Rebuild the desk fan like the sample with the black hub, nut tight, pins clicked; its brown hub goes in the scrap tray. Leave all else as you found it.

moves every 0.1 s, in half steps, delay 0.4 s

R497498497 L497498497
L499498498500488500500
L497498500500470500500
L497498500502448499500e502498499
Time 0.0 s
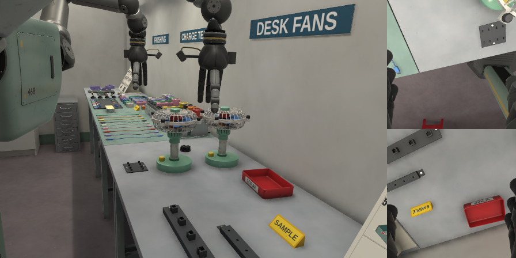C514 R513531443500600500495500600126t500425645i523574647m500574647r477574647e460451387 L444532548499600500505500400126t500576645i523426647m500426647r477426647e369448551

L498498501502430499500e501488489
L497498503499416498500
L497498503499406498500
L497498503500400500500
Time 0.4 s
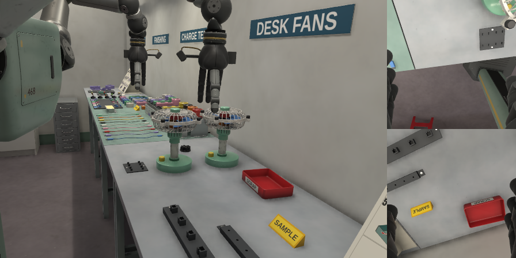C514 R513531443500600500495500600126t500425645i523574647m500574647r477574647e460451387 L444532548499600499521500402126t500576645i523426647m500426647r477426647e370448551

L497498503500400500500e503494497
L498498501500400500500e503484487
L497498500500400500500
L497498500500400500500
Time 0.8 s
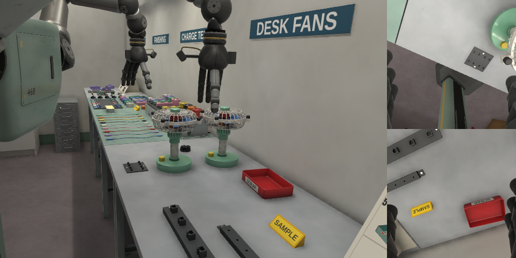C514 R513531443500600500495500600126t500425645i523574647m500574647r477574647e460451387 L444532549500600499569500428126t500576645i523426647m500426647r477426647e369448551

L497498503499400498500e504508507
L498498504500400500500e502488490
L497498503500400500500
L497498500500400500500
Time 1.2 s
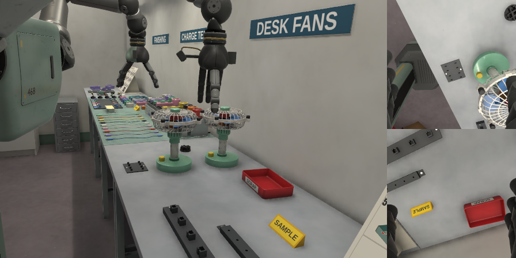C514 R513531443500600500495500600126t500425645i523574647m500574647r477574647e460451387 L444532550500600500600500505126t500576645i523426647m500426647r477426647e369447550

L498498501499400498500e503510510
L497498505500406500500e504490492
L497498503500412500500e504486489
L497496500500424500500
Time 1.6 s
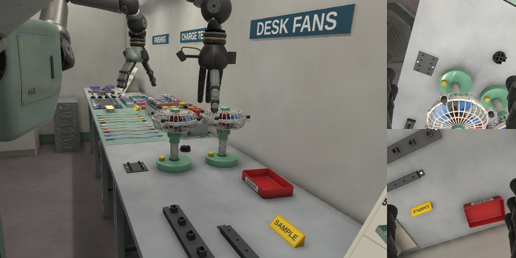C514 R513531444500600500495500600126t500425645i523574647m500574647r477574647e460451387 L443532551500600500576500565126t500576645i523426647m500426647r477426647e369447550

L497498500499442498500
L498498501499464498500
L497498500500484500500
hold
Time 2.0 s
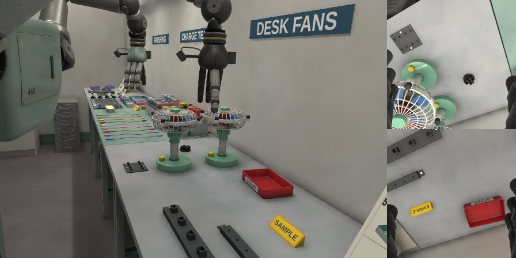C514 R513531443500600500495500600126t500425645i523574647m500574647r477574647e460451387 L443532552500600500508500600126t500576645i523426647m500426647r477426647e369447550

hold
hold
hold
hold
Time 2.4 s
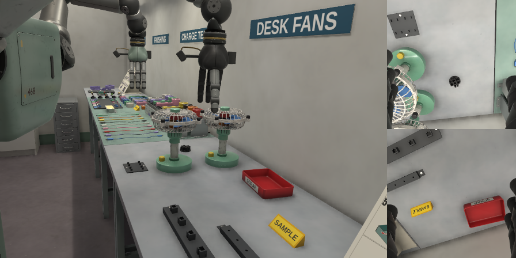C514 R513531444500600500495500600126t500425645i523574647m500574647r477574647e460451387 L443532553500600500485500599126t500576645i523426647m500426647r477426647e368448551

L496496495
L496496495
hold
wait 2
B500505504
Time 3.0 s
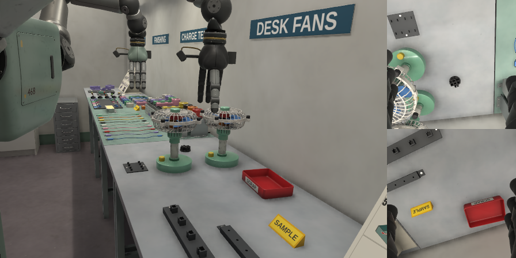C514 R513531443500600500495500600126t500425645i523574647m500574647r477574647e460451387 L443532552500600500485500599126t500576645i523426647m500426647r477426647e368448551

B500514511
B500523519
B500531526
B500539533
B499546538
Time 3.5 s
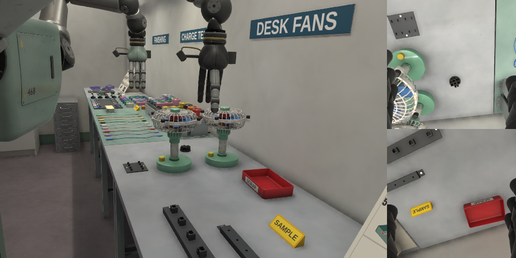C514 R513531443500600500495500600126t500425645i523574647m500574647r477574647e460451388 L443532552500600500485500599126t500576645i523426647m500426647r477426647e368448551

B499551543
B498554546
B498558548
B498560550
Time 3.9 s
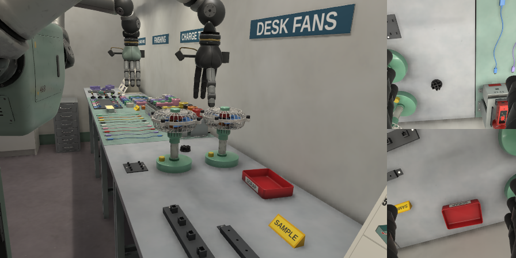C514 R510531468500600500487500599126t500425645i523574647m500574647r477574647e462451408 L432532571500600500478500597126t500576645i523426647m500426647r477426647e357448563

B498561552
B498559550
B499557548
B499553545
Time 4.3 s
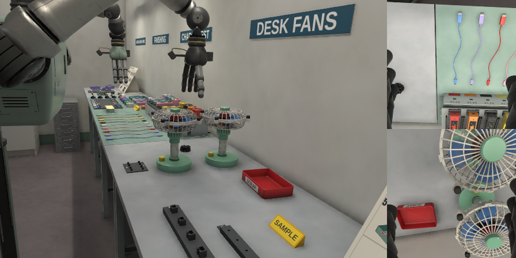C514 R501531510500600500474500596126t500425645i523574647m500574647r477574647e461451444 L409532601500600500464500593126t500576645i523426647m500426647r477426647e336448583

B499549541
B499543535
B499535530
B500527524
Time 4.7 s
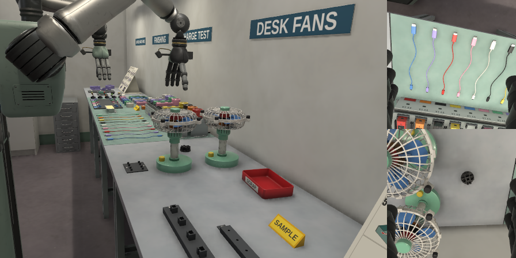C514 R486531550500600500461500592126t500425645i523574647m500574647r477574647e455451483 L383532628500600500452500588126t500576645i523426647m500426647r477426647e310448602

B500519516
B500510508
hold
hold
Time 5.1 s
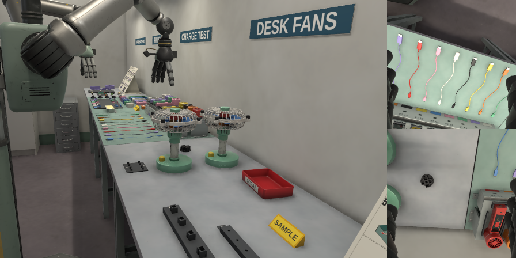C514 R467531585500600500449500586126t500425645i523574647m500574647r477574647e447451510 L355532649500600500441501581126t500576645i523426647m500426647r477426647e289448612

hold
hold
hold
hold
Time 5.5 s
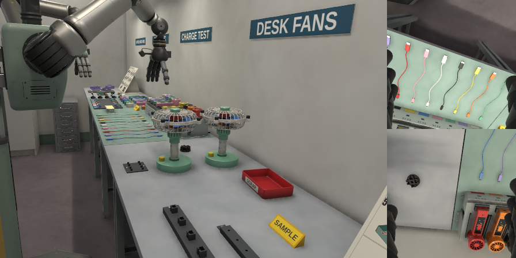C514 R462531593500600500447500585126t500425645i523574647m500574647r477574647e444451517 L348532654500600500439500579126t500576645i523426647m500426647r477426647e283448615

hold
hold
hold
R497488497e497492505 L499488496e503490503
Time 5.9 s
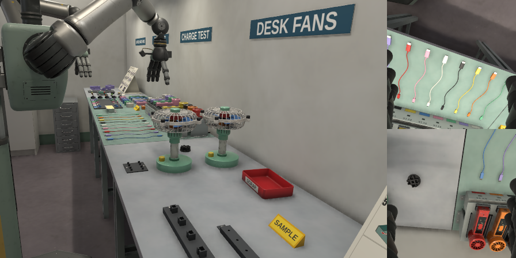C514 R462531593500600500447500585126t500425645i523574647m500574647r477574647e444451518 L348532653500600500439500579126t500576645i523426647m500426647r477426647e284448615

R499472498e497476505 L499472498e503474503
R499456498e497462505 L499456498e504460502
R499450496e497458505 L497450497e504456502
R499452496e497458505 L499452496e504456502
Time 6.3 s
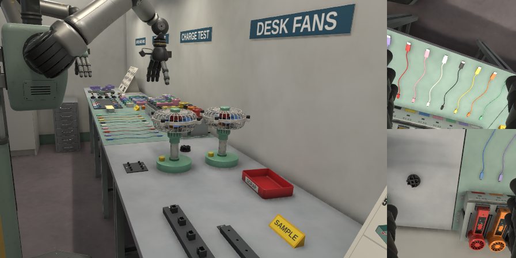C514 R462531593500600500447500585126t500425645i523574647m500574647r477574647e444451518 L348532653500600500439500579126t500576645i523426647m500426647r477426647e283448615

R499464496e501462504 L500462497e502460506
R499482496e502480506 L500482497e502476509
hold
hold
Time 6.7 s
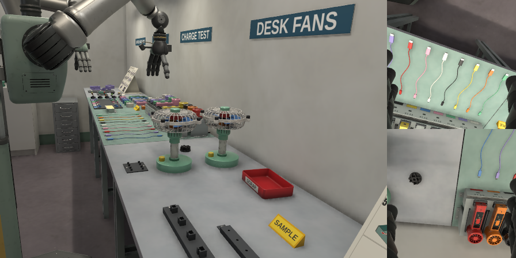C514 R462524593500600500447500585126t500425645i523574647m500574647r477574647e443443518 L348525654500600500439500579126t500576645i523426647m500426647r477426647e284440615

hold
hold
hold
Ri500503499r500503499 L499496496
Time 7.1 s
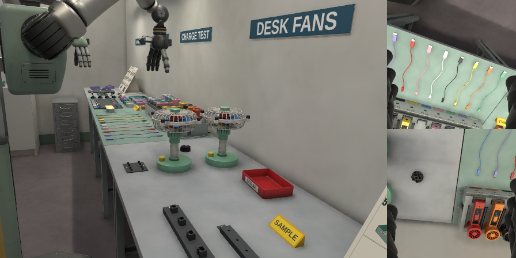C514 R462518593500600500447500585126t500425645i523574647m500574647r477574647e444438518 L348519654500600500439500579126t500576645i523426647m500426647r477426647e284435615

Ri500512495r500512495
Ri500518491r500518491
Ri500518490r500518490
Ri500518487r500518487
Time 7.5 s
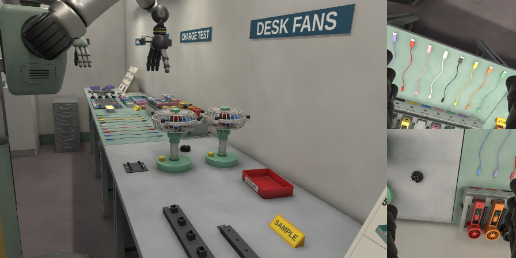C514 R462518593500600500447500585126t500425645i523574647m500574647r477574647e444438518 L348519654500600500439500579126t500576645i523426647m500426647r477426647e283435615

Ri500514489r500514489
hold
hold
R501506476500510500500t500501500i500501499r500501499 L520512502505508493500t500499500i500501500m500501500r500501500
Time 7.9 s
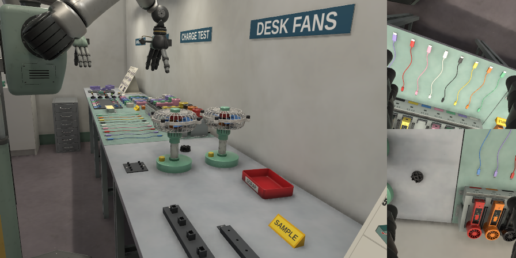C514 R462518593500600500447500585126t500425645i523589640m500574647r477589640e444438518 L348519654500600500439500579126t500576645i523426647m500426647r477426647e284435615

R503514451500520500500t500504500m500496500 L542528509510516484500t500496500i500504500m500504500r500504500
R504524424500530500500t500508500m500493500e544492432 L566544513515524474500t500492500i500508500m500508500r500508500
R506530404500538500500t500510500m500490500e550492414 L584552516520530468500t500490500i500510500m500510500r500510500
R504534392500544500500t500511500m500489500e558506404 L596558511520532465500t500489500i500511500m500511500r500511500
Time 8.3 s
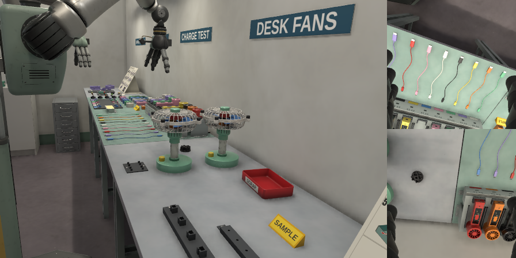C514 R462518593500600500447500585126t500424645i523602629m500574647r477602629e444438518 L348519654500600500439500579126t500576645i523426647m500426647r477426647e284435615

R504538387500548500500t500509500m500489500e559518402 L603558505520534462500t500491500i500511500m500511500r500511500
R506540386500548500500t500508500m500489500e551522402 L609554493518534462500t500492500i500511500m500511500r500511500
R508538384500548500500t500506500m500489500e544526400 L614550480512534461500t500494500i500511500m500511500r500511500
R508538384498548501500t500506499m500489499e537528401 L614544468510532463500t500494500i500511500m500511500r500511500
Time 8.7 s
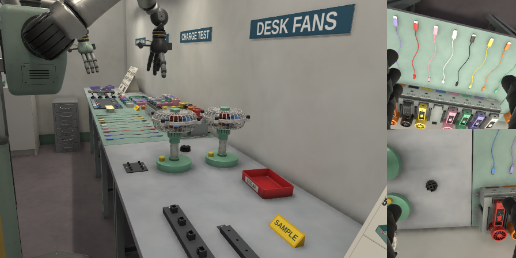C514 R463523578500600500466500594118t500431645i523602629m500567647r477602629e453437503 L362528657518598508453502588117t500569645i523434647m500434647r477434647e280445622

R506538388498546501500t500506499m500489499e527530404 L609540459509530464500t500493500i500511500m500511500r500511500
R505536397500540500500t500507500m500489500e518530412 L605538448506530466500t500492499i500511500m500511500r500511500
R504534411500532500500t500508499m500489500e512530424 L602538438503528466500t500491499i500505500m500505500r500505500
R501530439498524501500t500509500m500488501e510524453 L600536432501526467500t500491500i500505500m500505500r500505500
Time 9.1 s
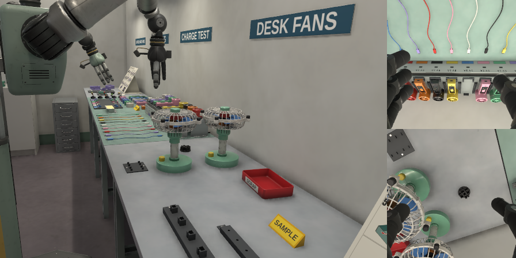C514 R464531557501600500497500600097t500440646i523602629m500555647r477602629e464441480 L383539657543589511474501597097t500560646i523445647m500445647r477445647e280462634

R502526465498518501500t500509500m500488500 L596534425500526472500t500490500i500504500m500504500r500504500
R501514486500510500500t500509500m500488500 L591532419498526473500t500490500
Rt500509500m500488500 L586532415497524474500t500490499i500506499m500506499r500506499
Rt500509500m500495500 L579532408496522477500t500501500i500501500m500501500r500501500
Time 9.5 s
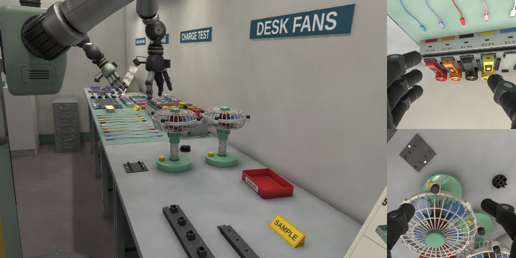C514 R465539534500600501529499596078t500446645i523602629m500543646r477602629e468448460 L407548647566575501497501600078t500553645i523458647m500458647r477458647e286481644

R497498497t500510500m500495500 L575530403498522478500t500500499
Rt500511500m500497500 L572530396496520480500t500496500i500501500m500501500r500501500
Rt500512500 L566532395496518483500t500497500i500499500m500499500r500499500
Rt500512500m500498500 L561532392496518485500
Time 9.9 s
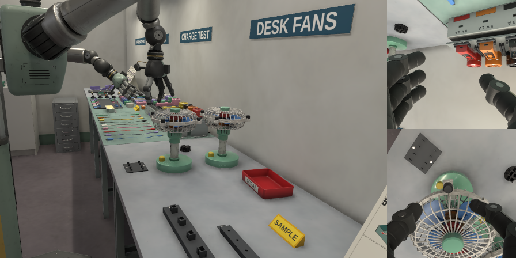C514 R465544528500600500540500592053t500457645i523602629m500527647r477602629e469451456 L430556627581557484519501598062t500542645i523462647m500462647r477462647e297508649

Rt500511497i500498502m500482494r500498502 L555530391495516488500i500499500m500499500r500499500
Rt500501500i500501500m500499500r500501500 L548530389495514488500
Rt500501500 L543530386497512490500e559566456
Rt500501501 L537530383496510493500e557562453
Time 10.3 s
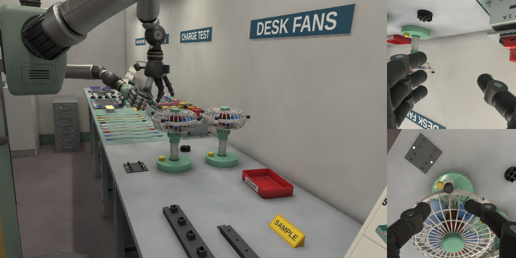C514 R465544527500600500540500592037t500468645i523602629m500523647r477602629e469451456 L446563605585544470533500594058t500539645i523463647m500463647r477463647e311532645

L532528382496508493500
L525528377498508494500
Rm500501500 L518526378499508496500
L511524376
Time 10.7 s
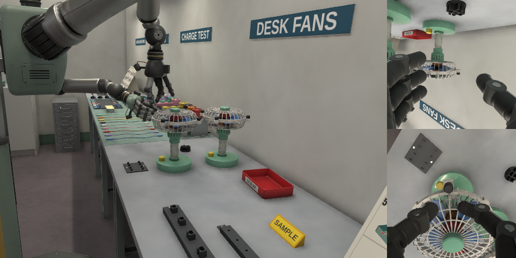C514 R465544527500600500539500592025t500475644i523603629m500517646r477603629e469451456 L457569581584535459543500590059t500539645i523463647m500463647r477463647e325549636

L508522376499502498500
L519520388499502498500
L533522405
L540520435500502500500
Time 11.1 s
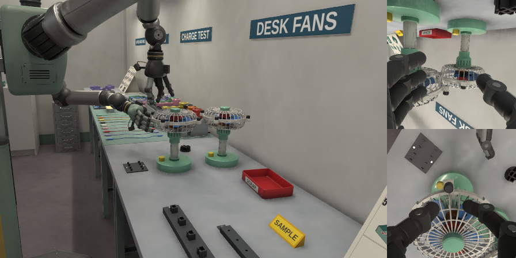C514 R465544527500600500539500592027t500477645i523601630m500521647r477601630e469451456 L462575555583531454549500587059t500539645i523463647m500463647r477463647e335562623

L537514464
L521506488
L503500497
hold
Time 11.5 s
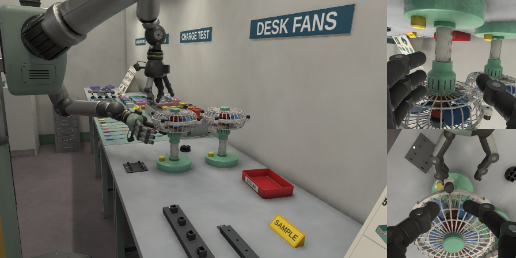C514 R465544527500600500539500592027t500477645i523601630m500521647r477601630e469451456 L467581531583529452550500587059t500539645i523463647m500463647r477463647e343570606

hold
hold
hold
L497500503
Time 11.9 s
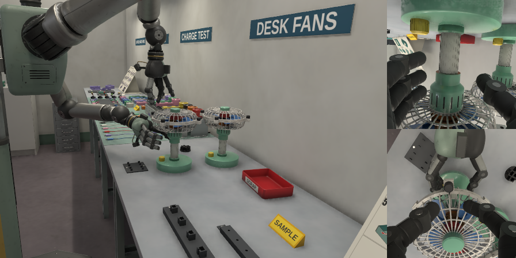C514 R465544527500600500539500592027t500477645i523601630m500521647r477601630e469451456 L472583526582530452550500586059t500539645i523463647m500463647r477463647e349571602

R496498501 L497500505
hold
hold
hold
R492512499 L520504481t500498500i500502500m500502500r500502500
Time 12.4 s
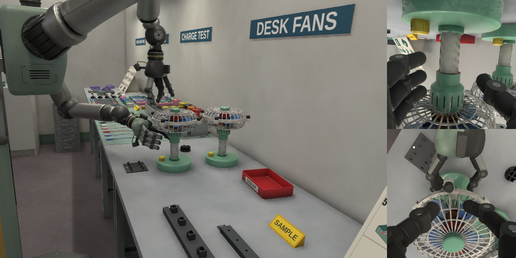C514 R465544527500600500540500592027t500477645i523601630m500521647r477601630e469451456 L472583526582530452551500586059t500539645i523463647m500463647r477463647e349571602

R487524500500502500500 L541510465t500495500i500505500m500505500r500505500
R492528499 L549512462
R494526499 L544512471t500495500i500505500m500505500r500505500
R494516499 L524506485t500488498i500506499m500506499r500506499
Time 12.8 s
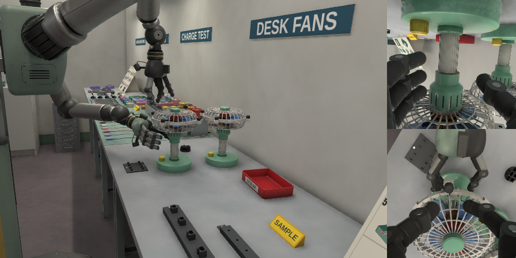C514 R465544527500600500540500592027t500477645i523601630m500521647r477601630e469451456 L473583526582530452550500586059t500539645i523463647m500463647r477463647e349571602

L505502496t500499500i500501500m500501500r500501500
L496498501t500491498i500505499m500505499r500505499
Lt500503501i500499501m500499501r500499501
Li500499500m500499500r500499500
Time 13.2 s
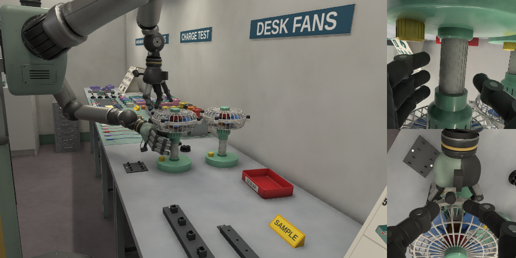C514 R463550527500600500540500591027t500477645i523601630m500521647r477601630e471453458 L483586518582530452551500586049t500534645i523468647m500468647r477468647e358571595

hold
Lt500497500i500504500m500504500r500504500
Lt500495500
hold
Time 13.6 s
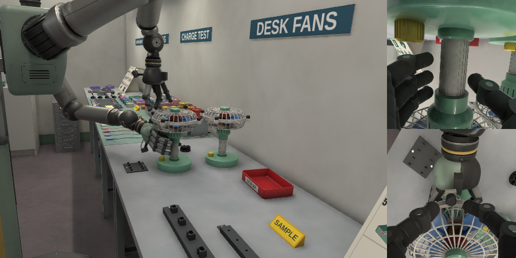C514 R463550527500600500540500592027t500477645i523601630m500521647r477601630e471454458 L483586518582530452551500586041t500529644i523470646m500470646r477470646e359571594

Lt500495500i500505500m500505500r500505500
Lt500495500i500505500m500505500r500505500
Lt500495500i500505500m500505500r500505500
Lt500495500i500505500m500505500r500505500
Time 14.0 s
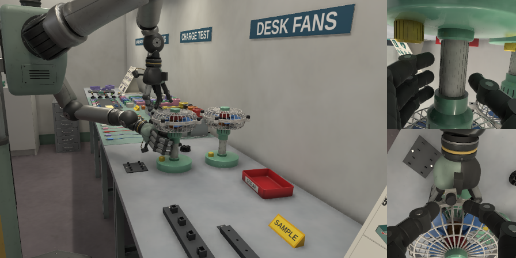C514 R463550527500600500540500592027t500477645i523601630m500521647r477601630e471454458 L483586518582530452551500586039t500529645i523473647m500473647r477473647e359571594

Lt500501500i500505500m500505500r500500499
Lt500501500i500505500m500505500r500499500
Lt500498500i500501500m500501500r500501500
Lt500480493i500508497m500508497r500511497
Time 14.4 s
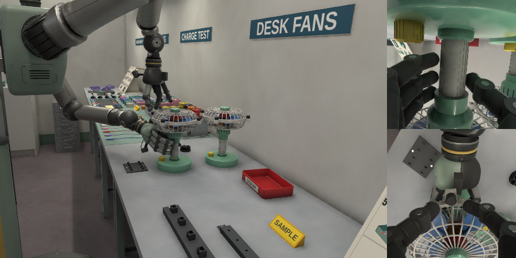C514 R463550527500600500540500592027t500477645i523601630m500521647r477601630e471454458 L483586518582530452551500586030t500525645i523477647m500477647r477476647e359571594

Lt500464481i500517493m500517493r500520493
Lt500455470i500524489m500524489r500526489
Lt500457471m500524489
Lt500458472i500524489m500525489
Lr500526490
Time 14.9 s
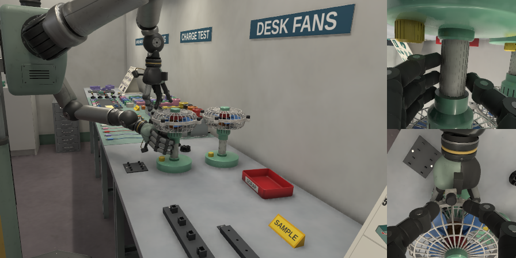C514 R463550527500600500540500592027t500477645i523601630m500521647r477601630e471454458 L483586518582530452551500586025t500523645i523481646m500480647r477478646e359571594

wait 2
L494500499
L494506499
L494512499
L494516499
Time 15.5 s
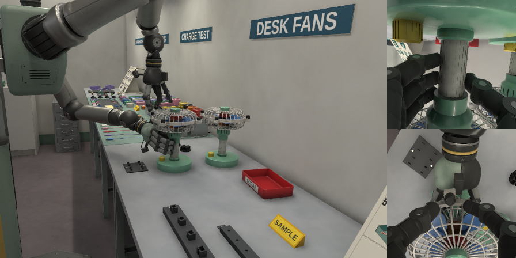C514 R463550527500600500540500592027t500477645i523601630m500521647r477601630e471454458 L483586518582530452551500586023t500521644i523481646m500481646r477478646e359571594

L496520501
L496522501
L494524499
hold
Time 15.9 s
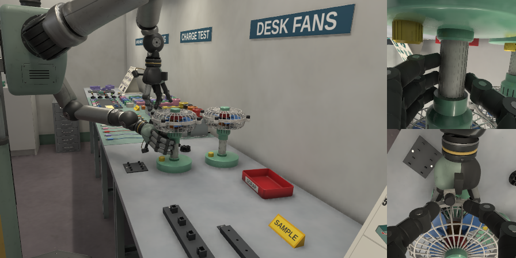C514 R463550527500600500540500592027t500477645i523601630m500521647r477601630e471454458 L483586518583529452550500586022t500521644i523481646m500481646r477478646e359571594

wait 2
R499508498500498500500 L494526499
R499518496500496500500
R500520497
R500516500
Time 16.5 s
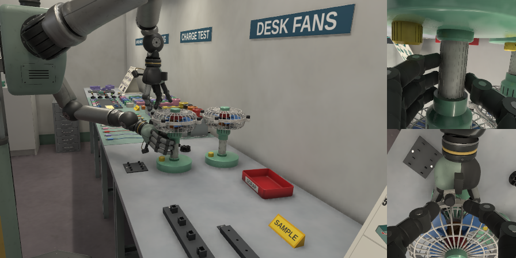C514 R463550527500600500540500592027t500477645i523601630m500521647r477601630e471454458 L483587518583528451550500586022t500521644i523481646m500481646r477478646e359571594

R498510501
R499506498
R499502498
hold
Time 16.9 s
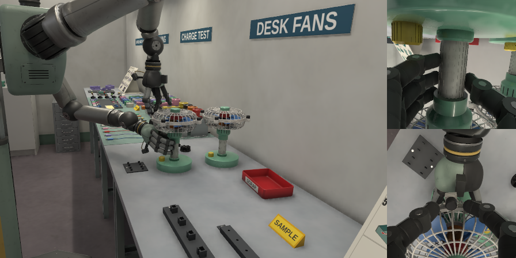C514 R463553527500600500539500592027t500477645i523601630m500521647r477601630e472456458 L483587518583528451550500586022t500521644i523481646m500481646r477478646e359571594

R500500500
hold
hold
hold
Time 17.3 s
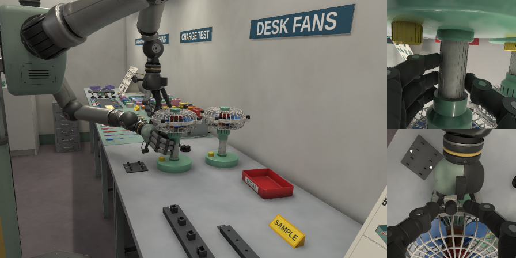C514 R463555527500600500539500592027t500477645i523601630m500521647r477601630e473457459 L483587518583528451550500586022t500521644i523481646m500481646r477478646e359571594

Rt500503500m500496500
Rt500505500m500495500
R502498499m500495500
Rt500505500m500495500
Rt500505500m500495500
Rt500505500m500495500
Rt500505500m500495500
Rt500501499m500498499
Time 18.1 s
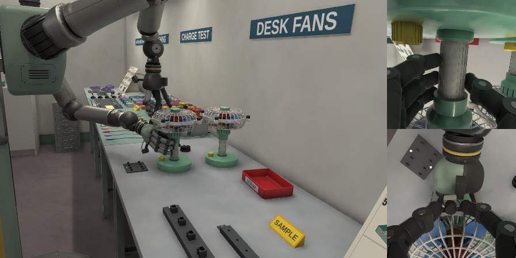C514 R463555527500600500539500592020t500480645i523601630m500517647r477601630e473457459 L483587518583528451550500586022t500521644i523481646m500481646r477478646e359571594

Rt500512495i500499500m500481491r500499500
Rt500523488i500497503m500465478r500497503
Rt500531481i500494505m500456467r500494505
Ri500494505m500458469r500494505
Rt500530482i500493505m500458469r500493505
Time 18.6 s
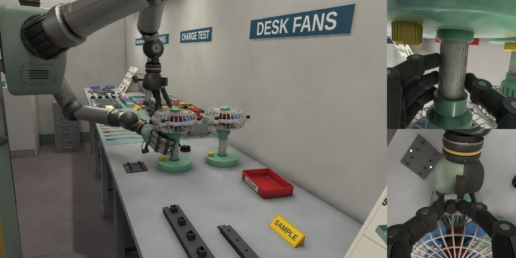C514 R463555527500600500539500592012t500484645i523601630m500513647r477601630e473457459 L483587518583528451550500586022t500521644i523481646m500481646r477478646e359571594

Rt500529483i500494504r500494504
Rt500524487i500495504m500463476r500495504
Rt500519491i500493504m500470483r500493504
Rt500513495i500493504m500478490r500493504
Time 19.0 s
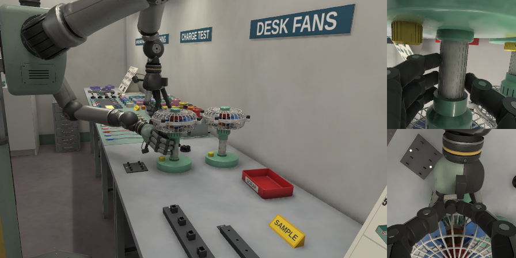C514 R463556527500600500539500592008t500486644i523595636m500511646r477595636e473457459 L483587518583528451550500586022t500521644i523481646m500481646r477478646e359571594

Ri500495503r500495503
Ri500496502r500496502
hold
hold
R497494500i500498501m500478489r500498501
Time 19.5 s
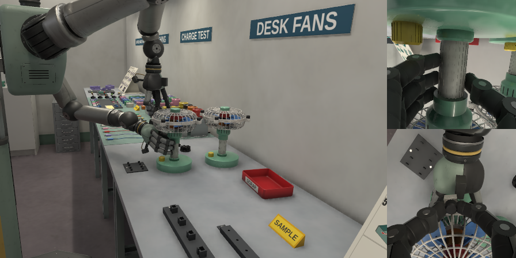C514 R463556527500600500539500592008t500486644i523586642m500512646r477586642e473457459 L483587518583528451550500586022t500521644i523481646m500481646r477478646e359571594

R497490500
R498488501t500516493i500498501m500476487r500498501e494488502
R498482501t500519491m500471484
R497478500t500523488m500467480
R499476498t500525486i500499500m500464476r500499500
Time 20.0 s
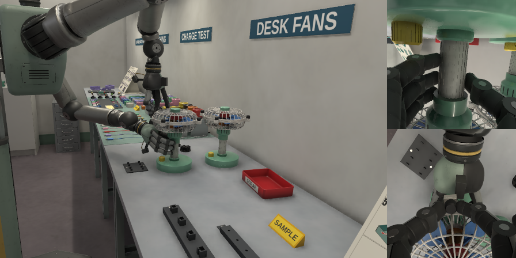C514 R463555527500600500539500592009t500485645i523582644m500512646r477582644e473457459 L483587518583528451551500586022t500521644i523481646m500481646r477478646e359571594

R499480498t500524487m500465477
R500486500t500518492i500497501m500472485r500497501
Rt500513495i500496501m500478489r500496501
R500498500i500497501r500497501
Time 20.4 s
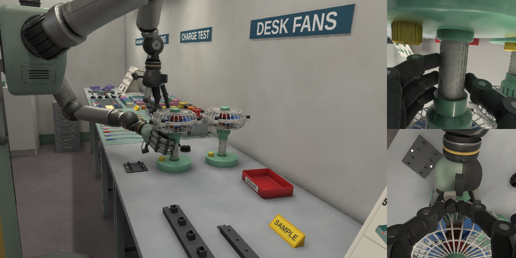C514 R463552527500600500539500592008t500486644i523580644m500512646r477580644e472454458 L483587518583528451550500586022t500521644i523481646m500481646r477478646e359571594

Ri500499500r500499500
hold
hold
hold
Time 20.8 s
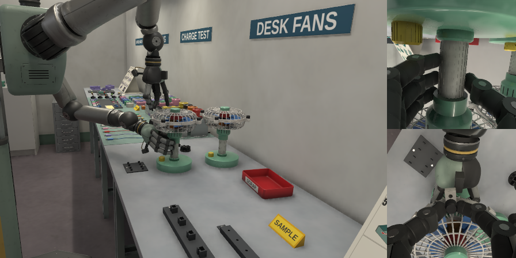C514 R463549527500600500539500592008t500485644i523577645m500512646r477577645e471453457 L483587518583528451550500586022t500521644i523481646m500481646r477478646e359571594

R502500499
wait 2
R499500498
hold
R500498497500496500500t500513494i500501500m500480490r500501500
R508488491500486500500t500511495m500483492
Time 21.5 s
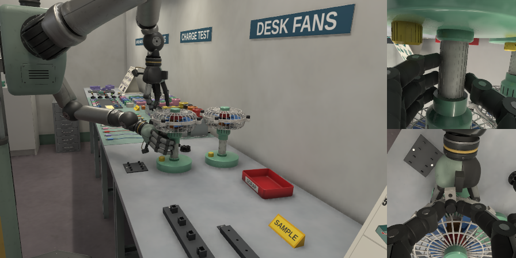C514 R463549527500600500539500592009t500485645i523577645m500512646r477577645e471453457 L483587518583528451550500586022t500521644i523481646m500481646r477478646e359571594

R518478477500474500500t500509496m500485493
R540472451500458500500t500508497m500487494
R560472429500444500500m500488495e481502424
R571472417500434500500t500509497m500486494e477506420
R574472414499426498500t500510496m500484493e477510426
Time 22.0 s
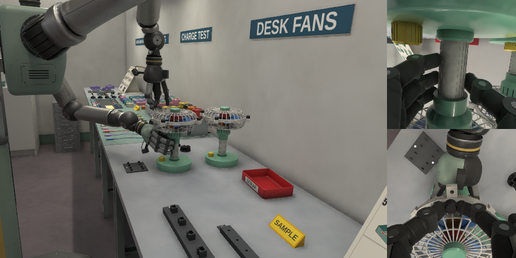C514 R464549526500600500534500594009t500485644i523577645m500512646r477577645e471453456 L483587518583528451551500586022t500521644i523481646m500481646r477478646e359571594

R574474414499424498500t500511496m500483492e476514434
R573474416499422498500t500512495m500481491e477514441
R571476417499422498500t500513494m500479490e477508454
R569484417499422498500t500514494e476498465
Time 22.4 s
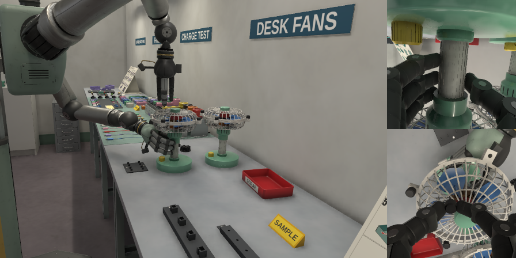C514 R477542510500600501489499599010t500485645i523578645m500512646r477578645e467454441 L483587518583528452550500586022t500521644i523481646m500481646r477478646e359571594

R558510423499424498500e483506470
R547540432499424498500t500513495
R532578439499424498500
R522604445499424498500
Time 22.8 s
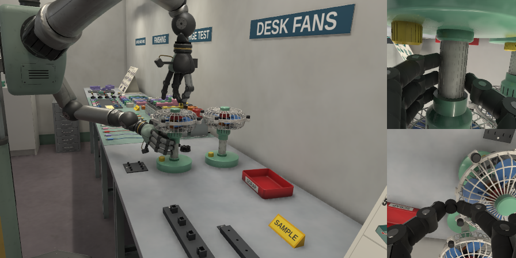C514 R491537493500600501442499581009t500485644i523578645m500512646r477578645e461457427 L483587518583528451550500586022t500521644i523481645m500481646r477478646e359571594

R516616450499424498500
R513612453500426497500e503576472
R508600454500432497500e498578473
R503586451500440497500e490568472
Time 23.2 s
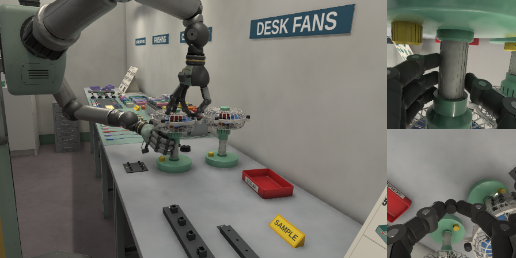C514 R501549476499600501405499531009t500485644i523578645m500512646r477578645e458462420 L483587518583528451550500586022t500521644i523481645m500481646r477478646e359571594

R492566444500460497500e475566461
R479550431499478498500e459566448
R465538412500490500500e436566439
R455530397e417560431 Le496500495
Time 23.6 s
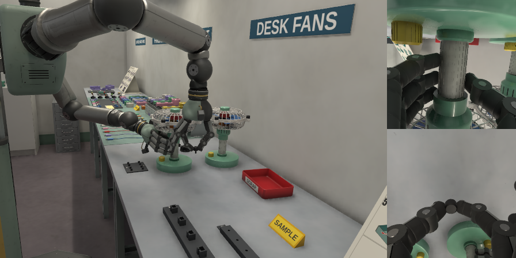C514 R504572465499600500402499478009t500485644i523578645m500512646r477578645e459478414 L483587518583528452550500586022t500521644i523481645m500481646r477478646e359571594

R451528395e415542438
R454528395t500510496m500482492e417518447
R468526428t500506498i500499500m500489496r500499500e445500468
R484524462t500505498m500491496e472492485
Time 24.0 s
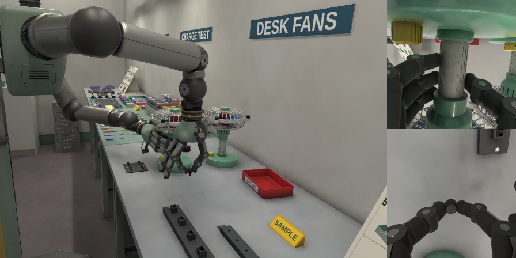C514 R498583448500600501407500463009t500485644i523578645m500512646r477578645e449492403 L483587518583528451550500586022t500521644i523481645m500481646r477478646e359572594

R493516485
Ri500501500r500501500
hold
hold
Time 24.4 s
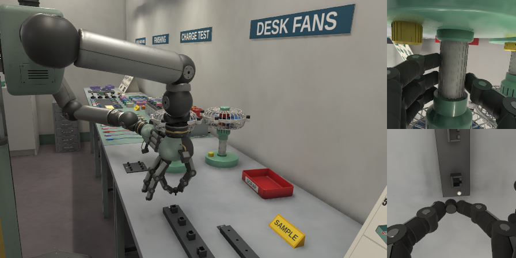C514 R490588431500600501407500463009t500485644i523577645m500512646r477577645e433498393 L483587518583528452550500586022t500521644i523481645m500481646r477478646e359571594

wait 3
R500498503
hold
R498500501
hold
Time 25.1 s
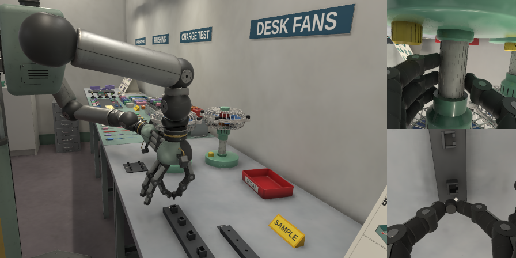C514 R489591429500600500407500463010t500485645i523578645m500512646r477578645e432497392 L483587518583528451550500586022t500521644i523481645m500481646r477478646e359571594

R499502498
R499510490
R499518480e497490497
R500518484
R501514494
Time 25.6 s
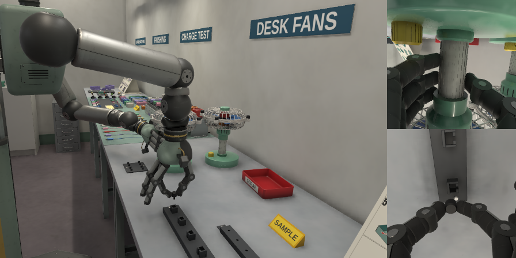C514 R489591429500600500407500463010t500485645i523578645m500512646r477578645e432497392 L483587518583528451550500586022t500521644i523481645m500481646r477478646e359571594

R500510500
R498512501
R498510501
hold
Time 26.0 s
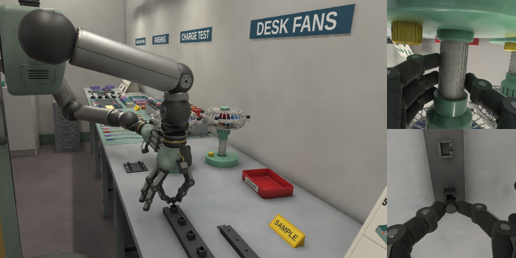C514 R489594426499600500407499463010t500485645i523578645m500512646r477578645e432496392 L483587518583528452550500586022t500521644i523481645m500481646r477478646e359572594

R500500500
hold
hold
Rt500504499m500493498
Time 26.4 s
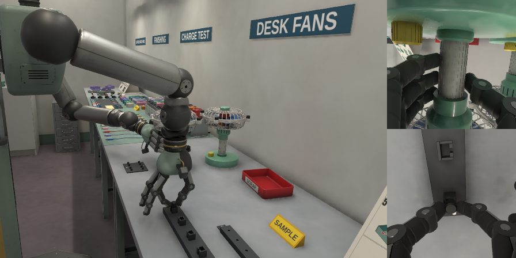C514 R489597426500600500407500463010t500485645i523578645m500512646r477578645e432496392 L483587518583528452550500586022t500521644i523481645m500481646r477478646e359572594

Rt500501499m500498499
Rt500499500m500501500
hold
Rt500499500m500501500
Rt500499500
Rt500497500m500503500
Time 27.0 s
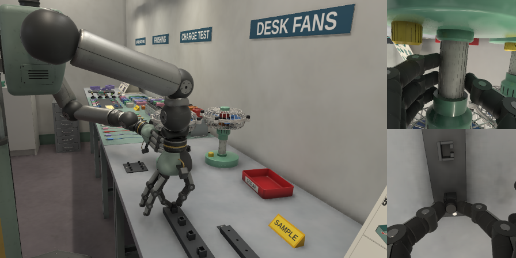C514 R489597426500600500407500463010t500485645i523578645m500513647r477578645e432496392 L483587518583528452550500586022t500521644i523481645m500481646r477478646e359572594

Rt500493500i500508496m500507500r500508496
Rt500494500i500514492r500514492
Rt500496500i500517490r500517490
Ri500513491r500513491
Ri500512492r500512492
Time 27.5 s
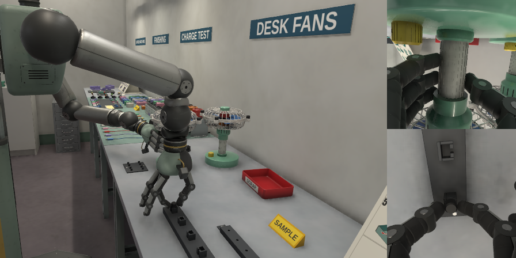C514 R489597426500600500407500463015t500483645i523578645m500515647r477578645e432496392 L483587518583528452550500586022t500521644i523481645m500481646r477478646e359572594

Ri500509493r500509493
hold
hold
hold
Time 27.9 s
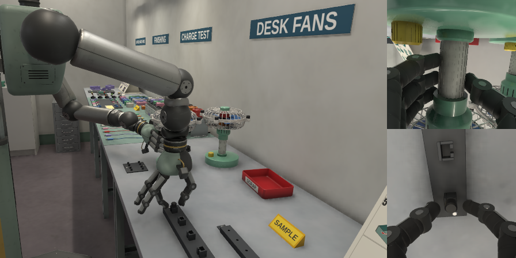C514 R489597426500600500407500463026t500477645i523592638m500521647r477592638e432496392 L483587518583528452550500586022t500521644i523481645m500481646r477478646e359572594

R498496501i500501499r500501499
R498492501
R500486500
R499480498
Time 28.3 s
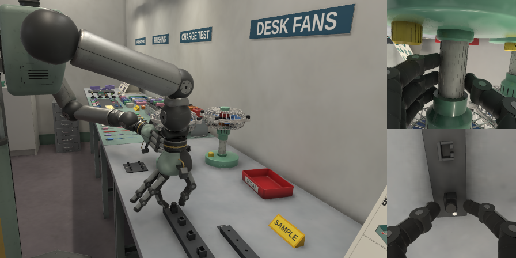C514 R489597426500600500407500463027t500477645i523602630m500522647r477602630e432496392 L483587518583528452550500586022t500521644i523481645m500481646r477478646e359572594

R498476501
R504466515500504500500
R510456531500508500500
R521448556500512500500e535486517
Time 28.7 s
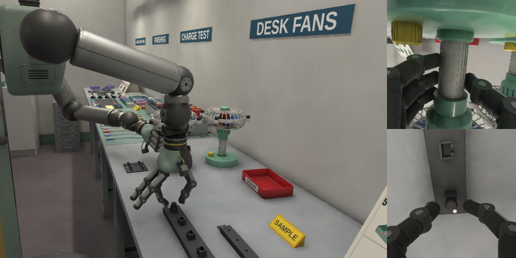C514 R490595426500600500407500463027t500477645i523602629m500522647r477603629e432496392 L483587518583528451550500586022t500521644i523481645m500481646r477478646e359572594

R525446573500512500500
R518464556500508500500
R509484526500504500500
R503492510500502500500
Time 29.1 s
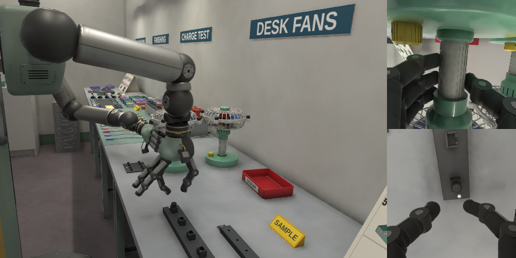C514 R491587431500600500406500467027t500477645i523603629m500522647r477603629e432495392 L483587518583528452550500586022t500521644i523481645m500481646r477478646e359572594

R502492509500502500500
R503492510500502500500
R503492510500502500500
R503492510500502500500
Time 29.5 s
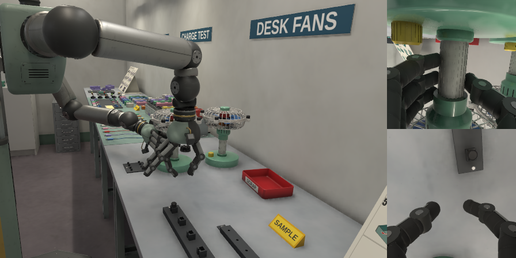C514 R495580440500600500404500472027t500477645i523603629m500522647r477603629e440493396 L483587518583528451551500586022t500521644i523481645m500481646r477478646e359571594

R502494512500502500500
R502494509500502500500e508490506 Le497504497
R502492509500502500500e507490505
R502492512e509490508 Le497504497
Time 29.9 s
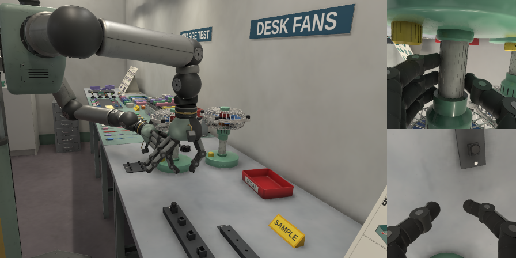C514 R496579442500600500404500474027t500477645i523603629m500522647r477603629e442493397 L483587518583528451550500586022t500521644i523481645m500481646r477478646e359571594

R503492513500502500500e508494506
R502494512e507498505
R503492510500502500500e505500506
R502492509500502500500e505502506
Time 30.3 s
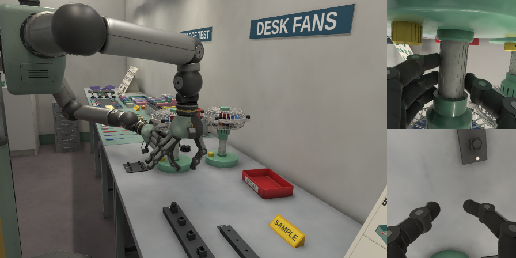C514 R497577444500600500403500475027t500477645i523603629m500522647r477603629e443492398 L483587518583528452550500586022t500521644i523481645m500481646r477478646e359571594

R503492510500502500500e508488506 Le497504497
R503494510500502500500e508486506 Le497506497
R502492512500504500500e509484508 Le497506497
R504488517e512484511 Le499504496
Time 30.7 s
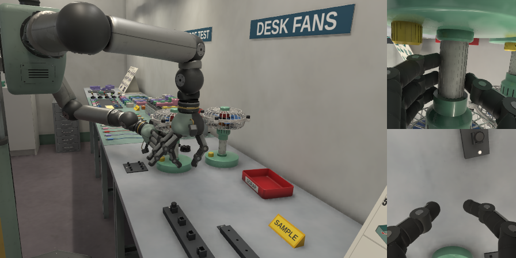C514 R497576447500600500403500477027t500477645i523603629m500522647r477603629e445491400 L483587518583528451550500586022t500521644i523481645m500481646r477478646e359571594

R505486519e513482513
R508482525500504500500e518456519
R510478534500506500500e524428529
R512476545500506500500e531418537
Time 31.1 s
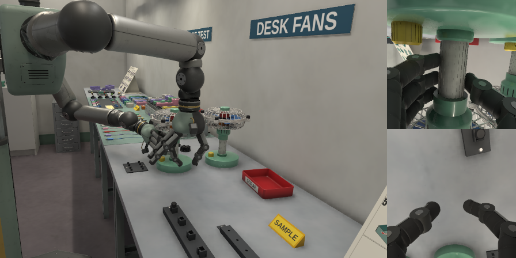C514 R498575448500600500402500478027t500477645i523603629m500522647r477603629e446490400 L483587518583528452550500586022t500521644i523481645m500481646r477478646e359571594

R512476552501504502500e534416547
R511480548501504502500e530432545
R510482534500506500500e520460533
R509482524500506500500e514476523
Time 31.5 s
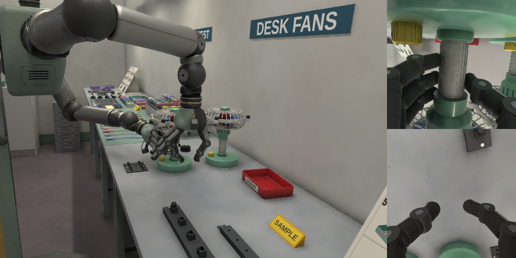C514 R499572450501600500402500482027t500477645i523603629m500522647r477603629e447484402 L483587518583528452550500586022t500521644i523481645m500481646r477478646e359572594

R512472539501508502500
R525452570500514500500
R533438595500518500500
R533436602500520500500
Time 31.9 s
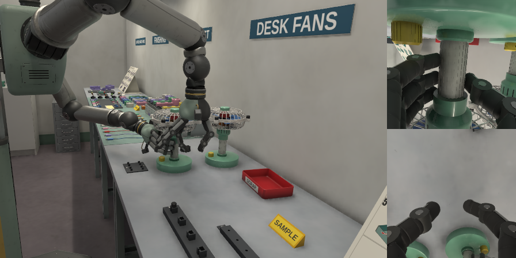C514 R502568459500600499401500485027t500477645i523603629m500522647r477603629e453470410 L483587518583528451551500586022t500521644i523481645m500481646r477478646e359572593

R535436598500520500500
R537434597502520499500
R531438602502520499500
R519444607500520500500e520480593
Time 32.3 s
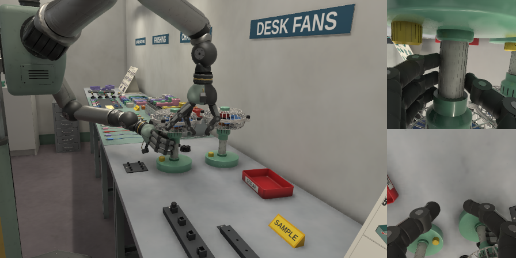C514 R508559473500600500400500495027t500477645i523603629m500522647r477603629e460459424 L483587518583528452550500586022t500521644i523481645m500481646r477478646e359572593

R496464610500520500500e518494581
R462494605500522500500e514500564
R438512601500522500500e512504555
R429522596502520499500
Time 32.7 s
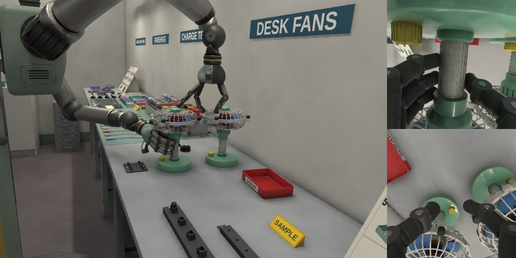C514 R516543498500600500401500512027t500477645i523603629m500522647r477603629e465449444 L483587518583528452550500586022t500521644i523481645m500481646r477478646e359572593

R429526590503518500500
R434526584501516502500e514520551
R446526569500512500500e522538545
R463526546500510500500e523546528
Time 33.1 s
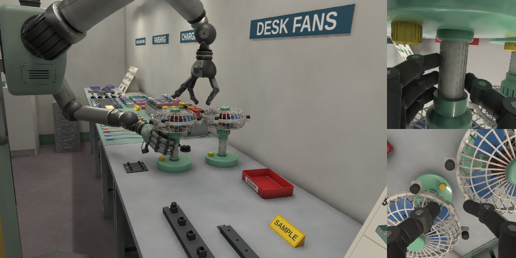C514 R510542518500600499403500526027t500477645i523603629m500522647r477603629e469448459 L483587518583528451550500586022t500521644i523481645m500481646r477478646e359572593

R481520521e516536513
R494510505501504502500
hold
R500498500
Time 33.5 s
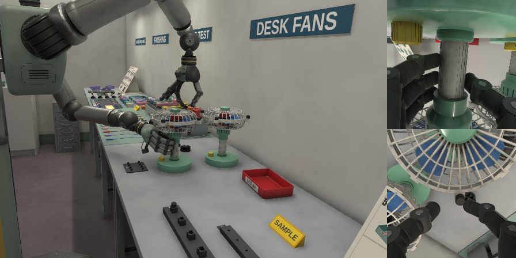C514 R495548538500600499408501538027t500477645i523603629m500522647r477603629e472453470 L483587518583528451551500586022t500521644i523481645m500481646r477478646e359572593

hold
R500504500502496499500
R500516500502494499500
R499522498500496500500
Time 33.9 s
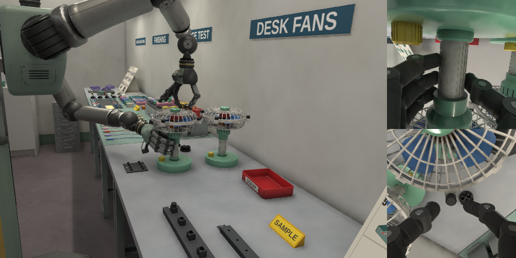C514 R494551540500600500409500541027t500477645i523603629m500522647r477603629e474458471 L483587518583528452550500586022t500521644i523481645m500481646r477478646e359572593

R500520500
R500514500
R499510498
hold
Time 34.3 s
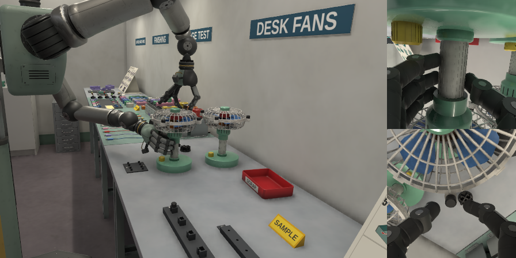C514 R494553540500600500408500538027t500477645i523603629m500522647r477603629e474458471 L483587518583528451550500586022t500521644i523481645m500481646r477478646e359572593

hold
R500500500
hold
hold
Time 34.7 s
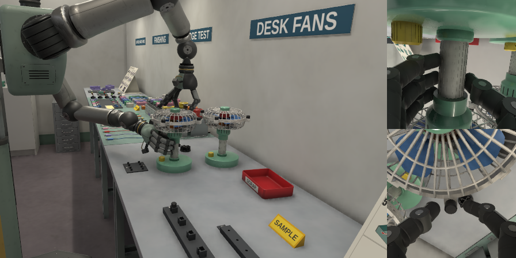C514 R494555540500600500408500538027t500477645i523603629m500522647r477603629e475460472 L483587518583528451551500586022t500521644i523481645m500481646r477478646e359572593

hold
hold
R499500498
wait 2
Rt500502500m500498500
Rt500505500m500494500
hold
Rt500505500m500494500
Rt500505500m500494500
Rt500505500m500494500
Rt500505500m500494500
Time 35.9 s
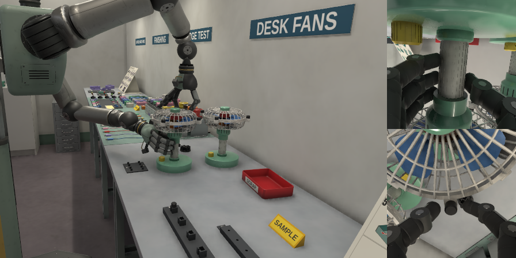C514 R494556540500600500408500538024t500478645i523603629m500520647r477603629e475460472 L483587518583528451550500586022t500521644i523481645m500481646r477478646e359572593

Rt500505498i500499501m500490496r500499501
Rt500517492i500495504m500473485r500495504
Rt500528484i500494505m500459471r500494505
Rt500531481i500494505m500457467r500494505
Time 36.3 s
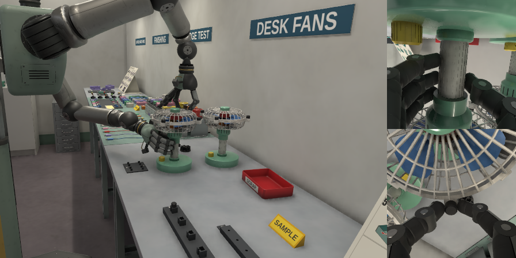C514 R494556540500600500408500538012t500484645i523603629m500514647r477603629e475460472 L483587518583528451550500586022t500521644i523481645m500481646r477478646e359572593

R499496498i500494505m500456467r500494505
R499492498t500530482i500494505r500494505
R499488498t500527485i500493505m500459472r500493505
R499482498t500530482i500493504m500456467r500493504
R500478500t500530483i500495504r500495504
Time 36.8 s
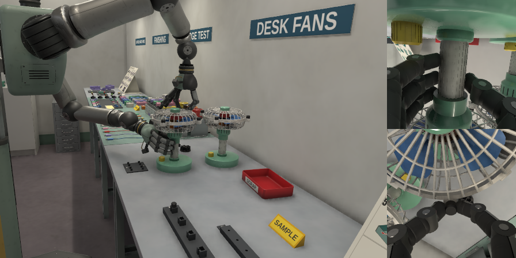C514 R494556540500600500408500538008t500486644i523598633m500511646r477598633e475460472 L483587518583528451551500586022t500521644i523481645m500481646r477478646e359572593

R498476501i500494504r500494504
R499478498t500529483i500493504r500493504
R499482498t500525487i500496502m500461474r500496502
R500490500t500519491i500497502m500468482r500497502
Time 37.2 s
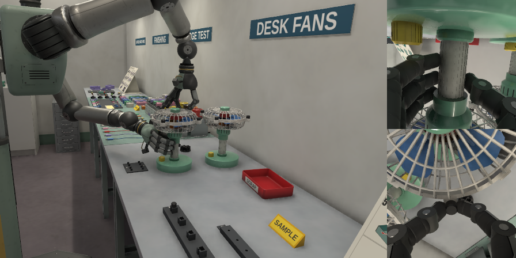C514 R494555540500600500408500538008t500486644i523590639m500512646r477590639e475459471 L483587518583528451551500586022t500521644i523481645m500481646r477478646e359572593

R500496500t500513494i500496502m500476488r500496502
Ri500497501r500497501
R499500498i500501499m500476488r500501499
R501498494500498500500t500513495i500501499m500478489r500501499
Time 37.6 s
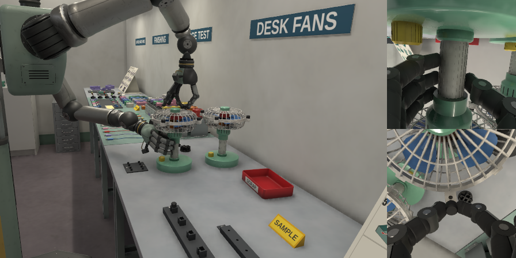C514 R494550540500600500408500538008t500486644i523583643m500512646r477583643e474457471 L483587518583528451551500586022t500521644i523481645m500481646r477478646e359572593

R507484471500494500500t500511496i500499500m500481491r500499500
R515472440500490500500t500509497m500484493e487474451
R522470411500488500500t500509497i500497501m500485494r500497501e478462430
R528472390500486500500t500508497i500498501m500487494r500498501e475470417
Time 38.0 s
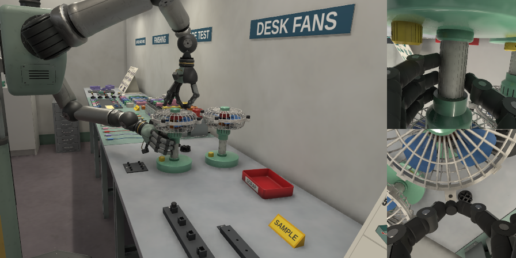C514 R494550540500600500408500538009t500485644i523580645m500512647r477580645e474456471 L483587518583528451551500586022t500521644i523481645m500481646r477478646e359572593

R531476381500484500500
R532478379500484500500e471490412
R532476382498484501500t500509496m500485493e466486425
R530474383497484500500t500511496m500483492e459478435
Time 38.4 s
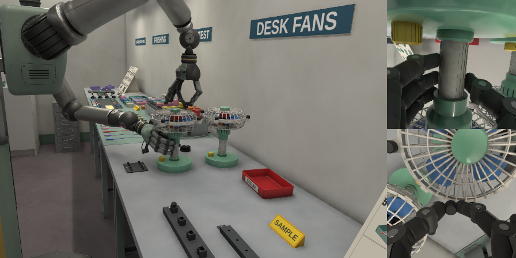C514 R496546531500600500406500533009t500485645i523579644m500512647r477579644e471451461 L483587518583528451551500586022t500521644i523481645m500481646r477478646e359572593

R530476383499484498500t500512495m500481491e455470446
R530480383499482498500t500513495m500480490e458480449
R527504386499482498500t500514494m500478489e472504451
R522534393498482501500e478510458
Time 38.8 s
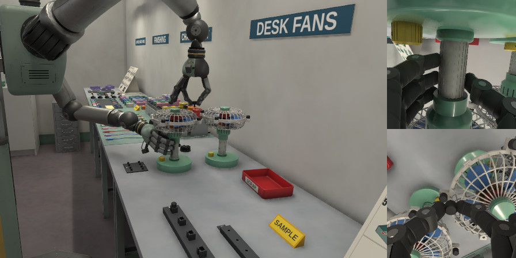C514 R503540502500600501402499520010t500485645i523578645m500512647r477578645e464449441 L483587518583528451550500586022t500521644i523481645m500481646r477478646e359572593

R515568412498482501500e493520467
R506594430499482498500
R501606439499482498500
R500608440499484498500
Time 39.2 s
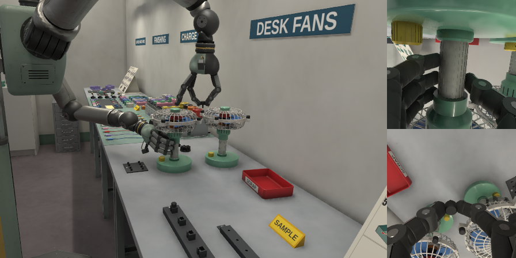C514 R509537476500600501400500507009t500485644i523578645m500512647r477578645e454446428 L483587518583528451550500586022t500521644i523481645m500481646r477478646e359572593

R498606442499484498500
R494602437500484500500
R486586423500484500500
R473568408500482497500
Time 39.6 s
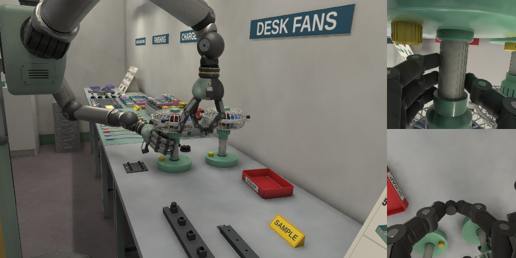C514 R511556459499600501400499493009t500485644i523578645m500512647r477578645e454454420 L483587518583528451551500586022t500521644i523481645m500481646r477478646e359571593

R461548397500482497500t500511496m500481492e459514454
R453534394500484500500t500513495m500480490e459484469
R451526398500486500500t500511496m500481492
R454526408499488498500t500507498i500499500m500487495r500499500
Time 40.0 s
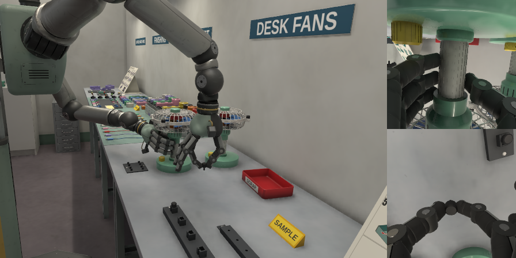C514 R510576446499600500402499482009t500485644i523578645m500512647r477578645e455465414 L483587518583528451551500586022t500521644i523481645m500481646r477478646e359571593

R468528433497490500500t500506498m500489496
R479528460498494501500i500500499
R490518482r500501500
hold
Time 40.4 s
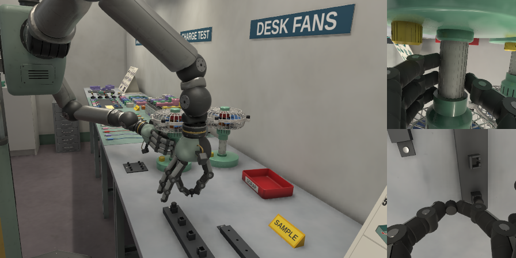C514 R500587422500600501405500468009t500485644i523578645m500512647r477578645e446464406 L483587518583528451550500586022t500521644i523481645m500481646r477478646e359572593

hold
hold
hold
R500502500
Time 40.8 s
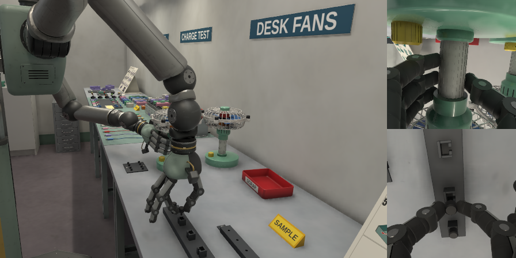C514 R495592411500600500407500464010t500485645i523577645m500512647r477577645e444464405 L483587518583528451551500586022t500521644i523481645m500481646r477478646e359572594

R503508500
R503510500
R500510500
R497512500
R497512500
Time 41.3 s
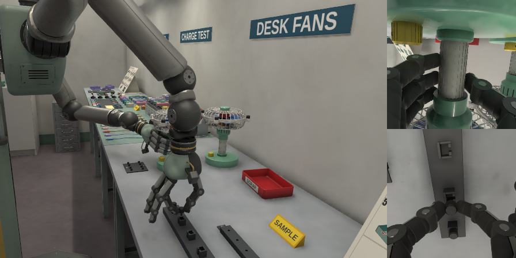C514 R495592411500600500407500464010t500485645i523577644m500512647r477578645e444464405 L483587518583528451551500586022t500521644i523481645m500481646r477478646e359572593

R500510500
hold
hold
R498500501
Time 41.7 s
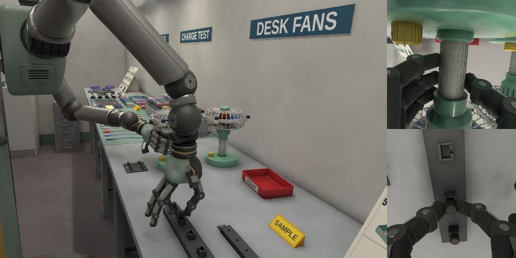C514 R496595411500600500407500464010t500485645i523577644m500512647r477578645e445466405 L483587518583528451550500586022t500521644i523481645m500481646r477478646e359572593

hold
hold
Rt500505499m500492497
Rt500502499m500497499
Rt500499500m500501500
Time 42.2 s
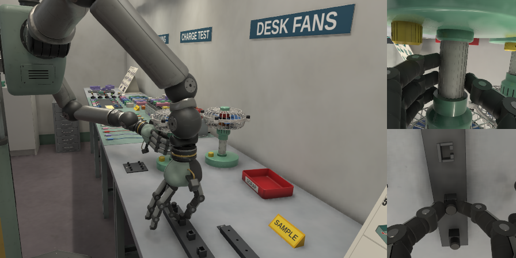C514 R496597411500600500407500464010t500485645i523577644m500512647r477578645e445468404 L483587518583528451550500586022t500521644i523481645m500481646r477478646e359572593

hold
Rt500499500m500501500
Rt500499500
Rt500497500i500505498m500504500r500505498
Rt500493499i500510495m500507499r500511494
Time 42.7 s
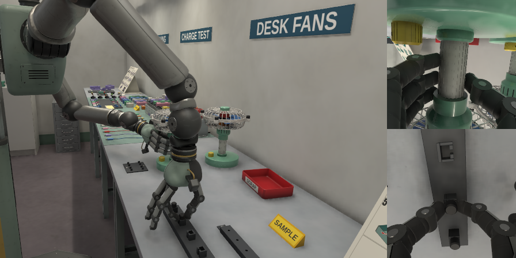C514 R496597411500600500407500464012t500484645i523577644m500513647r477578645e445468404 L483587518583528451550500586022t500521644i523481645m500481646r477478646e359572593

Ri500517491r500516490
Rt500496500i500514492r500516489
Ri500511493r500513491
Ri500510493r500510493
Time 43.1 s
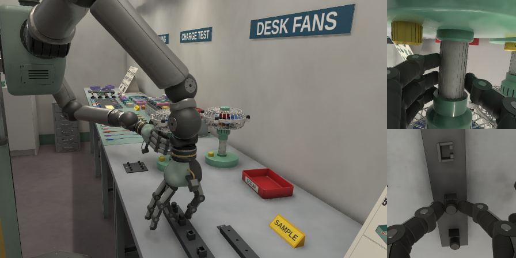C514 R496597411500600500407500464015t500482645i523578644m500515647r477579645e445468404 L483587518583528451550500586022t500521644i523481645m500481646r477478646e359572593

Ri500508494r500506495
hold
Ri500502498r500502498
R498496501r500504496
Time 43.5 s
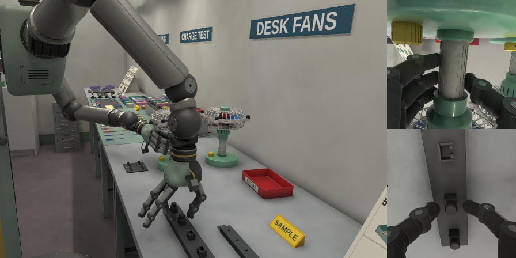C514 R496597411500600500407500464027t500477645i523594636m500521647r477596634e445468404 L483587518583528451550500586022t500521644i523481645m500481646r477478646e359572593

Rr500504496
R499492498i500503497
R499486498i500503497r500503498
R500480500i500503497
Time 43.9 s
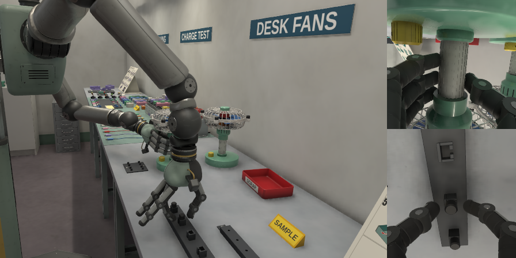C514 R496597411500600500407500464027t500477645i523602630m500521647r477599632e445468404 L483587518583528451550500586022t500521644i523481645m500481646r477478646e359572593

R498474504r500503497
R498466517500504500500
R500454534500510500500i500503498r500501499
R502444561500516500500
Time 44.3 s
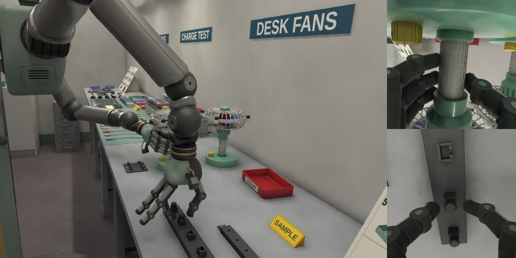C514 R496595411500600500407500464027t500477645i523600632m500521647r477600632e445466405 L483587518583528451550500586022t500521644i523481645m500481646r477478646e359572593

R501436585500520500500i500504496
R502432600500524500500i500502498
R503428607500526500500
R502428608500526503500
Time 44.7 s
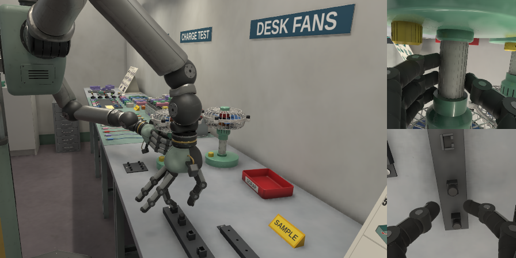C514 R496588415500600500406500467027t500477645i523599632m500521647r477603629e443461406 L483587518583528451550500586022t500521644i523481645m500481646r477478646e359572593

R502428608500528503500e523486528
R502430608500528500500e526474541
R500430609500528500500
R495432609501528502500
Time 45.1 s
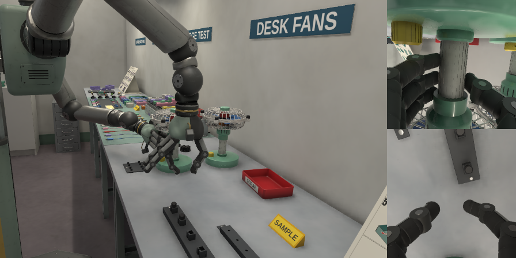C514 R497573436501600500401501484027t500477645i523602629m500522647r477603629e443456408 L483587518583528451550500586022t500521644i523481645m500481646r477478646e359572593

R483438611501528502500
R457458604502528499500
R429476599502530499500
R417490585501526502500
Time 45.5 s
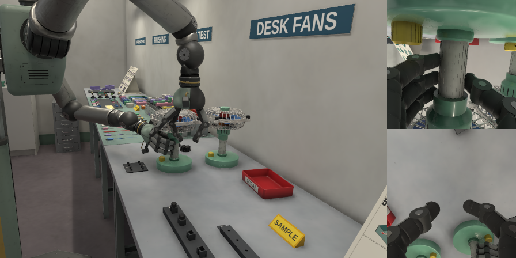C514 R498558459500600499400500505027t500477645i523602629m500522647r477603629e448451416 L483587518583528451550500586022t500521644i523481645m500481646r477478646e359572593

R421500574501522502500
R438510554503516500500
R460514533503512500500
R482510515501508502500
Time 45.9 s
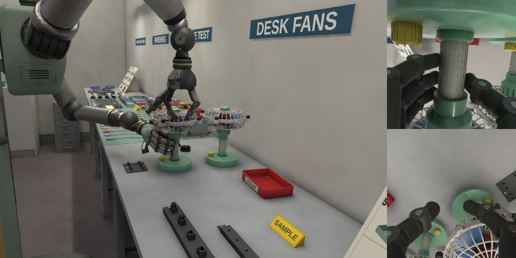C514 R489548483500600499404501527027t500477645i523602629m500522647r477603629e452444426 L483587518583528451551500586022t500521644i523481645m500481646r477478646e359572593

R495504504
hold
hold
R500510500500496500500
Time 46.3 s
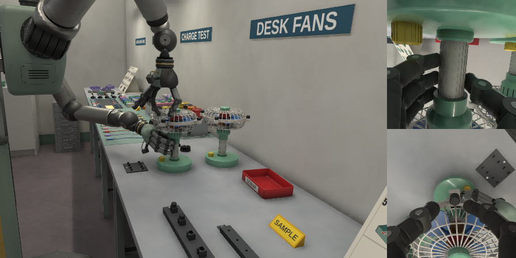C514 R476550495500600500408500539027t500477645i523602629m500522647r477603629e454442433 L483587518583528451551500586022t500521644i523481645m500481646r477478646e359572593

R502520499500492500500
R502522499500492500500
R500516500
R499512498
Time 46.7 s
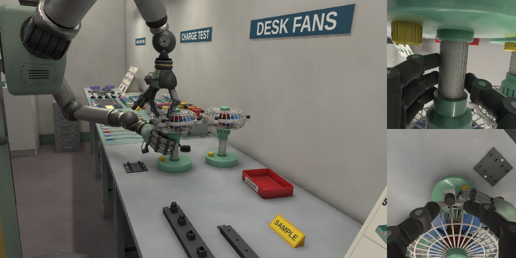C514 R476550496500600500408500540027t500477645i523602629m500522647r477603629e455442433 L483587518583528451550500586022t500521644i523481645m500481646r477478646e359572593

R499508498
hold
hold
hold
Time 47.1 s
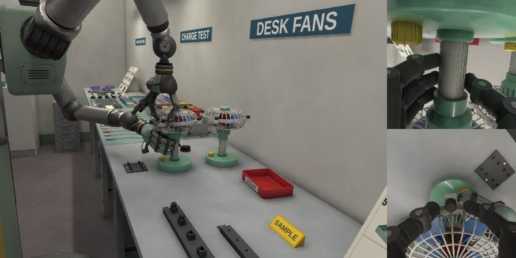C514 R476555496500600500407500536027t500477645i523602629m500522647r477603629e457444434 L483587518583528451551500586022t500521644i523481645m500481646r477478646e359572593

Rt500504500m500497500
R500498503t500505500m500495500
Rt500505500
Rt500505500m500495500
Rt500505500m500495500
Rt500505500m500495500
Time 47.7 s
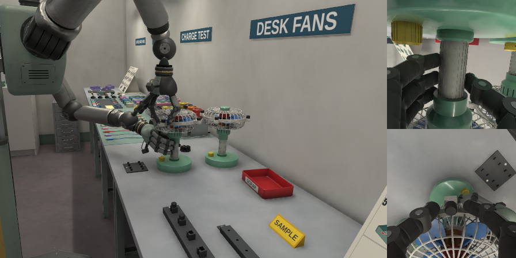C514 R476556495500600500407500536026t500477645i523602629m500521646r477603629e457444434 L483587518583528451550500586022t500521644i523481645m500481646r477478646e359572593

Rt500505500m500495500
Rt500501500m500499500
Rt500512494i500497502m500481491r500497503
Rt500524487i500494505m500465479r500494505
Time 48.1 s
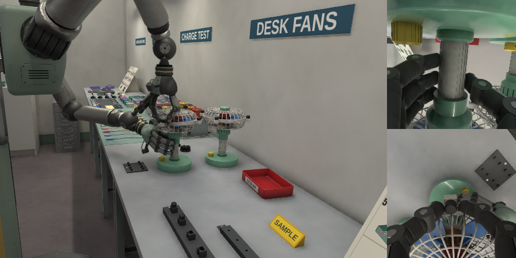C514 R476556496500600500407500536015t500483645i523602629m500516647r477603629e457444435 L483587518583528451550500586022t500521644i523481645m500481646r477478646e359572593

Rt500531480i500494505m500456467
Rt500530482i500494505m500457469r500494505
Rt500530482i500494505r500494505
Rt500529483i500493505m500457469r500494505
Ri500493504r500493505
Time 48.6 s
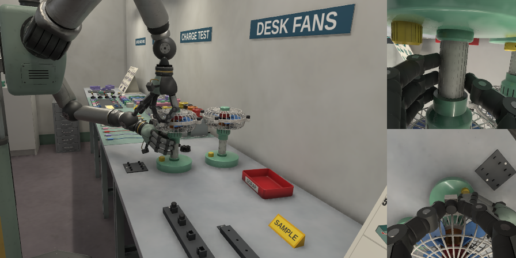C514 R476556496500600500407500536009t500486645i523600631m500512646r477601631e457444435 L483587518583528451551500586022t500521644i523481645m500481646r477478646e359572593

Ri500493504
Ri500493504
Ri500493504r500497502
Ri500493504r500496502
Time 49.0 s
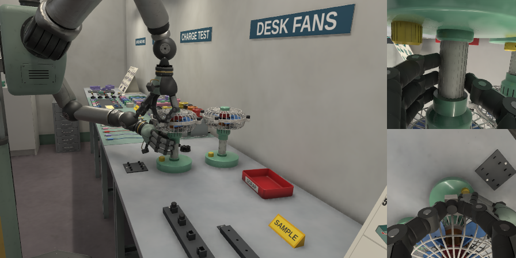C514 R476556496500600500407500536007t500487644i523593637m500512646r477594636e457444435 L483587518583528451551500586022t500521644i523481645m500481646r477478646e359572593

hold
Ri500495502m500457468
R499494498i500497501r500497502
R499490498r500496502
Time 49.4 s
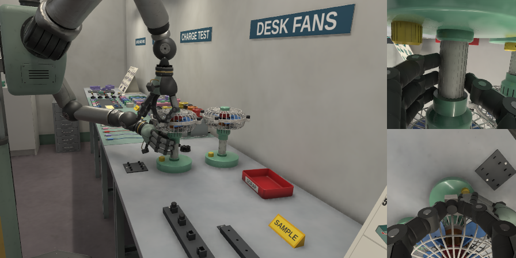C514 R476556496500600500407500536007t500487644i523583642m500512646r477588640e457444435 L483587518583528451551500586022t500521644i523481645m500481646r477478646e359572593

R499486498
R497482500r500499501
R498476501r500498500
R498472501
R497476500r500500499
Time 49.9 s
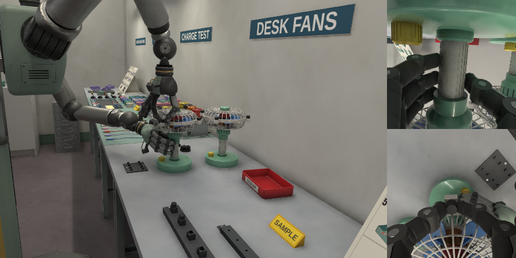C514 R476555496500600500407500536007t500487644i523578645m500512646r477584643e457444435 L483587518583528451551500586022t500521644i523481645m500481646r477478646e359572593

R500486500r500498501
hold
R500498500
hold
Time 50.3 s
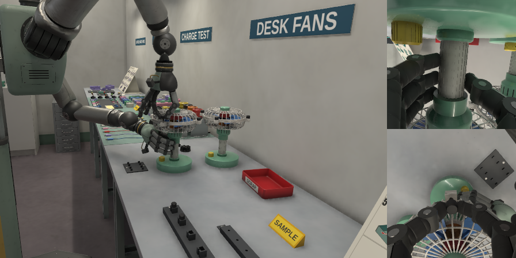C514 R476551496500600500407500536007t500487644i523578645m500512646r477580644e455442434 L483587518583528452550500586022t500521644i523481645m500481646r477478646e359572593

hold
R515502474500494500500t500524487i500499500m500462475r500499500
R535508445500486500500t500521490m500467480
R550522419502480499500t500518491m500470483
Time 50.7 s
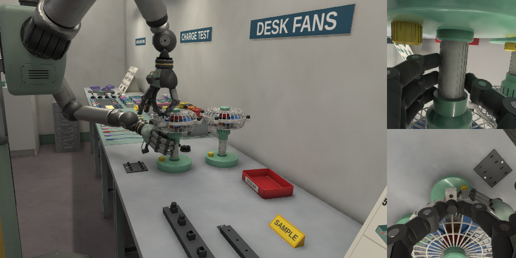C514 R476550496500600500407500536007t500487644i523578645m500512646r477578645e455442433 L483587518583528451550500586022t500521644i523481645m500481646r477478646e359572593

R557538403502478499500t500517493m500472485
R556548393500476500500t500515494m500474487
R551550390499474498500i500501500m500476488
R539548384499474498500t500514494
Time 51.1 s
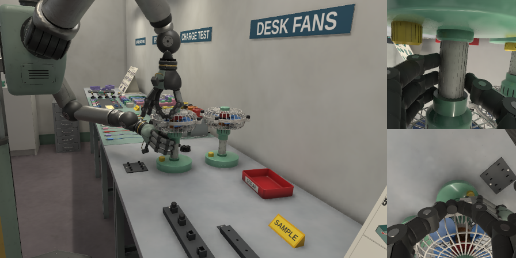C514 R481551488500600500404500529008t500487644i523577645m500512646r477577645e453444429 L483587518583528451551500586022t500521644i523481645m500481646r477478646e359572593

R526548382499474498500m500478489e469526453
R519550380499474498500e470512468
R518548381499474498500t500514494e475504476
R518548381499474498500m500479490e482502484
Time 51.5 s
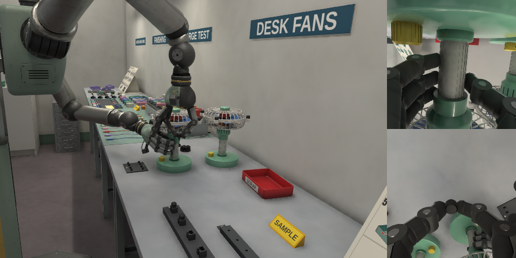C514 R492561464500600501401499511008t500486645i523577645m500512646r477577645e450454415 L483587518583528451551500586022t500521644i523481645m500481646r477478646e359572593

R518548378499476498500t500513495
R518548381499476498500
R518548381499474498500
R514546389499478498500
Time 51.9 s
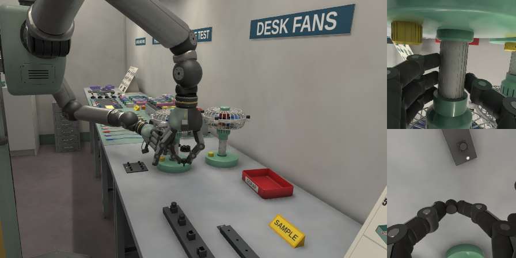C514 R496571441499600501400499494009t500486645i523578645m500512646r477577645e443458407 L483587518583528451550500586022t500521644i523481645m500481646r477478646e359572593

R513544400499482498500
R511540429499484498500
R505536456500488500500
R500520482
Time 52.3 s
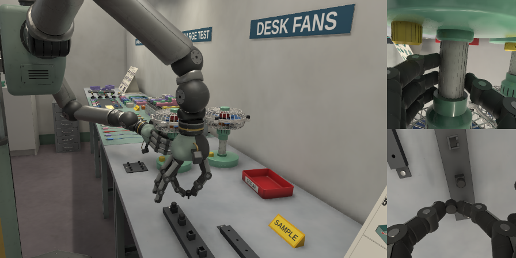C514 R500583411500600500404500473009t500486645i523578645m500512646r477577645e442460405 L483587518583528451550500586022t500521644i523481645m500481646r477478646e359572593

R500506497
R498498501499500498500
hold
hold
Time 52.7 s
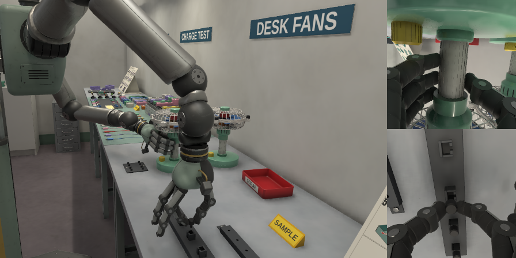C514 R501592397499600501407500463009t500486645i523578645m500512646r477577645e445467404 L483587518583528451550500586022t500521644i523481645m500481646r477478646e359572593

hold
hold
R501498502
hold
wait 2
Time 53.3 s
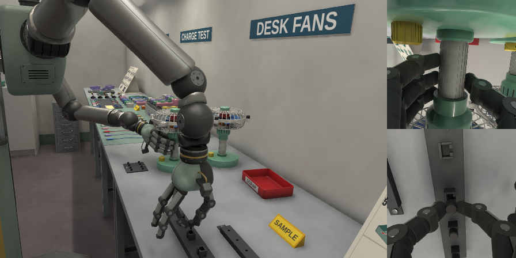C514 R501592397500600500407500463009t500486645i523578645m500512646r477577645e445468404 L483587518583528451550500586022t500521644i523481645m500481646r477478646e359572593

R497504503
R497508503
R497512503
R498512501
R498512501
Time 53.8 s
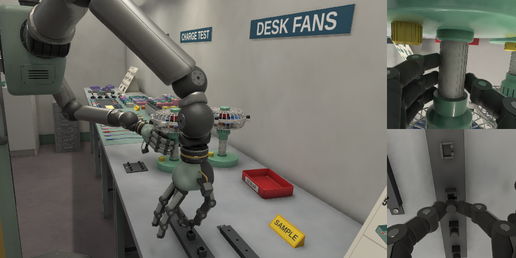C514 R501592397500600500407500463009t500486645i523578645m500512646r477577645e445468404 L483587518583528451550500586022t500521644i523481645m500481646r477478646e359572593

R500510500
R500508500
R498506501
hold
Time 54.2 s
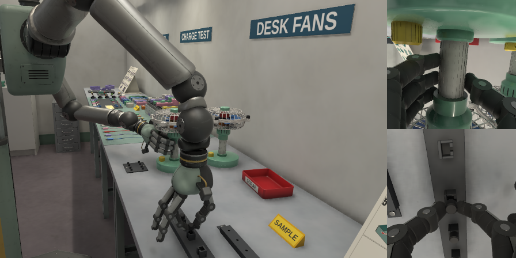C514 R501595397500600500407500463009t500486645i523578645m500512646r477577645e445470404 L483587518583528451550500586022t500521644i523481645m500481646r477478646e359572593

hold
hold
Rt500507498m500489496
Rt500499500m500499500
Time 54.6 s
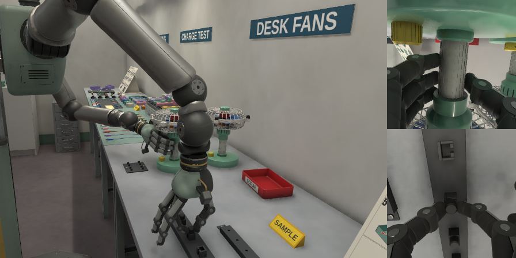C514 R501596397500600500407500463009t500486645i523578645m500512646r477577645e446472403 L483587518583528451550500586022t500521644i523481645m500481646r477478646e359572593

Rm500501500
hold
Rt500500499m500500499
Rt500499499m500501499
Rt500495500i500502499m500505500r500502499
Rt500492500i500512494m500508500r500512494
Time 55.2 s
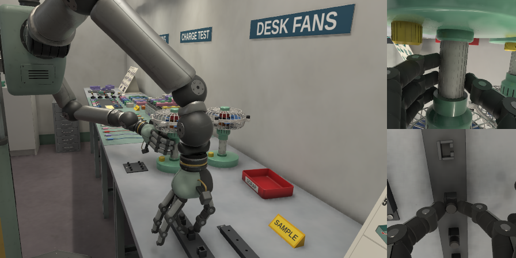C514 R501596397500600500407500463012t500484645i523578645m500514647r477577645e446472403 L483587518583528451550500586022t500521644i523481645m500481646r477478646e359572593

Rt500493500i500514492m500507500r500517491
Rt500496500i500514492m500504500
Ri500513491m500501500r500513491
Ri500511492r500510492
Ri500509493r500508493
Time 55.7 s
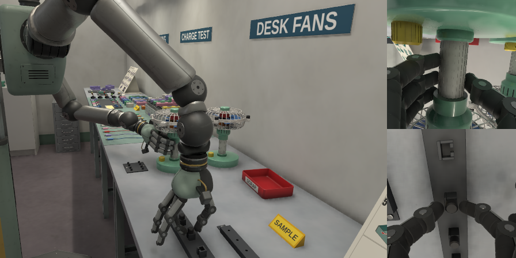C514 R501596397500600500407500463020t500481645i523580644m500518646r477579644e446472403 L483587518583528451550500586022t500521644i523481645m500481646r477478646e359572593

hold
Rr500503498
R498498501
R498494501
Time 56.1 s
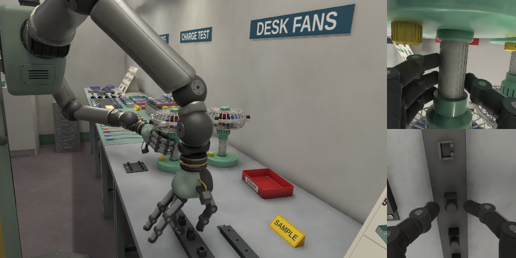C514 R501596397500600500407500463027t500477645i523597634m500522646r477597634e446472403 L483587518583528451550500586022t500521644i523481645m500481646r477478646e359572593

R500488500
R500482500
R497478500
R504472507500498500500
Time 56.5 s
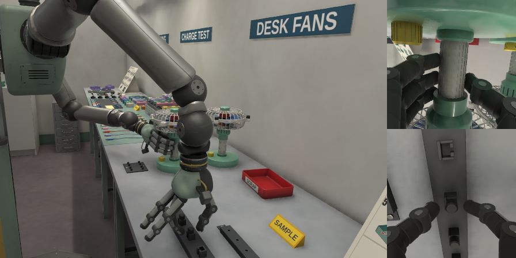C514 R501596397500600500407500463027t500477645i523603629m500522646r477603629e446472403 L483587518583528451550500586022t500521644i523481645m500481646r477478646e359572593

R517466520500494500500
R536464540500490500500
R555464563500486500500
R568466579500482500500e542508535
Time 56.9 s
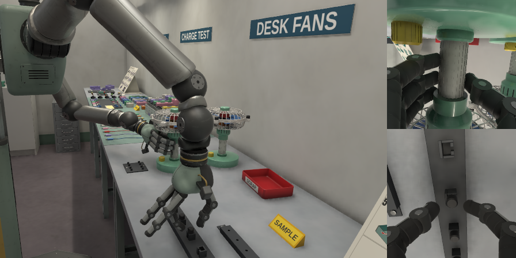C514 R501594397500600500407500463027t500477645i523603629m500522646r477603629e445469404 L483587518583528451550500586022t500521644i523481645m500481646r477478646e359572593

R575464586500480500500
R571464592500480500500
R565462600500478500500
R544460609500476500500
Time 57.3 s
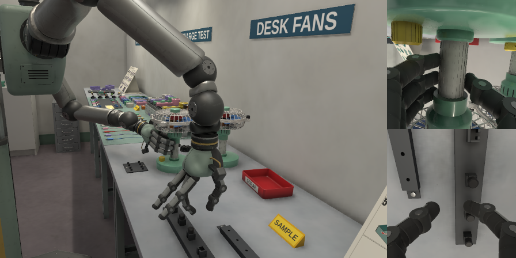C514 R509586406500600500410500457027t500477645i523603629m500522646r477603629e448468406 L483587518583528452550500586022t500521644i523481645m500481646r477478646e359572593

R511458616502476499500
R484456615502478499500
R468454615502478499500
R463456615500478500500
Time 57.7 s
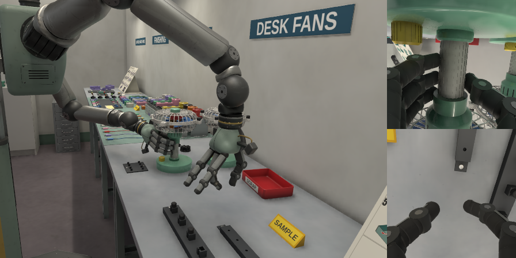C514 R525578425500600500418500443027t500477645i523603629m500522646r477603629e460465420 L483587518583528452550500586022t500521644i523481645m500481646r477478646e359572593

R461458613500478500500
R463458615501480502500
R463456615501480502500
R463458612500478500500
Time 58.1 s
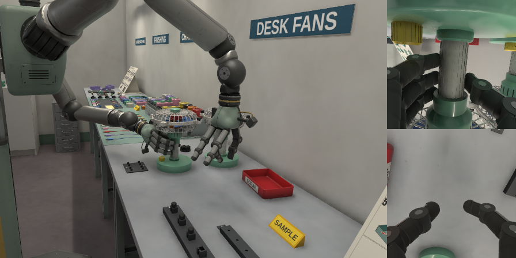C514 R524569450500600500429500430027t500477645i523603629m500522646r477603629e462457429 L483587518583528452550500586022t500521644i523481645m500481646r477478646e359572593

R463458612500478500500e507480549
R465460610501480502500e514500538
R467464603501482502500e517508536
R471474587500484500500e517510536
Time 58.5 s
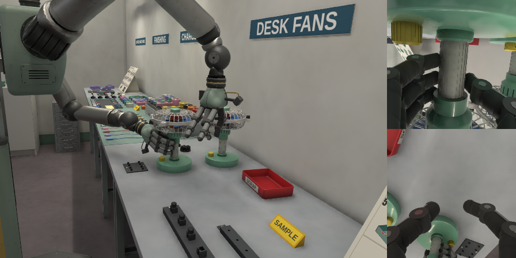C514 R517560476500600500441500419027t500477645i523603629m500522646r477603629e462448439 L483587518583528451550500586022t500520644i523481645m500481646r477478646e359572593

R479490562500488500500e516512528
R488500536501492502500
R496502514
hold
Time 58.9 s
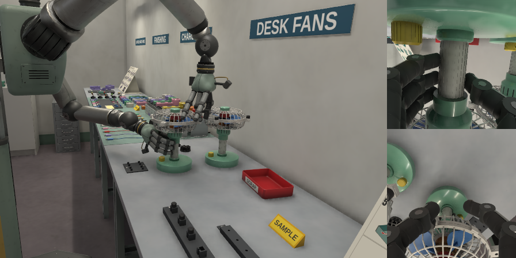C514 R510552497500600500452500412027t500477645i523603629m500522646r477603629e465446448 L483587518583528451550500586022t500520644i523481645m500481646r477478646e359572593

hold
hold
hold
R500510497500498500500
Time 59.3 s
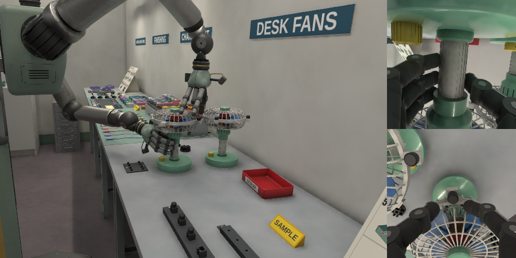C514 R507550509500600500460499408027t500477645i523603629m500522646r477603629e467448453 L483587518583528451551500586022t500520644i523481645m500481646r477478646e359572593

R501520494
R501522494500498500500
R499518498
R497512500
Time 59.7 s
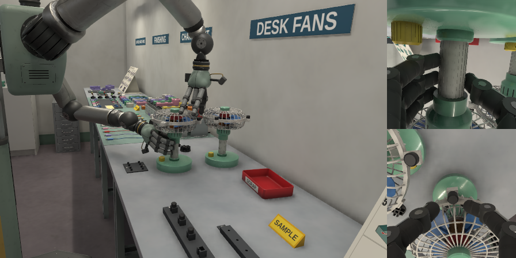C514 R507550509500600500460500409027t500477645i523603629m500522646r477603629e467448452 L483587518583528451550500586022t500520644i523481645m500481646r477478646e359572593

R498508501
hold
R500500500
hold
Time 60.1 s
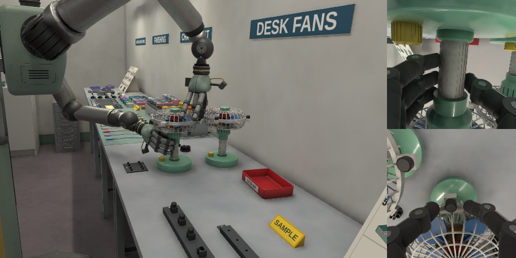C514 R507555508499600500461500408027t500477645i523603629m500522646r477603629e468450452 L483587518583528451550500586022t500520644i523481645m500481646r477478646e359572593

hold
Rt500503500m500497500
Rt500505500m500496500
Rm500496500
Rt500505500m500496500
Rt500505500m500496500
Rt500505500m500496500
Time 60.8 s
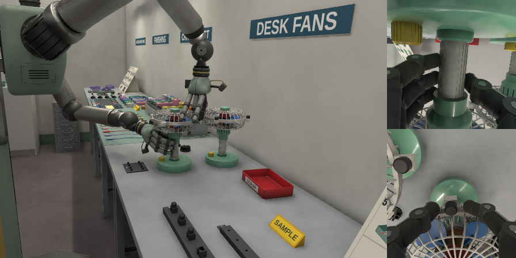C514 R507556508500600500461500408027t500477645i523603629m500521646r477603629e468450453 L483587518583528451550500586022t500520644i523481645m500481646r477478646e359572593

Rt500505500m500496500
Rt500499500m500496500
Rt500505498m500493497
Rt500517492i500497502m500475487r500497503
Rt500529484i500494505m500462474r500494505
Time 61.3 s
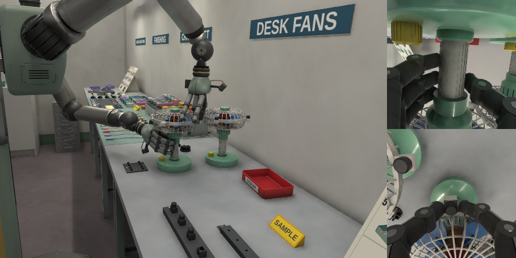C514 R507556508500600500461500408015t500483645i523603629m500516646r477603629e468450453 L483587518583528451550500586022t500520644i523481645m500481646r477478646e359572593

Rt500531481i500493505m500458470r500494505
R497496500i500494505r500494505
R499494498t500529483i500494505r500494505
R500490500i500493505r500494505
R498484501r500494504
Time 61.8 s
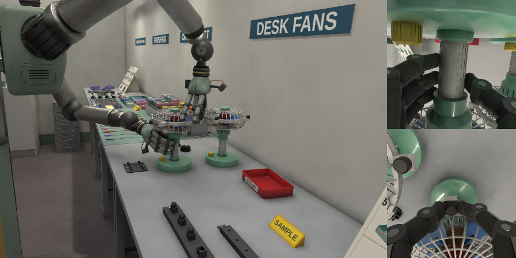C514 R507556508499600500461500408009t500486644i523600632m500512645r477600631e468450453 L483587518583528451551500586022t500520644i523481645m500481646r477478646e359572593

R498480501i500494504r500496503
R498476501i500494504r500497502
R498472501i500494504r500496502
R497478500i500496502r500498501
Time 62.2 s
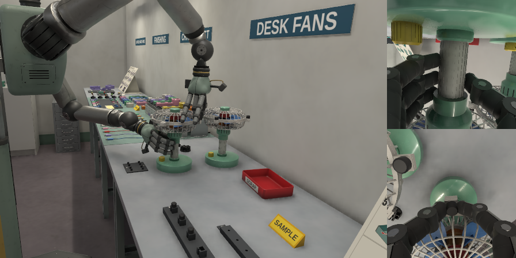C514 R507556508499600500461500408008t500487644i523591638m500512645r477592638e468450452 L483587518583528451551500586022t500520644i523481645m500481646r477478646e359572593

R500486500i500499500r500498501
Rr500496502
R499500498i500498501
Ri500496502
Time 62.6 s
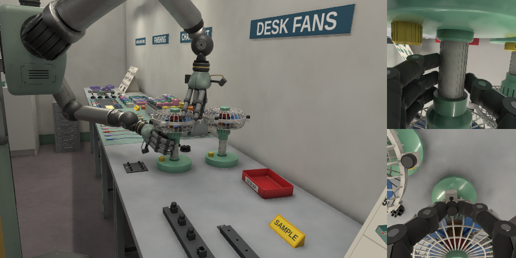C514 R507551508500600500461500408008t500487644i523585642m500513645r477587641e467448452 L483587518583528451550500586022t500521644i523481645m500481646r477478646e359572593

Rr500497502
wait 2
R497500500i500498501
Rr500501499
hold
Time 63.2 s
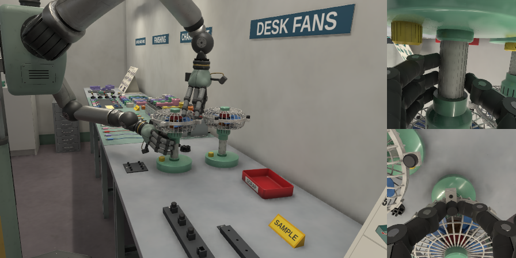C514 R507550508500600500461500408008t500487644i523581644m500513645r477583643e466447452 L483587518583528451550500586022t500520644i523481645m500481646r477478646e359572593

hold
R508500472500506500500t500524487i500499500m500464477r500499500
R519502442500512500500t500521490m500468482r500497501
R529514413502514499500t500518492i500499500m500471485
R533528397502516499500t500516493m500474487r500497501e496532436
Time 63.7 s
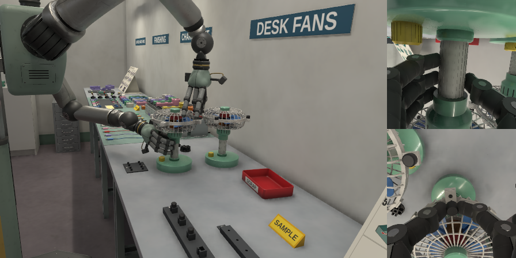C514 R507550508500600500461500408008t500487644i523579645m500513645r477582644e466447452 L483587518583528451550500586022t500520644i523481645m500481646r477478646e359572593

R535536390500518500500t500515494m500476488e495538434
R537538388497520500500t500514494m500477489
R537536391499520498500m500478489
R535534392499520498500t500514494m500479490
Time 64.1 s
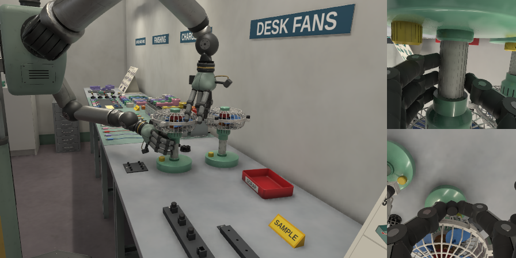C514 R511552494500600501453500412008t500487644i523578645m500513646r477579644e465449444 L483587518583528451551500586022t500520644i523481645m500481646r477478646e359572593

R537536391500520500500t500513494
R537536391500518500500m500480491
R537536391499518498500t500513495
R535536390499520498500e502536480
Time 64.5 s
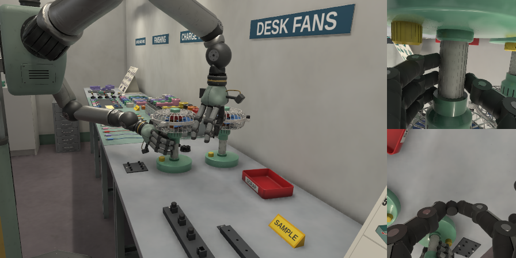C514 R518559472500600501442500418009t500486644i523577645m500513646r477578645e463457431 L483587518583528451551500586022t500520644i523481645m500481646r477478646e359572593

R534536391499520498500e507540486
R530536392499520498500
R514536389499520498500
R491534390500520500500
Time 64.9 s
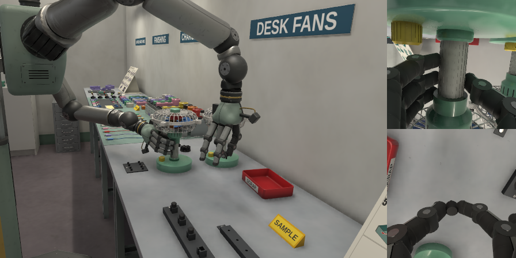C514 R527569445500600501430500429009t500486644i523577645m500513646r477578645e462464423 L483587518583528451550500586022t500520644i523481645m500481646r477478646e359572593

R464532392500520500500
R445530400499520498500
R448524426499516498500e454548439
R459518448498510501500e463542455
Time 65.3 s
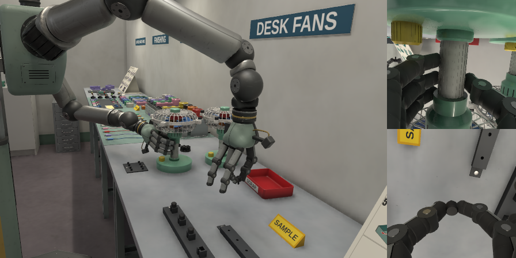C514 R531577420500600500420500440009t500486644i523577645m500513646r477578645e462471420 L483587518583528451551500586022t500520644i523481645m500481646r477478646e359572593

R467514457498508501500e474526472
R467512460498510501500e478506480
R463514453499510498500e480484485
R457518445499510498500e478474487
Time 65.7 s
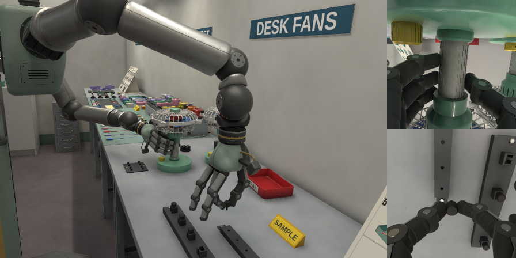C514 R521583401500600501413501451009t500486644i523577645m500513646r477578645e453480407 L483587518583528452550500586022t500521644i523481645m500481646r477478646e359572593

R454522442498510501500e481478490
R464528454498508501500
R477526472500506500500
R487516487500504500500
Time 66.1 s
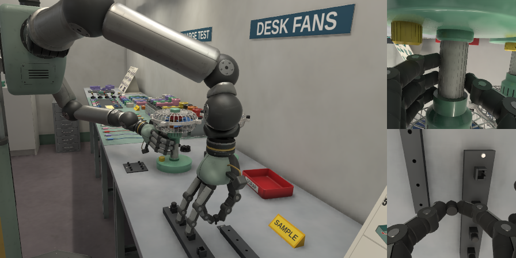C514 R514587391501600500409501458009t500486644i523577645m500513646r477578645e447482402 L483587518583528451551500586022t500520644i523481645m500481646r477478646e358571593

hold
hold
R498500501
R498504501
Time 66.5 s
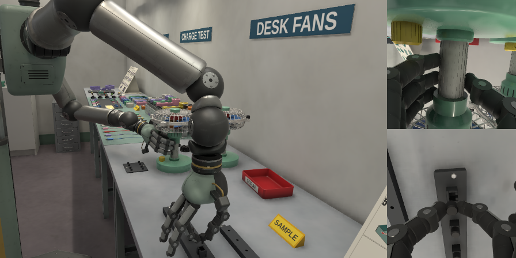C514 R507592383500600500407500463009t500486644i523577645m500513646r477578645e445479401 L483587518583528451551500586022t500520644i523481645m500481646r477478646e359572594

R498510501
R500512500
R500512500
R498510501
R497510500
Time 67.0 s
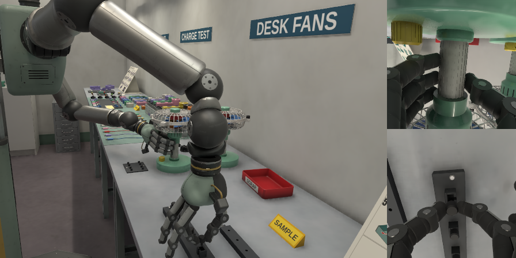C514 R507593383500600500407500463009t500486644i523577645m500513646r477578645e445480400 L483587518583528451551500586022t500520644i523481645m500481646r477478646e359572593

R497508500
R498506501
hold
hold
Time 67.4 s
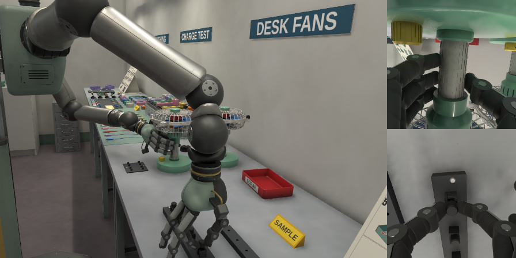C514 R507595383500600500407500463009t500486644i523577645m500513646r477578645e445482400 L483587518583528451550500586022t500520644i523481645m500481646r477478646e359572593

hold
Rt500506497m500490496
Rt500501500m500499500
Rt500499500m500501500
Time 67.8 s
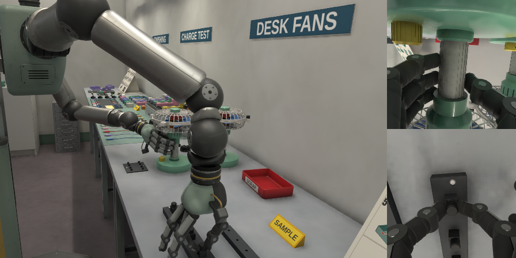C514 R507597383500600500407500463009t500486644i523577645m500513646r477578645e445484400 L483587518583528451550500586022t500520644i523481645m500481646r477478646e359572593

hold
Rt500499500m500500499
Rt500499500m500501500
Rt500494500i500502499m500504500r500502499
Rt500489500i500513493m500510500r500512494
Rt500488500i500517491m500512500r500514492
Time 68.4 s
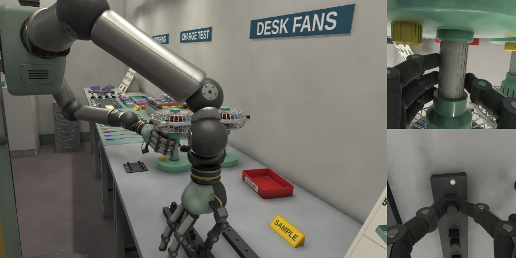C514 R507597383500600500407500463013t500484645i523577645m500515646r477578645e445484400 L483587518583528451550500586022t500520644i523481645m500481646r477478646e359572593

Rt500487500i500516490m500513500r500514492
Rt500489500i500513491m500510500r500513491
Ri500506495r500510492
Rr500509493
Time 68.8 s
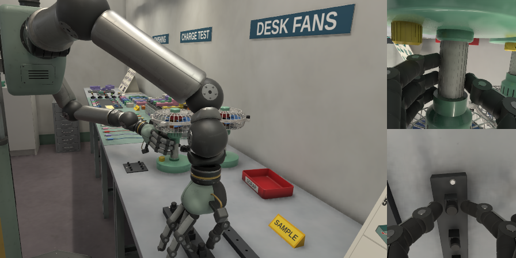C514 R507597383500600500407500463020t500480645i523580644m500518646r477580644e445484400 L483587518583528451550500586022t500520644i523481645m500481646r477478646e359572594

Ri500504496m500502500
Ri500504496
hold
R497498500
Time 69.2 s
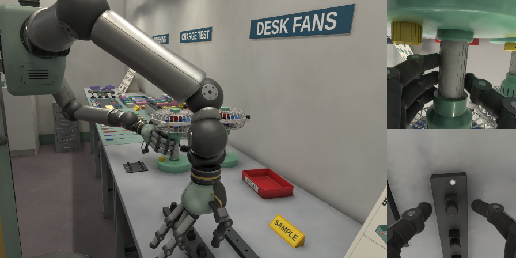C514 R507597383500600500407500463047t500467645i523598633m500532646r477598633e445484400 L483587518583528451550500586022t500520644i523481645m500481646r477478646e359572593

hold
R500494500
R500488500
R497482500
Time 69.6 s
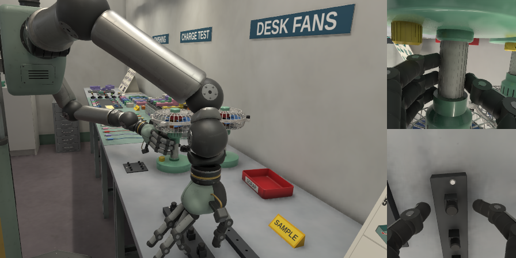C514 R507597383500600500407500463049t500466645i523602630m500533646r477603629e445484400 L483587518583528451550500586022t500520644i523481645m500481646r477478646e359572593

R497478500
R499472508500506500500
R504468520500514500500
R512466545500522500500
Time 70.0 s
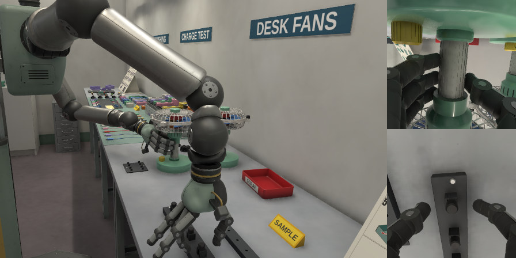C514 R507595382500600500407500463049t500466645i523602629m500533646r477603629e445483400 L483587518583528451550500586022t500520644i523481645m500481646r477478646e359572593

R519468578500532500500
R525468604500544500500
R529470616500550500500
R524476594501542502500
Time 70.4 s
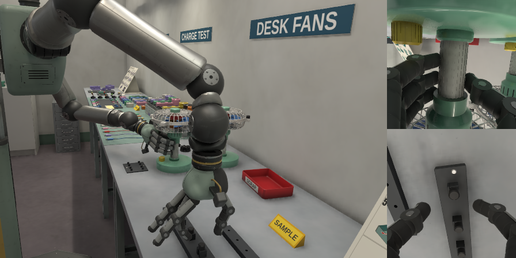C514 R507590384500600500405500468050t500466645i523602629m500533646r477603629e444478401 L483587518583528451550500586022t500520644i523481645m500481646r477478646e359572593

R511488551501524502500
R504496520500512500500
R500496513500506500500
R499496511500504500500
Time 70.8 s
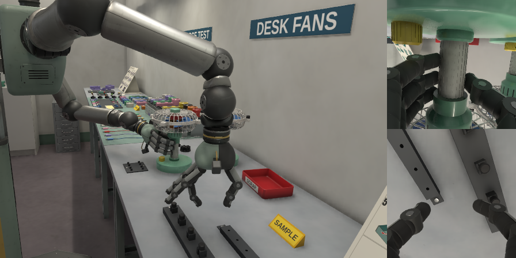C514 R514583408500600500400500502050t500466645i523602629m500533646r477603629e446482401 L483587518583528451551500586022t500520644i523481645m500481646r477478646e359572593

R500496513500506500500
R503496513500506500500
R502496512500506500500
R499496511500506500500
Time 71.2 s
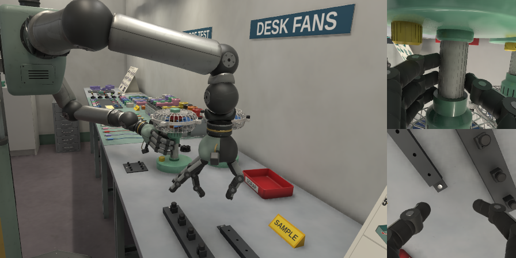C514 R516582413500600500401500511050t500466645i523602629m500533646r477603629e447489401 L483587518583528452550500586022t500520644i523481645m500481646r477478646e359572593

R497496513500506500500e503506500
R500496513e504504502
R503494513500504500500e505504503
R502498514500506500500e505506503
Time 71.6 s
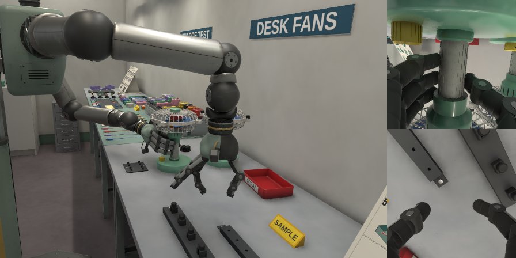C514 R516581415500600500401500516050t500466645i523602629m500533646r477603629e447494402 L483587518583528451550500586022t500520644i523481645m500481646r477478646e359572593

R502498514500506500500e505504503
R502496514500506500500e505504503
R503494513500506500500e505502503
R502496512500506500500e507494505 Le497504497
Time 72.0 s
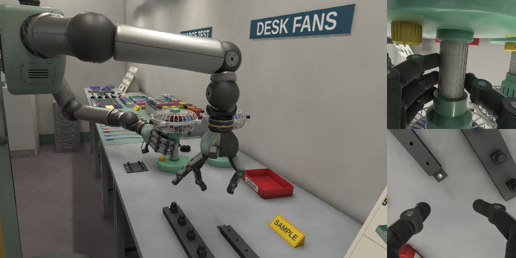C514 R517581418500600500402500520050t500466645i523602629m500533646r477603629e448495402 L483587518583528451551500586022t500520644i523481645m500481646r477478646e359571593

R502496512500506500500e505494503
R503494513500506500500e507496505
R503494516500506500500e509494508 Le497502497
R504494523500510500500e512494508
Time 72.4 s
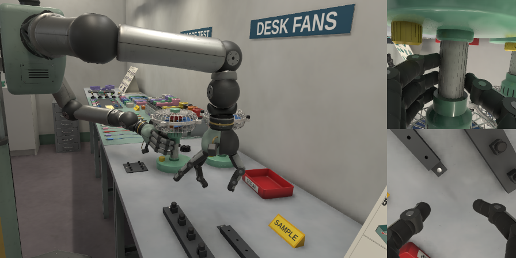C514 R518580421500600500403500524050t500466645i523602629m500533646r477603629e449495403 L483587518583528451551500586022t500520644i523481645m500481646r477478646e358571593

R506488532500516500500e513488513 Le497502497
R504486536500518500500e516490513
R505484540500520500500e517486517 Le497504497
R504486539500518500500e517488517
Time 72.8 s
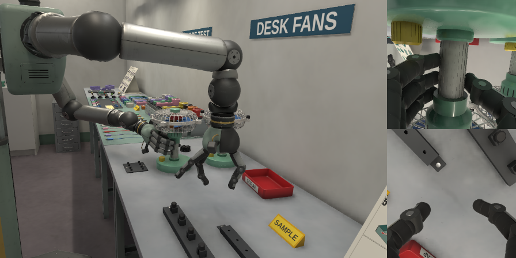C514 R518580423500600500404500527050t500466645i523602629m500533646r477603629e451494404 L483587518583528451550500586022t500520644i523481645m500481646r477478646e358571593

R505486537500516500500e517488517 Le497502497
R502486540500518500500e517488520
R497474547500524500500e513478515 Le497502497
R488464554500530500500e510468515
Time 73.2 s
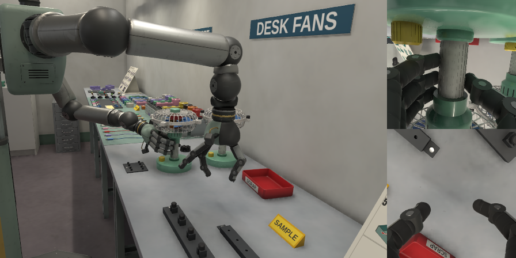C514 R520577432500600500409500541050t500466645i523602629m500533646r477603629e453492407 L483587518583528451551500586022t500520644i523481645m500481646r477478646e358571593

R485458557500532500500e510466515
R479452565501536502500e511456519
R470436580501546502500e511438525
R463420590500554500500e511430532
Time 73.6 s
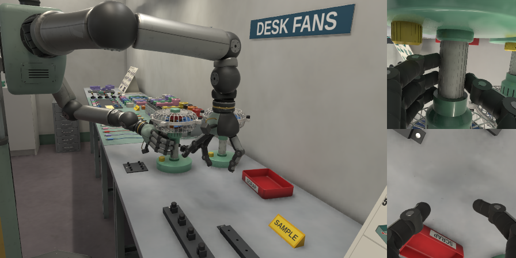C514 R520574440500600500415500553050t500466645i523602629m500533646r477603629e456488410 L483587518583528451551500586022t500520644i523481645m500481646r477478646e358571593

R462418595500558500500e511430538
R460424596501558502500e512434542
R456428600501558502500e513438549
R450444602501558502500e514448551
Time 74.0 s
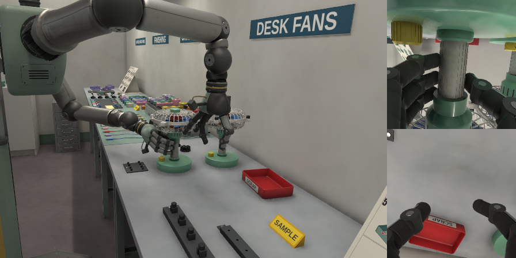C514 R515560457500600500438500578050t500466645i523602629m500533646r477603629e458478413 L483587518583528451550500586022t500520644i523481645m500481646r477478646e358572593

R441462607501558502500e516460554
R435480609501558502500e520470559
R433490610501558502500e521474566
R435494604501552502500e521476569
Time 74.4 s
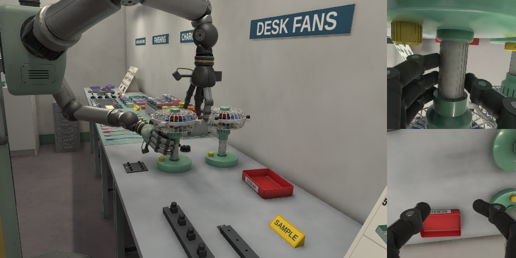C514 R507544479501600500476500597050t500466645i523602629m500533646r477603629e461464422 L483587518583528451550500586022t500520644i523481645m500481646r477478646e359572593

R439498595501544502500e518480568
R452504577503536500500e513488557
R470512548503528500500
R484512524501520502500
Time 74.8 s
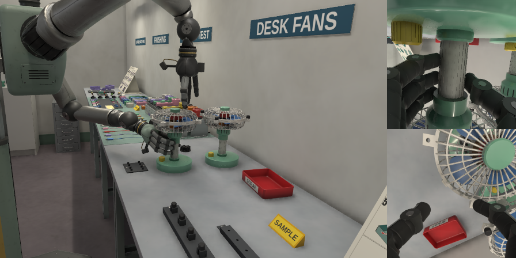C514 R493540503500600499519501598050t500466645i523602629m500533646r477603629e465456435 L483587518583528451550500586022t500520644i523481645m500481646r477478646e359572593

hold
hold
hold
hold
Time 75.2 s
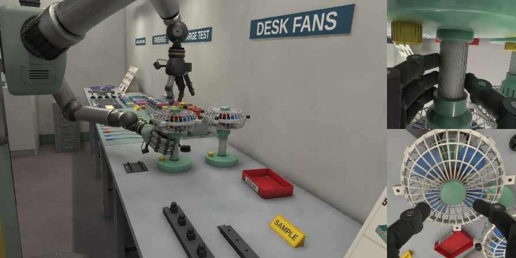C514 R485542517500600500542500591050t500466645i523602629m500533646r477603629e468453447 L483587518583528451551500586022t500520644i523481645m500481646r477478646e359572593

R503510500
R503522500
R502524499
R500520500
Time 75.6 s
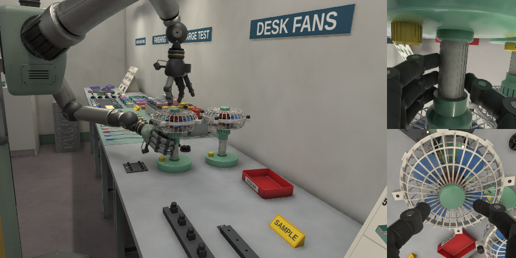C514 R484542518499600500544500590050t500466645i523602629m500533646r477603629e469453448 L483587518583528451550500586022t500520644i523481645m500481646r477478646e359572593

R497516500
R497514500
R500510500
hold
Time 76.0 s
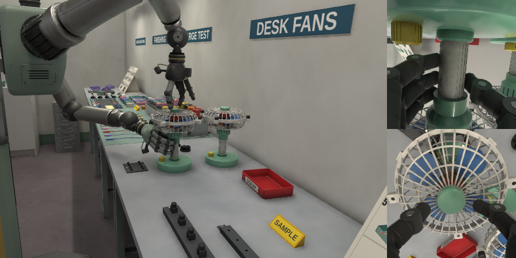C514 R485546518499600500544500590050t500466645i523602629m500533646r477603629e470455448 L483587518583528451551500586022t500520644i523481645m500481646r477478646e359572593

R500502500
hold
hold
Rt500502500m500499501
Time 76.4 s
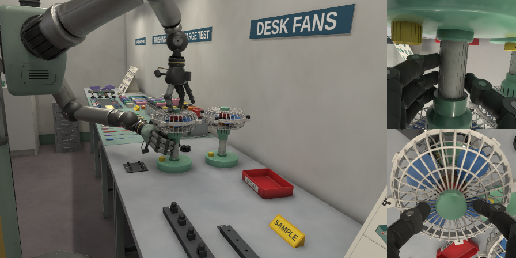C514 R485549518499600500544500590050t500466645i523602629m500533646r477603629e470456449 L483587518583528451550500586022t500520644i523481645m500481646r477478646e359572593

Rt500505500m500496501
hold
Rt500505500m500495500
Rt500505500m500494500
Rt500505500m500494500
Rt500501500m500494500
Rm500494500
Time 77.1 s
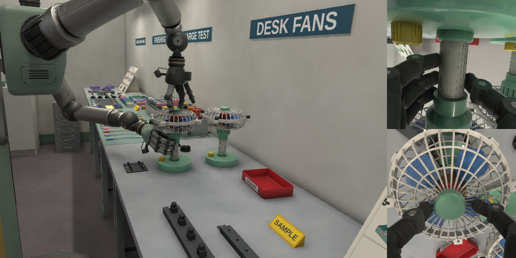C514 R485549518500600500544500590044t500469645i523602629m500531647r477603629e471457448 L483587518583528451551500586022t500520644i523481645m500481646r477478646e359572593

Rm500494500
Rm500494500
Rt500504499m500496499
Rt500509498i500498502m500490497r500498502
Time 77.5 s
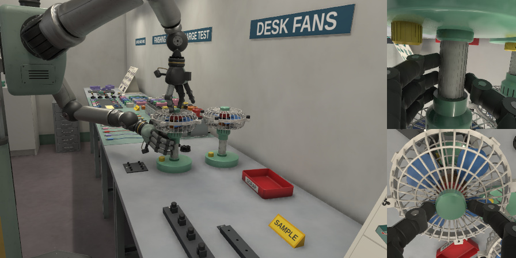C514 R485549517500600500544500590036t500471645i523602629m500525647r477603629e470457448 L483587518583528451550500586022t500520644i523481645m500481646r477478646e359572593

Rt500514496i500495504m500483494r500494505
Rt500515496i500494505m500481493r500493505
Ri500494505m500480493r500493505
R498496501i500494505r500494505
R498492501i500493505r500493504
R500484500i500493504r500493504
R499478498i500493504r500493504
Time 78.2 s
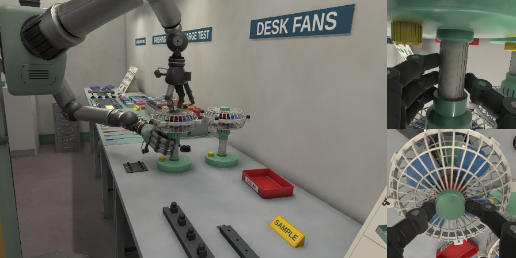C514 R485549518500600500544500590032t500473645i523599632m500523646r477598633e471457448 L483587518583528451550500586022t500520644i523481645m500481646r477478646e359572593

R499472498i500493504r500493504
R500468497i500493504r500493504
R513466481i500494503r500493504e487484485
R528468456i500494503r500494503e479478468
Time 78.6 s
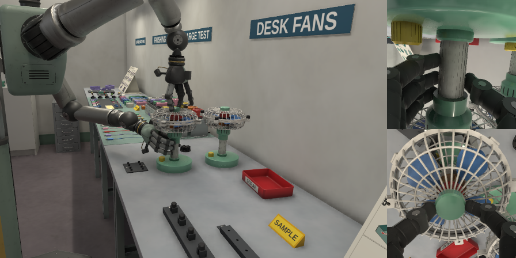C514 R485548518499600500544500590032t500473645i523592637m500523646r477591638e470456448 L483587518583528451551500586022t500520644i523481645m500481646r477478646e359572593

R546478427i500495503e476486450
R559490409e478504440
R566496398e483520439
R567498397499500498500e485526445
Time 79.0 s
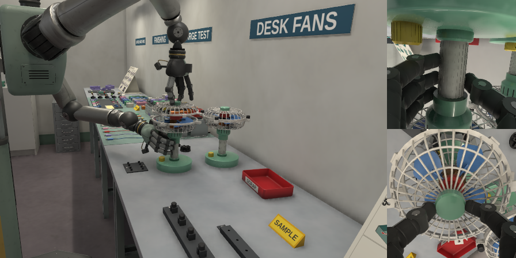C514 R486541516500600500544500590032t500473645i523583642m500523646r477582643e468453446 L483587518583528451551500586022t500520644i523481645m500481646r477478646e359572593

R566508401e488526455
R562528409e493530464
R542566438e505544475
R520602468
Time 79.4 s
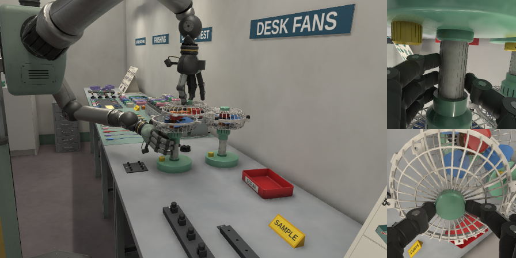C514 R498538497499600501544500590032t500473645i523579645m500523646r477579645e463454433 L483587518583528452550500586022t500520644i523481645m500481646r477478646e359572593

R499620490
R489622499e518572490
R480622501e515580487
R475620498502500499500e511578491
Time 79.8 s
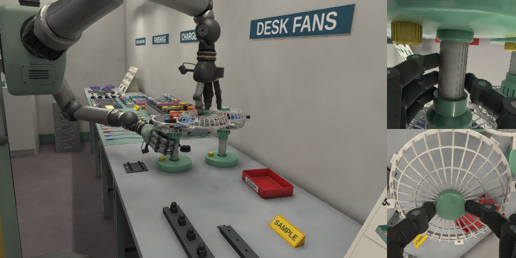C514 R510545478500600501544500590032t500473645i523578645m500523646r477579645e462462425 L483587518583528452550500586022t500520644i523481645m500481646r477478646e359572593

R476608499e507564496
R482594500e506554498
R488570502e507538505
R494548499e505524506
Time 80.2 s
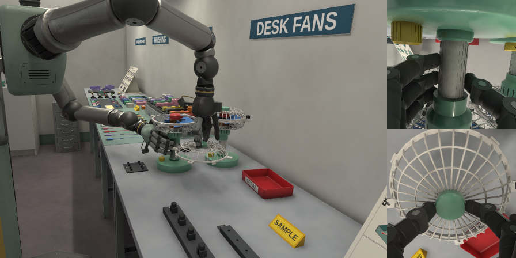C514 R509572476499600499544501590032t500473645i523578645m500523646r477578645e466476423 L483587518583528451550500586022t500520644i523481645m500481646r477478646e359572593

R498522501
R498506501
hold
hold
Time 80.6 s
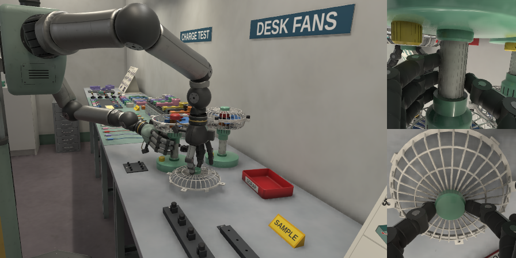C514 R505593476500600500544501590032t500473645i523578645m500523646r477578645e467488423 L483587518583528451550500586022t500520644i523481645m500481646r477478646e358571593

Rt500510497m500485495
Rt500503499m500495499
Rt500499500m500501500
hold
Rt500499500m500501500
Rt500499500
Rt500497500m500502500
Rt500493500i500508496m500507500r500508496
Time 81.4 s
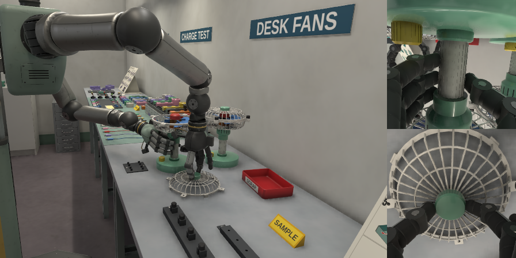C514 R505596476500600500544500590035t500472645i523578645m500524647r477578645e467489423 L483587518583528451550500586022t500520644i523481645m500481646r477478646e359572593

Rt500494500i500514492r500514492
Rt500497500i500517490r500514492
Ri500513491m500502500r500513491
Rt500501500i500512491r500511492
Rr500509493
Ri500506495
R498498501r500504497
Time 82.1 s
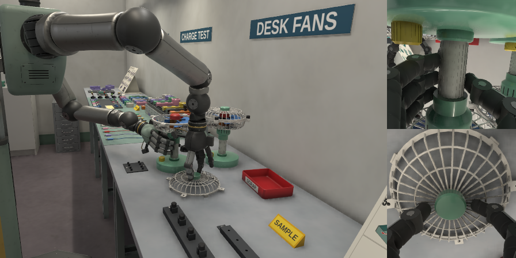C514 R505596476500600500544500590047t500466645i523590639m500531647r477589639e467489423 L483587518583528451550500586022t500520644i523481645m500481646r477478646e359572593

hold
R500496500
R500490500
R498484501
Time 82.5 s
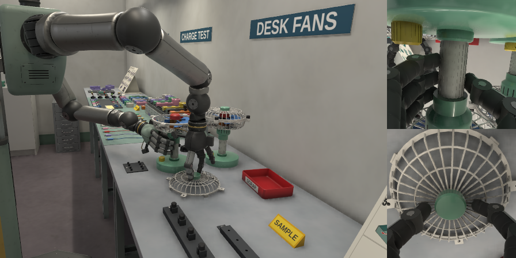C514 R505596476500600500544500590047t500467645i523601631m500532647r477600632e467489423 L483587518583528451550500586022t500520644i523481645m500481646r477478646e359572593

R498478501
R500472500
R504462502500506500500
R509450505500514500500
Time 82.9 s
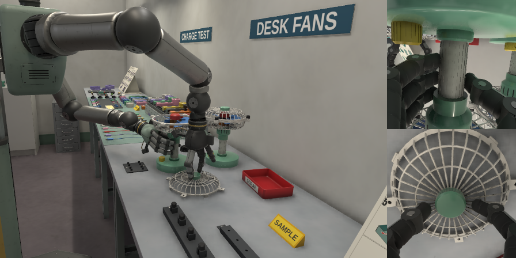C514 R505595476500600500544500590047t500467645i523602629m500532647r477603629e467489423 L483587518583528451550500586022t500520644i523481645m500481646r477478646e359572593

R519432510500524500500
R528410518502532499500
R520394527500540497500e506460516
R503390534500544500500e505436525
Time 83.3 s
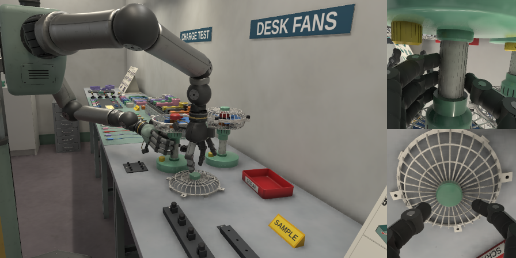C514 R506588476500600500547500588047t500467645i523602629m500532647r477603629e466488422 L483587518583528451550500586022t500520644i523481645m500481646r477478646e359572593

R485392544500544500500e502426527
R470402551502544499500e497430528
R458432562502544499500e499438533
R447462570500542500500e506454539
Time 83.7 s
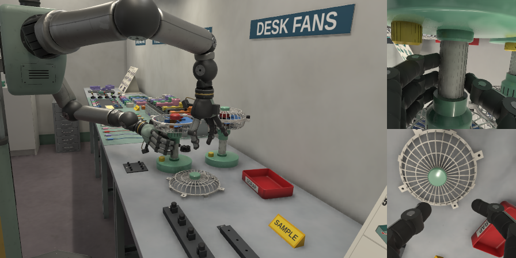C514 R510567481502600501568498573047t500467645i523602629m500532647r477603629e467482423 L483587518583528451550500586022t500520644i523481645m500481646r477478646e358572593

R439480577500528500500e513470547
R437488581500514500500e514474551
R436492579e515476555
R441494576e515480558
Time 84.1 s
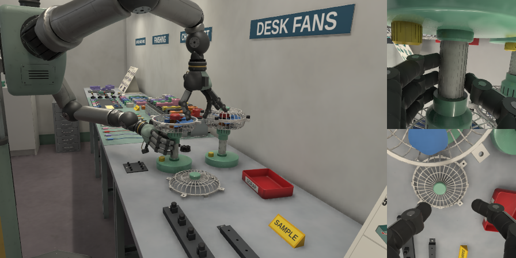C514 R503549493503600501588497547047t500467645i523602629m500532647r477603629e466467429 L483587518583528452550500586022t500520644i523481645m500481646r477478646e359572593

R457502557e512488545
R470510536e509496529
R486508517
R495502504
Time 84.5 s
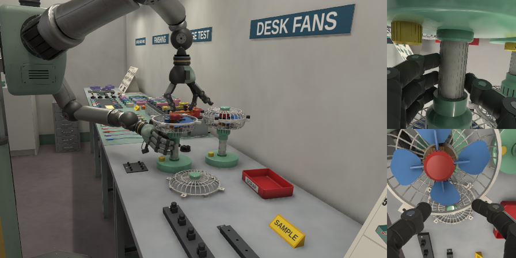C514 R490547511504600501593496538047t500467645i523602629m500532647r477603629e469460440 L483587518583528451550500586022t500520644i523481645m500481646r477478646e359572593

hold
hold
R500510497
R502520496
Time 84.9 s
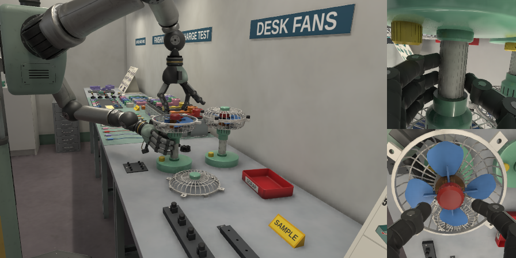C514 R485548518503600501593497538047t500467645i523602629m500532647r477603629e471459447 L483587518583528451551500586022t500520644i523481645m500481646r477478646e359571593

R500524497
R500520500
R500518500
R500516500
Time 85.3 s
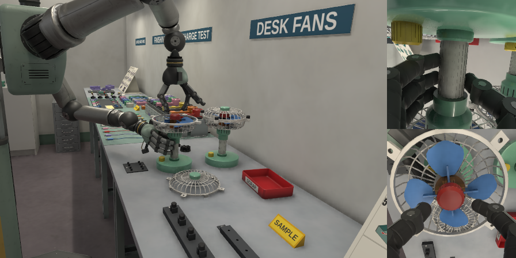C514 R485550517503600501593497538047t500467645i523602629m500532647r477603629e471459447 L483587518583528451550500586022t500520644i523481645m500481646r477478646e359571593

R497510500
R497506500
hold
R500500500
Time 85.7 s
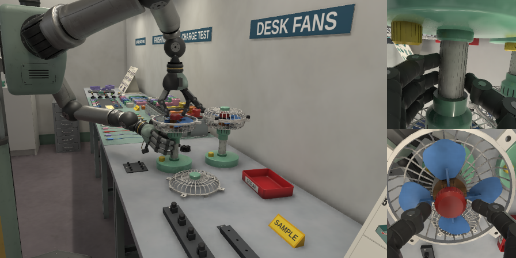C514 R485554517503600501593497538047t500467645i523602629m500532647r477603629e472462447 L483587518583528451550500586022t500520644i523481645m500481646r477478646e359571593

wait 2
R500500500500498500500t500502500m500498500
Rt500505500m500495500
R497500500500496500500
R497498500500494500500t500505500m500494500
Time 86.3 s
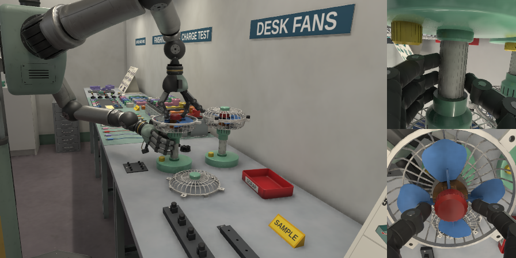C514 R485556517503600501593497538047t500467645i523602629m500532647r477603629e473462447 L483587518583528451550500586022t500520644i523481645m500481646r477478646e359571593

Rt500505500m500494500
R500498500500492500500t500505500m500494500
R500500500500470500500t500502500m500499500
R500500500500444500500t500509497i500498502m500485495r500499501e497496497
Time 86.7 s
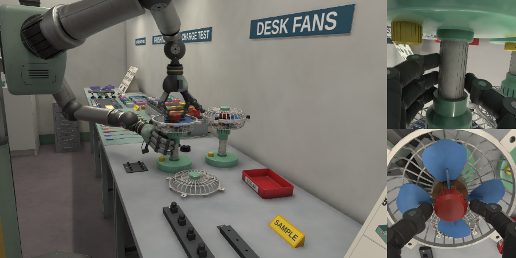C514 R485556517503600501592497540041t500470645i523602629m500528647r477603629e473463447 L483587518583528451550500586022t500520644i523481645m500481646r477478646e359571593

R500500500500416500500t500518494i500494505m500472488r500496504
R498498501500396500500t500525490m500462481r500493506e496490498
R498498501500388500500i500494505r500493506
R497498500500384500500t500525490i500494505m500463482r500493505e496488501
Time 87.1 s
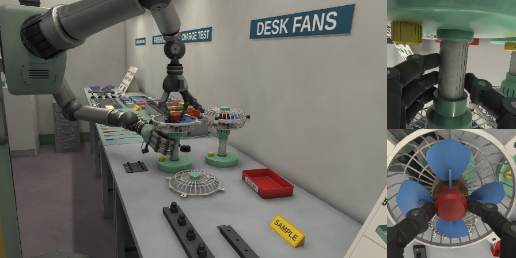C514 R485556517503600501587497550035t500473645i523602629m500525647r477603629e473463447 L483587518583528451550500586022t500520644i523481645m500481646r477478646e359571593

R499498498500382500500i500494505r500493505
R499498498500384500500i500493505r500494504e495486507
R497498500500386500500r500493504
R499498498500384500500r500493504
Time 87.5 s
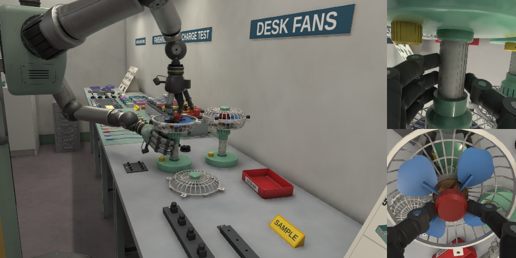C514 R485556517501600503532497595031t500475644i523597634m500523646r477597634e472461446 L483587518583528451550500586022t500520644i523481645m500481646r477478646e359572593

R499498498500382500500i500497502r500493504e503502510
R499498498500384500500i500497502r500493504
R499498498500384500500
R499498498499384498500e498482520
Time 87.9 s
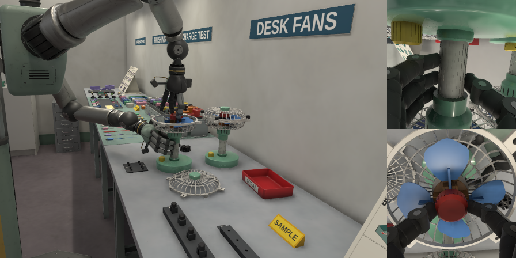C514 R485556517499600503448496585030t500475644i523590639m500523646r477590639e471458447 L483587518583528451550500586022t500520644i523481645m500481646r477478646e359572593

R499498498499384498500e501492517
R499498498500386500500
R500498497500386500500
R500498497500382500500
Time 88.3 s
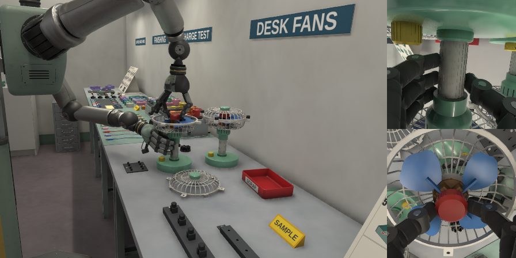C514 R485556518496600501401496515030t500475644i523587641m500523646r477582644e471458449 L483587518583528451550500586022t500520644i523481645m500481646r477478646e359572593

R500498497499384498500
R502498499499382498500e503502503
R502498499500382500500
R502498499500384500500
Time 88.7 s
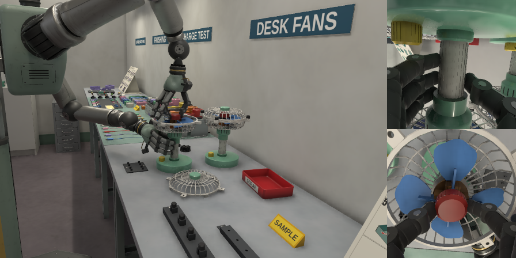C514 R485556518497600498426497433030t500475644i523586642m500523646r477581644e471456452 L483587518583528451550500586022t500520644i523481645m500481646r477478646e359572593

R502498499502384499500e499500496
R502498499502382499500
R502498499500384500500
R500498500500388500500
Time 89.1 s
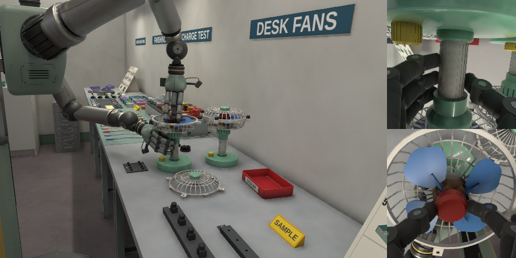C514 R485556517500600496503496400030t500475644i523586642m500523646r477581644e471455453 L483587518583528451550500586022t500520644i523481645m500481646r477478646e359572593

R500498500502406499500
R500498500502430499500
R500498500500460500500
Rt500522492m500466485r500499500
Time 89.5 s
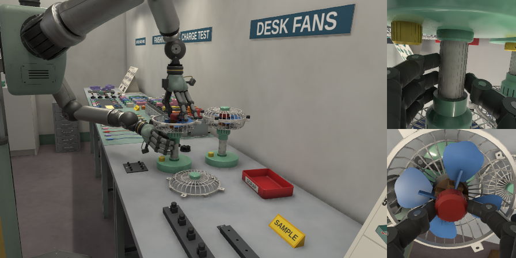C514 R485556517502600498579497438030t500475644i523586642m500523646r477581644e471455452 L483587518583528452550500586022t500520644i523481645m500481646r477478646e359572593

Rt500516495m500475490r500498501
Rt500511497m500482494r500498501
Rt500508498m500486496
R500498500500502500500t500503499m500495499r500500499
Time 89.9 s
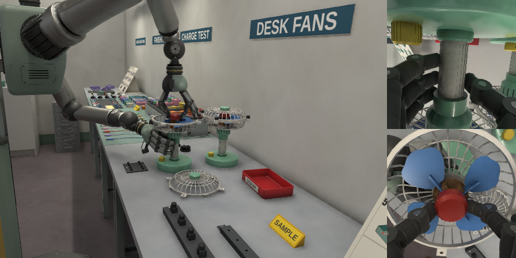C514 R485556517503600500599497487030t500475644i523586642m500523646r477581644e470454451 L483587518583528452550500586022t500520644i523481645m500481646r477478646e359572593

R500498500500504500500t500501500m500499500r500501499
R498498501500506500500t500500499m500501500
hold
R500500500500504500500t500500499m500501499
R500500500500510500500t500498500m500502500
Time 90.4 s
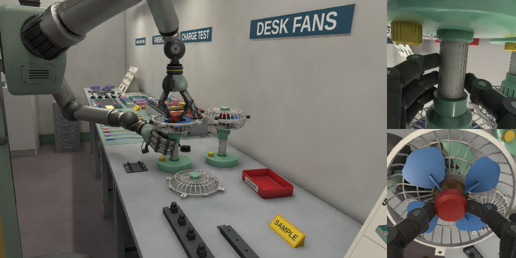C514 R485555517503600500599497488032t500474645i523586642m500524647r477578645e470454451 L483587518583528451550500586022t500520644i523481645m500481646r477478646e359572593

R500500500500530500500t500497500m500503499
R498500501500554500500t500497500m500502500
R498500501500582500500e504504507
R500498500500604500500t500499500i500504497m500501500r500506497
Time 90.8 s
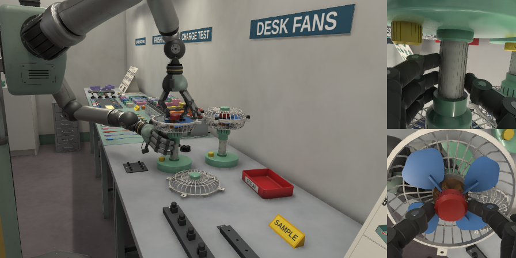C514 R485555517503600500599497485035t500473644i523586642m500526647r477579644e470454451 L483587518583528451550500586022t500520644i523481645m500481646r477478646e359572593

R500498500500614500500i500508494r500514492
R500500500500618500500i500509494r500516490
R500500500500616500500i500511492r500516490e505510506
R500500500498614501500i500510492r500510492
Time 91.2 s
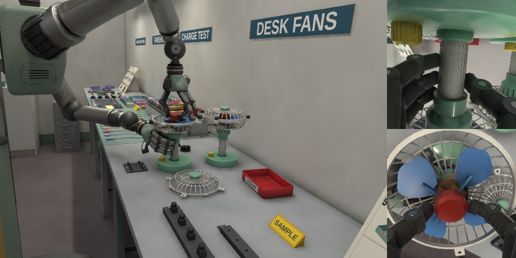C514 R485555517503600499590497456040t500470644i523586642m500528646r477579644e471455451 L483587518583528451550500586022t500520644i523481645m500481646r477478646e359572593

R497500500498614501500r500508494
R497500500500616500500
R500498500500616500500i500504496e503512495
R500498500500616500500
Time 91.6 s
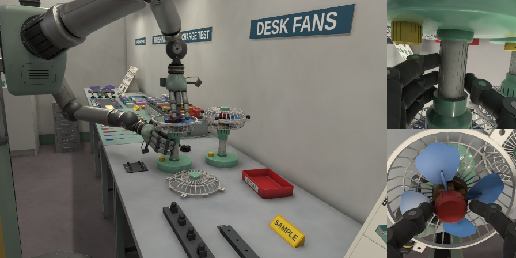C514 R485555517501600497514497401041t500469644i523595635m500529646r477594636e472458452 L483587518583528451550500586022t500520644i523481645m500481646r477478646e359572593

R500498500500616500500
R499500498500616500500i500503498e502512490
R500500500500616500500e496492495
R500500500500616500500i500503497
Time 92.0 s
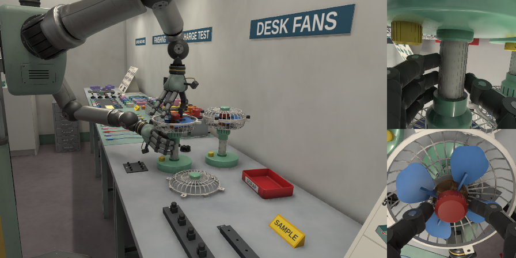C514 R485556517498600498442497418041t500469644i523599632m500529646r477602629e473461450 L483587518583528451550500586022t500520644i523481645m500481646r477478646e359572593

R497498500498616501500e499506493
R499500498498616501500i500501499
R500498500500616500500
R498500501500616500500e501506492
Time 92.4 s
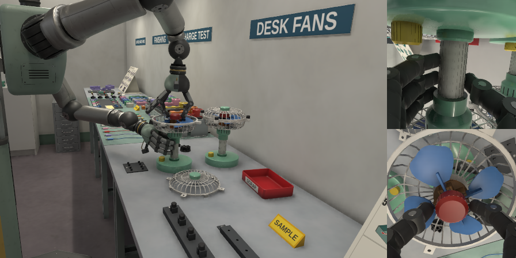C514 R485555517497600501400497502041t500469644i523601631m500529646r477602629e473462448 L483587518583528451550500586022t500520644i523481645m500481646r477478646e359571593

R497500500500616500500e496488498
R497500500500618500500
R500498500500618500500e500500500
R500500500500616500500
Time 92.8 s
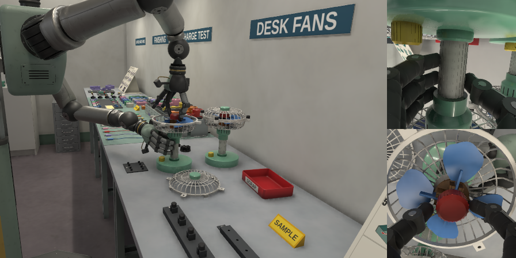C514 R485555517498600503438497578041t500469644i523603629m500529646r477602629e473465446 L483587518583528451550500586022t500520644i523481645m500481646r477478646e359572593

R498498501500616500500
R497500500500612500500e499490508
R497500500500594500500e496480511
R498498501500570500500
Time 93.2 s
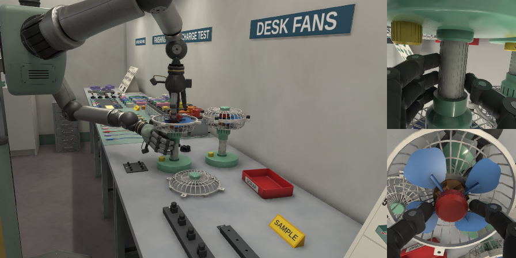C514 R485555517501600503521496598041t500469644i523603629m500529646r477602629e473464445 L483587518583528451550500586022t500520644i523481645m500481646r477478646e359572593

R500500500500538500500
R500500500500514500500
hold
hold
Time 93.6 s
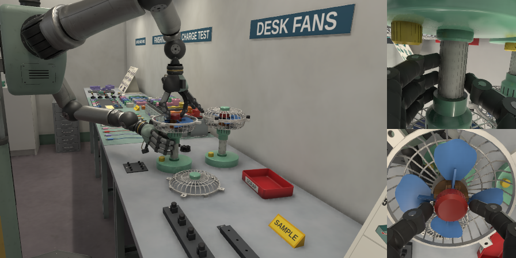C514 R485555517503600502585496553041t500469644i523603629m500529646r477602629e473463446 L483587518583528451550500586022t500520644i523481645m500481646r477478646e359572593

R498498501500496500500t500501500m500499500
Rt500504500m500496500
R500500500500496500500
R500500500500490500500m500496500
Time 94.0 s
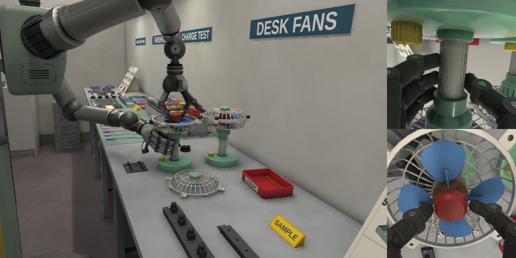C514 R485555517503600501593497537041t500469644i523603629m500529646r477602629e473463447 L483587518583528451550500586022t500520644i523481645m500481646r477478646e359572593

R499500498500470500500t500499500m500496500
R499500498500444500500t500501500m500498500e497494500
R500500500500416500500t500506499i500497503m500491498r500498501
R498498501500396500500t500510498i500494505m500485495r500495504
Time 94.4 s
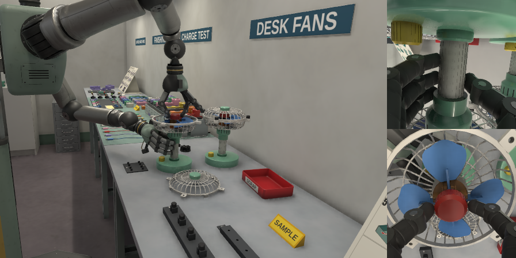C514 R485555517503600501592497539037t500471644i523603629m500526646r477602629e473463447 L483587518583528451550500586022t500520644i523481645m500481646r477478646e359572593

R497498500500386500500t500511497m500482494r500494505e496490498
R499498498500382500500t500512497i500494505m500482494r500494505
R497498500500382500500i500494505r500494505e495486504
R497498500500382500500i500493505r500494505
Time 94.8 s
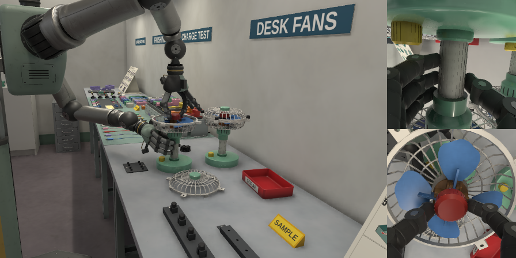C514 R485556517502600502569497572035t500472645i523603629m500525647r477602630e472462446 L483587518583528451550500586022t500520644i523481645m500481646r477478646e359572593

R499498498500382500500r500493505
R500498500500384500500i500495504m500481494e497484513
R499498498500384500500i500494504r500497502
R499498498500384500500
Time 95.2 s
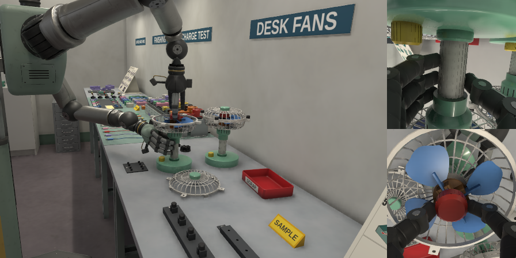C514 R485555517500600504490496599032t500474644i523596635m500524646r477595635e472460446 L483587518583528451550500586022t500520644i523481645m500481646r477478646e359572593

R499498498500384500500e503502510
R499498498500384500500
R499498498500384500500
R499498498500384500500e496482517
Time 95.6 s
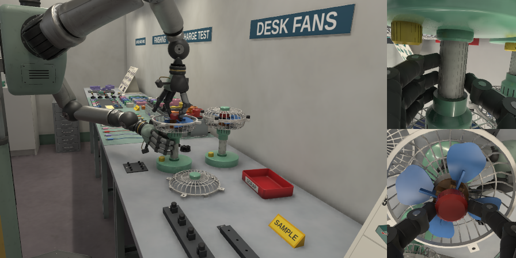C514 R485555517497600502424496564032t500474644i523590639m500524646r477587641e471457448 L483587518583528451550500586022t500520644i523481645m500481646r477478646e359572593

R500498497500384500500e500496513
R502498499499384498500
R502500499502384499500
R500498500502384499500
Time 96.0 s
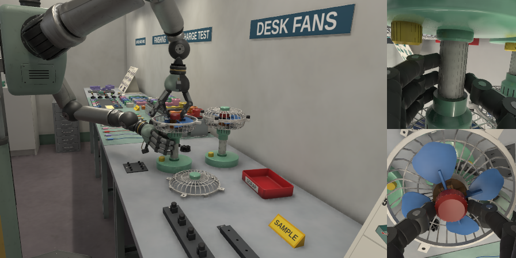C514 R485555517496600499404496472032t500474645i523585642m500524646r477587641e471457451 L483587518583528451550500586022t500520644i523481645m500481646r477478646e359572593

R502498499500386500500e501502502
R502498499500384500500
R502498499500384500500
R500498500502384499500e500500497
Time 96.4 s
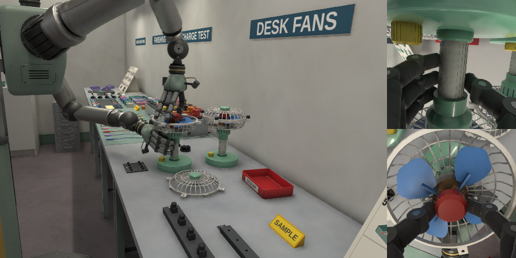C514 R485555517498600497461497408032t500474645i523585642m500524646r477587641e471455453 L483587518583528451550500586022t500520644i523481645m500481646r477478646e359572593

R500498500502386499500e502508490
R500498500500386500500
R500498500500404500500
R500498500500428500500
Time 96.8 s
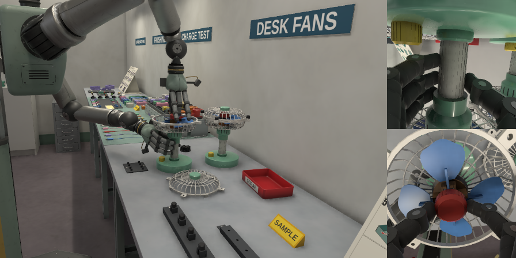C514 R485555517501600497546497411032t500474645i523585642m500523646r477587641e471455453 L483587518583528451550500586022t500520644i523481645m500481646r477478646e359572593

R500498500502460499500
hold
hold
R498500501500502500500t500509498m500487496r500501499
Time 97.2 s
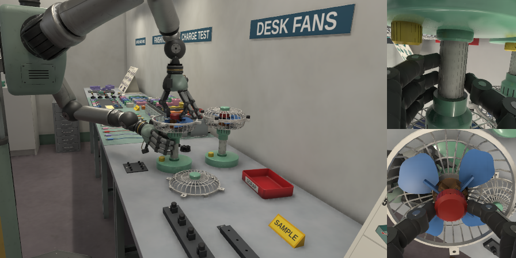C514 R485555517503600499596497471032t500474645i523585642m500523646r477587641e471455451 L483587518583528451550500586022t500520644i523481645m500481646r477478646e359572593

R498500501500504500500t500503499m500495499r500501500
R498498501500506500500t500499500m500501500
R500498500500506500500r500501499
R500500500500504500500t500499500
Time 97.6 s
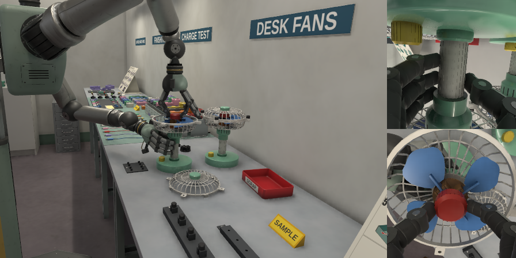C514 R485555517504600500599497488032t500474645i523585642m500523646r477587641e470455450 L483587518583528452550500586022t500520644i523481645m500481646r477478646e359572593

R498500501500508500500t500499500m500501500
R498500501500530500500t500497500m500503500
R500500500498556501500t500497500
R500498500498584501500i500502499m500503500r500502499e503502510
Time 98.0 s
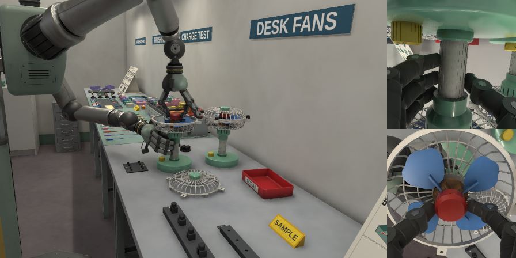C514 R485555517503600500599497485035t500472645i523585642m500525647r477587641e470455450 L483587518583528451550500586022t500520644i523481645m500481646r477478646e359572593

R498498501500604500500t500499500i500509494r500508494
R498500501499612498500i500512491r500512491
R499500498500616500500e505510503
R500500500500616500500r500509493
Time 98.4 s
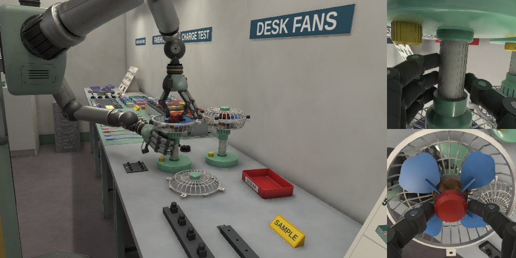C514 R485555517503600499593497463039t500470645i523585642m500527647r477587641e471456450 L483587518583528451550500586022t500520644i523481645m500481646r477478646e359572593

R500500500500616500500r500506495
R500500500500616500500
R500498500500616500500e505514496
R500498500500616500500
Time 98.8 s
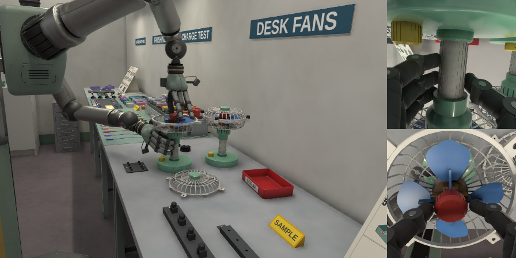C514 R485555517501600497536497407042t500469645i523592638m500529647r477596634e472458452 L483587518583528451550500586022t500520644i523481645m500481646r477478646e359572593

R498498501500616500500e503512495
R499500498498616501500e499498498
R499500498500616500500e496492495
R498500501500616500500
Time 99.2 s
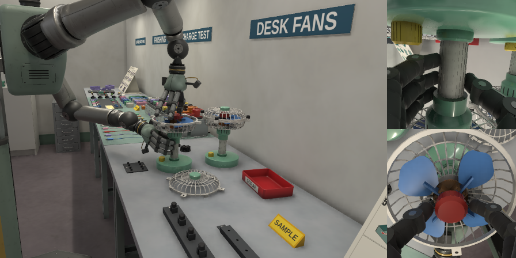C514 R485555517498600497451497413042t500469645i523593637m500529647r477602630e473461451 L483587518583528451550500586022t500520644i523481645m500481646r477478646e359572593

R500500500500616500500
R500500500500616500500e501512489
R499498498500616500500
R497498500500616500500e498498494
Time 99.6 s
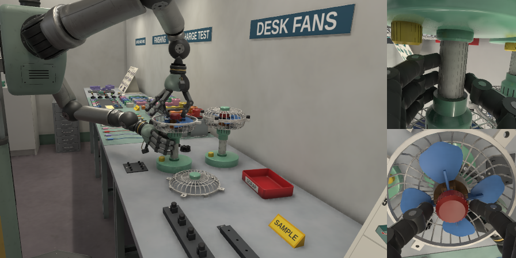C514 R485555517497600499402497481042t500469645i523593637m500529647r477602629e473462449 L483587518583528451550500586022t500520644i523481645m500481646r477478646e359572593

R497500500500616500500e496490498
R498498501500616500500
R498498501500616500500
R500500500500618500500e503510497
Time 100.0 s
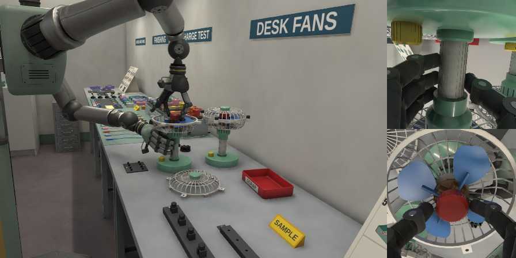C514 R485555517497600502416497554042t500469645i523593637m500529647r477602629e473464446 L483587518583528451550500586022t500520644i523481645m500481646r477478646e359572593

R500500500500616500500e498492501
R497500500500616500500e497484505
R497498500500612500500
R498500501500594500500e502500506
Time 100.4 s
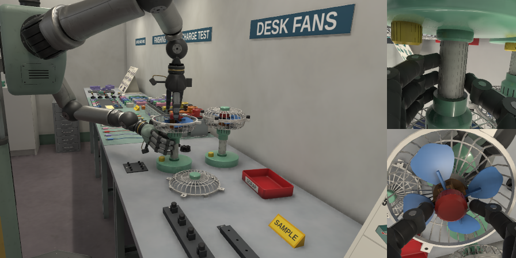C514 R485555517500600503499497600042t500469645i523593637m500529647r477602629e473465445 L483587518583528451550500586022t500520644i523481645m500481646r477478646e359572593

R500500500500572500500
R500498500500540500500
hold
R498500501
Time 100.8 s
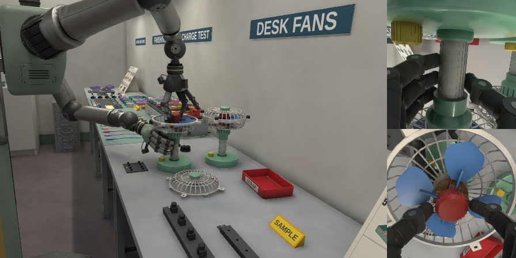C514 R485555517503600502575497566042t500469645i523593637m500529647r477602629e473463446 L483587518583528451550500586022t500520644i523481645m500481646r477478646e359572593

hold
Rt500502500i500510492m500498500
R500498500500498500500t500505500m500495500
R500498500500496500500
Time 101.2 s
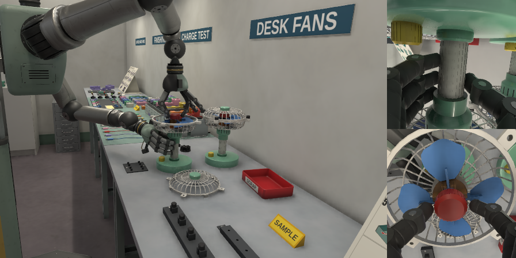C514 R485555517503600501593497537042t500469645i523593637m500529647r477602629e473464447 L483587518583528451550500586022t500520644i523481645m500481646r477478646e359572593

R500500500500496500500t500505500m500495500
R498500501500492500500t500499500m500495500
R497500500500470500500t500504499m500493498r500499501
R499500498500444500500t500509498i500497503m500487496r500495505
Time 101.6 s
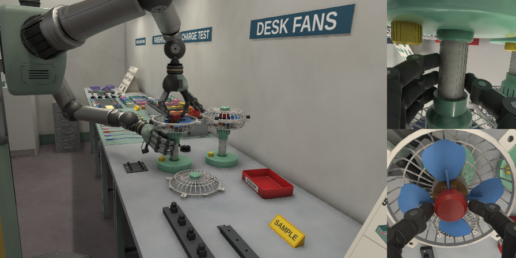C514 R485555517503600501592497538037t500471645i523600632m500526647r477602629e473464447 L483587518583528451550500586022t500520644i523481645m500481646r477478646e359572593

R499500498500416500500t500513496i500493506m500482493r500494505e496492495
R500498500500394500500t500511497i500492506m500484495r500494505
R500498500500386500500t500511497i500493506m500483494r500494505
R499498498500384500500i500494505r500494505e496488501
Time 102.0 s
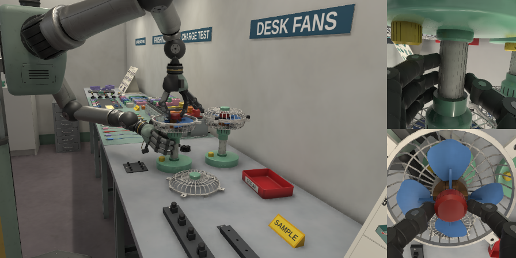C514 R485555517503600502585497553034t500472645i523602630m500524647r477602630e473464447 L483587518583528451550500586022t500520644i523481645m500481646r477478646e359572593

R499498498500384500500i500493504r500493505
R500498500500384500500
R500498500500382500500e498488510
R499498498500384500500i500502499m500482494r500497502
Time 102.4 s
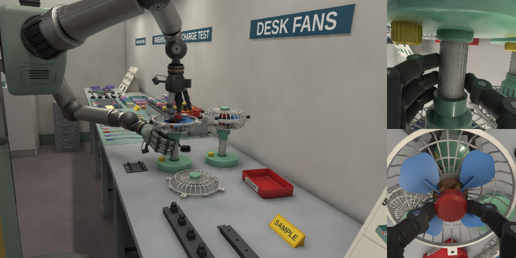C514 R485555517501600503522497597032t500474645i523594636m500524647r477595635e472463446 L483587518583528451550500586022t500520644i523481645m500481646r477478646e359572593

R499498498500382500500r500496502e496482514
R500498500500384500500
R499498498500384500500
R499498498500384500500r500496502
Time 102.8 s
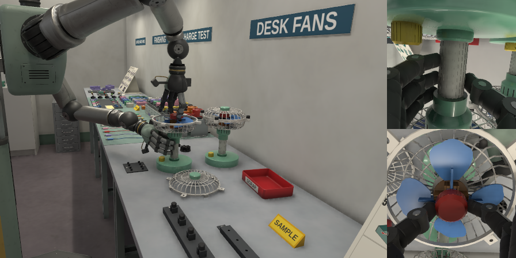C514 R485555517498600503449496586032t500474645i523584643m500524647r477589640e472460447 L483587518583528451550500586022t500520644i523481645m500481646r477478646e359572593

R500498500500384500500e503498513
R500498500500384500500r500496502
R499498498500382500500
R499498498502382499500r500497501
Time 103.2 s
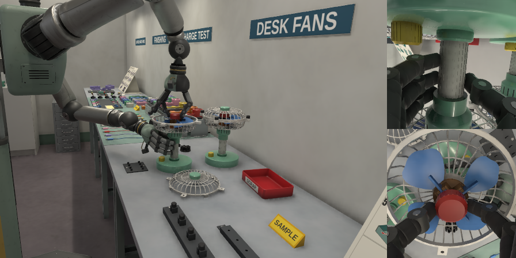C514 R485555517496600500400496504032t500474645i523588640m500524647r477585642e471457449 L483587518583528451550500586022t500520644i523481645m500481646r477478646e359572593

R500498500502386499500e499498506
R500498500500384500500r500497501
R500498500500382500500
R500498500500382500500e500498503
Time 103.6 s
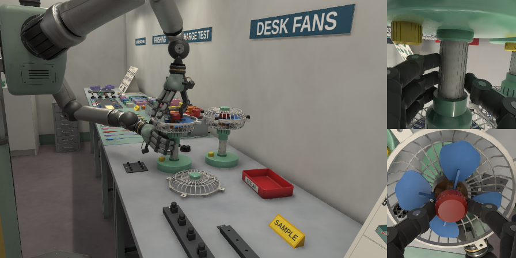C514 R485555517497600497433496426032t500474645i523589640m500524647r477581644e471456452 L483587518583528451550500586022t500520644i523481645m500481646r477478646e359572593

R499498498502384499500
R500498500502384499500
R500498500500384500500
R500498500500386500500e504512492
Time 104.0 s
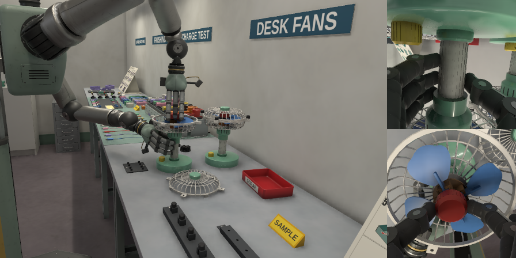C514 R485555517500600497514497401032t500474645i523589640m500524647r477578645e471454453 L483587518583528451550500586022t500520644i523481645m500481646r477478646e359572593

R500498500500404500500
R500500500500430500500
R498498501500462500500
hold
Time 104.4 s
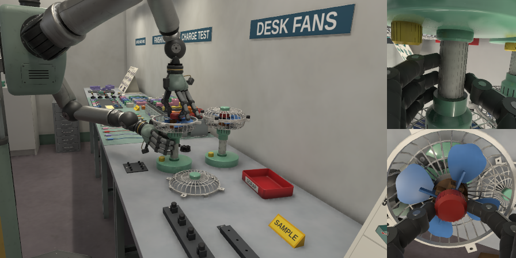C514 R485555517503600498585497447032t500474645i523589640m500523647r477578645e470454452 L483587518583528452550500586022t500520644i523481645m500481646r477478646e359572593

R500498500500498500500
hold
hold
hold
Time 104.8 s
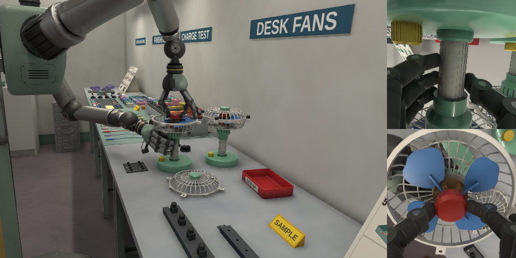C514 R485555517503600500599497488032t500474645i523589640m500523647r477578645e470455450 L483587518583528451550500586022t500520644i523481645m500481646r477478646e359572593

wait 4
R500498500500502500500t500506498m500491497
R500498500500504500500t500501500m500499500
R500498500500504500500t500499500m500501500
R498498501500504500500
R498498501500506500500t500499500m500501500
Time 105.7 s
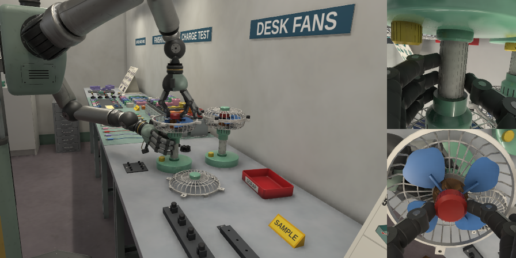C514 R485555517503600500599497488032t500474645i523589640m500523646r477578645e470455450 L483587518583528451550500586022t500520644i523481645m500481646r477478646e359572593

R500498500500510500500m500501500
R500500500500530500500t500497500m500503500
R497500500500554500500t500497500
R498500501500582500500t500497500
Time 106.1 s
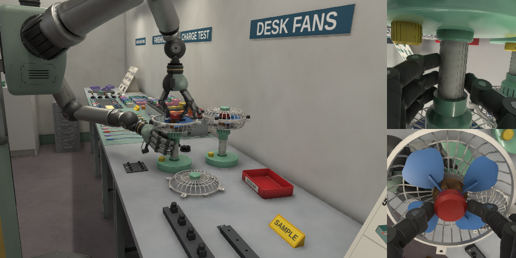C514 R485555517503600499599497485035t500472645i523589640m500525647r477578645e471455450 L483587518583528451550500586022t500520644i523481645m500481646r477478646e359572593

R500500500500604500500t500499500i500505497m500502500r500508496
R500500500499614498500i500506496r500516491e505508509
R500498500499616498500t500501500i500511491r500517490
R498498501500618500500i500509493r500516490
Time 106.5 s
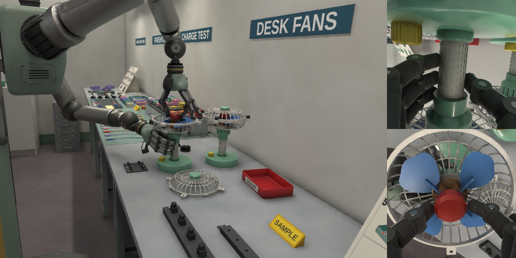C514 R485555517503600499593497463040t500470645i523589640m500527647r477578645e471456450 L483587518583528451550500586022t500520644i523481645m500481646r477478646e359572593

R499500498500616500500i500508493r500511492e506512501
R499500498500616500500i500505495r500507494
R500500500500616500500r500504496
R500500500500616500500e499498498
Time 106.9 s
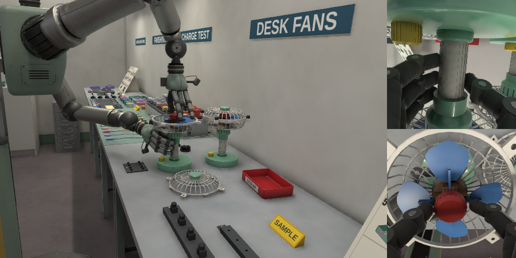C514 R485555517502600497536496407042t500469645i523593637m500529647r477590638e472458451 L483587518583528451550500586022t500520644i523481645m500481646r477478646e359572593

R500500500500616500500i500502498e496488498
R498498501500616500500
R499498498500616500500i500505496
R500500500500616500500e502514490
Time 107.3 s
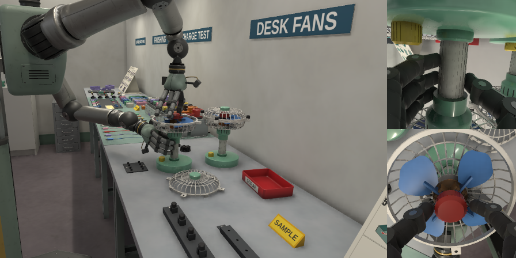C514 R485555517498600497452497413042t500469645i523598633m500529647r477601631e473462450 L483587518583528451550500586022t500520644i523481645m500481646r477478646e359572593

R498500501500614500500
R498498501500616500500e496496493
R499498498500616500500i500502498e495492491
R499498498500616500500
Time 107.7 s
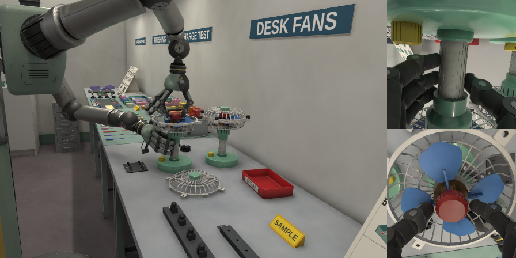C514 R485555517497600499402497482042t500469645i523597634m500529647r477602629e473462449 L483587518583528451550500586022t500520644i523481645m500481646r477478646e359572593

R499500498501614502500e501512492
R498500501500616500500i500502498
R498500501500616500500e502506499
R497500500500616500500i500503497e497490503
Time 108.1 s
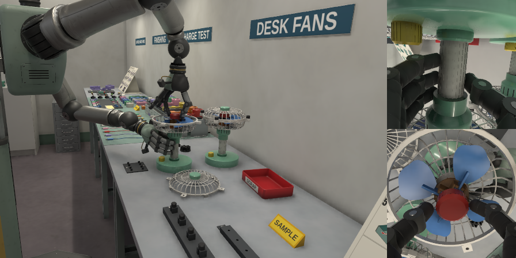C514 R485555517498600502423497564042t500469645i523601630m500529647r477602629e473462447 L483587518583528451550500586022t500520644i523481645m500481646r477478646e359572593

R500498500500614500500
R498498501500616500500e501498504
R497500500500614500500
R497500500500596500500
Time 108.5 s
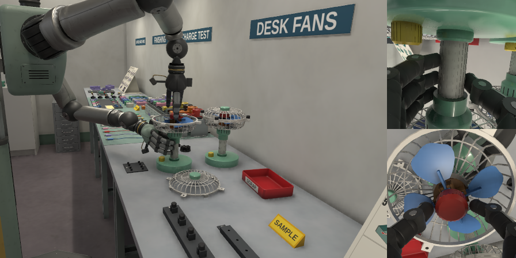C514 R485555517500600503499497600042t500469645i523600631m500529647r477602629e473465445 L483587518583528451550500586022t500520644i523481645m500481646r477478646e359572593

R500500500500570500500
R500498500500540500500
Re500494503
R498500501
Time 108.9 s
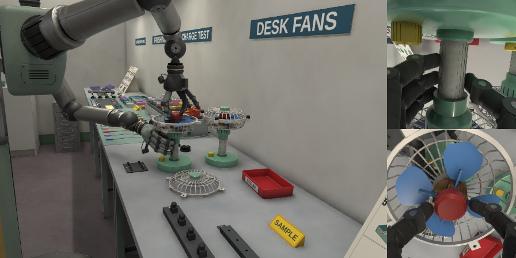C514 R485555517503600502575497566042t500469645i523600631m500529647r477602629e473464446 L483587518583528451550500586022t500520644i523481645m500481646r477478646e359572593

hold
hold
hold
R500498500500498500500t500504500i500502498m500496500
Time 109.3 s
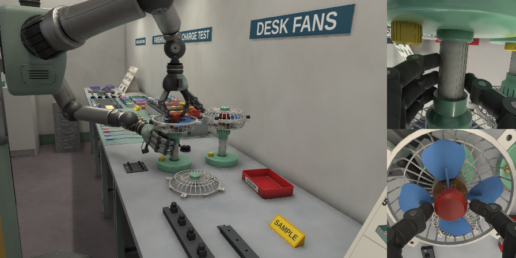C514 R485555517503600501593497537042t500469645i523600631m500529647r477602629e473464446 L483587518583528451550500586022t500520644i523481645m500481646r477478646e359572593

R500498500500496500500t500505500m500494500
R499500498500496500500t500506500
R497500500500492500500t500501500m500494500
R498500501500470500500t500502499m500498499
R500500500500444500500t500506498i500502498m500491497r500499501
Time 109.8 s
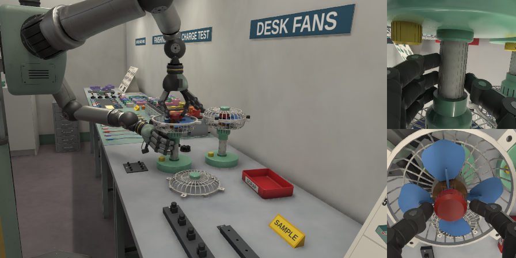C514 R485555517503600501593497538042t500469645i523600631m500529647r477602629e473464447 L483587518583528451550500586022t500520644i523481645m500481646r477478646e359572593

R500500500500416500500t500511497i500498501m500484495r500496503e496494495
R500498500500396500500t500513496i500495504m500481493r500494505
R500498500500384500500i500494505r500494505
R499498498500384500500i500495503m500482494r500494505e497490500
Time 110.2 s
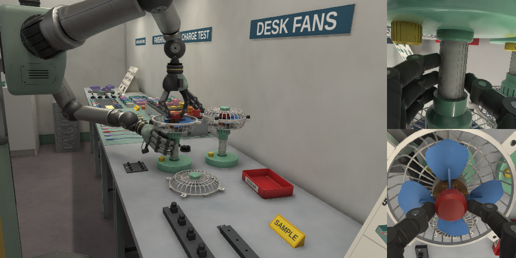C514 R485555517503600501590497544035t500472645i523600632m500525647r477602629e473464446 L483587518583528451550500586022t500520644i523481645m500481646r477478646e359572593

R499498498500384500500i500497502r500494505
R500498500500382500500i500498502r500493504e498488507
R500498500500382500500i500495503r500493504
R500498500500384500500i500496503m500481494r500493504e496482511
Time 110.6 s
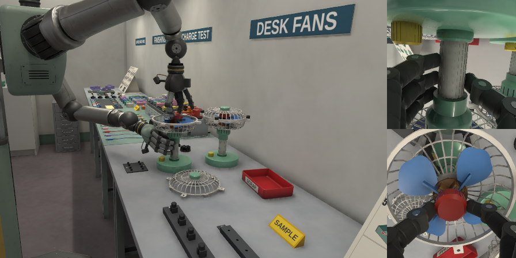C514 R485555517501600503533497594032t500474645i523593637m500523646r477597633e472463445 L483587518583528451550500586022t500520644i523481645m500481646r477478646e359572593

R499498498500384500500i500499501r500494504
R499498498500382500500
R500498500500382500500r500494503e497482518
R500498500500384500500r500493503
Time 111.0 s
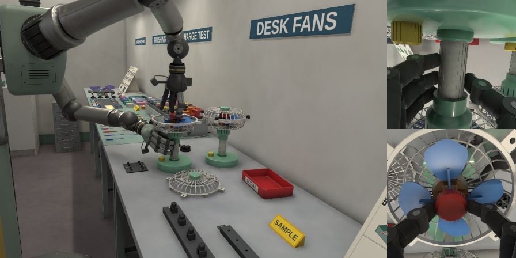C514 R485555517498600503458496591032t500474645i523591639m500524646r477591638e472461446 L483587518583528451550500586022t500520644i523481645m500481646r477478646e359572593

R499498498502384499500
R499498498502384499500
R500498500499384498500e502496512
R500498500499384498500
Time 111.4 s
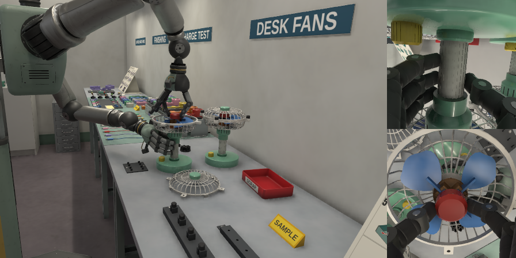C514 R485555517496600501403496526032t500474644i523587641m500524647r477584642e471457449 L483587518583528451550500586022t500520644i523481645m500481646r477478646e359572593

R502498499500384500500
R502498499500384500500e500498503
R500498500502382499500
R500500500502384499500
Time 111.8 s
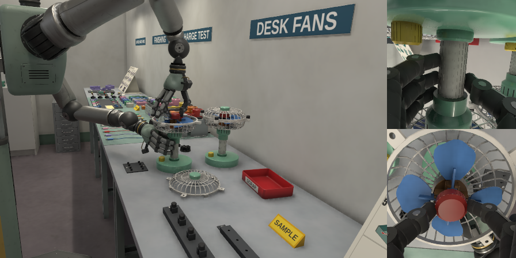C514 R485555517497600498425496434032t500474645i523587641m500524647r477578644e471455452 L483587518583528451550500586022t500520644i523481645m500481646r477478646e359572593

R500498500500384500500
R500498500500384500500e502508493
R500498500500384500500
R500498500500386500500
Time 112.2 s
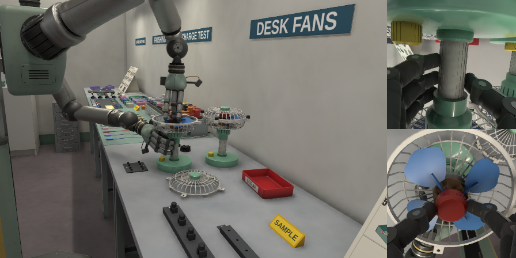C514 R485555517500600496503496400032t500474645i523587641m500524647r477578644e471455453 L483587518583528451550500586022t500520644i523481645m500481646r477478646e359572593

R500498500500406500500
R500500500500430500500e496492495
R500500500500460500500
hold
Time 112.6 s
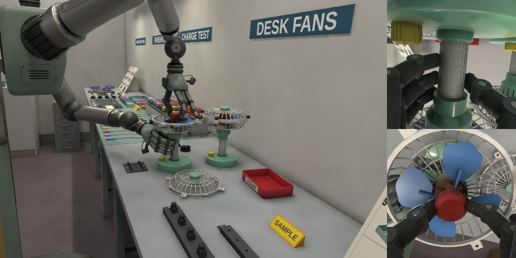C514 R485555517503600498579496438032t500474645i523587641m500523647r477578644e470455452 L483587518583528451550500586022t500520644i523481645m500481646r477478646e359572593

hold
hold
R500498500500502500500t500506498i500501500m500490497
R500498500500504500500t500501500m500499500
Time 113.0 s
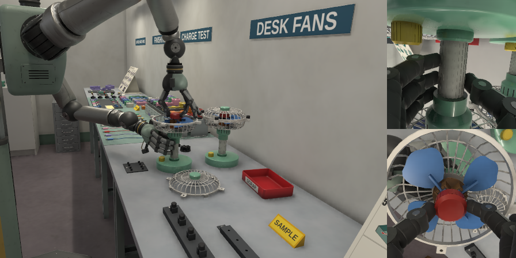C514 R485555517504600499599496486032t500474645i523587641m500523647r477578644e470453451 L483587518583528451550500586022t500520644i523481645m500481646r477478646e359572593

R498500501500506500500t500499500m500501500
hold
R500500500500504500500t500499500i500499501m500501500
R500498500500510500500t500499500i500501500m500501500r500502499
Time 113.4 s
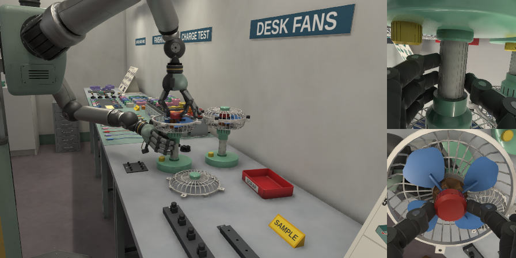C514 R485555517504600499599496487033t500473645i523587641m500523647r477578644e470453451 L483587518583528451550500586022t500520644i523481645m500481646r477478646e359572593

R500498500500530500500t500497500m500504500r500503499
R498500501500554500500t500497500i500501499
R498500501500582500500t500497500r500502499e505506506
R499500498500602500500t500499500i500506496r500507497
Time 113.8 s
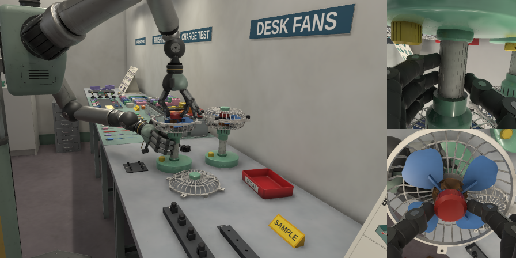C514 R485555517504600499599496483036t500471645i523588641m500525647r477578644e470454451 L483587518583528451550500586022t500520644i523481645m500481646r477478646e359572593

R499500498500610500500t500501500i500509494r500512493
R498500501500614500500t500501500i500514489r500514492e505510503
R498500501500614500500i500510492r500513491
R500498500500614500500i500507494r500510492
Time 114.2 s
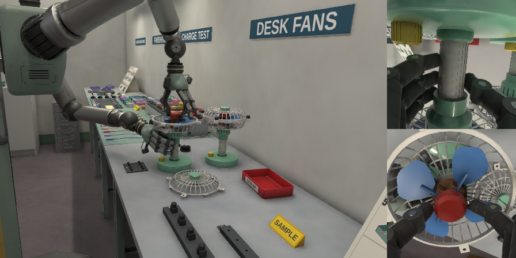C514 R485554517503600498579496439042t500469645i523586642m500529647r477581643e470455452 L483587518583528451550500586022t500520644i523481645m500481646r477478646e359572593

R500498500500614500500i500506495r500507494
R500500500500616500500i500506495e506514498
R500500500500614500500i500506495
R500500500500614500500
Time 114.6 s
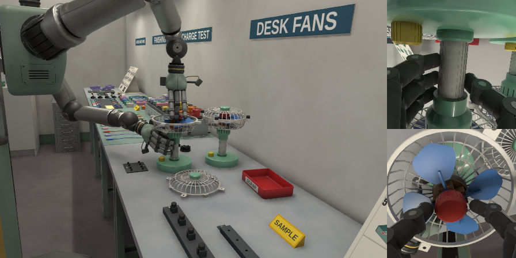C514 R485555517500600497507497400042t500469645i523595635m500529647r477597634e472457452 L483587518583528451550500586022t500520644i523481645m500481646r477478646e359572593

R500498500500614500500i500503497e502510493
R497500500500614500500e497496497
R497500500500612500500e495492494
R499500498500614500500i500503497
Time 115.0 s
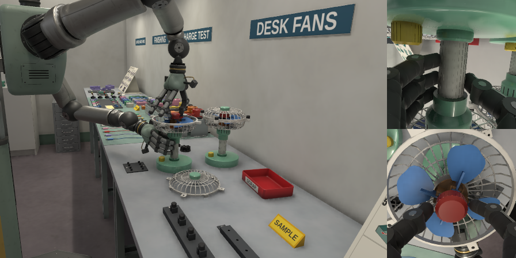C514 R485555517497600498428497430042t500469645i523600631m500529647r477602630e473461450 L483587518583528451550500586022t500520644i523481645m500481646r477478646e359572593

R500498500500612500500
R500498500500612500500e502512493
R500500500498614501500
R498500501500614500500e501504494
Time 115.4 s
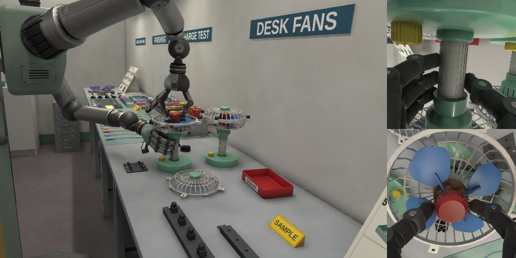C514 R485555517497600501400497509042t500469645i523600632m500529647r477602630e473461448 L483587518583528451550500586022t500520644i523481645m500481646r477478646e359572593

R497500500500614500500e496490495
R497498500500616500500
R497498500500614500500e502504499
R500500500500610500500
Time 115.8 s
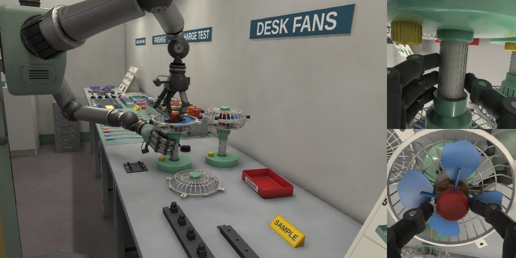C514 R485555517498600502441497581042t500469645i523600631m500529647r477602630e473464446 L483587518583528451550500586022t500520644i523481645m500481646r477478646e359572593

R500500500500592500500
R498500501500570500500e498492504
R497498500500538500500
hold
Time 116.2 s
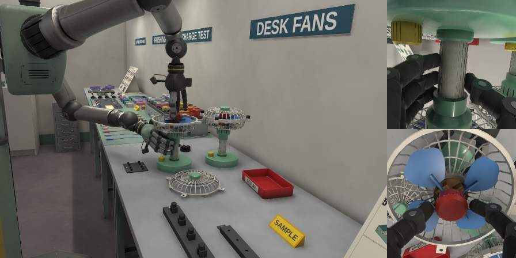C514 R485554517501600503523497597042t500469645i523600631m500529647r477602630e473464445 L483587518583528451550500586022t500520644i523481645m500481646r477478646e359571593

hold
R500500500500500500500
hold
Rt500502500i500502498m500498500
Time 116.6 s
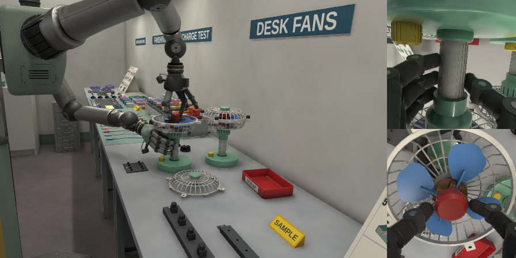C514 R485554517502600503561497579042t500469645i523600631m500529647r477602630e473463446 L483587518583528451550500586022t500520644i523481645m500481646r477478646e359572593

R498500501500498500500t500505500m500494500
R498500501500496500500
R500500500500494500500t500505500m500494500
R499500498500492500500t500501500m500499500
R499498498500472500500t500504499i500502498m500492498r500499501
R500498500500448500500t500509497i500499501m500485495r500494505
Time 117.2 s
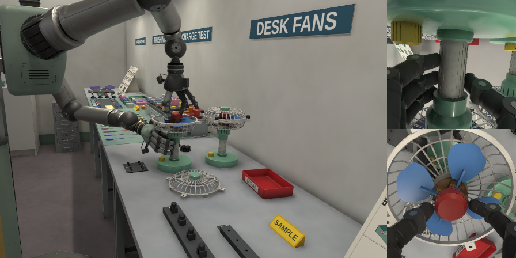C514 R485554517502600503561497579039t500471645i523600632m500527647r477602630e473463446 L483587518583528451550500586022t500520644i523481645m500481646r477478646e359572593

R498500501500422500500t500512496i500496503m500480493e498492501
R497498500500402500500i500494505r500494505
R500496500500392500500t500512497i500493505r500494505e497488505
R500498500500390500500i500493505m500481493r500493505
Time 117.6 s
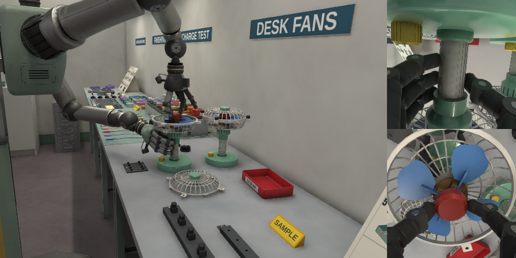C514 R485554517502600503552497585035t500473645i523599632m500525647r477602630e472463445 L483587518583528451550500586022t500520644i523481645m500481646r477478646e359572593

R499496498500390500500r500493505e496486508
R499496498500392500500i500495503
R500496500500390500500r500494503
R500496500500390500500i500496502r500495503e497482515
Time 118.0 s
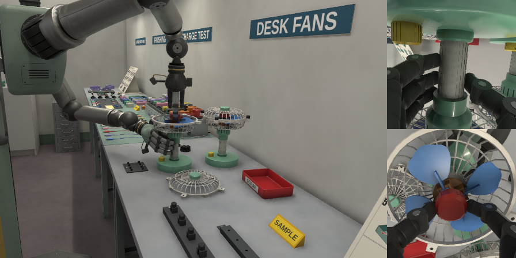C514 R485555517500600504497496600032t500474644i523595636m500524647r477596635e472462446 L483587518583528451551500586022t500520644i523481645m500481646r477478646e359572593

R499496498500390500500i500496502r500495503
R499496498500392500500i500496502r500495503
R499496498502392499500i500496502m500480493r500496502e493480516
R499496498502390499500e497490513
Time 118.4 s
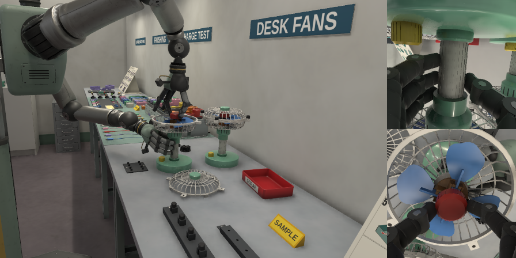C514 R485554517497600502418496557032t500474645i523587641m500524647r477588640e472459447 L483587518583528451551500586022t500520644i523481645m500481646r477478646e359572593

R500496500500390500500i500496502
R502496499500390500500r500499500
R502494499500390497500
R499496498502392499500i500498501r500498501
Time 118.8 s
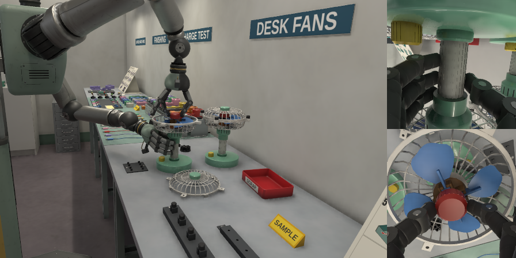C514 R485554517496600500401496488032t500474645i523584643m500524647r477583643e471455451 L483587518583528451551500586022t500520644i523481645m500481646r477478646e359572593

R498498501500392500500r500497501e503504503
R500500500500394500500
R500500500500410500500
R499498498500434500500
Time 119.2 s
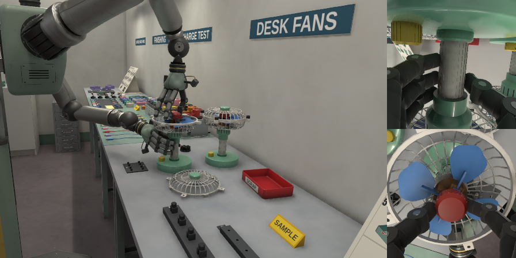C514 R485554517498600497450497413032t500474645i523580645m500524647r477580644e470454452 L483587518583528451550500586022t500520644i523481645m500481646r477478646e359572593

R499498498500464500500
R500500500500488500500
hold
hold
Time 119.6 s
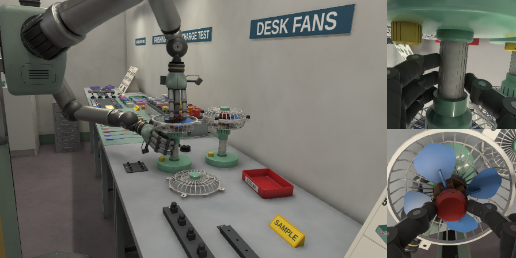C514 R485554517500600497517497401032t500474645i523579645m500524647r477577645e470454452 L483587518583528451550500586022t500520644i523481645m500481646r477478646e359572593

R500494500
R500488500
R500482500
R500478497
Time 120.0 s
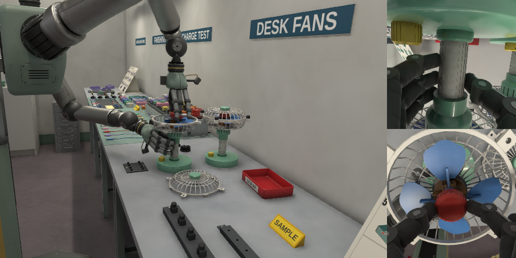C514 R485554517501600497539497408032t500474645i523579645m500524647r477577645e470453452 L483587518583528451550500586022t500520644i523481645m500481646r477478646e359572593

R512472480499506498500
R528470458500512500500
R546474430500516500500
R561488410500520500500e485514435
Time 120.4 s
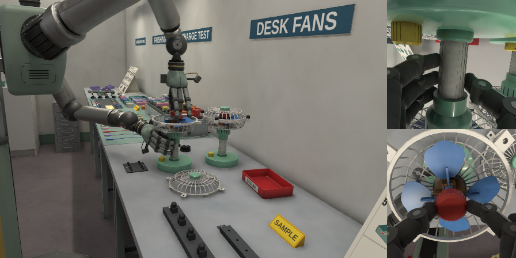C514 R485551517501600497539497408032t500474645i523579645m500524647r477577645e469452452 L483587518583528451550500586022t500520644i523480645m500481646r477478646e359572593

R565522404500524500500e490526441
R564554408500526500500
R559574414499526498500
R555582420499524498500e509570461
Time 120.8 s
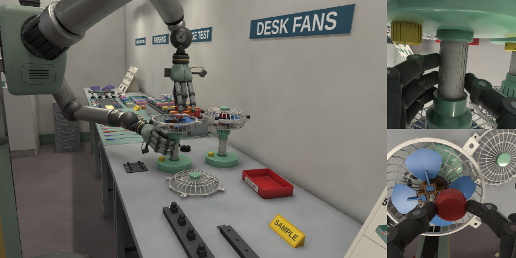C514 R491546508501600497532497405032t500474645i523579645m500524647r477577645e467452444 L483587518583528451551500586022t500520644i523481645m500481646r477478646e359572593

R552584422499524498500e509580464
R554586421499526498500e507576471
R554586421499526498500e505570478
R554586421500524500500e505560488
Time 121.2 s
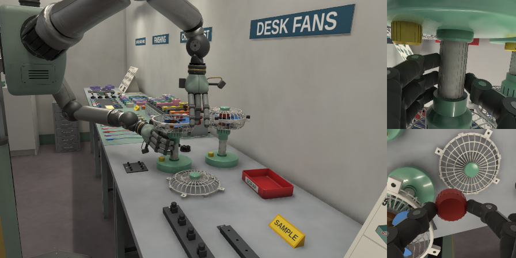C514 R505555488500600497513497401032t500474645i523579645m500524647r477577645e466461432 L483587518583528451550500586022t500520644i523480645m500481646r477478646e359572593

R555586420500524500500e505554493
R555584423500524497500e508554504
R547582432500522497500e510552512
R539576447500518497500e513546518
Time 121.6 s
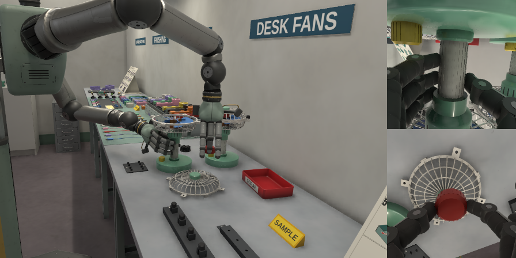C514 R516574470499600497495497400032t500474645i523579645m500524647r477577645e467477425 L483587518583528451550500586022t500520644i523480645m500481646r477478646e359572593

R526560468500510497500e510536518
R510544487499504498500e507530515
R502524496e506516510
hold
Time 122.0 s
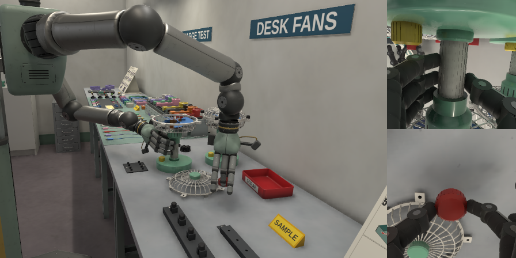C514 R527593452498600497477496403032t500474645i523579645m500524647r477577645e469489426 L483587518583528452550500586022t500520644i523481645m500481646r477478646e358572593

R498500501502500499500
R498500501
Rt500509498m500486496
Rt500503499m500495499
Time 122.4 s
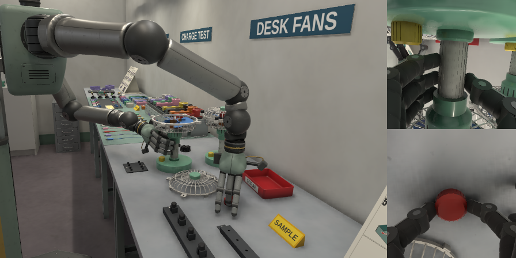C514 R531603447499600496472496404032t500474645i523579645m500524647r477577645e471495429 L483587518583528451550500586022t500520644i523480645m500481646r477478646e358572593

Rt500499500m500501500
hold
Rt500499500
Rt500499500m500500499
Rt500497500m500502500
Rt500493500i500508496m500506500r500508496
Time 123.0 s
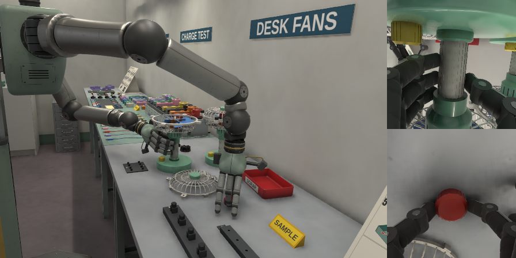C514 R531603447499600497472497404035t500473645i523579645m500526647r477577645e470495428 L483587518583528451550500586022t500520644i523480645m500481646r477478646e359572593

Rt500492500i500514492m500506500r500514492
Rt500493500i500514492m500504500r500514492
Rt500495500i500513492r500513492
Rt500499500i500511492r500510493
Rt500501500r500509494
Rt500502500r500507494
Ri500504496r500505496
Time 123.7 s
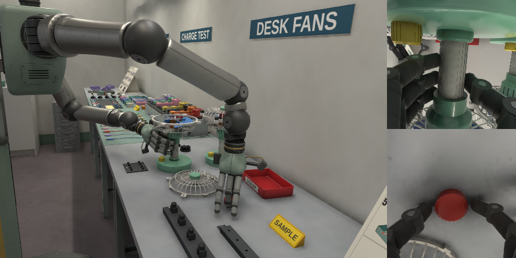C514 R531604447499600497472497404047t500466645i523590639m500531647r477588639e470495428 L483587518583528451550500586022t500520644i523480645m500481646r477478646e358572593

R498498501r500502498
R498496501r500504496
R500490500t500501500i500504496r500504496
R500484500i500504496
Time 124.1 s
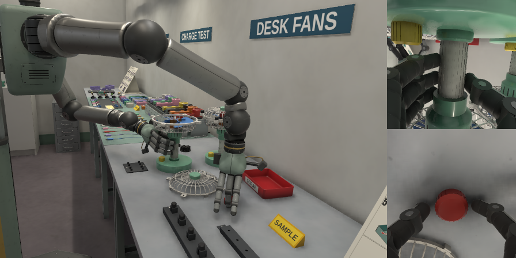C514 R531604447499600497472497404048t500465645i523599632m500531647r477599632e470495428 L483587518583528451550500586022t500520644i523480645m500481646r477478646e358572593

R498478501
R497472503
R495458509
R494444521498500501500
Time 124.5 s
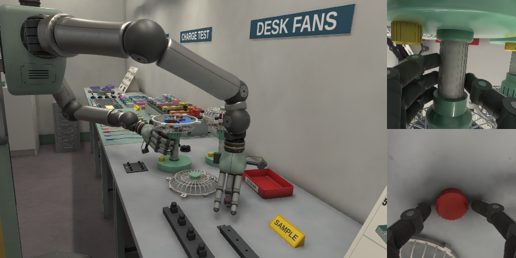C514 R531603448499600497472497404047t500466645i523599633m500531647r477600632e470494428 L483587518583528451550500586022t500520644i523480645m500481646r477478646e358572593

R489424543
R482410562497498500500
R476400575i500504496e506458516
R476398577498498501500e509446526
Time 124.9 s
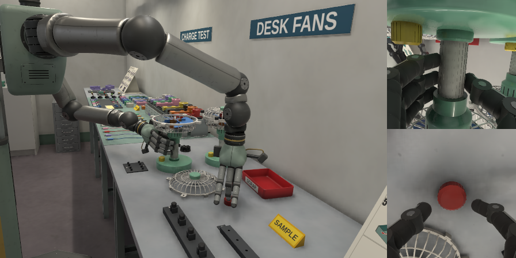C514 R530598448499600497472497404047t500467645i523599632m500531647r477599632e469492426 L483587518583528451550500586022t500520644i523480645m500481646r477478646e358572593

R477396579497498503500e510436536
R477398579497496503500e510426549
R477398582i500504496e506418557
R476406583498498501500e502420561
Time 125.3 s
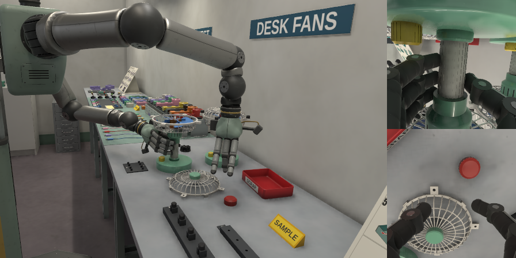C514 R528581458500600496473496404047t500467645i523599633m500531647r477599632e469485426 L483587518583528451550500586022t500520644i523480645m500481646r477478646e358572593

R471426597496498501500e503426578
R466452612e505440590
R465476623498498501500i500504496e504452598
R465492626498498501500e507470601
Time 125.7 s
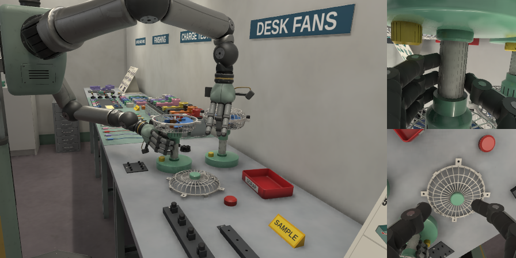C514 R523556478499600494475494403047t500467645i523598633m500531647r477599632e471469435 L483587518583528451550500586022t500520644i523480645m500481646r477478646e358572593

R465498626498498501500e508488603
R463502624498498501500e503498604
R463502624498496501500i500504496e497502609
R463500624e484494615
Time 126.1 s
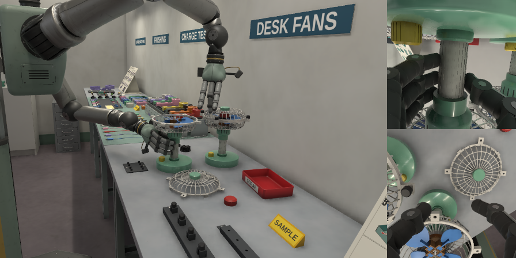C514 R517544502499600492476492403047t500467645i523598633m500531647r477599632e471455453 L483587518583528451550500586022t500520644i523480645m500481646r477478646e359572593

R465498626500498500500e474496621
R465498626497498500500e468510623
R465500626i500504496e463524627
R465508623498498501500e452532626
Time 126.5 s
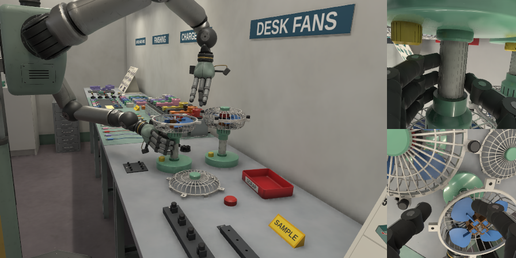C514 R510544530498599490478490403047t500467645i523598633m500531647r477599632e472453477 L483587518583528451550500586022t500520644i523480645m500481646r477478646e359572593

R469538607
R476572583500496500500
R487602547500496500500
R495622519497498500500i500504496
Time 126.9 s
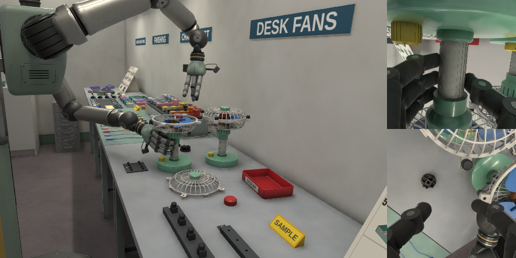C514 R504544554498599488479488403047t500467645i523598633m500531647r477599632e466455504 L483587518583528451550500586022t500520644i523480645m500481646r477478646e359572593

R499628506
R497628500500498500500
R495612481500496500500
R490590464i500504497
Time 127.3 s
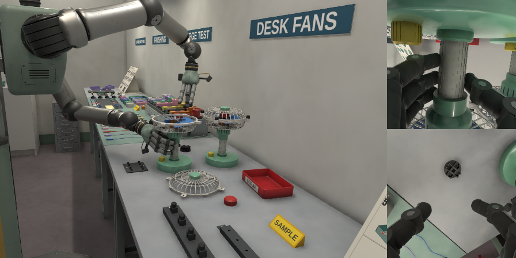C514 R497558576497599487482487403047t500467645i523597634m500531647r477599632e459468524 L483587518583528451551500586022t500520644i523480645m500481646r477478646e359572593

R491558455e533532465
R492530460500500500500e530522464 Le498498504
R496510477i500504496e516514479
R496504493i500504497e503508495
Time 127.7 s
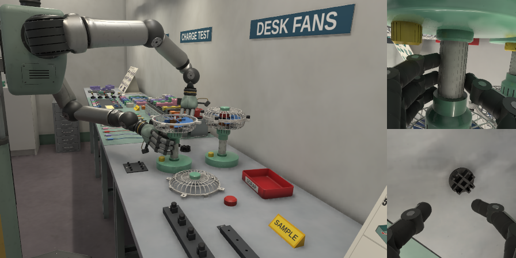C514 R497583577497599485483485403047t500467645i523597634m500531647r477599632e460485528 L483587518583528451551500586022t500520644i523480645m500481646r477478646e359572593

L494526502
hold
hold
hold
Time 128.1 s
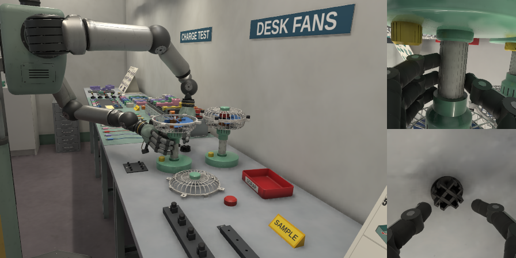C514 R495594568497599485484484403047t500467645i523600632m500531647r477599632e466490520 L483587518583528451550500586022t500520644i523480645m500481646r477478646e359572594

R500500497
R499502496
hold
hold
hold
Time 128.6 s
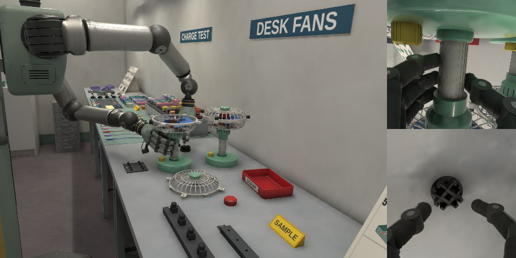C514 R495594569497599485484485403047t500467645i523603629m500531647r477599632e466489520 L483587518583528451551500586022t500520644i523480645m500481646r477478646e359572594

R499508498
R499520498
R499526498
R499526498
R499522498
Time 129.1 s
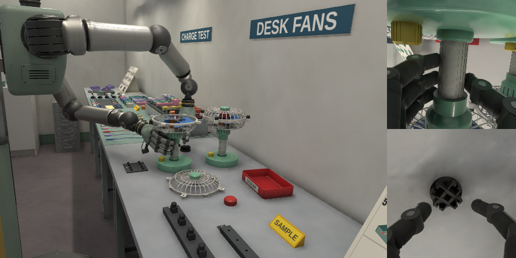C514 R495594568497599485484485403047t500467645i523603629m500531647r477599632e466489520 L483587518583528451551500586022t500520644i523480645m500481646r477478646e359572594

R499516498
R500510500
R499508498
R499504498
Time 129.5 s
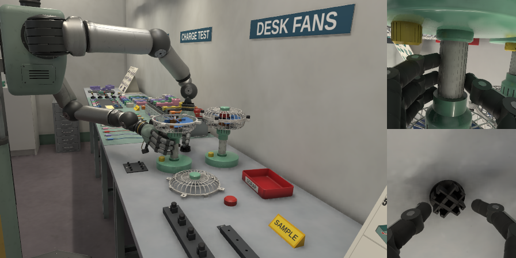C514 R495599568497599485484484403047t500467645i523603629m500531647r477599632e466493521 L483587518583528451551500586022t500520644i523480645m500481646r477478646e359572594

hold
hold
Rt500503500m500496500r500503497
Rt500505500m500495500
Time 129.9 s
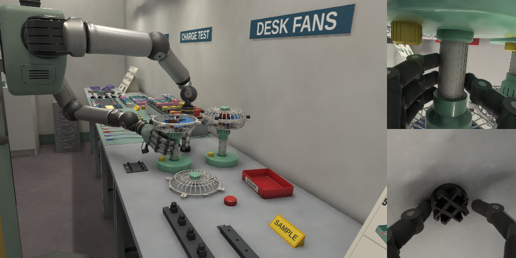C514 R495602568497599485484484403047t500467645i523603629m500531647r477599632e465495521 L483587518583528451551500586022t500520644i523480645m500481646r477478646e359572594

Rm500495500
Rt500505500m500495500
Rt500505500m500495500
Rt500505500m500495500
Rt500505500m500500499
Rt500505500
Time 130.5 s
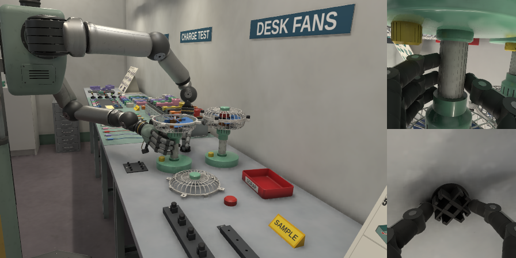C514 R495602568497599485484485403040t500470645i523603629m500527647r477599633e465495521 L483587518583528451551500586022t500520644i523480645m500481646r477478646e359572594

Rt500505500m500501500
Rt500505500
Rt500502499i500499501m500495499
Rt500505498i500495504m500485496r500501499
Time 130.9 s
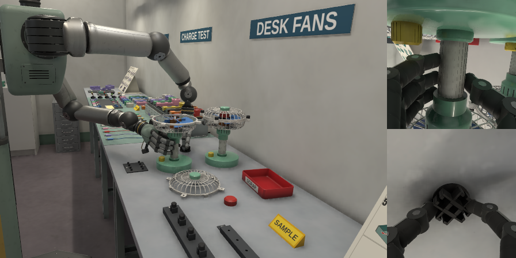C514 R495602568497599485484485403033t500474645i523603629m500525647r477598633e465495521 L483587518583528451551500586022t500520644i523480645m500481646r477478646e359572594

Rt500509496i500494505m500478492r500498502
Rt500511496i500494505r500495504
R500498497t500512496i500494505m500481494r500494504
R500494497i500494505r500494504
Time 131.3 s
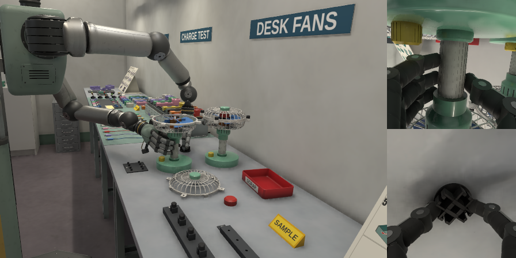C514 R495602568497599485484485403031t500478645i523603629m500527647r477598633e465495521 L483587518583528451551500586022t500520644i523480645m500481646r477478646e359572594

R500488500i500493505r500495503
R500482500i500493504r500493504
R499478498i500494504r500493504
R499472498i500493504r500493504
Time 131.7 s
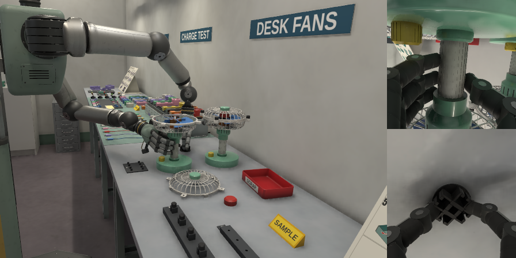C514 R495602568497599485484485403027t500478644i523596634m500523645r477594637e465495521 L483587518583528451551500586022t500520644i523480645m500481646r477478646e359572594

R497474500500508500500i500493504r500494503
R493482498500522500500
R484490500500540500500
R473494502498558501500i500497501r500497501
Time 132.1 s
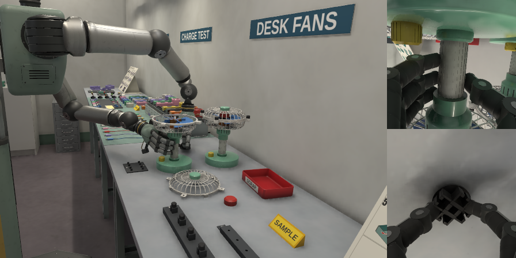C514 R495599568497599485484485403027t500478644i523588640m500523646r477586641e466493520 L483587518583528451551500586022t500520643i523480645m500481646r477478646e359572594

R459500503498570501500
R444504505500576500500e518514475
R441508505500578500500i500498501r500499501e517510470
R446512504500578500500e517516470
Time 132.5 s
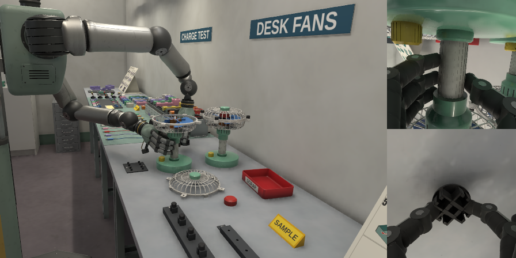C514 R493595569495599486468485407027t500478644i523582643m500523646r477581644e467491519 L483587518583528451551500586022t500520643i523480645m500481646r477478646e359572594

R460512502500572500500
R474512501500558500500
R484518500500540500500
R488526502501520502500
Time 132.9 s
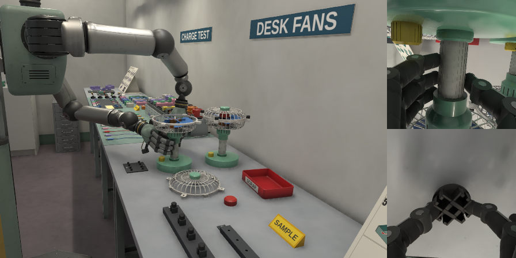C514 R483596570488599490424484437027t500478644i523579644m500523646r477578645e470493513 L483587518583528451551500586022t500520644i523480645m500481646r477478646e359572594

R490526501
hold
hold
hold
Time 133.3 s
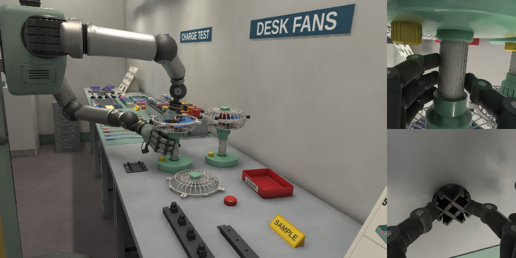C514 R476599571485599496404485476027t500478644i523578645m500523646r477578645e473498508 L483587518583528451551500586022t500520644i523480645m500481646r477478646e359571594

hold
Rt500510497m500486496
Rt500503499m500495499
Rt500499500m500501500
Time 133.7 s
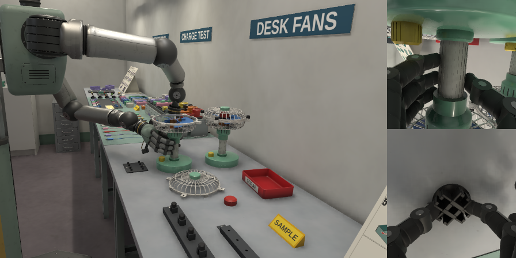C514 R475602571485599497404484478027t500478644i523578645m500523646r477578645e473501508 L483587518583528451551500586022t500520644i523480645m500481646r477478646e359571594

hold
Rt500499500
Rt500499500m500501500
Rt500497500m500503500
Rt500490500i500508496m500507500r500508496
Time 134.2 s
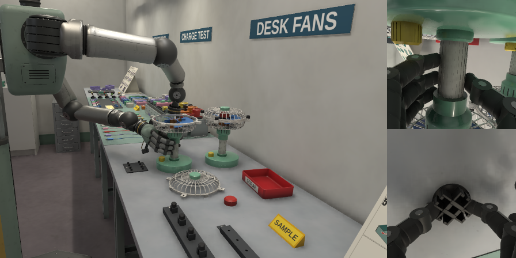C514 R475602571485599497404484478030t500477645i523578645m500524646r477578645e473500508 L483587518583528451551500586022t500520644i523480645m500481646r477478646e359571594

Rt500489500i500514492m500509500r500514492
Rt500492500i500517490m500505500r500517489
Rt500497500i500513491m500501500r500516489
Ri500512491r500512491
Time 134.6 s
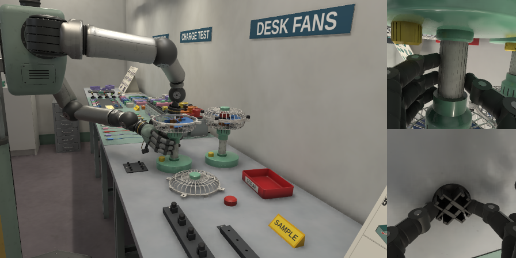C514 R475602571485599497404484478034t500475645i523578645m500526646r477578645e473500508 L483587518583528451551500586022t500520644i523480645m500481646r477478646e359571594

Rr500508494
Ri500506495r500505496
hold
hold
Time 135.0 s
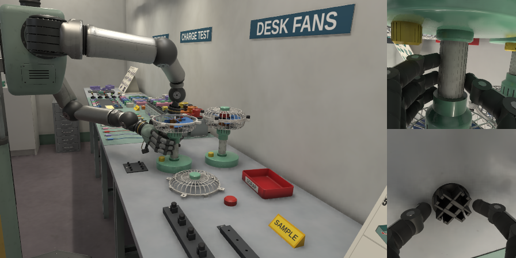C514 R475602571485599497404484478048t500467645i523594636m500533646r477594636e473500508 L483587518583528451551500586022t500520644i523480645m500481646r477478646e359571594

R500498500i500501499
R500492500
R499484498
R500478497
R502474499
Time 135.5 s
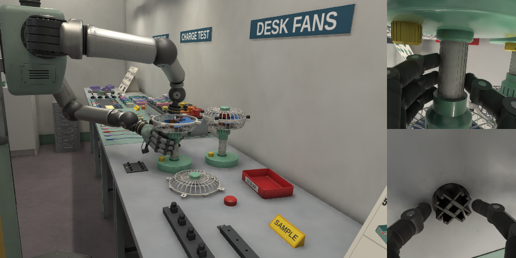C514 R475602571485599497404484478047t500467645i523602630m500532646r477603629e473500508 L483587518583528451551500586022t500520644i523480645m500481646r477478646e359571594

R500468500e503472503
R499468498e501462504
R499480498 Le496502498
hold
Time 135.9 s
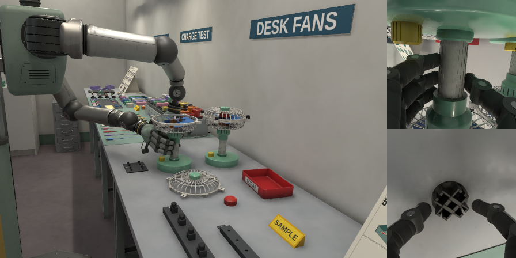C514 R475600571485599497404484478047t500467645i523602629m500532646r477603629e473499507 L483587518583528451551500586022t500520644i523480645m500481646r477478646e359571594

hold
hold
hold
hold
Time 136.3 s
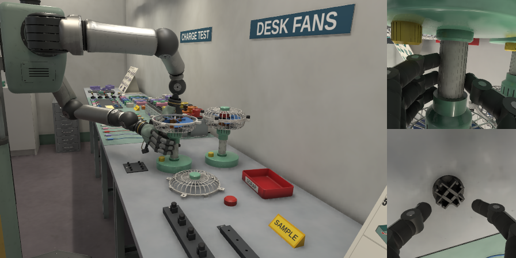C514 R475594571485599497404485478047t500467645i523602629m500532646r477603629e474493507 L483587518583528451551500586022t500520644i523480646m500480646r477478646e359571593

Rt500498501m500502501
Rt500488504m500512503
Rt500476504m500527503
Rt500466501m500536500
Rt500469498m500532497
hold
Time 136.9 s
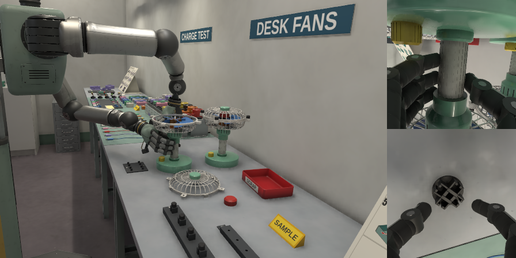C514 R475594571485599497404484478048t500467645i523602629m500532646r477603629e474494506 L483587518583528451551500586022t500520644i523480645m500481646r477478646e359572593

Rt500486497m500509498
hold
hold
R501480494500508500500t500502499m500496500
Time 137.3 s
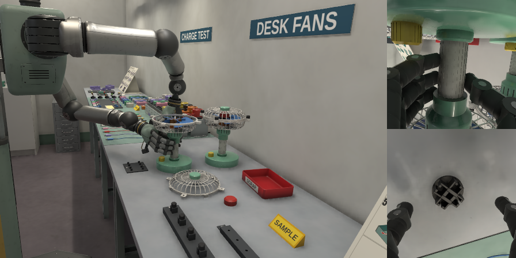C514 R475594571485599497404484478109t500438648i523602629m500565649r477603629e474494506 L483587518583528451551500586022t500520643i523480645m500481646r477478646e359572593

R505458488500516500500t500507499m500492500e509472480
R511432473501528502500t500510499m500489500e517446455
R515412459501538502500t500510499m500489500e520430434
R517398449503548503500t500509500m500489500e519430416
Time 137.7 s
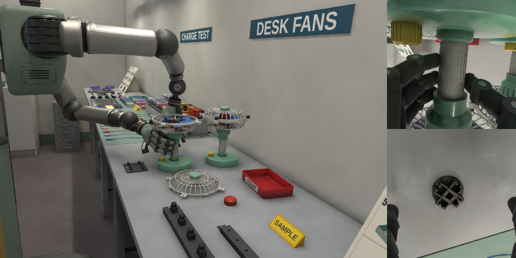C514 R475594571485599497404484478126t500425646i523602629m500574647r477603629e474494506 L483587518583528451551500586022t500520643i523480645m500481646r477478646e359572593

R519392442503556503500t500508500m500489500e514430405
R518392441504558505500t500507500m500489500e506436401
R519392442504558505500t500506500m500489500e496436404
R524400435503562503500t500506500m500489498e491448398
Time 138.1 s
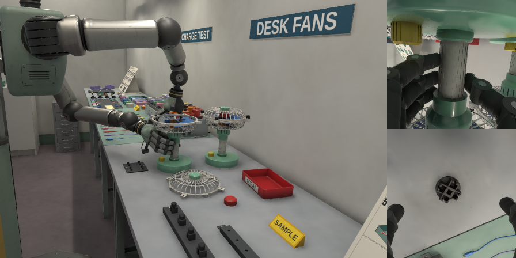C514 R477580566484599501401484497111t500434645i523602629m500563647r477603629e477483497 L483587518583528451551500586022t500520643i523480645m500480646r477478646e359572593

R527418426504566505500t500507499m500489493e485460395
R531464409505566509500t500508499m500489489e485488385
R536506397505562512500t500509499m500489486e487522381
R536534402503552513500t500509497m500490490e488542398
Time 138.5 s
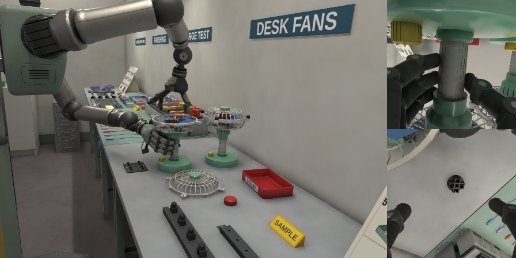C514 R481557554485598511410481538090t500443645i523602629m500550647r477603629e478468474 L483587518583528451551500586022t500520643i523480645m500481646r477478646e359572593

R530540418502540509500t500509494m500490494
R519536445502528506500t500509491m500489498
R508530472501518504500t500510488m500490499
R504518492498510501500t500510489m500490500
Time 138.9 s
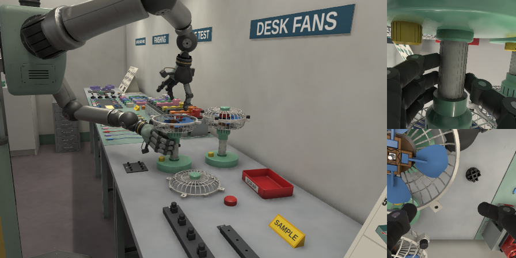C514 R487547534487597522439475575068t500450645i523602629m500536637r477603629e474466449 L483587518583528451551500586022t500520644i523480645m500481646r477478646e359572593

Rt500510492m500495500
R498498501t500508496m500495500
Rt500507499m500495500
Rt500506501
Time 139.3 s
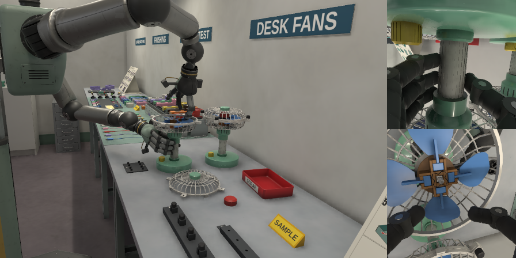C514 R492555521487595527460470587044t500462637i523602629m500524631r477603629e472474435 L483587518583528451550500586022t500520643i523480645m500481646r477478646e359572594

Rt500507501
R500498503t500509500
R498498504t500505500
Rt500505500
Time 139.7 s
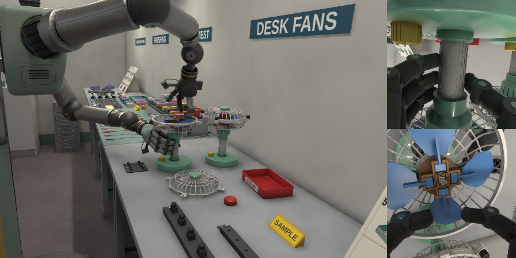C514 R492556521488596526461471588027t500472628i523602629m500517631r477603629e472474435 L483587518583528451551500586022t500520643i523480645m500481646r477478646e359572594

Rt500504500
Rt500500499m500498499
Rt500502498i500498502m500494497r500498501
R500506500t500502500i500501500m500500499r500499500
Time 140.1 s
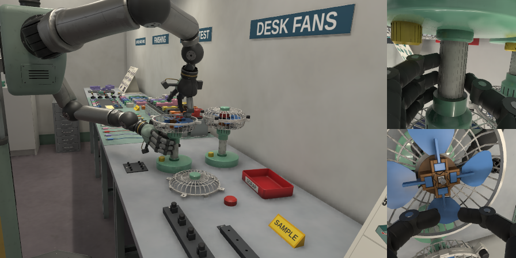C514 R492556521488596526461471588017t500480629i523602629m500514631r477603629e472474435 L483587518583528451551500586022t500520643i523480645m500481646r477478646e359572594

R499516498500498500500t500503500m500501501r500500499
R499522498
R499522498500498500500t500501500m500502501r500501499
R500516500r500500501
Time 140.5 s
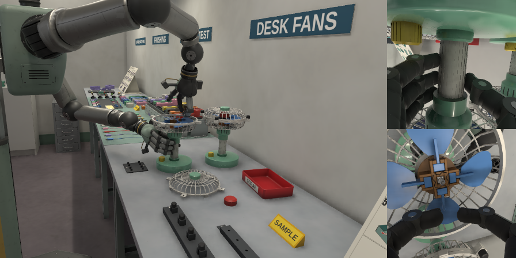C514 R492556522488596526461471587013t500482629i523602629m500513630r477602630e472474435 L483587518583528451551500586022t500520643i523480645m500481646r477478646e359572594

R500512500
R498506501r500500501
R498502501
R498500501
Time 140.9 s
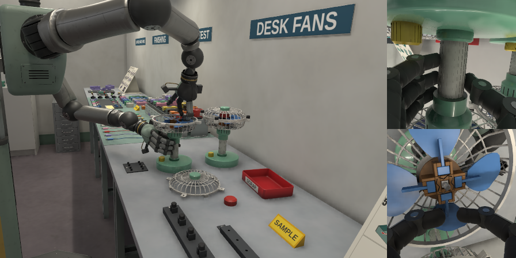C514 R492560521488596526460471587011t500484629i523602630m500513631r477602629e472475436 L483587518583528451551500586022t500520643i523480645m500481646r477478646e359572594

Rr500501499
hold
hold
Rt500504500i500501499m500496500
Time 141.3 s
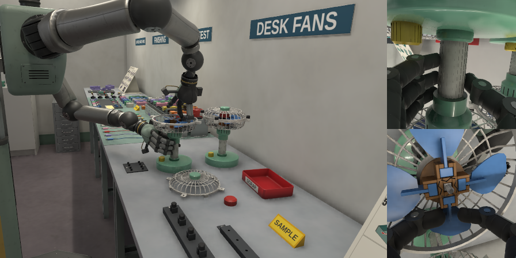C514 R492562521488596526460471587012t500484629i523601630m500514631r477602630e472476436 L483587518583528451551500586022t500520643i523480645m500481646r477478646e359572594

Rt500505500m500495500
Rm500495500
Rt500504500m500495500
Rt500504500m500495500
Rt500504500m500495500
Rt500499500m500499500
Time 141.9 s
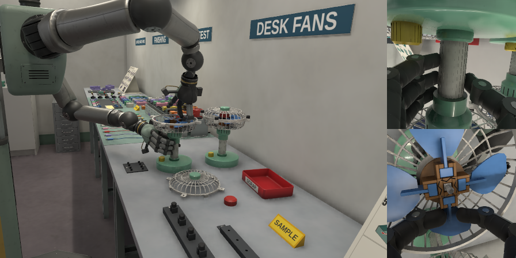C514 R492562521488596526460471587008t500486629i523601631m500512631r477601630e472476436 L483587518583528451551500586022t500520643i523480645m500481646r477478646e359572594

R498494501t500502498i500501499m500496497r500500499
R498488501t500504496i500498502m500492494r500497502
R498484501t500507495i500494505m500489492r500494505
R500480500i500492506m500491494r500494505
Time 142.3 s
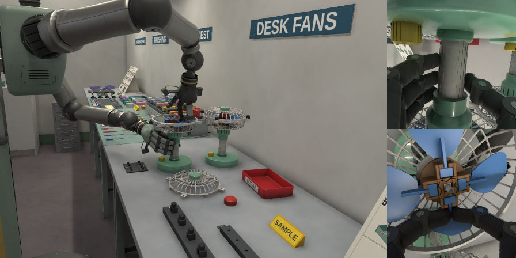C514 R492562521488596526460471587000t500490630i523601631m500507631r477601630e472476436 L483587518583528451551500586022t500520643i523480645m500481646r477478646e359572594

R500476500i500492506m500490495r500495504
R498474510500504500500t500507496i500494504r500496503
R495470525497512500500i500494504
R492474556493524501500i500494504m500490494r500497502e514472554
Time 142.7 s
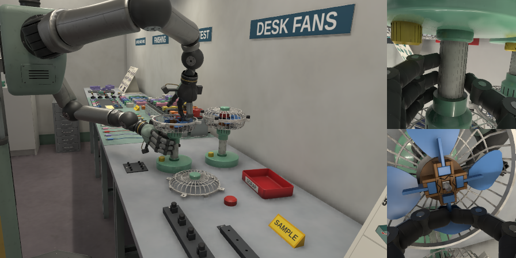C514 R492560521488596526460471587000t500490629i523599633m500506630r477596635e472476436 L483587518583528451551500586022t500520643i523480645m500481646r477478646e359572594

R489486593491534502500i500494504e523470593
R485502617490540503500
R482514625487546503500
R481540612487550500500i500500499r500499500
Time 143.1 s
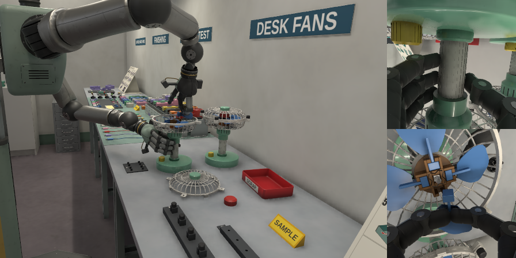C514 R492554523489596526463472589000t500490629i523590639m500505630r477591639e472473437 L483587518583528451550500586022t500520643i523480645m500481646r477478646e359572594

R479574593489554499500
R480600569492554499500i500500499r500498501e504548598
R477614548493552498500i500496502r500496502e501558580
R476614533495546497500i500494503r500495503e498568569
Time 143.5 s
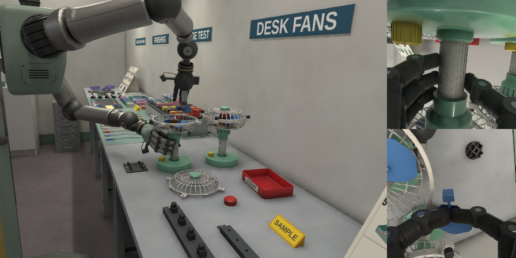C514 R490553543493597522487477597000t500490629i523585642m500505630r477589640e478469461 L483587518583528451551500586022t500520643i523480645m500480646r477478646e359571593

R476608525495538497500e495566559
R482594515496530498500i500496502r500496502e493560545
R488568507499522498500e492544530
R494538502499512498500 Le497498500
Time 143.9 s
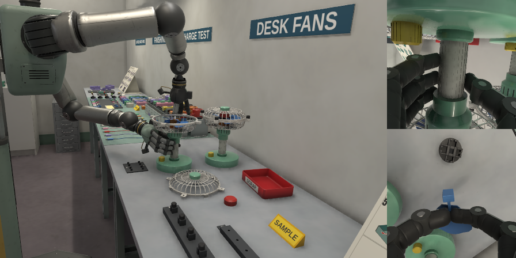C514 R486574563501599513530487594000t500490629i523584642m500505630r477587641e479478484 L483587518583528451551500586022t500520643i523480645m500480646r477478646e359572593

R497514500
R499504498502500499500r500498500
hold
R502498499
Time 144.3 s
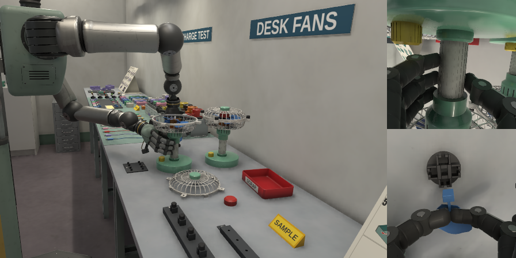C514 R482593567504599509550490586000t500490629i523579645m500505630r477582644e478491494 L483587518583528451551500586022t500520643i523480645m500480646r477478646e359572594

Rt500507495r500499501
hold
R502498499
hold
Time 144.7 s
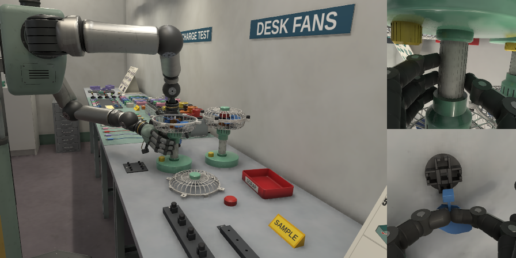C514 R481596567506599509553489584000t500490629i523578645m500505630r477579644e478491495 L483587518583528451551500586022t500520643i523480645m500481646r477478646e359571594

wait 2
R496506498493500501500
R493510498487500500500
R494510499489498499500
R499508498
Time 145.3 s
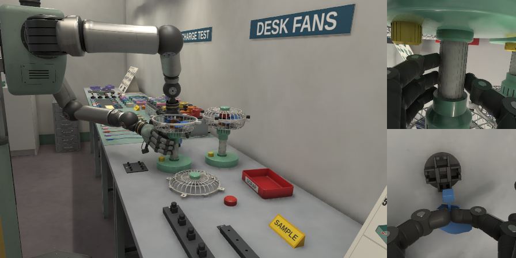C514 R482596567506599509553489584000t500490629i523578645m500505630r477578645e478491495 L483587518583528451551500586022t500520643i523480645m500480646r477478646e359571594

R499508498
R499510498
R500510500
R500510500
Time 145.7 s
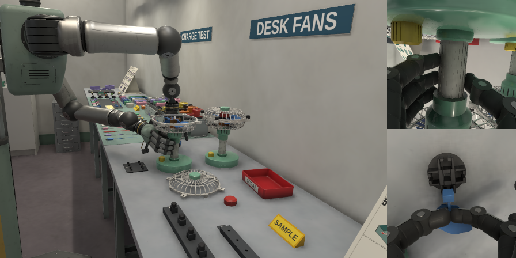C514 R481598567506600503552495585000t500490629i523578645m500505630r477578645e476492500 L483587518583528451551500586022t500520643i523480645m500480646r477478646e359571593

R500512500
R500516500
R499516498
R500512497
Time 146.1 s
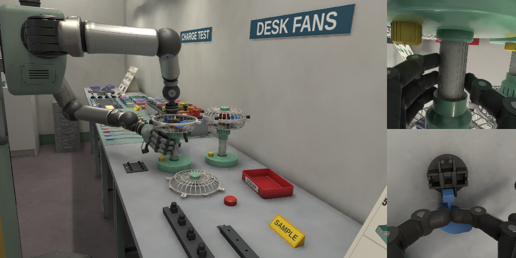C514 R481600567506600502552495585000t500490629i523578645m500505630r477578645e476493500 L483587518583528451551500586022t500520643i523480645m500480646r477478646e359571594

hold
R500502500
hold
hold
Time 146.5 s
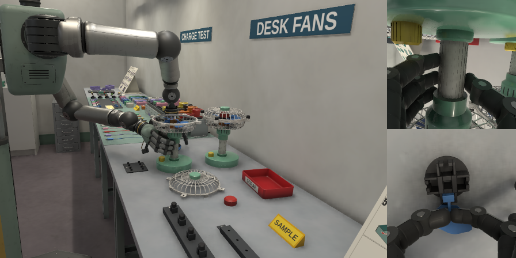C514 R481603567506600502552495585000t500490629i523578645m500505630r477578645e476495501 L483587518583528451551500586022t500520643i523480645m500480646r477478646e359571594

hold
hold
R499500498
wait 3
Rt500504498m500495497
Rt500501500m500499500
Rt500499500m500501500
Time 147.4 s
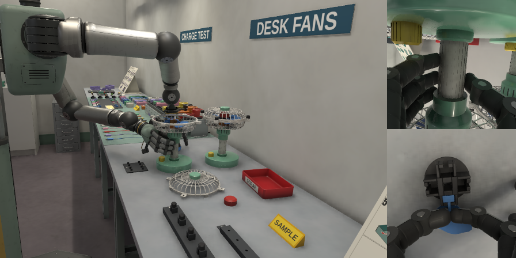C514 R481604567506600502552495585000t500490629i523578645m500505630r477578645e476496501 L483587518583528451551500586022t500520643i523480645m500480646r477478646e359571594

hold
Rt500498500i500502499m500502500r500502499
Rt500495500i500513493m500506500r500513493
Rt500494500i500516490m500508500r500518489
Rt500496500i500517489r500518488
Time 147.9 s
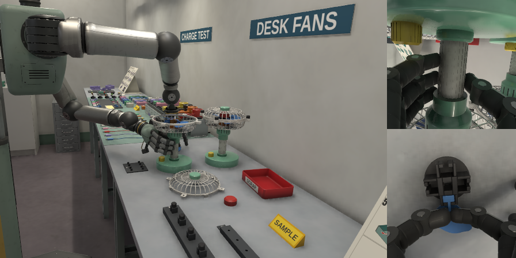C514 R481604567506600502552495585000t500490629i523578645m500506631r477578645e476496501 L483587518583528451551500586022t500520643i523480645m500480646r477478646e359571594

Ri500513491m500504500r500512491
Ri500510493r500509493
Ri500506495
Ri500503497r500504497
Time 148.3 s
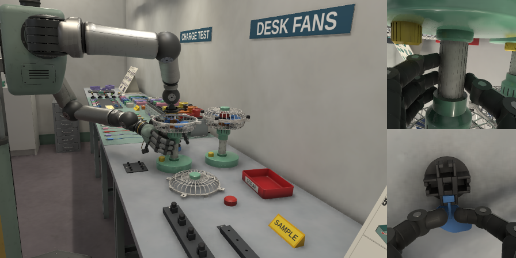C514 R481604567506600502552495585008t500486629i523589639m500512631r477590639e476496501 L483587518583528451551500586022t500520643i523480645m500480646r477478646e359571594

R499498498
hold
R500494500i500502498
R500488500
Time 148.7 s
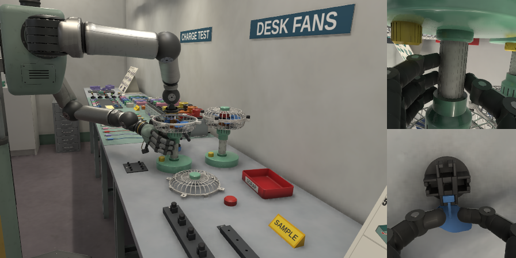C514 R481604567506600502552495585011t500485629i523602630m500514631r477601631e476496501 L483587518583528451551500586022t500520643i523480645m500480646r477478646e359571594

R500474497500502500500
R501454492502506499500i500505495
R502426483503512497500
R502400475505516496500
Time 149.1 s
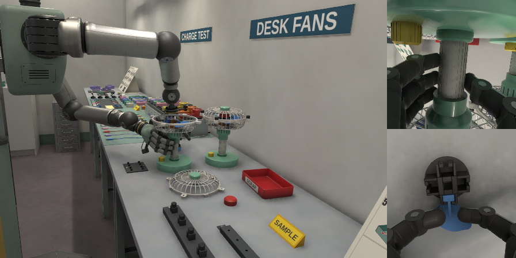C514 R481603567506600502552495585012t500485629i523598633m500514631r477603629e476496501 L483587518583528451551500586022t500520643i523480645m500480646r477478646e359571594

R504380468506518495500e509426448
R505376462505520493500e500404448
R505374459505524493500e490394448
R504374458505524493500e484400446
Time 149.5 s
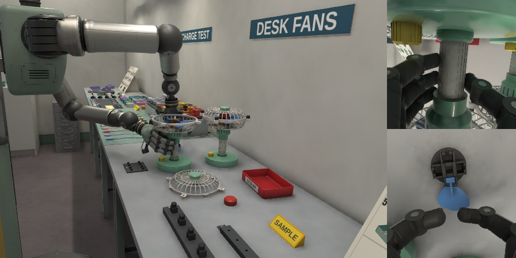C514 R481591564507600504557493582012t500485629i523598633m500514631r477603629e477490497 L483587518583528451551500586022t500520643i523480645m500480646r477478646e359571594

R508390438506524492500e479410429
R512422409508526494500e485440398
R518458384509526495500e491482374
R521488373509524495500e491512364
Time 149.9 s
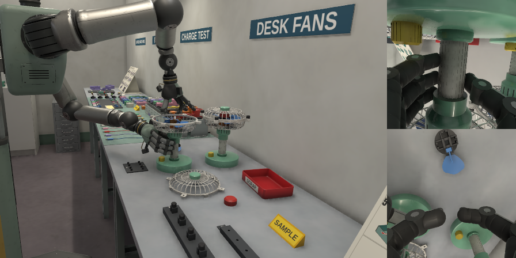C514 R482563556514599507569485571012t500485629i523598633m500514631r477603629e478471484 L483587518583528451551500586022t500520643i523480645m500480646r477478646e359571594

R521510373508522494500
R518522381506520495500
R513530406506518495500
R508534441505512496500
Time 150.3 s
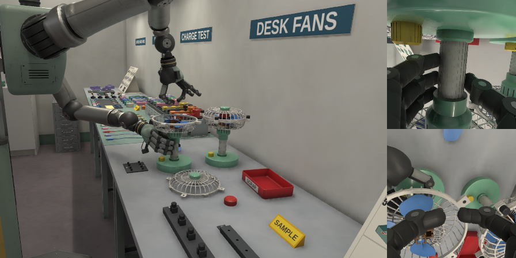C514 R485549536521597511580477555012t500485629i523598633m500514631r477603629e474458462 L483587518583528451551500586022t500520643i523480645m500481646r477478646e359571593

R504528471502506499500
R502514490
hold
hold
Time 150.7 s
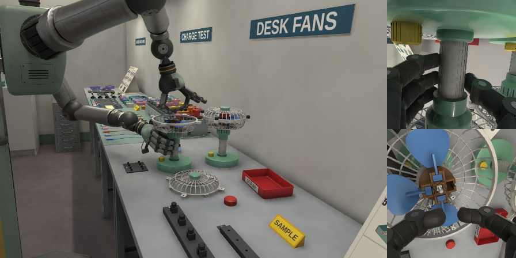C514 R488554512526596513586471542012t500485629i523598633m500514631r477603629e470467435 L483587518583528451550500586022t500520643i523480645m500481646r477478646e359571594

hold
R500506503500492500500
R504514505500486500500
R503518503500490500500
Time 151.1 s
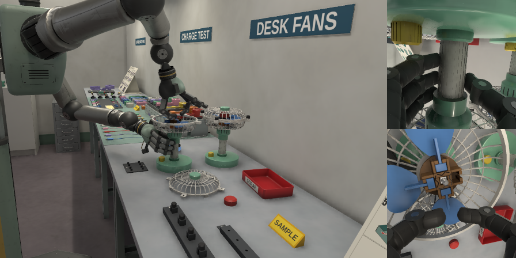C514 R489557510527596513587471540012t500485629i523598633m500514631r477603629e469471431 L483587518583528451551500586022t500520643i523480645m500480646r477478646e359571594

R501516502
R498512501e501498504
R498510501
R498504501
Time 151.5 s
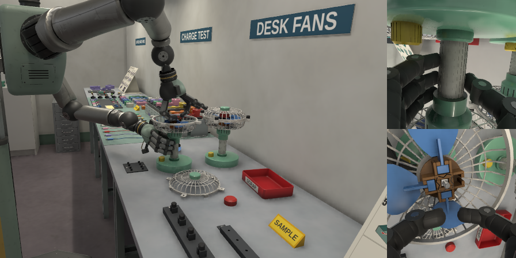C514 R489559510526596514584471546012t500485629i523598633m500514631r477603629e469472430 L483587518583528451551500586022t500520643i523480645m500481646r477478646e359571594

hold
R498500501
hold
hold
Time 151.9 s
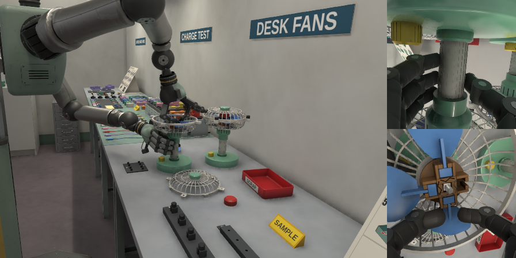C514 R489562511526596514584471546012t500485629i523598633m500514631r477603629e469472431 L483587518583528451551500586022t500520643i523480645m500481646r477478646e359572594

hold
Rt500504500m500496500
Rt500505500m500495500
Rm500495500
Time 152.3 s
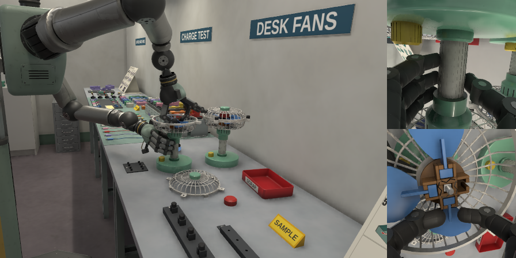C514 R489562511526596514584471546012t500485629i523598633m500514631r477603629e469472431 L483587518583528451551500586022t500520643i523480645m500481646r477478646e359572594

Rt500504500m500495500
Rt500504500m500495500
Rt500504500m500495500
R500498500t500500499m500499499
R500494500t500502497i500503497m500495496r500499501
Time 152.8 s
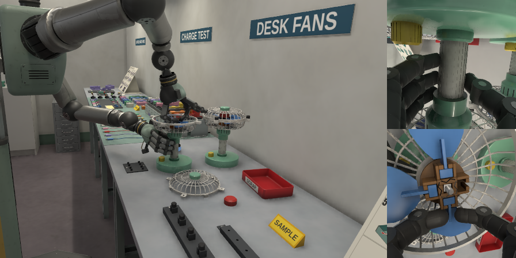C514 R489562511526596514584471546004t500488629i523598633m500510631r477603629e469472431 L483587518583528451551500586022t500520643i523480645m500481646r477478646e359572594

R500488500t500504495i500501500m500491493r500496504
R497484500t500506495i500497503m500490493r500493506
R498480501t500506496i500495504r500493506
R498476501t500505497i500494505m500492496r500493505
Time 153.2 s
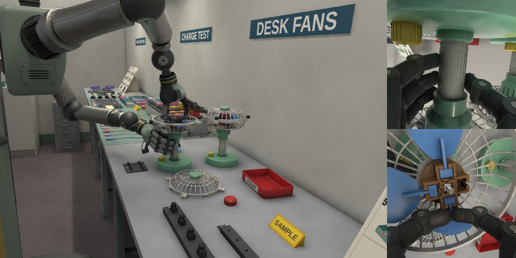C514 R489562511526596514584471546000t500490630i523598633m500507632r477603629e469472431 L483587518583528451551500586022t500520643i523480645m500481646r477478646e359572594

R499472506497494500500t500503499i500493505m500495498r500493505
R497466515496486501500i500496503m500497499
R492462540493472501500r500494504
R485460575488454502500m500496498e517452577
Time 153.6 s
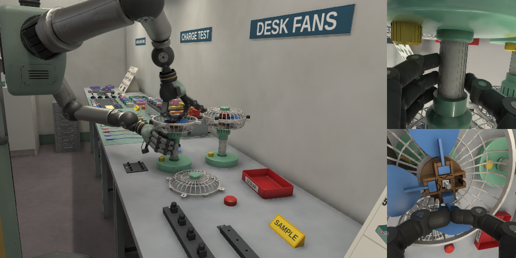C514 R489559510526596514584471546000t500490628i523597634m500506629r477598633e468471430 L483587518583528451551500586022t500520643i523480645m500481646r477478646e359572594

R479460603486438502500i500501499e518442602
R478460617483428501500t500504498m500495497r500498501
R479478612483424501500
R479508603487424503500i500501499m500494497r500498501
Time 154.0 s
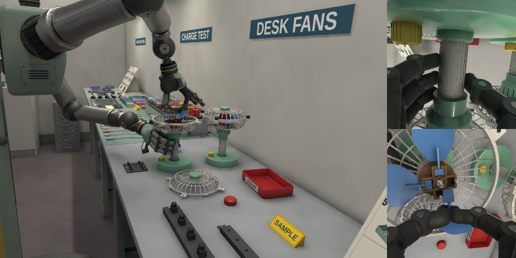C514 R489551515524596514578472556000t500490629i523590639m500506630r477590639e469467434 L483587518583528451550500586022t500520643i523480645m500481646r477478646e359572594

R482546591491422505500m500495497r500497501e508506597
R486580577494422505500m500494497r500496502
R488598570497422503500t500505497i500503498m500493496r500496502
R487606568498420504500m500492495r500495502
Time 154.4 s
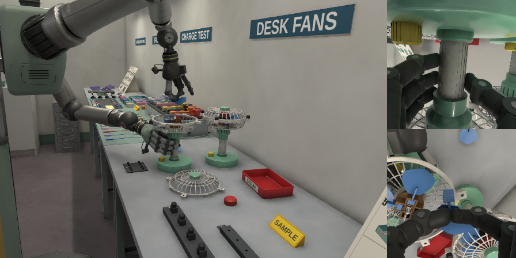C514 R485544538515598512540483590000t500490629i523588641m500506630r477586641e473456458 L483587518583528451551500586022t500520643i523480645m500480646r477478646e359571594

R487608568497420505500t500506496m500491494e500552597
R487608568497422505500t500507496i500503498m500490493r500496502e489552603
R489604564498426504500e481556605
R489596559500436503500m500489493e479566590
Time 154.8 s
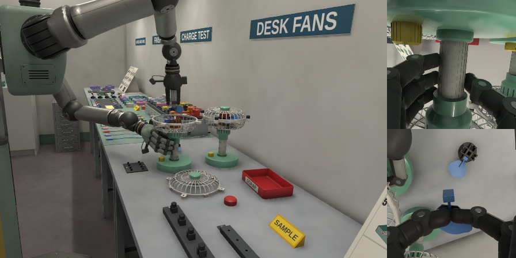C514 R481559557504599512483489598000t500491629i523586642m500506630r477583643e475461479 L483587518583528451551500586022t500520643i523480645m500480646r477478646e359572594

R492576543500452500500e483570567
R495554522500470500500e490552537
R499530508500484500500t500506496m500491494e494524518
R500512500t500504498m500494497r500499500
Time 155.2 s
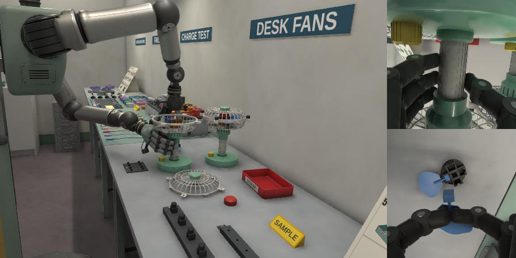C514 R479583572494599508432490573000t500491629i523586642m500506630r477578645e474473501 L483587518583528451551500586022t500520643i523480645m500480646r477478646e359571594

Rt500503498i500503498m500495497r500501499
Ri500504497r500503499
Rr500504498
R500500500500500497500i500504497
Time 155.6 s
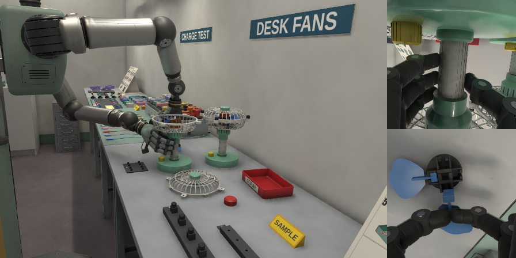C514 R478595578491599505416490554000t500491629i523586642m500506630r477578645e471483511 L483587518583528451551500586022t500520643i523480645m500480646r477478646e359572593

R500502500498500491500i500505497r500502499
R500504497497500487500e496508508
R500504497496498485500
R499506498497498490500
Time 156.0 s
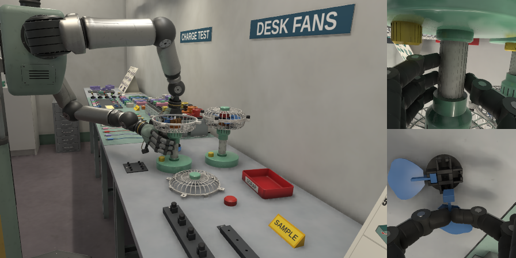C514 R478596578491599505416490553000t500491629i523586642m500506630r477580644e471484511 L483587518583528451551500586022t500520643i523480645m500480646r477478646e359572594

R499506498
R499508498500500497500
R499510498
R499510498500500500500
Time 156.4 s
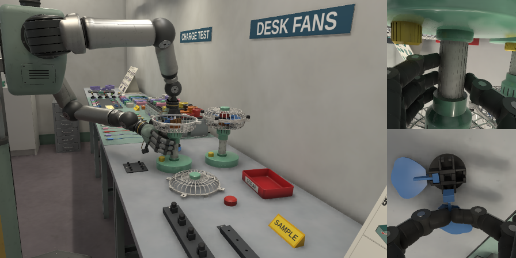C514 R478597578499600503415498552000t500491629i523590640m500506630r477582643e470484513 L483587518583528451551500586022t500520643i523480645m500480646r477478646e359571594

R502510499
R500512500
R499514498
R499512498
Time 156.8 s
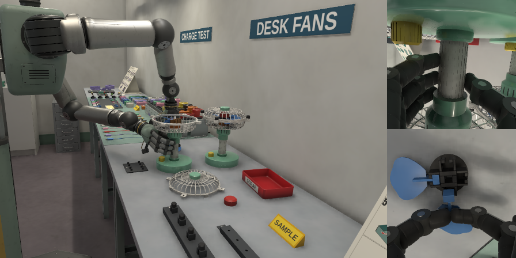C514 R478598578502600503414500552000t500491629i523590639m500506630r477582643e470485514 L483587518583528451551500586022t500520643i523480645m500480646r477478646e359571594

R500512500
R500508500
hold
hold
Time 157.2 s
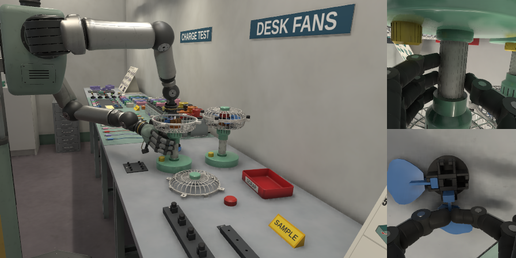C514 R478602578502600502414500552000t500491629i523590639m500506630r477582643e469487514 L483587518583528451551500586022t500520643i523480645m500480646r477478646e359571594

Ri500504497m500497498r500506497
Rt500501499i500508494m500500499r500513492
Rt500498500i500508493m500503500r500513491
Rt500495500i500507494m500506500r500512492
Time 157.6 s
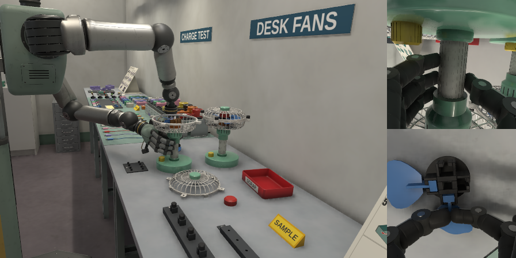C514 R478603578502600502414500552000t500491629i523590639m500506630r477582643e469488515 L483587518583528451551500586022t500520643i523480645m500480646r477478646e359571593

Rt500493500i500507494m500507500r500510492
Rt500495500i500508493
Rr500503497
Ri500504496r500504496
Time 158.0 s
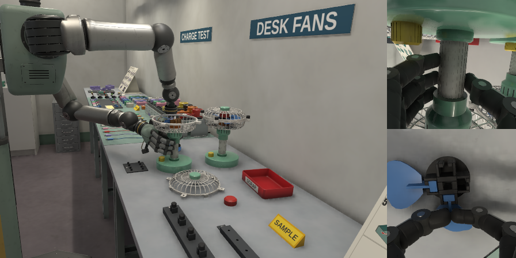C514 R478603578502600502414500552000t500490629i523596635m500507630r477593636e469488515 L483587518583528451551500586022t500520643i523480645m500480646r477478646e359571593

Ri500503497r500504496
Ri500503497
hold
hold
R502498499
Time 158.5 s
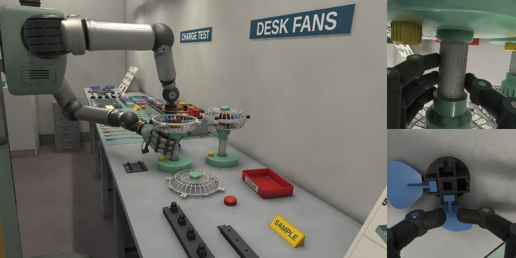C514 R478603578502600502414500552011t500485629i523600631m500513630r477598633e469488515 L483587518583528451551500586022t500520643i523480645m500480646r477478646e359571594

R502492499r500504496
R500484497
R499470493500494503500
R501456486498488504500r500506494
R503434472497478505500
R504418458498470507500
R506406445498464510500r500504496
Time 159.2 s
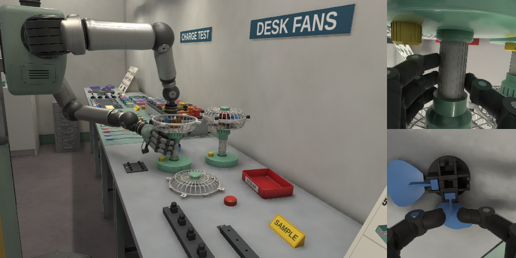C514 R478602578502600502414500552011t500485629i523600631m500513630r477598633e470487514 L483587518583528451551500586022t500520643i523480645m500480646r477478646e359571594

R506402438496458514500
R506400438494456515500
R506400438494454515500
R506406432496452514500e494446453
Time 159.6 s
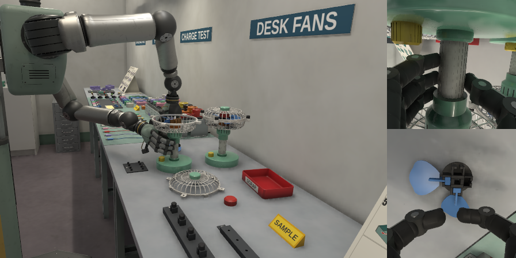C514 R478588572498600501407497538011t500485629i523600631m500513630r477599632e472477507 L483587518583528451551500586022t500520643i523480645m500480646r477478646e359571593

R507418421496452514500r500504496
R509442404497452515500
R510470393500454518500
R508492394500460516500
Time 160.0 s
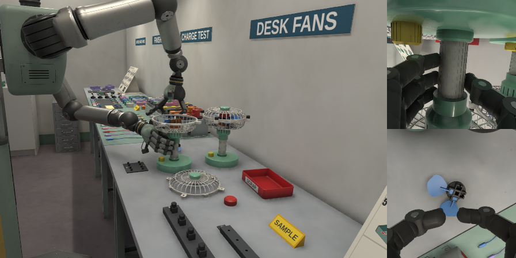C514 R479566559488599496401488506011t500485629i523600631m500513630r477598633e472461495 L483587518583528451551500586022t500520643i523480645m500480646r477478646e359571594

R508504410500470513500r500504496e508506444
R504512439499478508500e510516465
R503518466499484506500
R501512486498490504500
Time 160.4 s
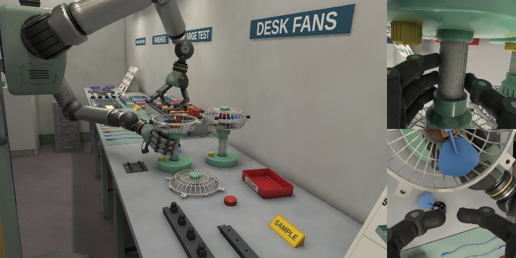C514 R480554539480597490407478471011t500485629i523600631m500513630r477598633e471453480 L483587518583528451551500586022t500520643i523480645m500480646r477478646e359571594

Rr500506494
hold
hold
R497508503r500504496
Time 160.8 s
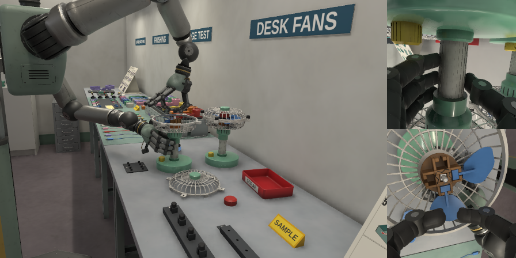C514 R481556524475596487416472455011t500485629i523600631m500513630r477598633e473454471 L483587518583528451551500586022t500520643i523480645m500480646r477478646e359571594

R494516502
R496520501
R498518501
R500514500
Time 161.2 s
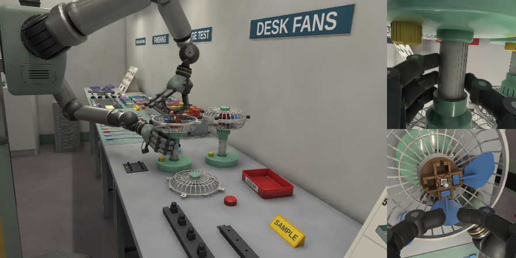C514 R481556524474596486417470454011t500485629i523600631m500513630r477599632e473454471 L483587518583528451551500586022t500520643i523480645m500480646r477478646e359571594

R500510500r500504496
hold
R500502500
hold
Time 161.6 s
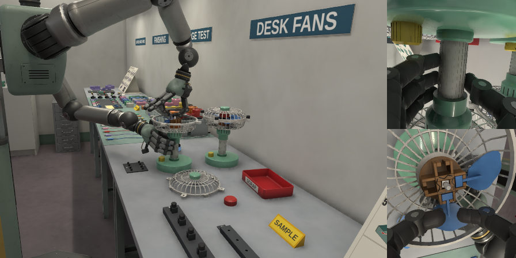C514 R480560524474596486416470454011t500485629i523600631m500513630r477598633e474457472 L483587518583528451551500586022t500520643i523480645m500480646r477478646e359571594

Rr500504496
hold
R497500500
Rt500502500i500502498m500499500
Rt500505500m500496500
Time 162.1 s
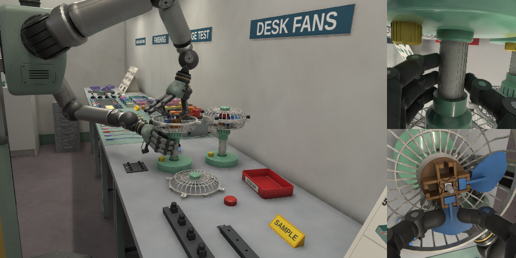C514 R481562524474596486416470454011t500485629i523600631m500513630r477598633e474458472 L483587518583528451551500586022t500520643i523480645m500480646r477478646e359571594

R500500500
Rt500504500m500496500
Rt500504500m500495500
Rt500504500
Rm500495500
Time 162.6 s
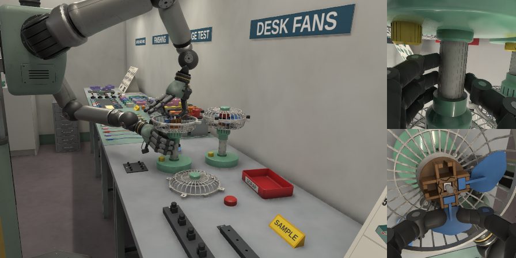C514 R480562524474596486416471454009t500486629i523600632m500513630r477598633e474458472 L483587518583528451551500586022t500520643i523480645m500480646r477478646e359571594

Rt500500499m500498499
Rt500502497i500501499m500494496r500502498
Rt500505495i500497502m500491493r500499501
Rt500506496i500494504m500491494r500496503
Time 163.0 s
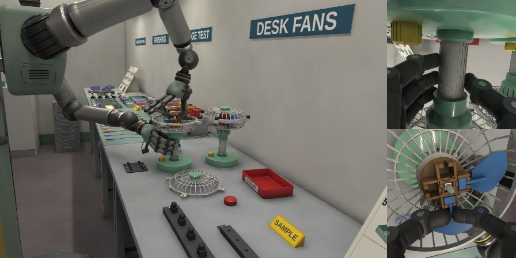C514 R480562524474596486416470454000t500490629i523599632m500508631r477598633e474458472 L483587518583528451551500586022t500520643i523480645m500480646r477478646e359571594

R499496498t500507496i500494505m500491495r500495504
R499490498i500496503r500495504
R499486498r500495504
R498482501i500499501
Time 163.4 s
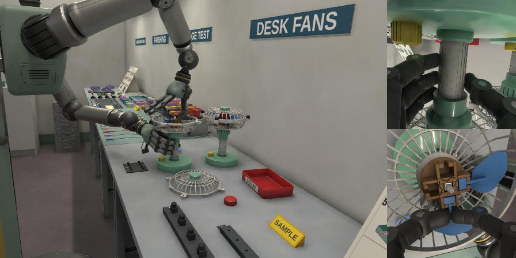C514 R480562524474596486416471454000t500490629i523596635m500506629r477596635e474458472 L483587518583528451551500586022t500520643i523480645m500480646r477478646e359571594

R498478501i500499501
R498476504500498500500m500490494
R496476524502494499500
R494478552505488496500
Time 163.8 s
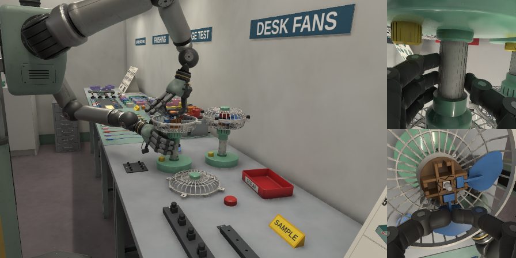C514 R481560524474596486416471454000t500491628i523590639m500506630r477591639e474457472 L483587518583528451551500586022t500520643i523480645m500480646r477478646e359571594

R491494586506484495500
R486512611506482495500
R485522625506478495500e480514616
R484528628508476494500e472518617
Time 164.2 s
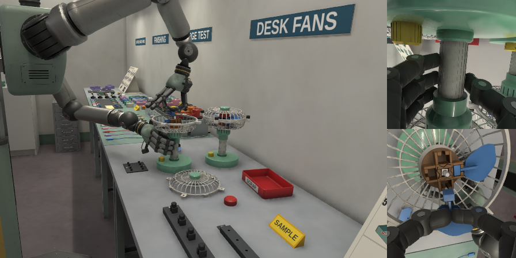C514 R480555528475596486418472451000t500491629i523589640m500506630r477588641e473454473 L483587518583528451550500586022t500520643i523480645m500481646r477478646e359571594

R484544618509476492500
R482566603509476492500
R479592580508476494500e484572578
R475608557506476492500e493582558
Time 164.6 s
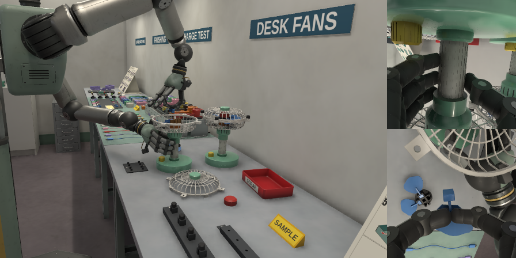C514 R478557552481597487425477437000t500491629i523589640m500506630r477588641e470455493 L483587518583528451551500586022t500520643i523480645m500480646r477478646e359571594

R468610527506478492500e500572534
R461600504508480494500
R468580493506486495500e508550504
R481554493503492497500e507546502
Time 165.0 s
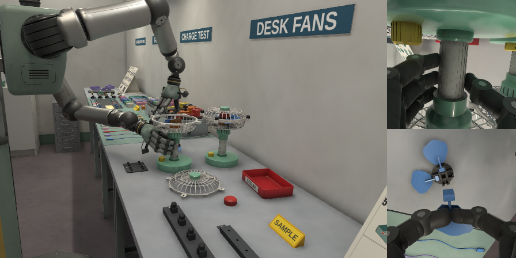C514 R474574573488599489437484424000t500491629i523589640m500506630r477587641e465466514 L483587518583528451551500586022t500520643i523480645m500480646r477478646e359571593

R492528494e507530496
R499510496
hold
hold
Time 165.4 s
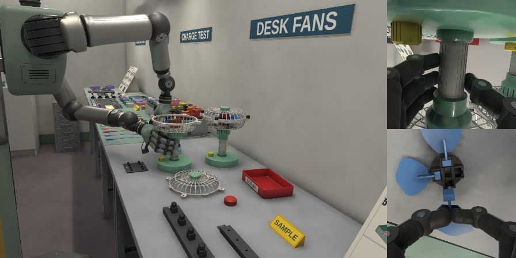C514 R468592576494599491447489416000t500491629i523589640m500506630r477587641e466479519 L483587518583528451551500586022t500520643i523480645m500480646r477478646e359572593

R500504500499498496500
R500510500498496491500
R499512498499498493500
R499510498
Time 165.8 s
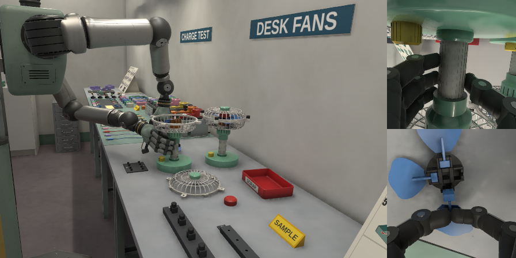C514 R467596575494599491448489415000t500491629i523589640m500506630r477587641e466483519 L483587518583528451551500586022t500520643i523480645m500480646r477478646e359572594

R500508497
R500508497
R502510499
R500510500
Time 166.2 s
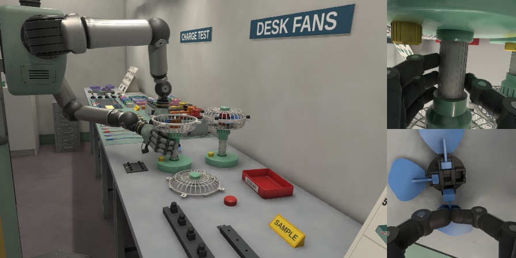C514 R467598575499600490449491415000t500491629i523589640m500506630r477587641e465483520 L483587518583528451551500586022t500520643i523480645m500480646r477478646e359572593

R500512500
R499514498
R500514497
R500512497e498518501
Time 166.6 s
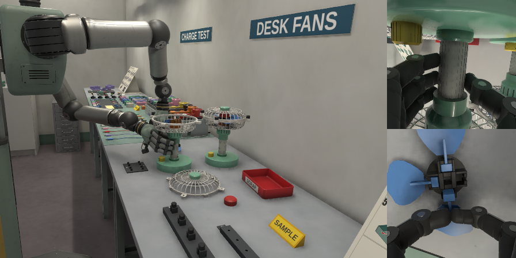C514 R467600575499600490449491415000t500491629i523589640m500506630r477587641e465485521 L483587518583528451551500586022t500520643i523480645m500480646r477478646e359572594

R499508498e500516500
hold
hold
hold
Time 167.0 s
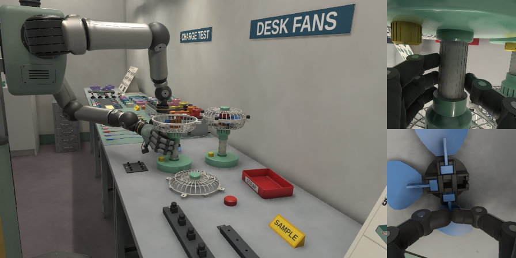C514 R467603575499600490449491415000t500491629i523589640m500506630r477587641e465487521 L483587518583528451551500586022t500520643i523480645m500480646r477478646e359572594

hold
Rt500505497m500492495r500501499
R502498499t500502499m500497499r500501500
Rt500499500m500501500
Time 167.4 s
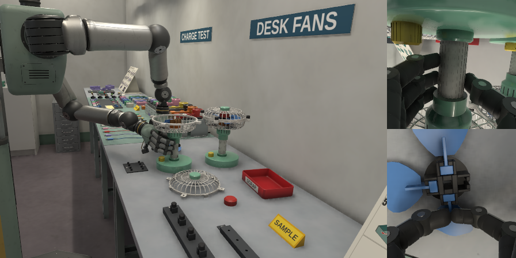C514 R467604575499600490449491415000t500491629i523589640m500506630r477587641e465489521 L483587518583528451551500586022t500520643i523480645m500480646r477478646e359571593

Rr500501499
Rt500498500
Rt500496500i500505496m500505500r500507496
Rt500494500i500507495m500507500r500511492
Ri500507494r500512492
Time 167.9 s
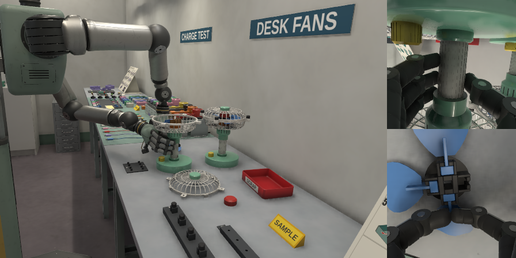C514 R467604575499600490449491415000t500491629i523589640m500506630r477587641e465489521 L483587518583528451551500586022t500520643i523480645m500480646r477478646e359571593

Ri500509493r500510492
Ri500505496
Ri500504496r500503497
Ri500504496r500504496
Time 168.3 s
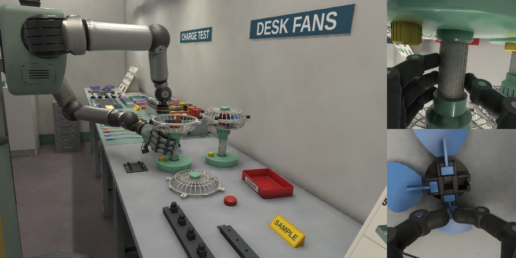C514 R467604575499600490449491415004t500488629i523592638m500510630r477592638e465489521 L483587518583528451551500586022t500520643i523480645m500480646r477478646e359571593

Ri500504497r500504496
hold
R499498498
R499492498
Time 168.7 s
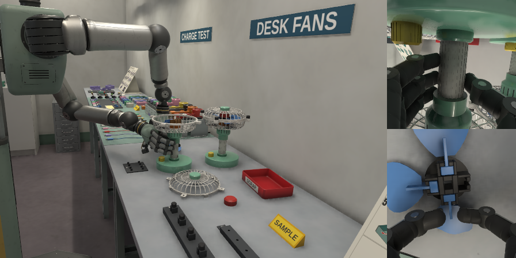C514 R467604575499600490449491415012t500484628i523599632m500514630r477599632e465489521 L483587518583528451551500586022t500520643i523480645m500480646r477478646e359571593

R500482500500498500500
R499464506500494500500
R499446511497488500500
R498420520496480498500
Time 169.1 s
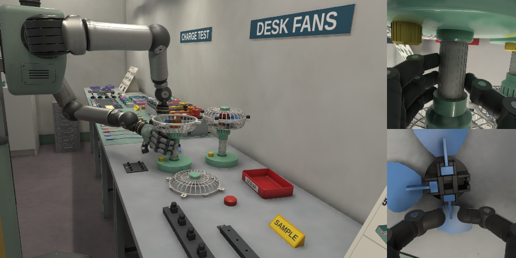C514 R467604575499600490449491415012t500484628i523603629m500514630r477599632e465489521 L483587518583528451551500586022t500520643i523480645m500480646r477478646e359571593

R498398525496472498500
R499384506494466499500
R505382478493464501500
R511386451493462501500
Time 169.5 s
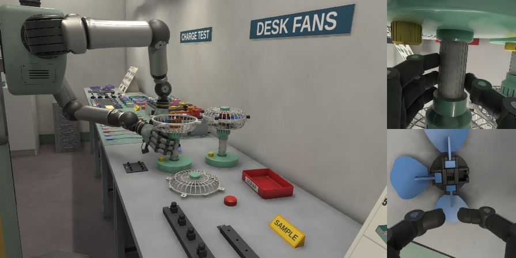C514 R467596576499599490453490412012t500484629i523603629m500514630r477599632e465484521 L483587518583528451551500586022t500520643i523480645m500480646r477478646e359571594

R513398432492462499500
R518426407490460501500e505424431
R521458388490462503500e513442422
R525480377490464503500
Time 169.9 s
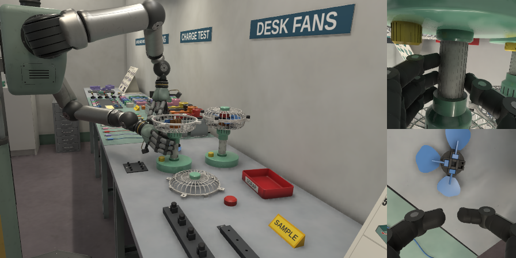C514 R467572577503599486475487404012t500484629i523603629m500514630r477599632e461466521 L483587518583528451551500586022t500520643i523480646m500480646r477478646e359571593

R524490373490464503500
R524494373490464503500
R524494376491464502500
R522496386491468502500e505480418
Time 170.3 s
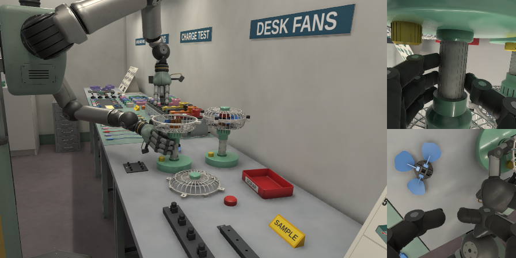C514 R470556558507598481504481402012t500484629i523603629m500514630r477599632e462450506 L483587518583528451551500586022t500520643i523480645m500480646r477478646e359572593

R519500398491474502500
R512508424493480501500
R507516455494486499500
R503512482497492500500
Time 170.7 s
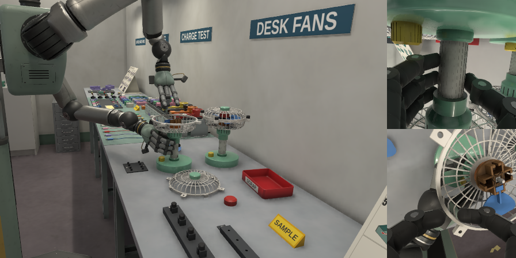C514 R475554531511597478531475408012t500484629i523603629m500514630r477599632e466444484 L483587518583528451551500586022t500520643i523480645m500480646r477478646e359571594

hold
R500500500
hold
hold
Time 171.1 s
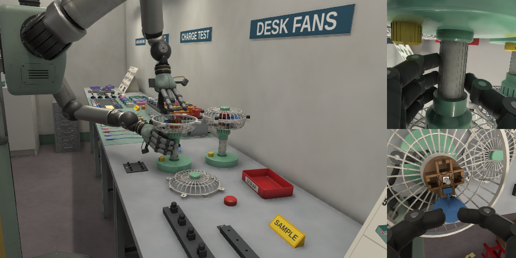C514 R478556514514596475546471416012t500484629i523603629m500514630r477599632e466443472 L483587518583528451550500586022t500520643i523480645m500480646r477478646e359571594

R500508500
R500516500500498500500e511520504
R500520500e515526503
R499518498e516526500
R499514498
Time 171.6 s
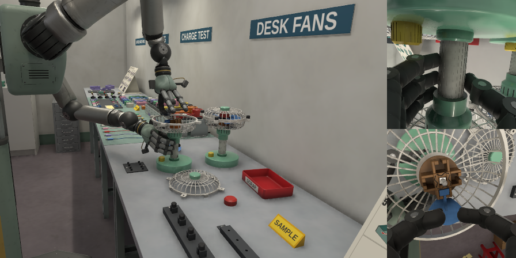C514 R478556513514596475547471417012t500484629i523603629m500514630r477599632e466443472 L483587518583528451551500586022t500520643i523480645m500480646r477478646e359571594

R500510500
R498504501
R498502501
hold
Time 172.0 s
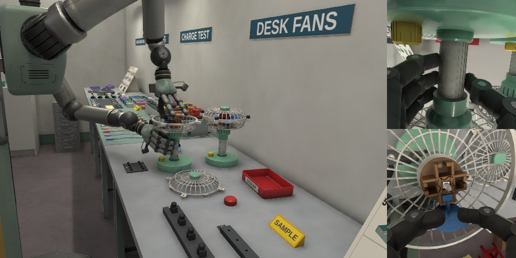C514 R478560513514596475548471417012t500484629i523603629m500514630r477599632e469447472 L483587518583528451551500586022t500520643i523480645m500480646r477478646e359571594

hold
hold
Rt500503500m500497500r500503497
Rt500505500m500495500
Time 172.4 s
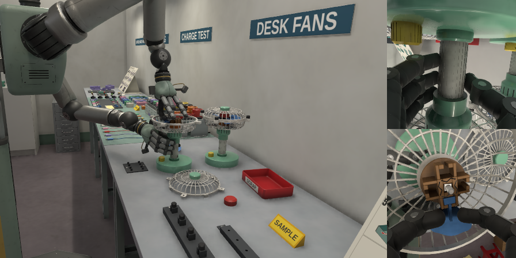C514 R478562513514596475548471417012t500484629i523603629m500514630r477599632e470449472 L483587518583528451551500586022t500520643i523480645m500480646r477478646e359571594

hold
Rt500504500m500495500
Rt500504500m500495500r500504496
Rm500495500
Rt500504500
Rt500501499i500499501m500497498r500504497
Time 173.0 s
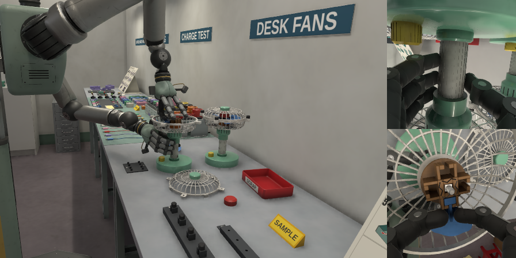C514 R478562513514596475548471417005t500487629i523603629m500510630r477598633e470449472 L483587518583528451551500586022t500520643i523480645m500480646r477478646e359571594

Rt500503497i500494505m500493495r500501499
Rt500505495m500489492r500497502
Ri500494505m500490493r500493505
R499494498t500507496i500494505m500490494r500494505
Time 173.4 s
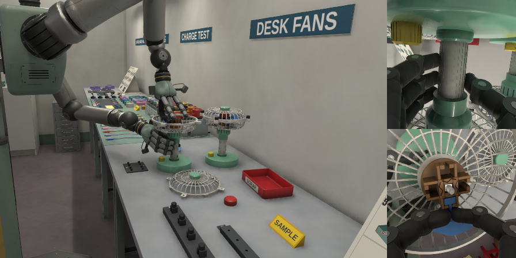C514 R478562513514596475548471417000t500490629i523603629m500507631r477598633e470449472 L483587518583528451551500586022t500520643i523480645m500480646r477478646e359571594

R499488498i500494505r500493505
R500484500i500493505r500493504
R500480500i500494504r500494504
R500476500r500493504
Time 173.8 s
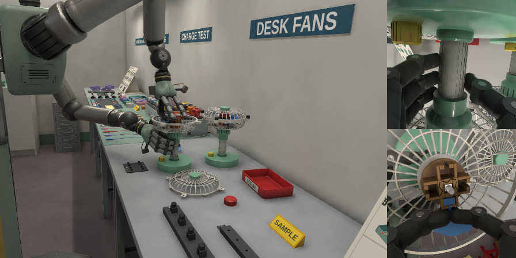C514 R478562513514596475548471417000t500490628i523597634m500506629r477595635e470449472 L483587518583528451551500586022t500520643i523480645m500480646r477478646e359571594

R499472511500498500500i500496503r500493504
R496468532501494502500i500495503r500495503
R493472566503490503500i500496502m500489493r500496502
R490484600502486506500i500500499m500489494r500497501
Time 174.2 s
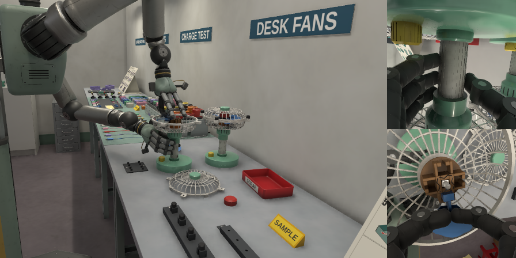C514 R478558513514596475548471417000t500491628i523589640m500506630r477588640e469447471 L483587518583528451551500586022t500520643i523480645m500480646r477478646e359571594

R488494620504482507500i500499500
R487496628505480506500i500497501r500497501e480504598
R487502625507480505500i500494503
R486512624508480506500
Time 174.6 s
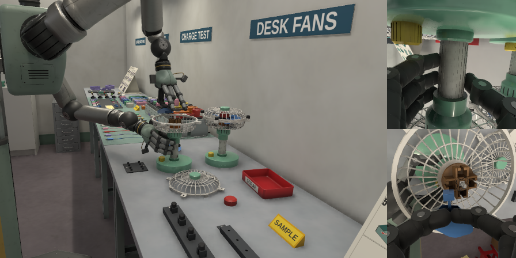C514 R478552523514596477553473419000t500491629i523584643m500506630r477582644e467444475 L483587518583528451550500586022t500520643i523480645m500480646r477478646e359571594

R487538610506478508500i500495502
R487572587508478506500
R487602556507478505500
R487618519508478504500e528582521
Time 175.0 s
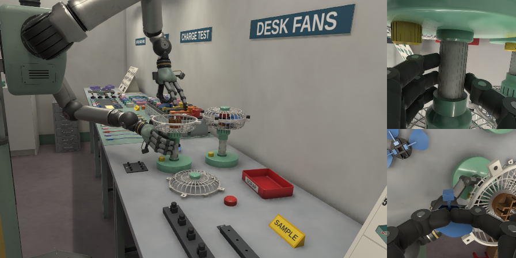C514 R475552551513598483565479427000t500490629i523581643m500505631r477579645e463445496 L483587518583528451551500586022t500520643i523480645m500480646r477478646e359571594

R488622492508480504500e538586499
R489614475508484504500e541586484
R491594474505488503500e533576483
R495570481504490502500e521558488
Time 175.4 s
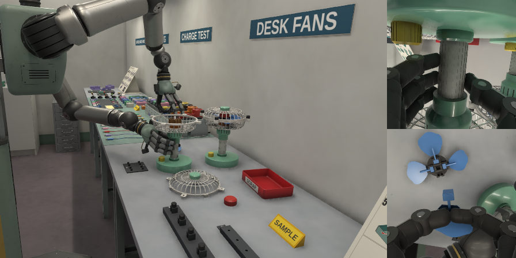C514 R473566568510599488576484437000t500490629i523577645m500505631r477579645e462456512 L483587518583528451551500586022t500520643i523480645m500480646r477478646e359571593

R498542491e509532495
R499518496
hold
hold
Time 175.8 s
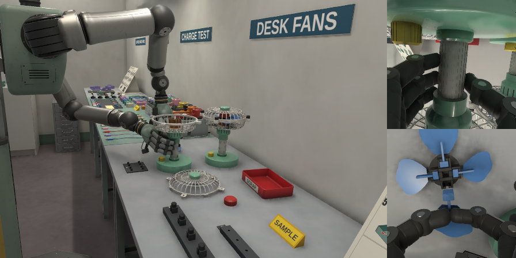C514 R470592565509599493584489447000t500490629i523577645m500505631r477579645e470474510 L483587518583528451551500586022t500520643i523480645m500480646r477478646e359571594

R500500497507500499500
R500504497514500501500
R502504496515500503500
R499504496514498501500
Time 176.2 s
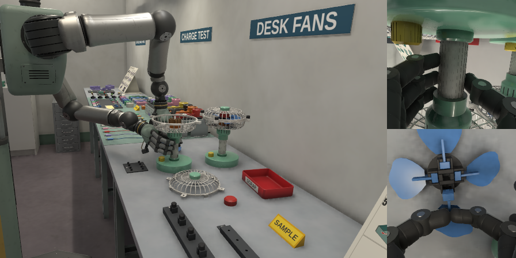C514 R470596564509599495585490449000t500490629i523577645m500505631r477579645e471478510 L483587518583528451551500586022t500520643i523480645m500480646r477478646e359572594

R499506498508500501500
R499508498
R500508500
R500508500
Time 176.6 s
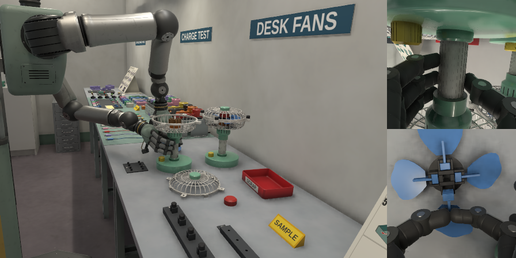C514 R470597564508600503585495448000t500490629i523577645m500505631r477579645e473479504 L483587518583528451551500586022t500520643i523480645m500480646r477478646e359572594

R500510500
R500512500e505520496
R500514500e506524492
R500514497e505524496
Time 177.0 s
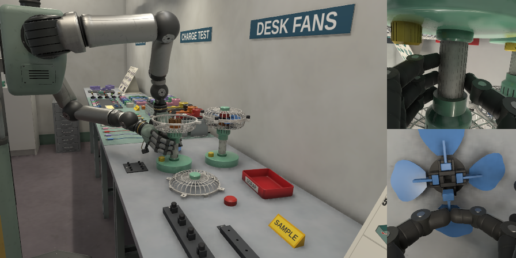C514 R470599564508600506585496448000t500490629i523577645m500505631r477579645e475480502 L483587518583528451551500586022t500520643i523480645m500480646r477478646e359572594

R499514498
R500512500
hold
hold
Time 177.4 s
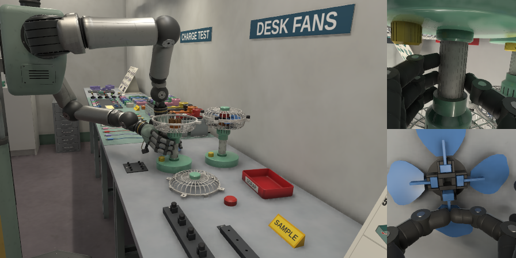C514 R470601564508600506585496448000t500490629i523577645m500505631r477579645e475484502 L483587518583528451551500586022t500520643i523480645m500480646r477478646e359572594

hold
Rt500504498m500495497
Rt500499500m500499500
Rm500501500
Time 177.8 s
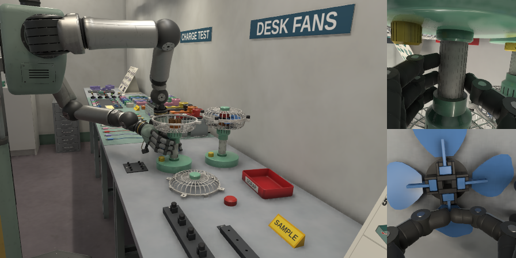C514 R470603564508600506585496448000t500490629i523577645m500505631r477579645e475486502 L483587518583528451551500586022t500520643i523480645m500480646r477478646e359571593

hold
Rt500497500i500507497m500504500r500507497
Rt500494500i500516491m500507500r500515491
Rt500493500i500517491m500508500r500516490
Rt500495500i500516490r500513491
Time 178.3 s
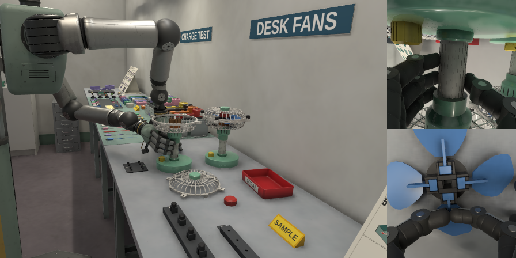C514 R470603564508600506585496448000t500490629i523577645m500506631r477579645e475486502 L483587518583528451551500586022t500520643i523480645m500480646r477478646e359571594

Ri500511491m500504500r500510493
Ri500507494r500507495
Rr500506496
Rr500504497
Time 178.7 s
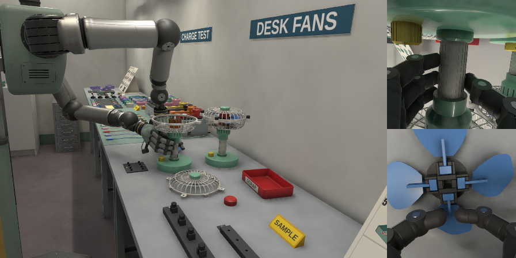C514 R470603564508600506585496448010t500485629i523593637m500512631r477592637e475486502 L483587518583528451551500586022t500520643i523480645m500480646r477478646e359571594

Ri500504496
hold
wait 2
R500496500
R500488500
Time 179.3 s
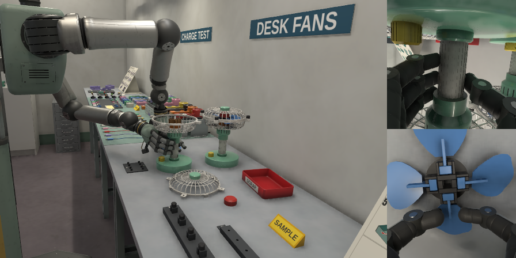C514 R470603564508600506585496448014t500483629i523599633m500515631r477603629e475486502 L483587518583528451551500586022t500520643i523480645m500480646r477478646e359571594

R499480498
R500476497
R502472499i500504496
R500468500
R499474498
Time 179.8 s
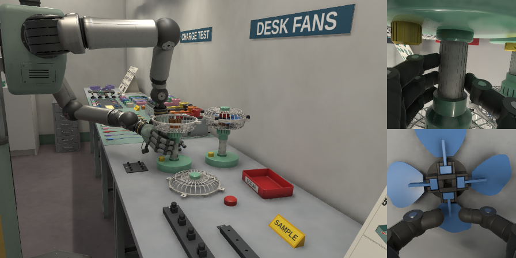C514 R470602564508600506585496448014t500483629i523598633m500515631r477603629e475485502 L483587518583528451551500586022t500520643i523480645m500480646r477478646e359571594

R500486500
Ri500504496
Ri500506494
hold
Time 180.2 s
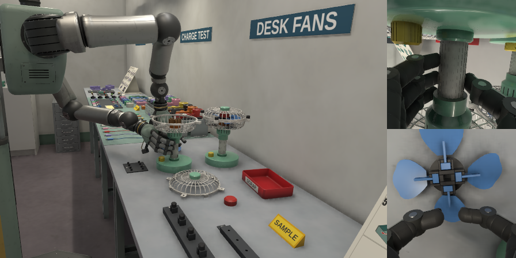C514 R470596564508599506585496448014t500483629i523598633m500515631r477603629e476481500 L483587518583528451551500586022t500520643i523480645m500480646r477478646e359571593

Rt500498502m500502502
Rt500486512i500504496m500514511
Rt500465519m500536518
Rt500450515i500502498m500549514
Rt500455506m500545505
Rt500468499i500502498m500529499
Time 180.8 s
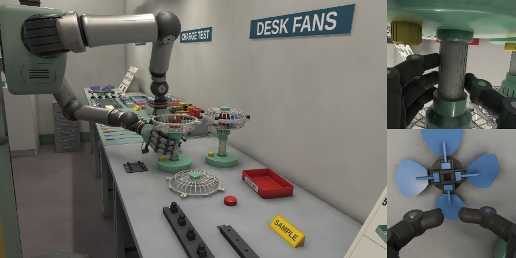C514 R470595564508600506585496448015t500483629i523599632m500515631r477603629e476480500 L483587518583528451551500586022t500520643i523480645m500480646r477478646e359571594

Rt500483497m500514498
Rt500492498i500505496
hold
R500486500500504500500t500502500m500496500
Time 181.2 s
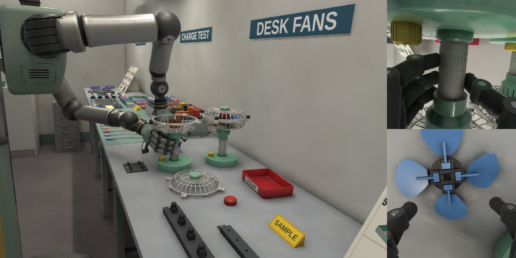C514 R470595564508600506585496448101t500441648i523598633m500560649r477603629e476480500 L483587518583528451551500586022t500520643i523480645m500480646r477478646e359571594

R501462504500510500500t500506500m500493500
R500434513500520503500t500509500m500490500
R499404527498532504500t500510499m500490499
R501386526497542505500t500509499m500490499
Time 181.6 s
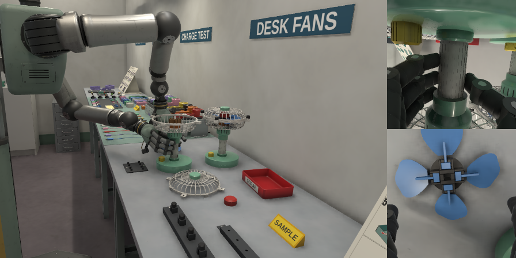C514 R470595564508600506585496448126t500425645i523599632m500574647r477603629e476480500 L483587518583528451551500586022t500520643i523480645m500480646r477478646e359571594

R503374519497548505500t500508499m500490499
R509378492495554507500t500507500m500489500e483436486
R518390453494560505500t500506500m500489500e484424462
R526420416493562504500t500507500m500488500e489426434
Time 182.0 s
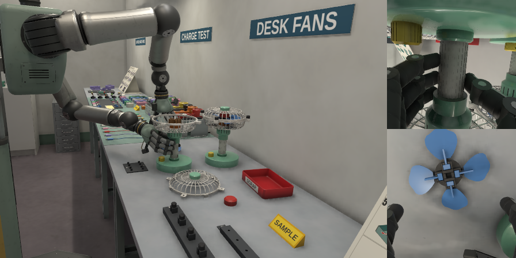C514 R470584566507600505579497438116t500432646i523601630m500566647r477603629e474474500 L483587518583528451551500586022t500520643i523480645m500480646r477478646e359571594

R531460388494558502500t500507500m500488500e503458414
R535486374494554502500t500508499m500488500e514490402
R539496371491550502500t500509499m500488500e507488403
R538498377491548502500t500509500m500489500e498488408
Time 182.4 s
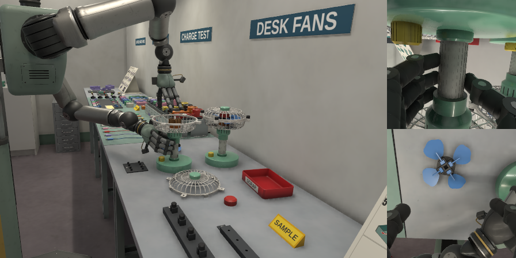C514 R472555565504600499545498410092t500442645i523602630m500551646r477603629e471459495 L483587518583528451551500586022t500520643i523480646m500480646r477478646e359572593

R533498387494542502500t500509500m500495500e498500410
R525504409496534501500t500509500m500496500
R517510439494526499500t500509500
R508512470497518500500t500510500m500498500
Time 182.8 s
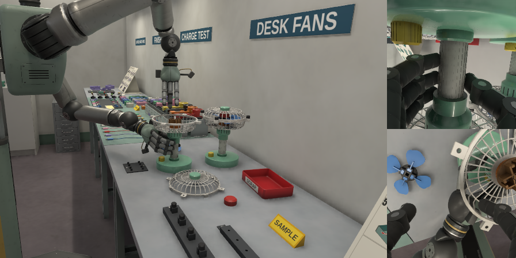C514 R479550539501600494504494400071t500449645i523602630m500538646r477603629e472452474 L483587518583528451551500586022t500520643i523480645m500480646r477478646e359571594

R502506490497508500500t500501500
R500502500t500503500i500500499m500492499r500499501
Ri500501499m500499500r500499500
Rt500505500
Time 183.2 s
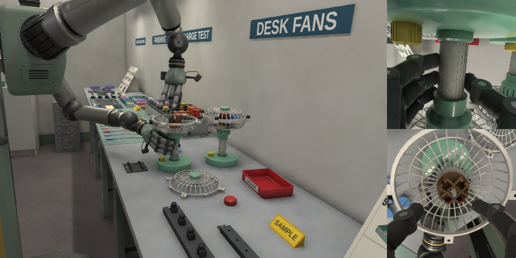C514 R484550519498600491479491403057t500458645i523602630m500532646r477603629e471454458 L483587518583528451550500586022t500520643i523480645m500480646r477478646e359571594

Rt500505500r500501499
Rt500501500m500501500
R498508501t500504499i500501499m500493498r500503498
R497518503t500502500i500503497m500501500r500504497
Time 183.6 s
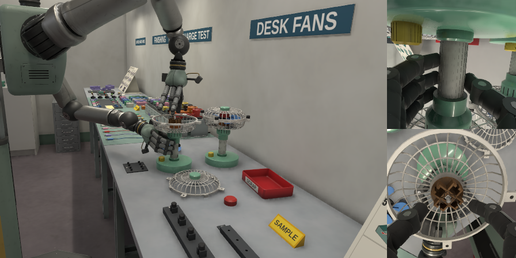C514 R485552517497599490474489404048t500462645i523601631m500528646r477602629e472455457 L483587518583528451551500586022t500520643i523480645m500480646r477478646e359571594

R497524503500498500500r500502498
R498526501
R500522500
R500516500r500502498
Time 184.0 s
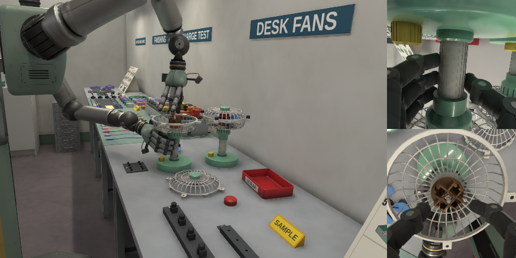C514 R485552517497599490474489404044t500466645i523601631m500528646r477601631e472455457 L483587518583528451551500586022t500520643i523480645m500480646r477478646e359571594

R499512498
R499508498
hold
hold
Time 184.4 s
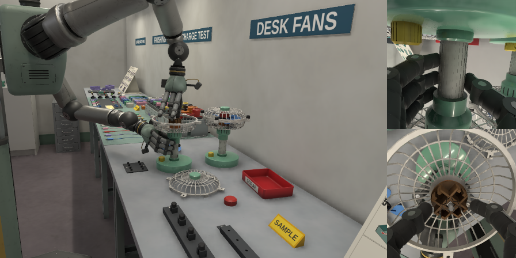C514 R485558518497599490475489404044t500468645i523600631m500530646r477601631e473457458 L483587518583528451551500586022t500520643i523480645m500480646r477478646e359571594

hold
Rt500503500i500502498m500497500r500502498
Rt500505500m500495500
hold
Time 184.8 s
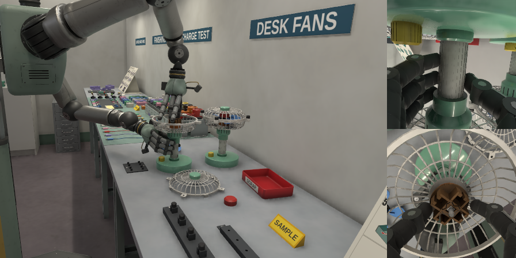C514 R485559517497599490475489404044t500468645i523600631m500530646r477601631e474458459 L483587518583528451551500586022t500520643i523480645m500480646r477478646e359571594

Rt500505500m500496500
Rt500505500m500496500
Rt500505500m500496500
Rt500499500m500496500
Rt500501500m500500501
Rt500506498i500502498m500493498r500502498
Rt500511497i500499501m500486495r500499501
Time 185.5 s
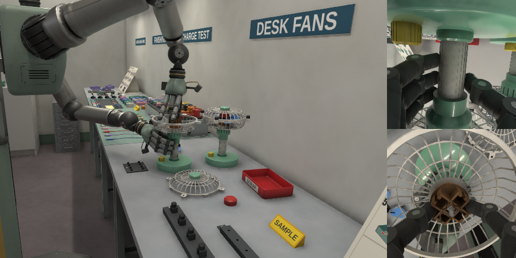C514 R485559517497599490475489404032t500474645i523600632m500524646r477600632e474458458 L483587518583528451551500586022t500520643i523480645m500480646r477478646e359571594

Rt500515496i500496504m500481493r500495504
Ri500494505r500493505
R498496501t500514496i500493505m500482494r500493505
R498494501t500509497i500493505m500488496r500493505
R500488500t500506499m500492498r500493504
R499482498i500495503r500493504
R499476498i500497502
R497472500t500506498r500495503
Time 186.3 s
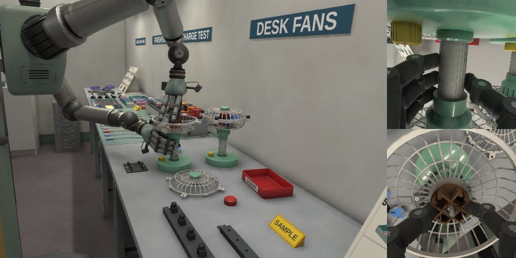C514 R485559517497599490475489404027t500476645i523594636m500521646r477593637e474458459 L483587518583528451551500586022t500520643i523480645m500480646r477478646e359571594

R500472500i500498501r500495502
R500472500
R503474497502508499500e492486494
R509480492504520499500e493492482
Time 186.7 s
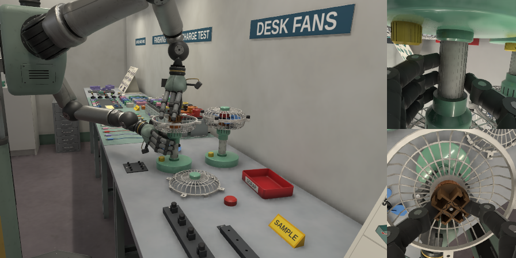C514 R485556517497599490475490404028t500475645i523588641m500521646r477586641e473457458 L483587518583528451551500586022t500520643i523480645m500480646r477478646e359571594

R526486478504534499500i500498501
R549492456507546499500
R565496443510558497500
R571498438512566495500
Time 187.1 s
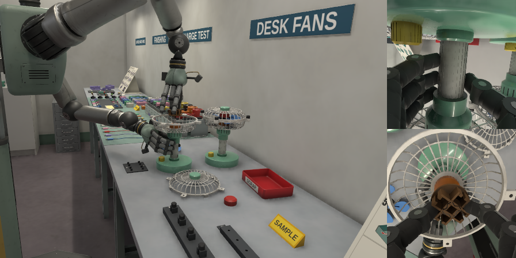C514 R485550517498599490473490404028t500476645i523585642m500522646r477580644e471454456 L483587518583528451551500586022t500520643i523480645m500480646r477478646e359571594

R569500439510570494500t500507498i500498501m500491497r500499501
R568500441509572495500t500508498m500489497e489524449
R569498442512572495500t500510497i500497501m500487495r500498501e487526451
R569498442512572495500t500511497m500485495e487526453
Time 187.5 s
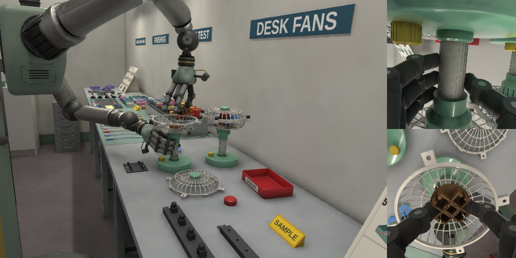C514 R493548511496600496448494415028t500476645i523584642m500522646r477580643e470457445 L483587518583528451551500586022t500520643i523480645m500480646r477478646e359571594

R568500441510572494500t500512496i500497501m500483494r500498501e489526462
R568500444510570494500t500513495i500497501m500481493e490522469
R567506452512570495500t500513496
R564516462512570498500
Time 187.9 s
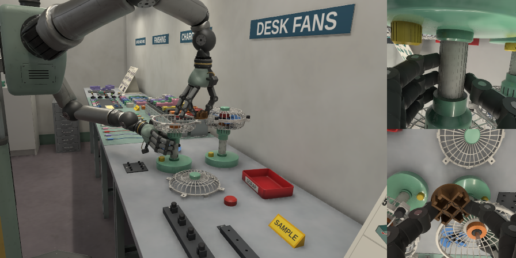C514 R510548496501600506408503460028t500476645i523582643m500522646r477580644e467464432 L483587518583528451551500586022t500520643i523480645m500480646r477478646e359571594

R562530474514570501500
R562544490519570505500
R559556502522568508500
R560562510520568509500
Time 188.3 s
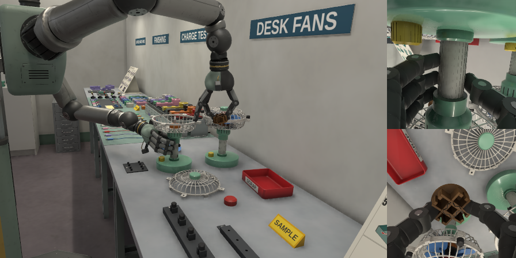C514 R525549483509599512401508514027t500476645i523579645m500521646r477578645e465469425 L483587518583528451551500586022t500520643i523480645m500480646r477478646e359571594

R560566512520568509500
R558566517522568508500
R557566515522564508500
R557568515521558506500
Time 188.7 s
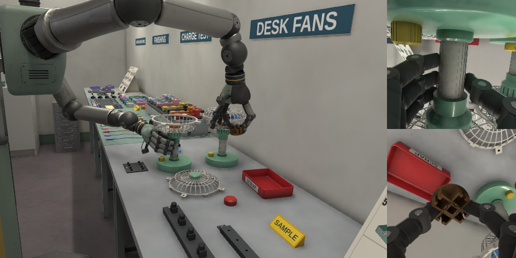C514 R539558480514597519422499562027t500476645i523578645m500521646r477578645e467475426 L483587518583528451551500586022t500520643i523480645m500480646r477478646e359571594

R546558514517548504500
R526540509513538503500
R512520505510526502500
R503506503
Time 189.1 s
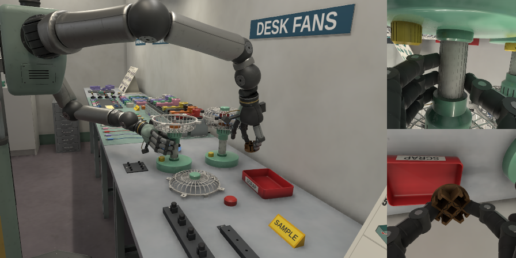C514 R552573482519595526463483591027t500476645i523578645m500521646r477578645e473484433 L483587518583528451551500586022t500520643i523480645m500480646r477478646e359571594

Rt500510497m500484495
Rt500506498i500499501m500490497r500499500
Rt500505499i500500501m500492498r500501500
Ri500501500r500501499
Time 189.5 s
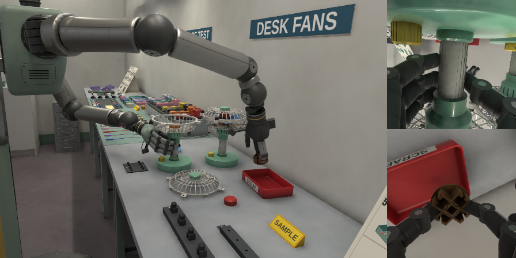C514 R560582483524593529492472596027t500476645i523578645m500521646r477578645e475491437 L483587518583528451551500586022t500520643i523480645m500480646r477478646e359571594

Rr500502499
R498498501i500501499
hold
hold
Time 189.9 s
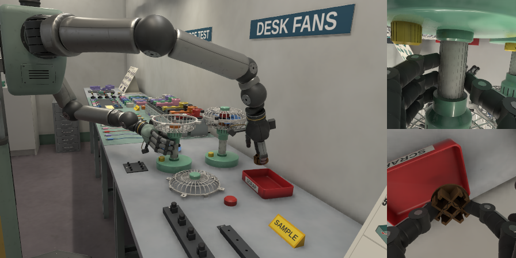C514 R560582484525592529492472596028t500476645i523578645m500521646r477577645e475491437 L483587518583528451551500586022t500520643i523480645m500480646r477478646e359571594

R500518497
R502540490
R504560489
R503566495
R500556497
R499538498
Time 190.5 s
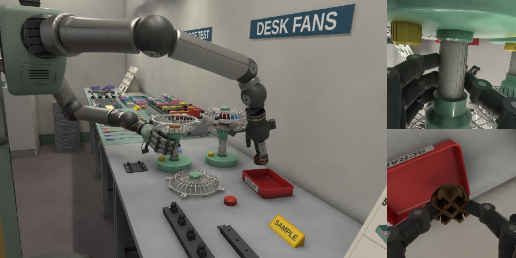C514 R560584483525592529492472596028t500476645i523579644m500522646r477579644e475492438 L483587518583528451551500586022t500520643i523480645m500480646r477478646e359571594

R497518500
hold
hold
R500498500
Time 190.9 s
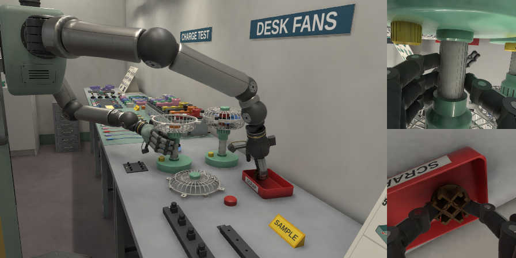C514 R561595482524593529492472596028t500475645i523579644m500522646r477579644e476498441 L483587518583528451551500586022t500520643i523480645m500480646r477478646e359571594

hold
Rt500505499i500501500m500494498r500501500
Rt500502500i500501500m500498500
Rt500499500i500499500m500501500r500499500
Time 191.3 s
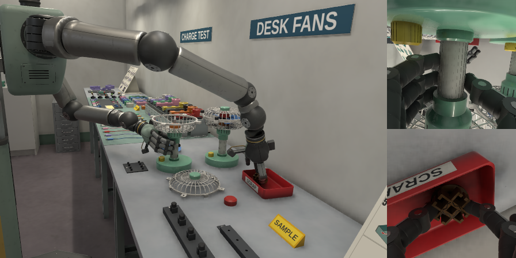C514 R560599482525592529492472596028t500475645i523579644m500522646r477579644e476500441 L483587518583528451551500586022t500520643i523480645m500480646r477478646e359571594

Ri500499500r500499500
Rt500499500m500501500
Rt500499500m500501500
Rt500496500m500503500
Rt500493500i500508496m500507500r500508496
Rt500493500i500513493m500507500r500516491
Rt500496500i500514492m500505500r500516490
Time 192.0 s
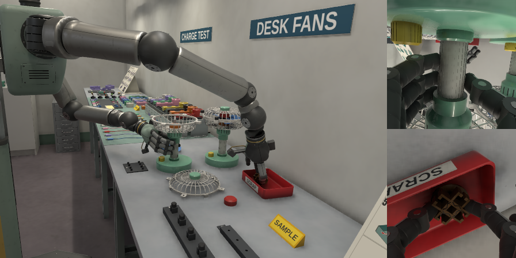C514 R560599482525592529492472596031t500474645i523579644m500523647r477579644e476500441 L483587518583528451551500586022t500520643i523480645m500480646r477478646e359571594

Ri500513491m500502500r500515490
Ri500512491r500510493
Rt500501500r500507495
Rr500503497
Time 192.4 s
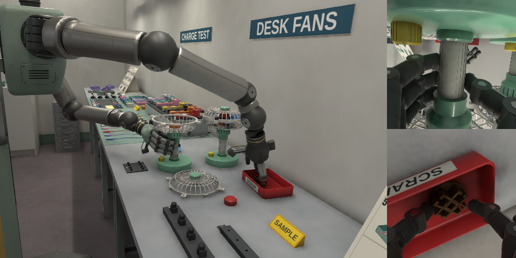C514 R560599482525592529492472596041t500469645i523585641m500528647r477585641e476500441 L483587518583528451551500586022t500520643i523480645m500480646r477478646e359571594

hold
Ri500501499r500501499
R498496501i500501499r500504496
R498490501r500504496
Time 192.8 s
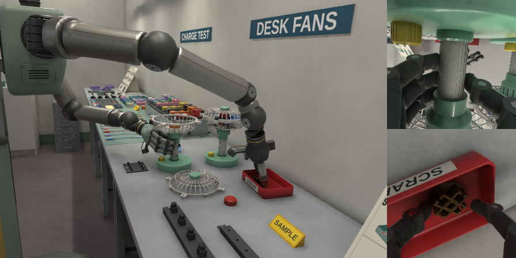C514 R561599482525592529492472596045t500468645i523600631m500530647r477601631e476500441 L483587518583528451551500586022t500520643i523480645m500480646r477478646e359571594

R500484500r500504496
R499474498r500502498
R497464500
R498456501
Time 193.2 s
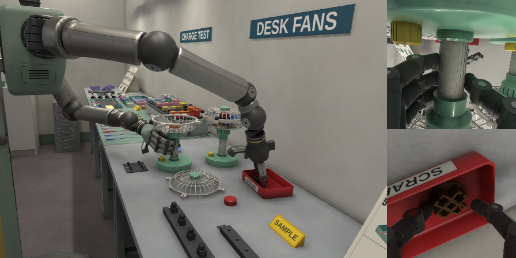C514 R560599482525592529492472596044t500468645i523602630m500530647r477599632e476500441 L483587518583528451551500586022t500520643i523480645m500480646r477478646e359571594

R498454501
R497448503497496500500
R492440506494490499500r500503498e500464500
R486420514492482499500e500454503
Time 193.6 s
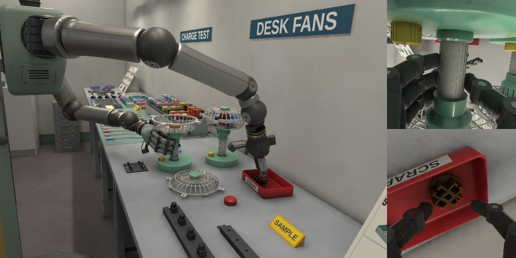C514 R560594481525592529492472596044t500468645i523602629m500530647r477599632e476497439 L483587518583528451551500586022t500520643i523480645m500480646r477478646e359571594

R480400519492478499500r500504496e497446500
R476386525489474499500
R473382527486468499500r500502498
R466386534486466499500
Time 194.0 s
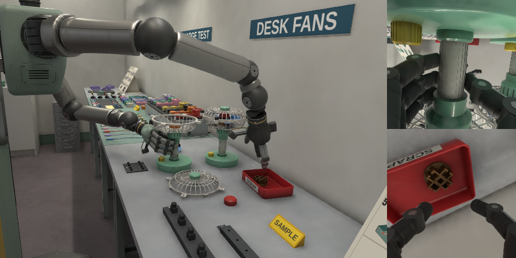C514 R560584482524593529490473596044t500469645i523602629m500530647r477599633e475491438 L483587518583528451551500586022t500520643i523480645m500480646r477478646e359571594

R456394544486464499500
R438426563486462499500e497448528
R422464578488462502500
R414486585490464503500
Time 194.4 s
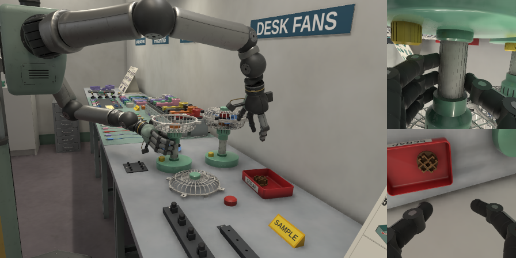C514 R555559487520595525469482593044t500469645i523602629m500530647r477602629e474479438 L483587518583528451551500586022t500520643i523480645m500480646r477478646e359571594

R411496587491466502500
R410500588491466502500
R410500588491466502500e507480549
R411498590491466502500e506476557
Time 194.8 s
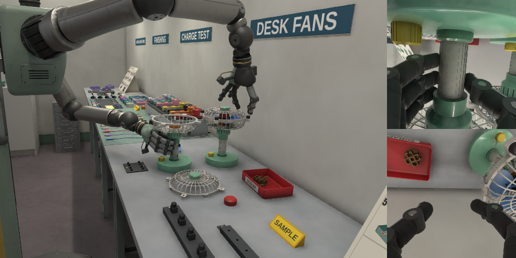C514 R545544498515597521447490584044t500469645i523602629m500530647r477603629e473468442 L483587518583528451551500586022t500520643i523480645m500480646r477478646e359572594

R409498591491466502500e500464565
R410500588491466502500e496462573
R411500587491466502500
R413506586493466504500
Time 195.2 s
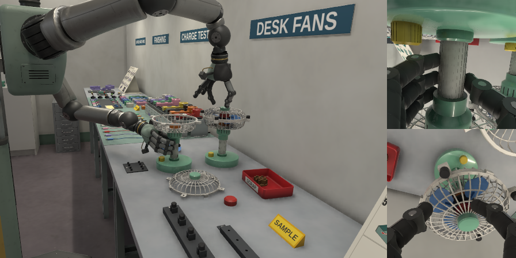C514 R524543520508598517425495566044t500469645i523602629m500530647r477603629e474465449 L483587518583528451551500586022t500520643i523480645m500480646r477478646e359572594

R414518585493464504500
R424548574493462504500
R436576564494462505500e501526582
R450598552495464507500e505546574
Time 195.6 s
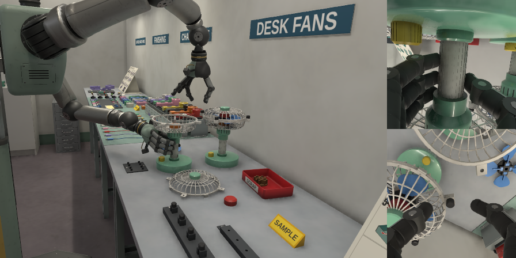C514 R507543537504599512412498548044t500469645i523602629m500530647r477603629e474458464 L483587518583528451551500586022t500520643i523480645m500480646r477478646e359571594

R458606543497466505500e507560567
R461610538498466507500
R461608538498466507500
R463602536497472505500
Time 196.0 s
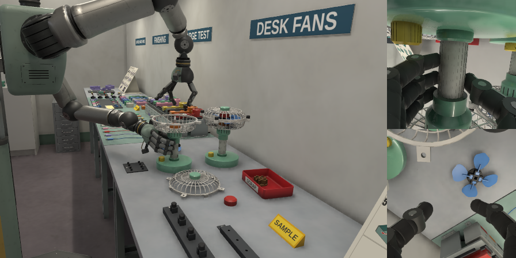C514 R490550555499600506402498522044t500469645i523602629m500530647r477603629e474460483 L483587518583528451551500586022t500520643i523480645m500480646r477478646e359571594

R467594533497476503500
R478570521498482501500
R486550512500486503500
R494524505501492502500
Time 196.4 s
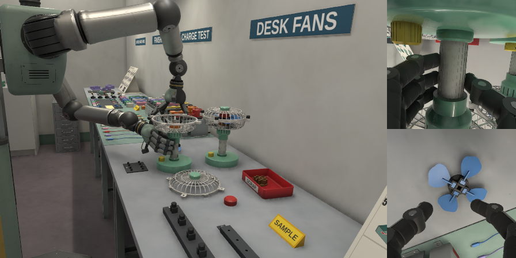C514 R480573564493600501400493496044t500469645i523602629m500530647r477603629e475473498 L483587518583528451551500586022t500520643i523480645m500480646r477478646e359571594

hold
hold
hold
hold
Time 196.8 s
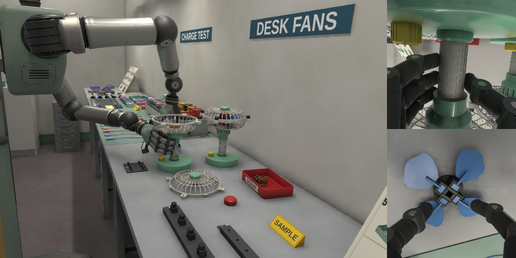C514 R474593571490599497403490478044t500469645i523602629m500530647r477603629e472484508 L483587518583528451551500586022t500520643i523480645m500480646r477478646e359571593

R502500499
R502500496
hold
hold
hold
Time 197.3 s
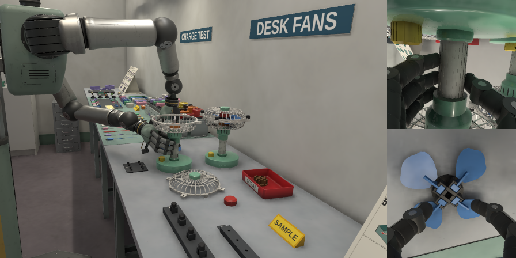C514 R474594571490599498403490477044t500469645i523602629m500530647r477603629e472484508 L483587518583528451551500586022t500520643i523480645m500480646r477478646e359571594

R500510500
R500522500
R500530500
R500528500
R500522500
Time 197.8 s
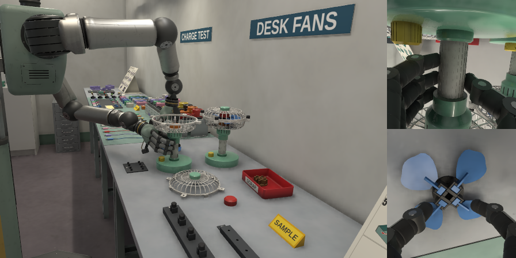C514 R474594571490599498403490477044t500469645i523602629m500530647r477603629e473484508 L483587518583528451551500586022t500520643i523480645m500480646r477478646e359571594

R499516498
R499510498
R500506500
hold
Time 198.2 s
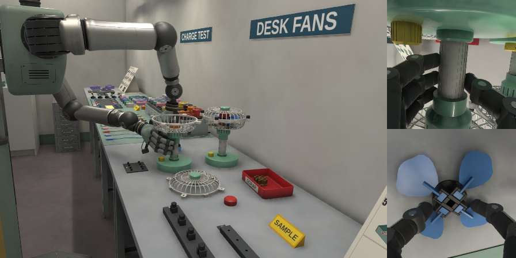C514 R474599571490599498403490477044t500469645i523602629m500530647r477603629e472488509 L483587518583528451551500586022t500520643i523480645m500480646r477478646e359571594

hold
R500500497
hold
hold
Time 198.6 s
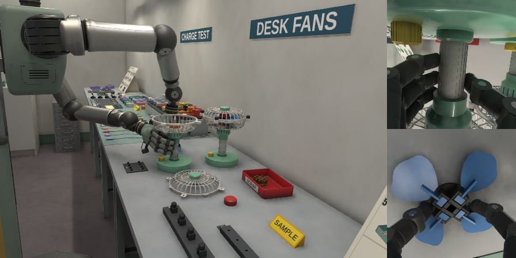C514 R474602571490599498403490477044t500469645i523602629m500530647r477603629e472490510 L483587518583528451551500586022t500520643i523480645m500480646r477478646e359571594

hold
Rt500504500m500496500
Rt500506500m500495500
Rm500495500
Rt500506500m500495500
Rt500506500m500495500
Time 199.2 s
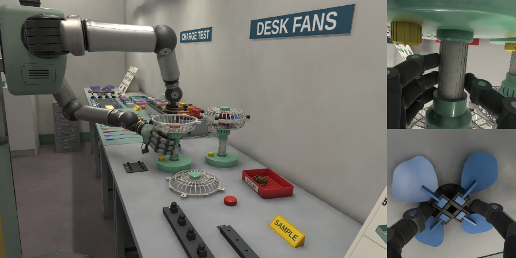C514 R474602571490599498403490477044t500469645i523602629m500530647r477603629e472490510 L483587518583528451551500586022t500520643i523480645m500480646r477478646e359571594

Rt500506500m500495500
Rt500503499m500496499
Rt500507497i500497503m500489496r500496503
Rt500511495i500494505m500481493r500494505
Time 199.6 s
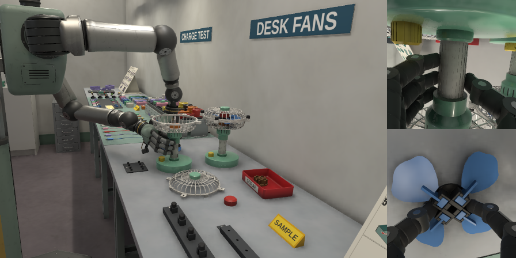C514 R474602571490599498403490477033t500474645i523602629m500525647r477603629e472490510 L483587518583528451551500586022t500520643i523480645m500480646r477478646e359571594

Rt500513495m500480492r500494505
R500498500t500513495i500494505m500480493r500494505
R499494498t500513496i500494505r500494505
R499488498i500493505r500493505e498488501
R500482500i500493505r500493504
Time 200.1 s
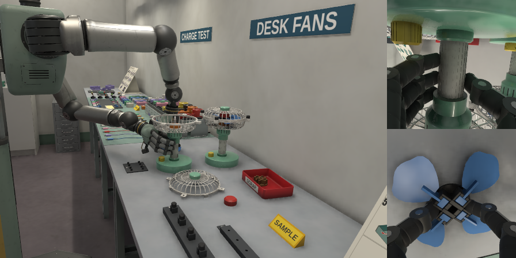C514 R474602571490599498403490477028t500477645i523601631m500523646r477600631e472490510 L483587518583528451551500586022t500520643i523480645m500480646r477478646e359571594

R500476500r500493504
R500472500i500495503r500493504
R503458495500502500500r500493504
R507438489500508500500r500493504
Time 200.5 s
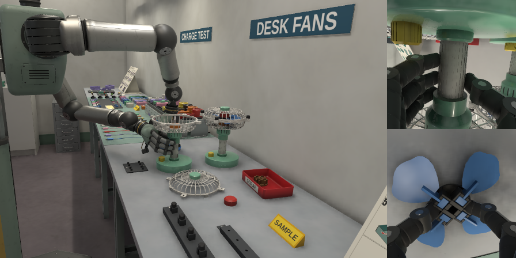C514 R474601571490599498403490477027t500477645i523593637m500522646r477593637e472489510 L483587518583528451551500586022t500520643i523480645m500480646r477478646e359572594

R511412485500514500500i500497502r500493503
R516392479498518501500
R521378472498520501500e503428456
R520374465500520500500e500426448
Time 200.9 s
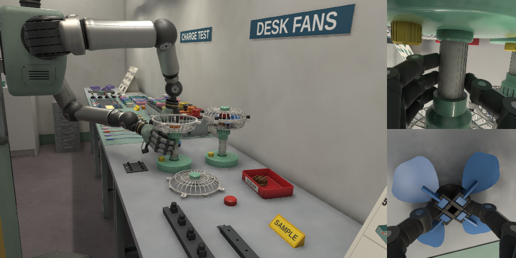C514 R474595571490599498403490477027t500477645i523587641m500522646r477585641e472484508 L483587518583528451551500586022t500520643i523480646m500480646r477478646e359572594

R518378453500522500500i500501499r500499501e500432438
R518386438498524501500e494432430
R520412418498524501500e492438416
R522446393498524501500i500498501e498462395
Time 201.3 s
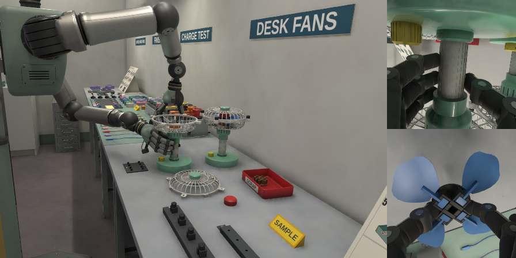C514 R478572566490599499401490490027t500477645i523584643m500522646r477578644e474471499 L483587518583528451551500586022t500520643i523480645m500480646r477478646e359572594

R524476379498522501500
R522496380500518500500
R519506404500514500500
R512510430498512501500
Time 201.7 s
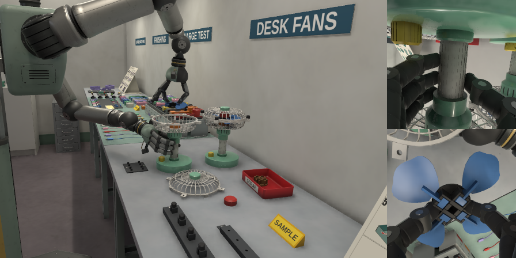C514 R482548553490599501401490507027t500477645i523585642m500522646r477577645e473456482 L483587518583528451551500586022t500520643i523480646m500480646r477478646e359572594

R506510464497508500500
R501506486
R499500498
hold
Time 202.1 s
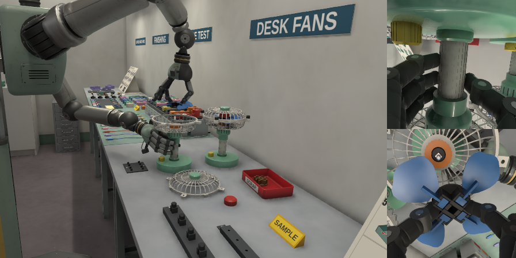C514 R486546528490599503403489522027t500477645i523583643m500522646r477577645e473457457 L483587518583528451550500586022t500520643i523480645m500480646r477478646e359571594

hold
hold
hold
hold
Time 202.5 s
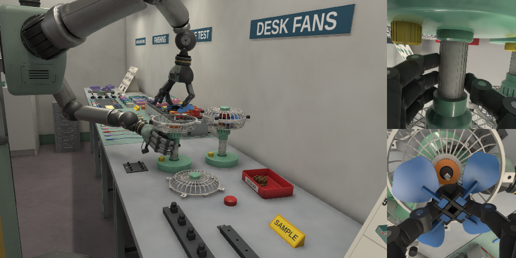C514 R487547523490599503404490525027t500477645i523583643m500522646r477577645e472458453 L483587518583528451551500586022t500520643i523480645m500480646r477478646e359571594

R498500501
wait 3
R497504484
R493510470
R494516468
R495518478
R497518490e501506492
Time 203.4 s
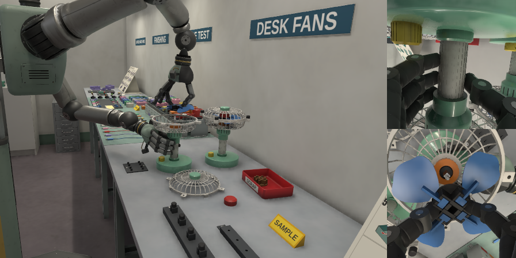C514 R487547523490599502404490525027t500477645i523583643m500522646r477577645e472458453 L483587518583528451551500586022t500520643i523480645m500480646r477478646e359571594

R499514498e501502502
R498512501e503502503
R498514501e503504503
R499514498
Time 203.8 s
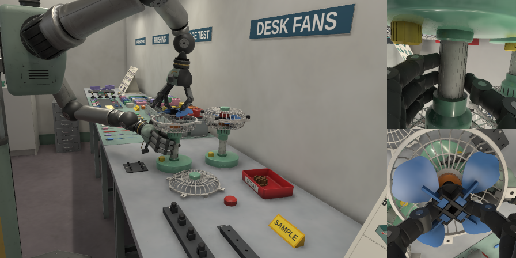C514 R485551518490599503404490525027t500477645i523583643m500522646r477577645e472461448 L483587518583528451550500586022t500520643i523480645m500480646r477478646e359571594

R499514498
R500514500
R498514501
R498508501
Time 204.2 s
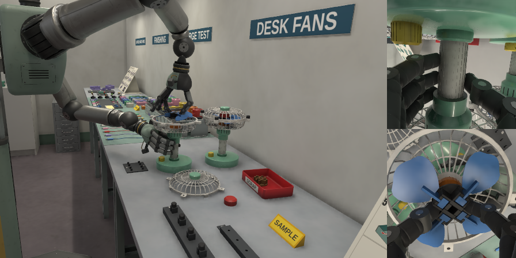C514 R485554517490599503404490525027t500477645i523583643m500522646r477577645e472461448 L483587518583528451551500586022t500520643i523480645m500480646r477478646e359571594

hold
hold
Rt500506498m500490497
Rt500501500m500499500
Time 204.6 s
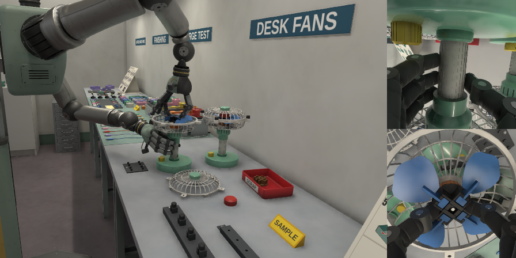C514 R485557517490599502404490525027t500478645i523583643m500522646r477577645e473463448 L483587518583528451551500586022t500520643i523480645m500480646r477478646e359572594

R500500500t500499500m500501500
Rt500499500
Rt500499500m500501500
Rt500498500
Rt500494500i500501499m500504500r500502499
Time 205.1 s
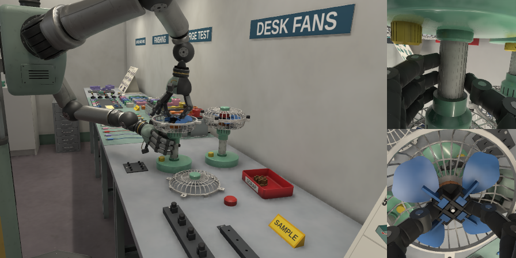C514 R485557517490599502404490525028t500477645i523583643m500523646r477577645e473463448 L483587518583528451551500586022t500520643i523480645m500480646r477478646e359572594

Rt500490500i500510494m500508500r500513493
Ri500513492m500509500r500517491
Rt500495500i500516489m500505500r500518489
Ri500509493m500501500r500513491
Ri500506495r500508493
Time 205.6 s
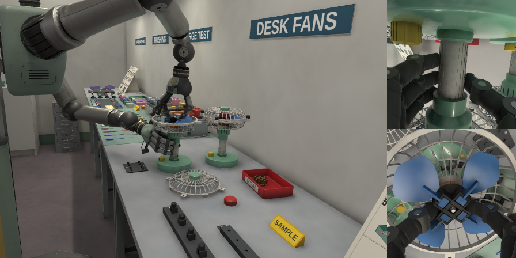C514 R485557517490599502404490525033t500474645i523583643m500525646r477577645e473463448 L483587518583528451551500586022t500520643i523480645m500480646r477478646e359572594

Ri500504496r500506495
Rr500504496
hold
hold
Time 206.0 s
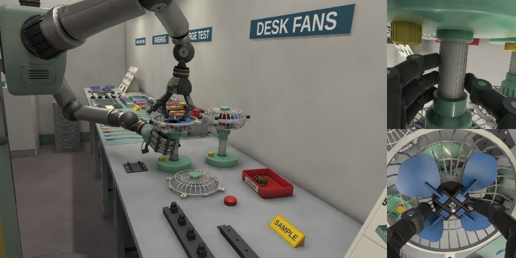C514 R486557517490599502404490525048t500467645i523598634m500533646r477596635e473463448 L483587518583528451551500586022t500520643i523480645m500480646r477478646e359572594

R498494501i500507494
R498488501
R498482501i500504496
R499476498
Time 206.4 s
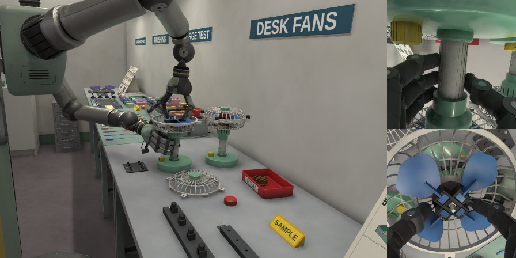C514 R486557517490599502404490525047t500467645i523598634m500532646r477601630e473463448 L483587518583528451551500586022t500520643i523480645m500480646r477478646e359572594

R504470492500498500500
R512466480500492500500i500501499
R528466458502486499500
R547472432500480497500e481492456
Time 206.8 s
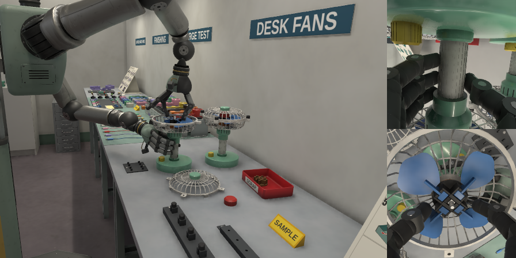C514 R485555517490599502404490525047t500467645i523603629m500532646r477602629e473462448 L483587518583528451551500586022t500520643i523480645m500480646r477478646e359572594

R560490413500476497500e483502452
R564516408500470497500e487516453
R561544410500468497500e494528461
R557564416500470497500e497534469
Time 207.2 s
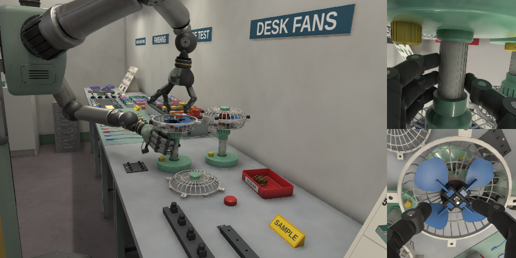C514 R488548513490599503402490519047t500467645i523603629m500532646r477602629e471460443 L483587518583528451551500586022t500520643i523480646m500480646r477478646e359572594

R554576418499470496500e501536476
R552578422499470496500e503542479
R554578421499468496500e505548481
R555578420499468496500e506554485
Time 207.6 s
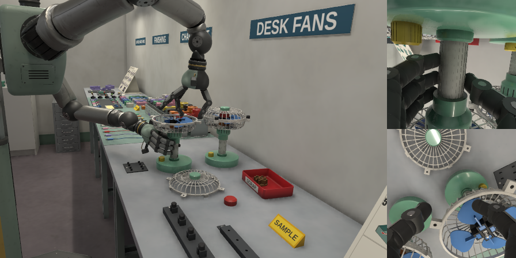C514 R501551493492600502400492498047t500467645i523603629m500532646r477602629e467463433 L483587518583528451550500586022t500520643i523480645m500480646r477478646e359572594

R555576423502470496500e505558488
R554578421502470496500e505560491
R551574424499472496500e507554499
R547568432499476496500e509546508
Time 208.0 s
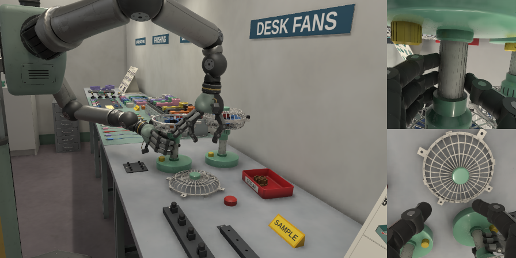C514 R513568474493600500403493476047t500467645i523603629m500532646r477602629e467472428 L483587518583528451551500586022t500520643i523480645m500480646r477478646e359571594

R539560447500480497500e511542509
R524546467500486497500
R512530483500490497500
R503512495
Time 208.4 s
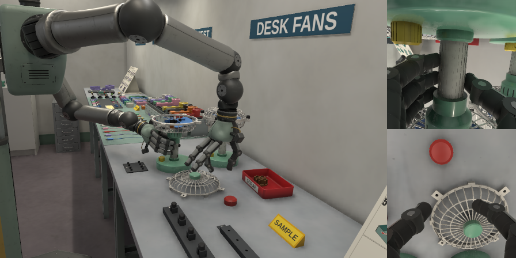C514 R525585457495600499411495455047t500467645i523603629m500532646r477602629e469484426 L483587518583528451550500586022t500520643i523480645m500480646r477478646e359571594

hold
hold
hold
hold
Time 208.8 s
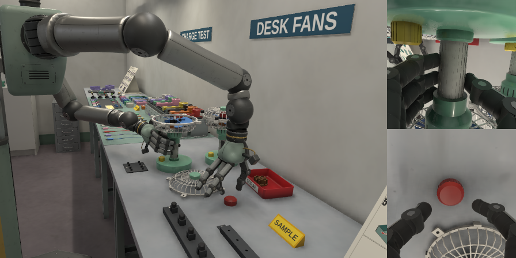C514 R531596448497600498417496445047t500467645i523603629m500532646r477602629e470491428 L483587518583528451551500586022t500520643i523480645m500480646r477478646e359572594

R500508500
R500518500
R500522500
R500522500
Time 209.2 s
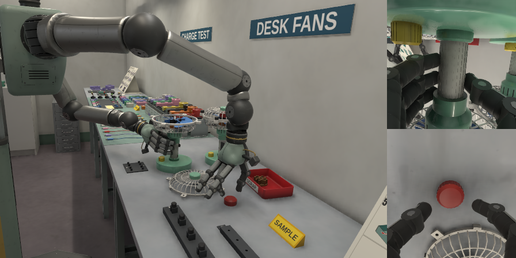C514 R531596448497600498417497444047t500467645i523603629m500532646r477602629e470491428 L483587518583528451550500586022t500520643i523480645m500480646r477478646e359572594

R498518501e504518505
R498516501e501518504
R499510498
R498506501
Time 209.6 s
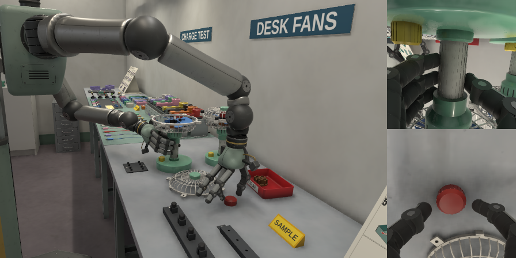C514 R531600447497600498417497444047t500467645i523603629m500532646r477602629e471493429 L483587518583528451550500586022t500520643i523480645m500480646r477478646e359572594

hold
hold
hold
Rt500503500m500497500
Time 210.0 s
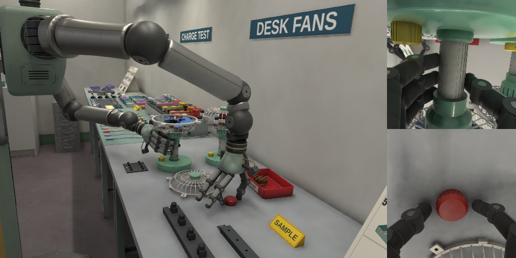C514 R531603447497600498417497444047t500467645i523603629m500532646r477602629e471495429 L483587518583528451550500586022t500520643i523480645m500480646r477478646e359572594

Rt500505500m500495500
hold
Rt500505500m500495500
Rt500505500m500495500
R499500498t500505500m500495500
Rt500505500m500495500
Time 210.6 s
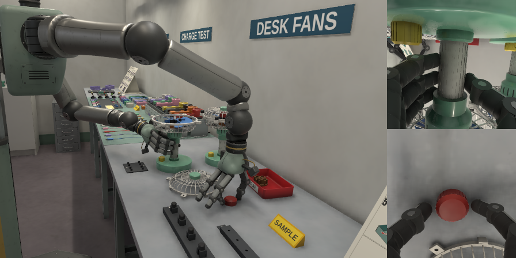C514 R531604448497600498417497444044t500468645i523603629m500530646r477602629e471495429 L483587518583528451550500586022t500520643i523480645m500480646r477478646e359572594

Rt500502499m500497499
Rt500506498i500497503m500491497r500499502
Rt500511497i500494505m500484495r500496504
R498498501t500513496m500483494r500494505
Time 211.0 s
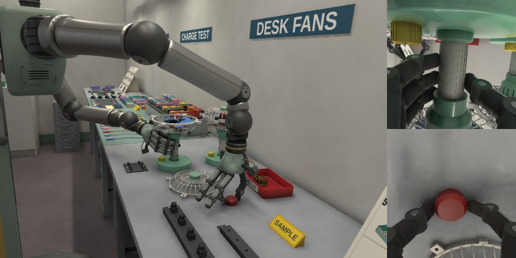C514 R531604448497600498417497444036t500471645i523603629m500525646r477602629e471495429 L483587518583528451550500586022t500520643i523480645m500480646r477478646e359572594

R498492501i500494505m500483495r500494505
R498484501i500494505r500494505
R500478500i500494505r500494505
R498472504500494500500i500493505r500493505
R493466511500484500500i500493504m500482494r500493505
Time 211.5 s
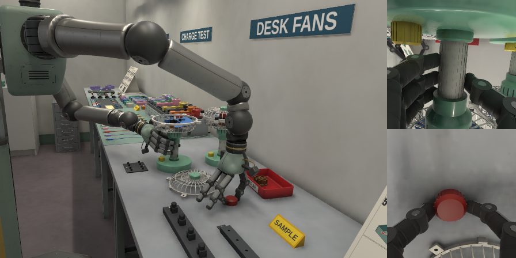C514 R531603448497600498417497444032t500473645i523598633m500523646r477598633e471495429 L483587518583528451550500586022t500520643i523480645m500480646r477478646e359572594

R485454528500472500500
R474440553500458500500i500494503r500495503
R467428569500446500500i500493504r500497502
R460422577500436500500
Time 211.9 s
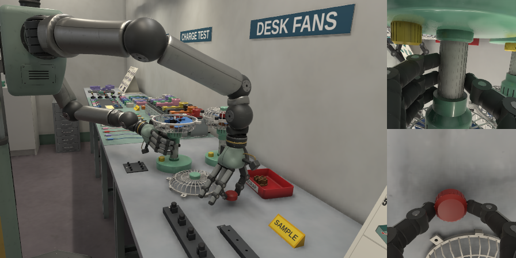C514 R531599448497600498419497442032t500474644i523591638m500523646r477591638e470494428 L483587518583528451550500586022t500520643i523480645m500480646r477478646e359572594

R459420581500430500500i500494503r500498501
R457420583500428500500r500499500
R459420581501430502500e505448522
R459420581501430502500i500498501r500499501e506440529
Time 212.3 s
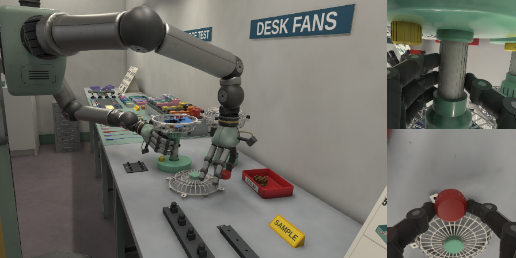C514 R526587458498600498438497421032t500474644i523585642m500523646r477587641e469488426 L483587518583528451550500586022t500520643i523480645m500480646r477478646e359572594

R460418583500428500500r500496502e506436539
R459424581500430500500r500497502e503436541
R456426581501428502500r500501499e499434543
R448434578501428502500r500501499e496434545
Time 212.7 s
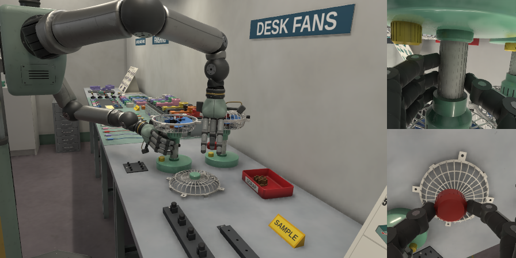C514 R518570476500600497487497401032t500474644i523579645m500523646r477585642e469480428 L483587518583528451551500586022t500520643i523480645m500480646r477478646e359572594

R436450577500430500500e493438545
R422472575500430500500r500498501e496456542
R416488568498436501500r500497501
R422498557500450500500
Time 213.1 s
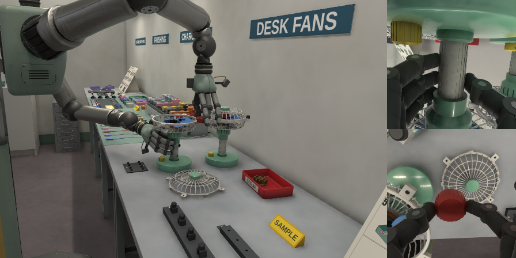C514 R509553494501600498541498409032t500474644i523578645m500523646r477583644e470466436 L483587518583528451551500586022t500520643i523480645m500480646r477478646e359572594

R441506544500462500500
R464510525500470500500r500497501
R483510511500482500500
R493506504501492502500
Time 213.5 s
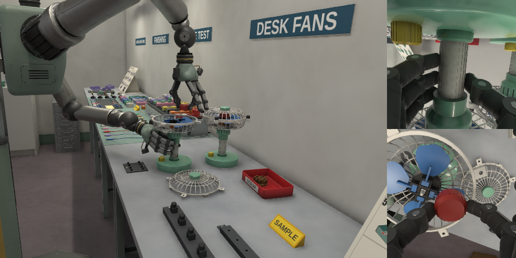C514 R492545512503600498584497445032t500474644i523578645m500523646r477581644e469455445 L483587518583528451551500586022t500520643i523480645m500480646r477478646e359572594

R498500501
hold
hold
R500510497
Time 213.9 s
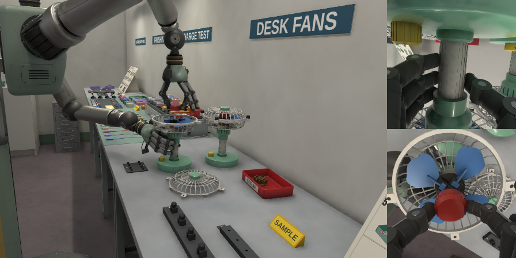C514 R485547518504600498593496462032t500474644i523578645m500523646r477578645e470454449 L483587518583528451551500586022t500520643i523480645m500480646r477478646e359572594

R499522496
R499524496
R499520498
R500516500
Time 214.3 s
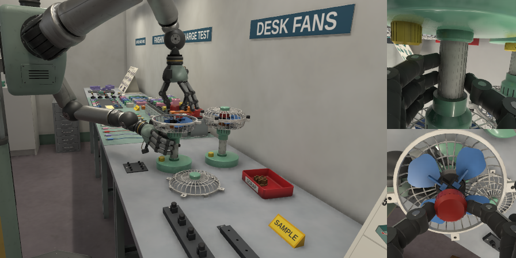C514 R485547518503600499593497463032t500474644i523578645m500523646r477578645e470455449 L483587518583528451551500586022t500520643i523480645m500480646r477478646e359572594

R500512500
R498508501
R498508501
R500506500
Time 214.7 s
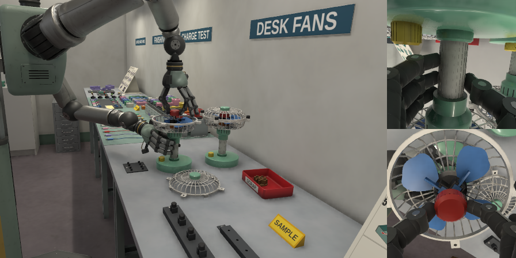C514 R485552517503600499593497463032t500474644i523578645m500523646r477578645e471457449 L483587518583528451551500586022t500520643i523480645m500480646r477478646e359572594

R500504500
hold
hold
R498502501500526500500e501496507
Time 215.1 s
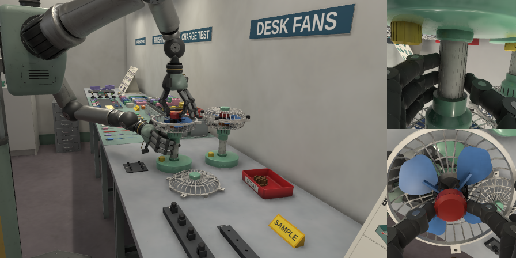C514 R485555517503600499593497462032t500474644i523578645m500523646r477578645e472458449 L483587518583528451551500586022t500520643i523480645m500480646r477478646e359572594

R498502501500554500500
R500502500500580500500
R500502500500600500500
R500502500498608501500e505508509
R500502500498610501500
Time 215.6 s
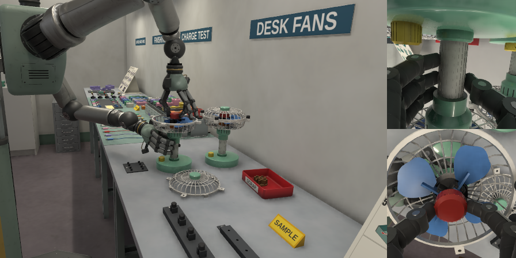C514 R485555517503600499587497451032t500474644i523578645m500523646r477578645e472458450 L483587518583528451551500586022t500520643i523480646m500480646r477478646e359571594

R500502500500612500500
R502502499500612500500
R502500499500612500500e498494504
R502500499500612500500
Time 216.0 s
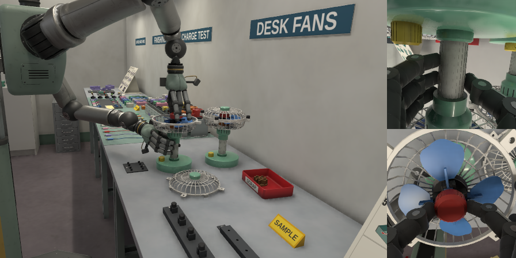C514 R485555517501600497532497405032t500474644i523578645m500523646r477578645e473460451 L483587518583528451550500586022t500520643i523480645m500480646r477478646e359571594

R500502497500610500500e499502496
R502500496498612501500
R500500497498612501500
R500500497500612500500
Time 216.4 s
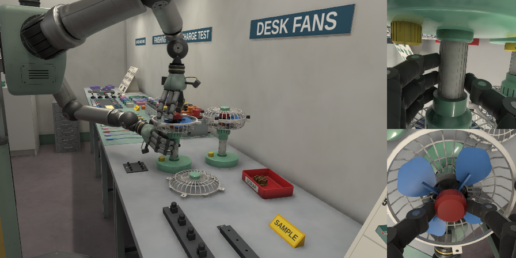C514 R485555517498600498451497413032t500474644i523578645m500523646r477578645e473461450 L483587518583528451551500586022t500520643i523480646m500480646r477478646e359571594

R500500497500612500500e496496493
R499500496498612501500
R499500496498610501500e499504493
R499500496500612500500
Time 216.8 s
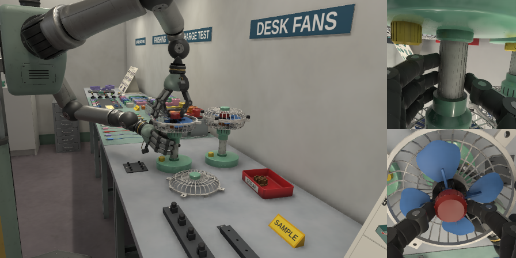C514 R485555517496600500403496477032t500474644i523578645m500523646r477578645e473463449 L483587518583528451551500586022t500520643i523480645m500480646r477478646e359571594

R499500496500612500500e499508490
R499500496498612501500
R497500497498612501500e499498498
R497500497500612500500e496490498
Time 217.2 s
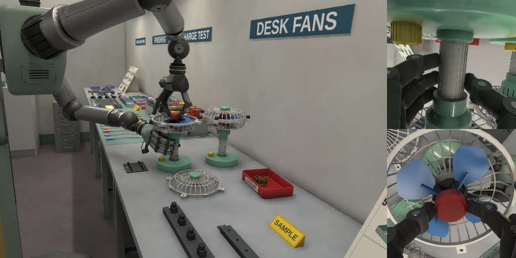C514 R485555517497600502417496556032t500474644i523578645m500523646r477578645e473463447 L483587518583528451551500586022t500520643i523480645m500480646r477478646e359571594

R497500497500610500500
R497500497498612501500e503504503
R497500497498612501500
R496500498500608500500e502502506
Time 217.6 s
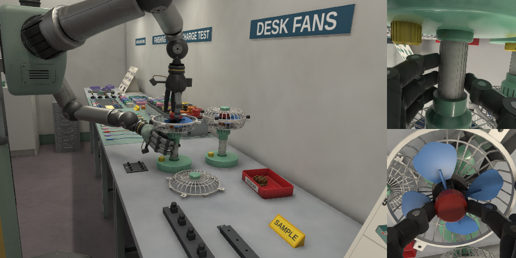C514 R485555517500600504485496599032t500474644i523578645m500523646r477578645e473464445 L483587518583528451551500586022t500520643i523480645m500480646r477478646e359571594

R497500500500588500500e498486510
R497498500500566500500
R497498500500538500500
R499500498500514500500
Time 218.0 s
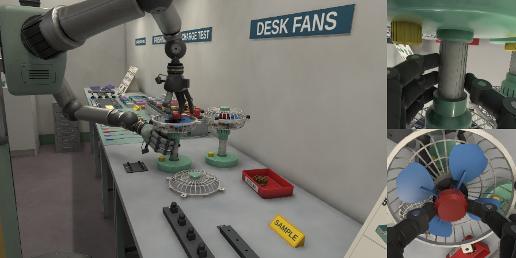C514 R485555517502600503555497583032t500474644i523578645m500523646r477578645e473465445 L483587518583528451551500586022t500520643i523480645m500480646r477478646e359572594

hold
hold
R497500500500498500500t500508498m500486495
R497500500500496500500t500503500m500495499
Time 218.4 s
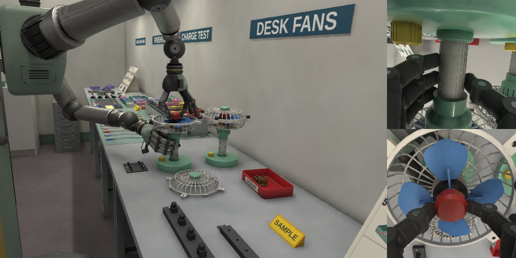C514 R485555517503600502589496545032t500474644i523578645m500523646r477578645e473463446 L483587518583528451551500586022t500520643i523480645m500480646r477478646e359572594

R497498500498494501500t500499500m500500501e498492504
R499500498498494501500m500501500
R500500500500496500500t500499500
R500500500500492500500t500498500m500500499
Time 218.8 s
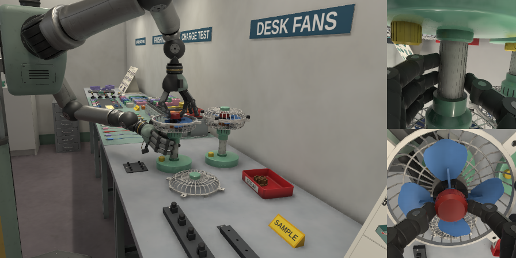C514 R485555517503600502589496546032t500474644i523578645m500524646r477578645e473463446 L483587518583528451551500586022t500520643i523480645m500480646r477478646e359571594

R498498501500472500500t500497500m500501500
R498498501500446500500m500501500
R498498501500418500500t500499500e497492497
R500500500500398500500
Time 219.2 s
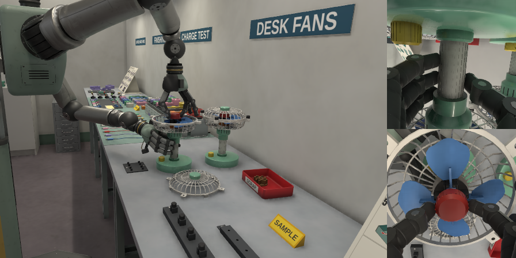C514 R485555517503600502587497549036t500473645i523578645m500526647r477578645e472462446 L483587518583528451551500586022t500520643i523480645m500480646r477478646e359572594

R500500500500390500500e497490500
R500500500500388500500
R498498501500386500500
R498500501500388500500i500503499r500503499e496488508
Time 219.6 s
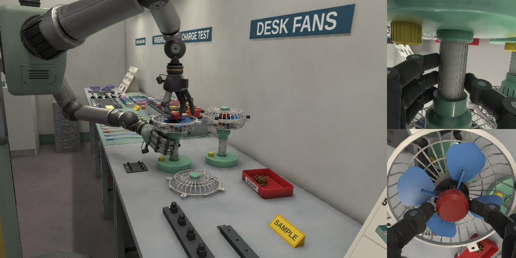C514 R485555517502600503554497584039t500470645i523578645m500527647r477578645e472462446 L483587518583528451551500586022t500520643i523480646m500480646r477478646e359572594

R500500500500388500500i500512494m500501500r500512494
R500498500500388500500t500499500i500518489r500514492e497484513
R500498500500388500500i500517489r500514492
R500500503500386500500i500514490r500513491
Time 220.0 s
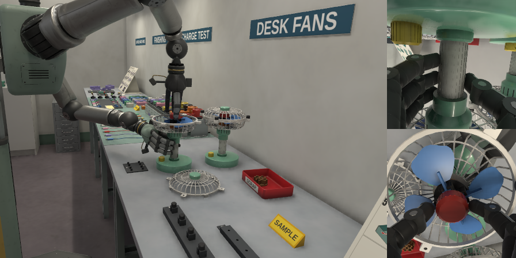C514 R485555517499600503473497596040t500470645i523578645m500528647r477578645e472460446 L483587518583528451551500586022t500520643i523480645m500480646r477478646e359571594

R498500501500386500500i500509493r500511492e503502510
R498498501500386500500
R500500500500388500500i500503497
R500500500500388500500r500503497e496484517
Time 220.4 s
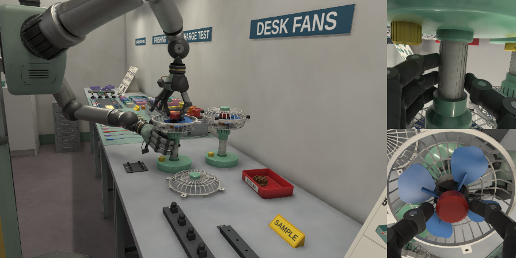C514 R485555517497600501410496544041t500470645i523595635m500528647r477593637e471457448 L483587518583528451551500586022t500520643i523480645m500480646r477478646e359571594

R498500501500388500500e501496510
R498498501500388500500
R500498500500386500500r500503497
R498498501502388499500
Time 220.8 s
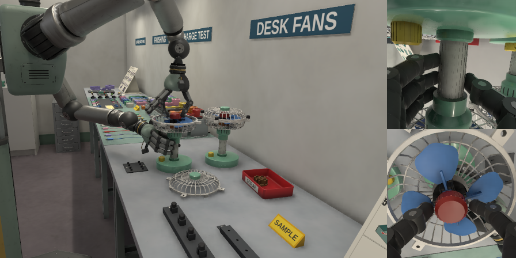C514 R485555517497600499408496462041t500470645i523602630m500528647r477601631e471456451 L483587518583528451551500586022t500520643i523480645m500480646r477478646e359571594

R497500500500388500500e502502499
R499500498500386500500
R500500500500388500500
R498498501500388500500
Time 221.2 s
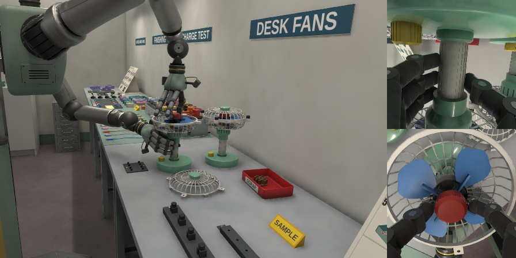C514 R485555517498600497458496409041t500470645i523603629m500528647r477600632e471455453 L483587518583528451551500586022t500520643i523480645m500480646r477478646e359572594

R498498501500388500500e502508493
R500500500500392500500
R499502498500410500500
R500498500500430500500
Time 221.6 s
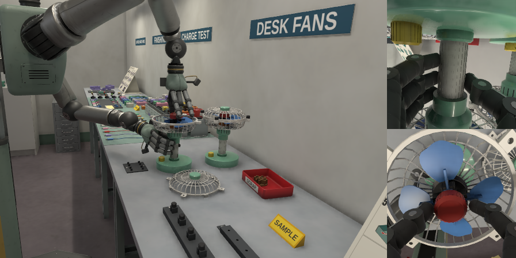C514 R485555517502600497550496413041t500470645i523603629m500528647r477600631e471454453 L483587518583528451551500586022t500520643i523480645m500480646r477478646e359571594

R498498501500462500500
hold
hold
hold
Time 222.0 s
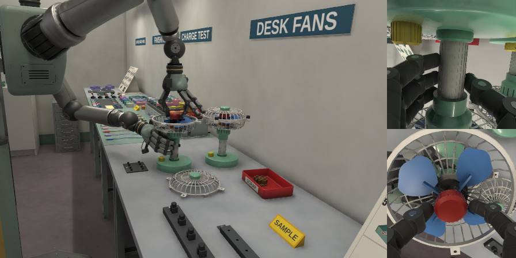C514 R485555517503600499595496469041t500470645i523603629m500528647r477600631e470455451 L483587518583528451551500586022t500520643i523480645m500480646r477478646e359572594

R499500498500502500500t500503500m500496500r500502498
R499500498500504500500t500504500m500495500
R500500500500506500500m500495500
R500500500500510500500t500504500m500495500
R498498501500528500500t500502500m500496499
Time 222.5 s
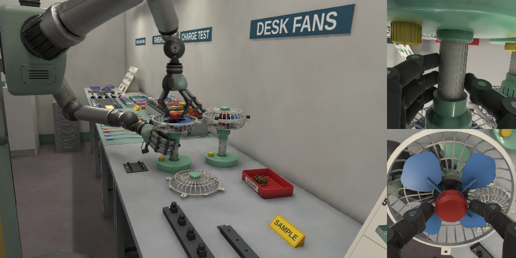C514 R485555517504600499598496479041t500470645i523603629m500528647r477600631e470455451 L483587518583528451551500586022t500520643i523480645m500480646r477478646e359572594

R498498501500552500500t500506499i500496503m500489497r500501499
R500500500500582500500t500510497i500494505m500483494r500497502e504504507
R500500500500602500500t500511497i500494505m500482494r500494505
R498498501500612500500t500512497i500494505m500481494r500494505
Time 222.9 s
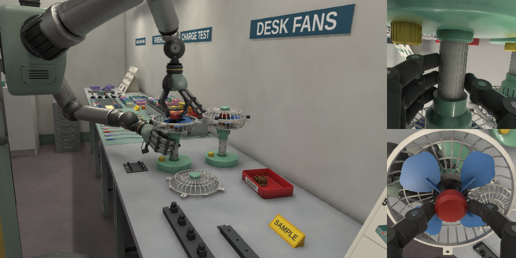C514 R485555517504600499597496476035t500472645i523603629m500525647r477600632e470455451 L483587518583528451551500586022t500520643i523480645m500480646r477478646e359572594

R498498501500614500500i500494505m500482494r500496503
R500498500500612500500i500493505r500496502e505508503
R500498500500612500500i500493504r500497502
R500500500500612500500i500493504r500497502
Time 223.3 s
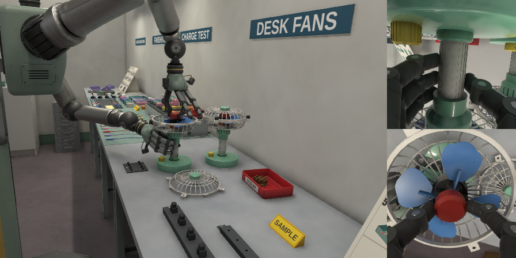C514 R485555517502600498568497427032t500473645i523598633m500523646r477595636e471456451 L483587518583528451551500586022t500520643i523480645m500480646r477478646e359572594

R500500500500614500500i500493504r500495503
R500498500500612500500i500493504r500496502e502508499
R500498500500614500500i500493504
R500498500500612500500i500493503r500497501e499500496
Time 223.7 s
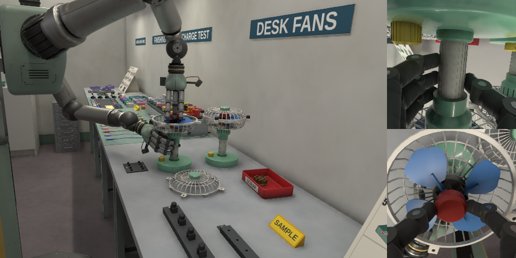C514 R485555517500600497490497401032t500474645i523590638m500523647r477589639e473459451 L483587518583528451551500586022t500520643i523480646m500480646r477478646e359571594

R500500500500612500500r500496502e496492498
R500498500498612501500
R500498500500614500500r500495502
R500500500500612500500
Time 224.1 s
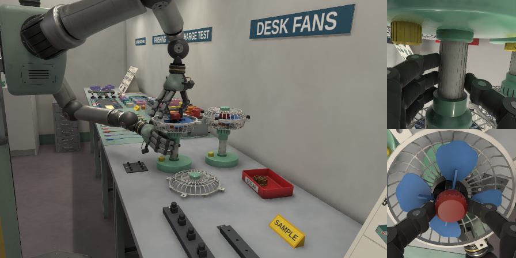C514 R485555517497600498419497442032t500474645i523583643m500523647r477585642e473462450 L483587518583528451551500586022t500520643i523480646m500480646r477478646e359571594

R499498498500614500500e501512489
R500498500500612500500e499504493
R500500500500614500500e496490495
R499500498500612500500
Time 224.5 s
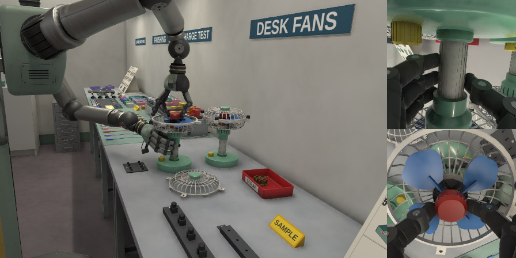C514 R485555517496600500401496512032t500474645i523578645m500523647r477582643e473463448 L483587518583528451551500586022t500520643i523480645m500480646r477478646e359571594

R499498498500614500500e500504497
R500498500500614500500
R500498500500612500500e501504502
R497500500501612502500e497486505
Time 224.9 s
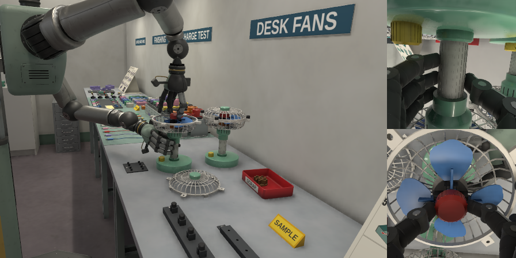C514 R485555517499600503453496588032t500474645i523578645m500524647r477578645e473464446 L483587518583528451551500586022t500520643i523480645m500480646r477478646e359571594

R497500500500608500500
R500498500500592500500e501496507
R500498500500570500500
R500498500500538500500
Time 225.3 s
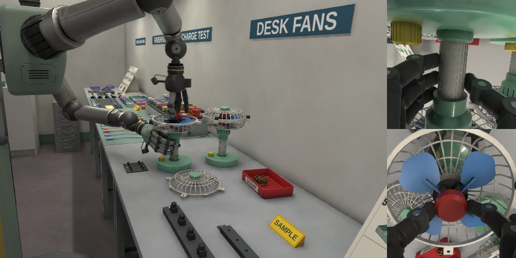C514 R485555517501600503535497593032t500474645i523578645m500524647r477578645e473465445 L483587518583528451551500586022t500520643i523480645m500480646r477478646e359572594

R498500501500512500500
hold
hold
R500498500500498500500t500509498m500486496r500499500
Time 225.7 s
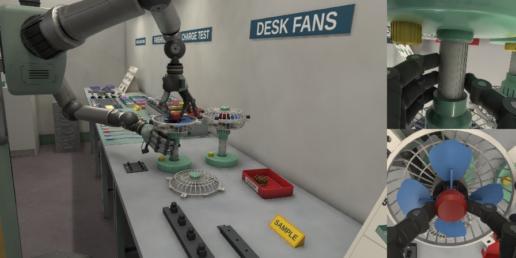C514 R485555517503600502586497550032t500474645i523578645m500523647r477578645e473463446 L483587518583528451551500586022t500520643i523480645m500480646r477478646e359571594

R500498500500496500500t500503499m500495499r500499500
R500498500500496500500t500499500m500501500r500501500
R499500498500496500500r500501500
R499500498500494500500t500499500m500501500
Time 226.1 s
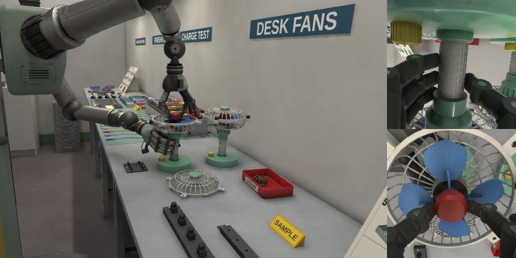C514 R485555517503600502589497545032t500474645i523578645m500523647r477578645e473463447 L483587518583528451551500586022t500520643i523480645m500480646r477478646e359571594

R498500501500490500500t500499500
R498498501500472500500t500497500i500502499m500503500r500501499
R500500500500448500500t500496500m500504500e497494497
R500500500500418500500
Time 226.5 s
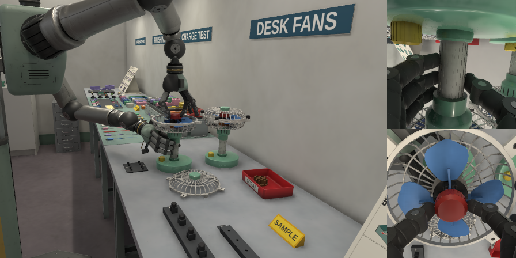C514 R485555517503600502588497548035t500472645i523578645m500525647r477579645e473464446 L483587518583528451551500586022t500520643i523480645m500480646r477478646e359571594

R497500500500398500500t500499500i500509495r500509495
R498498501500390500500i500515491r500512493e496490498
R500498500500388500500i500515492r500517490
R500498500500388500500i500515490e497488505
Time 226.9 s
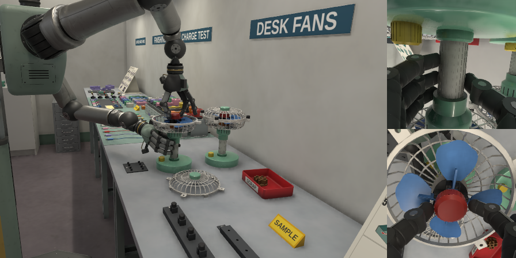C514 R485555517502600502570497572041t500470645i523579644m500528647r477579644e473463446 L483587518583528451551500586022t500520643i523480645m500480646r477478646e359571594

R500500500500388500500i500510493m500499500r500508495
R500500500500386500500i500507495r500507494e498486510
R499500498500386500500
R498498501500386500500i500502498
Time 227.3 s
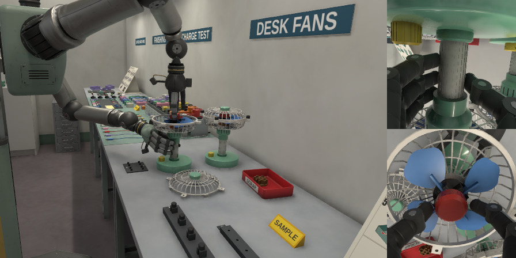C514 R485555517500600503505497600043t500469645i523591637m500530647r477590638e472461446 L483587518583528451551500586022t500520643i523480646m500480646r477478646e359572594

R498500501500388500500r500503498e497482518
R498500501500388500500i500502498
R500498500500388500500i500504496e503500510
R500498500500388500500i500504496
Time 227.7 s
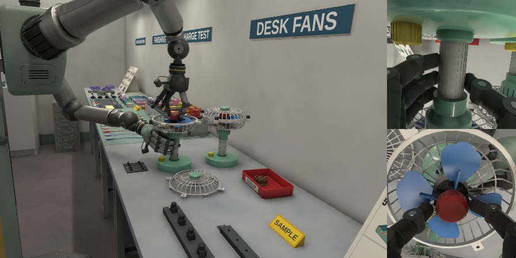C514 R485555517497600502421496562042t500469645i523602630m500529647r477601630e471459447 L483587518583528451551500586022t500520643i523480645m500480646r477478646e359572594

R500500500500386500500
R498500501502388499500e494484515
R498500501500388500500e499494508
R498498501500388500500
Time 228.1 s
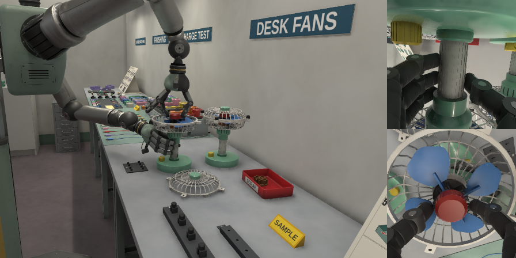C514 R485555517496600500400496493042t500469645i523600632m500529647r477603628e471457450 L483587518583528451551500586022t500520643i523480646m500480646r477478646e359571594

R500500500500388500500
R499500498500388500500
R497500500500388500500e502502499
R498498501500386500500
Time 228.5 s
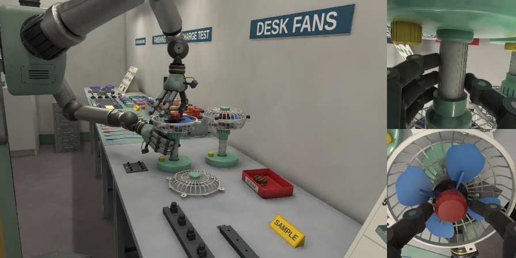C514 R485555517498600497440496420042t500469645i523600632m500529647r477603629e471455452 L483587518583528451551500586022t500520643i523480646m500480646r477478646e359572594

R500500500500388500500
R500500500500388500500
R497500500500392500500e504514486
R497498500500408500500
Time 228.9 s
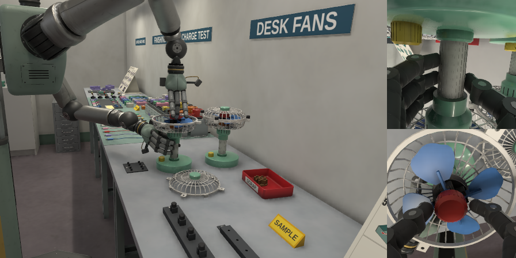C514 R485555517501600497531496405042t500469645i523600632m500529647r477603629e471454453 L483587518583528451551500586022t500520643i523480645m500480646r477478646e359571594

R499500498500432500500
R500498500500464500500
hold
R498498501500498500500
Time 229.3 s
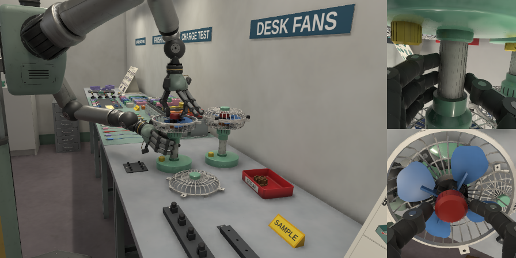C514 R485555517503600498590496457042t500469645i523600632m500529647r477603629e471455452 L483587518583528451551500586022t500520643i523480645m500480646r477478646e359571594

hold
R500500500
R500500500t500502500i500503497m500497500
R500500500500502500500t500505500m500494500
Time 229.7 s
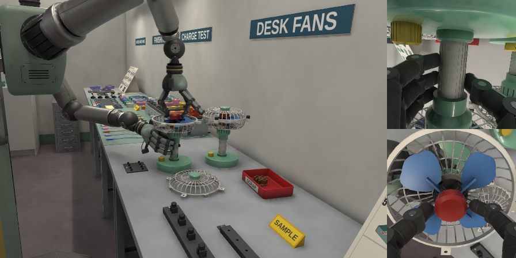C514 R485555517504600499598496479042t500469645i523600632m500529647r477603629e471455450 L483587518583528451551500586022t500520643i523480645m500480646r477478646e359571594

R498500501500504500500t500505500
R498500501500506500500t500505500i500503497m500494500
R500498500500510500500t500502500m500496499
R500498500500528500500t500506498i500502499m500489496r500498502
R499500498500554500500t500510497i500498501m500483494r500494505
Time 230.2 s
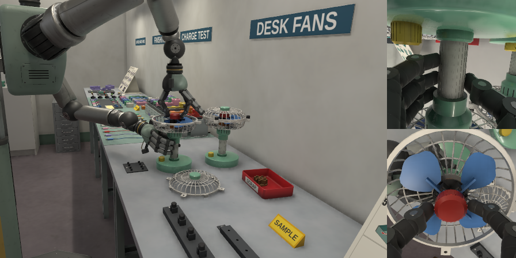C514 R485555517504600499598496479037t500471645i523599632m500526647r477603629e471455451 L483587518583528451551500586022t500520643i523480645m500480646r477478646e359571594

R498500501500582500500t500512496i500495504m500481493r500492507
R498500501500600500500t500513496i500494505r500493506e505508506
R498498501500610500500i500494505m500481494r500494505
R500498500500612500500i500493505r500493505
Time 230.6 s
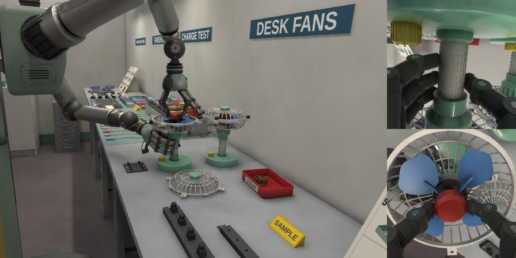C514 R485555517503600499593496463033t500473645i523600632m500524647r477602630e471456451 L483587518583528451551500586022t500520643i523480645m500480646r477478646e359571594

R500498500500612500500e505510503
R500498500500614500500
R498498501500612500500i500497502r500497502
R500498500500614500500i500497502r500497502e503512495
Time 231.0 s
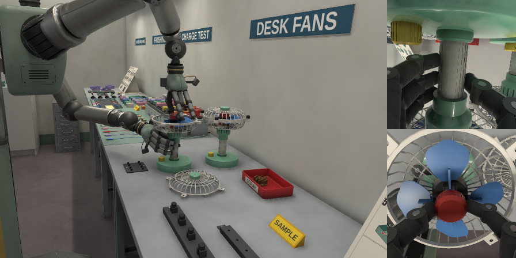C514 R485555517502600497551496414032t500474645i523594636m500523646r477595636e472458451 L483587518583528451551500586022t500520643i523480645m500480646r477478646e359572594

R500498500500614500500
R500498500500612500500e497494497
R500498500500614500500
R500498500500614500500e499504493
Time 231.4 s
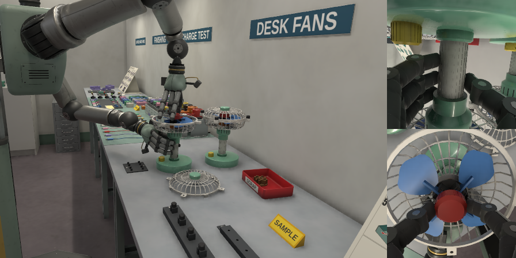C514 R485555517498600497459497409032t500474645i523588640m500523647r477589640e473461451 L483587518583528451551500586022t500520643i523480645m500480646r477478646e359571594

R500498500500612500500
R500498500500612500500
R500498500500612500500e501512489
R500498500500614500500e496494495
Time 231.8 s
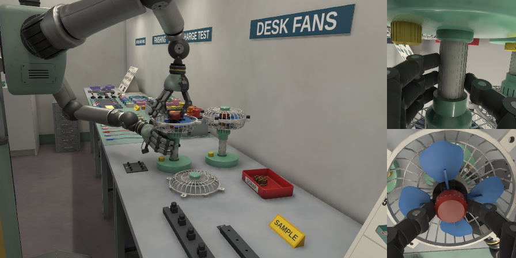C514 R485555517496600499405496470032t500474645i523586642m500523647r477587641e473462449 L483587518583528451551500586022t500520643i523480645m500480646r477478646e359571594

R500498500500614500500e496492498
R499498498500612500500
R499498498500612500500e501508494
R500498500498614501500
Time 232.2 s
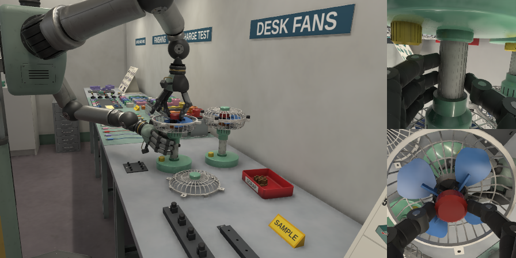C514 R485555517497600502415496552032t500474645i523586642m500524647r477587641e473464447 L483587518583528451551500586022t500520643i523480645m500480646r477478646e359571594

R500498500498614501500e500498503
R500498500500612500500e497486505
R497498500500614500500
R497500500500612500500e502502506
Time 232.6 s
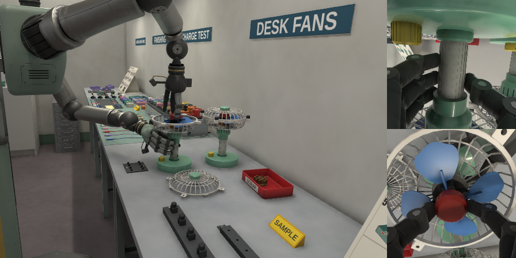C514 R485555517499600504472496596032t500474645i523586642m500524647r477587641e473464445 L483587518583528451551500586022t500520643i523480645m500480646r477478646e359571594

R500500500500592500500
R500498500500568500500
R500498500500538500500
R500498500500514500500
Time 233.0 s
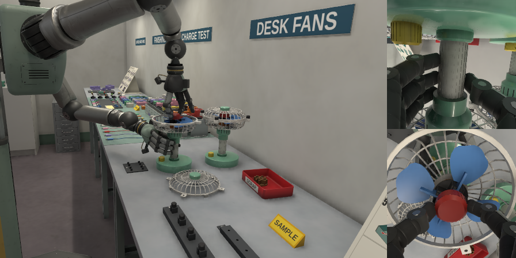C514 R485555517502600503554496584032t500474645i523586642m500523647r477587641e473464446 L483587518583528451551500586022t500520643i523480646m500480646r477478646e359571594

hold
hold
R497498500500496500500t500509498m500485496
Rt500503500m500495499
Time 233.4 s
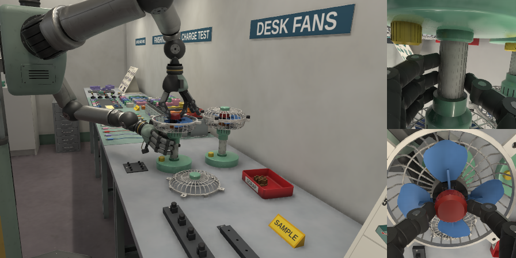C514 R485555517503600502589496545032t500474645i523586642m500523647r477587641e473465446 L483587518583528451551500586022t500520643i523480645m500480646r477478646e359572594

R500498500500496500500t500499500m500501500
R500500500500494500500
Rt500499500
R499500498498492501500m500501500
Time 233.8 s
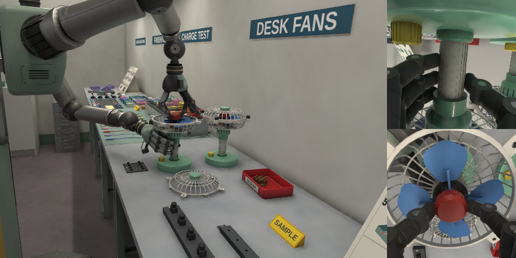C514 R485555517503600502589496546032t500474645i523586642m500524647r477587641e473465446 L483587518583528451551500586022t500520643i523480645m500480646r477478646e359572594

R499500498498470501500t500497500m500503500
R498500501500446500500t500496499m500504499e497492500
R498498501502418499500t500497499
R498498501502398499500t500499500i500506496m500502500r500506496
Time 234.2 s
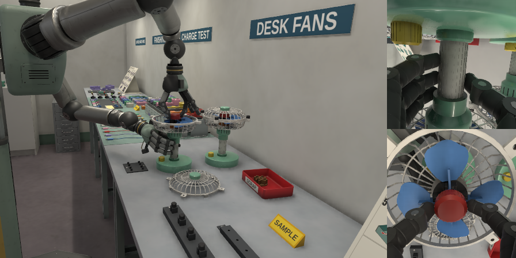C514 R485555517503600502587496549036t500472645i523586642m500525647r477587641e473465446 L483587518583528451551500586022t500520643i523480645m500480646r477478646e359571594

R499500498500390500500i500509494m500501500r500509494e497490503
R500500500500388500500r500512491
R501498502500386500500i500507494r500510492
R500500500499386498500i500505496r500507494e498488510
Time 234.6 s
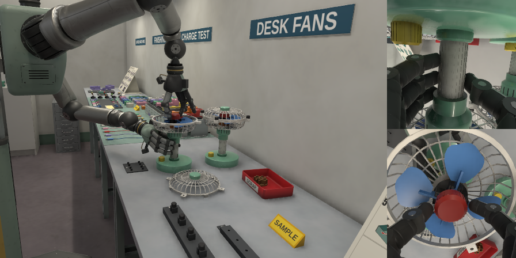C514 R485555517502600503554496584042t500469644i523586642m500529646r477587641e473464446 L483587518583528451551500586022t500520643i523480645m500480646r477478646e359572594

R498498501500388500500i500504496r500506494
R498498501500386500500i500505496r500504496
R500500500500388500500r500504496e497484515
R500500500500388500500r500502498
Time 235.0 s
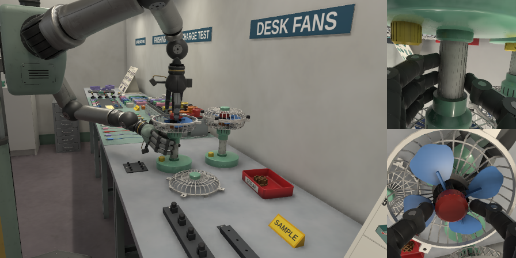C514 R485555517499600504474496596043t500469645i523595636m500529647r477597634e472462445 L483587518583528451551500586022t500520643i523480645m500480646r477478646e359571594

R498498501500388500500i500504496
R498498501500388500500i500504496e497480518
R498500501502388499500r500505495
R498500501502386499500i500503498e503502510
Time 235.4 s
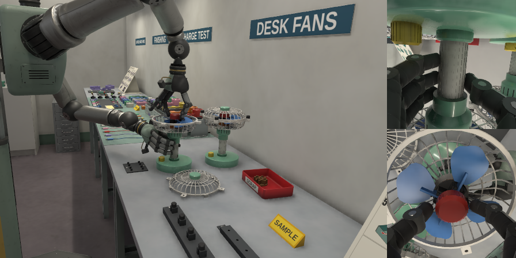C514 R485555517497600502410496544043t500469645i523598633m500529647r477598633e472459448 L483587518583528451551500586022t500520643i523480645m500480646r477478646e359572594

R499500498500388500500
R500500500500390500500i500504496
R498498501500388500500
R498498501500386500500i500502498e499498506
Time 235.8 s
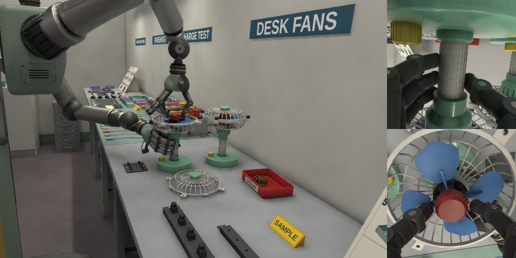C514 R485555517497600499408497461043t500469645i523599633m500529647r477597634e471455451 L483587518583528451551500586022t500520643i523480646m500480646r477478646e359571594

R499500498500388500500
R499500498500388500500
R498498501502388499500
R498500501502386499500e502506493
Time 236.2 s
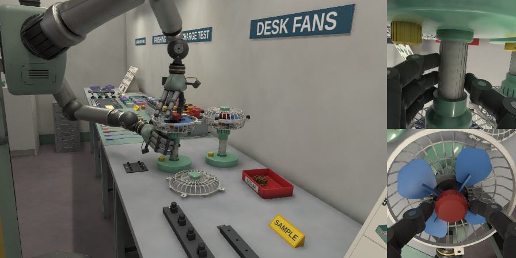C514 R485555517498600497468496405043t500469645i523602630m500529647r477598633e471455453 L483587518583528451551500586022t500520643i523480646m500480646r477478646e359571594

R499500498500388500500
R499500498500392500500
R498498501500408500500
R498500501500430500500
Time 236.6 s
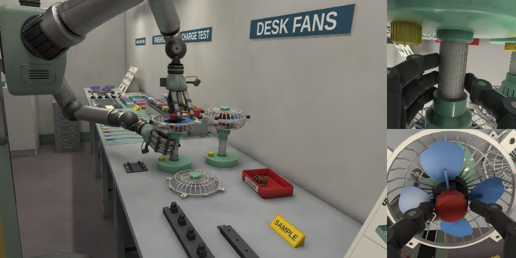C514 R485555517502600497550497413043t500469645i523603629m500529647r477598633e470454453 L483587518583528451551500586022t500520643i523480646m500480646r477478646e359572594

R500500500500462500500
hold
hold
R498498501500502500500t500502500m500498500
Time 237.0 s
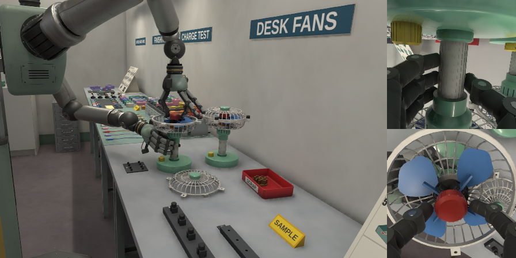C514 R485555517503600499595497469043t500469645i523603629m500529647r477598633e470454451 L483587518583528451551500586022t500520643i523480645m500480646r477478646e359571594

R498498501500504500500t500505500m500495500
R499500498500506500500
R499500498500510500500t500505500m500495500
R500500500500528500500t500501500m500495500
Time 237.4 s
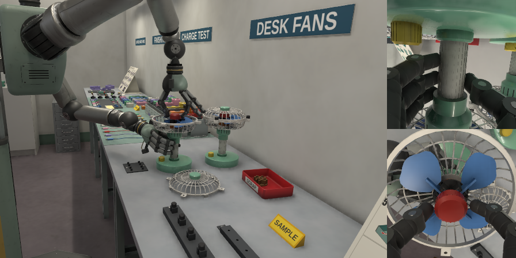C514 R485555517503600499598497479043t500469645i523603629m500529647r477598633e470454451 L483587518583528451551500586022t500520643i523480645m500480646r477478646e359571594

R500500500500552500500t500504499i500499501m500494498r500504496e502500509
R500500500500582500500t500508497i500495504m500488496r500501499
R498500501500602500500t500513496i500494505m500483494r500498502
R498500501500610500500i500494505r500495504
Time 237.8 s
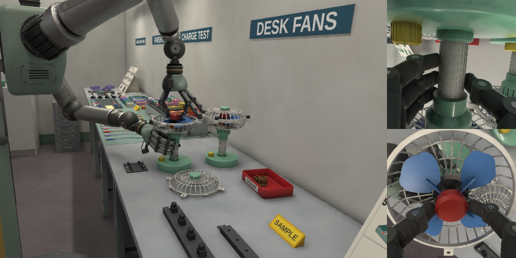C514 R485555517503600499596497472035t500473645i523603629m500526647r477598633e470454451 L483587518583528451551500586022t500520643i523480645m500480646r477478646e359571594

R500498500500612500500i500494505m500483495r500495504e505510506
R500498500500614500500t500512497i500494505r500495504
R500498500500612500500i500493505r500496503
R500498500500614500500i500493504r500497502
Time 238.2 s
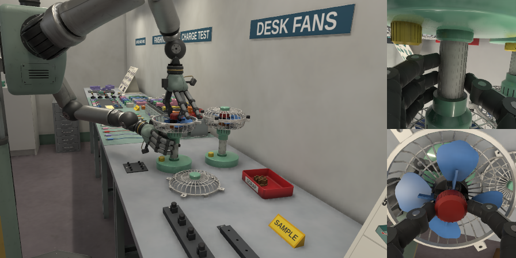C514 R485555517502600498560497420032t500474645i523598632m500524646r477596635e471456451 L483587518583528451551500586022t500520643i523480645m500480646r477478646e359571594

R500498500500612500500i500493504e503510500
R500498500500612500500i500493504m500483494
R500498500500614500500i500493504r500499501
R500498500500614500500i500493504
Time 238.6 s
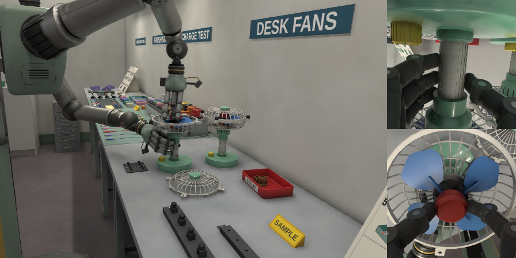C514 R485555517499600497479497402032t500474645i523592638m500524646r477591639e472459451 L483587518583528451551500586022t500520643i523480645m500480646r477478646e359571594

R500498500500612500500e502510493
R500498500500612500500i500496502m500482494e496494495
R500498500500612500500e495492494
R499498498500612500500
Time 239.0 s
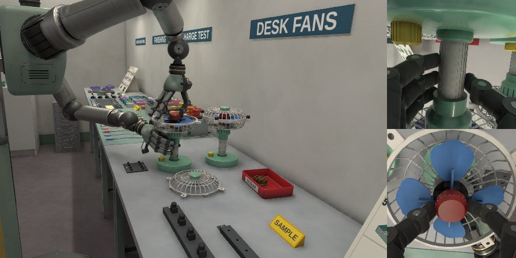C514 R485555517497600499413497451032t500474645i523583643m500524646r477589640e473462450 L483587518583528451551500586022t500520643i523480645m500480646r477478646e359571594

R499498498500612500500e501508492
R499498498500614500500
R500498500500614500500
R500498500501614502500e499502496
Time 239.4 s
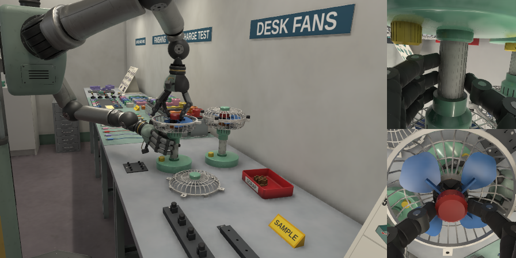C514 R485555517497600501406497533032t500474645i523579645m500524646r477587641e473462448 L483587518583528451551500586022t500520643i523480645m500480646r477478646e359572594

R498498501500612500500e496486498
R497498500500612500500
R498498501500614500500e501504502
R500498500500612500500
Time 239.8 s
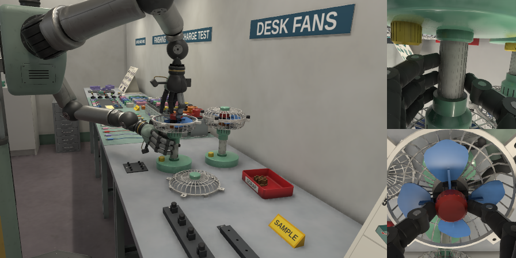C514 R485556517499600503463497593032t500474645i523579645m500524646r477587641e473465446 L483587518583528451551500586022t500520643i523480645m500480646r477478646e359571594

R498498501500608500500e502500506
R498498501500592500500e498484510
R500498500500568500500
R500498500500538500500
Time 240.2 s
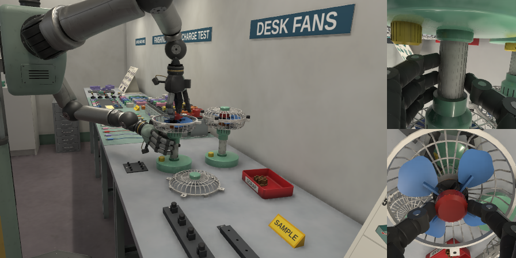C514 R485556517502600503545497589032t500474645i523579645m500524646r477587641e473465445 L483587518583528451551500586022t500520643i523480645m500480646r477478646e359572594

hold
hold
R498498501500498500500t500509498i500499500m500487496
R498498501500496500500t500503499m500495499
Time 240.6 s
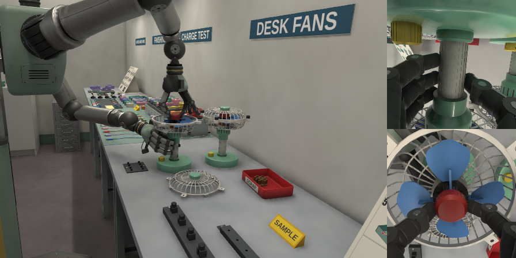C514 R485556517503600502588497547032t500474645i523579645m500524646r477587641e473463447 L483587518583528451551500586022t500520643i523480645m500480646r477478646e359572594

R500498500500494500500t500499500i500501500m500501500r500501500
R500498500500494500500i500501500
R497500500500496500500t500499500m500501500e498494501
R497500500500492500500m500501500e498492501
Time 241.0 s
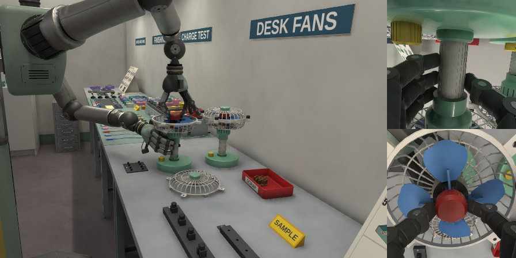C514 R485556517503600502589497546032t500474645i523578645m500524646r477587641e473463447 L483587518583528451551500586022t500520643i523480645m500480646r477478646e359572594

R500500500500472500500t500497500m500503500r500499501
R500500500500446500500m500503500
R500500500500418500500t500497500
R500498500500398500500t500499500i500507496r500504497e496492498
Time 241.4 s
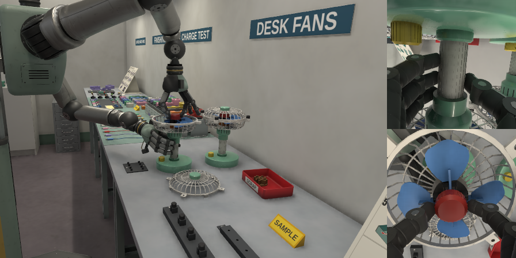C514 R485556517503600502587497549036t500472645i523579645m500526647r477587641e473463447 L483587518583528451551500586022t500520643i523480645m500480646r477478646e359571594

R499498498500390500500i500513492r500510493
R497498500500388500500i500517489r500509494e495488504
R498500501500386500500
R500500503500386500500i500511492r500509493e498486510
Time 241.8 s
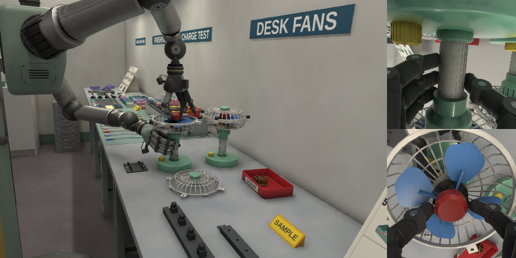C514 R485556517502600503554497584041t500470645i523579645m500529647r477587642e473463446 L483587518583528451551500586022t500520643i523480645m500480646r477478646e359571594

R500500500500388500500i500507495r500506495
R500498500500388500500i500506495r500506494
R500498500500388500500r500504497e497484515
R500500500500388500500i500502498e502496512
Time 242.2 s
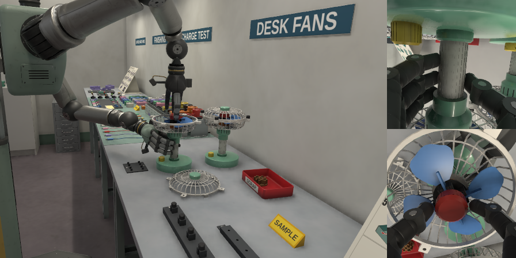C514 R485555517499600503473496596042t500469645i523595635m500529647r477595636e472460446 L483587518583528451551500586022t500520643i523480645m500480646r477478646e359572594

R498500501500388500500
R498500501500388500500
R498498501500388500500
R498500501500388500500
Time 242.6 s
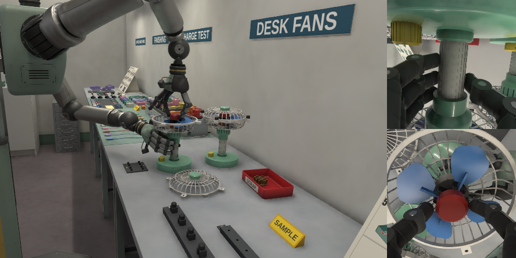C514 R485555517497600502415496553042t500469645i523601630m500529647r477601630e471457449 L483587518583528451551500586022t500520643i523480645m500480646r477478646e359571594

R500500500502388499500e502500509
R500500500502388499500
R497500500500386500500
R497498500500386500500
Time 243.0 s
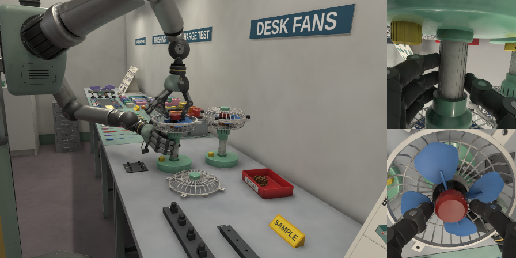C514 R485555517496600499404496472042t500469645i523602629m500529647r477603629e471456451 L483587518583528451551500586022t500520643i523480645m500480646r477478646e359571594

R498498501500388500500e500500503
R500500500500388500500
R499500498500388500500
R497498500500390500500e501502494
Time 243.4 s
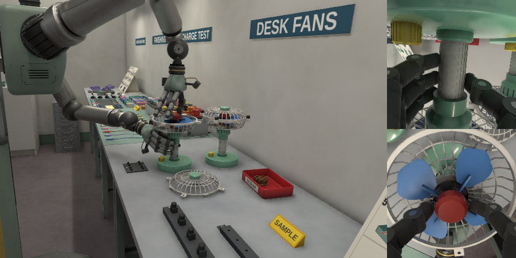C514 R485556517499600497458497409042t500469645i523602629m500529647r477603629e471455453 L483587518583528451551500586022t500520643i523480645m500480646r477478646e359571594

R498498501500388500500
R500500500500392500500
R500500500500408500500
R499500498500432500500
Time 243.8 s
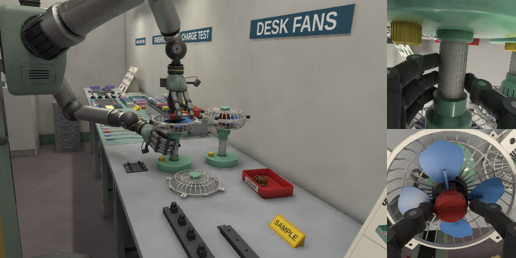C514 R485556517501600497540497408042t500469645i523602629m500529647r477603629e471455453 L483587518583528451551500586022t500520643i523480645m500480646r477478646e359571594

R499500498500462500500
hold
R498498501
R498498501500500500500
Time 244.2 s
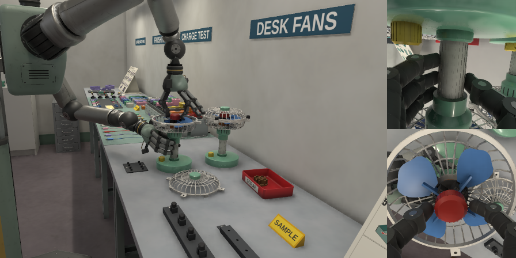C514 R485556517503600498593497463042t500469645i523602629m500529647r477603629e470455452 L483587518583528451551500586022t500520643i523480645m500480646r477478646e359571594

hold
Rt500502500m500498500
R500500500500502500500t500505500m500495500
R500500500500504500500
R500500500500506500500t500505500m500495500
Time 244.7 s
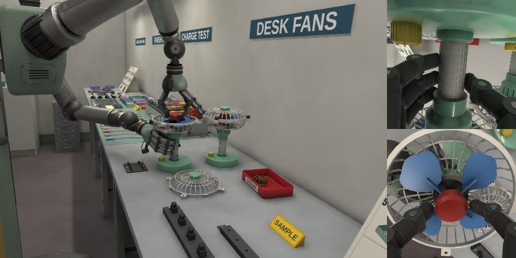C514 R485555517503600499598497479042t500469645i523602629m500529647r477603629e470454451 L483587518583528451551500586022t500520643i523480645m500480646r477478646e359571594

R498498501500508500500t500500499m500498500
R498498501500526500500t500505499i500499501m500493498r500499501
R500500500500550500500t500509497i500496504m500486495r500495505
R500500500500574500500t500513496i500494505m500481493r500494505
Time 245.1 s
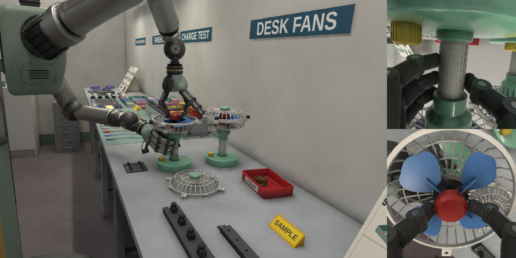C514 R485556517503600499597497478035t500472645i523602629m500525647r477603629e470454451 L483587518583528451551500586022t500520643i523480645m500480646r477478646e359571594

R500500500500594500500i500494505m500482494r500494505
R500500500500602500500i500494505r500492506e505508506
R500498500500604500500i500494505r500495504
R500498500499604498500i500493505r500496503
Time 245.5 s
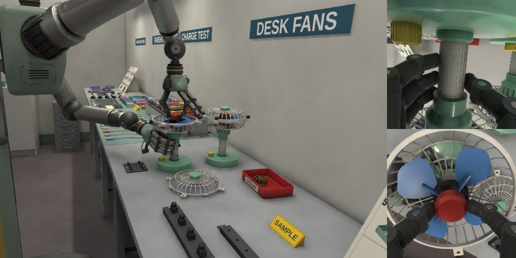C514 R485556517503600498587497452033t500473645i523601631m500524646r477601631e471455451 L483587518583528451551500586022t500520643i523480645m500480646r477478646e359571594

R500500500499604498500
R500498500500604500500e504510499
R500498500500604500500i500496503
R500500500500604500500i500495503
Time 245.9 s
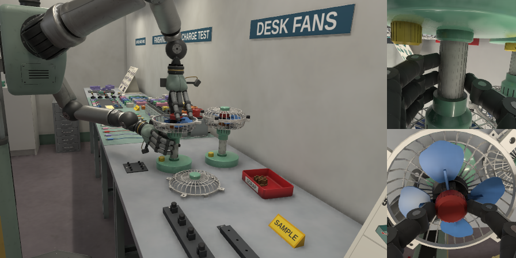C514 R485556517501600497530497405032t500474644i523594637m500523646r477590639e472458452 L483587518583528451551500586022t500520643i523480645m500480646r477478646e359571594

R500498500500602500500
R500498500500602500500i500499500e502512493
R500498500500604500500i500499500e499502496
R500498500500604500500i500498501m500482494e495490497
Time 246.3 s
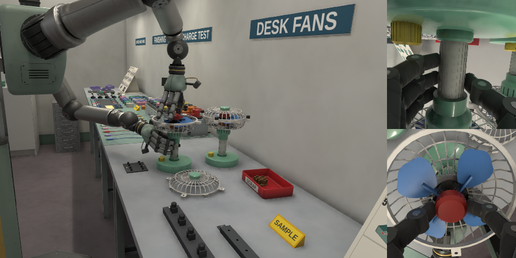C514 R485556517498600497454497412032t500474644i523589640m500524646r477589640e473460451 L483587518583528451551500586022t500520643i523480645m500480646r477478646e359571594

R500498500500604500500i500496502r500499500
R500498500500602500500
R500500500500600500500e501506494
R500498500500584500500i500497501r500496502
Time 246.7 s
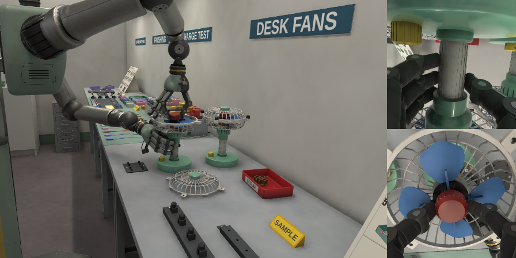C514 R485556517497600499405497470032t500474644i523585642m500524646r477589640e473463449 L483587518583528451551500586022t500520643i523480645m500480646r477478646e359571594

R500498500500562500500r500494503
R500498500500536500500
Ri500498501r500495503
Rr500495502
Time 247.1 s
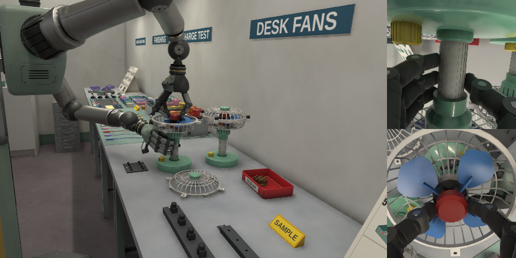C514 R485556517497600502407496536032t500474644i523582644m500524646r477588640e473463447 L483587518583528451551500586022t500520643i523480645m500480646r477478646e359571594

hold
R500498500500502500500t500515495i500501499m500476491r500499500
R500498500500512500500t500527489i500504498m500459479r500503499
R500498500500522500500t500538480i500503498m500447463r500503499
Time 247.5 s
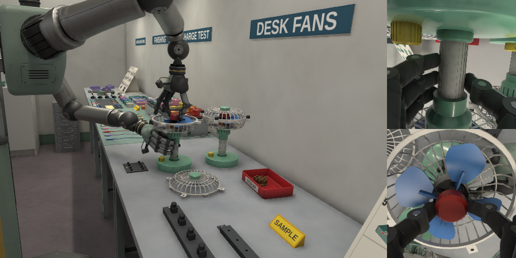C514 R485556517497600502421496562032t500474644i523579645m500524646r477582643e473464446 L483587518583528451551500586022t500520643i523480645m500480646r477478646e359571594

R500498500500536500500i500501500m500446462r500499500
R498498501500546500500t500538479i500499501m500446461
R498498501500548500500t500537480i500498501r500497501e498496501
R498498501500550500500e494482502
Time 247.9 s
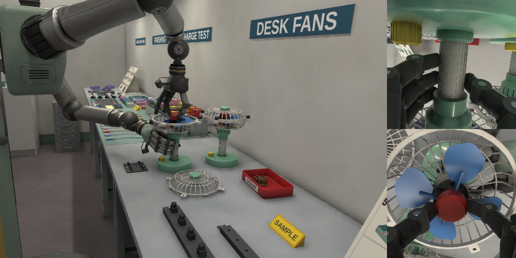C514 R485556517497600503425496566031t500475644i523580644m500523646r477581644e473465446 L483587518583528451551500586022t500520643i523480645m500480646r477478646e359571594

R498498501500550500500
R498498501500550500500
R500498500500552500500
R500498500500550500500e500500500
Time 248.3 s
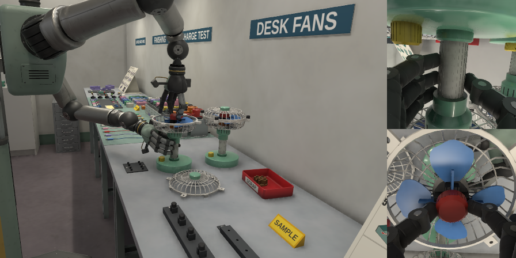C514 R485556517498600503447496585030t500476644i523580644m500523646r477579644e473465446 L483587518583528451551500586022t500520643i523480645m500480646r477478646e359571594

R498498501500542500500
R498498501500532500500
R500498500500518500500
hold
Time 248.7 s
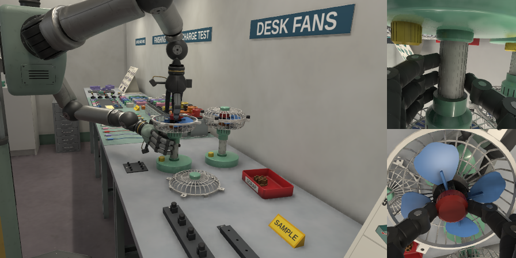C514 R485556517499600504482496598030t500476644i523578645m500523646r477578645e473465445 L483587518583528451551500586022t500520643i523480645m500481646r477478646e359572594

hold
Rt500529487i500499500m500455475
Rt500511497i500499500m500483495
Rt500499500i500501500m500500501
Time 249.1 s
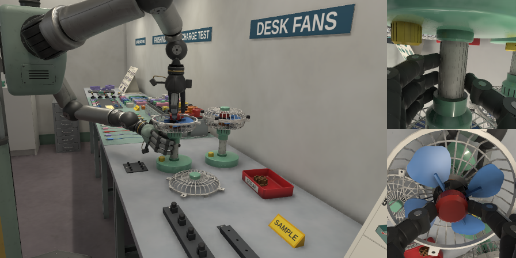C514 R485556517500600504505496600030t500476644i523578645m500523646r477578645e473465445 L483587518582528451551500586022t500520643i523481645m500481646r477478646e359571594

Ri500501500
R498498501m500500499
Rt500500499m500500499
Rt500498500m500502499
Rt500493500i500508496m500507500r500508496
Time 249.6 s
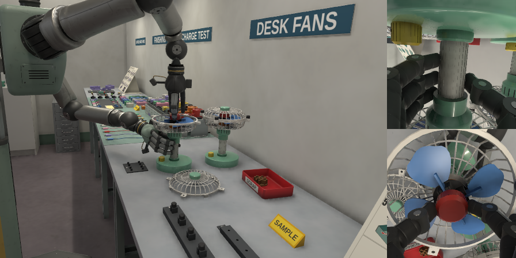C514 R485556517500600504505496600031t500475644i523577645m500524647r477578645e473465445 L483587518582528451551500586022t500520643i523481645m500481646r477478646e359571594

Rt500491500i500514492m500508499r500514493
Ri500519488m500506500r500514492
Rt500496500i500513491m500502500r500513491
Rt500499501i500511492r500512491
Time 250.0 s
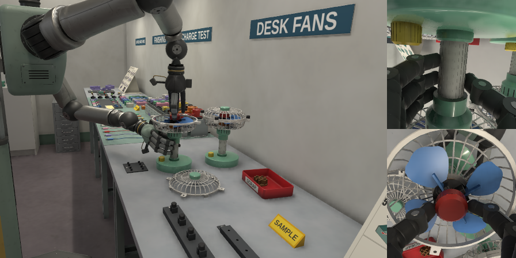C514 R485556517500600504506496600036t500473644i523579645m500526647r477578645e473465445 L483587518583528451551500586022t500520643i523481645m500481646r477478646e359572594

Ri500507495
Ri500505496r500506495
Rr500503497
Ri500501499
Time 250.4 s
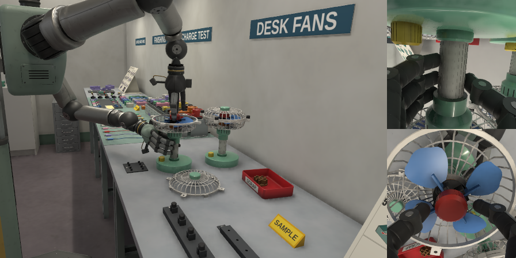C514 R485555517500600504506496600050t500466644i523593637m500533646r477591638e473465445 L483587518583528451551500586022t500520643i523481645m500481646r477478646e359572594

R500496500i500502498
R500492500
R500486500
R498478501e494484499
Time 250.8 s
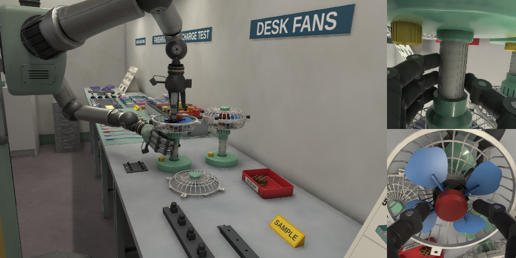C514 R485556517500600504506496600050t500465645i523601631m500533646r477601630e473465445 L483587518583528451551500586022t500520643i523481645m500481646r477478646e359572594

R498474501500498500500i500503497e491474502
R502476496500492500500e489472499
R507478489500482500500e489480493
R516486476499464498500e492492484
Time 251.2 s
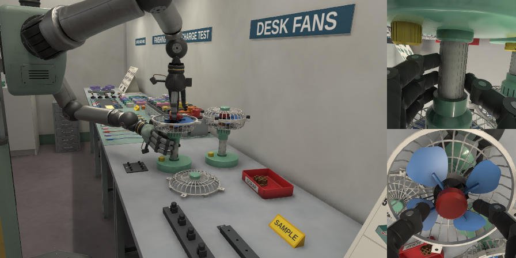C514 R485554517500600503506497600050t500465645i523601631m500533646r477602629e473464445 L483587518583528451551500586022t500520643i523480645m500481646r477478646e359572594

R528494461499448498500e491500474
R539500447499436498500
R542504438499430498500
R542506438499428498500
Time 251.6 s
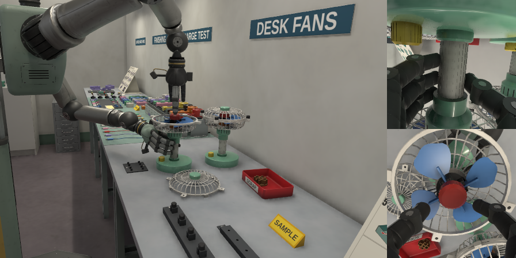C514 R486549517500600504502496600050t500465645i523601631m500533646r477602629e470459444 L483587518583528451551500586022t500520643i523481645m500481646r477478646e359571594

R544506440499426498500
R541506443499428496500e488506473
R540508445499428496500e491510474
R540512445497426497500
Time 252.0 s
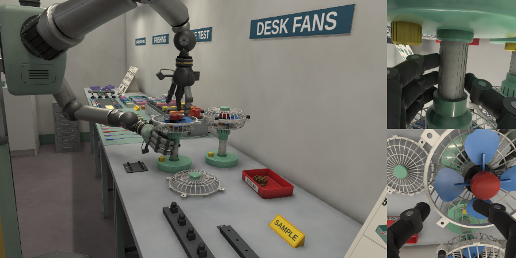C514 R492548507500600503462497592050t500465645i523601631m500533646r477602629e468460436 L483587518583528451551500586022t500520643i523481645m500481646r477478646e359571594

R539518447499426498500
R529526457499426498500
R518534472500426497500
R508544485497426497500
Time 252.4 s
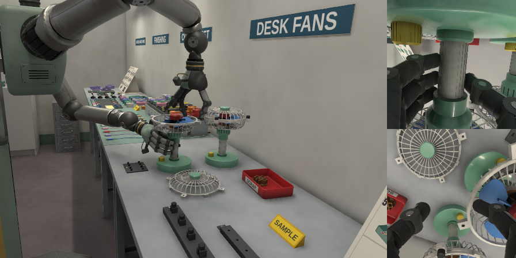C514 R501550494500600503419498559050t500465645i523601631m500533646r477602629e465463429 L483587518583528451551500586022t500520643i523480645m500481646r477478646e359571594

R502552493499426498500e508524501
R495560494499428498500e509534498
R489568491500428497500e505548488
R486576486500426497500e504552486
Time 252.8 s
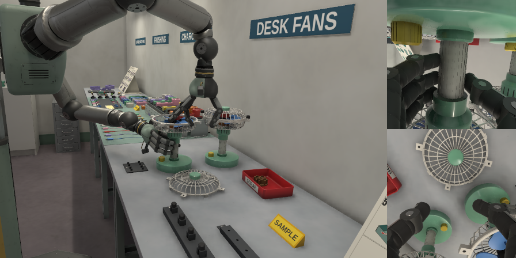C514 R509556482499600502400499501050t500465645i523601631m500533646r477602629e465467426 L483587518583528451551500586022t500520643i523480645m500481646r477478646e359571594

R482582481500428500500e503554487
R483574483500434500500e500546487
R488560486499442498500e499536490
R492542491499456498500e501526494
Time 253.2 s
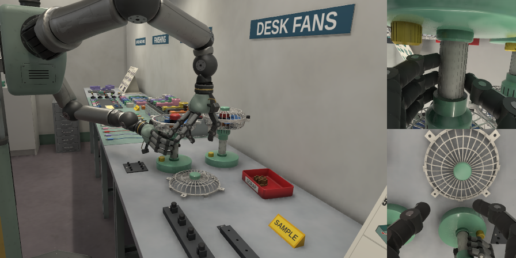C514 R508569480500600501414500448050t500465645i523601631m500533646r477602629e466474425 L483587518583528451551500586022t500520643i523480645m500481646r477478646e359571594

R495526497500474500500
R497512500502488499500
hold
R497498500500500500500
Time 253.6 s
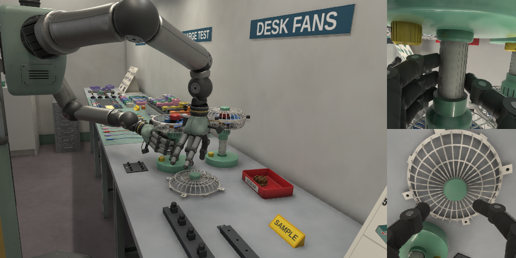C514 R506584477500600500446500416050t500465645i523601631m500533646r477602629e466484422 L483587518583528451551500586022t500520643i523480645m500481646r477478646e359572594

hold
R498500501
R498510501
R497520500
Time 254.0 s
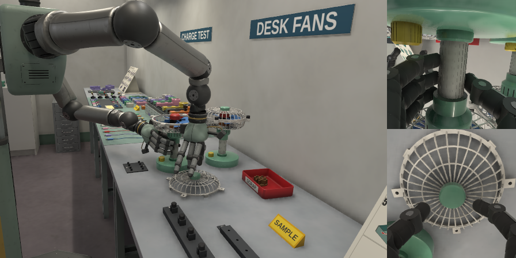C514 R505589476500600500461500408050t500465645i523601631m500533646r477602629e466486422 L483587518583528451551500586022t500520643i523480645m500481646r477478646e359571594

R499522498e503518503
R500520500e502518499
R499518498
R498512501
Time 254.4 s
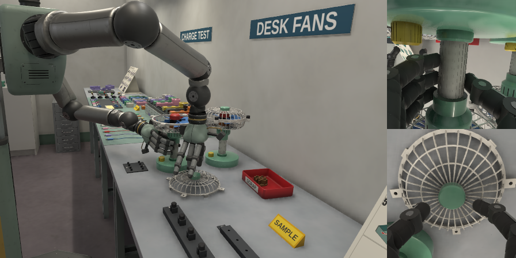C514 R504591476500600500461500408050t500465645i523601631m500533646r477602629e466486422 L483587518583528451551500586022t500520643i523480645m500481646r477478646e359571594

R498508501
R498504501
R498502501
hold
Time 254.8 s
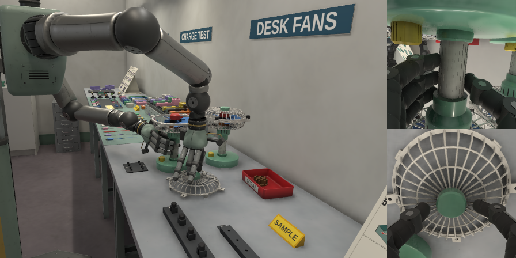C514 R505595476500600500461500408050t500465645i523601631m500533646r477602629e467489423 L483587518583528451551500586022t500520643i523480645m500481646r477478646e359572594

hold
Rt500504500i500502498m500497500
Rt500505500m500495500
Rt500505500
Rt500505500m500495500
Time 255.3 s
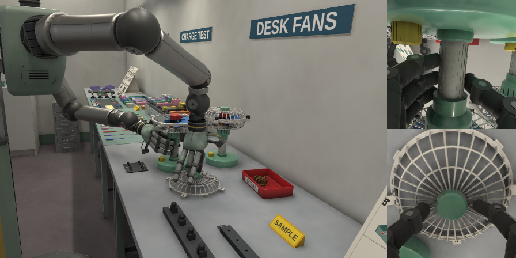C514 R504596476500600500461500408049t500466645i523600631m500533646r477602629e467490423 L483587518583528451551500586022t500520643i523480645m500481646r477478646e359572594

Rt500506500m500495500
Rt500506500m500495500
Rt500506500m500495500
Rt500503500m500501500
Rt500505498i500502498m500493498r500499501
Rt500510497i500499501m500485496r500497503
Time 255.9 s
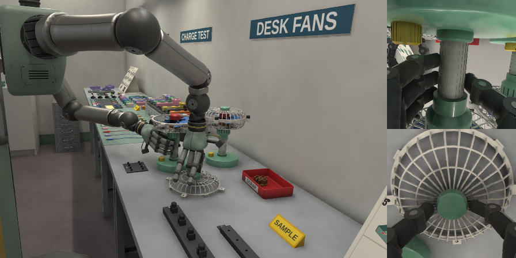C514 R504596476500600500461500408039t500471645i523600632m500527646r477602629e467490423 L483587518583528451551500586022t500520643i523480645m500481646r477478646e359572594

Rt500513495i500496504m500479493r500494505
Rt500512496i500493505r500494505
R500498500t500513496i500493505m500480493r500494505
R500494500i500493505r500494505
R500486500i500493504r500493505
R498480501i500493504r500493504
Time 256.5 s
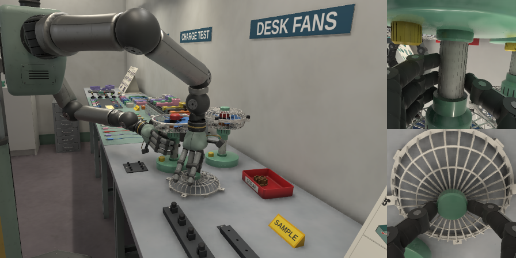C514 R504596476500600500461500408033t500475645i523598633m500525646r477600631e467490423 L483587518583528451551500586022t500520643i523480645m500481646r477478646e359572594

R501464502i500494503r500493504
R506440501i500494503r500493504
R514412501i500494503r500493504
R521390500i500494503r500493504
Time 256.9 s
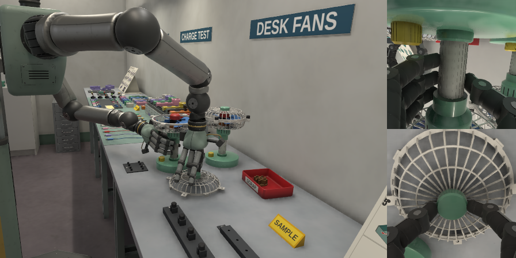C514 R505595476500600500461500408032t500475645i523590639m500525646r477593637e467489423 L483587518583528451551500586022t500520643i523480645m500481646r477478646e359572594

R524382504r500493503e498458504
R518390503e499442511
R511392504e496424517
R501388510e488410520
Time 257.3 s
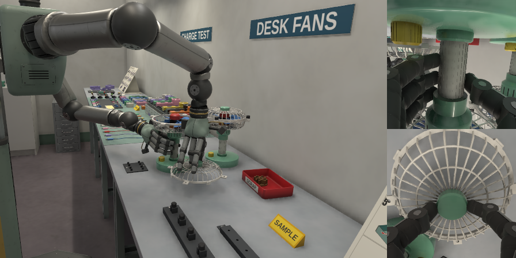C514 R506582476500600500461500408032t500475645i523582643m500525646r477585642e465486420 L483587518583528451551500586022t500520643i523480645m500481646r477478646e359572594

R487386522498502501500e483402527
R464412554e490420535
R441454588e503448544
R429488606e515466555
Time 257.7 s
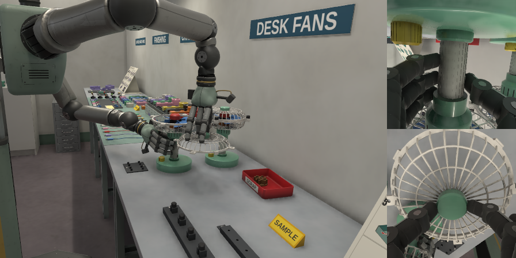C514 R510561476500600501461501408032t500475645i523579645m500525646r477578645e464474422 L483587518583528451551500586022t500520643i523480645m500481646r477478646e359571594

R427498613500500500500e520470564
R428504610e519474570
R433508600
R451518575
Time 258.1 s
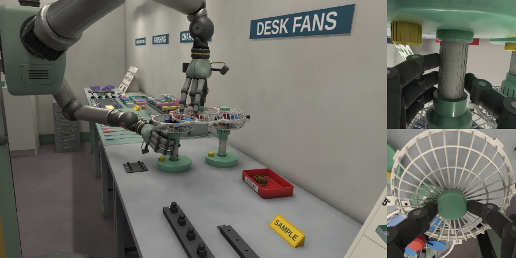C514 R503540488500600500460500408032t500475645i523579645m500525646r477578645e462458429 L483587518583528451551500586022t500520643i523480645m500481646r477478646e359572594

R470528546
R485522520
hold
R498500501
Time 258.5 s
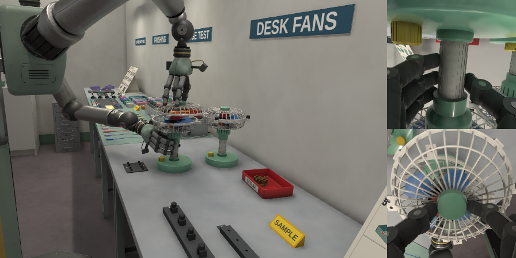C514 R489541511500600499460499408032t500475645i523578645m500525646r477578645e466452443 L483587518583528451551500586022t500520643i523480645m500481646r477478646e359571594

hold
hold
R501502502500502500500
R503508503
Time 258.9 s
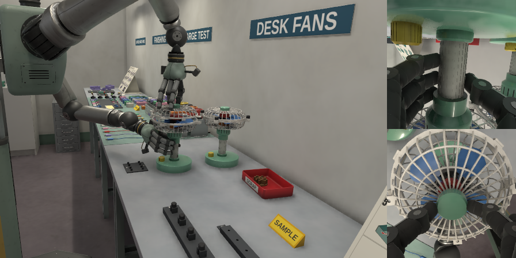C514 R485545517500600500460500408032t500475645i523578645m500525646r477578645e469453448 L483587518583528451551500586022t500520643i523480645m500481646r477478646e359571594

R501510504500502500500
R500508503
R500506500
R499508498
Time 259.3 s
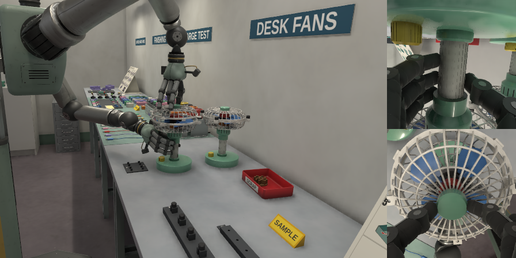C514 R485545517500600500460500408032t500475645i523578645m500525646r477578645e469453448 L483587518583528451551500586022t500520643i523480645m500481646r477478646e359571594

R497508500
R498506501
R498504501
R500504500
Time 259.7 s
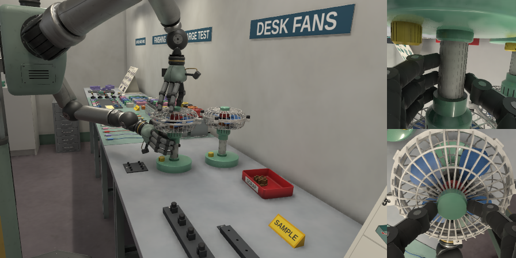C514 R485547518500600500459500409032t500475645i523578645m500525646r477578645e470454449 L483587518583528451551500586022t500520643i523480645m500481646r477478646e359571594

hold
hold
Rt500511497i500499500m500483495
Rt500505499m500493498
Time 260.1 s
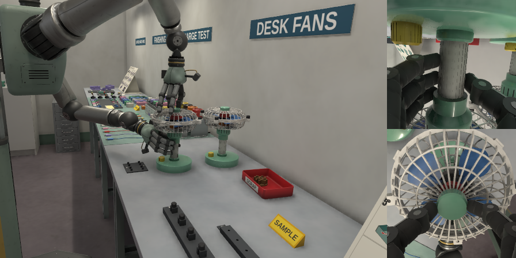C514 R485549518500600500459500409032t500475645i523578645m500525646r477578645e470455449 L483587518583528451551500586022t500520643i523480645m500481646r477478646e359571594

Rt500499500i500501500m500500501
Ri500501500m500501500
Rt500499500
Rt500499500m500501500
Rt500497500i500501499m500502500r500502499
Rt500493500i500507497m500505500r500507497
Rt500492500i500514492m500505500r500513493
Rt500492500i500516491m500506500r500518490
Rt500494500i500515489r500516490
Ri500511492r500512492
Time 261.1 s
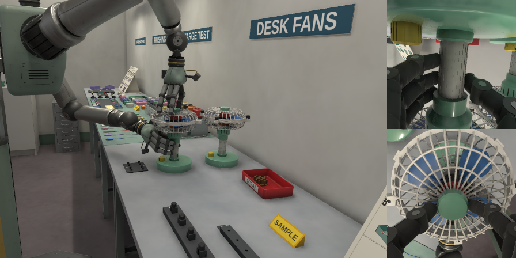C514 R485549518500600500459500409037t500473645i523579645m500528646r477578644e470455449 L483587518583528451551500586022t500520643i523480645m500481646r477478646e359571594

Rt500499500i500508493m500499500r500507494
Rt500507499i500502498m500490499r500503498
R498498501t500513498i500496503m500483497r500498501
R498494501t500515497i500494505m500480495r500494505
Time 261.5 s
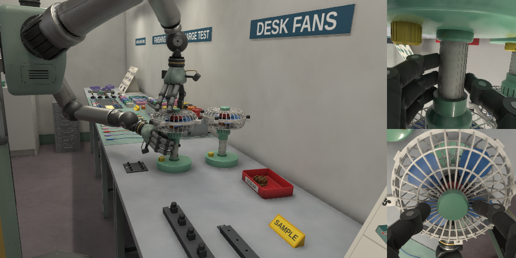C514 R485549518500600500459500409049t500465645i523596635m500532646r477597634e470455449 L483587518583528451551500586022t500520643i523480645m500481646r477478646e359571594

R498486501t500498501i500503498m500505501r500503497
R500478503m500508502
R500474500t500493502m500510502
R508474485500504500500t500496501i500502498m500505501
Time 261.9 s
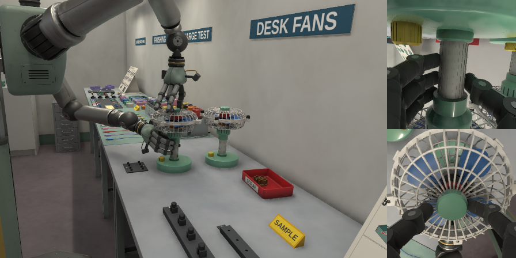C514 R485549518500600500459500409040t500469644i523600632m500526646r477600632e470455449 L483587518583528451551500586022t500520643i523480645m500481646r477478646e359571594

R520478465500508500500m500501500e488494471
R539492434500510500500m500499500e487506451
R555506410500514500500t500500499i500502498e486522433
R563516395500518500500
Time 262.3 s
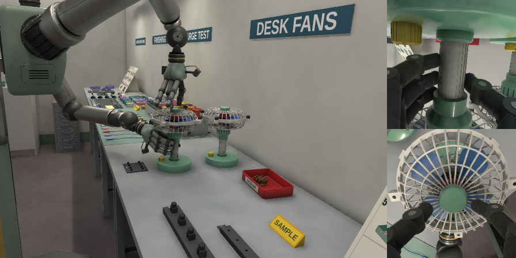C514 R485544518500600500459500409046t500468645i523602630m500532647r477599632e469453449 L483587518583528451551500586022t500520643i523480645m500481646r477478646e359571594

R564520389500518500500i500503497
R557534387499518498500
R547548391499520498500e483550439
R536560394499520498500e480552441
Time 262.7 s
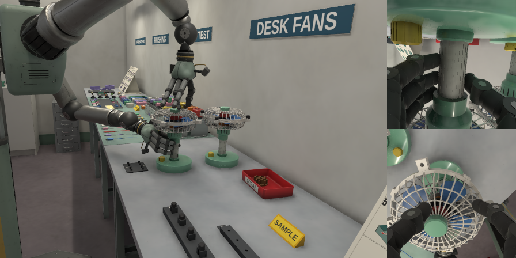C514 R495544502500600500450500413047t500467645i523600631m500532647r477599632e466455438 L483587518583528451551500586022t500520643i523480645m500481646r477478646e359571594

R531570393499520498500e479556447
R528576393499520498500t500500501e479570450
R526574397499518498500e477582451
R525574396499518498500e478576461
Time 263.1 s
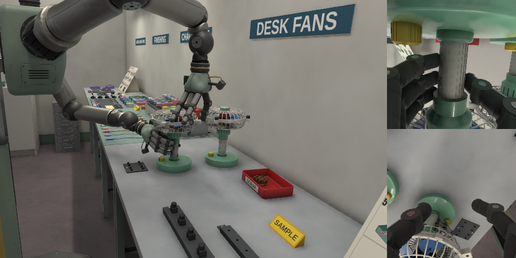C514 R506552477500600501438501421047t500467644i523600631m500532647r477599632e462466422 L483587518583528451551500586022t500520643i523480645m500481646r477478646e359571594

R525574393499520498500e477556470
R520566390499520498500e475542474
R512554383499520498500e471534472
R500540378499520498500
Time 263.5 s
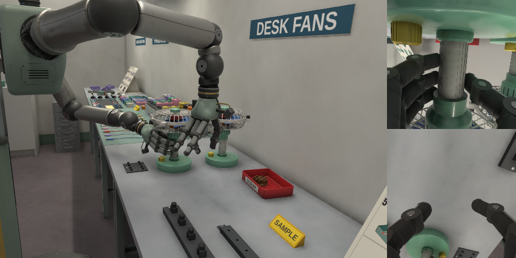C514 R511569453500600501428500431047t500467645i523600631m500532647r477599632e457481411 L483587518583528451551500586022t500520643i523480645m500481646r477478646e359571594

R487526375499520498500
R480520370500520500500e456522466
R479516372500520500500e464510473
R480516376499518498500e475502479
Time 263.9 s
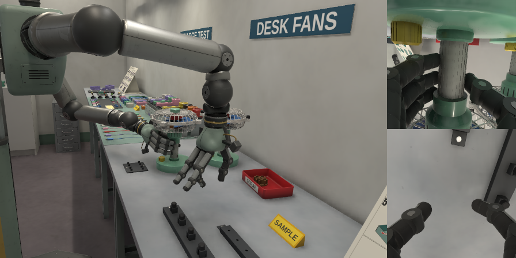C514 R515583428500600500418500443047t500467645i523600631m500532647r477599632e451491404 L483587518583528451551500586022t500520643i523480645m500481646r477478646e359571594

R482516388497514500500e485500489
R487518412497512500500e497500497
R491522445500510500500e500498503
R497514474
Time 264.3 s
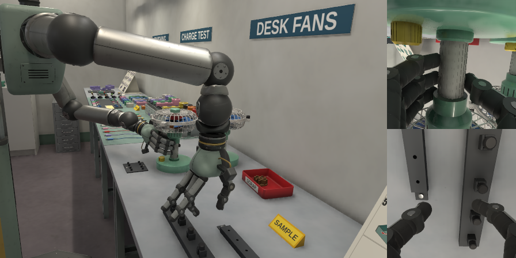C514 R510587400500600501410500456047t500467645i523600631m500532647r477599632e441496397 L483587518583528451551500586022t500520643i523480645m500481646r477478646e359571594

R498504491
hold
hold
R497504503t500503500i500502498m500496500
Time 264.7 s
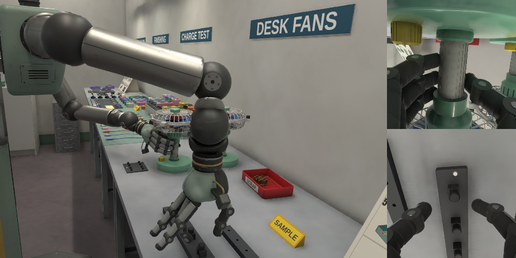C514 R507591384500600501407500463047t500467645i523600631m500532647r477599632e439496396 L483587518583528451551500586022t500520643i523480645m500481646r477478646e359571594

R496508501t500506500m500494500
R496508501
R496506501t500506500m500494500
R496506501t500506500m500494500
R497508500t500505499m500493498r500503497
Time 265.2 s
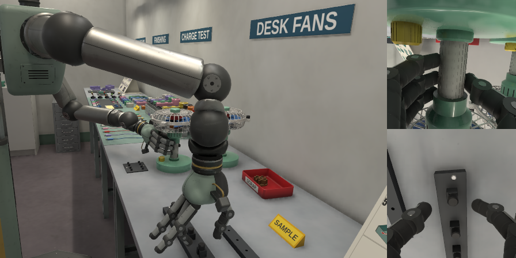C514 R507592383500600501407500463046t500467645i523600631m500531647r477599632e440496396 L483587518583528451551500586022t500520643i523480645m500481646r477478646e359571594

R498510501t500502500m500498500
R498512501t500502500i500504496m500499500r500503498
R498510501t500501500
R498508501r500504496
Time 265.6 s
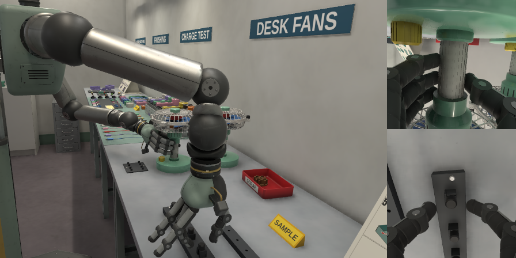C514 R506594383500600500407500463033t500474645i523600632m500524647r477599632e439496396 L483587518583528451551500586022t500520643i523480645m500481646r477478646e359571594

hold
hold
hold
Rt500504500i500503497m500496500
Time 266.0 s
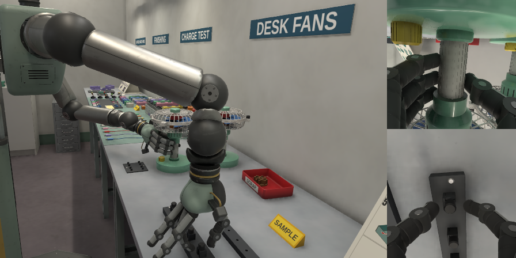C514 R506596383500600500407500463028t500476645i523600632m500522647r477599632e440496396 L483587518583528451551500586022t500520643i523480645m500481646r477478646e359571594

Rt500505500m500495500
Rt500505500m500495500
Rt500505500i500503497m500494500
Rt500505500m500494500
Rt500505500m500494500
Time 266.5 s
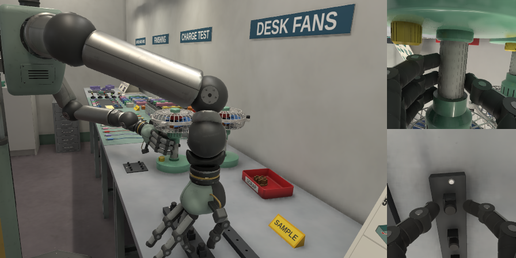C514 R506597383500600500407500463026t500477645i523600632m500521647r477602629e440496397 L483587518583528451551500586022t500520643i523480645m500481646r477478646e359571594

Rt500503500m500494500
Rt500504499i500503497m500494498r500499501
Rt500509496i500501499m500487494r500496503
Rt500514494i500498502m500480490r500494505
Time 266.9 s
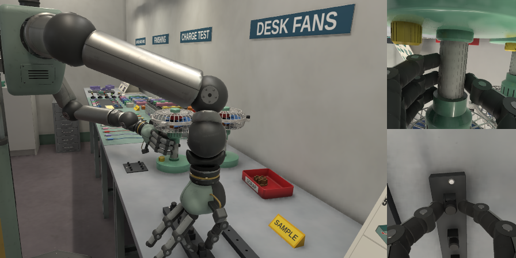C514 R506597383500600500407500463014t500483645i523599632m500514647r477603629e440496397 L483587518583528451551500586022t500520643i523480645m500481646r477478646e359571594

R500496500t500514493i500495504m500480489r500494505
R500492500t500515494i500494504m500479490r500494505
R498486501i500494504r500494505
R498480501i500495503m500479490r500493505
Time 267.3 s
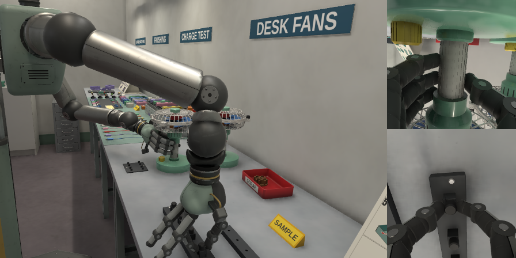C514 R506597383500600500407500463011t500484645i523598633m500512647r477602630e440496397 L483587518583528451551500586022t500520643i523480645m500481646r477478646e359571594

R500474513500504500500i500493504r500493504
R505468537500506500500i500493504r500493504
R510470568500510500500i500493504r500493504
R514474598498512501500i500494503r500493504
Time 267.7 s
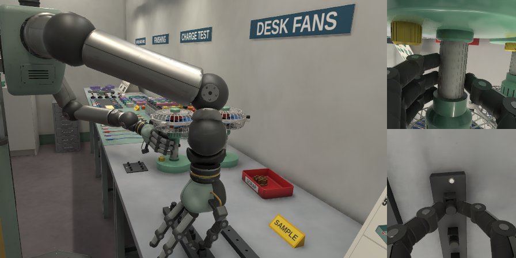C514 R506596383500600500407500463009t500485645i523592638m500512647r477595635e440496396 L483587518583528451551500586022t500520643i523480645m500481646r477478646e359571594

R518478615498514501500i500495503r500493504
R519478622500514500500i500496502r500493503
R518478621500516500500
R517476624500516500500
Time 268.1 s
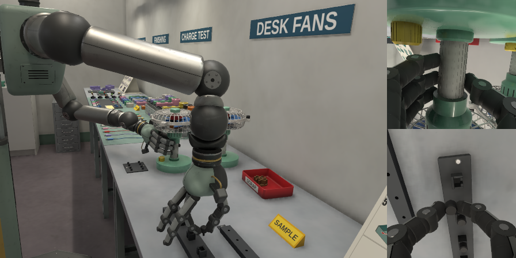C514 R507590388500600500406500466009t500485645i523585641m500512647r477587640e439496396 L483587518583528451551500586022t500520643i523480645m500481646r477478646e359571594

R511470619501516502500
R499458618503516500500
R492454603502514499500i500499500e529480525 Le499502496
R487460571500512500500e518474521
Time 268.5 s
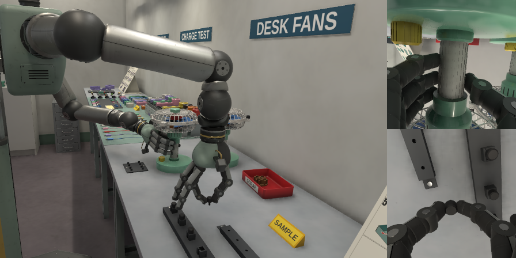C514 R513585416500600499402500478009t500485645i523580645m500512647r477578644e445494400 L483587518583528451551500586022t500520643i523480645m500481646r477478646e359571594

R488462554501510502500e513470515
R486466548501508502500e513468515 Le497500497
R485460554500508500500e514462520
R479444575500512500500e520450530
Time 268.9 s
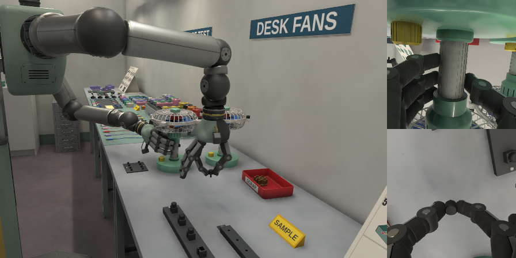C514 R514578441500600500401500489009t500485645i523579645m500512647r477578645e453491406 L483587518583528451551500586022t500520643i523480645m500481646r477478646e359571594

R475430594500514500500e524442538
R472428601501516502500e527438548
R472430601501516502500e526436556
R472434601500516500500
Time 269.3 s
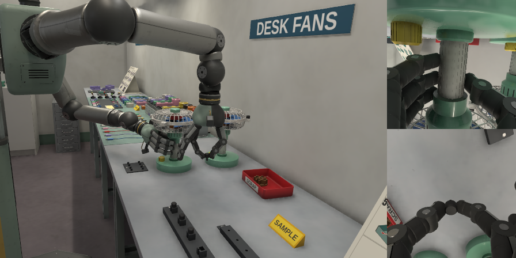C514 R511569453500600500400500496009t500485645i523578645m500512647r477578645e456484409 L483587518583528451551500586022t500520643i523480645m500481646r477478646e359571594

R472442607500516500500
R473456614501516502500
R474468621501516502500e528452589
R473476624501516502500e519444601
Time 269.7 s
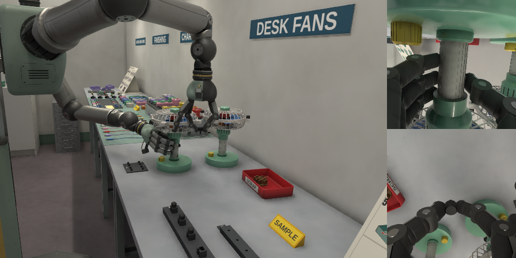C514 R506554474500600500400500508009t500485645i523578645m500512647r477578645e461471419 L483587518583528451551500586022t500520643i523480645m500481646r477478646e359571594

R474484621501516502500e514452601
R474492621501516502500e515472605
R475504617500516500500e515490602
R478522607502514499500e515506597
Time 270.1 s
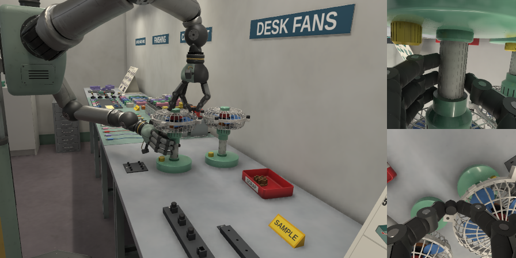C514 R502545496500600500402500519009t500485645i523578645m500512647r477578645e467460436 L483587518583528451551500586022t500520643i523480645m500481646r477478646e359571594

R481534586503510500500e514516579
R488538557503508500500
R493532529
R496516511502502499500
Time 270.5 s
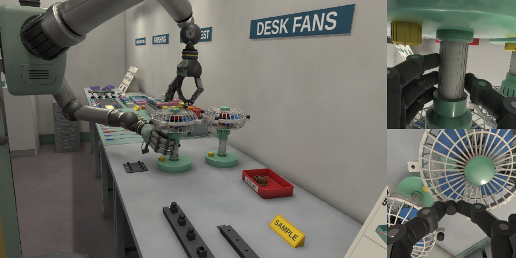C514 R496543525500600499405500532009t500485645i523578645m500512647r477578645e471452459 L483587518583528451551500586022t500520643i523480645m500481646r477478646e359572594

hold
hold
hold
hold
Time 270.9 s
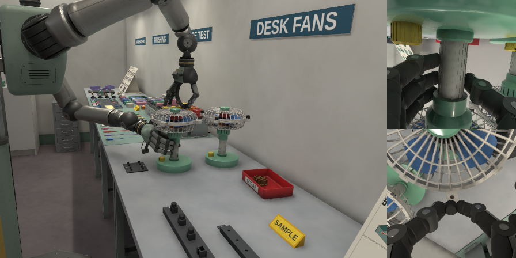C514 R494549539500600500407500538009t500485645i523578645m500512647r477578645e473456471 L483587518583528451551500586022t500520643i523480645m500481646r477478646e359571593

R500504500504500505500
R502508499506500508500t500520490i500501500m500469482r500502500
R502510499t500525487m500462476r500501500
R500508500501500502500m500462475
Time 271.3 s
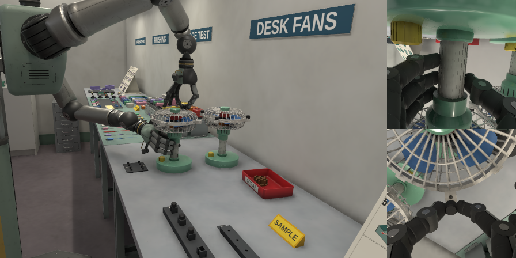C514 R493551540500600500408500538009t500485645i523578645m500512647r477578645e474456471 L483587518583528451551500586022t500520643i523480645m500481646r477478646e359571593

R498508501t500525487i500499500
R500508500r500499500
R500508500t500523488i500498500m500465478
R499506498t500517492i500498501m500472485r500497501
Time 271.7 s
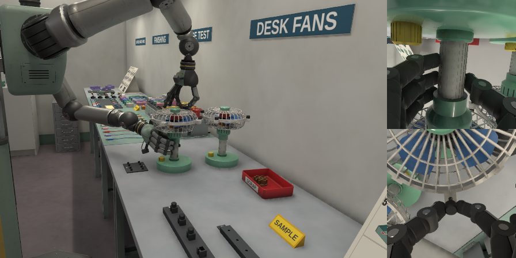C514 R494552540497600503408496538008t500486644i523579645m500511646r477579645e474458470 L483587518583528451551500586022t500520643i523480645m500481646r477478646e359571594

R499504498t500511496i500497501m500481491
Rt500513495i500499501m500479490
Rt500516494m500475487r500500501
Rt500519492i500501500m500471484r500501500
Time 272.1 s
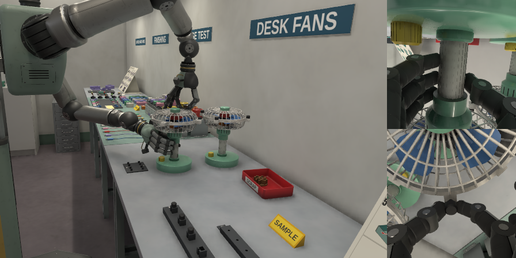C514 R494554540497600503408496538008t500486644i523577645m500511646r477578645e475459470 L483587518583528451551500586022t500520643i523480645m500481646r477478646e359571593

Rt500524488i500502499m500464477r500502499
Rt500529483m500458469
R499506498t500530482m500456467
R499510498
R499514498
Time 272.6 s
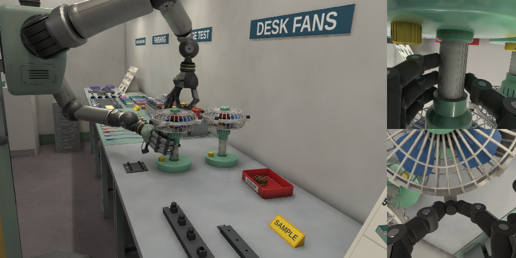C514 R494554540497600503408496538008t500486645i523576646m500512647r477577646e475459470 L483587518583528451551500586022t500520643i523480645m500481646r477478646e359571593

R499518498
R499522498
R499522498
R499522498
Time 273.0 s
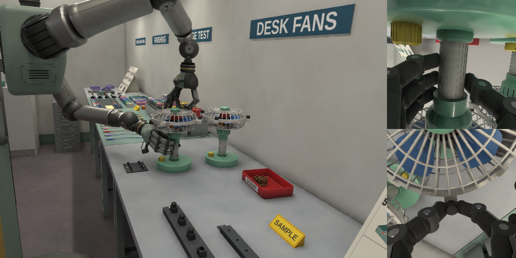C514 R494555540497600503408496538007t500487644i523578645m500512646r477578645e475459470 L483587518583528451551500586022t500520643i523480645m500481646r477478646e359571593

R497522497
hold
R499514496
R499506496
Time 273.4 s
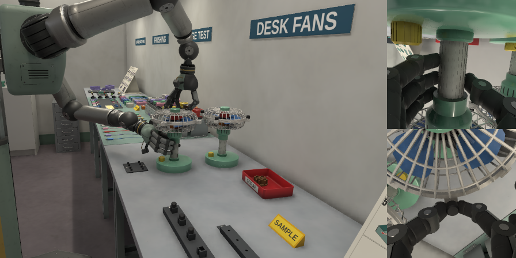C514 R494556540497600504408496538007t500488643i523578645m500512646r477578645e475460470 L483587518583528451550500586022t500520643i523480645m500481646r477478646e359571593

R499504496
hold
R497504497
hold
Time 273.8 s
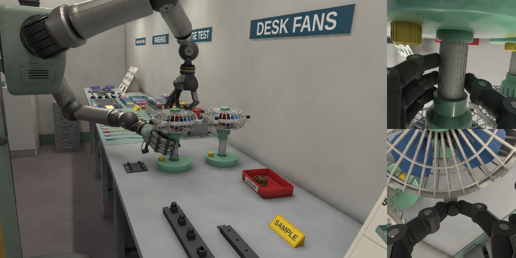C514 R494556540497600504408496538006t500488643i523578645m500512646r477578645e475461470 L483587518583528451550500586022t500520643i523480645m500481646r477478646e359571593

hold
R499498496t500522489m500464478
R499490496t500508497m500486495
R497490497t500500499m500500501
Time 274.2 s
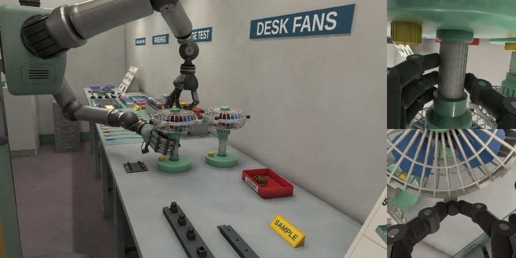C514 R494556540497600503408496538006t500488643i523578645m500512646r477578645e475460470 L483587518583528451551500586022t500520643i523480645m500481646r477478646e359572593

R499492498t500500499m500501500
R499494498t500500499
Rt500500499m500500499
Rt500497500m500501499
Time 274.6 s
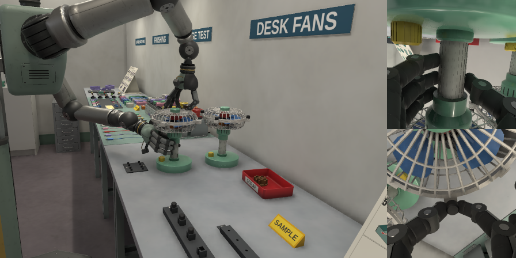C514 R494555540497600503408496538008t500487644i523578645m500513647r477578645e475460470 L483587518583528451551500586022t500520643i523480645m500481646r477478646e359572593

Rt500492500i500508496m500507498r500508496
Rt500489501i500516491m500508498r500514493
Rt500492501i500517490m500506499r500518490
Rt500496501i500515490m500502500r500516490
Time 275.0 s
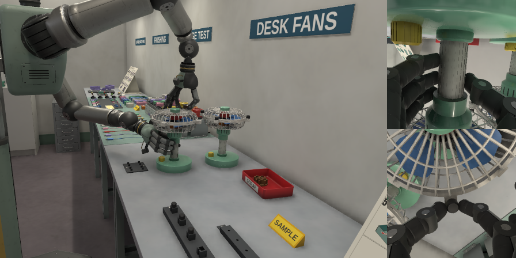C514 R494554539497600503408496538012t500486643i523578645m500515648r477578645e475460469 L483587518583528451551500586022t500520643i523480645m500481646r477478646e359571593

Rt500500501i500511492m500500501r500511492
Rt500500501i500508494
R497500500r500504496
R496500498
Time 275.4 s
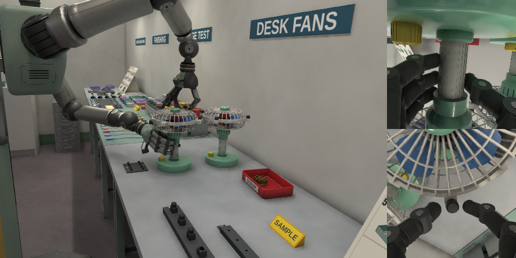C514 R494554539497600503408496538024t500479644i523588640m500521646r477587640e475459469 L483587518583528451551500586022t500520643i523480645m500481646r477478646e359571593

R496500498r500502498
hold
hold
Rt500502500m500498500
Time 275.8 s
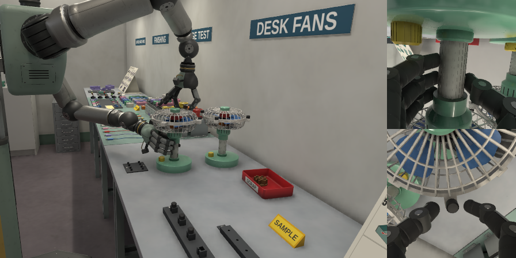C514 R493554539497600503408496538028t500477645i523602630m500522647r477600631e475459469 L483587518583528451551500586022t500520643i523480645m500481646r477478646e359571593

Rt500505500m500495500
Rm500495500
Rt500505500m500495500
Rt500505500m500495500
Rt500505500m500495500
Rt500505500m500495500
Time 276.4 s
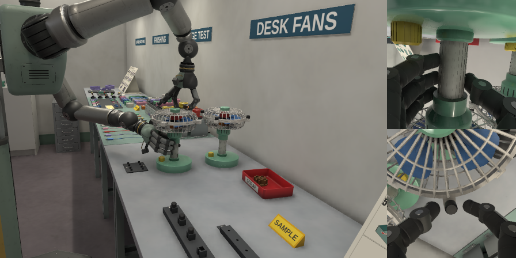C514 R493554539497600503408496538026t500477645i523602629m500521647r477603629e475460469 L483587518583528451551500586022t500520643i523480645m500481646r477478646e359571593

Rt500501500m500494500
Rt500507497m500488495r500499501
Rt500522489i500497502m500467480r500495504
Rt500535478i500494505m500453462r500494505
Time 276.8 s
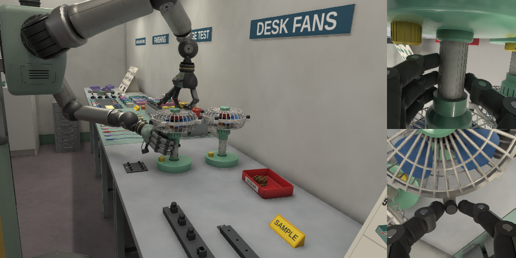C514 R493554539497600503408496538013t500484645i523602629m500514647r477603629e475460469 L483587518583528451551500586022t500520643i523480645m500481646r477478646e359571593

Rt500537475i500492507m500451457r500494505
Rt500537475i500493505r500494505
R500498500t500534478i500495504m500453461r500494505
R501500502t500529483i500494504m500458469r500493505
R500506500t500524488i500493504m500464477r500493504
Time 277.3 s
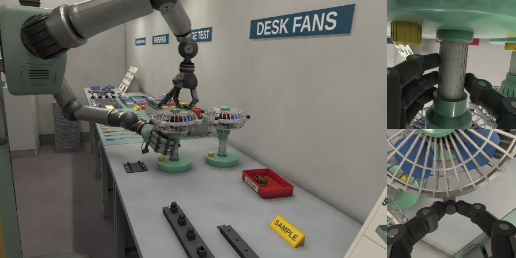C514 R493554539497600503408496538008t500485644i523598633m500511646r477599632e475460469 L483587518583528451551500586022t500520643i523480645m500481646r477478646e359572593

R500512500t500518491i500493504m500471484r500493504
R500518500t500519491r500493504
R500526500t500523489i500496502m500465479r500493504e504510507
R500528497t500526486m500460474r500493504e502508506
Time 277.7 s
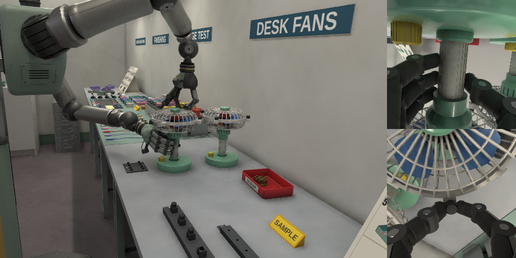C514 R493555539497600503408496538007t500487644i523591639m500511646r477593637e475460469 L483587518583528451551500586022t500520643i523480645m500481646r477478646e359571593

R500526497t500529483i500497501m500457468
R499524496t500532480i500497501m500453463
Rt500534477m500450458r500499500
R498512494i500497501
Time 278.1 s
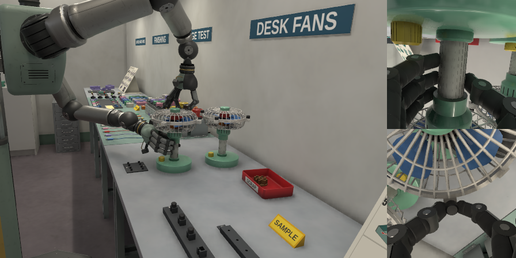C514 R493556540497600504408496538007t500487644i523584643m500512646r477584642e475460470 L483587518583528452550500586022t500520643i523480645m500481646r477478646e359571593

R498504494
R499500496r500498500
R499500496
R497500497
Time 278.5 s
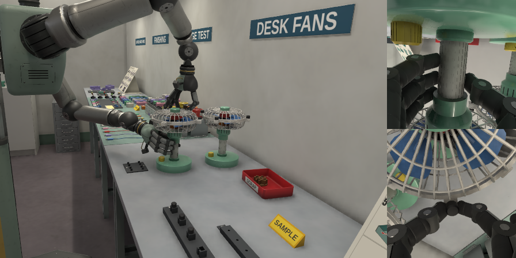C514 R494557540497600504408496538006t500488643i523580644m500512645r477580645e475460470 L483587518583528451550500586022t500520643i523480645m500481646r477478646e359572593

R497500497
hold
hold
R499494496t500519491m500470483
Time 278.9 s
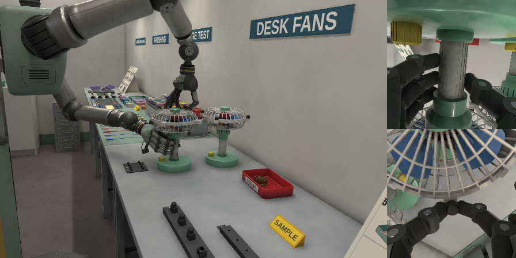C514 R494556540497600503408496538006t500488643i523578645m500512646r477577645e475460470 L483587518583528451551500586022t500520643i523480645m500481646r477478646e359572593

R499488496t500499500m500499500
R499488498m500499500
R500488500m500500499
Rt500500499m500499499
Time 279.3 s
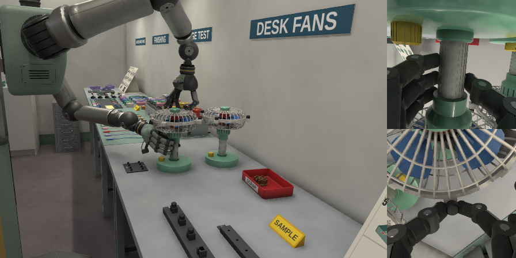C514 R493556540497600503408496538006t500488643i523578645m500512646r477577645e475460470 L483587518583528451551500586022t500520643i523480645m500481646r477478646e359572593

R500496500t500499499i500502499m500500499r500502499
Rt500495500i500505498m500504499r500505498
Rt500491501i500514492m500507499r500515493
Ri500517490m500508500r500515492
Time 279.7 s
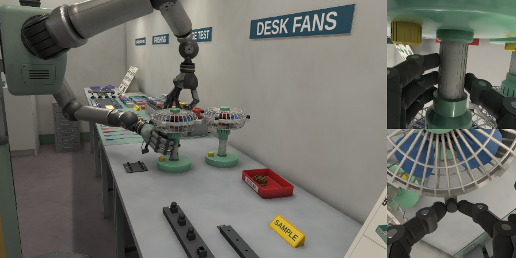C514 R494554539497600503408496538012t500485643i523578645m500515647r477577645e475459470 L483587518583528451551500586022t500520643i523480645m500481646r477478646e359572594

Rt500495501i500516490m500505500r500516490
Rt500498501i500512491m500501501r500511492
Ri500508494r500509493
Rr500506495
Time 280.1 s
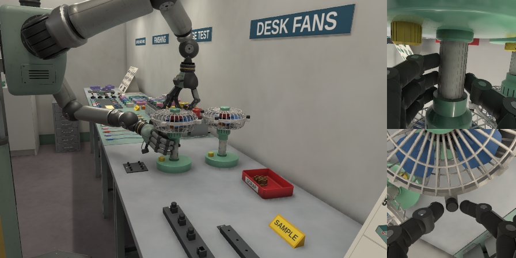C514 R494554539497600503408496538021t500480644i523585641m500519646r477586641e475459470 L483587518583528451551500586022t500520643i523480645m500481646r477478646e359572593

R497504500i500503497
R496506498
hold
Ri500504497
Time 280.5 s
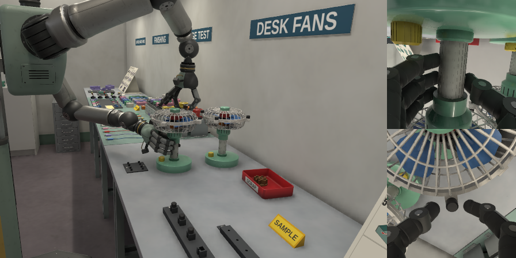C514 R494554539497600503408496538027t500477644i523599632m500522647r477599632e475459470 L483587518583528451551500586022t500520643i523480645m500481646r477478646e359572594

Ri500504496
hold
Rt500501500i500501499m500498500
Rt500504500m500494500
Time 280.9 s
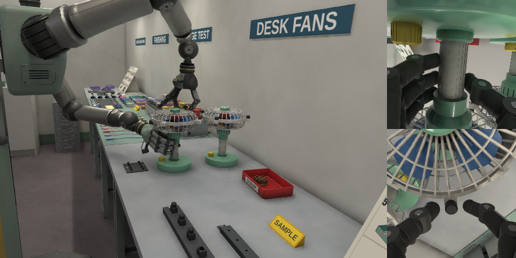C514 R493555539497600503408496538027t500477645i523599632m500521647r477602630e475459469 L483587518583528451551500586022t500520643i523480645m500481646r477478646e359572594

hold
Rt500504501m500494500
Rt500504500m500494499
Rt500505500m500494500
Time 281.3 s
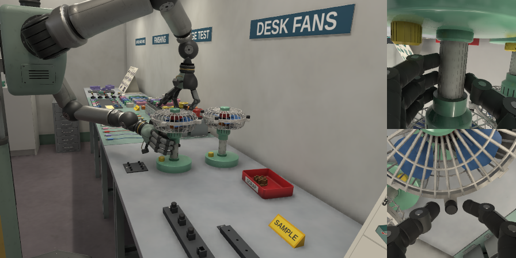C514 R493555539497600503408496538026t500477645i523602629m500521647r477602630e475459469 L483587518583528451551500586022t500520643i523480645m500481646r477478646e359572594

Rt500505500m500495500
Rt500505500m500500499
Rt500507497i500499501m500488494
Rt500521489i500495504m500466480r500497502
Rt500533479i500494505m500451462r500494505
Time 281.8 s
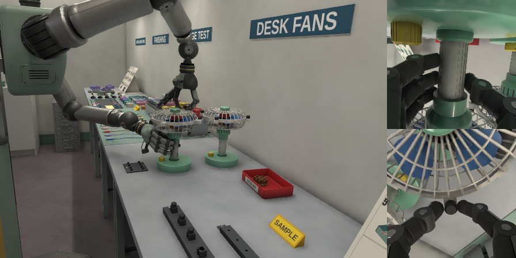C514 R493555539497600503408496538013t500483645i523602629m500513647r477602630e475460469 L483587518583528451551500586022t500520643i523480645m500481646r477478646e359572594

Rt500535476i500494505m500450456r500494505
Rt500535476i500494505r500494505
Rt500531481i500494505m500454465r500494505
R500500500t500525486i500493505m500460473r500493505
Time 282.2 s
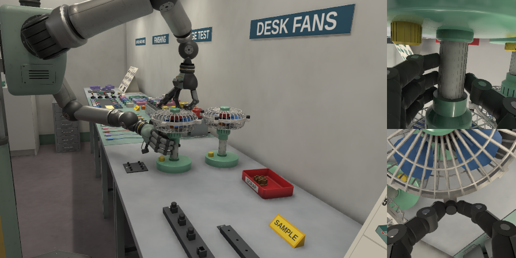C514 R493555539497600503408496538009t500485645i523601630m500512646r477602630e475460469 L483587518583528451551500586022t500520643i523480645m500481646r477478646e359572594

R500502500t500520490i500493505m500466480r500493505
R499508498t500515493i500493504m500472485r500493504
R499518498i500495503r500494503
R499528498t500520491m500467481
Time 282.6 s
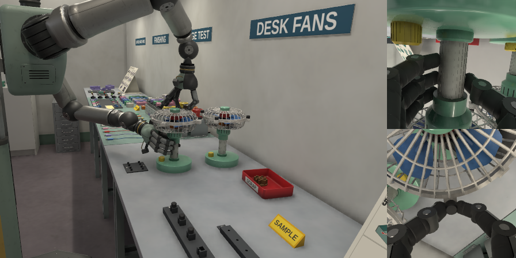C514 R493555539497600503408496538007t500486644i523594637m500511646r477594636e475460469 L483587518583528451551500586022t500520643i523480645m500481646r477478646e359572594

R499530498t500524488i500497502m500463476r500495502
R499530496t500528485m500459472r500495503
Rt500531481i500498501m500456467r500494503
R499526496t500534478i500500499m500453462
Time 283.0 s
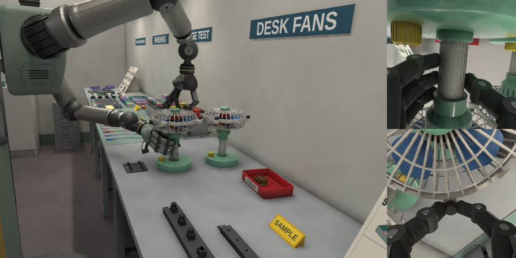C514 R493556540497600504408496538008t500485644i523586642m500511646r477586641e475460470 L483587518583528451551500586022t500520643i523480645m500481646r477478646e359572593

R499516496t500535477i500501499m500451459r500498501 L496528501
R499504496i500499500r500498500
R499500496i500496502r500499500
R499498496
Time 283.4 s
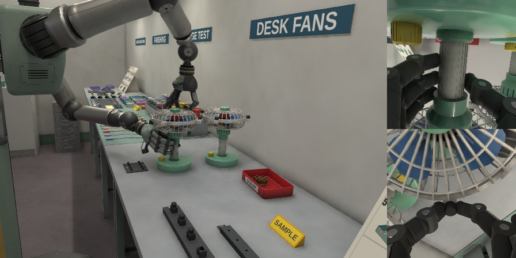C514 R493557540498600504408496538007t500486643i523583643m500511645r477580645e476461470 L483587518583528451550500586022t500520643i523480645m500481646r477478646e359571593

hold
L494526502
Ri500498501
hold
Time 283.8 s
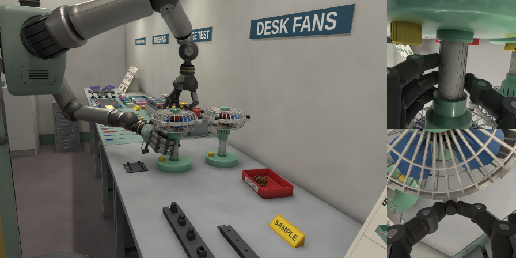C514 R493556540497600503408496538007t500486643i523583643m500511645r477577645e475461470 L483587518583528451551500586022t500520643i523480645m500481646r477478646e359572593

Rt500527485m500459472
Rt500510496i500501500m500484493
Rt500499500m500499500
Rm500501500
hold
Rt500500499
Rt500498499m500501499
Rt500494500i500507496m500507500r500508496
Rt500492501i500511494m500509500r500514492
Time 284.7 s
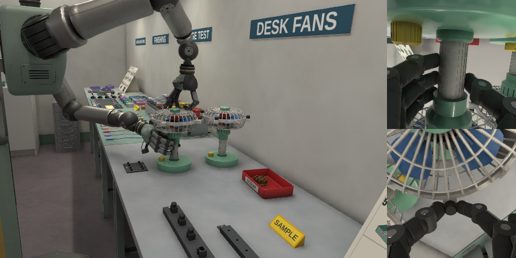C514 R493556540497600503408496538012t500484644i523580645m500513646r477577645e475461470 L483587518583528451551500586022t500520643i523480645m500481646r477478646e359572593

Ri500518488r500514492
Rt500497501m500503501r500513492
Ri500509493r500510493
Ri500507494r500508494
R500498500i500507494r500507495
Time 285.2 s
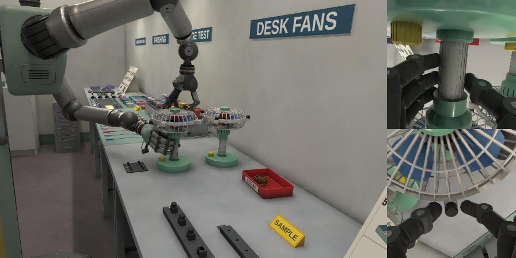C514 R493556539497600503408496538024t500478644i523588641m500520646r477586641e475461469 L483587518583528451551500586022t500520643i523480645m500481646r477478646e359572594

R500496500i500504496
R498492501i500504496r500504497
R498488501i500502498
R500482500
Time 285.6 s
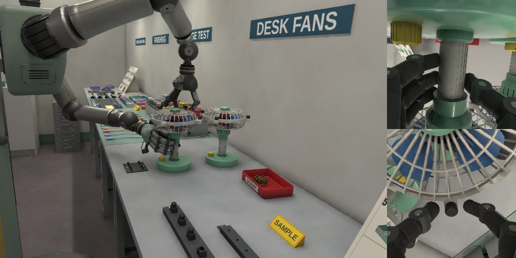C514 R493556539497600503408496538027t500477645i523598633m500521647r477598633e475461469 L483587518583528451551500586022t500520643i523480645m500481646r477478646e359572594

R500476497e493482498
R502466483500496500500
R506458466500494500500
R513456434500490500500
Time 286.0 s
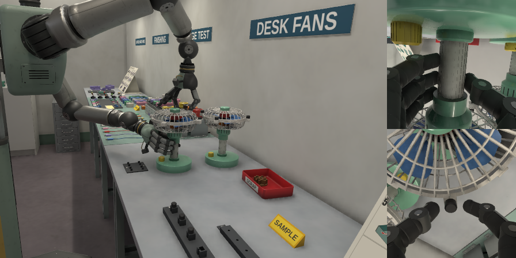C514 R493554539497600503408496538027t500477645i523602629m500521647r477603629e475460469 L483587518583528451551500586022t500520643i523480645m500481646r477478646e359572594

R520458408499486498500
R524474389499484498500
R526494379500484500500e480508405
R527510376500482500500e478516409
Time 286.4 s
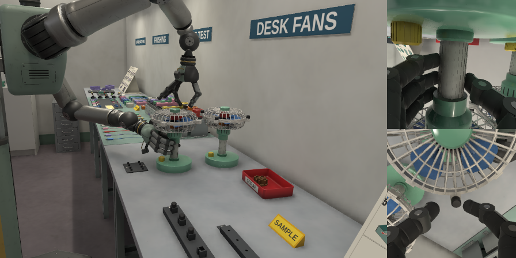C514 R494547534497600503406496535027t500477645i523603629m500521647r477603629e473456465 L483587518583528451551500586022t500520643i523480645m500481646r477478646e359571593

R526518379499482498500
R525528380497482497500
R522536386499482498500
R520554392499484498500
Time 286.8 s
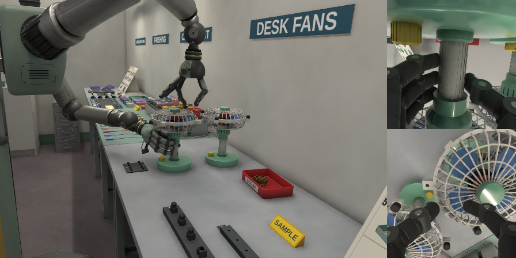C514 R499542512497600503403496525027t500477645i523603629m500521647r477603629e469455445 L483587518583528451551500586022t500520643i523480645m500481646r477478646e359571593

R518570399499484498500e478554440
R516580403499482498500e479562447
R514582408497482497500e479574450
R514584408497482497500e476580452
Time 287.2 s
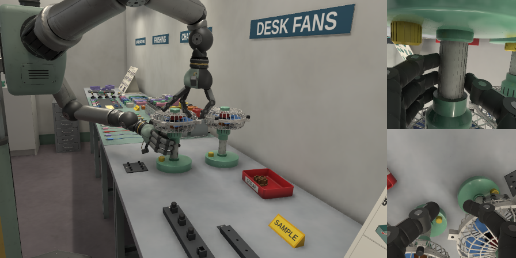C514 R504550483498600503401497510027t500477645i523603629m500521647r477603629e463464426 L483587518583528451551500586022t500520643i523480645m500481646r477478646e359571594

R514582405499482498500e474572459
R508572400499482498500e467558457
R502560394499482498500e457548458
R493544386500482497500e450542456
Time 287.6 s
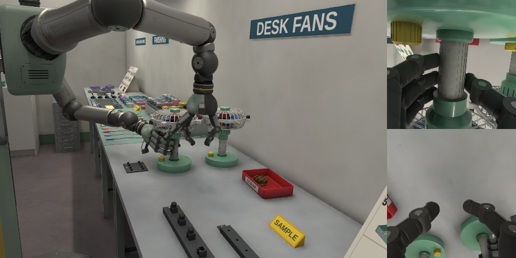C514 R507567462498600502400498496027t500477645i523603629m500521647r477603629e458478413 L483587518583528451551500586022t500520643i523480645m500481646r477478646e359571594

R487528381499482496500e442532455 Le497500497
R481520378497484497500
R478520365496482498500
R480518376499484498500e454500470
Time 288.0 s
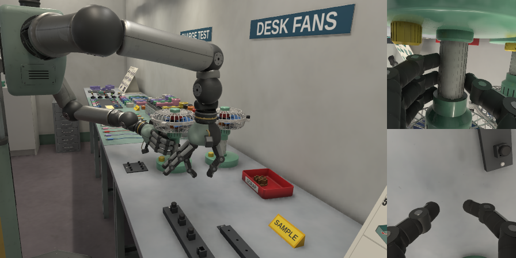C514 R508583439498600501401499483027t500477645i523603629m500521647r477603629e450492404 L483587518583528451551500586022t500520643i523480645m500481646r477478646e359572594

R485516401499486498500e469488482
R488520427499490498500e483484488
R493520457499492498500
R496514480
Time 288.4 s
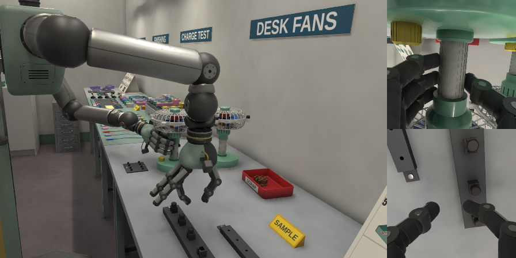C514 R503588412499600501404500471027t500477645i523603629m500521647r477603629e438497395 L483587518583528451550500586022t500520643i523480645m500481646r477478646e359571594

hold
hold
hold
hold
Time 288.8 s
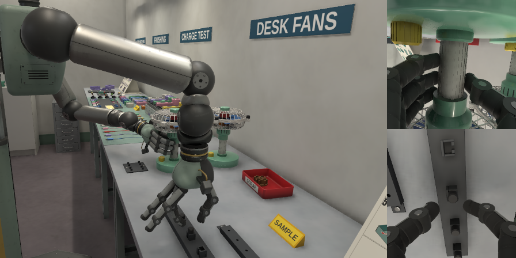C514 R501592397500600500407500464027t500477645i523603629m500521647r477603629e433495392 L483587518583528451551500586022t500520643i523480645m500481646r477478646e359572594

R498508501
R496518501
R496520501
R498516501
R498510501
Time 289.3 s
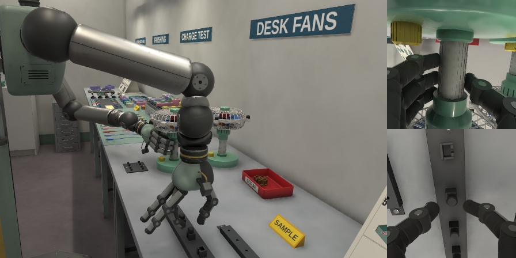C514 R501592397500600500407500464027t500477645i523603629m500521647r477603629e433495392 L483587518583528451551500586022t500520643i523480645m500481646r477478646e359572594

R498506501
hold
hold
hold
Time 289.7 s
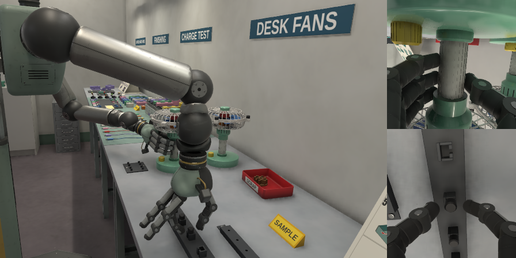C514 R501596397500600500407500464027t500477645i523603629m500521647r477603629e434495393 L483587518583528451551500586022t500520643i523480645m500481646r477478646e359572594

Rt500503500m500496500
Rt500504500m500495500
Rm500495500
Rt500504500m500495500
Rt500504500m500495500
Rm500495500
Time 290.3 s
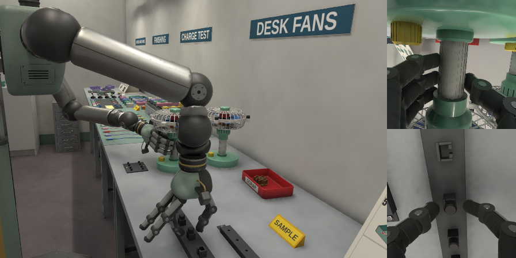C514 R501597397500600500407500464026t500477645i523603629m500521647r477603629e434495393 L483587518583528451551500586022t500520643i523480645m500481646r477478646e359572594

Rt500504501m500495500
Rt500504501m500497500
Rt500504499i500499501m500493497r500499501
Rt500508496i500494505m500485493r500496503
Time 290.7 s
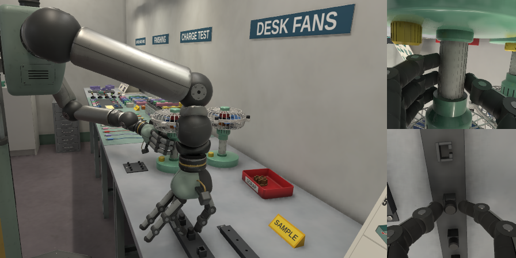C514 R501597397500600500407500464016t500481644i523603629m500515647r477603629e434495393 L483587518583528451551500586022t500520643i523480645m500481646r477478646e359572594

Rt500512494m500479489r500493506
Rt500512494i500494505m500480490r500493506
R500496500t500513495i500494505m500480491r500494505
R500492500t500513495i500494505r500494505
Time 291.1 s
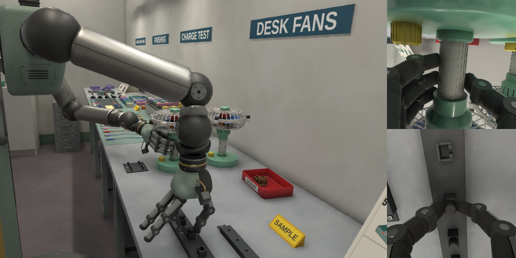C514 R501597397500600500407500464012t500483646i523603629m500513647r477603629e434495393 L483587518583528451551500586022t500520643i523480645m500481646r477478646e359572594

R498486501i500493505r500494504
R498480501i500493505r500495503
R499476514500502500500i500496503r500497502
R500472537500508500500i500496502r500495503
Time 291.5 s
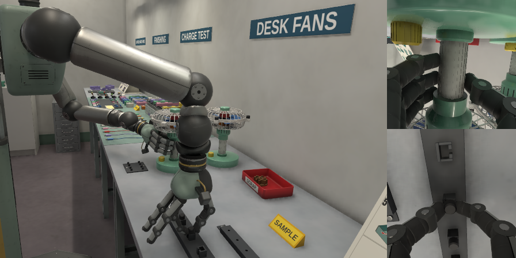C514 R501597397500600500407500464009t500485644i523596635m500511646r477596635e434495393 L483587518583528451551500586022t500520643i523480645m500481646r477478646e359572594

R500472568500514500500i500499500r500494503
R501474598500516500500r500496502
R501478617501518502500i500497502r500496502
R499482621501522502500i500494503r500496502
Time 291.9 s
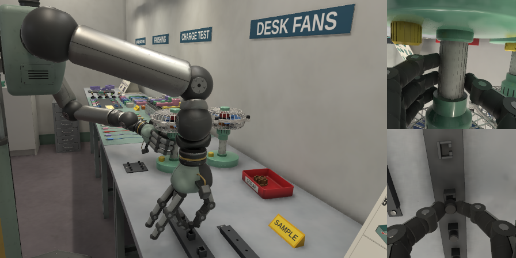C514 R501593398500600500407500464009t500485644i523589640m500511646r477589639e433495392 L483587518583528451551500586022t500520643i523480645m500481646r477478646e359572594

R499482623500524500500
R500480622500522500500i500498501r500496502
R495478622501522502500i500497501r500497501
R489470621501524502500
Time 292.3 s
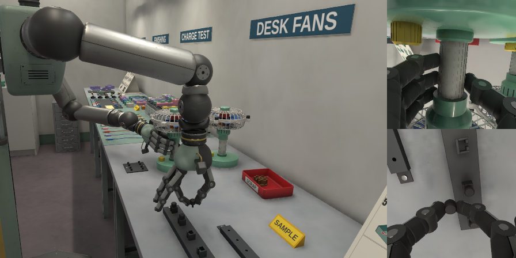C514 R501588417500600500403500475009t500485644i523587641m500511646r477584642e436494394 L483587518583528451551500586022t500520643i523480645m500481646r477478646e359572594

R483468598500520500500
R481468565500514500500i500497501r500499500e525486524 Le496502495
R480474538501510502500e512482511
R480472535501510502500e512476511 Le497500497
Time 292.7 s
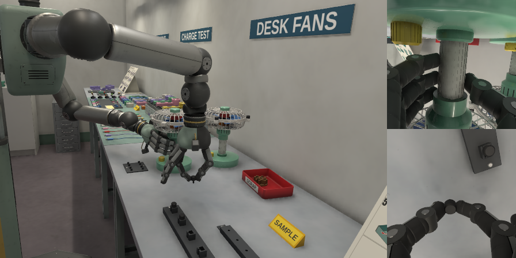C514 R502583444500600500400500492009t500485644i523582643m500511646r477580644e447494401 L483587518583528451551500586022t500520643i523480645m500481646r477478646e359572594

R479474534500510500500e512474514 Le500502500
R476466540500510500500e512470514
R462452555501514502500e515458521
R451438569501518502500e520444530
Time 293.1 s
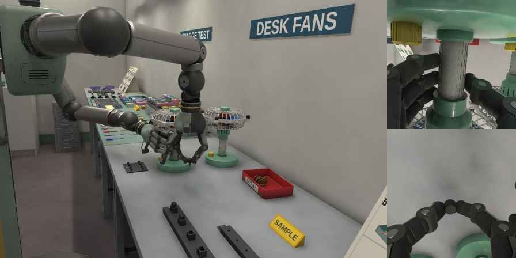C514 R498577460500600500400500504009t500485644i523578645m500511646r477578645e453491406 L483587518583528451551500586022t500520643i523480645m500481646r477478646e359571593

R445430577500522500500e523438540
R443430579498522501500e524438545
R446432576498520501500e524440550
R454442570501518502500e518446550
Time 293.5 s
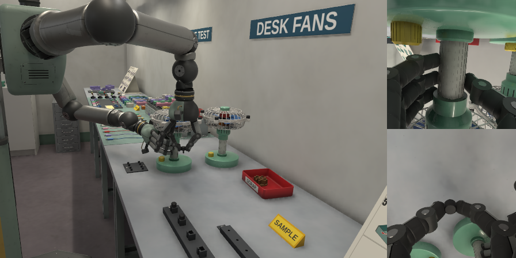C514 R493570470500600500401500513009t500485644i523577645m500511646r477578645e456484410 L483587518583528451551500586022t500520643i523480645m500481646r477478646e359571594

R462466555501514502500e515464540
R474488535501510502500e511482525
R488498517501506502500
R497500505
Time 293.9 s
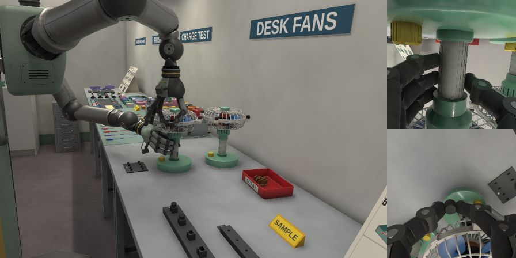C514 R481554487501600499404501529009t500485644i523577645m500511646r477578645e461471419 L483587518583528451551500586022t500520643i523480645m500481646r477478646e359571594

hold
hold
R503506503502500506500t500516493i500501500m500476488r500501500
R505514503505500512500t500524488i500502499m500465479r500502500
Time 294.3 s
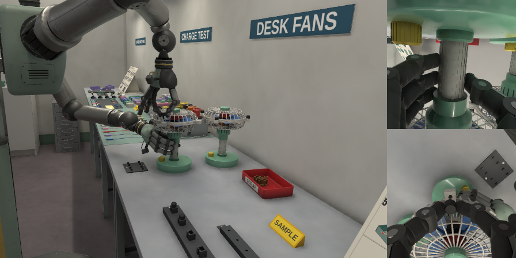C514 R476550495500600500407500536009t500485644i523577645m500511646r477578645e464465425 L483587518583528451551500586022t500520643i523480645m500481646r477478646e359571594

R504514502t500525487i500501500m500463477r500501500
R498510501m500463476r500499500
R497506500t500525486i500499500
R498506501
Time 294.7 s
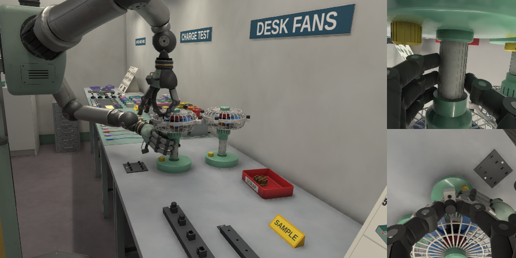C514 R476550495499600500407499536009t500485644i523577645m500511646r477578645e464466425 L483587518583528451551500586022t500520643i523480645m500481646r477478646e359571594

R498508501
R500508500
hold
hold
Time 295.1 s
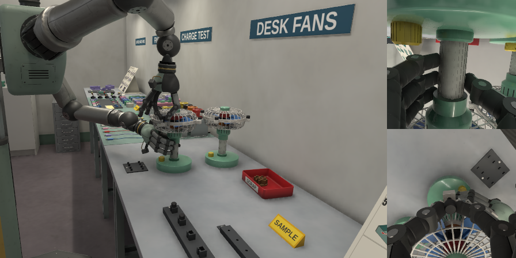C514 R476553496495600502407494536007t500485644i523579645m500511646r477578645e464467425 L483587518583528451551500586022t500520643i523480645m500481646r477478646e359571594

R498504501t500527484m500458470
R498506501t500532480m500453462
R500510500t500533479m500452460
R499516498
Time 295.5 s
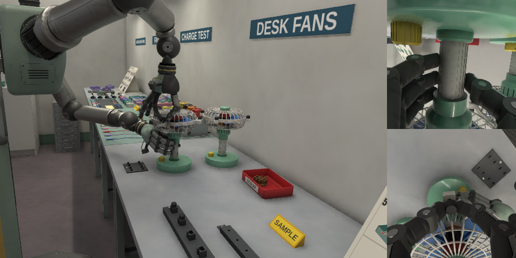C514 R476554496495600502407494536007t500486644i523578645m500511646r477578645e464468425 L483587518583528451551500586022t500520643i523480645m500481646r477478646e359571594

R497526500m500451460
R497534500
R499532498
R499534498
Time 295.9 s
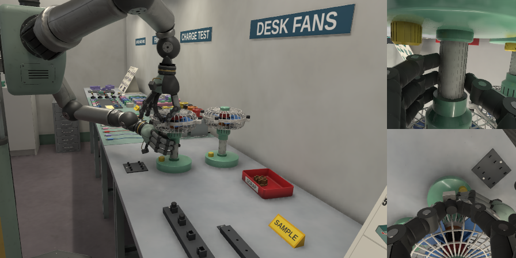C514 R477555496495600502407495536006t500487643i523578645m500511646r477578645e464468425 L483587518583528451551500586022t500520643i523480645m500481646r477478646e359571593

R499534498
Rt500528483m500450459 L496528501
R496518498
R496506498
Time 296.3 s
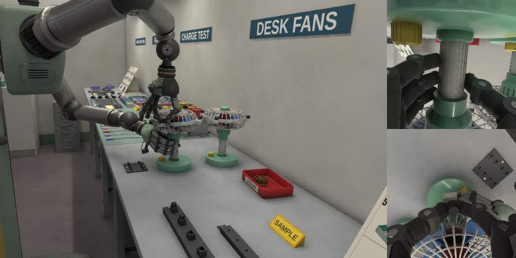C514 R477556496496600503407495537005t500489641i523578645m500512646r477578645e465469425 L483587518583528451551500586022t500520643i523481645m500481646r477478646e359571593

R497504497
R499504498
hold
L494526502
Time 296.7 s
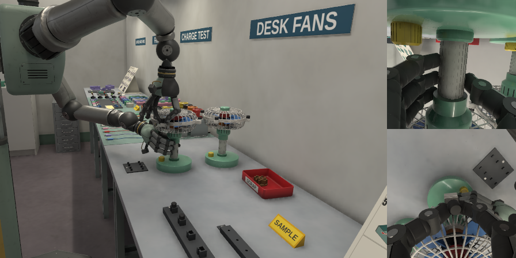C514 R477557496496600503407495537004t500490640i523578645m500512646r477578645e465469425 L483587518583528451551500586022t500520643i523480645m500481646r477478646e359571593

R497504500
hold
Rt500522488m500460472
R497498500t500508497m500484494
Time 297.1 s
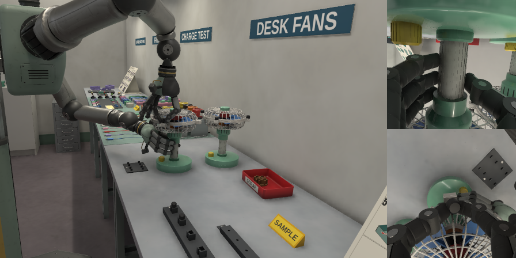C514 R477556496495600502407495537004t500490640i523578645m500512646r477578645e465469425 L483587518583528451551500586022t500520643i523480645m500481646r477478646e359571593

R499492498t500499500m500500501
R497492497m500501500
R496492495
Rt500500499m500500498
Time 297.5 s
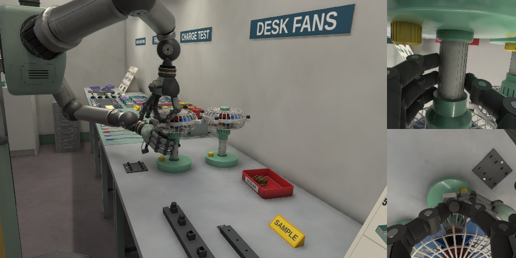C514 R477556496495600502407494537003t500490641i523578645m500511646r477578645e465469425 L483587518583528451551500586022t500520643i523480645m500481646r477478646e359571594

Rt500497500i500502499m500502499r500502499
Rt500492501i500509496m500507499r500509496
Rt500487503i500513493m500508499r500513493
Rt500488503i500517490r500517490
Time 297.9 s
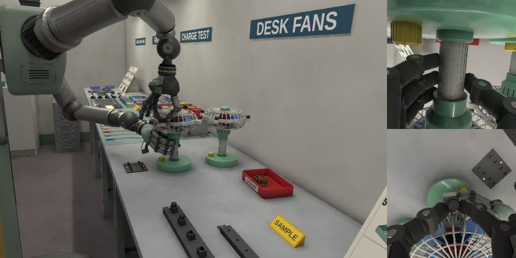C514 R477555496495600502407494537009t500488641i523578645m500514647r477578645e464469425 L483587518583528451551500586022t500520643i523480645m500481646r477478646e359571594

Rt500493502i500516489m500503500r500515490
Rt500498502i500512491r500512491
Rt500501501i500508494r500508494
hold
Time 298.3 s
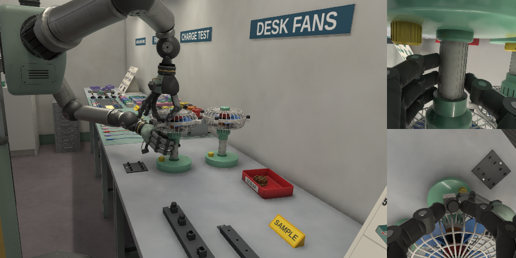C514 R476555495495600502407494536016t500484642i523582643m500518646r477582643e464469424 L483587518583528451551500586022t500520643i523480645m500481646r477478646e359571594

R496498498
R493498495
hold
hold
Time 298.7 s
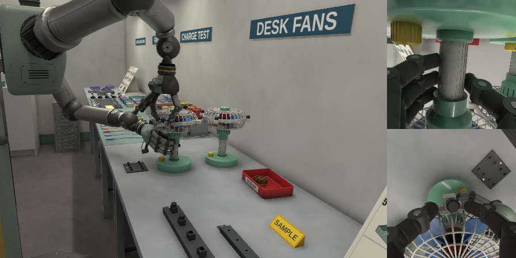C514 R476555495495600502407494536029t500475645i523600631m500522646r477600631e464469424 L483587518583528451551500586022t500520643i523480645m500481646r477478646e359571594

hold
Rt500503500m500498500
Rt500505500m500496500
hold
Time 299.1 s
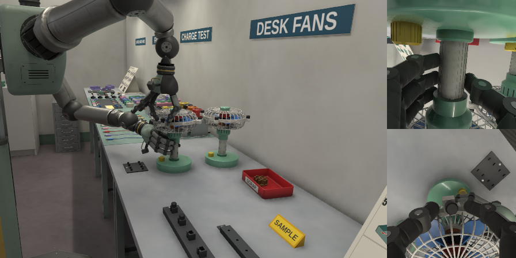C514 R476554494495600502407494537028t500476645i523602629m500522646r477602629e464469423 L483587518583528451551500586022t500520643i523480645m500481646r477478646e359571594

Rt500505500m500496500
Rt500505500m500496500
Rt500505500m500496500
Rt500505500m500496500
Rt500505500m500496500
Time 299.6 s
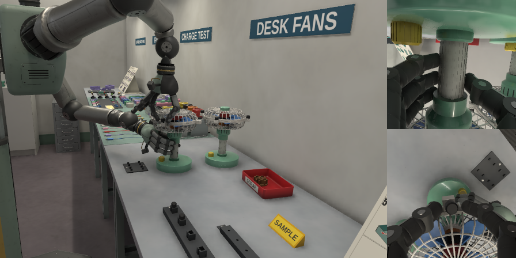C514 R476554494495600502407494536020t500481645i523602629m500519646r477602629e464469424 L483587518583528451551500586022t500520643i523480645m500481646r477478646e359571594

Rt500501500m500499500
Rt500514493i500499501m500478490r500499501
Rt500528484i500496504m500460474r500496504
Rt500537474i500493506m500450458r500493506
Ri500492506m500452460r500492506
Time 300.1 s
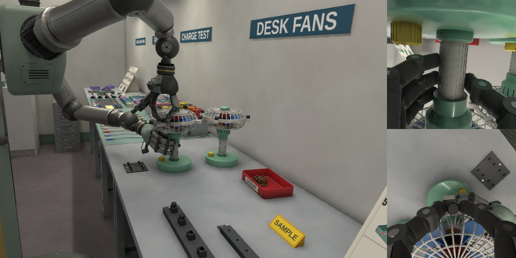C514 R476554494495600502407494536013t500485645i523602629m500515647r477602629e464469424 L483587518583528451551500586022t500520643i523480645m500481646r477478646e359571594

R503498503i500493505m500452460r500493505
R504502505t500535476i500494505r500494505
R503510503i500493504r500493504e502496506
R500518503t500534477i500493504r500493504
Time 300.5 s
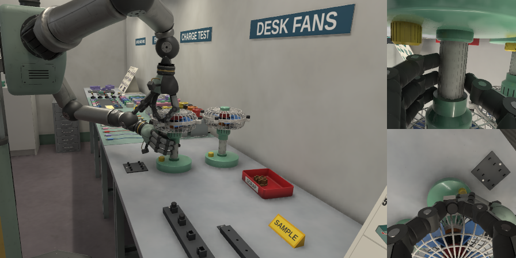C514 R476555495495600502407494536007t500487644i523598633m500512645r477598633e464469424 L483587518583528451551500586022t500520643i523480645m500481646r477478646e359571594

R498524501i500494504m500451460r500494504
R500528500t500533479i500493504r500493504
R499526496
R499528496i500496502m500455462r500497502
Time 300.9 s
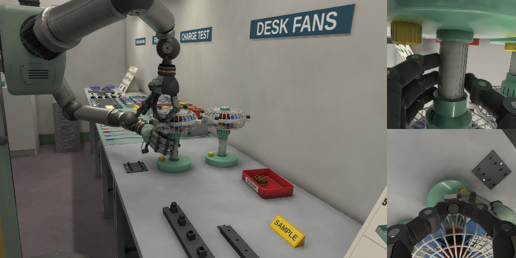C514 R476555495495600502407495536006t500489643i523589639m500513645r477589639e464469424 L483587518583528451551500586022t500520643i523480645m500481646r477478646e359571594

R499530496i500497501r500497501
R499524496
R499514496i500498501r500499500 L496528501
R499510496i500497501r500498501
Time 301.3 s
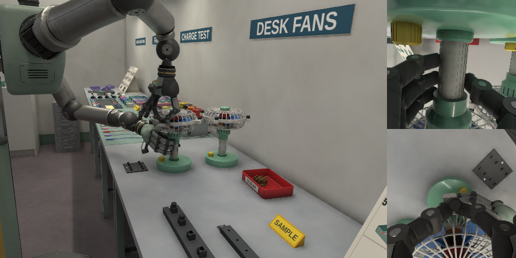C514 R476556496495600502407495536000t500492641i523582643m500510644r477582643e465469425 L483587518583528451550500586022t500520643i523480645m500481646r477478647e359571593

R499506496
hold
hold
R497500497t500529480i500501500m500455462
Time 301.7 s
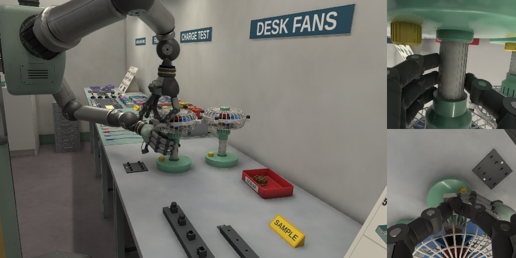C514 R477556496495600502407495536000t500492641i523580644m500510644r477580644e465469425 L483587518583528451551500586022t500520643i523480645m500481646r477478646e359571593

R497494497t500520488i500507497m500464475r500506497
R499492496t500501498i500514492m500489494r500517490
R499492496t500486503i500518490m500509502r500518489 L494526502
Rt500484503i500516489m500513502
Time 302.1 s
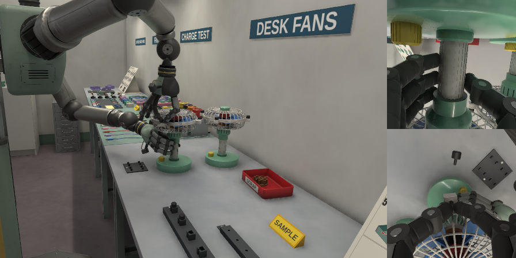C514 R477556496495600502407495536000t500492642i523577645m500510644r477578645e465469425 L483587518583528451551500586022t500520643i523480645m500481646r477478646e359571593

Rt500483503i500514490m500516503r500511491
Rt500491502m500509502r500508493
Rt500497501r500506495
R498500501
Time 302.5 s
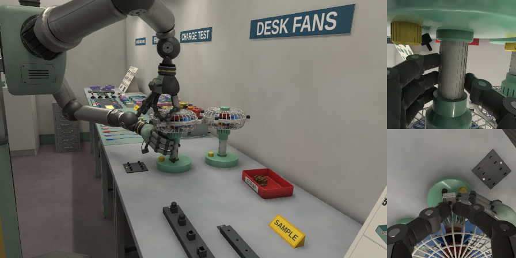C514 R477555495495600502407494536004t500488642i523592638m500510644r477593637e464469424 L483587518583528451551500586022t500520643i523480645m500481646r477478646e359571594

Rm500499500
hold
hold
R508502488500494500500
R518508472500486500500
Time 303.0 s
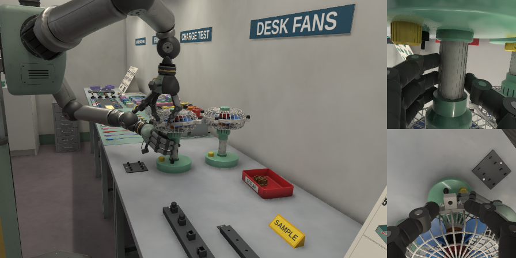C514 R477555495495600502407494537028t500476645i523603629m500522647r477603629e464469424 L483587518583528451550500586022t500520643i523480645m500481646r477478646e359571594

R533530452502480499500
R542554438500478497500e484538462
R549572428500474497500e482544463
R554576424500472497500e479546460
R551576418499470496500e478554461
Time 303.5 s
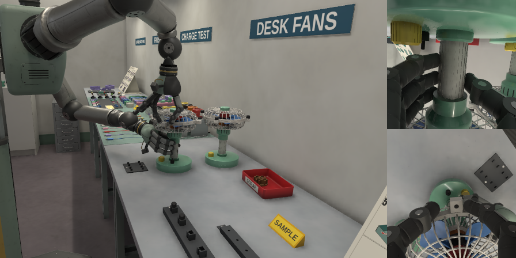C514 R478555492495600502405494532027t500477645i523603629m500522647r477603629e463470422 L483587518583528451551500586022t500520643i523480645m500481646r477478646e359571593

R544572416501468494500e474558462
R530562405501468494500e460558452
R512550393499468496500e443554444
R493534386499468496500e432550440
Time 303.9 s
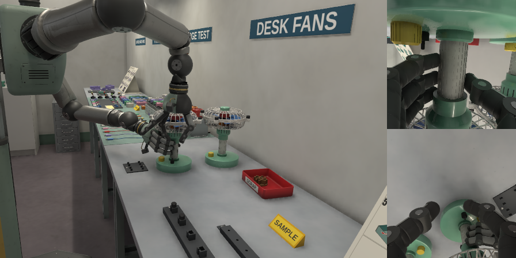C514 R489570477495600502401495513027t500477645i523603629m500522647r477603629e459480414 L483587518583528451550500586022t500520643i523480645m500480646r477478647e359572594

R482526385500470497500e423534442 Le497500497
R479522390500474497500e426512449
R481520396497476497500e435498460
R486520423497480497500e455494475
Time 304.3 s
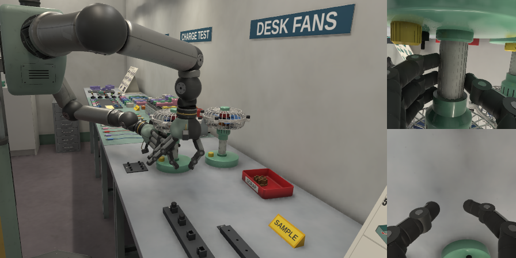C514 R495584455498600501401498489027t500477645i523603629m500522647r477603629e450492404 L483587518583528451550500586022t500520643i523480645m500480646r477478647e359572594

R491522458499486498500
R497514484
R499504496499498498500
hold
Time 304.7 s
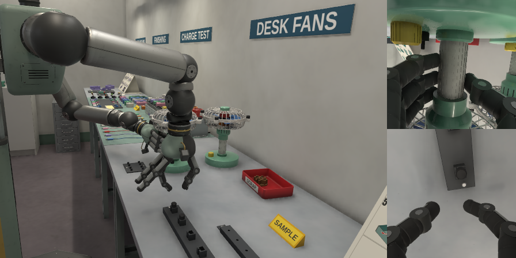C514 R491589432499600501405499470027t500477645i523603629m500522647r477603629e434496393 L483587518583528451550500586022t500520643i523480645m500480646r477478647e359571594

R498500501500500500500
R498502501
R498510501
R497518500
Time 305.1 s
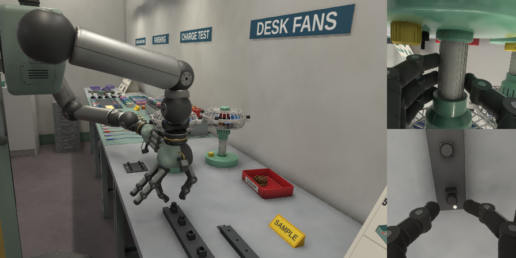C514 R490592426500600500407500464027t500477645i523603629m500522647r477603629e431496392 L483587518583528451551500586022t500520643i523480645m500480646r477478647e359571594

R497520500
R498516501
R498510501
R498506501
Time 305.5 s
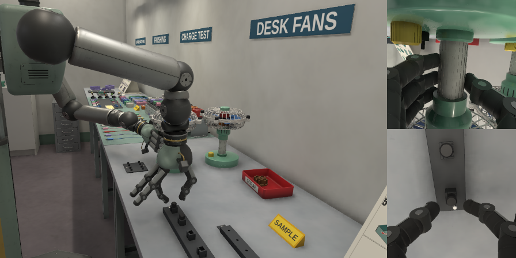C514 R490593426500600500407500464027t500477645i523603629m500522647r477603629e431496392 L483587518583528451550500586022t500520643i523480645m500480646r477478647e359571594

R499504498
hold
hold
R498498501
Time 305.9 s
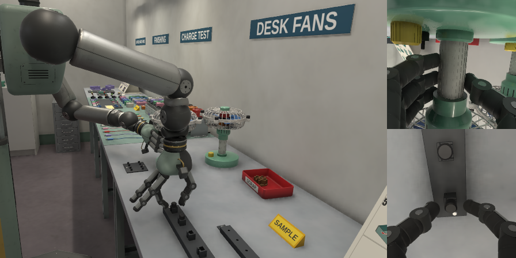C514 R489597426500600500407500464027t500477645i523603629m500522647r477603629e432496392 L483587518583528451550500586022t500520643i523480645m500480646r477478647e359571594

Rt500502500m500498500
Rt500505500m500494500
Rt500505500
Rt500505500m500494500
Rt500505500m500494500
Rt500505500m500494500
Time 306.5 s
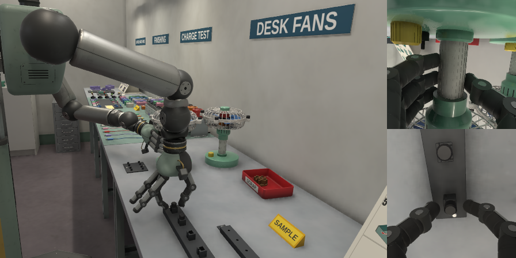C514 R489597426500600500407500464026t500477645i523603629m500521647r477603629e432496392 L483587518583528451550500586022t500520643i523480645m500480646r477478647e359571594

Rt500505500m500494500
Rt500503499m500495498
R500500500t500507497i500498502m500488494r500497502
Rt500512494i500494505m500480490r500494505
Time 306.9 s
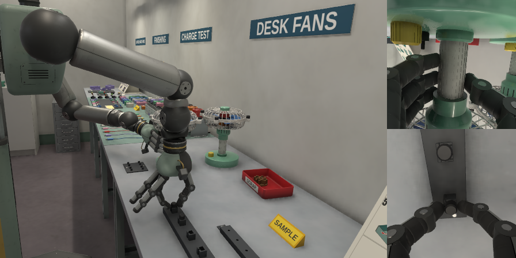C514 R489597426500600500407500464014t500483645i523603629m500514647r477603629e432496392 L483587518583528451550500586022t500520643i523480645m500480646r477478647e359571594

Rt500514494i500492506m500479490r500494505
Rt500514494i500493506m500479490r500494505
Ri500494505r500494505
Ri500493505r500493505
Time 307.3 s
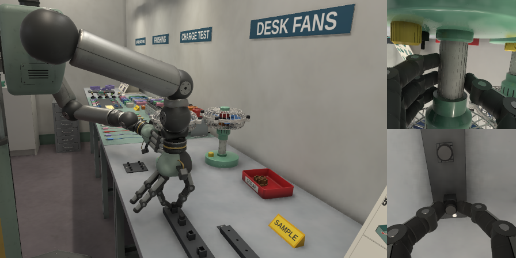C514 R489597426500600500407500464010t500484645i523602630m500512647r477601630e432496392 L483587518583528451550500586022t500520643i523480645m500480646r477478647e359571594

Rr500493505
hold
Ri500496502r500494504
Ri500496503
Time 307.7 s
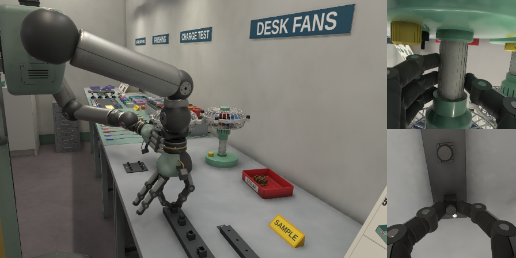C514 R489597426500600500407500464009t500485645i523595636m500512646r477595635e432496392 L483587518583528451550500586022t500520643i523480645m500480646r477478647e359571594

Ri500495503
hold
Ri500501499
R498498501i500501499
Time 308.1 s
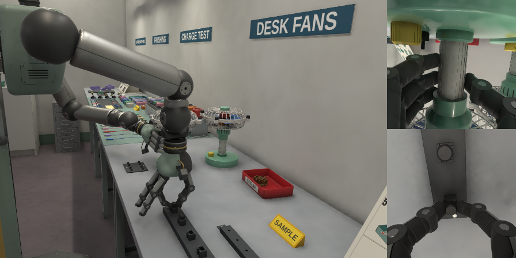C514 R489597426500600500407500464009t500485645i523588640m500512646r477588640e432496392 L483587518583528451550500586022t500520643i523480645m500480646r477478647e359571594

R498494501i500499500
R500488500
R500482500i500497502
R500476503i500496502
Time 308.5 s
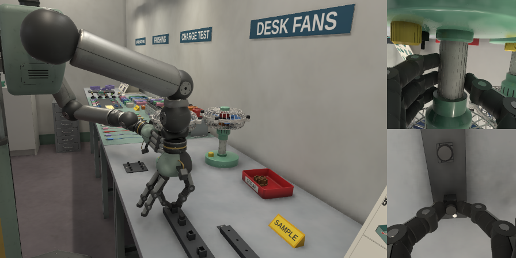C514 R489597426500600500407500464009t500485645i523584643m500512646r477585642e432496392 L483587518583528451550500586022t500520643i523480645m500480646r477478647e359571594

R505464522500506500500
R512454545500512500500i500499500
R524452579500518500500i500499500
R532456604498522501500
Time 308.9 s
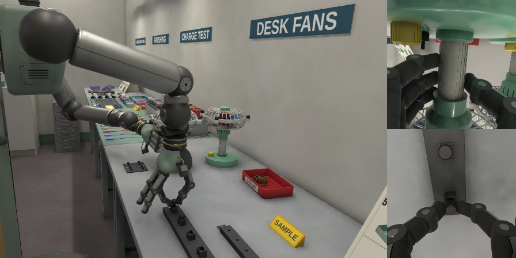C514 R490594426500600500407500464009t500485645i523582643m500512646r477585642e432495392 L483587518583528451550500586022t500520643i523480645m500480646r477478647e359571594

R536456618498524501500i500498501
R533458618500526500500
R519466588500520500500
R504472551501514502500e532480528 Le497504497
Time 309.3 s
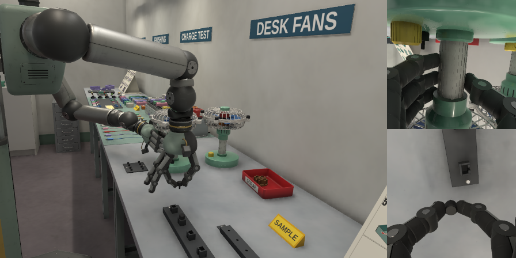C514 R493586435500600500404501472009t500485645i523580644m500512646r477585642e437495394 L483587518583528452550500586022t500520643i523480645m500480646r477478647e359571594

R497474534501510502500e517474517
R497472537502512499500e517474520
R497476537500510500500e518476521
R494476536500510500500e518476524
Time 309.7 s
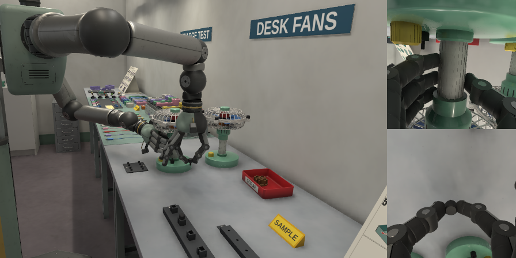C514 R500578459500600500401500488009t500485645i523578645m500512646r477585642e453492406 L483587518583528451551500586022t500520643i523480645m500480646r477478647e359571594

R480464535500512500500e509468514
R464452532500514500500e501458507
R456446529500516500500e497454505
R447438534501518502500e495446509
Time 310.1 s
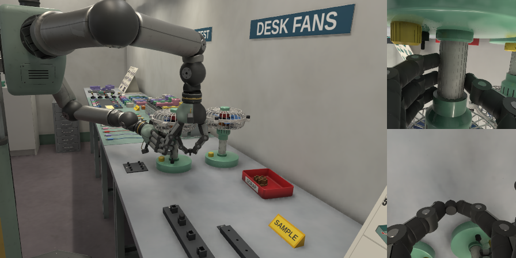C514 R500573466500600500400500496009t500485645i523578645m500512646r477585642e457487410 L483587518583528451550500586022t500520643i523480645m500480646r477478647e359572593

R435424544501522502500e492432512
R429422559498524501500e500422531
R438442575498526501500e514424554
R455472580500524503500
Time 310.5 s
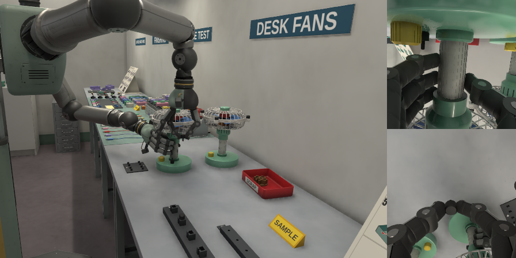C514 R492561474500600500400500509009t500485645i523578645m500512646r477585642e458479412 L483587518583528451550500586022t500520643i523480645m500480646r477478647e359572593

R476508559501516502500
R491522533
R497514515501502502500
hold
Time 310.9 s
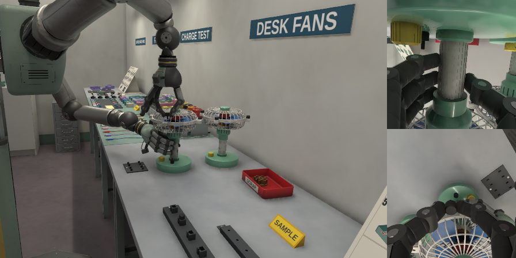C514 R479547488501600500404501527009t500485645i523578645m500512646r477585642e458463419 L483587518583528451550500586022t500520643i523480645m500480646r477478647e359571593

hold
hold
R500504500504500502500t500516493i500501499m500475487r500501499
R502510499507500505500t500524488m500464478
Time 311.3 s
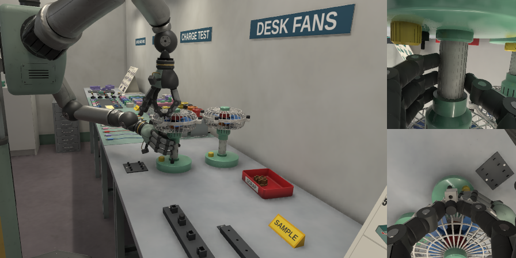C514 R477550495500600500405500533009t500485645i523578645m500512646r477585642e462459426 L483587518583528451550500586022t500520643i523480645m500480646r477478647e359571593

R502510499504500505500t500525487m500463476
R500508500t500525486m500462475r500498501
R500506503i500499500r500497502
R498506501t500523488i500499501m500465478r500496502
R498504501t500517492i500497501m500473485r500496502
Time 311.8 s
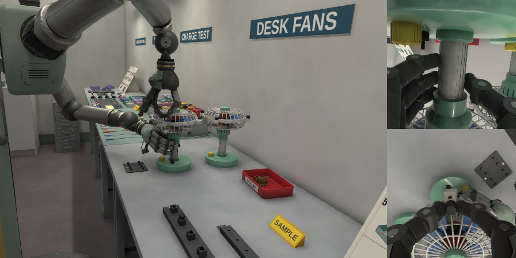C514 R477551495498600502405497532008t500485644i523578645m500512646r477585642e461461424 L483587518583528451551500586022t500520643i523480645m500480646r477478647e359571593

R497504500t500510496i500497502m500481491
Ri500498501r500498501
hold
R498500501t500511496i500501499
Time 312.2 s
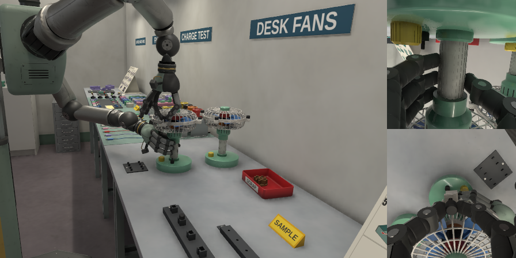C514 R477553495497600503405496532008t500486644i523578645m500512646r477583643e462462425 L483587518583528451551500586022t500520643i523480645m500480646r477478647e359571593

hold
R496500501
hold
hold
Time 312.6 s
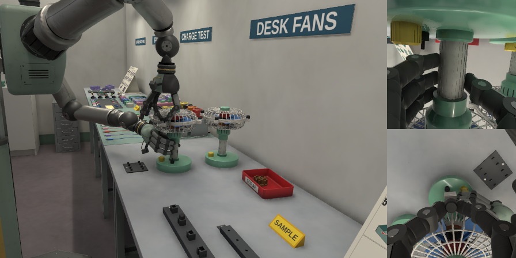C514 R477554495497600503405496532008t500486644i523576646m500512646r477580644e462462425 L483587518583528452550500586022t500520643i523480645m500480646r477478647e359571593

R500502500
hold
hold
Rt500514494i500501500m500477489
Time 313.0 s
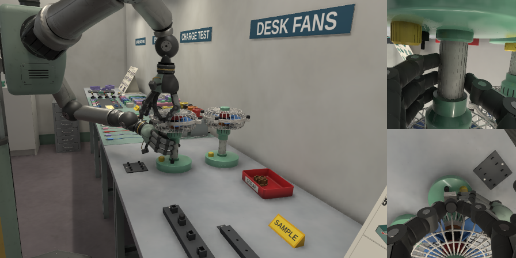C514 R477554495497600503405497532008t500486644i523577645m500512646r477580645e462462425 L483587518583528451550500586022t500520643i523480645m500480646r477478647e359571593

Rt500516492m500473486
Rt500520490m500468482
R498502501t500515494i500498501m500476488r500499500
R500500503t500511496m500481492
R500500503t500512495i500499500m500479490
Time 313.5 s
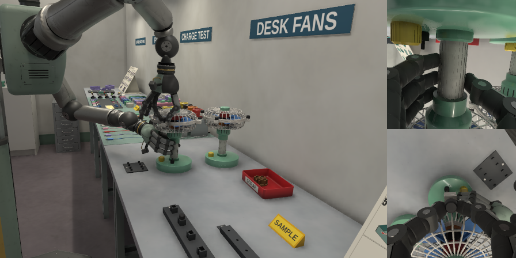C514 R477554495497600503405497532008t500486644i523577645m500512646r477580645e462462425 L483587518583528451551500586022t500520643i523480645m500480646r477478647e359571593

R500500503t500511495m500481491r500498500
R500500503
Ri500501500
Rt500511496
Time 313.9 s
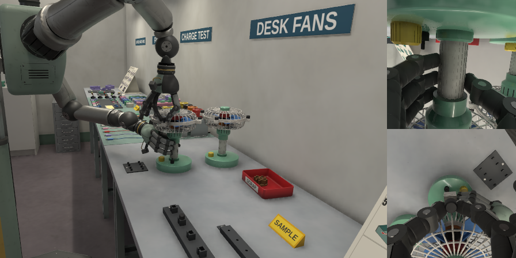C514 R477554495497600503405497532008t500486644i523576646m500512647r477579645e462462425 L483587518583528451551500586022t500520643i523480645m500480646r477478647e359571593

hold
Rt500508497m500485494
Rt500503499m500495498
Rt500500499m500501500
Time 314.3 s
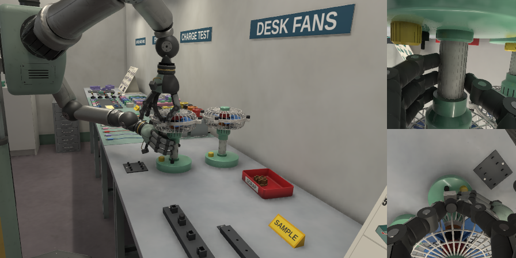C514 R477554495497600503405497532008t500486644i523577645m500512646r477577645e462462425 L483587518583528451551500586022t500520643i523480645m500480646r477478647e359571593

Rt500499500
hold
Rt500499500m500500499
Rt500496500i500503498m500503500r500503499
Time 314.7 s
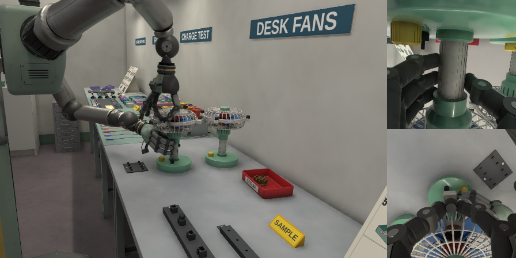C514 R477554495497600503405497532009t500485644i523577645m500512647r477577645e462462425 L483587518583528451551500586022t500520643i523480645m500480646r477478647e359571593

Rt500494500i500510495m500506500r500510495
Rt500494500i500516491m500506500r500514493
Rt500497501i500516490m500503500r500517490
Ri500515490r500515490
Ri500511492r500511492
Ri500507494r500508494
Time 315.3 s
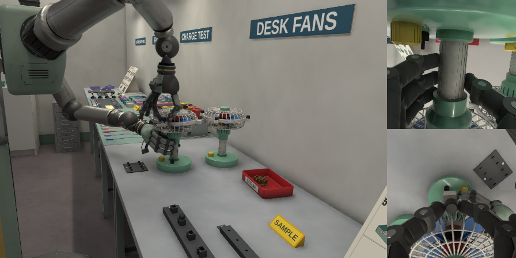C514 R477554496497600503405497532016t500482644i523580644m500516647r477580644e462462425 L483587518583528451551500586022t500520643i523480645m500480646r477478647e359571593

Ri500503497
Ri500502498
R498492501r500501499
R498486501
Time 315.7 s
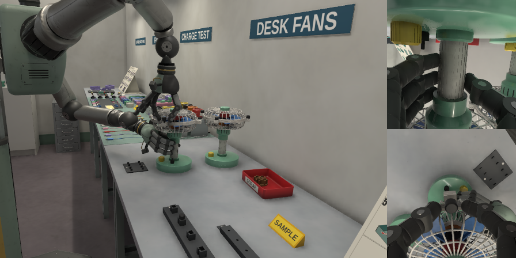C514 R477554496497600503405496532023t500479645i523597634m500519647r477596634e462462425 L483587518583528451551500586022t500520643i523480645m500480646r477478647e359571593

R500482500
R499480498i500503497
R497486500i500503497
R498494501
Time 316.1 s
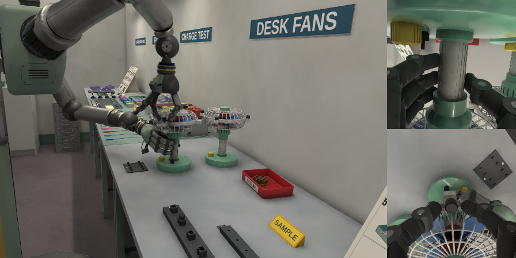C514 R477554496497600503405496532023t500479645i523600632m500519647r477602629e462462425 L483587518583528451551500586022t500520643i523480645m500480646r477478647e359571593

hold
hold
R499496498t500503500i500502498m500498500
R497494497t500506500m500495500
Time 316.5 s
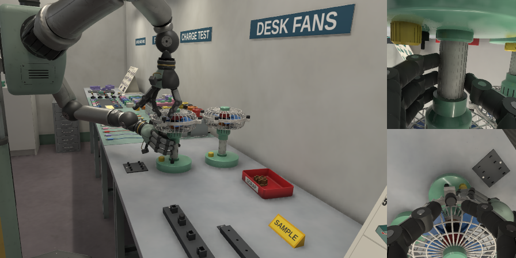C514 R477550495497600503405496532023t500479645i523600631m500519647r477601631e461461425 L483587518583528451551500586022t500520643i523480645m500480646r477478647e359571593

R497496497m500495500
Rt500506500m500495500
Rt500506500i500503497m500495500
Rt500506500m500495500
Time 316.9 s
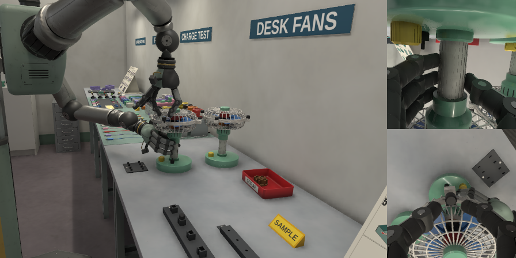C514 R477550495497600503405496532022t500479645i523600631m500519647r477601631e461461425 L483587518583528451551500586022t500520643i523480645m500480646r477478647e359571593

Rt500506500m500495500
Rt500506500m500494500
R500502500t500506500m500494500
R500504500t500502499m500498499
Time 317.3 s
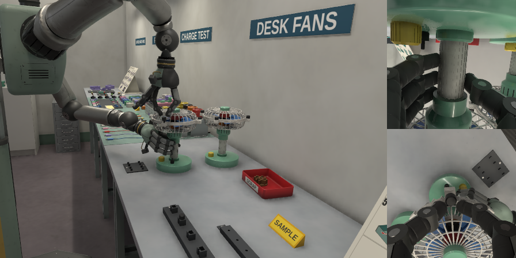C514 R477549495497600503405497532010t500486645i523599632m500513647r477601631e461461424 L483587518583528451551500586022t500520643i523480645m500480646r477478647e359571593

R498504501t500506498i500503498m500492497r500500499
R498504501t500505498i500499500m500493497r500497502e498494504
R498504501t500507497i500499501m500490496
R499504498i500497503r500499501
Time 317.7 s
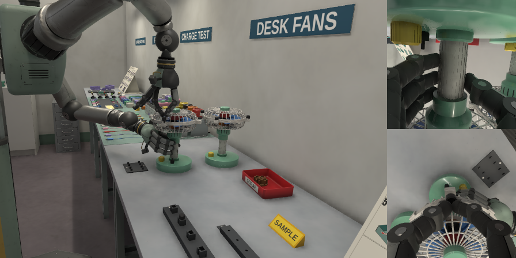C514 R477550495497600503405496532000t500492646i523599632m500507647r477601631e461461424 L483587518583528451551500586022t500520643i523480645m500480646r477478647e359571593

R500504500i500494504
R500506500i500497502r500502498
Ri500498501
R500506500i500498501
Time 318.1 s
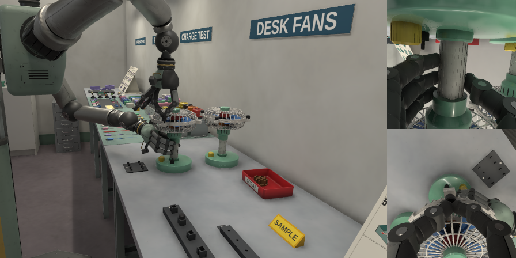C514 R477550495497600503405497532000t500493645i523599632m500507647r477595636e461460424 L483587518583528451550500586022t500520643i523480645m500480646r477478647e359572593

Rr500497502
Rr500496503
hold
hold
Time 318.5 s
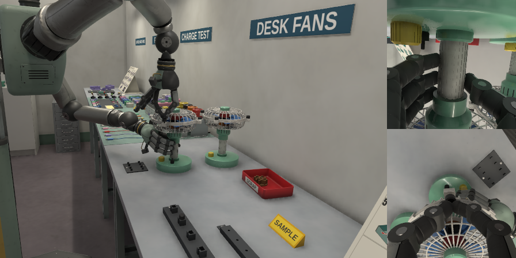C514 R477551495497600503405497532000t500493645i523595635m500507647r477596635e461461424 L483587518583528451550500586022t500520643i523480645m500480646r477478647e359572593

R500506500501500507500
R502506499503500513500
R502508499503500510500
R499510498
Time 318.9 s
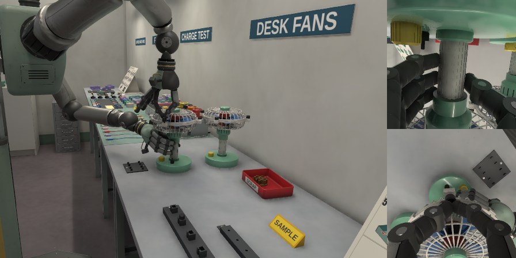C514 R477551495497600503405497532000t500493645i523592637m500507647r477593637e461461424 L483587518583528452550500586022t500520643i523480645m500480646r477478647e359572593

R497512500
R497512500
hold
hold
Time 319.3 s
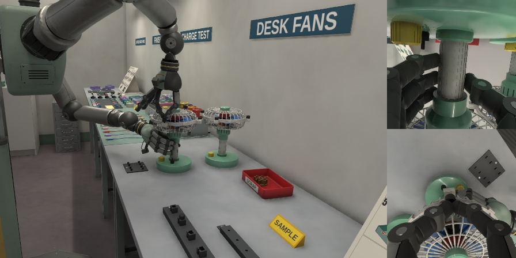C514 R477551495491600505406490532000t500493645i523592637m500507647r477592637e461462424 L483587518583528451550500586022t500520643i523480645m500480646r477478647e359572593

hold
R497510497
R497512497
R497512500
R497514500
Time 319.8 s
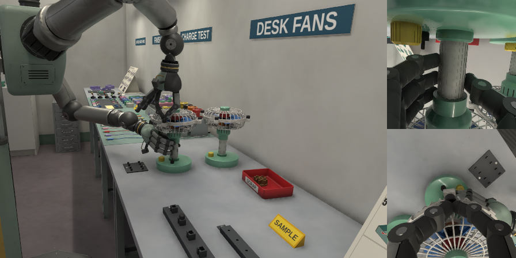C514 R477552495491600505406490532000t500493645i523592637m500507647r477592637e461462424 L483587518583528451551500586022t500520643i523480645m500480646r477478647e359572593

hold
hold
R499506498t500504498i500501500m500492497r500501499
R497498500t500496500i500505497m500501499r500505496
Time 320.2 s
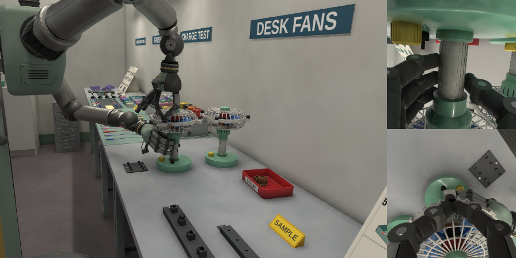C514 R477552495491600505406490532000t500493645i523592637m500507647r477592637e462463424 L483587518583528451551500586022t500520643i523480645m500480646r477478647e359572593

R496488498495500491500t500487500i500508494m500511500r500509493
R497478497490498482500t500484500i500509493m500514500r500509493
R509470492493496485500
R526472481498492494500r500503497
R553482461500488500500e489508478
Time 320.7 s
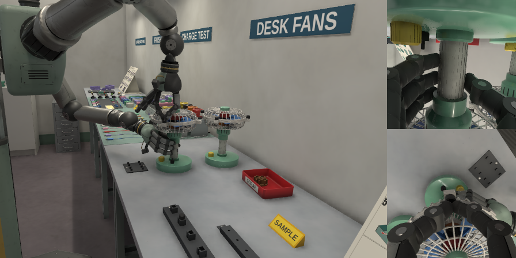C514 R477552495491599505406490532000t500493645i523594636m500507646r477593637e462463424 L483587518583528451551500586022t500520643i523480645m500480646r477478647e359572593

R573498441500484500500e488518471
R576524429500480500500e490532466
R565550425500478500500e493544467
R546572427499478498500e493558464
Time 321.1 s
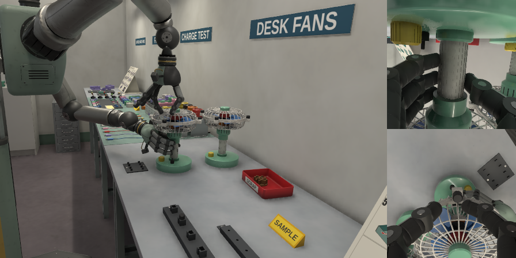C514 R480547493500600500404500529024t500479645i523603629m500520646r477602630e460460424 L483587518583528451551500586022t500520643i523480645m500480646r477478647e359572593

R530590430499476498500e492572462
R522598432499478498500e489582462
R519598432499478498500e484582462
R513588422499478498500e475572464
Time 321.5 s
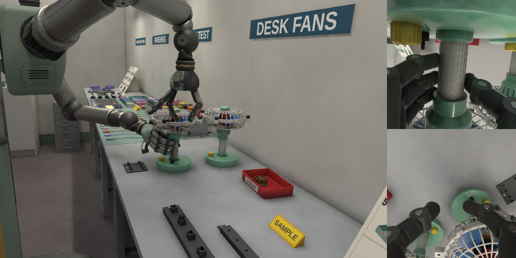C514 R495551478499600501401499515026t500477645i523603629m500521647r477602629e458467417 L483587518583528451551500586022t500520643i523480645m500480646r477478647e359572593

R508576410500478497500e461564457
R498552398502476499500e445558450
R487530388500478500500e435548447
R483520384499478498500e433524454 Le497500497
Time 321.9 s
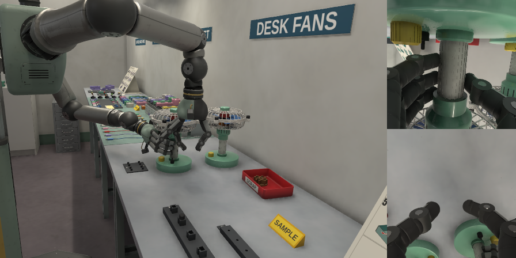C514 R500569464499600500400499500026t500477645i523603629m500521647r477602629e455483409 L483587518583528451551500586022t500520643i523480645m500480646r477478647e359571593

R482516385499478498500e437502459
R482516382499478498500e441490463
R485516395499482498500e455482475 Le497504497
R490522432499488498500e478486487
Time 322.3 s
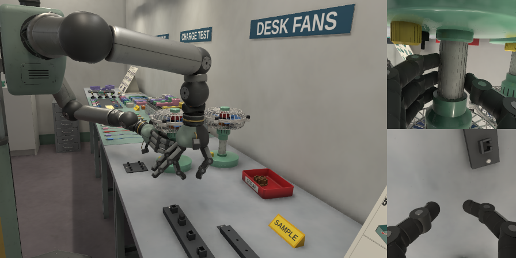C514 R500584440499600501402499481026t500477645i523603629m500521647r477602629e444496399 L483587518583528451551500586022t500520643i523480645m500480646r477478647e359571594

R495528465499492498500
R498518488
hold
R498500501
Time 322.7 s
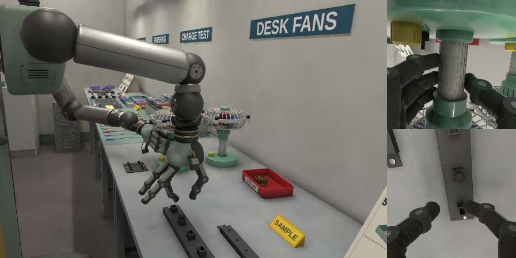C514 R496588416500600501406500467026t500477645i523603629m500521647r477602629e432495392 L483587518583528451550500586022t500520643i523480645m500480646r477478647e359571594

hold
R498500501
R498508501
R498518501
R498520501
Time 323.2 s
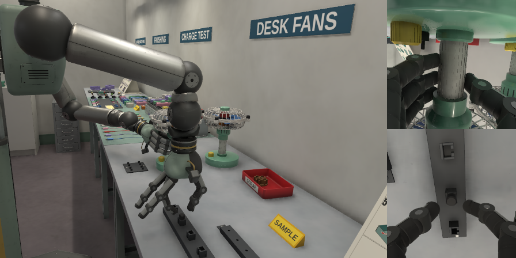C514 R495592411500600500407500463026t500477645i523603629m500521647r477602629e430494391 L483587518583528451551500586022t500520643i523480645m500480646r477478647e359571593

R498516501
R498512501
R498508501
hold
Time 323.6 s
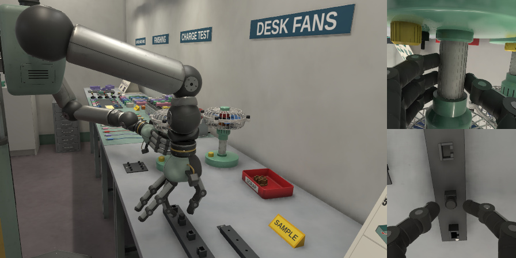C514 R495595411500600500407500464026t500477645i523603629m500521647r477602629e431494391 L483587518583528451551500586022t500520643i523480645m500480646r477478647e359571593

hold
hold
Rt500503500m500497500
R500498500t500505500m500495500
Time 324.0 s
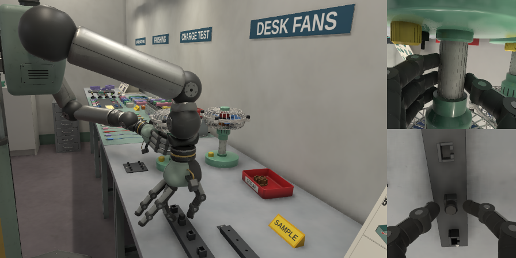C514 R495597411500600500407500463026t500477645i523603629m500521647r477602629e432494392 L483587518583528451551500586022t500520643i523480645m500480646r477478647e359571593

hold
Rt500505500m500495500
Rt500504500m500495500
Rt500504500m500495500
Rt500504500m500495500
Rt500502500m500497499
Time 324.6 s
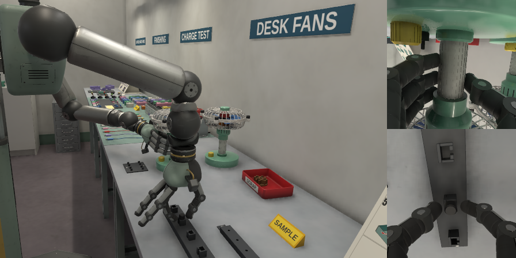C514 R495597411500600500407500464020t500480645i523603629m500518647r477602629e432494392 L483587518583528451551500586022t500520643i523480645m500480646r477478647e359571593

Rt500506497i500498502m500489495r500498502
Rt500511495i500494505m500482491r500496504
Rt500513494i500492506m500480490r500494505
Rt500513495i500493506m500480491r500494505
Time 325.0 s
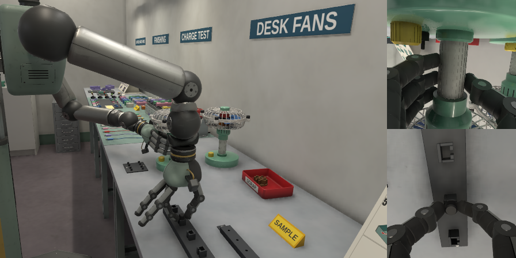C514 R495597411500600500407500464013t500483645i523603629m500514647r477602629e432494392 L483587518583528451551500586022t500520643i523480645m500480646r477478647e359571593

Ri500494505r500494505
Ri500493505r500494505
Rr500493505
hold
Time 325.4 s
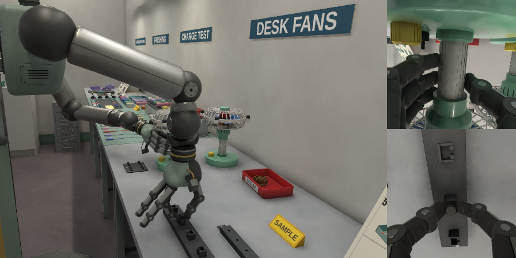C514 R495597411500600500407500463009t500485644i523598633m500512646r477599632e432494392 L483587518583528451551500586022t500520643i523480645m500480646r477478647e359572593

R500496500i500495503r500494504
R500492500i500494503r500494504
R498486501
R498480501i500496502r500497502
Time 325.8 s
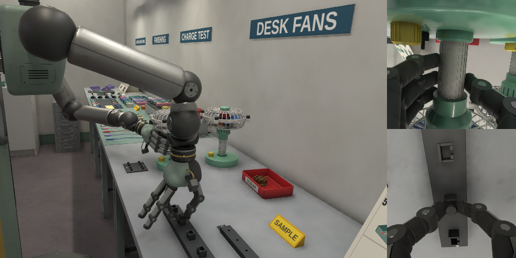C514 R495597411500600500407500463009t500485644i523590639m500512646r477593637e432494392 L483587518583528451551500586022t500520643i523480645m500480646r477478647e359572593

R501474507500504500500i500495502
R505466519498512501500
R517464546498524501500i500496502r500501499
R531468578501534502500
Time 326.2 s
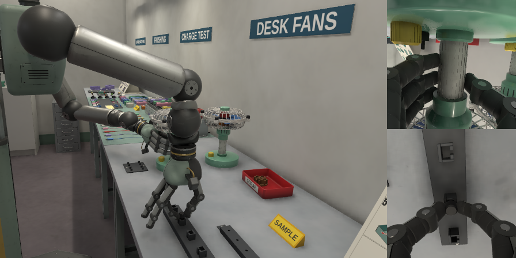C514 R495596411500600500407500464009t500485644i523584642m500512646r477586642e431494392 L483587518583528451551500586022t500520643i523480645m500480646r477478647e359572593

R541472602501542502500
R542472613500548500500i500499501r500498501
R533474595500544500500
R519476563500532500500
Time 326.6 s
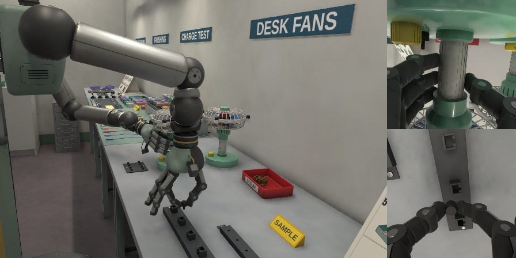C514 R497589416500600500404500473009t500485644i523579644m500512646r477585643e433494392 L483587518583528451550500586022t500520643i523480645m500480646r477478647e359571593

R508478538500522500500
R506478532500518500500
R504480533500518500500i500501499r500498501
R505480535500518500500e518486516 Le496502498
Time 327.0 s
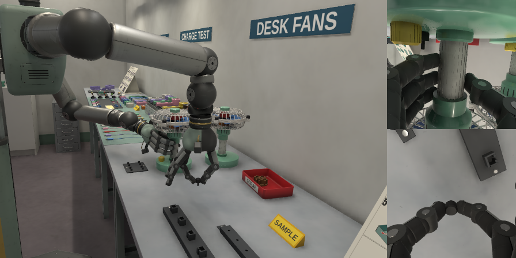C514 R506583438500600500400500505009t500485644i523579645m500512646r477584643e447493401 L483587518583528451551500586022t500520643i523480645m500480646r477478647e359572593

R504476533500518500500e515480518
R503468534500520500500i500499500e517470517 Le497502497
R499466530500518500500e513468515
R497464528500518500500e510466515
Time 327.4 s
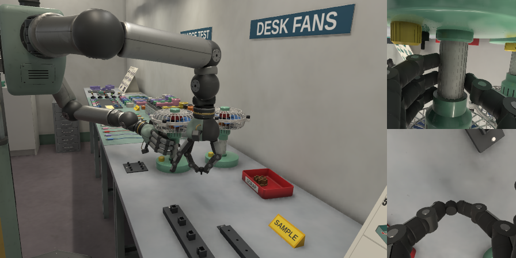C514 R508579445500600500402500519009t500485644i523578646m500512646r477583643e451493405 L483587518583528451550500586022t500520643i523480645m500480646r477478647e359572593

R496464529501520502500e513466518
R497464528500520500500e511470517
R496450539500526500500e515458524
R494428562500540500500e521434540
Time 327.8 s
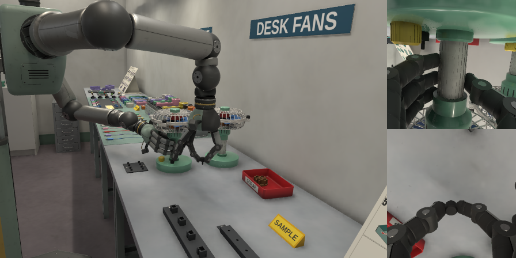C514 R509573453500600500406500533009t500485644i523578645m500512646r477582644e454488408 L483587518583528451551500586022t500520643i523480645m500480646r477478647e358571593

R491410580500550500500e521420550
R488406586498554501500e518420556
R474420587501556502500e514434554
R451442591501558502500e509448545
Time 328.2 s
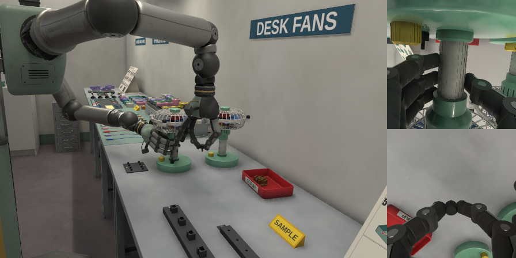C514 R509564460500600500413500549009t500485644i523577645m500512646r477582644e457480411 L483587518583528451551500586022t500520643i523480645m500480646r477478647e359571593

R429466590501558502500e508458540
R417484591500556500500e511468541
R411496590501554502500e513474544
R410500588501554502500e514476551
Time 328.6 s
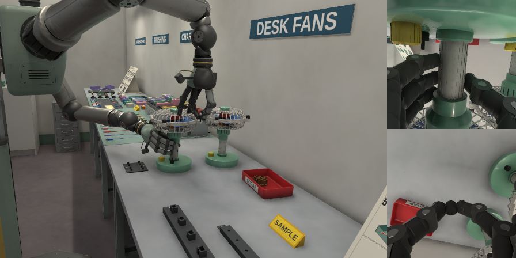C514 R506545478500600500439500579009t500485644i523577645m500512646r477582644e461463422 L483587518583528451551500586022t500520643i523480645m500480646r477478647e359572593

R410504588501554502500e517478561
R408512587501554502500e519482570
R415520582501550502500e519486576
R424530574503544500500e519494576
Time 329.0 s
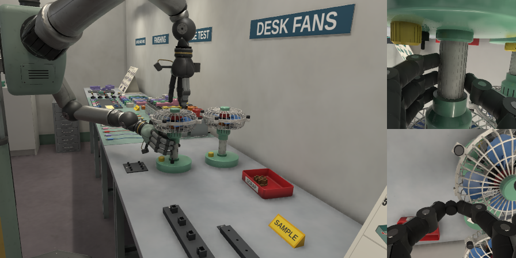C514 R492541495500600499471501596009t500485644i523577645m500512646r477582644e463455432 L483587518583528451551500586022t500520643i523480645m500480646r477478647e359571593

R444536557503534500500
R467534533501522502500
R486526514501512502500
R495512504
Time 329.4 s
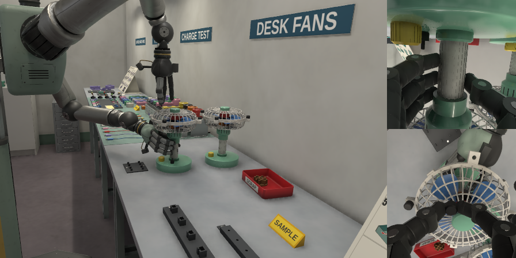C514 R471543517500600499515501599009t500485644i523577645m500512646r477582644e467450447 L483587518583528451551500586022t500520643i523480645m500480646r477478647e359572593

hold
hold
hold
R499504498504500499500
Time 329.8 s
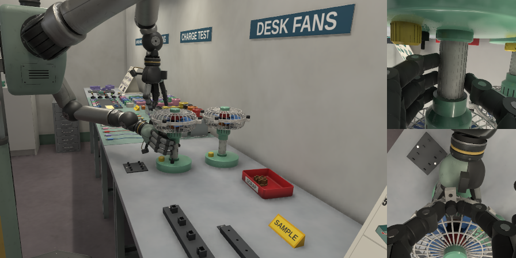C514 R462550526500600499533501594009t500485644i523577645m500512646r477582644e470452457 L483587518583528451551500586022t500520643i523480645m500480646r477478647e359572593

R497508497506500498500
R497508497503500497500
R498508501
R500508503
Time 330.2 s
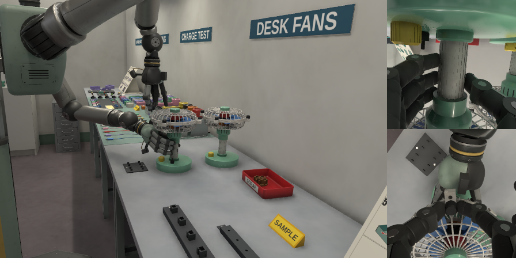C514 R462550526500600500533500594009t500485644i523577645m500512646r477582644e470452457 L483587518583528451551500586022t500520643i523480645m500480646r477478647e359572593

R500506500
R499506498
R499506498
R500504500
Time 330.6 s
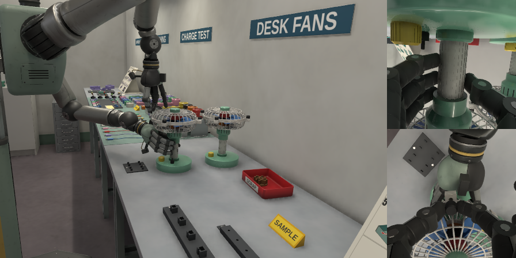C514 R462552525501600502533497594009t500485644i523577645m500512646r477582644e471453456 L483587518583528451551500586022t500520643i523480645m500480646r477478647e359572593

R500504500
hold
hold
hold
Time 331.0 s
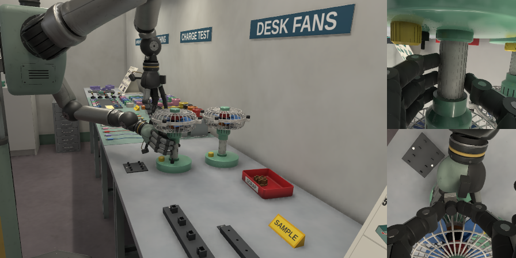C514 R462553525501600502533497594009t500485644i523577645m500512646r477582644e471454456 L483587518583528451551500586022t500520643i523480645m500480646r477478647e359572593

R498504501
R497506500
R497508500
R500508500
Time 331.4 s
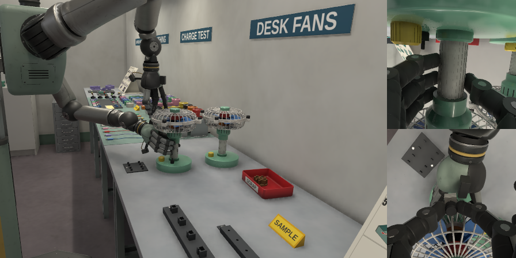C514 R462554525501600502533497594009t500485644i523577645m500512646r477582644e471454456 L483587518583528451551500586022t500520643i523480645m500480646r477478647e359572593

hold
hold
hold
R500502500t500506497m500490496
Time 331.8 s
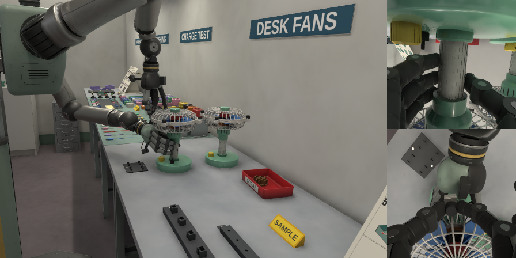C514 R462554525502600502533497594009t500485644i523577645m500512646r477582644e472455456 L483587518583528451551500586022t500520643i523480645m500480646r477478647e359572593

R500500500t500500499m500499500
Rt500499500m500501500
R500500500
Rt500499500m500501500
R500498500t500499500
R498490501t500498500m500502500
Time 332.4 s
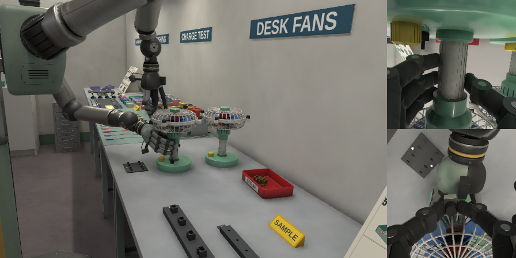C514 R462555525501600502533497594010t500485644i523577645m500513646r477582644e472455456 L483587518583528451551500586022t500520643i523480645m500480646r477478647e359572593

R498484501t500498500
R500478500503500500500t500499500m500501500
R499478498506500501500i500503499m500501500r500503499
R499486498504500499500i500513493m500501500r500511493
Ri500517491r500515490
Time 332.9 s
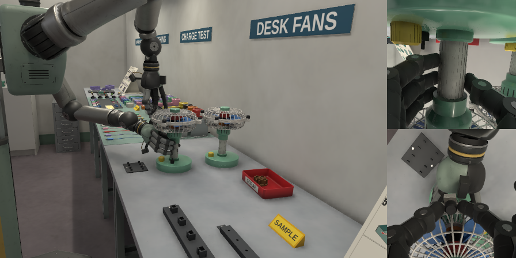C514 R462553526501600502533497594015t500482644i523577645m500515646r477582644e471454456 L483587518583528451551500586022t500520643i523480645m500480646r477478647e359572593

R498498501i500516490m500501500r500512491
Ri500513491m500501500
Ri500509492m500498500r500511491
Rt500504500m500495500
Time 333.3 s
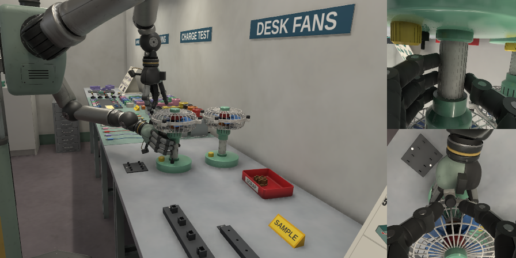C514 R462550525502600505533495594017t500482644i523581644m500516646r477586642e470454453 L483587518583528451551500586022t500520643i523480645m500480646r477478647e359572593

hold
Rm500495500
Rt500504501m500495500
Rt500504501m500495500
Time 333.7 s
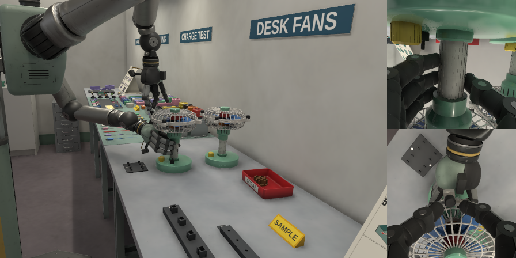C514 R462550526502600505533495594017t500482644i523598633m500516647r477597634e470453453 L483587518583528451551500586022t500520643i523480645m500480646r477478647e359572593

Rt500504500m500495500
Rt500505500m500495500
Rt500505500m500496500
Rt500505500
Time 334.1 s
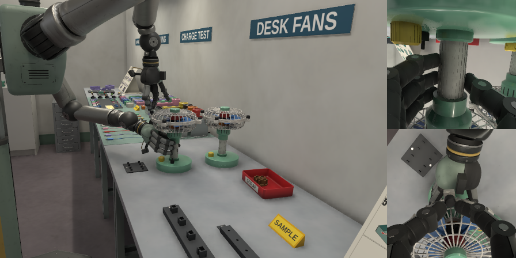C514 R462550526502600505533495594008t500485644i523598633m500511647r477603629e470453453 L483587518583528451551500586022t500520643i523480645m500480646r477478647e359572593

Rt500501499m500497499
Rt500506498i500503497m500490496r500499501
Rt500504498i500500499m500493497r500496503
R500502500i500499501r500495504
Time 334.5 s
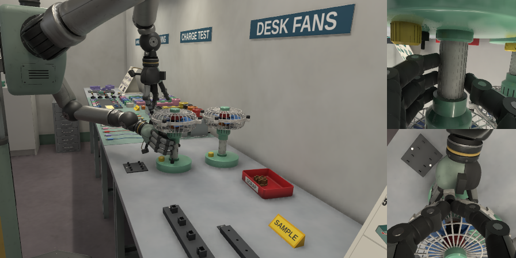C514 R462550526502600505533495594000t500490645i523598633m500506647r477603629e470453453 L483587518583528451551500586022t500520643i523480645m500480646r477478647e359572593

R500504500r500495504
R499506498i500501499r500494505
R497508500t500503499r500494505e500498503
R497512500i500499500m500495498
R499514498t500507497i500498501m500488495r500499501
R500518497t500512494i500494504m500481490r500499500
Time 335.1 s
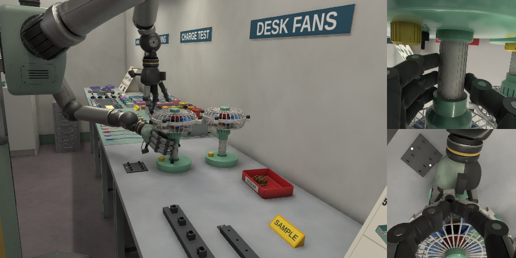C514 R462550526502600505533495594000t500491645i523596635m500505647r477599633e470454453 L483587518583528451551500586022t500520643i523480645m500480646r477478647e359572593

R499518496t500512494i500493504m500479489r500499501
R499518496i500493504r500497502
Ri500493504r500494504
Ri500494503r500496502
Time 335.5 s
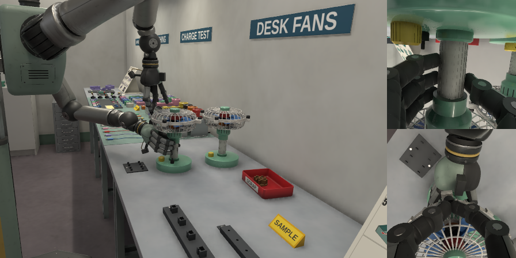C514 R462551526502600505533494594000t500492645i523596635m500505647r477593637e470453454 L483587518583528452550500586022t500520643i523480645m500480646r477478647e359572593

Ri500495503
Ri500495503r500503498
R498514494
R498510494501500502500i500495503
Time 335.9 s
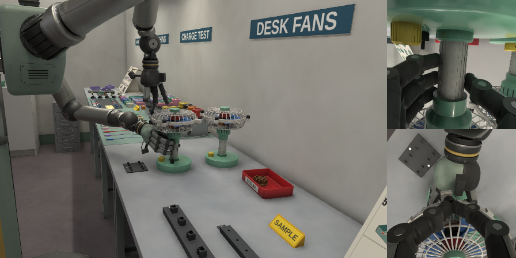C514 R462551526502600506533494594000t500493644i523588639m500505646r477590639e471454454 L483587518583528452550500586022t500520643i523480645m500480646r477478647e359572593

R498508494503500500500
R498506494
R498502494503500500500i500498501m500480490
R498500494
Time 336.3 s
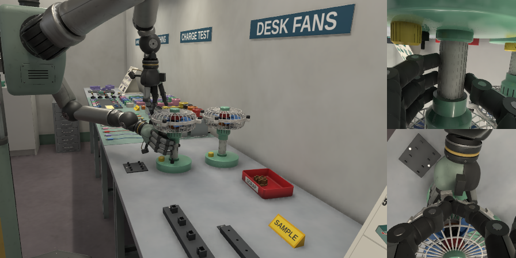C514 R462551526502600506533494594000t500493644i523582643m500505646r477585643e470454454 L483587518583528452550500586022t500520643i523480645m500480646r477478647e359572593

hold
hold
hold
R499500498t500509496i500502499m500483491r500504497
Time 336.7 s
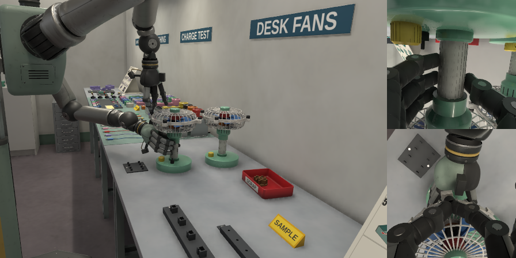C514 R462551525503600508533492594000t500493644i523578645m500505646r477586642e470454451 L483587518583528452550500586022t500520643i523480645m500480646r477478647e359572593

R499498498t500500498i500512494m500496496r500508494
R500498500491500502500t500490501i500514492m500510500r500514490
R500498503485498504500t500486501i500517490m500515501
R499498506481498505500i500513491m500514501
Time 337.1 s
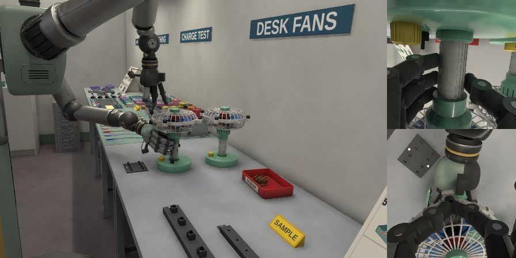C514 R462551525503600509533491594000t500493644i523578645m500504646r477586642e470455450 L483587518583528452550500586022t500520643i523480645m500480646r477478647e359572593

R499498506480498507500i500511491r500505496
R501500504480498507500i500506495r500504497
R500500503481498505500r500504496
Ri500504496r500504496
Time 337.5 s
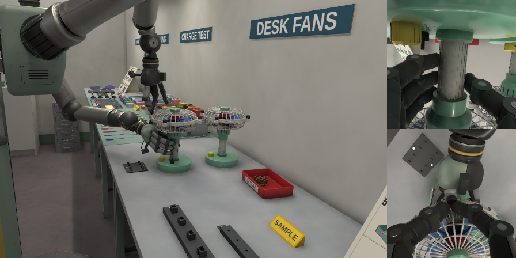C514 R462551525501600504533495594001t500489644i523588640m500508645r477591638e470453454 L483587518583528452550500586022t500520643i523480645m500480646r477478647e359572593

hold
hold
R500500500500498500500
Ri500502498
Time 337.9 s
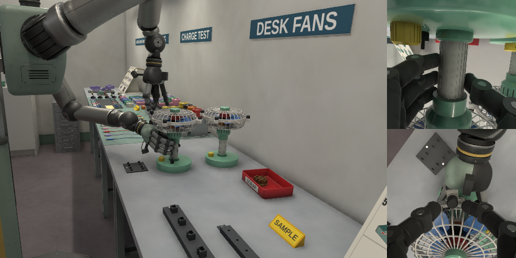C514 R462550526496599488531513594023t500478645i523600632m500519646r477600632e471451466 L483587518583528451550500586022t500520643i523480645m500480646r477478647e359572593

R500502500503500500500
R502508499509500498500
R502512499510500497500i500502498
R499512498i500505496e501502494
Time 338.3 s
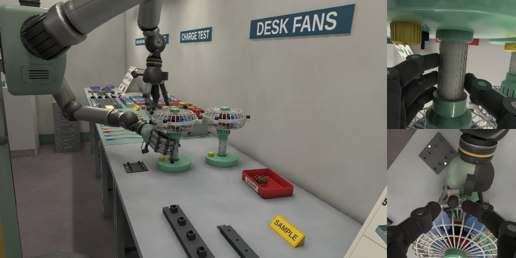C514 R462550526496599487530514594024t500478645i523599633m500520646r477602629e471450467 L483587518583528452550500586022t500520643i523480645m500480646r477478647e359572593

R499510498
R500508500
R500506500
Ri500502498
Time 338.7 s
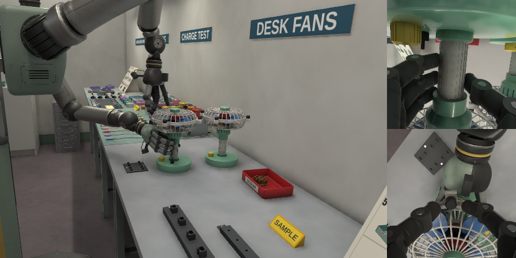C514 R462552526497600491530509595024t500478645i523597634m500520646r477603629e471452464 L483587518583528452550500586022t500520643i523480645m500480646r477478647e359572593

hold
hold
Rt500504500m500497500
Rt500505500m500496500
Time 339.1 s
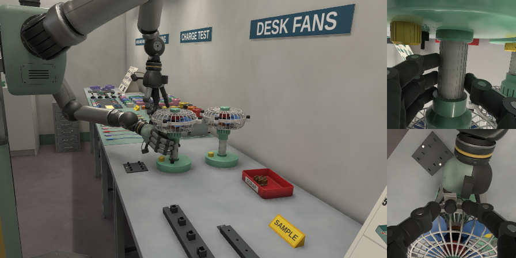C514 R462554526497600492530509595024t500478645i523601631m500520646r477603629e471452464 L483587518583528451550500586022t500520643i523480645m500480646r477478647e359572593

Rt500505500m500496500
Rt500505500m500495500
Rt500505500m500496500
Rt500505500m500495500
Rt500500499m500498500
Rt500506497i500501499m500491496r500498502
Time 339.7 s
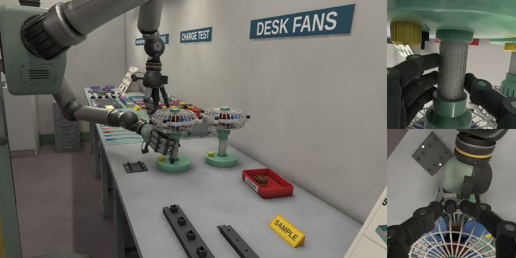C514 R462554526497600492530509595017t500482645i523600631m500517646r477603629e471452464 L483587518583528451550500586022t500520643i523480645m500480646r477478647e359572593

Rt500512495i500498501m500483492r500495504
Rt500517493i500495504m500477488r500494505
Ri500494505m500478489r500494505
Ri500495504r500494505
Ri500496502r500494505
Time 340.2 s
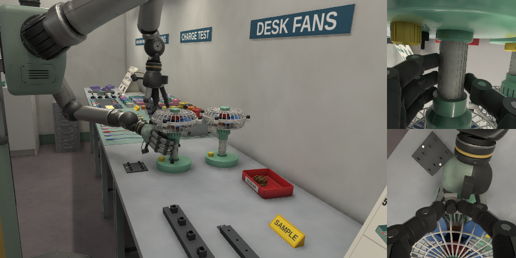C514 R462554526497600492530509595011t500484645i523600632m500513646r477602630e471452464 L483587518583528451551500586022t500520643i523480645m500480646r477478647e359572593

Ri500497502m500477489r500493505
R500498500502500499500r500493504
R499498498506500498500i500495503r500493504
R497498497510500497500i500496503r500493504
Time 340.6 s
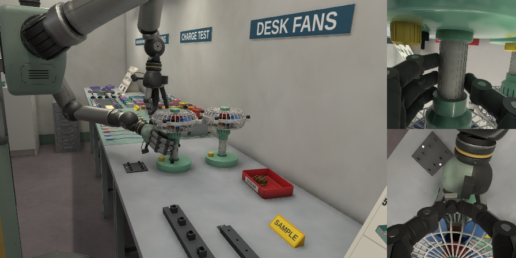C514 R462554526497600492530509595009t500486645i523592638m500513646r477595635e471452464 L483587518583528451551500586022t500520643i523480645m500480646r477478647e359572593

R497498497513500497500r500493504
R499500498509500498500i500498501r500493504
R500502500504500499500i500502499
R500504500
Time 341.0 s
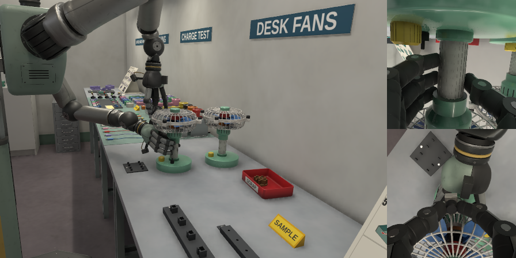C514 R462554525498600495531506595009t500486645i523588641m500513646r477587640e471452463 L483587518583528451551500586022t500520643i523480645m500480646r477478647e359572593

R499506498i500500499
R499506498i500500499r500499500
R499506498
Ri500495502
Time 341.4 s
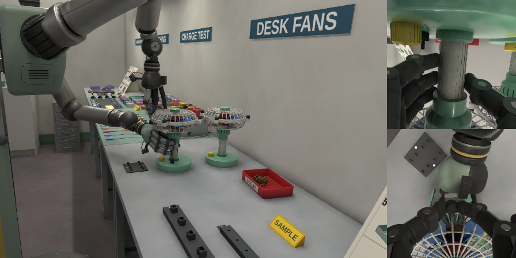C514 R462554525500600500531500595009t500486645i523586642m500513646r477580645e471454458 L483587518583528451551500586022t500520643i523480645m500480646r477478647e359572593

Ri500493504r500499500
hold
Rt500520490i500495502m500470483
R499510498t500521490i500497501m500469482
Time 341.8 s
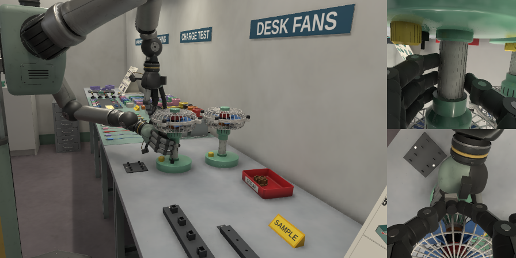C514 R462554525500600501531499595009t500486644i523586641m500513646r477578645e471454457 L483587518583528451551500586022t500520643i523480645m500480646r477478647e359572593

R499512498m500468482
R499512496
R499512496
hold
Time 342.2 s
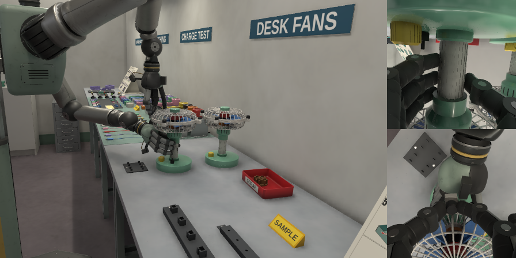C514 R462554525500600501531499595009t500486644i523580644m500513646r477577645e471454457 L483587518583528451551500586022t500520643i523480645m500480646r477478647e359572593

hold
R499514496t500524487m500463477
R499516496t500525486m500462475
R499518496m500461475
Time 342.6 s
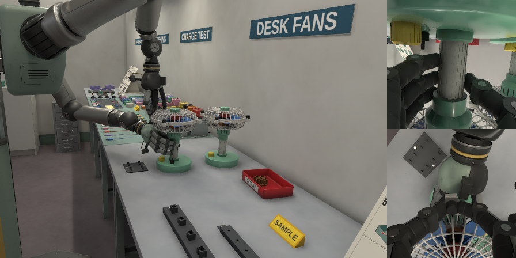C514 R462555525500600501531499595008t500487644i523578645m500512645r477577645e472454457 L483587518583528451551500586022t500520643i523480645m500480646r477478647e359572593

R499518496
Rt500525486m500461475
hold
hold
R499508498t500513494m500478490
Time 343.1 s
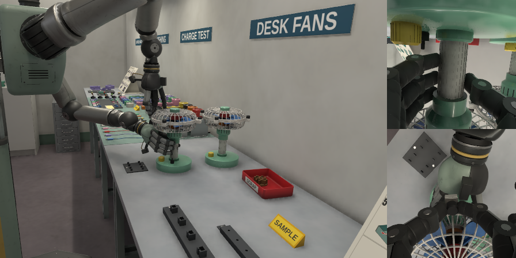C514 R462555525500600501531499595008t500487643i523578645m500513645r477577645e472455457 L483587518583528451551500586022t500520643i523480645m500480646r477478647e359572593

R499504498t500499500m500499500
R500502500m500500501
R500502500m500501500
Rt500500499
R497500500t500499500m500500499
R498492501t500495500i500502499m500504499r500502499
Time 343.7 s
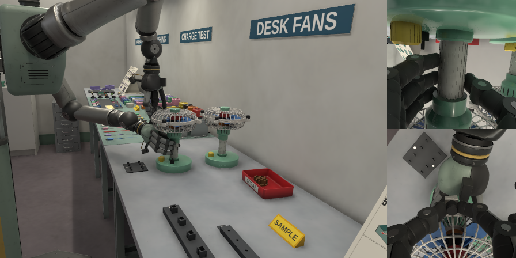C514 R462556525500600501531499595009t500486644i523578645m500513646r477577645e472455457 L483587518583528451551500586022t500520643i523480645m500480646r477478647e359572593

R500484500t500493501i500512494m500506500r500512494
R500472500t500492501i500514492r500517491
R499462498t500495501i500514492r500514492
R497446497t500498501i500513491r500513491e481470487
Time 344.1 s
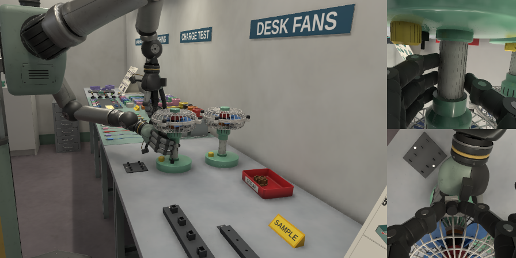C514 R462556525500600500531500595013t500484644i523578645m500515646r477577645e472455458 L483587518583528451551500586022t500520643i523480645m500480646r477478647e359572593

R499440496i500511492r500510492
R497460497i500508493r500508493
R499486498i500505496r500505496
hold
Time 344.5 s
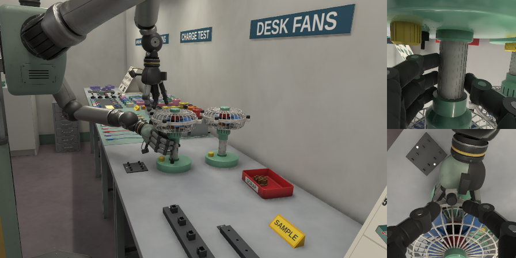C514 R462549525500600500531500595025t500478644i523592637m500521646r477593637e470453456 L483587518583528451551500586022t500520643i523480645m500480646r477478647e359572593

hold
hold
hold
Rt500497501m500503502
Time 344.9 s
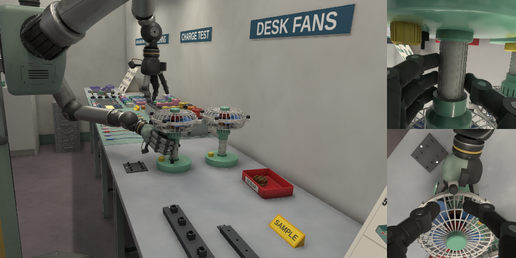C514 R462542524500600501531499595026t500477645i523601630m500521646r477601630e467448453 L483587518583528451551500586022t500520643i523480645m500480646r477478647e359572593

Rt500484504m500515504
Rt500469505m500534505
Rt500455501m500546500
Rt500459497m500540496
Rt500471495
Rt500484495
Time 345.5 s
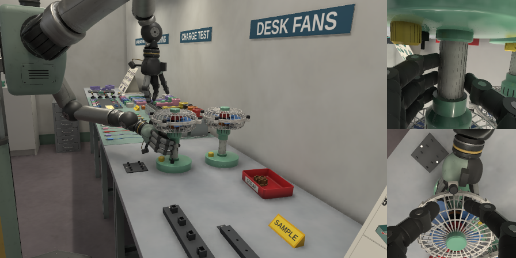C514 R462542524500600500531500595028t500477645i523603629m500522647r477602629e467448454 L483587518583528451551500586022t500520643i523480645m500480646r477478647e359572593

hold
hold
R515500480500506500500t500501499m500496500
R529498457500512500500t500505500m500493500
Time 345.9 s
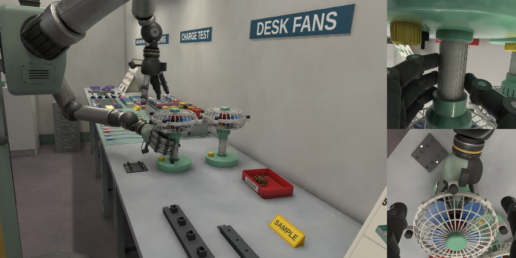C514 R462542524500600500531500595120t500432648i523603629m500570648r477602629e467448454 L483587518583528451551500586022t500520643i523480645m500480646r477478647e359572593

R544498437500516500500t500509500m500490500
R552498425500520500500t500511500m500489500e488524427
R555498420500522500500t500510500m500489500e482526426
R555498420499522498500t500508500m500489500e482532429
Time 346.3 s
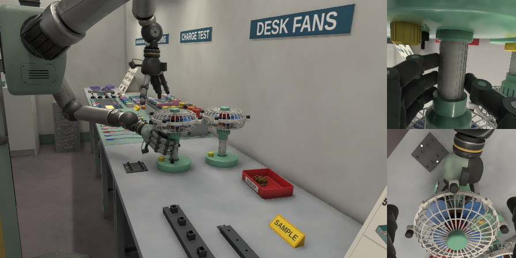C514 R463542523500600500532500595126t500426645i523603629m500573647r477602629e467449452 L483587518583528451551500586022t500520643i523480645m500480646r477478647e359572593

R554500421499522498500t500506500m500489500e482534434
R557500421499524498500t500506499m500488500e480530441
R557506421499524498500t500506499m500488497e477520451
R552518425500524500500t500507499m500488492e477518457
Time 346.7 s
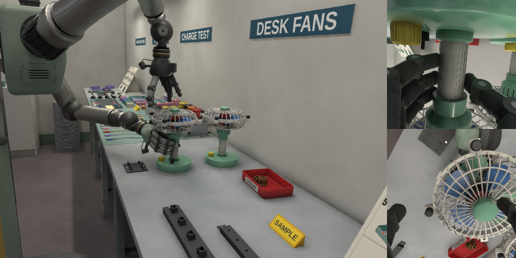C514 R474541507499600501546500589105t500437646i523603629m500560647r477602629e465454435 L483587518583528451551500586022t500520643i523480645m500480646r477478647e359571593

R548544436508530506500t500508499m500489488e484540459
R540568451515534511500t500509500m500490487e490566456
R532584463517532514500t500510497m500490491e494586458
R525590471519532513500t500510493m500490495e492588465
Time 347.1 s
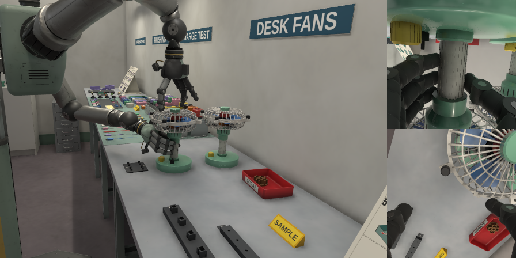C514 R486542489500600501560500580085t500444645i523602629m500546646r477602629e460461422 L483587518583528451551500586022t500520643i523480645m500480646r477478647e359572593

R521592475519532513500t500510490m500490498e487578469
R520592478519530513500t500510487m500490499e487564475
R510588484523530515500t500509489m500495499e482554476
R497580497528530515500t500509493m500495500
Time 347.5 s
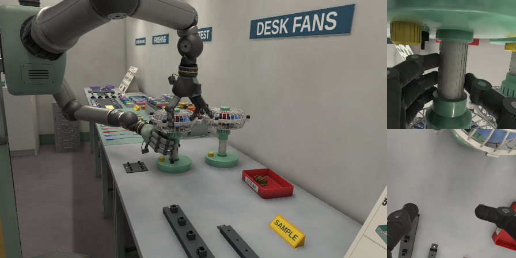C514 R494556478493599511577499563062t500452645i523603629m500532633r477602629e457475412 L483587518583528451551500586022t500520643i523480645m500480646r477478647e359572593

R488560505537524513500t500508497m500496500
R481542511546518514500t500507500m500496500
R473530517548514514500t500506501
R471526524548514514500t500506501e472514479
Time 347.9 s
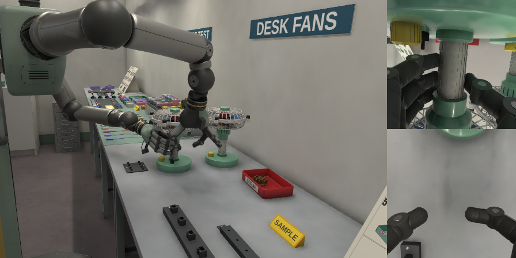C514 R498576473486595528590500543038t500466632i523602629m500521631r477602629e453489407 L483587518583528451551500586022t500520643i523480645m500480646r477478647e359572593

R469524528548514514500t500505500e484506487
R470524533550512513500t500505500
R474520537546512511500t500505499
R476516540540512511500t500501499m500497499e523512518
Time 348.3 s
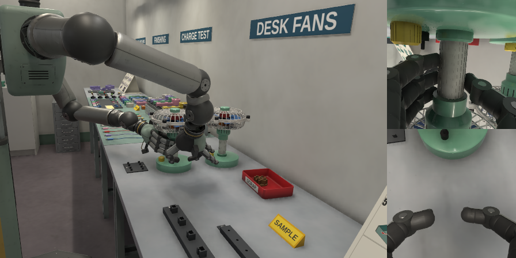C514 R495587475483580558596499529026t500474629i523602629m500518630r477602629e446496401 L483587518583528451551500586022t500520643i523480645m500480646r477478647e359572594

R479514544538510508500m500500501e528526524 Le499506498
R484510547534510506500t500500499m500498499e530536530
R484510550535510507500t500502500m500501500e535544536
R481512539m500501500e524546529
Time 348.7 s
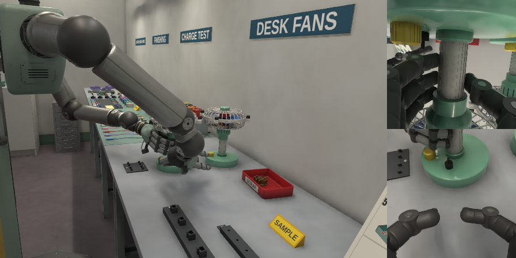C514 R489591481483557581598499521021t500478629i523602629m500517630r477602629e445497400 L483587518583528451551500586022t500520643i523480645m500480646r477478647e358571593

R484506521517504504500e512526514
hold
hold
hold
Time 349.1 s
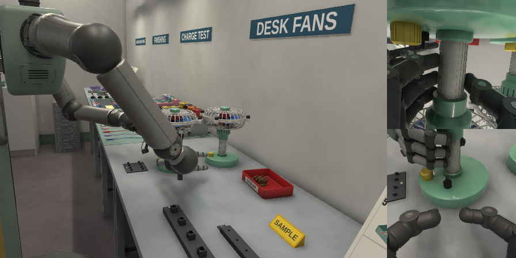C514 R488593490487536592599499514018t500480628i523602629m500516630r477602629e451501405 L483587518583528451551500586022t500520643i523480645m500480646r477478647e359572594

hold
R496504517
R494508531
R492508538
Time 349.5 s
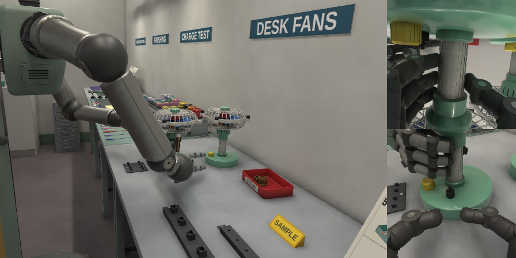C514 R486594493489529595599500512018t500481629i523602629m500517630r477602629e452505406 L483587518583528451551500586022t500520643i523480645m500480646r477478647e359572593

R492508540
R491508542
R492508540
R494506536
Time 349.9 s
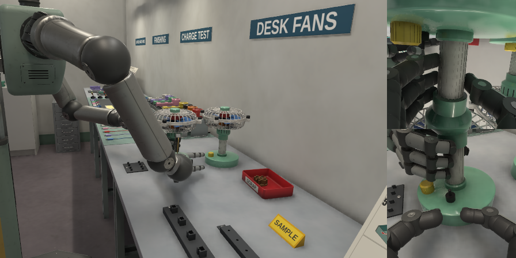C514 R485595497488529595599500512018t500481629i523602629m500517630r477602629e453506408 L483587518583528451551500586022t500520643i523480645m500480646r477478647e359572594

R495504528
R496500517
hold
R498498501
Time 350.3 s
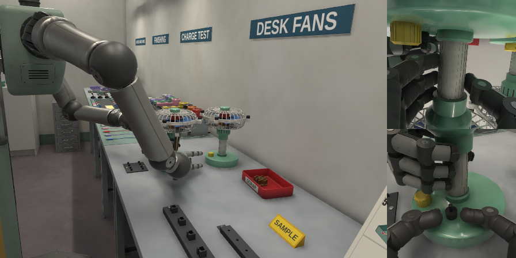C514 R484597505488529595599500512018t500481629i523602629m500517630r477602629e456508411 L483587518583528451551500586022t500520643i523480645m500480646r477478647e359572593

hold
Rt500501500m500499500
R500500500t500504500m500495500
R502500499
Rt500504500m500495500
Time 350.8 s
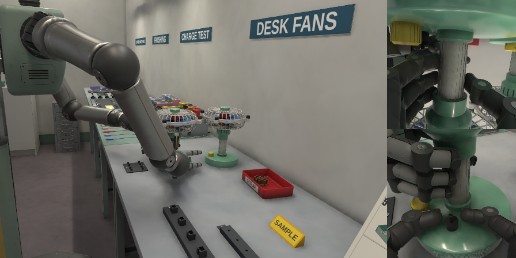C514 R483597509488529595599500512018t500481629i523602629m500517630r477602629e457509413 L483587518583528451551500586022t500520643i523480645m500480646r477478647e359572593

Rt500504500m500495500
Rm500495500
Rt500503500m500495500
Rt500499500m500499500
Rt500501499i500498502m500497498r500498501
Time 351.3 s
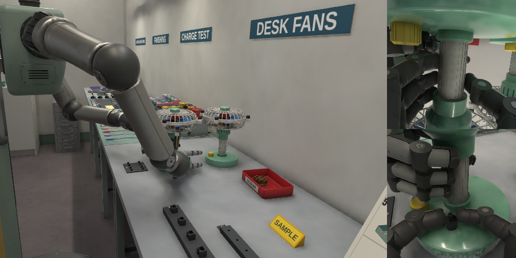C514 R484597509488529595599500512010t500485629i523602629m500512630r477602629e457509413 L483587518583528451551500586022t500520643i523480645m500480646r477478647e359572593

R498498501t500500499i500496503m500499498r500496503
R499494498t500502499i500495504m500497498r500495504
R500492497t500502499i500496504m500497499r500494505
R499492496i500494504r500494505
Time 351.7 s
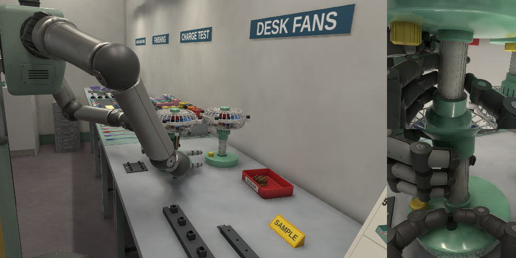C514 R484597509488529595599500512004t500487629i523602629m500509631r477602629e457509413 L483587518583528451551500586022t500520643i523480645m500480646r477478647e359572593

Rr500494505
R499498498i500498501r500496503
Rr500498501
Rt500502500r500501499
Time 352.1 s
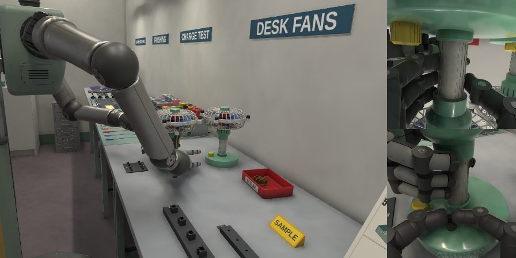C514 R484596508489529595599500512002t500487628i523598633m500507629r477597634e457508412 L483587518583528451551500586022t500520643i523480645m500480646r477478647e359572593

R500498497r500500499
R502498483r500498501
R505498465
R508496447
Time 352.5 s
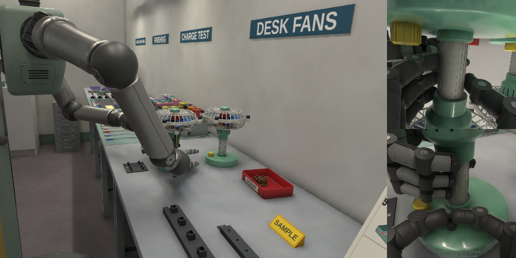C514 R484596508488529595599500512002t500487628i523590639m500507630r477591638e456508411 L483587518583528451551500586022t500520643i523480645m500480646r477478647e359572593

R509494435
R512492433497500500500
R516490437493500498500
R520488449481496493500
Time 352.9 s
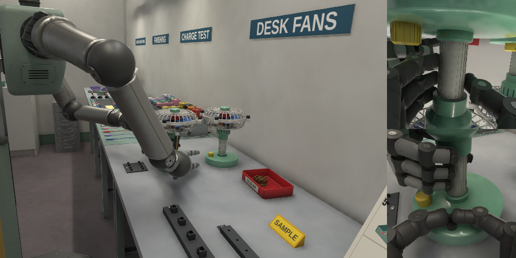C514 R484596502488529595599500512002t500488629i523590639m500507630r477590638e455507410 L483587518583528451551500586022t500520643i523480645m500480646r477478647e359572593

R522484461470494489500
R523482462461492488500t500502499m500497498
R529482457454490486500i500504497m500496498r500499501
R534486456450490484500t500503498i500503498m500495497r500496502
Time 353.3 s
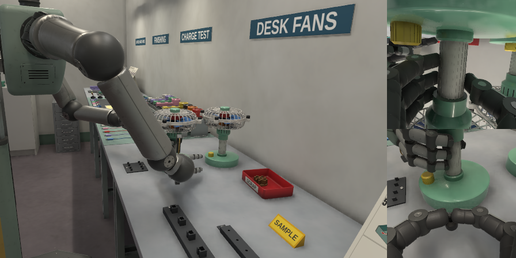C514 R487594488489533594599500512002t500488629i523590639m500507630r477590639e451504405 L483587518583528451551500586022t500520643i523480645m500480646r477478647e359572594

R535492461449492483500i500501499m500494497r500493504
R534500466448496481500t500504498i500499500r500493504
R532508473448500481500i500498501m500494497r500494503
R533518477448504481500i500495503r500494503
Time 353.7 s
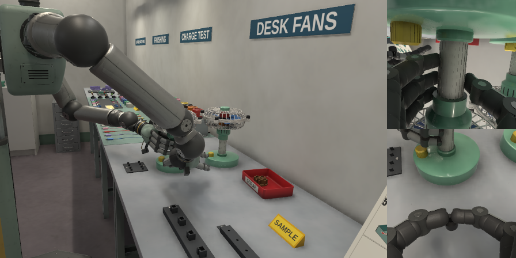C514 R492591480488556582598495517001t500488629i523591639m500507630r477590639e444497399 L483587518583528451551500586022t500520643i523480645m500480646r477478647e359572593

R535526479449506480500t500504498i500493504
R533530480448506478500
R527532485448506478500
R518534493452506480500i500496502r500498501
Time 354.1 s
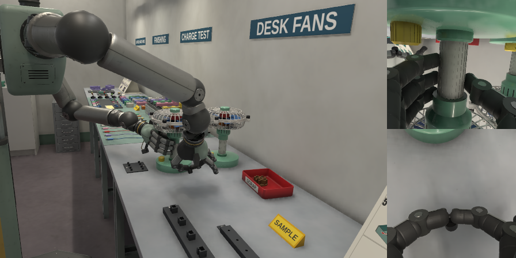C514 R501592471497586550597490523000t500488628i523590639m500506630r477582643e445495399 L483587518583528451551500586022t500520643i523480645m500480646r477478647e359572594

R506538501457508483500
R501538504468506487500
R500532503i500497501e524508529
R497522500t500503499m500496498r500501500
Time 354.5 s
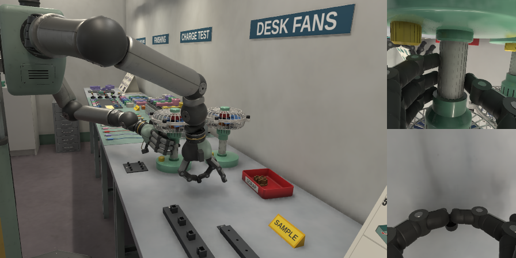C514 R507598466510598519596486523000t500488628i523584643m500506630r477579644e452496405 L483587518583528451551500586022t500520643i523480645m500480646r477478647e359572594

R497510500t500501500i500502499m500497499r500504498
Ri500506497r500508496
Ri500508496r500508495
Rt500502499i500507496r500508496
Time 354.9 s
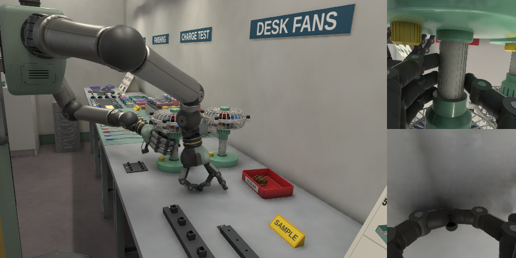C514 R509607465519598496596483523000t500488628i523580644m500506630r477578645e460499414 L483587518583528451551500586022t500520643i523480645m500480646r477478647e359571593

hold
hold
R498500501i500502498r500501499
hold
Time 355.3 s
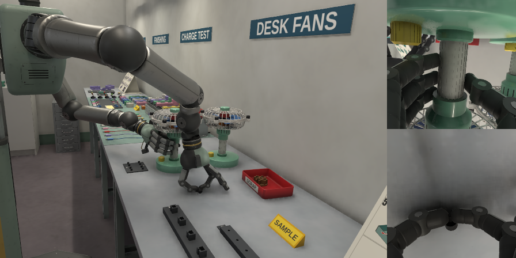C514 R508607465519598496596483524001t500488629i523584642m500507630r477584642e460499414 L483587518583528451551500586022t500520643i523480645m500480646r477478647e359571593

R498502501
hold
R500502500
R500504500
R498498501m500496497
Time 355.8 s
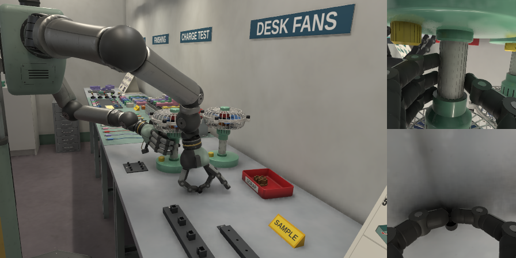C514 R508608465519598496596483524001t500488629i523589639m500507630r477589639e460500414 L483587518583528451551500586022t500520643i523480645m500480646r477478647e359571593

R500498500i500499501r500499501
Rr500498501
Ri500498502r500497502
hold
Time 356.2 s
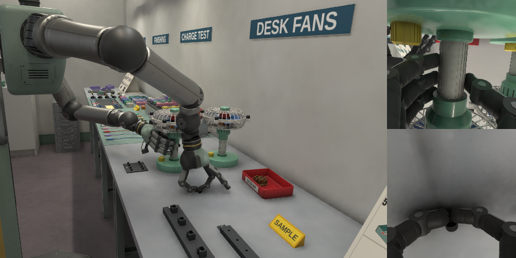C514 R508608465519598496596483524001t500488628i523589638m500507630r477589639e461500415 L483587518583528451551500586022t500520643i523480645m500480646r477478647e359571593

Ri500497502
Ri500498501m500497498
Rt500501500i500500499m500499500
Rt500499500i500502499m500501500r500501499
hold
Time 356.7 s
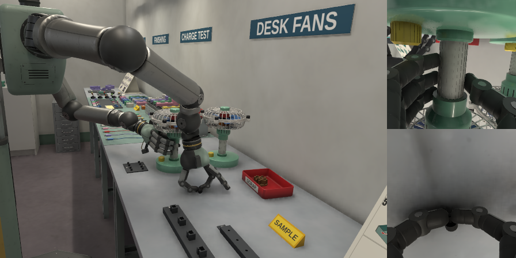C514 R508608465519598496596483524001t500488629i523588640m500507630r477587640e461500414 L483587518583528451551500586022t500520643i523480645m500480646r477478647e359571593

Rt500498500
Rm500501499
Rt500496500m500503500
Rt500492500i500504498m500509500r500504498
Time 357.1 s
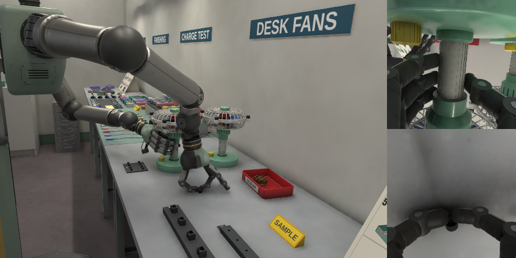C514 R508608465519598496596483524002t500488629i523588640m500508630r477586641e461500414 L483587518583528451551500586022t500520643i523480645m500480646r477478647e359571593

Rt500488500i500509494m500511500r500509495
Rt500486501i500510492m500510500r500512492
Rt500487501i500506495r500510493
Rt500489501i500504497m500503501r500506495
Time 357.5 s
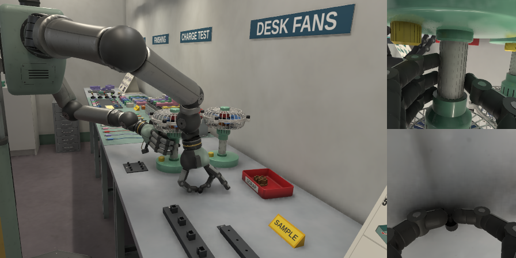C514 R508608465519598496596483524006t500486629i523589640m500510630r477587640e460500414 L483587518583528451551500586022t500520643i523480645m500480646r477478647e359571593

Ri500505496r500504496
Ri500504496
Rt500497502i500504497
Rt500498503i500504496
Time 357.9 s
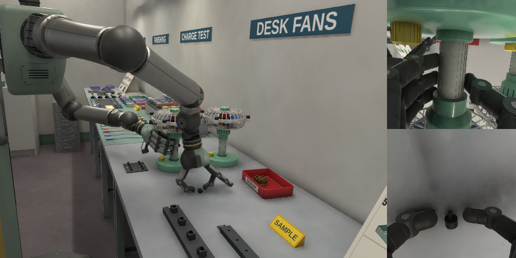C514 R509607465519598496596483524027t500475628i523596635m500520630r477599632e461500414 L483587518583528451551500586022t500520643i523480645m500480646r477478647e359571593

Rt500500503r500502498
Rt500501503
R498500501i500501499
R500498500499500498500t500501503r500502498
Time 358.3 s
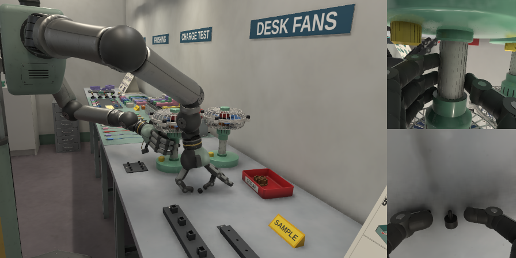C514 R509607465519598496596483523032t500471627i523599632m500521631r477599632e461500414 L483587518583528451551500586022t500520643i523480645m500480646r477478647e359571593

R500496500t500502502
R500488500
R500480500500498500500t500503500
R500474500500486503500t500503499
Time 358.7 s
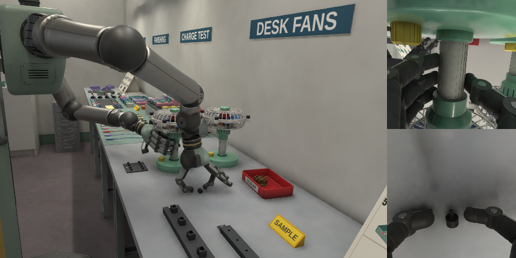C514 R508607465518598496596483524030t500473629i523602629m500521631r477598634e461499414 L483587518583528451551500586022t500520643i523480645m500480646r477478647e359571593

R500468500499468506500t500503498
R499464498499448506500
R499466496501432507500
R500476497504422505500
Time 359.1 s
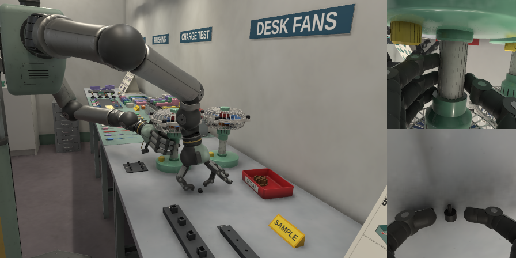C514 R508605465519598496595483524029t500474631i523602629m500521631r477596635e460499414 L483587518583528451551500586022t500520643i523480645m500480646r477478647e359571593

R502488499507416502500
R500496497507414502500r500504497
R499498498507412502500
R499498498508412501500
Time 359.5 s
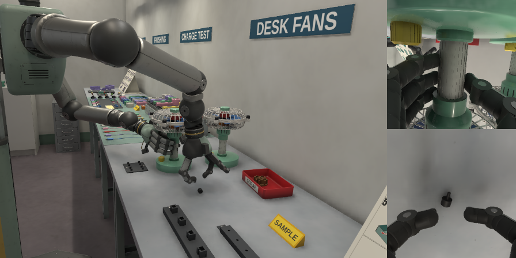C514 R508598465514599502581487557026t500477629i523602629m500521631r477596635e457497410 L483587518583528451551500586022t500520643i523480645m500480646r477478647e359571593

R500498497509414498500r500504496
R500500497510412497500r500504496
R500500497513414494500
R500502497517416489500
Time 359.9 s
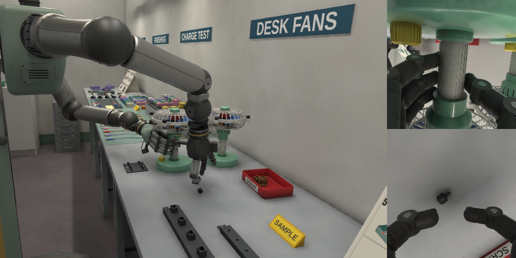C514 R508596465507599515531484594026t500477629i523602629m500521631r477598634e454496408 L483587518583528451551500586022t500520643i523480645m500480646r477478647e359571593

R497504497521416485500
R497504497523416484500e501496502
R499506496524418482500
R502506499524416482500
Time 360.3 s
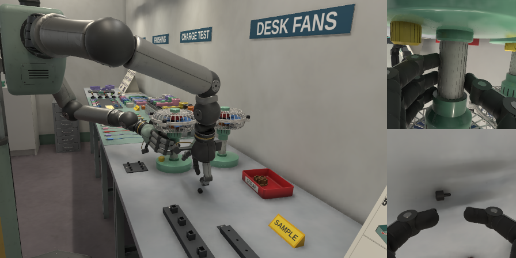C514 R508596464496597525461475588026t500477629i523602629m500521631r477599633e455497408 L483587518583528451551500586022t500520643i523480645m500480646r477478647e359571593

R499508498523416484500
R500510500524422482500
R499514498524428482500
R500514497521444482500
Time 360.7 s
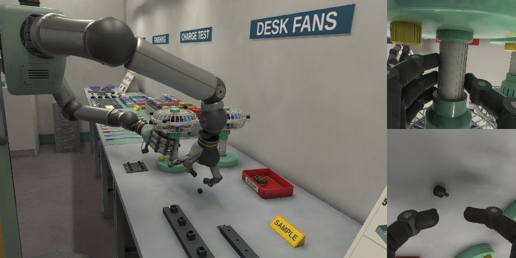C514 R508597464488592537414472543026t500477629i523602629m500521631r477599633e456496409 L483587518583528451551500586022t500520643i523480645m500480646r477478647e359571593

R500514500517460486500
R497508500509476492500
hold
hold
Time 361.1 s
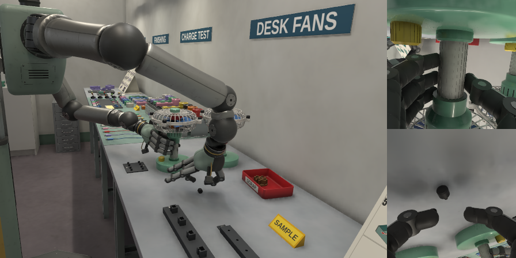C514 R508600463477587543403482485026t500477629i523602629m500521631r477599633e460498414 L483587518583528451551500586022t500520643i523480645m500480646r477478647e359571593

R500500500
hold
hold
R500508500500506500500
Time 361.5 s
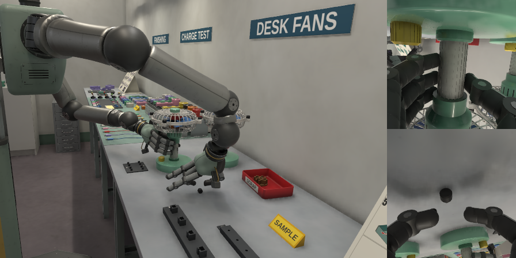C514 R508601463475586544405488470026t500477629i523602629m500521631r477599633e462499416 L483587518583528451551500586022t500520643i523480645m500480646r477478647e358571593

R502518499500512500500
R500520497500512500500
R499518498
R498514501e508498506
R498512501e506496508
R500506503e504502505
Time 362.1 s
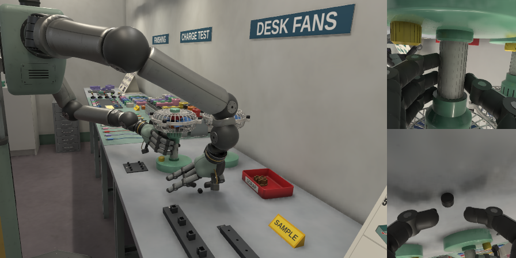C514 R508604463477586545404488474026t500477629i523602629m500521631r477599633e462500416 L483587518583528451551500586022t500520643i523480645m500480646r477478647e359571593

R498504501
R497504500
hold
hold
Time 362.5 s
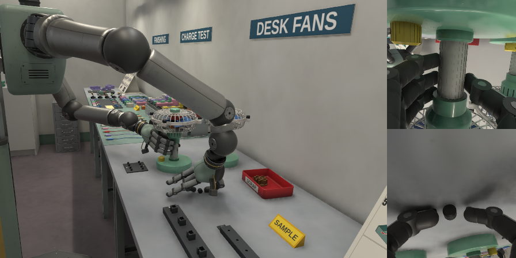C514 R508607463478586546404488477026t500477629i523602629m500521631r477599633e462500416 L483587518583528451551500586022t500520643i523480645m500480646r477478647e359571593

Rt500502501m500497500
R497502497t500504501m500495500
Rm500495500
Rt500504501m500495500
R496500498m500495500
R496494498t500503501m500495500
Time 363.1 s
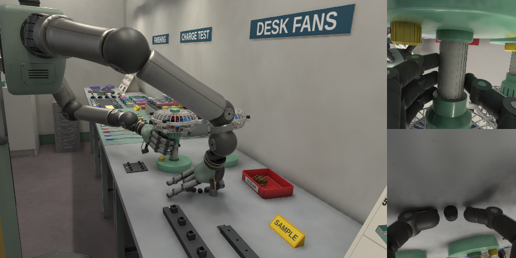C514 R508607463479586546403488477025t500478628i523602629m500521631r477599633e462500416 L483587518583528451551500586022t500520643i523480645m500480646r477478647e359571593

R497488500t500503500m500495500
R498482501t500504500m500495500
R498476501t500504500m500495500
R500470500t500504500m500495500
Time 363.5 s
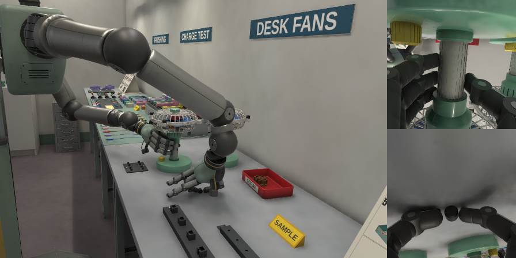C514 R509607463478586546403488477015t500482629i523602629m500515631r477599633e462500416 L483587518583528451551500586022t500520643i523480645m500480646r477478647e359571593

R500466500t500505500m500495500
R500466500t500505500
R498480501t500505499
Rt500505499
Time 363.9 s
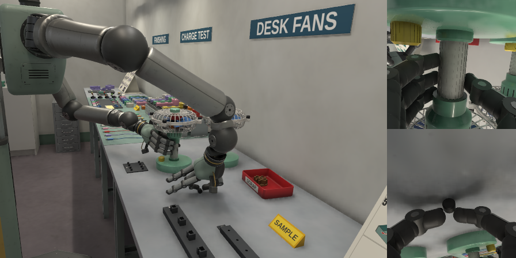C514 R508604463478586546403488477006t500485629i523602629m500509631r477599633e461499415 L483587518583528451551500586022t500520643i523480645m500480646r477478647e359571593

R498498501t500501499m500498499
Rt500502498i500497503m500496497r500502498
Ri500495504r500499500
Ri500494505r500499501
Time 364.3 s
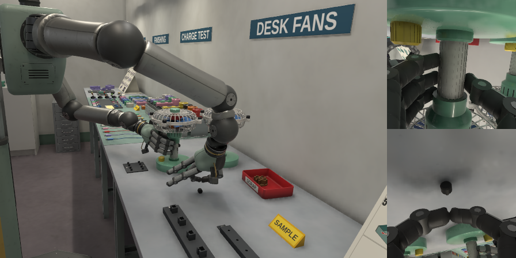C514 R508598463478586546403488477000t500490630i523602629m500505631r477599633e460497413 L483587518583528451551500586022t500520643i523480645m500480646r477478647e359571593

Ri500494505m500496498
Ri500495504r500501499
Ri500495504
R498504501502502499500t500499499i500499501m500500499r500501499
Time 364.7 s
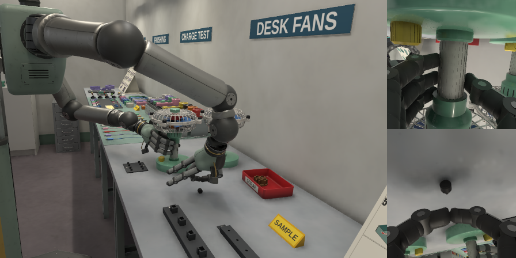C514 R508598463478586546403488477000t500490629i523602630m500505631r477598633e460497413 L483587518583528451551500586022t500520643i523480645m500480646r477478647e359571593

R498506501502504496500t500493500i500505496m500509500r500504496
R497508500t500488501i500509493m500515500r500506495
R498512501t500489500
R498514501
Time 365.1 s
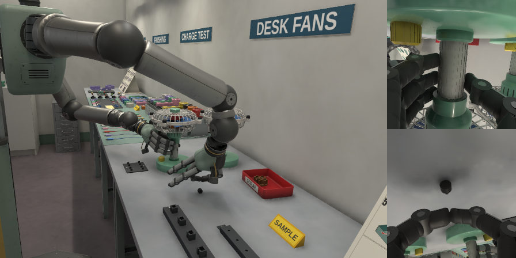C514 R508598463478586546403488477000t500490629i523594636m500504630r477596635e460497413 L483587518583528451551500586022t500520643i523480645m500480646r477478647e359571593

R498514501i500502498r500501499
R498516501m500502500
R500516500
R500516500i500502498
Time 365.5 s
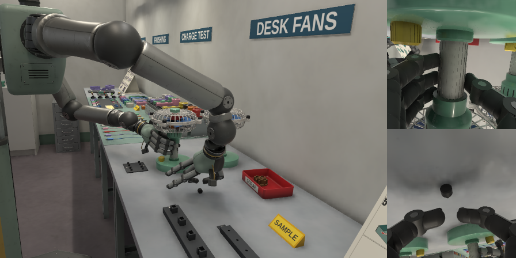C514 R508599463480586547403490478012t500484629i523599632m500513630r477600631e459498412 L483587518583528451551500586022t500520643i523480645m500480646r477478647e359571593

R498516501
R498516501
R498514501
R498510501
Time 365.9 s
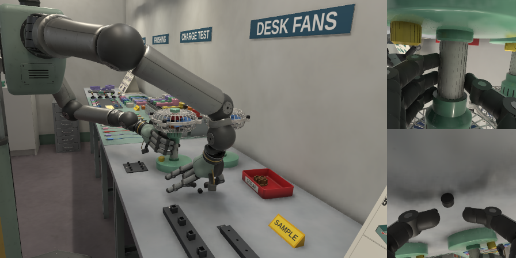C514 R508603463480586547403489478024t500478628i523601631m500520630r477602629e460499413 L483587518583528451551500586022t500520643i523480645m500480646r477478647e359571593

R499506498
R499504498t500500501
hold
hold
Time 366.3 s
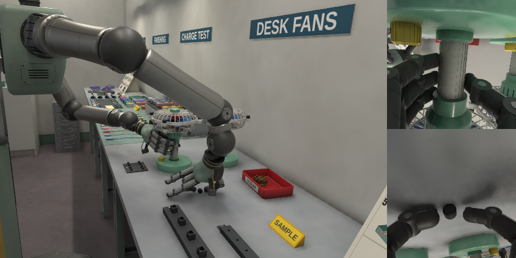C514 R508607463480586547403490478024t500478628i523601631m500520630r477602629e461500415 L483587518583528451551500586022t500520643i523480645m500480646r477478647e359571593

Rt500500501i500502498m500499500
Rt500504501m500495500
hold
Rm500495500
Rt500503501m500495500
Rt500503501m500495500
Rm500495500
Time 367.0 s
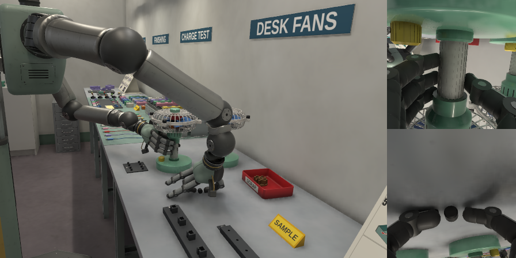C514 R508607463481586547403490478023t500479628i523601631m500520630r477602629e461500415 L483587518583528451551500586022t500520643i523480645m500480646r477478647e359571593

Rt500504500m500495500
Rt500500499i500502498m500498498
Rt500502498i500499500m500495496r500496504
Rt500504497i500496503m500492494r500494505
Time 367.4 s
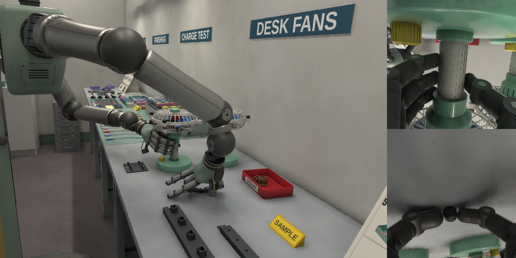C514 R509607463481586547403490478013t500482629i523600631m500513631r477602629e461500415 L483587518583528451551500586022t500520643i523480645m500480646r477478647e359571593

Ri500494505m500492496r500494505
Rt500505498i500493506r500494505
Ri500493506r500494505
Rt500506498i500492506m500492496r500493505
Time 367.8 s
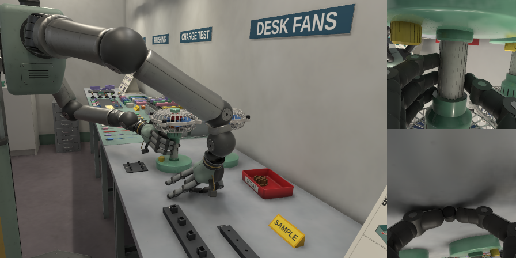C514 R509607463481586547403490478011t500483629i523600632m500511631r477602629e461500415 L483587518583528451551500586022t500520643i523480645m500480646r477478647e359571593

hold
hold
R498500501r500495503
R498496501r500494503
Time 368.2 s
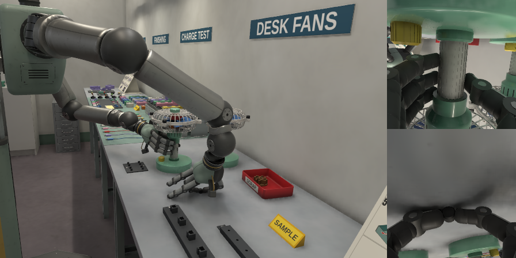C514 R508607463480586547403489478009t500483628i523597634m500510630r477595635e461501415 L483587518583528451551500586022t500520643i523480645m500480646r477478647e359571593

R500492500
R501490502t500505498i500494504r500495502
R501488502r500495502
R500486500t500504498m500493496r500495503
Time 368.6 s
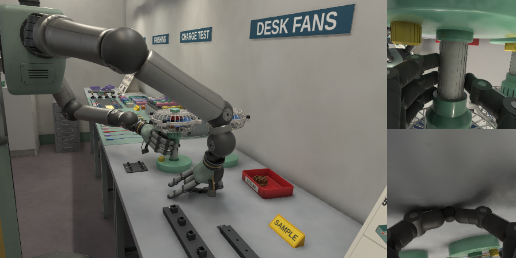C514 R508607463480586547403489478009t500484628i523596635m500510630r477589639e461500415 L483587518583528451551500586022t500520643i523480645m500480646r477478647e359571593

R497484500t500503499m500494497r500496502
R498486501t500502500i500504497m500496499r500499500
R498490501i500506496r500503498
R500496500i500507495m500496498r500505497
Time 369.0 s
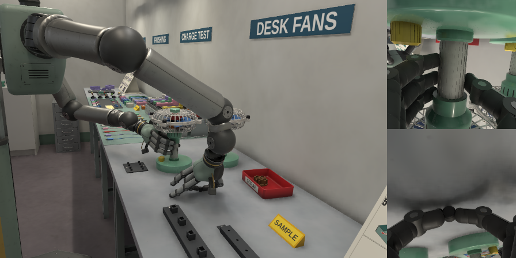C514 R508606463480586547403489478009t500484628i523590639m500510630r477583643e460500414 L483587518583528451551500586022t500520643i523480645m500480646r477478647e359571593

Ri500507495r500506497
hold
hold
hold
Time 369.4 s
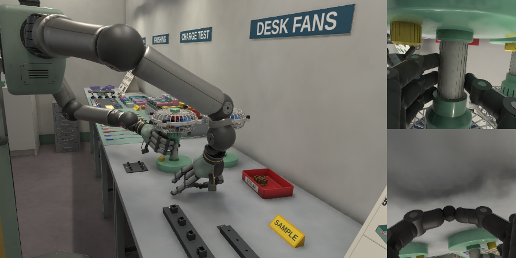C514 R508603463480586547403490478010t500483629i523585642m500511631r477579644e459499413 L483587518583528451551500586022t500520643i523480645m500480646r477478647e359571593

Re500512500
hold
Re499520498
hold
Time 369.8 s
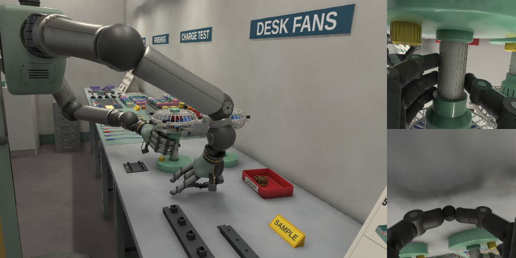C514 R508603463480586547403490478010t500483629i523587641m500511631r477585642e459499413 L483587518583528451551500586022t500520643i523480645m500480646r477478647e359571593

Re497516500
Re497518500
hold
Re498520501
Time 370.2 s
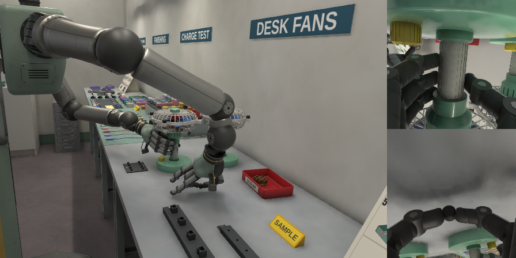C514 R508603463480586547403490478010t500483629i523587641m500511631r477585641e459501413 L483587518583528451551500586022t500520643i523480645m500480646r477478647e359571593

hold
Re496520501
Re497524503
Re498528504
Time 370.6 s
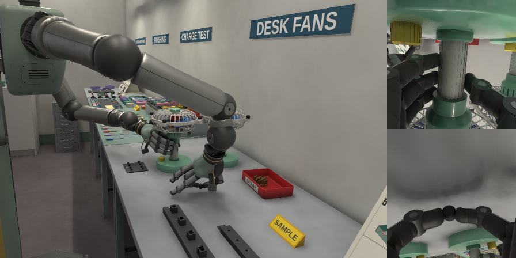C514 R508603463480586547403490479010t500483629i523587641m500511631r477585641e458504412 L483587518583528451551500586022t500520643i523480645m500480646r477478647e359571593

Re498524504
Re495524504
R501498502e498526507
R498488494497498497500e493506495
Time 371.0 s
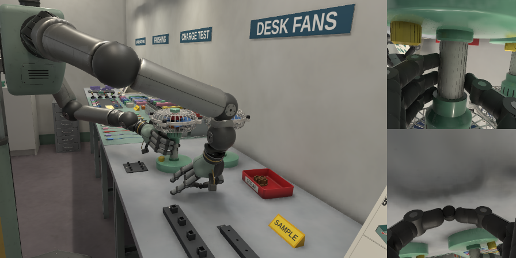C514 R508603463480586547403489479010t500483629i523587641m500511631r477585641e457509412 L483587518583528451551500586022t500520643i523480645m500480646r477478647e359571593

R494468484493496488500
R490452469486490477500
R487450459477484467500
R484458453471480459500
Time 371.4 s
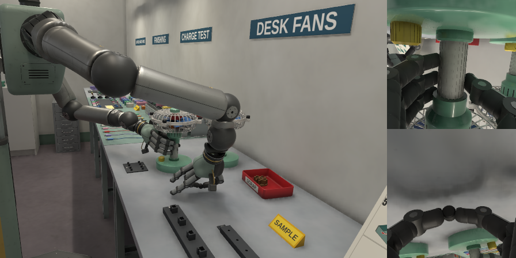C514 R508603463480586547403489478010t500483629i523587641m500511631r477585641e456514413 L483587518583528451551500586022t500520643i523480645m500480646r477478647e359571593

R482464447470478455500
R479472444467476454500t500504498i500506496
R479478444466476456500i500504497m500495497r500499501
R480482441464478457500i500503498m500496498r500497502
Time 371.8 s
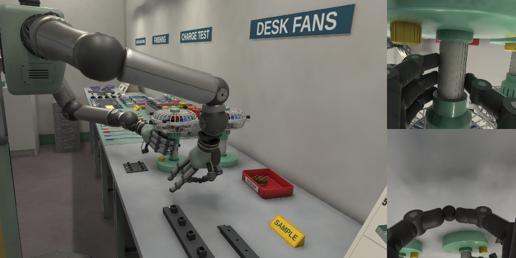C514 R507595456491593536404502472010t500483629i523587641m500511631r477585641e450501404 L483587518583528451551500586022t500520643i523480645m500480646r477478647e358571593

R481486440461478460500m500494497r500496502e472446497
R480492436455478462500t500503498i500498501m500495498
R482498432455480462500t500504498i500498501m500494497
R482502432456480463500i500498501r500498501
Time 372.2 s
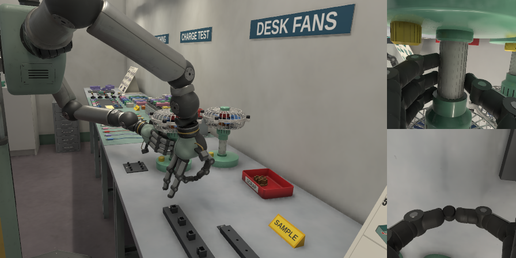C514 R504589444519597512415523452009t500484629i523590639m500511631r477585641e440476398 L483587518583528451551500586022t500520643i523480645m500480646r477478647e359571593

R484506440458482465500t500505497i500496502m500492496r500498501
R486508449459484469500i500495503m500491495
R488510458465490477500i500495503r500498501
R492510468473494483500t500506497i500495503m500490495
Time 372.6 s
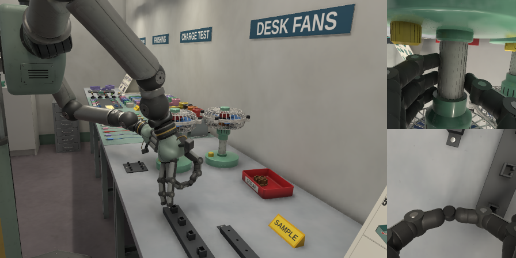C514 R500587429547588487432526431009t500484629i523589640m500511631r477581644e436466398 L483587518583528451551500586022t500520643i523480645m500480646r477478647e359571593

R494512477477494485500m500491496
R495514478477492485500i500498501m500492496
R497518481477494485500t500505498m500493497
R498522486480496485500m500492496
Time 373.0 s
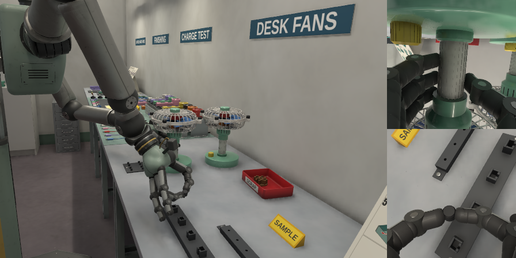C514 R497588417566569470446515417009t500484629i523585642m500510631r477579644e438468399 L483587518583528451551500586022t500520643i523480645m500480646r477478647e359571593

R498518488484496487500t500506497i500499500m500491495
R499508493491498492500m500490495
R502498499i500499500
Rt500504498i500498501m500493496r500499500
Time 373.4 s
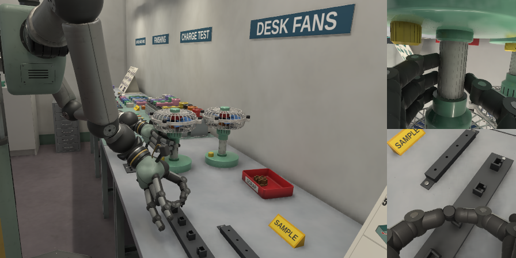C514 R496590413573558463451506413009t500484629i523582644m500510631r477578645e443479399 L483587518583528451551500586022t500520643i523480645m500480646r477478647e359571593

Rt500503498i500499500m500495497r500501500
Ri500502499r500504498
Ri500504498r500506497
R501500502i500505497r500505497
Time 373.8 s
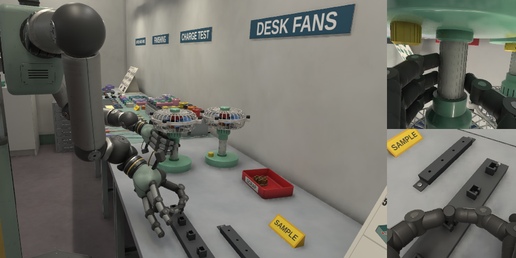C514 R495593410576550459453501412009t500484629i523580644m500510631r477578645e443492398 L483587518583528451551500586022t500520643i523480645m500480646r477478647e359571593

hold
R500498503t500503499i500503498r500503499
hold
hold
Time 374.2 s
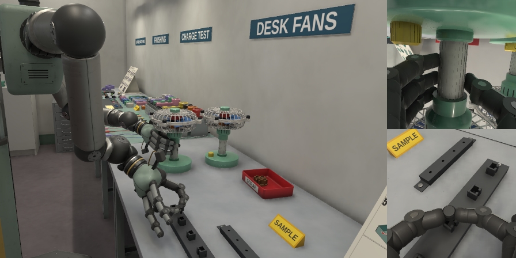C514 R495593411577550459453501412009t500484629i523581644m500511631r477581644e443492398 L483587518583528451551500586022t500520643i523480645m500480646r477478647e359571593

R500504500
R501508502
R501510502
R500508500
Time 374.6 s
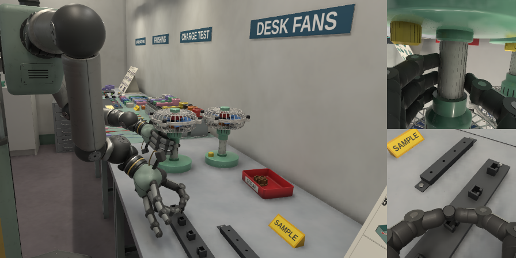C514 R496593411577550459453501412009t500484629i523585641m500511631r477586641e443492398 L483587518583528451551500586022t500520643i523480645m500480646r477478647e359571593

R498508501
R498510501
R498510501
R498508501
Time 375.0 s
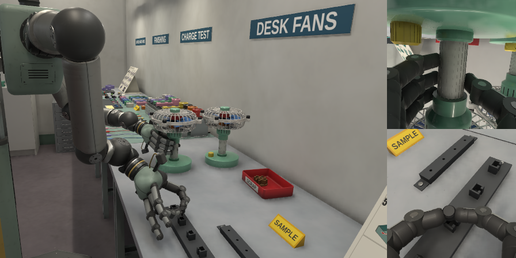C514 R496595411577550459453501412009t500484629i523585641m500511631r477586641e443494398 L483587518583528451551500586022t500520643i523480645m500480646r477478647e359571593

R498508501
R498508501
hold
hold
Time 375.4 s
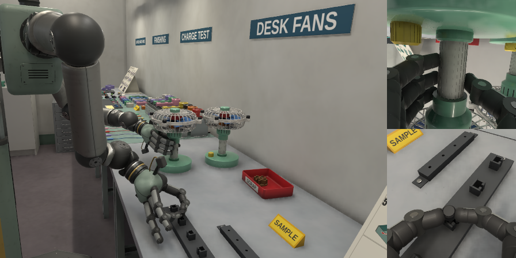C514 R496597411577550459453501412009t500484629i523585641m500511631r477586641e442496398 L483587518583528451551500586022t500520643i523480645m500480646r477478647e359571593

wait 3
R499498498
hold
R497500500
hold
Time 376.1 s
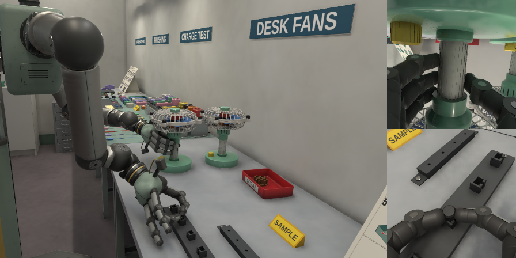C514 R496599411577550460453501412009t500484629i523585641m500511631r477586641e442498398 L483587518583528451551500586022t500520643i523480645m500480646r477478647e359571593

hold
Rt500503499i500501500m500496498
Rt500501500m500499500
Rt500499500i500499500m500501500
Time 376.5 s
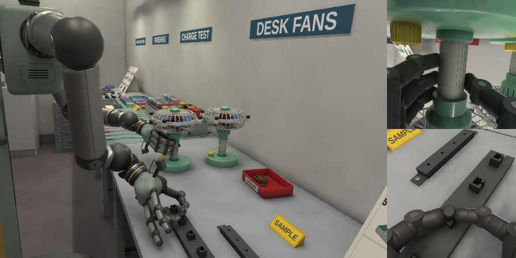C514 R496599411577550460453501412009t500484629i523585641m500511631r477586641e442498398 L483587518583528451551500586022t500520643i523480645m500480646r477478647e359571593

Ri500499500
Rt500498500
Rm500501500
Rt500496500m500503500
Rt500492500i500506497m500509499r500505497
Rt500489500i500511493m500510499r500511493
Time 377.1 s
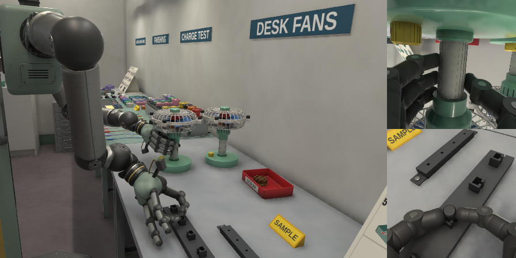C514 R496599411577550460453501412011t500483629i523585641m500512632r477586641e442498398 L483587518583528451551500586022t500520643i523480645m500480646r477478647e359571593

Rt500494499i500513491m500507499r500512492
Rt500499500i500510493r500510493
Rt500502500i500507495r500506495
Ri500505496r500504496
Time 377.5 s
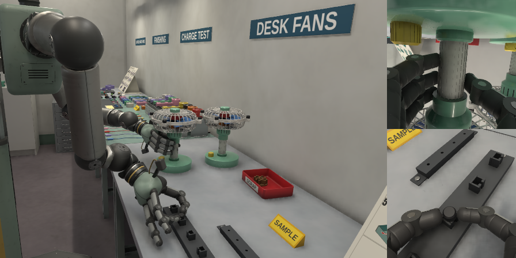C514 R496599411577550460453501412015t500481629i523585641m500514632r477586641e442498398 L483587518583528451551500586022t500520643i523480645m500480646r477478647e359571593

hold
Rt500501500i500502498r500504496
Rr500504496
Rr500507494
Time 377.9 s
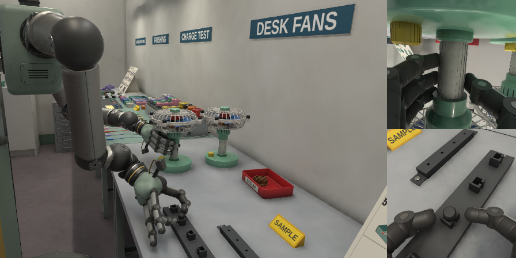C514 R496599411577550460453501412030t500474629i523598633m500522630r477598634e442498398 L483587518583528451551500586022t500520643i523480645m500480646r477478647e359571593

R498494501
R498488501r500504496
R498480501r500502498
R498478501501500502500
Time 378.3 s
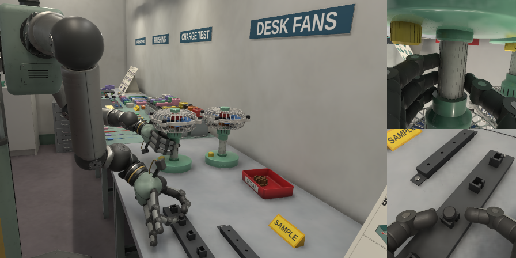C514 R496599411577550460453501412028t500476629i523602629m500522630r477597634e442498398 L483587518583528451551500586022t500520643i523480645m500480646r477478647e359571593

R500478503507502505500
R501480504513504510500
R500480503516506513500
R497480500517508514500
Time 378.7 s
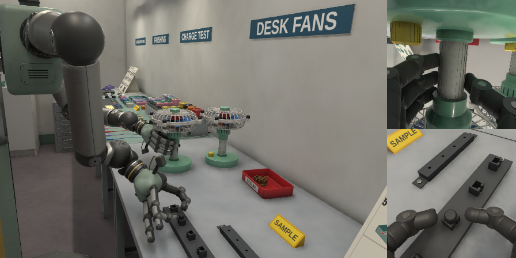C514 R496596411577550460453501412028t500476629i523602629m500522630r477602629e443496398 L483587518583528451551500586022t500520643i523480645m500480646r477478647e359571593

R496484498521510516500
R495488497521512519500e477444501
R496490495521514519500e483454504
R499490498524516522500e488458507
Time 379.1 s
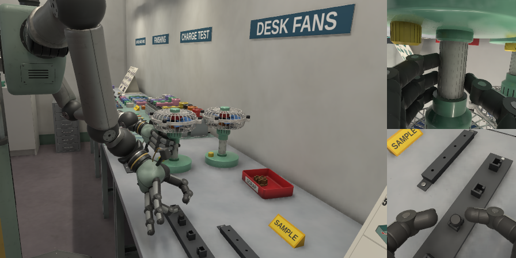C514 R496592411573557462450506413028t500476629i523602629m500522630r477603629e443479400 L483587518583528451551500586022t500520643i523480645m500480646r477478647e359571593

R500486500533520530500e477456504
R500482497538526536500e476460502
R499484498536530540500
R500488500533532543500
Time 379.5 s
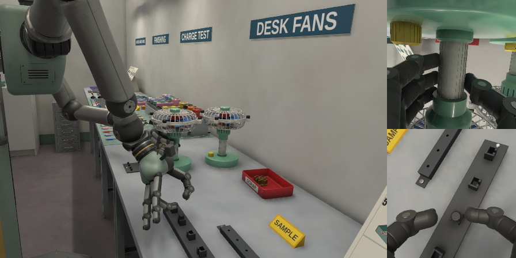C514 R496590411561572467441514421028t500476629i523602629m500522630r477603629e439466400 L483587518583528451551500586022t500520643i523480645m500480646r477478647e359571593

R503492500533532543500
R503494500530532542500
R500494500526528538500
R498496501520522527500
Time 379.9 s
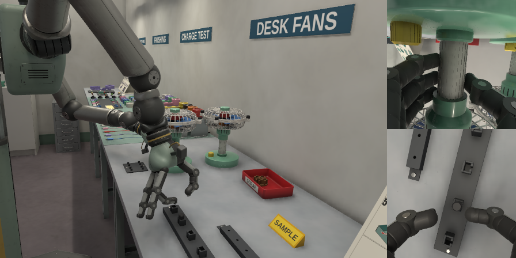C514 R496587411534592480422516439028t500476629i523602629m500522630r477603629e435459401 L483587518583528451551500586022t500520643i523480645m500480646r477478647e359571593

R498496501510512515500
R497500503
hold
hold
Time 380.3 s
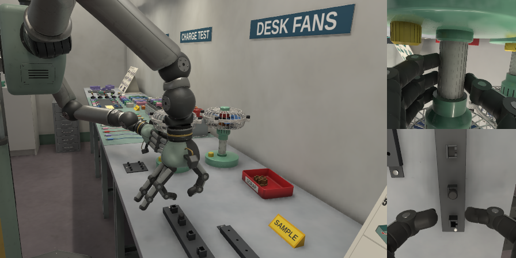C514 R496585411504600497408503461028t500476629i523602629m500522630r477603629e437463401 L483587518583528451551500586022t500520643i523480645m500480646r477478647e359571593

hold
hold
Rt500497504m500504504
Rt500485513m500516513
Rt500467518m500536517
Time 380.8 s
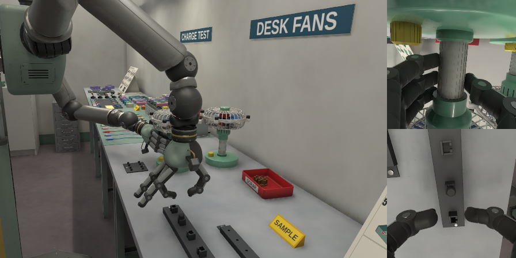C514 R495585412500600500407500464028t500476629i523602629m500522630r477603629e439465401 L483587518583528451551500586022t500520643i523480645m500480646r477478647e359571593

Rt500458514m500545512
Rt500464506m500533505
Rt500474499m500521499
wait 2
R500500500t500499499m500500499
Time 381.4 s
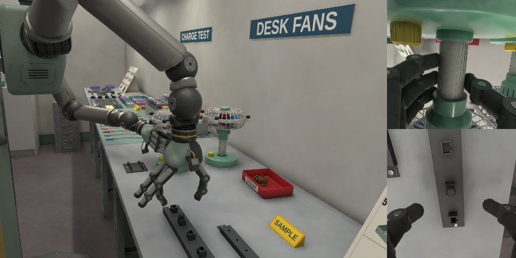C514 R495585412500600500407500464085t500450646i523602629m500553648r477603629e439465401 L483587518583528451551500586022t500520643i523480645m500480646r477478647e359571593

Rt500503500m500496500
R500502500t500507500m500492500
R498502501t500509500m500490500
R498502501t500511500m500489500
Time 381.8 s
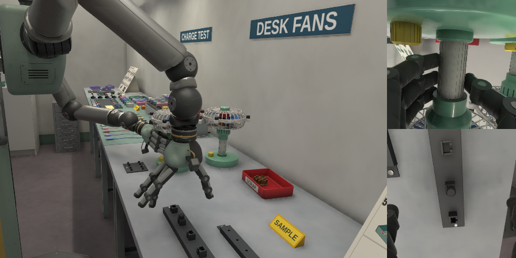C514 R495585412500600500407500464126t500426646i523602629m500573647r477603629e439465401 L483587518583528451551500586022t500520643i523480645m500480646r477478647e359571593

R498502501t500509499m500489499
R499502498t500507499m500489500
R499502498t500506499m500489500
R498502501t500506499m500489500
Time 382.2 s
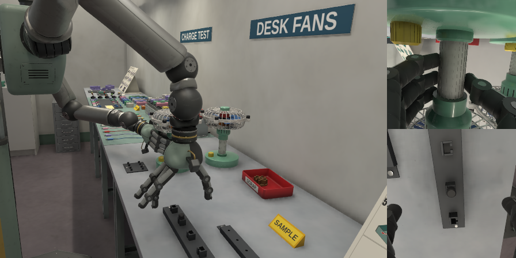C514 R495586411500600500407500464117t500431646i523602629m500566647r477603629e439465401 L483587518583528451551500586022t500520643i523480645m500480646r477478647e359571593

R498502501t500507500m500488500
R498502501t500508500m500488500
R500502500t500509500m500488500
R500502500t500509500m500488500
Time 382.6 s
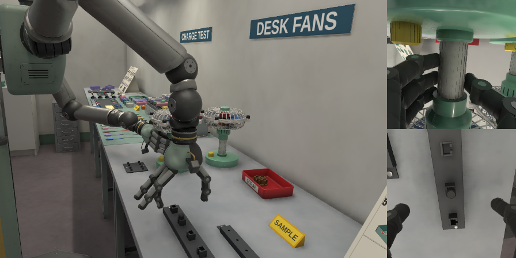C514 R495586411500600500407500464097t500440645i523602629m500554646r477603629e439466401 L483587518583528451551500586022t500520643i523480645m500480646r477478647e359571593

Rt500509500m500488500
R498502501t500509500m500488500
Rt500509500m500489500
R497502500t500509500m500495500
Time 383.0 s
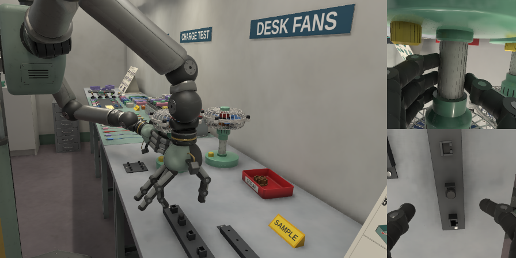C514 R495587411500600500407500464073t500448645i523602629m500539647r477603629e439466401 L483587518583528451551500586022t500520643i523480645m500480646r477478647e359571593

R499502498t500510500m500496500
R500502500t500511500
Rt500512500m500498500
R498502501m500499500
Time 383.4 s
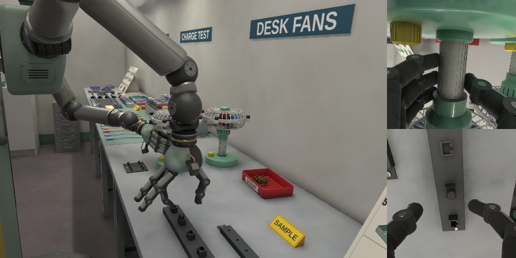C514 R495588412500600500407500464053t500456645i523602629m500527647r477603629e439467401 L483587518583528451551500586022t500520643i523480645m500480646r477478647e359571593

Rt500503499i500499501m500494498r500498501
R498502501t500501500i500501500m500499500r500499500
R498502501t500504500
R498502501t500503500i500500501m500499500r500501500
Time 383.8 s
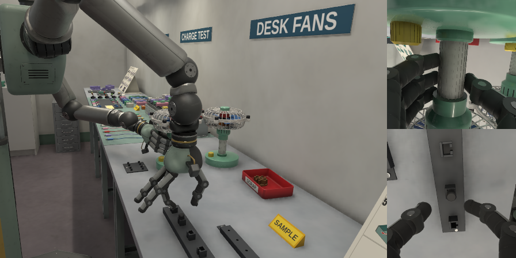C514 R495589411500600500407500464036t500468645i523602629m500522647r477603629e440467400 L483587518583528451551500586022t500520643i523480645m500480646r477478647e359571593

R500502500t500507499i500497503m500492498r500500501
R500502500t500502500i500500499m500501500r500501500
R498502501i500501499m500503501
R497502500
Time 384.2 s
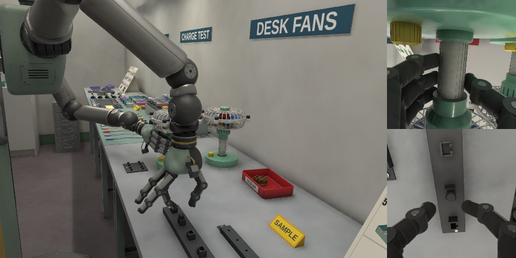C514 R495589411500600500407500464029t500473645i523603628m500520646r477601630e440467400 L483587518583528451551500586022t500520643i523480645m500480646r477478647e359571593

R497502500
R498502501
R498502501
R500502500
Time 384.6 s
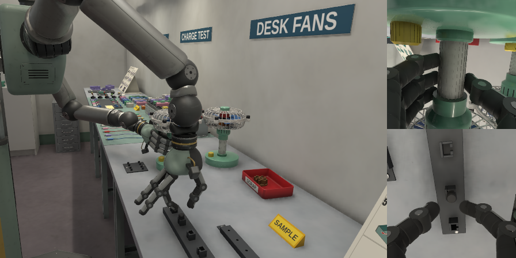C514 R496590411500600500407500464022t500477645i523601630m500517645r477603629e440468400 L483587518583528451551500586022t500520643i523480645m500480646r477478647e359571593

R500502500
R498502501
R498504501
R498512501
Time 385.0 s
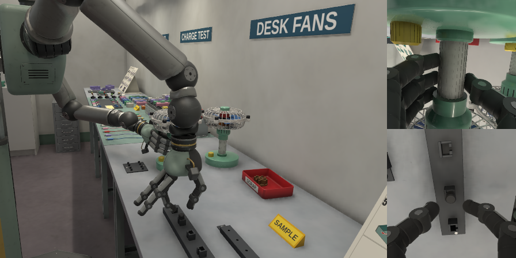C514 R495591411500600500407500464027t500476645i523603629m500521647r477603629e440468400 L483587518583528451551500586022t500520643i523480645m500480646r477478647e359571593

R500520500
R500520500
R500516500
R498512501
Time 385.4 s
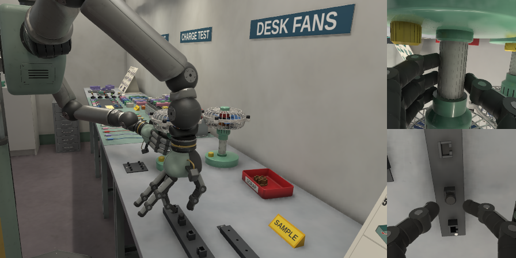C514 R495591411500600500407500464027t500476645i523603629m500521647r477603629e440469400 L483587518583528451551500586022t500520643i523480645m500480646r477478647e359571593

R498508501
hold
hold
hold
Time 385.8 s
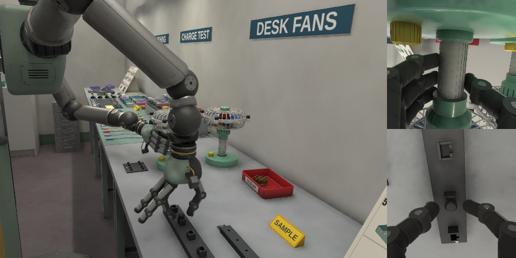C514 R495595411500600500407500464027t500476645i523603629m500521647r477603629e441472400 L483587518583528451551500586022t500520643i523480645m500480646r477478647e359571593

Rt500503500m500496500
Rt500505500m500495500
Rm500495500
Rt500505500m500495500
Rt500505500m500495500
Rt500505500m500495500
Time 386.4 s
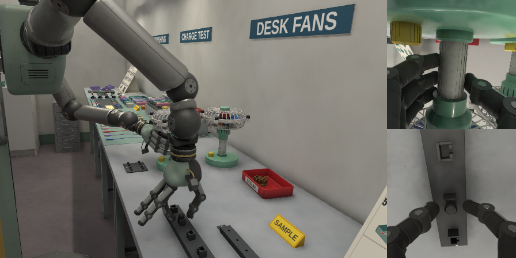C514 R495597411500600500407500464026t500477645i523603629m500521647r477603629e442473400 L483587518583528451551500586022t500520643i523480645m500480646r477478647e359571593

Rt500505500m500494500
Rt500502499m500496498
Rt500506497i500496503m500488495r500498502
Rt500511495i500494505m500481491r500494505
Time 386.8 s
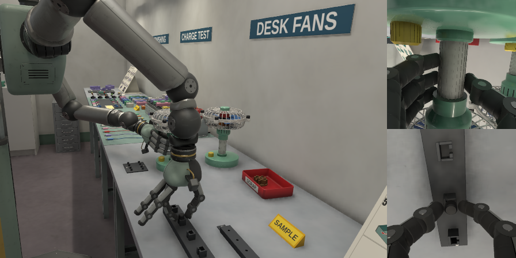C514 R495597411500600500407500464016t500481645i523603629m500515647r477603629e442473400 L483587518583528451551500586022t500520643i523480645m500480646r477478647e359571593

Rt500513494i500494505m500480490r500492506
Rt500514494i500494505m500480490r500493506
Ri500494505r500494505
Rt500513495i500493505r500493505
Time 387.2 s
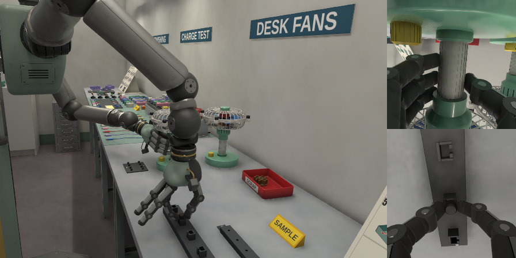C514 R495597411500600500407500464011t500484645i523603629m500513647r477603629e442473400 L483587518583528451551500586022t500520643i523480645m500480646r477478647e359571593

Ri500493504
Ri500493504
R500496500i500493504r500495503
R500492500i500493504r500495503
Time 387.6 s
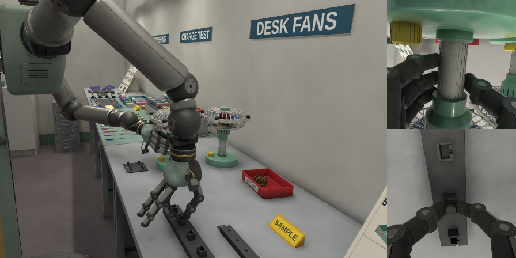C514 R495597411500600500407500464009t500485644i523595636m500512646r477595635e442473400 L483587518583528451551500586022t500520643i523480645m500480646r477478647e359571593

R500486500i500493504r500495503
R497480500
R502472512500496500500i500496502r500497501
R511462532500490500500
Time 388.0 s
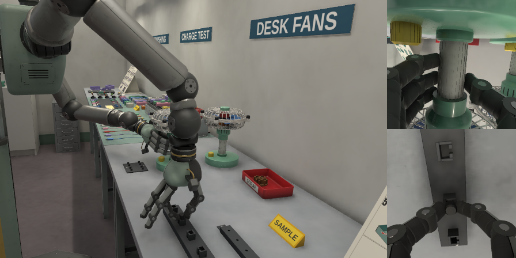C514 R495597411500600500407500464009t500485644i523588640m500512646r477589640e442473400 L483587518583528451551500586022t500520643i523480645m500480646r477478647e359571593

R523460562500484500500
R537466594500478500500i500498501r500496501
R535478588500480500500
R518488547500490500500
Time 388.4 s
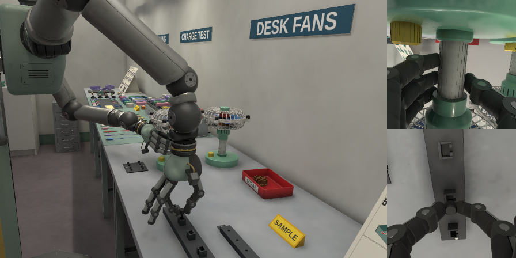C514 R495593411500600500407500463009t500485644i523581644m500512646r477584643e441470400 L483587518583528451551500586022t500520643i523480645m500480646r477478647e359571593

R505494519500496500500
R502496512500496500500e504524499
R502496512e499524496
R502496512500498500500
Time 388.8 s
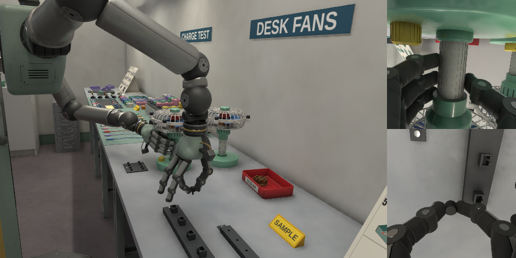C514 R502586427500600500413500451009t500485644i523578645m500512646r477580644e445476401 L483587518583528451551500586022t500520643i523480645m500480646r477478647e359571593

R502496512500498500500
R505496512500498500500
R503498510500496500500
R502496512
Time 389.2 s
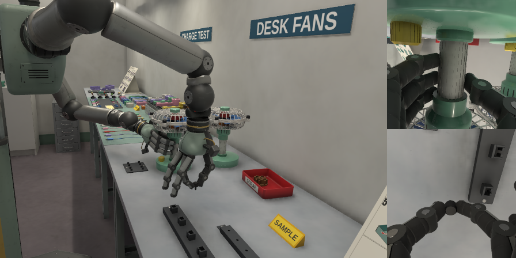C514 R504585432500600500415500448009t500485644i523578645m500512646r477578644e445481401 L483587518583528451551500586022t500520643i523480645m500480646r477478647e359572593

R502496512500498500500
R505496512500498500500
R503498510500498500500
R501496510500496500500
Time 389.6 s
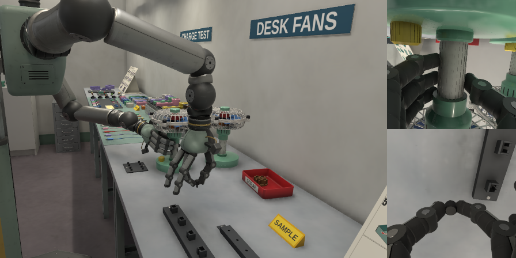C514 R505584434500600500416500446009t500485644i523578646m500512646r477578644e446485401 L483587518583528451551500586022t500520643i523480645m500480646r477478647e359572594

R502496512
R502496512500498500500
R502496512500498500500
R502496512500496500500e503520503
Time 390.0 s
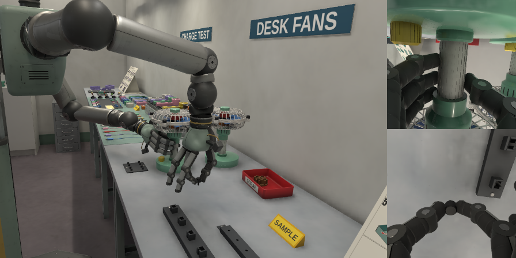C514 R506584437500600500417500445009t500485644i523578646m500512646r477578644e447489401 L483587518583528451551500586022t500520643i523480645m500480646r477478647e359572594

R502498512e507514505
R503496513500498500500e509506505
R502498514500498500500e509504505
R502494512500496500500e507498505
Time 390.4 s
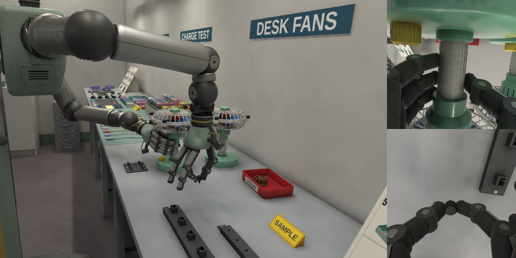C514 R506583439500600500418500443009t500485644i523578646m500512646r477578644e448495402 L483587518583528451551500586022t500520643i523480645m500480646r477478647e359572594

R502494512e508496506 Le497500497
R502494514500496500500e509496505
R501490517e509496505
R500490516500496500500e509492508 Le497500497
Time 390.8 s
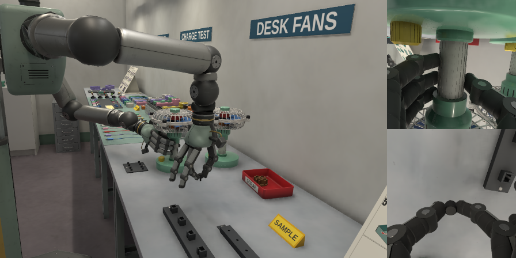C514 R507583441500600500419500441009t500485644i523578646m500512646r477578644e449496403 L483587518583528451551500586022t500520643i523480645m500480646r477478647e359571593

R500492516500496500500e509492508 Le497504497
R501492517500496500500e511494507
R500492516500496500500e509492508 Le497504497
R500492516500496500500e508494506
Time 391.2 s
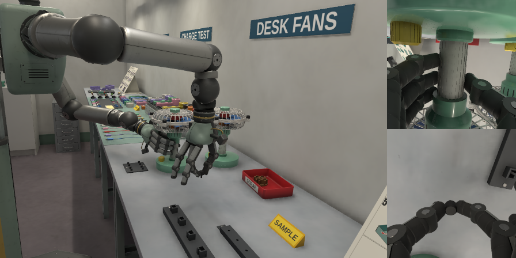C514 R508581445500600500421500439009t500485644i523578646m500512646r477578644e451495404 L483587518583528451551500586022t500520643i523480645m500480646r477478647e358571593

R501488517499496498500e508494506
R499492514e509492508
R500492516500496500500e509490508 Le497498497
R500492516500496500500e508494506
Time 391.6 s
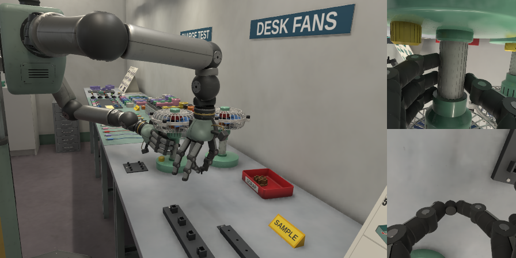C514 R508580448499600500423500437009t500485644i523578646m500512646r477578644e452494406 L483587518583528451551500586022t500520643i523480645m500480646r477478647e358571593

R498490517500496500500e509494508 Le499506498
R498492517500496500500e508494506
R501492517500496500500e508494509
R500490521500494500500e510490512
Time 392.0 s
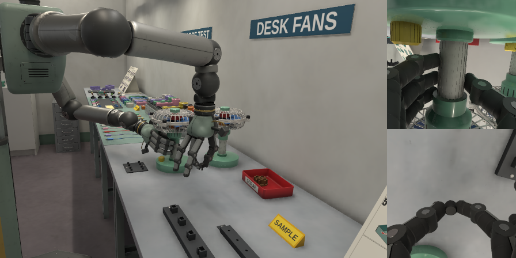C514 R508578451500600500424500435009t500485644i523578646m500512646r477578644e454492407 L483587518583528451551500586022t500520643i523480645m500480646r477478647e358571593

R498470554500486500500e524472529 Le497500497
R493448589500478500500e537452547
R495436609500472500500e543444561
R494436614500470500500e544440575
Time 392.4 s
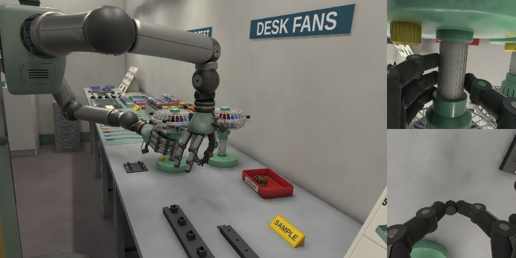C514 R509577455500600500427500432009t500485644i523578646m500512646r477578644e456491409 L483587518583528451551500586022t500520643i523480645m500480646r477478647e358571593

R492436616498470501500e539426584
R491436614500472500500e531426587
R491438611501474502500e523428590
R494446602501476502500e515436587
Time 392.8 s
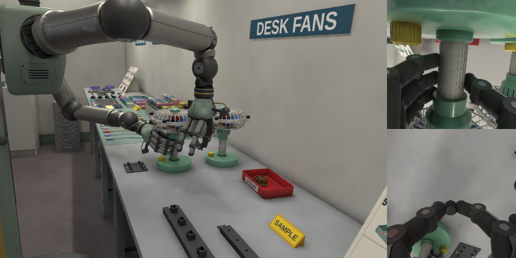C514 R509569469500600500435500424009t500485644i523578646m500512646r477578644e463482418 L483587518583528451551500586022t500520643i523480645m500480646r477478647e358571593

R496470576500480500500e511460569
R495496551500484500500
R496508524
R499502508
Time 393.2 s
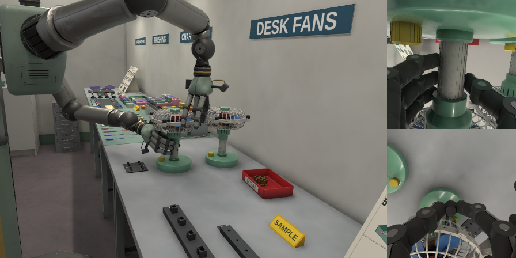C514 R508553497500600500456500410009t500485644i523578646m500512646r477578644e470466437 L483587518583528451551500586022t500520643i523480645m500480646r477478647e359571593

hold
hold
R500504500497500503500
R500510503494500505500
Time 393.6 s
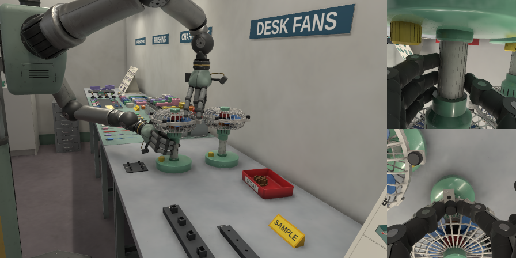C514 R507550509500600499466499406009t500485644i523578646m500512646r477578644e472461447 L483587518583528451551500586022t500520643i523480645m500480646r477478647e359571593

R500510503
R498508501
R499506498
R499506498
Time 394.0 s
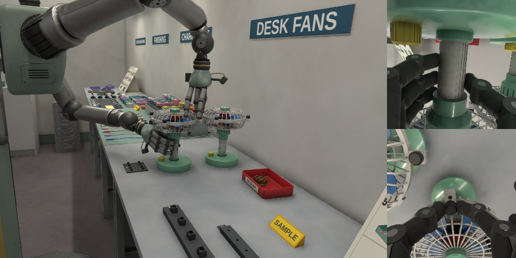C514 R507550509500600500466499406009t500485644i523578646m500512646r477578644e473461448 L483587518583528451550500586022t500520643i523480645m500480646r477478647e359571593

R500506500
R500508500
R498506501
R498506501
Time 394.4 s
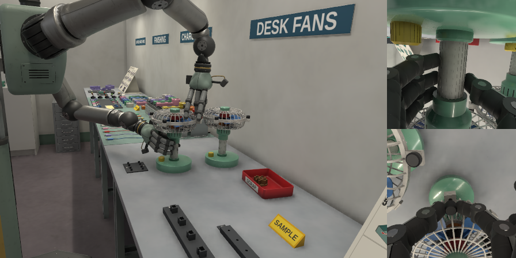C514 R507552509497600497466496406009t500485644i523578646m500512646r477578644e473461450 L483587518583528451551500586022t500520643i523480645m500480646r477478647e359571593

hold
hold
hold
R499504498t500514494m500477489r500500501
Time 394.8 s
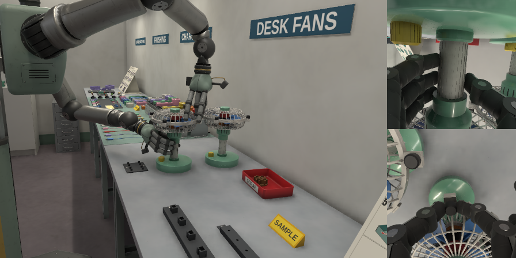C514 R507554509497600497466496406009t500485644i523578646m500512646r477578644e474462450 L483587518583528451551500586022t500520643i523480645m500480646r477478647e359571593

R499508498
R499510498m500477488
R499510498t500514494
hold
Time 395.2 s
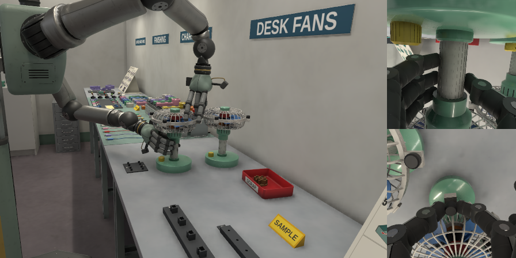C514 R507554509498600497466497406009t500485644i523578646m500512646r477578644e474462450 L483587518583528451551500586022t500520643i523480645m500480646r477478647e359571593

hold
hold
R499506498t500518492i500500499m500468482
R499510498t500519491m500467480
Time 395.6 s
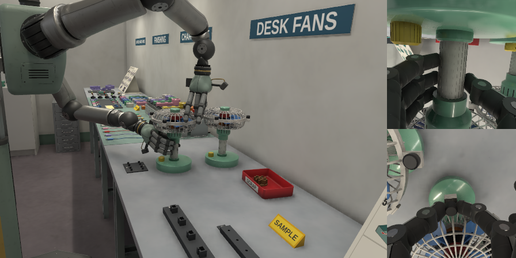C514 R507555509498600497466497406008t500486644i523578646m500512646r477578645e474463450 L483587518583528451551500586022t500520643i523480645m500480646r477478647e359571593

R499512498498500501500m500466480
Rt500520491i500501500
R500506500
Rm500473483
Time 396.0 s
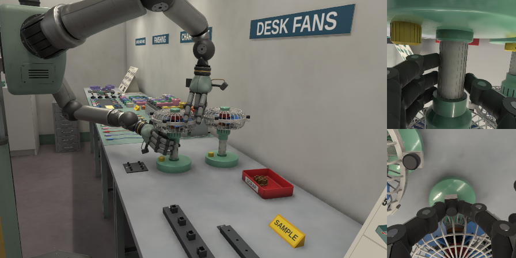C514 R507555510498600497466497406008t500486643i523577645m500512646r477578645e474463450 L483587518583528451551500586022t500520643i523480645m500480646r477478647e359571593

hold
hold
Rt500512494i500499500m500479488r500499500
R499504498t500509496m500484491
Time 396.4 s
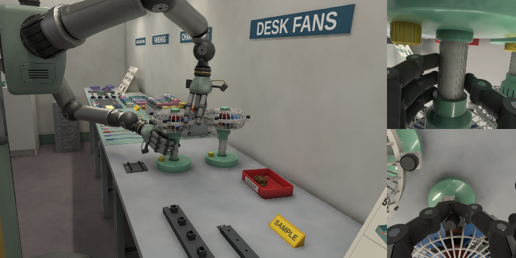C514 R507556509497600497467496406000t500489642i523578645m500507645r477578645e474463451 L483587518583528452550500586022t500520643i523480645m500480646r477478647e359571593

R499502498t500506498m500487494
R500500500t500504498m500490495
Rt500503499m500492496
R500498500t500502499m500493497
Rt500502500m500494498
Rt500501500m500495498
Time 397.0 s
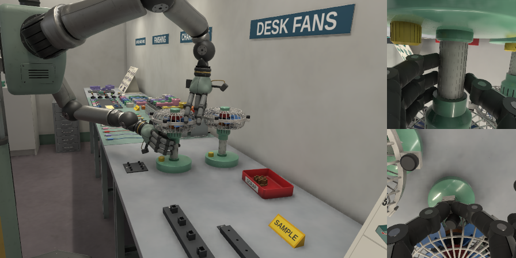C514 R507556509497600497467496406000t500489643i523577645m500507645r477577645e474463451 L483587518583528452550500586022t500520643i523480645m500480646r477478647e359571593

Rm500496498
Ri500501500r500501500
Rt500501500i500499500m500502500r500499500
Rt500501500i500499500r500499500
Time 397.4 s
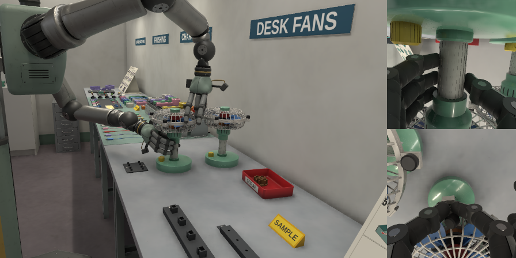C514 R507556509497600497467496406000t500489643i523577645m500507645r477577645e474463451 L483587518583528452550500586022t500520643i523480645m500480646r477478647e359571593

Rt500499500i500499500r500499500
Rt500499500m500502500
Ri500501500r500501500
Rm500502500
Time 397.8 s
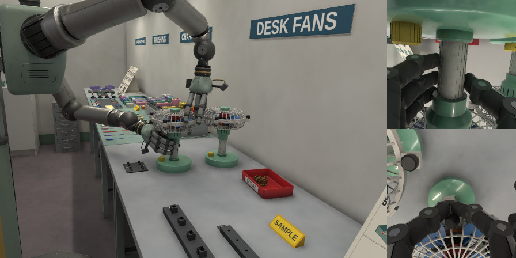C514 R507556509497600497467496406000t500489643i523577645m500507645r477577645e474463451 L483587518583528452550500586022t500520643i523480645m500480646r477478647e359571593

hold
Rm500502500
hold
Rm500502500
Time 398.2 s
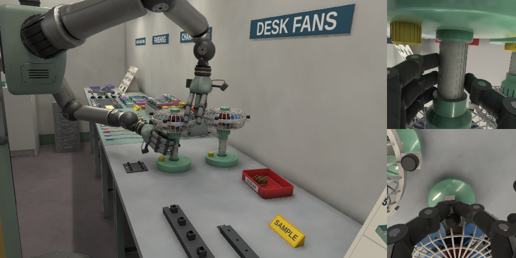C514 R507556509497600497466496406002t500489643i523577645m500509645r477577645e474463451 L483587518583528451550500586022t500520643i523480645m500480646r477478647e359571593

hold
Rm500502500
hold
Rm500504501
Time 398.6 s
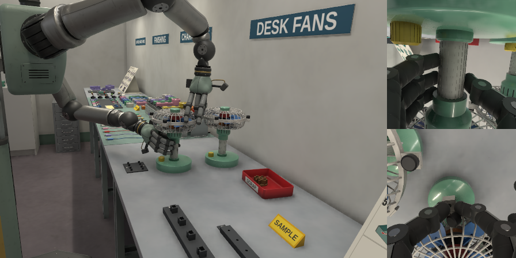C514 R507556509497600497466496406004t500489643i523577645m500511645r477577645e474463451 L483587518583528451550500586022t500520643i523480645m500480646r477478647e359571593

hold
hold
Rm500503501
Rm500503500
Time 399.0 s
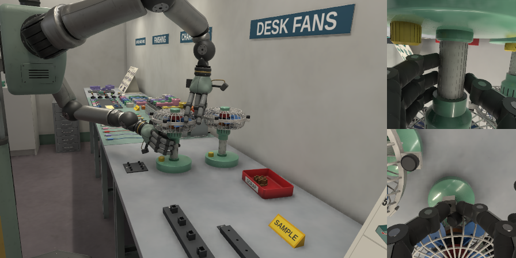C514 R507556509497600497466496406006t500489643i523577645m500513645r477577645e474463451 L483587518583528451550500586022t500520643i523480645m500480646r477478647e359571593

Rm500503500
Rm500503500
Rm500503500
Rm500503501
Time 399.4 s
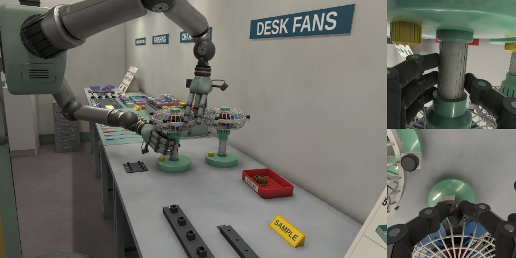C514 R507556509497600497466496406009t500489643i523577645m500516646r477577645e474463451 L483587518583528451550500586022t500520643i523480645m500480646r477478647e359571593

Rm500503500
Rm500503500
Rm500503500
Rm500503500
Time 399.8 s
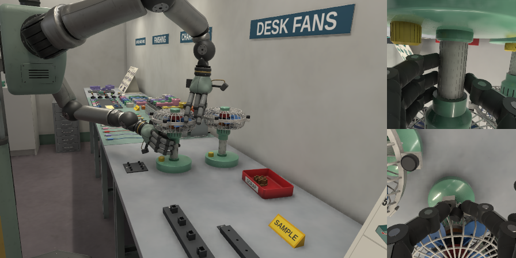C514 R507556509497600497466496406013t500489643i523577645m500520646r477577645e474463451 L483587518583528451550500586022t500520643i523480645m500480646r477478647e359571593

Rm500503500
Rm500503500
Rm500503500
Rm500504500
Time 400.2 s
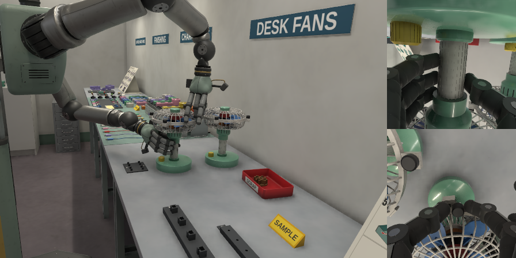C514 R507556509497600497466496406016t500489643i523577645m500523646r477577645e474463451 L483587518583528451550500586022t500520643i523480645m500480646r477478647e359571593

hold
Rm500503500
hold
hold
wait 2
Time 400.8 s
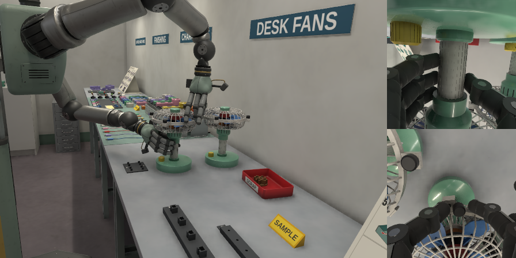C514 R507556509497600497466496406021t500489643i523577645m500528646r477577645e474463451 L483587518583528451550500586022t500520643i523480645m500480646r477478647e359571593

R498498501
R498496501
R497496500496500501500
R494496499491500502500
R494500502
R496502501
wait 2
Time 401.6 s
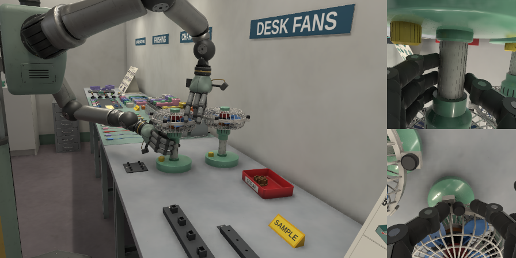C514 R507555509497600496466495406023t500489643i523577645m500529646r477577645e474463452 L483587518583528452550500586022t500520643i523480645m500480646r477478647e358571593

hold
hold
hold
hold
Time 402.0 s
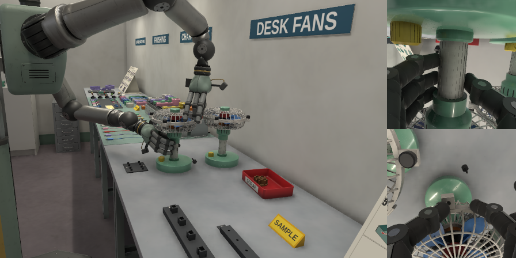C514 R507555509496600493466492406023t500489643i523577645m500529646r477577645e474462454 L483587518583528451550500586022t500520643i523480645m500480646r477478647e359571593

hold
hold
hold
hold
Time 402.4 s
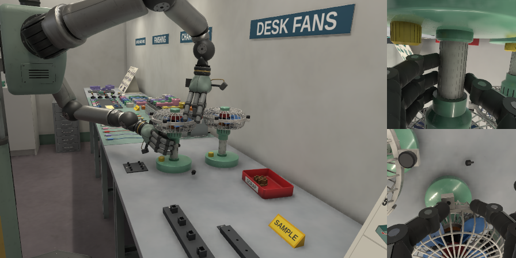C514 R507555509496600493467492406023t500489643i523577645m500529646r477577645e474462454 L483587518583528451550500586022t500520643i523480645m500480646r477478647e358571593

R498496501
R499486498
R502470496e491474508
R504454492e485460507
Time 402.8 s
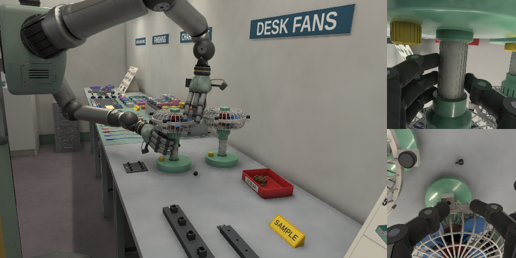C514 R507555509496600493466492406023t500489643i523577645m500529646r477577645e474462454 L483587518583528451550500586022t500520643i523480645m500480646r477478647e358571593

R510444487e484462503
R513446481
R508466485
R503488495498500501500
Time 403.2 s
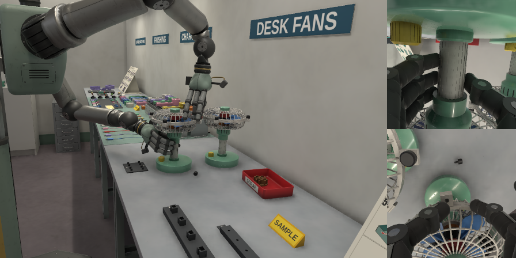C514 R507552509496600493466492406023t500489643i523577645m500529646r477577645e473460454 L483587518583528451550500586022t500520643i523480645m500480646r477478647e358571593

hold
hold
hold
hold
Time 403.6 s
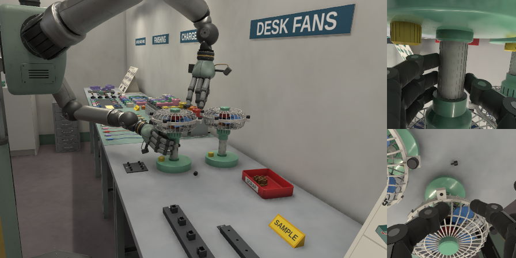C514 R509542506496600493466492406023t500489643i523577645m500529646r477577645e470454452 L483587518583528451550500586022t500520643i523480645m500480646r477478647e359571593

Rt500497502i500501499m500502501r500501499
Rt500486505i500508496m500513503r500508496
Rt500462508i500517491m500526504r500516491
Rt500451505i500517490m500538500r500516491
Rt500449499i500516489r500517489
Rt500462494i500512491m500520496r500512491
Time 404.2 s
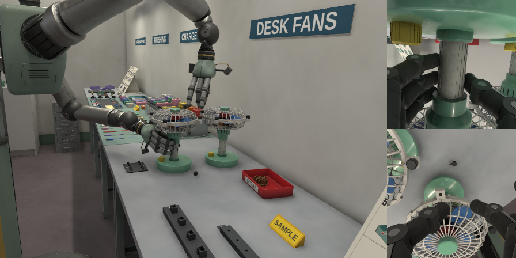C514 R509542505495600492467491406023t500488643i523577645m500530646r477577645e470453453 L483587518583528451550500586022t500520643i523480645m500480646r477478647e359571593

Rt500479494m500510497r500509493
Rt500488496
Rr500503497
R499498496502510499500t500500499m500496500
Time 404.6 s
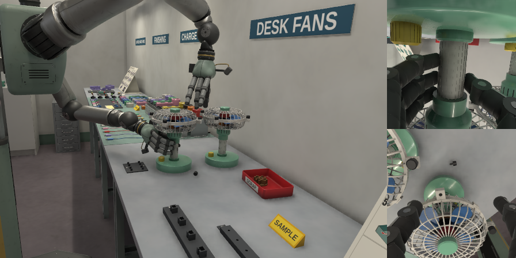C514 R509542505495600492467491406099t500447651i523594636m500564649r477594636e470453453 L483587518583528451550500586022t500520643i523480645m500480646r477478647e359571593

R500498487503528497500t500506499m500492500r500501499
R499498477506548498500t500510499m500489500e493504467
R500498469509564498500t500510499m500489500r500502498e487502453
R500498463509574498500t500509499m500489500
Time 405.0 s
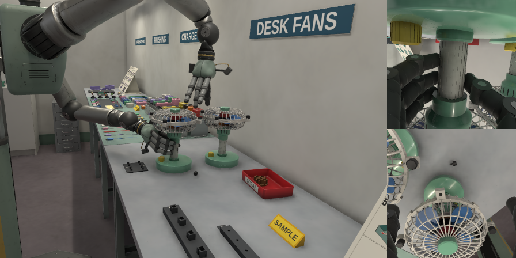C514 R509542505495600492467491406126t500427646i523603629m500573646r477602630e470453453 L483587518583528451550500586022t500520643i523480645m500480646r477478647e359571593

R499500462509580498500t500508500m500489500
R499502464509580498500t500507500m500489500
R499502467510580497500t500507500m500488500
R500506469510580497500t500507500m500488496e483532442
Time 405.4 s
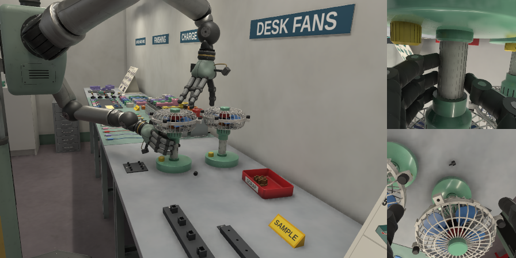C514 R509542501496600498438496422110t500434645i523603629m500562647r477601631e469454445 L483587518583528451550500586022t500520643i523480645m500480646r477478647e359572593

R501508470509580498500t500508500m500488491e482528450
R501512473509580505500t500508500m500489487e485532458
R501514476512580514500t500509499m500490487e490534466
R504516476513576518500t500509496m500490492e491528474
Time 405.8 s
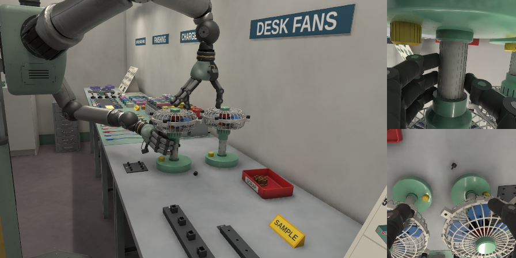C514 R509542493499600507404501471089t500442645i523603629m500549647r477600632e465462431 L483587518583528451551500586022t500520643i523480645m500480646r477478647e358571593

R503518479512576521500t500510492m500489496e491534474
R502520480514578523500t500509490m500490499e490538472
R503522482515578521500t500510487m500494499
R503524485515576521500t500510490m500496500
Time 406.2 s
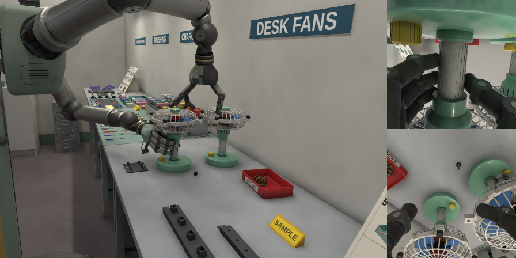C514 R509544488503599513403500524068t500449645i523603629m500535637r477600632e462468421 L483587518583528451550500586022t500520643i523480645m500480646r477478647e359571593

R502526483515576521500t500509493
R503526485512576521500t500508497
R503528485514578523500t500507500
R501528486515576521500t500507501
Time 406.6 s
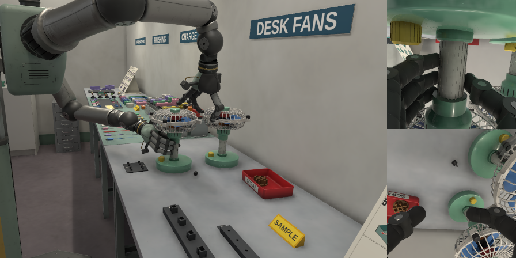C514 R510549483498597525439479576042t500463636i523603629m500523631r477600632e459476414 L483587518583528451551500586022t500520643i523480645m500480646r477478647e359571593

R501528489514576520500t500505500i500499501m500495498r500502498
R501528489514578520500t500501500i500499500m500500499r500503497
R501526492515576521500m500500499
R499526493515578521500t500501500i500501499m500502501
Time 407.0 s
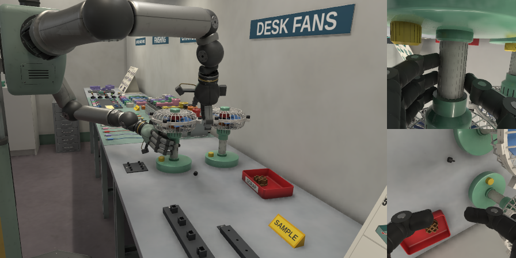C514 R511555480500594535488465593032t500472628i523603629m500521631r477600632e454485407 L483587518583528451550500586022t500520643i523480645m500480646r477478647e358571593

R499528496514578523500r500504496
R498544504515574524500i500502498
R496574517519566526500i500504497
R492598530520560527500
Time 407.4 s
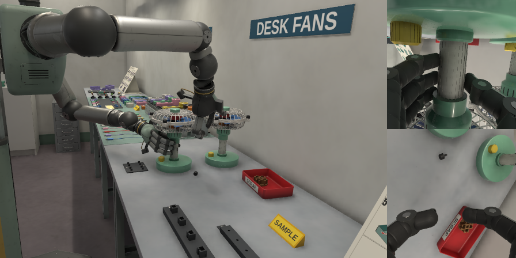C514 R512561477509590543546458579025t500476629i523601631m500519630r477600632e446493401 L483587518583528451550500586022t500520643i523480645m500480646r477478647e359571593

R489606543523556528500
R491582539518542521500i500501499
R493538519508520509500
hold
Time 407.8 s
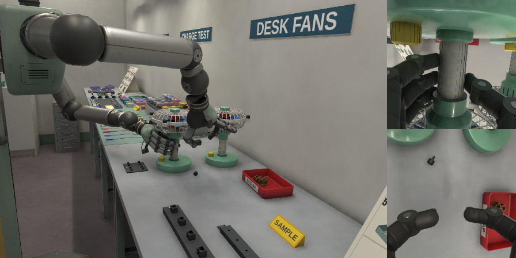C514 R512570477518587545586463536026t500477629i523600632m500521631r477600632e442497398 L483587518583528451550500586022t500520643i523480645m500480646r477478647e359571593

hold
hold
R492536525508518509500
R484570547515534518500e541498536
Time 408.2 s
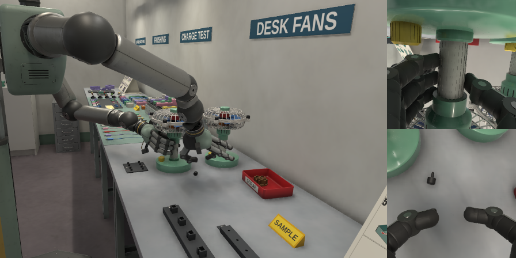C514 R510589485521584550597477498026t500477629i523603629m500521631r477600632e447495401 L483587518583528451551500586022t500520643i523480645m500480646r477478647e358571593

R481566549514532517500e539508535 Le499502498
R482544538509520511500e525514526
R487520522504510505500
hold
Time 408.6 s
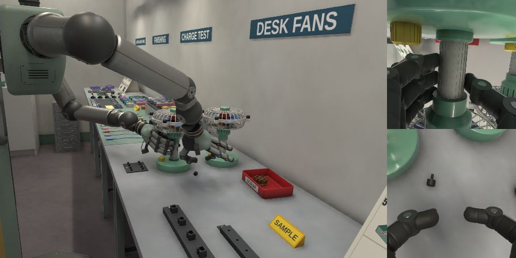C514 R510592487522583551598480492026t500477629i523602629m500521631r477600632e449495402 L483587518583528452550500586022t500520643i523480645m500480646r477478647e359571593

hold
hold
R499508508499498498500
R498516517
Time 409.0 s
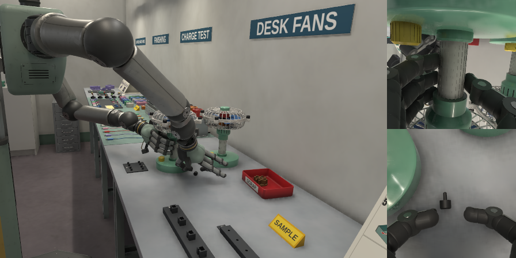C514 R507602495523582553596490475026t500477629i523602629m500521631r477600632e455497408 L483587518583528451551500586022t500520643i523480645m500480646r477478647e359571593

R497520515500500497500
R499518511e508510509
R498514504e502516506
R500508503
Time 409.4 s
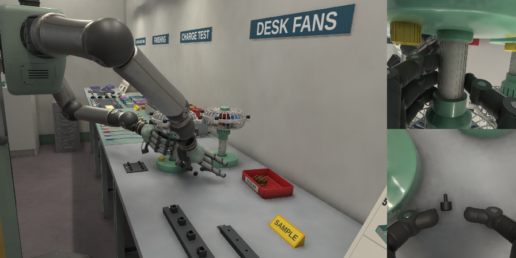C514 R507603496523581553596489475026t500477629i523602629m500521631r477600632e456497409 L483587518583528451550500586022t500520643i523480645m500480646r477478647e359571593

R500506500
R500506500
hold
hold
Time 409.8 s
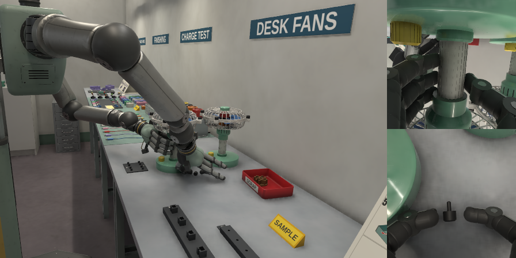C514 R507607498524581553596488475026t500477629i523602629m500521631r477600632e458499411 L483587518583528451550500586022t500520643i523480645m500480646r477478647e359571593

Rt500500501m500498500r500503497
Rt500504501m500495500
Rm500495500
Rm500495500
Rt500503501m500495500
Rt500503501m500495500
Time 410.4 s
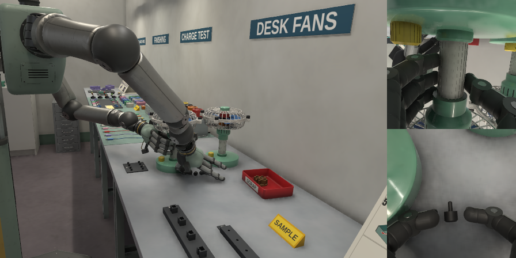C514 R506607498524581554596488475025t500478628i523602629m500521631r477600632e458500411 L483587518583528451550500586022t500520643i523480645m500480646r477478647e359571593

Rm500495500
Rt500503501m500495500
Rt500504501m500498500
Rt500501500m500498499r500503497
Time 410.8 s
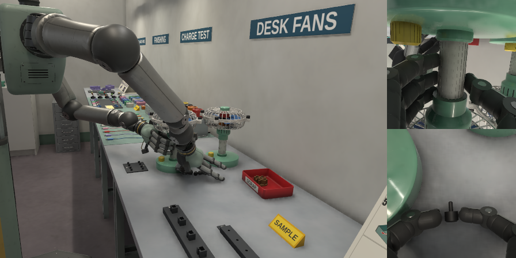C514 R506607498524581554596488475016t500481628i523602629m500515631r477599632e458500411 L483587518583528451550500586022t500520643i523480645m500480646r477478647e359571593

Rt500502498i500497503m500495496r500501499
Rt500504497i500494505m500491494r500498502
Rr500495504
Rt500505498i500494505m500492496r500493505
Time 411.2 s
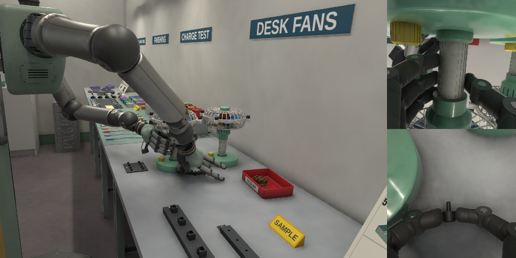C514 R506607498524581554596488475011t500482629i523602629m500511631r477599632e458500411 L483587518583528451550500586022t500520643i523480645m500480646r477478647e359571593

Ri500494505r500492506
Ri500494505m500492496r500494505
Rt500506498i500493505r500494505
R497502500r500493505
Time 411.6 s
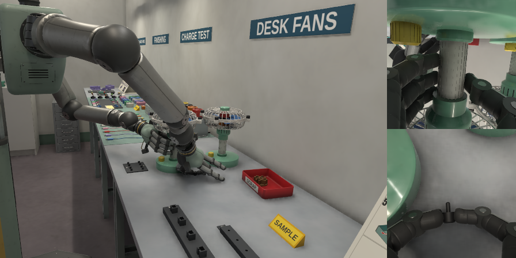C514 R507608498524581553596488475009t500483628i523599632m500510630r477598633e458500411 L483587518583528451551500586022t500520643i523480645m500480646r477478647e359571593

R497500500
R497496500
R497492500i500498501m500491495r500493505
R498488501
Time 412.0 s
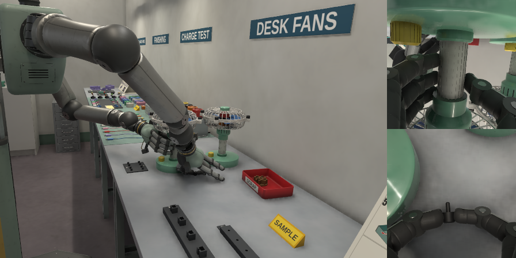C514 R507607498525581553596487475009t500483628i523592638m500510630r477596635e458500411 L483587518583528451550500586022t500520643i523480645m500480646r477478647e359571593

R498486501i500498501r500494504
R501484494t500503499i500497502m500494497
R503482487t500502500i500498501m500496499r500499501
R502488490i500499500m500496498r500501499
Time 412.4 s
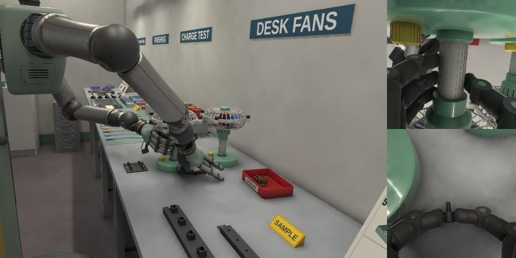C514 R507607498525581553596487475009t500483628i523589640m500510630r477594637e457499411 L483587518583528451551500586022t500520643i523480645m500480646r477478647e359571593

Rt500502499i500502498
Ri500501499r500503498
Rr500501499
hold
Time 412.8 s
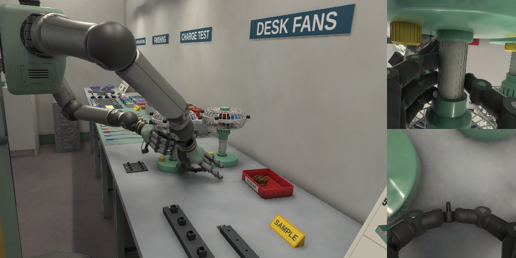C514 R507603497524581553596488475009t500483628i523586642m500510631r477588641e455498409 L483587518583528451551500586022t500520643i523480645m500480646r477478647e359571593

Re497510500
Rr500499501
Rr500498501e495510497
hold
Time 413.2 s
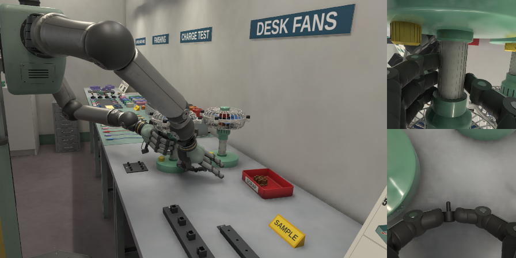C514 R507603496524581553596488475009t500483629i523586641m500510631r477590639e455498409 L483587518583528451551500586022t500520643i523480645m500480646r477478647e359571593

Rm500496498r500500499e496510498
Rr500499500
Re492512496
hold
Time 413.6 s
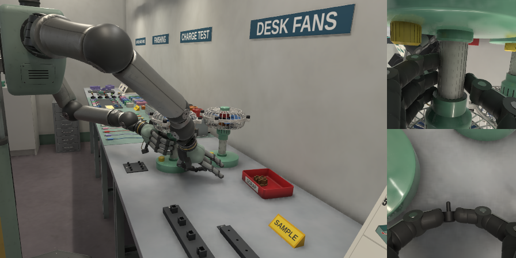C514 R507603496524581553596488475009t500483629i523586641m500510631r477589640e454500408 L483587518583528451550500586022t500520643i523480645m500480646r477478647e359572593

Re493516498
hold
Re496510498
hold
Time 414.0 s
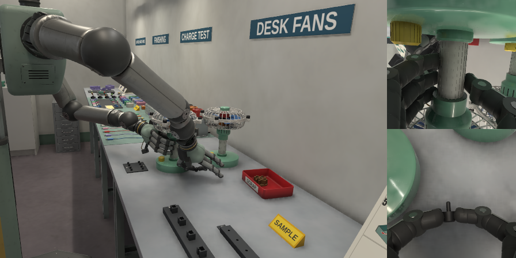C514 R507603496524581553596488475009t500483629i523586641m500510631r477587640e453501407 L483587518583528451551500586022t500520643i523480645m500480646r477478647e359572594

Re496512498
hold
Re493516498
hold
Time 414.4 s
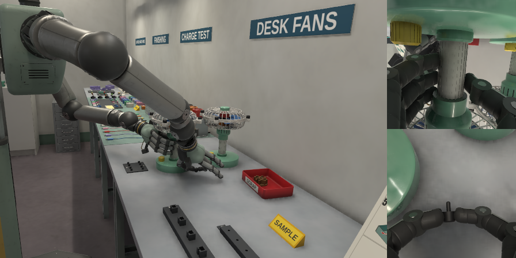C514 R507603496524581553596488475009t500483629i523586641m500510631r477586641e452504406 L483587518583528451550500586022t500520643i523480645m500480646r477478647e359571593

Re492516496
Re492518496
Re492516496
Re493516498
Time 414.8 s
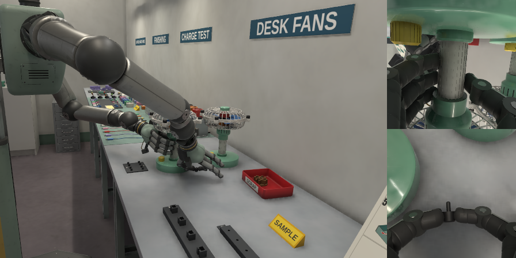C514 R507603497524581553596488475009t500483629i523586641m500510631r477586641e451506406 L483587518583528451551500586022t500520643i523480645m500480646r477478647e359571593

R500498500e490522498
Re487526497
Re486530499
Re487530500
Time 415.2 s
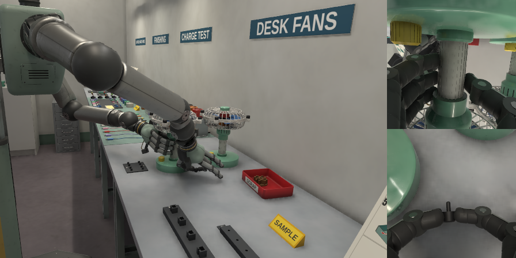C514 R507603496524581553596488475009t500483629i523586641m500510631r477586641e449509405 L483587518583528451550500586022t500520643i523480645m500480646r477478647e359571593

Re484534500
R504496486496498498500
R510492463492498496500
R517484442488496495500
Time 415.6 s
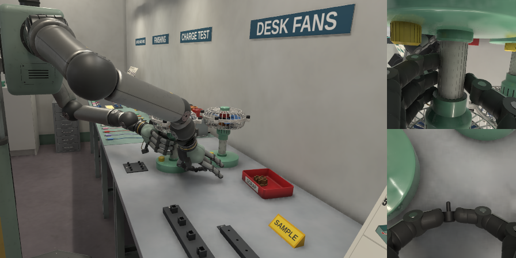C514 R507603496524581553596488475009t500483629i523586641m500510631r477586641e446514404 L483587518583528451550500586022t500520643i523480645m500480646r477478647e359571593

R513480432486496496500
R508476425479494494500
R497474424468488493500
R490472425461486491500
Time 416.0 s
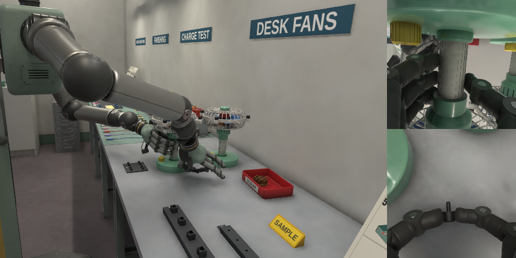C514 R509602491525583550596486477009t500483629i523586641m500510631r477586641e445515403 L483587518583528451551500586022t500520643i523480645m500480646r477478647e359571593

R482470429458484491500
R478468430455484490500
R477470428454484492500
R477472428455484490500t500503498
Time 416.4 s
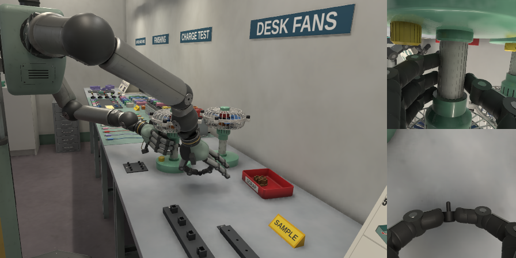C514 R510597474526590535597477487009t500483629i523586641m500510631r477586641e447496401 L483587518583528451550500586022t500520643i523480645m500480646r477478647e359571594

R477474428455484490500
R477480426455484493500i500499500r500499501
R480490426456486497500
R482498426455486499500e521494522
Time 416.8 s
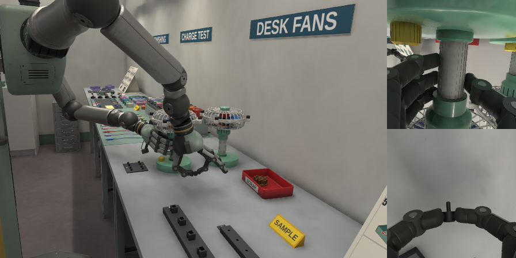C514 R505590458529595508595470507009t500483629i523586641m500510631r477586641e449478404 L483587518583528451550500586022t500520643i523480645m500480646r477478647e359571593

R484506422453486500500i500499501m500495498r500498501e528506524
R486510423457486502500m500496499e526512522
R487512422457488502500e527520519
R487516422457488502500i500501500m500496498r500501500e529526522
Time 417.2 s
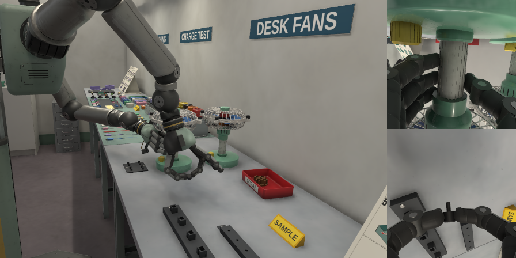C514 R501587444533593484592471526009t500483628i523585641m500510631r477586641e450469408 L483587518583528451550500586022t500520643i523480645m500480646r477478647e359571593

R488520424459488501500m500495497e533532527
R496524439464490501500t500502499i500501499r500501499
R501524455473492502500i500501499
R502520475483496501500r500501499
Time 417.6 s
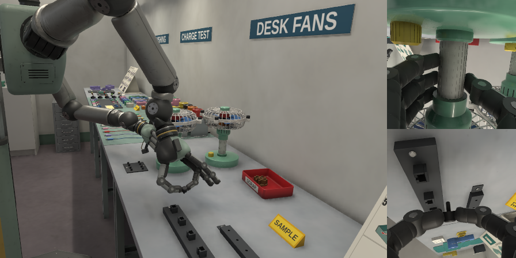C514 R498589426535584458589484543010t500483628i523584642m500511632r477584642e455471412 L483587518583528451550500586022t500520643i523480645m500480646r477478647e359571593

R501508492
hold
hold
hold
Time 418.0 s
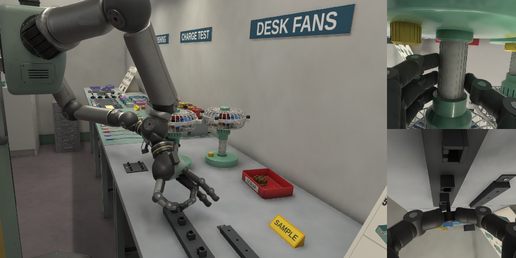C514 R497594411538570440585499553009t500483628i523585641m500510631r477585641e462478418 L483587518583528451550500586022t500520643i523480645m500480646r477478647e359571593

R500504503
R499510506
R498512504
R498512501
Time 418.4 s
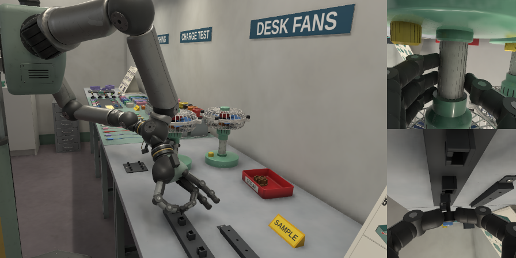C514 R497594411538569439585500553009t500483628i523586641m500510631r477586641e464479420 L483587518583528451550500586022t500520643i523480645m500480646r477478647e359571593

R500512500
R498512501
R498508501
R500506500
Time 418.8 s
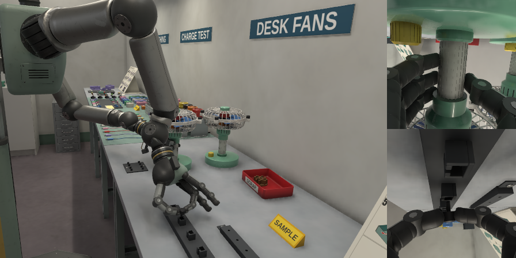C514 R497597412538569438585500553009t500483628i523586641m500510631r477586641e465480422 L483587518583528451551500586022t500520643i523480645m500480646r477478647e359571593

hold
R498502501
Rt500504499i500498501m500495498r500498501
Ri500496502m500494497r500495502
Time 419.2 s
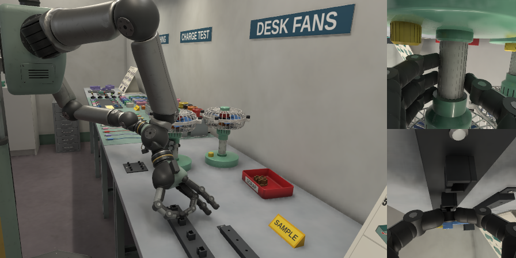C514 R497599412538569438585500553009t500483628i523586641m500510631r477586641e467482423 L483587518583528451550500586022t500520643i523480645m500480646r477478647e359571593

R497502500t500505498i500494503m500493497r500494503
Ri500494503m500492496r500494503
R500498500t500506497
Ri500497502r500497502
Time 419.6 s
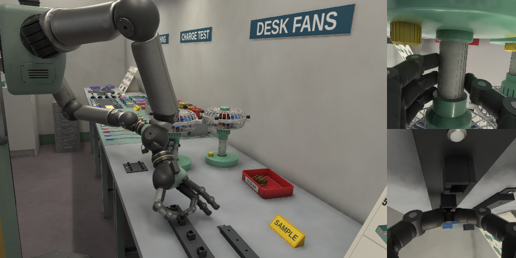C514 R497599412538569439585500553009t500483628i523586641m500510630r477586641e467482423 L483587518583528451550500586022t500520643i523480645m500480646r477478647e359571593

Rm500491496
R498500501t500506497
hold
Rt500504498m500494497
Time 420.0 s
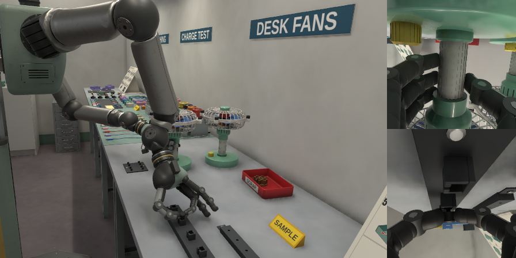C514 R497599412538569439585500553009t500483628i523580644m500510630r477580644e467482423 L483587518583528451550500586022t500520643i523480645m500480646r477478647e359571593

R497500500t500501499m500498499
Rt500499500m500501500
R497500500
Rt500499500
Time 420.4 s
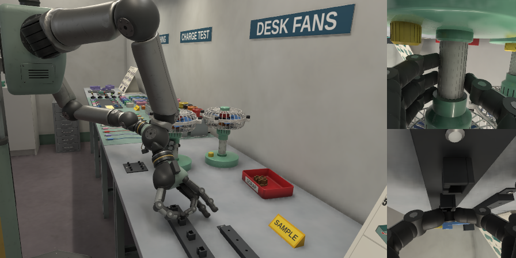C514 R497599412538569439585500553009t500483628i523578645m500510631r477578645e467482423 L483587518583528451551500586022t500520643i523480645m500480646r477478647e359571593

Rt500498500m500501499
Rt500495500m500504499
Rt500491501i500510494m500511499r500510494
Rt500493500i500517490m500509500r500514492
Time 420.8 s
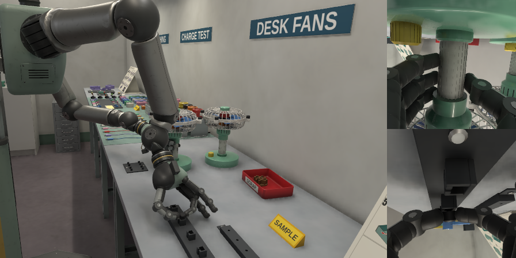C514 R497599412538569439585500553011t500482629i523578645m500511631r477578645e467482423 L483587518583528451550500586022t500520643i523480645m500480646r477478647e359571593

Rt500497500i500517489r500519488
Rt500501500i500514490r500516489
Ri500510492
Rr500506495
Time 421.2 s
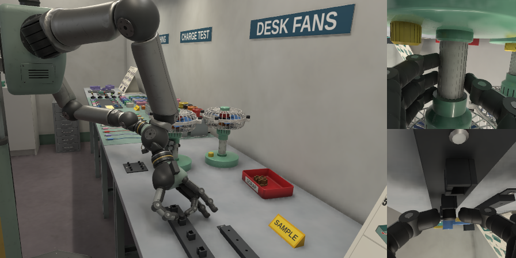C514 R497599412538569439585500553022t500477629i523582643m500517630r477582643e467482423 L483587518583528451550500586022t500520643i523480645m500480646r477478647e359571593

Rr500504497
Ri500502498
R498496501
R498494501
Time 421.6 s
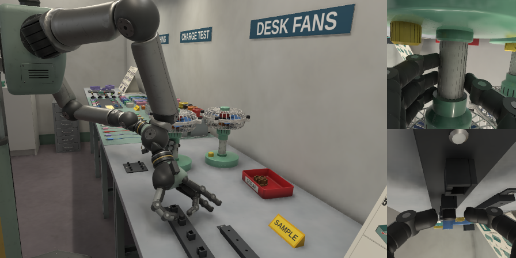C514 R497599412538569439585500553027t500476629i523598633m500521631r477599632e467482423 L483587518583528451550500586022t500520643i523480645m500480646r477478647e359571593

R500490500
R500486500
R500478500
R499474498501498504500e486482483
R498476501507494512500e479460481
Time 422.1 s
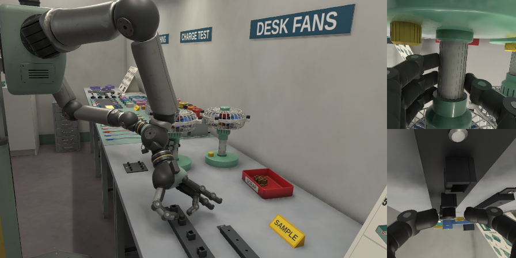C514 R497599412538569439585500553026t500477629i523602629m500521631r477603629e466482423 L483587518583528451550500586022t500520643i523480645m500480646r477478647e359571593

R498480501513490518500e477440488
R498482501516484523500e477418504
R499484498523478528500e471408509
R497482497528474531500e462414501
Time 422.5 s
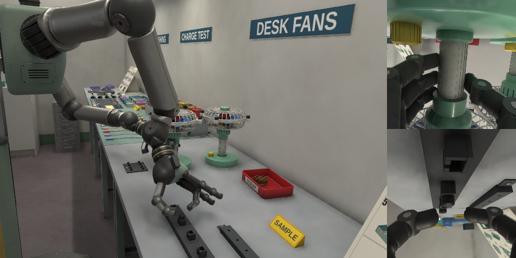C514 R497595411538570439585501553026t500477629i523602629m500521631r477603629e464479420 L483587518583528451551500586022t500520643i523480645m500480646r477478647e359571593

R497482497531472534500
R497482497534470534500
R499480498535468536500
R499480498534468534500
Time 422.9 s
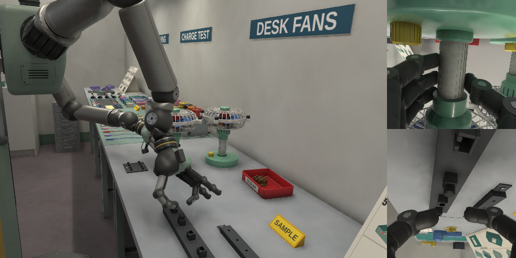C514 R497592412532580450579506561026t500477629i523602629m500521631r477603629e459463420 L483587518583528451550500586022t500520643i523480645m500480646r477478647e359571593

R499484498530472530500
R497490500523478525500e505506503
R498494501513488515500
hold
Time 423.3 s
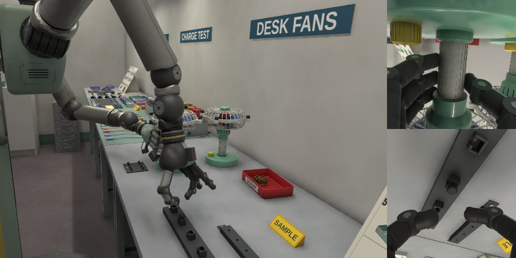C514 R496588412516597481559506580026t500477629i523602629m500521631r477603629e450451418 L483587518583528451550500586022t500520643i523480645m500480646r477478647e359571593

R498498501
R497500500500500500500
hold
Rt500500501
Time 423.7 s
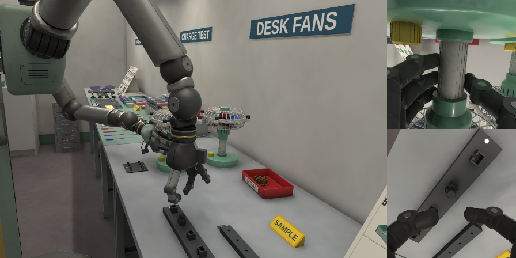C514 R496586412500600500544500590026t500477629i523602629m500521631r477603629e450451418 L483587518583528451550500586022t500520643i523480645m500480646r477478647e359571594

Rt500493508m500507507
Rt500478516m500524516
Rt500461517m500537517
Rt500457511m500541510
Rt500468503m500533501
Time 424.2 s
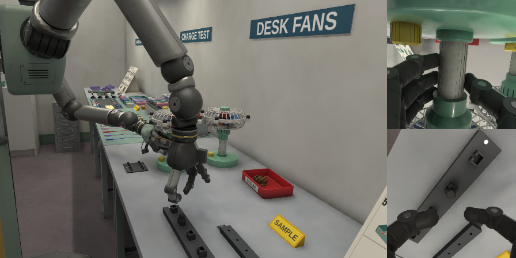C514 R496585412500600500544500590026t500477629i523602629m500521631r477603629e450451418 L483587518583528451550500586022t500520643i523480645m500480646r477478647e359571594

Rt500479497
Rt500490497
hold
R498500501500496500500t500501499m500498500
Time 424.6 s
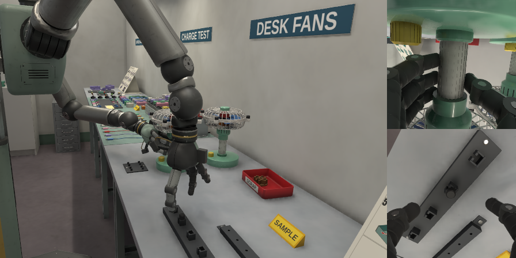C514 R496585412500600500544500590092t500446647i523602629m500555649r477603629e450451418 L483587518583528451550500586022t500520643i523480645m500480646r477478647e359571594

R498500501500480500500t500505500m500494500
R498502501500462500500t500508500m500491500
R497502500500452500500t500510500m500490500
R499502498502448499500t500510500m500489500
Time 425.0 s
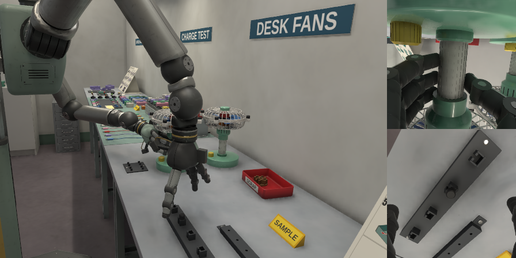C514 R496585412500600500544500590126t500426645i523602629m500574647r477603629e450451418 L483587518583528451550500586022t500520643i523480645m500480646r477478647e359571594

R499502498502446499500t500509500m500489500e515496521
R498504501500446500500t500507500m500489500
R500502503500446500500t500506500m500489500
R498502501500446500500t500506500m500489500
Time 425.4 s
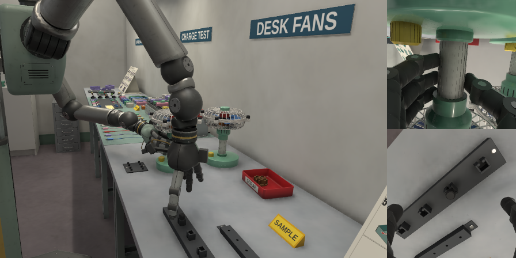C514 R496586412500600500521500598114t500433645i523602629m500565647r477603629e451450419 L483587518583528451550500586022t500520643i523480645m500480646r477478647e359571594

R499502498500446500500t500506499m500489500
R499502498500446500500t500507499m500489500
R500502500502446499500t500508499m500488500
R498504501502446499500t500509500m500488500e515500521
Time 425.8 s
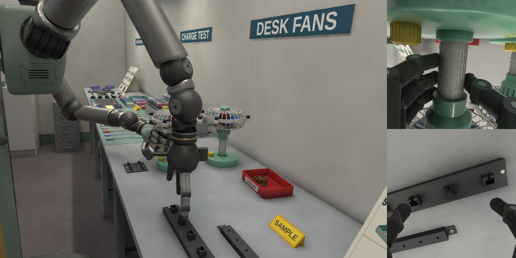C514 R496587412500600500485500599094t500441646i523602629m500553647r477603629e454450424 L483587518583528451550500586022t500520643i523480645m500480646r477478647e359571593

R498504501500446500500t500509500m500488500
R498504501499446498500t500509500m500488500
R498504501502446499500t500509500m500489500
R497506500500446500500t500509500m500494500
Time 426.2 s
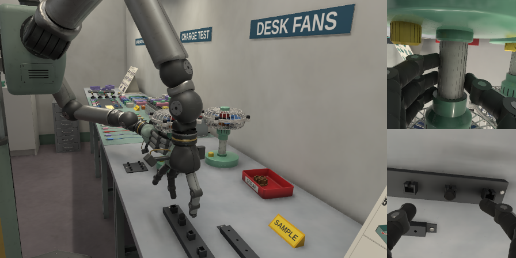C514 R496587412499600500447500585075t500448645i523602629m500541647r477603629e457449427 L483587518583528451550500586022t500520643i523480645m500480646r477478647e359571593

R499506498500446500500t500511500m500496500e516508523
R500504500502446499500t500512500
R498504501502446499500t500512500
R498506501500446500500t500501499m500497499
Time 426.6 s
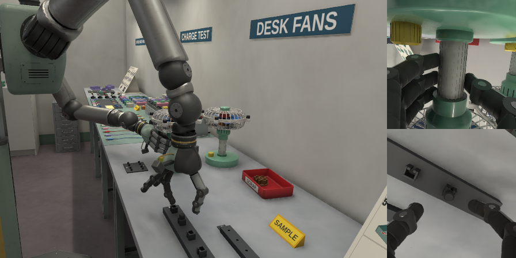C514 R496589412500600500414500551050t500458645i523602629m500526647r477603629e460450432 L483587518583528451551500586022t500520643i523480645m500480646r477478647e359571593

R500506500500446500500t500506498i500498502m500489496r500498501
R500504500500448500500t500502500i500501500m500500499r500499500e504506502
R497504500502452499500t500504501m500502501r500500499
R497504500502458499500t500503501e500504497
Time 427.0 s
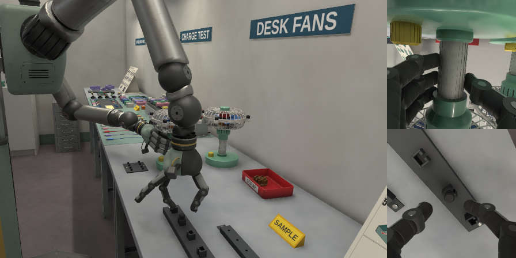C514 R496590412500600500401500512034t500470645i523602629m500522647r477603629e463451436 L483587518583528451551500586022t500520643i523480645m500480646r477478647e359571593

R497502500500476500500t500503499i500499501m500497499r500501500
Rt500511496i500496503m500483494r500499501
Rt500502500i500499500m500501500r500501500
Ri500501499
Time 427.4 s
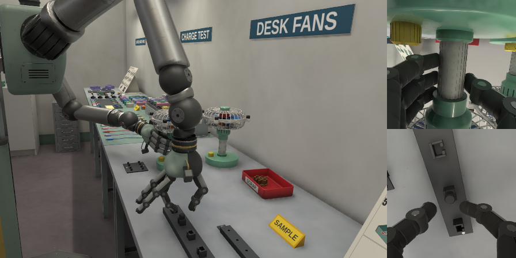C514 R496591412500600500404500473027t500473645i523603629m500519645r477601630e465452437 L483587518583528451551500586022t500520643i523480645m500480646r477478647e359571593

R500500500r500501499
R502508499
R503514497
R502516499
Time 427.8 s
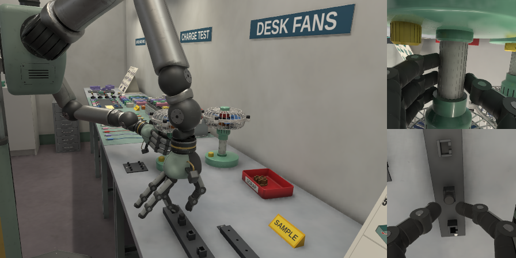C514 R495592412500600500407500463013t500480643i523600631m500511643r477602630e465453437 L483587518583528451551500586022t500520643i523480645m500480646r477478647e359571593

R501514502
R501512502r500503498
R500506500
R498502501r500504496
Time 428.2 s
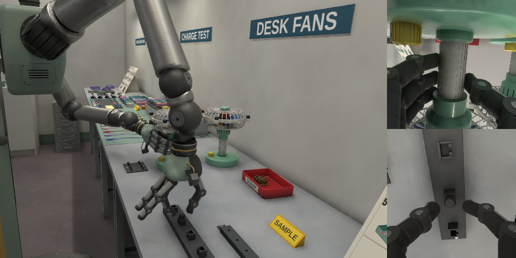C514 R496594411499600500407500463026t500477645i523603629m500521646r477600632e465454437 L483587518583528451550500586022t500520643i523480645m500480646r477478647e359571593

Rr500502498
hold
hold
Rt500502500m500499500
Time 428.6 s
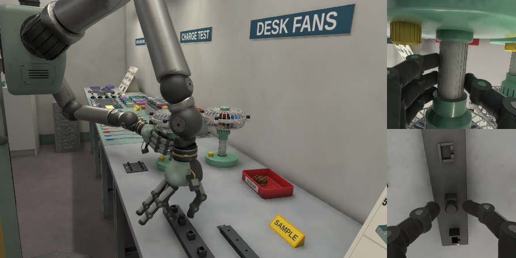C514 R496596411499600500407500464026t500477645i523603629m500521646r477600631e466457436 L483587518583528451550500586022t500520643i523480645m500480646r477478647e359571594

R500498500t500505500m500496500
hold
Rt500505500m500496500
Rt500505500m500496500
Rt500505500m500496500
Rt500505500m500496500
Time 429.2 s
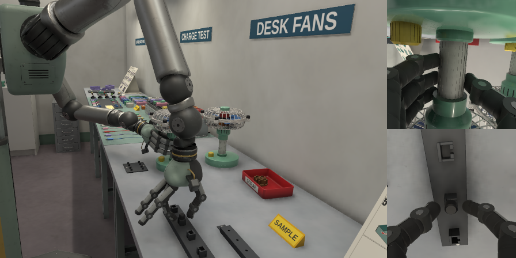C514 R496596412500600500407500464024t500478645i523603629m500520646r477603629e466457436 L483587518583528451550500586022t500520643i523480645m500480646r477478647e359571593

Rt500505500m500495500
Rt500503499i500499501m500494498r500499501
Rt500508496i500494505m500486494r500494505
Rt500512494m500479490
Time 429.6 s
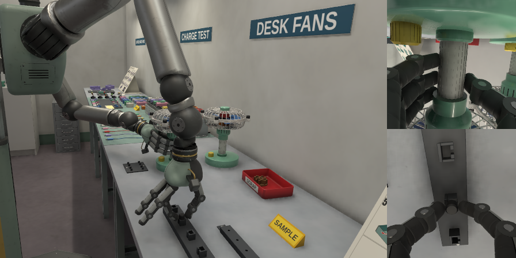C514 R496596411500600500407500463015t500483645i523603629m500516646r477603629e466457436 L483587518583528451550500586022t500520643i523480645m500480646r477478647e359571593

Rt500513494i500494505r500494505
Rt500513494i500494505r500494505
Ri500494505m500480491r500494505
Ri500493505r500493505
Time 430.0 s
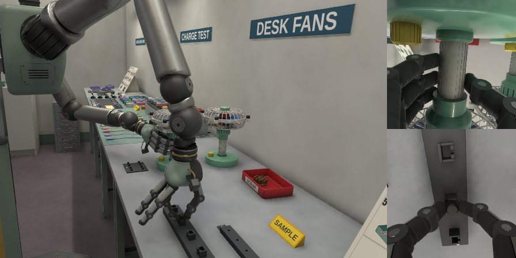C514 R496596411500600500407500463011t500486645i523602630m500514647r477601630e466457436 L483587518583528451550500586022t500520643i523480645m500480646r477478647e359571593

Ri500493505r500493505
Ri500494504r500496503
Ri500494503r500496502
Ri500496502r500499501
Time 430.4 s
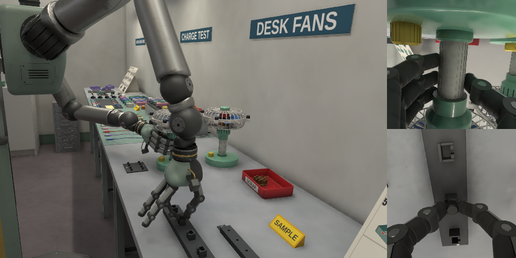C514 R496596411500600500407500463009t500487644i523595636m500513646r477594636e466457436 L483587518583528451550500586022t500520643i523480645m500480646r477478647e359571593

R499494498
R499488498i500495502r500498501
R498482501r500499500
R499474506499498498500
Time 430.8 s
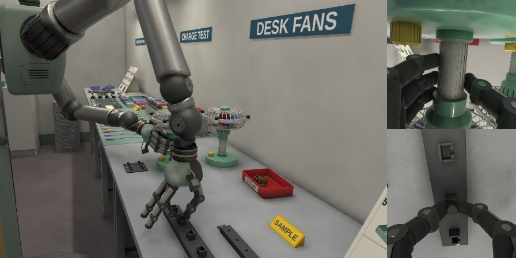C514 R496596411500600500407500464009t500487644i523588640m500513646r477589640e466457436 L483587518583528451550500586022t500520643i523480645m500480646r477478647e359571593

R502462524500492500500i500496502r500498501e489468515
R507450549500484500500r500496502e479456510
R512440576500478500500e466446500
R515436599500476500500e461450491
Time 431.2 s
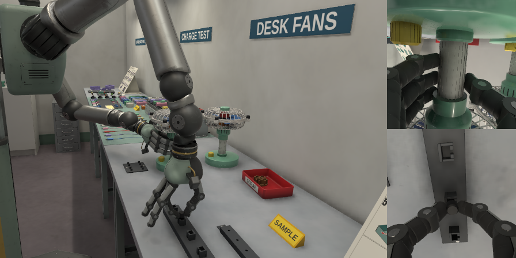C514 R496594411500600500407500463009t500487644i523582643m500513646r477586642e465455436 L483587518583528451550500586022t500520643i523480645m500480646r477478647e359571594

R517432611500472500500m500479490r500497501e460458486
R518430612498470501500e466470484
R517432611498470501500r500497501e477484482
R516432612500470500500r500497501e486496483
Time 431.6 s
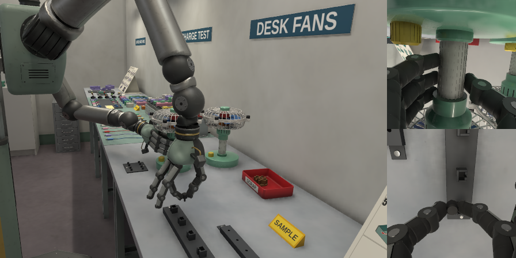C514 R498584421500600500411500454009t500487644i523578645m500513646r477583643e460445438 L483587518583528451551500586022t500520643i523480645m500480646r477478647e359571593

R518432612500470500500e498506488
R517434611501470502500e510514497
R514438613501470502500e521512516
R512446620500470500500e530514532
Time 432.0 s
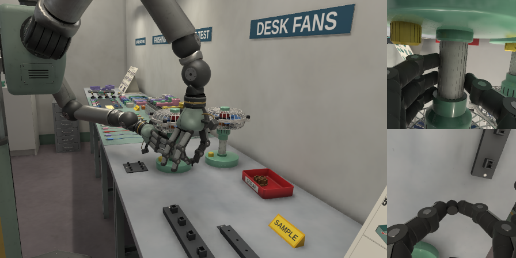C514 R502569446500600500423500436009t500487644i523578645m500513646r477580644e453438435 L483587518583528451551500586022t500520643i523480645m500480646r477478647e359571593

R507460627500470500500e537516547
R500474628500470500500e542520556
R496482623500472500500e542526559
R497490609502478499500e537526557
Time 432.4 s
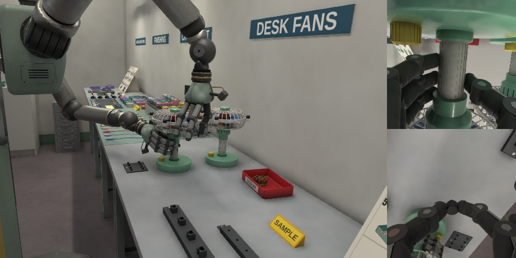C514 R506557467500600500437500422009t500487644i523578645m500513646r477578645e454440434 L483587518583528451550500586022t500520643i523480645m500480646r477478647e359571593

R496502579503482500500e527520548
R499510548503486500500e518518531
R498510523e512514514
Re505506503
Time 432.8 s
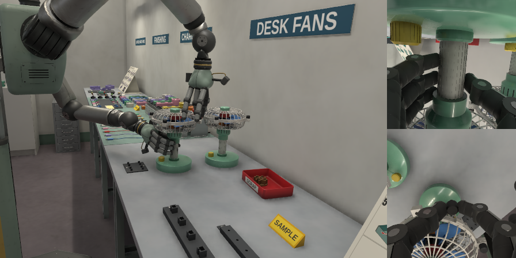C514 R508549497500600499459499409009t500487644i523578645m500513646r477578645e463444446 L483587518583528451551500586022t500520643i523480645m500480646r477478647e359571593

R499500498500500500500
hold
hold
R500504503495500504500e508508519
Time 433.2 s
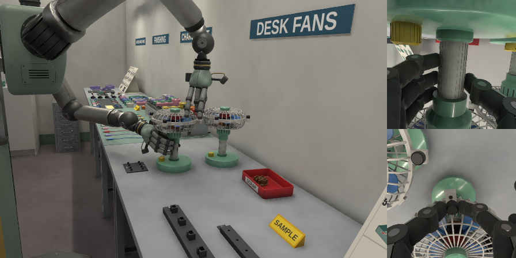C514 R508550510500600500468500405009t500487644i523578645m500513646r477578645e467447453 L483587518583528451551500586022t500520643i523480645m500480646r477478647e359571593

R500510503492500506500e513512531
R501512504494500505500e512514521
R500508503e508514506
R499506498e506510501
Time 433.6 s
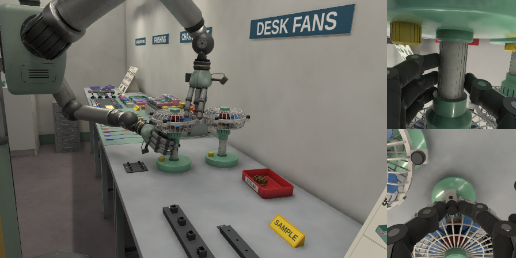C514 R508550510500600500468500405009t500487644i523578645m500513646r477578645e467447453 L483587518583528451551500586022t500520643i523480645m500480646r477478647e359571593

R499504498e503506500
R500506500
R498506501
hold
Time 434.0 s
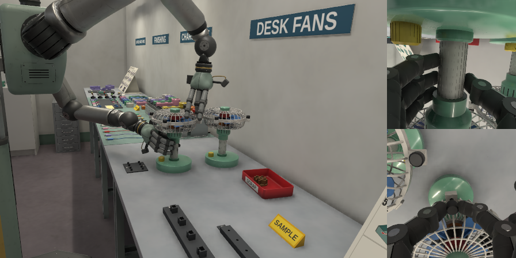C514 R508552510496600496468495405009t500487644i523578645m500513646r477578645e469450457 L483587518583528451551500586022t500520643i523480645m500480646r477478647e359571593

hold
R499502498
R499506498
R497508500
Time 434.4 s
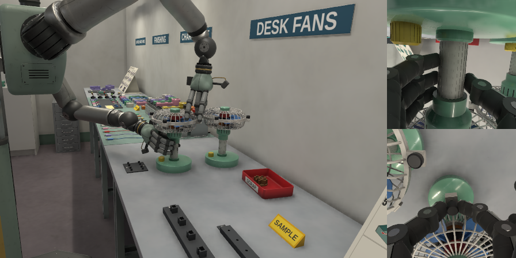C514 R508553510496600496468495405009t500487644i523578645m500513646r477578645e470451457 L483587518583528451551500586022t500520643i523480645m500480646r477478647e359571593

R497510500
R497510500
Rt500511496
hold
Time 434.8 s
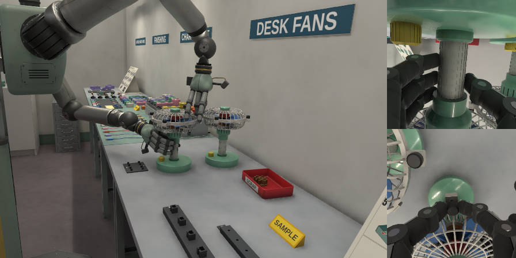C514 R508554510496600496468495405009t500487644i523578645m500514646r477578645e470451457 L483587518583528451551500586022t500520643i523480645m500480646r477478647e359571593

hold
R503504500
hold
hold
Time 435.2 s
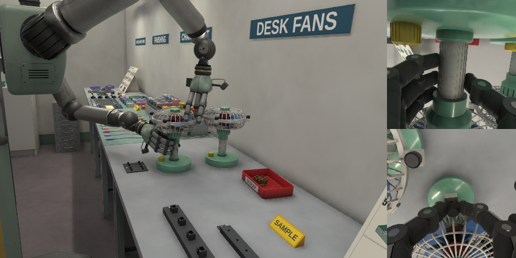C514 R507555510496600496468495405009t500487644i523578645m500513646r477578645e470451457 L483587518583528451550500586022t500520643i523480645m500480646r477478647e359571593

hold
R500502500t500507497m500489496
Rt500501500m500500501
R500500500t500499500m500501500
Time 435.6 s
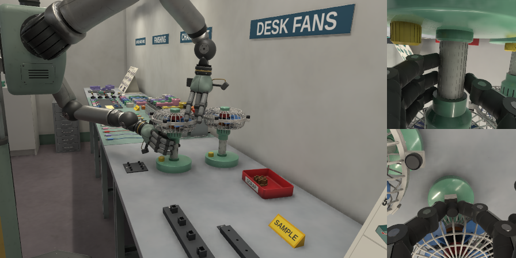C514 R508555510496600496468495405009t500486644i523578645m500513645r477578645e470451457 L483587518583528451550500586022t500520643i523480645m500480646r477478647e359571593

hold
Rt500499500m500500499
R498496501t500498500m500501500
R498488501t500498500m500502500
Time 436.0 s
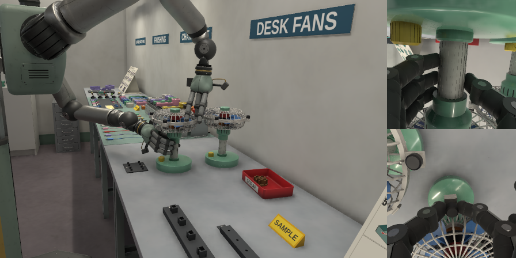C514 R508555510496600496468495405010t500486645i523578645m500513646r477578645e470451457 L483587518583528451550500586022t500520643i523480645m500480646r477478647e359571593

R498482501t500497500i500509495r500509495
R497478500499500498500t500497500i500514492m500502501r500517491
R497480500497500497500i500514492m500502501r500515491
R497488500i500513491r500513492
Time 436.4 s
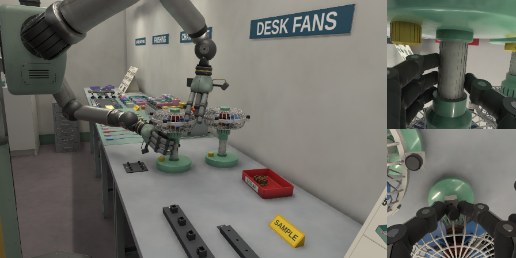C514 R508555510496600496468495405011t500485645i523578645m500514646r477578645e470451457 L483587518583528451550500586022t500520643i523480645m500480646r477478647e359571593

R500496500499500498500i500511492r500510492
Ri500509494r500508494
Rr500506495
R497500500500500497500t500498500i500504497m500502500
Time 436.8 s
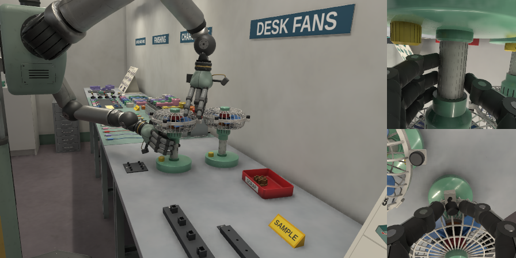C514 R508551510497600495468495405017t500482645i523589639m500516646r477591638e469449457 L483587518583528451550500586022t500520643i523480645m500480646r477478647e359571593

R497500500497504490500t500496500m500505500
R497500503493508482500t500496500
R495502504491512474500i500501499m500503500
R494504502487514469500
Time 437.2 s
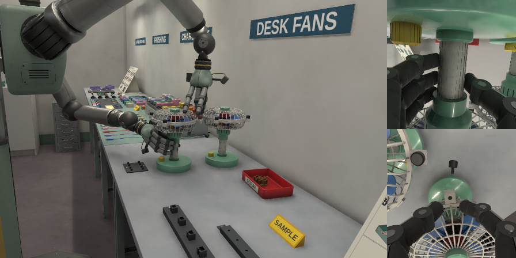C514 R508550510498600495468494405018t500481645i523600631m500517647r477600631e469449457 L483587518583528451550500586022t500520643i523480645m500480646r477478647e359571593

R496508501486516467500
R497512503487514469500e505500543
R495516504490512472500e514518535
R497516503492510478500e520532527
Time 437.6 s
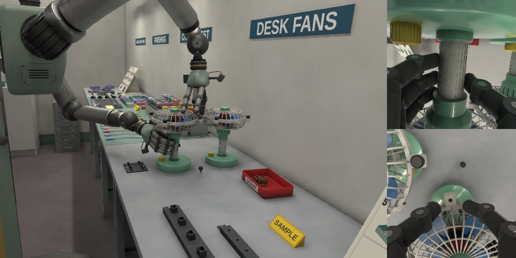C514 R508550510507599491464494407025t500478645i523602630m500521647r477602629e468447458 L483587518583528451550500586022t500520643i523480645m500480646r477478647e359571593

R498514501494508484500e519532520
R498510501497504490500e513524515
Re506512508
hold
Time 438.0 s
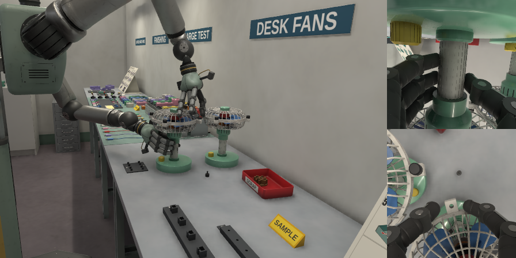C514 R507553510530593479452496413026t500477645i523603629m500521647r477602629e469447466 L483587518583528451551500586022t500520643i523480645m500480646r477478647e359571593

hold
hold
hold
R506474492505500509500
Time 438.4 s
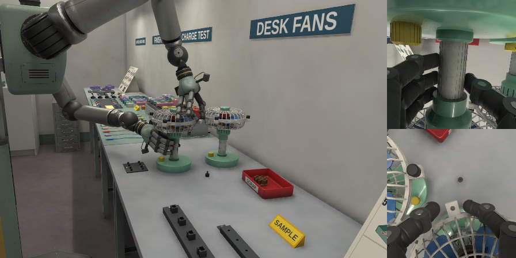C514 R507555511537589474448497414026t500477645i523603629m500521647r477602629e472452468 L483587518583528451550500586022t500520643i523480645m500480646r477478647e359571593

R512446480512498521500e478468440
R518440453520496533500e473476402
R523448431526496541500e477502381
R525462424527496542500e476508400
R523474434525496536500e480504436
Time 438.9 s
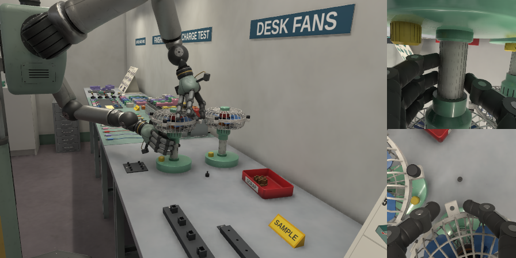C514 R508553510535591476448497414026t500477645i523603629m500521647r477602629e471451466 L483587518583528451551500586022t500520643i523480645m500480646r477478647e359571593

R513484463515498521500e491504471
hold
hold
R498500501
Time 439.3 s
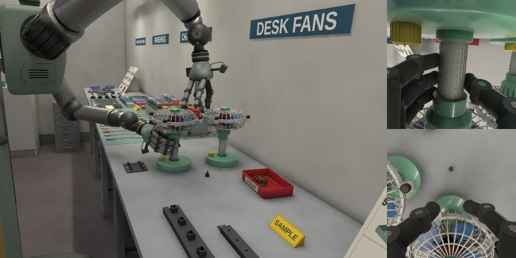C514 R512542497509599494451499413026t500477645i523603629m500521647r477602629e465449444 L483587518583528452550500586022t500520643i523480645m500480646r477478647e359571593

R499500498
hold
R499500498
R499500498
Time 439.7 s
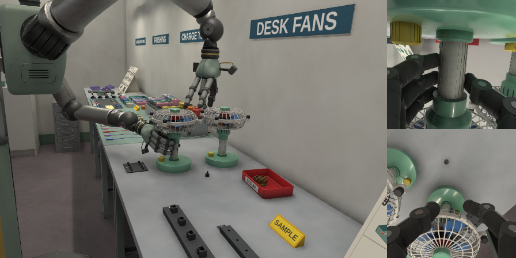C514 R513540493500600501452501412026t500477645i523603629m500521647r477602629e464449440 L483587518583528451551500586022t500520643i523480645m500480646r477478647e359571593

hold
hold
hold
R499500498
R502498493
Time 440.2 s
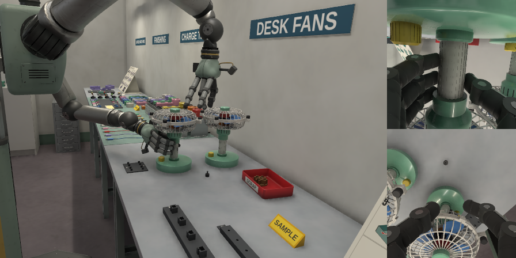C514 R513541492500600501452501412026t500477645i523603629m500521647r477602629e463449439 L483587518583528451550500586022t500520643i523480645m500480646r477478647e359571593

R505496488499502498500
R506492482499506498500
R507490474500508497500
R510490465500508497500e487494482
R512490459500510497500e486492483
R512488456500510497500e484494477
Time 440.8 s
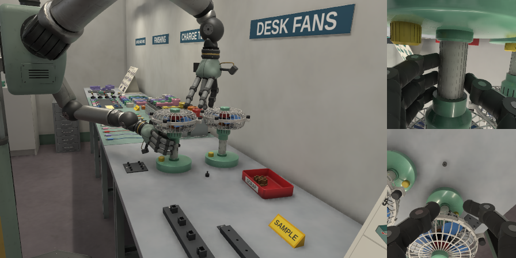C514 R514540491500600500452500412026t500477645i523603629m500521647r477602629e463449439 L483587518583528451550500586022t500520643i523480645m500480646r477478647e359571593

R512488449502512499500e483498470
R509490443503514497500e480500467
R508492438503516497500e478502464
R507494434503516497500e476504462
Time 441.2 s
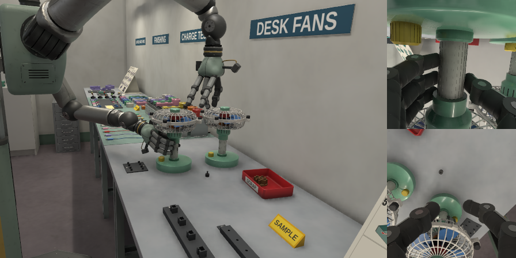C514 R516538483502600500446502416026t500477645i523603629m500521647r477602629e461448435 L483587518583528451550500586022t500520643i523480645m500480646r477478647e359571593

R505496431503516497500e475506461
R500500432504518499500e475510458
R498504432506518501500e475514458
R495512431506518501500e475520458
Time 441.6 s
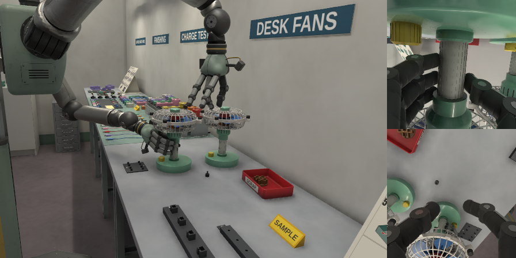C514 R518537473504600502439504421026t500477645i523603629m500521647r477602629e456449427 L483587518583528451550500586022t500520643i523480645m500480646r477478647e359571593

R489518434507518502500e474526457
R486522439508516504500e477528460
R484530443509516505500e478532461
R482536453509516505500e479538463
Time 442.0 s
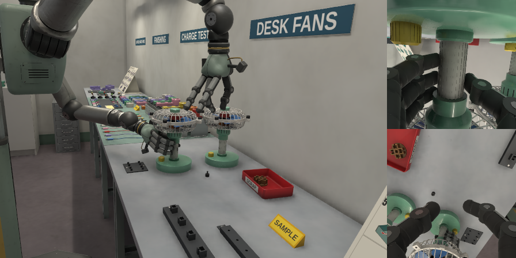C514 R519536458505600505429508430026t500477645i523603629m500521647r477602629e450451417 L483587518583528451551500586022t500520643i523480645m500480646r477478647e359571593

R478544461511514507500
R476548471511510507500
R476554481512510508500e487548472
R475556492512508508500e494556477
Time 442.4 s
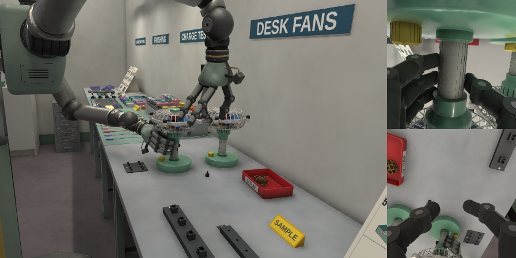C514 R516542442504599512420511441026t500477645i523603629m500521647r477602629e444457408 L483587518583528451550500586022t500520643i523480645m500480646r477478647e359571593

R476558502513506510500e496558480
R477558514513504510500e503556487
R478558524512500511500e509558492
R479558534511498509500e512554498
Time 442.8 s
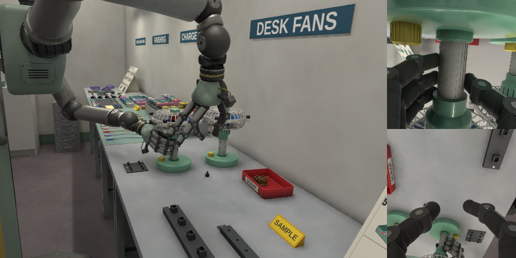C514 R511552435501598521414511450026t500477645i523603629m500521647r477602629e440467401 L483587518583528451550500586022t500520643i523480645m500480646r477478647e359571593

R482554541511496509500e517548504
R483550545509494508500e520550509
R488542551509492508500e524546514
R489538556508490506500
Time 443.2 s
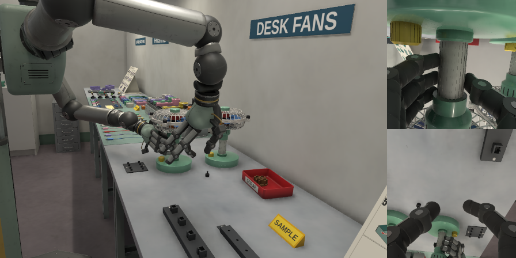C514 R506565438494595531412510454026t500477645i523603629m500521647r477602629e440480398 L483587518583528451551500586022t500520643i523480645m500480646r477478647e359571593

R488536557505488506500
R491528557504488505500e529528525 Le497500497
R492522556504488505500e530520527
R498518559503484503500e538512533
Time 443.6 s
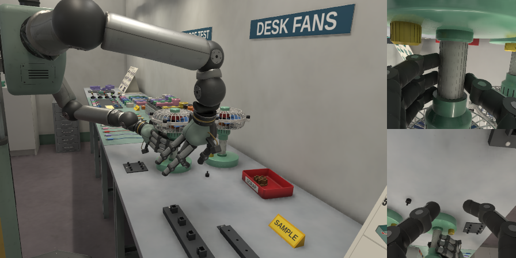C514 R503577448487592538414508450026t500477645i523603629m500521647r477602629e444490399 L483587518583528451550500586022t500520643i523480645m500480646r477478647e359571594

R499514555498484501500e535510536
R502506546497486500500e531504531
R501504541497486500500e530500532
R507498536496486498500e528492534
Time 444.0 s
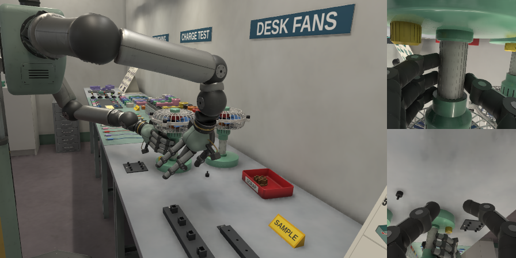C514 R501583460480590540418506443026t500477645i523603629m500521647r477602629e450496404 L483587518583528451550500586022t500520643i523480645m500480646r477478647e359571593

R507498530495486497500e524490532
R509494526495488497500e527488529
R511492522493490495500e525484526
R513488518493490495500e520480527
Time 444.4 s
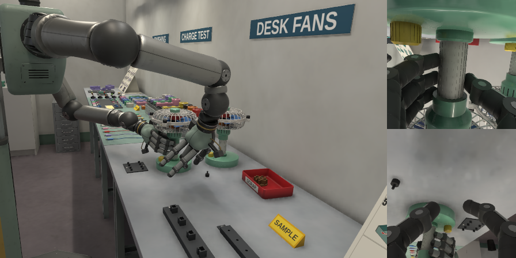C514 R501585471475590536425505434026t500477645i523603629m500521647r477602629e458497411 L483587518583528451550500586022t500520643i523480645m500480646r477478647e359571593

R512486514493490495500e521478525
R513486510493492495500e515478524
R514486507493492495500e514484523
R512486505493494495500e511486519
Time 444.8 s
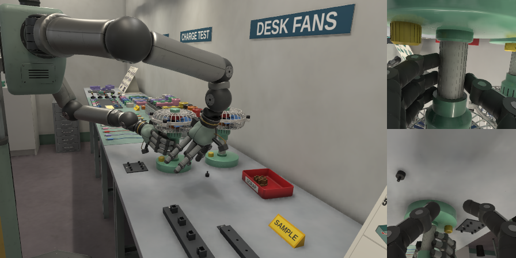C514 R503585476474592530431504428026t500477645i523603629m500521647r477602629e463494418 L483587518583528451550500586022t500520643i523480645m500480646r477478647e359571593

R513486503493494495500e510482515
R511486501493496495500e508478516
R508488501495496497500
R507490499495496497500
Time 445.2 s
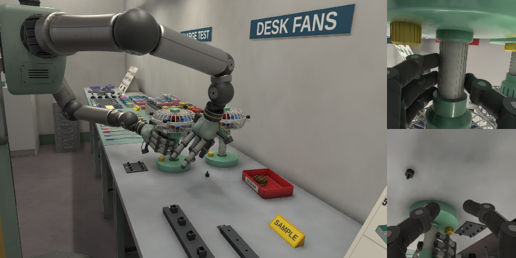C514 R507582478475594523437503422026t500477645i523603629m500521647r477602629e467490422 L483587518583528451550500586022t500520643i523480645m500480646r477478647e359571593

R506492498
R504494499497498497500
R503496500e502490506
hold
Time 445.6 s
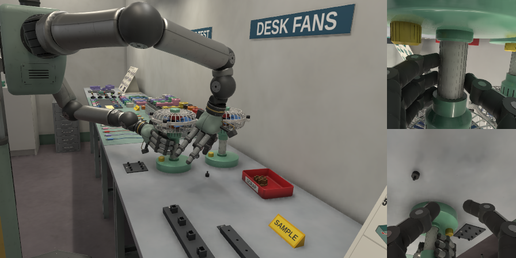C514 R510579478478596518440501420026t500477645i523603629m500521647r477602629e469486425 L483587518583528451551500586022t500520643i523480645m500480646r477478647e359571593

R498498501
hold
hold
hold
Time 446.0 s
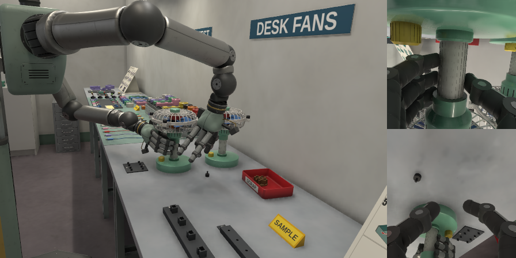C514 R511578478479597515441500419026t500477645i523603629m500521647r477602629e469485426 L483587518583528451550500586022t500520643i523480645m500480646r477478647e359571593

hold
R498498501
R500498503
R500498503
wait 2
R504516515506506508500
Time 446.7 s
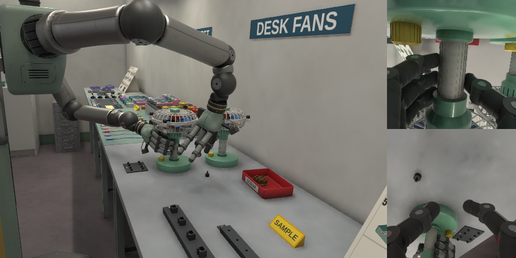C514 R511578478479597515441500419026t500477645i523603629m500521647r477602629e469484426 L483587518583528451550500586022t500520643i523480645m500480646r477478647e359571593

R510532531511510517500
R515548542515512521500
R517554548518514521500
R516558547519516523500
R516556544518516521500
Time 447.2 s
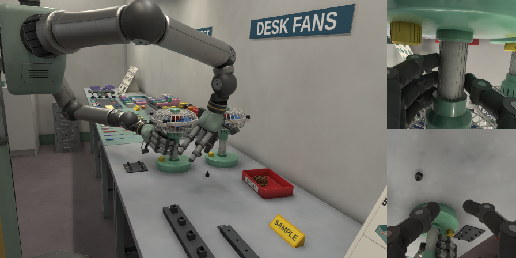C514 R511579480478596518440501420026t500477645i523603629m500521647r477602629e470485428 L483587518583528452550500586022t500520643i523480645m500480646r477478647e359571593

R513550534513510515500
R506538523508506509500
R502520512
hold
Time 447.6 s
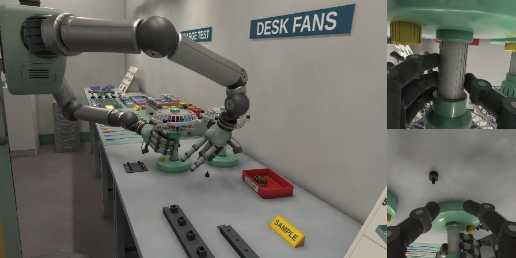C514 R515590490464588533432499427026t500477645i523603629m500521647r477602629e476493442 L483587518583528451550500586022t500520643i523480645m500480646r477478647e359571593

R499498498500500500500
hold
hold
R498508501
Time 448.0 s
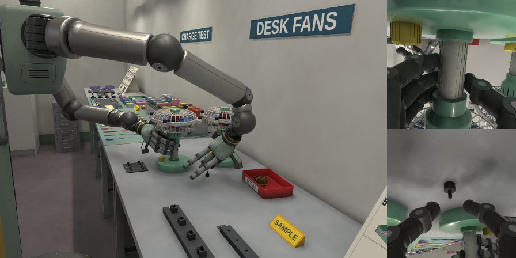C514 R517599495459582540428498431026t500477645i523603629m500521647r477602629e479501452 L483587518583528451551500586022t500520643i523480645m500480646r477478647e358571593

R497518500
R496522501
R498518501
R500512500
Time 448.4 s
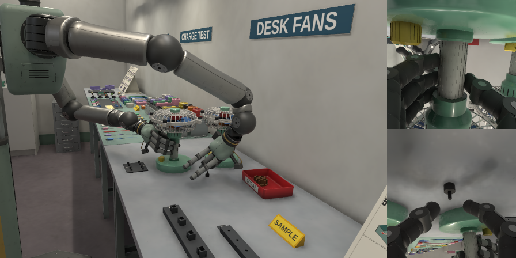C514 R517599495459582540428498431026t500477645i523603629m500521647r477602629e479501452 L483587518583528451550500586022t500520643i523480645m500480646r477478647e358571593

R497510500
R497508500
hold
R497506500
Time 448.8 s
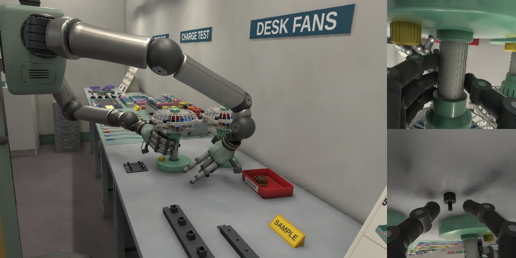C514 R517603495459582540428498431026t500477645i523603629m500521647r477602629e479503454 L483587518583528451550500586022t500520643i523480645m500480646r477478647e358571593

Rt500499501
Rt500498501
hold
Rt500500501m500498500
R497504500t500504501m500495500
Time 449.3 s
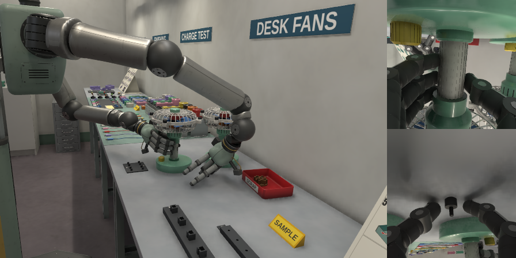C514 R517604495459582541428499431025t500478644i523603629m500521647r477602629e479504454 L483587518583528451550500586022t500520643i523480645m500480646r477478647e359571593

hold
Rt500504500m500495500
R496504498t500505500m500495500
Rt500506500m500495500
Rm500495500
Rt500507499m500495500
Rt500507499m500495500
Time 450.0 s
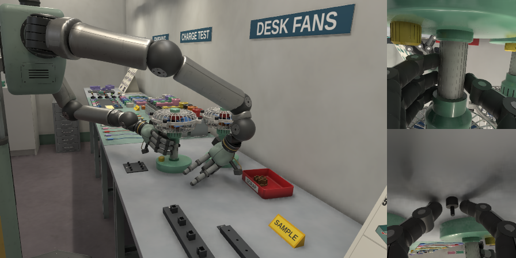C514 R517604495460582541428499431019t500480645i523603629m500517647r477602629e479504454 L483587518583528451551500586022t500520643i523480645m500480646r477478647e359571593

Rt500504498m500497498
Rt500508497i500497503m500491496r500497503
Rt500511495i500494505m500486493r500494505
Rt500512496
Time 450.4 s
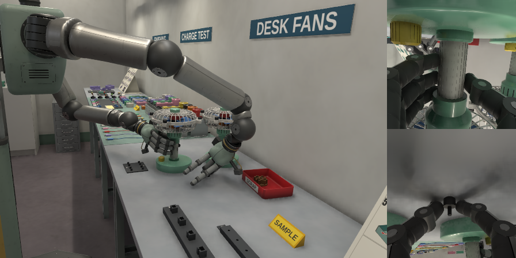C514 R517604495460582541428499431013t500482646i523603629m500512647r477602629e479504454 L483587518583528451550500586022t500520643i523480645m500480646r477478647e359571593

Ri500494505r500494505
Rt500511496i500494505r500494505
Ri500494505r500493505
Ri500493505
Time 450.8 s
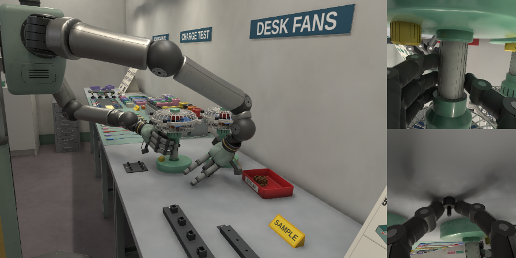C514 R517604495460582541428499431010t500483645i523601631m500510646r477600631e479504454 L483587518583528451550500586022t500520643i523480645m500480646r477478647e359571593

hold
Rr500495503
R496502498r500494504
R496498498
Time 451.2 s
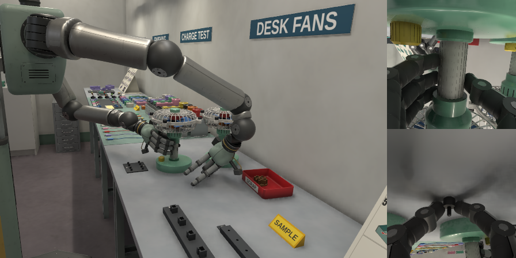C514 R517604495460582541428499431009t500483645i523595636m500510646r477595636e479504454 L483587518583528451550500586022t500520643i523480645m500480646r477478647e359571593

R497494500i500496503r500496502
R498488501t500509497i500496503m500489496r500499500
R498480501t500507497m500491496
R497476500t500505498i500501500m500494498r500499500
R499482498i500503498r500499500
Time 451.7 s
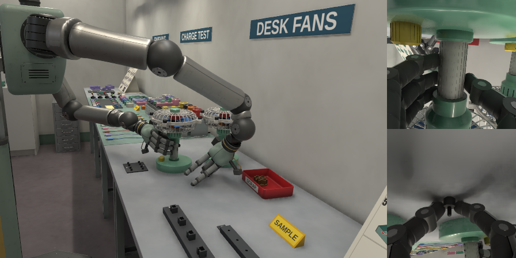C514 R517604495459582540428498431009t500483645i523592638m500510646r477586642e479504454 L483587518583528451550500586022t500520643i523480645m500480646r477478647e359571593

Ri500504497r500500499
R498500501i500504497r500502499
hold
Rm500493497r500503499
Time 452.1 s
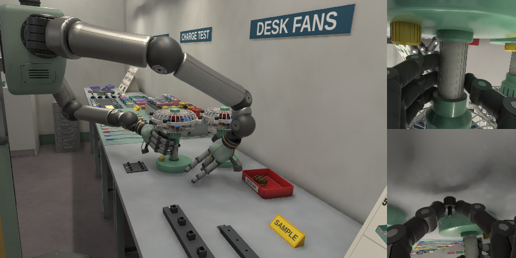C514 R517601495459582540428498431010t500484645i523588641m500511646r477584643e479502452 L483587518583528451551500586022t500520643i523480645m500480646r477478647e358571593

hold
R499494490496500495500
R501488470489500491500
R503484451480498483500
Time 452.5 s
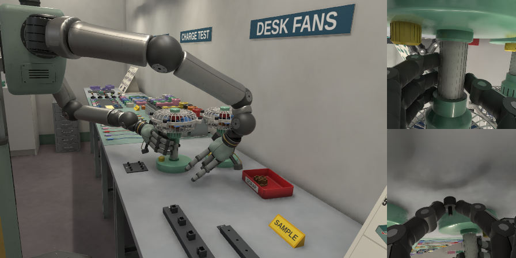C514 R517599495459582540428498431010t500484645i523590640m500512647r477584642e479501452 L483587518583528451550500586022t500520643i523480645m500480646r477478647e358571593

R504486439471498475500
R504488436466498469500
R504492436461496465500
R506494435459496464500m500491496r500499500
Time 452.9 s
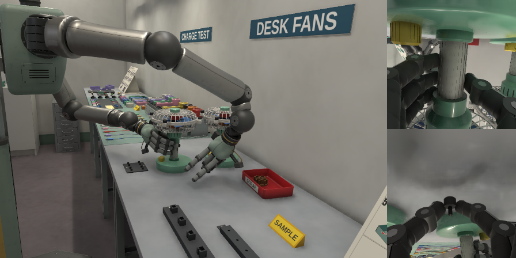C514 R517598492462585537428498431010t500484645i523589640m500512647r477586641e478499449 L483587518583528451551500586022t500520643i523480645m500480646r477478647e358571593

R504498436459496464500t500506498i500502498m500489496r500498501
R504502439459496464500t500504499m500493497r500498501
R504504445459496464500t500505499m500491497
R503504451458498465500t500507498i500503498m500490496r500498501e506494513
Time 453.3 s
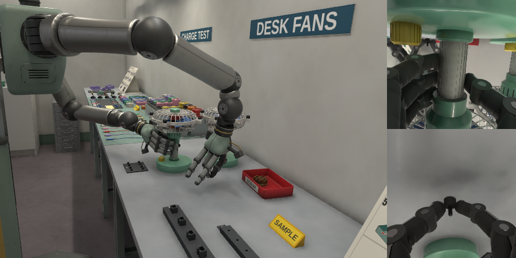C514 R518596476485598510429496430010t500484645i523589640m500512646r477586641e474492435 L483587518583528451550500586022t500520643i523480645m500480646r477478647e358571593

R503506451458498465500t500508497i500503498m500489495r500496502
R504510455459496467500t500509497m500487495r500495502
R502518459459496467500i500502499m500486494
R501524470466498471500t500510496i500501499m500485493r500497501
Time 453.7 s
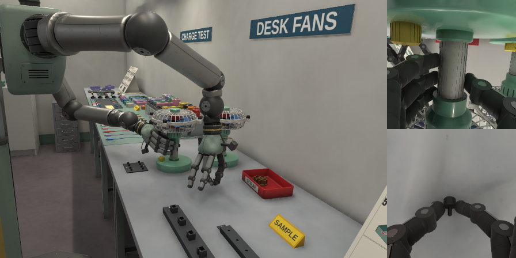C514 R519597464507598483429493429010t500483645i523587641m500511646r477584642e471490429 L483587518583528451550500586022t500520643i523480645m500480646r477478647e359571593

R499532483479498481500
R499526493489500491500t500507498m500490496r500499501
R499512496t500504499i500499501m500494498r500501500
Rr500504498
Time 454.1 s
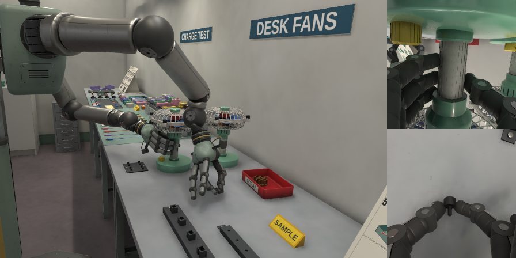C514 R521599453531583454429489431009t500484645i523588641m500511646r477580644e474491436 L483587518583528451550500586022t500520643i523480645m500480646r477478647e359571593

Rt500504498i500499500m500491496r500504498
Rt500506498i500502498m500489495r500502499
R500500500500500500500m500488495r500499501
Ri500504498r500497501
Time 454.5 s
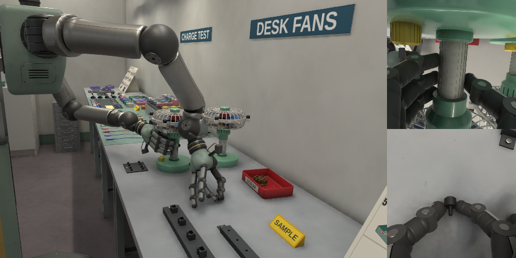C514 R521603450539575446428488432010t500484645i523589640m500512647r477579645e477496443 L483587518583528451550500586022t500520643i523480645m500480646r477478647e359571593

hold
Ri500503498r500497501
hold
Ri500499501
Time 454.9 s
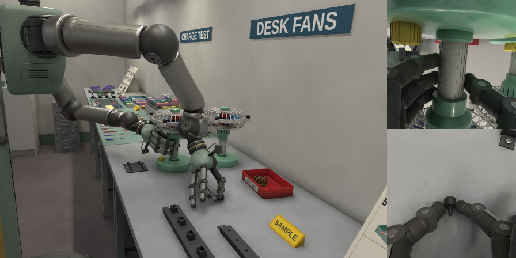C514 R521603450539575446428488432009t500484645i523586642m500511646r477582643e477496443 L483587518583528451550500586022t500520643i523480645m500480646r477478647e359571593

hold
hold
Rt500504499i500500499m500492497
Rt500501499i500501499m500498499
R497502500t500499500m500501500
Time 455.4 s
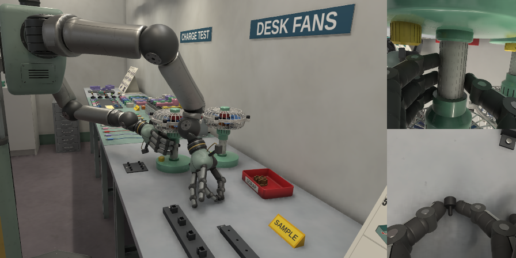C514 R521603450539575446428488431009t500484645i523589640m500511646r477578645e477496443 L483587518583528451550500586022t500520643i523480645m500480646r477478647e359571593

hold
Rt500498500
Rm500500499
Rt500495500m500503499
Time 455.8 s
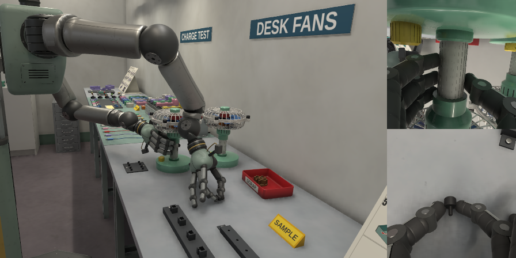C514 R521603450539575446428488432011t500484645i523585643m500512647r477578645e477496443 L483587518583528451550500586022t500520643i523480645m500480646r477478647e359571593

Rt500491501i500505497m500509500r500509495
Rt500489501i500510493m500509500r500514492
Rt500489501i500516489m500506501r500518490
Rt500489501i500512491m500502500r500515490
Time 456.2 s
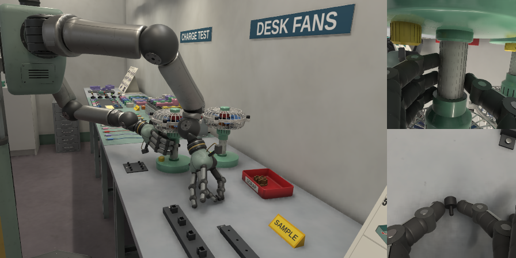C514 R521603450539575446428488432013t500483644i523584643m500514647r477578645e477496443 L483587518583528451550500586022t500520643i523480645m500480646r477478647e359571593

Rt500490501
Rr500507494
Rt500492502i500504497
R501500502t500492502r500503498
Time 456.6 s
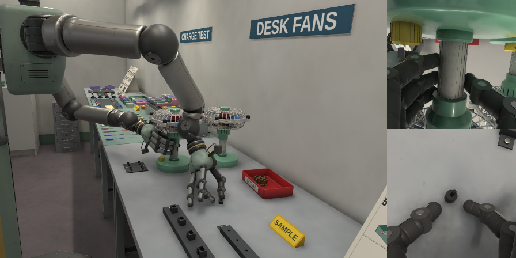C514 R521603450539575446428488432026t500478644i523593638m500522647r477593637e477496443 L483587518583528451550500586022t500520643i523480645m500480646r477478647e359571593

Ri500504497r500502499
R501500502503500503500i500504496r500501499
R503498500511500509500t500495502
R503496497518500516500i500503497
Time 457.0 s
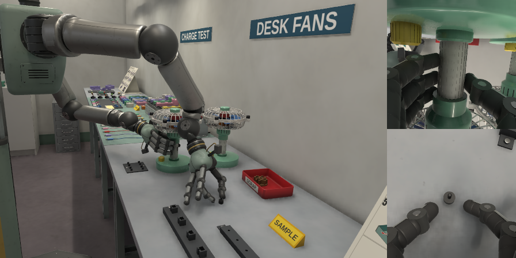C514 R521603450539575446428488432029t500475644i523598634m500522646r477601630e477496442 L483587518583528451550500586022t500520643i523480645m500480646r477478647e359571593

R505492493529502525500t500497502e471490428
R506488492541504533500r500502498e459494417
R509484489548504538500t500503500r500502498
R511484491550502541500t500506499
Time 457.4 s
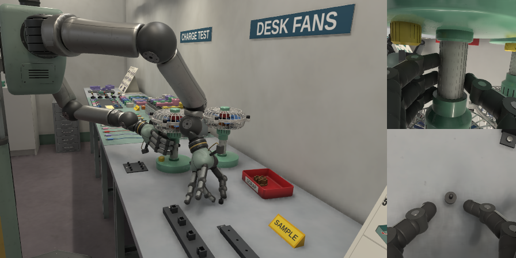C514 R521603450536579450428489431032t500472645i523599632m500522646r477600632e476495440 L483587518583528451551500586022t500520643i523480645m500480646r477478647e359571593

R509488492552502543500t500506498i500504496
R506494492550502541500t500505499r500502498
R505498493546504540500
R502500496541504536500
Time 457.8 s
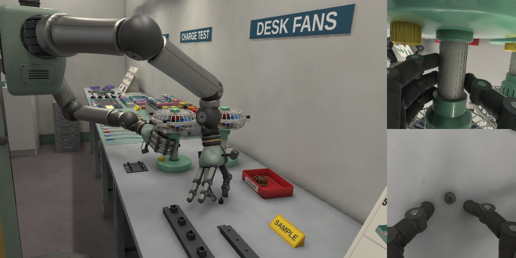C514 R522601449512597478429493430033t500471646i523599632m500522646r477597634e468493424 L483587518583528452550500586022t500520643i523480645m500480646r477478647e359572593

R499502498533502530500r500504497
R502502499528502524500e534534591
R502500499524504519500
R502498496518504516500r500504496e516554572
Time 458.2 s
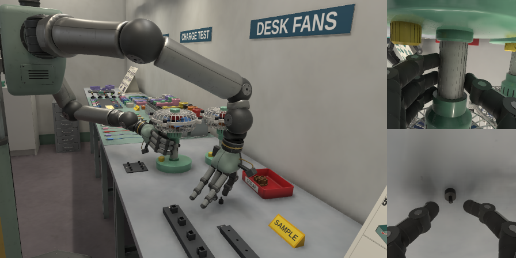C514 R523600447483598514429497430028t500476645i523600632m500522646r477596635e469495425 L483587518583528452550500586022t500520643i523480645m500480646r477478647e359572594

R499498498515502511500r500504496e506558555
hold
Rr500503498
R497498503501500502500
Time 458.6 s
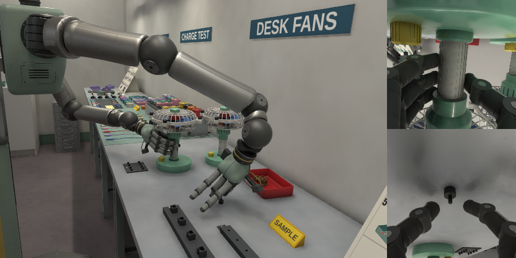C514 R523600447468589533428499431027t500477645i523599632m500522646r477599632e476502443 L483587518583528451551500586022t500520643i523480645m500480646r477478647e358571593

Rr500504496
hold
R500500500t500503500i500503497m500498500r500502498
R502506499t500505500m500495500
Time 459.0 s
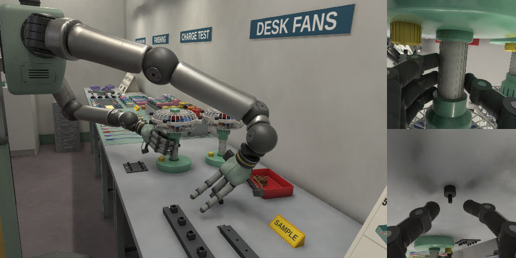C514 R523600447465586537428500431027t500477645i523599632m500522646r477600632e477509449 L483587518583528451550500586022t500520643i523480645m500480646r477478647e358571593

R503508497500500497500t500505500
R503506497t500505500m500495500
R500504497t500505500m500495500
R497502500t500505500m500495500
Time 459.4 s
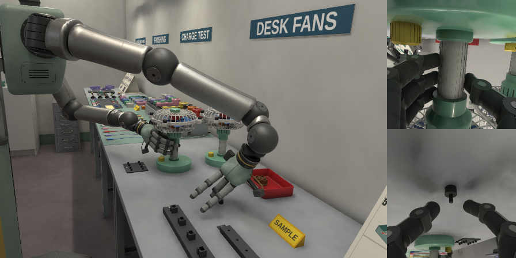C514 R524600447464586537428500431026t500478645i523599632m500521646r477602629e477510450 L483587518583528451550500586022t500520643i523480645m500480646r477478647e358571593

Rt500505500m500495500
Rt500505500m500495500
Rt500505500m500495500
Rt500505500m500495500
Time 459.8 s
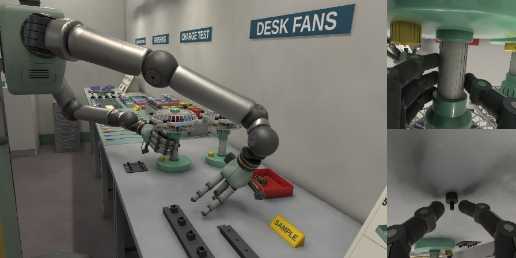C514 R524602447465586538428501431016t500483645i523599633m500516646r477603629e477511450 L483587518583528451550500586022t500520643i523480645m500480646r477478647e358571593

Rt500501499m500498499
Rt500505498i500502498m500492497r500497503
Rt500505498i500499501r500494505
Ri500497502
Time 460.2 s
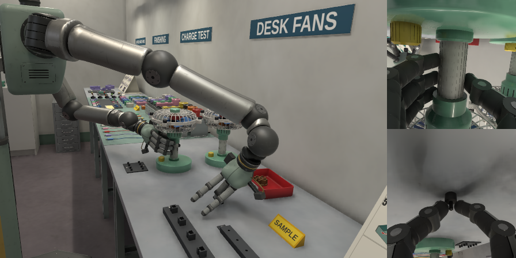C514 R524602447465586538428501431005t500488645i523599633m500511647r477603629e477511450 L483587518583528451550500586022t500520643i523480645m500480646r477478647e358571593

Ri500497502r500494505
Rt500504499i500497502r500494505
Ri500495504r500494505
Rt500502499i500496503m500497499r500496503
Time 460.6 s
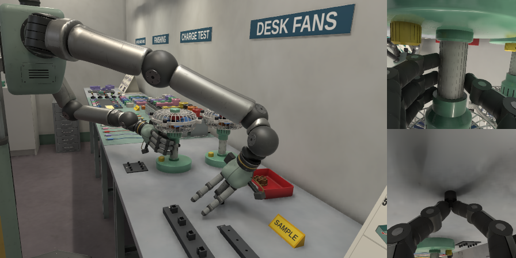C514 R524602447465586538428501431000t500490645i523598633m500507646r477601631e477511450 L483587518583528451550500586022t500520643i523480645m500480646r477478647e358571593

R498498501t500499500i500503498m500502500r500504497
R498496501t500496500m500505501
Rt500493500i500507494m500508501r500507494
Rt500490501i500504497m500511501r500505495
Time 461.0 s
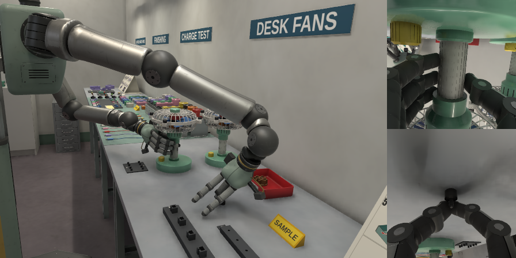C514 R524602447465586538428501431000t500492644i523594636m500505645r477594636e477511450 L483587518583528451550500586022t500520643i523480645m500480646r477478647e359571593

Rt500488501i500504497m500512501
Ri500505496
R500498497496500498500m500506500
R501498492495500497500i500504496
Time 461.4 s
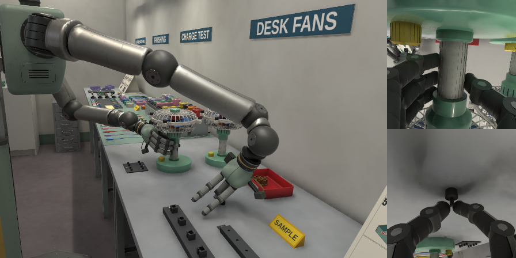C514 R524602447465586538428501431004t500488644i523596635m500510646r477597634e477511450 L483587518583528451551500586022t500520643i523480645m500480646r477478647e358571593

R504500492t500498500i500503497
R505502493499500498500i500503497e499500496
R500506497i500503498e499500496
R499508498e499506498
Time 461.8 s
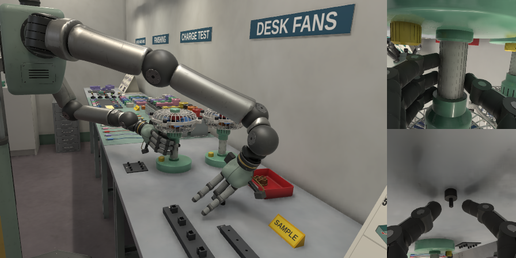C514 R525602446466586537428500431024t500479645i523599632m500520647r477597634e477511450 L483587518583528451550500586022t500520643i523480645m500480646r477478647e358571593

R498508501i500504496
R498504501i500502498
hold
Rt500499500
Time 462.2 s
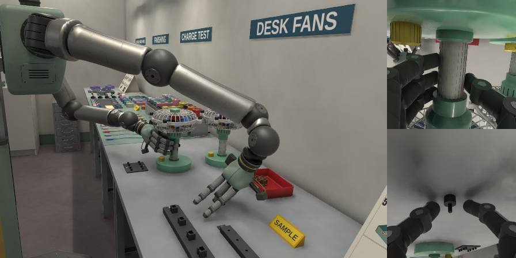C514 R525603445467587535428500431027t500477645i523600632m500522646r477596634e477510449 L483587518583528451550500586022t500520643i523480645m500480646r477478647e358571593

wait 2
R499500498t500502500m500498500r500506495
Rt500504500m500495500
R499502498
R499504498t500505500m500495500r500503497e498518510
Rt500505500m500495500
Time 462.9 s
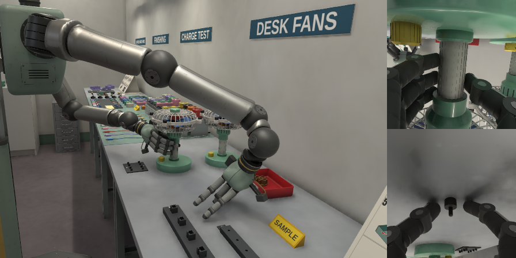C514 R526603445467587536428501431026t500478645i523603629m500522646r477597634e476511449 L483587518583528451550500586022t500520643i523480645m500480646r477478647e359571593

Rt500505500m500495500
Rt500505500m500495500
R495504497t500506500m500495500
R495500497m500495500
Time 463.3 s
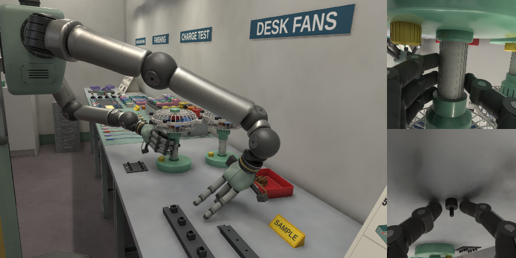C514 R526603445467587536428501431020t500479645i523603629m500517646r477602630e476512450 L483587518583528451550500586022t500520643i523480645m500480646r477478647e359571593

R494496499t500507499m500495500
R496490501t500505498i500499501m500495498
R498484504500500500500t500507497i500494505m500489495r500500499
Rt500505497r500496503
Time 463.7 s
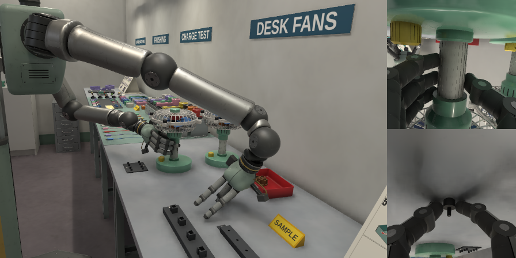C514 R526603445467587536428501431013t500481646i523603629m500512647r477599632e476513450 L483587518583528451551500586022t500520643i523480645m500480646r477478647e359571593

R497494503t500504498i500494505m500492496r500496503
Ri500494505r500498502
Ri500494505m500493497
Ri500494504
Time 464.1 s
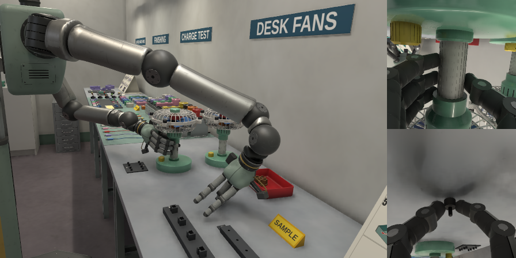C514 R526601445467587536428501431010t500484646i523600631m500511647r477598633e477511449 L483587518583528451551500586022t500520643i523480645m500480646r477478647e358571593

Ri500497502r500501499
R498500501496500495500i500500499
R497500500491500492500i500498501r500499500
R494496502487500490500i500497502r500497502
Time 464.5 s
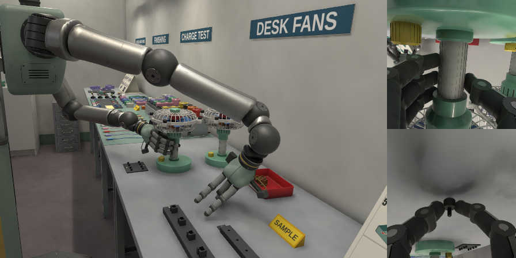C514 R526601445467587536428501431010t500483645i523594636m500511646r477593637e477510449 L483587518583528451550500586022t500520643i523480645m500480646r477478647e358571593

R488498505487500490500i500495503r500496502e492474460
R486496509485498489500t500506498m500492497r500495503
R491492511482498484500t500505498m500493497
R496488511478498480500r500496502
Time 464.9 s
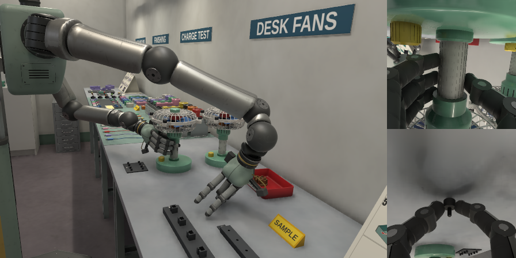C514 R526601445469589533428501431010t500483645i523591638m500511646r477593637e477509449 L483587518583528451551500586022t500520643i523480645m500480646r477478647e358571593

R496490514475498476500
R491494518471498472500
R488496520467498467500
R487498519465498467500
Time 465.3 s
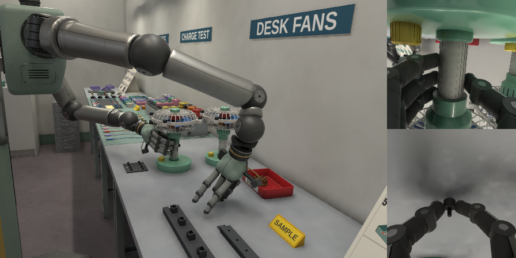C514 R524601446479596520428499431010t500483645i523586641m500511646r477588640e472502433 L483587518583528451550500586022t500520643i523480645m500480646r477478647e358571593

R486502517465500467500
R486504517466500469500
R486506517463498468500
R488508517463498468500
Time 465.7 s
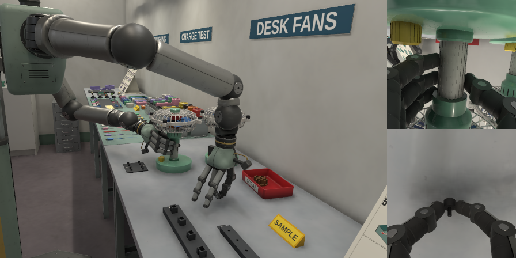C514 R523600449500600497428498430010t500483645i523586641m500511646r477585641e465498420 L483587518583528451550500586022t500520643i523480645m500480646r477478647e358571593

R490512516464498470500m500492497
R492516512471498475500m500493497
R494518508479500481500r500501500e524516548
R495510504491500489500e513506531
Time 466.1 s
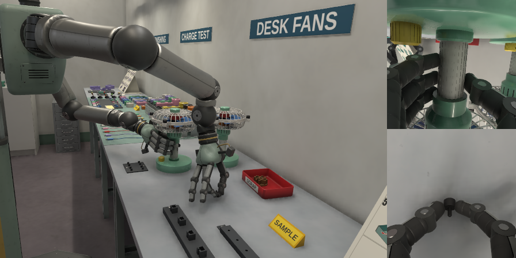C514 R521601452523593470428495431010t500483645i523586641m500511646r477585641e466499421 L483587518583528451550500586022t500520643i523480645m500480646r477478647e359571593

R498504501497500497500t500504499
Rt500505498i500499500m500491496r500499501
Ri500497502m500489495r500496502
R500500500500500500500t500506498i500495503m500488495
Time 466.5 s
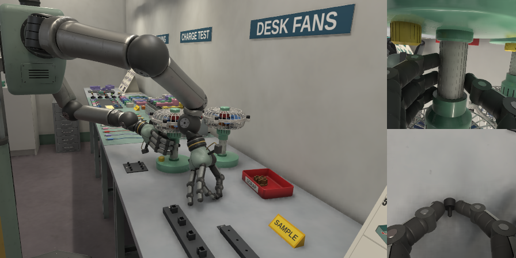C514 R520604454538580454428494431010t500483645i523586641m500511646r477586641e472503432 L483587518583528451551500586022t500520643i523480645m500480646r477478647e359571593

Ri500495503r500495502
Rt500507498i500495502r500494503
Rr500493503
hold
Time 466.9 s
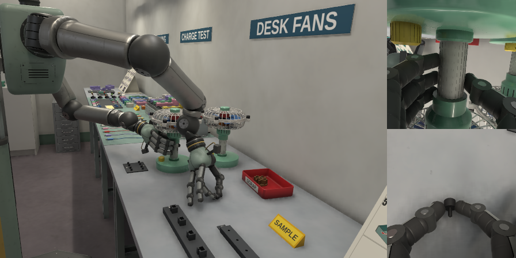C514 R520604454539580453428495431010t500483645i523585641m500511646r477586641e472503433 L483587518583528451550500586022t500520643i523480645m500480646r477478647e359571593

hold
R500500500i500499501r500495503
hold
Rr500497502
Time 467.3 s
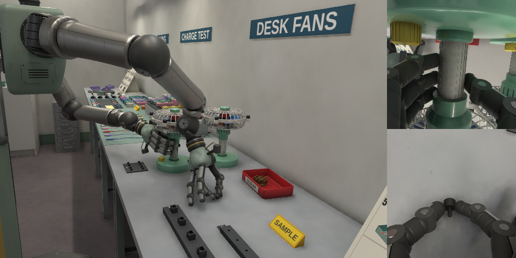C514 R520603454539579453428494431010t500483645i523579644m500511646r477584642e472503433 L483587518583528451550500586022t500520643i523480645m500480646r477478647e359571593

Rt500503499m500495498r500498501
Rt500499500i500501499m500500501r500501499
Ri500501499m500501500
Rt500499500r500499500
Rt500499500m500500499r500499500
Rt500498500m500501499
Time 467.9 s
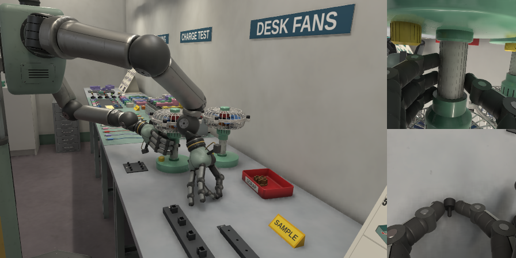C514 R520603454538579453428494431010t500483645i523578645m500511646r477583643e472503433 L483587518583528451551500586022t500520643i523480645m500480646r477478647e359571593

Rt500493500i500503499m500506500r500502499
Rt500491500i500512494m500510500r500511494
Rt500491500i500514492m500508500
Rt500492500i500513492r500517488
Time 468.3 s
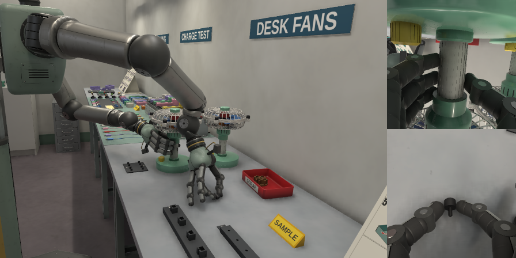C514 R520603454539580453428494431013t500482645i523579644m500513647r477583642e472503433 L483587518583528451551500586022t500520643i523480645m500480646r477478647e359571593

Ri500513491m500501500r500511492
Rt500495500i500511492
R498500501
R498502501
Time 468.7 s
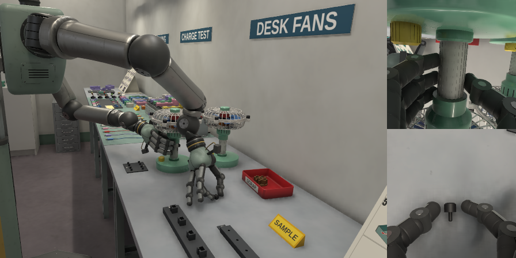C514 R520603454539580453428494431026t500477645i523588640m500520646r477591638e472503433 L483587518583528451551500586022t500520643i523480645m500480646r477478647e359571593

R498502501498500501500t500499501
R498500501i500501499
R499498498506500508500t500500501
R500496497516500516500t500500501
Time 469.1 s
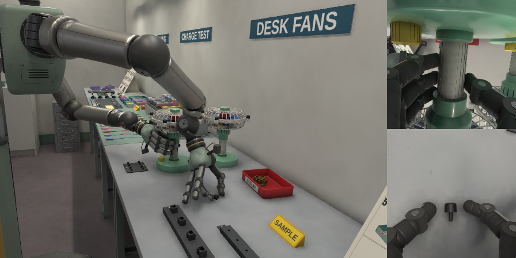C514 R520604454539580453428495431031t500473644i523600631m500522646r477602630e472503433 L483587518583528451550500586022t500520643i523480645m500480646r477478647e359571593

R503490495525502524500t500501501
R505486493534502531500t500502500i500502498
R506482492542500538500t500503500
R508484494547500541500t500504499
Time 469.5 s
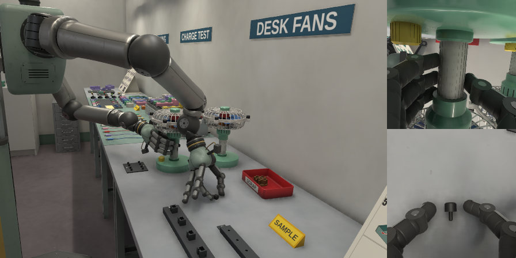C514 R520603454537581455428494431031t500472645i523602630m500521646r477602630e472502432 L483587518583528451551500586022t500520643i523480645m500480646r477478647e359571593

R508490494550502544500t500503500
R505496493550502547500
R503500495546502542500
R502502499539502535500t500501500e536514561
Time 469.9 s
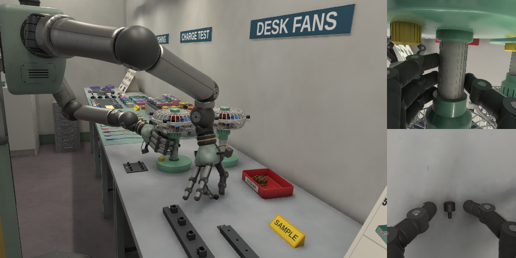C514 R520601453517596476428495430030t500473645i523601631m500521646r477602630e466498421 L483587518583528451550500586022t500520643i523480645m500480646r477478647e359571593

R500502497533502530500
R502500499525502524500e541524596
R497504497521502519500
R503496497515500511500
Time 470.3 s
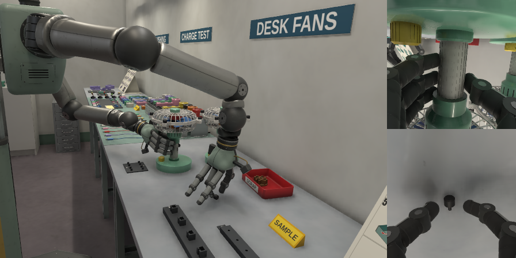C514 R521600452485598513428498430028t500476645i523601631m500521646r477602630e468499424 L483587518583528451550500586022t500520643i523480645m500480646r477478647e358571593

R504492502
hold
hold
hold
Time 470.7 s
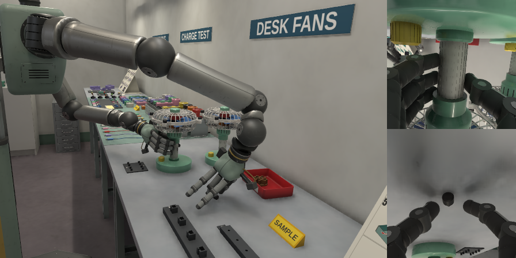C514 R521601452469590531428499431027t500477645i523601631m500521646r477602630e476505443 L483587518583528451550500586022t500520643i523480645m500480646r477478647e358571593

hold
hold
R497500503
hold
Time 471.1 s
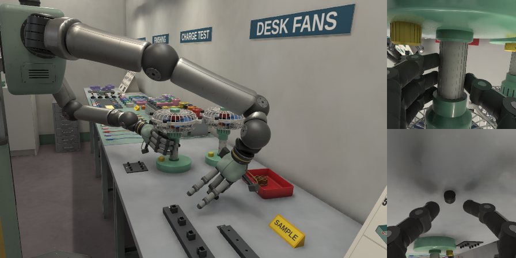C514 R522600452467587535428500431027t500477645i523601631m500521646r477602630e477507448 L483587518583528451550500586022t500520643i523480645m500480646r477478647e358571593

R496500501
hold
hold
R497506503500504500500
R495512504500506500500e497504490
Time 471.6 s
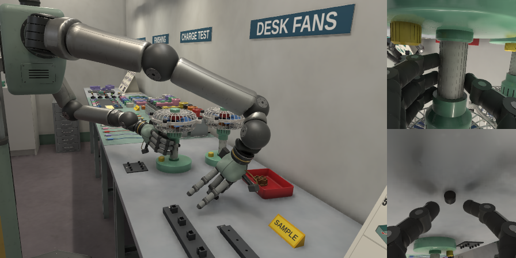C514 R522600452466587535428500431027t500477645i523601631m500521646r477602630e477507448 L483587518583528451550500586022t500520643i523480645m500480646r477478647e358571593

R496512501e495500488
R496510501e499502496
R498508501e498506504
R498506501
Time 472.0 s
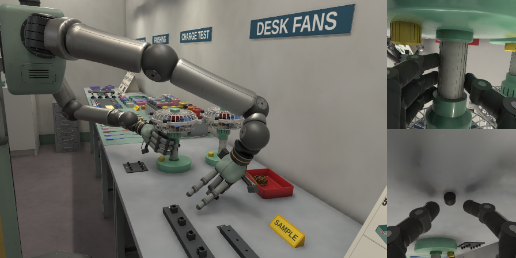C514 R521602452467587536427500432027t500477645i523601631m500521646r477602630e477507447 L483587518583528451551500586022t500520643i523480645m500480646r477478647e358571593

hold
hold
Rt500503500i500502498m500497500
Rt500504500m500496500
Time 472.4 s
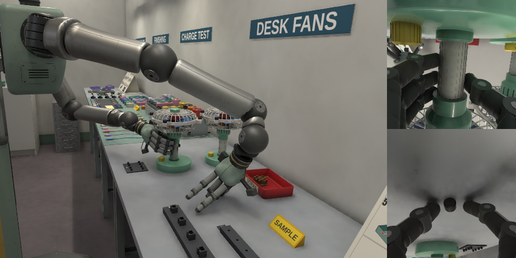C514 R521604452467587536426500433026t500477645i523601631m500521646r477602630e476507445 L483587518583528451550500586022t500520643i523480645m500480646r477478647e358571593

hold
Rt500505500i500502498m500496500
Rt500505500m500496500
Rt500505500m500496500
Rt500506500m500496501
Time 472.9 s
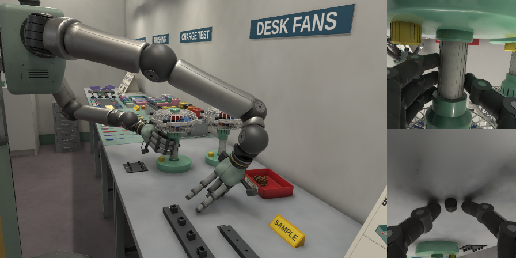C514 R521604452468587536426501433023t500479645i523601631m500519646r477602630e476507445 L483587518583528451551500586022t500520643i523480645m500480646r477478647e359571593

Rm500496500
Rt500507499m500495500
Rt500508499m500494500
Rm500495500
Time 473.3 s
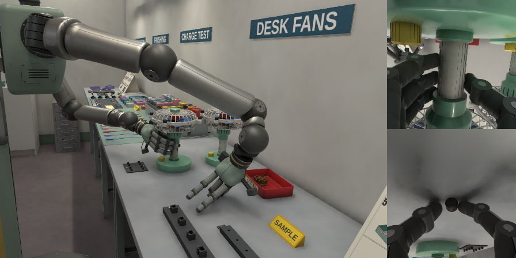C514 R522603453468587537426501433017t500480646i523600631m500515646r477602630e476507445 L483587518583528451551500586022t500520643i523480645m500480646r477478647e359571593

Rt500504499m500497499
Rt500507497i500501499m500492496r500499501
Rt500511495i500497502m500487493r500495504
Rt500512495i500494505m500486493r500492506
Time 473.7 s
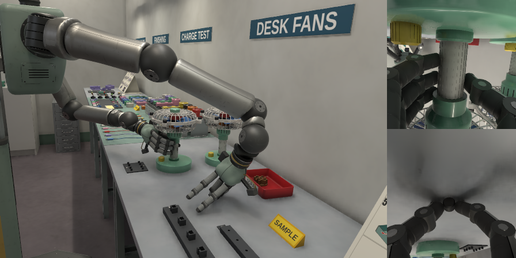C514 R522603453468587537426501433011t500482646i523600631m500511647r477602630e476507445 L483587518583528451551500586022t500520643i523480645m500480646r477478647e359571593

Rt500513495i500493505r500493506
Ri500495504r500494505
Ri500496503r500493505
Ri500494504
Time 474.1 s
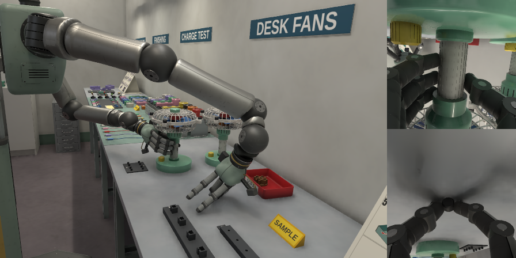C514 R522603453468587537426501433009t500482646i523599633m500509646r477601631e476507445 L483587518583528451551500586022t500520643i523480645m500480646r477478647e359571593

R496502498i500496503
R496498498r500496503
R496494501r500495503
R496486501
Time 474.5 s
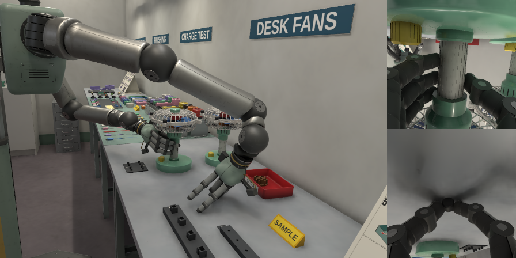C514 R521603453468587536426501433008t500483645i523593637m500509646r477593637e476507445 L483587518583528451551500586022t500520643i523480645m500480646r477478647e359571593

R497478500t500508497m500491496r500499500
R498480501t500505498i500500499m500494498r500501499
R497490503i500502498r500501499
Ri500503498
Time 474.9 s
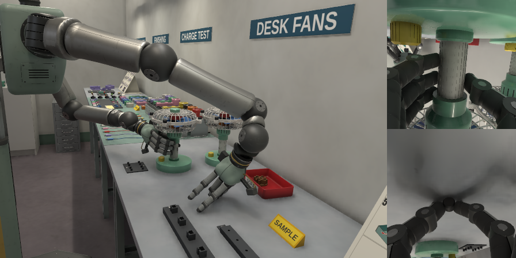C514 R521603452467587536426500433008t500484645i523590640m500509646r477586642e476507445 L483587518583528451551500586022t500520643i523480645m500480646r477478647e358571593

Ri500505496
hold
R492498496497500497500e490482464
R485490489491498486500e467466408
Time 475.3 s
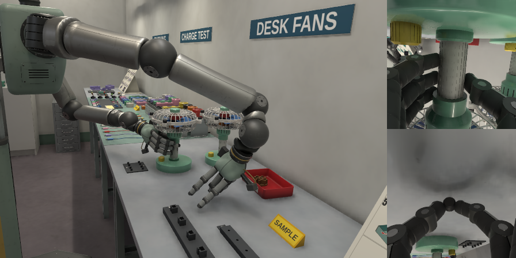C514 R521600452467587536426500433009t500484645i523587641m500510647r477585642e476504443 L483587518583528451551500586022t500520643i523480645m500480646r477478647e358571593

R483480483489496478500t500506498i500505496m500492497r500501499e449470386
R485474479487494472500m500491496e437476391
R480476473480494467500t500505498i500504497m500492497r500499501e429482393
R474474469475494461500i500505497r500499500e421480396
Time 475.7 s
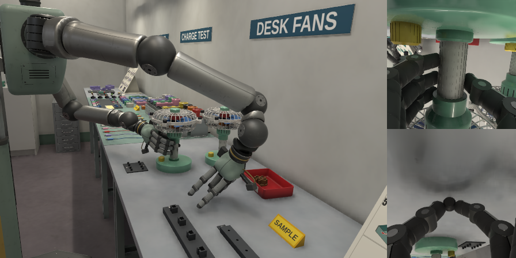C514 R520600452469589534426500433009t500484645i523588641m500510647r477585642e475502440 L483587518583528451551500586022t500520643i523480645m500480646r477478647e358571593

R468476462473492458500m500493497
R464480457470490455500r500500499
R463486455470490455500
R461488457470490455500i500503498r500502500
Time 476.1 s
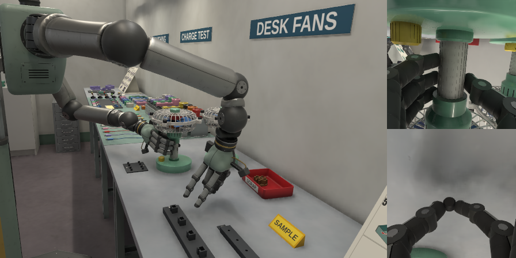C514 R517595446489597521430507429009t500484645i523588641m500510646r477585641e461497415 L483587518583528451551500586022t500520643i523480645m500480646r477478647e358571593

R462490454467490454500m500492497
R462492451466492456500t500506498i500501499m500490496r500499501
R458494447467492457500t500507497i500499501m500489495r500497502
R455496443467494460500t500508497i500498501m500487494
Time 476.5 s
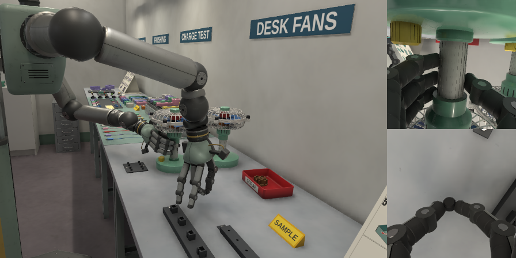C514 R510591436521598499438512422009t500484645i523591639m500510646r477585641e442494398 L483587518583528451551500586022t500520643i523480645m500480646r477478647e359571593

R463500450473496468500t500509497i500496502m500486494r500496502
R473502465481496477500t500510496m500485493r500497501
R481502474485498482500i500495503
R484502477486498483500i500493504r500497501e493486498
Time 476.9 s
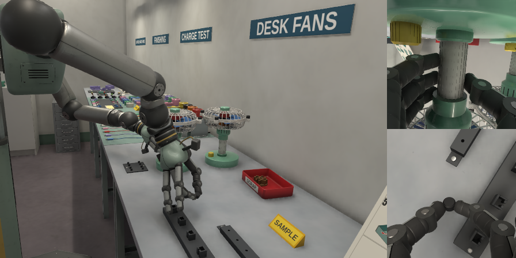C514 R501589424551583478447510415008t500484645i523592638m500510646r477585642e425491389 L483587518583528451551500586022t500520643i523480645m500480646r477478647e359571593

R486504477487498482500t500509497m500487494r500497501
R493504485489498483500t500510497m500486494
R496508493487498485500i500497501r500498501
R499508496487498485500t500509497m500488495e585522536
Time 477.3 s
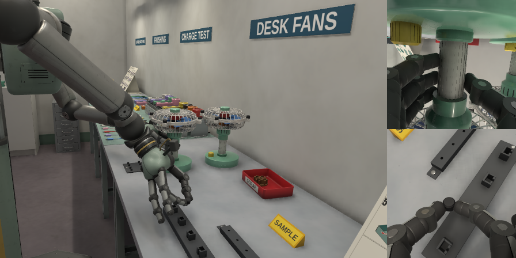C514 R496590416564569467451504413008t500484645i523587641m500509646r477581644e417487387 L483587518583528451551500586022t500520643i523480645m500480646r477478647e359571593

R496508495491500489500i500498501m500486494e571524532
R496504498t500510496i500497501m500485493e535520517 Le496502498
R500498500499500496500t500508497m500487495e514510507
Rt500505498m500492497
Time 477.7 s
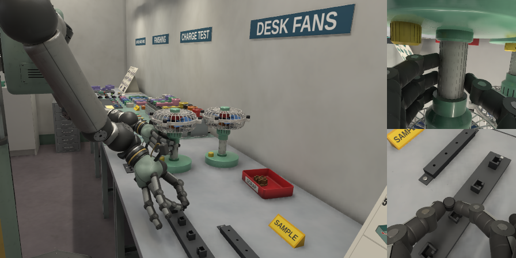C514 R494591413572558462452501412008t500484645i523581644m500510646r477578645e424487389 L483587518583528451550500586022t500520643i523480645m500480646r477478647e359571593

Ri500503499m500493497r500503498
Ri500506497r500505497
Rt500505498i500507497r500506497
Ri500505497r500506498
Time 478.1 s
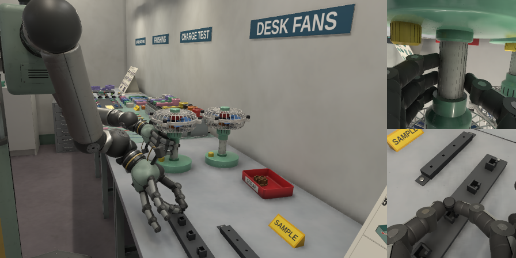C514 R493592412574554460453500412008t500484645i523578645m500510646r477578645e433490393 L483587518583528451550500586022t500520643i523480645m500480646r477478647e359571593

R501498502
hold
hold
Ri500502499r500502499
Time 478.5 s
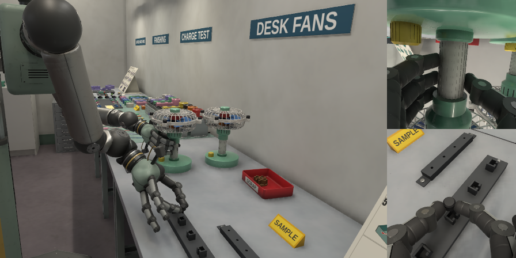C514 R493592412574554460453500412009t500484645i523583643m500510646r477583642e434490393 L483587518583528451551500586022t500520643i523480645m500480646r477478647e359571593

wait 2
R497506500r500502498
R494512499
R494514499
R496514501r500498501
R498512501e519508510 Le497502497
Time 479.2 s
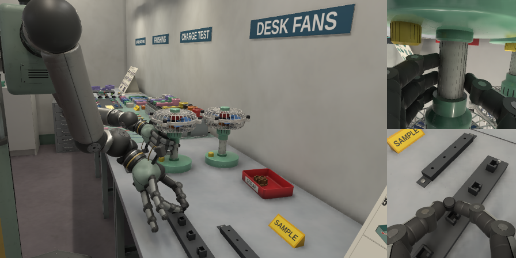C514 R494592412574554460453500412009t500484645i523586641m500510646r477588641e433490393 L483587518583528451550500586022t500520643i523480645m500480646r477478647e359571593

R498510501
R497508500
R500504500
R498504501
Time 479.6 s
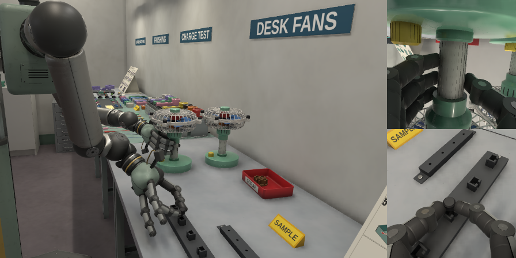C514 R493595412574554460453500412009t500484645i523586641m500510646r477589639e436492394 L483587518583528451550500586022t500520643i523480645m500480646r477478647e359571593

hold
hold
hold
R500500500t500502499m500496498
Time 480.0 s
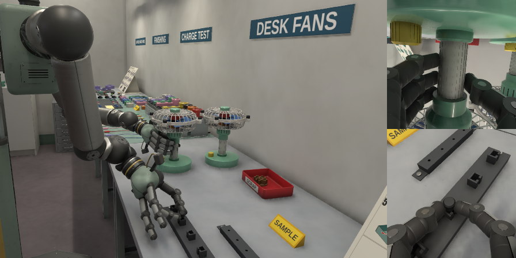C514 R493597412574554460453500412009t500484645i523586641m500510646r477587641e438493395 L483587518583528451551500586022t500520643i523480645m500480646r477478647e359571593

R500502500t500501500m500499500
Rt500499500m500501500
hold
Rt500499500m500501500
R498496501t500498500m500501500
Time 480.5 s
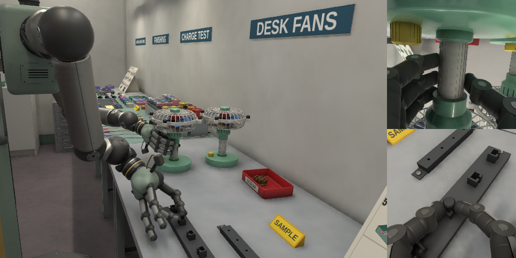C514 R493597412574554460453500412009t500483645i523586641m500510646r477586641e438494395 L483587518583528451551500586022t500520643i523480645m500480646r477478647e359571593

R498490501t500494500i500501499m500505500r500501499
R500484500t500492500i500508495m500509500r500508495
R504482502507502505500t500494500i500511493r500512492
R507484502513504510500t500498500i500513491r500511492
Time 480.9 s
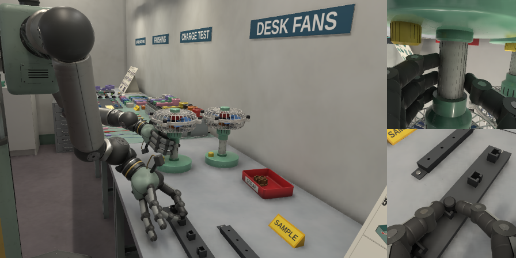C514 R493597412574554460453500412012t500483645i523586641m500512647r477586641e438494395 L483587518583528451551500586022t500520643i523480645m500480646r477478647e359571593

R503488500516504513500i500509493r500509493
R502492499517506514500i500506495r500506495
R500492497517508517500
R497494497518508519500i500502498r500502498
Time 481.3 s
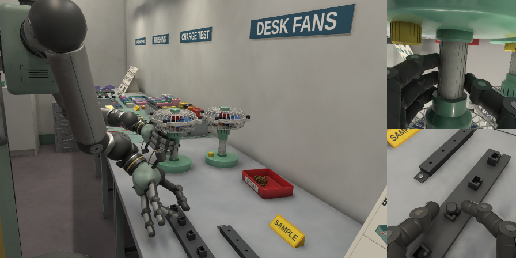C514 R494594412572557461452502413026t500476646i523594636m500520647r477595636e435490394 L483587518583528451551500586022t500520643i523480645m500480646r477478647e359571593

R500494497522510523500e472486492
R502492496527514529500
R503492495529518535500
R503494495532520538500
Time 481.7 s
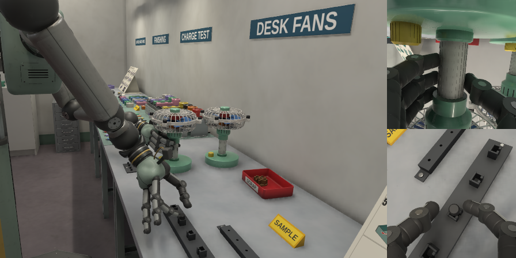C514 R494593412564568466447508416027t500476646i523601630m500521647r477601630e425481390 L483587518583528451550500586022t500520643i523480645m500480646r477478647e359571593

R503496495532522541500
R503498497529524541500
R504498499525522539500
R504498499521520535500
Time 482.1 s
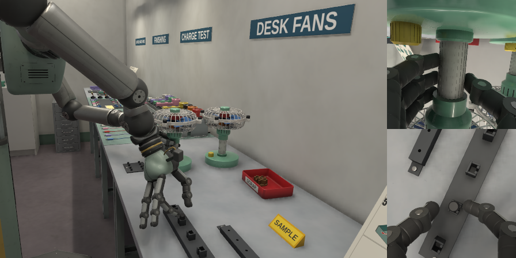C514 R495592412545586477435513425027t500476646i523602629m500521647r477602629e420480388 L483587518583528451550500586022t500520643i523480645m500480646r477478647e359571593

R503498500516516528500
R501498502512512524500
R500500500508508516500
hold
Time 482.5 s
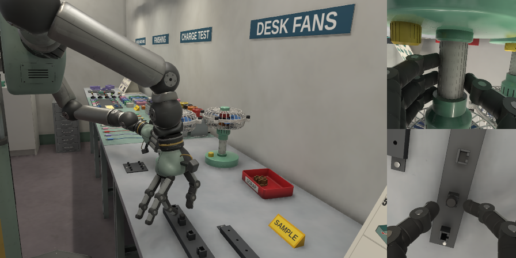C514 R495591411515599492420507440027t500476646i523602629m500521647r477602629e426482390 L483587518583528451550500586022t500520643i523480645m500480646r477478647e359571593

hold
hold
hold
R500510500
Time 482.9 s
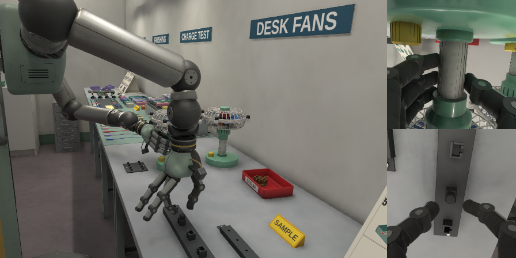C514 R495591411500600500415500447027t500476646i523602629m500521647r477602629e432486392 L483587518583528451551500586022t500520643i523480645m500480646r477478647e359571593

R500520500
R500520500
R501516502
R500510500
R500506500
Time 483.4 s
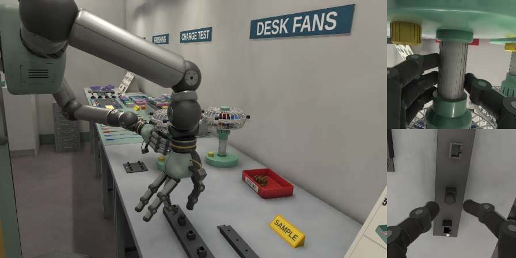C514 R495592411500600500415500447027t500476646i523602629m500521647r477602629e433486393 L483587518583528451551500586022t500520643i523480645m500480646r477478647e359571593

hold
R498502501
hold
hold
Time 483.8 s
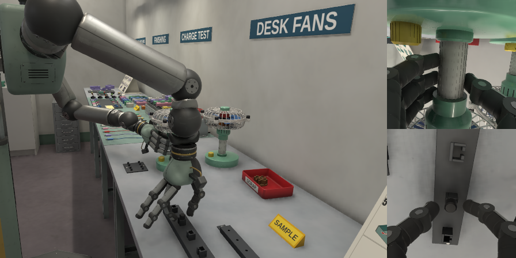C514 R496596411500600500415500447027t500476646i523602629m500521647r477602629e434487393 L483587518583528451551500586022t500520643i523480645m500480646r477478647e359571593

Rt500503500m500498500
Rt500507500m500495500
R498498501
Rt500507500m500494500
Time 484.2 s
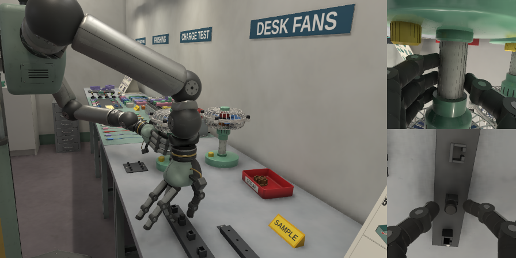C514 R496597411500600500415500447027t500476646i523602629m500521647r477602629e435487393 L483587518583528451551500586022t500520643i523480645m500480646r477478647e359571593

Rt500507500m500494500
Rt500507500m500494500
Rt500504500m500497500
Rt500508496i500498502m500488494r500498502
Rt500515492i500496503m500476487r500495504
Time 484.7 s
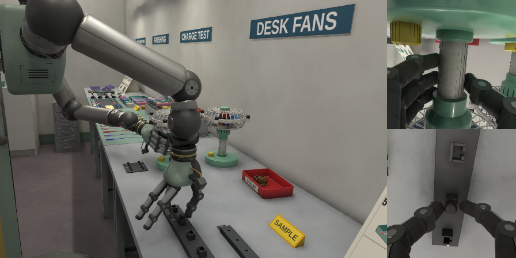C514 R495597411500600500415500447016t500482646i523602629m500517647r477602629e435487393 L483587518583528451551500586022t500520643i523480645m500480646r477478647e359571593

Rt500521488i500494505m500468481r500494505
Ri500494505m500469483r500494505
Rt500520490i500494505r500494505
Ri500493505r500493505
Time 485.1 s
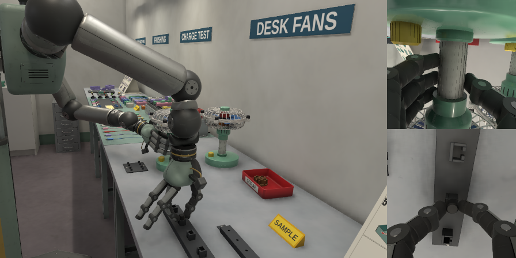C514 R495597411500600500415500447011t500486646i523602629m500515647r477602629e435487393 L483587518583528451551500586022t500520643i523480645m500480646r477478647e359571593

Ri500493504r500493505
Ri500493504r500493504
Ri500493504r500493504
Ri500494504r500493504
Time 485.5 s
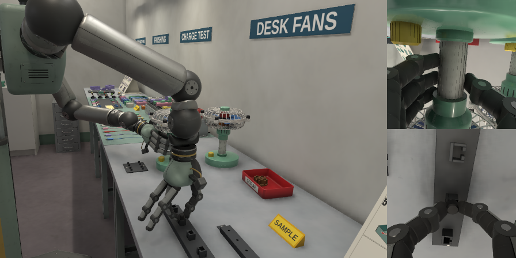C514 R496597411500600500415500447008t500487644i523597634m500513646r477596634e435487393 L483587518583528451551500586022t500520643i523480645m500480646r477478647e359571593

R498494501i500494503r500493504
R498488501i500494503r500493504
R500480500i500494503
R499478498
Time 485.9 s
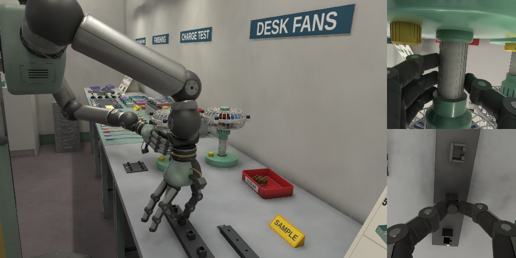C514 R495597411500600500415500447008t500487644i523588640m500513646r477587640e435487393 L483587518583528451551500586022t500520643i523480645m500480646r477478647e359571593

R499484498
R498494501
hold
hold
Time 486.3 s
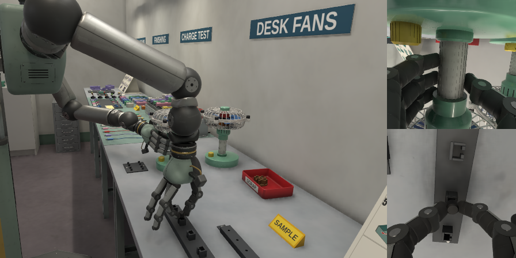C514 R496594411500600500415500447008t500487644i523581643m500513646r477580645e434486393 L483587518583528451551500586022t500520643i523480645m500480646r477478647e359571593

R515484518500496500500
R533468540500490500500
R555464566500486500500
R566466583500484500500
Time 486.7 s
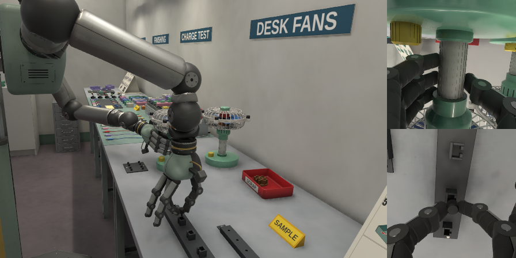C514 R495593411500600500415500447008t500487644i523578645m500513646r477579645e433486393 L483587518583528451551500586022t500520643i523480645m500480646r477478647e359571593

R567464595500480500500
R555462597500480500500
R531470571500486500500e545512538 Le499502496
R507478543499492498500e521494519
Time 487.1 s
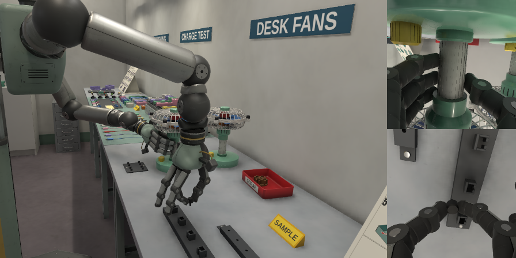C514 R502587419500600500419500442008t500487644i523578645m500513646r477579645e439489396 L483587518583528451550500586022t500520643i523480645m500480646r477478647e359571593

R499480530499494498500e513484513 Le497498497
R496486527500494500500e512484511 Le497502497
R500484528500494500500e511488509
R499482530500494500500e513486513 Le497504497
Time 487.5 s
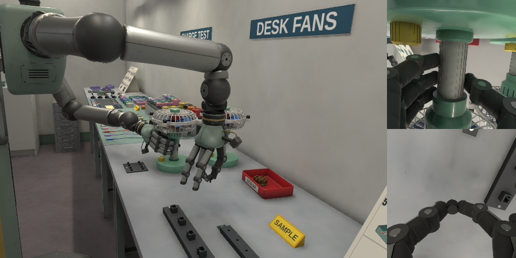C514 R514581438500600501427500432008t500487644i523578645m500513646r477579645e452494405 L483587518583528451551500586022t500520643i523480645m500480646r477478647e358571593

R497484528500494500500e512486514
R497480531500494500500e512482514 Le497500497
R493470548501490502500e518472521 Le497504497
R492452569500486500500e523458530
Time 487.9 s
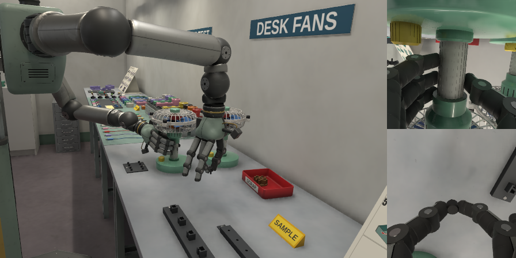C514 R515577444500600500430500428008t500487644i523578645m500513646r477579645e454491407 L483587518583528451551500586022t500520643i523480645m500480646r477478647e358571593

R489442580500484500500e525450536
R487430587500482500500e527442545
R486424592500480500500e526432553
R486422598500478500500e526430562
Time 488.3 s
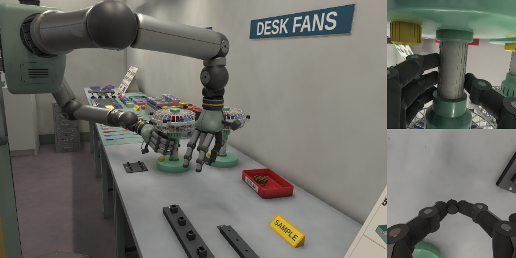C514 R514572452500600501434500424008t500487644i523578645m500513646r477579645e457487410 L483587518583528451550500586022t500520643i523480645m500480646r477478647e358571593

R485432604500478500500e525432570
R484452612501478502500e525440580
R482472616501480502500
R483492611500482500500
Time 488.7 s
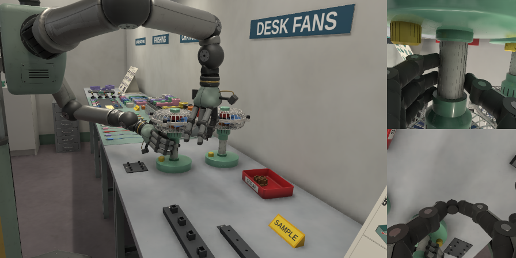C514 R512560468500600500444500417008t500487644i523578645m500513646r477579645e463474419 L483587518583528451551500586022t500520643i523480645m500480646r477478647e358571593

R486508595500486500500
R490518566501488502500
R492518538501492502500
R496510514
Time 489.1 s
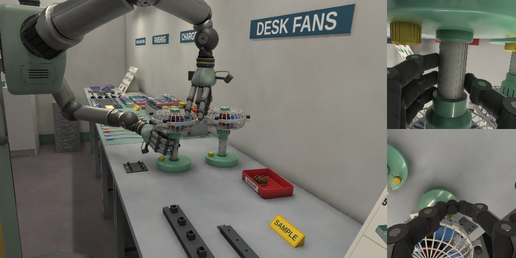C514 R509547494500600500459500409008t500487644i523578645m500513646r477579645e468461436 L483587518583528451550500586022t500520643i523480645m500480646r477478647e358571593

R500502503
R500500500502500499500
hold
hold
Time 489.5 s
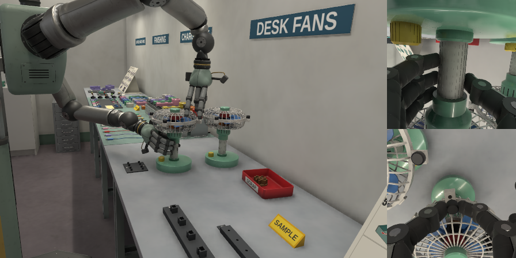C514 R507550510500600499468499405008t500487644i523578645m500513646r477579645e472460448 L483587518583528451551500586022t500520643i523480645m500480646r477478647e358571593

R498504501494500502500
R498508501490500506500t500519491m500468482
R498510501
R498508501
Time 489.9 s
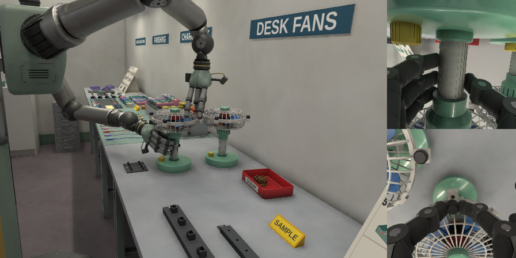C514 R507550510500600500468500405008t500487644i523578645m500513646r477579645e472461448 L483587518583528451550500586022t500520643i523480645m500480646r477478647e358571593

R499506498
R499506498
R498508501
R498506501
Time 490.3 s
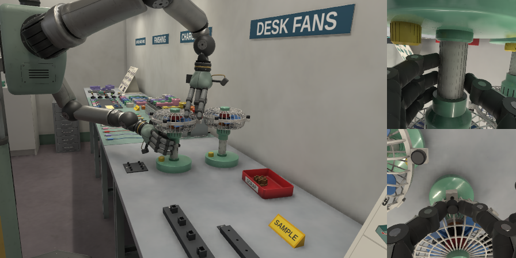C514 R507552511497600496468495405008t500487644i523578645m500513646r477579645e474460452 L483587518583528451551500586022t500520643i523480645m500480646r477478647e358571593

hold
hold
R500504500
R500506500
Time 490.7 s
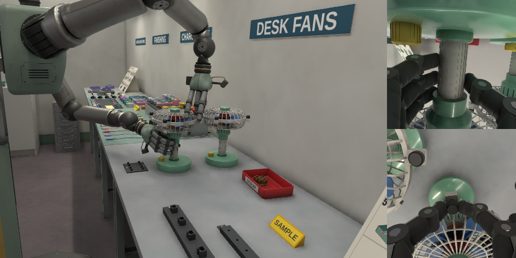C514 R507553510497600496468495405008t500487645i523578645m500513646r477579645e474461452 L483587518583528451550500586022t500520643i523480645m500480646r477478647e358571593

R500506500
R500506500
hold
hold
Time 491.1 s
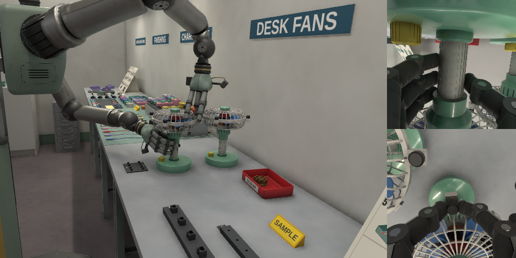C514 R507554510497600496468495405008t500487645i523578645m500513646r477579645e474461452 L483587518583528451550500586022t500520643i523480645m500480646r477478647e358571593

R499506498
R499508498
hold
R499508498
hold
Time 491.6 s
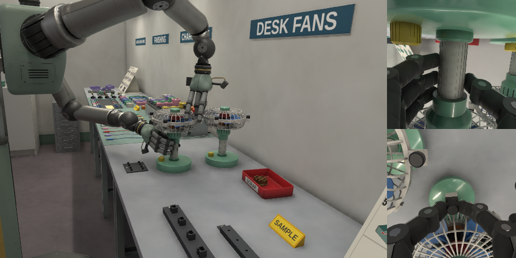C514 R508554510497600496468495405008t500487644i523578645m500513646r477579645e474462453 L483587518583528451550500586022t500520643i523480645m500480646r477478647e358571593

hold
R500508500t500522489m500464478
Rt500527485m500458471
R499508498t500527484m500457470
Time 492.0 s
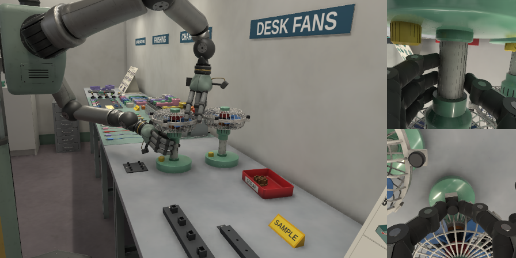C514 R508554510497600496468495405008t500487644i523578645m500513646r477579645e474462453 L483587518583528451550500586022t500520643i523480645m500480646r477478647e358571593

R500508497
Rt500527484
hold
R499506498
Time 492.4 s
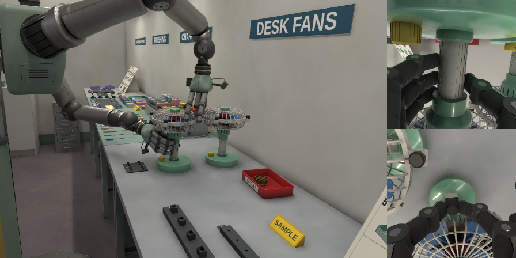C514 R508555511497600496468495405008t500488644i523578645m500513646r477579645e474462453 L483587518583528451550500586022t500520643i523480645m500480646r477478647e358571593

hold
hold
hold
R499508498
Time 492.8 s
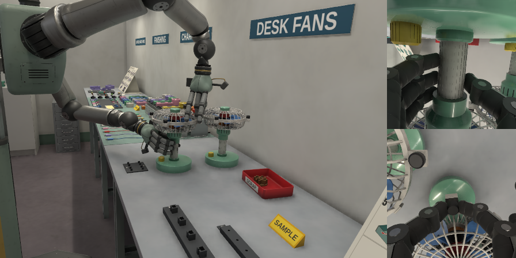C514 R508555511497600496468495405007t500488644i523578645m500513646r477579645e474462453 L483587518583528452550500586022t500520643i523480645m500480646r477478647e358571593

hold
R499510498
hold
hold
R500510497
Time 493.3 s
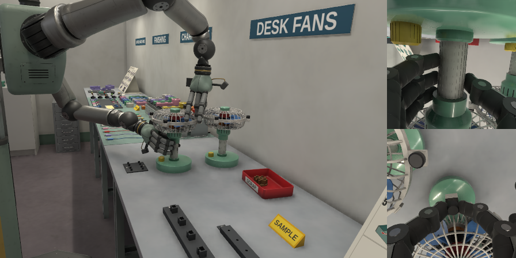C514 R508555511497600496468495405007t500488644i523578645m500513646r477579645e474462453 L483587518583528451550500586022t500520643i523480645m500480646r477478647e358571593

hold
hold
R499508498t500520490m500465480
R499504496t500507497m500487495
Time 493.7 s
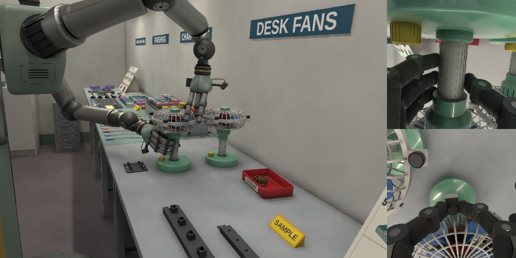C514 R508555511497600496468495405007t500488644i523578645m500513646r477579645e474462453 L483587518583528452550500586022t500520643i523480645m500480646r477478647e358571593

R499502496t500499500m500500501
R499502496
R497502497m500501500
Rt500499500
Rt500497500m500502499
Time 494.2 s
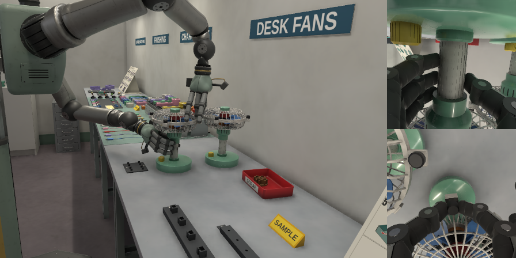C514 R508555510497600496468495405008t500488644i523578645m500513646r477579645e474462453 L483587518583528451550500586022t500520643i523480645m500480646r477478647e358571593

R499500498t500492500i500508496m500506499r500508496
Rt500490500i500516491m500507499r500514492
Ri500517490m500504500r500517489
Rt500496501i500516490r500515489
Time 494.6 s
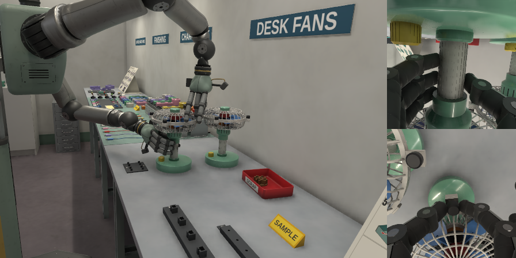C514 R507555510497600496468495405012t500486644i523578645m500516647r477579645e474462452 L483587518583528451551500586022t500520643i523480645m500480646r477478647e358571593

Ri500510492r500511491
R498496501i500507494r500508494
R498490501r500505496
R500484500i500503498
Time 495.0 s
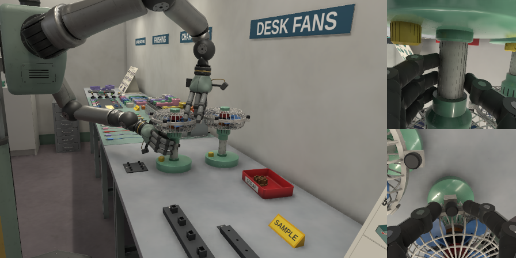C514 R507555510497600496468495405024t500479644i523588640m500521646r477587641e474462452 L483587518583528451551500586022t500520643i523480645m500480646r477478647e358571593

R499480498499500498500
R497480500r500502498e495484504
R497484500r500503498
R500490500
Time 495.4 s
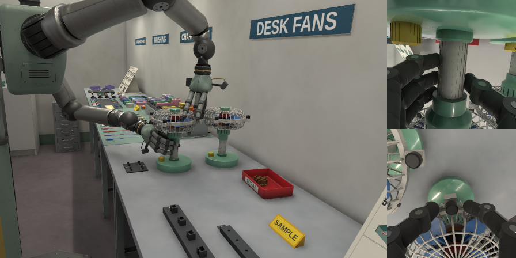C514 R507554510497600496468495405027t500477645i523601630m500521646r477602629e474462452 L483587518583528451551500586022t500520643i523480645m500480646r477478647e358571593

R500496500
hold
hold
Rt500502500
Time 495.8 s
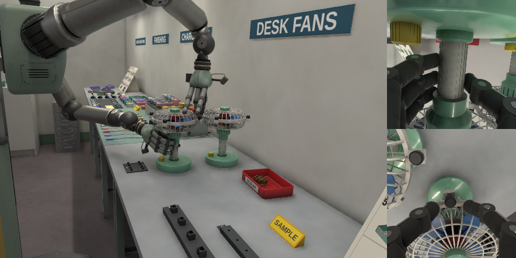C514 R507550510498600495468495405027t500477645i523603629m500521646r477600631e473459452 L483587518583528451551500586022t500520643i523480645m500480646r477478647e358571593

Rt500505500m500496501
Rt500505500
Rt500505500m500495500
Rt500505500m500494500
Rt500505500m500494500
Rt500505500m500494500
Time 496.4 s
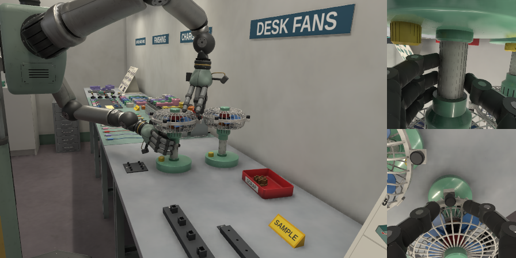C514 R507550510498600495468495405026t500477645i523602629m500521646r477602629e473459452 L483587518583528451551500586022t500520643i523480645m500480646r477478647e358571593

Rt500505500m500494500
Rt500505500m500494500
Rt500505500m500494500
Rt500505500m500494500
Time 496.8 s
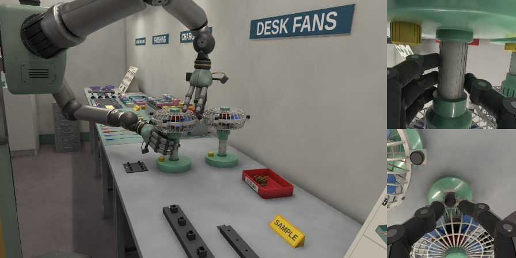C514 R507550510498600495468495405014t500483645i523602629m500515647r477602629e473459452 L483587518583528451551500586022t500520643i523480645m500480646r477478647e358571593

Rt500505500
Rt500503499m500495498
Rt500508497i500498502m500488494r500496503
Rt500504498i500495504m500493497r500494505
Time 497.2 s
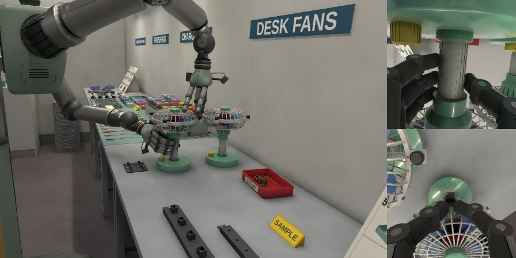C514 R507550510498600495468495405002t500489645i523602629m500508647r477602629e473459452 L483587518583528451551500586022t500520643i523480645m500480646r477478647e358571593

Ri500495504r500494505
Ri500496504r500495504
Ri500495504r500494504
R498502501i500496503r500495504
Ri500499501r500496503
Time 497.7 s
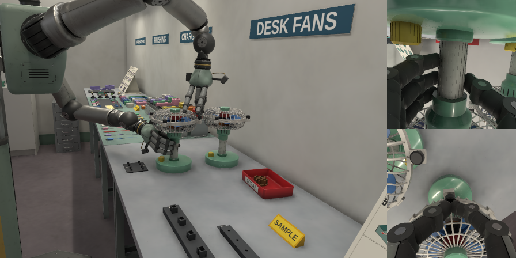C514 R507550510498600495468495405000t500492645i523599632m500505647r477599632e473459452 L483587518583528451551500586022t500520643i523480645m500480646r477478647e358571593

Rm500494497
R499500498t500503498i500504497
hold
hold
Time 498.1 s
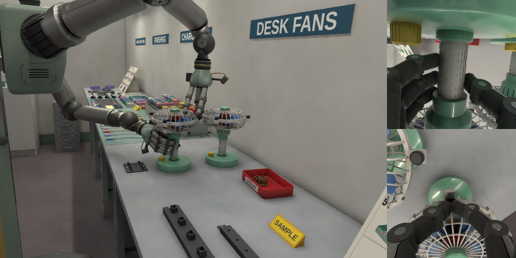C514 R507550510498600495468495405000t500492645i523592638m500505647r477593637e473459452 L483587518583528451551500586022t500520643i523480645m500480646r477478647e358571593

Rm500495498
R498500501t500503499
R498502501499500498500
R498502501497500500500m500496498
R498504501
R498506501496500501500t500503499
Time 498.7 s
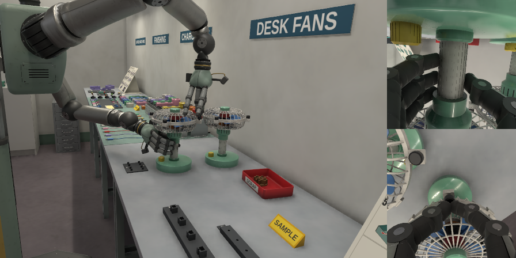C514 R507550509498600495468495405000t500491645i523596635m500505647r477591638e473459452 L483587518583528451551500586022t500520643i523480645m500480646r477478647e358571593

R498506501t500505498m500493497
R500508503t500509496i500499500m500485493r500498501
R500508500498500501500t500513494i500497502m500480490r500495503
Ri500496503r500493504
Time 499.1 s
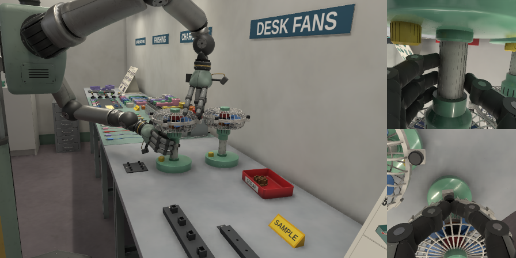C514 R507551510498600494468493406000t500491645i523596635m500505646r477591638e473459453 L483587518583528451551500586022t500520643i523480645m500480646r477478647e358571593

Ri500493504r500493504
Ri500493504r500493504
Ri500494504m500480490r500494503
R500506500i500493504r500495502
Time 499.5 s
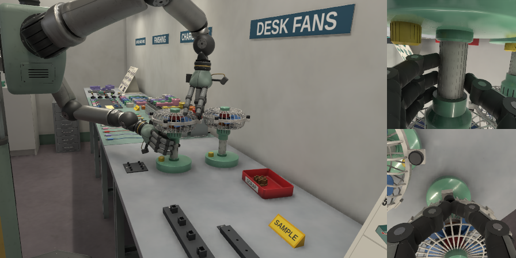C514 R507551510497600492468492406000t500493644i523594636m500505646r477589640e474459455 L483587518583528452550500586022t500520643i523480645m500480646r477478647e358571593

R500506503i500493504
Ri500496502r500498501
R500506503i500497501
Ri500498501
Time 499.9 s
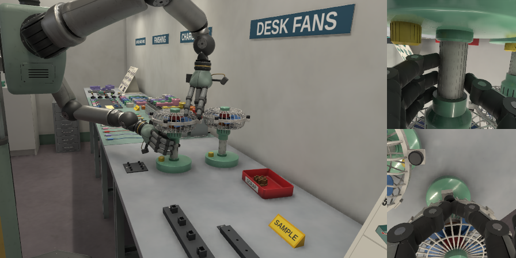C514 R507551510497600492468492406000t500493644i523587640m500505646r477582643e474459455 L483587518583528452550500586022t500520643i523480645m500480646r477478647e358571593

Ri500497501
Ri500497501
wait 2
R500504500
R500500500
R500498500
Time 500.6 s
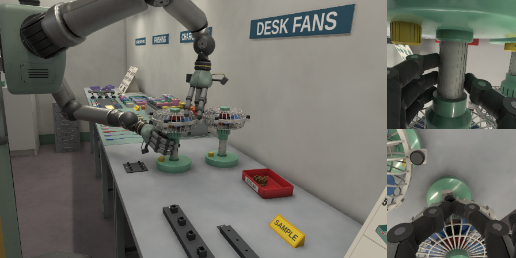C514 R507551510497600492468491406000t500493644i523579645m500505646r477578645e474459456 L483587518583528452550500586022t500520643i523480645m500480646r477478647e358571593

R500496500
hold
hold
hold
R500498503
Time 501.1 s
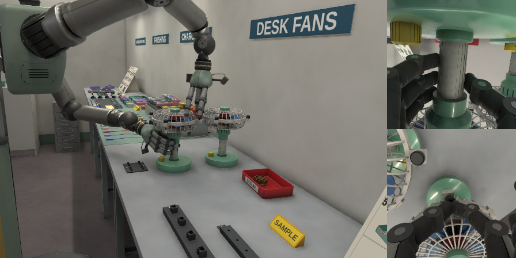C514 R508551510497600492468491406000t500493644i523578645m500505646r477578645e474459456 L483587518583528452550500586022t500520643i523480645m500480646r477478647e358571593

R499498506
R501500507
R499500506
R500502503t500506498i500494502m500489495r500494502
R498504501t500502499i500499501m500495498r500498501
R498504501t500502499i500505498m500496498r500505498
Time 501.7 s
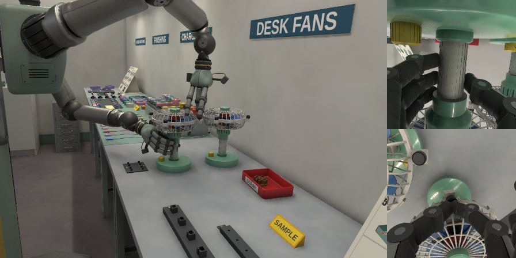C514 R508550510497600492468491406000t500493644i523578645m500505646r477578645e474459456 L483587518583528452550500586022t500520643i523480645m500480646r477478647e358571593

R498506501t500502499i500511495r500511495
Ri500511494r500511494
Ri500509495r500508495
Rt500502498i500506496r500506496
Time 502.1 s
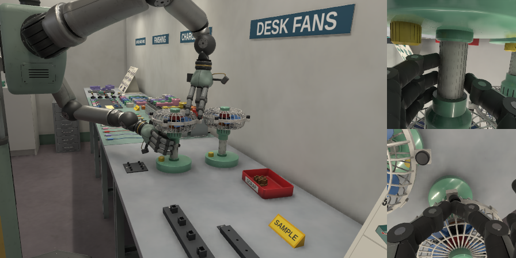C514 R508551511497600492468491406000t500492645i523575646m500505647r477576646e474459457 L483587518583528452550500586022t500520643i523480645m500480646r477478647e358571593

Ri500504498m500496499
hold
Rt500502499i500502499m500497499r500502499
R500506500
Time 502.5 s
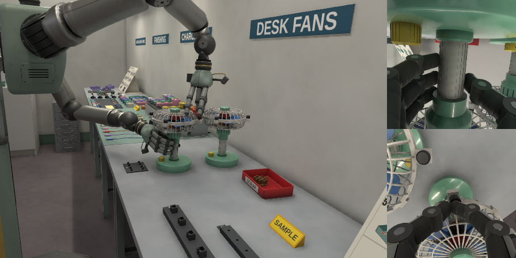C514 R508551512497600492468492406000t500491645i523585642m500505646r477585642e474459457 L483587518583528452550500586022t500520643i523480645m500480646r477478647e358571593

Rt500502499
R500508500
hold
R500506500t500502499
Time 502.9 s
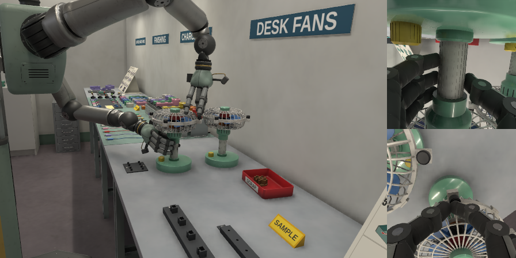C514 R508551512497600492468492406000t500491644i523590639m500505646r477590638e474459457 L483587518583528452550500586022t500520643i523480645m500480646r477478647e358571593

hold
Rt500502499m500499500
hold
R499506496
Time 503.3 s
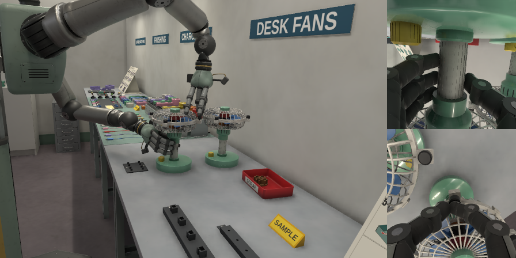C514 R508551512497600492468492406000t500490644i523591638m500504645r477591638e474459457 L483587518583528451550500586022t500520643i523480645m500480646r477478647e358571593

R498506494t500502499
R498508494
Rt500502499
Rt500502499
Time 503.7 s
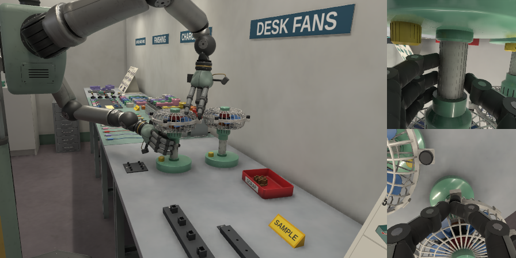C514 R508551512497600492468492406000t500490644i523591638m500504645r477591638e474459458 L483587518583528451550500586022t500520643i523480645m500480646r477478647e358571593

hold
Rt500501499
Rm500501500
hold
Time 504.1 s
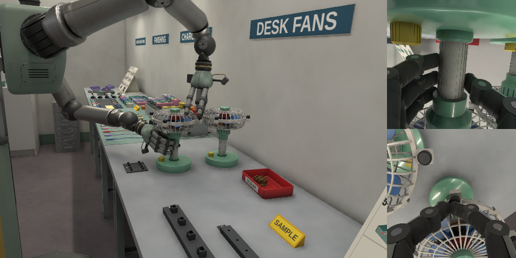C514 R508551512497600492468492406000t500489644i523591638m500503645r477591638e474459457 L483587518583528451551500586022t500520643i523480645m500480646r477478647e358571593

R499502496
R499498496m500501501
R499494496
R499492498
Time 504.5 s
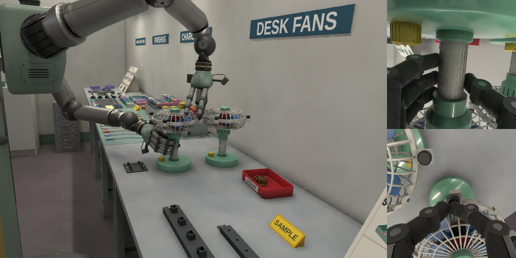C514 R508551512497600492468492406000t500489644i523591638m500503644r477591638e474459457 L483587518583528451551500586022t500520643i523480645m500480646r477478647e358571593

Rt500503498i500501499m500496498r500501500
R498496501t500508496i500499501m500489494r500499501
Rt500495501i500512491m500504502r500511491
Rt500496501
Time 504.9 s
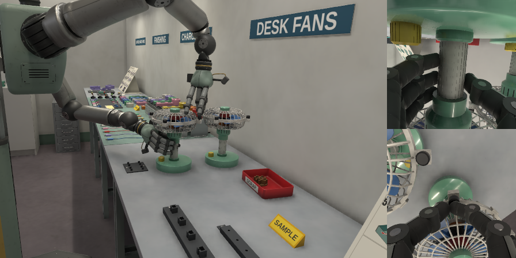C514 R508551511497600492468491406000t500489644i523591638m500505645r477591638e474459457 L483587518583528451551500586022t500520643i523480645m500480646r477478647e358571593

Rt500491502m500513503
R497500497502500499500t500491501m500513501r500505496
R496500495506500498500t500490501m500513500
R496498493t500491501m500510500
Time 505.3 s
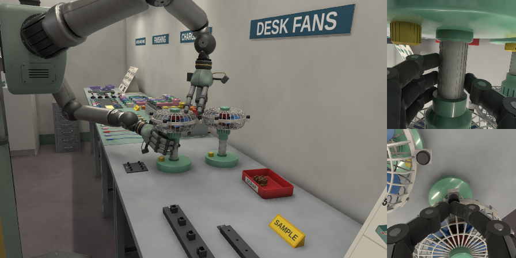C514 R508550511497600492468491406000t500490643i523593637m500504645r477592637e474459457 L483587518583528451551500586022t500520643i523480645m500480646r477478647e358571593

R496498493
Rm500503500
R499500498t500499500
Rm500500499
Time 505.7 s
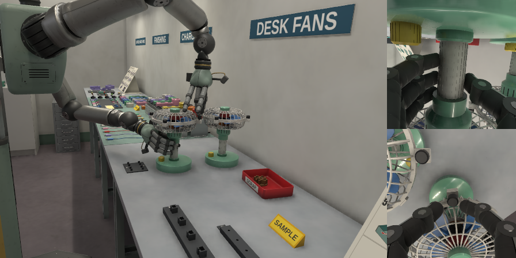C514 R508550511498600494468494405021t500480644i523602629m500519647r477603629e473459454 L483587518583528451551500586022t500520643i523480645m500480646r477478647e358571593

hold
Rm500499500
hold
R498500501t500502500m500498500
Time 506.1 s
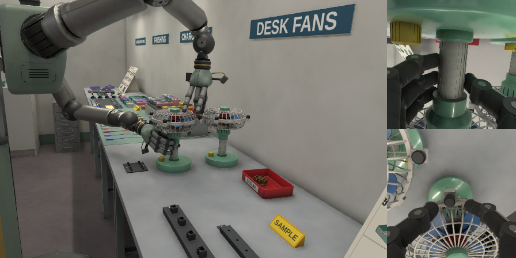C514 R507550510498600494468494405030t500476645i523602629m500523647r477603629e473459453 L483587518583528451551500586022t500520643i523480645m500480646r477478647e358571593

R498506501m500497499
R498512501t500507498i500498501m500490497r500497503
R497514500t500501500i500500499m500499500r500500501
R497514500t500505499i500499500m500493498r500498502
R500512500t500499501i500502498m500504501r500501499
Ri500501500m500503501
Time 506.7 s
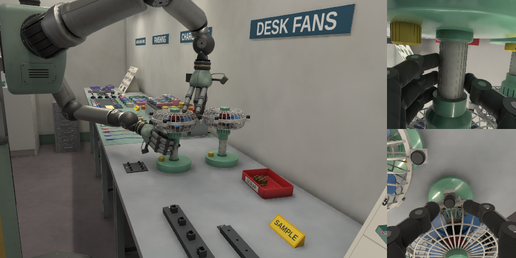C514 R507551510498600494468494405026t500477645i523602629m500521646r477603629e473459453 L483587518583528451551500586022t500520643i523480645m500480646r477478647e358571593

R500502500
hold
hold
hold
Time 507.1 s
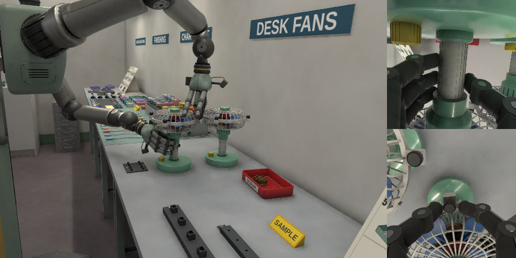C514 R507554510498600494468494405019t500480644i523602629m500517645r477601630e474461453 L483587518583528451551500586022t500520643i523480645m500480646r477478647e358571593

Rt500504500m500497500
Rt500505500i500500499m500495500
Rt500505500
Rt500505500m500495500
Rt500505500m500495500
Rt500500499m500495500
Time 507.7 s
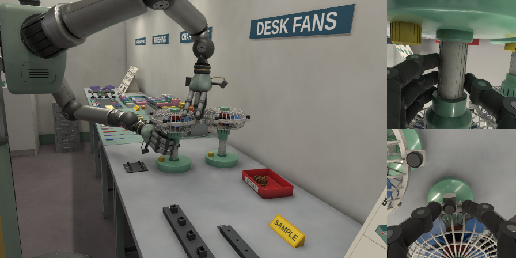C514 R507554510498600494468494405023t500479645i523602630m500520647r477601630e474461453 L483587518583528451551500586022t500520643i523480645m500480646r477478647e358571593

Rt500502499m500497499
Rt500506497i500503498m500491496r500499500
Rt500511496i500499500m500487494r500496503
Rt500512496i500496503m500485493r500493505
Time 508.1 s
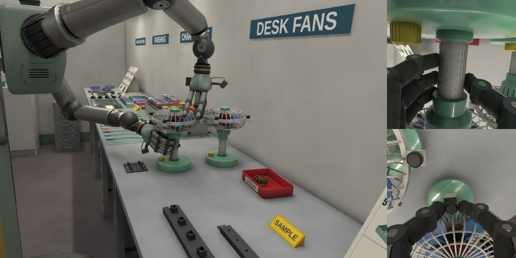C514 R507554510498600494468494405013t500484645i523599633m500515647r477601630e474461453 L483587518583528451551500586022t500520643i523480645m500480646r477478647e358571593

Ri500494505r500494505
Ri500493505m500485493r500496503
Ri500493505r500498501
Ri500494504
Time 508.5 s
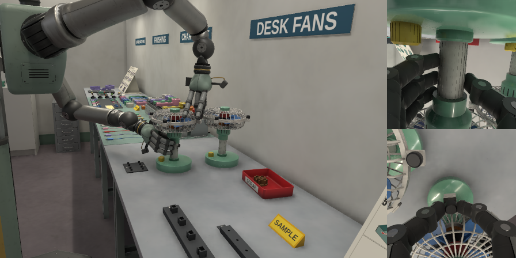C514 R507554510498600494468494405010t500485645i523598633m500513646r477596635e474461453 L483587518583528451551500586022t500520643i523480645m500480646r477478647e358571593

Ri500493504r500499500
hold
hold
R498500501t500519491i500497501m500473485r500506496
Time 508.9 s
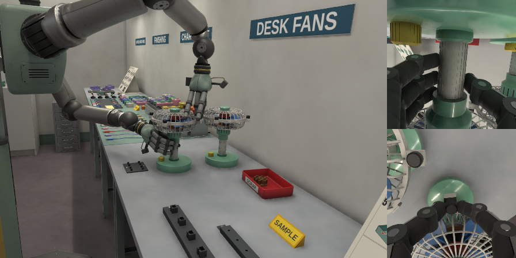C514 R507554510498600494468494405009t500486645i523590639m500513646r477589640e474461453 L483587518583528451551500586022t500520643i523480645m500480646r477478647e358571593

Rt500529483m500458471
R500502503t500533478i500497502m500454463
R500504503t500533479i500496502m500453463r500504497
R498504501r500503498
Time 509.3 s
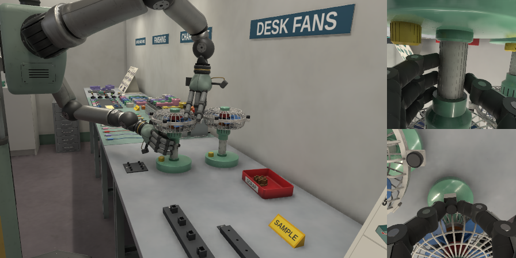C514 R507554510498600494468494405009t500486645i523585642m500513646r477584643e474461453 L483587518583528451551500586022t500520643i523480645m500480646r477478647e358571593

R498506501
Ri500498501r500503498
R500508500
hold
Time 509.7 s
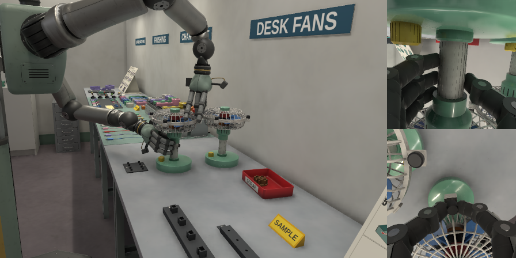C514 R508554510498600494468494405007t500488643i523582643m500513646r477586642e474461453 L483587518583528451551500586022t500520643i523480645m500480646r477478647e358571593

hold
hold
R497508500
R497510500
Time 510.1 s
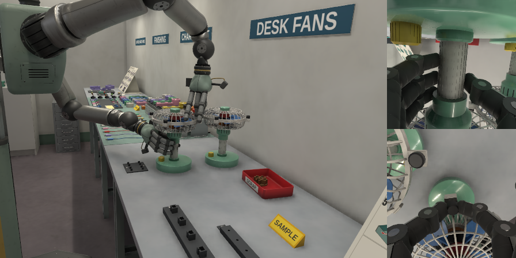C514 R508555511498600495468494405007t500488643i523578645m500513646r477586642e474462453 L483587518583528451550500586022t500520643i523480645m500480646r477478647e358571593

hold
R499512498t500531481
hold
R499512498
hold
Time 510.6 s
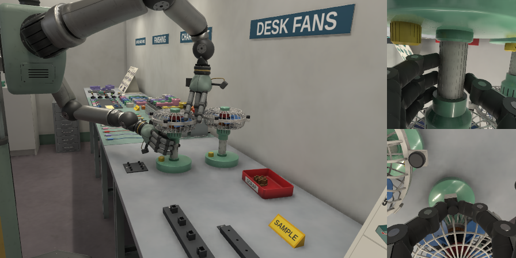C514 R508555511499600495468494405007t500488643i523578645m500513646r477586642e474462453 L483587518583528452550500586022t500520643i523480645m500480646r477478647e358571593

hold
R499514498t500534478m500449456
Rt500534477m500448454
R499514498
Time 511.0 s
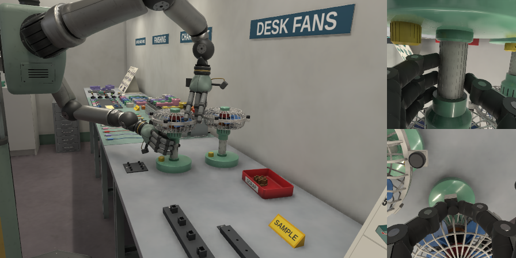C514 R508555511499600495468495405007t500488643i523578645m500513646r477586642e474462454 L483587518583528452550500586022t500520643i523480645m500480646r477478647e358571593

R499516498
hold
R499516498
hold
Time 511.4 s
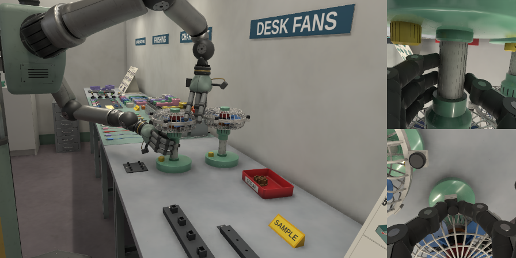C514 R508555511499600495468495405007t500488643i523578645m500513646r477586642e474462454 L483587518583528452550500586022t500520643i523480645m500480646r477478647e358571593

hold
R499516498497498503500
R499516498494498502500
R499518498494500502500
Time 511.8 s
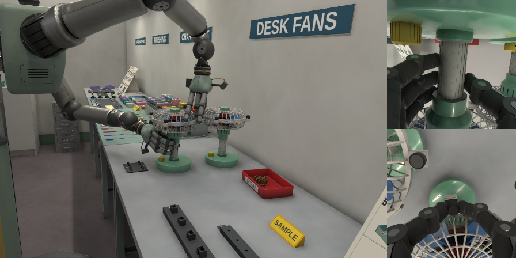C514 R508555511499600495468495405007t500489643i523578645m500513646r477586642e474462454 L483587518583528452550500586022t500520643i523480645m500480646r477478647e358571593

R499518498494502502500
R499518498494500502500t500535476m500448455
R499518498494500502500
hold
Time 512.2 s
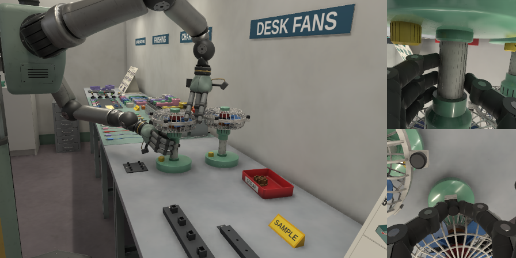C514 R508555511498600493469493405007t500489643i523578645m500513646r477586642e475462455 L483587518583528452550500586022t500520643i523480645m500480646r477478647e358571593

hold
Rt500536474m500446451
R497518497t500537473m500445448
R499520498
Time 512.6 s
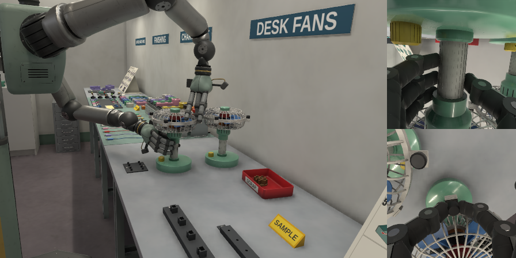C514 R508555511497599489468489406007t500489642i523578645m500513646r477586642e475461459 L483587518583528452550500586022t500520643i523480645m500480646r477478647e358571593

hold
hold
R497520497
hold
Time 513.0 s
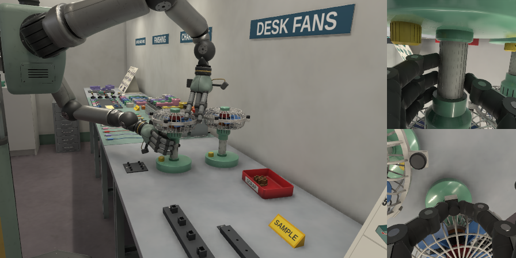C514 R508555511497599489468488406007t500489642i523578645m500514646r477586642e475461459 L483587518583528452550500586022t500520643i523480645m500480646r477478647e358571593

hold
hold
R499514496501500502500t500530480i500499500m500445454
R498510494506500501500t500525486m500449463
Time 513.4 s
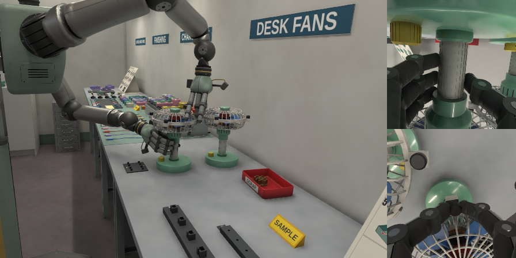C514 R508556511497599489468488406006t500491641i523578645m500515646r477586642e475462459 L483587518583528452550500586022t500520643i523480645m500480646r477478647e358571593

R498506494507500499500t500522489m500453469
R498504494506500498500t500520490m500456472
R496504495504500499500t500520490m500458474
R497502497503500500500t500519490m500460476
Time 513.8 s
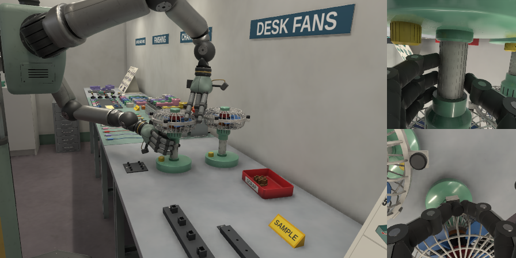C514 R508556511497599489468489406006t500493640i523578645m500517646r477586642e475462459 L483587518583528452550500586022t500520643i523480645m500480646r477478647e358571593

Rm500462478
Rt500519491m500463479
hold
Rt500518491m500464480
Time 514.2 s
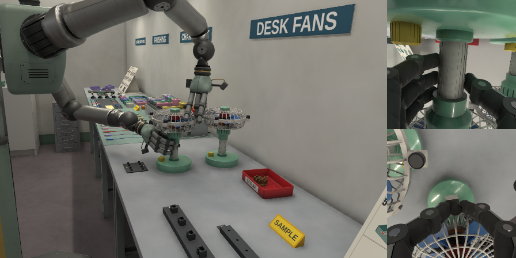C514 R508556511498600493468493405007t500491642i523577645m500516647r477586642e475462455 L483587518583528451550500586022t500520643i523480645m500480646r477478647e358571593

Rt500517491m500466482
R499504498496500501500t500516493m500469485
R498504501491500502500t500514493m500471486
R500504503490500503500t500513494m500473487e501490536
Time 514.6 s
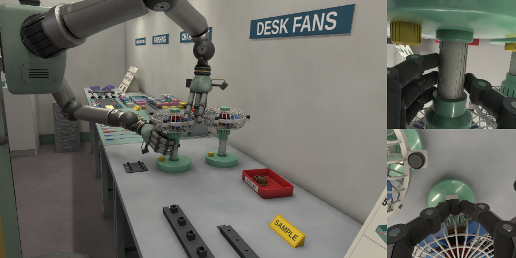C514 R508555511498600494468494405008t500490642i523577645m500516647r477587642e475462454 L483587518583528451551500586022t500520643i523480645m500480646r477478647e358571593

R500502503490500503500m500474488
R500502503490500503500t500512495
R500502503491500502500m500475489e500492534
R498502501m500476489
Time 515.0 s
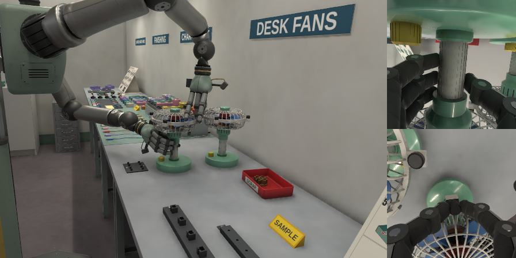C514 R508555511497600491468491406008t500490642i523577645m500516647r477587642e475461457 L483587518583528451551500586022t500520643i523480645m500480646r477478647e358571593

R497502500498500501500
Rm500476490
Rm500477490
Rt500509496m500482493r500502499
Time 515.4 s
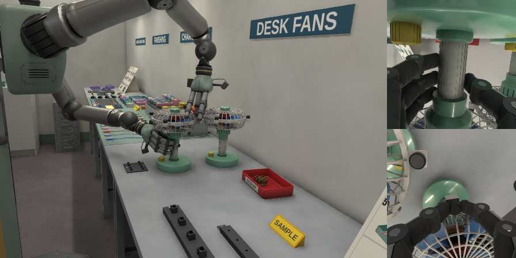C514 R508555511495599484469484407008t500490643i523577645m500516647r477587642e475459464 L483587518583528451551500586022t500520643i523480645m500480646r477478647e358571593

R499502498t500503499m500494498r500501500
R499500498t500499500m500501500
R497500497
R497500497t500499500
R497500497t500499500m500500499
R497500497t500496500i500502499m500502499
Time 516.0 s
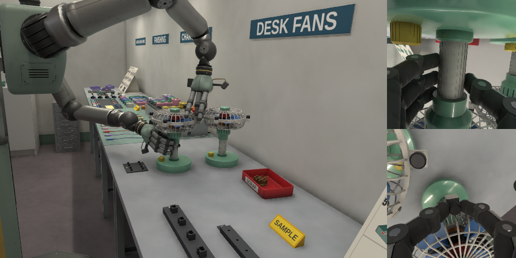C514 R508555511495599484469483407009t500489643i523577645m500516647r477588641e475459465 L483587518583528451551500586022t500520643i523480645m500480646r477478647e358571593

Rt500491500i500510495m500506499r500507496
R499498498t500489501i500517491m500505500r500506496
R499492498t500489501i500517490m500503500r500511492
R500486500t500495501i500515490r500508494
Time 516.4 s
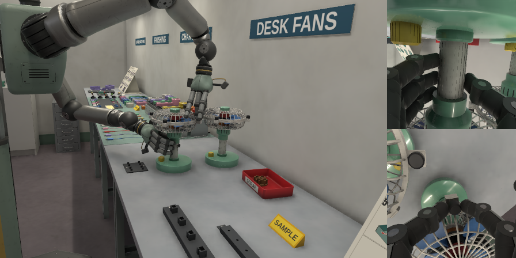C514 R508555511495599484469483407013t500488643i523577645m500518647r477586642e475459464 L483587518583528451551500586022t500520643i523480645m500480646r477478647e358571593

R500478500t500498501i500510492m500499500r500506495e494484505
R499476498i500507494r500505495e490478506
R497482500r500506495e491480508
R497490500i500503498e494486508
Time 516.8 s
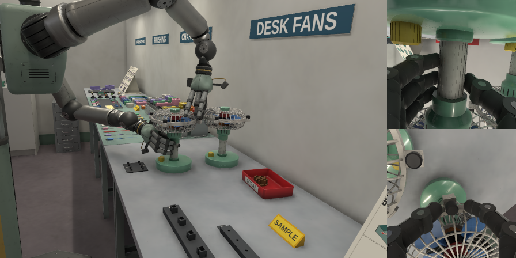C514 R507554510494598484469483407026t500478644i523591638m500522647r477592638e475459464 L483587518583528451551500586022t500520643i523480645m500480646r477478647e358571593

hold
R500500500
hold
hold
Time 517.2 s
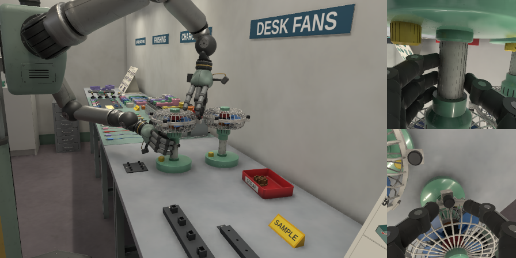C514 R507550510495599484469483407028t500476645i523601630m500522647r477599632e473455464 L483587518583528451551500586022t500520643i523480645m500480646r477478647e358571593

Rt500501500m500498500
Rt500504500m500495500
hold
Rt500504500m500495500
Rt500504500m500495500
Rt500504500m500495500
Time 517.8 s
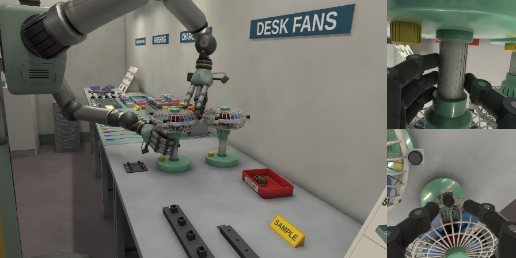C514 R507550510495599484469483407027t500476645i523603629m500521647r477602629e472454464 L483587518583528451551500586022t500520643i523480645m500480646r477478647e358571593

Rt500504500m500495500
Rt500504500m500495500
Rt500504500m500495500
Rt500504500m500495500
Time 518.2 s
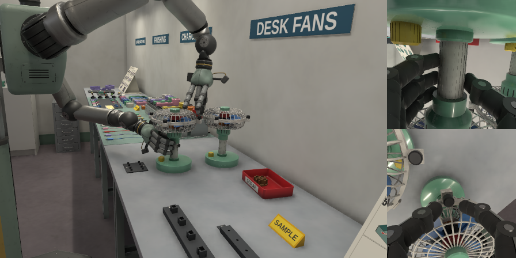C514 R507550510495599484469483407017t500481645i523603629m500516647r477602629e472454464 L483587518583528451551500586022t500520643i523480645m500480646r477478647e358571593

Rt500504500m500495500
Rt500504500m500495500
Rt500504501
Rt500504501
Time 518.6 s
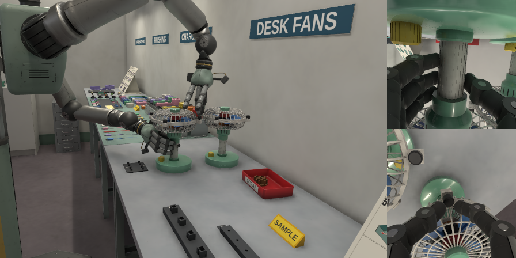C514 R507550510495599484469483407008t500485645i523603629m500510647r477602629e472454464 L483587518583528451551500586022t500520643i523480645m500480646r477478647e358571593

Rt500505500
Rt500503499m500495498
Rt500510495i500498502m500484492r500498502
Rt500504498i500494505m500493497r500492506
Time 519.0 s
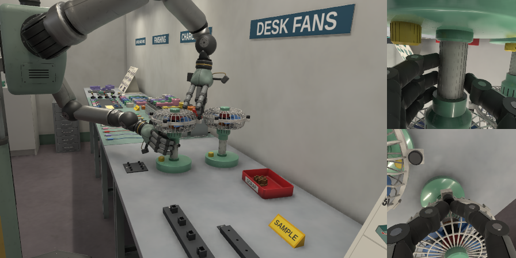C514 R507550510495599484469483407000t500489645i523603629m500505647r477602629e472454464 L483587518583528451551500586022t500520643i523480645m500480646r477478647e358571593

Ri500494505r500493506
Ri500494505r500495504
Rt500503498i500495504m500495497r500496503
Ri500496503r500499501
Rt500502498i500498501r500499501
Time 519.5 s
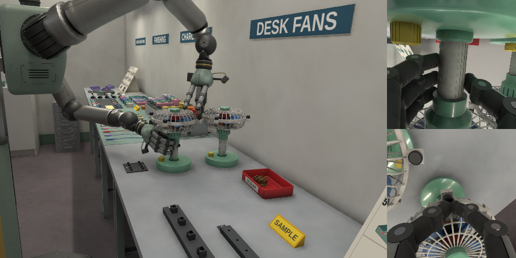C514 R507550510495599484469483407000t500491645i523600632m500505647r477598633e472454464 L483587518583528451551500586022t500520643i523480645m500480646r477478647e358571593

Rm500495498r500499500
R498502501i500499501r500501499
Ri500497502
R500502500i500497502r500498501
Ri500499500r500497502
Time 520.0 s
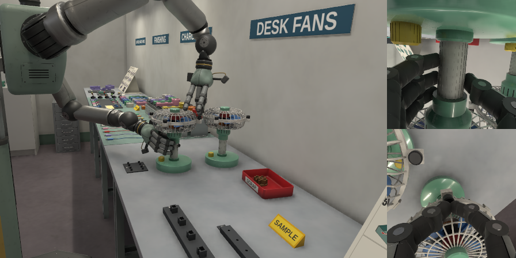C514 R507550510495599484469483407000t500491644i523593637m500505646r477595636e472454464 L483587518583528451551500586022t500520643i523480645m500480646r477478647e358571593

R499500498i500499500m500496498
Rr500498501
hold
R498500501
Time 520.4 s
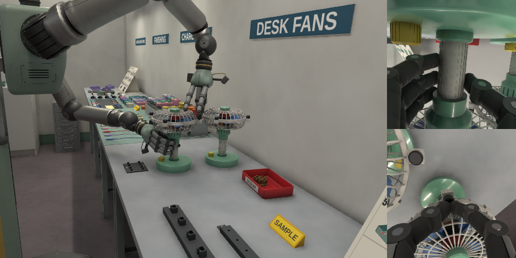C514 R508550510495599484469483407000t500490644i523591638m500505647r477594636e472454464 L483587518583528451551500586022t500520643i523480645m500480646r477478647e358571593

R498502501t500502499i500501500
R498504501
R500506500
R500506500t500506498m500491496r500501500
R500508500t500514493i500499500m500479488r500500501
R500510500t500522488i500497502m500468479r500496503
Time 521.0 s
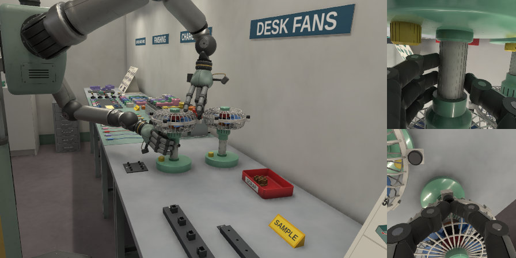C514 R507551510495599484469483407000t500490644i523590638m500505646r477591638e473454464 L483587518583528451551500586022t500520643i523480645m500480646r477478647e358571593

R500510500i500495503m500467478
Ri500493504r500498501
Rt500521489i500493504m500467479r500497502
Ri500494503r500496502
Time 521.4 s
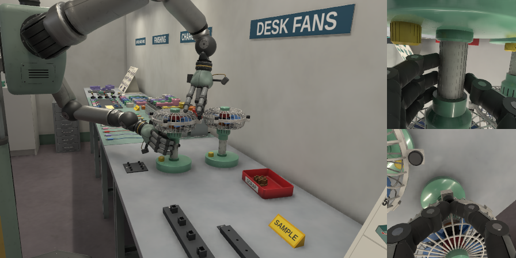C514 R507551510495599484469483407000t500491644i523591638m500504646r477592638e473454465 L483587518583528451551500586022t500520643i523480645m500480646r477478647e358571593

Ri500495503
R499510498i500496502
R499512498i500496502r500497502
R499514498i500498501r500496502
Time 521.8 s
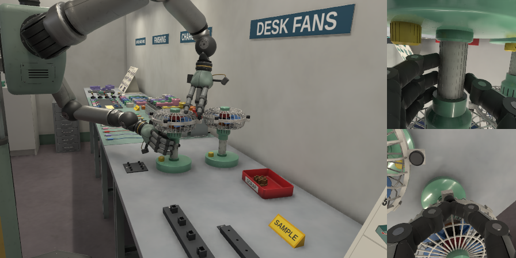C514 R508551511495599484469483407000t500492643i523585642m500503645r477588640e473455465 L483587518583528451550500586022t500520643i523480645m500480646r477478647e358571593

R499516498i500498500
Ri500499500r500499500
R500518500r500499500
Rr500499500
Rr500497501
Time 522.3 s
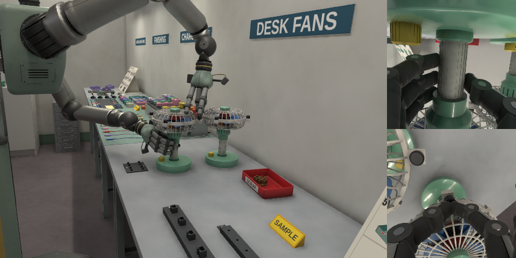C514 R508551511495599484469483407000t500493644i523579645m500504645r477583643e473455465 L483587518583528452550500586022t500520643i523480645m500480646r477478647e358571593

hold
R499518496
hold
hold
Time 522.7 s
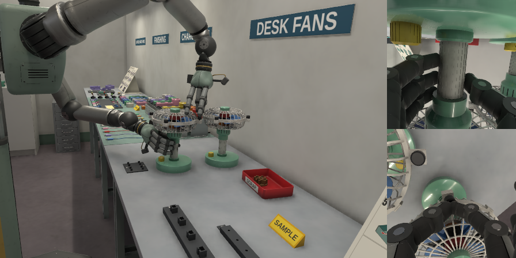C514 R508551511495599484468483407000t500493643i523578645m500504645r477579645e473455465 L483587518583528452550500586022t500520643i523480645m500480646r477478647e359571593

R500520497
R500522497
hold
R500522497
R500524497
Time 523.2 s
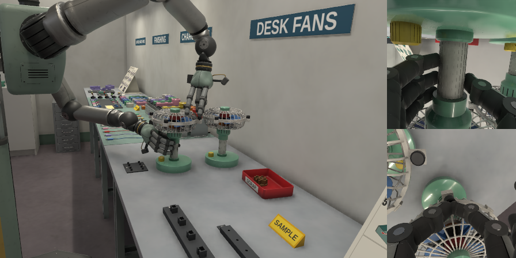C514 R508551511495599484468483407000t500493643i523578645m500504645r477578645e473455465 L483587518583528452550500587022t500520643i523480645m500480646r477478647e358571593

Rm500468479
Rm500467479
hold
hold
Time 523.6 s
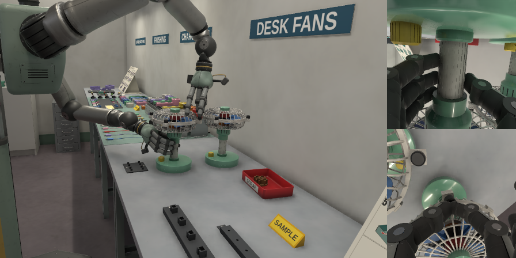C514 R508552511495599484468483407000t500493644i523578645m500504645r477578645e473455465 L483587518583528452550500587022t500520643i523480645m500480646r477478647e359571593

R499508496t500516491i500502499m500472483r500503499 L496520501t500477490i500513496m500513496r500514496
R499500496t500498499i500511494m500495496r500512494 L496512501t500501500i500501500m500501500r500501500
R499490496t500476501i500516491m500524501r500518490 L498506501i500499500m500499500r500499500
R499476496t500469501i500519488m500535501r500514492 L498500501
R500458497506500498500i500517488r500513491 Lt500500499r500499500
R503442497513500494500r500509493 Lt500501500i500500499m500499500
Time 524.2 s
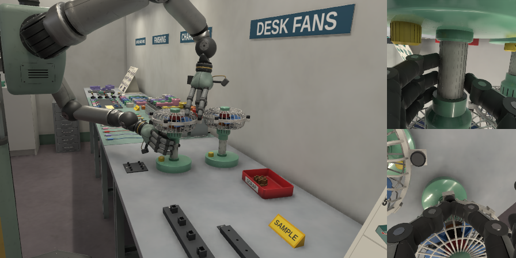C514 R508552511495599484469483407000t500493644i523578645m500503645r477578645e473455465 L483587518583528452550500586022t500520643i523480645m500480646r477478647e359571593

R516430492516500494500 Lt500505500i500496500m500496500r500496500
R529428488517500496500t500496500r500504496 L496496501t500511501i500490500m500489499r500492499
R532442492515500496500 L488494505t500517501i500487501m500487500r500490499
R526460494510500497500r500502498 L479492512t500515501i500487501m500487500r500489500
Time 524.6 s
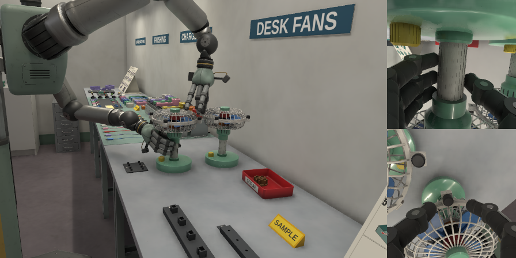C514 R509548511495599486469485406043t500469645i523596634m500530647r477595636e472453463 L483587518582530452551500586027t500522643i523477646m500478647r477475647e359571593

R513478497r500503498 L461488522m500491500r500492500
R500492500502500499500r500502498 L446482529m500495500
Rr500503497 L434478537
L431476536
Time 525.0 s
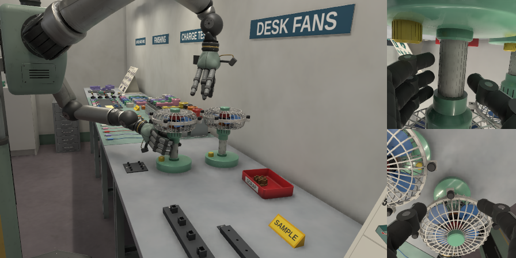C514 R514534508499600498468498405059t500461645i523602629m500538647r477600632e468449454 L482586519582530452551500586043t500530644i523470646m500470646r477469647e358571594

R497500500 L455484524i500499500r500499500
L484496508
hold
hold
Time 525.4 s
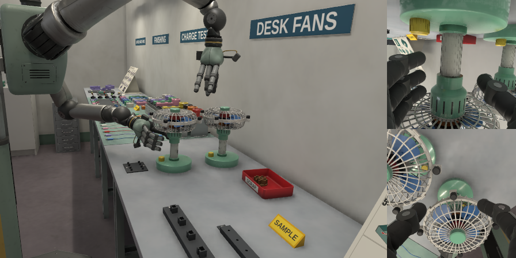C514 R516531508500600500468500405060t500461645i523602629m500538647r477601631e468449453 L472583525582530452550500586061t500540645i523462647m500462646r477462647e348571601

hold
hold
R493496501
hold
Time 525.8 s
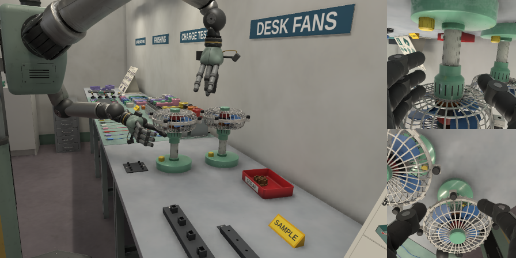C514 R516531508500600500468500405060t500461645i523602629m500538647r477603629e468449453 L467581528582530452551500586061t500540645i523461647m500461646r477461647e343571605

R494498499
hold
hold
hold
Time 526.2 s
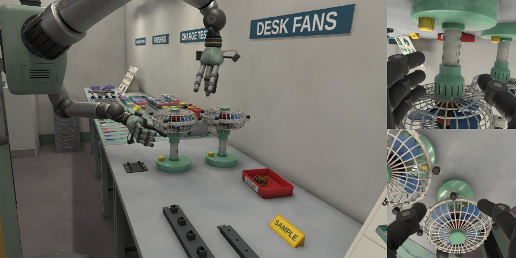C514 R516531508500600500468500405060t500461645i523602629m500538647r477603629e468449452 L467581528582530452551500586061t500540645i523461647m500461646r477461647e343571605

hold
hold
hold
hold
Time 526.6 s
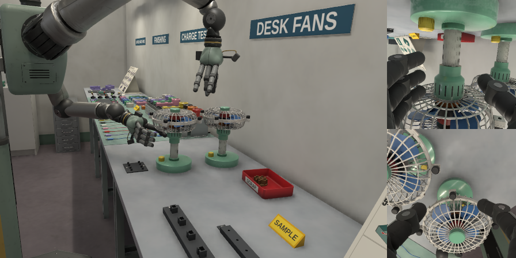C514 R516531508500600500468500405060t500461645i523602629m500538647r477603629e468449452 L467581528582530452551500586061t500540645i523461647m500461646r477461647e343571604

hold
hold
hold
hold
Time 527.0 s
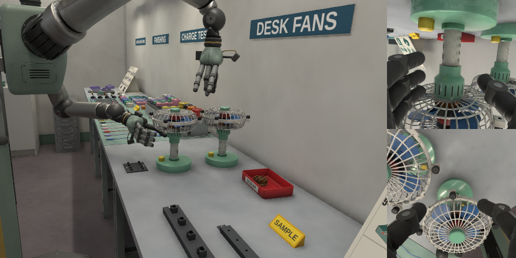C514 R516531508500600500468500405060t500461645i523602629m500538647r477603629e468449452 L467581528582530452551500586061t500540645i523461647m500461646r477461647e343571604

hold
hold
hold
hold
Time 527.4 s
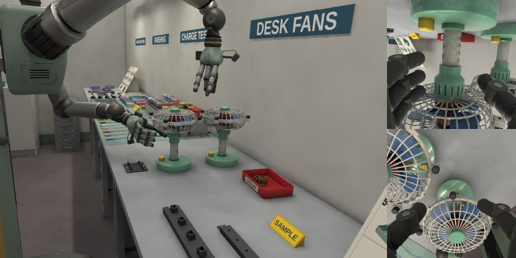C514 R516531508500600500468500405060t500461645i523602629m500538647r477603629e468449452 L467581528582530452551500586061t500540645i523461647m500461646r477461647e343571604

done
